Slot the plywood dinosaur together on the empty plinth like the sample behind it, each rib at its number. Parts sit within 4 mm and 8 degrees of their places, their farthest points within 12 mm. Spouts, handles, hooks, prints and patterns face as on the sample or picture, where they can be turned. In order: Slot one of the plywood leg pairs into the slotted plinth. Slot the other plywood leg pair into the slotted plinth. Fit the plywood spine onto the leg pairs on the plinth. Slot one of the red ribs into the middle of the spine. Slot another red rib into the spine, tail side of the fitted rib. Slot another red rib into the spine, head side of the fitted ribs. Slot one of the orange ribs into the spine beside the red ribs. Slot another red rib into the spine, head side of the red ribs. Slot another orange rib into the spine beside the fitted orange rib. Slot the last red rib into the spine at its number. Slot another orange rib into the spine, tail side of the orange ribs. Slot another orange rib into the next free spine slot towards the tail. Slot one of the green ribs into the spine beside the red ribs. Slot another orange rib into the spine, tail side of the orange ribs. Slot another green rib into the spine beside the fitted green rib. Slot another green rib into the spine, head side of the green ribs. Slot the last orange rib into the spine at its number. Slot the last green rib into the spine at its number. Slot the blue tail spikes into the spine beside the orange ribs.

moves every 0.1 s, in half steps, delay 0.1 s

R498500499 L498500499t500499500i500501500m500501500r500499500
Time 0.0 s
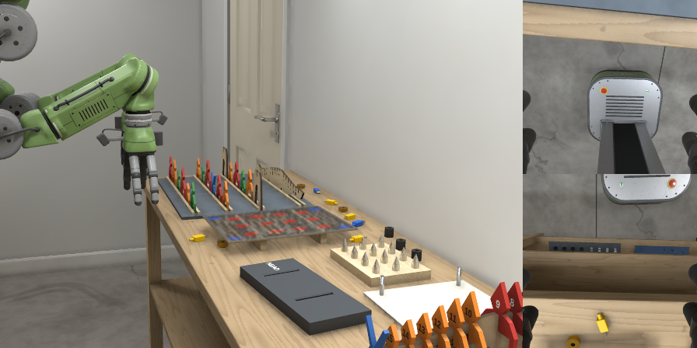C512 R434586599500600500465500594126t518426647i518574647m482574647r482426647e367550572 L417586670500600500535500406126t518574647i518426647m482426647r482574647e345549667

R501498504500498500500t500506500i500494500m500494500r500506500 L500498506500498500500t500494500i500506500m500506500r500494500
R505498512500494500500t500512500i500489500m500489500r500511500 L502498515500494500500t500488500i500512500m500512500r500488500
R509496526500486500500t500511500i500489500m500489500r500511500 L506496531500486500500t500489500i500511500m500511500r500489500
R517496542500478500500t500509499i500490499m500490499r500510499e534504514 L509496548500478500500t500491500i500511500m500511500r500489500
R524494555500470500500t500506500i500489500m500489500r500511500e546506521 L514494566500470500500t500494500i500511500m500511500r500489500
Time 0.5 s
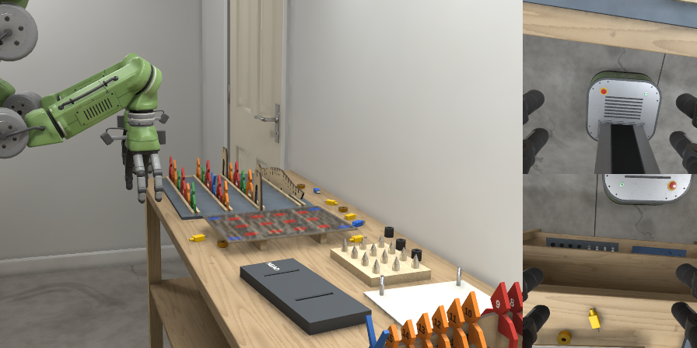C512 R436585603500600500458500591107t518438647i518562647m482562647r482438647e369549572 L418586675500600500542500409107t518562647i518439647m482439647r482562647e346549668

R530494564500464500500t500505500i500489500m500489500r500511500 L517494580500464500500t500495500i500511500m500511500r500489500
R532492569502462499500t500505500i500488500m500488500r500512500 L517494586501462498500t500495500i500511500m500511500r500489500
R532492571502462499500t500507500i500489500m500489500r500511500 L515494585502462499500t500493500i500511500m500511500r500489500
R530492569501462498500t500508500i500489500m500489500r500511500 L516492583502462501500t500492500i500511500m500511500r500489500
R528492568501462498500t500508500i500488500m500488500r500512500 L516492583502464501500t500492500i500511500m500511500r500489500
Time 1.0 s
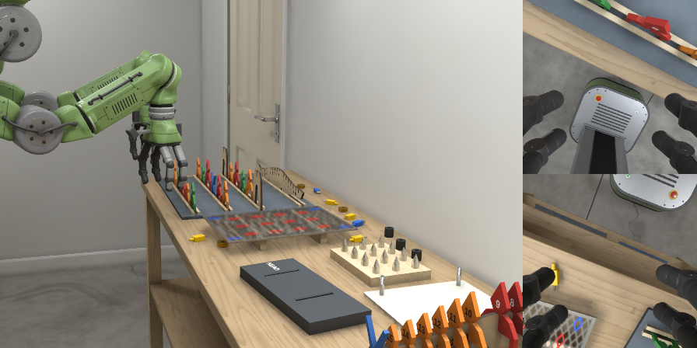C512 R445584620500600499431500572080t518448647i518545647m482545647r482455647e383548580 L423584696500600499570499428080t518551647i518455647m482455647r482545647e354548672

R530492569502462499500t500509500i500488500m500488500r500512500 L517492586502464499500t500491500i500512500m500512500r500488500
R532492569502462499500t500509500i500488500m500488500r500512500 L517492586502462499500t500491500i500512500m500512500r500488500
R530492569502462501500t500509500i500488500m500488500r500512500 L516492583502462501500t500492500i500512500m500512500r500488500e539488540
R530492569502462499500t500511500i500487500m500487500r500513500 L516492583502462501500t500489500i500513500m500513500r500487500e536480541
R530492569502462499500t500512500i500488500m500488500r500512500 L518492584502462499500t500488500i500512500m500512500r500488500e537480546
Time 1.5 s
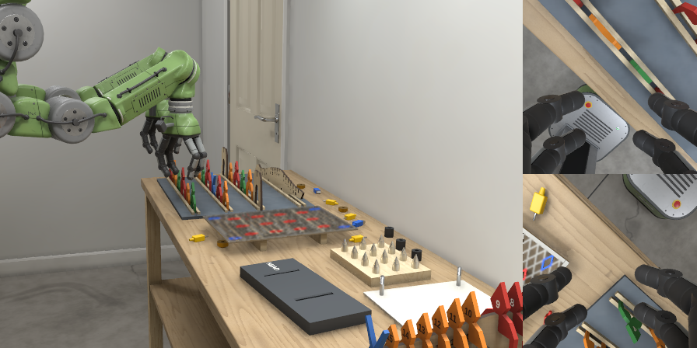C512 R453582639499600499410500543048t518463647i518527647m482527647r482473647e396545592 L429583719499600499590500456049t518538647i518473647m482473647r482527647e365546682

R530494569502462499500t500512500i500494500m500494500r500506500 L516492583502462499500t500487500i500506500m500506500r500494500e536478548
R530492569502462499500t500512500i500496500m500496500r500504500 L516492582502462499500t500487500i500504500m500504500r500496500e534476549
R533492568502462499500t500502499i500496499m500496499r500504499 L518492582502462499500t500496499i500507498m500507498r500493498
R533494568502462499500t500507497i500486495m500486495r500514495 L518492582502462499500t500489495i500520492m500520492r500480492
R533494568502462499500t500503500i500499500m500499500r500501500 L518492582502462499500t500498500i500501500m500501500r500499500
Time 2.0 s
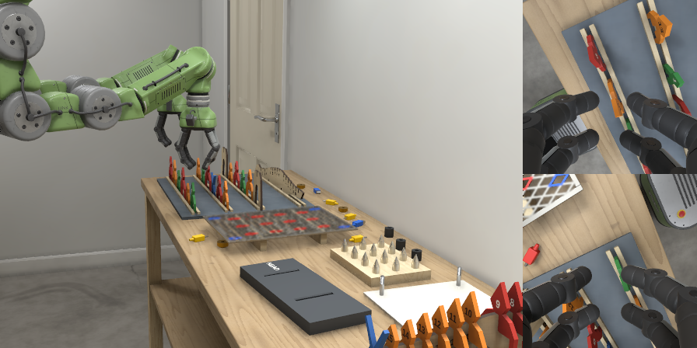C512 R462581658499600499400499509023t518477646i518516646m482516646r482484646e407539606 L434581742499600499600501491020t518521646i518485646m482485646r482515646e375540695

R531492567502462499500i500503501m500503501r500497501 L518492582502462499500t500491498i500507497m500507497r500493497
R531492567502462499500t500502501 L518492584502462499500t500503502i500490503m500490503r500509503
R530494563502466499500t500505499i500494498m500494498r500506498 L516492575502466499500t500501501i500492502
R526494555502470499500t500502500i500502500m500502500r500498500 L515492565502470499500i500492503m500492503r500508503
R520494539503476497500 L511492549502476499500
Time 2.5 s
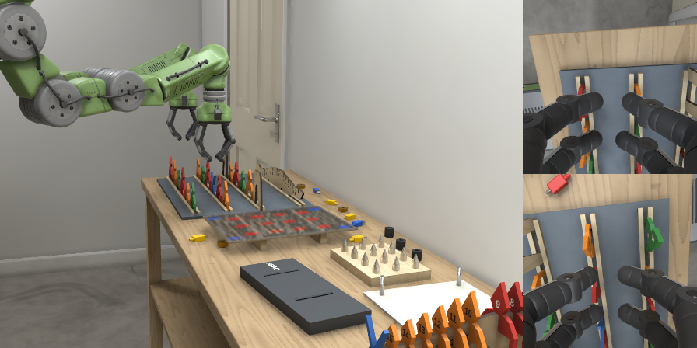C512 R471579676499600499403499476012t518484646i518513645m482513645r482487645e418531620 L439580765499600499597501524016t518517646i518485646m482485646r482515646e385534711

R512496524503484497500 L508494529501484498500
R506496510502490499500i500502501m500502501r500498501 L503496513502492499500
R502496501 L499496502502496499500
hold
hold
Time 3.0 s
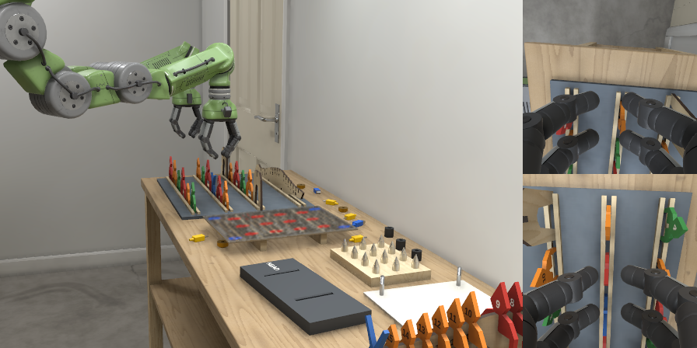C512 R474579682500600500406500465018t518483646i518517647m482517647r482483647e421527625 L441579771500600500594500535018t518517646i518483647m482483647r482517647e388531717

hold
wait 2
R497498495 L498496493
hold
hold
R497498495
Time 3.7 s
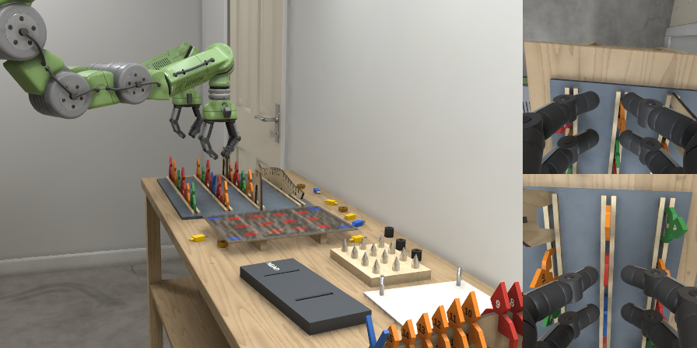C512 R474579682500600500406500465018t518483646i518517647m482517647r482483647e421527625 L441579771500600500594500535018t518517646i518483647m482483647r482517647e387531716

hold
B501500500
B508499497
B519497493
B530496489
B536495486
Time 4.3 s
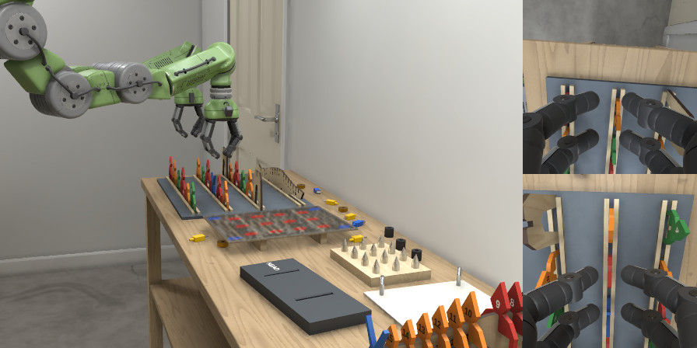C512 R476578681501600500406501466018t518483646i518517647m482517647r482483647e425527625 L444578771501600500594499534018t518517646i518483647m482483647r482517647e392531717

B537494485
B533495487
B524497491
B511498496
hold
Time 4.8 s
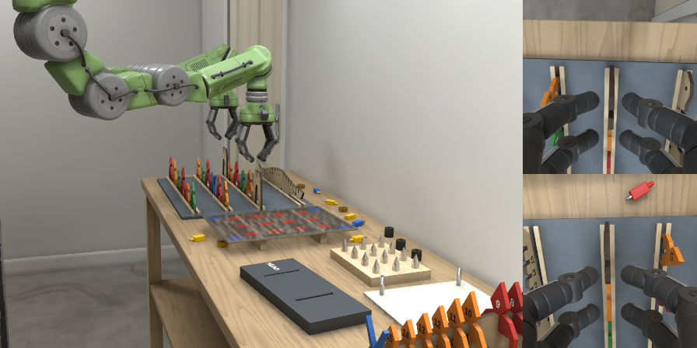C512 R500580678499600500404499471018t518483646i518517647m482517647r482483647e442527625 L472580769499600500596501529018t518517646i518483647m482483647r482517647e414531718

hold
hold
hold
hold
hold
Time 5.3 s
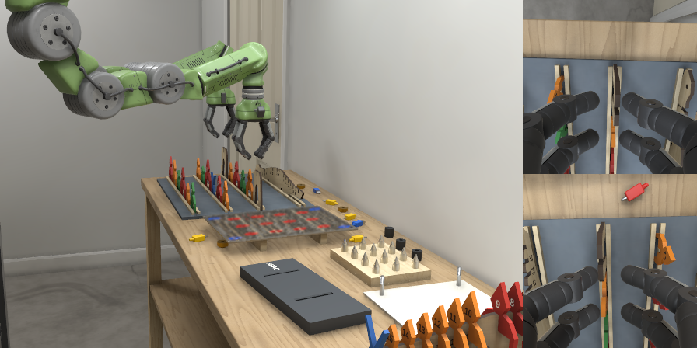C512 R497578678500600500404500471018t518483646i518517647m482517647r482483647e443527624 L470578769500600500596500529018t518517646i518483647m482483647r482517647e414531717

hold
hold
hold
R495492495 L495492495
R500492494 L500492494
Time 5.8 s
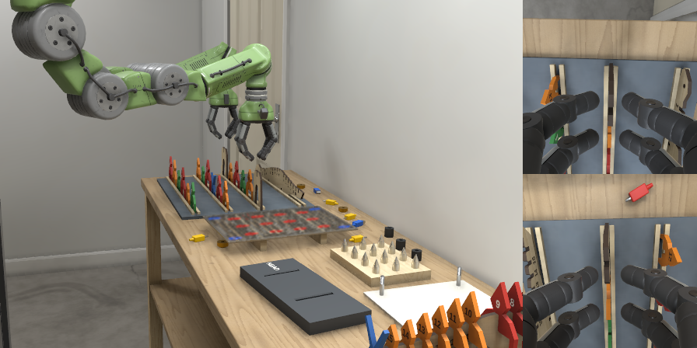C512 R498579678500600500404500471018t518483646i518517647m482517647r482483647e443527624 L471579769500600500596500529018t518517646i518483647m482483647r482517647e414531717

R505498491 L503498490
R505508489 L503506488
R502520486 L501516488
R500526485 L499524487
R499524489 L499522489
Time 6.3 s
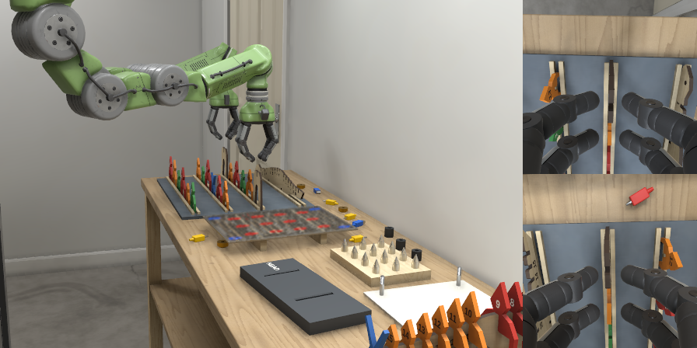C512 R499580676500600500404500471018t518483646i518517647m482517647r482483647e443528623 L472580767500600500596500529018t518517646i518483647m482483647r482517647e415532716

R500516494 L498516493
R499508496 L497508495
hold
hold
hold
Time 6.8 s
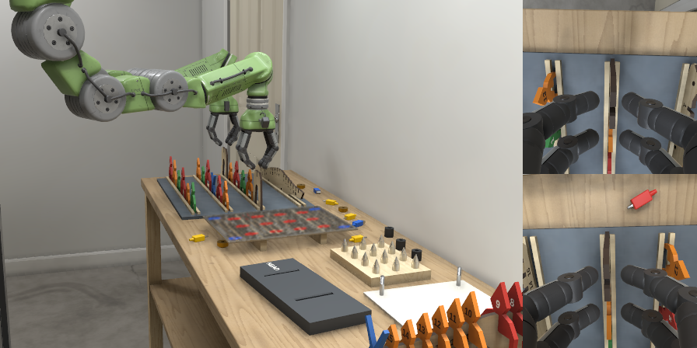C512 R500584675500600500404500471018t518483646i518517647m482517647r482483647e443531623 L472584766500600500596500529018t518517646i518483647m482483647r482517647e414535716

hold
hold
R497498495 L499496496
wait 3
R499500498 L499500498
R501502498
R501504498 L499504498
R501506496 L501506498
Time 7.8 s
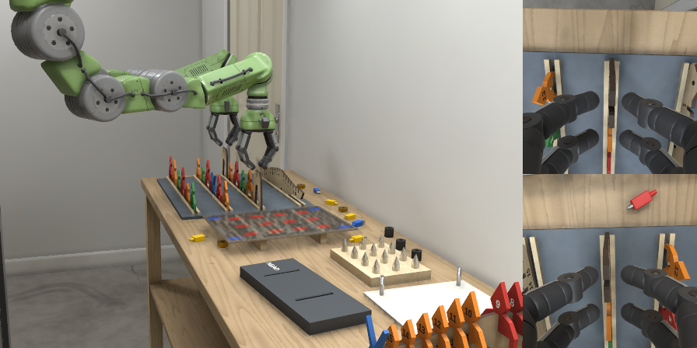C512 R500585675500600500404500471018t518483646i518517647m482517647r482483647e443531623 L472584766500600500596500529018t518517646i518483647m482483647r482517647e414535716

R501510496 L501510498
R499516498 L499514498501500498500
R499520498 L497520497
R497520497 L497520497
R497520495 L497520497
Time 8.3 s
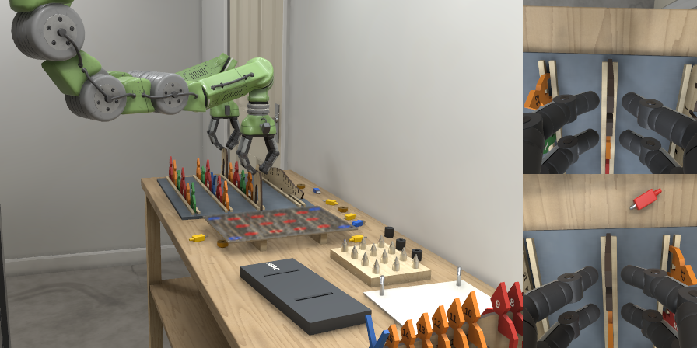C512 R500588675500600500404500471018t518483646i518517647m482517647r482483647e443533623 L472588766501600500596500530018t518517646i518483647m482483647r482517647e414537716

R497518497t500502500i500497500m500497500r500503500 L499516496t500498500i500503500m500503500r500497500
R499512498t500504500i500495500m500495500r500505500 L499510498t500496500i500505500m500505500r500495500
Rt500504500i500495500m500495500r500505500 L499506498t500496500i500505500m500505500r500495500
R499502496t500504500i500495500m500495500r500505500 Lt500496501i500505500m500506500r500494500
Rt500504500i500495500m500495500r500505500 Lt500496501i500505500m500506500r500495500
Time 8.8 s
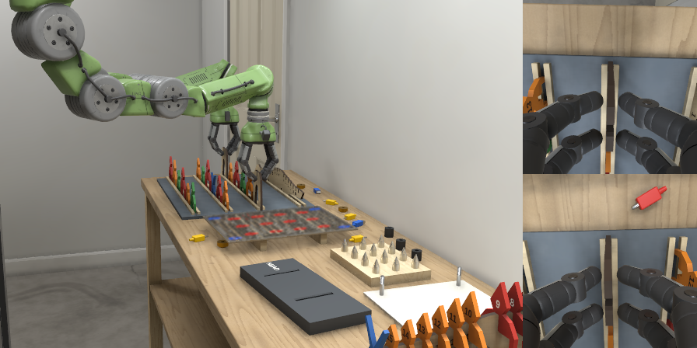C512 R500593675500600500404500471010t518487646i518513647m482513647r482487647e443535623 L472593766500600500596500530010t518514646i518487647m482487647r482513647e414539715

Rt500504500i500494500m500494500r500506500 Lt500495500i500505500m500506500r500494500
Rt500504501i500494500m500494500r500506500 Lt500494500i500506500m500501500r500499500
Rt500505498i500492496m500492496r500508496 Lt500494497i500508496m500509496r500491496
R497498497t500515492i500478487m500477487r500523487 Lt500484492i500523487m500524487r500476487
Rt500524485i500466476m500465476r500535476 Lt500476485i500535476m500536476r500465477
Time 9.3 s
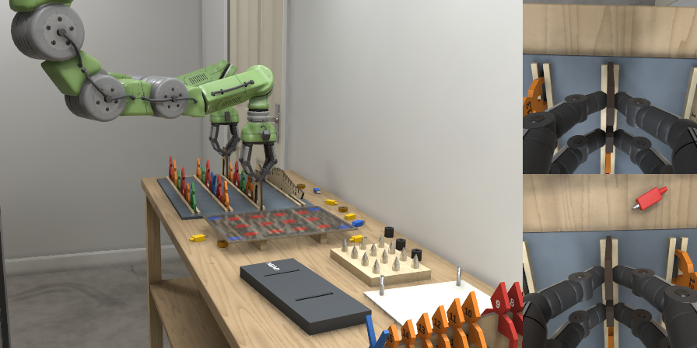C512 R500593675500600500404500471001t518491647i518508647m482509647r482491647e443535622 L472593766501600500596499530001t518509647i518491647m482491647r482509647e414539715

Rt500526484i500464474m500463474r500537474 Lt500473483i500537473m500538473r500462473
R499492498t500525484i500464475 L497490497t500474484i500537474r500463474
R499480496m500464475 L497478497m500537474
R497458495t500524485 L497458495
R497436497 L498436493500498500500
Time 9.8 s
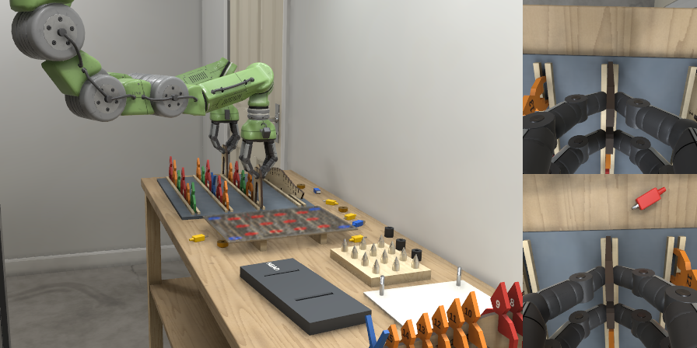C512 R500590675500600500404500471000t518492646i518508646m482508646r482492646e443534623 L472590766501600500596499529000t518508646i518492646m482492646r482508646e414538715

R498418493 L500424485500494500500
R501412482500504500500 L503422474500488500500
R505426462500508500500 L508436457499480502500
R509450440500514500500 L513454441498472501500
R511474416499520502500 L515472432498466499500
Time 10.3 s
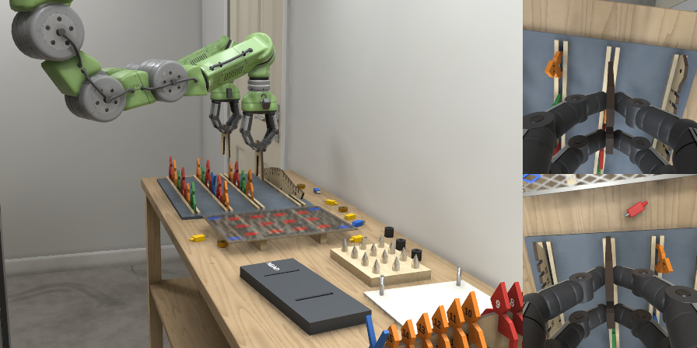C512 R501571670501600501403501475000t518492646i518508646m482508646r482492646e443525621 L474573760501600500591499540000t518508646i518492646m482492646r482508646e415531713

R516492399499524502500 L517480426498462499500
R517504388500528500500 L515488423498460499500
R518510387500528500500 L515490423498462499500
R518510387499528502500 L515490425498462499500
R518508387499528502500 L517490426498462499500
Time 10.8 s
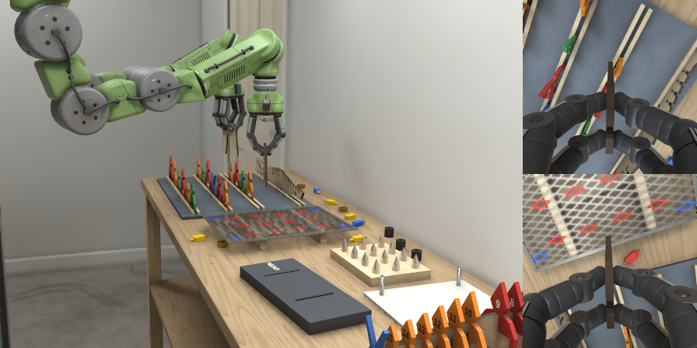C512 R505570643501600502400501498000t518492646i518508646m482508646r482492646e441529606 L478569740502600499572499569000t518508646i518492646m482492646r482508646e415533704

R518508387500528500500 L517494426498462499500
R518508387500528500500 L515496423498462499500
R517508388500528500500e497504451 L515496423498462499500
R517508388500528500500 L515496425498462499500
R517508388500528500500 L516496428498460499500
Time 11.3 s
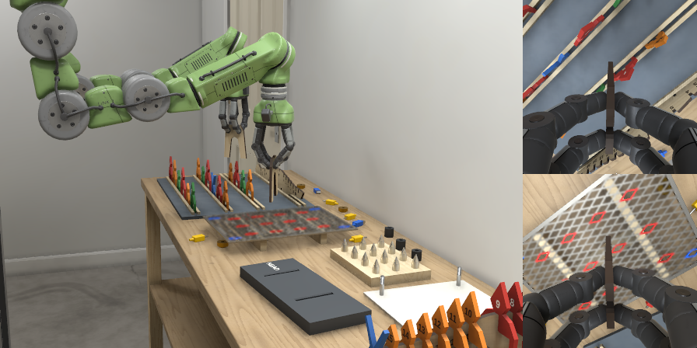C512 R510572613501600503403500524000t518492646i518508646m482508646r482492646e439532592 L483568720503600499543499590000t518508646i518492646m482492646r482508646e415535694

R517508390500526500500 L516498428498460499500
R517506390500526500500 L517496426500462500500
R516506392500528500500 L515496425501462498500
R517506390501528498500 L515498425499462498500
R517508390501528498500 L514498427499462498500
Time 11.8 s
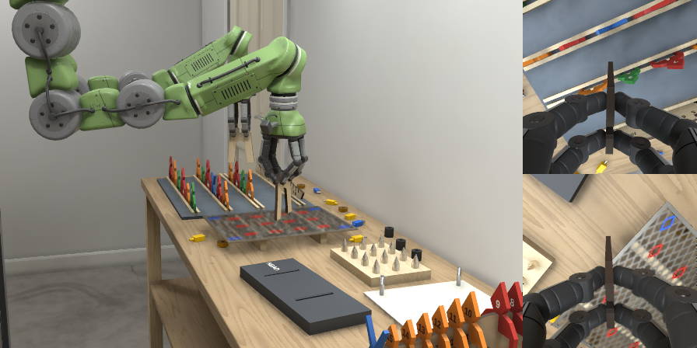C512 R515574583501600504412499548000t518492646i518508646m482508646r482492646e439534580 L488567701504600501508499600000t518508646i518492646m482492646r482508646e416535684

R516512392499528498500 L514498427498460499500
R516514392499526498500 L516500428498460499500
R516516392500526500500 L516500428499462498500
R516516392500528500500 L516500428501462498500
R515516394499528498500 L514502427501462498500
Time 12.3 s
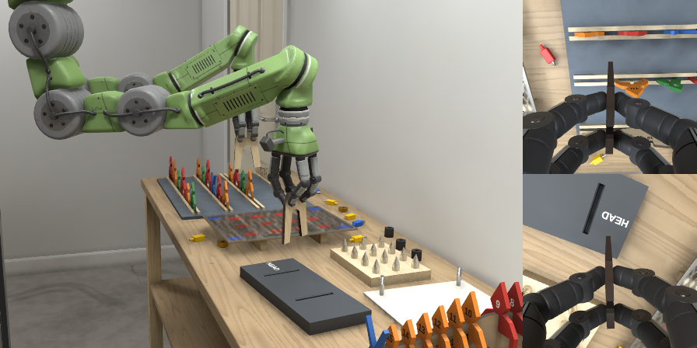C512 R519578554503600504427499568000t518492646i518508646m482508646r482492646e444536568 L492567681505600502472499596000t518508646i518492646m482492646r482508646e418536676

R515516394499526498500 L514502427499460498500
R515516394499526498500 L514500429499460498500
R515516396499528498500 L514500429500462500500
R515516402499526498500 L514502429500462500500
R512516414499522498500 L516502428499462498500
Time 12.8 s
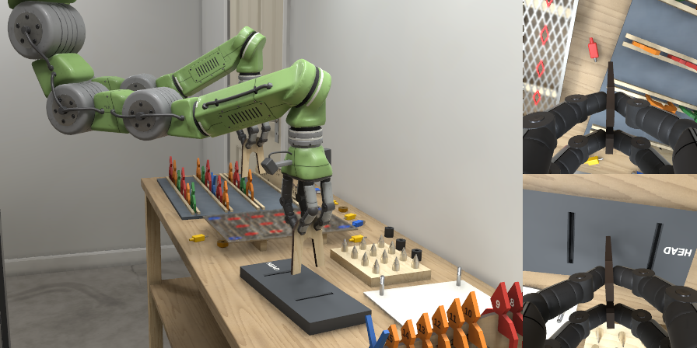C512 R524583525505600504447499585000t518492646i518508646m482508646r482492646e450536554 L497568661504600505440499580000t518508646i518492646m482492646r482508646e423536666

R508514436499516498500 L515500433499464498500
R505508462499512498500 L511498441501468498500
R501504482 L507498454501474498500
L502498471499482498500
L500498485498490499500
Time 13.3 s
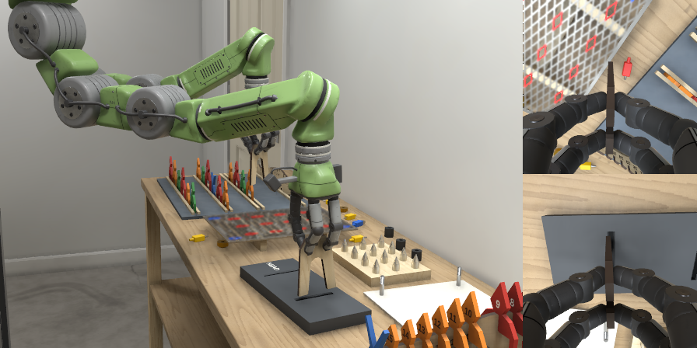C512 R526587511506600503456500590000t518492646i518508646m482508646r482492646e454534546 L501569645504600507419499559000t518508646i518492646m482492646r482508646e428536657

hold
hold
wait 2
L495498503
R496496505 L495498505
R496496507 L494500507
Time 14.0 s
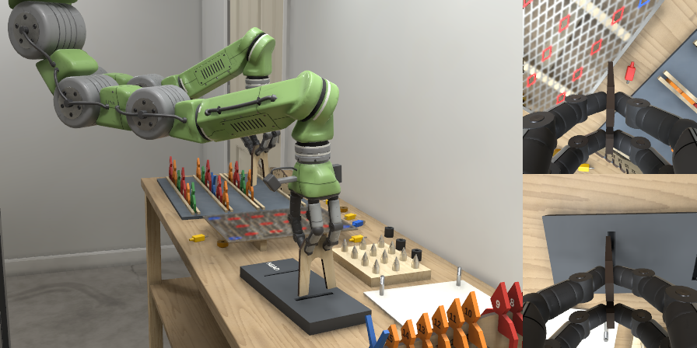C512 R526587512506600503456500590000t518492646i518508646m482508646r482492646e453534546 L501569643503600506418499557000t518508646i518492646m482492646r482508646e429536656

hold
hold
hold
R494498500502500501500
hold
R494502500502500501500
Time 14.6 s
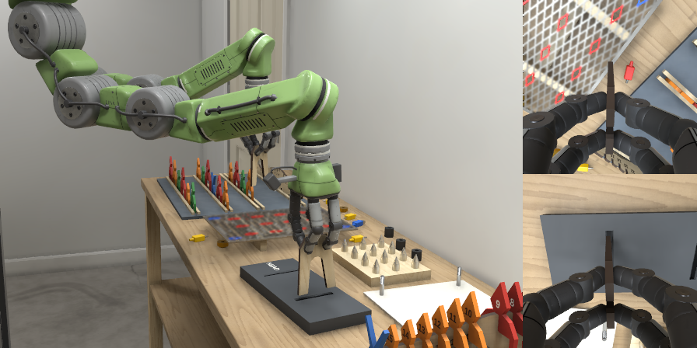C512 R526587512506600503456500590000t518492646i518508646m482508646r482492646e453534546 L501569644503600506418499557000t518508646i518492646m482492646r482508646e429536656

R494504500
R496506501
R496508501
R494506500501500498500
R492504500
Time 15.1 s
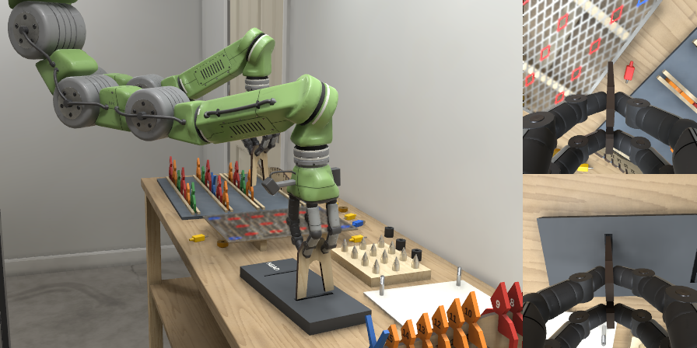C512 R525589512505600504456499590000t518492646i518508646m482508646r482492646e453535545 L501569644503600506418499557000t518508646i518492646m482492646r482508646e429536656

R492502500
R494502500499500502500
R498502501499500504500
R503504505496500507500
R505510505495500509500
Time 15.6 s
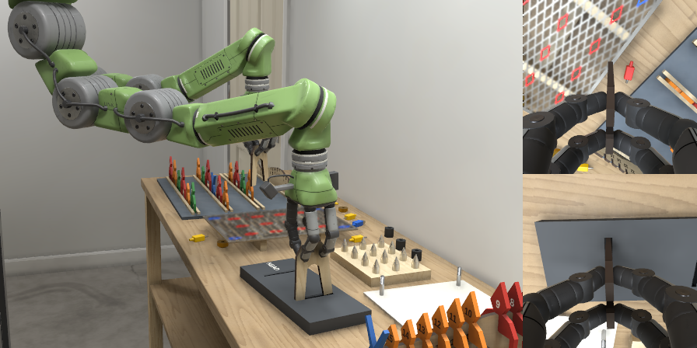C512 R524590512505600504456498590000t518492646i518508646m482508646r482492646e453535545 L501569644503600506418499557000t518508646i518492646m482492646r482508646e429536656

R505510505496500507500
R501508504496500505500
R499506504
hold
R497498503
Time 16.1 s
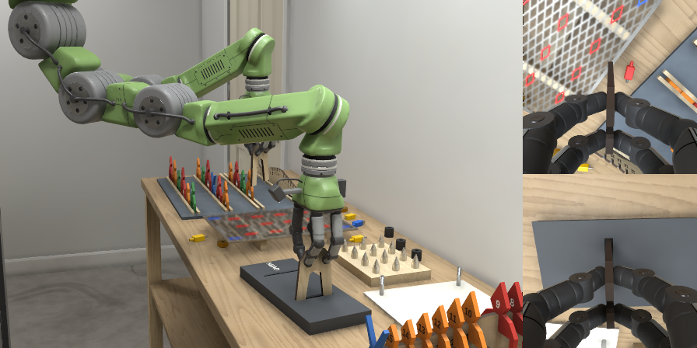C512 R526593512499600501457499590000t518492646i518508646m482508646r482492646e457533546 L501569644503600506418499557000t518508646i518492646m482492646r482508646e429536656

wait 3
Rt500519489i500472483m500471482r500528483
Rt500507497i500490496m500489496r500510496
Rt500499500i500501500m500501500r500499500
Rt500499500i500501500m500501500
Rt500499500i500501500m500501500r500499500
Rt500498499i500501499m500501499r500499499
Rt500495499i500506499m500506499r500494499
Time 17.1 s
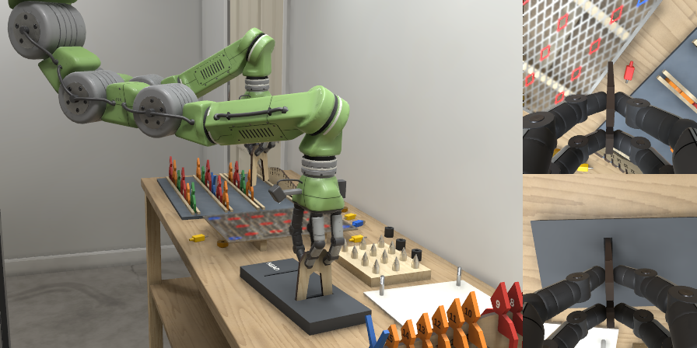C512 R526593513499600501456499590004t518490646i518510647m482510647r482490647e457533546 L501569644503600506418499557000t518508646i518492646m482492646r482508646e429536656

Rt500493500i500507500m500508500r500493500
Rt500496501m500506501
Rr500498501
hold
hold
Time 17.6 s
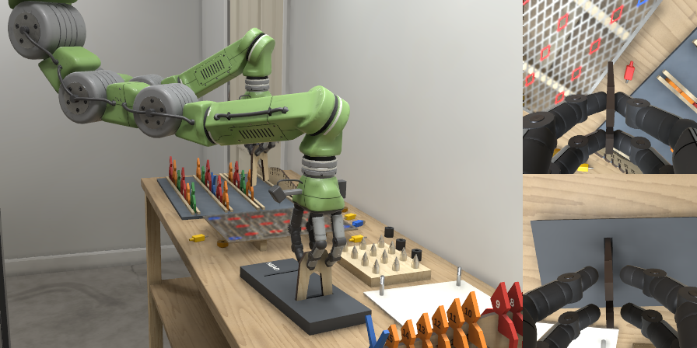C512 R526593513499600501456499590017t518483646i518517646m482517647r482483646e457533546 L501569644503600506418499557000t518508646i518492646m482492646r482508646e429536656

hold
Rt500499500
L496496501
R496488501 L496492501
R496478501 L498488499
R498460501 L499484498
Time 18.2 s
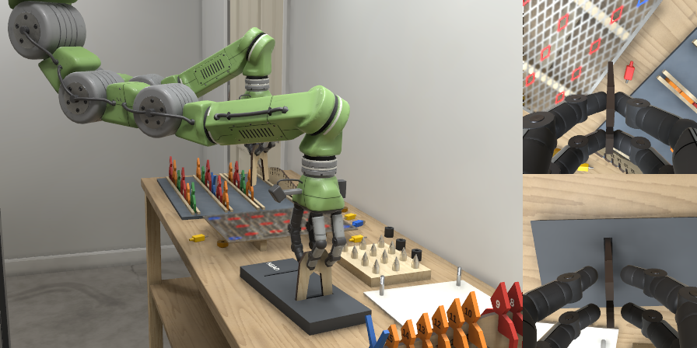C512 R526593513499600501456499590018t518483646i518517646m482517647r482483647e457533546 L501569644503600506418499557000t518508646i518492646m482492646r482508646e429536656

R498448501 L497482497
R498446501 L496482499
R495454503e507486498 L498486499e501482498
L498490499
R498498501
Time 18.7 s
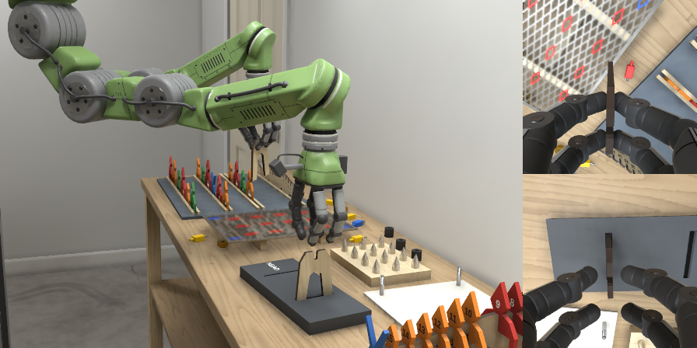C512 R526581513499600501457499590018t518483646i518517646m482517647r482483647e457528546 L501565643503600506418499557000t518508646i518492646m482492646r482508646e429531656

R496512501 Lt500475485i500537473r500464475
R498514501
hold
R495502503 L495498503
hold
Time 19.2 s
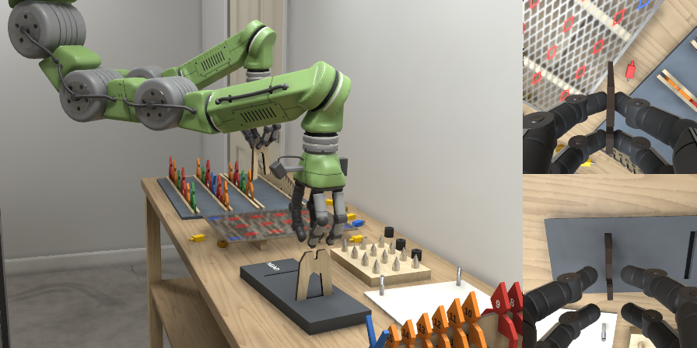C512 R526583513499600501456498590018t518483646i518517646m482517647r482483647e457530546 L501565643503600506418499557000t518508646i518492646m482492646r482508646e429531656

R496498501
hold
B501500499
B502497492
B504492480
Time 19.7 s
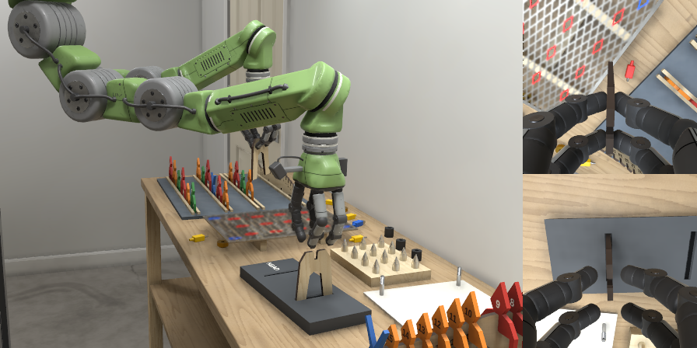C512 R526584512499600501457499590018t518483646i518517646m482517647r482483647e457530546 L501565643503600506418499557000t518508646i518492646m482492646r482508646e429531656

B507486465
B510480452
B511475441
R499502496 B512472433
B513471428
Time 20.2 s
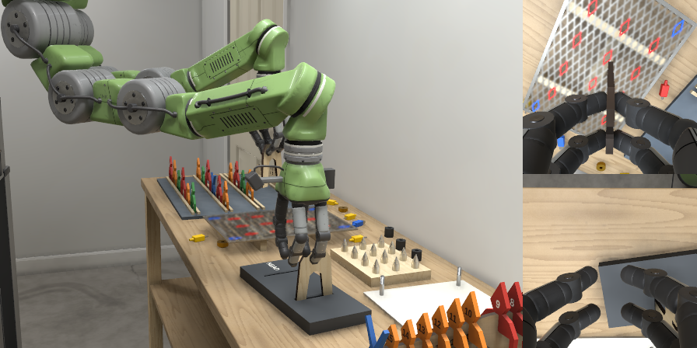C512 R516583484499600501470499595018t518483646i518517646m482517647r482483647e452530526 L510565616504600505426500568000t518508646i518492646m482492646r482508646e440531639

B514470426
B513471428
B512472433
B511476440
B510480450
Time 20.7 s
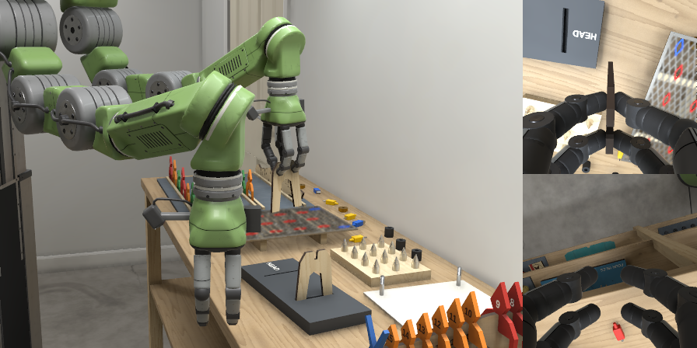C512 R485584433500600502496498600018t518483646i518517646m482517647r482483647e435530491 L514565562505600504447499585000t518508646i518492646m482492646r482508646e453531603

B507485462
B505490477
B502497491
hold
L498498508498500499500
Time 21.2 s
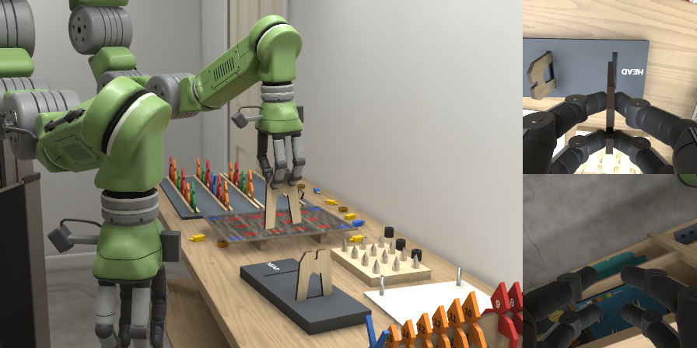C512 R467584413500600502508498600018t518483646i518517646m482517647r482483647e424530477 L511565538506600504458499591000t518508646i518492646m482492646r482508646e455531586

hold
hold
L497498497
hold
hold
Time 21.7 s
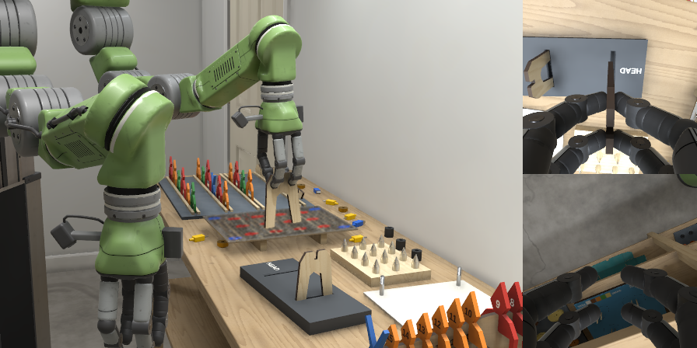C512 R467584414500600502508498600018t518483646i518517646m482517647r482483647e424530477 L512565539506600503457500591000t518508646i518492646m482492646r482508646e455531587

hold
hold
R496498505
R498508501e503508497 L498508501e503508497
R498520501e503518497 L498518501e503520497
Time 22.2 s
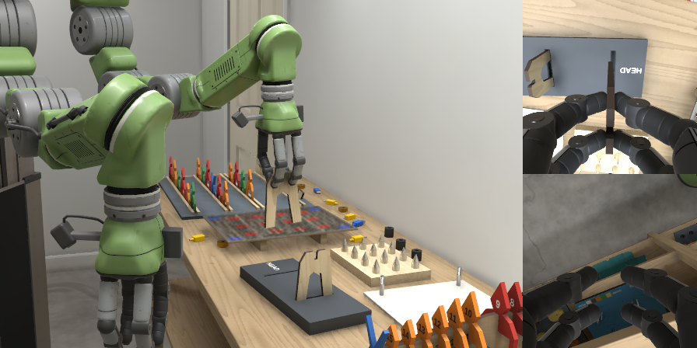C512 R467583414500600501508499600018t518483646i518517646m482517647r482483647e424530477 L512565539506600503457500590000t518508646i518492646m482492646r482508646e455531587

R498522501e503522497 L498522501e503524497
R499510504 L498512501
hold
L496496505
hold
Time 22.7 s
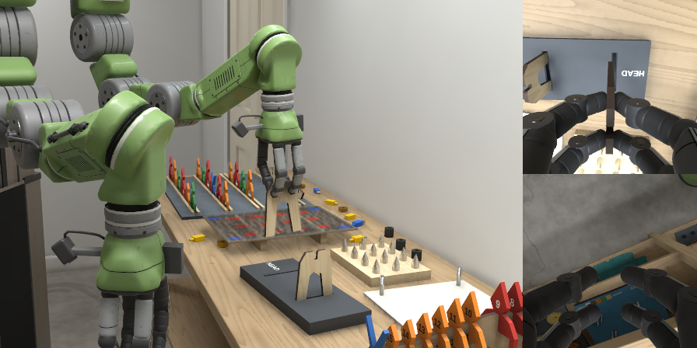C512 R467587414500600501508499600018t518483646i518517646m482517647r482483647e425534477 L512569539506600503457500590000t518508646i518492646m482492646r482508646e455535587

hold
R498498501 L499494504
L499488504
L498496508
L495514509e498508501
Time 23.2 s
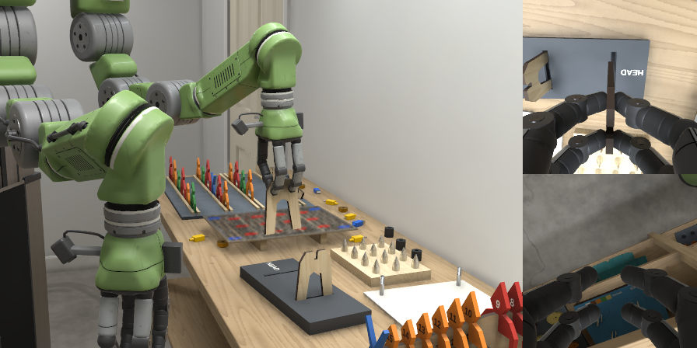C512 R467588414500600502508499600018t518483646i518517646m482517647r482483647e425534477 L512568539506600503457500590000t518508646i518492646m482492646r482508646e456534587

L497540510e495522505
L497560510e493530509
L498570508e490534512
Re503496497 L498564506e494536507
L496548505
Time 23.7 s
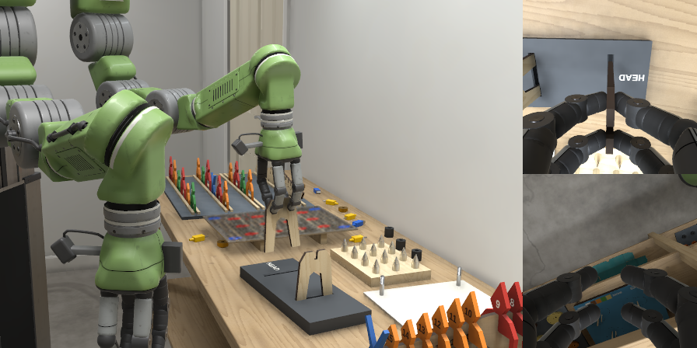C512 R467587414500600501508499600018t518483646i518517646m482517647r482483647e425534477 L512579540506600503457500590000t518508646i518492646m482492646r482508646e454540589

R497498503 L497528503
L497514503
hold
hold
hold
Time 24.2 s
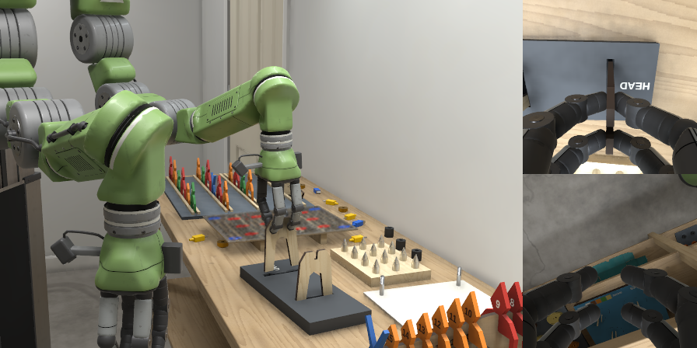C512 R467588414500600501508499600018t518483646i518517646m482517647r482483647e424534477 L511587541506600503457500590000t518508646i518492646m482492646r482508646e453545590

L499500504500498500500
L499504504501498498500
L498508501
L496508501
L496506501501500498500
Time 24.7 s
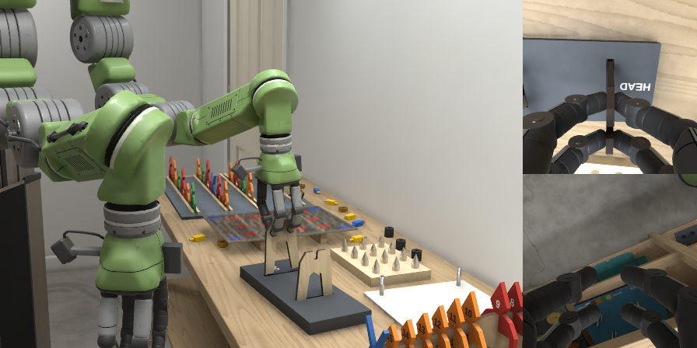C512 R467588414500600501508499600018t518483646i518517646m482517647r482483647e424534477 L511589541507600504457500590000t518508646i518492646m482492646r482508646e453546590

L493506502
L493504502
L496502501
L499502502497500503500
L503504505496500507500
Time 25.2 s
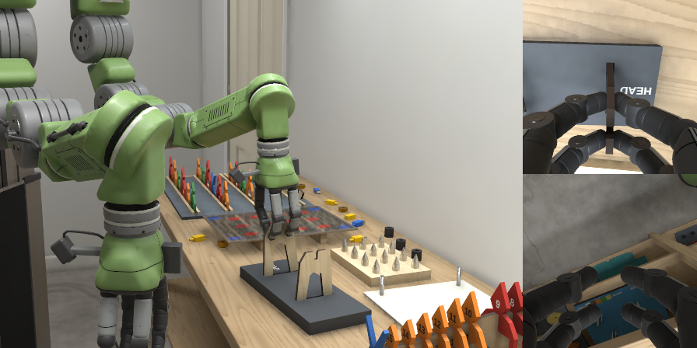C512 R467588414500600501508499600018t518483646i518517646m482517647r482483647e424534477 L511590540507600504457500590000t518508646i518492646m482492646r482508646e452547590

L506508508495500509500
L506512508495500509500
L504512507496500505500
L503506505
L499502504
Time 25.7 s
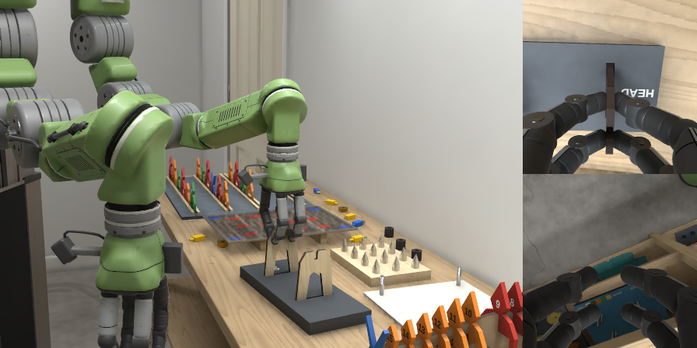C512 R467588414500600501508499600018t518483646i518517646m482517647r482483647e424534477 L512593541501600501457500590000t518508646i518492646m482492646r482508646e455547591

hold
hold
hold
L499498502499500502500
Lt500481489i500530481m500529482r500471483
L497498503t500493497i500511495m500511495r500489495
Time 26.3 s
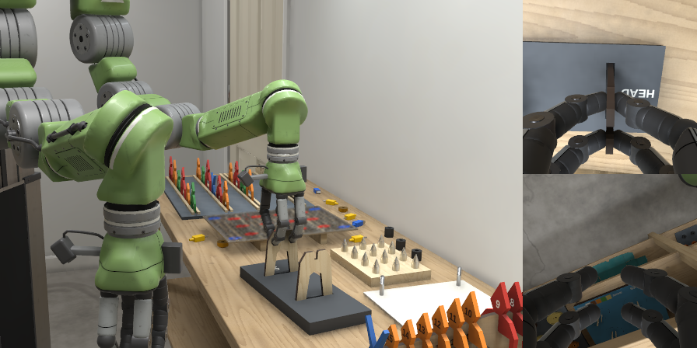C512 R467588414500600501508499600018t518483646i518517646m482517647r482483647e424534477 L513593541500600501457500590000t518508646i518492646m482492646r482508646e455547591

Lt500501500i500499500m500499500r500501500
Lt500501500i500499500r500501500
Lt500501500i500499500m500499500r500501500
Lt500502499i500499499m500499499r500501499
Lt500505499i500495499m500494499r500505499
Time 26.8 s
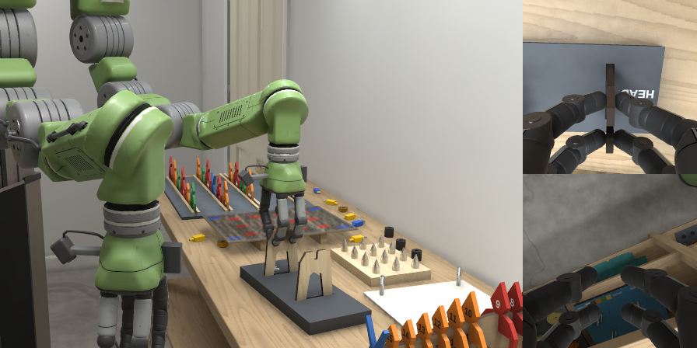C512 R467588414500600501508499600018t518483646i518517646m482517647r482483647e424534477 L512593541500600500457500590005t518511647i518490647m482490647r482510647e455547591

Lt500507500i500493500m500492500r500508500
Lt500505500m500494500r500506500
hold
hold
hold
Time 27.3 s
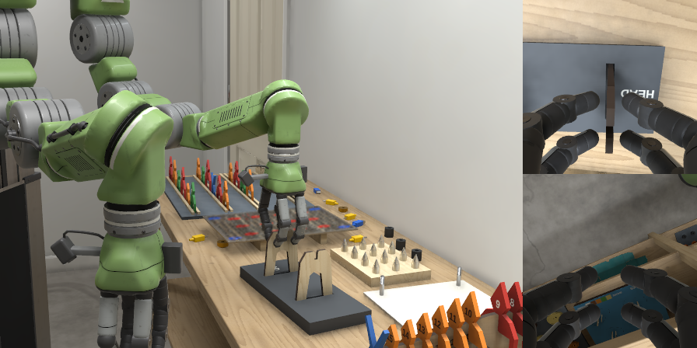C512 R467588414500600501508499600018t518483646i518517646m482517647r482483647e424534477 L512593541500600500457500590018t518517646i518483646m482483646r482517646e455547591

hold
hold
hold
hold
hold
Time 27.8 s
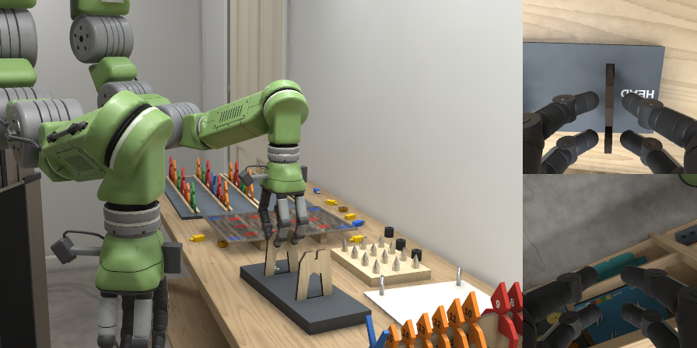C512 R467588414500600501508499600018t518483646i518517646m482517647r482483647e424534477 L512593541500600500457500590018t518517646i518483646m482483646r482517646e455547591

hold
hold
hold
R500498515t500496500i500505500m500504500r500495500 L499486504
R504498530t500490500i500510500m500510500r500489500 L497470503
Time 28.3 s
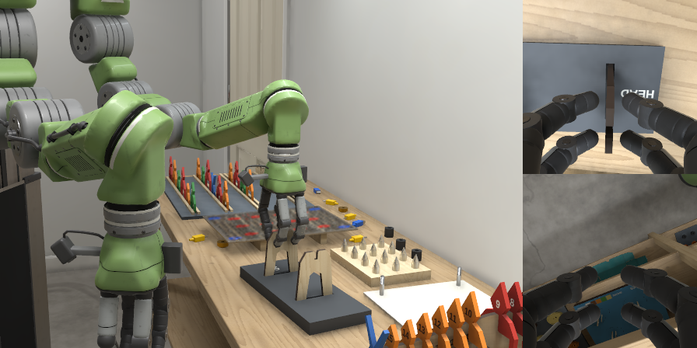C512 R467588414500600501508499600018t518483646i518517646m482517647r482483647e424534477 L512593541500600501457500590018t518517646i518483646m482483646r482517646e455547591

R508498554500502500500 L497446503
R510496574 L498430508
R515498594500502500500 L500424521500504500500
R518498607 L502434538500510500500
R520500612502502501500 L503456563500516500500
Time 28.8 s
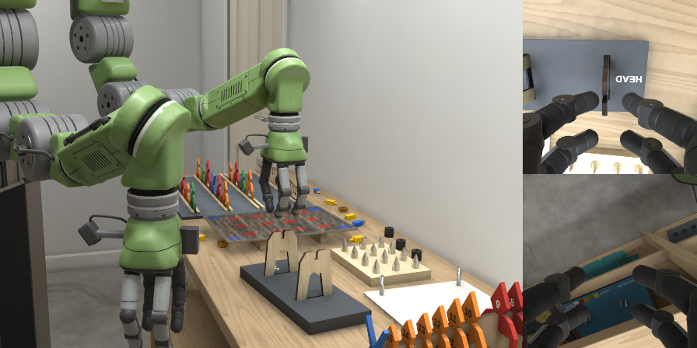C512 R471588432500600501509499600038t518473646i518527646m482527647r482473647e423541488 L513577544500600500459500591018t518517646i518483646m482483646r482517646e456539591

R520500612502502501500 L505478587500522500500
R520500612502502501500 L507498602500526500500
R519500609502504501500 L506508610502528501500
R519500609 L506512612502528501500
R521500610502502501500 L506512612502528501500
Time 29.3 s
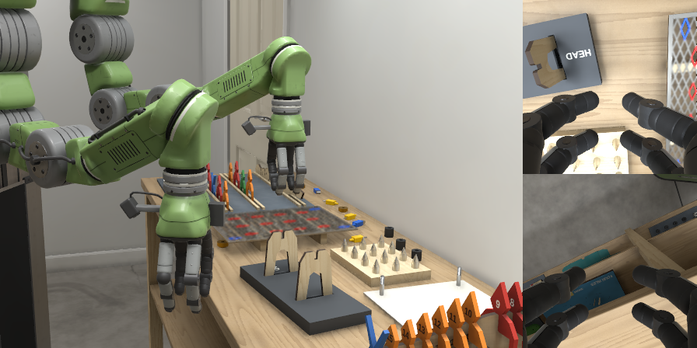C512 R477588460500600500512500599038t518473646i518527646m482527647r482472647e420548506 L515574568501600500480500598018t518517646i518483646m482483646r482517646e452538604

R521500610502502501500 L503512613502528501500
R521500610500502500500 L503512613502528501500
R519500609500502500500 L503514613502528501500
R519500609502502501500e500508523 L503514613502528501500e481486546
R519500609502502501500 L501512613500528500500e484490543
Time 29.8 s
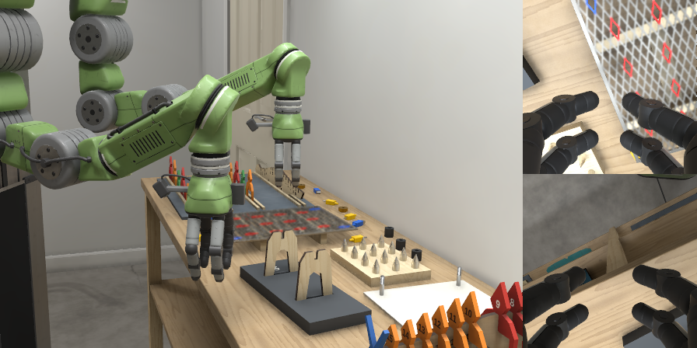C512 R483588489500600500514500599038t518473646i518527646m482527647r482472647e418551520 L517578598501600500506500600018t518517646i518483646m482483646r482517646e447539619

R519500609 L502510611500528500500e491508539
R519502609502504501500 L500512610502528501500e496518536
R521498608 L500510610502528501500e498514535
R520498605 L498512610502528501500e498510535
R520500605500502500500 L498512610502528501500
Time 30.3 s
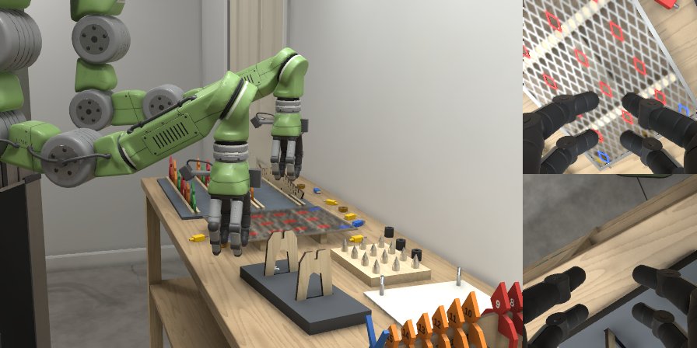C512 R490588518500600500516500599038t518473646i518527646m482527647r482472647e418553530 L518581627500600499531501595018t518517646i518483646m482483646r482517646e444540630

R519500607 L496510609502530499500
R519498607502502499500 L496510609502530499500
R518498607502502499500 L496510609502528501500
R518498605502504499500 L496510609500528500500
R520500605 L494510609501528498500
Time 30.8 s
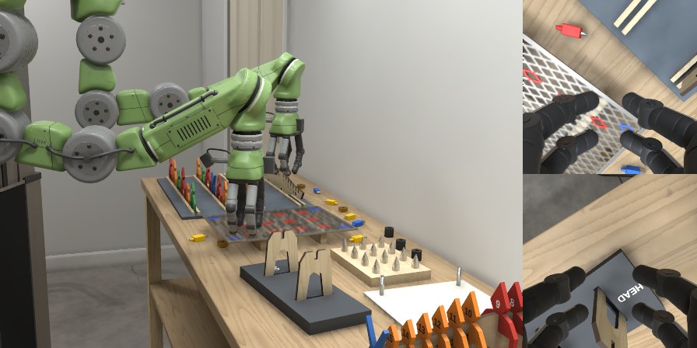C512 R496588547500600500518501598038t518473646i518527646m482527647r482472647e423553539 L518584657500600499555501583018t518517646i518483646m482483646r482517646e445540640

R520500605 L492510608502528499500
R518498605501502498500 L492508608502528499500
R518498605 L492510608502528501500
R518498605502502499500 L490510607502528501500
R519498603502502501500 L490508607502528499500
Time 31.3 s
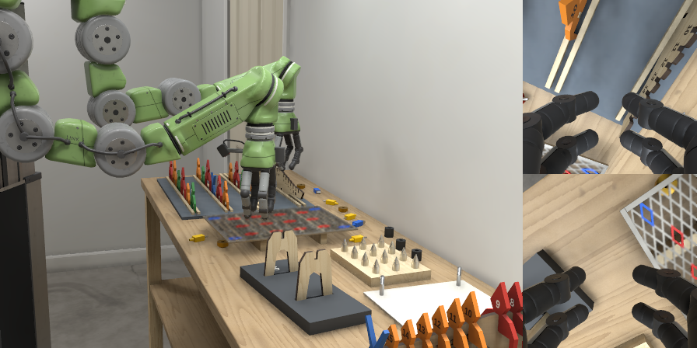C512 R502589576500600499520501598038t518473646i518527646m482527647r482472647e433553552 L517588687499600499575501566018t518517646i518483646m482483646r482517646e449538652

R519498603502504499500 L490508607502528499500
R519498601 L488508607502528499500
R518498592501502498500 L488508607502528499500
R514496577 L487508604502528499500
R509498555 L488508594502524499500
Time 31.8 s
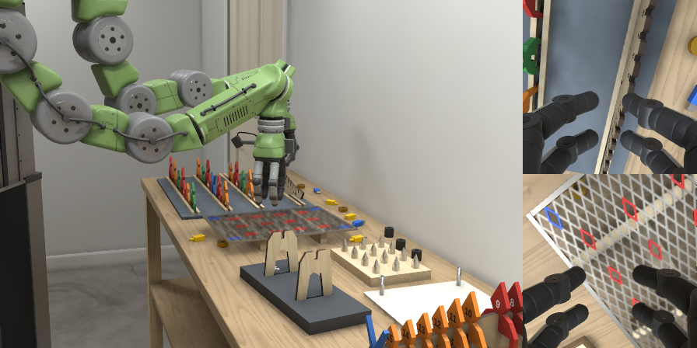C512 R508589603499600499523501597038t518473646i518527646m482527647r482472647e442550567 L515591717499600499590501544018t518517646i518483646m482483646r482517646e454533668

R506498531 L490504580502520499500
R501498513 L492500556502516499500
L495500532502510499500
L497500512
L498496501
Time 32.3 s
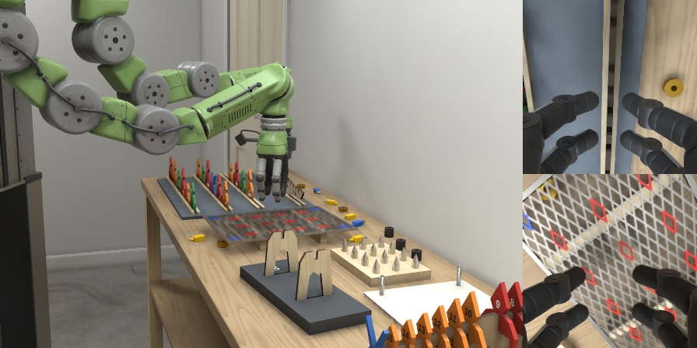C512 R509589610500600499523501597038t518473646i518527646m482527647r482472647e445547572 L514593734499600499595501530018t518517646i518483646m482483646r482517646e457528680

hold
L497498497500500500500
hold
hold
R497498495 L497498495
R496498493 L496498493
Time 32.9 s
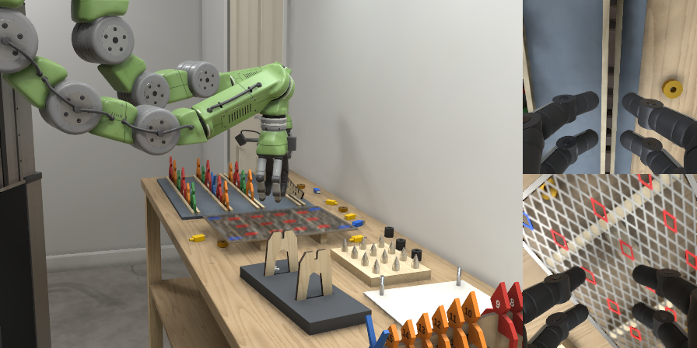C512 R509589610500600500523500597038t518473646i518527646m482527647r482472647e445547572 L514593734499600500595501530018t518517646i518483646m482483646r482517646e457528680

L496496493
L497496495
R497498497
hold
hold
L499506498
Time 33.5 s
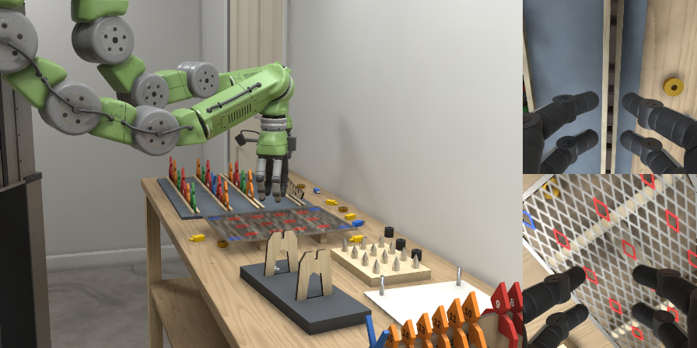C512 R509589609500600500523500597038t518473646i518527646m482527647r482472647e445547572 L514593733499600500595501530018t518517646i518483646m482483646r482517646e457528680

L499516496500502500500e503514503
Re503498503 L499526496e503530503
Re503494503 L497532497e503538503
Re501492502 L497532497e501534502
L497530497t500499500i500502500m500502500r500498500
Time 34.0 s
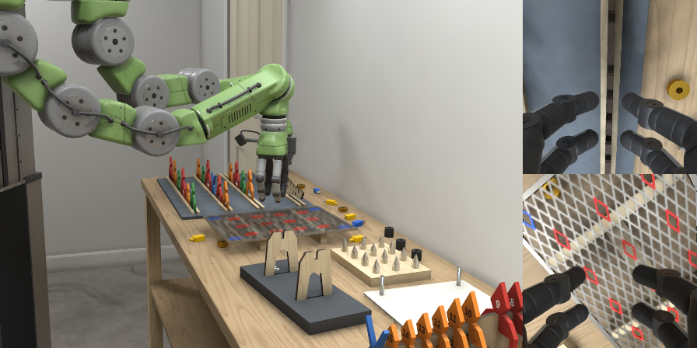C512 R509589609500600500523500597038t518473646i518527646m482527647r482472647e445547572 L514598733499600499596501529018t518517646i518483646m482483646r482517646e458534680

L496522499t500496500i500505500m500504500r500496500
L496510499
L497502497t500496500i500505500m500504500r500496500
Lt500496500i500505500m500504500r500496500
L499498498i500505500m500504500r500496500
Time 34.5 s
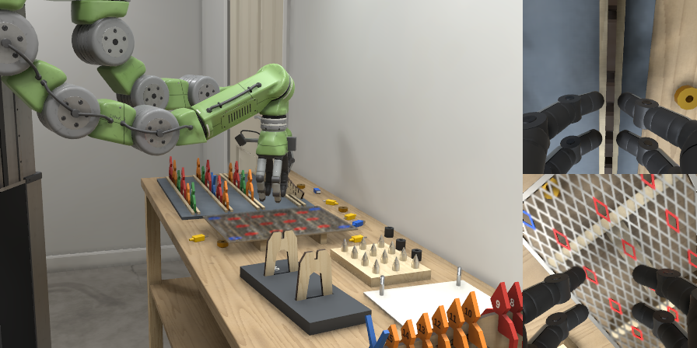C512 R509589609500600500523500597038t518473646i518527646m482527647r482472647e445547571 L514604733499600499596501529009t518513646i518488646m482486646r482514646e458537680

Lt500496501i500505500m500504501r500496501
Lt500496501i500501500m500504501r500496501
Lt500501500m500505500r500501500
R497498497e498488499 L497496497t500494497i500511496m500509496r500491496e501488502
R497498487e500492494 L497486497t500483491i500526486m500523487r500476487
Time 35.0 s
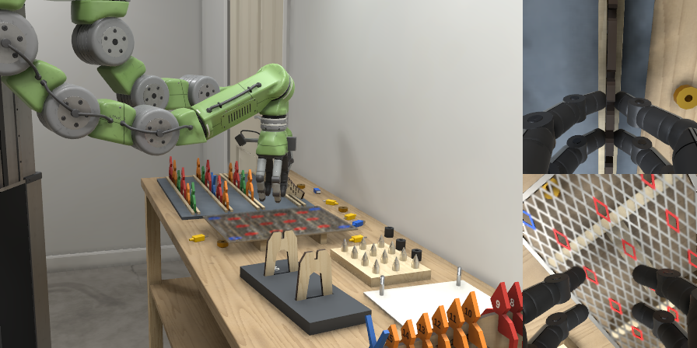C512 R509589609500600500523500597038t518473646i518527646m482527647r482472647e445547571 L514603733499600500596501529004t518510647i518490647m482490648r482510647e458537680

R497496472 L496470499t500474485i500536477m500534477r500464477
R498496448 L495450495t500472483i500537474m500535475r500462474
R502490428 L497428489
R503490409 L500424471t500474484
R502490397 L503434451500498500500
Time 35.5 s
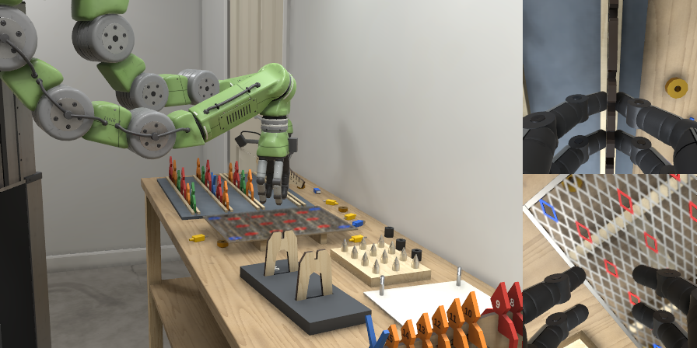C512 R510588599500600500523500597038t518473646i518527646m482527647r482472647e443548566 L514594732500600500596501529000t518508646i518493646m482493646r482508646e457533679

R503490393 L507454425
R503492393 L508474405
R503492393 L509486394498498501500
R503490393 L510490391
R503490395 L509494386500498500500
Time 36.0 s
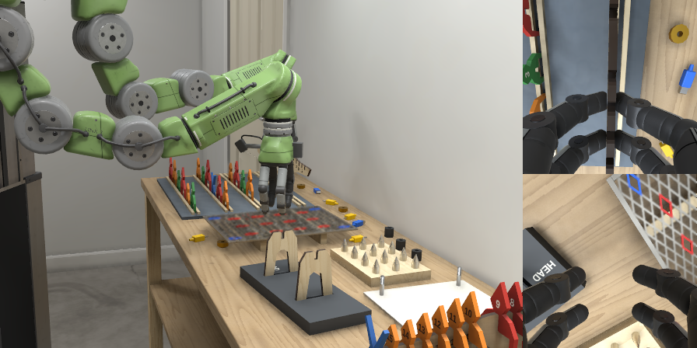C512 R511586571500600500523500597038t518473646i518527646m482527647r482472647e440550552 L516583712500600500595500531000t518508646i518493646m482493646r482508646e454533667

R503492395 L509494386500498500500
R503494395 L509492386498498501500
R503494395500502500500 L509492386498496501500
R503498395 L507494386
R503498393 L507494386
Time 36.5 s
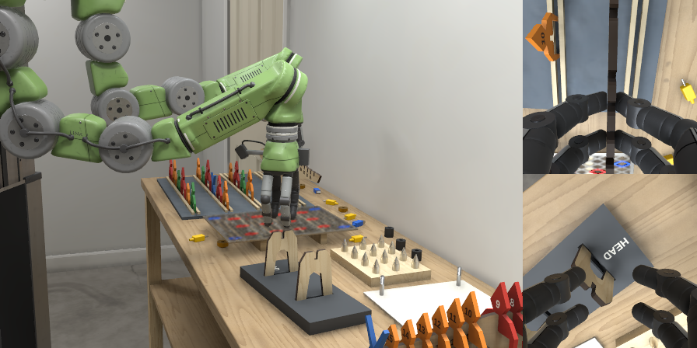C512 R512584543500600500523500597038t518473646i518527646m482527647r482472647e439549539 L519581682500600500594500533000t518508646i518493646m482493646r482508646e450537652

R503498393 L505492387498498501500
R503498393 L505492387
R503500395 L505492387500498500500
R503502395 L505492387500498500500
R503504395 L503492387498498499500
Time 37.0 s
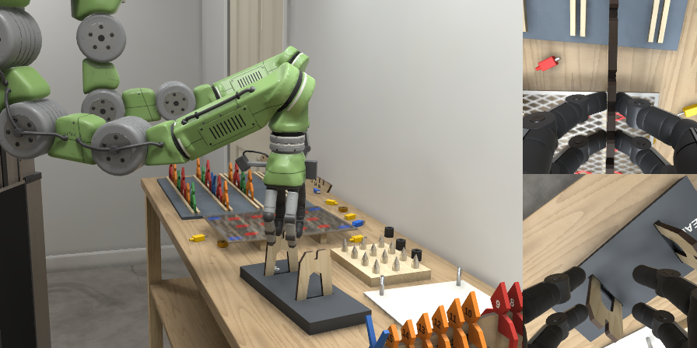C512 R513584515500600501524499597038t518473646i518527646m482527647r482472647e441547527 L521580652500600500594500535000t518508646i518493646m482493646r482508646e448539640

R503506395 L503492388498498499500
R503510395 L502492390498498499500
R502512397 L502490390498498499500
R503510409 L501490388498498499500e513490460
R501510423 L500492390498496501500e514484458
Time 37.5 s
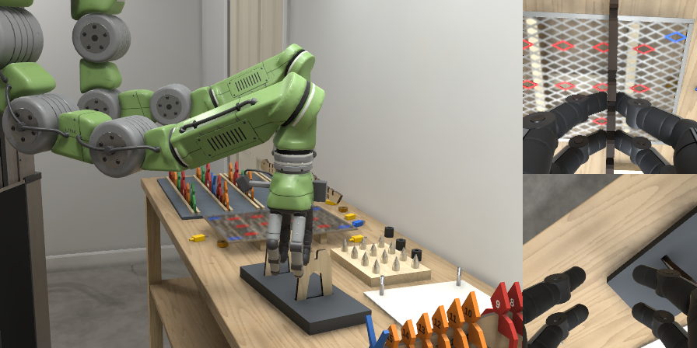C512 R514587486500600501524499597038t518473646i518527646m482527647r482472647e445545513 L522578622500600500593500536000t518508646i518493646m482493646r482508646e449540629

R501506444 L500492390e516480457
R499502466 L499492392498498499500e517482455
R497498487 L499490392
L498490391498498499500
L497492393
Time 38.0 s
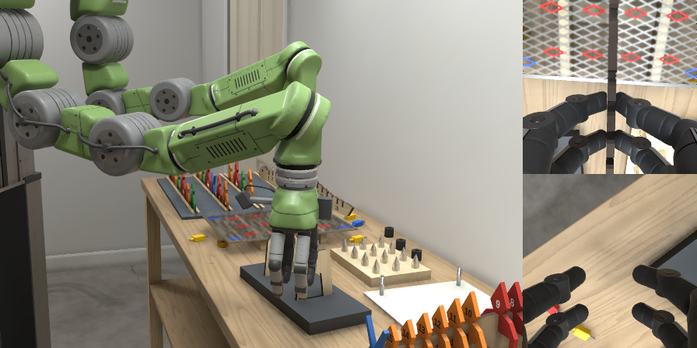C512 R515589473500600501524500597038t518473646i518527646m482527647r482472647e447542506 L522576592500600500592500539000t518508646i518493646m482493646r482508646e452535617

L497492393498498499500
L498492391
R498498501 L496492391499498498500
L495490393499496498500
L495490393
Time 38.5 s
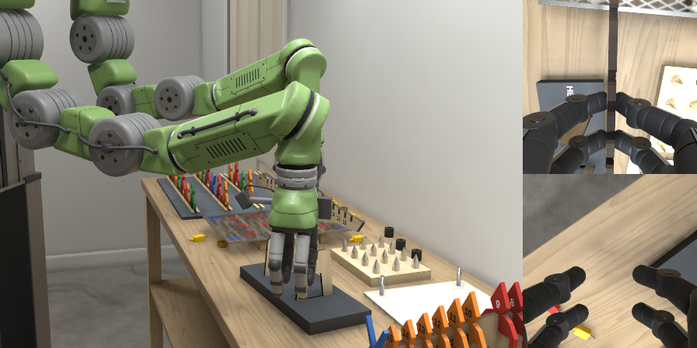C512 R515589473500600500524500597038t518473646i518527646m482527647r482472647e446543506 L521575562499600501592500540000t518508646i518493646m482493646r482508646e458533601

L495492395498498499500
L494494396
L496500412496498499500
L495506428497498497500e511472455
L496510455
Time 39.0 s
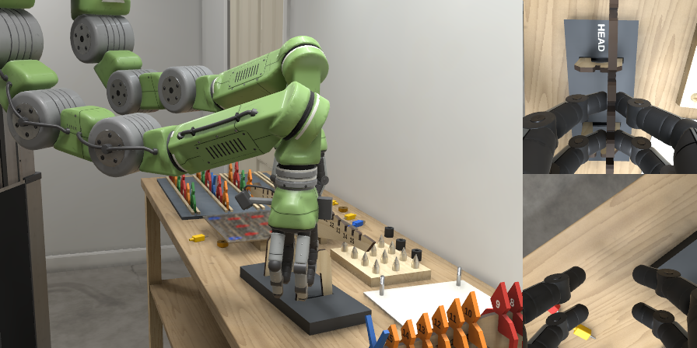C512 R515589472500600500524500597038t518473646i518527646m482527647r482472647e446543506 L520574533499600501591501542000t518508646i518493646m482493646r482508646e463526584

L498508479
L499506496
L499500502498500499500
hold
hold
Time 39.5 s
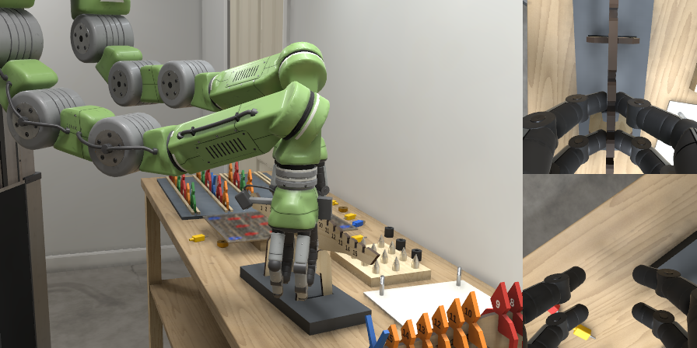C512 R515589473500600500524500597038t518473646i518527646m482527647r482472647e446542506 L519576526500600500590500543000t518508646i518493646m482493646r482508646e463523579

hold
hold
L496498505
R498496508 L497498510
hold
L498496508
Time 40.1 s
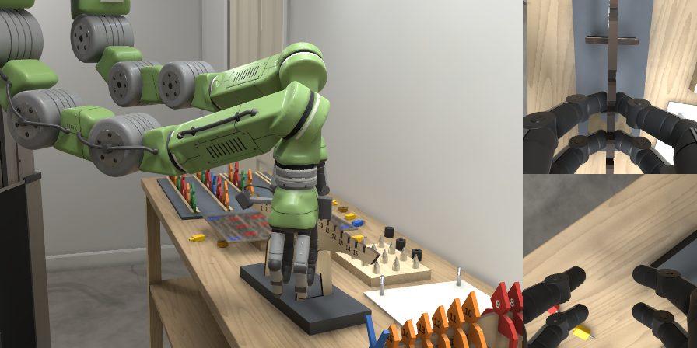C512 R515589473500600500524500597038t518473646i518527646m482527647r482472647e446542506 L519576527500600500590500543000t518508646i518493646m482493646r482508646e463524580

hold
hold
L495504503
L495508503
R497498503 L495512503
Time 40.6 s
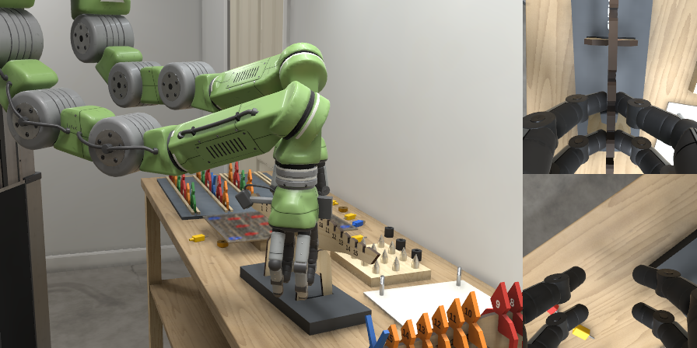C512 R515589473500600500524500597038t518473646i518527646m482527647r482472647e446542507 L519577527500600500590500543000t518508646i518493646m482493646r482508646e463524580

L497512503
L497514503
L497516503
L497520503
L496522505
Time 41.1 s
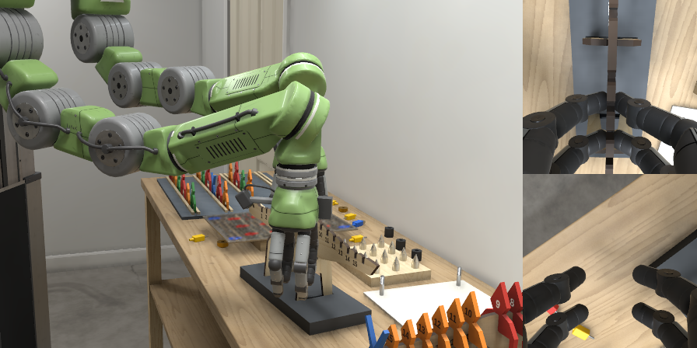C512 R515589473500600500524500597038t518473646i518527646m482527647r482472647e446543507 L519581527500600500590500543000t518508646i518493646m482493646r482508646e463526580

L496524505
L496526505
L497524503
L496526505
L499512504
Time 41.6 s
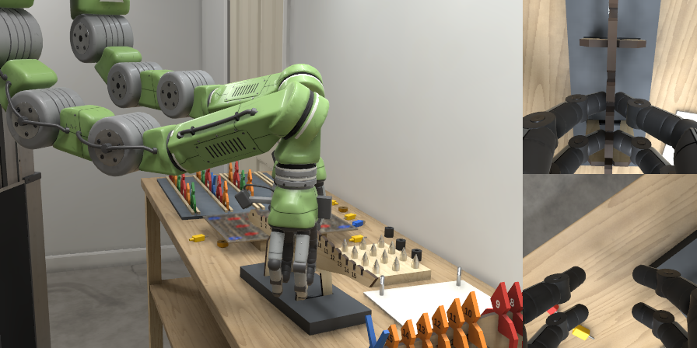C512 R515589473500600500524500597038t518473646i518527646m482527647r482472647e446542507 L519586527500600500590500543000t518508646i518493646m482493646r482508646e463529580

L496506505
hold
hold
L496502505
L496500505t500480489i500529482m500528483r500471483
Lt500493497i500511495m500510495r500489495
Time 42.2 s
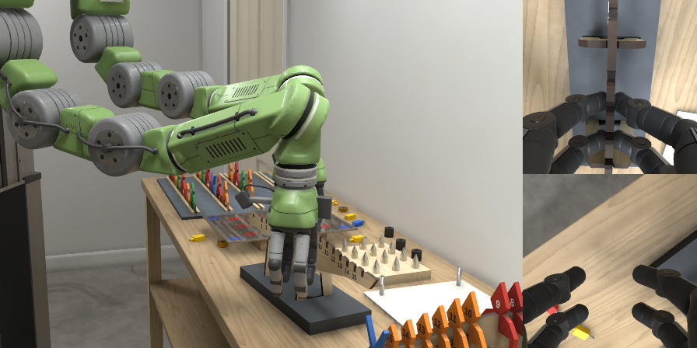C512 R515589473500600500524500597038t518473646i518527646m482527647r482472647e446543507 L519586527500600500590500543000t518508646i518493646m482493646r482508646e463529580

L496500505t500501500i500500501m500499500r500501500
Lt500501500i500499500
Lt500502500m500499500r500501500
Lt500502500i500499499m500499500r500501500
L497498503t500505500i500493500m500494500r500505500
Lt500506500i500492500m500493500r500507500
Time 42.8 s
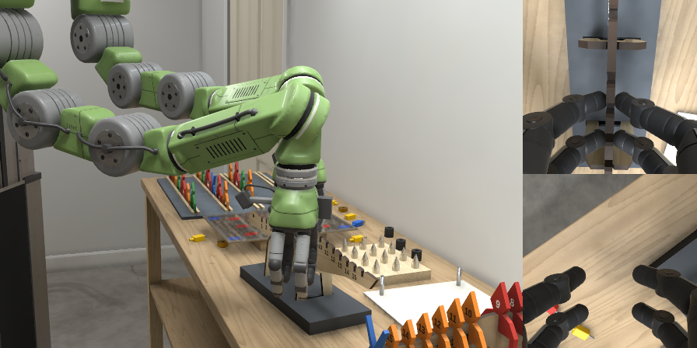C512 R515589473500600500524500597038t518473646i518527646m482527647r482472647e446543507 L519586527500600500590500543005t518511646i518490647m482490647r482511646e463530580

L497496503501500498500t500504500i500494500
Lr500503500
Lm500499500
hold
hold
L497486503
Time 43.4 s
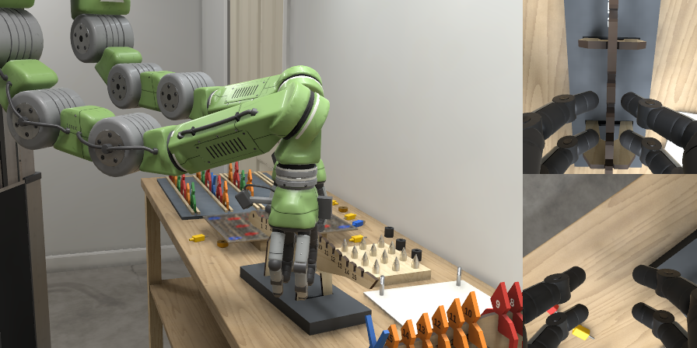C512 R515589473500600500524500597038t518473646i518527646m482527647r482472647e446543507 L519586527501600500590499543017t518516646i518483647m482483647r482517646e462530580

R496496505 L497470503
R496494513 L497446503
R496488528 L496426507t500504500i500497500m500497500r500503500
R494480550 L498416514500498500500t500509500i500492500m500491500r500509500
R492474571 L501418527500496500500t500509500i500491500m500491500r500509500
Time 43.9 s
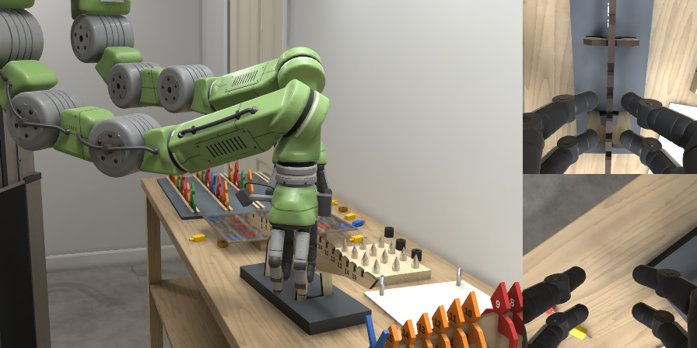C512 R515588476500600500524500597038t518473646i518527646m482527647r482472647e446543508 L519576527501600500590499543019t518517646i518482647m482483647r482518646e463525580

R493468590 L505440549499492502500
R493464600 L509466571499490502500
R493464606 L514492591502486501500
R493464606 L514506604502484501500
R493468606 L511514609502484501500
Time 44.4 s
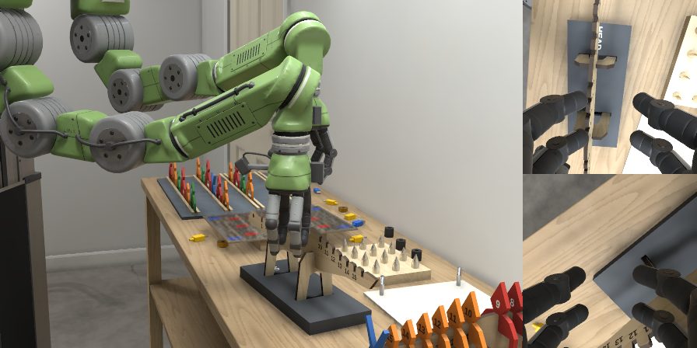C512 R514580499501600500524500597038t518473646i518527646m482527647r482472647e443543520 L522563541501600499587500550037t518526646i518473647m482474647r482526646e463521588

R491476606 L509514608500484500500
R491486606 L507514608500484500500
R490496607 L505514607502482501500
R492504608 L503516607502482501500
R492510608 L501516606501484502500
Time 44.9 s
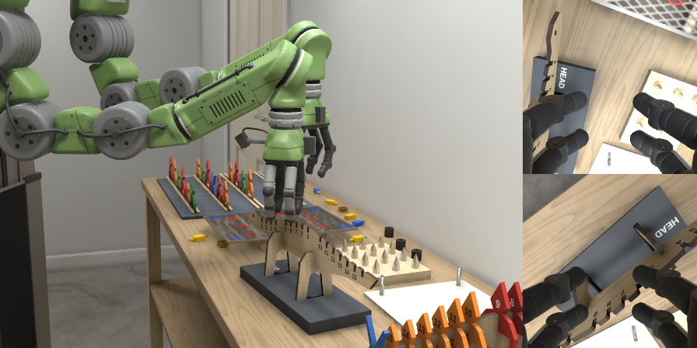C512 R513575527500600500524500597038t518473646i518527646m482527647r482472647e440541533 L525567569501600499578500563037t518526646i518473647m482474647r482526646e460529604

R492512608 L499516606501484502500
R492514608 L497516605502482501500
R491516606 L493514604502482501500
R491516606 L491514604502484501500e477494545
R491518606 L490514603502484501500
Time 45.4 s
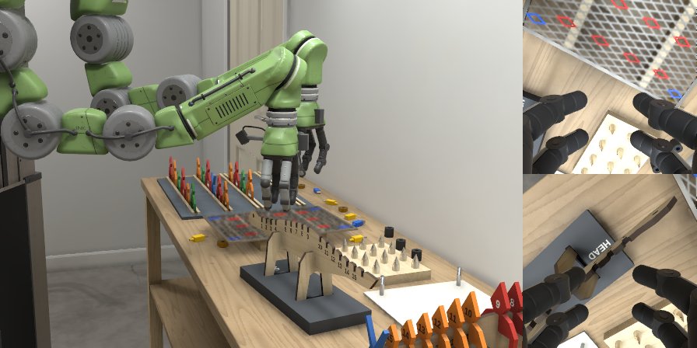C512 R512579556500600499524501597038t518473646i518527646m482527647r482472647e440544545 L526571597500600499567500574037t518526646i518473647m482474647r482526646e455534619

R491518606 L486514600502482501500
R491518604 L484514599502482501500
R491516604 L482514599500484500500
R491518604 L480514600500484500500
R492518602 L478512600502484501500
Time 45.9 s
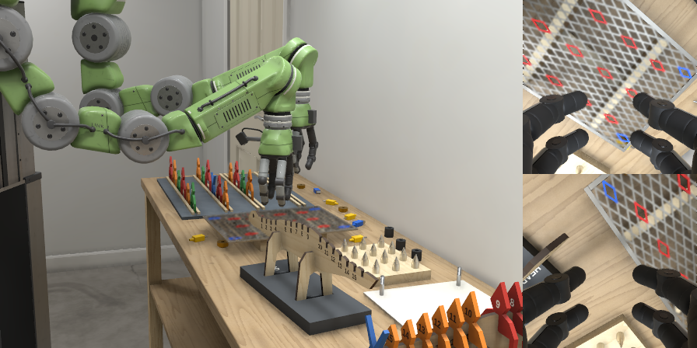C512 R511584585500600499524501597038t518473646i518527646m482527647r482472647e443548559 L523575625500600499554501584037t518526646i518473647m482474647r482526646e449535630

R491514591 L474514599502482501500
R493512577 L473514596502482501500
R493508554 L471512596502484501500
R495504532 L471510596502484501500
R496500513 L467512595502484501500
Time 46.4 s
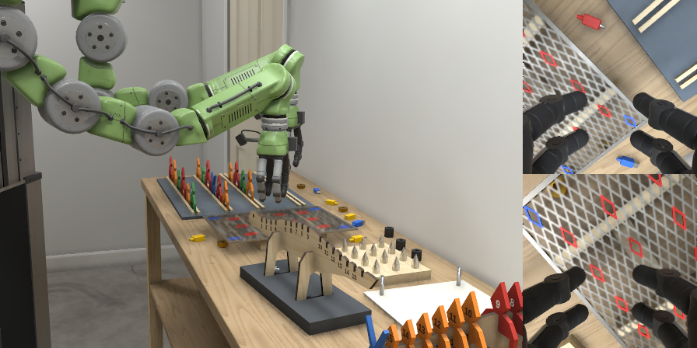C512 R509589608500600499524501597038t518473646i518527646m482527647r482472647e445546571 L517579653500600499540501591037t518526646i518473647m482474647r482526646e444538639

L464514596502484501500
R499498498 L462514597502482501500
L460512597502482501500
L457512594502484501500
L454512595502484501500
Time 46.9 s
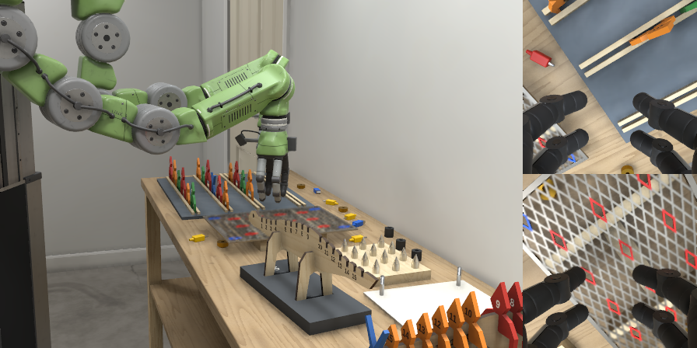C512 R509589610500600500524500597038t518473646i518527646m482527647r482472647e445546572 L508583679500600499525501597037t518526646i518473647m482474647r482526646e440541648

L452514595502482501500
L453514593502484501500
L456512583502486501500
L459510570502486499500
L469506550502490499500
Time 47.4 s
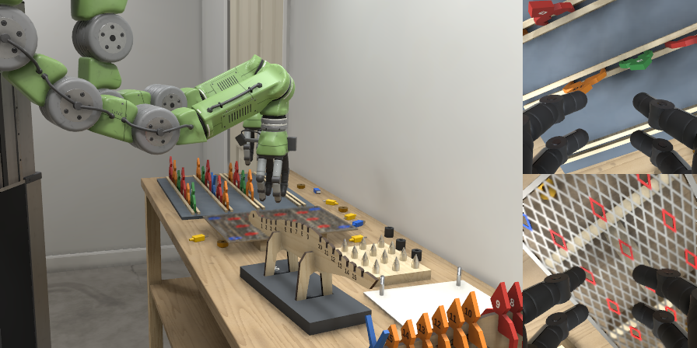C512 R510589610500600500524500597038t518473646i518527646m482527647r482472647e445546572 L497587705500600499511501599037t518526646i518473647m482474647r482526646e438542658

L479504529502494501500
L488500511
hold
hold
L499498498
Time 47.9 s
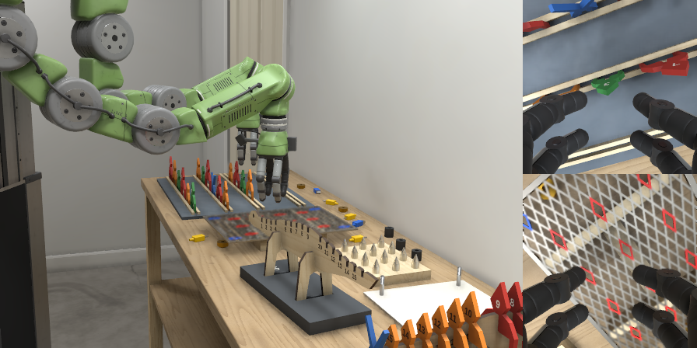C512 R510589610500600500524500597038t518473646i518527646m482527647r482472647e445546572 L493589712500600500505500600037t518526646i518473647m482474647r482526646e437543661

hold
hold
R497498497
R498498493 L498498493
hold
hold
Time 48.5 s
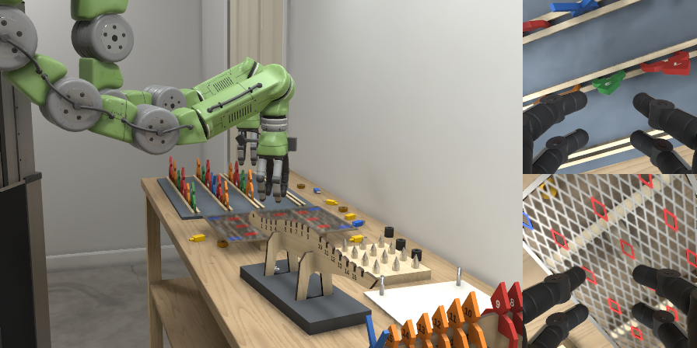C512 R510589609500600500524500597038t518473646i518527646m482527647r482472647e445546572 L493589712500600500506500600037t518526646i518473647m482474647r482526646e437543661

hold
R496498499
R496492499 L498492499
R496478499e501478502 L499478498e503480503
R496462499e501460502 L499462498e501464502
R497450497e501452502 L497450497e501454502
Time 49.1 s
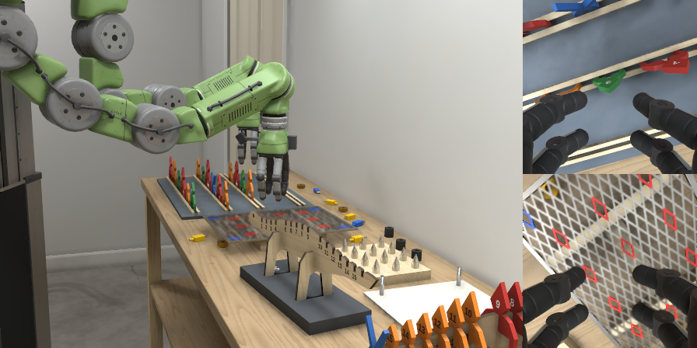C512 R510587609500600500524500597038t518473646i518527646m482527647r482472647e445545572 L493587712500600500506500600037t518526646i518473647m482474647r482526646e437542661

R495450496e503454503 L495448496e503454503
R497454497e501454502 L496452499e503456503
R497466497e500458500 L498466499e503462503
R497482497 L498482499
hold
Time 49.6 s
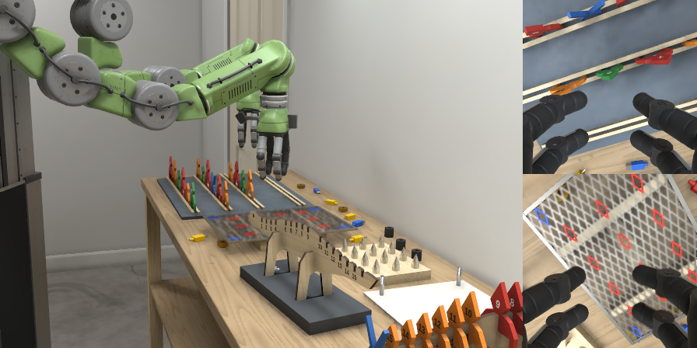C512 R510575609500600500524500597038t518473646i518527646m482527647r482472647e445533571 L493575712500600500506500600037t518526646i518473647m482474647r482526646e437530661

hold
R498496499
hold
hold
B498504506
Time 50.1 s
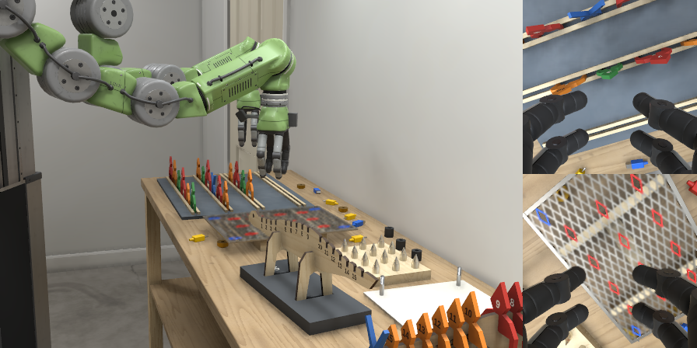C512 R510575609500600500524500597038t518473646i518527646m482527647r482472647e445532572 L493575712500600500506500600037t518526646i518473647m482474647r482526646e437529660

B495512519
B490521534
B485529547
B481537557
B479542566
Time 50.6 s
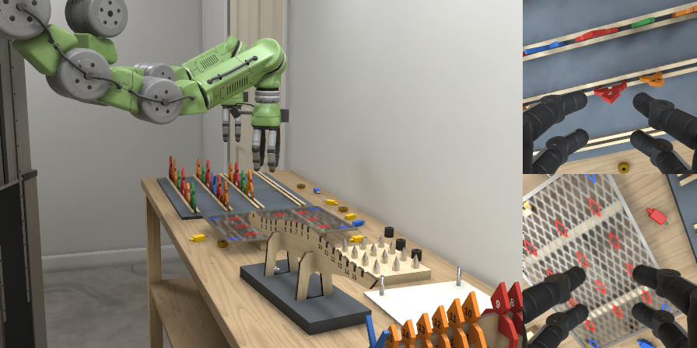C512 R504575634500600501513499599038t518473646i518527646m482527647r482472647e444532586 L476574734500600501494499600037t518526646i518473647m482474647r482526646e428529674

B477545572
B476546574
B476545573
B478542569
B480538563
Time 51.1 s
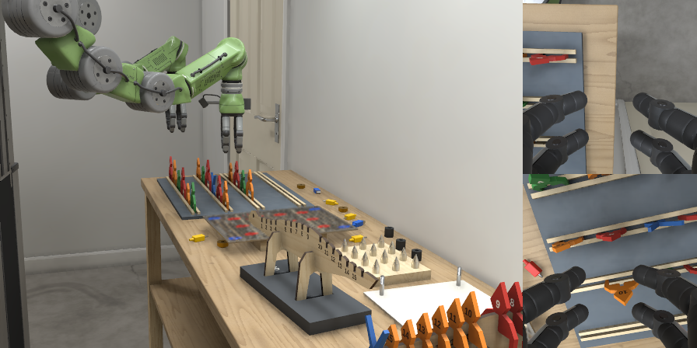C512 R479575693500600500486500599038t518473646i518527646m482527647r482472647e434532629 L425575782500600500468500595037t518526646i518473647m482474647r482526646e396529710

B483533553
B487526541
B492517527
B497507513
hold
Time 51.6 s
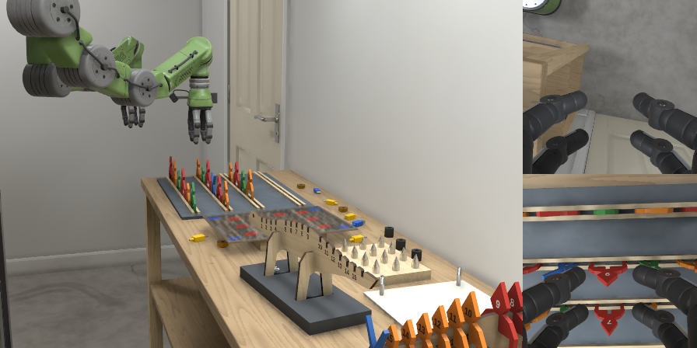C512 R456575723500600500471500596038t518473646i518527646m482527647r482472647e421532656 L389575803500600500454500589037t518526646i518473647m482474647r482526646e369529729

hold
L502498494500500500500
hold
L490502506
R493498502
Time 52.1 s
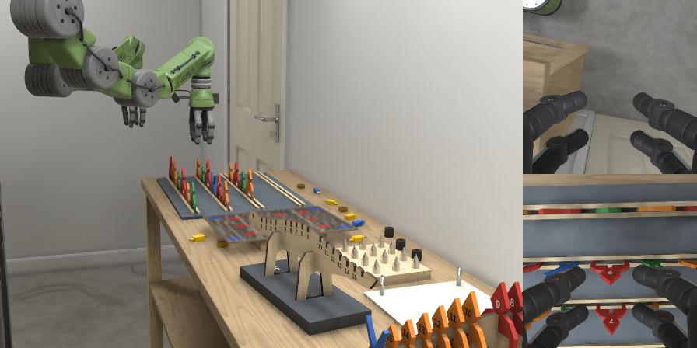C512 R457575722500600500471500596038t518473646i518527646m482527647r482472647e421532656 L391575801500600500454500589037t518526646i518473647m482474647r482526646e369529729

hold
hold
hold
R500490494 L499492496
R499484498 L496490499
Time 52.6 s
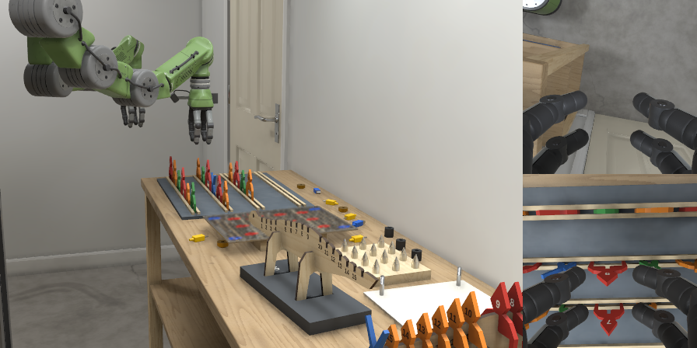C512 R457575722500600500471500596038t518473646i518527646m482527647r482472647e421532657 L390575802500600500454500589037t518526646i518473647m482474647r482526646e368529729

R499488498 L493502502
R499498496 L493518502
R502520492 L495538503
R505542491 L498550501
R504554493 L499546498
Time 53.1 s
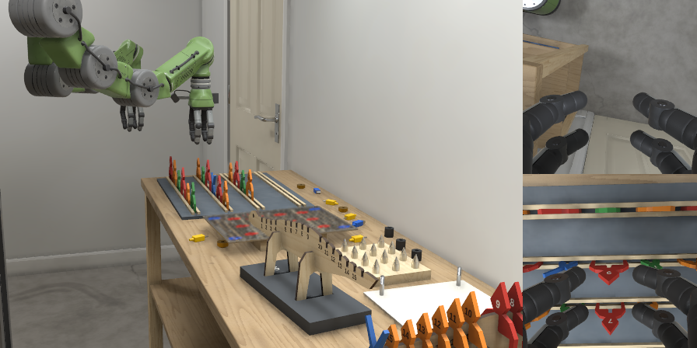C512 R458576722500600500470500596038t518473646i518527646m482527647r482472647e421532656 L389580803500600499454501589037t518526646i518473647m482474647r482526646e368531730

R502554494 L499532498
R500540494 L497514497
R499524496 L497502497
R499510496
hold
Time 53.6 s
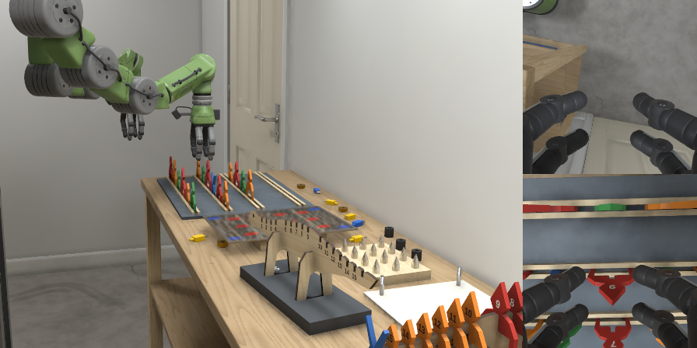C512 R458587721500600500471500596038t518473646i518527646m482527647r482472647e420537655 L389586803500600500454500589037t518526646i518473647m482474647r482526646e368535729

hold
hold
R498506499
R496516499
R496526499
R496532499
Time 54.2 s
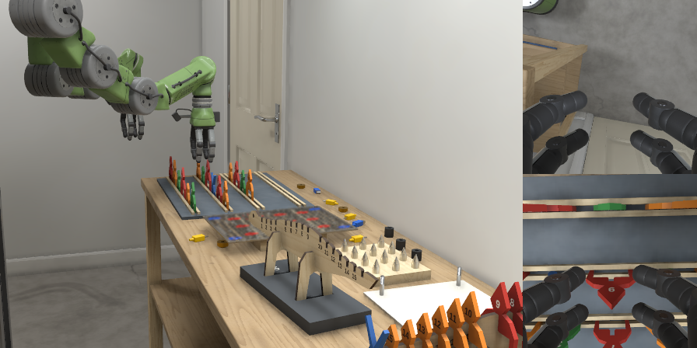C512 R458589721500600500471500596038t518473646i518527646m482527647r482472647e420537654 L389586803500600500454500589037t518526646i518473647m482474647r482526646e368535729

R499534498
R499532496t500502500i500497500m500496500r500503500
R499522496t500505500i500495500m500494500r500506500
R499512498m500494500
Rt500504500i500495500m500494499r500506499
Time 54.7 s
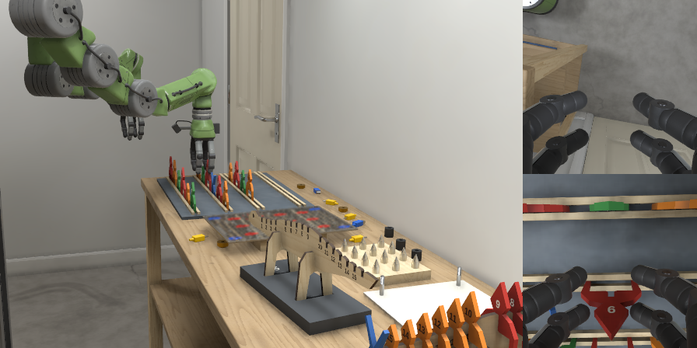C512 R458598721500600500471500596033t518475646i518525646m482524647r482475647e420539654 L389586803500600500454500589037t518526646i518473647m482474647r482526646e368535729

Rt500504500i500495500m500494499r500506499 L499498498
Rt500504500i500495500m500494500r500505500
Rt500504500i500495500m500500501r500499500
Rt500504500i500495500m500501500
Rt500504500i500495500m500501499r500500499
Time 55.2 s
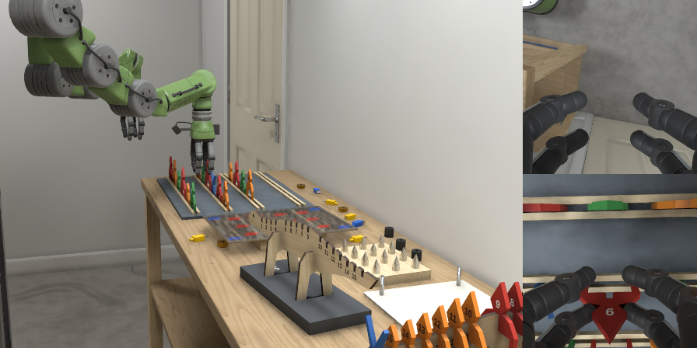C512 R458598722500600500471500596019t518482646i518517646m482519647r482479647e420539654 L389586803500600500454500589037t518526646i518473647m482474647r482526646e368535729

Rt500504500i500495500
Rt500504500i500495500
Rt500504500i500495500
Rt500504500i500495500r500499500
Rt500504500i500495500
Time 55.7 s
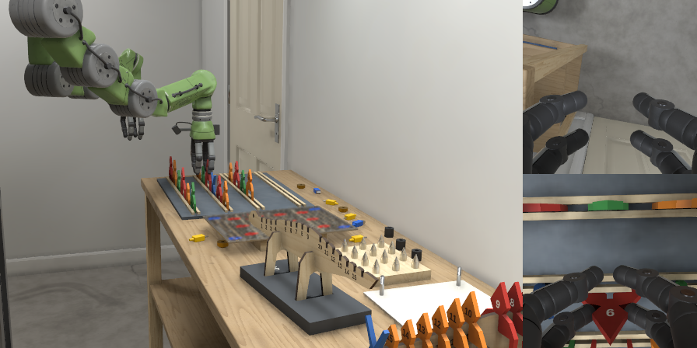C512 R458599722500600500471500596006t518488646i518510647m482520646r482479646e420539654 L389586803500600500454500589037t518526646i518473647m482474647r482526646e368535729

Rt500504500i500495500
Rt500504500
Rt500501500i500498499m500499500r500501500
Rt500504498i500492496m500493498r500507498
R499492496t500504499i500498499m500496500r500504500
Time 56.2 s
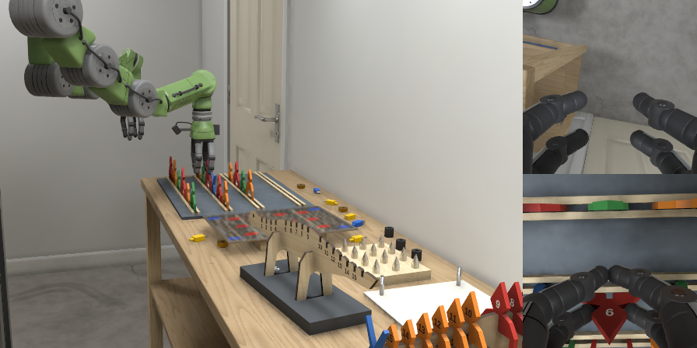C512 R458599722500600500471500596000t518492647i518506647m482520646r482479646e420539654 L389586803500600500454500589037t518526646i518473647m482474647r482526646e368535729

R499482496t500501499i500498499m500499500r500501500
R499464496t500503499i500494498m500496499r500504499
R499440496
R500420492t500504499
R503406488500498500500
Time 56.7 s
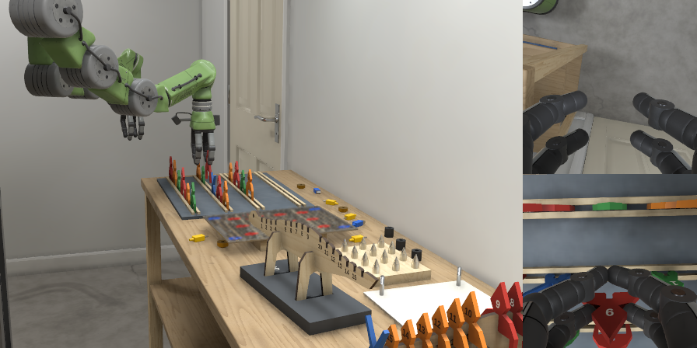C512 R458589721500600500470500596000t518493647i518505647m482519647r482480646e420538654 L389586803500600500454500589037t518526646i518473647m482474647r482526646e368535729

R509410476500494500500t500504498
R518426457500490500500
R530446438498484501500
R539466420498478501500
R546480405498476501500t500503499
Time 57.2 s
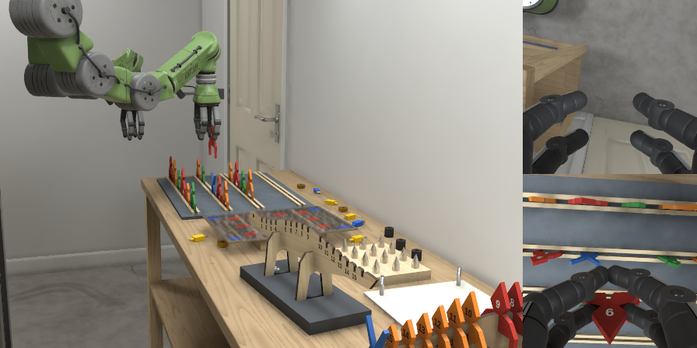C512 R463570711500600501461499592000t518493647i518505647m482519647r482480646e423534651 L389586803500600500454500589037t518526646i518473647m482474647r482526646e368535729

R545488399498474499500i500495498
R543488398498474499500
R543488398498474499500
R543488398498472501500t500503498
R542488397498472501500
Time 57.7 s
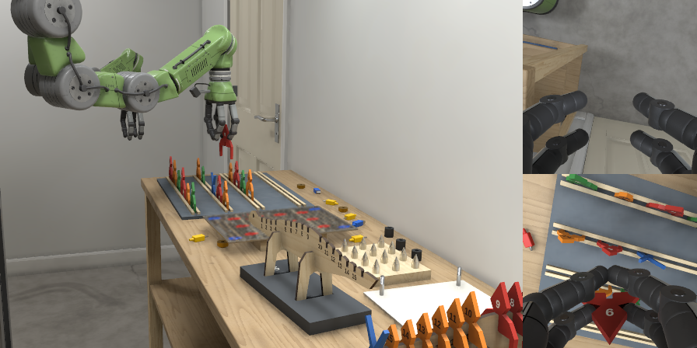C512 R475567685500600501441499581000t518493647i518505647m482519647r482480646e424533635 L389586803500600500454500589037t518526646i518473647m482474647r482526646e368535730

R542490397498474499500
R540490397498474499500
R538488396498474499500i500496498
R536488396498474499500t500503499
R536490396498474499500
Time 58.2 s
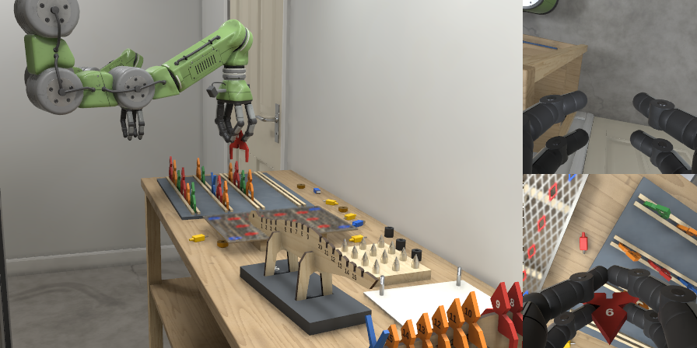C512 R486564659500600501423499564000t518492646i518505647m482519647r482480646e424529621 L389586803500600500454500589037t518526646i518473647m482474647r482526646e368535730

R536490396498474501500i500496498
R533488397499474502500
R533488397500474500500
R531488397498474499500
R529488396498474499500t500502499
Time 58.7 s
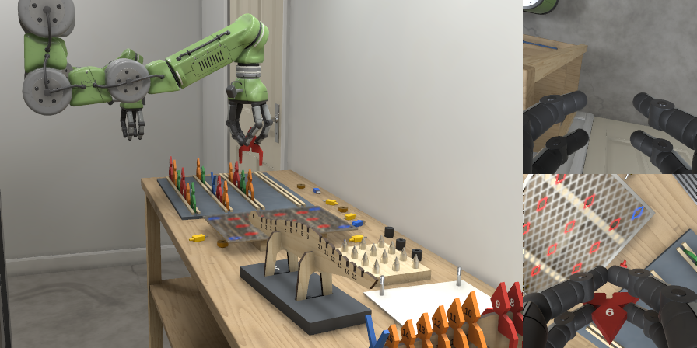C512 R495561631499600501410499543000t518492646i518505647m482519647r482480646e426524609 L389586803500600500454500589037t518526646i518473647m482474647r482526646e368535730

R528488396498474499500
R528488396499474498500
R525488397501474498500
R524488394500474500500
R524488394498474499500
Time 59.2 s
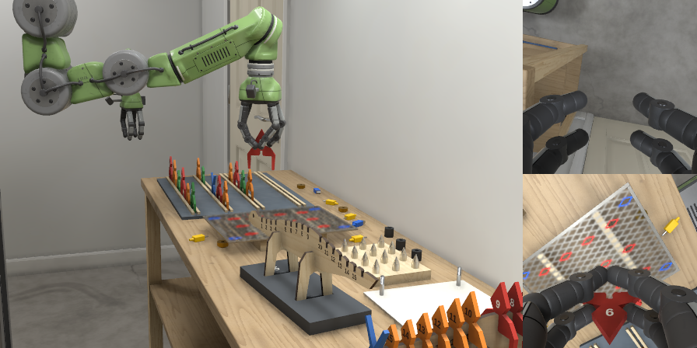C512 R502558604499600501402499520000t518492646i518505646m482519647r482480646e428519599 L389586803500600500454500589037t518526646i518473647m482474647r482526646e368535730

R524488394498474499500
R521488396498474499500e525488461
R519488395499474498500e526490460
R519488395499474498500e528488458
R517488395498474499500
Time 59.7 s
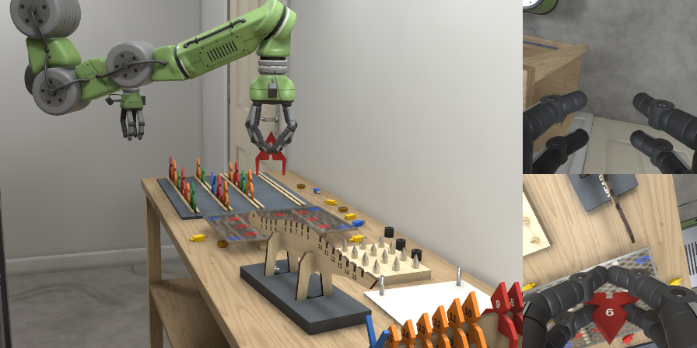C512 R508555575499600501400499496000t518492646i518505646m482519646r482480646e434514589 L389586803500600500454500589037t518526646i518473647m482474647r482526646e368535730

R516488392498474499500i500497498
R515488394501474498500
R515488394501474498500e533488449 Le502498501
R514488394498474499500e532488447
R512488399498476499500
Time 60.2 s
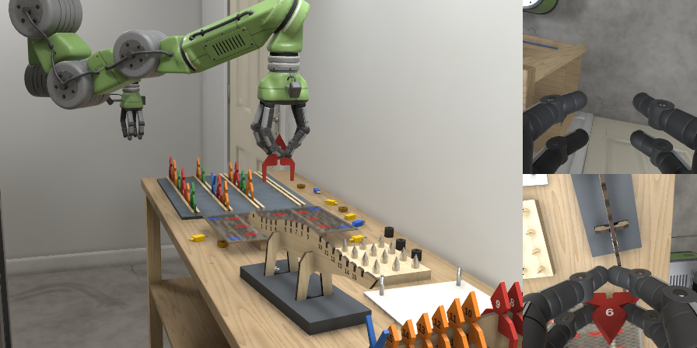C512 R512552547499600501404499472000t518492646i518505646m482519646r482480646e442509575 L389586803500600500454500589037t518526646i518473647m482474647r482526646e368535730

R509488409499478498500
R506492429499482498500
R503492453499488498500
R501494473
R500498492498498499500
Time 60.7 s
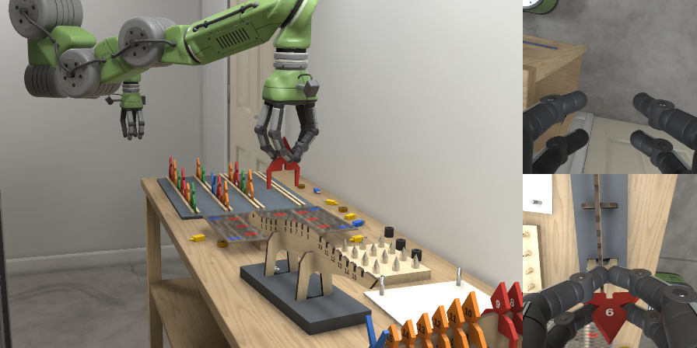C512 R514550527499600501410500457000t518492646i518505646m482519646r482480646e448503563 L389586803500600500454500589037t518526646i518473647m482474647r482526646e368535730

R498498499
hold
hold
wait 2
R499500504
Re501514502
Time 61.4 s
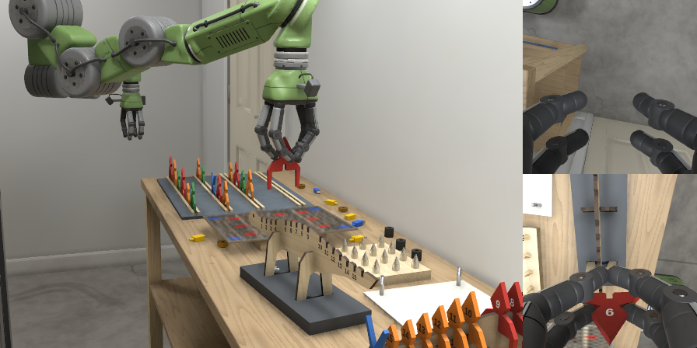C512 R514550527499600500410499456000t518492646i518505646m482519646r482480646e448502563 L389586803500600500454500589037t518526646i518473647m482474647r482526646e368535730

R497498503
hold
hold
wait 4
B500498500
Ri500496499 B500492498
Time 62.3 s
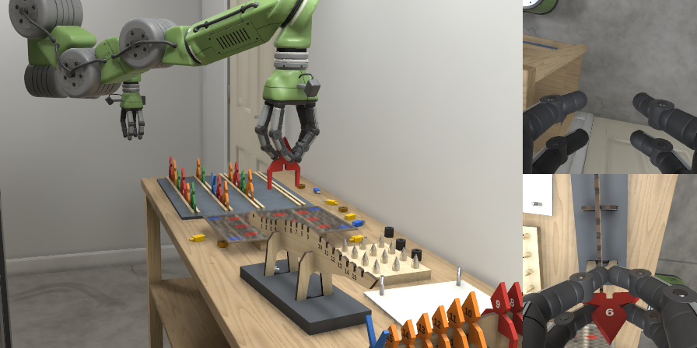C512 R514550527499600500410499456000t518492646i518505646m482519646r482480646e448503563 L389586803500600500454500589037t518526646i518473647m482474647r482526646e368535730

B500484496
Rt500503499 B500475494
Ri500496498 L501492490502500501500 B501467492
B501460490
B500454488
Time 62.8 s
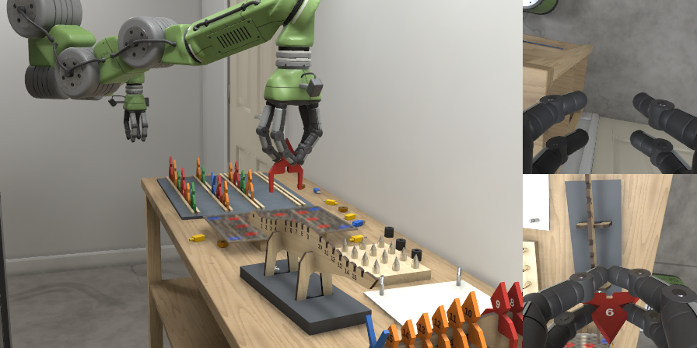C512 R515550516499600499409499458000t518492646i518505646m482519646r482480646e450503552 L395586794500600500455500589037t518526646i518473647m482474647r482526646e373535720

B500449487
B501445486
B501441485
B500439484
Rt500502499 B500437484
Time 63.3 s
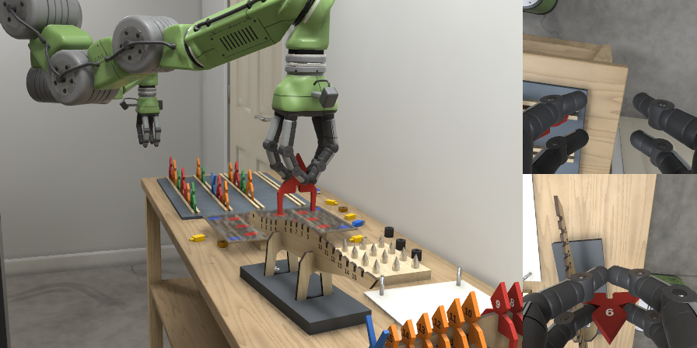C512 R518550481499600500407499462000t518492646i518505646m482519646r482480646e454503521 L411586764500600500460500591037t518526646i518473647m482474647r482526646e385535692

L499498498 B500437484
B500438484
B500440485
B501442486
B501447487
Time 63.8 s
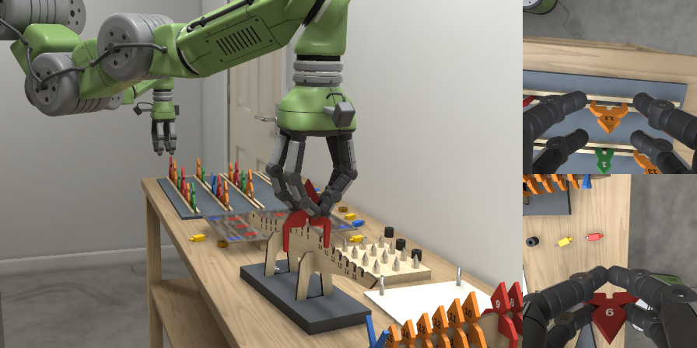C512 R518550439499600500405499468000t518492646i518505646m482519646r482480646e457503483 L429585728500600500465500594037t518526646i518473647m482474647r482526646e399535658

B500452488
B500458489
B501465491
B501473493
B500480495
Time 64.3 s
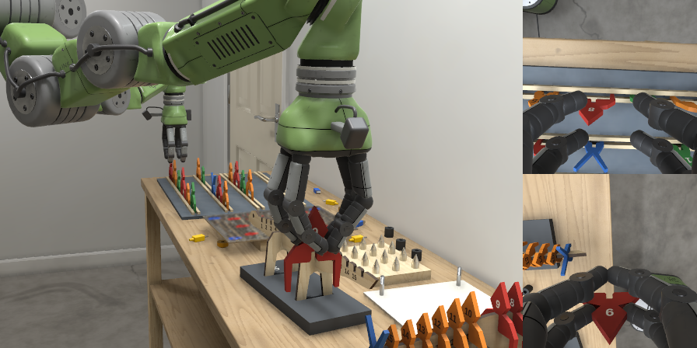C512 R517550408499600500404499472000t518492646i518505646m482519646r482480646e458503455 L440585701500600501469499595037t518526646i518473647m482474647r482526646e407535633

B500488497
hold
hold
B500500500
hold
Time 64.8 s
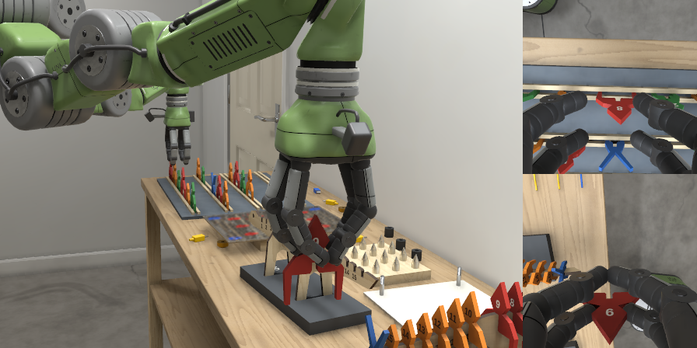C512 R517550402499600500404499473000t518492646i518505646m482519646r482480646e458503449 L443586695500600500470500595037t518526646i518473647m482474647r482526646e409535627

hold
hold
hold
hold
hold
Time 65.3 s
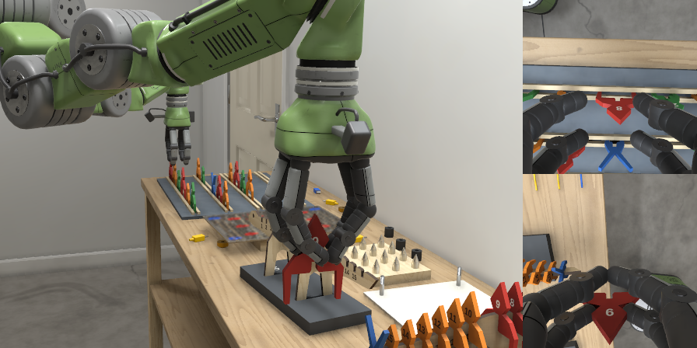C512 R517550401499600500404499473000t518492646i518505646m482519646r482480646e458503448 L443586695500600500470500595037t518526646i518473647m482474647r482526646e409535627

hold
hold
hold
hold
hold
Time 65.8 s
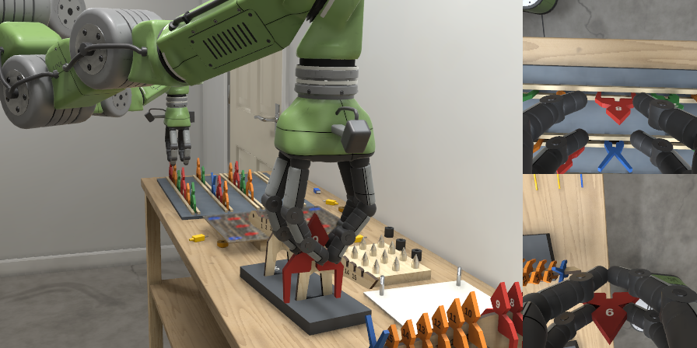C512 R517550402499600500404499473000t518492646i518505646m482519646r482480646e458503448 L443586695500600500470500595037t518526646i518473647m482474647r482526646e409535627

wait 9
Ri500497499
hold
hold
Ri500497498
hold
hold
hold
hold
Rt500502499i500496499 L497500503
L494500507
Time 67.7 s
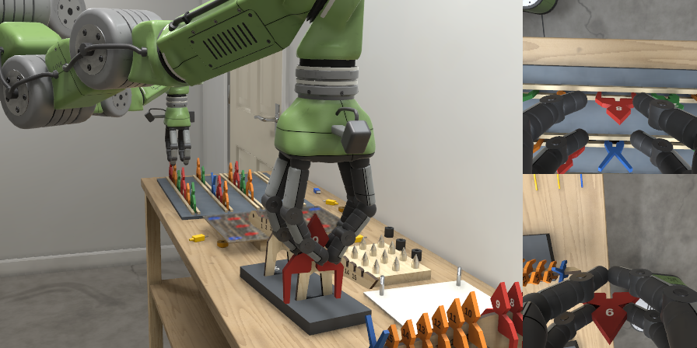C512 R517550402499600500404499473000t518492646i518506646m482519646r482480646e458503449 L443586695500600500470500595037t518526646i518473647m482474647r482526646e409535627

L493504509
L493510510
L493514510
L493514509
L495510505
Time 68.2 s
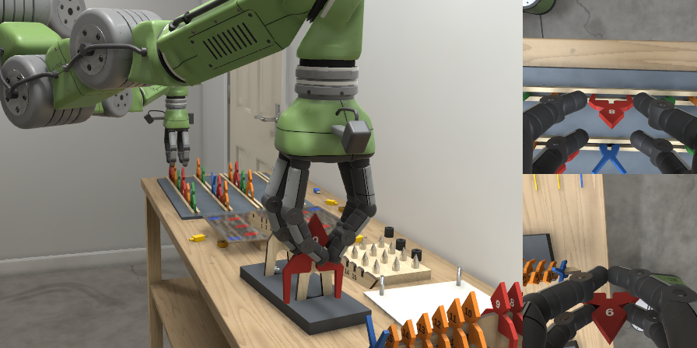C512 R517550402499600500404499473000t518492646i518505646m482519646r482480646e458503448 L442588697500600500470500595037t518526646i518473647m482474647r482526646e409536628

hold
hold
hold
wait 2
L497500503
hold
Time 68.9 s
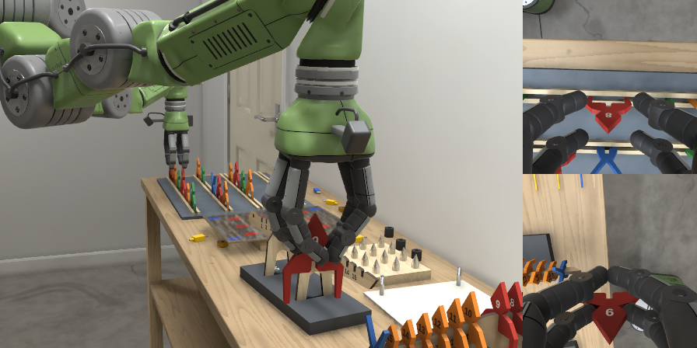C512 R517550402499600500404499473000t518492646i518505646m482519646r482480646e458503448 L442589698500600500470500595037t518526646i518473647m482474647r482526646e409536628

hold
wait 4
L499508498
L501516498
L501526498
L498532499501502498500
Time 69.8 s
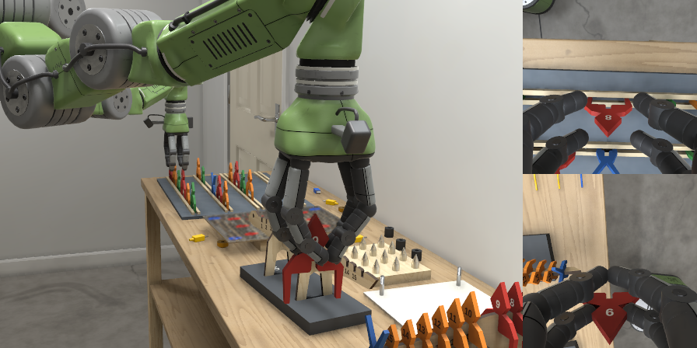C512 R517550402499600500404499473000t518492646i518505646m482519646r482480646e458503449 L442591698500600500470500595037t518526646i518473647m482474647r482526646e409537628

L498534499
L498530499t500498500i500503500m500503500r500497500
L498520499500500500500t500496500i500505500m500505500r500495500
L498512499i500505500m500505500
Lt500496500i500505500m500505500r500495500
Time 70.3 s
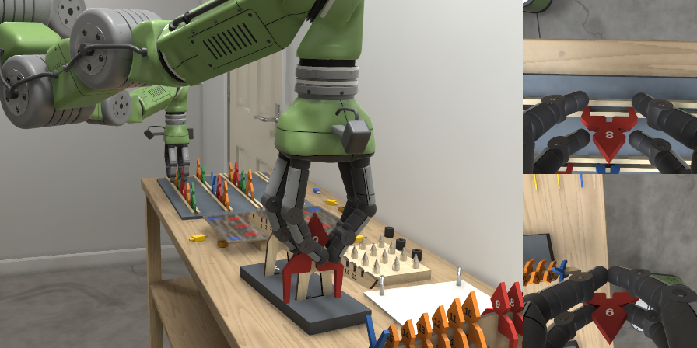C512 R517550402499600500404499473000t518492646i518505646m482519646r482480646e458503448 L442599697500600500471500596033t518524646i518475647m482476647r482524646e409541628

Lt500496500i500505500m500505500r500495500
Lt500496500i500505500m500505500r500495500
Lt500496500i500505500m500505500r500495500
Lt500496501i500505500m500500499r500500499
Lt500496501i500505500r500500499
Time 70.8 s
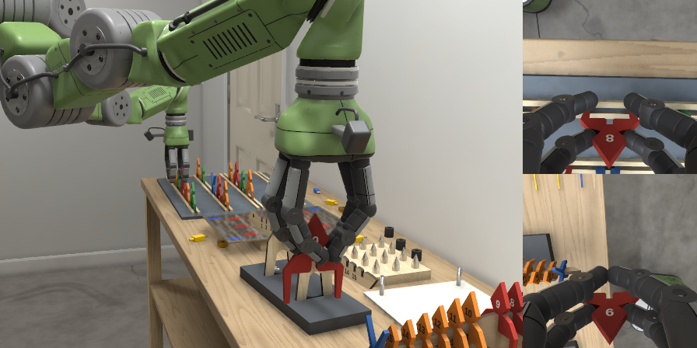C512 R517550402499600500404499473000t518492646i518505646m482519646r482480646e458503449 L442599697500600500471500596019t518518646i518483647m482481647r482519647e409541628

Lt500495500i500506499m500500499
Lt500494500i500506500
Lt500494500i500505500m500499500r500501500
Lt500495500i500505500
Lt500494500i500505500
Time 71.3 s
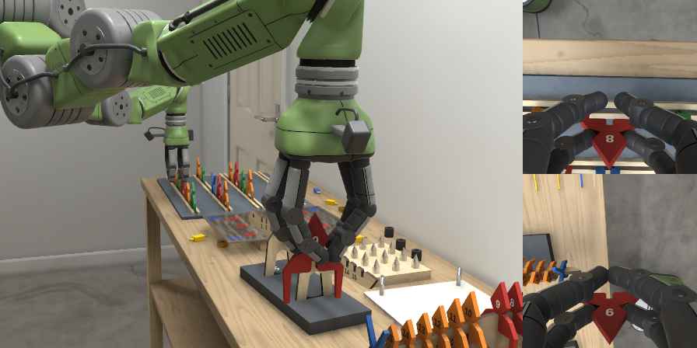C512 R517550402499600500404499473000t518492646i518505646m482519646r482480646e458503449 L442599697500600500471500596003t518510647i518491647m482480646r482520646e409541628

Lt500497498i500505498m500505499r500495499
Lt500493496i500510495m500512497r500488497
Lt500498499i500503499m500504500r500496500
Lt500496499i500504498m500503499r500497499
Li500505498
hold
Lr500496499
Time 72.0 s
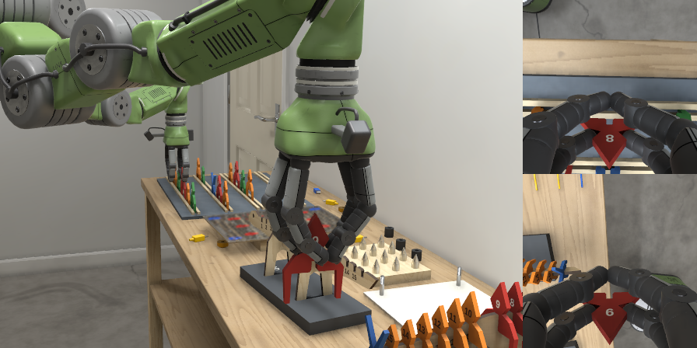C512 R517550402499600500404499473000t518492646i518505646m482519646r482480646e458503449 L442599697500600500471500596000t518506647i518494646m482481646r482519646e409541628

Li500505498m500504499
hold
Lt500497499
hold
Lt500497498
hold
Li500504498
hold
Lt500497499
hold
Lt500498499
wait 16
Rt500501499i500498499 L498488501t500499499i500502499
Rt500496500i500505500m500497500r500503500 L498472499t500505500i500496500m500502500r500497500
Rt500490500i500512500m500499500r500502500 L499450498t500511500i500489500m500501500r500499500
Rt500489500i500514500m500499500 L502434494t500511500i500487501
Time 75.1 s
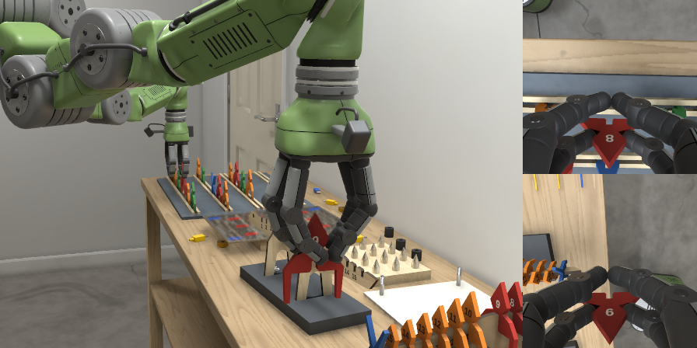C512 R517550402499600500404499473001t518490646i518507646m482519647r482480647e458503449 L442595697501600500471500596001t518510646i518492646m482481647r482519647e409540628

Rm500499500 L512428480498506499500i500491501
Ri500505501r500503500 L524434465498510499500m500502500
Rt500500501 L539452444500514500500
Rm500498499 L552472425499520502500r500498500
Ri500499500r500503499 L559482415498522501500t500499501m500503500
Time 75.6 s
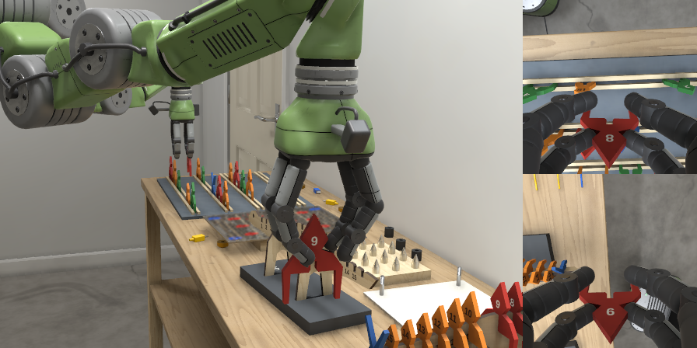C512 R517550402499600500404499473023t518481647i518520647m482520647r482480647e458503449 L449580688501600501479500598021t518519646i518482647m482481647r482519647e410534624

Rt500501500 L561486411498524499500i500501499m500503499r500497499
Rr500504499 L559490411498524499500i500501500
Rm500497499 L557490410498524499500
L557490410498524499500m500503499r500497499
L555490408498524499500r500496499
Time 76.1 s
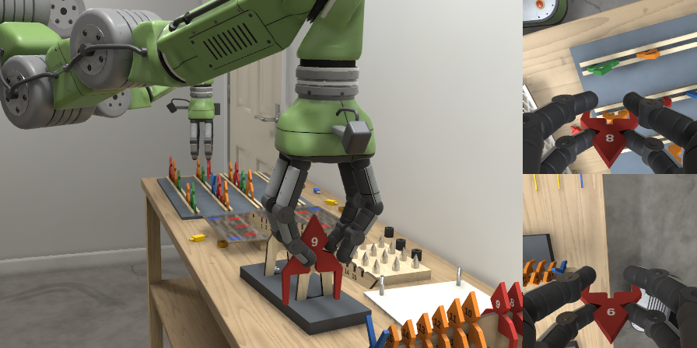C512 R517550401499600500404499473021t518481647i518519647m482520647r482481647e458503449 L465576664500600501501499600020t518518647i518482647m482481647r482519647e412533612

Rm500496499r500504499 L553490407498522499500
L553490407498524499500m500504499
L553490407498524499500
L550490406498524499500r500496499
Rm500495498r500504498 L547488407498524499500
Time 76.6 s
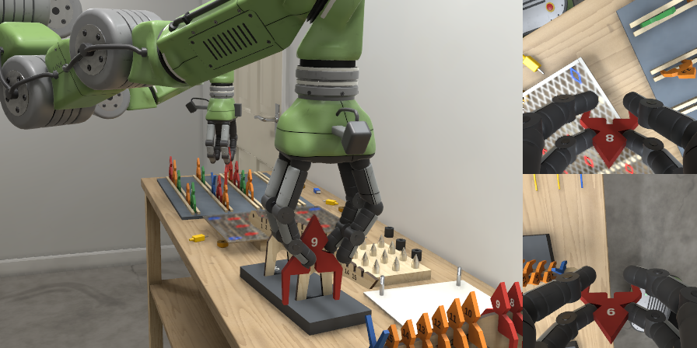C512 R517550401499600500404499473021t518481647i518519647m482520647r482481647e458503449 L479573638500600501522499597019t518518647i518482647m482481647r482519647e414533603

L547488407498524499500r500495499
L548490405498522499500
L546490405496522499500m500505499
Rm500495499r500505499 L543488406497524497500m500505498r500495498
Re502498499 L541488406499524498500e534504476
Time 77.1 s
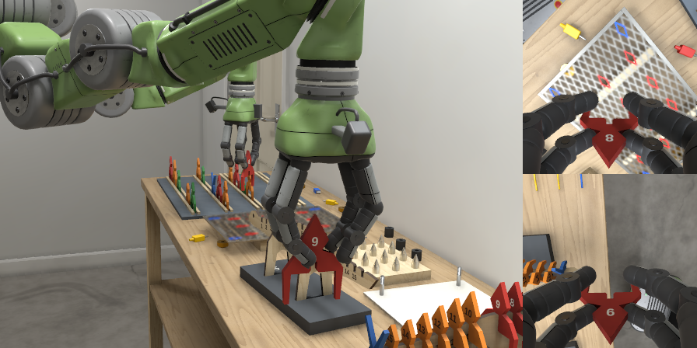C512 R517550401499600500404499473021t518481647i518519647m482519646r482481646e458503449 L492571612500600500543500590019t518518647i518482647m482481647r482519647e419531597

L540488403498524499500
L540488403498524499500m500505498
L538488403498524499500
Rr500506499 L537488400498522499500m500506499
Rm500494499 L537488400499522498500e539478463
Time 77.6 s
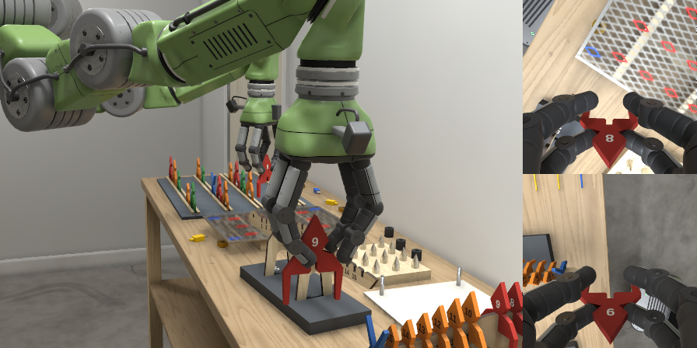C512 R517550401499600500404499473021t518481647i518519647m482519647r482481647e458503449 L503568585499600500562500578019t518518647i518482647m482481646r482519647e428530589

Rm500494498r500506498 L534488402499524498500e540474461
L532488401499524498500m500506498r500494499e542478460
L531488399498524499500e546482457
Rr500506498 L531488399498524499500e545478452
L530488400499522498500r500494498
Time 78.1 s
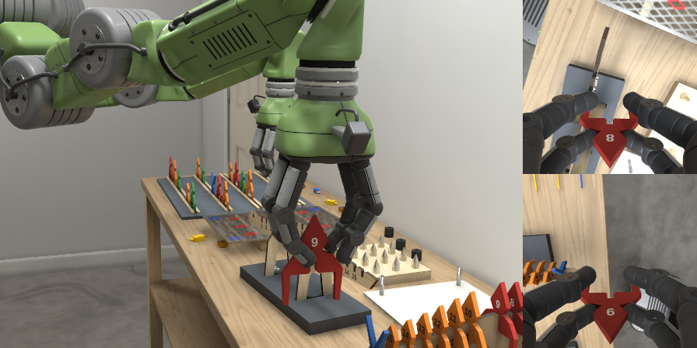C512 R517550401499600500404499473021t518481647i518519647m482519647r482481647e458503449 L512565557499600500578501563019t518518647i518482647m482482647r482519647e439523578

Rm500493498 L528496400499522498500
L525506403497522497500
L522518417497520497500r500493498
Rr500507498 L517524434499516498500m500506498
L510524457499510498500
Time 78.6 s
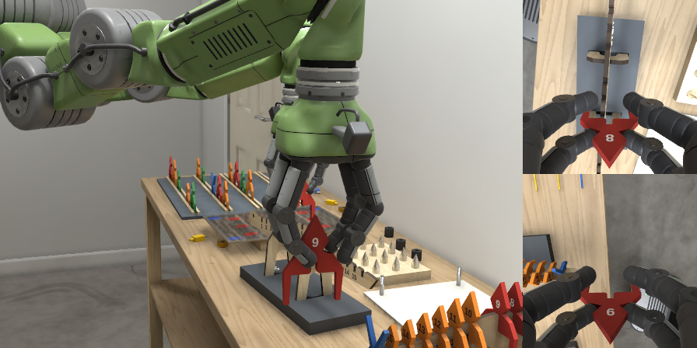C512 R517550401499600500404499473021t518481647i518519647m482519647r482481647e458503449 L519567531499600500589501547019t518518647i518482647m482482647r482519647e449519564

L505518476r500493498
L500510492498502499500r500493498
Lm500507497r500493497
hold
hold
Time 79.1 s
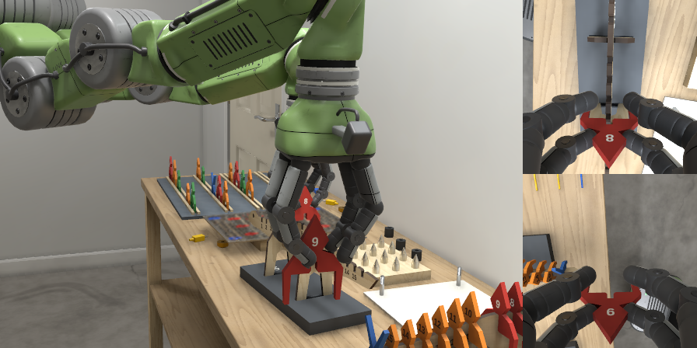C512 R517550401499600500404499473021t518481647i518519647m482519647r482481647e458503449 L520570526499600500590501543019t518518647i518482647m482481646r482518647e451520560

Rm500492498
Lm500507498
L496498505
R495496503
Rr500508498
L497498503
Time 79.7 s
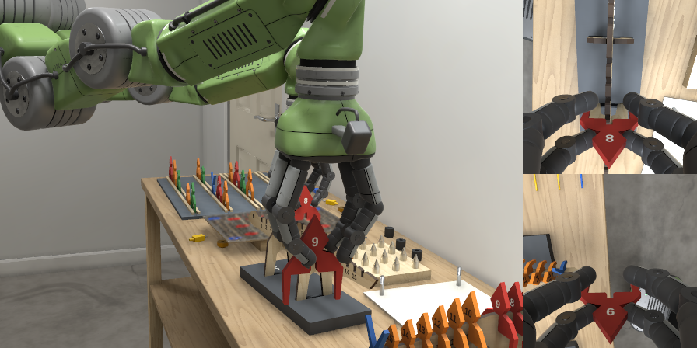C512 R517550401499600500404499473021t518481647i518519647m482519647r482481647e458503449 L520570527499600500590501543019t518518647i518482647m482481646r482518646e451520560

Rr500508497 Lm500508498r500492498
R497498503
hold
Rm500492497r500508497
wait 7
Rm500491498 Lm500509498
Rr500509498
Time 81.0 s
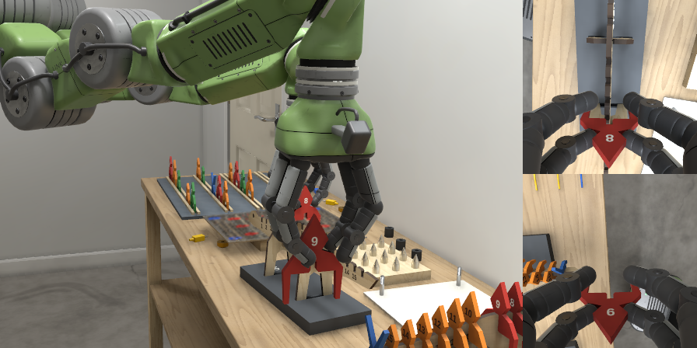C512 R517550401499600500404499473021t518481647i518519647m482519647r482481646e457503449 L520570527499600500590501543019t518518647i518482647m482482647r482518647e451520560

hold
Rm500491497
Lr500491497
hold
Rr500509497
Lm500508497
L496496499501500498500
L493498496502500499500
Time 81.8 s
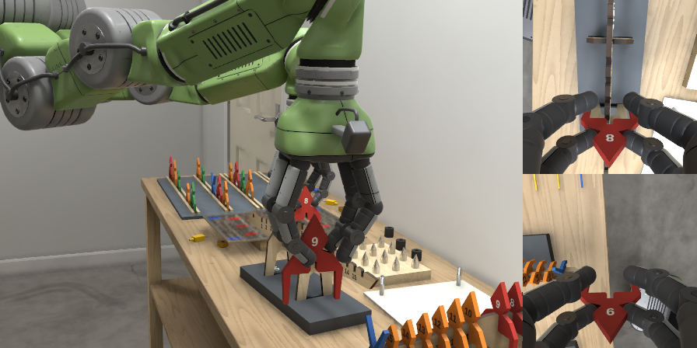C512 R517550401499600500404499473021t518481647i518519647m482519647r482481647e457503449 L520570527499600500590501543019t518518647i518482647m482482647r482519647e451520560

Rm500491496 L492502498502500499500
L494506498502500499500
L496510501
L497512503r500490497
L497514503m500508497
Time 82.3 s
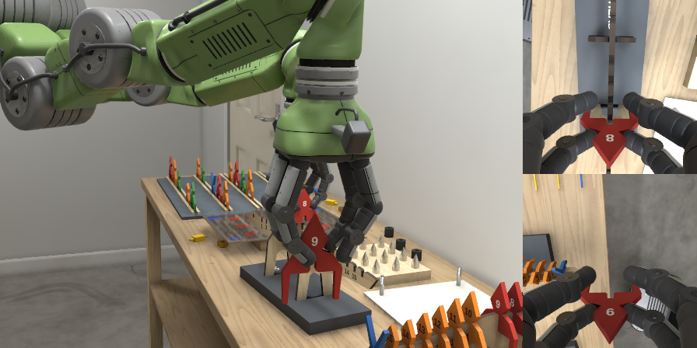C512 R517550401499600500404499473021t518481647i518519647m482519646r482481647e457503449 L519572526500600502590499543019t518518647i518482647m482482647r482519647e450521559

Rr500509496 L497516503
L498518501
Rm500491497 L495520503m500509497
Rr500510497 L497520503
L498520501
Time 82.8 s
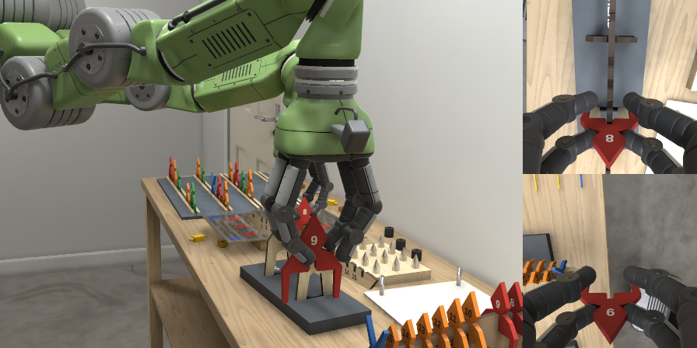C512 R516550402499600500404499473021t518481647i518519647m482519646r482481646e458503449 L519575526501600502590499543019t518518647i518482647m482482647r482518647e450523559

L498516501
L495512503
L495508503
Rm500491498
hold
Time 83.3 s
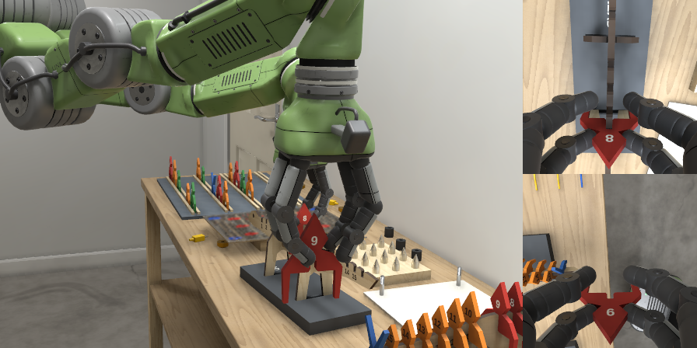C512 R517550402499600500404499473021t518481647i518519647m482519646r482481646e458503449 L520578526501600501590498543019t518518647i518482647m482481647r482518647e450524560

Lm500510497
hold
Rm500490497
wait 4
L496502501r500490497
L496500501t500502500i500497500m500508497r500493497
Rr500510498 L498498501t500508500i500492500m500502498r500499498
Lt500508500i500491500m500499498r500502498
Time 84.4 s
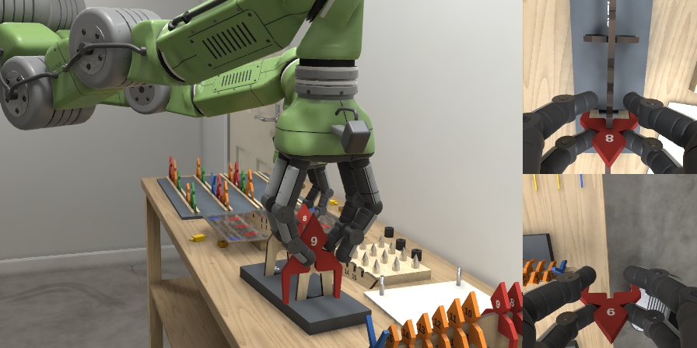C512 R517550401499600500404499473021t518481647i518519647m482519647r482481646e458503449 L520578526501600502590499543020t518519647i518482647m482482647r482518647e450524559

Lm500497498r500503498
Rr500510497 L495496503m500496499r500504499
Lm500496500r500504500
Lm500496501r500504501
Lm500496502r500504502
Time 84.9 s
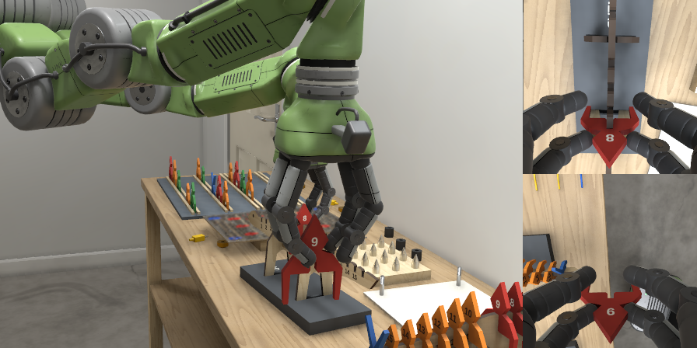C512 R517550401499600500404499473021t518481647i518519647m482519647r482482647e457503449 L519578526500600502590499543037t518526647i518473647m482478645r482523645e450524559

Rm500489496r500510496
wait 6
Rr500510496
hold
hold
hold
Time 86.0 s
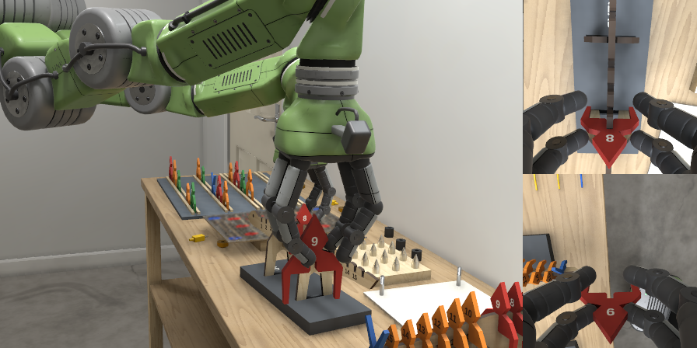C512 R517550401499600500404499473021t518481647i518519647m482519647r482481646e457503449 L520578526500600502590499543037t518526647i518473647m482474647r482527647e450524559

Rt500506500i500494500m500497499r500503499 L498488501
Rm500499500r500501500 L497472503
Rt500506500i500494500r500501500 L497450503
Rt500506500i500494500m500499500r500501500 L496434507500498500500
Rt500505500i500494500r500501500 L493432517500494500500
Rt500506500i500494500 L493442533500488500500
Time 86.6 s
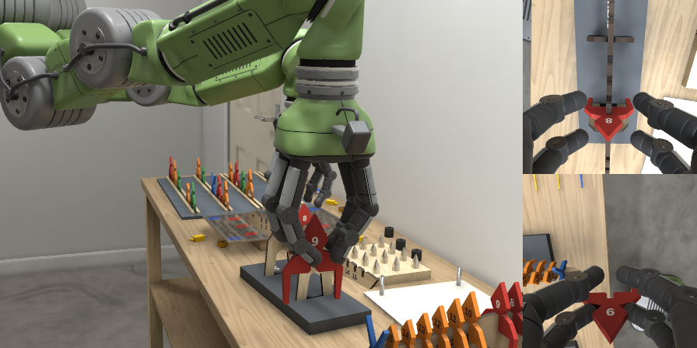C512 R517550401499600500404499473007t518489647i518512647m482520647r482480647e457503449 L520569526501600502590499544037t518526647i518473647m482474647r482527647e451519559

Rt500503499i500496499 L489468555499480502500
Rt500503498i500495497m500493498r500507498 L488494573499474502500
Rt500506496i500490494m500487495r500513495 L486514587500468500500
Ri500491495m500488496r500512496 L485522596500464500500
Rt500501499i500497498m500494498r500506498 L483528597499464502500e481526546
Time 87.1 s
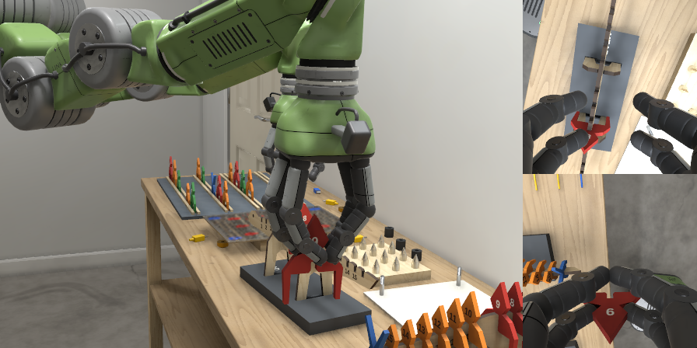C512 R517550401499600500404499473000t518494646i518506646m482519647r482481647e458503449 L518562541501600501579499561037t518526647i518473647m482474647r482527647e447520568

Ri500497499 L483528595502464501500e483524545
Ri500497499 L485528596502464501500e482526543
L485528596500464500500
L485526596500464500500
L483528597500464500500
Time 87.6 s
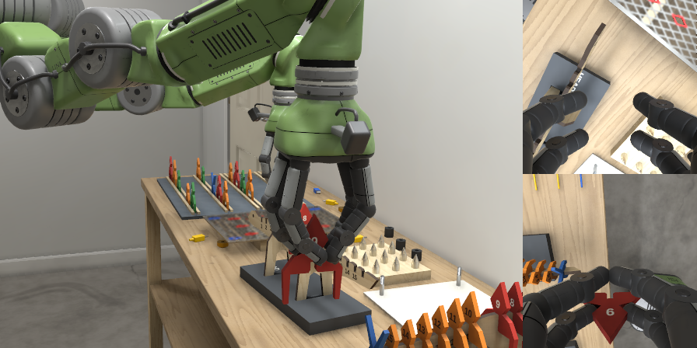C512 R517550401499600500404499473000t518493646i518507646m482519647r482481647e458503449 L515570567500600500555499584037t518526647i518473647m482474647r482527647e441528580

L483528597500464500500
L485528596500464500500
L485526596500464500500
L485526596502464501500
L485528596502464501500
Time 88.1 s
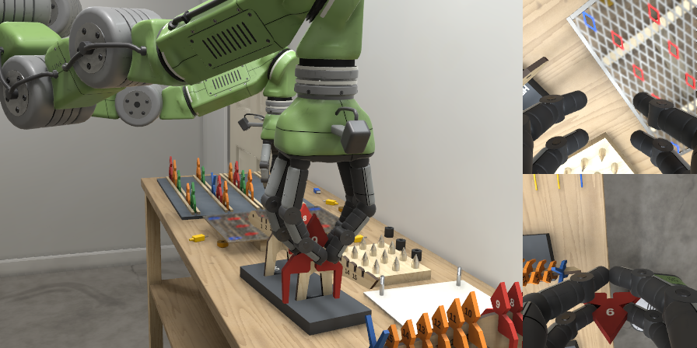C512 R517550402499600500404499473000t518493646i518507646m482519647r482481647e458503449 L511578592500600499524500597037t518526647i518473647m482474647r482527647e437535591

L483528595500464500500
L484524585500468500500
L488520573501474498500
L491514554502480499500
L493508533502488501500
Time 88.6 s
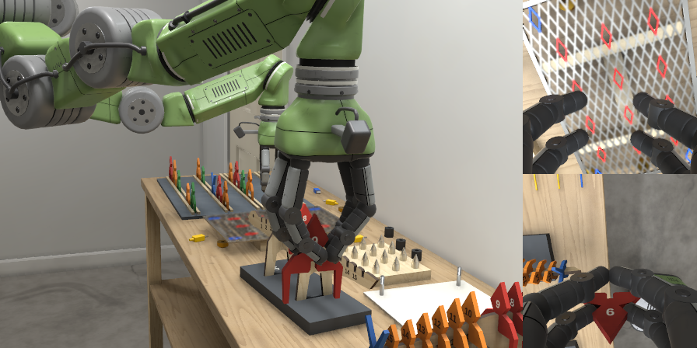C512 R517550402499600500404499473000t518493646i518507646m482519647r482481647e458503449 L509585616500600499493501600037t518526647i518473647m482474647r482527647e435540600

L496502515500494500500
hold
hold
hold
hold
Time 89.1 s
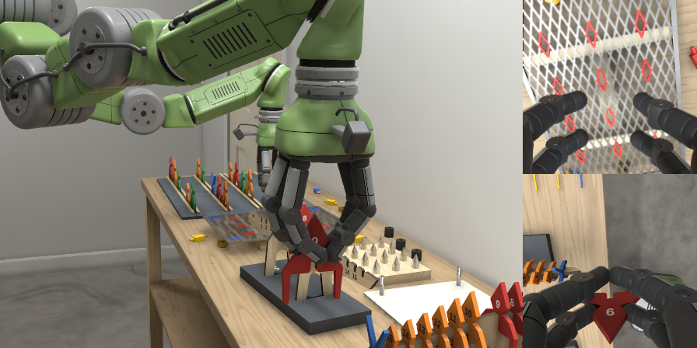C512 R517550401499600500404499473000t518493646i518507646m482519647r482481647e458503449 L508586620500600500487500599037t518526647i518473647m482474647r482527647e435541601

hold
B500505501
B501513504
B502524507
B503535509
B503544511
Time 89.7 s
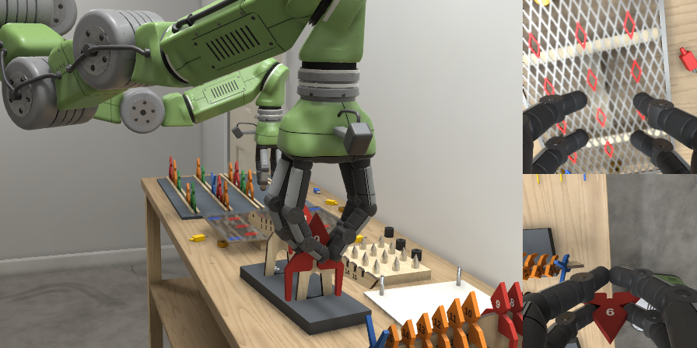C512 R518551407499600501404499472000t518493646i518507646m482519647r482481647e458503455 L507585625500600500486500599037t518526647i518473647m482474647r482527647e434541607

B503552514
B503558516
B504562517
B504565518
B504566518
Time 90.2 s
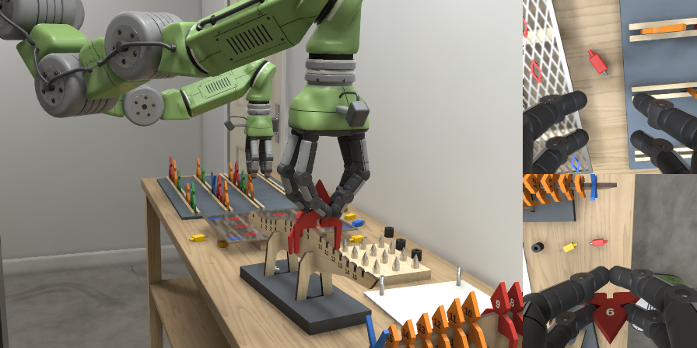C512 R522550444499600500406499467000t518493646i518507646m482519647r482481647e460503488 L500586662500600500481500598037t518526647i518473647m482474647r482527647e428541638

B503566518
B503564517
B504560516
B504554515
B503547513
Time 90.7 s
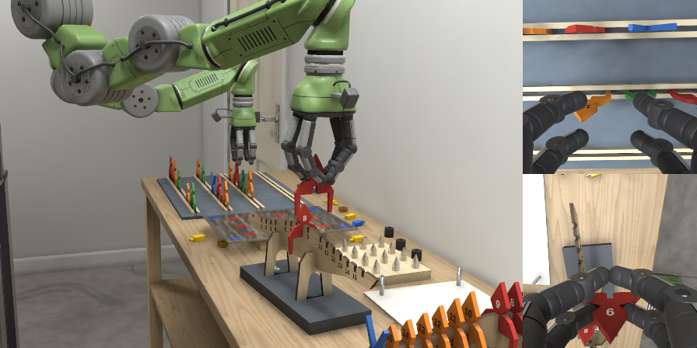C512 R524550489499600500408499461000t518493646i518507646m482519647r482481647e460503527 L488586704500600500475501597037t518526647i518473647m482474647r482527647e418541676

B502539511
B502529508
B501519505
B501509502
hold
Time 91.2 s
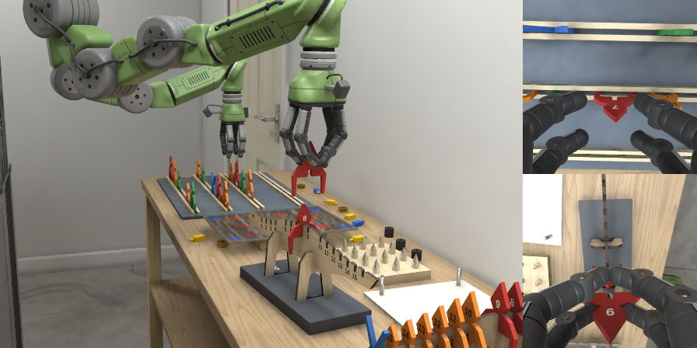C512 R524549514499600499409499458000t518493646i518507646m482519647r482481647e459503549 L480586728500600499471501596037t518526647i518473647m482474647r482527647e411541696

hold
hold
hold
hold
hold
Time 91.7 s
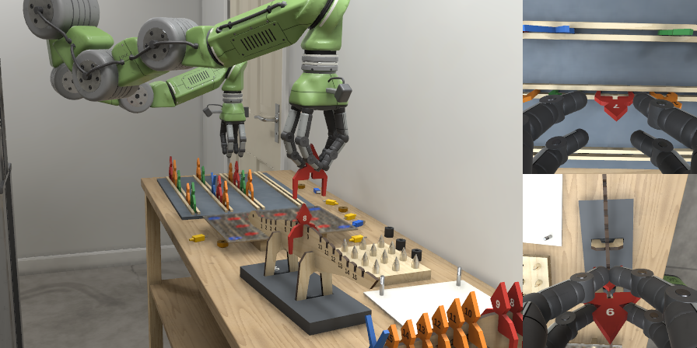C512 R525550513499600500409499458000t518493646i518507646m482519647r482481647e459503550 L481586727500600500471500596037t518526647i518473647m482474647r482527647e411541697

hold
hold
L499498498
hold
hold
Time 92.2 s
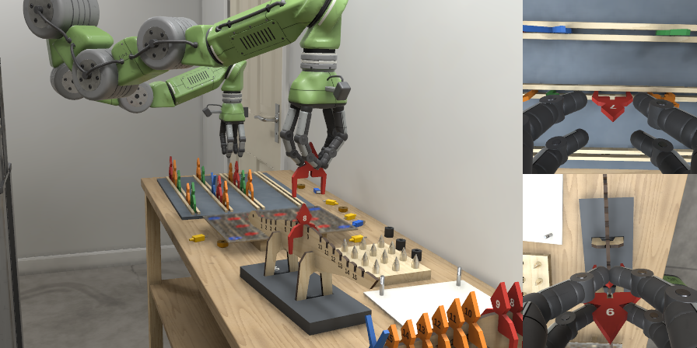C512 R525550513499600500409499457000t518493646i518507646m482519647r482481647e459503550 L480586727500600500471500596037t518526647i518473647m482474647r482527647e411541697

hold
hold
hold
hold
hold
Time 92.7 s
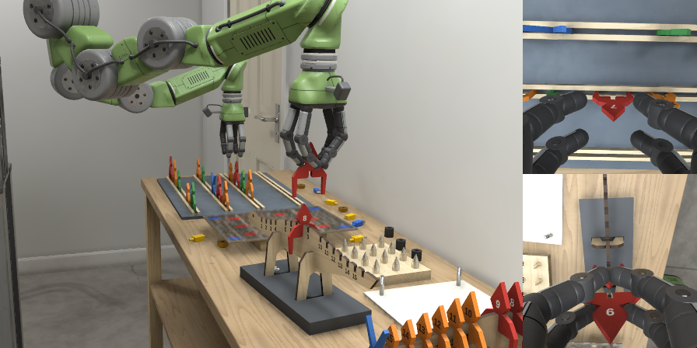C512 R525550513499600500409499457000t518493646i518507646m482519647r482481647e459503550 L480586728500600500471500596037t518526647i518473647m482474647r482527647e411541697

hold
hold
hold
hold
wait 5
R498490501t500501500i500498499m500495499r500505499
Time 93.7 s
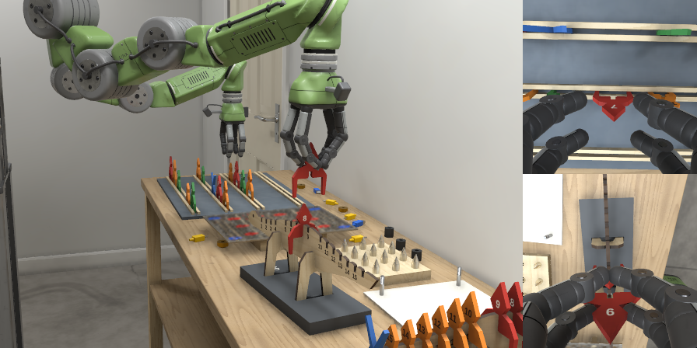C512 R525550513499600500409499457000t518493646i518507646m482519647r482481647e459503550 L480586727500600500471500596037t518526647i518473647m482474647r482527647e411541697

R498486501t500496500i500504500m500497499r500504499
R496496501501500498500t500490501i500510501m500499500r500502500e502512499 Le504498501
R496514501t500489501i500511501m500499500r500501500e502528499 Le504496501
R496542499499498498500m500499500
R498566499
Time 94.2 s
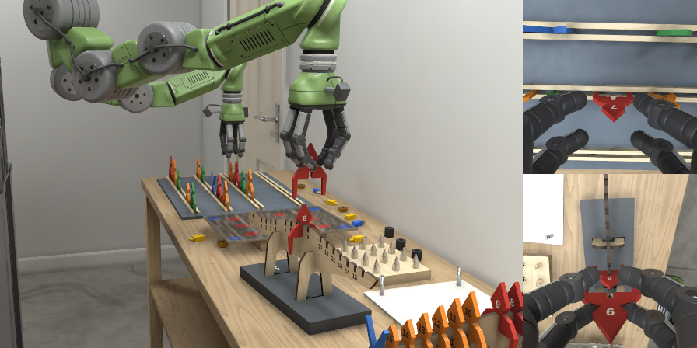C512 R525551513500600500410500457016t518483647i518516646m482520647r482480647e459505550 L480586727500600500471500596037t518526647i518473647m482474647r482527647e411540697

R498576499r500502499
R498570499501500498500m500498499
R498552501r500503499
R496532501
R496512501m500497499
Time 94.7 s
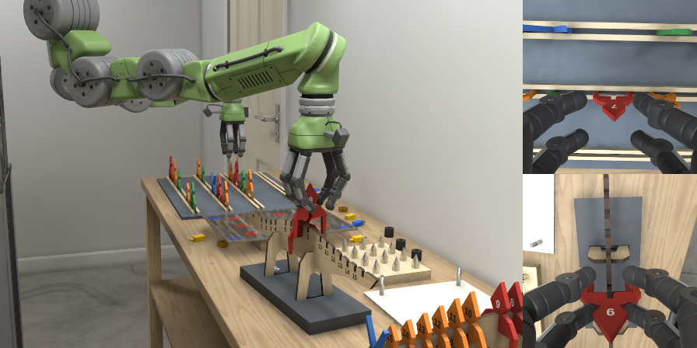C512 R525569513501600500410501457021t518481647i518518647m482520647r482480647e458517550 L481586727500600500471500596037t518526647i518473647m482474647r482527647e411540697

hold
Rr500504499
hold
Rm500496499
hold
Rr500504499
hold
R497498503
Rm500495499r500505499
hold
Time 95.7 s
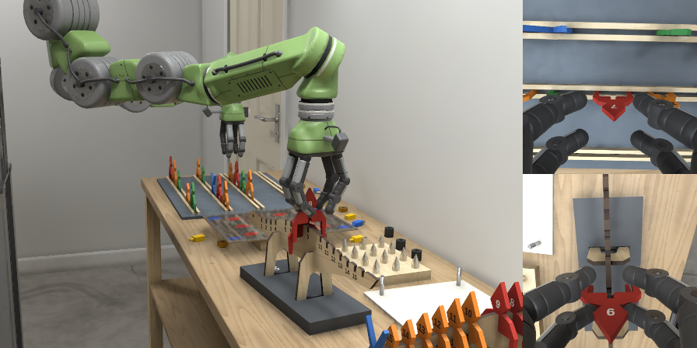C512 R525570513501600500410501457021t518481647i518518647m482520647r482481647e457518550 L480586727500600500471500596037t518526647i518473647m482474647r482527647e411540697

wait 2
Rm500495498
hold
R498498501m500494498
R498502501499500498500r500506498
R498508501
R498512501
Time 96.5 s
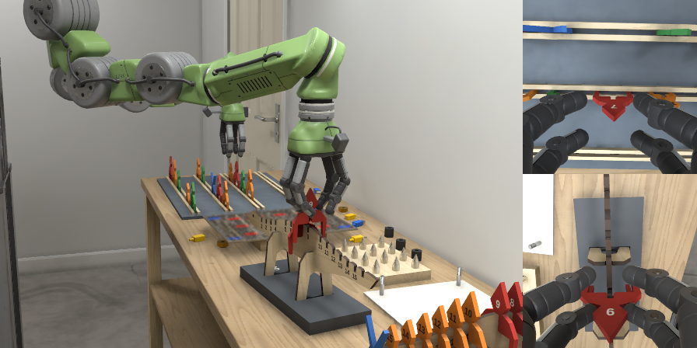C512 R525570513502600500410502457021t518481647i518518647m482519647r482481647e457519551 L480586727500600500471500596037t518526647i518473647m482474647r482527647e411540697

R498512501
R498514501
R498516501
R498518501r500506498
R498520501m500494498
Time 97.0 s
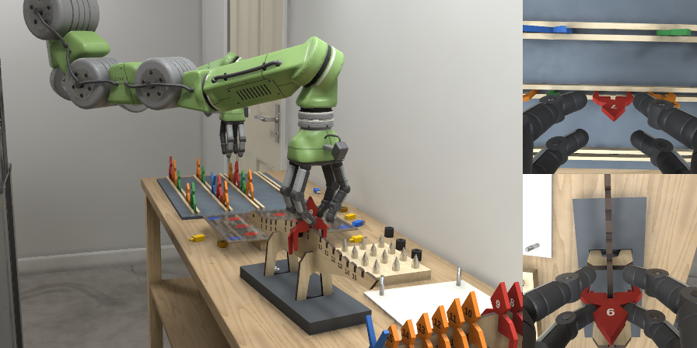C512 R526574513502600499410502457021t518481647i518518647m482519647r482481647e457521551 L480586727500600500471500596037t518526647i518473647m482474647r482527647e411540697

R497520503500502500500m500493498
R495520503r500507498
R496522501m500493499
R498514499
Rm500493499
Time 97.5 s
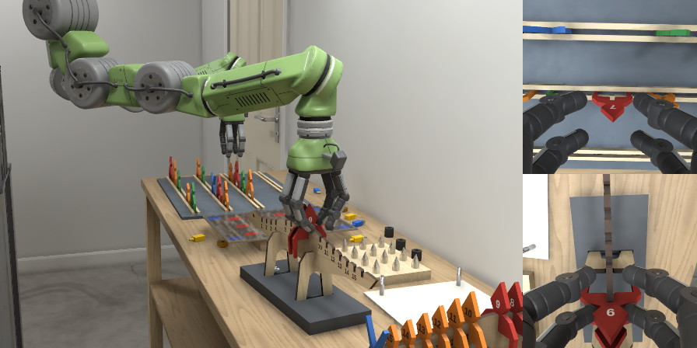C512 R525578513502600500410502457021t518481647i518518647m482519646r482481646e457523551 L480586728500600500471500596037t518526647i518473647m482474647r482527647e411540697

R496506501
Rm500492499
Rr500507499
hold
R498502501
R498500501t500496500i500505500m500497498r500503498
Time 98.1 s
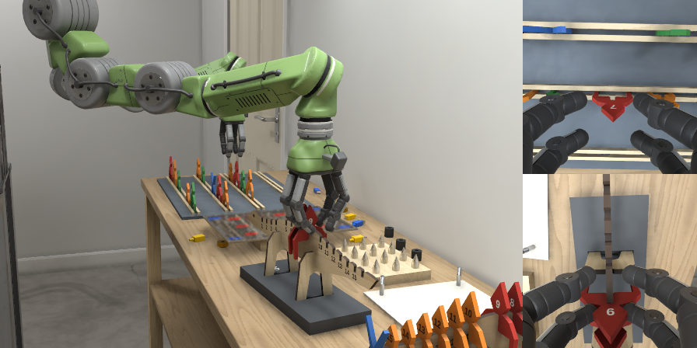C512 R525578513502600500410502457021t518481647i518518647m482519647r482481647e457523551 L480586728500600500471500596037t518526647i518473647m482474647r482527647e411540697

Rt500491500i500509500m500503498r500497499
Rm500505499r500496499
R496498501m500506499r500495499
R496496501m500505500r500495500
Rm500504501r500496501
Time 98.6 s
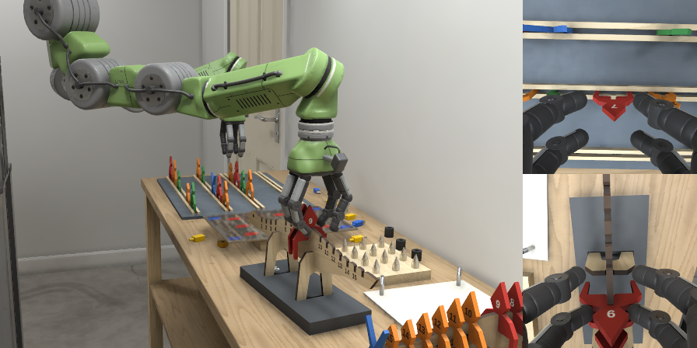C512 R526578513502600500410502457038t518473647i518527647m482524646r482477645e457523551 L480586727500600500471500596037t518526647i518473647m482474647r482527647e411540697

Rr500497501
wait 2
L495502503
L493506504
L492510506
L492514506
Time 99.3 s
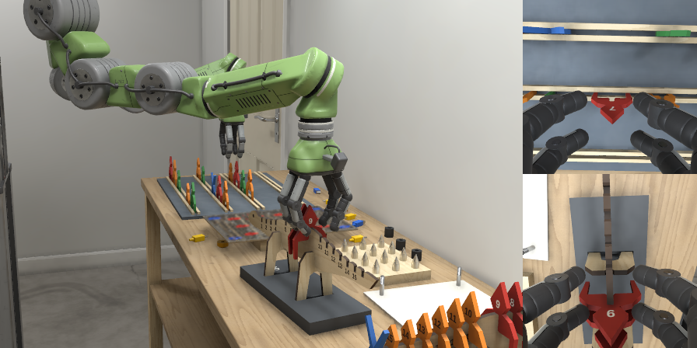C512 R526578513502600500410502457038t518472647i518527647m482527647r482473646e457523551 L480587728500600500471500596037t518526647i518473647m482474647r482527647e411541697

L495520503500498500500
L496528501
L498534501
L498536501
L498532501
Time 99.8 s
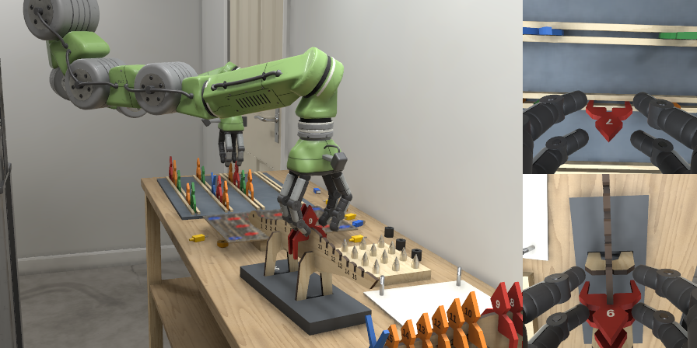C512 R526578513502600500410502457038t518472647i518527647m482527647r482473646e457523551 L479594728500600500470500595037t518526647i518473647m482474647r482527647e410544697

L496530501t500496500i500503500m500503500r500497500
L496522501t500494500i500506500m500505500r500495500
L498512501t500494500m500505500
L498504501t500494500i500506500m500505500r500495500
Lt500494500i500506500m500505500r500495500
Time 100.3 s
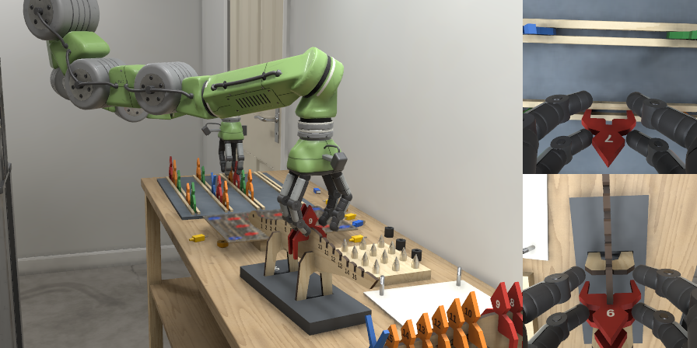C512 R525578513502600500410502457038t518472647i518527647m482527647r482473646e457523551 L479600728500600500470500595026t518520647i518478647m482478647r482522646e409547696

Lt500494500i500506500m500505500r500495500
Lt500494500i500506500m500505500r500495500
Lt500494500i500506500m500501500r500499500
Lt500494500i500506500
Lt500494500i500506500
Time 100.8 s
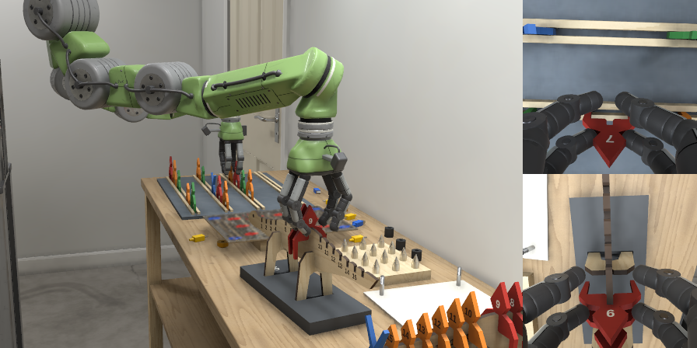C512 R525578513502600500410502457038t518472647i518527647m482527647r482473646e457523551 L479600728500600500470500595007t518510647i518487647m482481647r482519647e409547696

Lt500494500i500506500
Li500506500
Lt500497498i500504498m500505498r500495498
Lt500494496i500509495m500511496r500489496
Lt500497498i500504497m500506498r500494498
Li500504498
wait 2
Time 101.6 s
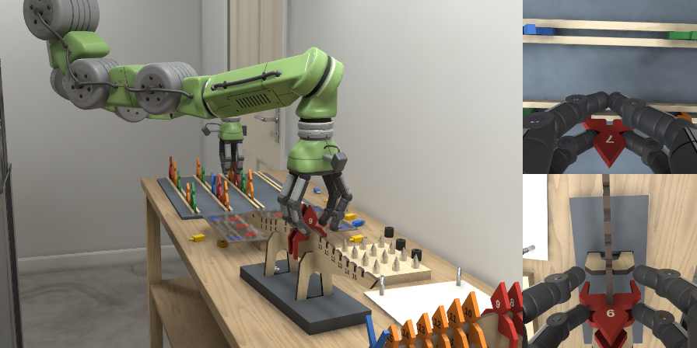C512 R525578513502600500410502457038t518472647i518527647m482527647r482473646e457523551 L479600728500600500470500595000t518505646i518492646m482482646r482518646e409547696

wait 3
R498484501 L498488501
R498470501 L498472501
R497446503 L498450501i500504498
R494430507 L498436501500502500500
R492426523500504500500 L500426506500508500500t500498498
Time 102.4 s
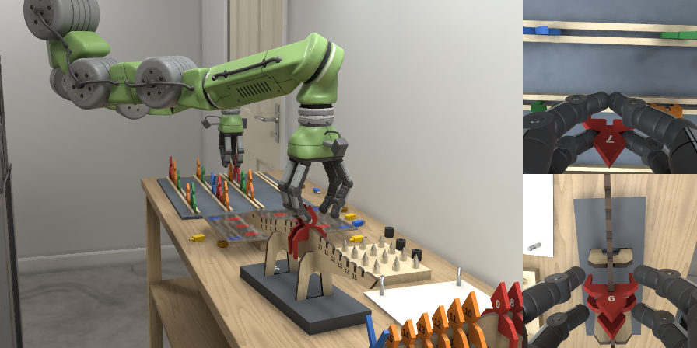C512 R526570513503600499410502457038t518472647i518527647m482527647r482473646e457521551 L479593728500600500470500596000t518505646i518492646m482482646r482518646e410545697

R489438540502512501500 L503428511500514500500
R483462566502518501500 L510440517500522500500t500498499
R479486590499524502500 L512456522500528500500
R475508603499528502500 L514464525500532500500
R473516609501530502500 L514468525500536500500
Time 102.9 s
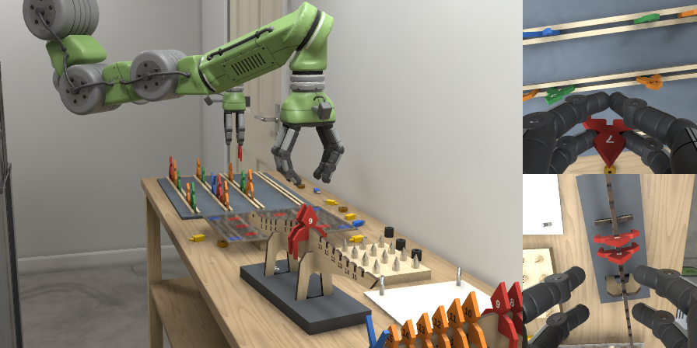C512 R522560529503600499404502471038t518472647i518527647m482527647r482473646e453518558 L482577732500600500489500599000t518505646i518492646m482482646r482518646e414535699

R473518611501530502500e470526556 L516470525500536500500
R473518611502530501500e466514555 L516468525502536501500e516480511
R473520611502530501500 L514468525502536499500
R472522613501530502500 L514472525500536500500
R475518611501530502500 L516468525500534500500t500498499
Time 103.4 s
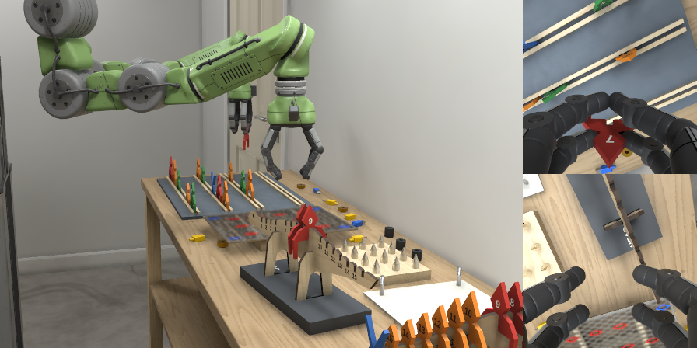C512 R516565558502600499400502499038t518472647i518527647m482527647r482473646e444525573 L487569739500600501523499597000t518505646i518492646m482482646r482518646e419527704

R475518611502530501500 L516470525501536498500
R473520611502532501500 L514470523501536498500i500503499
R471520610501532502500 L514470523501536498500
R473518609501530502500 L514468525502536499500
R473518609502530501500 L514468525502536499500e518452516
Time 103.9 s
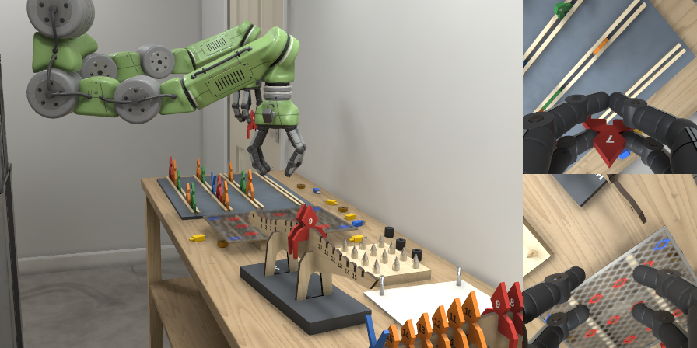C512 R510570588501600498404502527038t518472647i518527647m482527647r482473646e437532584 L492562746501600500554499584000t518505646i518492646m482482646r482518646e425518708

R474518607502530501500 L514468523500534500500e518452518
R474518607502528501500e500514523 L514468523501534498500e522464519
R475516609502528501500e496504520 L513472520501532498500e520478518
R473516609502530501500 L512476516501526498500
R474518607502530501500 L507482510502518501500
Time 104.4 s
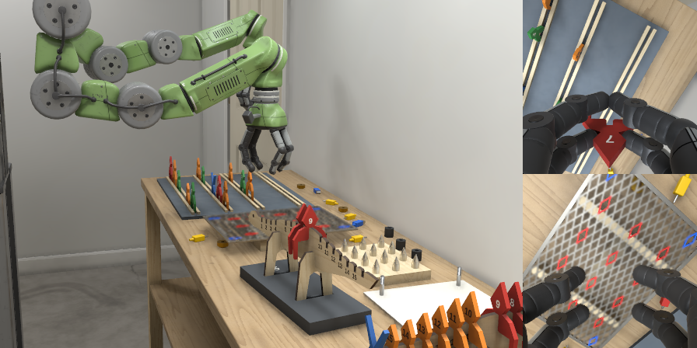C512 R505574618501600498415502552038t518472647i518527647m482527647r482473646e434537594 L496554752501600500577499564000t518505646i518492646m482482646r482518646e429508713

R474516607502530501500 L502488507502512501500
R474516607502530501500 L499494502501506498500
R476516606502530499500
R476516606502530499500
R474516607502530499500
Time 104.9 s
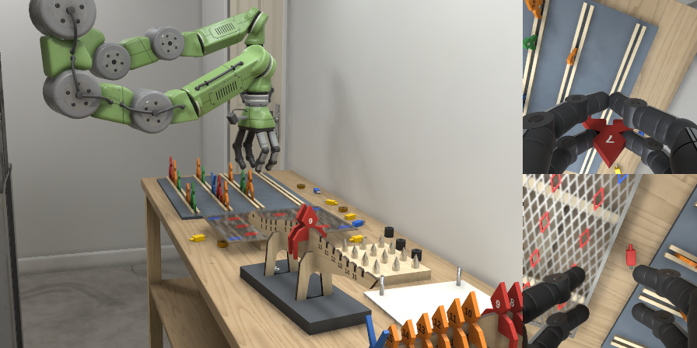C512 R499580647500600498432501574038t518472647i518527647m482527647r482473646e436541607 L497552754502600501582498558000t518505646i518492646m482482646r482518646e431505714

R474516607502532499500
R476516607504532501500 Lt500497499i500504498
R476516606504530499500
R477516602502528499500
R478516592502526499500 Lt500498499
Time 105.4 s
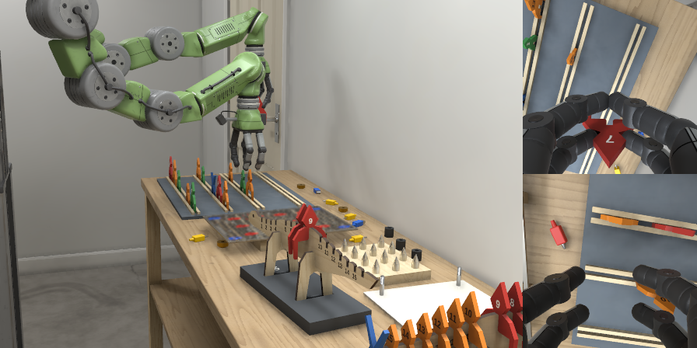C512 R492585677499600498456501590038t518472647i518527647m482527647r482473646e439543623 L497552754502600501582498558000t518505646i518492646m482482646r482518646e431505714

R482514578502522499500
R487512554504516499500 L497496495
R493508531504510499500
R497504510502506499500
R500498500
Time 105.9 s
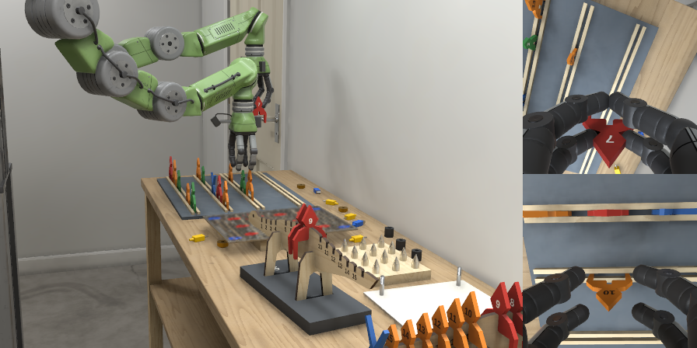C512 R489589693499600499470501596038t518472647i518527647m482527647r482473646e440538634 L497552754502600501581498558000t518505646i518492646m482482646r482518646e431505714

hold
hold
hold
hold
R499498496 L497498495
R500498494 L498498493
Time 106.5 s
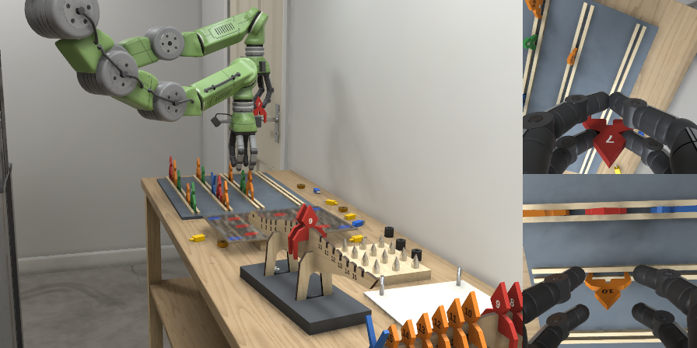C512 R489589693500600500471500596038t518472647i518527647m482527647r482473646e440538634 L497552754502600501581498558000t518505646i518492646m482482646r482518646e431505714

hold
Li500503499
R499498496
hold
hold
R499502496
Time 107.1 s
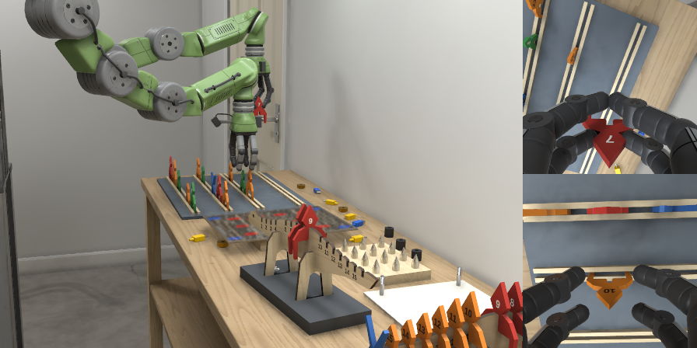C512 R490589693500600500471500596038t518472647i518527647m482527647r482473646e441538634 L497552753502600501581498558000t518505646i518492646m482482646r482518646e431505714

R501504496
R501506496
R499510496
R499518496
R499522498
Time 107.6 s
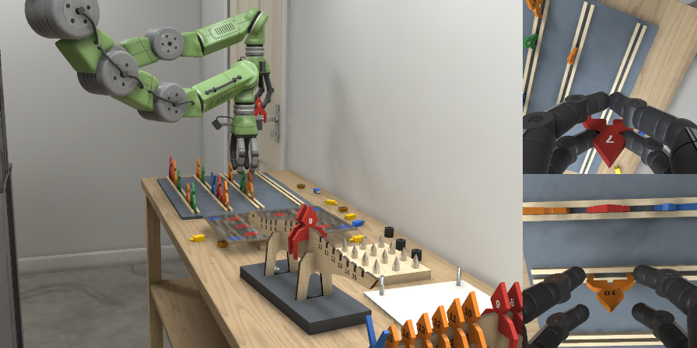C512 R490591693500600500471500596038t518472647i518527647m482527647r482473646e441539634 L497552753502600501581498558000t518505646i518492646m482482646r482518646e431505714

R499524498
R499524498
R499522498
R499518496t500505500i500495500m500495500r500505500
R497512495
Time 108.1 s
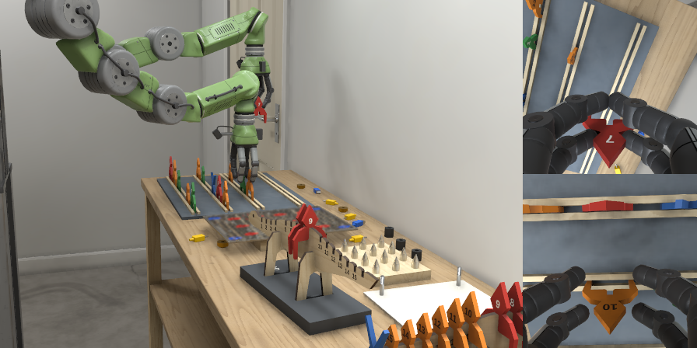C512 R490598693500600499471500596038t518473647i518527647m482527647r482473646e441540634 L497552753502600501581498558000t518505646i518492646m482482646r482518646e431505714

R497506495t500505500i500495500m500495500r500505500
Rt500505500i500495500m500495500r500505500 Lt500497499i500504498
R499498498t500505500i500495500m500495500r500505500
Rt500505500i500495500m500495500r500505500
Rt500505500i500495500m500495500r500502500 Lt500498499
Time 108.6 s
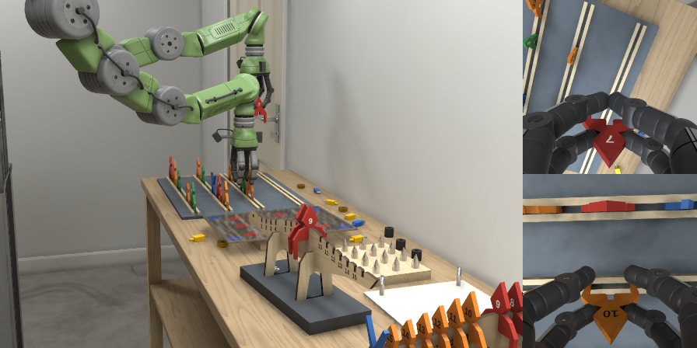C512 R490599693500600500471500596021t518482647i518519647m482520647r482481647e440541633 L497552753502600501581498558000t518505646i518492646m482482646r482518646e431505714

Rt500505500i500495500m500499500r500499500 Li500504499
Rt500505500i500495500
Rt500505500i500495500m500500499r500500499
Rt500505500i500495500
Rt500505500i500495500r500501500
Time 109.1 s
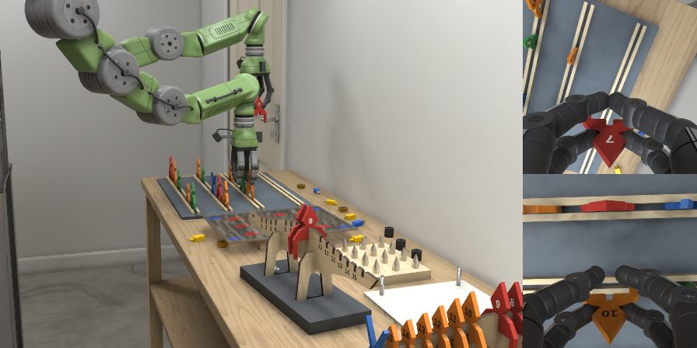C512 R490599693500600500471500596006t518489647i518512647m482519647r482479647e440541633 L497552753502600501581498558000t518505646i518492646m482482646r482518646e431505714

Rt500505500i500495500r500500501
Rt500504500i500494500r500500501
Rt500502499i500496498m500495499r500505499
R499492498t500506497i500490495m500489497r500511496
R499482498t500502498i500496497m500495499r500505498
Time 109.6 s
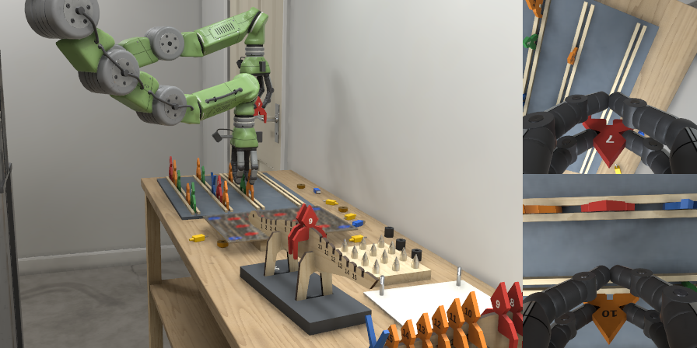C512 R490599693500600500471500596000t518494647i518507647m482518646r482480647e440541634 L497552753502600501581498558000t518505646i518492646m482482646r482518646e431505714

R499464496i500497498
R498442493500498500500
R501428488500494500500
R507426477500488500500
R515436463500482500500
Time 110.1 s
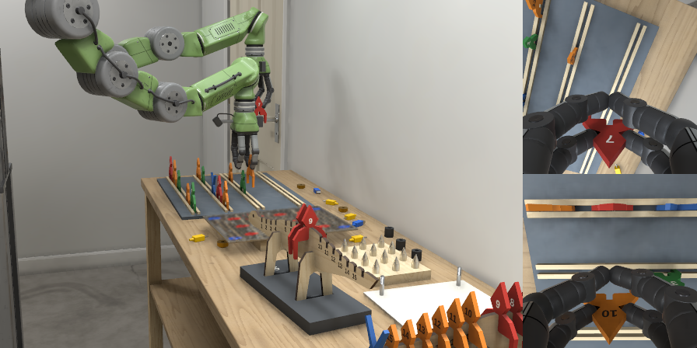C512 R491586691500600500468500595000t518494646i518507646m482518647r482480647e441539634 L497552753502600501581498558000t518505646i518492646m482482646r482518646e431505714

R521454448499474502500
R526468439498466501500 L498498491
R529474433498464499500 L500498479
R530476432498462499500 L503498461
R528478429498462499500 L506496441
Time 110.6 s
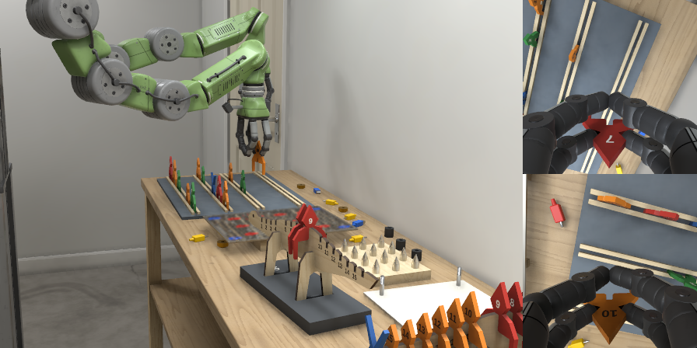C512 R498576677500600500443500582000t518494646i518507646m482518647r482480647e443537627 L498552751502600501581498558000t518505646i518492646m482482646r482518646e430505713

R528478429500462500500 L508496421
R530478430499462502500 L513496404
R530478432498462499500 L513498396
R530478432498462499500 L514500394499500502500
R530478432498462499500 L515500394
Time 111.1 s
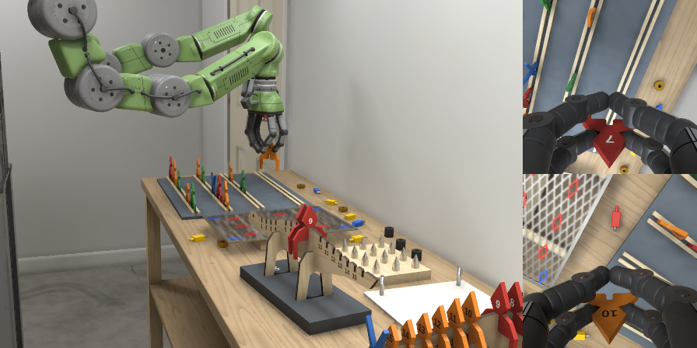C512 R506570659501600500418501558000t518494646i518507646m482518647r482480647e445533618 L501552728502600501581498558000t518505646i518492646m482482646r482518646e429509702

R529478433500462500500 L515498396
R529478433500462500500 L513498396
R528478431498462499500 L513498396
R528476431499464498500 L515498396
R529478433501464498500 L513498396
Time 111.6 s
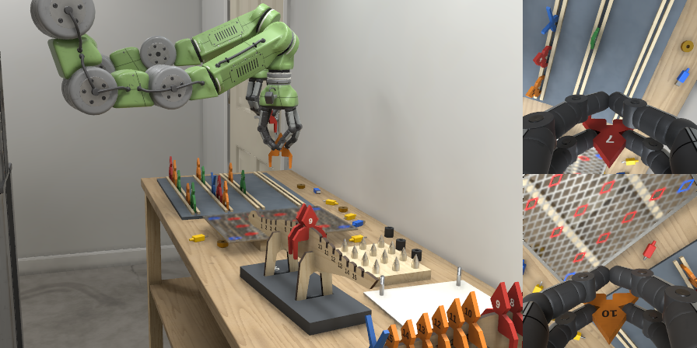C512 R514565641501600500403501526000t518494646i518507646m482518647r482480647e447528609 L505552700501600501581498558000t518505646i518492646m482482646r482518646e430512689

R529478433500462500500 L513498396500500500500
R529476433498462499500 L514498398
R529476433499462498500 L514498398
R529478433501462498500 L512500398
R527478435500462500500 L512498398
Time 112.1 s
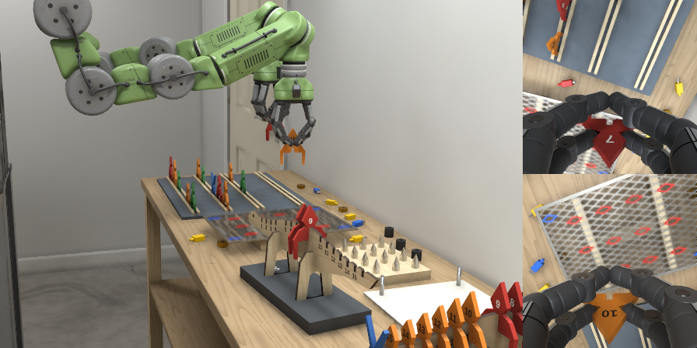C512 R522559623501600500400502491000t518494646i518507646m482518647r482480647e450521601 L509552672501600502581498558000t518505646i518492646m482482646r482518646e434512676

R527476435498464499500 L512498398
R527478435498464499500 L513498404
R529476433501462498500 L509498415500500500500
R528478439501464498500 L506496433
R524480446499468498500e514488487 L502498455e510486478
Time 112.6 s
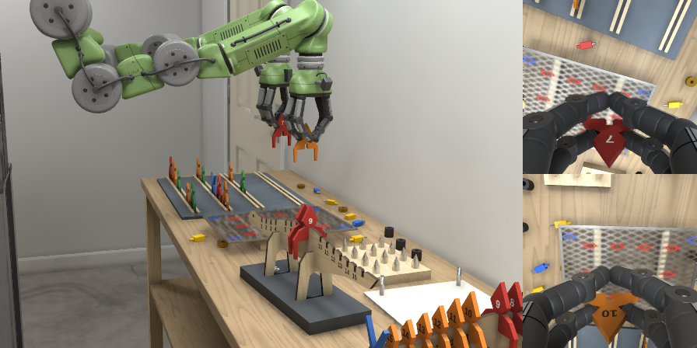C512 R530553604501600501410502457000t518494646i518507646m482518647r482480647e455513593 L513552646500600503581498558000t518505646i518492646m482482646r482518646e439510663

R516484457498474499500 L501498475
R510488472500484500500 Lt500498499
R504490487500490500500
Re502488499 Le504502501
hold
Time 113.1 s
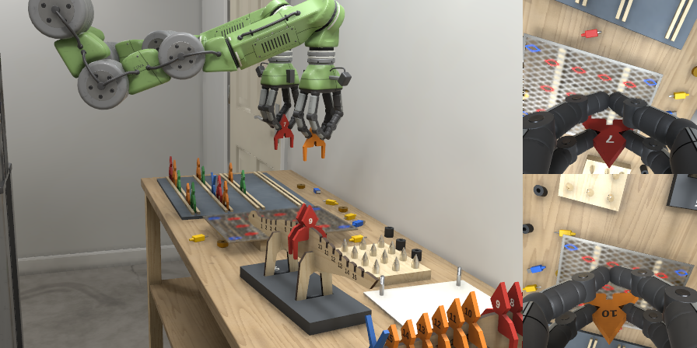C512 R534551596501600501419502442000t518494646i518507646m482518647r482480647e459509589 L513552641501600502581498558000t518505646i518492646m482482646r482518646e440508659

hold
hold
L496498501
hold
R496498505
hold
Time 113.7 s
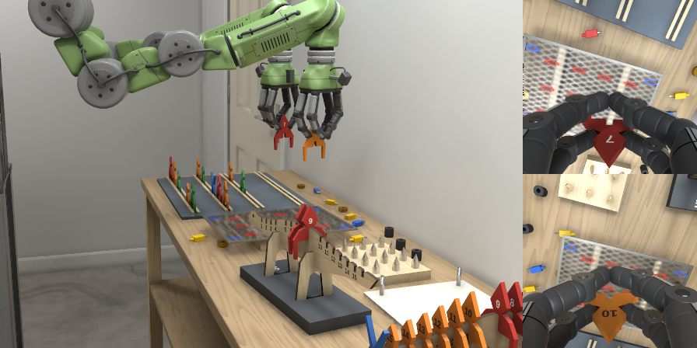C512 R534551596501600501418502442000t518494646i518507646m482518647r482480647e459508589 L513552641501600502581498558000t518505646i518492646m482482646r482518646e440509659

hold
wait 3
R495498503
hold
B500497499
B498491498
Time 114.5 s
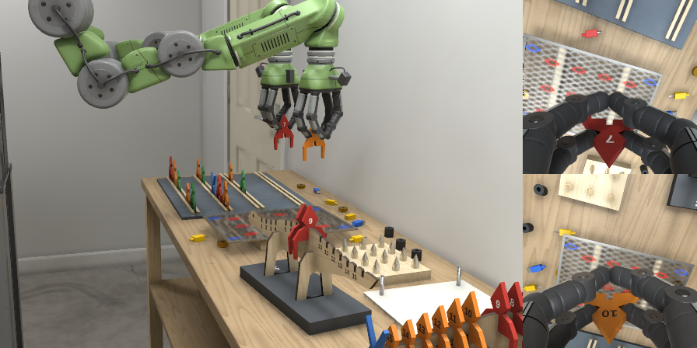C512 R534551596501600501418502442000t518494646i518507646m482518647r482480647e459508589 L513552641501600502581498558000t518505646i518492646m482482646r482518646e440509659

B497483496
B495475493
B494467490
B492460489
B491454488
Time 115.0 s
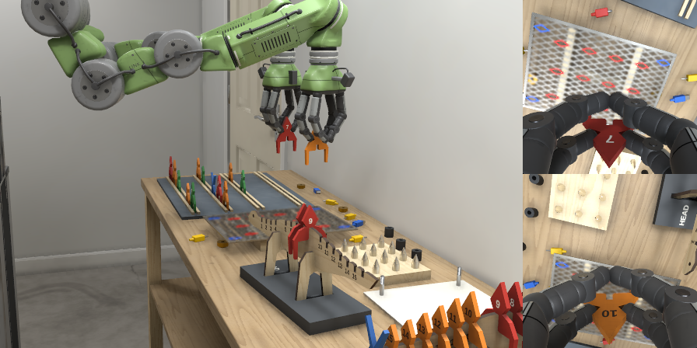C512 R535551581501600501417501444000t518494646i518507646m482518647r482480647e459508577 L515552626501600502583498556000t518505646i518492646m482482646r482518646e442509647

B490449486
B490446485
B489444484
B488443484
B488442484
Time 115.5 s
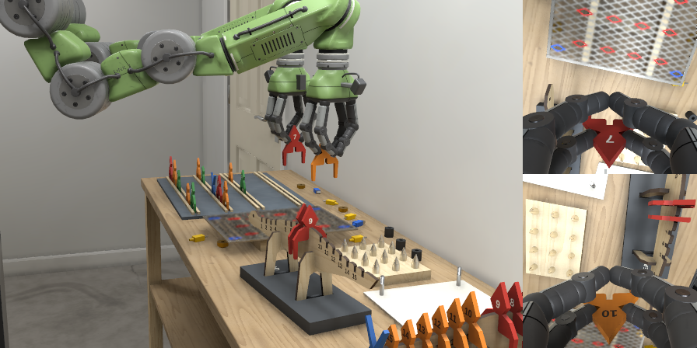C512 R535551542501600501414502449000t518494646i518507646m482518647r482480647e459508544 L518552588501600502586498551000t518505646i518492646m482482646r482518646e445509615

B489443484
B490446484
B490449485
B491454487
B492460489
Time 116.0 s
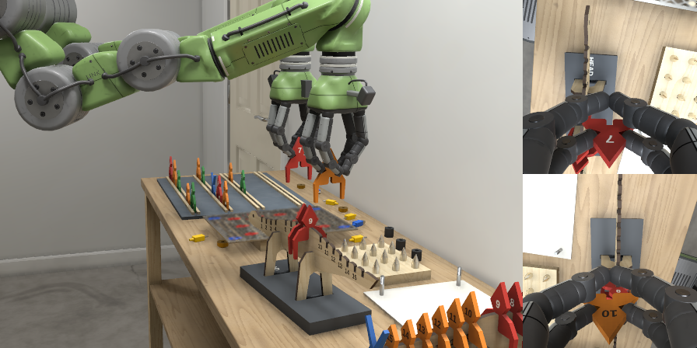C512 R533551502501600501411502454000t518494646i518507646m482518647r482480647e457508508 L518552549501600502589498546000t518505646i518492646m482482646r482518646e448509580

B493466491
B495472493
B497481495
B498489496
hold
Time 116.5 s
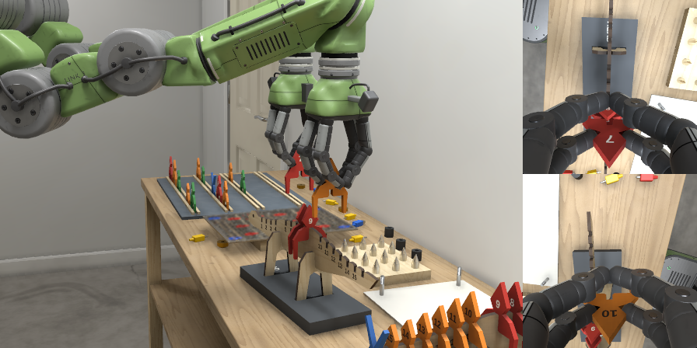C512 R530551482501600501410502456000t518494646i518507646m482518647r482480647e455508489 L517552530501600502590498544000t518505646i518492646m482482646r482518646e448509561

hold
hold
hold
hold
hold
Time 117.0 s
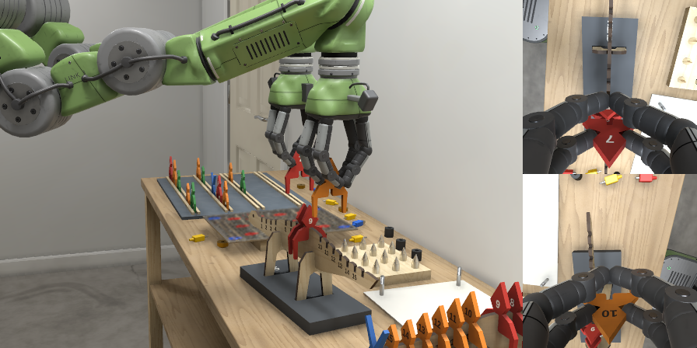C512 R530551483501600501410502456000t518494646i518507646m482518647r482480647e455508487 L517552530501600502590498544000t518505646i518492646m482482646r482518646e448509560

R497498497
hold
hold
hold
hold
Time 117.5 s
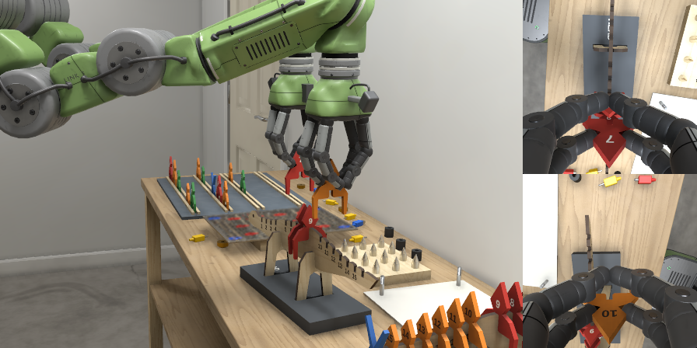C512 R530551482501600501410502457000t518494646i518507646m482518647r482480647e455508487 L517552529501600502590498544000t518505646i518492646m482482646r482518646e448509559

hold
hold
hold
hold
hold
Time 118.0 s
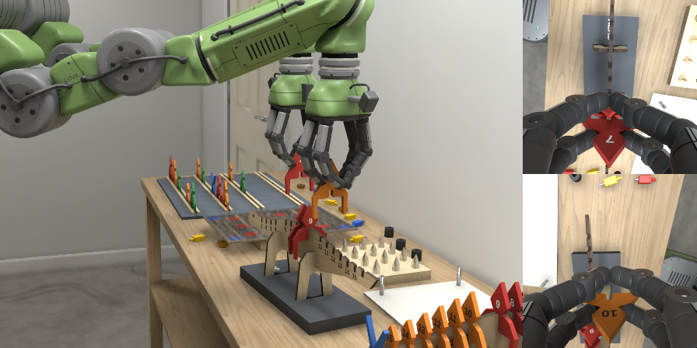C512 R530551481501600501410502456000t518494646i518507646m482518647r482480647e455508487 L517552529501600502590498544000t518505646i518492646m482482646r482518646e448509559

hold
hold
hold
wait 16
R496492501i500497499 L495492503t500498499
R496488501t500498500i500501500m500497499r500504499 L495488503t500503500i500499499m500504499r500496499
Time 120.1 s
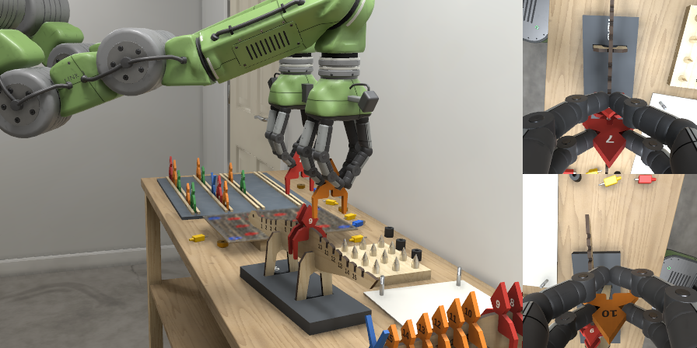C512 R530551482501600501410502456000t518494646i518507646m482518647r482480647e455508487 L517552530501600502590498544000t518505646i518492646m482482646r482518646e448509559

R497492503t500492500i500508500m500499499r500502499 L496496505t500509500i500493500m500502500r500498500
R497506503t500489500i500511500m500501500r500502500 L496512507t500511500i500490500m500501500r500499500
R497530503m500499500 L494540507i500492501m500501500
R495550503i500505501m500499500 L496562507
R495560503 L496572507
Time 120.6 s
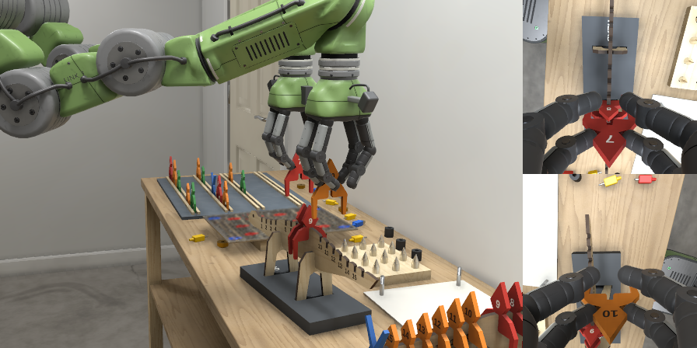C512 R530552482501600501410502457016t518483646i518516646m482519647r482481647e454509487 L517555530501600502590498544016t518516646i518484646m482481647r482519647e447511560

R497556503499500498500r500503499 L496566505i500499500
R497542503m500498500 L495550503m500502499r500498499
R495524503 L495530503
R495510503m500497499 L495512503r500497499
Rm500497499r500503499 Lm500503499r500497500
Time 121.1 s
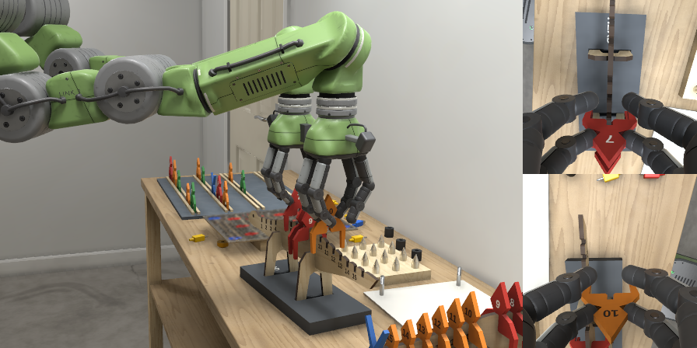C512 R530565482502600500410502456019t518482646i518518647m482519647r482481647e453519488 L517570531501600502590498544018t518517646i518483646m482481647r482519647e446521561

hold
Rm500497499r500504499
Lr500496499
Rm500496499 Lm500504499
R496498501 L497498503
Rr500504499
L496498505
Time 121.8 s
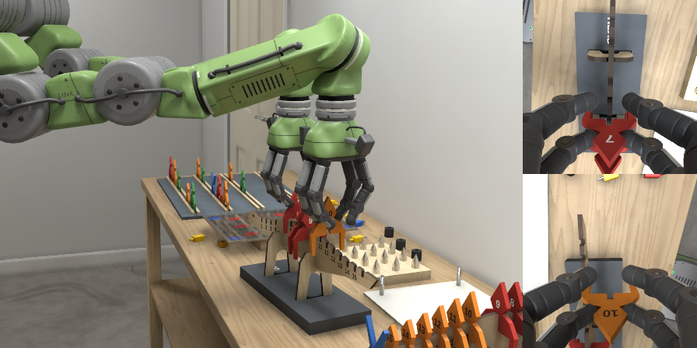C512 R530566482502600500410502456019t518482646i518518647m482519647r482481647e453519488 L517571531501600502590498544018t518517646i518483646m482482647r482518647e446521561

Rr500505499
Rm500495499 Lr500496498
L498498501m500505499r500495498
hold
Rm500495498
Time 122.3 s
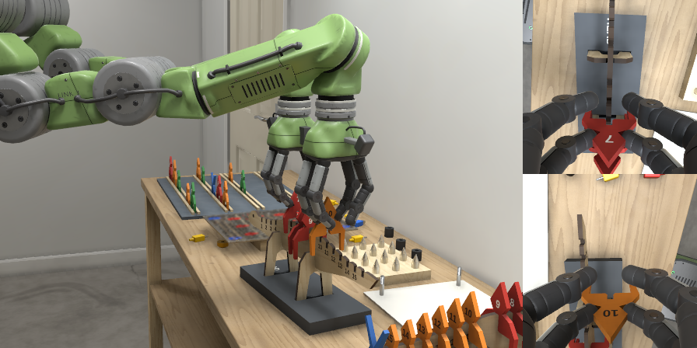C512 R530566482502600500410502456019t518482646i518518647m482519647r482481647e453519488 L517571531501600502590498544018t518517646i518483646m482481647r482518647e446521561

hold
hold
Rm500495498r500506498
Lm500506498
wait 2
Rr500506498
Rm500494499
hold
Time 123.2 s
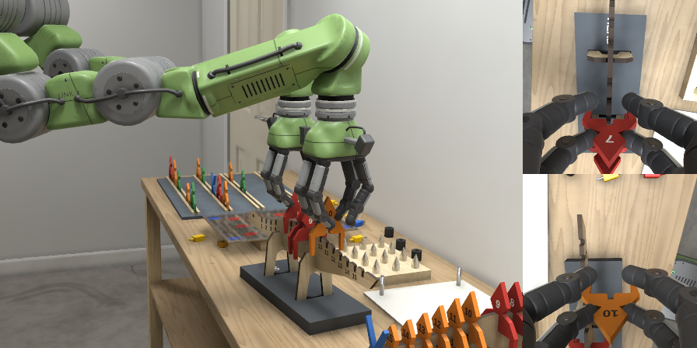C512 R530566482502600500410502456019t518482646i518518647m482519647r482482647e453519488 L517571531501600502590498544018t518517646i518483646m482482647r482518647e446521561

Lm500506498r500494498
Rm500494498 L496498501498500499500
L496502499
L498506499m500507498
Rm500493498 L498510501
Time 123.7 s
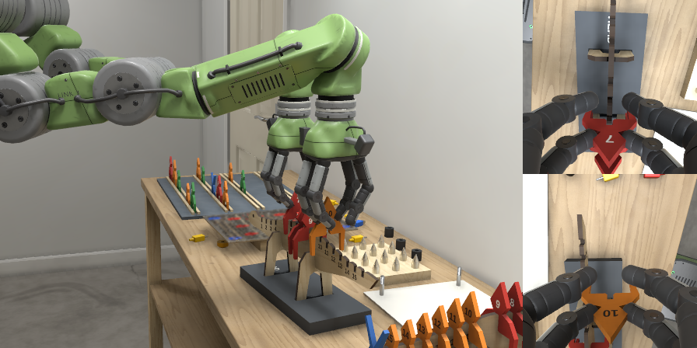C512 R530566482502600500410502456019t518482646i518518647m482519647r482482647e453519488 L517571531501600501590498544018t518517646i518483646m482482647r482518647e446522561

L498512501
Rr500507498 L497516503
L497514503
Rr500507497 L495516503
L495520503
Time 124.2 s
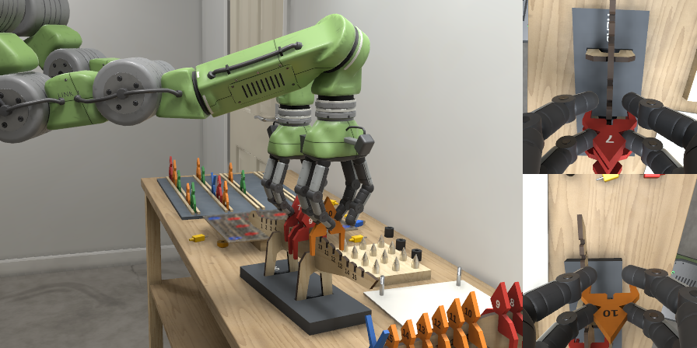C512 R530566482502600500410502456019t518482646i518518647m482519647r482482647e453519488 L517575531501600501590498544018t518517646i518483646m482482647r482518647e446523561

L497522503r500493498
L497518503
L497514503m500507498r500493499
Rm500493498 L497512503
Rm500493497r500507498 L497508503
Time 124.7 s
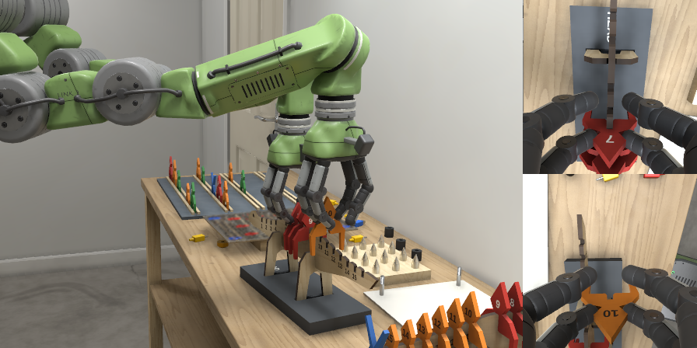C512 R530566482502600500410502456019t518482646i518518647m482519647r482482646e453519487 L517579531501600501590498544018t518517646i518483646m482482647r482518647e446525561

Lr500493498
Rm500492497 Lm500508498
hold
hold
Rr500508498 Lr500493498
hold
hold
Rm500492498 Lm500509498
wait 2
L495502503
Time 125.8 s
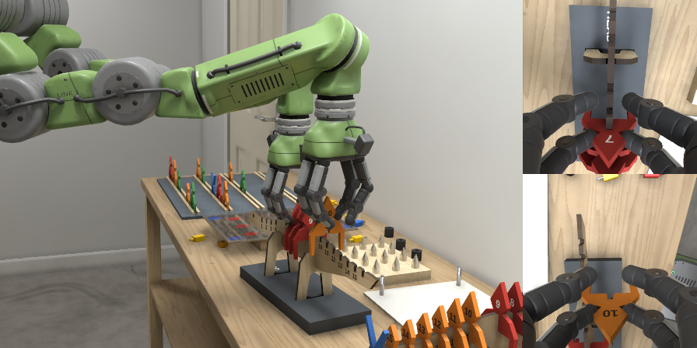C512 R530566482502600500410502456019t518482646i518518647m482518647r482482647e453519487 L517579531502600501590498544018t518517646i518483646m482482647r482518647e446525561

L495498503t500505500i500496500m500505497r500497498
Lt500509500i500491500m500499498r500503498
Lm500497498r500504498
Lm500495499r500505499
Rr500509498 Lm500495500r500505500
Lm500495501r500504501
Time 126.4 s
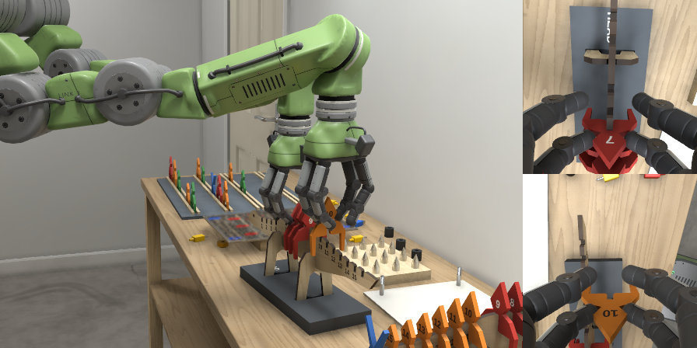C512 R530566482502600500410502456019t518482646i518518647m482518647r482482647e453519488 L517579531501600501590498544035t518526646i518474647m482479645r482522645e446525561

hold
Rr500509497 Lm500497501r500502501
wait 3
Rm500491497
Rr500508496
hold
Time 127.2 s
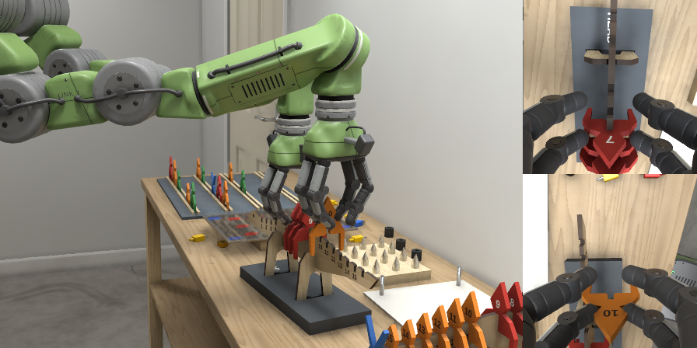C512 R530566482502600500410502456019t518482646i518518647m482519647r482482647e453519488 L517579531501600501590498544036t518526646i518474647m482474646r482526646e446525561

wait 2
Rm500491497
hold
L498496501
L498486501
L497472503
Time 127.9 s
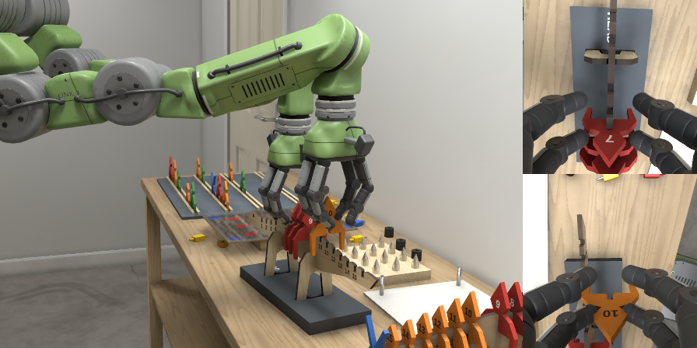C512 R530566482502600500410502456019t518482646i518518647m482518647r482482646e453519488 L517578531501600501590498544036t518526646i518474647m482474646r482526646e446525561

Rr500509498 L495448503
R497498503 L495428503t500498500i500503500m500502500r500498500
R497494510 L494424507t500493500i500505500m500508500r500496500
R496492520 L492434514t500496500i500505500m500504500
R495490538m500490497 L484468529t500496500i500505500m500504500r500496500
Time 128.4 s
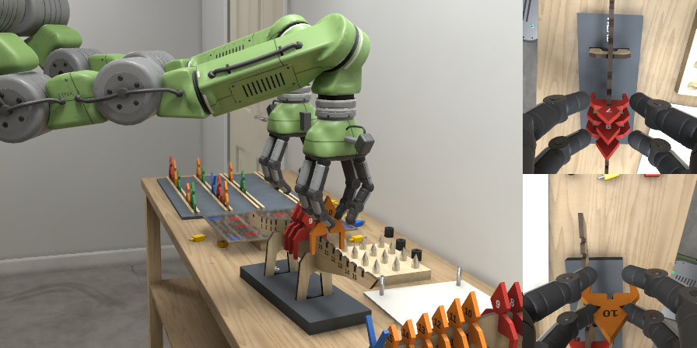C512 R530565483502600500410502456019t518482646i518518647m482518647r482482647e453519488 L517563531502600501590498544029t518522646i518477647m482478646r482524646e446519561

R495490553 L478506542500500500500t500496500i500505500m500504500r500496500
R495498563 L473548553i500504500r500496500
R495510567 L471570558t500500501i500501500m500501500r500499500
R496524559 L472576556500500500500t500497499i500506498m500505498r500495498
R496530545r500510497 L474564547t500499500i500501500m500501500r500499500
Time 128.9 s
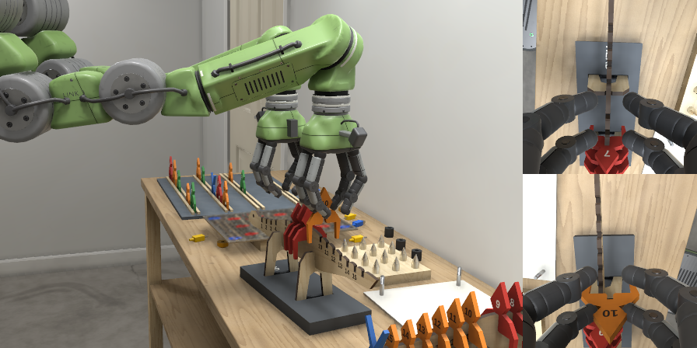C512 R530566498502600500410502456019t518482646i518518647m482518647r482482647e453520494 L511571544502600501590498544020t518518647i518482646m482482646r482519646e440526568

R496526528 L482546534t500497499i500503499m500503499r500497499
R496518515 L488528521t500494498i500508497m500508498r500492498
R496508505 L493512510t500501501i500499501m500499501r500500501
hold
R498498501
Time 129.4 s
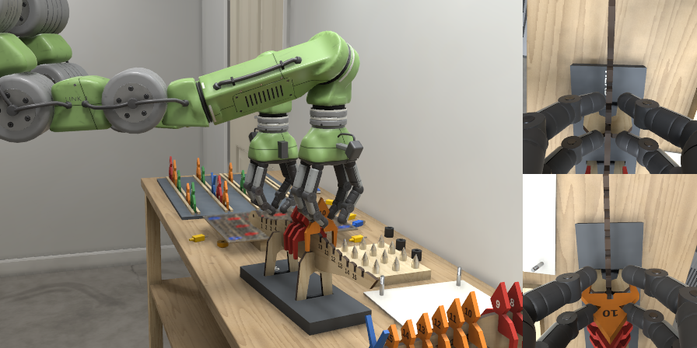C512 R530571503502600500410502456019t518482646i518518647m482518647r482482647e452524497 L508581550502600501590498544012t518515646i518487645m482486645r482514645e435535572

Lt500501500
hold
Li500499500
hold
Rr500510496
L498504501
L498512501
L498524499
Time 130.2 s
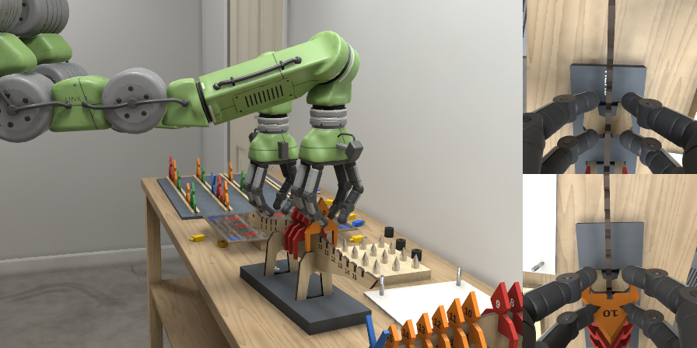C512 R530571503502600500410502456019t518482646i518518647m482518647r482482646e452524497 L508581550502600501590498544017t518517646i518483647m482483647r482517646e435535572

L498532499498502499500
Rr500510497 L498534501
L495534503500500500500i500501500
L496528501t500495500i500505500m500505500r500495500
L498516499
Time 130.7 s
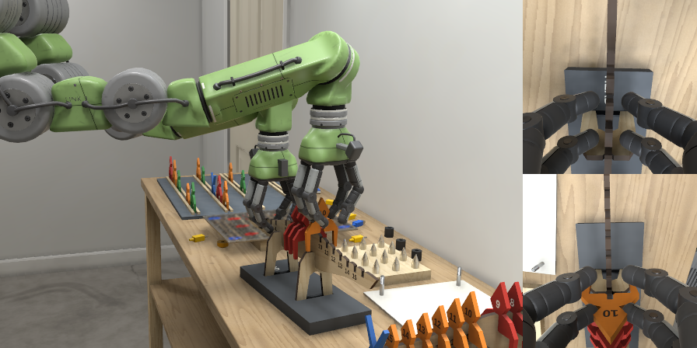C512 R530571503502600500410502456019t518482646i518518647m482518647r482482647e452524497 L508590550501600501590498543017t518517646i518484647m482483647r482517646e434539573

L498506501t500495500i500505500m500505500r500495500
Rr500511497 Lt500495500i500506500m500505500r500495500
Lt500495500i500506500m500505500r500495500
Lt500495500i500506500m500505500r500495500
Lt500499500i500502499m500501500r500499500
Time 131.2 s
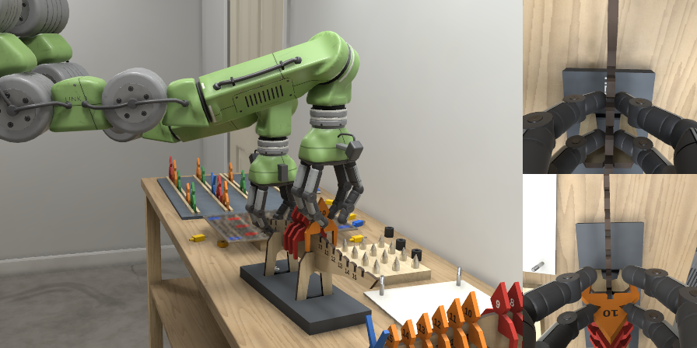C512 R530571503502600500410502456019t518482646i518518647m482518647r482482647e452524497 L508592550502600501590498543003t518509647i518490648m482490647r482510647e434540573

Lt500489494i500518491m500517492r500484492
Lt500479488i500531481m500530482r500471482
Rr500510496 L498500501t500473483i500539473m500537474r500463474
Li500538473r500464475
Rm500490496 Li500537474r500465476
hold
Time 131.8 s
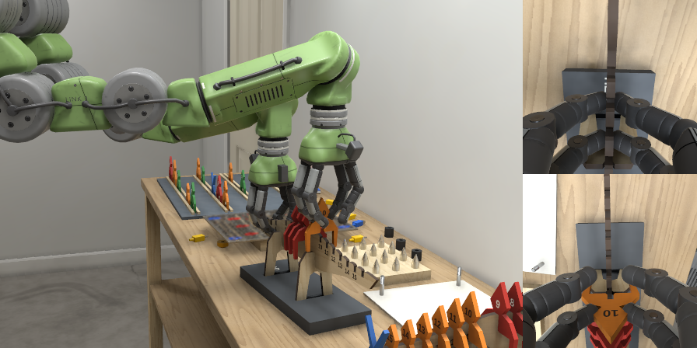C512 R530571503502600500410502456019t518482646i518518647m482518647r482482647e452524497 L508592550502600501590498543000t518507646i518492646m482492646r482507646e434540573

hold
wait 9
R500500500502502501500
R500504500
R500508500m500489497
R498512499
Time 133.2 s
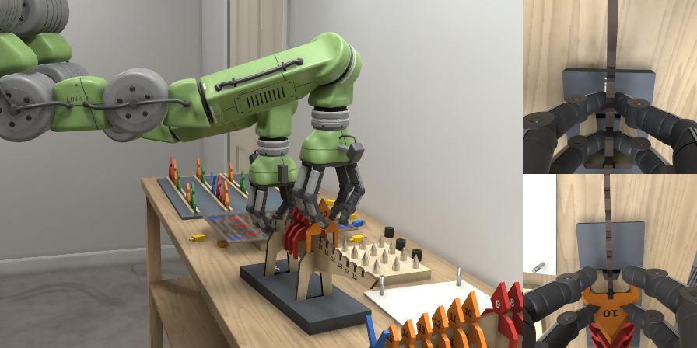C512 R530572503502600501410502457019t518482646i518518647m482518646r482482647e453524496 L508592550502600501590498543000t518507646i518492646m482492646r482508646e434540573

R498514501
R496516501
R496518501
R496520501
R498520501
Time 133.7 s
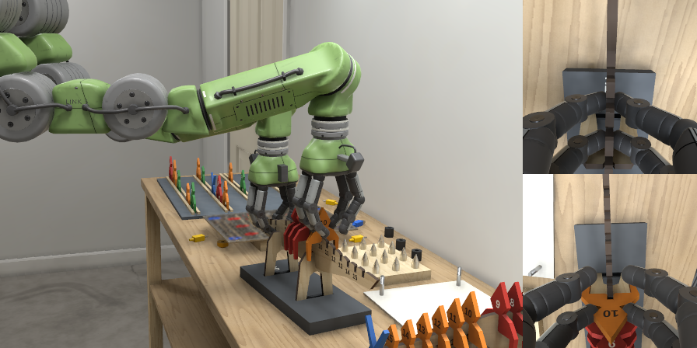C512 R530576503502600501410502457019t518482646i518518647m482518647r482482646e453526496 L508592550502600501590498543000t518507646i518492646m482492646r482508646e434540573

R498518501
R496518501
R498518501500500500500r500511497
hold
hold
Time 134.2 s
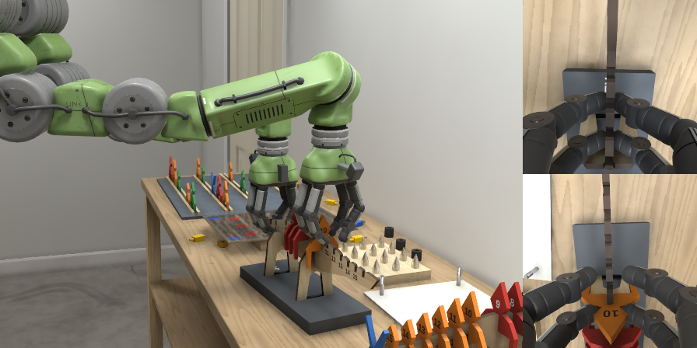C512 R531579503502600502410503457019t518482646i518518647m482518647r482482646e453528496 L508592550502600501590498543000t518507646i518492646m482492646r482508646e434540573

R496502501 Lt500477486i500535477m500533478r500468479
R496498501t500497500i500503500m500492497r500507497 Lt500483491i500525486m500524487r500477487
Rt500491501i500509500m500499498r500501498 Lt500494497i500509496m500509496r500492496
Rm500501498r500499498 Lt500501500i500499500m500499500r500501500
Rt500495500m500502498r500498499 Lt500501500
Rm500503499r500497500 Lt500501500i500499500m500499500r500501500
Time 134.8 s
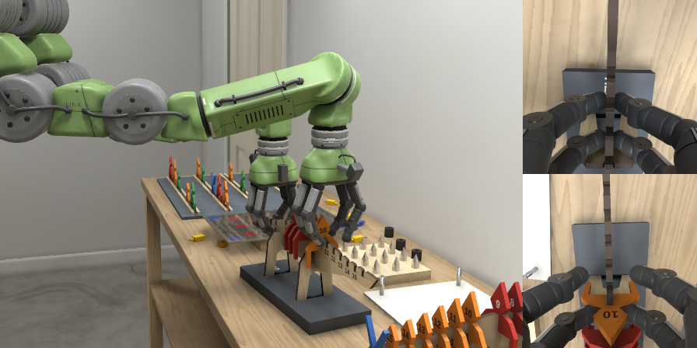C512 R530579503502600502410502457035t518474647i518525647m482520645r482481645e452528496 L508592550502600501590498543003t518509646i518490647m482490647r482509646e434540573

Rm500504500r500496500 Lt500502500i500499500m500499500r500502500
Rm500505501r500495501 Lt500505500i500494500m500495500r500505500
Rr500495501 Lt500507500i500493500m500493500r500507500
Rm500503501 Lt500505500m500495500r500505500
Rm500502501r500498501
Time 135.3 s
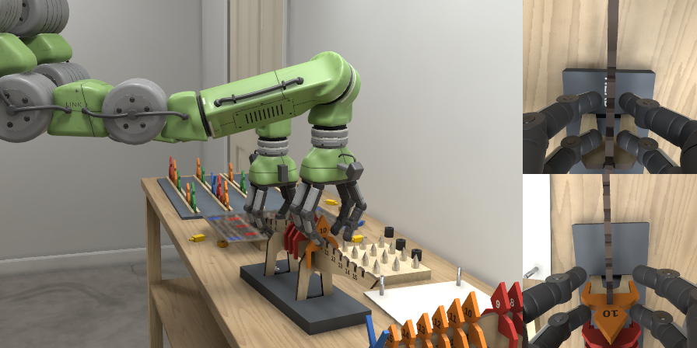C512 R530579503502600502410502457037t518474647i518527647m482525646r482475646e452528496 L508592550502600501590498543015t518516646i518484647m482485647r482515646e434540573

Lm500499500
hold
Li500500499
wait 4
R498498499
hold
hold
hold
R496486501 L498486501
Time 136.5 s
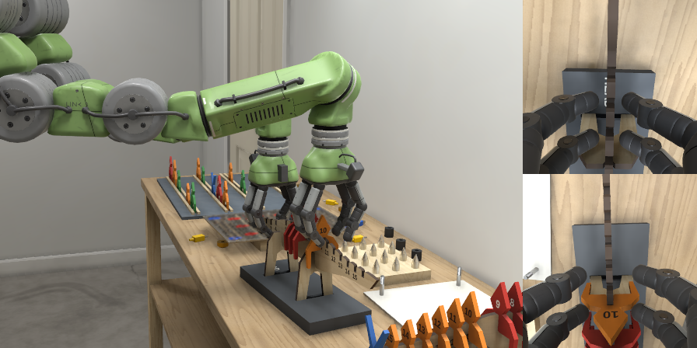C512 R530579503502600502410502457037t518474647i518527647m482527646r482473647e453528496 L508592550502600501590498543018t518517646i518483646m482483647r482517646e434540573

R496470501 L498470501
R498448501 L498448501
R497430503500502500500 L495430503t500503500i500497500m500497500r500504500
R493426509500508500500 L496418507500498500500t500509500i500492500m500491500r500509500
R493436517500514500500 L494418513500494500500
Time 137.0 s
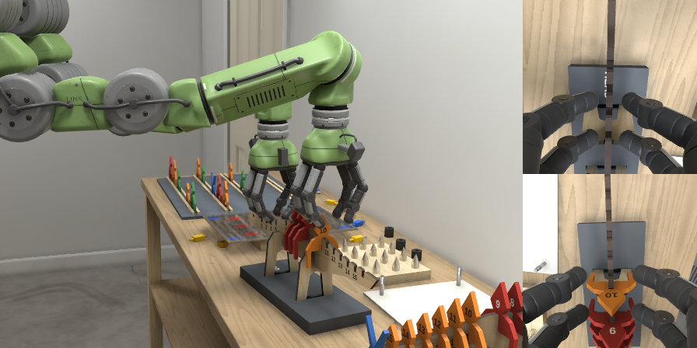C512 R530569503502600502409503458037t518474647i518527647m482527646r482473647e453523496 L508582550502600500590498543019t518518646i518482646m482483647r482517646e435536572

R492460527499522502500 L492438527500486500500
R490484537499530502500 L490466543499480502500
R486502542499534502500 L487496559499472502500
R487508544500538500500 L486512571500466500500
R487510546500538500500 L483522576500464500500
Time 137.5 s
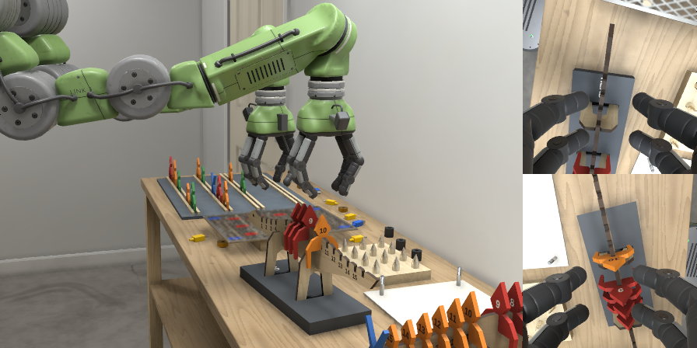C512 R529561510502600501402502479037t518474647i518527647m482527646r482473647e453519500 L507569558502600500583498556035t518526646i518475646m482474647r482525646e434530576

R485512546500538500500 L483524576499464502500
R486512544500538500500 L481526574499464502500
R486512544500538500500 L483526574502462501500
R486512544499538502500 L483524574502462501500e486516529
R486512544499538502500 L484524572500464500500
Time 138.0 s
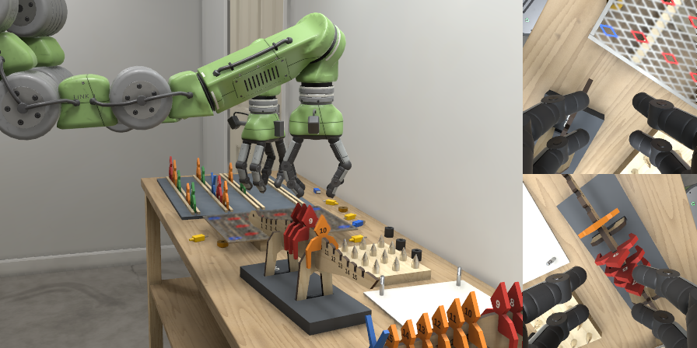C512 R526564523502600500401502515037t518474647i518527647m482527646r482473647e452524505 L503576579501600500559499581035t518526646i518475646m482474647r482526646e429537585

R487512544500538500500 L483524574500464500500
R488514542500538500500 L483524574499464502500
R486514542500538500500 L483524574500462500500
R486514542502540501500 L484524572500464500500
R486516542502540501500 L486522565502468501500
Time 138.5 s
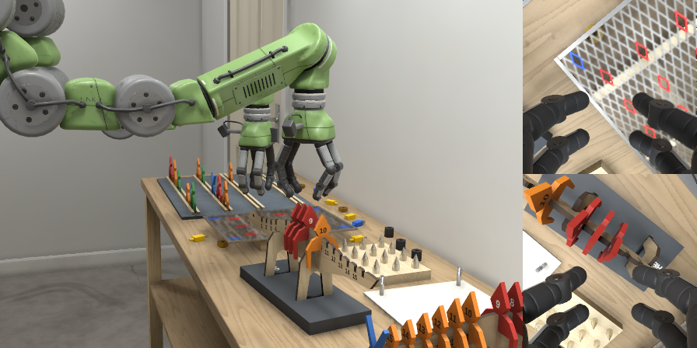C512 R523568534501600499413501549037t518474647i518527647m482527646r482473647e452528511 L500583599501600500528500596035t518526646i518475646m482474647r482526646e425542593

R488516542500538500500 L487518554502472501500
R488516542500538500500 L489512538500480500500
R486516542500538500500 L493506525500488500500
R486514542502538501500
R486514542502538499500 L498498501
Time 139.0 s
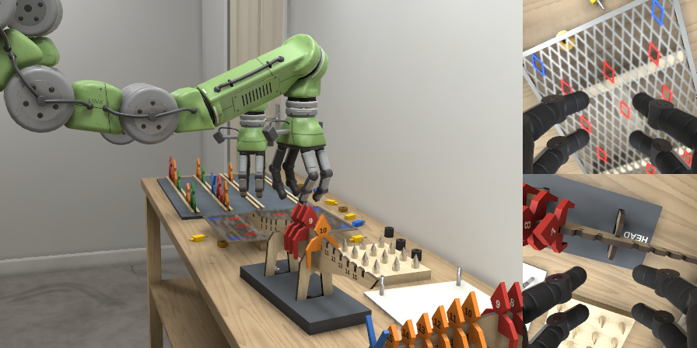C512 R521573546500600499436501577037t518474647i518527647m482527646r482473647e452532517 L497587612500600500506500600035t518526646i518475646m482474647r482526646e424546598

R487514540501538498500
R487516540500538500500
R486514542502538501500
R486516542502538501500
R486516542502540501500
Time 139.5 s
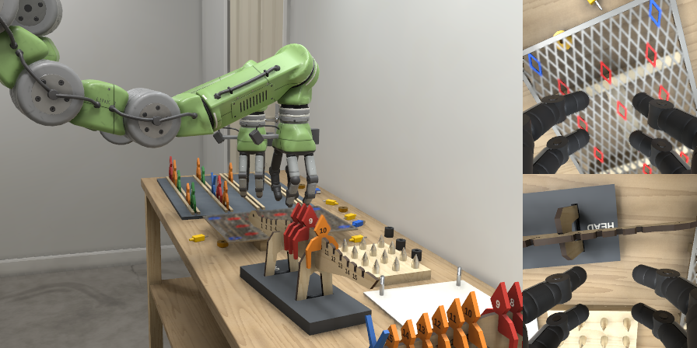C512 R518578558500600499467501594037t518474647i518527647m482527646r482473647e452534523 L497587612500600500505500600035t518526646i518475646m482474647r482526646e424546598

R489514540501538498500
R488512536501534498500
R489510530502530501500
R492508521502522501500
R494504513502512501500
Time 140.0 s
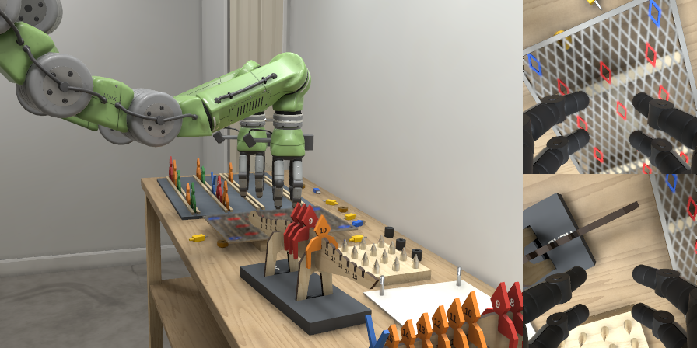C512 R515582569500600499499501600037t518474647i518527647m482527646r482473647e451534528 L497587613500600500505500600035t518526646i518475646m482474647r482526646e424546598

R495502503500506500500
hold
hold
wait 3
R497498495 L499498496
hold
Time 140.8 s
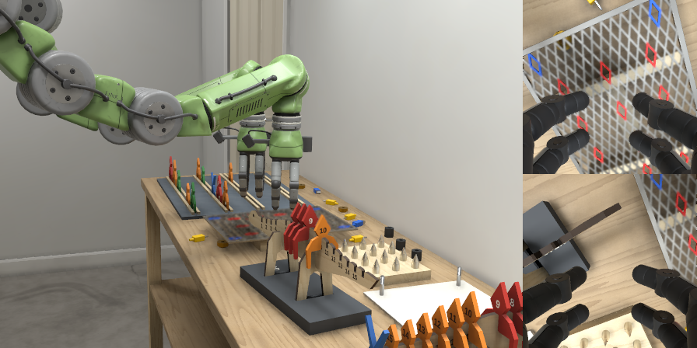C512 R515583571499600500505500600037t518474647i518527647m482527646r482473647e451534529 L497587613500600500505500600035t518526646i518475646m482474647r482526646e424546598

R499498496 L497498495
hold
hold
hold
B500504502
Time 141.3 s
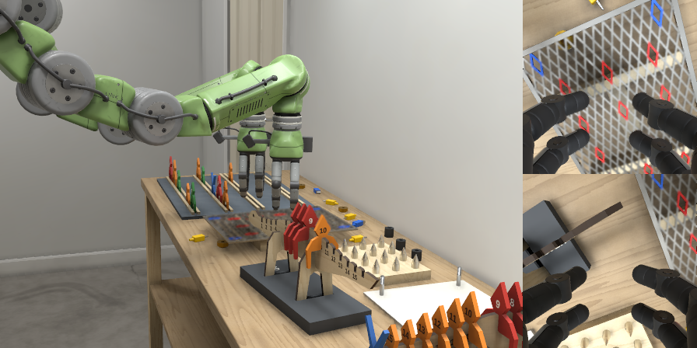C512 R515583571499600500505500600037t518474647i518527647m482527646r482473647e451534529 L497587612500600500505500600035t518526646i518475646m482474647r482526646e424546598

B499510505
L498500501 B499518508
B498526512
B497533516
B496539519
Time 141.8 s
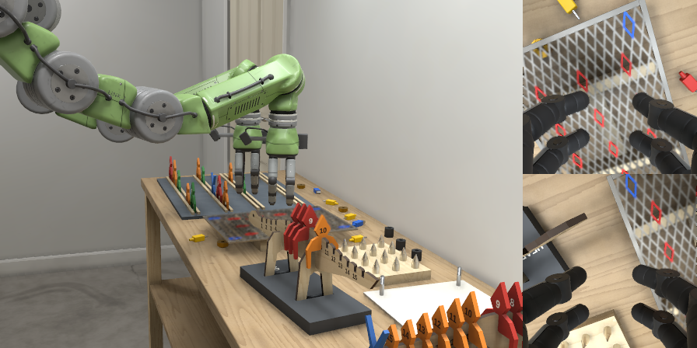C512 R513583582499600500502500600037t518474647i518527647m482527646r482473647e450534538 L493587623500600501503499600035t518526646i518475646m482474647r482526646e421546606

B496545521
B496549524
L498498499 B495553526
B495557528
B495560529
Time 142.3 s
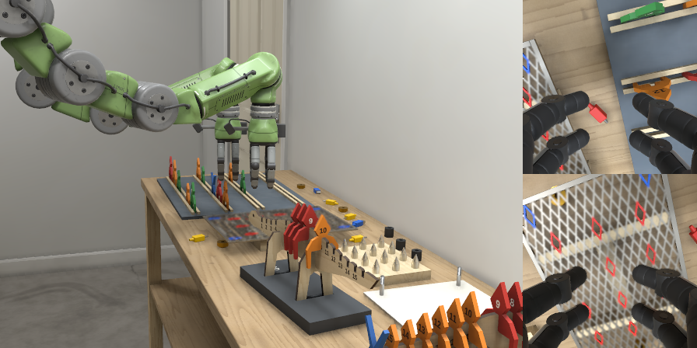C512 R502583620499600500494500600037t518474647i518527647m482527646r482473647e444534568 L479588660500600500494500600035t518526646i518475646m482474647r482526646e409546634

B494561530
B494562530
B494562530
B494560529
B494558528
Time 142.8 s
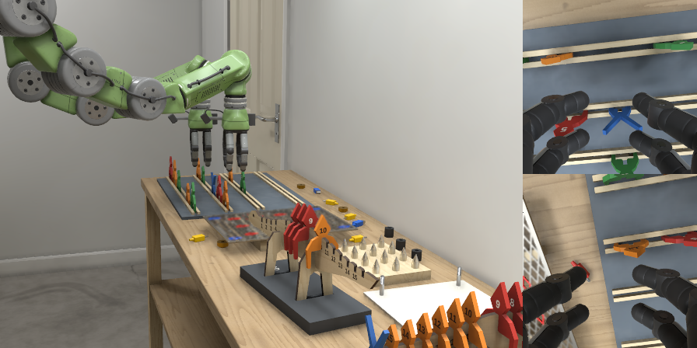C512 R483583668500600499482501598037t518474647i518527647m482527646r482473647e432534609 L456588704500600500483500598035t518526646i518475646m482474647r482526646e390546670

B495555527
B496551525
R500498494 B496547523
B496541520
B497535517
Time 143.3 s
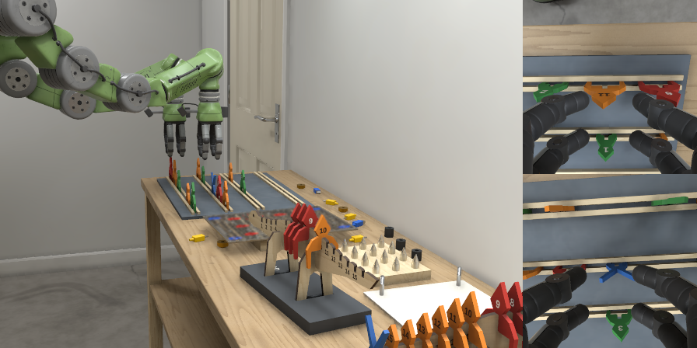C512 R463583705500600499473501596037t518474647i518527647m482527646r482473647e418534642 L433588739500600500473500596035t518526646i518475646m482474647r482526646e370546699

B498528513
B498521510
B499514507
hold
hold
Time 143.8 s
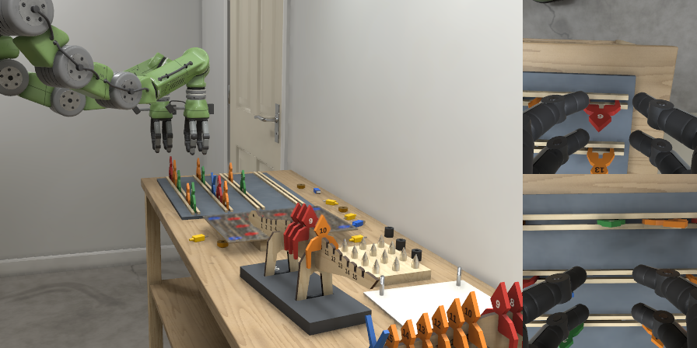C512 R454583720500600499469501595037t518474647i518527647m482527646r482473647e409534658 L422588753500600500470500595035t518526646i518475646m482474647r482526646e359546713

hold
hold
hold
hold
hold
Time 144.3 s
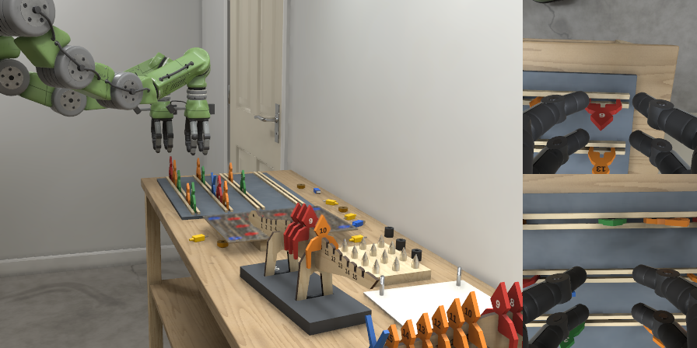C512 R454583719499600500469500595037t518474647i518527647m482527646r482473647e409534658 L423587752500600500470500595035t518526646i518475646m482474647r482526646e359546713

hold
hold
hold
R500496494 L502498494
R500494494 L504498493
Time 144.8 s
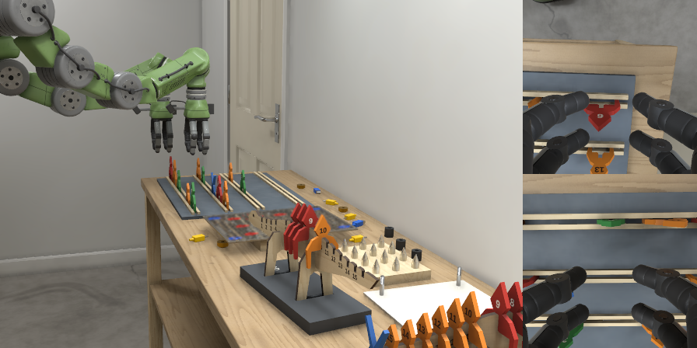C512 R454583720500600499469500595037t518474647i518527647m482527646r482473647e409534659 L423588752500600500470500595035t518526646i518475646m482474647r482526646e359546713

R503502490 L508502492
R506514487 L512510489
R508526488500502500500 L512514489500502500500
R508532488 L509514490
R505528489
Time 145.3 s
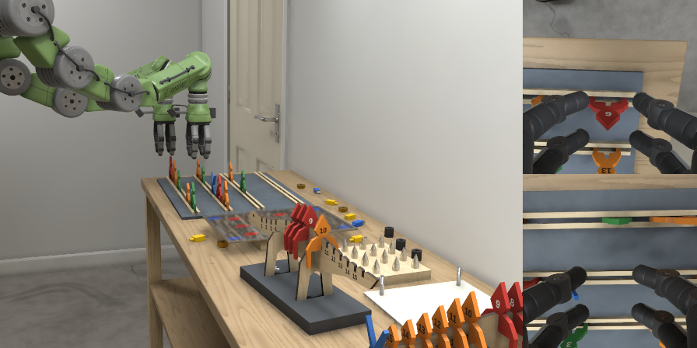C512 R456586718499600499470500595037t518474647i518527647m482527646r482473647e410536657 L426590751500600500470500595035t518526646i518475646m482474647r482526646e361546713

R500520492502500499500
R499508496
hold
hold
hold
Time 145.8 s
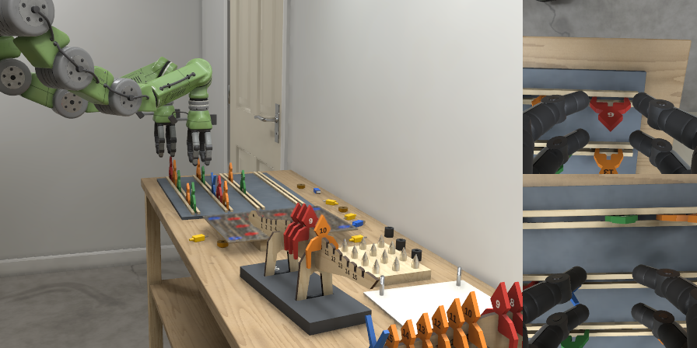C512 R456590717500600500470500595037t518474647i518527647m482527646r482473647e409538656 L426591750500600500470500596035t518526646i518475646m482474647r482526646e361547712

L499508498
L498516499
L496524499
L498530499
L499532498
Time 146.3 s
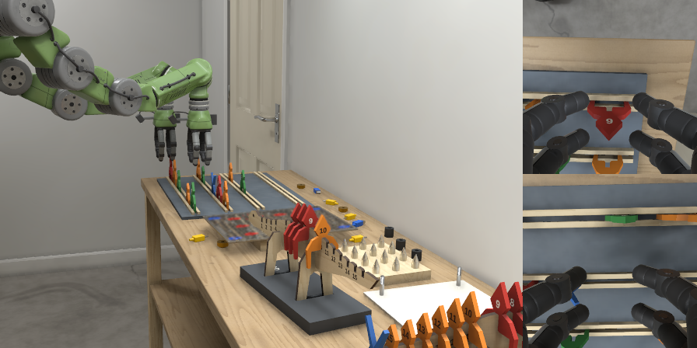C512 R456590717500600500470500595037t518474647i518527647m482527646r482473647e409538656 L426595750500600500470500596035t518526646i518475646m482474647r482526646e360548712

L499528498t500497500i500502500m500503500r500498500
L499520498t500495500i500504500m500505500r500496500
L499510496m500505500r500496500
L499502498t500495500i500504500m500505500r500496500
Lt500495500i500504500m500505500r500496500
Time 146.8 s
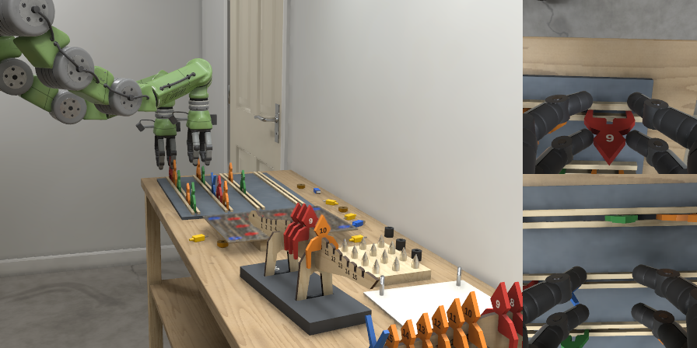C512 R456590717500600500470500595037t518474647i518527647m482527646r482473647e409538656 L426601750500600500470500596027t518521646i518478646m482479647r482522646e360551712

Lt500495500i500504500m500505500r500496500
L499498498t500495500i500504500m500505500r500496500
Lt500495500i500504500m500501500r500501500
Lt500495500i500504500
Lt500495500i500504500
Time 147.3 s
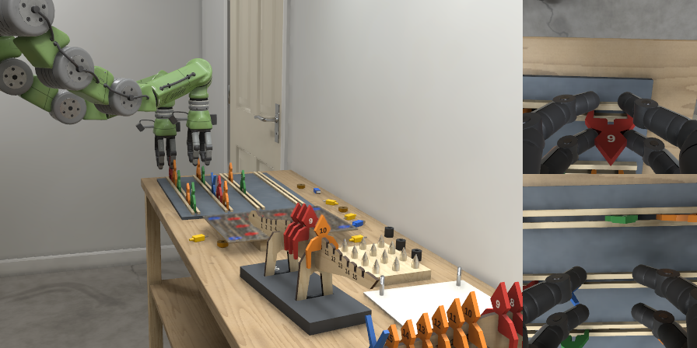C512 R456590717500600500470500595037t518474647i518527647m482527646r482473647e409538656 L426601751500600500470500596013t518513646i518484646m482483647r482520647e360551712

Lt500495500i500504500
Lt500495500i500504500
Lt500495500i500504500
Li500504500
Li500504500
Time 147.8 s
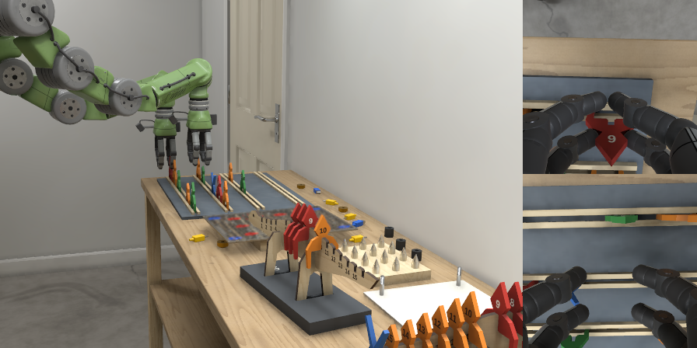C512 R456590717500600500470500595037t518474647i518527647m482527646r482473647e409538656 L426601751500600500470500596000t518505647i518490646m482483647r482521646e359551712

L499496498i500505500
L499486498i500505500
L499472498t500497498i500504498m500505498r500496499
L498452499t500495498i500505497m500507498r500494499
L498434501500502500500t500498500i500503499m500502500r500499500
R489496501 L492430512500508500500t500496499i500507498m500505499r500496499
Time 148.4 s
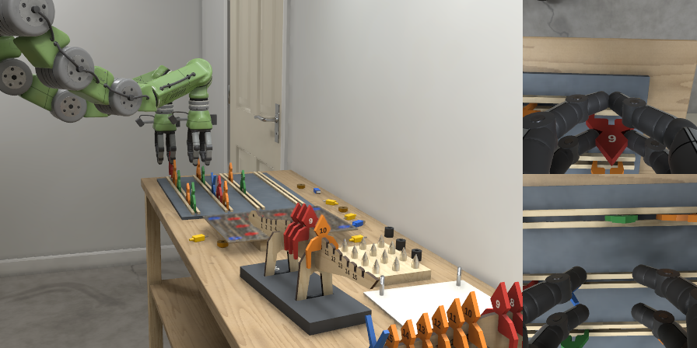C512 R456590717500600500470500595037t518474647i518527647m482527646r482473647e409538656 L426596751500600500470500596000t518505647i518492647m482484646r482520646e360549712

R479494509 L487436525500516500500t500496498m500505498
R462492518 L480454542500524500500
R446492528 L475472557502530501500
R431494537 L471486567502534501500
R423496543 L471490567500536500500
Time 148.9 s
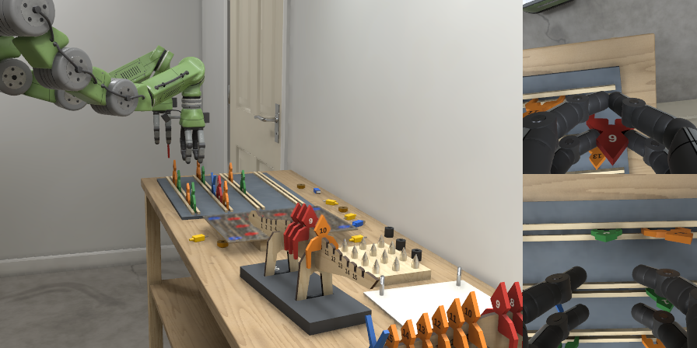C512 R449589721500600500470500595037t518474647i518527647m482527646r482473647e406538658 L422582760501600500487500599000t518505647i518493647m482485646r482520647e361541717

R426500539 L474492561500534500500t500497498
R439504533 L477494552502528501500i500506497
R457504519 L484494535502520501500
R473502509 L491494518502512501500
R487502503 L496496507i500505498
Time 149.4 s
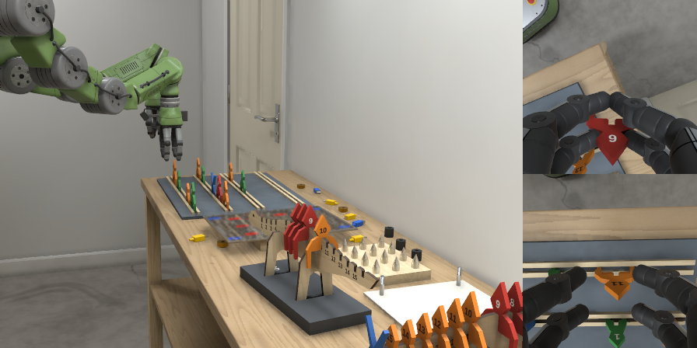C512 R433590732500600500470500595037t518474647i518527647m482527646r482473647e398538662 L416580776501600500515500599000t518505646i518493647m482485646r482520647e360537725

L498498499500502500500
Lt500497498
hold
Li500504498
Lt500497499
hold
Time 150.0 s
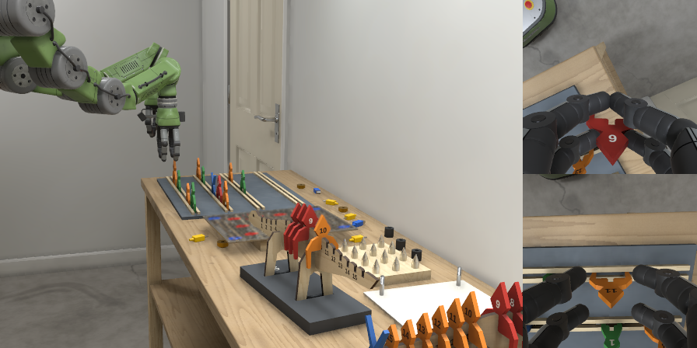C512 R431590732500600500470500595037t518474647i518527647m482527646r482473647e398538663 L416580777500600500517500598000t518506646i518493646m482485646r482520647e360536725

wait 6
R499506498 Lt500498498
R501514498
R501524498
R501530498 Lt500497499
R499532498500502500500
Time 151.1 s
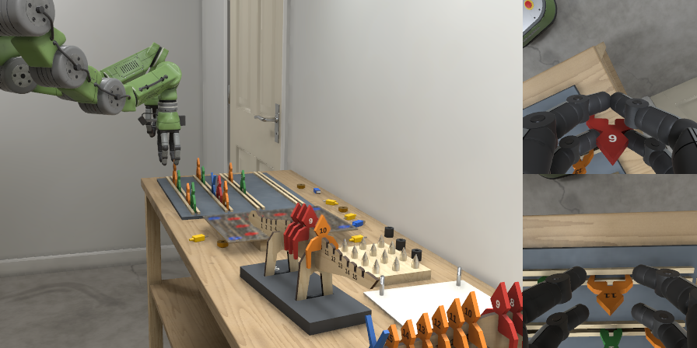C512 R431595733500600500470500595037t518474647i518527647m482527646r482473647e398538663 L416580777500600500517500599000t518506646i518493646m482485646r482520647e360536725

R499528498t500503500i500497500m500498500r500503500
R499520496t500505500i500494500m500496500r500505500
R497510495t500505500m500496500r500505500
R499504496t500505500i500494500m500496500r500505500
Rt500505500i500494500m500496500r500505500
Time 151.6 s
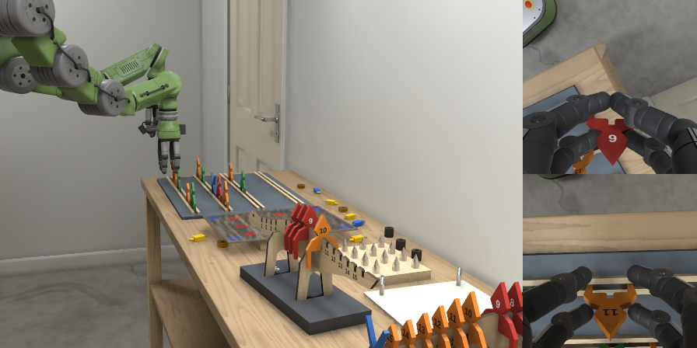C512 R431600733500600500471500596027t518479646i518522647m482523646r482478647e398539663 L416580777500600500517500599000t518506646i518493646m482485646r482520647e360536725

Rt500505500i500494500m500496500r500505500 Lt500498499
Rt500505500i500494500m500496500r500505500
Rt500505500i500494500m500499500r500501500 Li500503499
Rt500505500i500494499m500501500
Rt500505500i500494499
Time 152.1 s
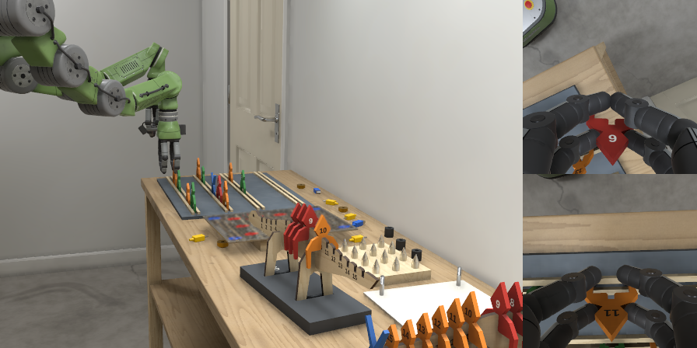C512 R431600733500600500471500596010t518487646i518513647m482520647r482481647e398539663 L416580777500600500517500599000t518506646i518493646m482485646r482520647e360536725

Rt500505500i500494500
Rt500505500
Rt500505500i500495500
Rt500502499i500496498m500495499r500505498
Rt500506497i500490495m500489497r500512496
Rt500502499i500497498m500498499r500502499
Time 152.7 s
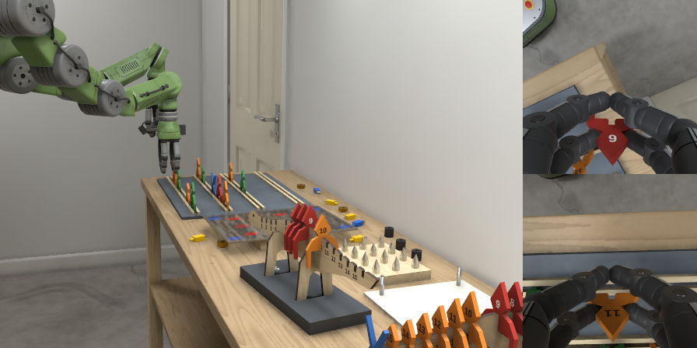C512 R431600733500600500471500596000t518493647i518506647m482520647r482483646e398539663 L416580777500600500517500599000t518506646i518493646m482485646r482520647e360536725

Rt500504499i500494498m500496499r500504499
Rr500504499
Lt500497499
R499494496
R499482496i500495498
R499464496
R499444496500498500500t500503498
R503428490500494500500
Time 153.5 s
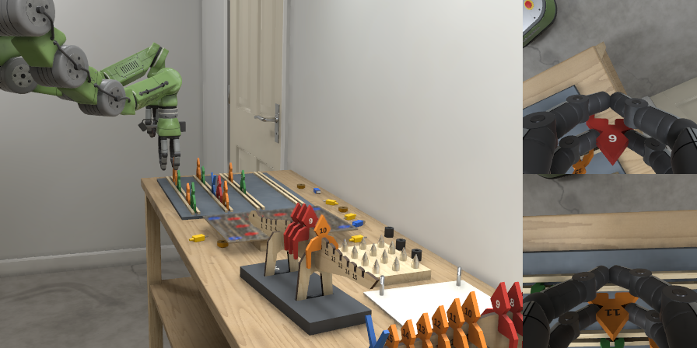C512 R431597733500600500471500596000t518494647i518506647m482520647r482484646e398539662 L416580777500600500517500599000t518506646i518493646m482485646r482520647e360536725

R510424478500490500500
R520434466499482502500
R531450450498474501500
R540466439498468499500 L500496494
R542474433498464499500 L504494485502502501500
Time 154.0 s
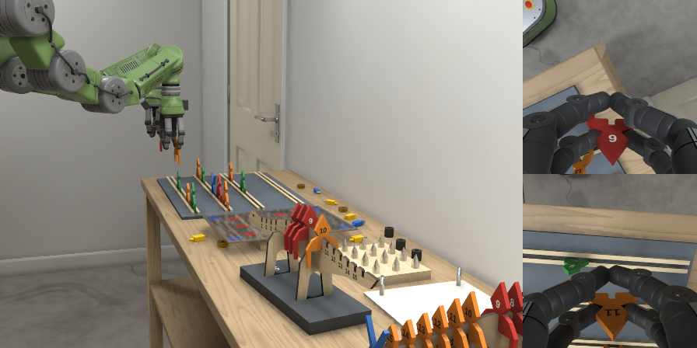C512 R435580726500600501459499591000t518493646i518506647m482520647r482484646e400537660 L416580777500600500517500599000t518506646i518493646m482485646r482520647e360536725

R543478429498462499500 L513492468502506501500
R544478427498460499500i500496498 L523486448500510500500
R545478428498460499500 L532480432500514500500
R545478430498462499500t500503499 L540478418500516500500t500498499
R545478430498462499500 L545476409500516500500
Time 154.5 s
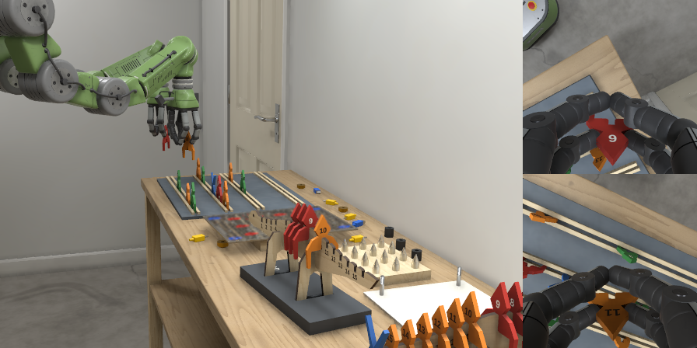C512 R447574709500600500430500571000t518493646i518506647m482520647r482484646e403537649 L420578767500600500524500597000t518506646i518493646m482485646r482520647e361536721

R543478429498462499500 L546476405500518500500
R542480431498462499500e507490481 L545476407500518500500e517478463
R542480431498462499500 L545478407500518500500
R544478431500460500500 L545476409500518500500
R542478431500460500500t500502499 L543476408500518500500
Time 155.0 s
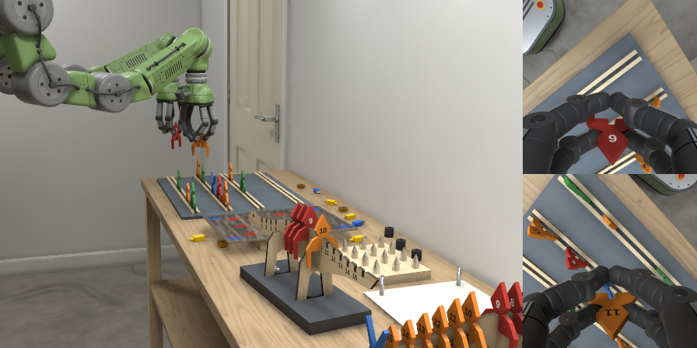C512 R459568690501600500410501543000t518493646i518506647m482520647r482484646e406533640 L433572743500600501539499592000t518506646i518493646m482485646r482520647e365532710

R542478433498462499500t500502498 L545474407500520500500
R542478433498462499500 L545476407500520500500
R542478433501462498500 L545476409501518498500
R542478433501462498500 L543478408499518498500
R542478433498462499500 L543476408498518499500
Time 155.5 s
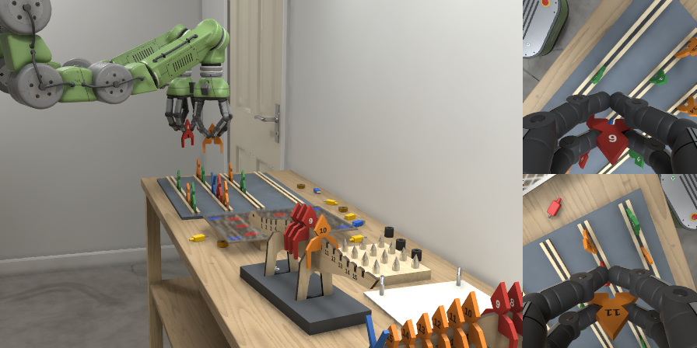C512 R470563672501600500400501508000t518493646i518506646m482520647r482484646e410527631 L445566718500600502555498584000t518506646i518493646m482485646r482520647e373527701

R542478433498462499500 L543476408500518500500
R542478433501462498500 L544476411501518498500
R542476433501462498500 L544476411501518498500
R541476435498462499500 L542476410500518500500
R541478435498462499500 L542476410498518499500
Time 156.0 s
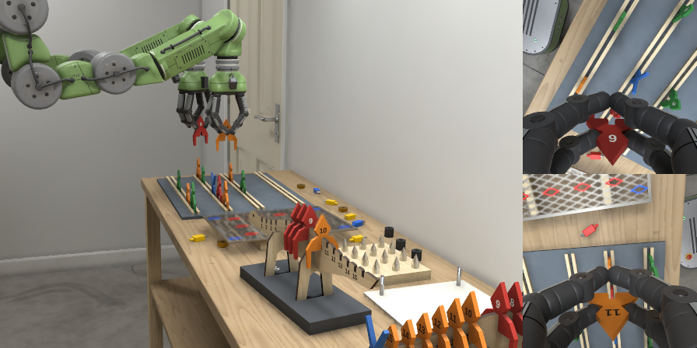C512 R482557654501600501404501473000t518493646i518506646m482520647r482484646e414520623 L457560693500600503568498573000t518506646i518493646m482485646r482520647e383521691

R539478436501464498500 L541476414499518498500
R535480443501468498500 L536478423499516498500t500497499
R525482455501474498500 L528482439501512498500
R514488471499482498500i500497498 L516486459501508498500
R507492483498490499500 L507492477499504498500i500504498
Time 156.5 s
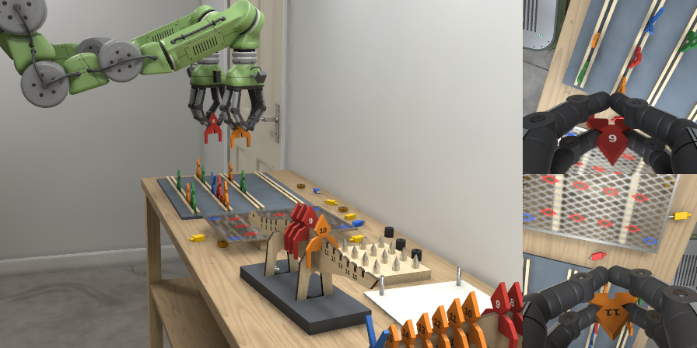C512 R493553637501600502417502444000t518493646i518506646m482520647r482484646e420513617 L468555671500600503578498562000t518506646i518493646m482485646r482520647e393512680

L500496492499502498500
R498496501500498500500
hold
hold
Lt500498499
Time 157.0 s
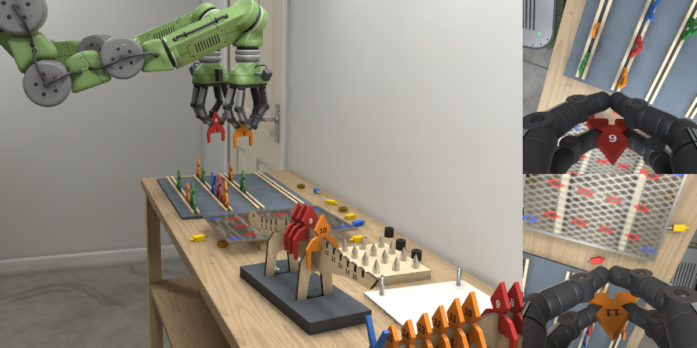C512 R494552635501600501420501440000t518493646i518506646m482520647r482484646e421512617 L469554668501600503580497560000t518506646i518493646m482485646r482520647e394511678

hold
R495498503 L495498505
R493498504 Li500503499
L493498504
hold
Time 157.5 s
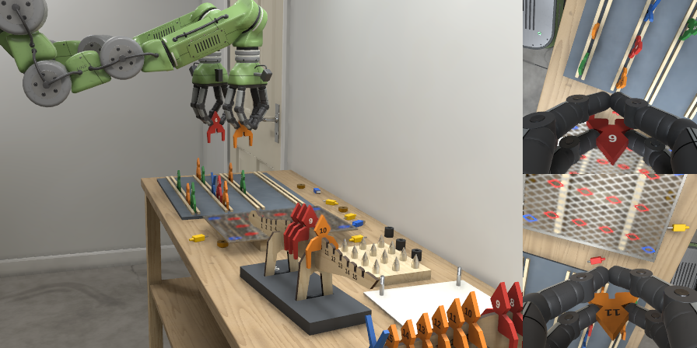C512 R494552636501600501420501440000t518493646i518506646m482520647r482484646e421512617 L469554668501600503580497560000t518506646i518493646m482485646r482520647e394511678

L496498501
hold
hold
R498498501
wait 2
B500496499
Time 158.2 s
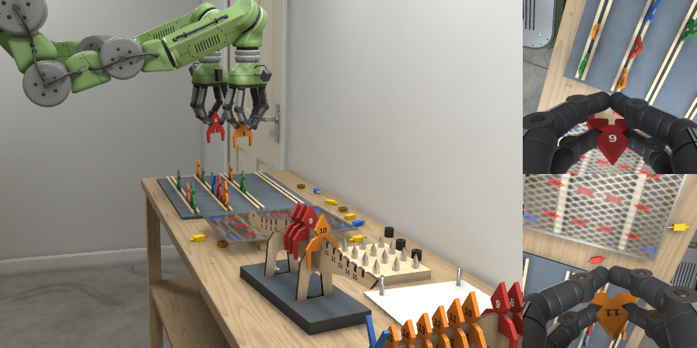C512 R494552636501600501420501440000t518493646i518506646m482520647r482484646e421512617 L469554668501600503580497560000t518506646i518493646m482485646r482520647e394512678

B500489498
B500482496
B499476494
B499470493
B499465492
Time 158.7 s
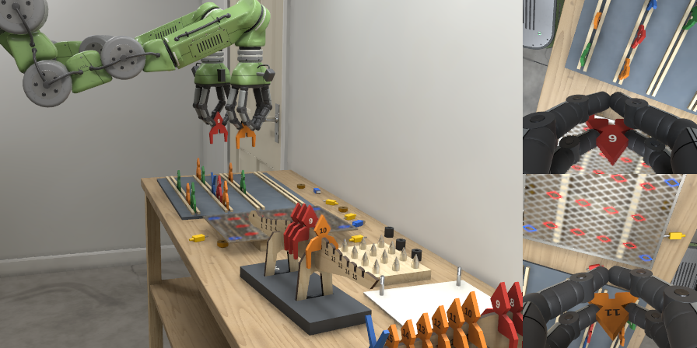C512 R496552629501600501419501441000t518493646i518506646m482520647r482484646e424512610 L472554662502600502580497559000t518506646i518493646m482485646r482520647e397512672

B499460491
B499455490
B499451489
B498447487
B498444487
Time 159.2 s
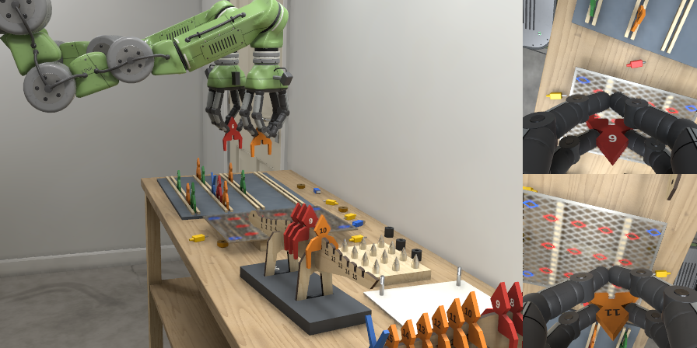C512 R506552602501600501417501444000t518493646i518506646m482520647r482484646e433512586 L483554636502600503582497557000t518506646i518493646m482485646r482520647e409512649

Lt500497499 B498442487
B498441486
B498441486
B499441486
Li500504498 B499441486
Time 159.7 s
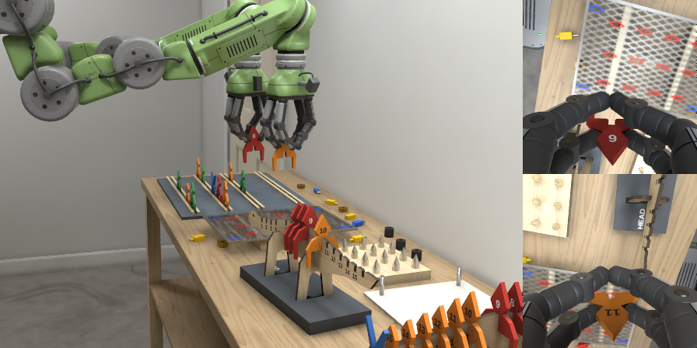C512 R518552565501600501414502448000t518493646i518506646m482520647r482484646e444512553 L496554599502600503585497552000t518506646i518493646m482485646r482520647e423512617

B498443487
B498446488
B498448488
B499452488
Lt500498499 B499457490
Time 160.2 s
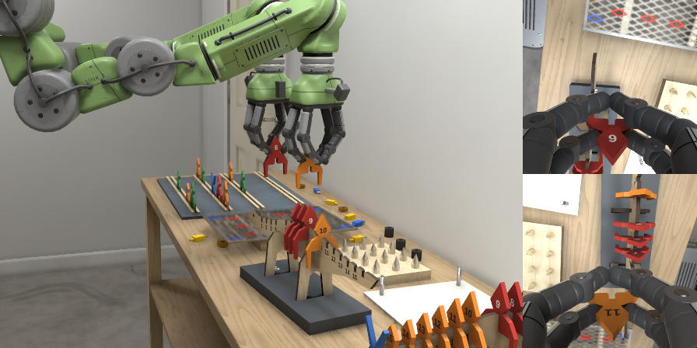C512 R527552529501600501412502453000t518493646i518506646m482520647r482484646e453512521 L508554564502600503588497548000t518506646i518493646m482485646r482520647e435512586

B499462491
B499466493
B499473494
B500479495
B500485496
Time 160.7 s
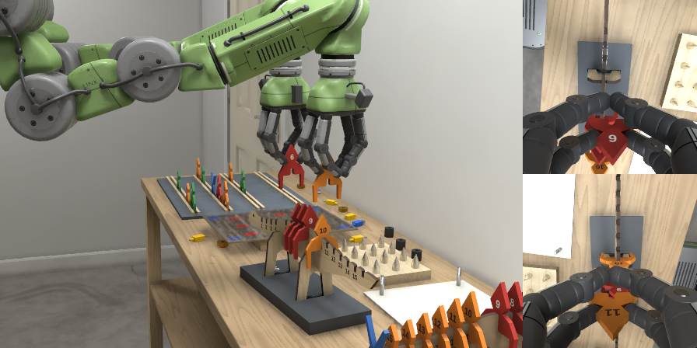C512 R533552505501600501411502455000t518493646i518506646m482520647r482484646e458512499 L514554541502600503589497545000t518506646i518493646m482485646r482520647e442512565

B500492498
hold
hold
hold
hold
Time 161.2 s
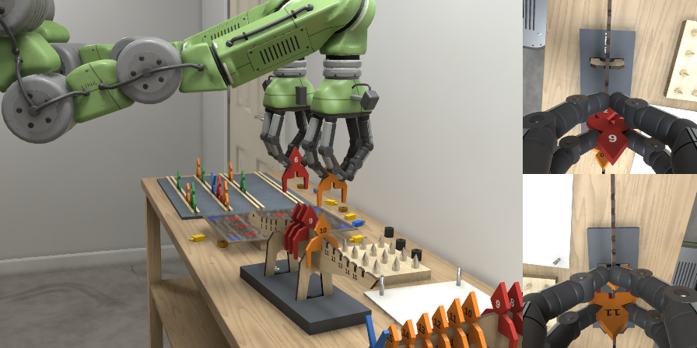C512 R533552500501600501410501456000t518493646i518506646m482520647r482484646e459512495 L515554536502600503589497545000t518506646i518493646m482485646r482520647e443512560

hold
hold
hold
hold
hold
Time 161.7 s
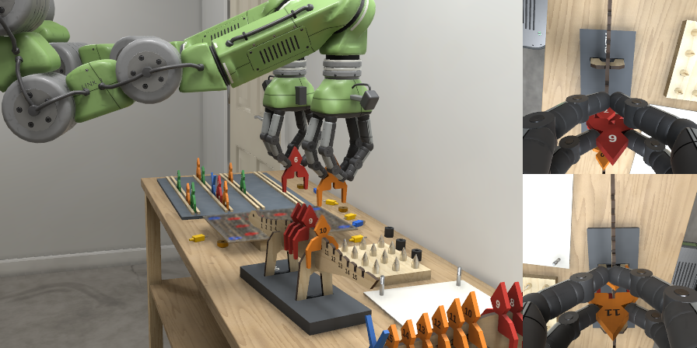C512 R534552499501600501410502456000t518493646i518506646m482520647r482484646e459512494 L515554536502600503589497545000t518506646i518493646m482485646r482520647e443512560

Li500503499
hold
hold
hold
hold
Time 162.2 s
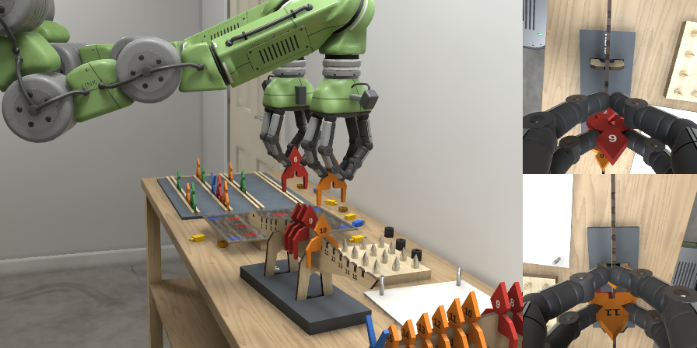C512 R533552500501600501410501456000t518493646i518506646m482520647r482484646e459512494 L515554537502600503589497545000t518506646i518493646m482485646r482520647e443512560

hold
hold
hold
hold
hold
hold
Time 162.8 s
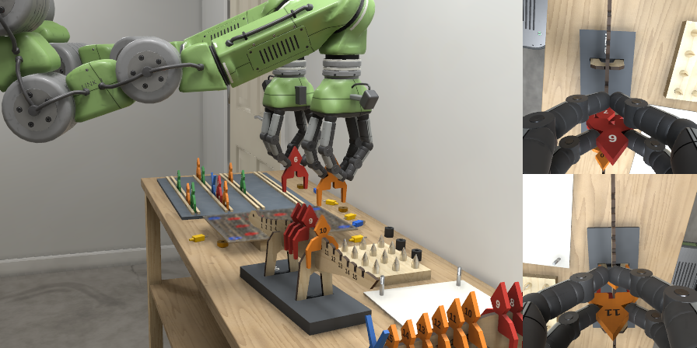C512 R533552500501600501410501456000t518493646i518506646m482520647r482484646e459512495 L515554536502600503589497545000t518506646i518493646m482485646r482520647e443512560

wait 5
R496492501t500502499i500497499 L496494501
R496490499t500499500i500500499r500503499 Lt500501499i500500499m500503499
R494500498t500493501i500508501m500497500r500501500 L494502500t500508500i500494500m500501499r500496499
R492520498t500488501i500513501r500499500 L492518500t500512500i500489501m500499500r500497500
R494546498499502498500 L494542498i500489501m500499500
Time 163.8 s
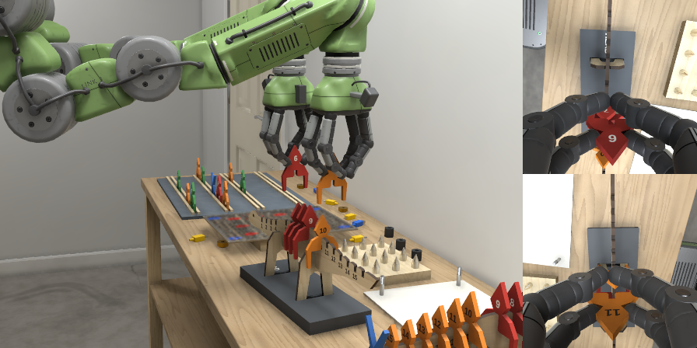C512 R533551500501600501410502456001t518491646i518508646m482520647r482483646e458511494 L515554536502600503589497545001t518509646i518492646m482484646r482520647e443512560

R496568499t500495500 L494560498500502500500i500494500r500497500
R496576499i500502500 L494564500i500498500r500497500
R496570499m500498500 L496556501r500497499
R494552498t500501500m500497500r500502500 L496542501t500500501r500497499
R496530501m500497499 L496526501r500497499
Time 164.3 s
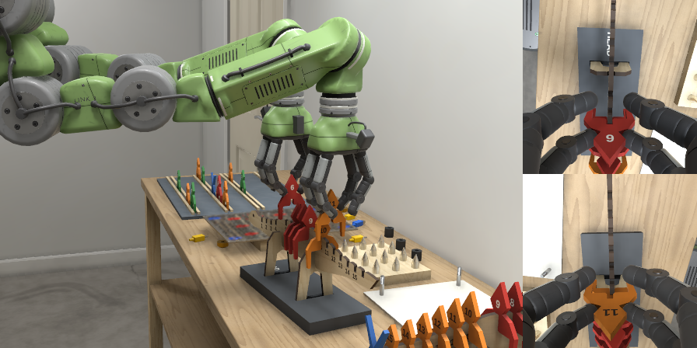C512 R533568499502600501410502457021t518481646i518519647m482519647r482481647e456524494 L514568536502600503590497544020t518518646i518482647m482482647r482518647e442521560

R495512503 L496510501t500499500r500497499
Rt500501500i500499500r500503499 Li500501500m500502500
L497498503t500499500
Lm500503499r500497499
Rm500497499r500504499
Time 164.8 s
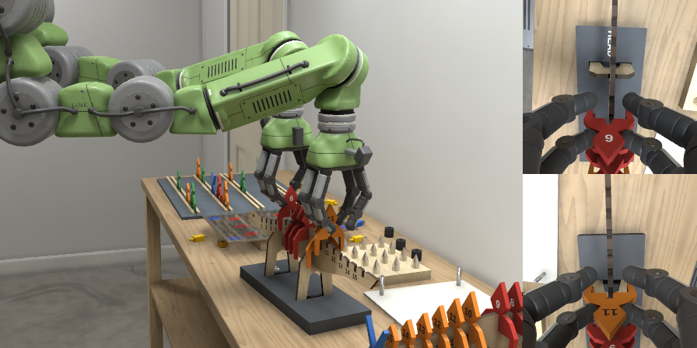C512 R533573499502600501410502457019t518483646i518518647m482518647r482481647e456527494 L514572535502600503590497544019t518517646i518482647m482481647r482518647e441523560

Lm500504499
R498496499 Lr500496499
Rr500504499 L496496501
Lm500504499
Rm500496499
Rr500504499 L498498501
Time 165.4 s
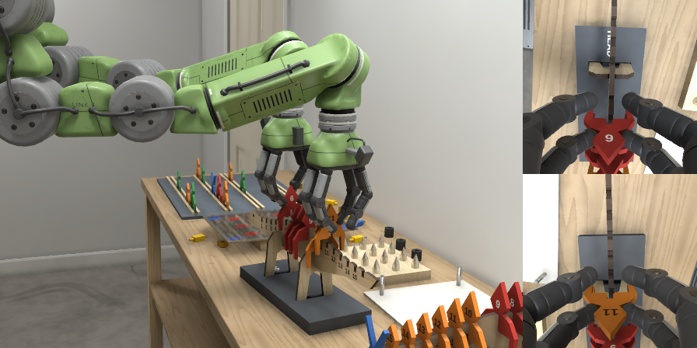C512 R533572499502600501410502457019t518483646i518518647m482518647r482482647e456526494 L514572535502600503590497544018t518517647i518483647m482482647r482518647e441523560

Lm500505499
Rr500505498
Rm500496498 Lm500505498
hold
Rm500495498 Lm500505498r500495499
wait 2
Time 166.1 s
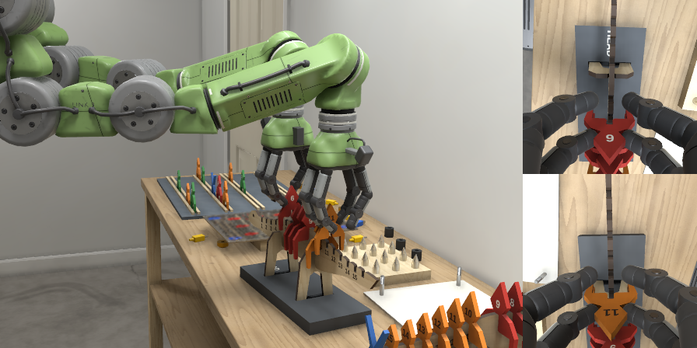C512 R533572499502600501410502457019t518483646i518518647m482518646r482482646e456526494 L514572535502600503590497544018t518517647i518483647m482482647r482518647e441523560

R496502501 L498502501
R496506501m500494499 L498508501499500498500m500505498r500495498
R496510501r500505499 L498512501
R496510501 L496514501501498498500
R498514501 L498514501m500506498
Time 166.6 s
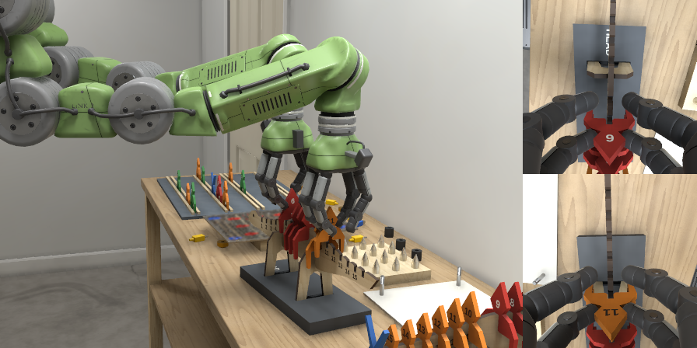C512 R533574499502600500410502457019t518483646i518518647m482518647r482482646e455527494 L515573535503600502590497544018t518517647i518483647m482482647r482518647e441524560

R498516501m500494498 L498516501r500494498
R498516501 L498516501
R496520501 L495520503
R498522501 L498520501
R498520501 L498518501m500506499
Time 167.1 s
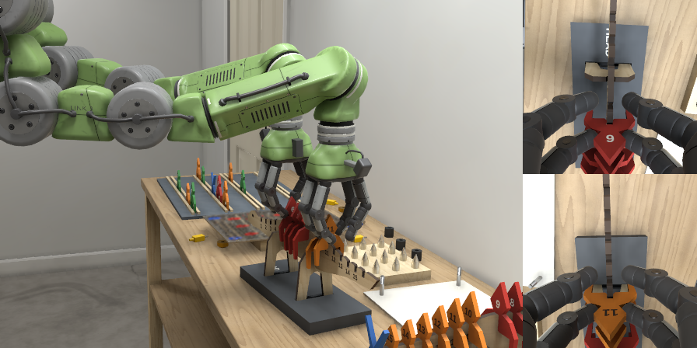C512 R533578499502600501410502457019t518483646i518518647m482518647r482482647e455529494 L515577535504600503589496545018t518517647i518483647m482483646r482518647e441526560

R498520501r500506499 L497518503
R498520499 L497516503r500493498
R498510499
Rm500493498
Rr500506498
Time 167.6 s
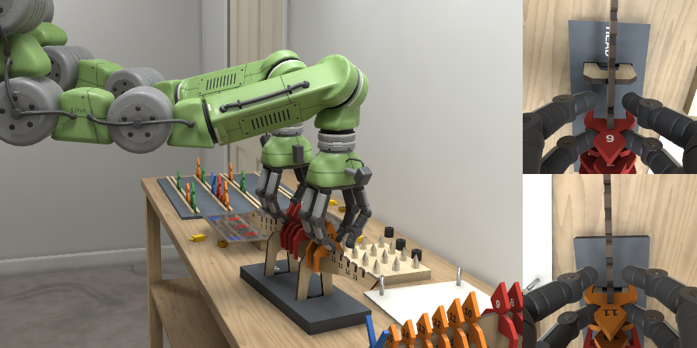C512 R533580499502600501410502457019t518483646i518518647m482518646r482482647e455531494 L515580535504600502589496545018t518517647i518483647m482483647r482518647e441527560

hold
R498506501498500501500 Lr500492498
R498502501m500493499 L498502501
R498498499t500497500i500503500m500496499r500503499 L498500501t500503500i500497500m500503499r500495498
Rt500491500i500508500m500502499r500497499 Lt500508500i500492500m500497499r500502499
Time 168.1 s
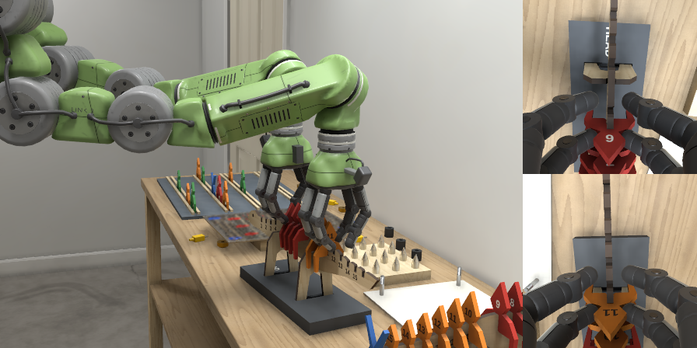C512 R533580499502600501410502457019t518483646i518518647m482518647r482482647e455531494 L515580535504600502589496545018t518517647i518483647m482482647r482517647e441527560

Ri500508500m500504499r500495499 L495498503t500508500i500492500m500495499r500504499
Rm500505499r500494499 L495498503m500494499r500505499
Rm500505500r500495500 Lm500495500r500506500
Rm500505501r500496501 Lm500496501r500505501
hold
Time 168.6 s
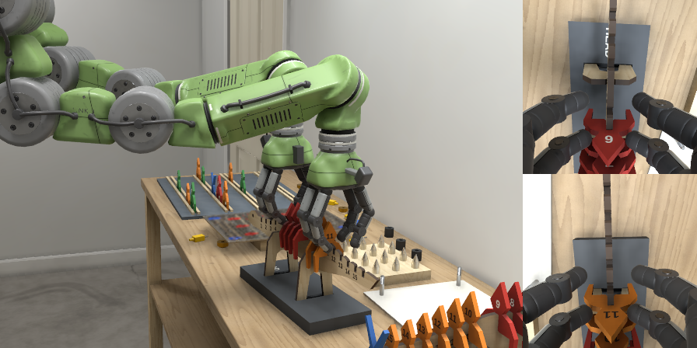C512 R533580499502600500410502457036t518474646i518526647m482523646r482476646e455531494 L515580535503600503589496545035t518526647i518475647m482476646r482523646e440527560

hold
R498486501 L498486501
R498472501 L498470501
R495448503 L495446503
R495430505500502500500 L494430507
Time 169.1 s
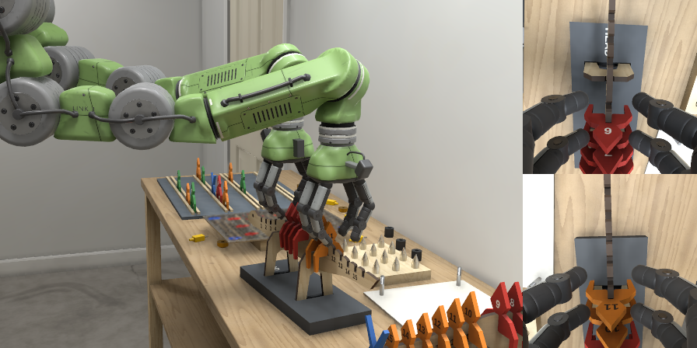C512 R533577499502600500410502457036t518474646i518526647m482526647r482474646e455529494 L515576535503600503589496545035t518526647i518474647m482474647r482525646e441526560

R489426516500506500500 L490428522500496500500
R481436530500512500500 L483440539500490500500
R471460550500520500500 L476468564499482502500
R464486567499528502500 L470492585499478502500
R457506579499534502500 L465512600499474502500
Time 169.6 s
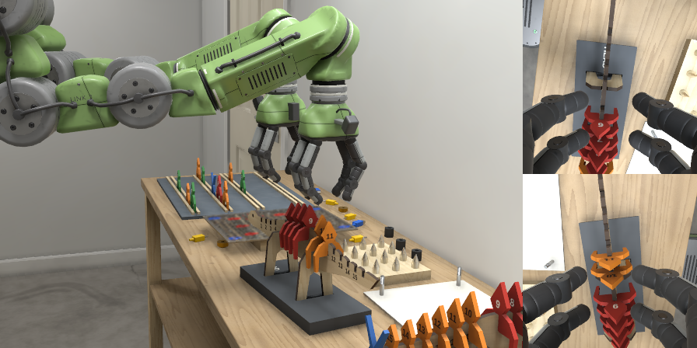C512 R529562506502600500405502468036t518474646i518526647m482526647r482474646e454522497 L512562545503600502585496553035t518526647i518474647m482474647r482525646e439521564

R455514587500536500500 L464518606499472502500
R452520588500536500500 L463522608499472502500
R453520586501538502500 L463522608499472502500
R451520586501538502500 L462524606501470502500
R453520586502538501500 L462522606501470502500
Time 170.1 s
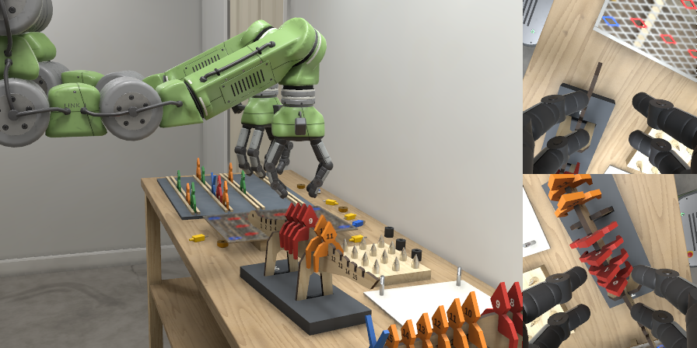C512 R518566530501600499400501501036t518474646i518526647m482526647r482474646e448528505 L503567574502600502569497573035t518526647i518474647m482474647r482525646e430529578

R453522586502538501500 L464522606500472500500
R453522586500536500500 L464522606500472500500
R452522588500536500500 L464522606501472502500
R453522586502538501500 L464520606501472502500
R455522585502538501500 L464520604500472500500
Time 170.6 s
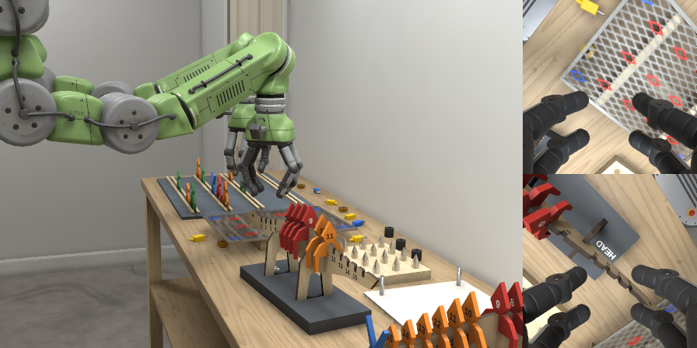C512 R506572553501600498406502535036t518474646i518526647m482526647r482474646e444535514 L494573602501600502547498588035t518526647i518474647m482474647r482525646e422536590

R455522585502538501500 L464522604500470500500
R453522586502538501500 L464522604500470500500
R453522584502538501500 L464520604502472501500
R453522584502536501500 L465520602502472501500e485482537
R453522584502536501500 L465520602500472500500
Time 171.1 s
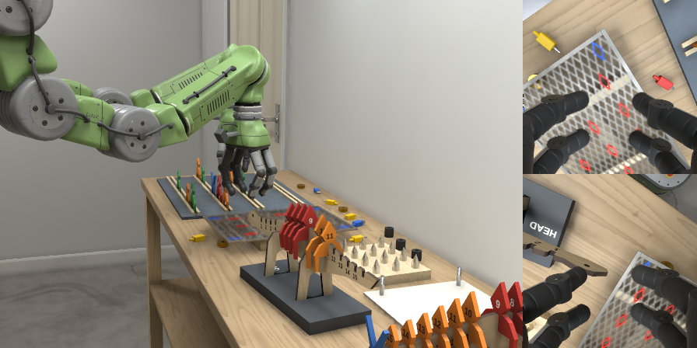C512 R494579577500600498425501566036t518474646i518526647m482526647r482474646e442541525 L485579631500600501522499598035t518526647i518474647m482474647r482525646e417540601

R453522584502538501500 L463520602500472500500
R454522583502538501500 L462520604502472501500
R454520583502538499500 L465520602502472501500
R456522583502538499500 L465520602500472500500
R460520574504534499500 L465518600501472498500
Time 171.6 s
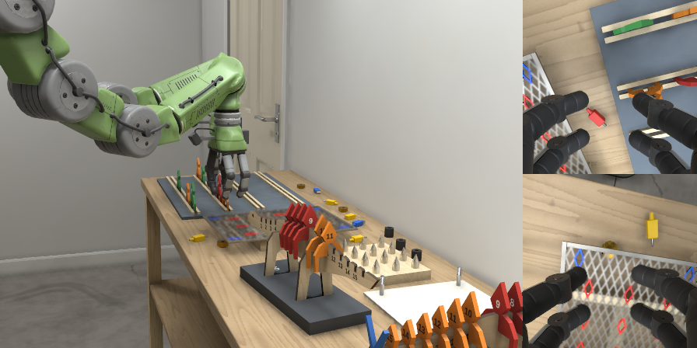C512 R482585601500600498451501587036t518474646i518526647m482526647r482474646e440542539 L477585659500600500496500600035t518526647i518474647m482474647r482525646e415538613

R466516563504528501500 L466518598502472499500
R473510542502520501500 L469520589502474499500
R483504524502514499500 L473518573502478499500
R493502509 L482514549502486501500
L490508528502492501500
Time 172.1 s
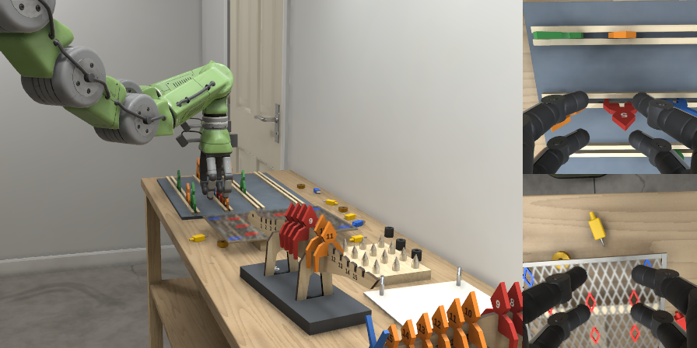C512 R475589614500600499470501596036t518474646i518526647m482526647r482474646e438538548 L469591684500600500473500596035t518526647i518474647m482474647r482525646e416536627

L495504511
R499496496
hold
hold
hold
hold
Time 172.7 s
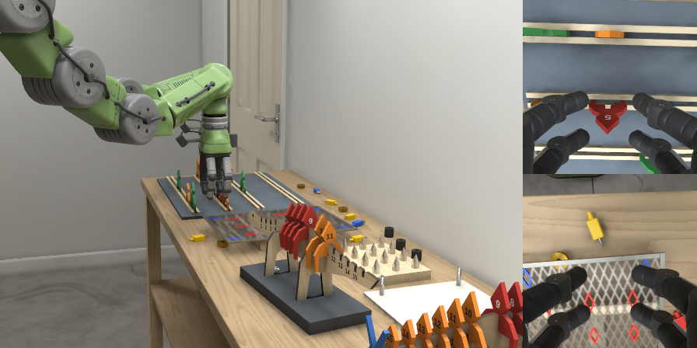C512 R475589615500600500470500595036t518474646i518526647m482526647r482474646e437538548 L468592687500600500471500596035t518526647i518474647m482474647r482525646e416535629

R500498494 L499498496
R500500492 L500498492
hold
R499498496
hold
hold
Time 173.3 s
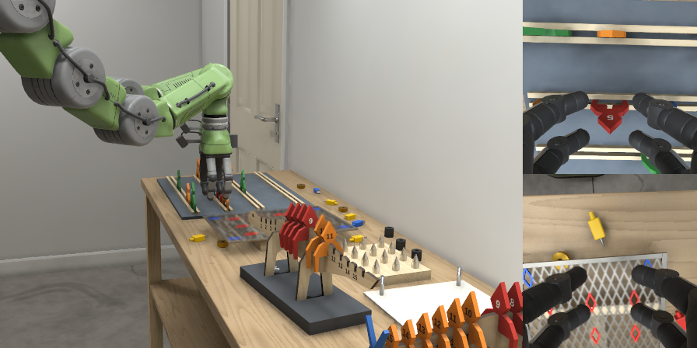C512 R476589614500600500470500595036t518474646i518526647m482526647r482474646e437538547 L469592686500600500471500596035t518526647i518474647m482474647r482525646e416536629

Re505508505 L499504498e503510505
L499512498
L499522498
L499526498
L497530495
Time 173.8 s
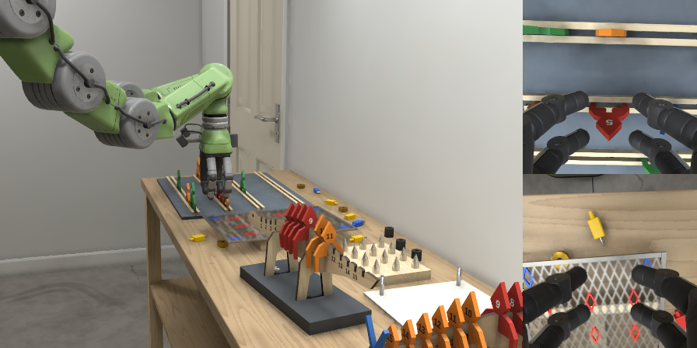C512 R476589614500600500470500595036t518474646i518526647m482526647r482474646e438540547 L469596686500600500471500596035t518526647i518474647m482474647r482525646e416538629

L499526498501498498500t500497500i500503500m500503500r500498500
L499518498t500495500i500505500m500505500r500495500
L499510498t500495500i500505500m500505500
Lt500495500i500505500m500505500r500495500
Lt500495500i500505500m500505500r500495500
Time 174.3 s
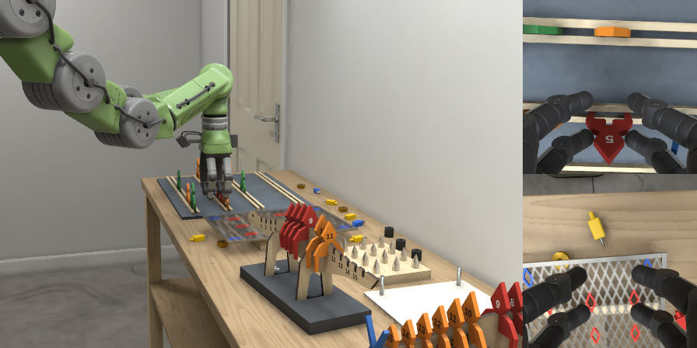C512 R476589614500600500470500595036t518474646i518526647m482526647r482474646e438540547 L469602686501600500470500595026t518521647i518479647m482479647r482521646e416540629

Lt500495500i500505500m500505500r500495500
Lt500495500i500505500m500505500r500495500
Lt500495500i500505500m500501500r500499500
Lt500495500i500505500r500500499
Lt500495500i500505500r500500499
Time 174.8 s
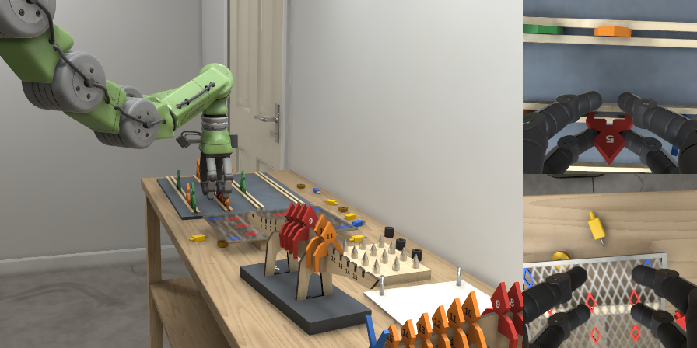C512 R476589614500600500470500595036t518474646i518526647m482526647r482474646e438540547 L469602686501600500470500595010t518513647i518486647m482482647r482518647e416540629

Lt500495500i500505500
Lt500495500i500505500
Lt500495500i500506500
Lt500499500i500503499m500504499r500498500
L497496497t500496497i500507496m500510496r500492497
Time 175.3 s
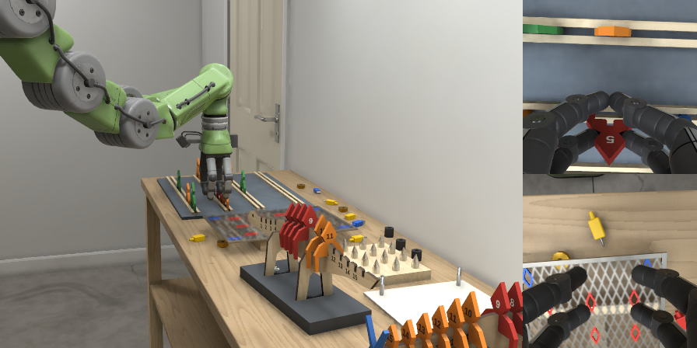C512 R476589614500600500470500595036t518474646i518526647m482526647r482474646e438540547 L469602686501600500470500595000t518506647i518492647m482483647r482518646e416540629

L497486497t500498498i500504497m500507498r500495498
L499472498m500506498
L499450498
L499432498500502500500
L501424496500508500500
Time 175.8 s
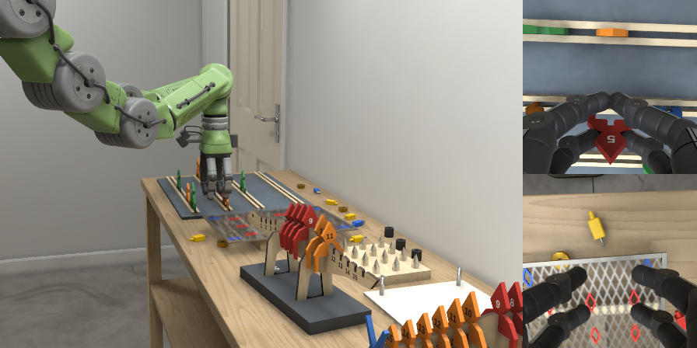C512 R476589614500600500470500595036t518474646i518526647m482526647r482474646e438540547 L469594686501600500470500595000t518506646i518493646m482484647r482519646e416539629

L504426495499512502500
L508440494499520502500
L512452495500528500500
L512464493500532500500
L515468492502534501500
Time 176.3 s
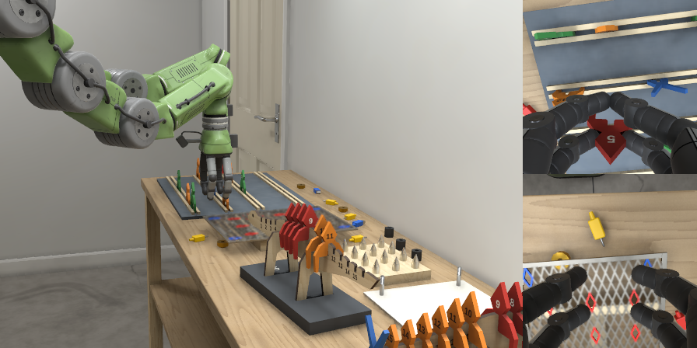C512 R476589614500600500470500595036t518474646i518526647m482526647r482474646e438540547 L471579686501600500488500599000t518506646i518493646m482484647r482519646e418531630

L515472492502536501500
L513472491500536500500
L513470491500536500500
L515470492500536500500
L514472494500536500500
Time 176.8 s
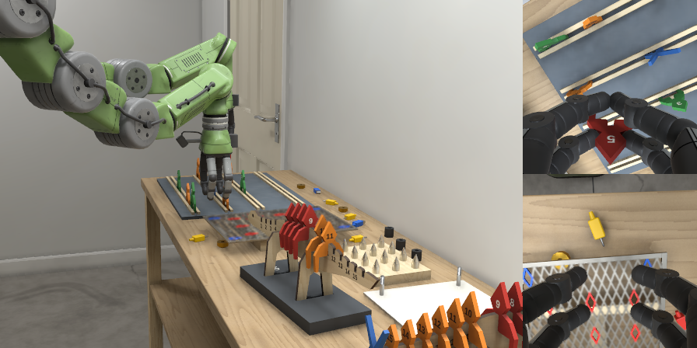C512 R476589614500600500470500595036t518474646i518526647m482526647r482474646e438540547 L475571684501600501521499598000t518506646i518493646m482484647r482519646e421525630

L514472494502536501500
L515472492502536499500
L513472491501534498500
L513470491500534500500
L515470492500536500500
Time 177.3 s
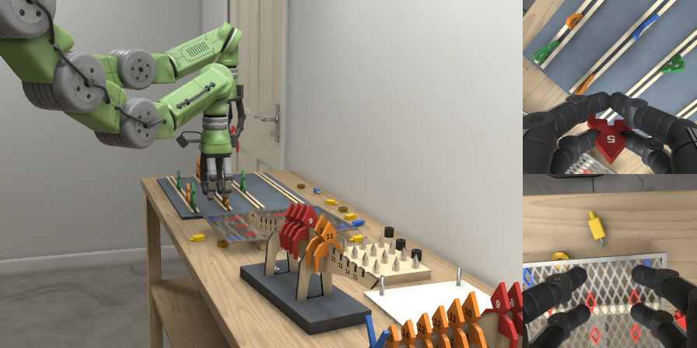C512 R476589614500600500470500595036t518474646i518526647m482526647r482474646e438540547 L479565683501600501552499586000t518506646i518493646m482484647r482519646e423519630

L515472492500536500500
L512472493501534498500
L512474493501532498500
L510476493502528501500
L506484493502518501500
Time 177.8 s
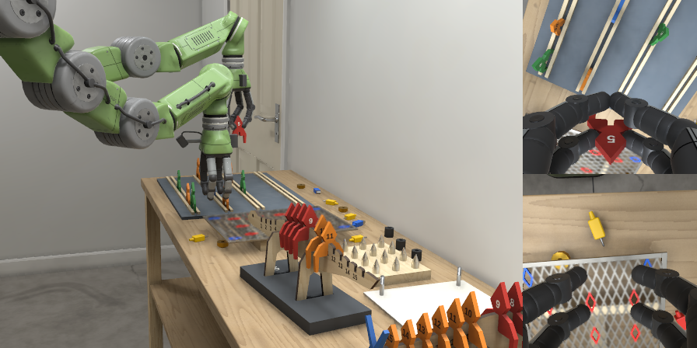C512 R476589614500600500470500595036t518474646i518526647m482526647r482474646e438540547 L484558682502600501576498565000t518506646i518493646m482484647r482519646e426512630

L504488495501512498500
hold
hold
hold
hold
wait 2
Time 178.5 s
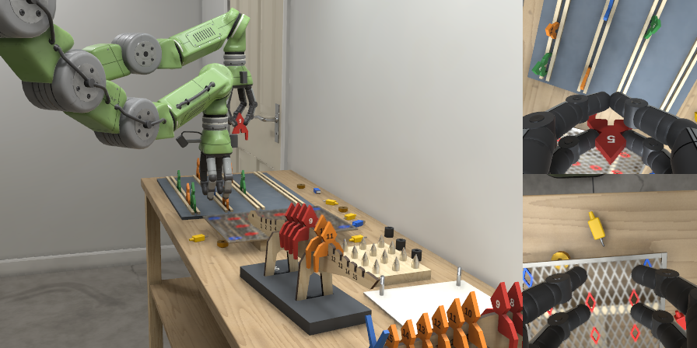C512 R476589614500600500470500595036t518474646i518526647m482526647r482474646e438540547 L485556681502600501581498559000t518506646i518493646m482484647r482519646e427510630

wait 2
B501502500
B503510500
B506521500
B508531499
B510539499
B512546500
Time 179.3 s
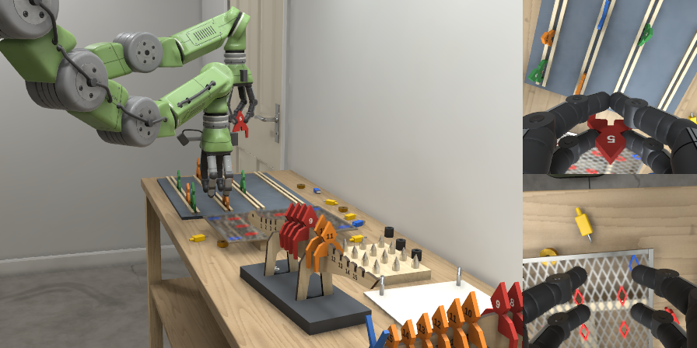C512 R476589620500600501470499595036t518474646i518526647m482526647r482474646e437539556 L485555688502600501581497559000t518506646i518493646m482484647r482519646e427510638

B514550500
B514552500
B514551499
B513548499
B512542499
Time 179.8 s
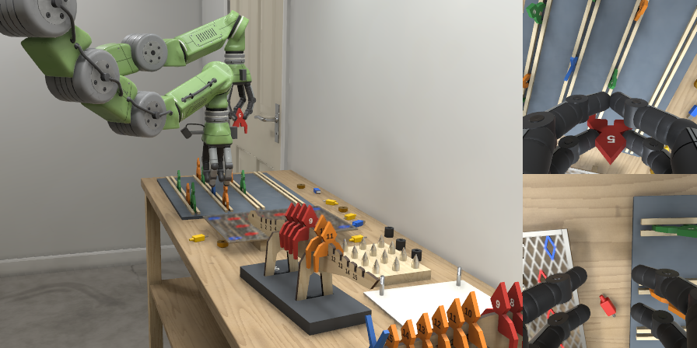C512 R474589650500600500470500596036t518474646i518526647m482526647r482474646e436540583 L483556717502600500581498559000t518506646i518493646m482484647r482519646e425510666

B510535500
B507527500
B504518500
hold
hold
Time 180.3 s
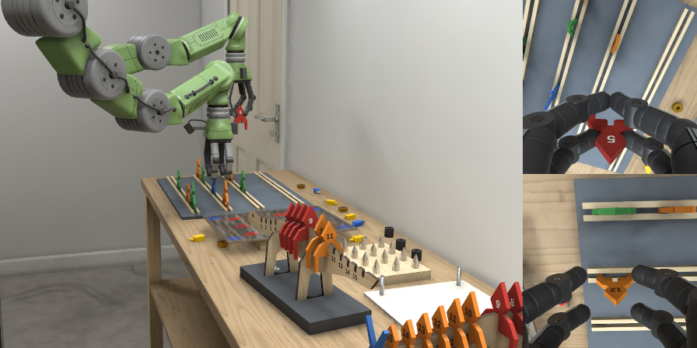C512 R474590668500600500471500596036t518474646i518526647m482526647r482474646e435540600 L483557735502600500581498559000t518506646i518493646m482484647r482519646e425510683

hold
hold
hold
hold
hold
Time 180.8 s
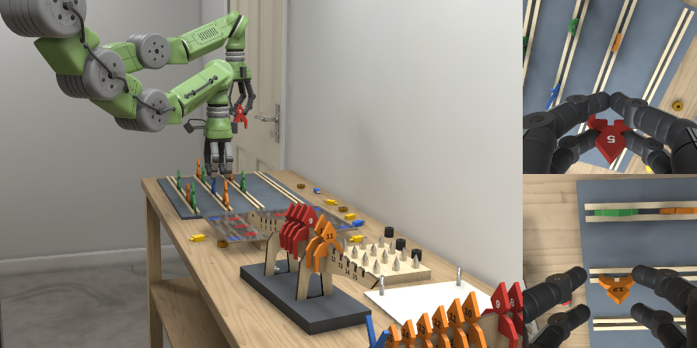C512 R474589666500600500471500596036t518474646i518526647m482526647r482474646e435540600 L483556733502600501581498559000t518506646i518493646m482484647r482519646e425510683

hold
hold
hold
hold
R499498498
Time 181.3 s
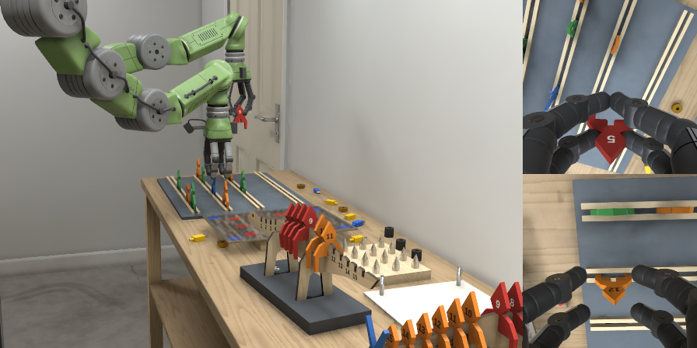C512 R474589667500600500471500596036t518474646i518526647m482526647r482474646e435540601 L483556734502600501581498559000t518506646i518493646m482484647r482519646e425510683

hold
hold
hold
hold
hold
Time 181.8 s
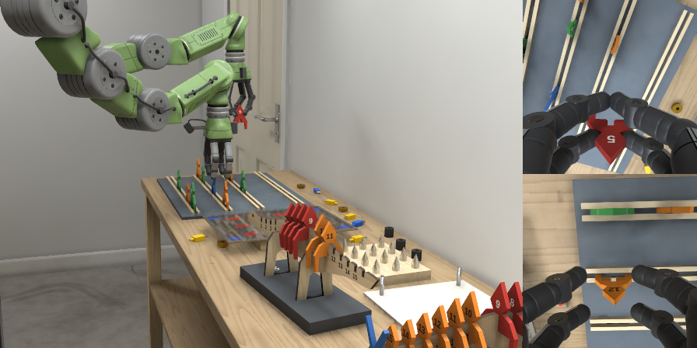C512 R474589667500600500471500596036t518474646i518526647m482526647r482474646e435539601 L483556735502600501581498559000t518506646i518493646m482484647r482519646e425510684

hold
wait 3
L497498497
hold
hold
hold
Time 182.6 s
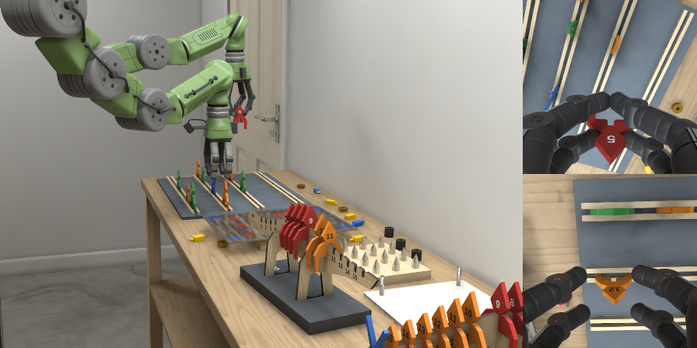C512 R474589667500600500471500596036t518474646i518526647m482526647r482474646e435540601 L483556734502600501581498559000t518506646i518493646m482484647r482519646e425510683

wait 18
R498500499
R499504502
R501506504
R501510504
R501516502
R498522499
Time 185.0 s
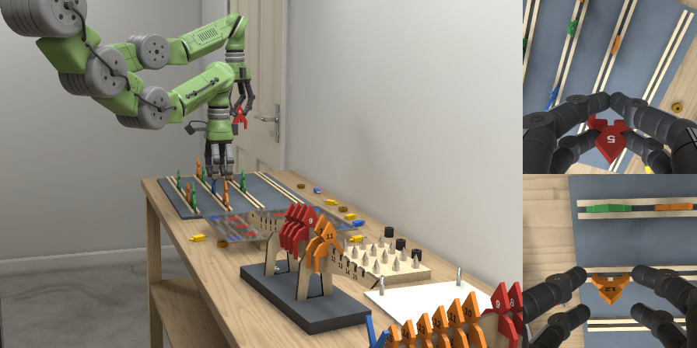C512 R474591669500600500471500596036t518474646i518526647m482526647r482474646e436539602 L483556734502600501581498559000t518506646i518493646m482484647r482519646e425510683

R499526498
R497532495
R499528496
R499524498t500502500i500497500m500497500r500503500
R499516498t500505500i500495500m500495500r500505500
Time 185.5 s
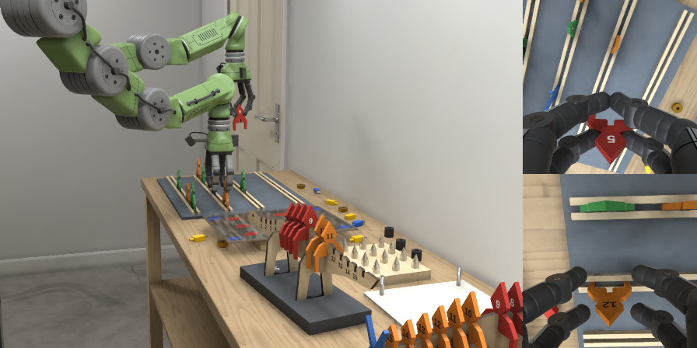C512 R474599669500600500471500596036t518474646i518526647m482526647r482474646e436539601 L483556734502600501581498559000t518506646i518493646m482484647r482519646e425510683

R497510495i500495500
Rt500505500i500495500m500495500r500505500
Rt500505500i500495500m500495500r500505500
Rt500505500i500495500m500495500r500505500
R499498498t500505500i500495500m500495500r500505500
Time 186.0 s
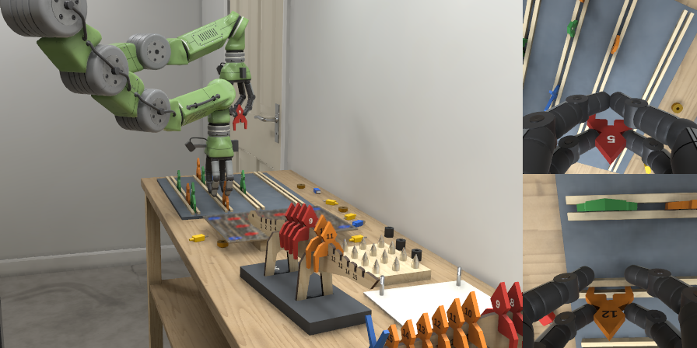C512 R474602669500600500471500596022t518481646i518519647m482519647r482481647e435540601 L483556734502600501581498559000t518506646i518493646m482484647r482519646e425510683

Rt500505500i500495500m500499500r500501500
Rt500505500i500495500r500500499
Rt500505500i500495500m500500499r500500499
Rt500505500i500495500
Rt500505500i500494500
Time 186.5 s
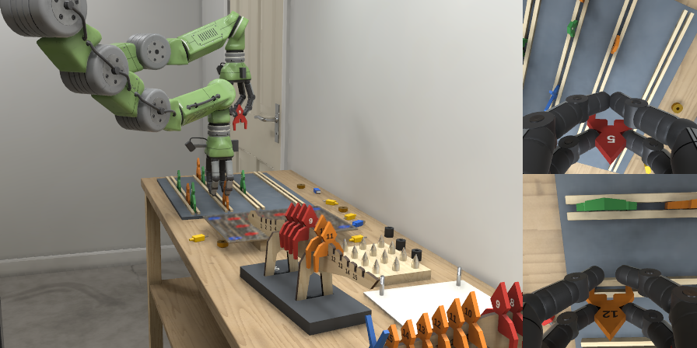C512 R474602669500600500471500596007t518489646i518512647m482518647r482482646e435540601 L483556734502600501581498559000t518506646i518493646m482484647r482519646e425510683

R497498497t500505500i500494500
Rt500501500i500498499m500498500r500502500
Rt500503498i500494496m500493498r500507498
Rt500507495i500488493m500487495r500513495
Rt500510494i500485492m500483493r500517493
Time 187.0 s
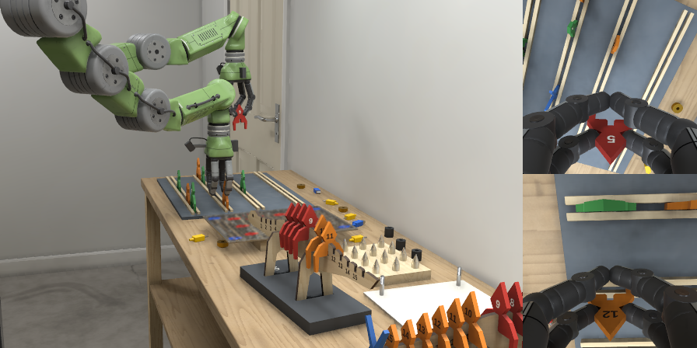C512 R474602669500600500471500596000t518494646i518506646m482518646r482482646e435540601 L483556734502600501581498559000t518506646i518493646m482484647r482519646e425510683

Rt500502499i500496498m500494498r500506498
Rt500501500i500498499m500497499r500504499
Rt500500499
Rt500501499i500498499m500496499r500504499
hold
hold
Rt500502500i500497499
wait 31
R499486498
R499472498
R499448496
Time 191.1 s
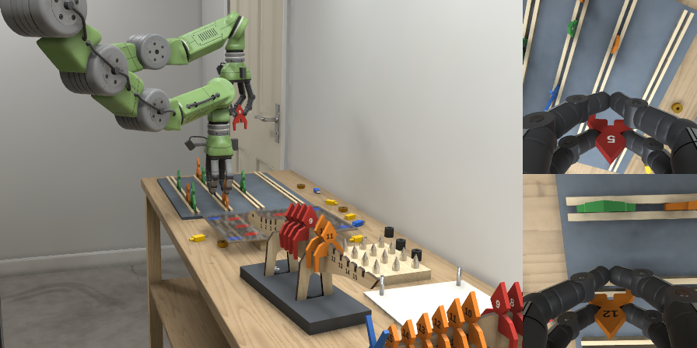C512 R474600669500600500471500596000t518493646i518507646m482517646r482483646e435540601 L483556734502600501581498559000t518506646i518493646m482484647r482519646e425510684

R501430490500496500500
R508424477500490500500 L500496485
R517430461500484500500 L502496470
R529444442500476500500 L507498446
R538460425500470500500 L511498424
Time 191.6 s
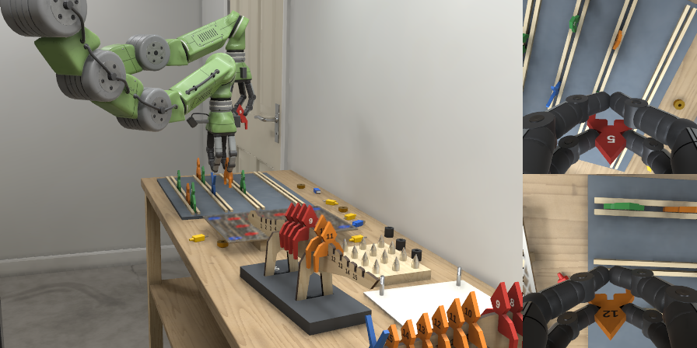C512 R477583664500600501462499593000t518493646i518507646m482517646r482483646e436539600 L483556731502600501581498559000t518506646i518493646m482484647r482519646e424511682

R543472414498466499500 L514498406
R544476411498462499500 L517498395
R545476409498462501500 L517498390499500502500
R545478409498462501500 L517498390
R546478411498462499500 L517498390
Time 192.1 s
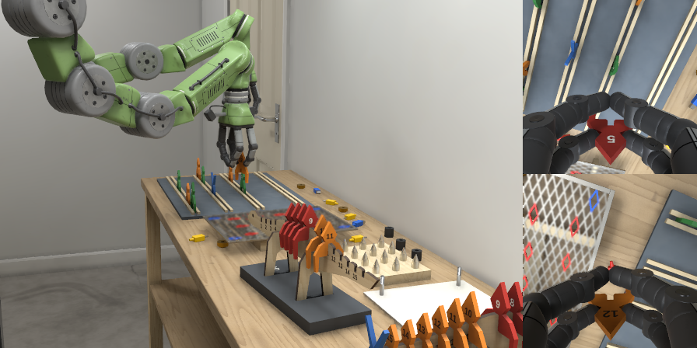C512 R488576641500600501435499576000t518493646i518507646m482517646r482483646e439541588 L488556705502600502581497559000t518506646i518493646m482484647r482519646e422516668

R546478411498462499500 L518498391
R544478411498462499500 L518498391
R544478411499462498500 L518500393499500502500
R544478411499462498500 L517498390
R544478411498462499500 L517498390
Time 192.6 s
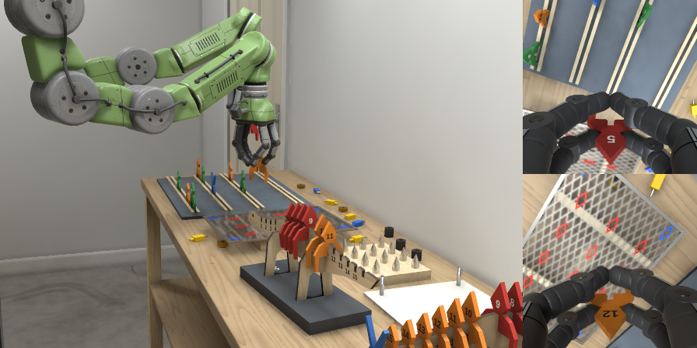C512 R500571618501600501412500548000t518493646i518507646m482517646r482483646e442536575 L493556676501600502581498559000t518506646i518493646m482484647r482519646e422519654

R543478413498462499500 L518498393
R543478413498462499500 L518500393
R543478413498462499500 L516498392500500500500
R543478414498462499500 L516498392
R543478414499462498500 L518498393
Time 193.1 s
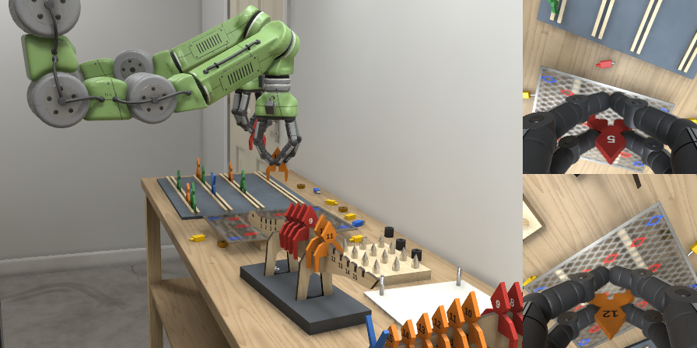C512 R512565594500600500401500514000t518493646i518507646m482517646r482483646e445530565 L497556647501600502581498559000t518506646i518493646m482484647r482519646e424520642

R543478414501462498500 L517498395
R543478414501462498500 L515498394
R543476414499462498500 L515498394
R543476414498462499500 L515498394500500500500
R542476416498462499500 L515498394
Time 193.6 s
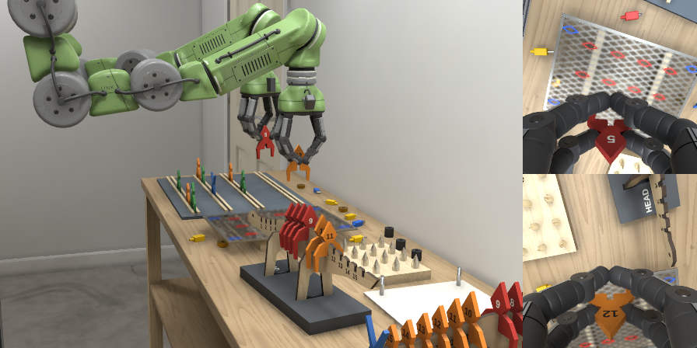C512 R524560571501600501402501479000t518493646i518507646m482517646r482483646e450522556 L502556618501600503581498559000t518506646i518493646m482484647r482519646e429520630

R540478416501462498500 L517498395
R540478416501464498500 L517498397498500499500
R536480425499468498500e530456469 L514496406
R531480436499472498500e528466475 L510496422
R521486456499478498500 L505498445
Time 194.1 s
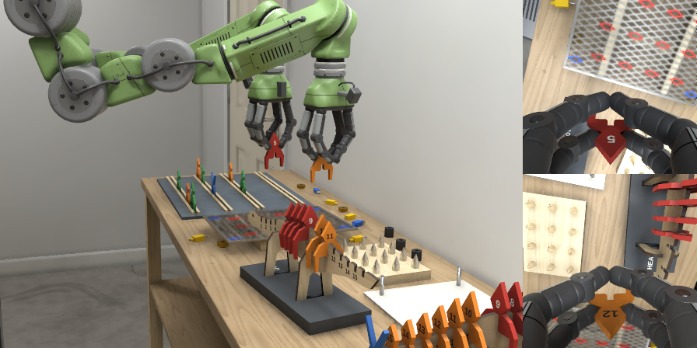C512 R535554549501600502414502449000t518493646i518507646m482517646r482483646e458512547 L507556590500600503581498559000t518506646i518493646m482484647r482519646e437517615

R510492474498486499500 L502500470
R503490490 L499494487
hold
R497498503501500498500 Le495454505
hold
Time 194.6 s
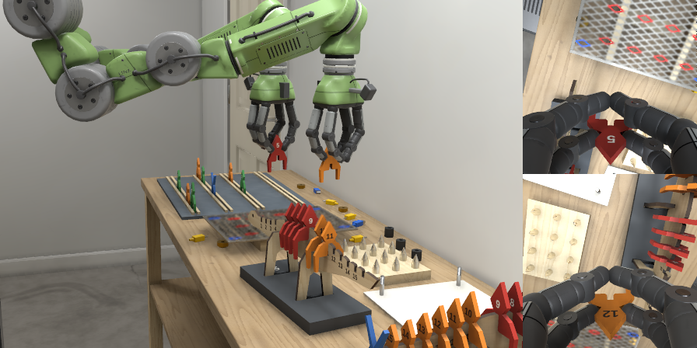C512 R538553543501600501419501441000t518493646i518507646m482517646r482483646e461509544 L508556584500600503581498559000t518506646i518493646m482484647r482519646e439516611

Le495452503
Le495452503
Le495452503
R495496503 L496498505
R494496507 L495498509
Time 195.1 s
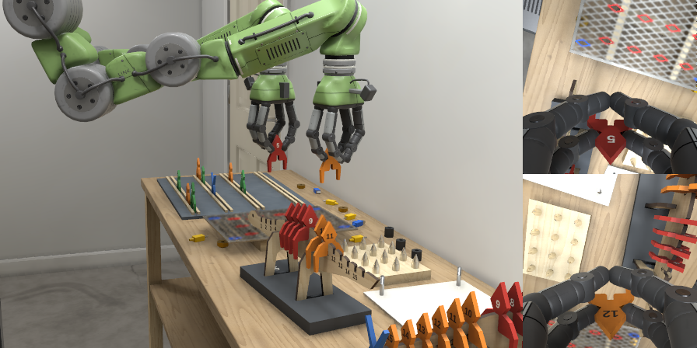C512 R538553543502600501419502441000t518493646i518507646m482517646r482483646e461510543 L508556584500600503581498559000t518506646i518493646m482484647r482519646e439516611

R496498507 L493498509
hold
Le495454503
Le495454503
hold
hold
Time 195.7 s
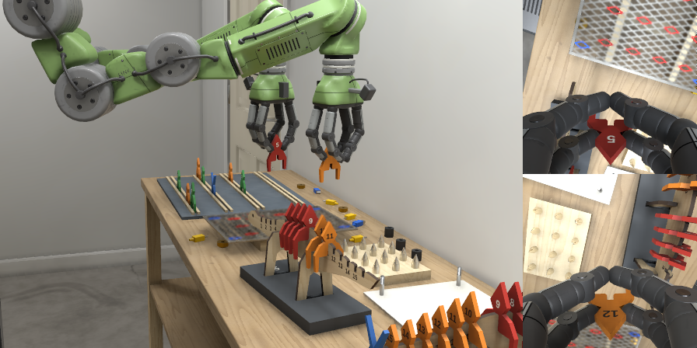C512 R538553544502600501419502441000t518493646i518507646m482517646r482483646e461510544 L507556585500600503581498559000t518506646i518493646m482484647r482519646e439516611

hold
hold
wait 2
B500499499
B501491491
B502479477
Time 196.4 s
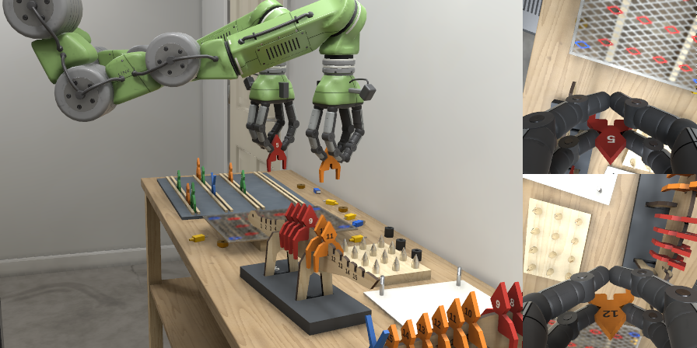C512 R538553543502600501419502442000t518493646i518507646m482517646r482483646e461510544 L508556584500600502581498559000t518506646i518493646m482484647r482519646e439516611

L500500494 B504467463
B504460456
B504459455
B503465462
L492496508500500500500 B502476474
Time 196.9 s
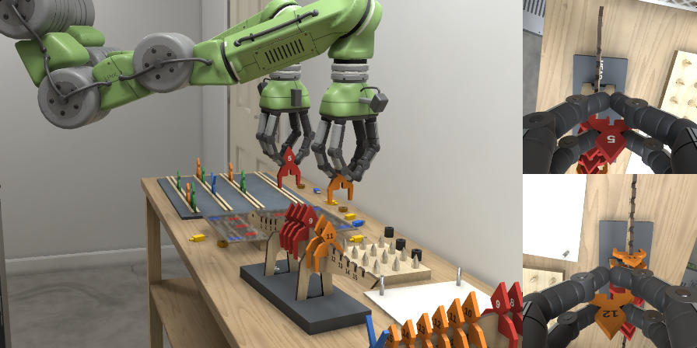C512 R538554501502600502411502454000t518493646i518507646m482517646r482483646e462510516 L514556546500600503588498547000t518506646i518493646m482484647r482519646e448516586

hold
L490492528
L493494523
hold
hold
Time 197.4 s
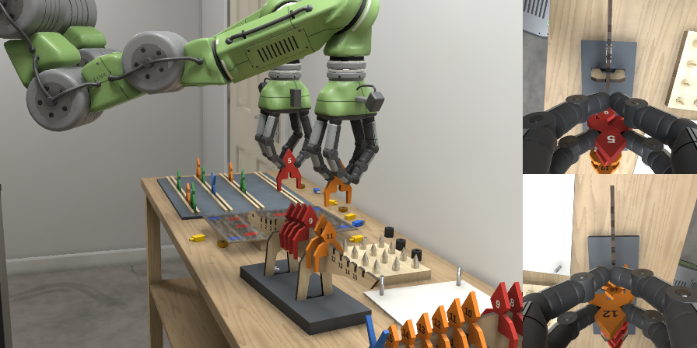C512 R535552496502600500410502456000t518493646i518507646m482517646r482483646e460509508 L513555542501600502590499544000t518506646i518493646m482484647r482519646e450517578

hold
hold
hold
hold
hold
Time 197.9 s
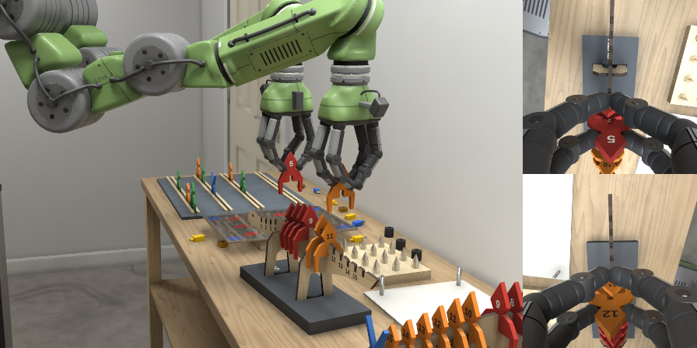C512 R536553492502600502410502456000t518493646i518507646m482517646r482483646e460510507 L513556538500600503590498544000t518506646i518493646m482484647r482519646e450516577

R496496505 L496498507
hold
hold
R497500497
hold
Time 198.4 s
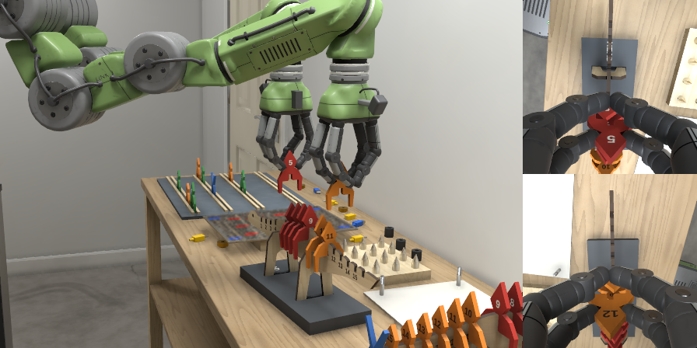C512 R536553493502600501410502456000t518493646i518507646m482517646r482483646e461510507 L513556539500600503590499544000t518506646i518493646m482484647r482519646e450516577

hold
hold
hold
hold
hold
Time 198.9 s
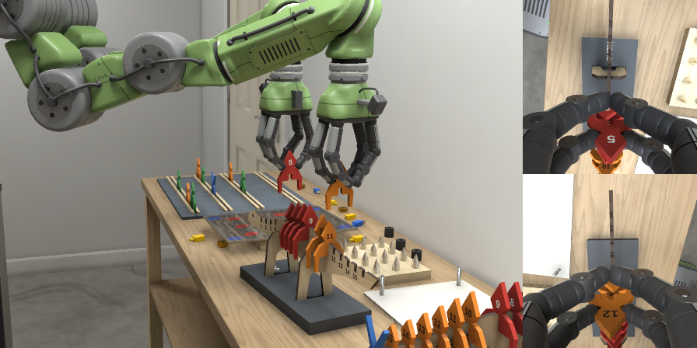C512 R536553494502600501410502456000t518493646i518507646m482517646r482483646e460510507 L513556539500600503590499544000t518506646i518493646m482484647r482519646e450516577

hold
hold
hold
hold
hold
hold
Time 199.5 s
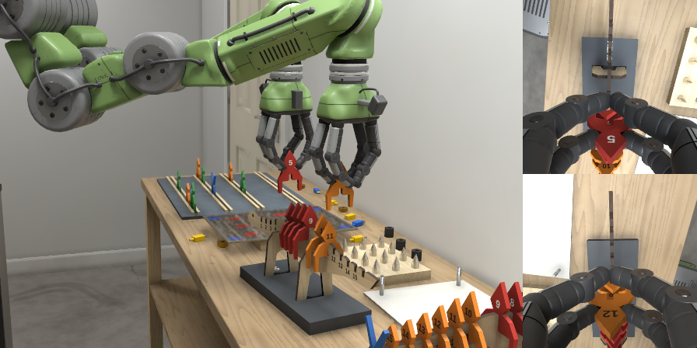C512 R536553493502600501410502456000t518493646i518507646m482517646r482483646e460510507 L513556539500600503590498544000t518506646i518493646m482484647r482519646e450516577

hold
R498498501
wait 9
R495494503 L495492503
R495492503t500500499i500499499m500496499r500504499 L495488505t500500499i500502499m500505498r500495499
R495504503t500495500i500504500m500498500r500502500 L495496505t500505500i500496500m500502499r500496500
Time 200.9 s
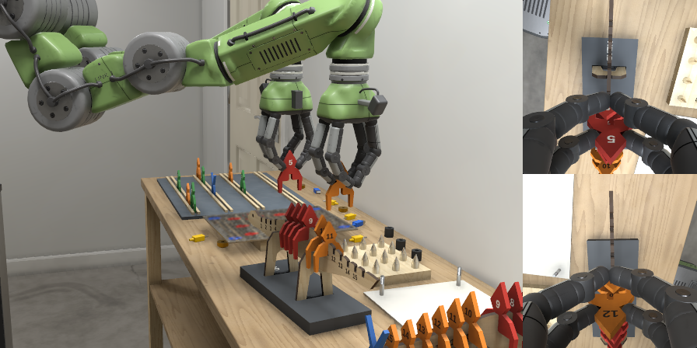C512 R536553493502600501410502456000t518493646i518507646m482517646r482483646e460509507 L513555539500600503590498544000t518506646i518493646m482484647r482519646e450516577

R493522502t500491501i500509501m500499500r500501500 L494512507t500509501i500492501m500500499r500498500e498504501
R493548502498500499500t500492501i500509501m500499500r500501500e500516500 L494536507t500509501i500491501m500499500e495520505
R495568503 L494558507
R495572505t500498500 L495566505m500501500r500498500
R495566503r500502500e498570499 L495560505r500498500e499524502
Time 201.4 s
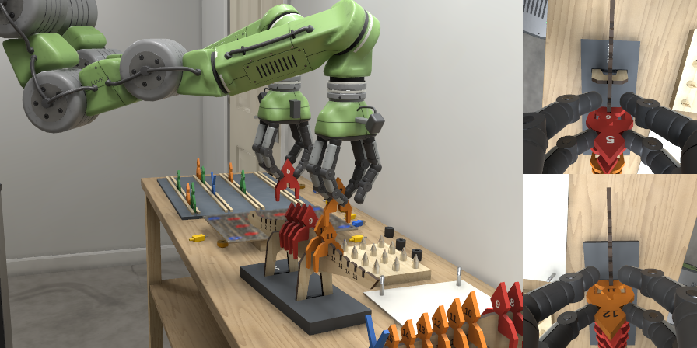C512 R535562494502600500410502456015t518484647i518515646m482518647r482482647e459514507 L512562540500600503590498544015t518516647i518485647m482482647r482518647e449520578

R496548501m500498500 L495544503r500498500
R496530501 L495528503m500502500r500497499
R498508501r500502500 L495508503
Rr500503499 L495502503498500499500
Rm500497499 Lm500503499
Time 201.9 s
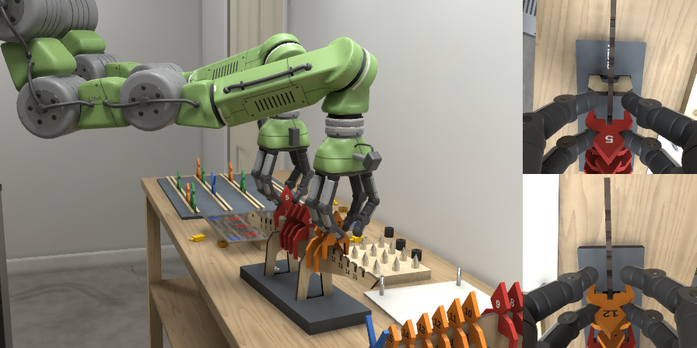C512 R535574494502600500410502456017t518483647i518516646m482518647r482482647e458524507 L512573540500600503590499544017t518517647i518484647m482482647r482517647e447525579

L497498503
Lm500504499
Rr500503499
R496498499 L496498501r500497499
R496498499m500496499 L496498499
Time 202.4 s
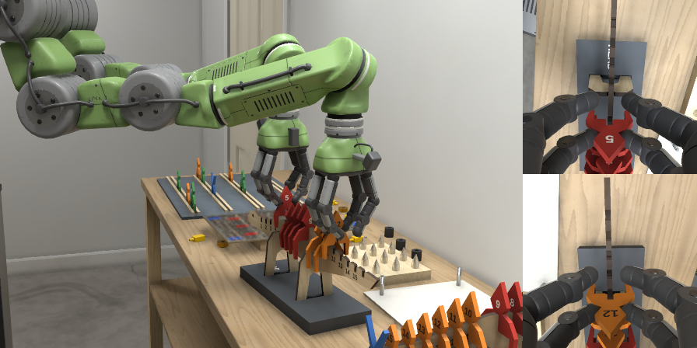C512 R535574494502600500410502456017t518483647i518516646m482518647r482482647e458524507 L512573540500600502590499544017t518517647i518484647m482482647r482517647e447526579

Rr500504499
Lm500504498
Lm500505498r500496499
hold
Rr500504498
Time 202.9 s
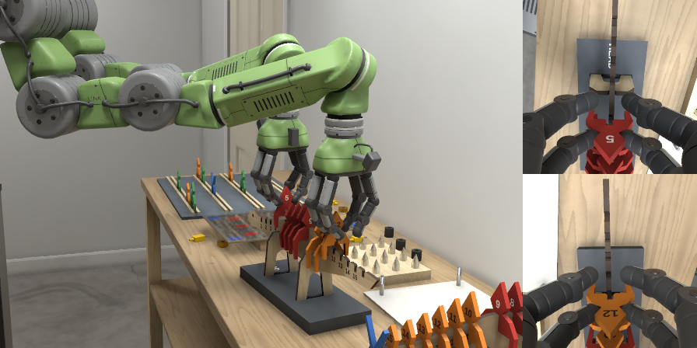C512 R535574493502600500410502456017t518483647i518516646m482518647r482482647e458524507 L512573540500600502590499544017t518517647i518484647m482483647r482518647e447526579

Rm500495498
Lr500495498
Rr500505498
Lm500505498
hold
R497500503 L499504502
R499504504m500495498r500506499 L499508502501500498500
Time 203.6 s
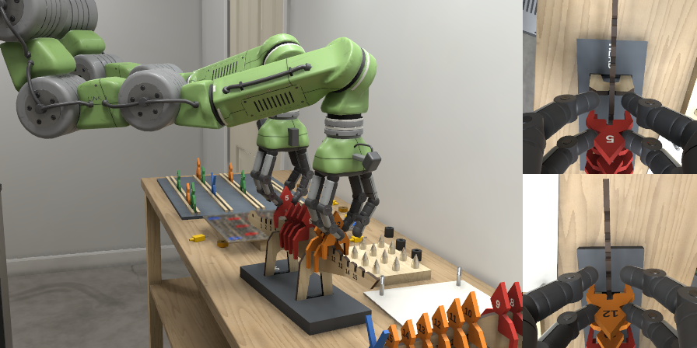C512 R535574493502600500410502456017t518483647i518516646m482517647r482482646e458524507 L512573540500600502590499544017t518517647i518484647m482483647r482518647e447526579

R499510504 L499510502m500506498r500494498
R498512501m500494498 L498512501
R496514501 L497514503
R497516503r500506498 L497516503
R497516503 L497516503
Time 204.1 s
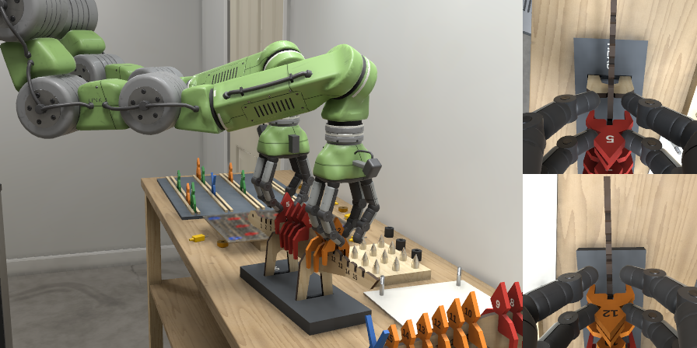C512 R535577494502600500410502456017t518483647i518516646m482517646r482483647e458526507 L512576540501600502590498544017t518517647i518484647m482483647r482517647e447527579

R498520501 L497520503r500493498
R498520501m500494499r500507498 L499522502
R498518501 L499518502
R498520501 L497516503m500507499r500492498
R498520501m500494499r500508497 L497514503
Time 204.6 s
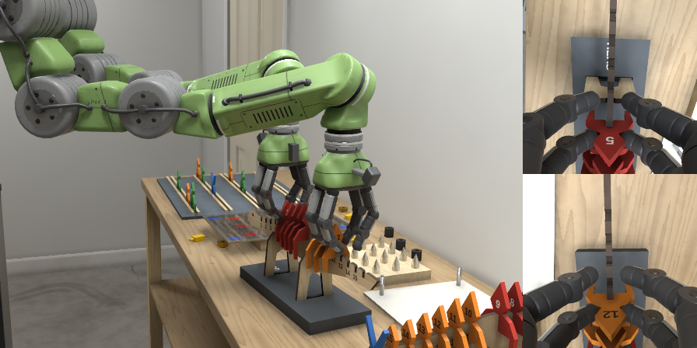C512 R535580494503600500410502456017t518483647i518516646m482517646r482482647e458527507 L513580540501600502590498544017t518517647i518484647m482482647r482518647e447529579

R498510501500500500500 Lm500508499
Lm500509498
Rr500508497 Lm500509497r500491497
Rm500493498
Lm500509497
Rr500509497
Lm500510497r500490497
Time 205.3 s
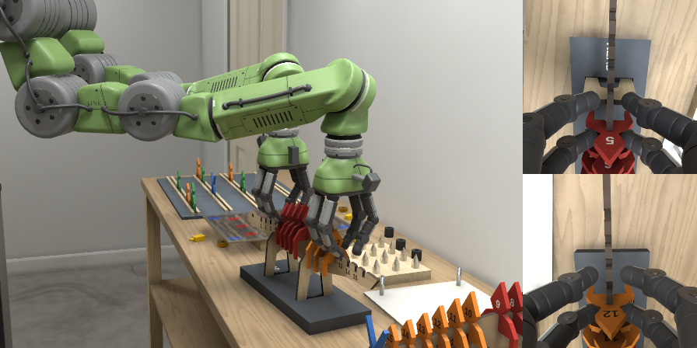C512 R535582494502600501410502456017t518483647i518516646m482517647r482482647e458528507 L513581540502600502590498544017t518517647i518484647m482482647r482518647e447530580

hold
Lm500510496
Rr500510497 Lm500511496
Rm500492498
R498502501 L498502501m500511496r500489496
R498500501t500496500i500505500m500497499r500506497 L498500501t500504500i500496500m500507497r500493497
R498498501t500491500i500509500m500502499r500500497 L497500503t500509500i500491500m500501497r500499497
Rm500504499r500498498 Lm500499497r500500497
Rm500504499r500497499 Lt500504500m500498498r500502498
Rt500499500m500505500r500495501 Lm500497500r500503500
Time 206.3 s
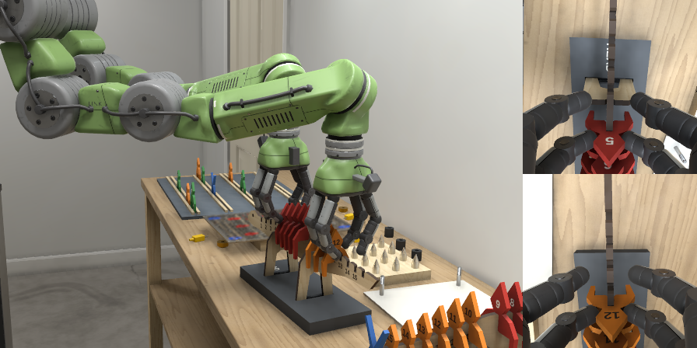C512 R535582494502600501410502456033t518475647i518524646m482520646r482482645e458528507 L513581540501600502590498544033t518525647i518476647m482481644r482518644e447530580

Rm500504501r500494502 Lm500496501r500506502
Rm500503501 Lm500495502r500506502
Rr500497501 Lm500496502
Lr500502501
Rm500501500
L498498501m500499500
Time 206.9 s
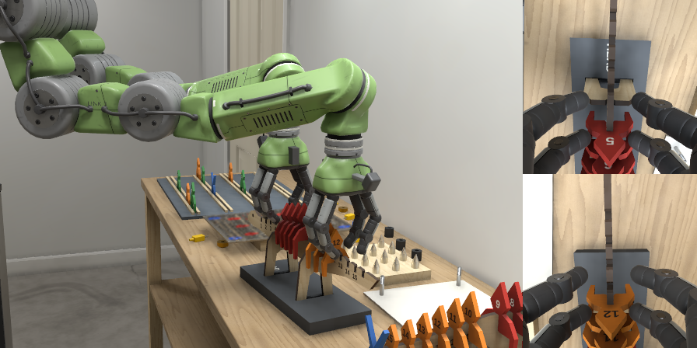C512 R535582494502600501410502456034t518475647i518525646m482525647r482475647e458528507 L513581540501600502590498544034t518525647i518475647m482475646r482525646e447530580

R496494501 L498494501
R496484501 L496484501
R497468503 L495468503
R497444503 L496446505e509480498
R495426509500504500500 L495430511e509476496
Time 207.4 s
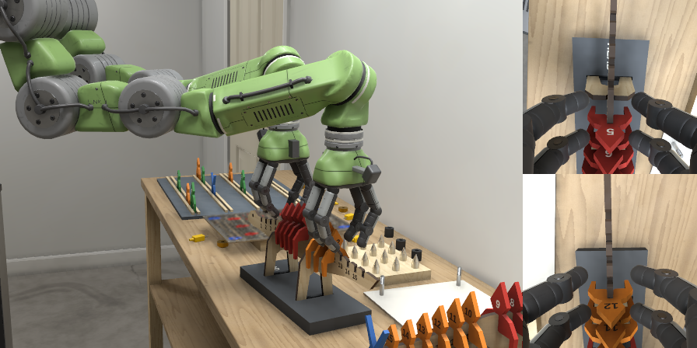C512 R535577494502600501410502456034t518475647i518525646m482525647r482475647e458527507 L513577540501600502590498544034t518525647i518475647m482475646r482525647e447528579

R492426521500510500500 L491430524500494500500
R486440535500516500500 L486446544500488500500
R478466554500524500500 L478474569499482502500
R475486572499530502500 L473496588499476502500
R473500582499536502500 L470512600500472500500
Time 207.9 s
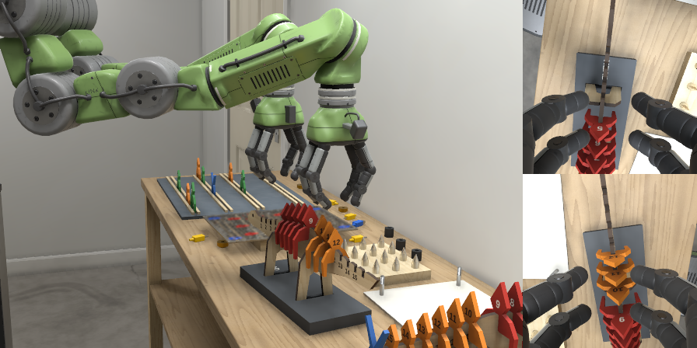C512 R532563503503600500405503470034t518475647i518525646m482525647r482475647e456520511 L510564551501600502585498553034t518525647i518475647m482475646r482525647e445525584

R472508584500538500500 L468520605502472501500
R472512584500538500500 L468524607501470502500
R472512584501538502500 L468524607499470502500
R472512584501538502500 L468524605499470502500
R472514584500538500500 L470524606501470502500
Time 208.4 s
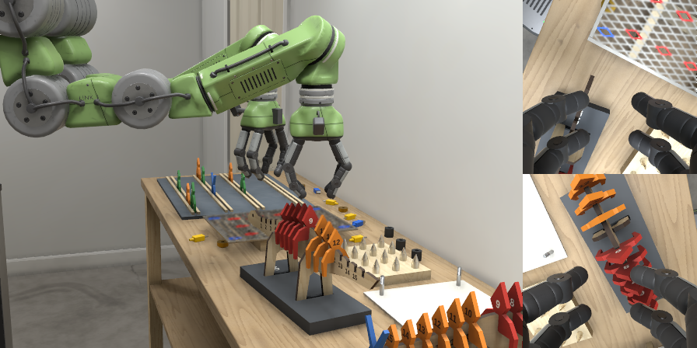C512 R526565525502600499400502505034t518475647i518525646m482525647r482475647e451525520 L502569579501600501567499574034t518525647i518475647m482475646r482525647e434534599

R470516583500538500500e485516531 L469524608502470501500
R470518583502540501500e485508531 L468524607502470501500
R472520584502540501500e489510530 L468524607502470501500
R472520584502538501500 L470524606499470502500
R472520584502538501500 L470524606499470502500
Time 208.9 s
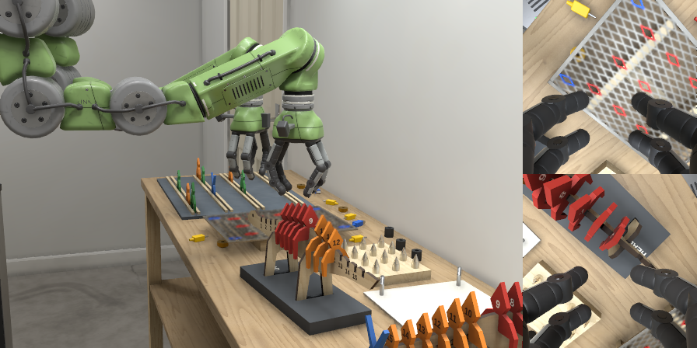C512 R519571548501600499408502540034t518475647i518525646m482525647r482475647e447529528 L495575607501600501545499589034t518525647i518475647m482475646r482525647e424540611

R473518582500540500500 L470522606502470501500
R473520582500540500500 L468524605502472501500
R473520582502538501500 L468522605502472501500
R471520581502538501500 L469522603502470501500
R471518581502538501500 L469522601500470500500
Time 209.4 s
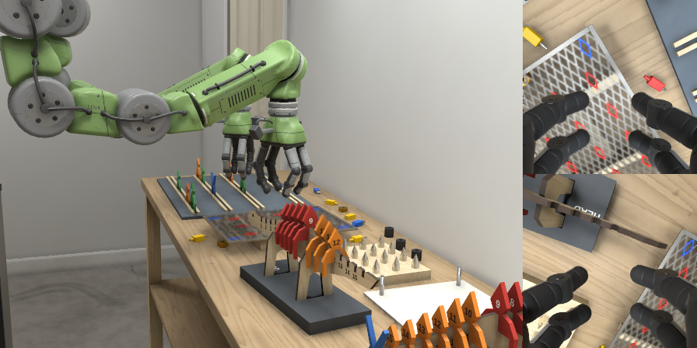C512 R513576570501600498428502570034t518475647i518525646m482525647r482475647e446535538 L488582636500600500519500598034t518525647i518475647m482475646r482525647e417546620

R473518582502538501500 L469522603500470500500
R473520582502540501500 L470520600502472501500
R473520582502540501500 L472520590502474501500
R471518581502538499500 L477514573502478499500
R473518580502538499500 L484508549502486499500
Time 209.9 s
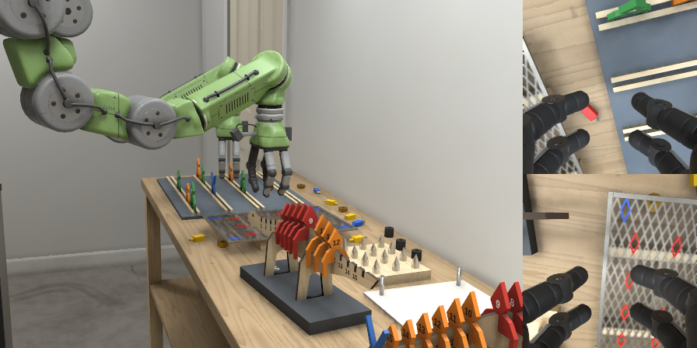C512 R506582593500600498458501591034t518475647i518525646m482525647r482475647e446540548 L481588662500600499493501600034t518525647i518475647m482475646r482525647e416550628

R471520579502540501500 L490504528502492501500
R472518577502540501500 L495500511
R472518575502538499500
R477516568502534499500
R480512557502528499500
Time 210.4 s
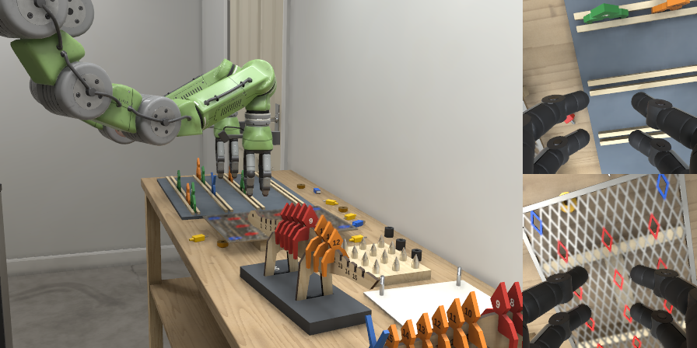C512 R499587615499600499492501600034t518475647i518525646m482525647r482475647e446540561 L479589668500600500488500599034t518525647i518475647m482475646r482525647e416551631

R485508537502518499500
R490504522502512499500
R496500507
R498498499
hold
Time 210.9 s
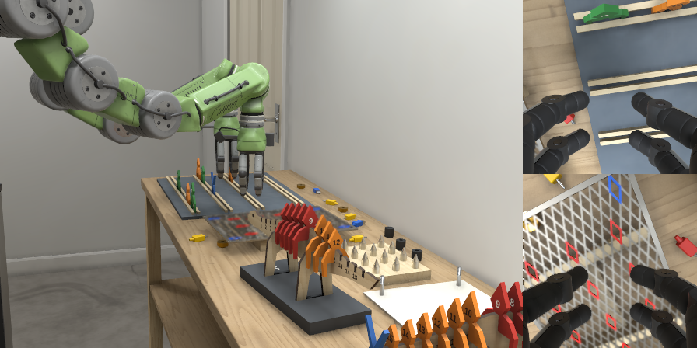C512 R497589623500600500505500600034t518475647i518525646m482525647r482475647e446538566 L479589668500600500488500599034t518525647i518475647m482475646r482525647e416551630

hold
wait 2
R499498496 L499498496
R500498494 L500498494
hold
hold
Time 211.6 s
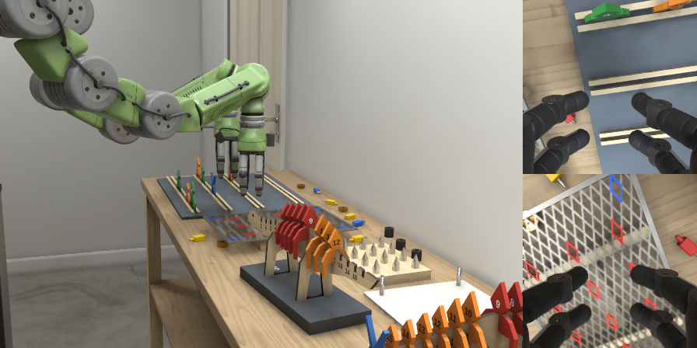C512 R497589623500600500505500600034t518475647i518525646m482525647r482475647e446538566 L479589667500600500488500599034t518525647i518475647m482475646r482525647e416551630

L499498498
hold
B500501501
B501507503
B501515507
B501523511
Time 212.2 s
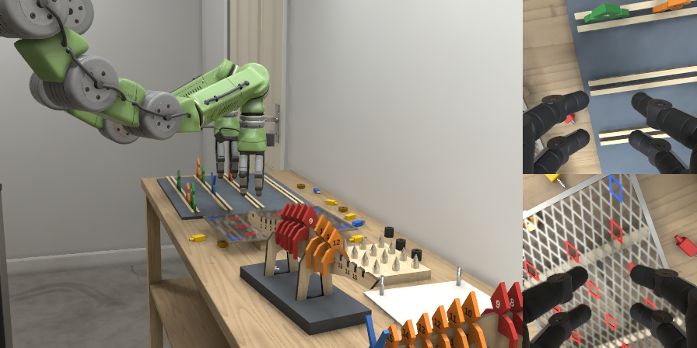C512 R497589624500600500505500600034t518475647i518525646m482525647r482475647e446538567 L479589668500600500487500599034t518525647i518475647m482475646r482525647e416551632

B501529515
B502536519
B502542522
B502547524
B502551526
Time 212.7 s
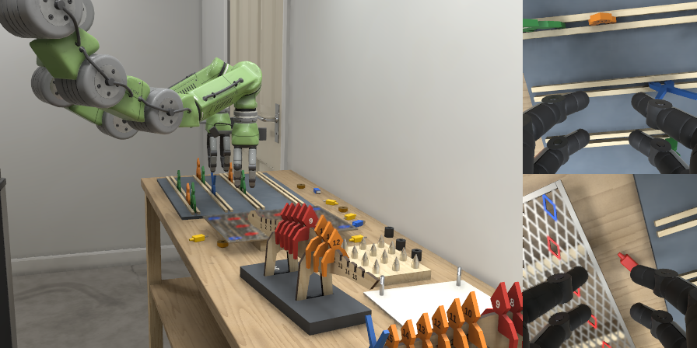C512 R492589648500600500499500600034t518475647i518525646m482525647r482475647e444538588 L471589691500600500482500598034t518525647i518475647m482475646r482525647e410551650

B503554528
B503557529
B502558530
B502559531
B502559531
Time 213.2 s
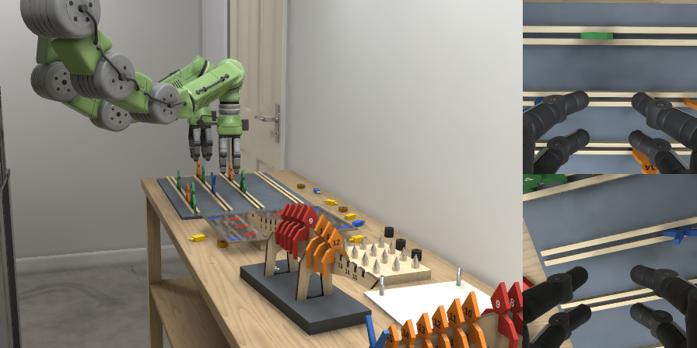C512 R479589689500600500488500599034t518475647i518525646m482525647r482475647e438538624 L454589730500600500471500596034t518525647i518475647m482475646r482525647e398551683

B503558530
B503555528
B502551526
B502547525
B502543522
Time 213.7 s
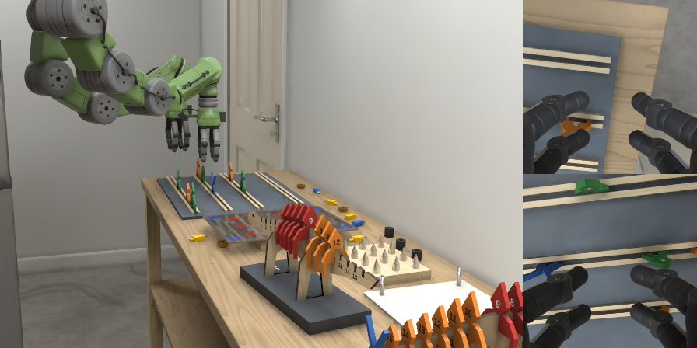C512 R461589730500600499478501597034t518475647i518525646m482525647r482475647e427538660 L432589767500600500461500592034t518525647i518475647m482475646r482525647e381551714

B502537519
B501531516
B501524513
B501517509
B501509505
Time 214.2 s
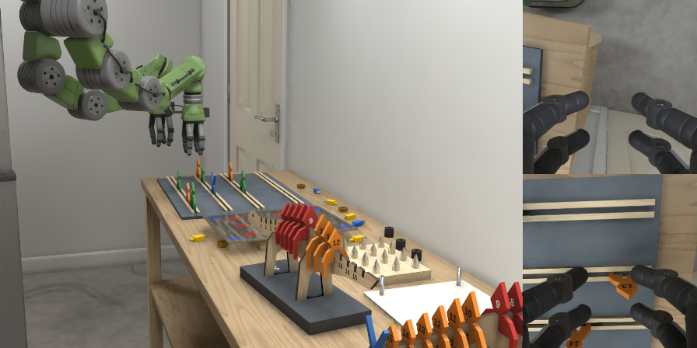C512 R447589754500600499471501596034t518475647i518525646m482525647r482475647e419538682 L416589789500600500455500589034t518525647i518475647m482475646r482525647e369551733

hold
hold
hold
hold
hold
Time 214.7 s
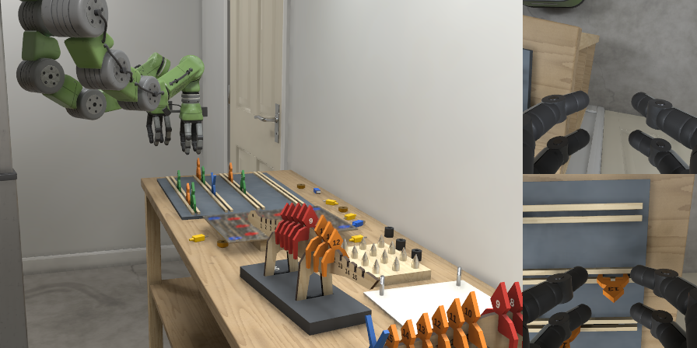C512 R446589756500600500470500595034t518475647i518525646m482525647r482475647e418538685 L414589791500600500454500589034t518525647i518475647m482475646r482525647e367551735

hold
hold
hold
hold
hold
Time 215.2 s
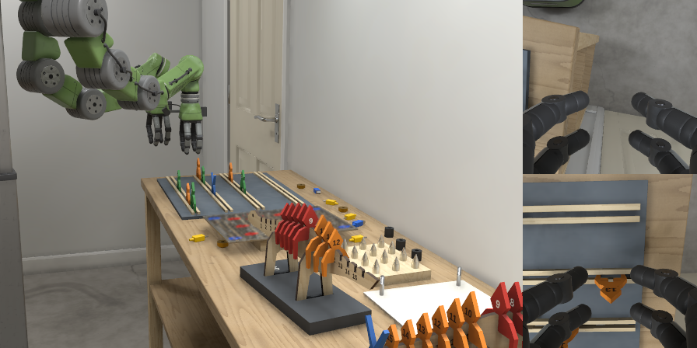C512 R446589756500600500470500595034t518475647i518525646m482525647r482475647e418538685 L414589792500600500454500589034t518525647i518475647m482475646r482525647e367551735

R501500498
R504504501
R506508502
R504514499
R502518499502500501500
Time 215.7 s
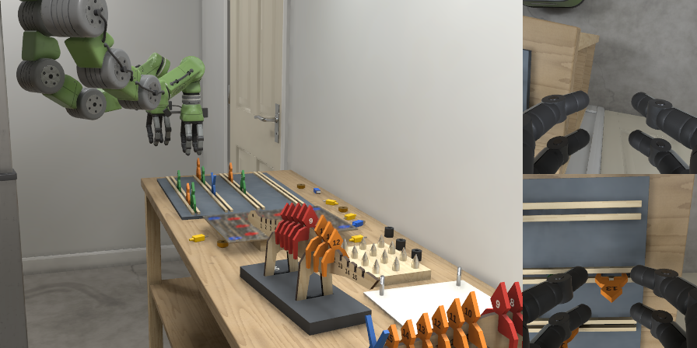C512 R447590757500600500470500595034t518475647i518525646m482525647r482475647e418538685 L414589792500600500454500589034t518525647i518475647m482475646r482525647e367551735

R501524496
R501530496
R501532496
R499532496
R499528498t500503500i500498500m500497500r500503500
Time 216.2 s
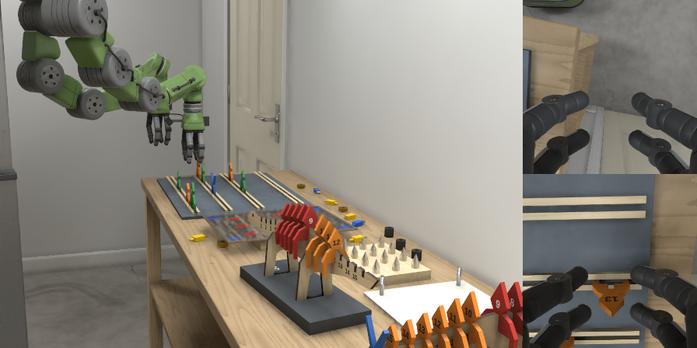C512 R447598757500600500470500595034t518475647i518525646m482525647r482475647e418539685 L414589792500600500454500589034t518525647i518475647m482475646r482525647e367551735

R499518498t500505500i500495500m500495500r500505500
R499510498t500505500m500495500r500505500
Rt500505500i500496500m500495500r500505500
Rt500505500i500495500m500495500r500505500
Rt500505500m500495500r500505500
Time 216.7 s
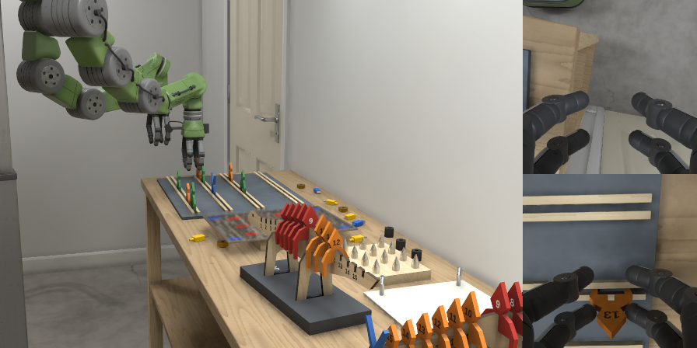C512 R447603757500600500470500595024t518481647i518520646m482520647r482480647e418540685 L414589792500600500454500589034t518525647i518475647m482475646r482525647e367551735

Rt500505500i500495500m500495500r500505500
Rt500505500i500495500m500499500r500501500
Rt500505500i500495500
Rt500505500i500495500r500500499
Rt500505500i500495500
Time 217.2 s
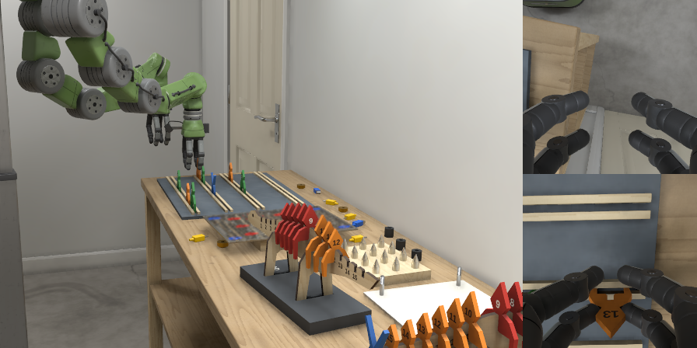C512 R447603757500600500470500595009t518489647i518513646m482517647r482483647e418540685 L414589792500600500454500589034t518525647i518475647m482475646r482525647e367551735

R499498498t500505500i500495500
Rt500504500i500495500
Ri500495500
Rt500502498i500496498m500495498r500504499
R499498498t500503498i500496497m500493498r500505498
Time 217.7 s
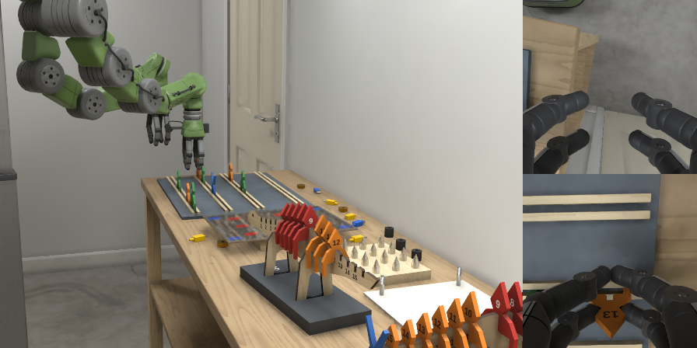C512 R447603757500600500470500595000t518494647i518508647m482517647r482483646e418540685 L414589792500600500454500589034t518525647i518475647m482475646r482525647e367551735

Rm500494498
Ri500496498
hold
Rr500505499
hold
hold
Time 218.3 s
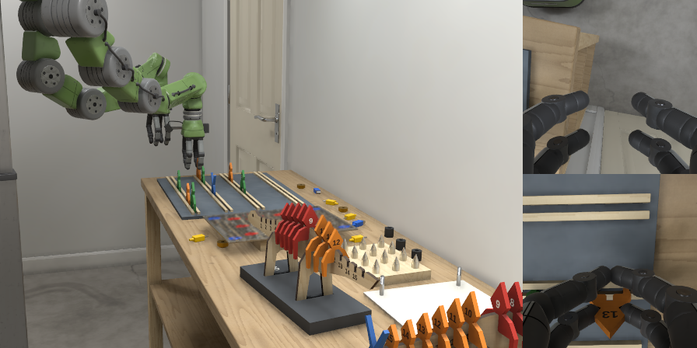C512 R447603757500600500470500595000t518495646i518507646m482516646r482483646e418540685 L414589792500600500454500589034t518525647i518475647m482475646r482525647e367551735

hold
hold
R499486496
R499470496
R499448496
R503432490500498500500
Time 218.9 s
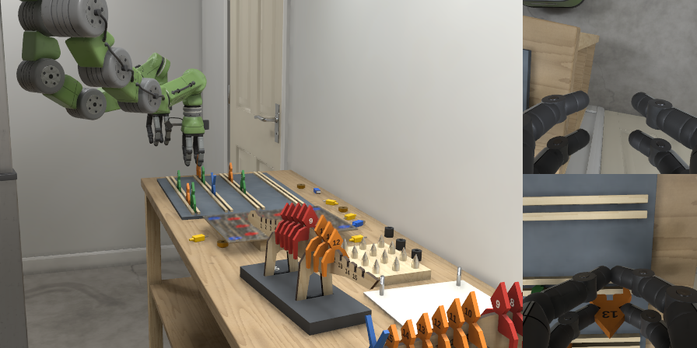C512 R447599757500600500470500595000t518495646i518507646m482516646r482483647e418540685 L414589792500600500454500589034t518525647i518475647m482475646r482525647e367551735

R512428479500492500500
R523432463500484500500
R537448442498474499500
R550462425498468499500
R557474416498464501500
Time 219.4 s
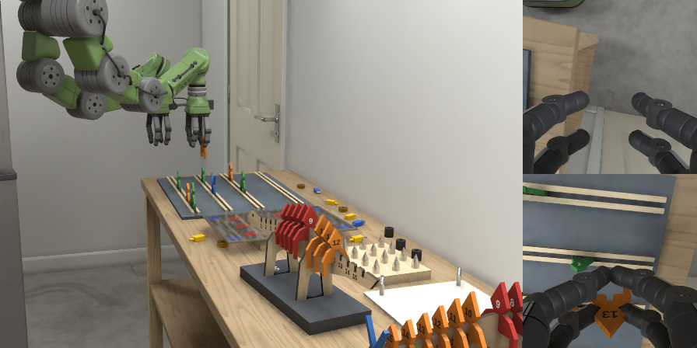C512 R453582748500600501457499590000t518495646i518507646m482516646r482483647e420539681 L414589792500600500454500589034t518525647i518475647m482475646r482525647e367551735

R560478413498462501500
R560480413498462499500
R558480413498462499500i500497499
R558480413498462499500
R561478411498460499500
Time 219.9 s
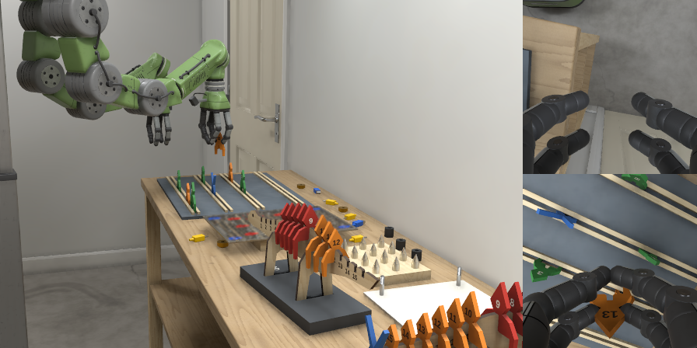C512 R469576725500600501429499571000t518495646i518508646m482516646r482483647e425539667 L414589792500600500454500589034t518525647i518475647m482475646r482525647e367551735

R561480411498460499500
R561480411498462499500
R561480411498462499500
R560478413498462499500
R558480413498462499500
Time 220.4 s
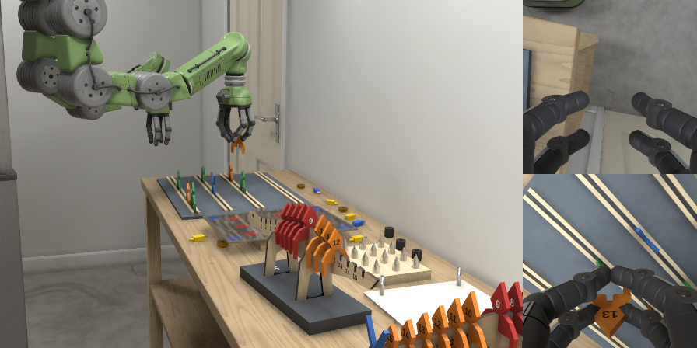C512 R485571702500600501409500541000t518495646i518508646m482516646r482483647e429534655 L414589792500600500454500589034t518525647i518475647m482475646r482525647e367551735

R558478413498462499500
R558478413499462498500
R559478415499462498500
R559480415498462499500
R559478415498462499500
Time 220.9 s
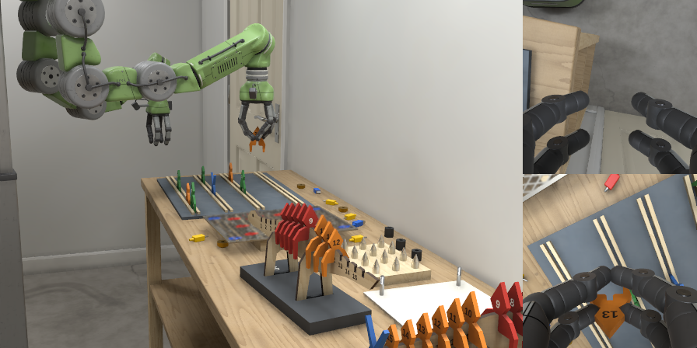C512 R501565679500600501400500507000t518495646i518508646m482516646r482483647e434527646 L414589792500600500454500589034t518525647i518475647m482475646r482525647e367551735

R558478414499462498500
R557478416501462498500
R558478414501462498500e533452470 Le501502502
R558478414501462498500e537452471 Le501504502
R558478414499462498500e544470471
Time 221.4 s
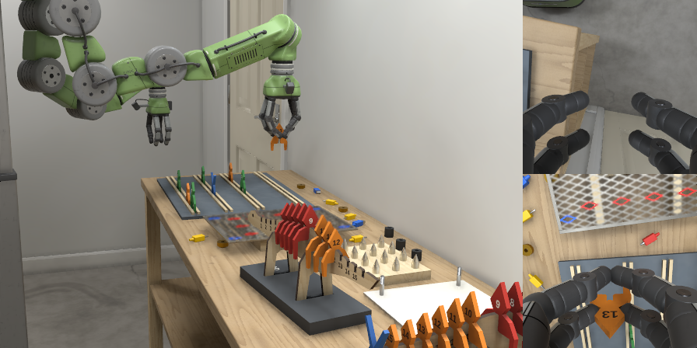C512 R517560656500600501404500472000t518495646i518508646m482516646r482483647e443517638 L414589791500600500454500589034t518525647i518475647m482475646r482525647e367551735

R557480416499462498500e547482472
R550480425499466498500e545482473
R543482437501472498500
R530486454501480498500
R516490471499488498500
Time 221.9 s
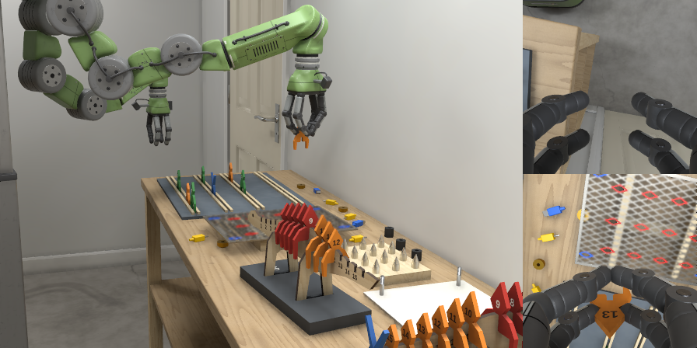C512 R530555636500600501417501444000t518495646i518508646m482516646r482483647e454510630 L414589791500600500454500589034t518525647i518475647m482475646r482525647e367552735

R506494487498494499500
hold
hold
R496498501501500498500
hold
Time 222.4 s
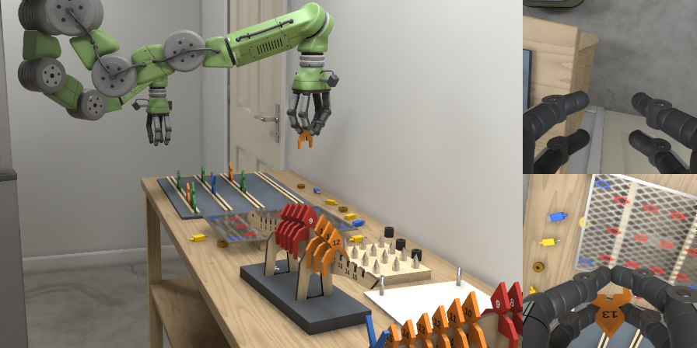C512 R532554634500600501419501441000t518495646i518508646m482516646r482483647e456508629 L414589791500600500454500589034t518525647i518475647m482475646r482525647e367552735

hold
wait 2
R498500501i500496498
R497500503
hold
hold
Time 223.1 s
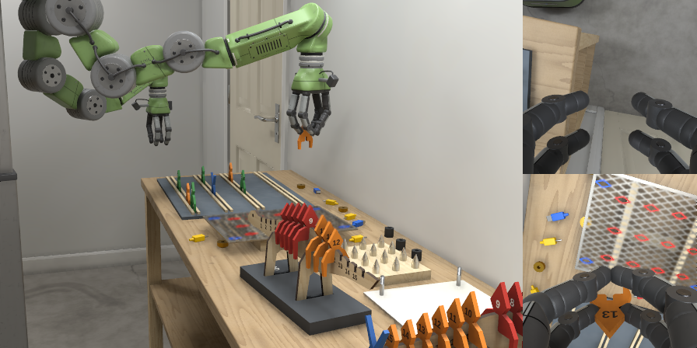C512 R532555634501600501420501441000t518495646i518508646m482516646r482483647e456509629 L414589791500600500454500589034t518525647i518475647m482475646r482525647e367552735

R496498499
Rt500502499
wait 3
B500499500
B498494499
B496487497
B494479495
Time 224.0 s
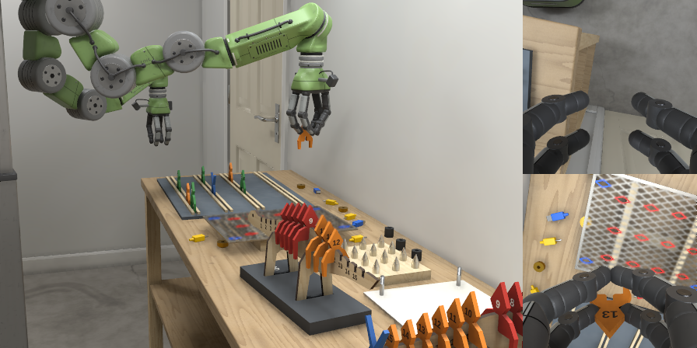C512 R532554634501600501419501441000t518495646i518508646m482516646r482483647e456509628 L414589791500600500454500589034t518525647i518475647m482475646r482525647e368552734

Ri500497499 B492471493
B490464491
B488458490
B486453489
B485448488
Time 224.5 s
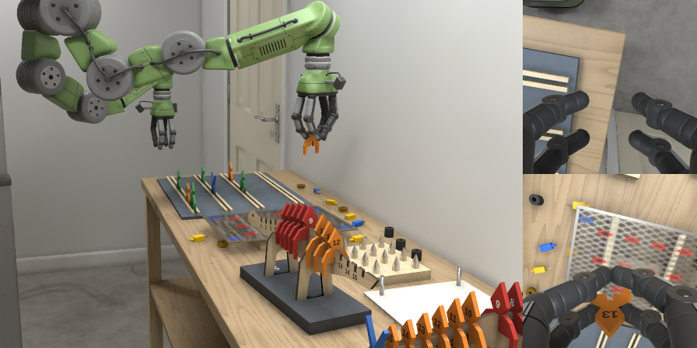C512 R535555612501600501418501443000t518495646i518508646m482516646r482483647e458509608 L421589772500600500457500590034t518525647i518475647m482475646r482525647e373552717

B484444486
B482440485
B481438485
B481436485
B481436485
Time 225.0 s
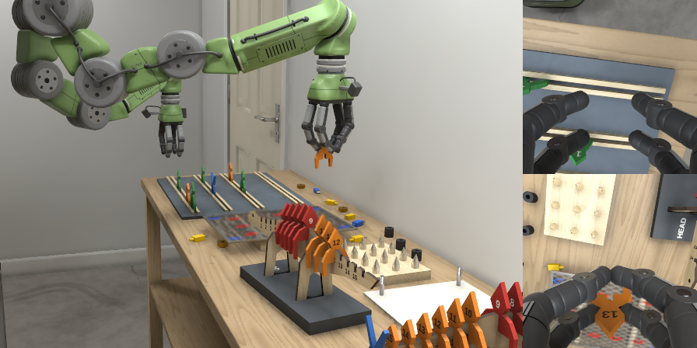C512 R538555571501600501415501447000t518495646i518508646m482516646r482483647e462509572 L433589737500600500461500592034t518525647i518475647m482475646r482525647e382552685

B482437485
Rt500503499i500496498 B482439485
B483441486
B484444487
Rt500502499i500496499 B485449488
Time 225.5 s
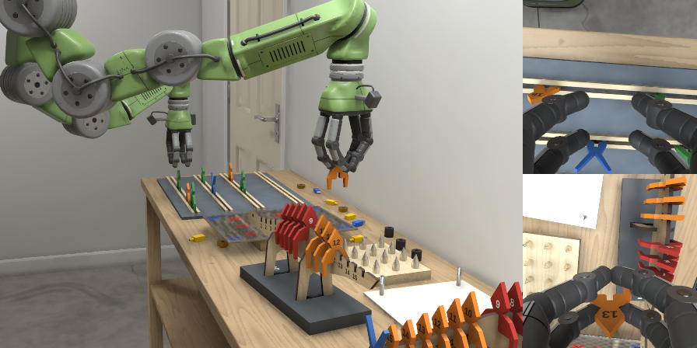C512 R539555526501600501412501452000t518495646i518508646m482516646r482483647e463509531 L444589698500600500467500594034t518525647i518475647m482475646r482525647e390552649

B486454489
B488460490
B491467492
B493474494
B495481495
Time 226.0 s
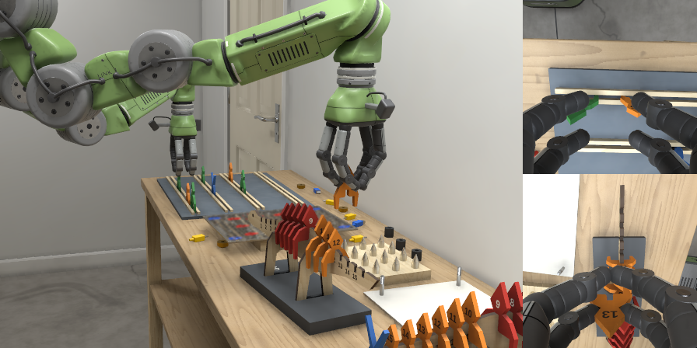C512 R539555494501600501410501456000t518495646i518508646m482516646r482483647e463509503 L450588670500600501470499595034t518525647i518475647m482475646r482525647e394552624

B497489497
hold
hold
hold
hold
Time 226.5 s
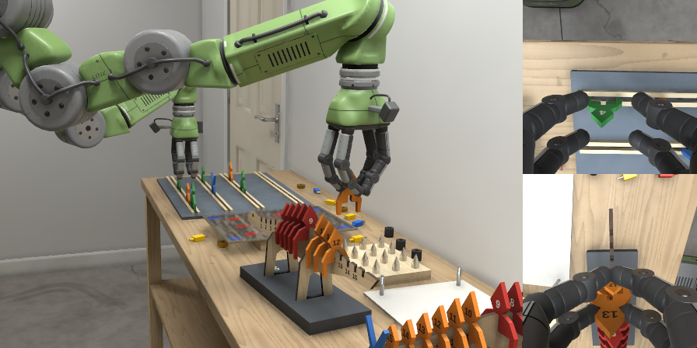C512 R538555488501600501410501456000t518495646i518508646m482516646r482483647e463509497 L451589664500600500471500596034t518525647i518475647m482475646r482525647e395552618

hold
hold
hold
hold
hold
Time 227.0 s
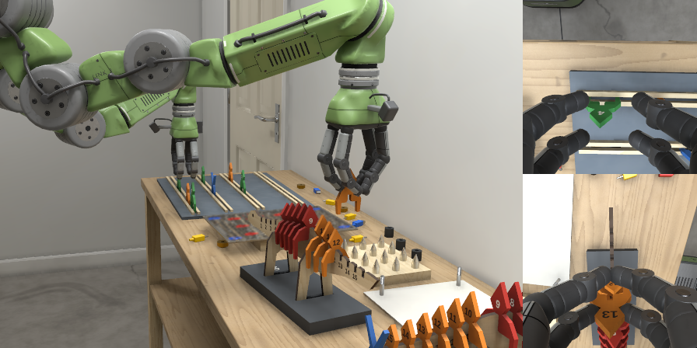C512 R538555488501600501410501456000t518495646i518508646m482516646r482483647e463509497 L451589664500600500471500596034t518525647i518475647m482475646r482525647e395552618

hold
hold
Ri500497498
hold
hold
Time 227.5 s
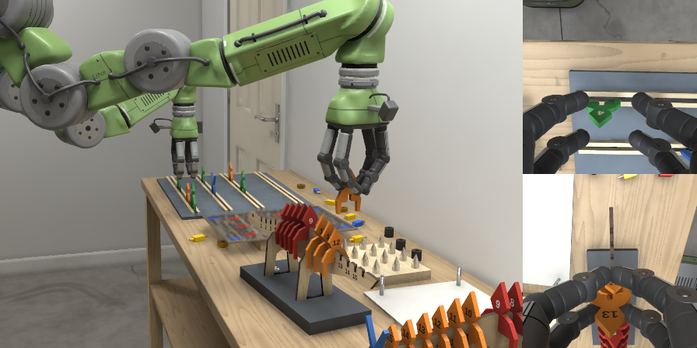C512 R538555488501600501410501456000t518495646i518508646m482516646r482483647e463509497 L451589664500600500471500596034t518525647i518475647m482475646r482525647e395552618

hold
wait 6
Ri500496499
L498500499
L501502496
L502504492
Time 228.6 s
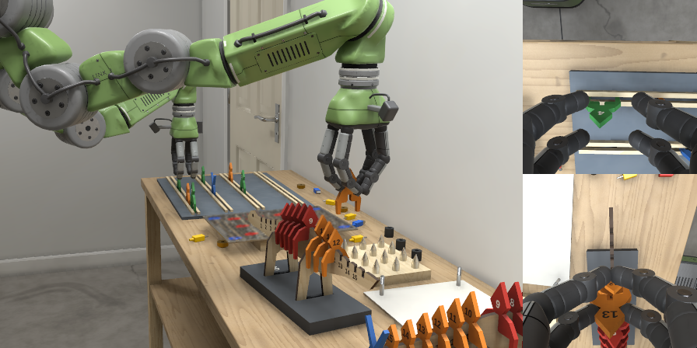C512 R538555488501600501410501456000t518495646i518508646m482516646r482483647e463509497 L451589664500600500471500596034t518525647i518475647m482475646r482525647e395552618

L502508492
L502514492e499504496
L500520494501498498500e497506495
L497526497
L498530499
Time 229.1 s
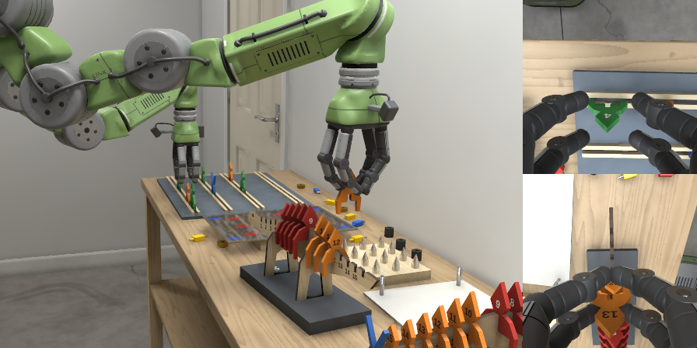C512 R538555488501600501410501456000t518495646i518508646m482516646r482483647e463509497 L452592662500600500471500596034t518525647i518475647m482475646r482525647e395553616

L499530502
L498530501
L498526499t500495500i500504500m500504500r500496500
L498516499t500494500i500506500m500505500r500495500
L498508499t500494500r500495500
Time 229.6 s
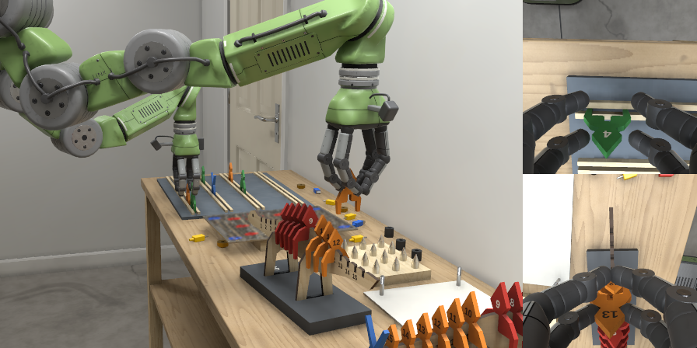C512 R538555488501600501410501456000t518495646i518508646m482516646r482483647e463509497 L452600662500600500470500595032t518524647i518475647m482475646r482524647e394557616

Lt500494500i500506500m500505500r500495500
Lt500494500i500506500m500505500r500495500
Lt500494500i500506500m500505500r500495500
Lt500494500i500506500m500505500r500495500
Lt500494500i500506500m500500499r500499500
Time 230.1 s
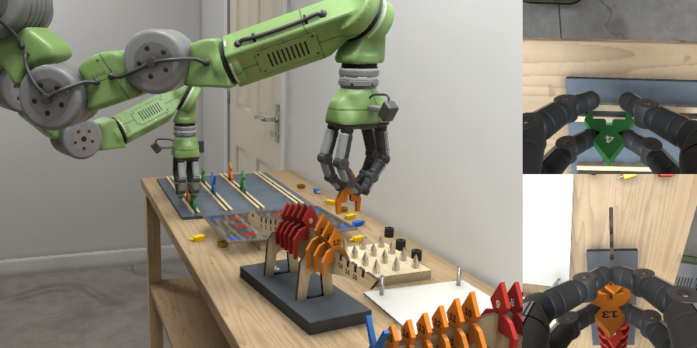C512 R538555488501600501410501456000t518495646i518508646m482516646r482483647e463509497 L453601662501600500470500595013t518514647i518485647m482482647r482518647e393558615

Lt500494499i500506499m500500499r500500499
Lt500494500i500506500
Lt500496500i500505500
L496500501t500500499i500501500m500501500r500498500
Lt500497498i500505497m500505499r500493498
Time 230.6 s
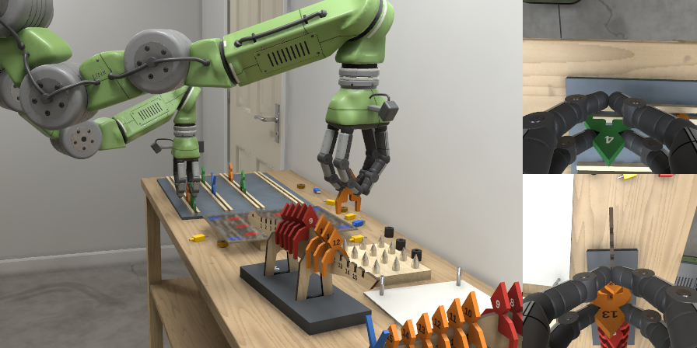C512 R538555488501600501410501456000t518495646i518508646m482516646r482483647e463509497 L452601662501600500470500595000t518506647i518492647m482481646r482518647e393558615

Li500505497m500506498
Lt500494497i500509495m500511496r500489496
L498500501t500498499i500504498m500505498r500494498
Lt500498499
hold
Lm500505499
hold
Li500503499
Lt500498499
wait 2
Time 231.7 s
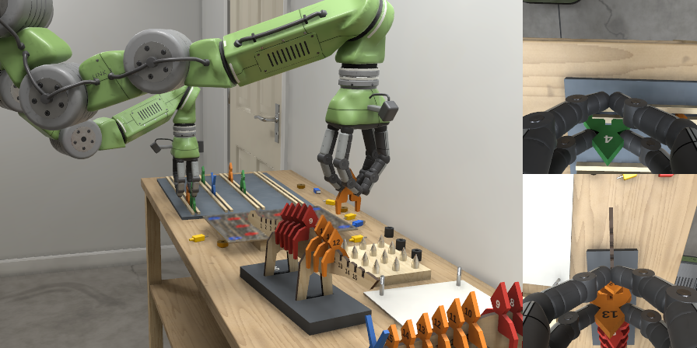C512 R538555488501600501410501456000t518495646i518508646m482516646r482483647e463509497 L452601663501600500470500595000t518506646i518493646m482481646r482516646e393558615

R496492501t500501499i500498499 L498488499t500499499i500502499r500496499
R496488501t500496500i500502500m500497499r500503499 L498472499t500504500i500497500m500504500r500498500
R495498503t500491500i500507500m500499500r500501500 L499448498500502500500t500510500i500492500m500502500r500499500
R493518502t500490501i500508501m500501500 L502430494t500510501i500491501r500500499
R493546502499500498500m500501500 L510426478498508499500r500499500
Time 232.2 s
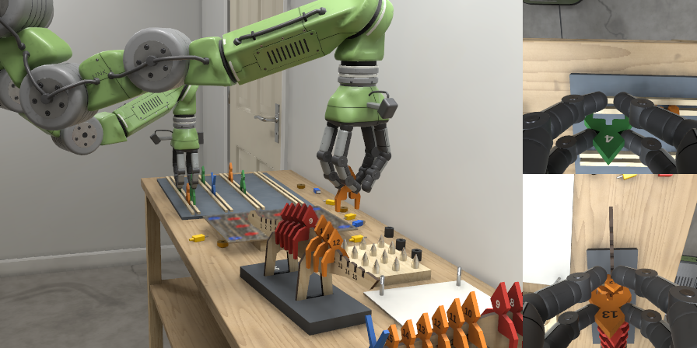C512 R538554489501600501410501456007t518488646i518511646m482516647r482483647e462508497 L452594662501600501471500596008t518513646i518488646m482482647r482517647e394555616

R493568502m500499500 L520432458498516499500
R494576500r500502500 L531452434499524502500
R496570501i500501500 L540470416499530502500m500502500
R498552501 L546482405500534500500m500503499r500498499
R498532501r500502499 L549486402500536500500
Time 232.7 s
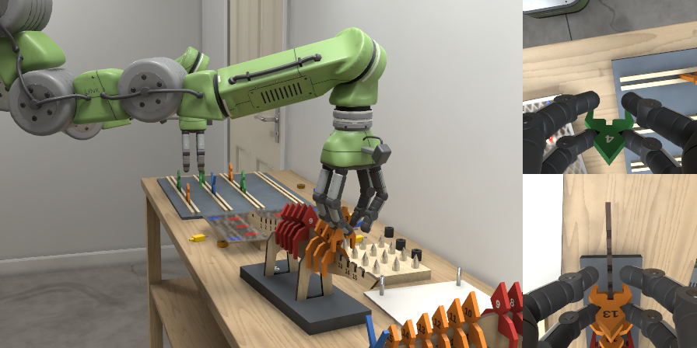C512 R537572489502600500410501456016t518484647i518516647m482517647r482483647e460520497 L460580646500600501490499600017t518517647i518483647m482482647r482518647e396546612

R496514499m500498499 L549488400498536499500
L549486400498536499500m500503499
L549486400498538499500r500497499
R498496501m500498499r500502499 L549488400498538499500m500503499
Rm500497499 L551488400499536498500
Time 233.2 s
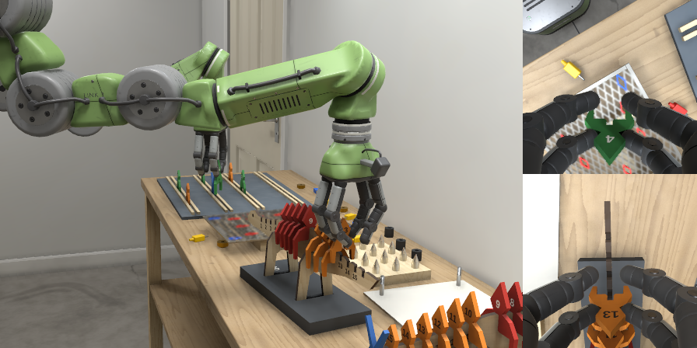C512 R537575489502600500410502456016t518484647i518516647m482517647r482483647e459522497 L474577619500600501524499597017t518517647i518483647m482482647r482518647e402543605

L551488400499536498500m500504499r500496499
L549486402499538498500
L549486402498538499500
Rr500503500 L549488402498536499500r500496498
L551488400499536498500r500495498
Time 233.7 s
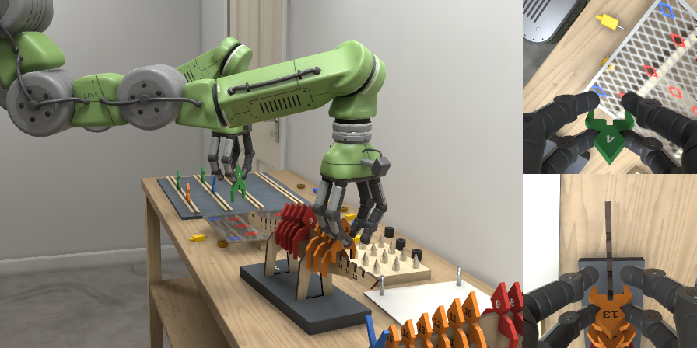C512 R537575489502600500410502456016t518484647i518516647m482517647r482483647e459522497 L487574592500600501556500583017t518517647i518483647m482482647r482518647e413539597

L551488402499536498500
Rr500503499 L551490402499536498500m500505499
L549496402499536498500
L548500403499536498500
Rm500496500 L542506416499532498500
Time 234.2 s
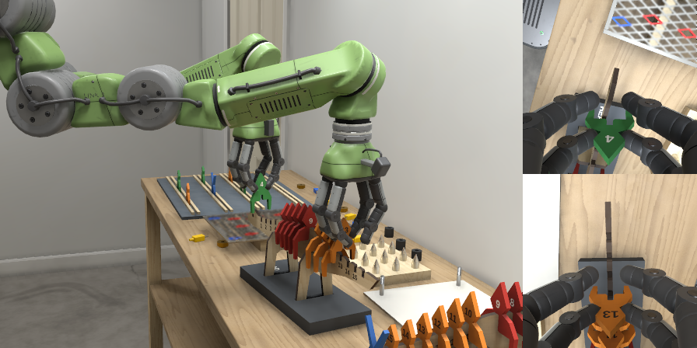C512 R537575489502600500410502456016t518484647i518516647m482517647r482484647e459522498 L501573564500600501580499560017t518517647i518483647m482483647r482518646e428533584

L534510433499526498500m500505498r500495499
Rm500496499 L523512455497518497500
L513508477497510497500
Rr500504498 L504506493
Rr500504498 Lr500494498
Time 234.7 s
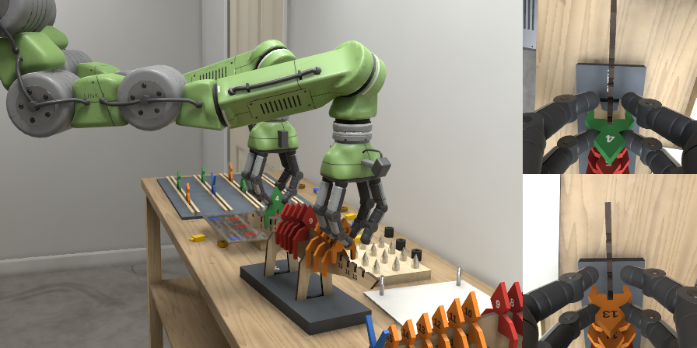C512 R537575489502600500410502456016t518484647i518516647m482516647r482483647e459522498 L508576550500600500590500544017t518517647i518483647m482483647r482518647e436528575

hold
Lm500505498
Rm500496498
Lr500494498
L497498503
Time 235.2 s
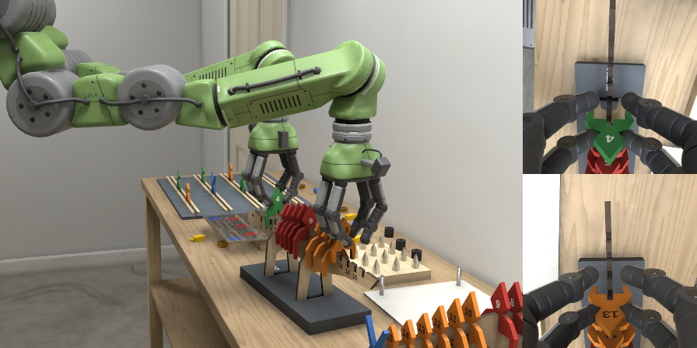C512 R537575489502600500410502456016t518484647i518516647m482516647r482483646e459522498 L508576550501600500590499544017t518517647i518483647m482483647r482517647e436529575

R496496501 L496498505
Rr500505499
Lm500506498r500493498
hold
hold
hold
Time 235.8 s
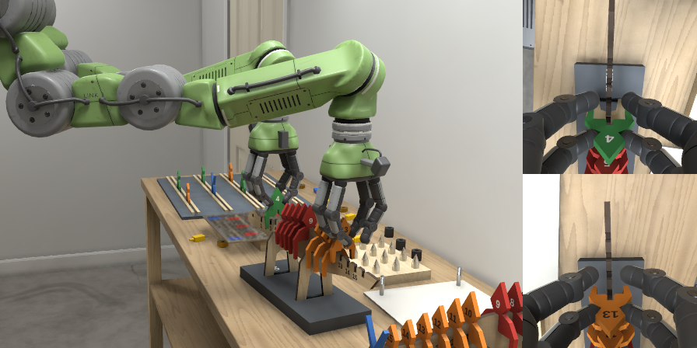C512 R537575489502600500410502456016t518484647i518516647m482517646r482484647e459522497 L508576550501600500590499544017t518517647i518483647m482483647r482517647e436529576

R498498501
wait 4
Rm500495499 Lm500507498
hold
Lr500493498
hold
Rr500505498 L496496501
Rm500495498 L496496499502500501500
R495500503 L497498497
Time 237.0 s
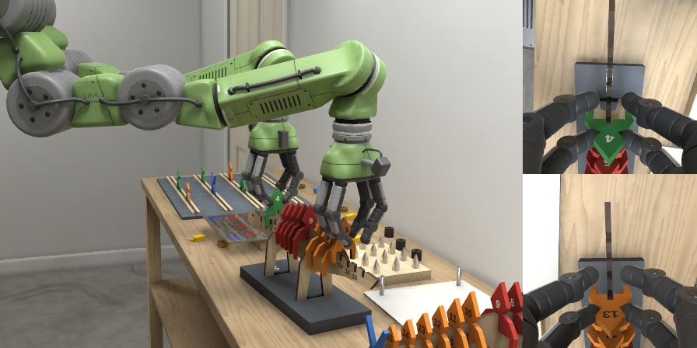C512 R537575489502600500410502456016t518484647i518516647m482516647r482484647e459522497 L508576550501600500590499544017t518517647i518483647m482483647r482517647e436529576

R495504503 L497502497502502499500
R497508503 L496508499
R497510503r500506498 L496512501
R498512501 L498514501r500492498
R496514501 L498514501
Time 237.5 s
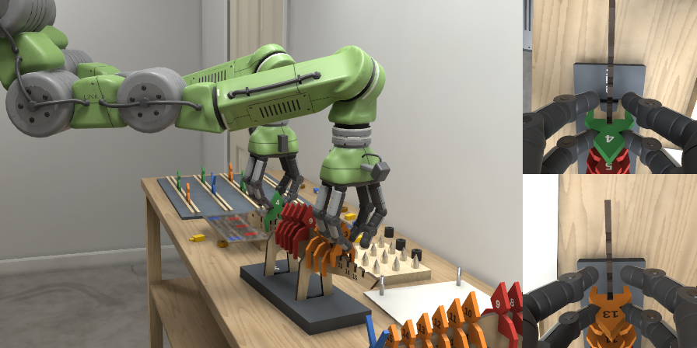C512 R537577489502600500410502456016t518484647i518516647m482516647r482484647e459523498 L508578550501600502590498543017t518517647i518483647m482483647r482517647e436529575

R496516501 L496516501m500508498
R496516501 L496516501500500500500
R498520501m500494498 L495520503
R498520501 L498520501
R498518501 L498518501r500492497
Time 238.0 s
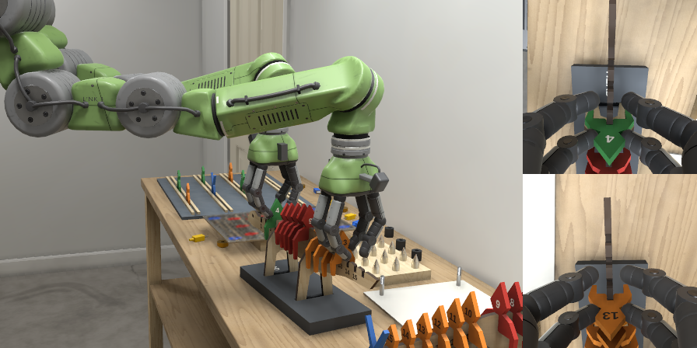C512 R537581489502600500410502456016t518484647i518516647m482517646r482483647e459525498 L508581550502600502590498543017t518517647i518483647m482483647r482517647e435531575

R498518501 L498518501
R498512499
Rm500493499r500507499 L497508503
Lm500508497
R498504501m500493498r500508498
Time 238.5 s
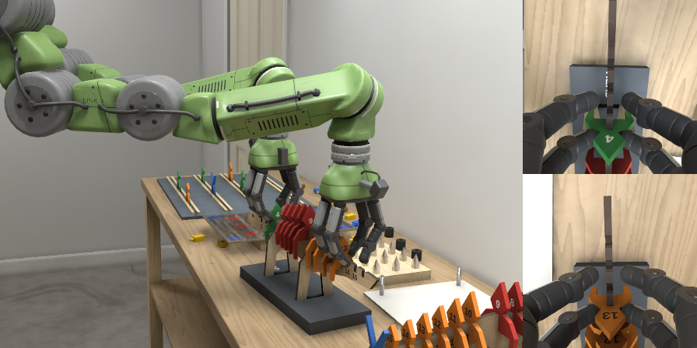C512 R537583489502600500410502456016t518484647i518516647m482517647r482483647e459527498 L508584550501600501590498543017t518517647i518483647m482483647r482517647e435531575

Rm500493498
R498504501 L496504501
R496502501 L496500501m500509498
R496500501t500496500i500504500m500497498r500504498 L498498501t500504500i500496500m500504498r500496498
Rt500492500i500508500m500502498r500498498 Lt500509500i500491500m500499499r500502499
Rm500504498r500497498 Lm500497499r500504499
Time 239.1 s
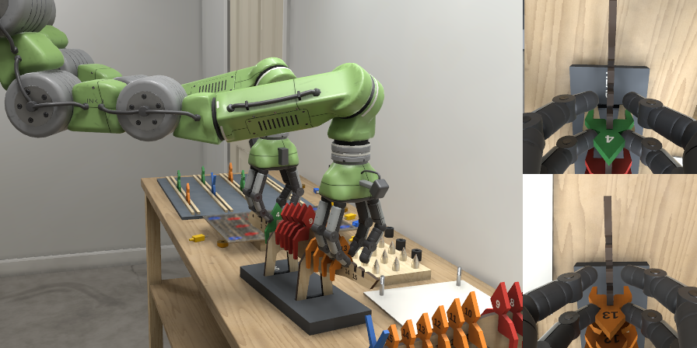C512 R537583489502600500410502456021t518481647i518518647m482517646r482483647e459527498 L508584550501600502590498543021t518519647i518481647m482483646r482517646e435531575

Rm500505499r500496499 Lm500496499r500505499
R498496501m500506501r500495500 Lm500495500r500505500
Rr500495501 L495496503m500495501r500505501
Lm500496501
Rr500498501
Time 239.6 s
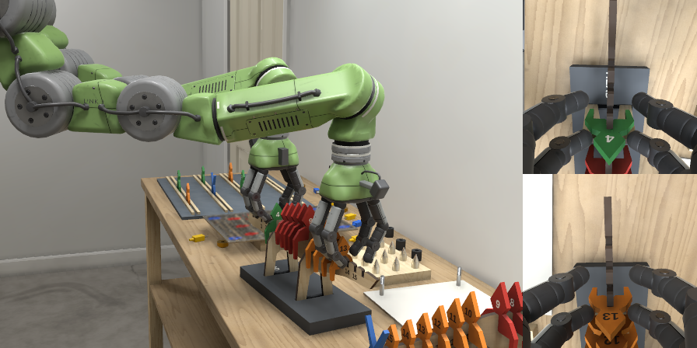C512 R537583489502600500410502456032t518476647i518524647m482523646r482477646e459527498 L508583550501600502590498543035t518526647i518475647m482477646r482524646e435531575

hold
hold
R496486501 L496486501
R496470501 L496470501
R496446501 L495448503
R495428505 L496432507500498500500
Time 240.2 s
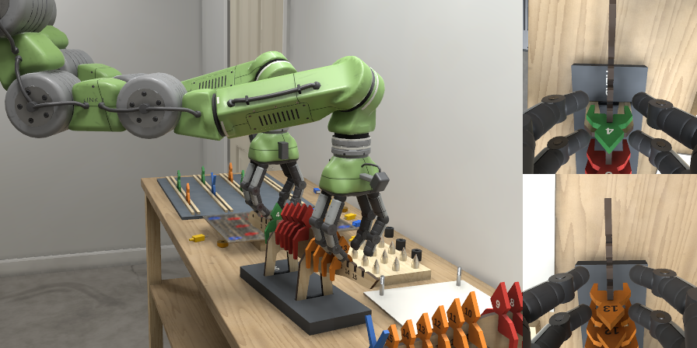C512 R537579489502600500410502456032t518476647i518524647m482524646r482476646e459525498 L508579550501600502590498543035t518526647i518474647m482475646r482525646e435530575

R494420515500506500500 L492430521500494500500
R488430528500512500500 L487440540500488500500
R483452547500522500500 L481466565499482502500
R476476564499530502500 L477490587499476502500
R472494577499534502500 L474508601499472502500
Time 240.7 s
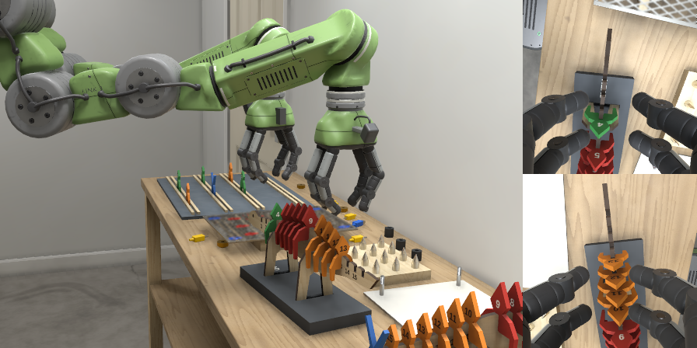C512 R535563496503600500405502468032t518476647i518524647m482524646r482476646e458518500 L506566560501600501585499553035t518526647i518474647m482475646r482525646e435526579

R470502583500536500500 L472514606500470500500
R470506585500538500500 L471520608502470501500
R470506583501538502500 L472520606502470501500
R470510583501538502500 L472518604499468502500
R470512583500538500500 L472518606499468502500
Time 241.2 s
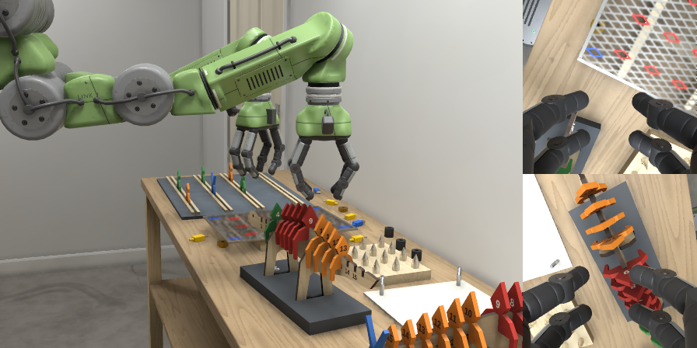C512 R528564519502600499400502502032t518476647i518524647m482524646r482476646e453522509 L500570588501600501567499574035t518526647i518474647m482475646r482525646e427533592

R470514583500538500500 L471518608502470501500
R470516583502538501500 L472518606502470501500
R470518583502538501500 L472518606500470500500
R470522583502538501500 L472518604500470500500
R470524583502538501500 L472520606500470500500
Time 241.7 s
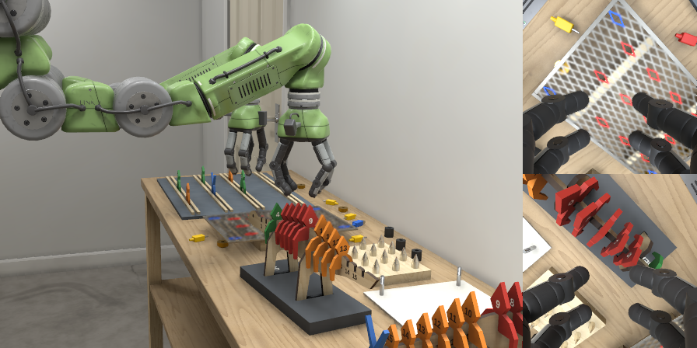C512 R521569541501600499407502537032t518476647i518524647m482524646r482476646e450529519 L493575617500600500543500590035t518526647i518474647m482475646r482525646e421538604

R470524583502538501500 L474518605500470500500
R471522581500538500500 L474516605502470501500
R471522581500540500500 L472518604502468501500
R471522581502540501500 L472518604502468501500
R471524581502538501500 L472516604500470500500
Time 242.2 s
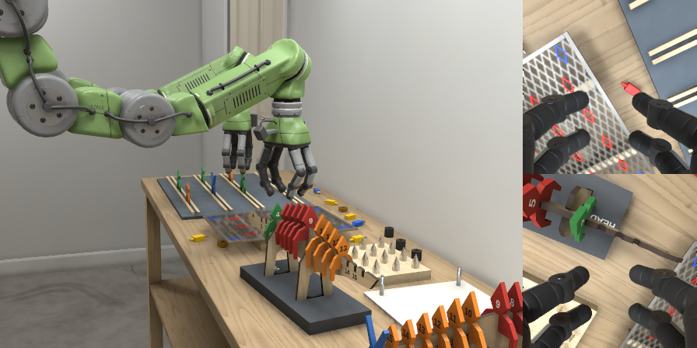C512 R514576564500600498426502567032t518476647i518524647m482524646r482476646e449535529 L487581645500600500516500599035t518526647i518474647m482475646r482525646e419541616

R471524581502538501500 L472516604501470498500
R471522581502538501500 L472518604502470499500
R469522581502538499500 L472516604502470501500
R469522579502538499500 L472516600502470501500
R471522579502540501500 L474514590502472499500
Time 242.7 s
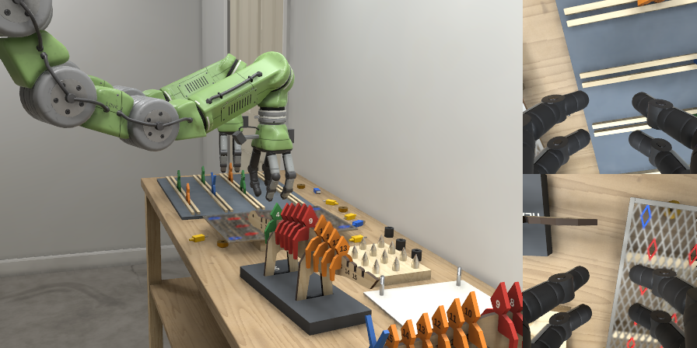C512 R507582587500600499454501589032t518476647i518524647m482524646r482476646e448539540 L481586674500600499487501599035t518526647i518474647m482475646r482525646e419541630

R471522579502540501500 L479512575502476499500
R474520570502534499500 L485506552501484498500
R477516558502528499500e499496518 L489502530501490498500e499462518
R485510539502522499500 L494498513
R490504522502514499500
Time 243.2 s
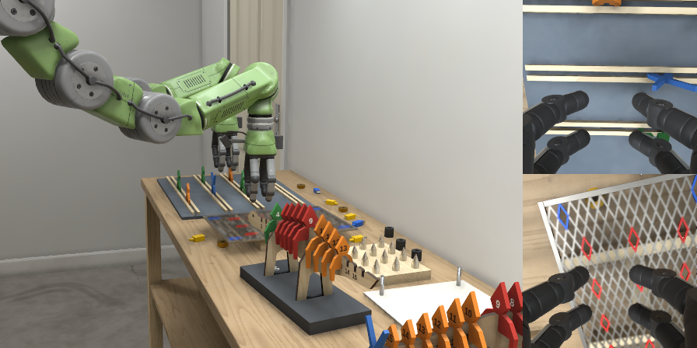C512 R501588606500600499484501599032t518476647i518524647m482524646r482476646e448537551 L477589691500600499471501596035t518526647i518474647m482475646r482525646e419536640

R492504508502506501500 L497498495502500501500
hold
hold
hold
L499498498
R499498496
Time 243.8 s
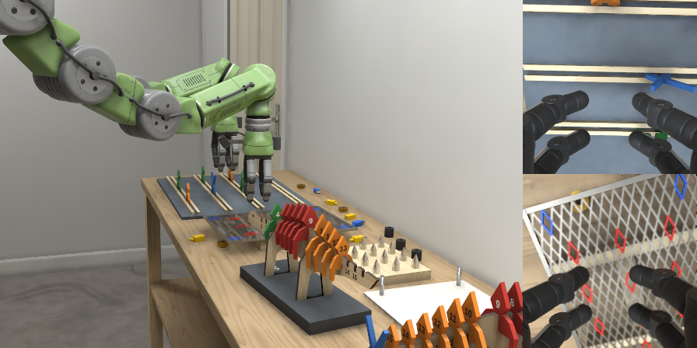C512 R500589609499600500488500599032t518476647i518524647m482524646r482476646e447536553 L477589691500600500471500596035t518526647i518474647m482475646r482525646e419535640

R500498492
hold
hold
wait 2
B501502500
B502508502
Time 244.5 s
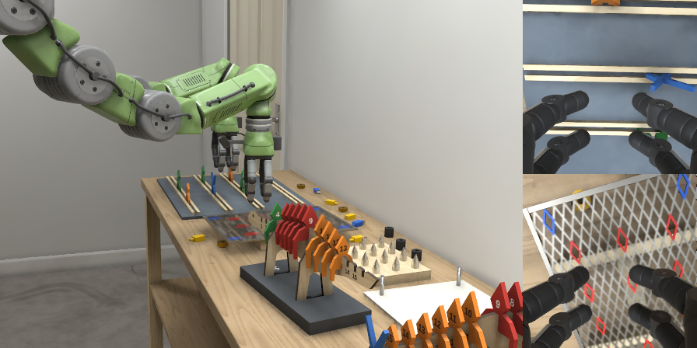C512 R501589608499600500488500599032t518476647i518524647m482524646r482476646e447537552 L477589691500600500471500596035t518526647i518474647m482475646r482525646e419535640

B504515504
B506522505
B508528506
B509534508
B510540509
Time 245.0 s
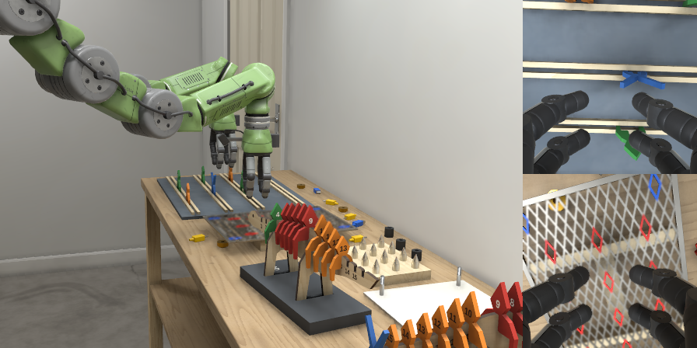C512 R499589618499600500486500599032t518476647i518524647m482524646r482476646e447536563 L474589701500600500470500595035t518526647i518474647m482475646r482525646e417535650

B511545510
B513548511
B514552512
B514555513
B514558513
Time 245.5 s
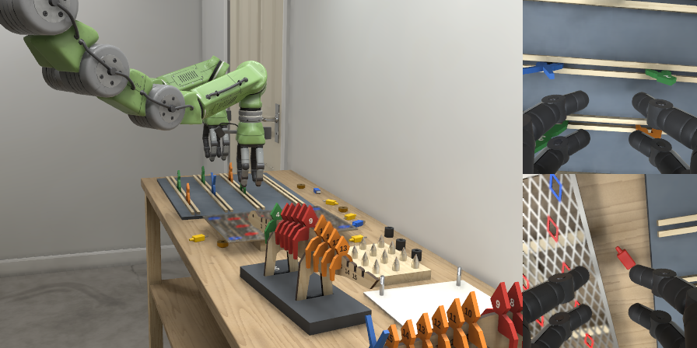C512 R495589649500600500483500598032t518476647i518524647m482524646r482476646e445536591 L467589731500600500466500594035t518526647i518474647m482475646r482525646e411535677

B515559514
B516560514
B516559514
B515559513
B515557513
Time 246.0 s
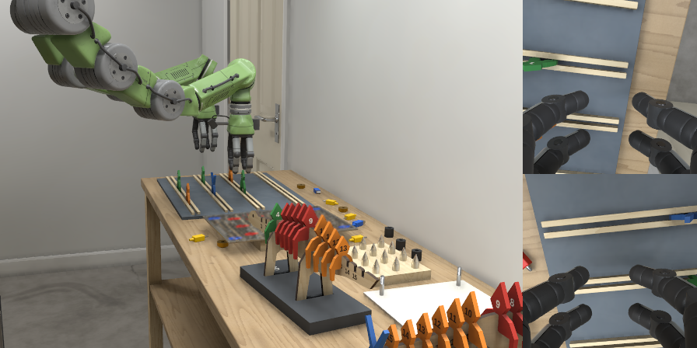C512 R487589689500600500477500597032t518476647i518524647m482524646r482476646e440536628 L455589769500600500461500592035t518526647i518474647m482475646r482525646e403535711

B514555513
B514552512
B513549511
B512545510
B510539509
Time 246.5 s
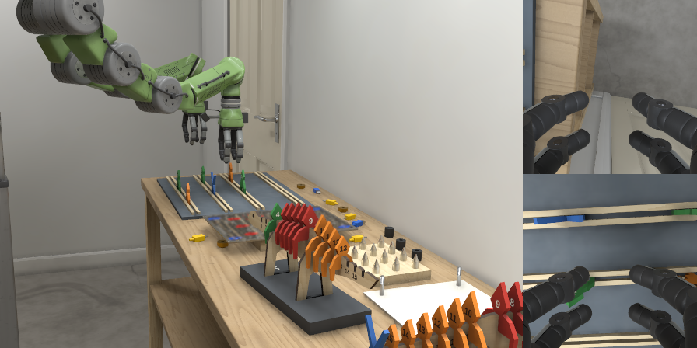C512 R479589724500600500473500596032t518476647i518524647m482524646r482476646e435537661 L443589802500600500457500590035t518526647i518474647m482475646r482525646e393535743

B509534508
B507528507
B506522505
B504515503
R500496494 B502509502
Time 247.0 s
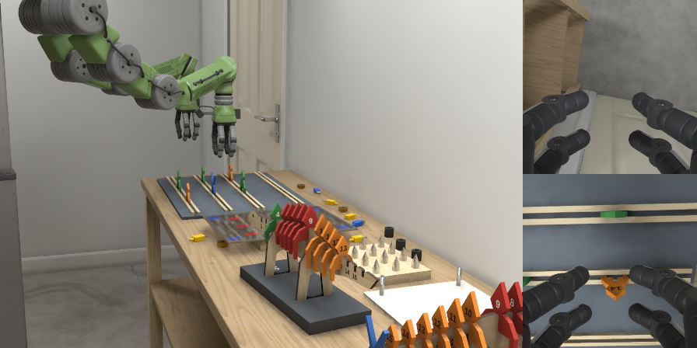C512 R473589745500600500470500596032t518476647i518524647m482524646r482476646e430537680 L435589822500600500454500589035t518526647i518474647m482475646r482525646e387535761

hold
hold
hold
hold
hold
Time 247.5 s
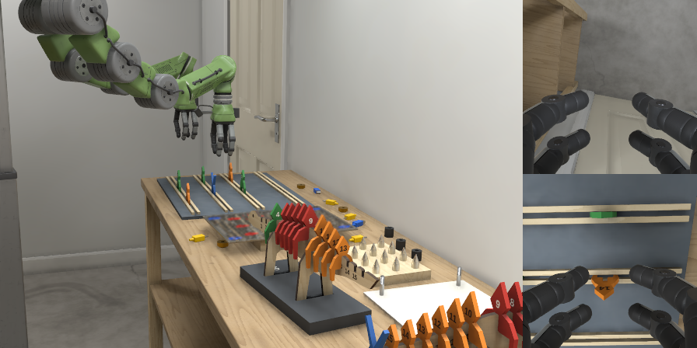C512 R472589747499600500470500595032t518476647i518524647m482524646r482476646e430537683 L434589824500600500454500589035t518526647i518474647m482475646r482525646e386535763

hold
hold
hold
hold
R500494494
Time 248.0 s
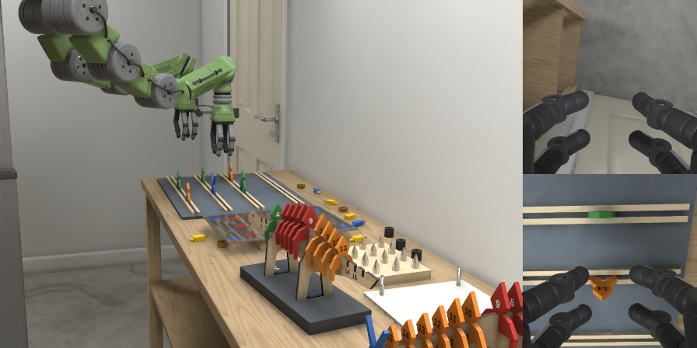C512 R472589748500600500470500595032t518476647i518524647m482524646r482476646e430536683 L433589825500600500454500589035t518526647i518474647m482475646r482525646e386535764

R502492494
R504498493
R506508493
R507520491
R507526491
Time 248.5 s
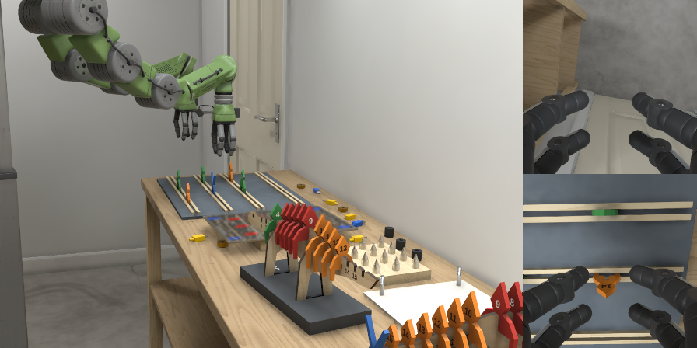C512 R473589747499600500470500595032t518476647i518524647m482524646r482476646e430536683 L433589824500600500454500589035t518526647i518474647m482475646r482525646e386535763

R505524491
R502516492502502499500
hold
hold
R499498498
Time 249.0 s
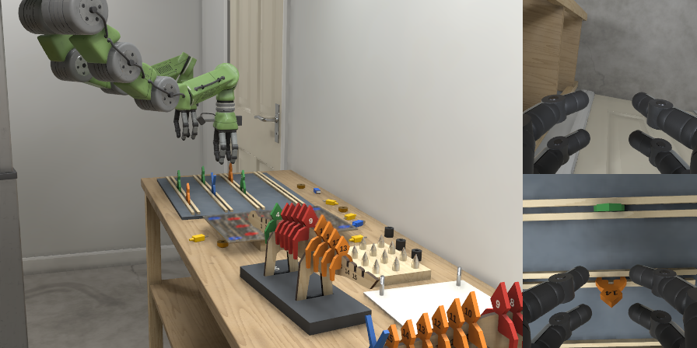C512 R474595746500600500471500596032t518476647i518524647m482524646r482476646e430538681 L434589824500600500454500589035t518526647i518474647m482475646r482525646e386535763

hold
hold
R499504498
R499512498
R499522498
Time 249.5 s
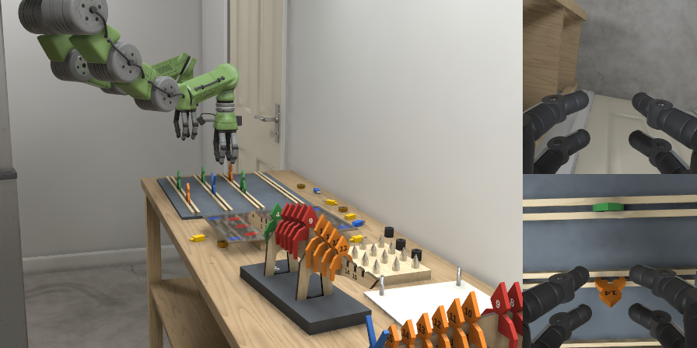C512 R474595746500600501471499596032t518476647i518524647m482524646r482476646e430538681 L433589824500600500454500589035t518526647i518474647m482475646r482525646e386535763

R501528498
R499530498
R499526496500500500500t500504499i500496499m500498500r500502500
R499516496t500506499i500494499m500496500r500505500
R499508496t500505500i500495500
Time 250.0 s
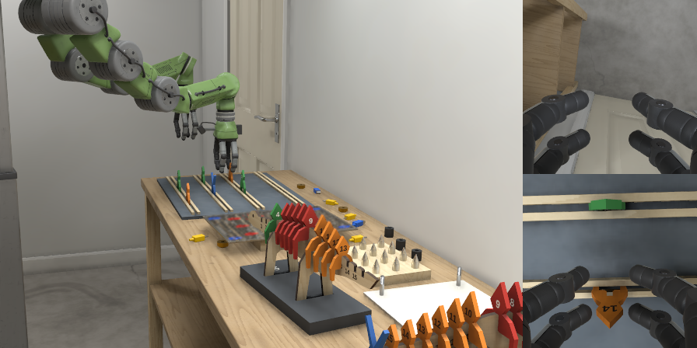C512 R474603746500600500471500596031t518477647i518524647m482524646r482476646e430538682 L433589824500600500454500589035t518526647i518474647m482475646r482525646e386535763

R499502498t500504500i500496500m500496500r500505500
Rt500504500i500496500m500496500r500505500
Rt500505500i500495500r500505500
Rt500504500i500495500m500496500r500505500
Rt500504500i500495500m500496500r500505500
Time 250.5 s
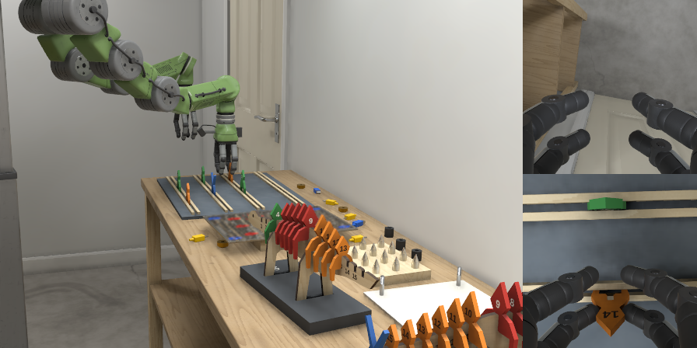C512 R474604746500600500471500596015t518485646i518516646m482518646r482483646e431538682 L433589824500600500454500589035t518526647i518474647m482475646r482525646e386535763

Rt500504500i500495500m500501500r500499500
Rt500504500i500495500r500499500
Rt500504500i500495500m500501500
R497500497t500504500i500495500
Rt500504500i500495500
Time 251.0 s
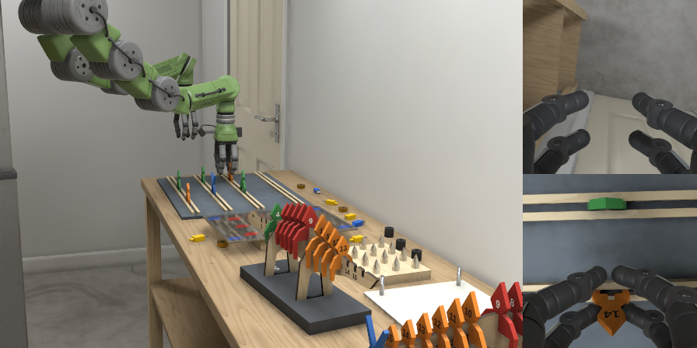C512 R474604746500600500471500596002t518491646i518509647m482518646r482484647e430538682 L433589824500600500454500589035t518526647i518474647m482475646r482525646e386535763

Rt500501499i500498499m500497499r500504499
Rt500504497i500493496m500491497r500510496
Rt500502498i500496497m500495498r500506498
Rt500502499m500496499
Ri500497499
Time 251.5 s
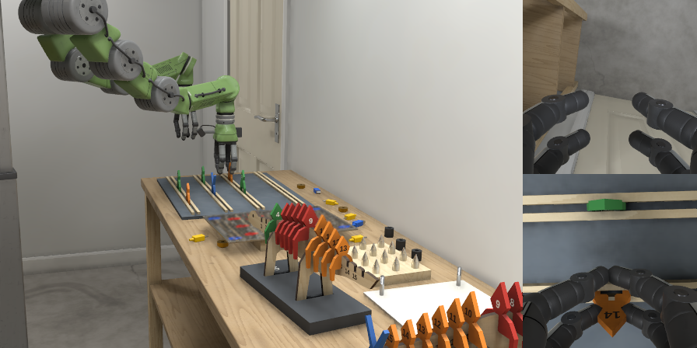C512 R474604746500600500471500596000t518493646i518506646m482517646r482486646e430538682 L433589824500600500454500589035t518526647i518474647m482475646r482525646e386535763

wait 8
R499486498
R499470496
R500448494500498500500
R501432490500496500500
R507426477500492500500
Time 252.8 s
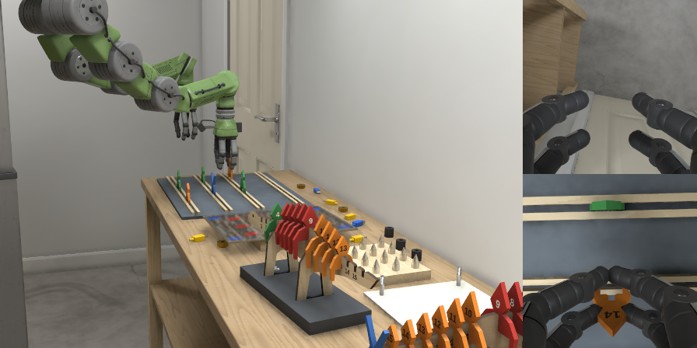C512 R474598746500600500470500595000t518493646i518506646m482517646r482486646e430538682 L434589824500600500454500589035t518526647i518474647m482475646r482525646e386535763

R514432458498484499500
R524448436498476499500
R531462419499468502500
R536472408498464501500
R539478405498462499500
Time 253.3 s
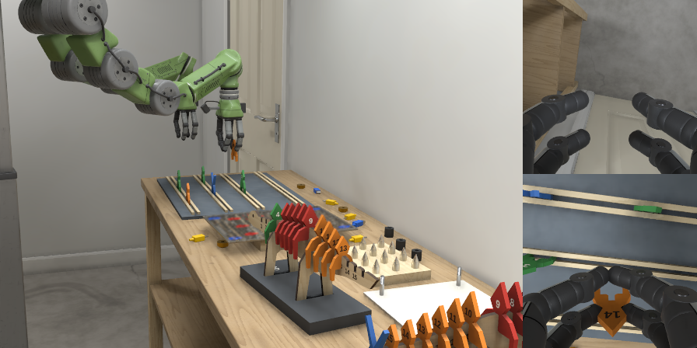C512 R479583734500600501454500589000t518493646i518506646m482517646r482486646e432541675 L433589824500600500454500589035t518526647i518474647m482475646r482525646e386535763

R538480403498462499500
R538480403498462501500
R538478403498462501500
R538478403498462499500
R538480403498462499500
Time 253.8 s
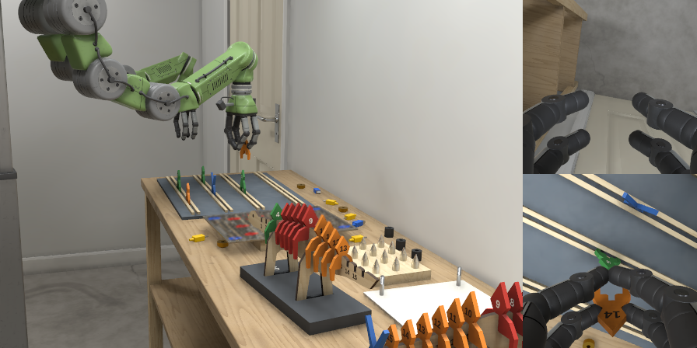C512 R489577709500600501427500568000t518493646i518506646m482517646r482486646e433541661 L433589824500600500454500589035t518526647i518474647m482475646r482525646e386535764

R538480403498462499500
R538478403498462499500
R537478405498462499500
R537480405498462499500
R537480405498462499500
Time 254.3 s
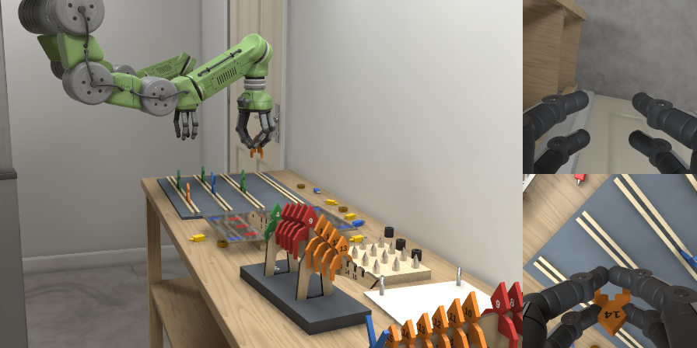C512 R499572684501600500408500538000t518493646i518506646m482517646r482486646e434536649 L433589824500600500454500589035t518526647i518474647m482475646r482525646e386535764

R537478407498462499500
R537478407498462499500
R537478405500462500500
R537478407500462500500
R537478407499462498500
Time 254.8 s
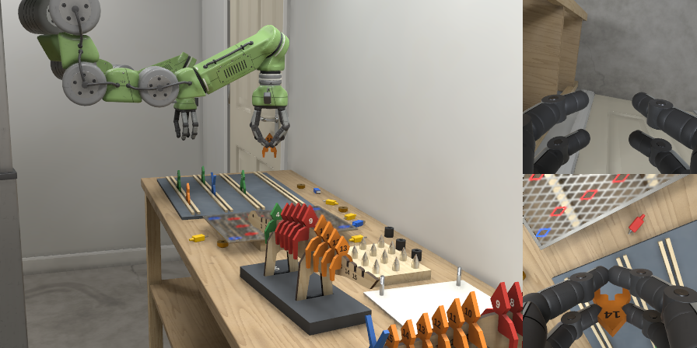C512 R509567659500600500400500504000t518493646i518506646m482517646r482486646e438529639 L434589824500600500454500589035t518526647i518474647m482475646r482525646e386535764

R537480407499462498500
R537478407501462498500
R537478407500462500500
R536478408498462499500
R536480410499464498500
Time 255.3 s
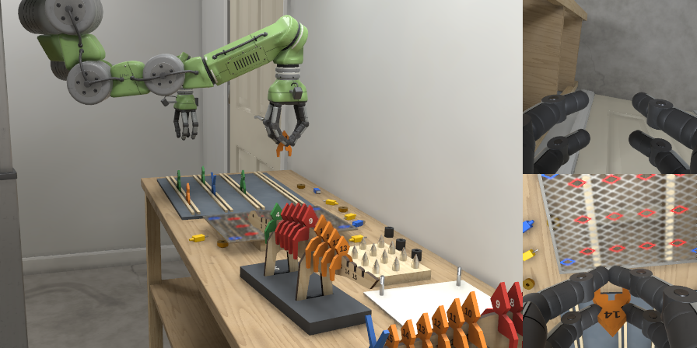C512 R519561634501600501405501469000t518493646i518506646m482517646r482486646e445521629 L434589824500600500454500589035t518526647i518474647m482475646r482525646e386535764

R532480418499466498500e524448465 Le503500503
R526482429501470498500
R517486449501480498500
R509494469499488498500
R504494487
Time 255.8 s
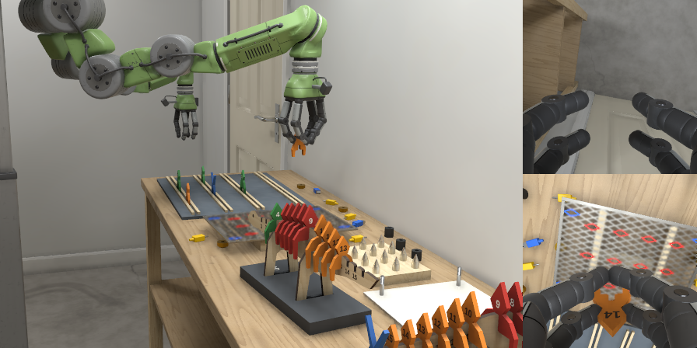C512 R527557613501600502418501443000t518493646i518506646m482517646r482486646e451510620 L434589824500600500454500589035t518526647i518474647m482475646r482525646e386535764

hold
R496498501500500500500
hold
hold
hold
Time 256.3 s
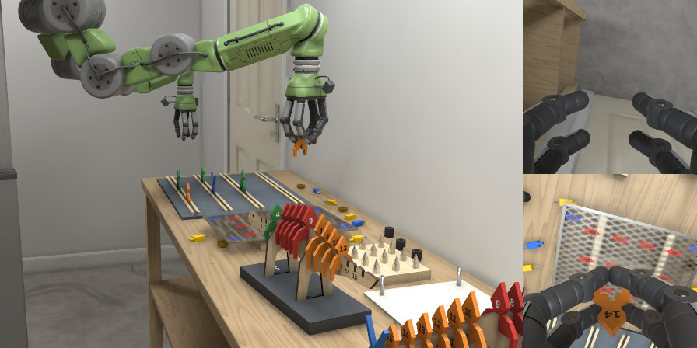C512 R528556612501600501419502441000t518493646i518506646m482517646r482486646e452510620 L434589824500600500454500589035t518526647i518474647m482475646r482525646e386535764

hold
R498498501
R497500503
hold
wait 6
B499496499
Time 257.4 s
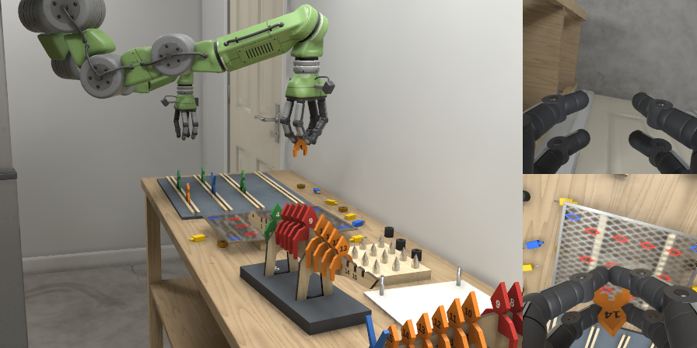C512 R528557612501600501419502441000t518493646i518506646m482517646r482486646e452510620 L434589824500600500454500589035t518526647i518474647m482475646r482525646e386535764

B498488497
B497480495
B496472493
B495464491
B494457489
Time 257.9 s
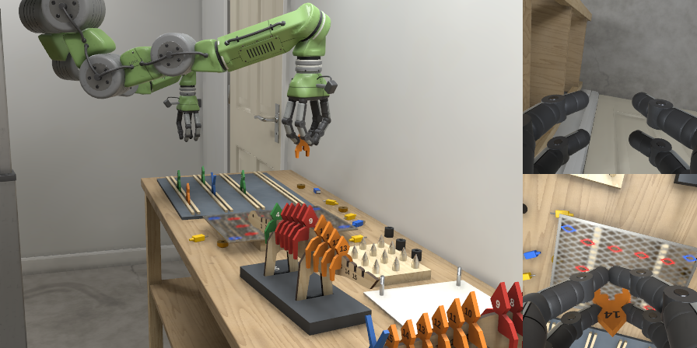C512 R529556604501600501418502442000t518493646i518506646m482517646r482486646e454510611 L438589817501600500455501589035t518526647i518474647m482475646r482525646e389535756

B492451488
R499498498 B491446487
B491443486
B491440484
B490438484
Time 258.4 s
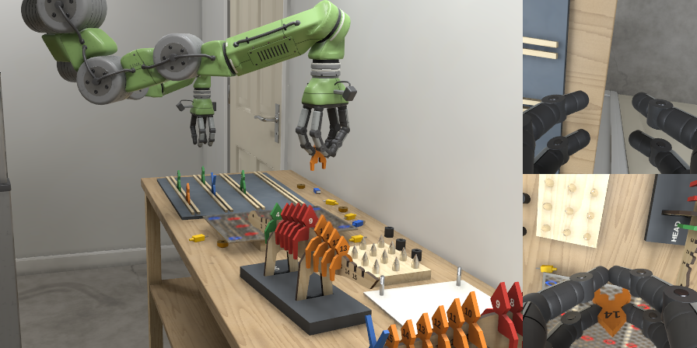C512 R535556569501600501416502446000t518493646i518506646m482517646r482486646e460510581 L454589786500600500460500591035t518526647i518474647m482475646r482525646e402535728

B489437484
B490437484
B490438484
B491441485
B491445486
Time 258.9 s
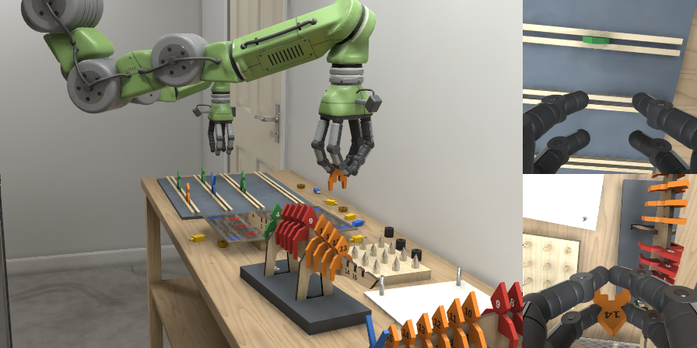C512 R540556525501600501413502451000t518493646i518506646m482517646r482486646e465510542 L472589747500600500465500594035t518526647i518474647m482475646r482525646e417535693

B492450487
B493455489
B494461490
B495469492
B497477494
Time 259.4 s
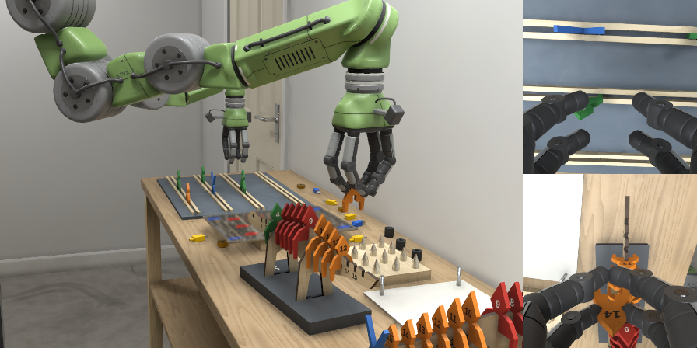C512 R542557491501600501411502455000t518493646i518506646m482517646r482486646e468510512 L484589716500600500469500595035t518526647i518474647m482475646r482525646e426535665

B498485496
B499493498
hold
hold
hold
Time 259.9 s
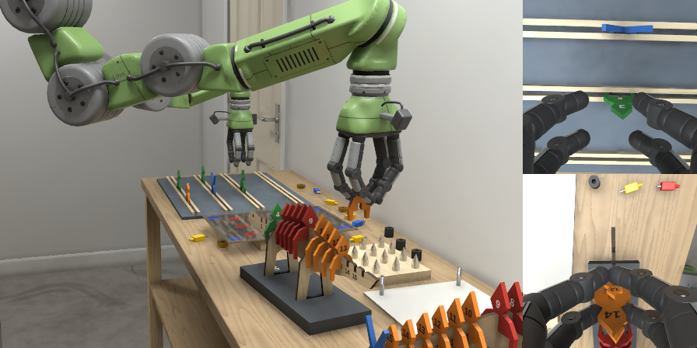C512 R542557482501600501410502457000t518493646i518506646m482517646r482486646e468510504 L487589708500600500471500596035t518526647i518474647m482475646r482525646e429535657

hold
hold
hold
hold
hold
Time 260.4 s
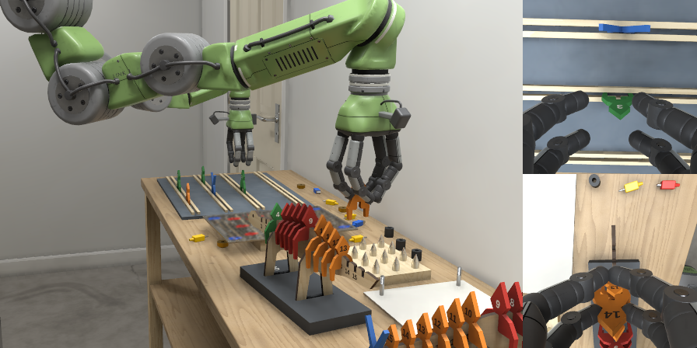C512 R542556483501600501410502457000t518493646i518506646m482517646r482486646e468510504 L487589708500600500471500596035t518526647i518474647m482475646r482525646e429535657

hold
hold
hold
hold
hold
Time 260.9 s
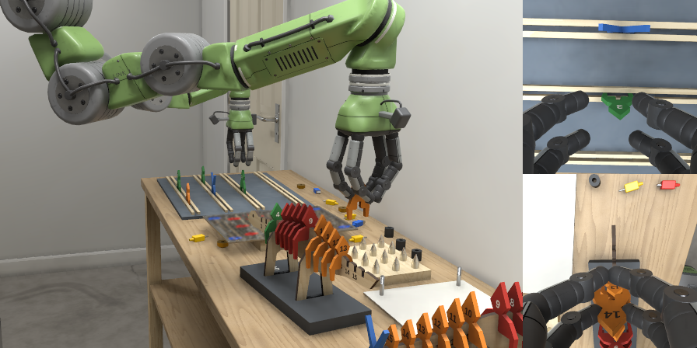C512 R542556483501600501410502457000t518493646i518506646m482517646r482486646e468510504 L487589708500600500471500596035t518526647i518474647m482475646r482525646e429535657

hold
hold
hold
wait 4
Le505510504
R496494501 L496494501
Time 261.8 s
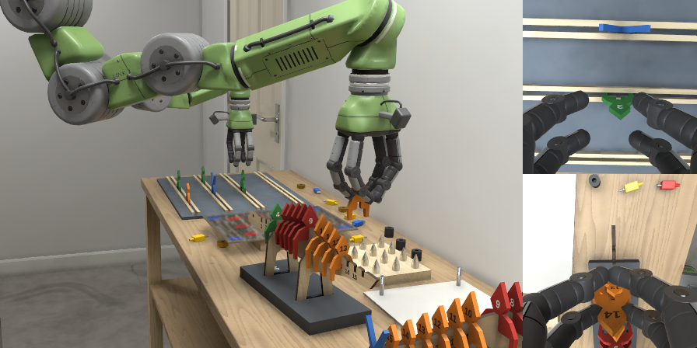C512 R542556483501600501410502457000t518493646i518506646m482517646r482486646e468510504 L487589708500600500471500596035t518526647i518474647m482475646r482525646e429535657

R495490503 L496490501
R495496505 L495490503
R492518506 L491502504
R492536506 L490514507
R492548506498500499500 L490522507
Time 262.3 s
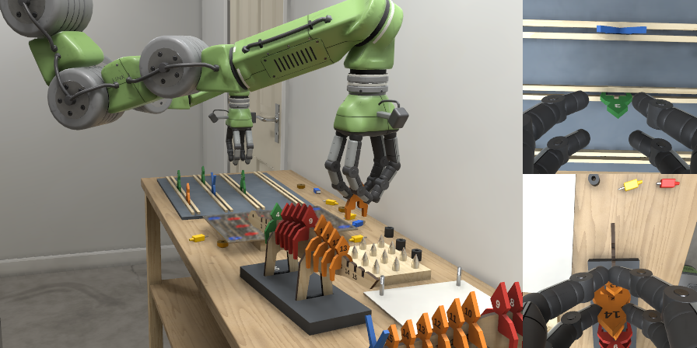C512 R541557484502600501410502457000t518493646i518506646m482517646r482486646e467512505 L486588709500600500471500596035t518526647i518474647m482475646r482525646e429536658

R493542504 L493522504
R495528503 L495516503
R496514501500500500500 L496508501
hold
hold
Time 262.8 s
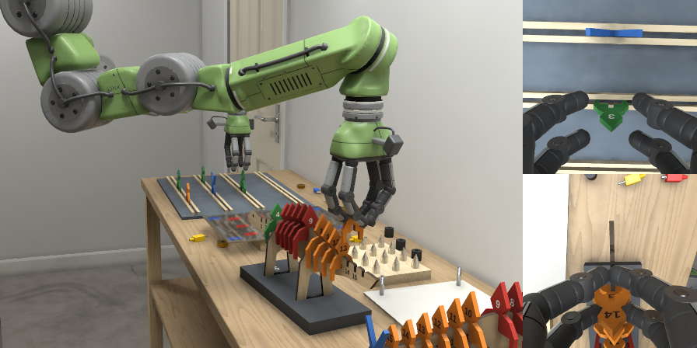C512 R540566485501600500410501457000t518493646i518506646m482517646r482486646e466518506 L485593710500600500471500596035t518526647i518474647m482475646r482525646e428538658

hold
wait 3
L498506499
L498514501
L498524501
L498530501
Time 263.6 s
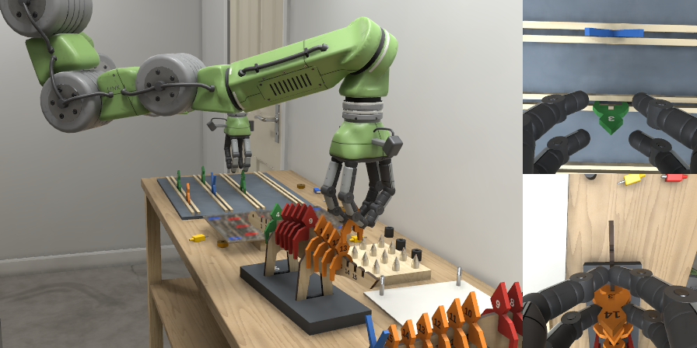C512 R540566485501600500410501456000t518493646i518506646m482517646r482486646e466518506 L485594710500600500471500596035t518526647i518474647m482475646r482525646e428538658

L498530499
L498526499t500496500i500504500m500502501r500498501
L496520499t500494500i500506500m500504501r500496501
L496512499t500494500i500506500m500505500r500495500
Lt500494500i500506500m500506500r500494500
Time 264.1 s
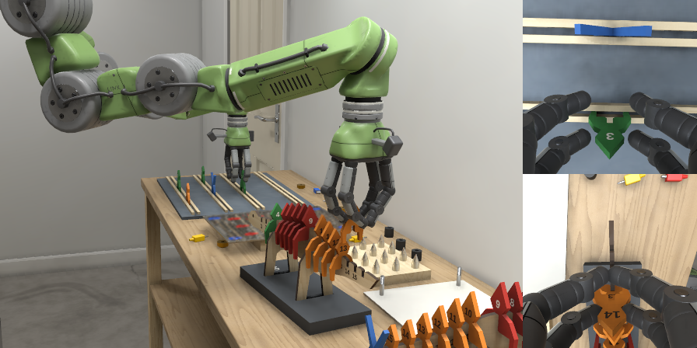C512 R540566485501600500410501456000t518493646i518506646m482517646r482486646e466518506 L485602711500600500471500596028t518522647i518477647m482476647r482524647e428540658

Lt500494500i500506500m500506500r500494500
Lt500494500i500506500m500506500r500494500
Lt500494500i500506500m500506500r500494500
Lt500494500i500506500m500501500r500499500
Lt500494499i500506499m500501499r500499499
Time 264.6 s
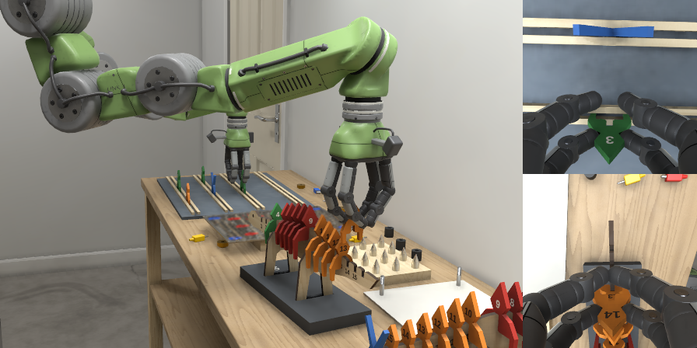C512 R540566485501600500410501457000t518493646i518506646m482517646r482486646e466518506 L485603710500600500471500596010t518513647i518486647m482483647r482517648e428540658

Lt500494500i500506500
Lt500495500i500506500
Lt500500499i500502499m500504499r500496499
Lt500497497i500507496m500510497r500490497
Lt500498498i500504497m500507498r500493498
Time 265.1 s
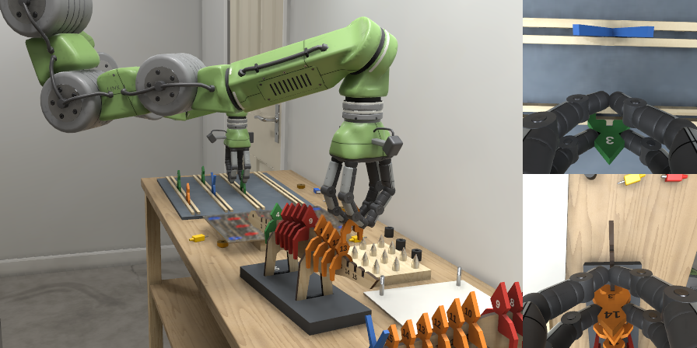C512 R540566485501600500410501456000t518493646i518506646m482517646r482486646e466518506 L485603710500600500471500596000t518506647i518492647m482483647r482517647e428540658

Lt500498499
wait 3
R498496499 L498486499i500503499
Rt500499500i500500499m500497499r500503499 L498472499t500502500i500499499m500505498r500495498
R498504499t500495501i500506500m500498500r500501500 L499450498t500506500i500494500m500502499r500498499
R496518499t500492501i500509501r500499501 L498434491t500509501i500491501m500501500r500499500
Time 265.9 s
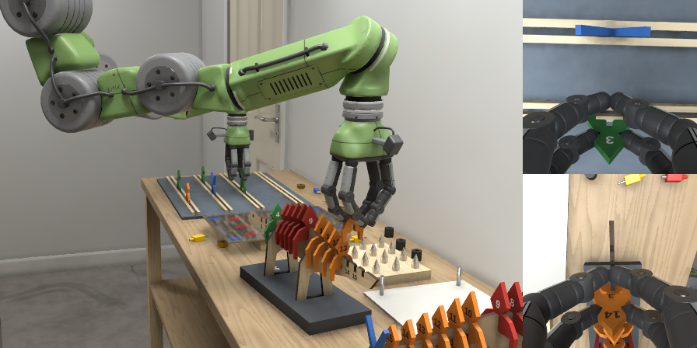C512 R540566485501600500410501456000t518493646i518506646m482517646r482486646e466518506 L485600711500600500471500596000t518507646i518493646m482484647r482517647e428540658

R496532499i500508501r500499500 L501428475500506500500
R498540499 L504434455500512500500m500501500
R498534499m500498500 L509450432500518500500m500501499r500499499
R498524499m500498500 L512468412499522502500r500498499
L512482399499526502500
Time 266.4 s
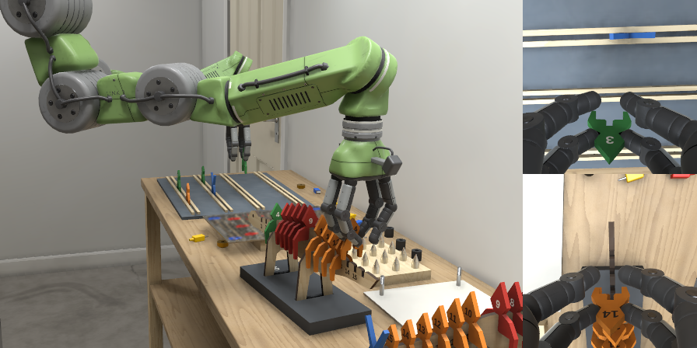C512 R540574485501600500410501457014t518485647i518515647m482517647r482484647e466522506 L486584702501600501478499598015t518516647i518484647m482483647r482517647e427538653

R496502499m500498500 L514486394499528502500m500502499
Rm500498500r500502500 L514490392498528501500
L514490392498528501500r500498499
R498498501 L514490394500528500500
Rm500497499 L514488394500528500500
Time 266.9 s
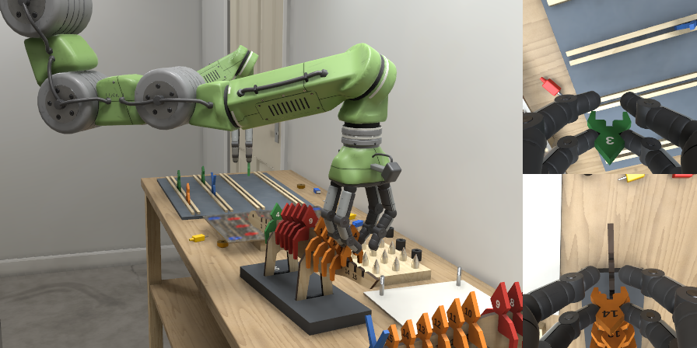C512 R540576484501600500410501457014t518485647i518515647m482516647r482483647e465523506 L490580674501600501503499600015t518516647i518484647m482483646r482517647e425541638

L514488392498528501500
Rr500503499 L514488392498530501500m500503500r500497499
L513488396498528499500
L513488396498528499500
L513488396498528499500
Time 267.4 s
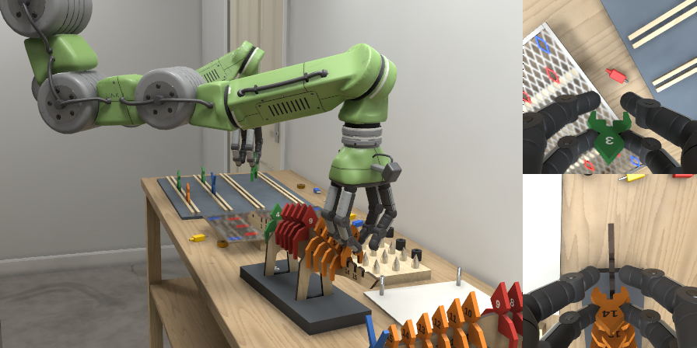C512 R540576484501600500410501456014t518485647i518515647m482516647r482483647e465523506 L494577645501600501529499596015t518516647i518484647m482483647r482517646e423540626

L514488394498528499500m500503499
Rr500504499 L513488396500528500500
Rm500497498r500504498 L515486396500528500500
L513486396498528499500
L513486396498528499500r500496500
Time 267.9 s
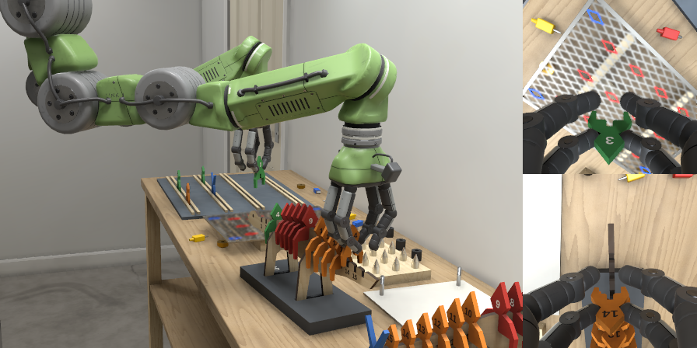C512 R540576484501600500410501456014t518485647i518515647m482516647r482484647e465523506 L498574616501600502553498585015t518516647i518484647m482483647r482517646e425538615

L513488396498526499500
L513488396498526499500
L512486398498528499500r500496499
L514484398498528499500m500504498
L513486396498528499500r500496498
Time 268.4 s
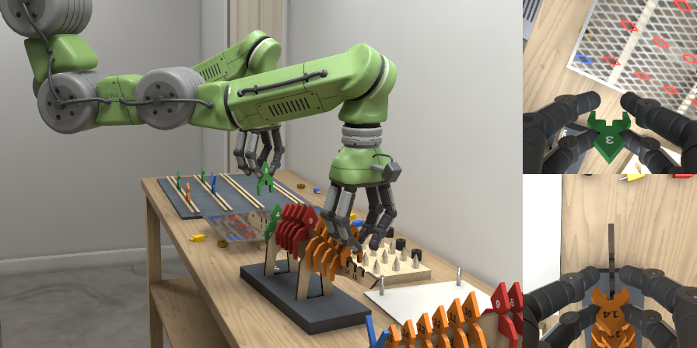C512 R540576484501600500410501456014t518485647i518515647m482516646r482484646e465523506 L502571588501600501572498569015t518516647i518484647m482483647r482516647e430534604

Rr500504499 L513488396498528499500
Rm500496499 L513496404499526498500
L510506413499522498500
L506522433499518498500
L504532455499512498500m500505499
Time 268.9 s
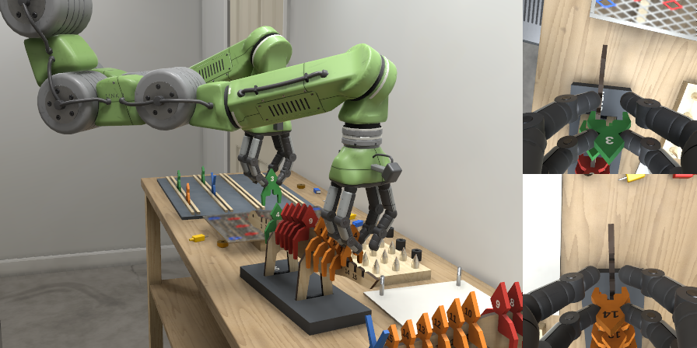C512 R540576484501600500410501456014t518485647i518515647m482516646r482484646e465523506 L505570561501600501587499549015t518516647i518484647m482483646r482516647e437530590

Rm500496500 L502534478498506499500r500496498
Rr500504500 L500526494
L498514501
Rr500504499 Le490468506
hold
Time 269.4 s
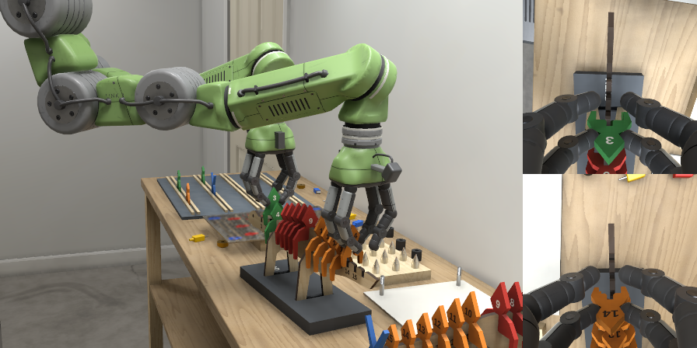C512 R540576485501600500410501456014t518485647i518515647m482516647r482484647e465523506 L507577554501600501590499544015t518516647i518484647m482483647r482517646e438533587

Rm500496498 Lm500505498r500495499
hold
hold
L497498503
R497496503m500495498 Lr500494498
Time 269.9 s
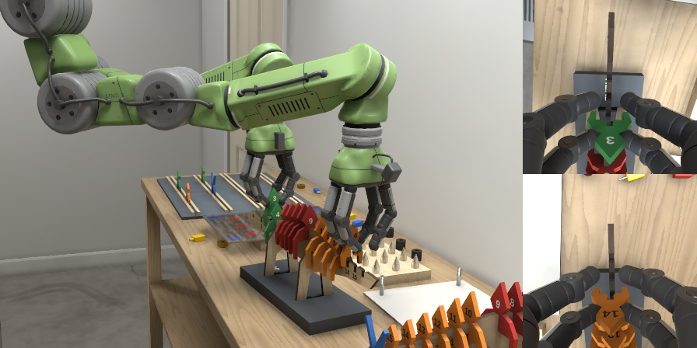C512 R540576484501600500410501457014t518485647i518515647m482516647r482484647e465523506 L507577554501600500590499544015t518516647i518484647m482484647r482517647e438533587

Rr500504498
Le493462504
Le493462504
Lr500494498e493462504
hold
Lm500506498
Rm500496499
Lr500493498
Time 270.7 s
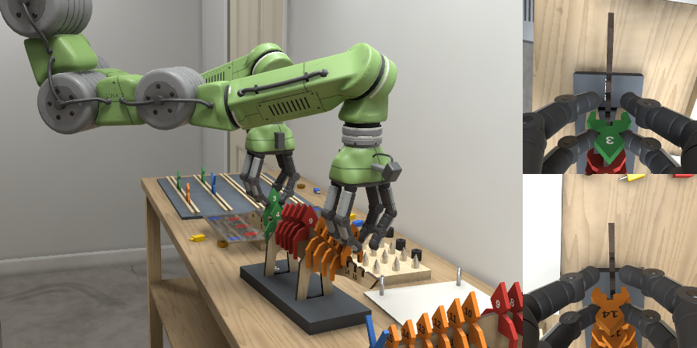C512 R540576485501600500410501457014t518485647i518515647m482515646r482484647e465523506 L507577554501600500590499544015t518516647i518484647m482484647r482517647e438533587

hold
Rr500505499
hold
hold
Rr500505498
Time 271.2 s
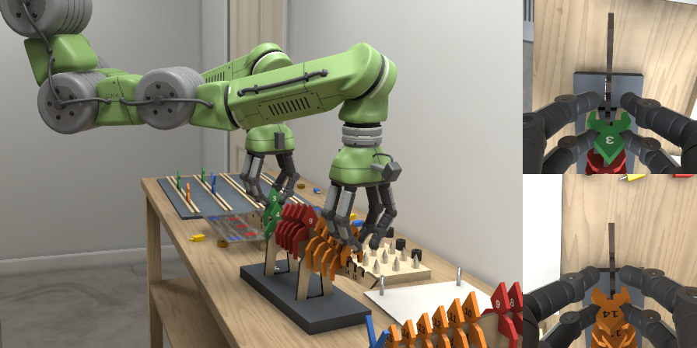C512 R540576485501600500410501457014t518485647i518515647m482516647r482484647e465523506 L507577554501600500590499544015t518516647i518484647m482483647r482517647e438533587

hold
hold
hold
hold
R495498503 L495498503501502498500
R493500502499500502500 L493500504502502499500
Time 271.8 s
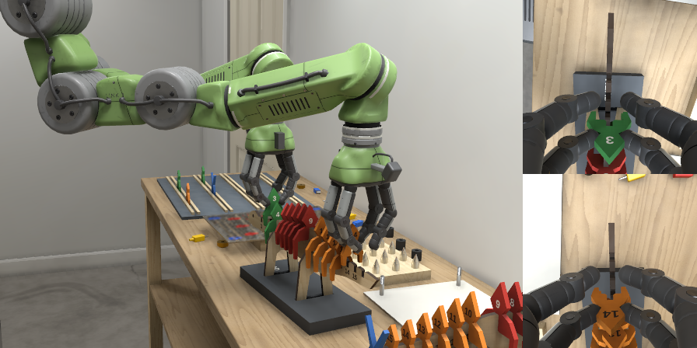C512 R540576485501600500410501456014t518485647i518515647m482516647r482485646e465523506 L507577554501600500590499544015t518516647i518484647m482483647r482517647e438533587

R493504502m500495498 L493504502r500493498
R493506502 L495508503
R495510503 L496512501
R498512501 L498514501m500507498r500492497
R498516501 L498516501
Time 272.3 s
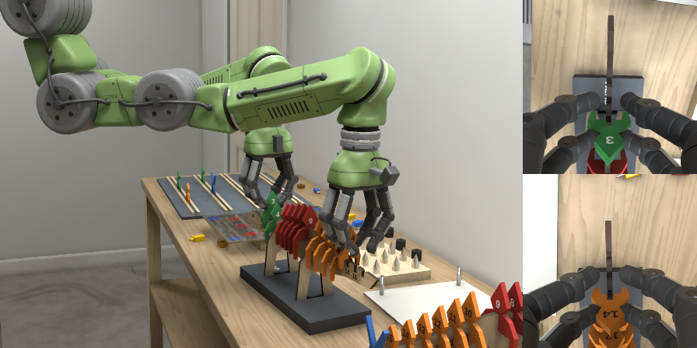C512 R539578485500600500410500456014t518485647i518515647m482516646r482484646e465524506 L506579554502600502590498543015t518516647i518484647m482483647r482517647e437534587

R498516501 L497516503
R498516501 L495518503
R498520501 L495522503m500508498
R498520501 L498522501
R498518501r500505499 L500518500m500508498
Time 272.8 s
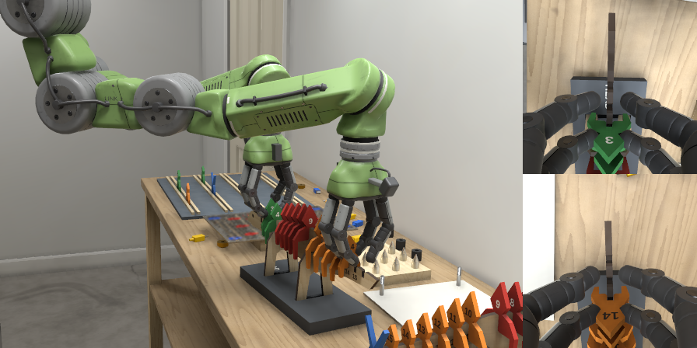C512 R539582485501600500410500456014t518485647i518515647m482516646r482484646e465526506 L506583554502600501590497543015t518516647i518484647m482483647r482516647e437536588

R498516501m500495499 L498516501
R496512501 L498512501
L498508501502500501500
Lm500509497
R498506501r500505499 Lm500510497
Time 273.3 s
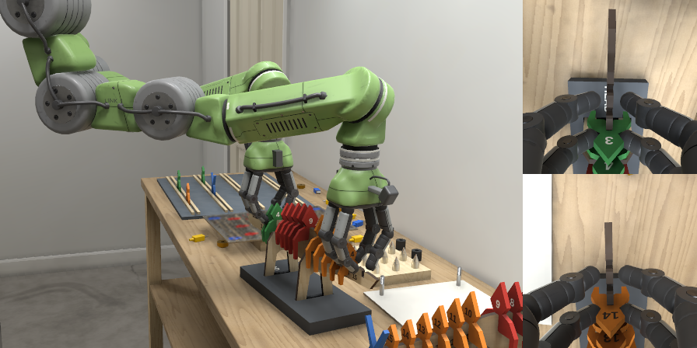C512 R539584485501600500410501457014t518485647i518515647m482515646r482484646e465528506 L506586554502600501590497543015t518516647i518484647m482483647r482517646e437537588

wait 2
Rm500495499
Lr500491498
hold
Lm500511496
hold
R498504501m500495500 L497504503
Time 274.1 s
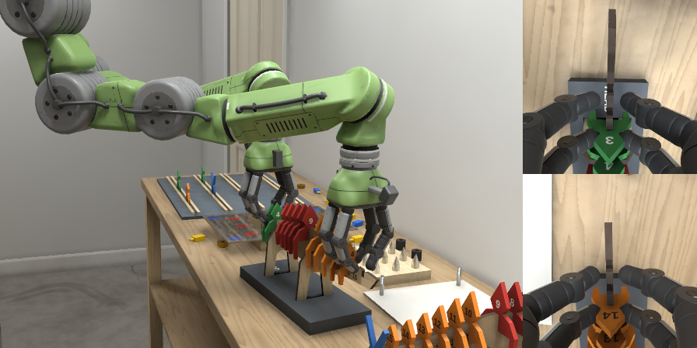C512 R539584485501600500410501457014t518485647i518515647m482516646r482484646e465528506 L506586554502600502590497543015t518516647i518484647m482483647r482517647e437537587

R498500501 L497500503m500511496r500490497
R498498501t500495500i500505500m500500499r500499500 L498498501t500505500i500495500m500506497r500495497
Rt500491500i500509500m500506499r500494500 Lt500509500i500491500m500501497r500501497
Rm500507499r500493500 Lm500499498r500502498
Rt500496500m500507500r500493500 Lm500497499r500503499
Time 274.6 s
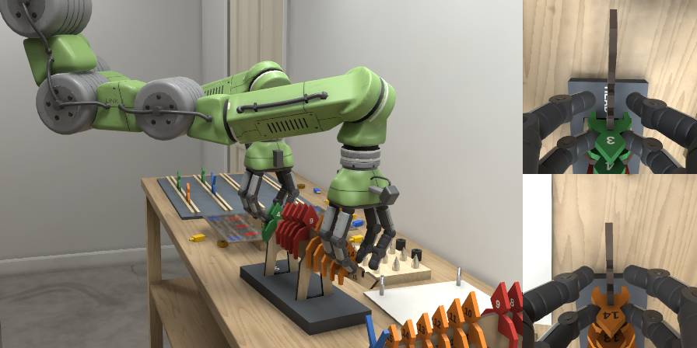C512 R540584485500600500410500457027t518478647i518521647m482518646r482481647e465528506 L506586554502600502590498543028t518522647i518479647m482483645r482518645e437537587

Lm500496500r500504500
Lm500494501r500505501
Lm500495502r500505502
Lm500496502
hold
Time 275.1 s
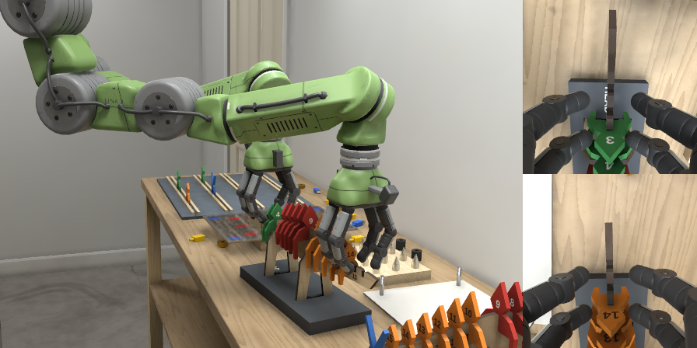C512 R539584485500600500410500456032t518476647i518524647m482524646r482476647e465528506 L506585554502600502590498543033t518525647i518475647m482476646r482524647e437537587

hold
R497486503 L497486503
R495470503 L495472503
R495446503 L495450503
R495428505 L495434505
R493422517500506500500 L493428517500496500500
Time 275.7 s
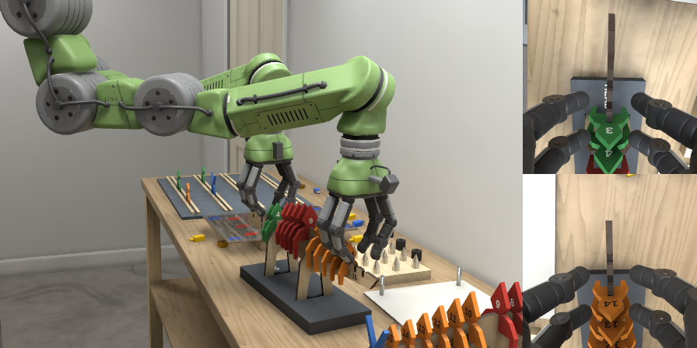C512 R539578485500600500410500456032t518476647i518524647m482524646r482476647e465525506 L506580554502600502590498543033t518525647i518475647m482475647r482525647e437535587

R488430536500512500500 L490438535500490500500
R481450561500522500500 L485462560499484502500
R473474582499530502500 L481486580499478502500
R469490595501534502500 L477506595499474502500
R467500603502536501500 L475516603500470500500
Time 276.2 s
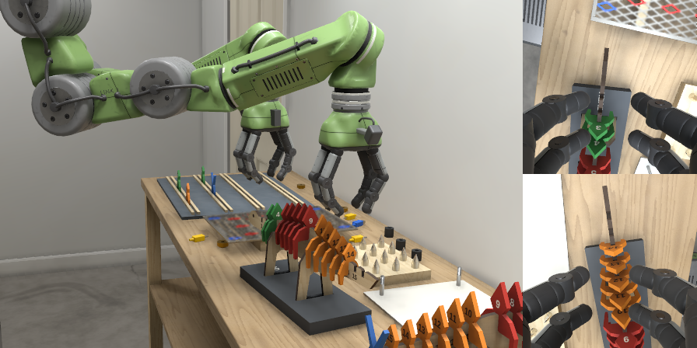C512 R536564497501600499404501471032t518476647i518524647m482524646r482476647e462520512 L504567566502600502585498553033t518525647i518475647m482475647r482525647e435530593

R466506605500538500500 L475520603500470500500
R466508605499540502500 L475520603502470501500
R466510605502538501500 L475518603501470502500
R466514605502538501500e479516536 L477520604499470502500
R466518605502538501500e479514536 L477520604500470500500
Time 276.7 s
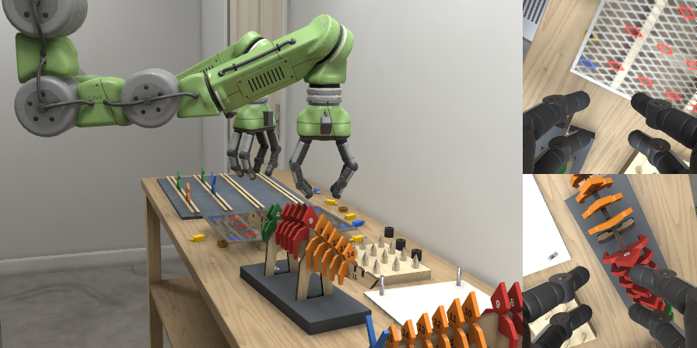C512 R528565525501600499400501505032t518476647i518524647m482524646r482476647e454526523 L498572593501600501567498574033t518525647i518475647m482475647r482525647e427537606

R466520605502538501500e484514535 L476520606502470501500
R466522605502538501500 L474520605502470501500
R466522605502538501500e490514537 L475518603500470500500
R466522605502538501500 L475520603500472500500
R466522605502540501500 L477520604500472500500
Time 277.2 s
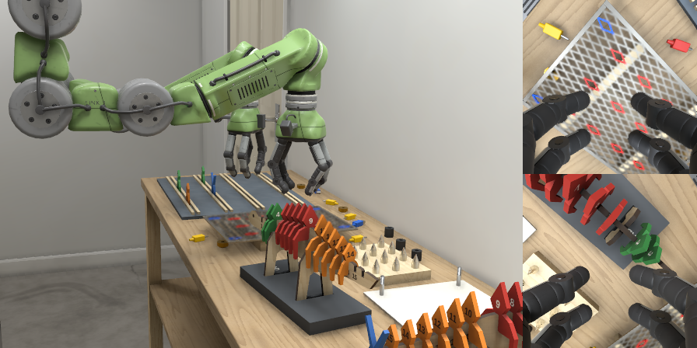C512 R520571553501600499408501540032t518476647i518524647m482524646r482476647e449530532 L493577621501600501544499590033t518525647i518475647m482475647r482525647e420543617

R467522603502540501500 L477518602502470501500
R469522603500538500500 L477518602502470501500
R469522603500538500500 L475518601502470501500
R467522603502538501500 L475518603500470500500
R467522603502540501500 L475518603500470500500
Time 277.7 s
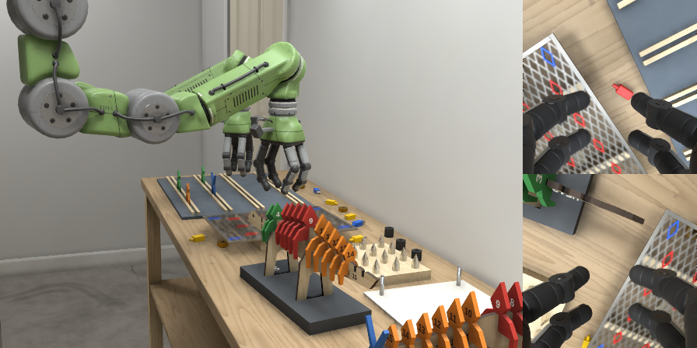C512 R513577582500600498428501570032t518476647i518524647m482524646r482476647e449536544 L487583649500600500517500598033t518525647i518475647m482475647r482525647e418547627

R467522603502540499500 L476518599502472501500
R467522601502538499500 L479516588502474499500
R467522601502538499500 L481514576502476499500
R469520601502538499500e505488557 L485508554500484500500
R470520600502538499500 L491504533500490500500
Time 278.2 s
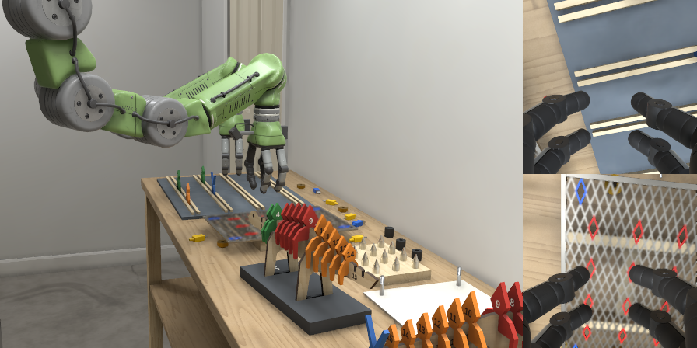C512 R504584610500600498457501590032t518476647i518524647m482524646r482476647e450540559 L482588675500600500492500600033t518525647i518475647m482475647r482525647e419549637

R471518589504536501500 L496500513
R475516574504530499500
R483510551502520499500
R489504530502512499500 Le490454491
R496500513
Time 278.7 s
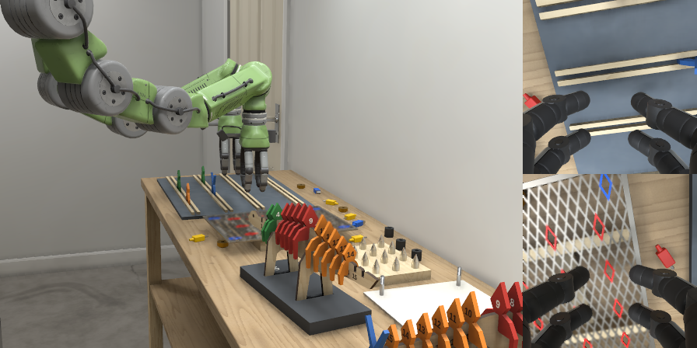C512 R498589633500600499485501599032t518476647i518524647m482524646r482476647e451536572 L481589680500600500488500599033t518525647i518475647m482475647r482525647e419549639

R498500501502502501500
hold
hold
hold
hold
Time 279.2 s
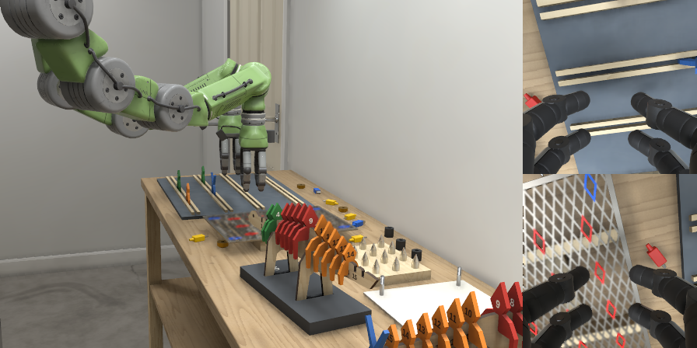C512 R497589635500600500488500599032t518476647i518524647m482524646r482476647e451535573 L481589679500600500488500599033t518525647i518475647m482475647r482525647e419549639

R500498494 L498498493
R500498492
hold
hold
hold
B499503502
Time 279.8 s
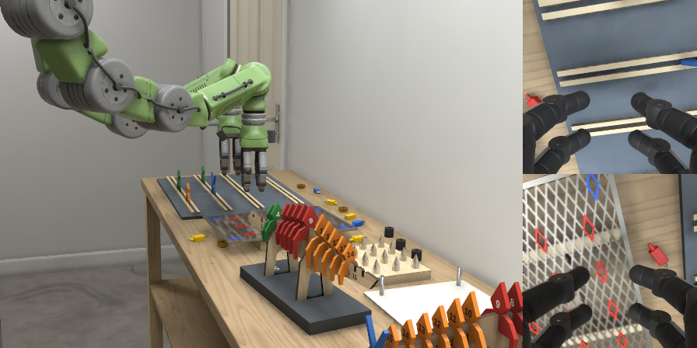C512 R498589634500600500487500599032t518476647i518524647m482524646r482476647e451535573 L481589679500600500488500599033t518525647i518475647m482475647r482525647e419549639

B495511510
R498498499 B488523521
L493498504 B482535532
B478543539
B477545541
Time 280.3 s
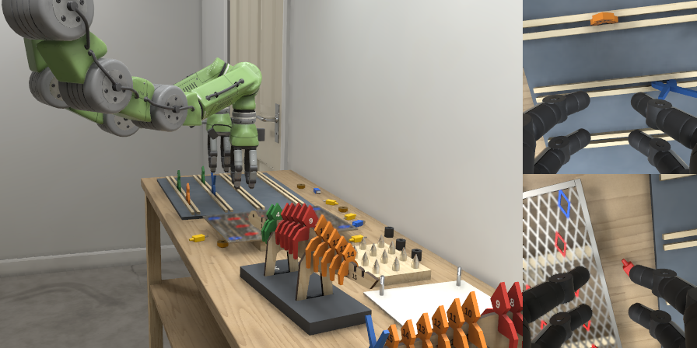C512 R488589646499600500482499598032t518476647i518524647m482524646r482476647e443535584 L469589690500600501482499598033t518525647i518475647m482475647r482525647e407549648

B478541537
B483532529
B490519518
hold
hold
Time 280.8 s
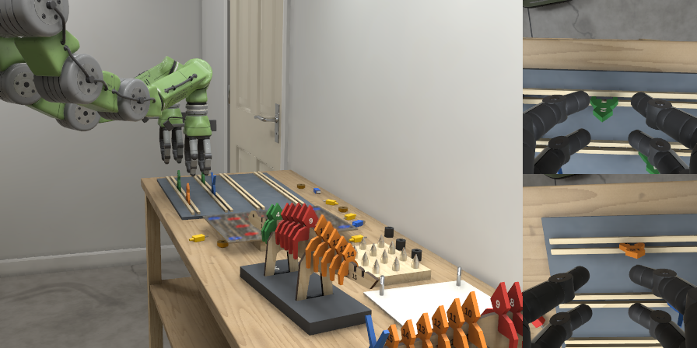C512 R458589676501600499470501595032t518476647i518524647m482524646r482476647e425535606 L434589717501600499470501595033t518525647i518475647m482475647r482525647e382549666

hold
hold
hold
hold
hold
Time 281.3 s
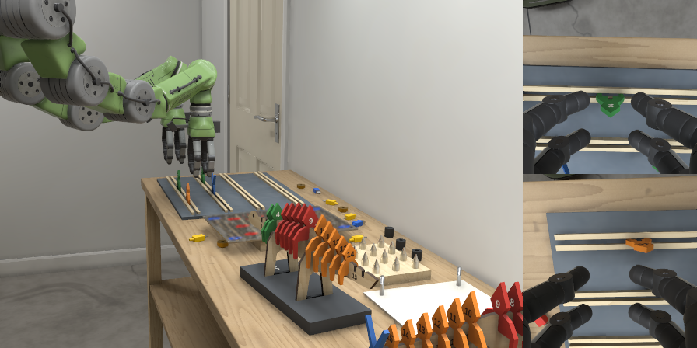C512 R461589674499600500470500596032t518476647i518524647m482524646r482476647e425535606 L437589715500600500470500596033t518525647i518475647m482475647r482525647e382549665

hold
hold
hold
L502500494
L500504494
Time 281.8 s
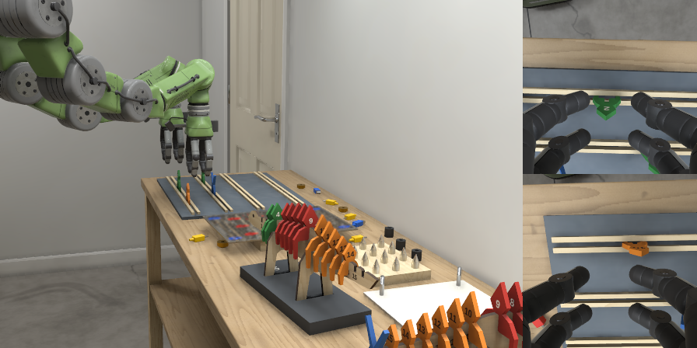C512 R460589675500600500470500595032t518476647i518524647m482524646r482476647e425535606 L436589716500600500470500596033t518525647i518475647m482475647r482525647e382549666

L500510492
L502514492
L502520492
L502526494502500501500
L501534496
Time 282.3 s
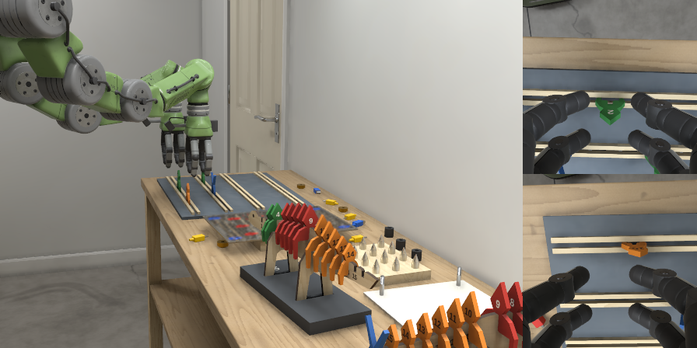C512 R460589675500600500470500595032t518476647i518524647m482524646r482476647e425535606 L437592715500600500470500595033t518525647i518475647m482475647r482525647e381551665

R499498498 L499538498
L497536497
L497530497t500497500i500503500m500503500r500496500
L499520498t500495500i500505500m500505500r500494500
L501510498t500495500i500505500m500506500
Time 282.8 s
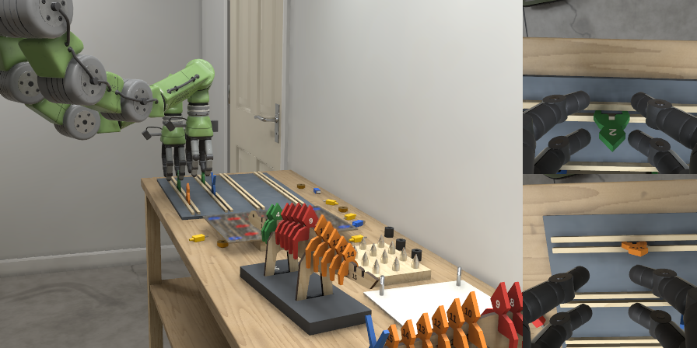C512 R460589675500600500470500595032t518476647i518524647m482524646r482476647e425535607 L437602715500600500470500596032t518524647i518476647m482476647r482524647e380555664

L501502498t500495500i500505500m500506500r500494500
L499500498t500495500i500505500m500506500r500494500
Lt500495500i500505500m500506500r500494500
Lt500495500i500505500m500506500r500494500
Lt500495500i500506500m500501499r500499499
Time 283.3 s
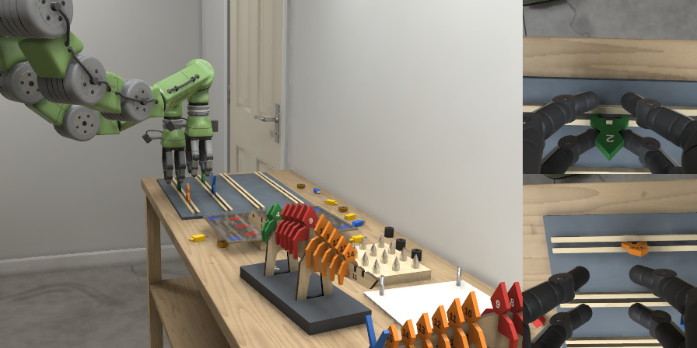C512 R460589675500600500470500595032t518476647i518524647m482524646r482476647e425535607 L437604715500600501470500596016t518516647i518484647m482484647r482516647e380555663

Lt500495500i500506500m500500499
Lt500495500i500506500
Lt500495500i500506500
Lt500495500i500506500
L499496496t500497498i500505497m500507498r500494498
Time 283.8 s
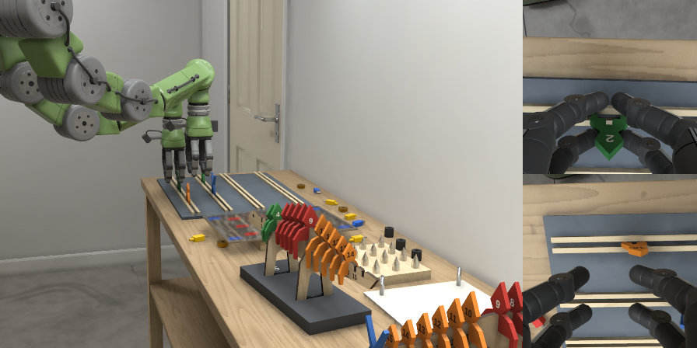C512 R460589675500600500470500595032t518476647i518524647m482524646r482476647e425535607 L437604715500600500470500596000t518508647i518492647m482483647r482516647e380555663

L499488496t500494496i500510494m500513495r500488495
L499474498t500499498i500503497m500506498r500494498
R492498498 L498456499
R485498500 L496442499500502500500
R474506505 L492440500500508500500
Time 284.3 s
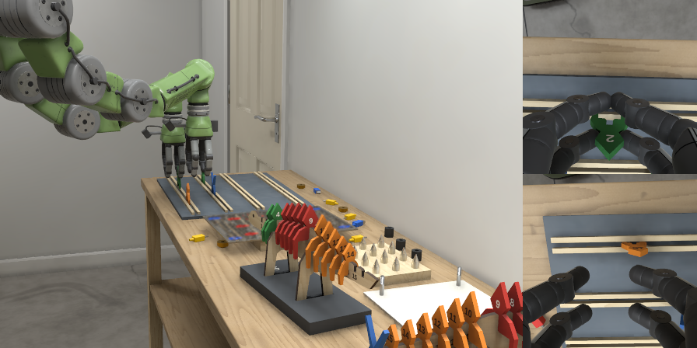C512 R460589675500600500470500595032t518476647i518524647m482524646r482476647e425535607 L437599715500600501470499596000t518507646i518494646m482484647r482515646e381554664

R464516509 L485448502499514502500
R457524511 L477468506499520502500
R456528510 L470488510500526500500
R467524507502500501500 L466500511500530500500
R478514504 L466506511500532500500
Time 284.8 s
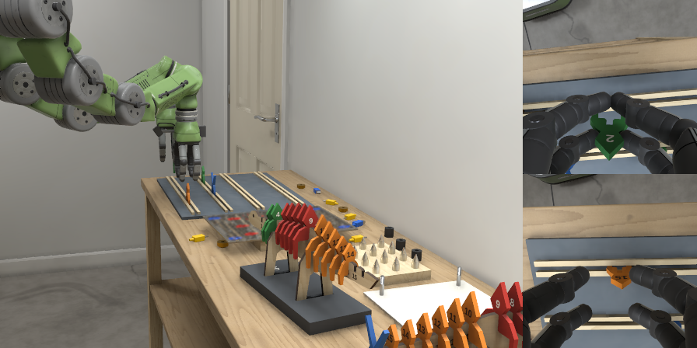C512 R451594678500600499470501595032t518476647i518524647m482524646r482476647e420538607 L432589717500600500485500599000t518507646i518494645m482484647r482515646e379549665

R490506499 L468506510500530500500
L473504507500524500500
L480504505501518502500
L487502503501512502500
hold
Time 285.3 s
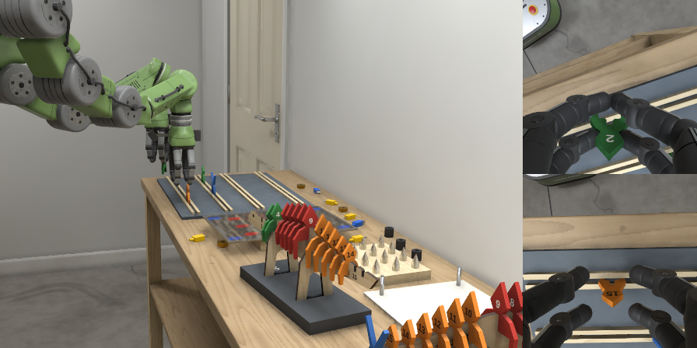C512 R448596679500600500470500595032t518476647i518524647m482524646r482476647e419539607 L425590720500600500509500600000t518507646i518494645m482484647r482515646e375550664

hold
L499498498
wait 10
R498506499
R498514501
R498520499
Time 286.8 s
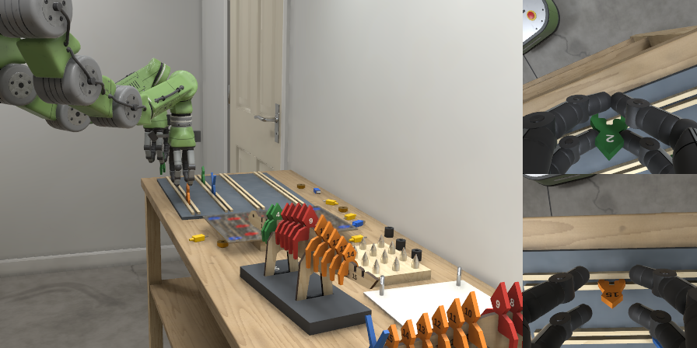C512 R448598679500600500470500596032t518476647i518524647m482524646r482476647e419539607 L424591720500600501511500599000t518507646i518494645m482484647r482515646e375550664

R498524499
R499528498
R497526497t500503500i500497500m500498500r500503500
R499516496t500506500i500495500m500496500r500505500
R499508496i500495500m500496500r500505500
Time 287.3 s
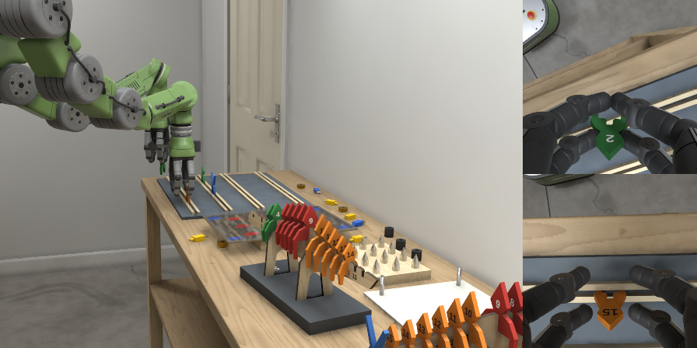C512 R447604680500600500470500595029t518478647i518523647m482523646r482477647e419540608 L424591720500600501511500599000t518507646i518494645m482484647r482515646e375550664

Rt500506500i500495500m500496500r500505500
R499500498t500506500i500495500m500496500r500505500
Rt500506500i500495500m500496500r500505500
Rt500506500i500495500m500496500r500505500
Rt500506500i500495500m500496500r500505500
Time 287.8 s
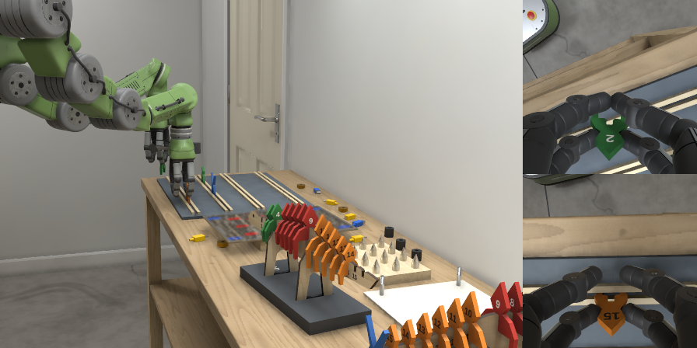C512 R448605680500600500470500595012t518487647i518515647m482517646r482484647e419540608 L424591720500600501511500599000t518507646i518494645m482484647r482515646e375550664

Rt500506500i500495500m500501500r500500499
Rt500506500i500495500m500501500
Ri500494500
Ri500494500
R499500498t500503499i500497499m500496499r500503500
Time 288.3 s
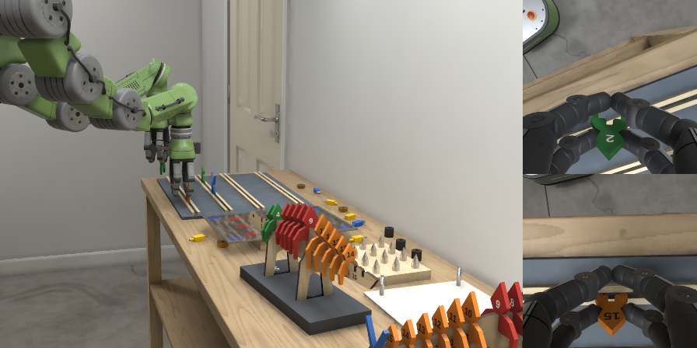C512 R448605680500600500470500595000t518495647i518509647m482518647r482484646e419540608 L424591720500600501511500599000t518507646i518494645m482484647r482515646e375550664

Rt500505498i500495497m500494498r500505499
hold
hold
hold
Rt500503498
hold
Ri500495498
Ri500496498
hold
hold
hold
Rt500502499
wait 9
Rt500502498
hold
hold
hold
hold
R499486496
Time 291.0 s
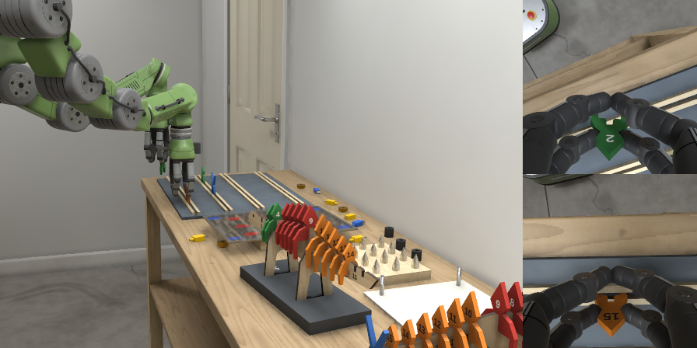C512 R447605680500600500470500595000t518495646i518508646m482516646r482485646e419540608 L424591720500600501511500599000t518507646i518494645m482484647r482515646e375550664

R499470496 L499498496
R499448496 L504496487501502498500
R503430490500498500500 L511492474501504498500
R513422477500492500500 L523488457500508500500
R524428459500486500500 L532484438500512500500
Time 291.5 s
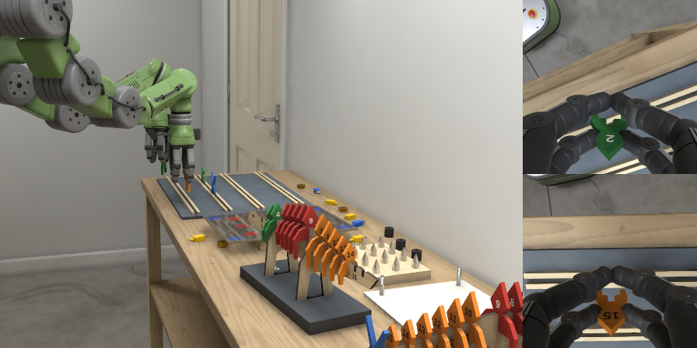C512 R448593679500600501469499595000t518495646i518508646m482516646r482485646e419539607 L426590717500600501513499599000t518507646i518494645m482484647r482515646e375550663

R539446436500478500500 L543480421500516500500
R550464419498472499500 L548478412500518500500
R557476408498466499500 L551478408500518500500
R560480405498464499500 L551478408500518500500
R561482403498464499500 L549478408498518499500
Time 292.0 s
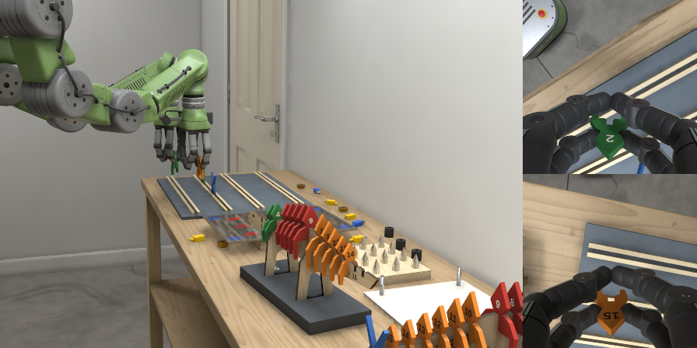C512 R460582660500600501447499585000t518495646i518508646m482516646r482485646e422540596 L438585695500600501528499596000t518507646i518494645m482484647r482515646e377548655

R561482401498464499500 L548478410498518499500
R561482401498464499500 L549478408498518499500
R561482403496464499500 L549478408500518500500
R561482403496464499500 L549478408500518500500
R561482403498464499500 L550476410498518499500
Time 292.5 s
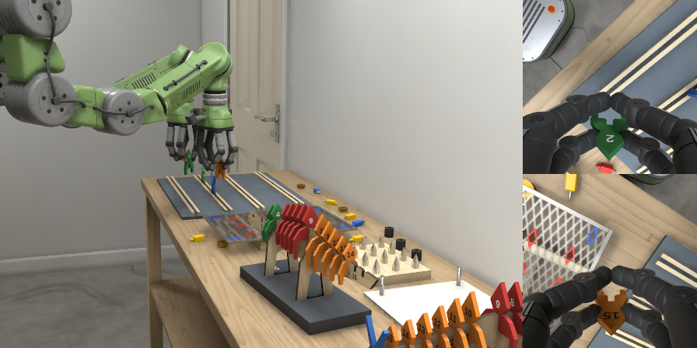C512 R476577634500600501423500563000t518495646i518508646m482516646r482485646e425539581 L451579671500600502544499590000t518507646i518494645m482484647r482515646e382544648

R561482401498464499500 L550478410498518499500
R561482403498464499500 L548478410500518500500
R561482403498464499500 L548478410500518500500
R560482405498466499500e518468466 L548478410499518498500
R558482404499466498500 L548478410499518498500
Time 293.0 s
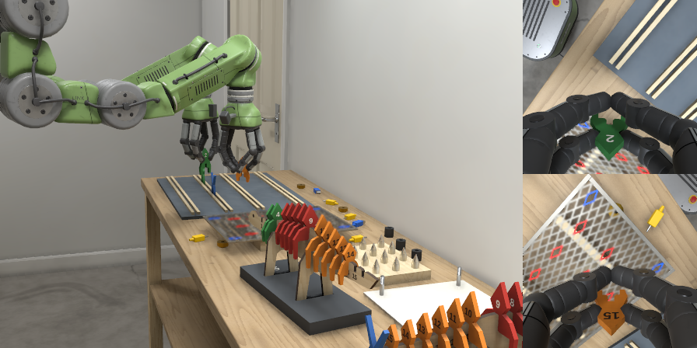C512 R492573608500600501406500535000t518495646i518508646m482516646r482485646e428533570 L465574646499600502559499581000t518507646i518494645m482484647r482515646e392539640

R558482404499464498500 L548476412499518498500
R558482404498464499500 L548478412498518499500
R560478407498464499500 L548476412498518499500
R558480406499464498500 L548478412501518498500
R557480408499466498500 L547478414501518498500
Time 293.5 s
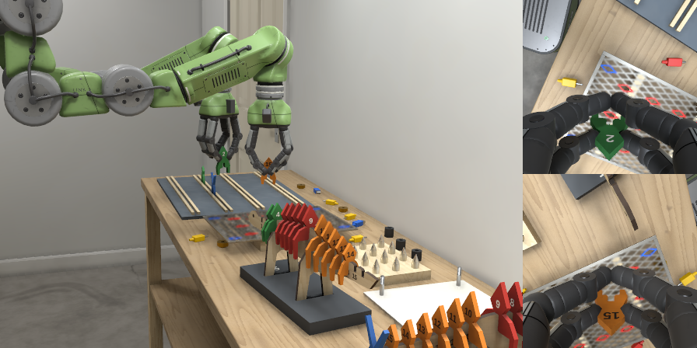C512 R508568582500600500400500502000t518495646i518508646m482516646r482485646e435525562 L478568622499600502571499570000t518507646i518494645m482484647r482515646e405532630

R557480408499466498500 L541478420499516498500
R557480408499464498500 L535480435499514498500
R557480408501464498500 L523486455499510498500
R555480408501466498500 L512492472499506498500
R555478408499466498500e556474464 L503496488
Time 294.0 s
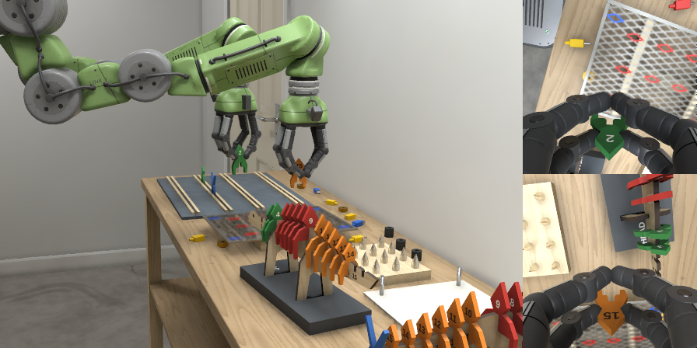C512 R524564557500600501405501470000t518495646i518508646m482516646r482485646e446517553 L488564604500600502580499560000t518507646i518494645m482484647r482515646e416525620

R557478410499466498500e560480463 Le496456501
R550480420499468498500e558482464
R542484431499472498500
R529488450499480498500
R516490471499488498500
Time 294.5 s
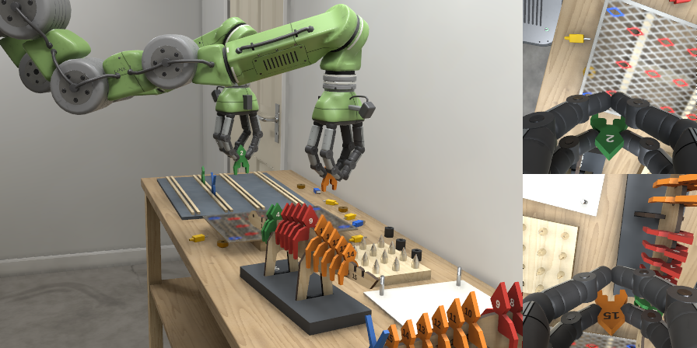C512 R538559534500600501417501444000t518495646i518508646m482516646r482485646e460510543 L489564603501600502580499560000t518507646i518494645m482484647r482515646e416525620

R505494489
hold
hold
Re508508500 Le493452502
hold
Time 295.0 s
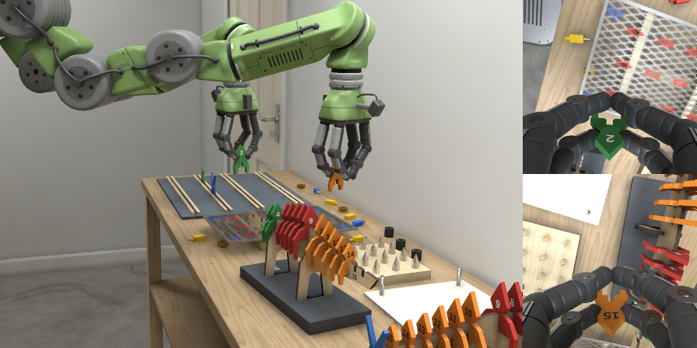C512 R539559532501600501419501441000t518495646i518508646m482516646r482485646e463508541 L489564603501600502580499560000t518507646i518494645m482484647r482515646e416525620

hold
hold
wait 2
L495498503
R495496505 L495498505
L495498505
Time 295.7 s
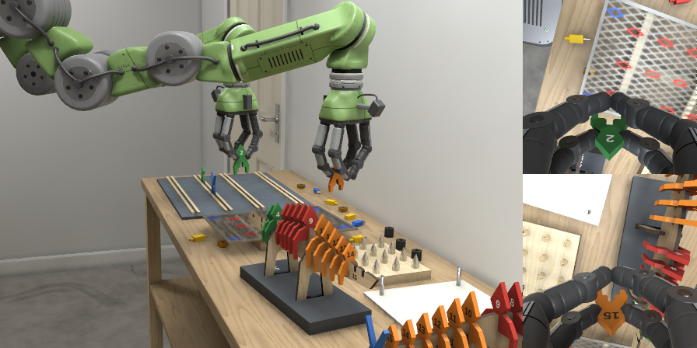C512 R540559532501600501419501442000t518495646i518508646m482516646r482485646e463509541 L488564603501600502580499560000t518507646i518494645m482484647r482515646e415520620

hold
hold
R496498501
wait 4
B501497497
B503488488
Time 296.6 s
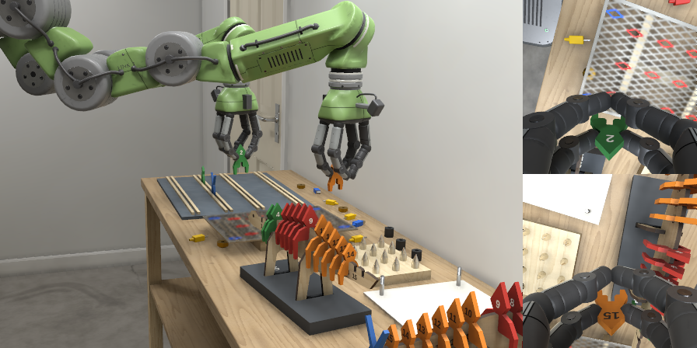C512 R539559532501600501419501442000t518495646i518508646m482516646r482485646e462509541 L488564603501600501580499560000t518507646i518494645m482484647r482515646e414520620

B505475475
B507464465
B508459459
B508458459
B507463464
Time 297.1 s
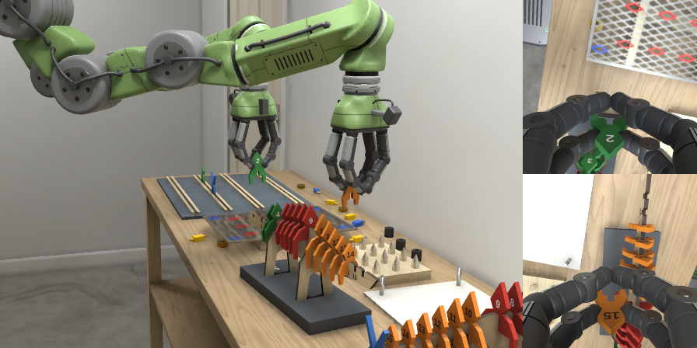C512 R543559499501600500413501451000t518495646i518508646m482516646r482485646e467509520 L500564575501600501586499550000t518507646i518494645m482484647r482515646e427520603

B505474474
B502488486
hold
hold
hold
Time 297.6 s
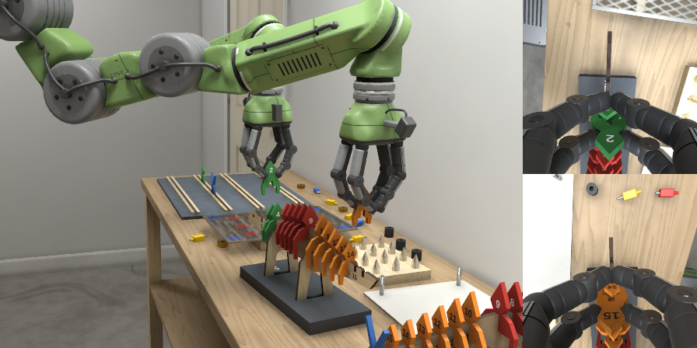C512 R542558480501600501410501457000t518495646i518508646m482516646r482485646e468509502 L505564558501600501589498545000t518507646i518494645m482484647r482515646e435520589

hold
hold
hold
hold
hold
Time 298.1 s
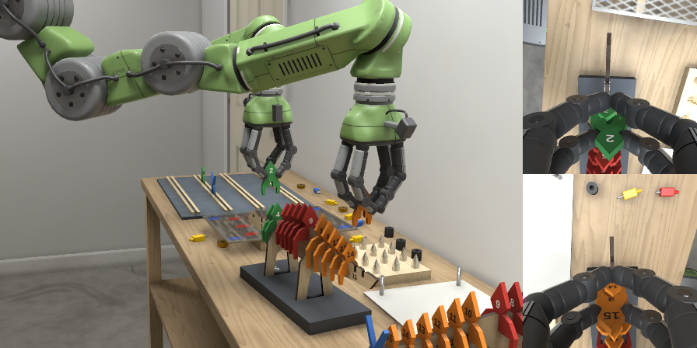C512 R543559479501600501410501457000t518495646i518508646m482516646r482485646e468509501 L505564558501600502589499545000t518507646i518494645m482484647r482515646e435520588

hold
L494498507
hold
hold
hold
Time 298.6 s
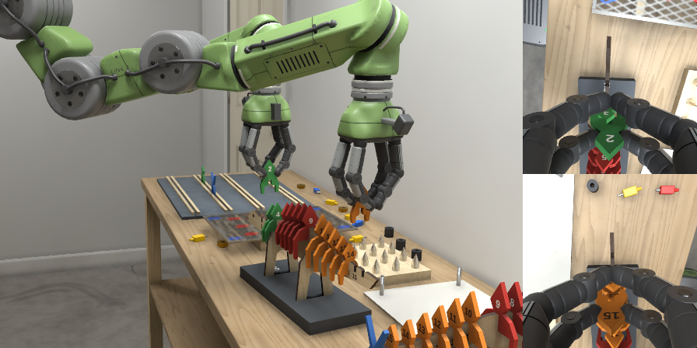C512 R542558480501600500410501457000t518495646i518508646m482516646r482485646e468509502 L505564559501600501589499545000t518507646i518494645m482484647r482515646e435520588

R496498499
hold
hold
hold
hold
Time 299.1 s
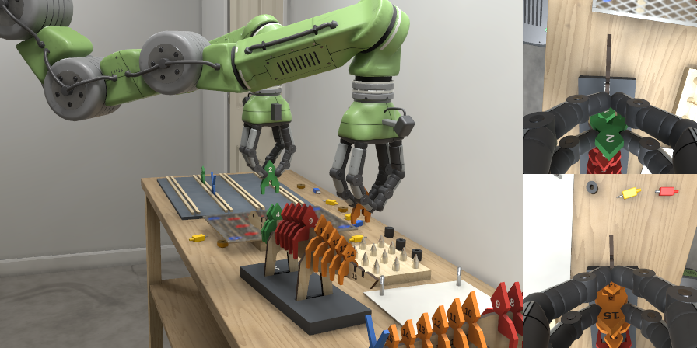C512 R542559480501600500410501457000t518495646i518508646m482516646r482485646e468509502 L505564559501600501589499545000t518507646i518494645m482484647r482515646e435520588

hold
hold
hold
hold
hold
hold
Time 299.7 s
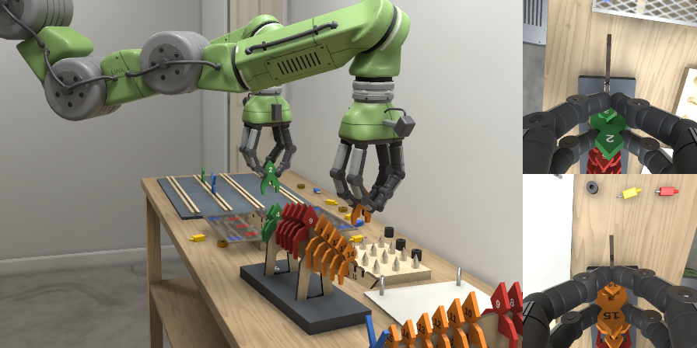C512 R542559479501600501410501457000t518495646i518508646m482516646r482485646e468509502 L505564558501600501589499545000t518507646i518494645m482484647r482515646e435520588

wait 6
Ri500497498
hold
Ri500497499
hold
hold
hold
hold
R496496501 L498496501
R496490501t500501500i500498499m500496499 L496490501t500499500i500501500r500495499
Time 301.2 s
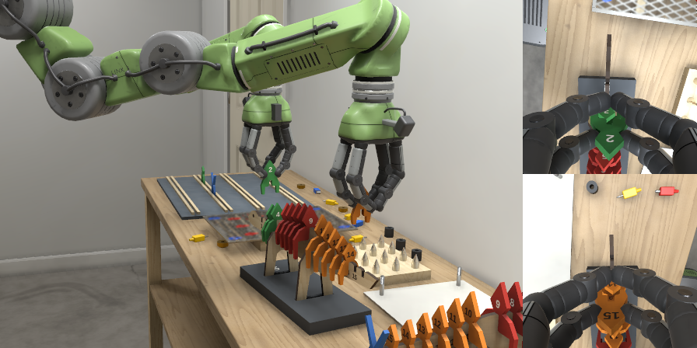C512 R542559480501600501410501457000t518495646i518508646m482516646r482485646e468509502 L505564558501600501589499545000t518507646i518494645m482484647r482515646e435520588

R496488501t500495501i500502500m500497500r500502500 L495488503t500503500i500497500m500503499r500497499
R495496503t500490500i500506500m500499500r500501500e504512499 L493494502t500507501i500492501m500501500r500499500e504494499
R495512503t500490500i500507501m500499500r500499500e504512499 L493504504t500508501i500492501m500500501r500499500e500504500
R495538503499502498500r500501500 L493528504m500501500
R495558503m500498500r500501500 L495548503
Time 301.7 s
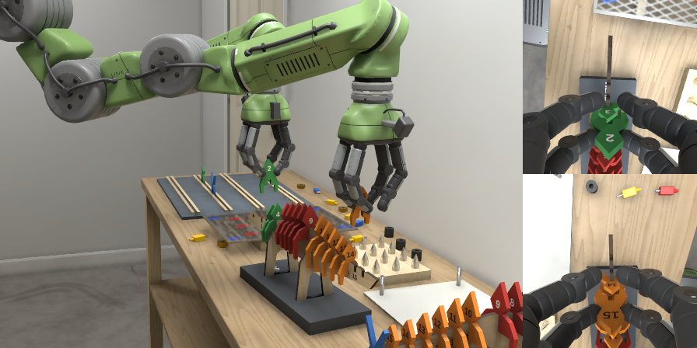C512 R542560480501600500410501457012t518485646i518514646m482516647r482484647e468510502 L504564559501600501589498545012t518514647i518486647m482483647r482516647e435519588

R493570502i500501500e496558501 L493558502e500518500
R496564501t500501501 L495552503
R496548501 L495540503m500502499
R495528503t500501500m500498499r500502499 L496526501
R495510503i500499500 L496510501r500498499
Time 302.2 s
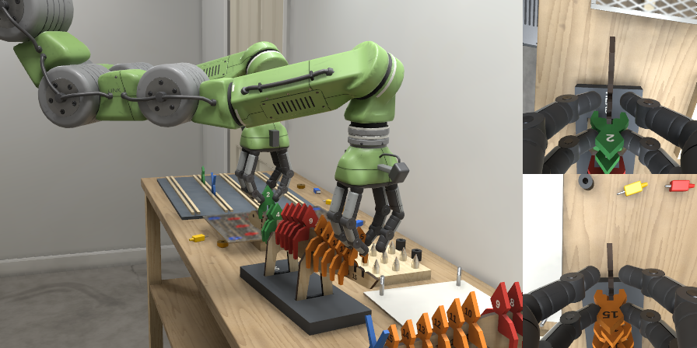C512 R542576480502600500409502458014t518485647i518515647m482516647r482484647e467522502 L504577559501600501589499545014t518516647i518485647m482484647r482516647e433526589

Rm500497499 Lm500502499
R496498501r500502499 L495498503
hold
hold
Rr500503499
R498496499 L498498499m500503499
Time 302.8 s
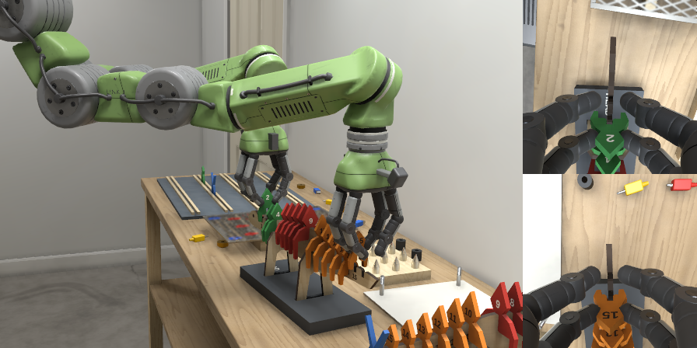C512 R542577480502600500409502458013t518485646i518515647m482515647r482484647e466523502 L504578559501600501589499545014t518516647i518485647m482484647r482516647e433527589

R497496497 L499498498
Rm500497499 Lr500497499
hold
Rr500504499
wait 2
R496498505
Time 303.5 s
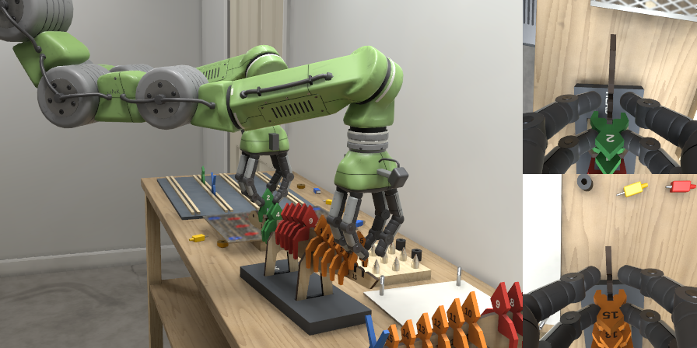C512 R542577479502600500409502458013t518485646i518515647m482515647r482485647e466523502 L504578558501600501589499545014t518516647i518485647m482484647r482516647e433526589

L497500503500498500500
R495502505m500496499 L497506503m500504499
R495508503r500504499 L497510503
R495512503 L496512501498500499500
R498512501 L496514501r500496499
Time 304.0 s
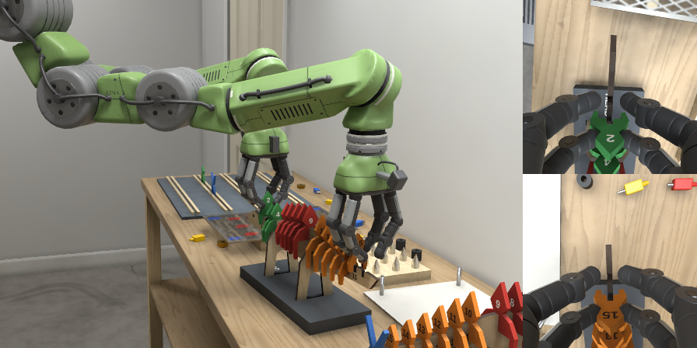C512 R542578480502600500410502457013t518485646i518515647m482515647r482485647e466523502 L504580559501600501589499546014t518516647i518485647m482484647r482516647e433527589

R498514501 L498516501
R498514501 L498516501
R496518501 L497516503
R496520501 L495522503
R498520501 L498522501
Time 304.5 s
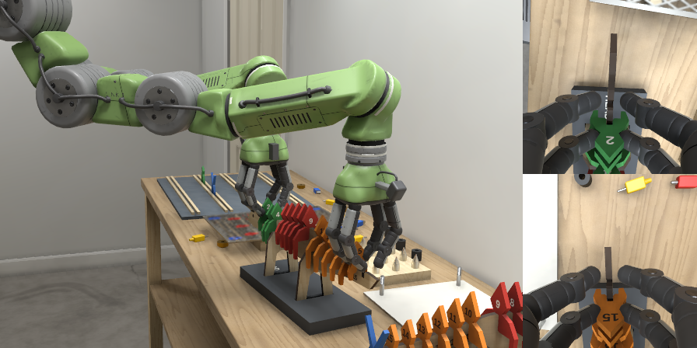C512 R541582480502600500409502458013t518485646i518515647m482515647r482485647e466525502 L504584559501600500589499546014t518516647i518485647m482484647r482516647e433529589

R498518501 L498518501
R498516501r500505498 L497516503
R498512501 L497512503
hold
Rm500495499r500505499
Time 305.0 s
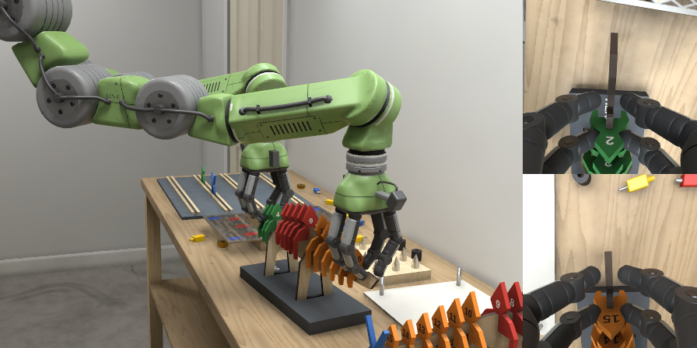C512 R542585480502600500409502458013t518485646i518515647m482516647r482485646e466527502 L504587558501600500589499546014t518516647i518485647m482484647r482516646e433531589

Lr500496499
hold
R496502501 Lm500505499
R496500501m500494498 L498500501
Rt500495500i500506500m500500499r500500499 L498498501t500505500i500495500m500500499r500501499
Rt500492500i500509500m500504499r500495499 Lt500508500i500491500m500494499r500506500
Rt500493500m500506499r500494499 Lm500493499r500508500
Rm500506499r500494500 Lm500493500r500507500
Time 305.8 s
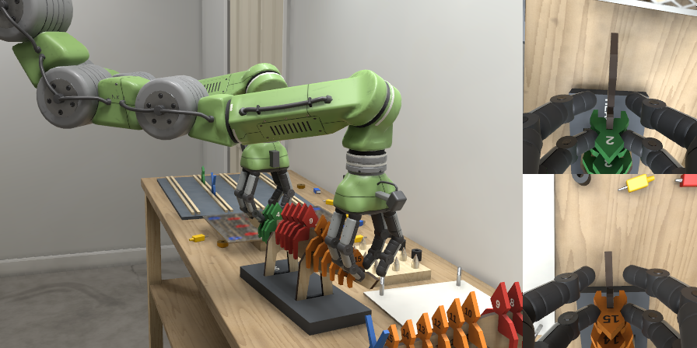C512 R542585480502600500409502458025t518479647i518521647m482518646r482482646e466527502 L504587559501600500589499546026t518522647i518479647m482481646r482519646e433531589

Rm500504500r500496501 Lr500504500
Rm500502501 Lm500498501
Rm500501501
hold
hold
R498484501 L498486501
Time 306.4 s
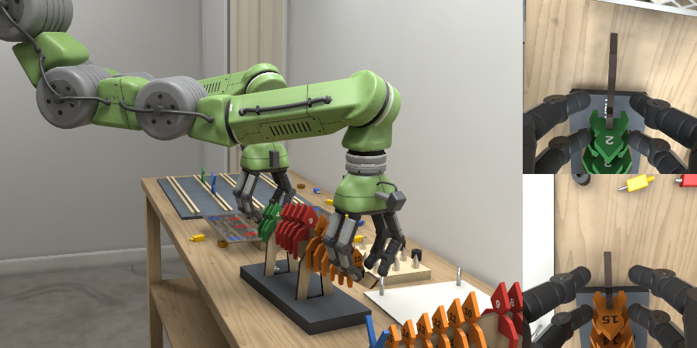C512 R542585480502600500409502458030t518477647i518523647m482523646r482477647e466527502 L504587559501600501589499546031t518524647i518476647m482476647r482524646e433531589

R497468503 L495470503
R495446503 L495446503
R495428505 L494430507500498500500e507476498
R491420516500506500500e504472499 L492426521500494500500e507478506
R484428535499512502500 L489440540500488500500
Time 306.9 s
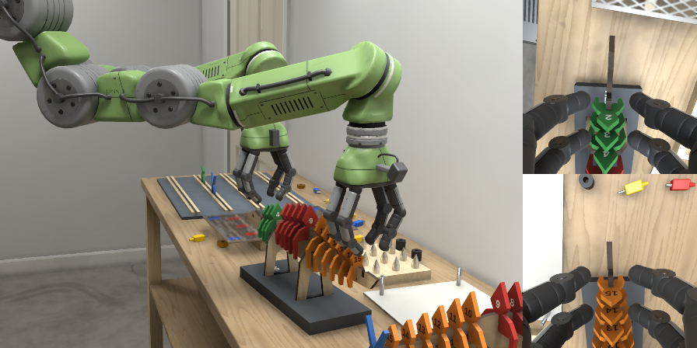C512 R542573480503600500409502458030t518477646i518523647m482523646r482477647e466522502 L504574559501600500588499547031t518524647i518476647m482476647r482524646e433527589

R475452557499520502500 L483466566499480502500
R469470579499528502500 L479490590499472502500
R463488593501534502500 L475510603500468500500
R461496599501538502500 L473520609502466501500
R459502601500540500500 L473524611501464502500
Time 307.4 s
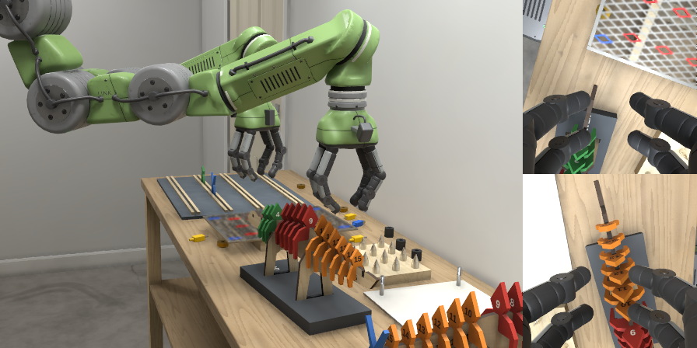C512 R535564499502600499402502481030t518477646i518523647m482523646r482477647e461522510 L500570580501600500576499565031t518524647i518476647m482476647r482524646e428529599

R459506601500540500500 L475524611501464502500
R461510601501538502500 L475524609500466500500
R461514601501538502500 L473524609500466500500
R461516601501538502500 L473522609502464501500
R461520601502538501500 L475522611502464501500
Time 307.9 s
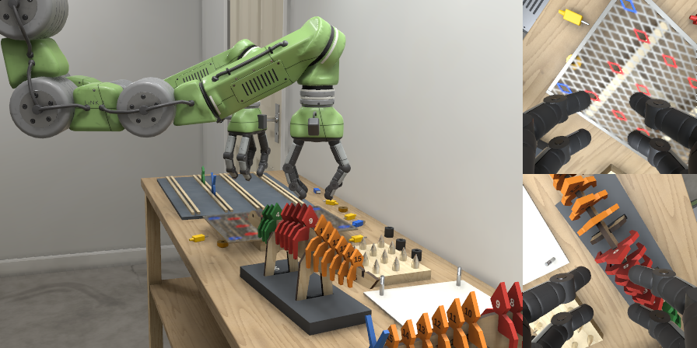C512 R526566526501600499401502517030t518477646i518523647m482523646r482477647e453529522 L494576610501600500550500586031t518524647i518476647m482476647r482524646e420537612

R459522601502538501500 L475522611500466500500
R460522599502538501500 L475522609500466500500
R461522599501538502500 L474522607502464501500
R461524599501538502500 L473522609502464501500
R461524599502538501500 L475522609502466501500
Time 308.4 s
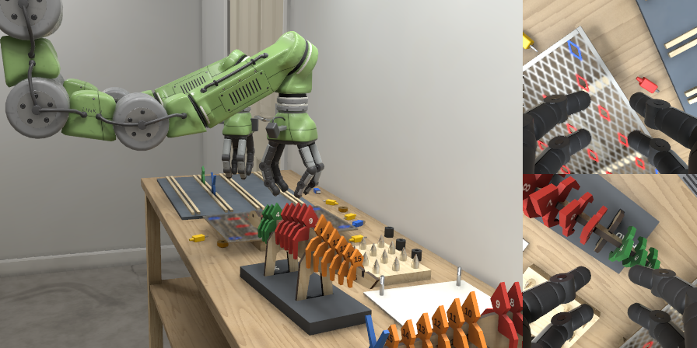C512 R516572553500600499413501550030t518477646i518523647m482523646r482477647e447537533 L488583639501600500519500598031t518524647i518476647m482476647r482524646e415542623

R461524599502538501500 L476522606500466500500
R462522597502538501500 L477520595500470500500
R462522597502538501500 L479514581502474501500
R460524597502538501500 L486510558502480501500
R461522595502538501500 L490506535502488499500
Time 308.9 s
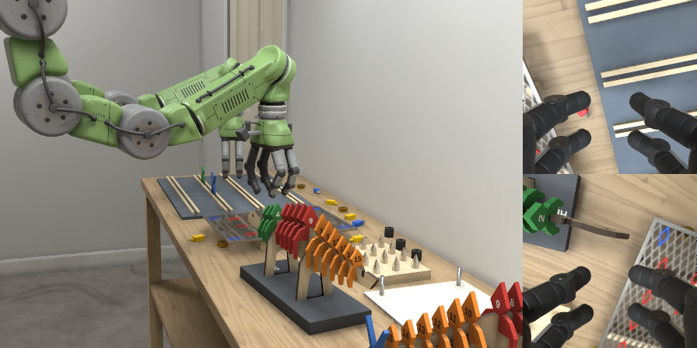C512 R507579580500600499436501577030t518477646i518523647m482523646r482477647e444543543 L483588665500600499491501600031t518524647i518476647m482476647r482524646e415545633

R463522595502540501500 L494502513
R463522595502540499500
R461522595502538499500 L499498498
R461522595502538499500
R465518586502534501500
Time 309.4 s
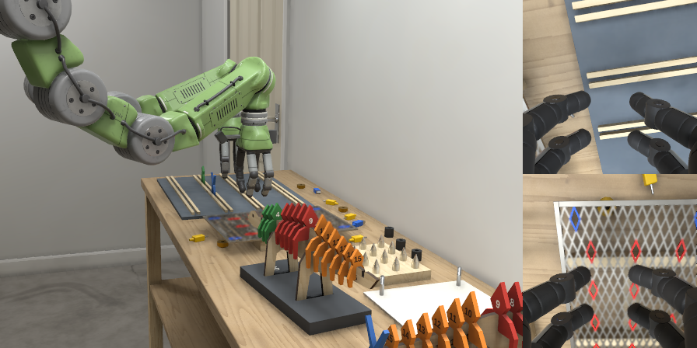C512 R497586607500600499467501595030t518477646i518523647m482523646r482477647e444549557 L482589668501600500488500599031t518524647i518476647m482476647r482524646e414545635

R471516573502528501500
R480510550502522499500
R487506530502514499500
R495502511
hold
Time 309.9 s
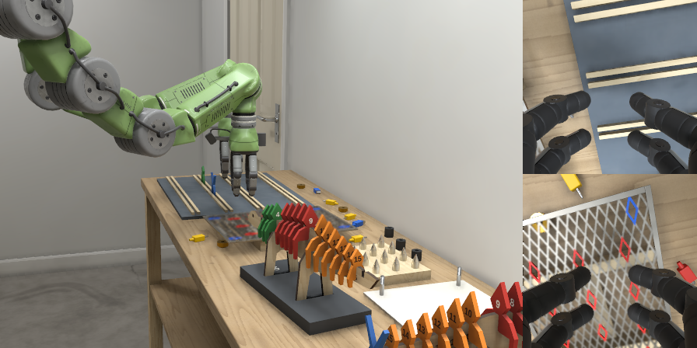C512 R492589622500600499488501599030t518477646i518523647m482523646r482477647e443547566 L482589669501600500488500599031t518524647i518476647m482476647r482524646e414545635

hold
hold
hold
hold
R499498496 L499498496
R500498494
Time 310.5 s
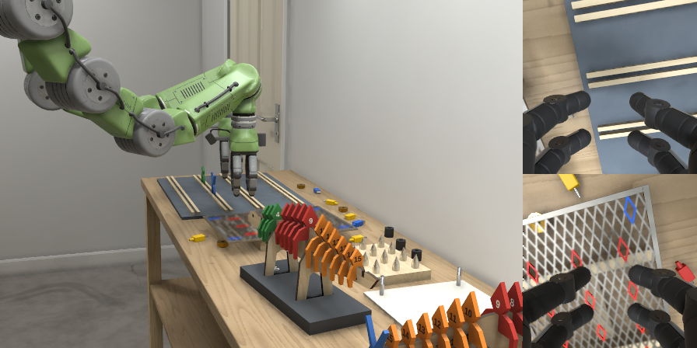C512 R492589622500600500487500599030t518477646i518523647m482523646r482477647e443547566 L482589669501600500488500599031t518524647i518476647m482476647r482524646e414545635

hold
R499498496
hold
hold
B500502501
B502509504
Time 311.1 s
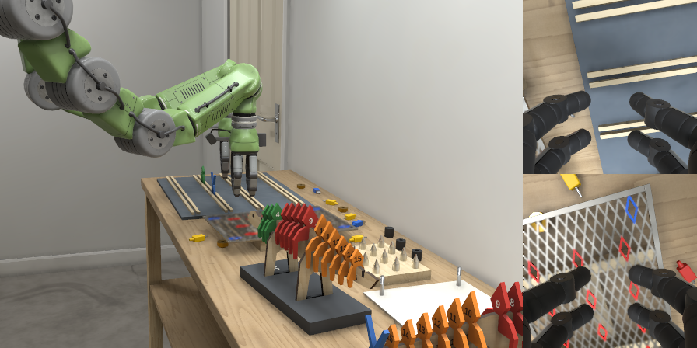C512 R492589622500600500487500599030t518477646i518523647m482523646r482477647e443547566 L482589668501600500488500599031t518524647i518476647m482476647r482524646e414545635

R499498498 B504520509
B507532515
B508542520
B509549523
B510553525
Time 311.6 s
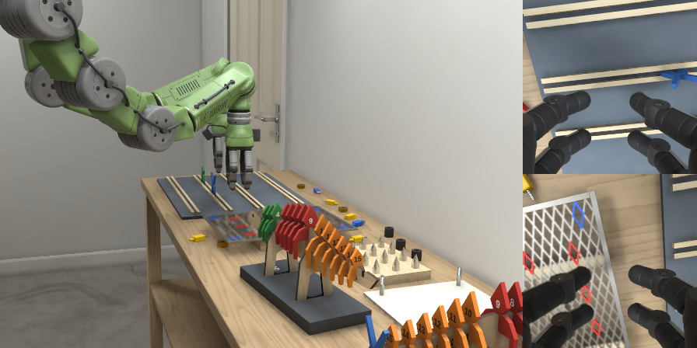C512 R487589643500600500482500598030t518477646i518523647m482523646r482477647e441547582 L475589688501600501483499599031t518524647i518476647m482476647r482524646e410545650

B511555526
B510554525
B509550523
B508544521
L500496492 B507536518
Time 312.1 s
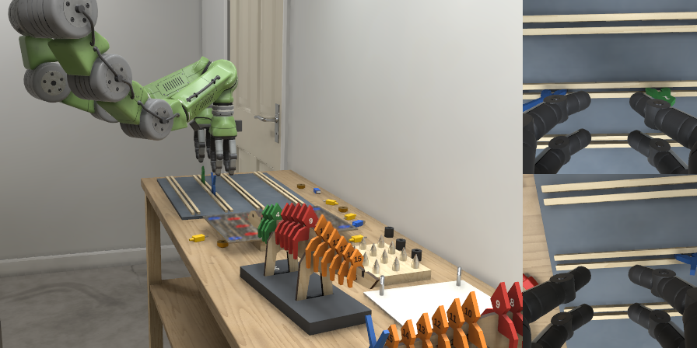C512 R475589683500600499473501596030t518477646i518523647m482523646r482477647e435547617 L459589727501600500474500597031t518524647i518476647m482476647r482524646e397545681

B505526513
B503514507
hold
hold
hold
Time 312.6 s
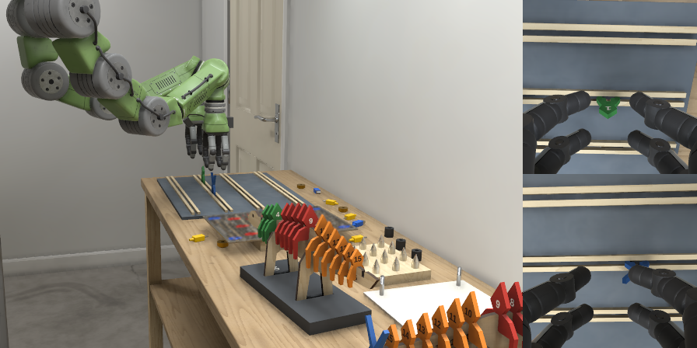C512 R470589696500600499470501595030t518477646i518523647m482523646r482477647e431547631 L452589739501600500471500596031t518524647i518476647m482476647r482524646e391545694

hold
hold
hold
hold
hold
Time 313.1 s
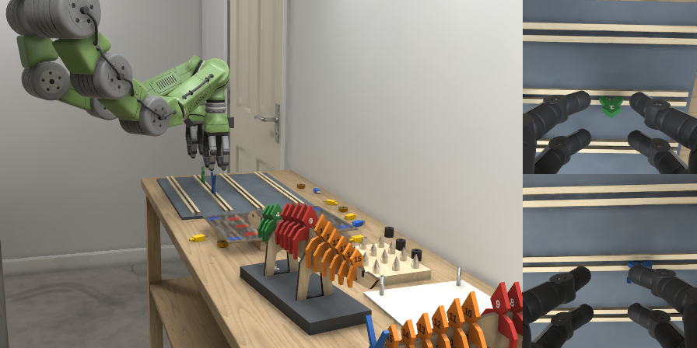C512 R470589695500600499470501596030t518477646i518523647m482523646r482477647e431547631 L452589739501600500471500596031t518524647i518476647m482476647r482524646e391545694

hold
L500496494
L499498498
L498504499
L498508499
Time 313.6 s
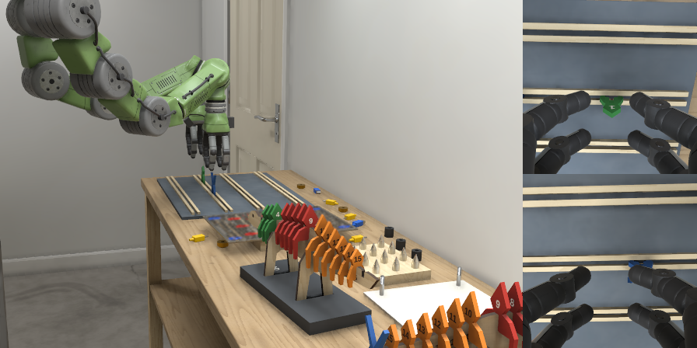C512 R470589695500600500470500596030t518477646i518523647m482523646r482477647e431547631 L453589739501600501471500596031t518524647i518476647m482476647r482524646e391545694

L499512498
R499498498 L501518498
L501524498
L499532496500498500500
L499538498
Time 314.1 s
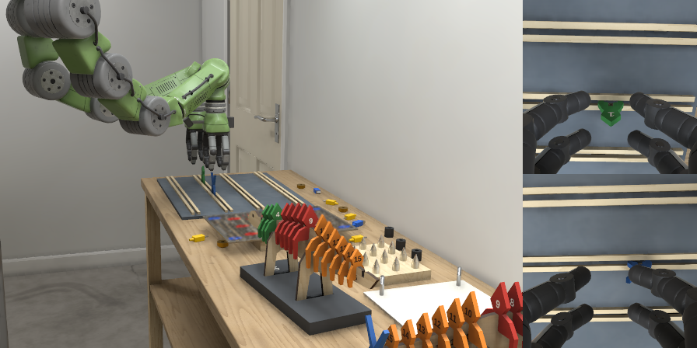C512 R470589695500600500470500596030t518477646i518523647m482523646r482477647e431547631 L453595739500600500471500596031t518524647i518476647m482476647r482524646e391547694

L499540498
L499536498
L499528498t500494500i500505500m500505500r500496500
L499518498
L499508496t500494500i500505500m500505500r500496500
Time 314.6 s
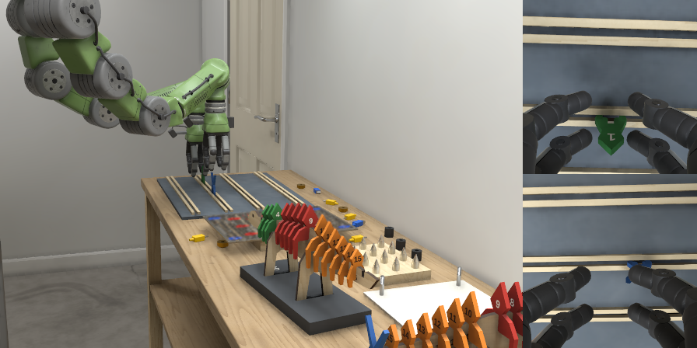C512 R470589695500600500470500596030t518477646i518523647m482523646r482477647e431547631 L453604739500600500470500596026t518520647i518478647m482478647r482522646e390551694

L499502498t500494500i500506500m500505500r500496500
Lt500494500i500506500m500505500r500496500
L499498498t500494500i500506500m500505500r500496500
Lt500494500i500506500m500505500r500496500
Lt500494500i500506500m500505500r500496500
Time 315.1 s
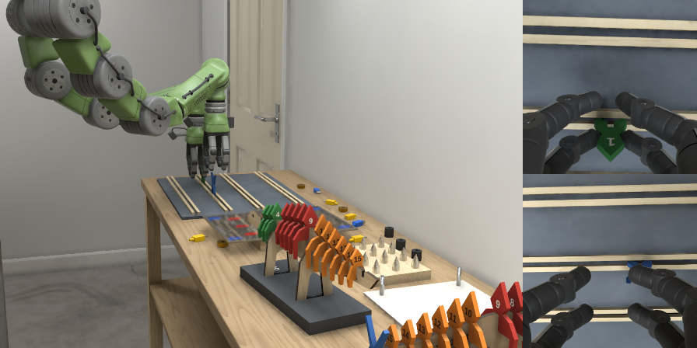C512 R470589695500600500470500596030t518477646i518523647m482523646r482477647e431547631 L453605739501600500470500595008t518511647i518486647m482485647r482517646e390552693

Lt500494500i500506500m500500499r500501500
Li500506500r500501500
Lt500498499i500503499m500504499r500496499
L498498499t500495497i500507496m500510497r500490497
Lt500497498i500505497m500508498r500493498
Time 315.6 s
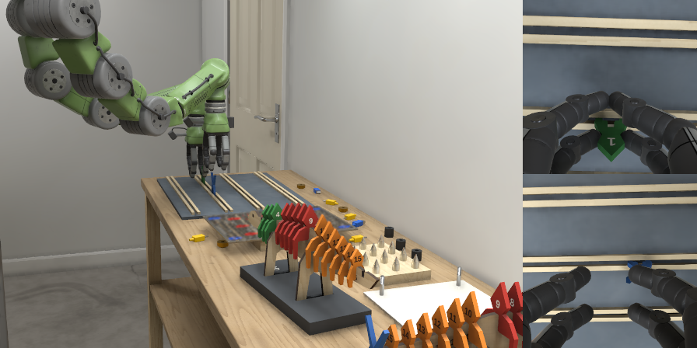C512 R470589695500600500470500596030t518477646i518523647m482523646r482477647e431547631 L453605739501600500470500595000t518505647i518492647m482486647r482517647e390552693

hold
Li500504498
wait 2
L499488498
L499474498
L499452498
L497438497500502500500
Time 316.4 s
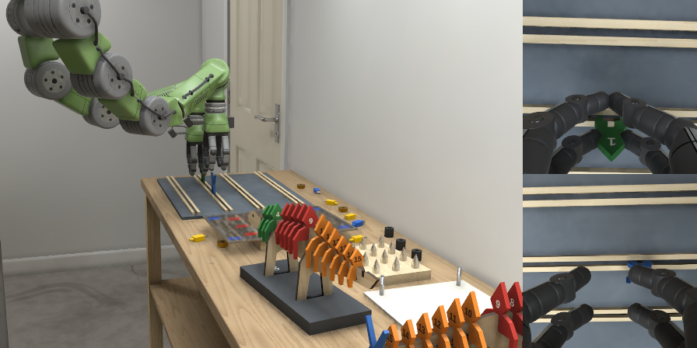C512 R470589695500600500470500596030t518477646i518523647m482523646r482477647e431547631 L452603739501600500470500595000t518505646i518492646m482487647r482517647e390551694

R492498500 L496432499500506500500
R485500502 L493438502499510502500
R474506509 L488456507499516502500
R464512517 L485478510499524502500
R457516519 L482494514500528500500
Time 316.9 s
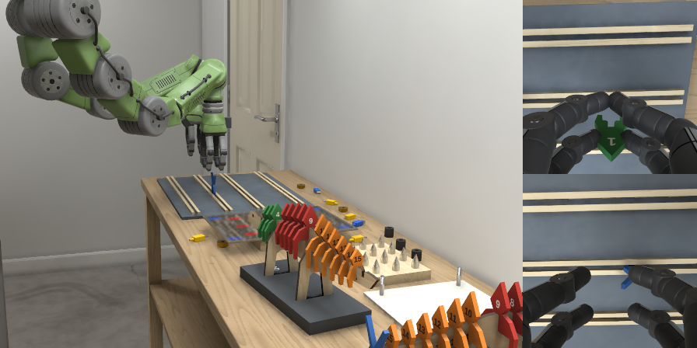C512 R467590697500600500470500596030t518477646i518523647m482523646r482477647e430547632 L451588740500600500478500597000t518505646i518492646m482487647r482517647e391545695

R457518519 L479502515500532500500
R467514514502500501500 L477506516500534500500i500503498
R479508507 L479506515500532500500
R491502502 L482504514502528501500
L485504510502526501500t500498499
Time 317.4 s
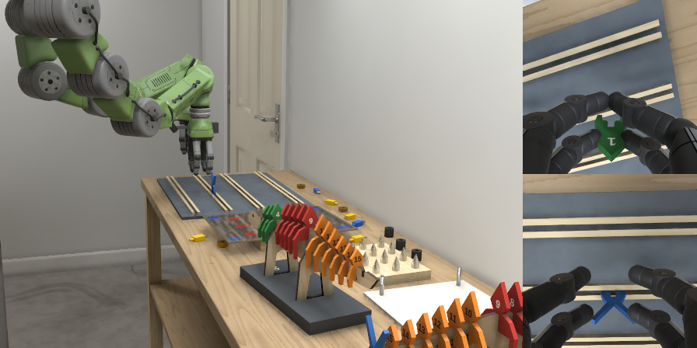C512 R458594702500600500470500596030t518477646i518523647m482523646r482477647e426548633 L446588745500600500506500600000t518505646i518492646m482487647r482517647e388544696

L488502507500518500500
L493500504500510500500
hold
L499498498500502500500i500504499
hold
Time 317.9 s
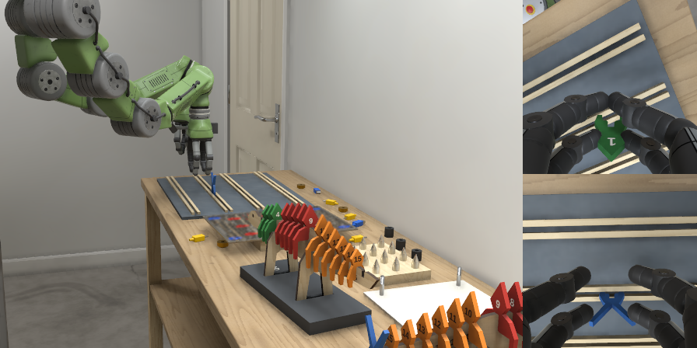C512 R458594702500600500470500596030t518477646i518523647m482523646r482477647e425548633 L443589748500600500521500598000t518505646i518492646m482487647r482517647e387544697

hold
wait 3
R496498499
hold
R499498498
hold
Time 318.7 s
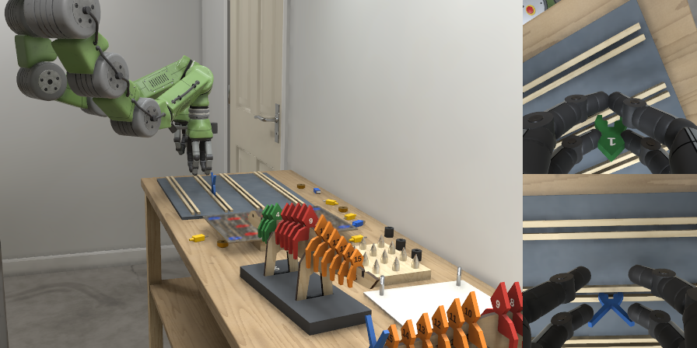C512 R458594702500600500470500596030t518477646i518523647m482523646r482477647e425548633 L443589748500600500521500598000t518505646i518492646m482487647r482517647e387544697

hold
R501508498
R501518498
R501526496
R501532496
R501534498
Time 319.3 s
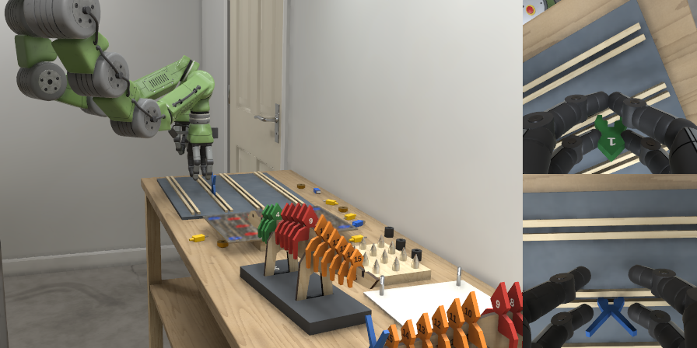C512 R458599702500600500470500596030t518477646i518523647m482523646r482477647e425549633 L443589747500600500521500598000t518505646i518492646m482487647r482517647e387544697

R499530498
R502522499
R510512501
R518504503
R522498504t500503500i500497500m500498500r500503500
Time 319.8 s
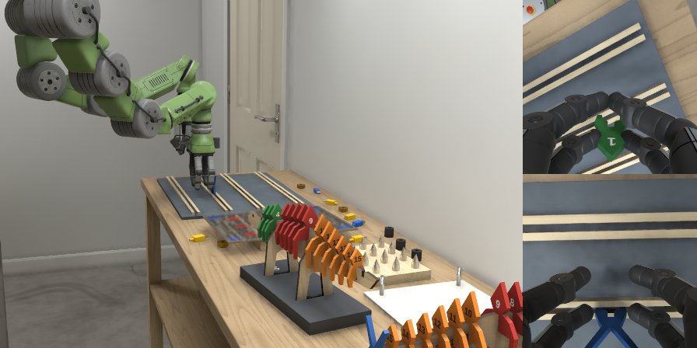C512 R460606703500600500470500596030t518477646i518523647m482523646r482477647e426549633 L443589747500600500521500598000t518505646i518492646m482487647r482517647e387544697

R520498502t500505500i500495500m500495500r500505500
R512498501i500495500r500505500
Rt500505500i500495500m500495500r500505500
R501496498t500505500i500495500m500495500r500505500
Rt500505500i500495500m500495500r500505500
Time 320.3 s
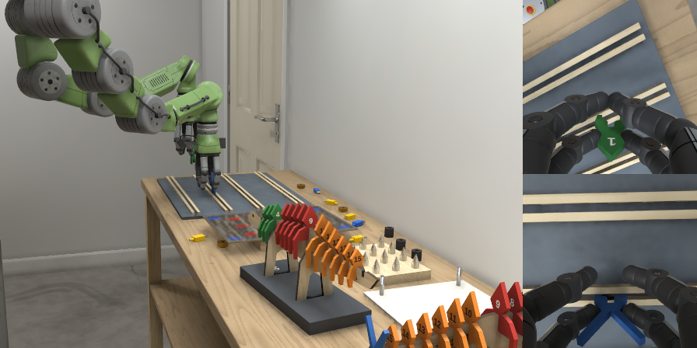C512 R464606704500600500470500596018t518484646i518518647m482518646r482483647e428546635 L444589748500600500521500598000t518505646i518492646m482487647r482517647e387544697

Rt500505500i500495500m500501500r500501500
Rt500505500i500495500m500501500r500500499
Rt500505500i500495500
Rt500505500i500494500
Rt500505500i500494500
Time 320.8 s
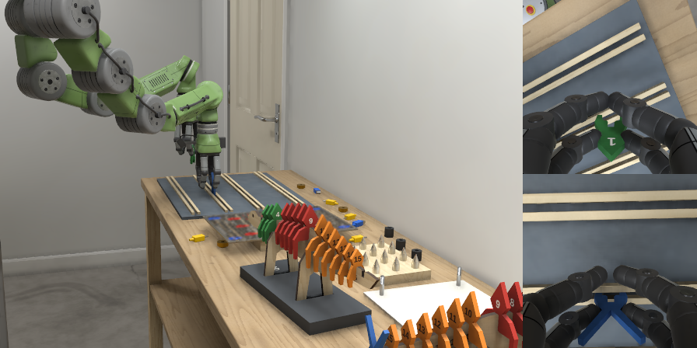C512 R464605704500600500470500596002t518492647i518510647m482518647r482484646e428546635 L443589747500600500521500598000t518505646i518492646m482487647r482517647e387544697

Rt500502500i500497499m500499499
Rt500502498i500495497m500493498r500505498
R499486498t500502498m500494498
R499472496i500496498r500504499 L499498496
R499450496r500504499 L504496487502502501500
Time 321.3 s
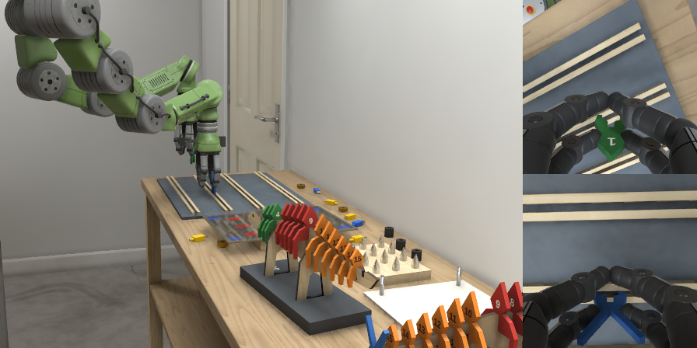C512 R464604704500600500470500596000t518494646i518507646m482516646r482484646e428546635 L443589747500600500521500598000t518505646i518492646m482487647r482517647e387544697

R503432490500498500500 L510492474502506501500
R513426477500492500500 L521488454500510500500
R524432461500484500500 L531482434500514500500
R538448440498476499500 L540478418500518500500
R549464422498468499500 L547476407500520500500
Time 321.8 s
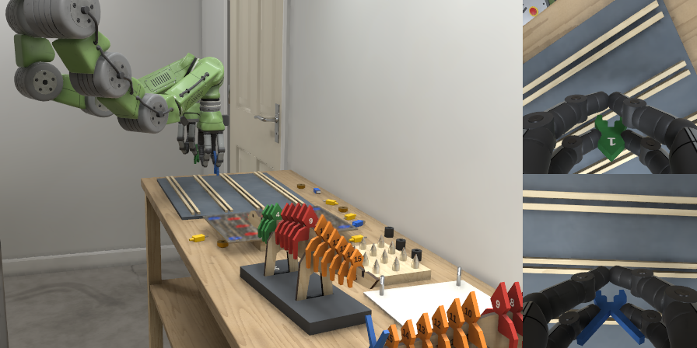C512 R467587699500600501463499593000t518494646i518507646m482516646r482484646e430546634 L449587737500600500530500596000t518505646i518492646m482487647r482517647e388543693

R556476412498464499500 L548476403500522500500
R561482409498462499500 L548474403500522500500
R561482409498462501500 L548474403498522499500
R559482409498462501500 L548476405498522499500
R559482409498462499500 L548476405499522498500
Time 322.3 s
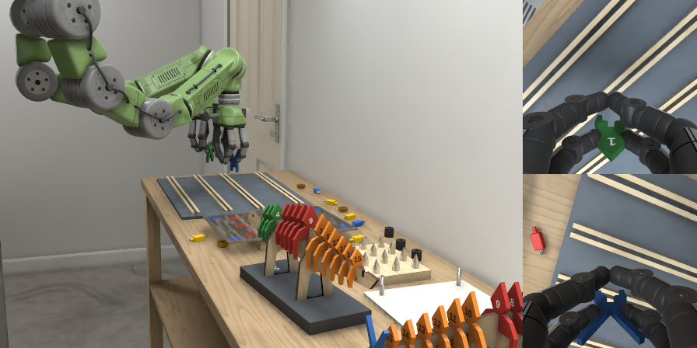C512 R482581676500600501434499575000t518494646i518507646m482516646r482484646e435547622 L462580711500600501548499588000t518505646i518492646m482487647r482517647e392541684

R557482410498462499500 L546476405499522498500
R557482410498462499500 L546474405500522500500
R559482411498462499500 L548474405500520500500
R559482411498462499500 L548476405498520499500
R558482413501462498500e514488481 L548476405498522499500e536462467
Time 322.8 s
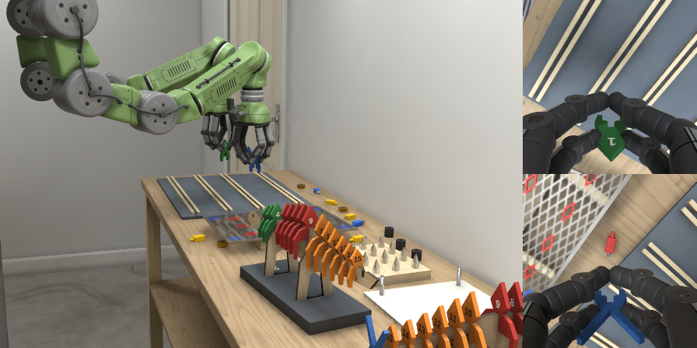C512 R498577652500600500412500548000t518494646i518507646m482516646r482484646e439542610 L475574686500600501565499576000t518505646i518492646m482487647r482517647e401536675

R556482412501462498500 L548474405499522498500
R556480412498462499500 L545474407501522498500
R556482412498462499500 L540478416501520498500
R558480413499462498500 L534480431499516498500
R556480414501462498500 L522486452499510498500
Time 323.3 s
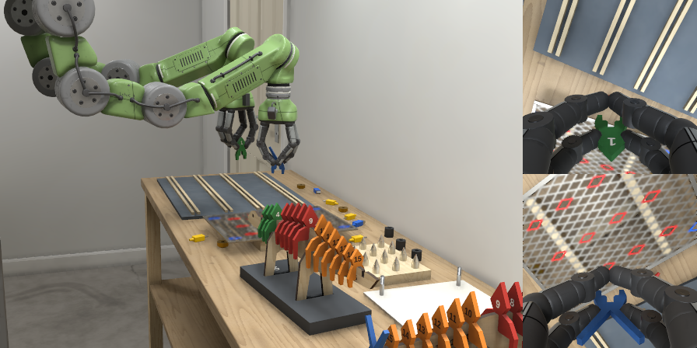C512 R514572628500600501401500515000t518494646i518507646m482516646r482484646e446537600 L487568661500600502578499562000t518505646i518492646m482487647r482517647e411527665

R556480414500462500500 L513490470498506499500
R555480416498462499500 L504494487498504499500
R556480414499462498500
R556480414499462498500
R556480414499462498500
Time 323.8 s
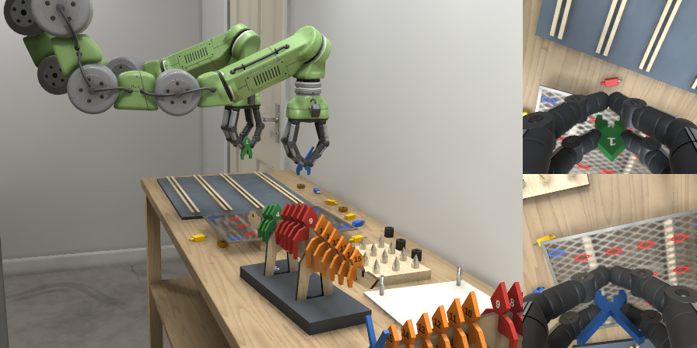C512 R529568604500600501402500479000t518494646i518507646m482516646r482484646e455529591 L490567655501600501581499559000t518505646i518492646m482487647r482517647e415524662

R556480414499464498500
R553480415501464498500
R548480424501466498500
R541482435499472498500
R528488454499480498500
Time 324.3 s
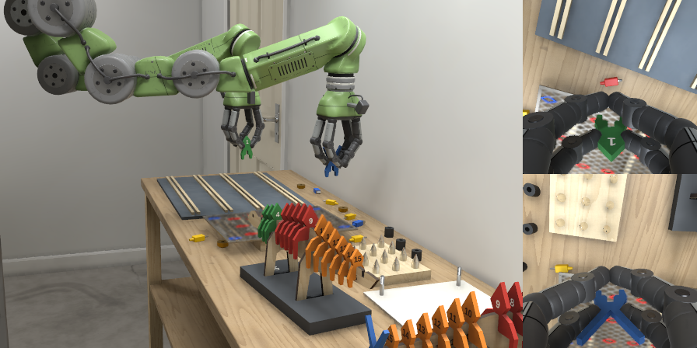C512 R544563581499600501414500448000t518494646i518507646m482516646r482484646e467518581 L490567655501600500581499559000t518505646i518492646m482487647r482517647e415525662

R516490473501488498500
R505494489501494498500
hold
hold
hold
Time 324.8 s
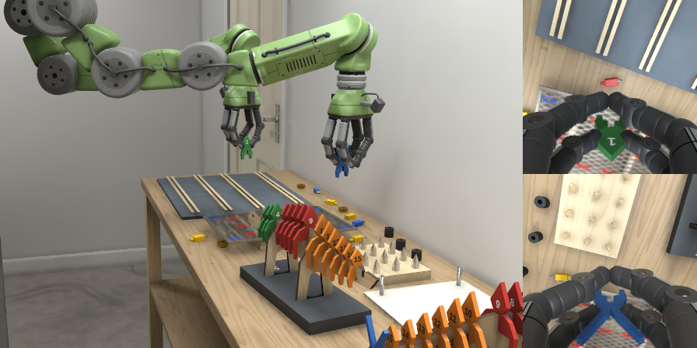C512 R548562576500600501419501441000t518494646i518507646m482516646r482484646e471514578 L490567655501600500581499559000t518505646i518492646m482487647r482517647e415525662

hold
hold
R495498505 L495498503
R494498507 L495498505
hold
hold
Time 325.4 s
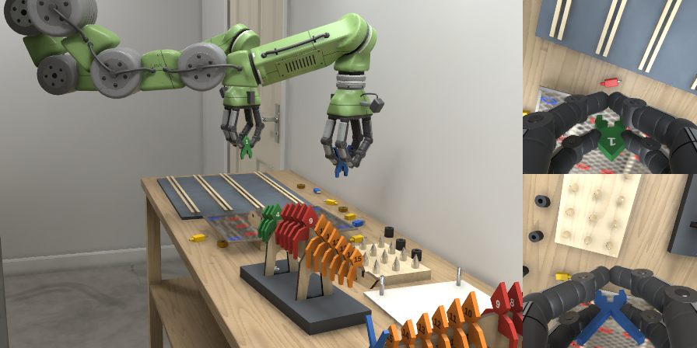C512 R548562576500600501419501442000t518494646i518507646m482516646r482484646e471514578 L490567656501600500581499559000t518505646i518492646m482487647r482517647e414525662

hold
hold
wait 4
B499496499
B496488496
B493478492
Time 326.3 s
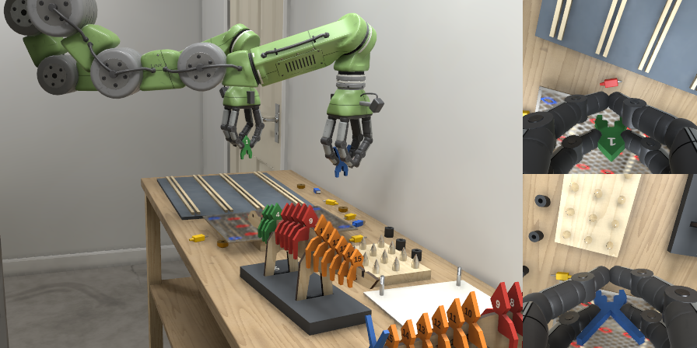C512 R548562576500600501419501442000t518494646i518507646m482516646r482484646e471514578 L490567656501600500581499559000t518505646i518492646m482487647r482517647e415525662

L498498491 B491469489
R497500487 B488461486
B486455484
B485451482
B484448481
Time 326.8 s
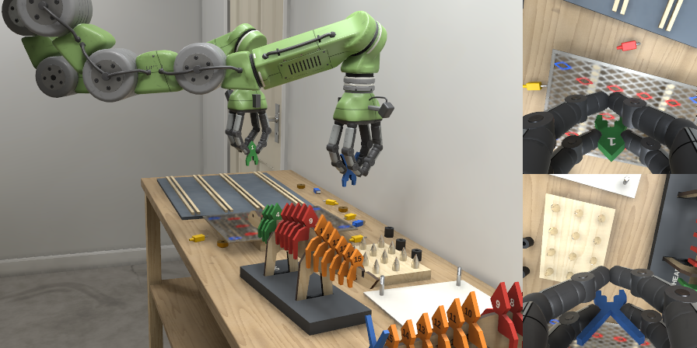C512 R549562550500600501416501445000t518494646i518507646m482516646r482484646e472514555 L494567632501600500583499555000t518505646i518492646m482487647r482517647e420525641

B483447480
B483447480
B484448481
B484450482
B486455483
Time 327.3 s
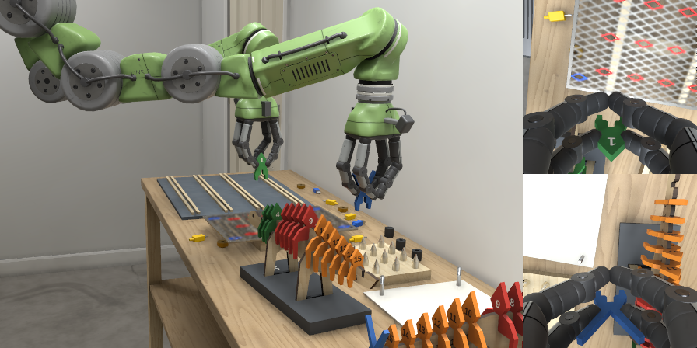C512 R548562507500600501413501452000t518494646i518507646m482516646r482484646e472514518 L500567592501600500587499549000t518505646i518492646m482487647r482517647e426525608

B488461485
B490468488
B492476492
B496485495
hold
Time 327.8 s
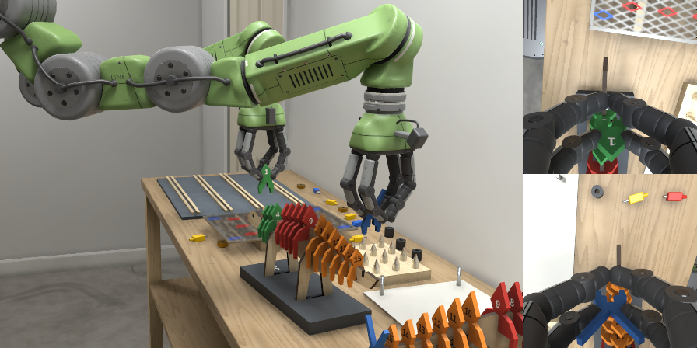C512 R546562476500600501410501456000t518494646i518507646m482516646r482484646e471514492 L502567565501600501590499544000t518505646i518492646m482487647r482517647e429525585

R496496505498500499500t500501499i500497499
R496498505
Rt500502499
hold
hold
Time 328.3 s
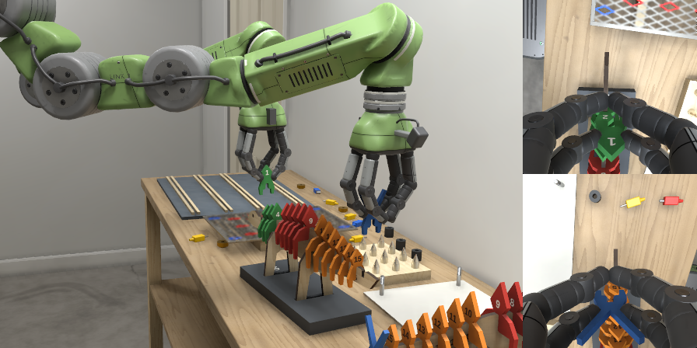C512 R546562476500600500410501456000t518493646i518507646m482516646r482484646e471515490 L503567564501600500590499544000t518505646i518492646m482487647r482517647e429525583

hold
hold
hold
hold
hold
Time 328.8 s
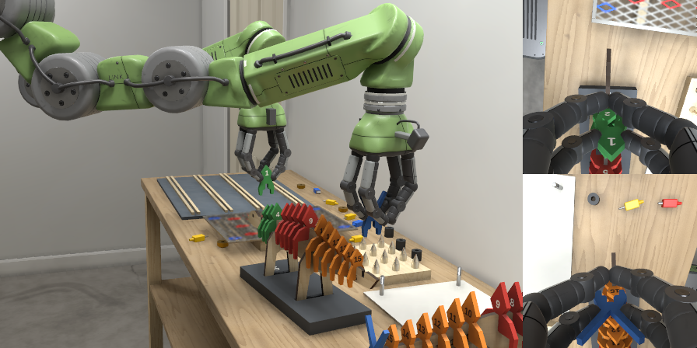C512 R546562475500600501410501456000t518493646i518507646m482516646r482484646e471514490 L502567563501600500590499544000t518505646i518492646m482487647r482517647e429525583

hold
hold
L496498499
hold
hold
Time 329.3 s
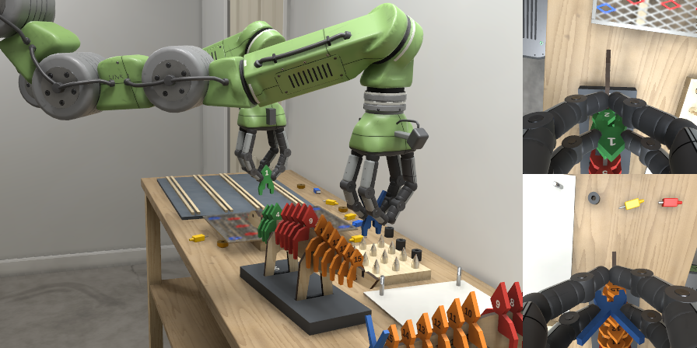C512 R546562475500600501410501456000t518493646i518507646m482516646r482484646e471515490 L502567563501600500590499544000t518505646i518492646m482487647r482517647e429525583

hold
hold
hold
hold
hold
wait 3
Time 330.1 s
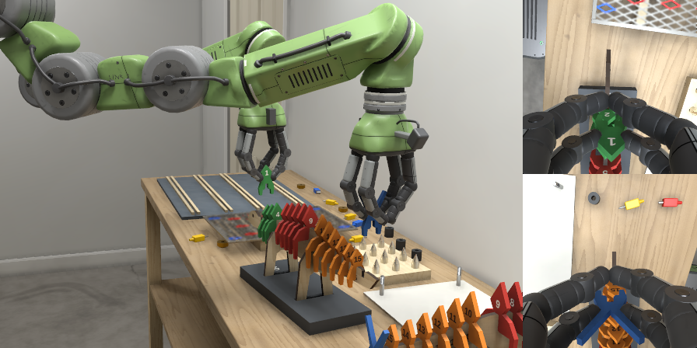C512 R546562475500600501410501456000t518493646i518507646m482516646r482484646e471515490 L502567563501600500590499544000t518505646i518492646m482487647r482517647e429525583

hold
Lt500497499i500505498
hold
Lt500498499i500504498
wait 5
R496496501
R496492501t500501500i500498499m500496499 L496492501t500499499i500502499m500506498
R494488500t500497501i500503500m500498500r500502500 L495490503t500504500i500498500m500502499r500496499
R491494502t500493500i500507500m500499500r500501500 L493504504t500509501i500494501m500499500r500498500
R491508502t500492500i500508500m500499500 L491526504t500509501i500493501m500499500
R491530502i500506501r500501500 L491546504
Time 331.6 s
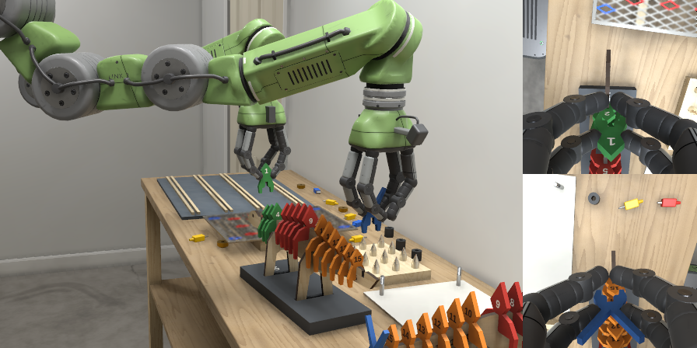C512 R545561475501600501410501456003t518490646i518509646m482516647r482484646e470514490 L502566563501600500590499544003t518509646i518490646m482486647r482517647e429525583

R491550502 L491556502
R491560502 L493550502r500498499
R494552500501502498500i500501500 L496534501
R494538500m500498500r500502500 L498516501m500501499r500497499
R494524500
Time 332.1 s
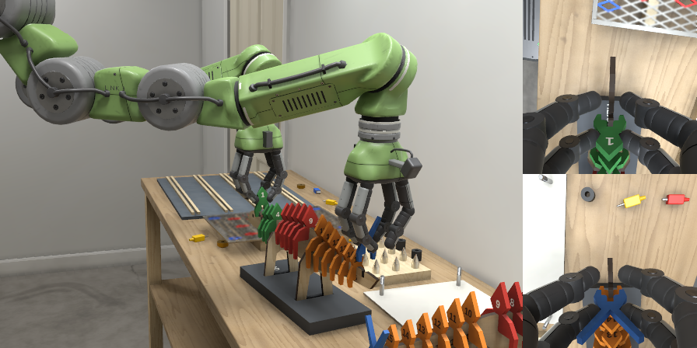C512 R544573475501600501410501457014t518485646i518515647m482516647r482483647e468522490 L501579564501600500590499544014t518515647i518485647m482484647r482516647e427532583

R496510501
hold
Lm500502499
Rm500497499r500503499
hold
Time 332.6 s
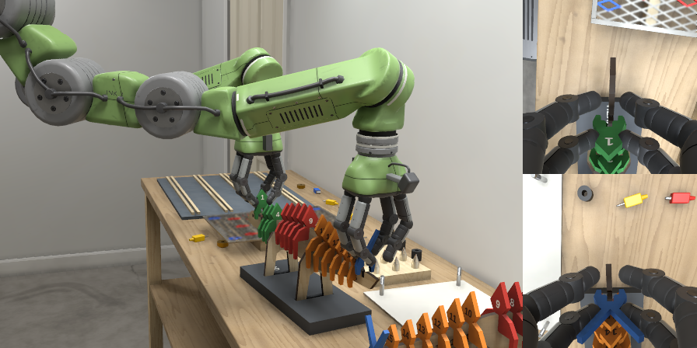C512 R544577475501600501410501457015t518485646i518516647m482516647r482484647e468524490 L501579564501600500590499544014t518515647i518485647m482484647r482515647e427533583

Lm500503499r500497499
R496496501 L496498501
hold
Lm500503500
Rr500503499
Rm500497499
Lm500504499
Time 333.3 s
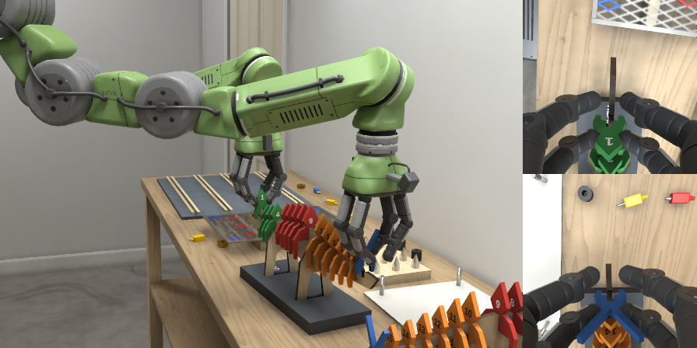C512 R544577475501600501410501457015t518485646i518516647m482516647r482484647e468524490 L501579564501600500590499544014t518515647i518485647m482484647r482515647e427533583

R496500501m500496498 L498502501501500498500
R498504501 L499506502
R497508503502500501500r500504499 L499510502501498498500
R497510503 L498512501
R496512501 L497514503m500504499
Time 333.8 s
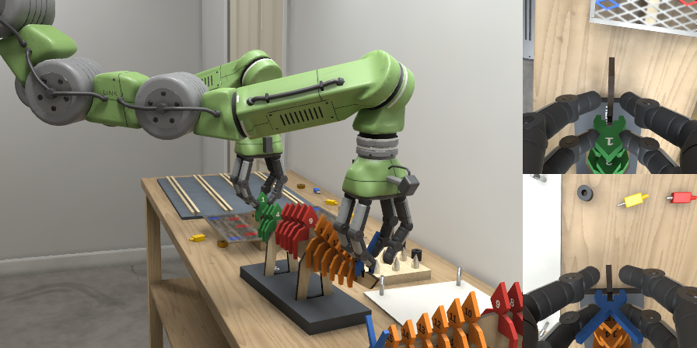C512 R544578475501600502410501457015t518485646i518516647m482516646r482484647e468525490 L501581564502600501590498545014t518515647i518485647m482484647r482515647e427534583

R496514501 L497516503
R498514501 L498516501r500496499
R498516501 L496520501
R496520501m500497500 L496520501
R498520501 L498520501m500504498
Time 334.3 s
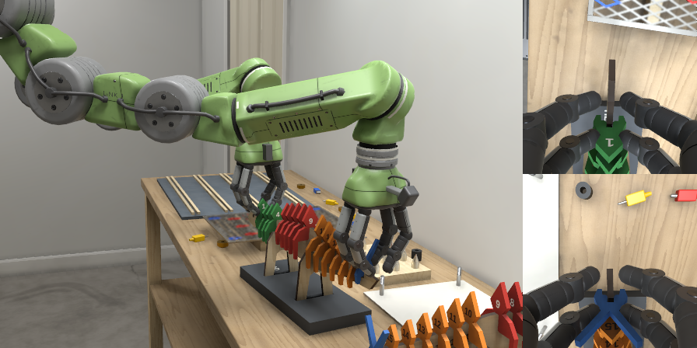C512 R544582475501600502410502457015t518485646i518516647m482515646r482484647e468526490 L501585564502600501589498545014t518515647i518485647m482485647r482515647e426536583

R498516501 L498518501
R498514501r500504498 L498514501
R496510501 L498508501m500504499
Rm500496499
Rr500504499
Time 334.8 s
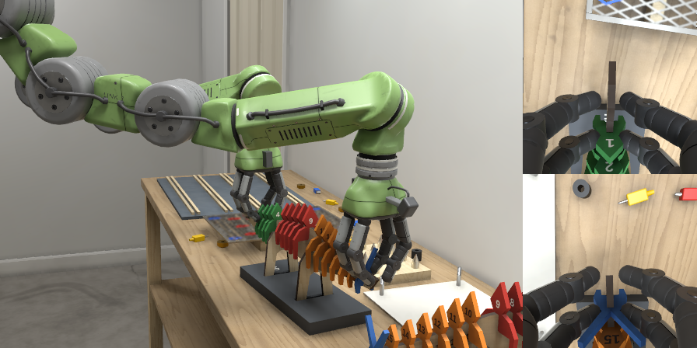C512 R544585475501600502410502457015t518485646i518516647m482516647r482484646e468527490 L501588564502600500589498545014t518515647i518485647m482485646r482515647e426537583

Lm500504500
hold
R498502501
R498498501 L496502501
Rt500493501i500506500m500503500r500498500 L498500501t500505499i500495499m500498499r500502499
Ri500507500m500505500r500496500 L498500501t500508499i500492499m500494499r500506499
Rm500506499r500495500 Lt500507500i500493500m500492500r500507500
Rt500498500m500505500r500495500 Lm500493500r500506500
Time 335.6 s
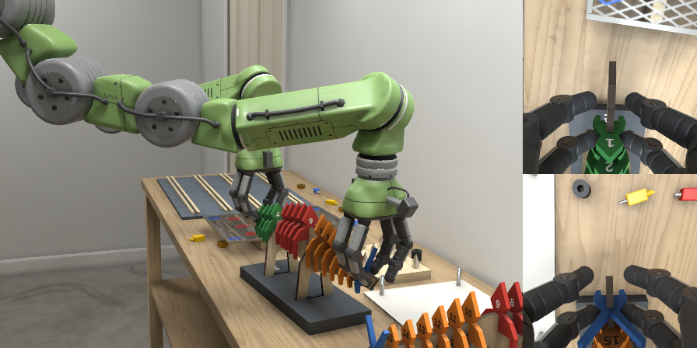C512 R544586475500600502410501457026t518479647i518521647m482519646r482481646e468528490 L501588564502600501589498545025t518521646i518480646m482482646r482519646e426537583

Rm500503500
Lm500499500r500502500
hold
Lr500500501
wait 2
R499496496 L498492501
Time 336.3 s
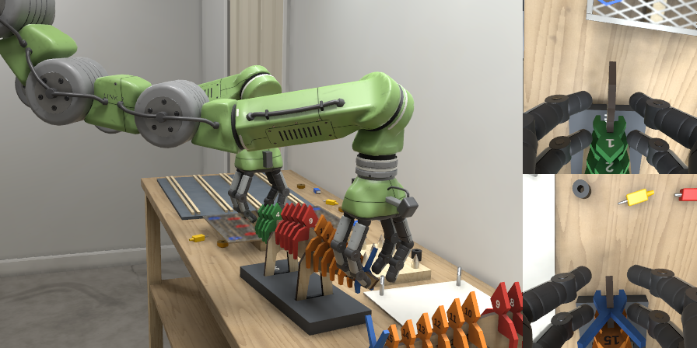C512 R544585475501600502410501457029t518478647i518522647m482523646r482477646e468528490 L501588564502600501589498545030t518523647i518477647m482477646r482523647e426537583

R501496488 L496484501
R505498481 L496474501
R506500479 L496468501
R507498481 L498466501
R503496488 L498470501
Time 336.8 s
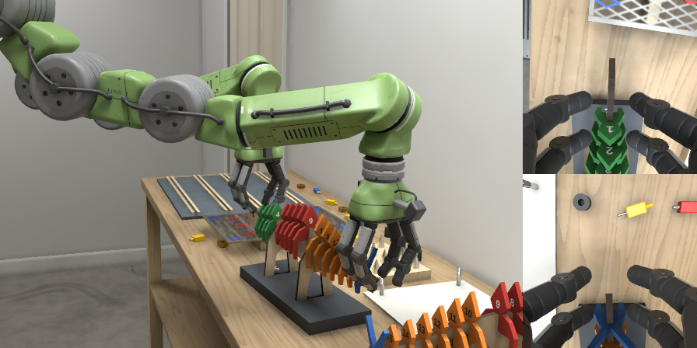C512 R546586471500600502410501457029t518478647i518522647m482523646r482477646e470525488 L501582564502600501589498545030t518523647i518477647m482477646r482523647e426535583

R499496496 L497480503
hold
R496498501
hold
hold
hold
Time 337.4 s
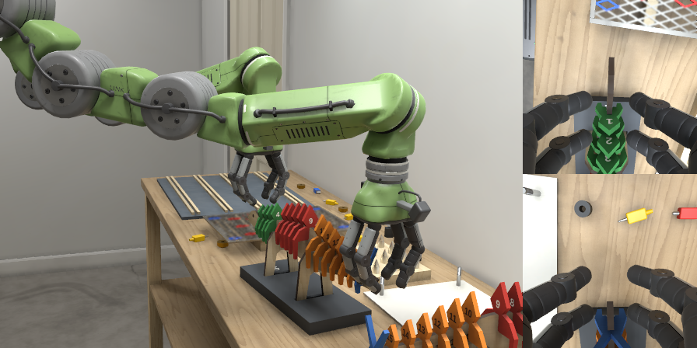C512 R547585470501600502410501457029t518478647i518522647m482523646r482477646e471524487 L501579564502600501589498545030t518523647i518477647m482477646r482523647e427533583

L498498499
hold
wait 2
R498490501 L496490501
R498480501 L496480501
R496464501 L498470501
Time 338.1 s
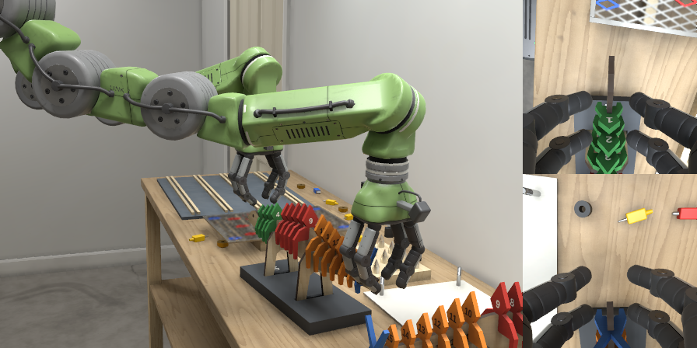C512 R547585469501600502410501457029t518478647i518522647m482523646r482477646e471524487 L501579563502600501589498545030t518523647i518477647m482477646r482523647e427533583

R495452503 L498464501t500502500i500497500m500497501r500503500
R495446503 L498466501t500508500i500491500m500492501r500508500
R495448503t500497500i500503500m500502501r500497501 L495474503t500509500i500490500m500491500r500509500
R496460501t500492500i500508500m500508501r500492501 Li500493500m500493500
R498474501t500490500i500510500m500510500r500490500 L498494501
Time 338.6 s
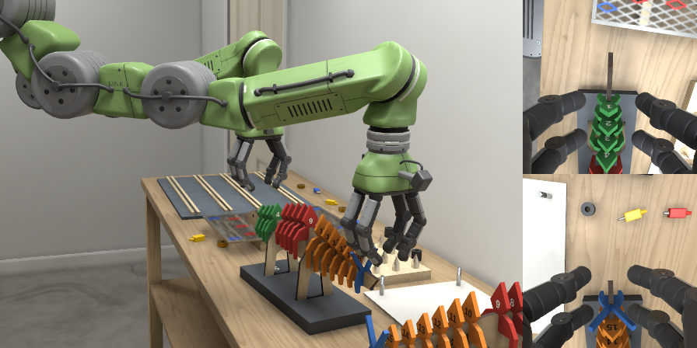C512 R547574470501600502410502457030t518477647i518523647m482523646r482477646e471520487 L501571563502600501589498545043t518530647i518470647m482471647r482529647e428529583

R498486501
hold
hold
hold
B499500500
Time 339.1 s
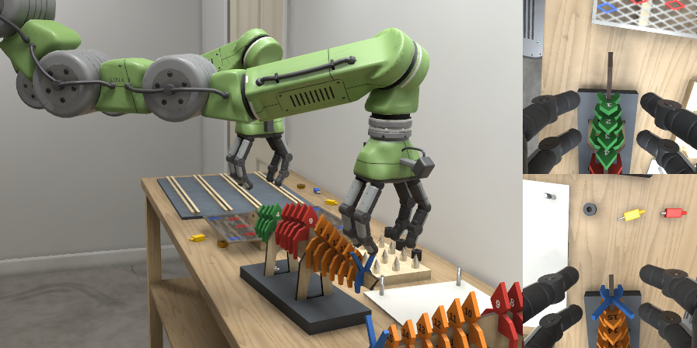C512 R547570469501600502410501457050t518467647i518533647m482533647r482467646e471517487 L502570563502600501589498545049t518533647i518467647m482467647r482532647e428528583

B490500500
B476500500
L490496499 B461500500
B452500500
B451500500
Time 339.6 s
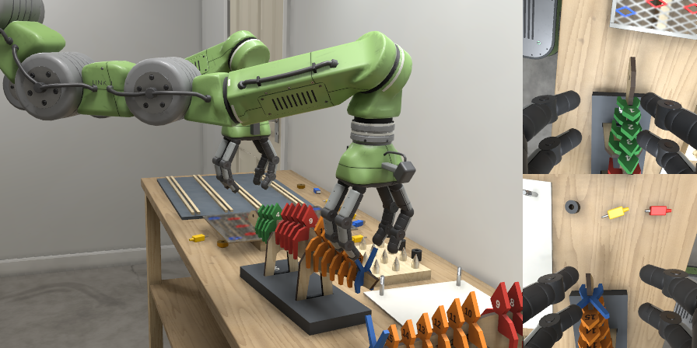C512 R537571466500600502410501457050t518467647i518533647m482533647r482467646e462518484 L492571560501600501589499545049t518533647i518467647m482467647r482532647e419528580

B459500500
R503502505 B475500500
hold
hold
hold
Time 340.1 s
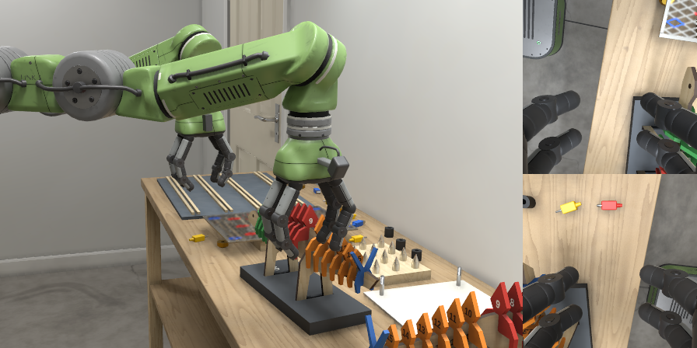C512 R520569461502600502410502457050t518467647i518533647m482533647r482467646e446517479 L474569555503600501589497545049t518533647i518467647m482467647r482532647e403528575

hold
hold
hold
hold
hold
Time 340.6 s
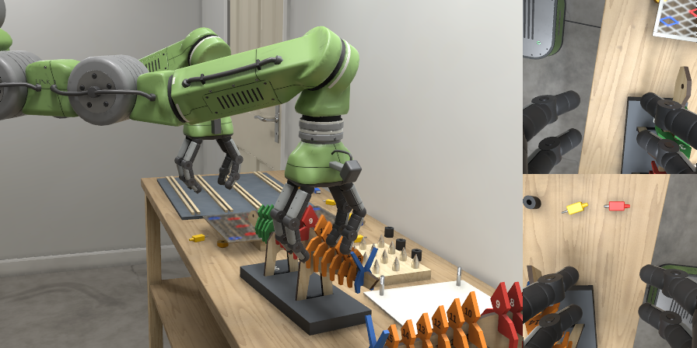C512 R521570461501600502410502457050t518467647i518533647m482533647r482467646e446518479 L476570555502600501589497545049t518533647i518467647m482467647r482532647e403528575

hold
hold
R499498502 L499500502
hold
hold
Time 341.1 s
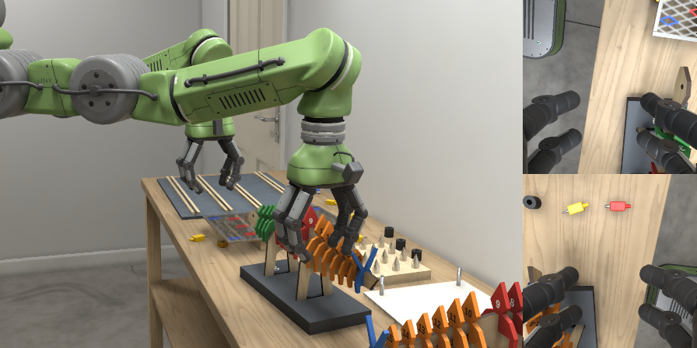C512 R523571462500600502410501457050t518467647i518533647m482533647r482467646e447517479 L477571556502600501589498545049t518533647i518467647m482467647r482532647e403528575

hold
hold
hold
hold
hold
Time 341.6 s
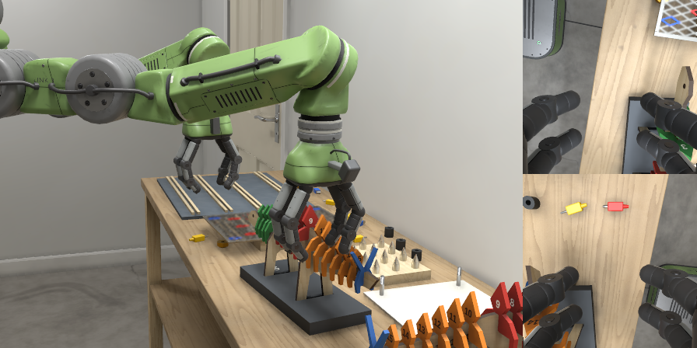C512 R522570461501600502410501457050t518467647i518533647m482533647r482467646e447517479 L476570555502600501589498545049t518533647i518467647m482467647r482532647e403528575

hold
hold
hold
hold
hold
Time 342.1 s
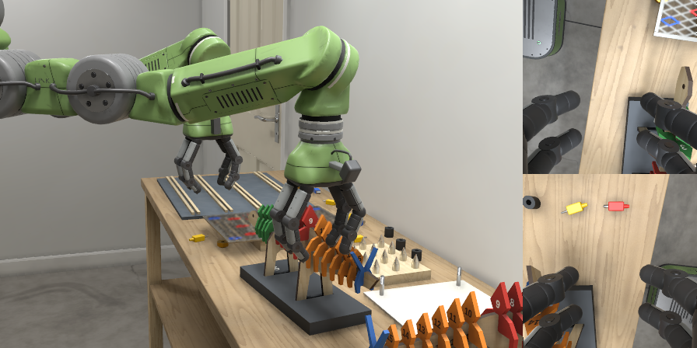C512 R522570461501600502410501457050t518467647i518533647m482533647r482467646e447517479 L476570555502600501589498545049t518533647i518467647m482467647r482532647e403528575

done
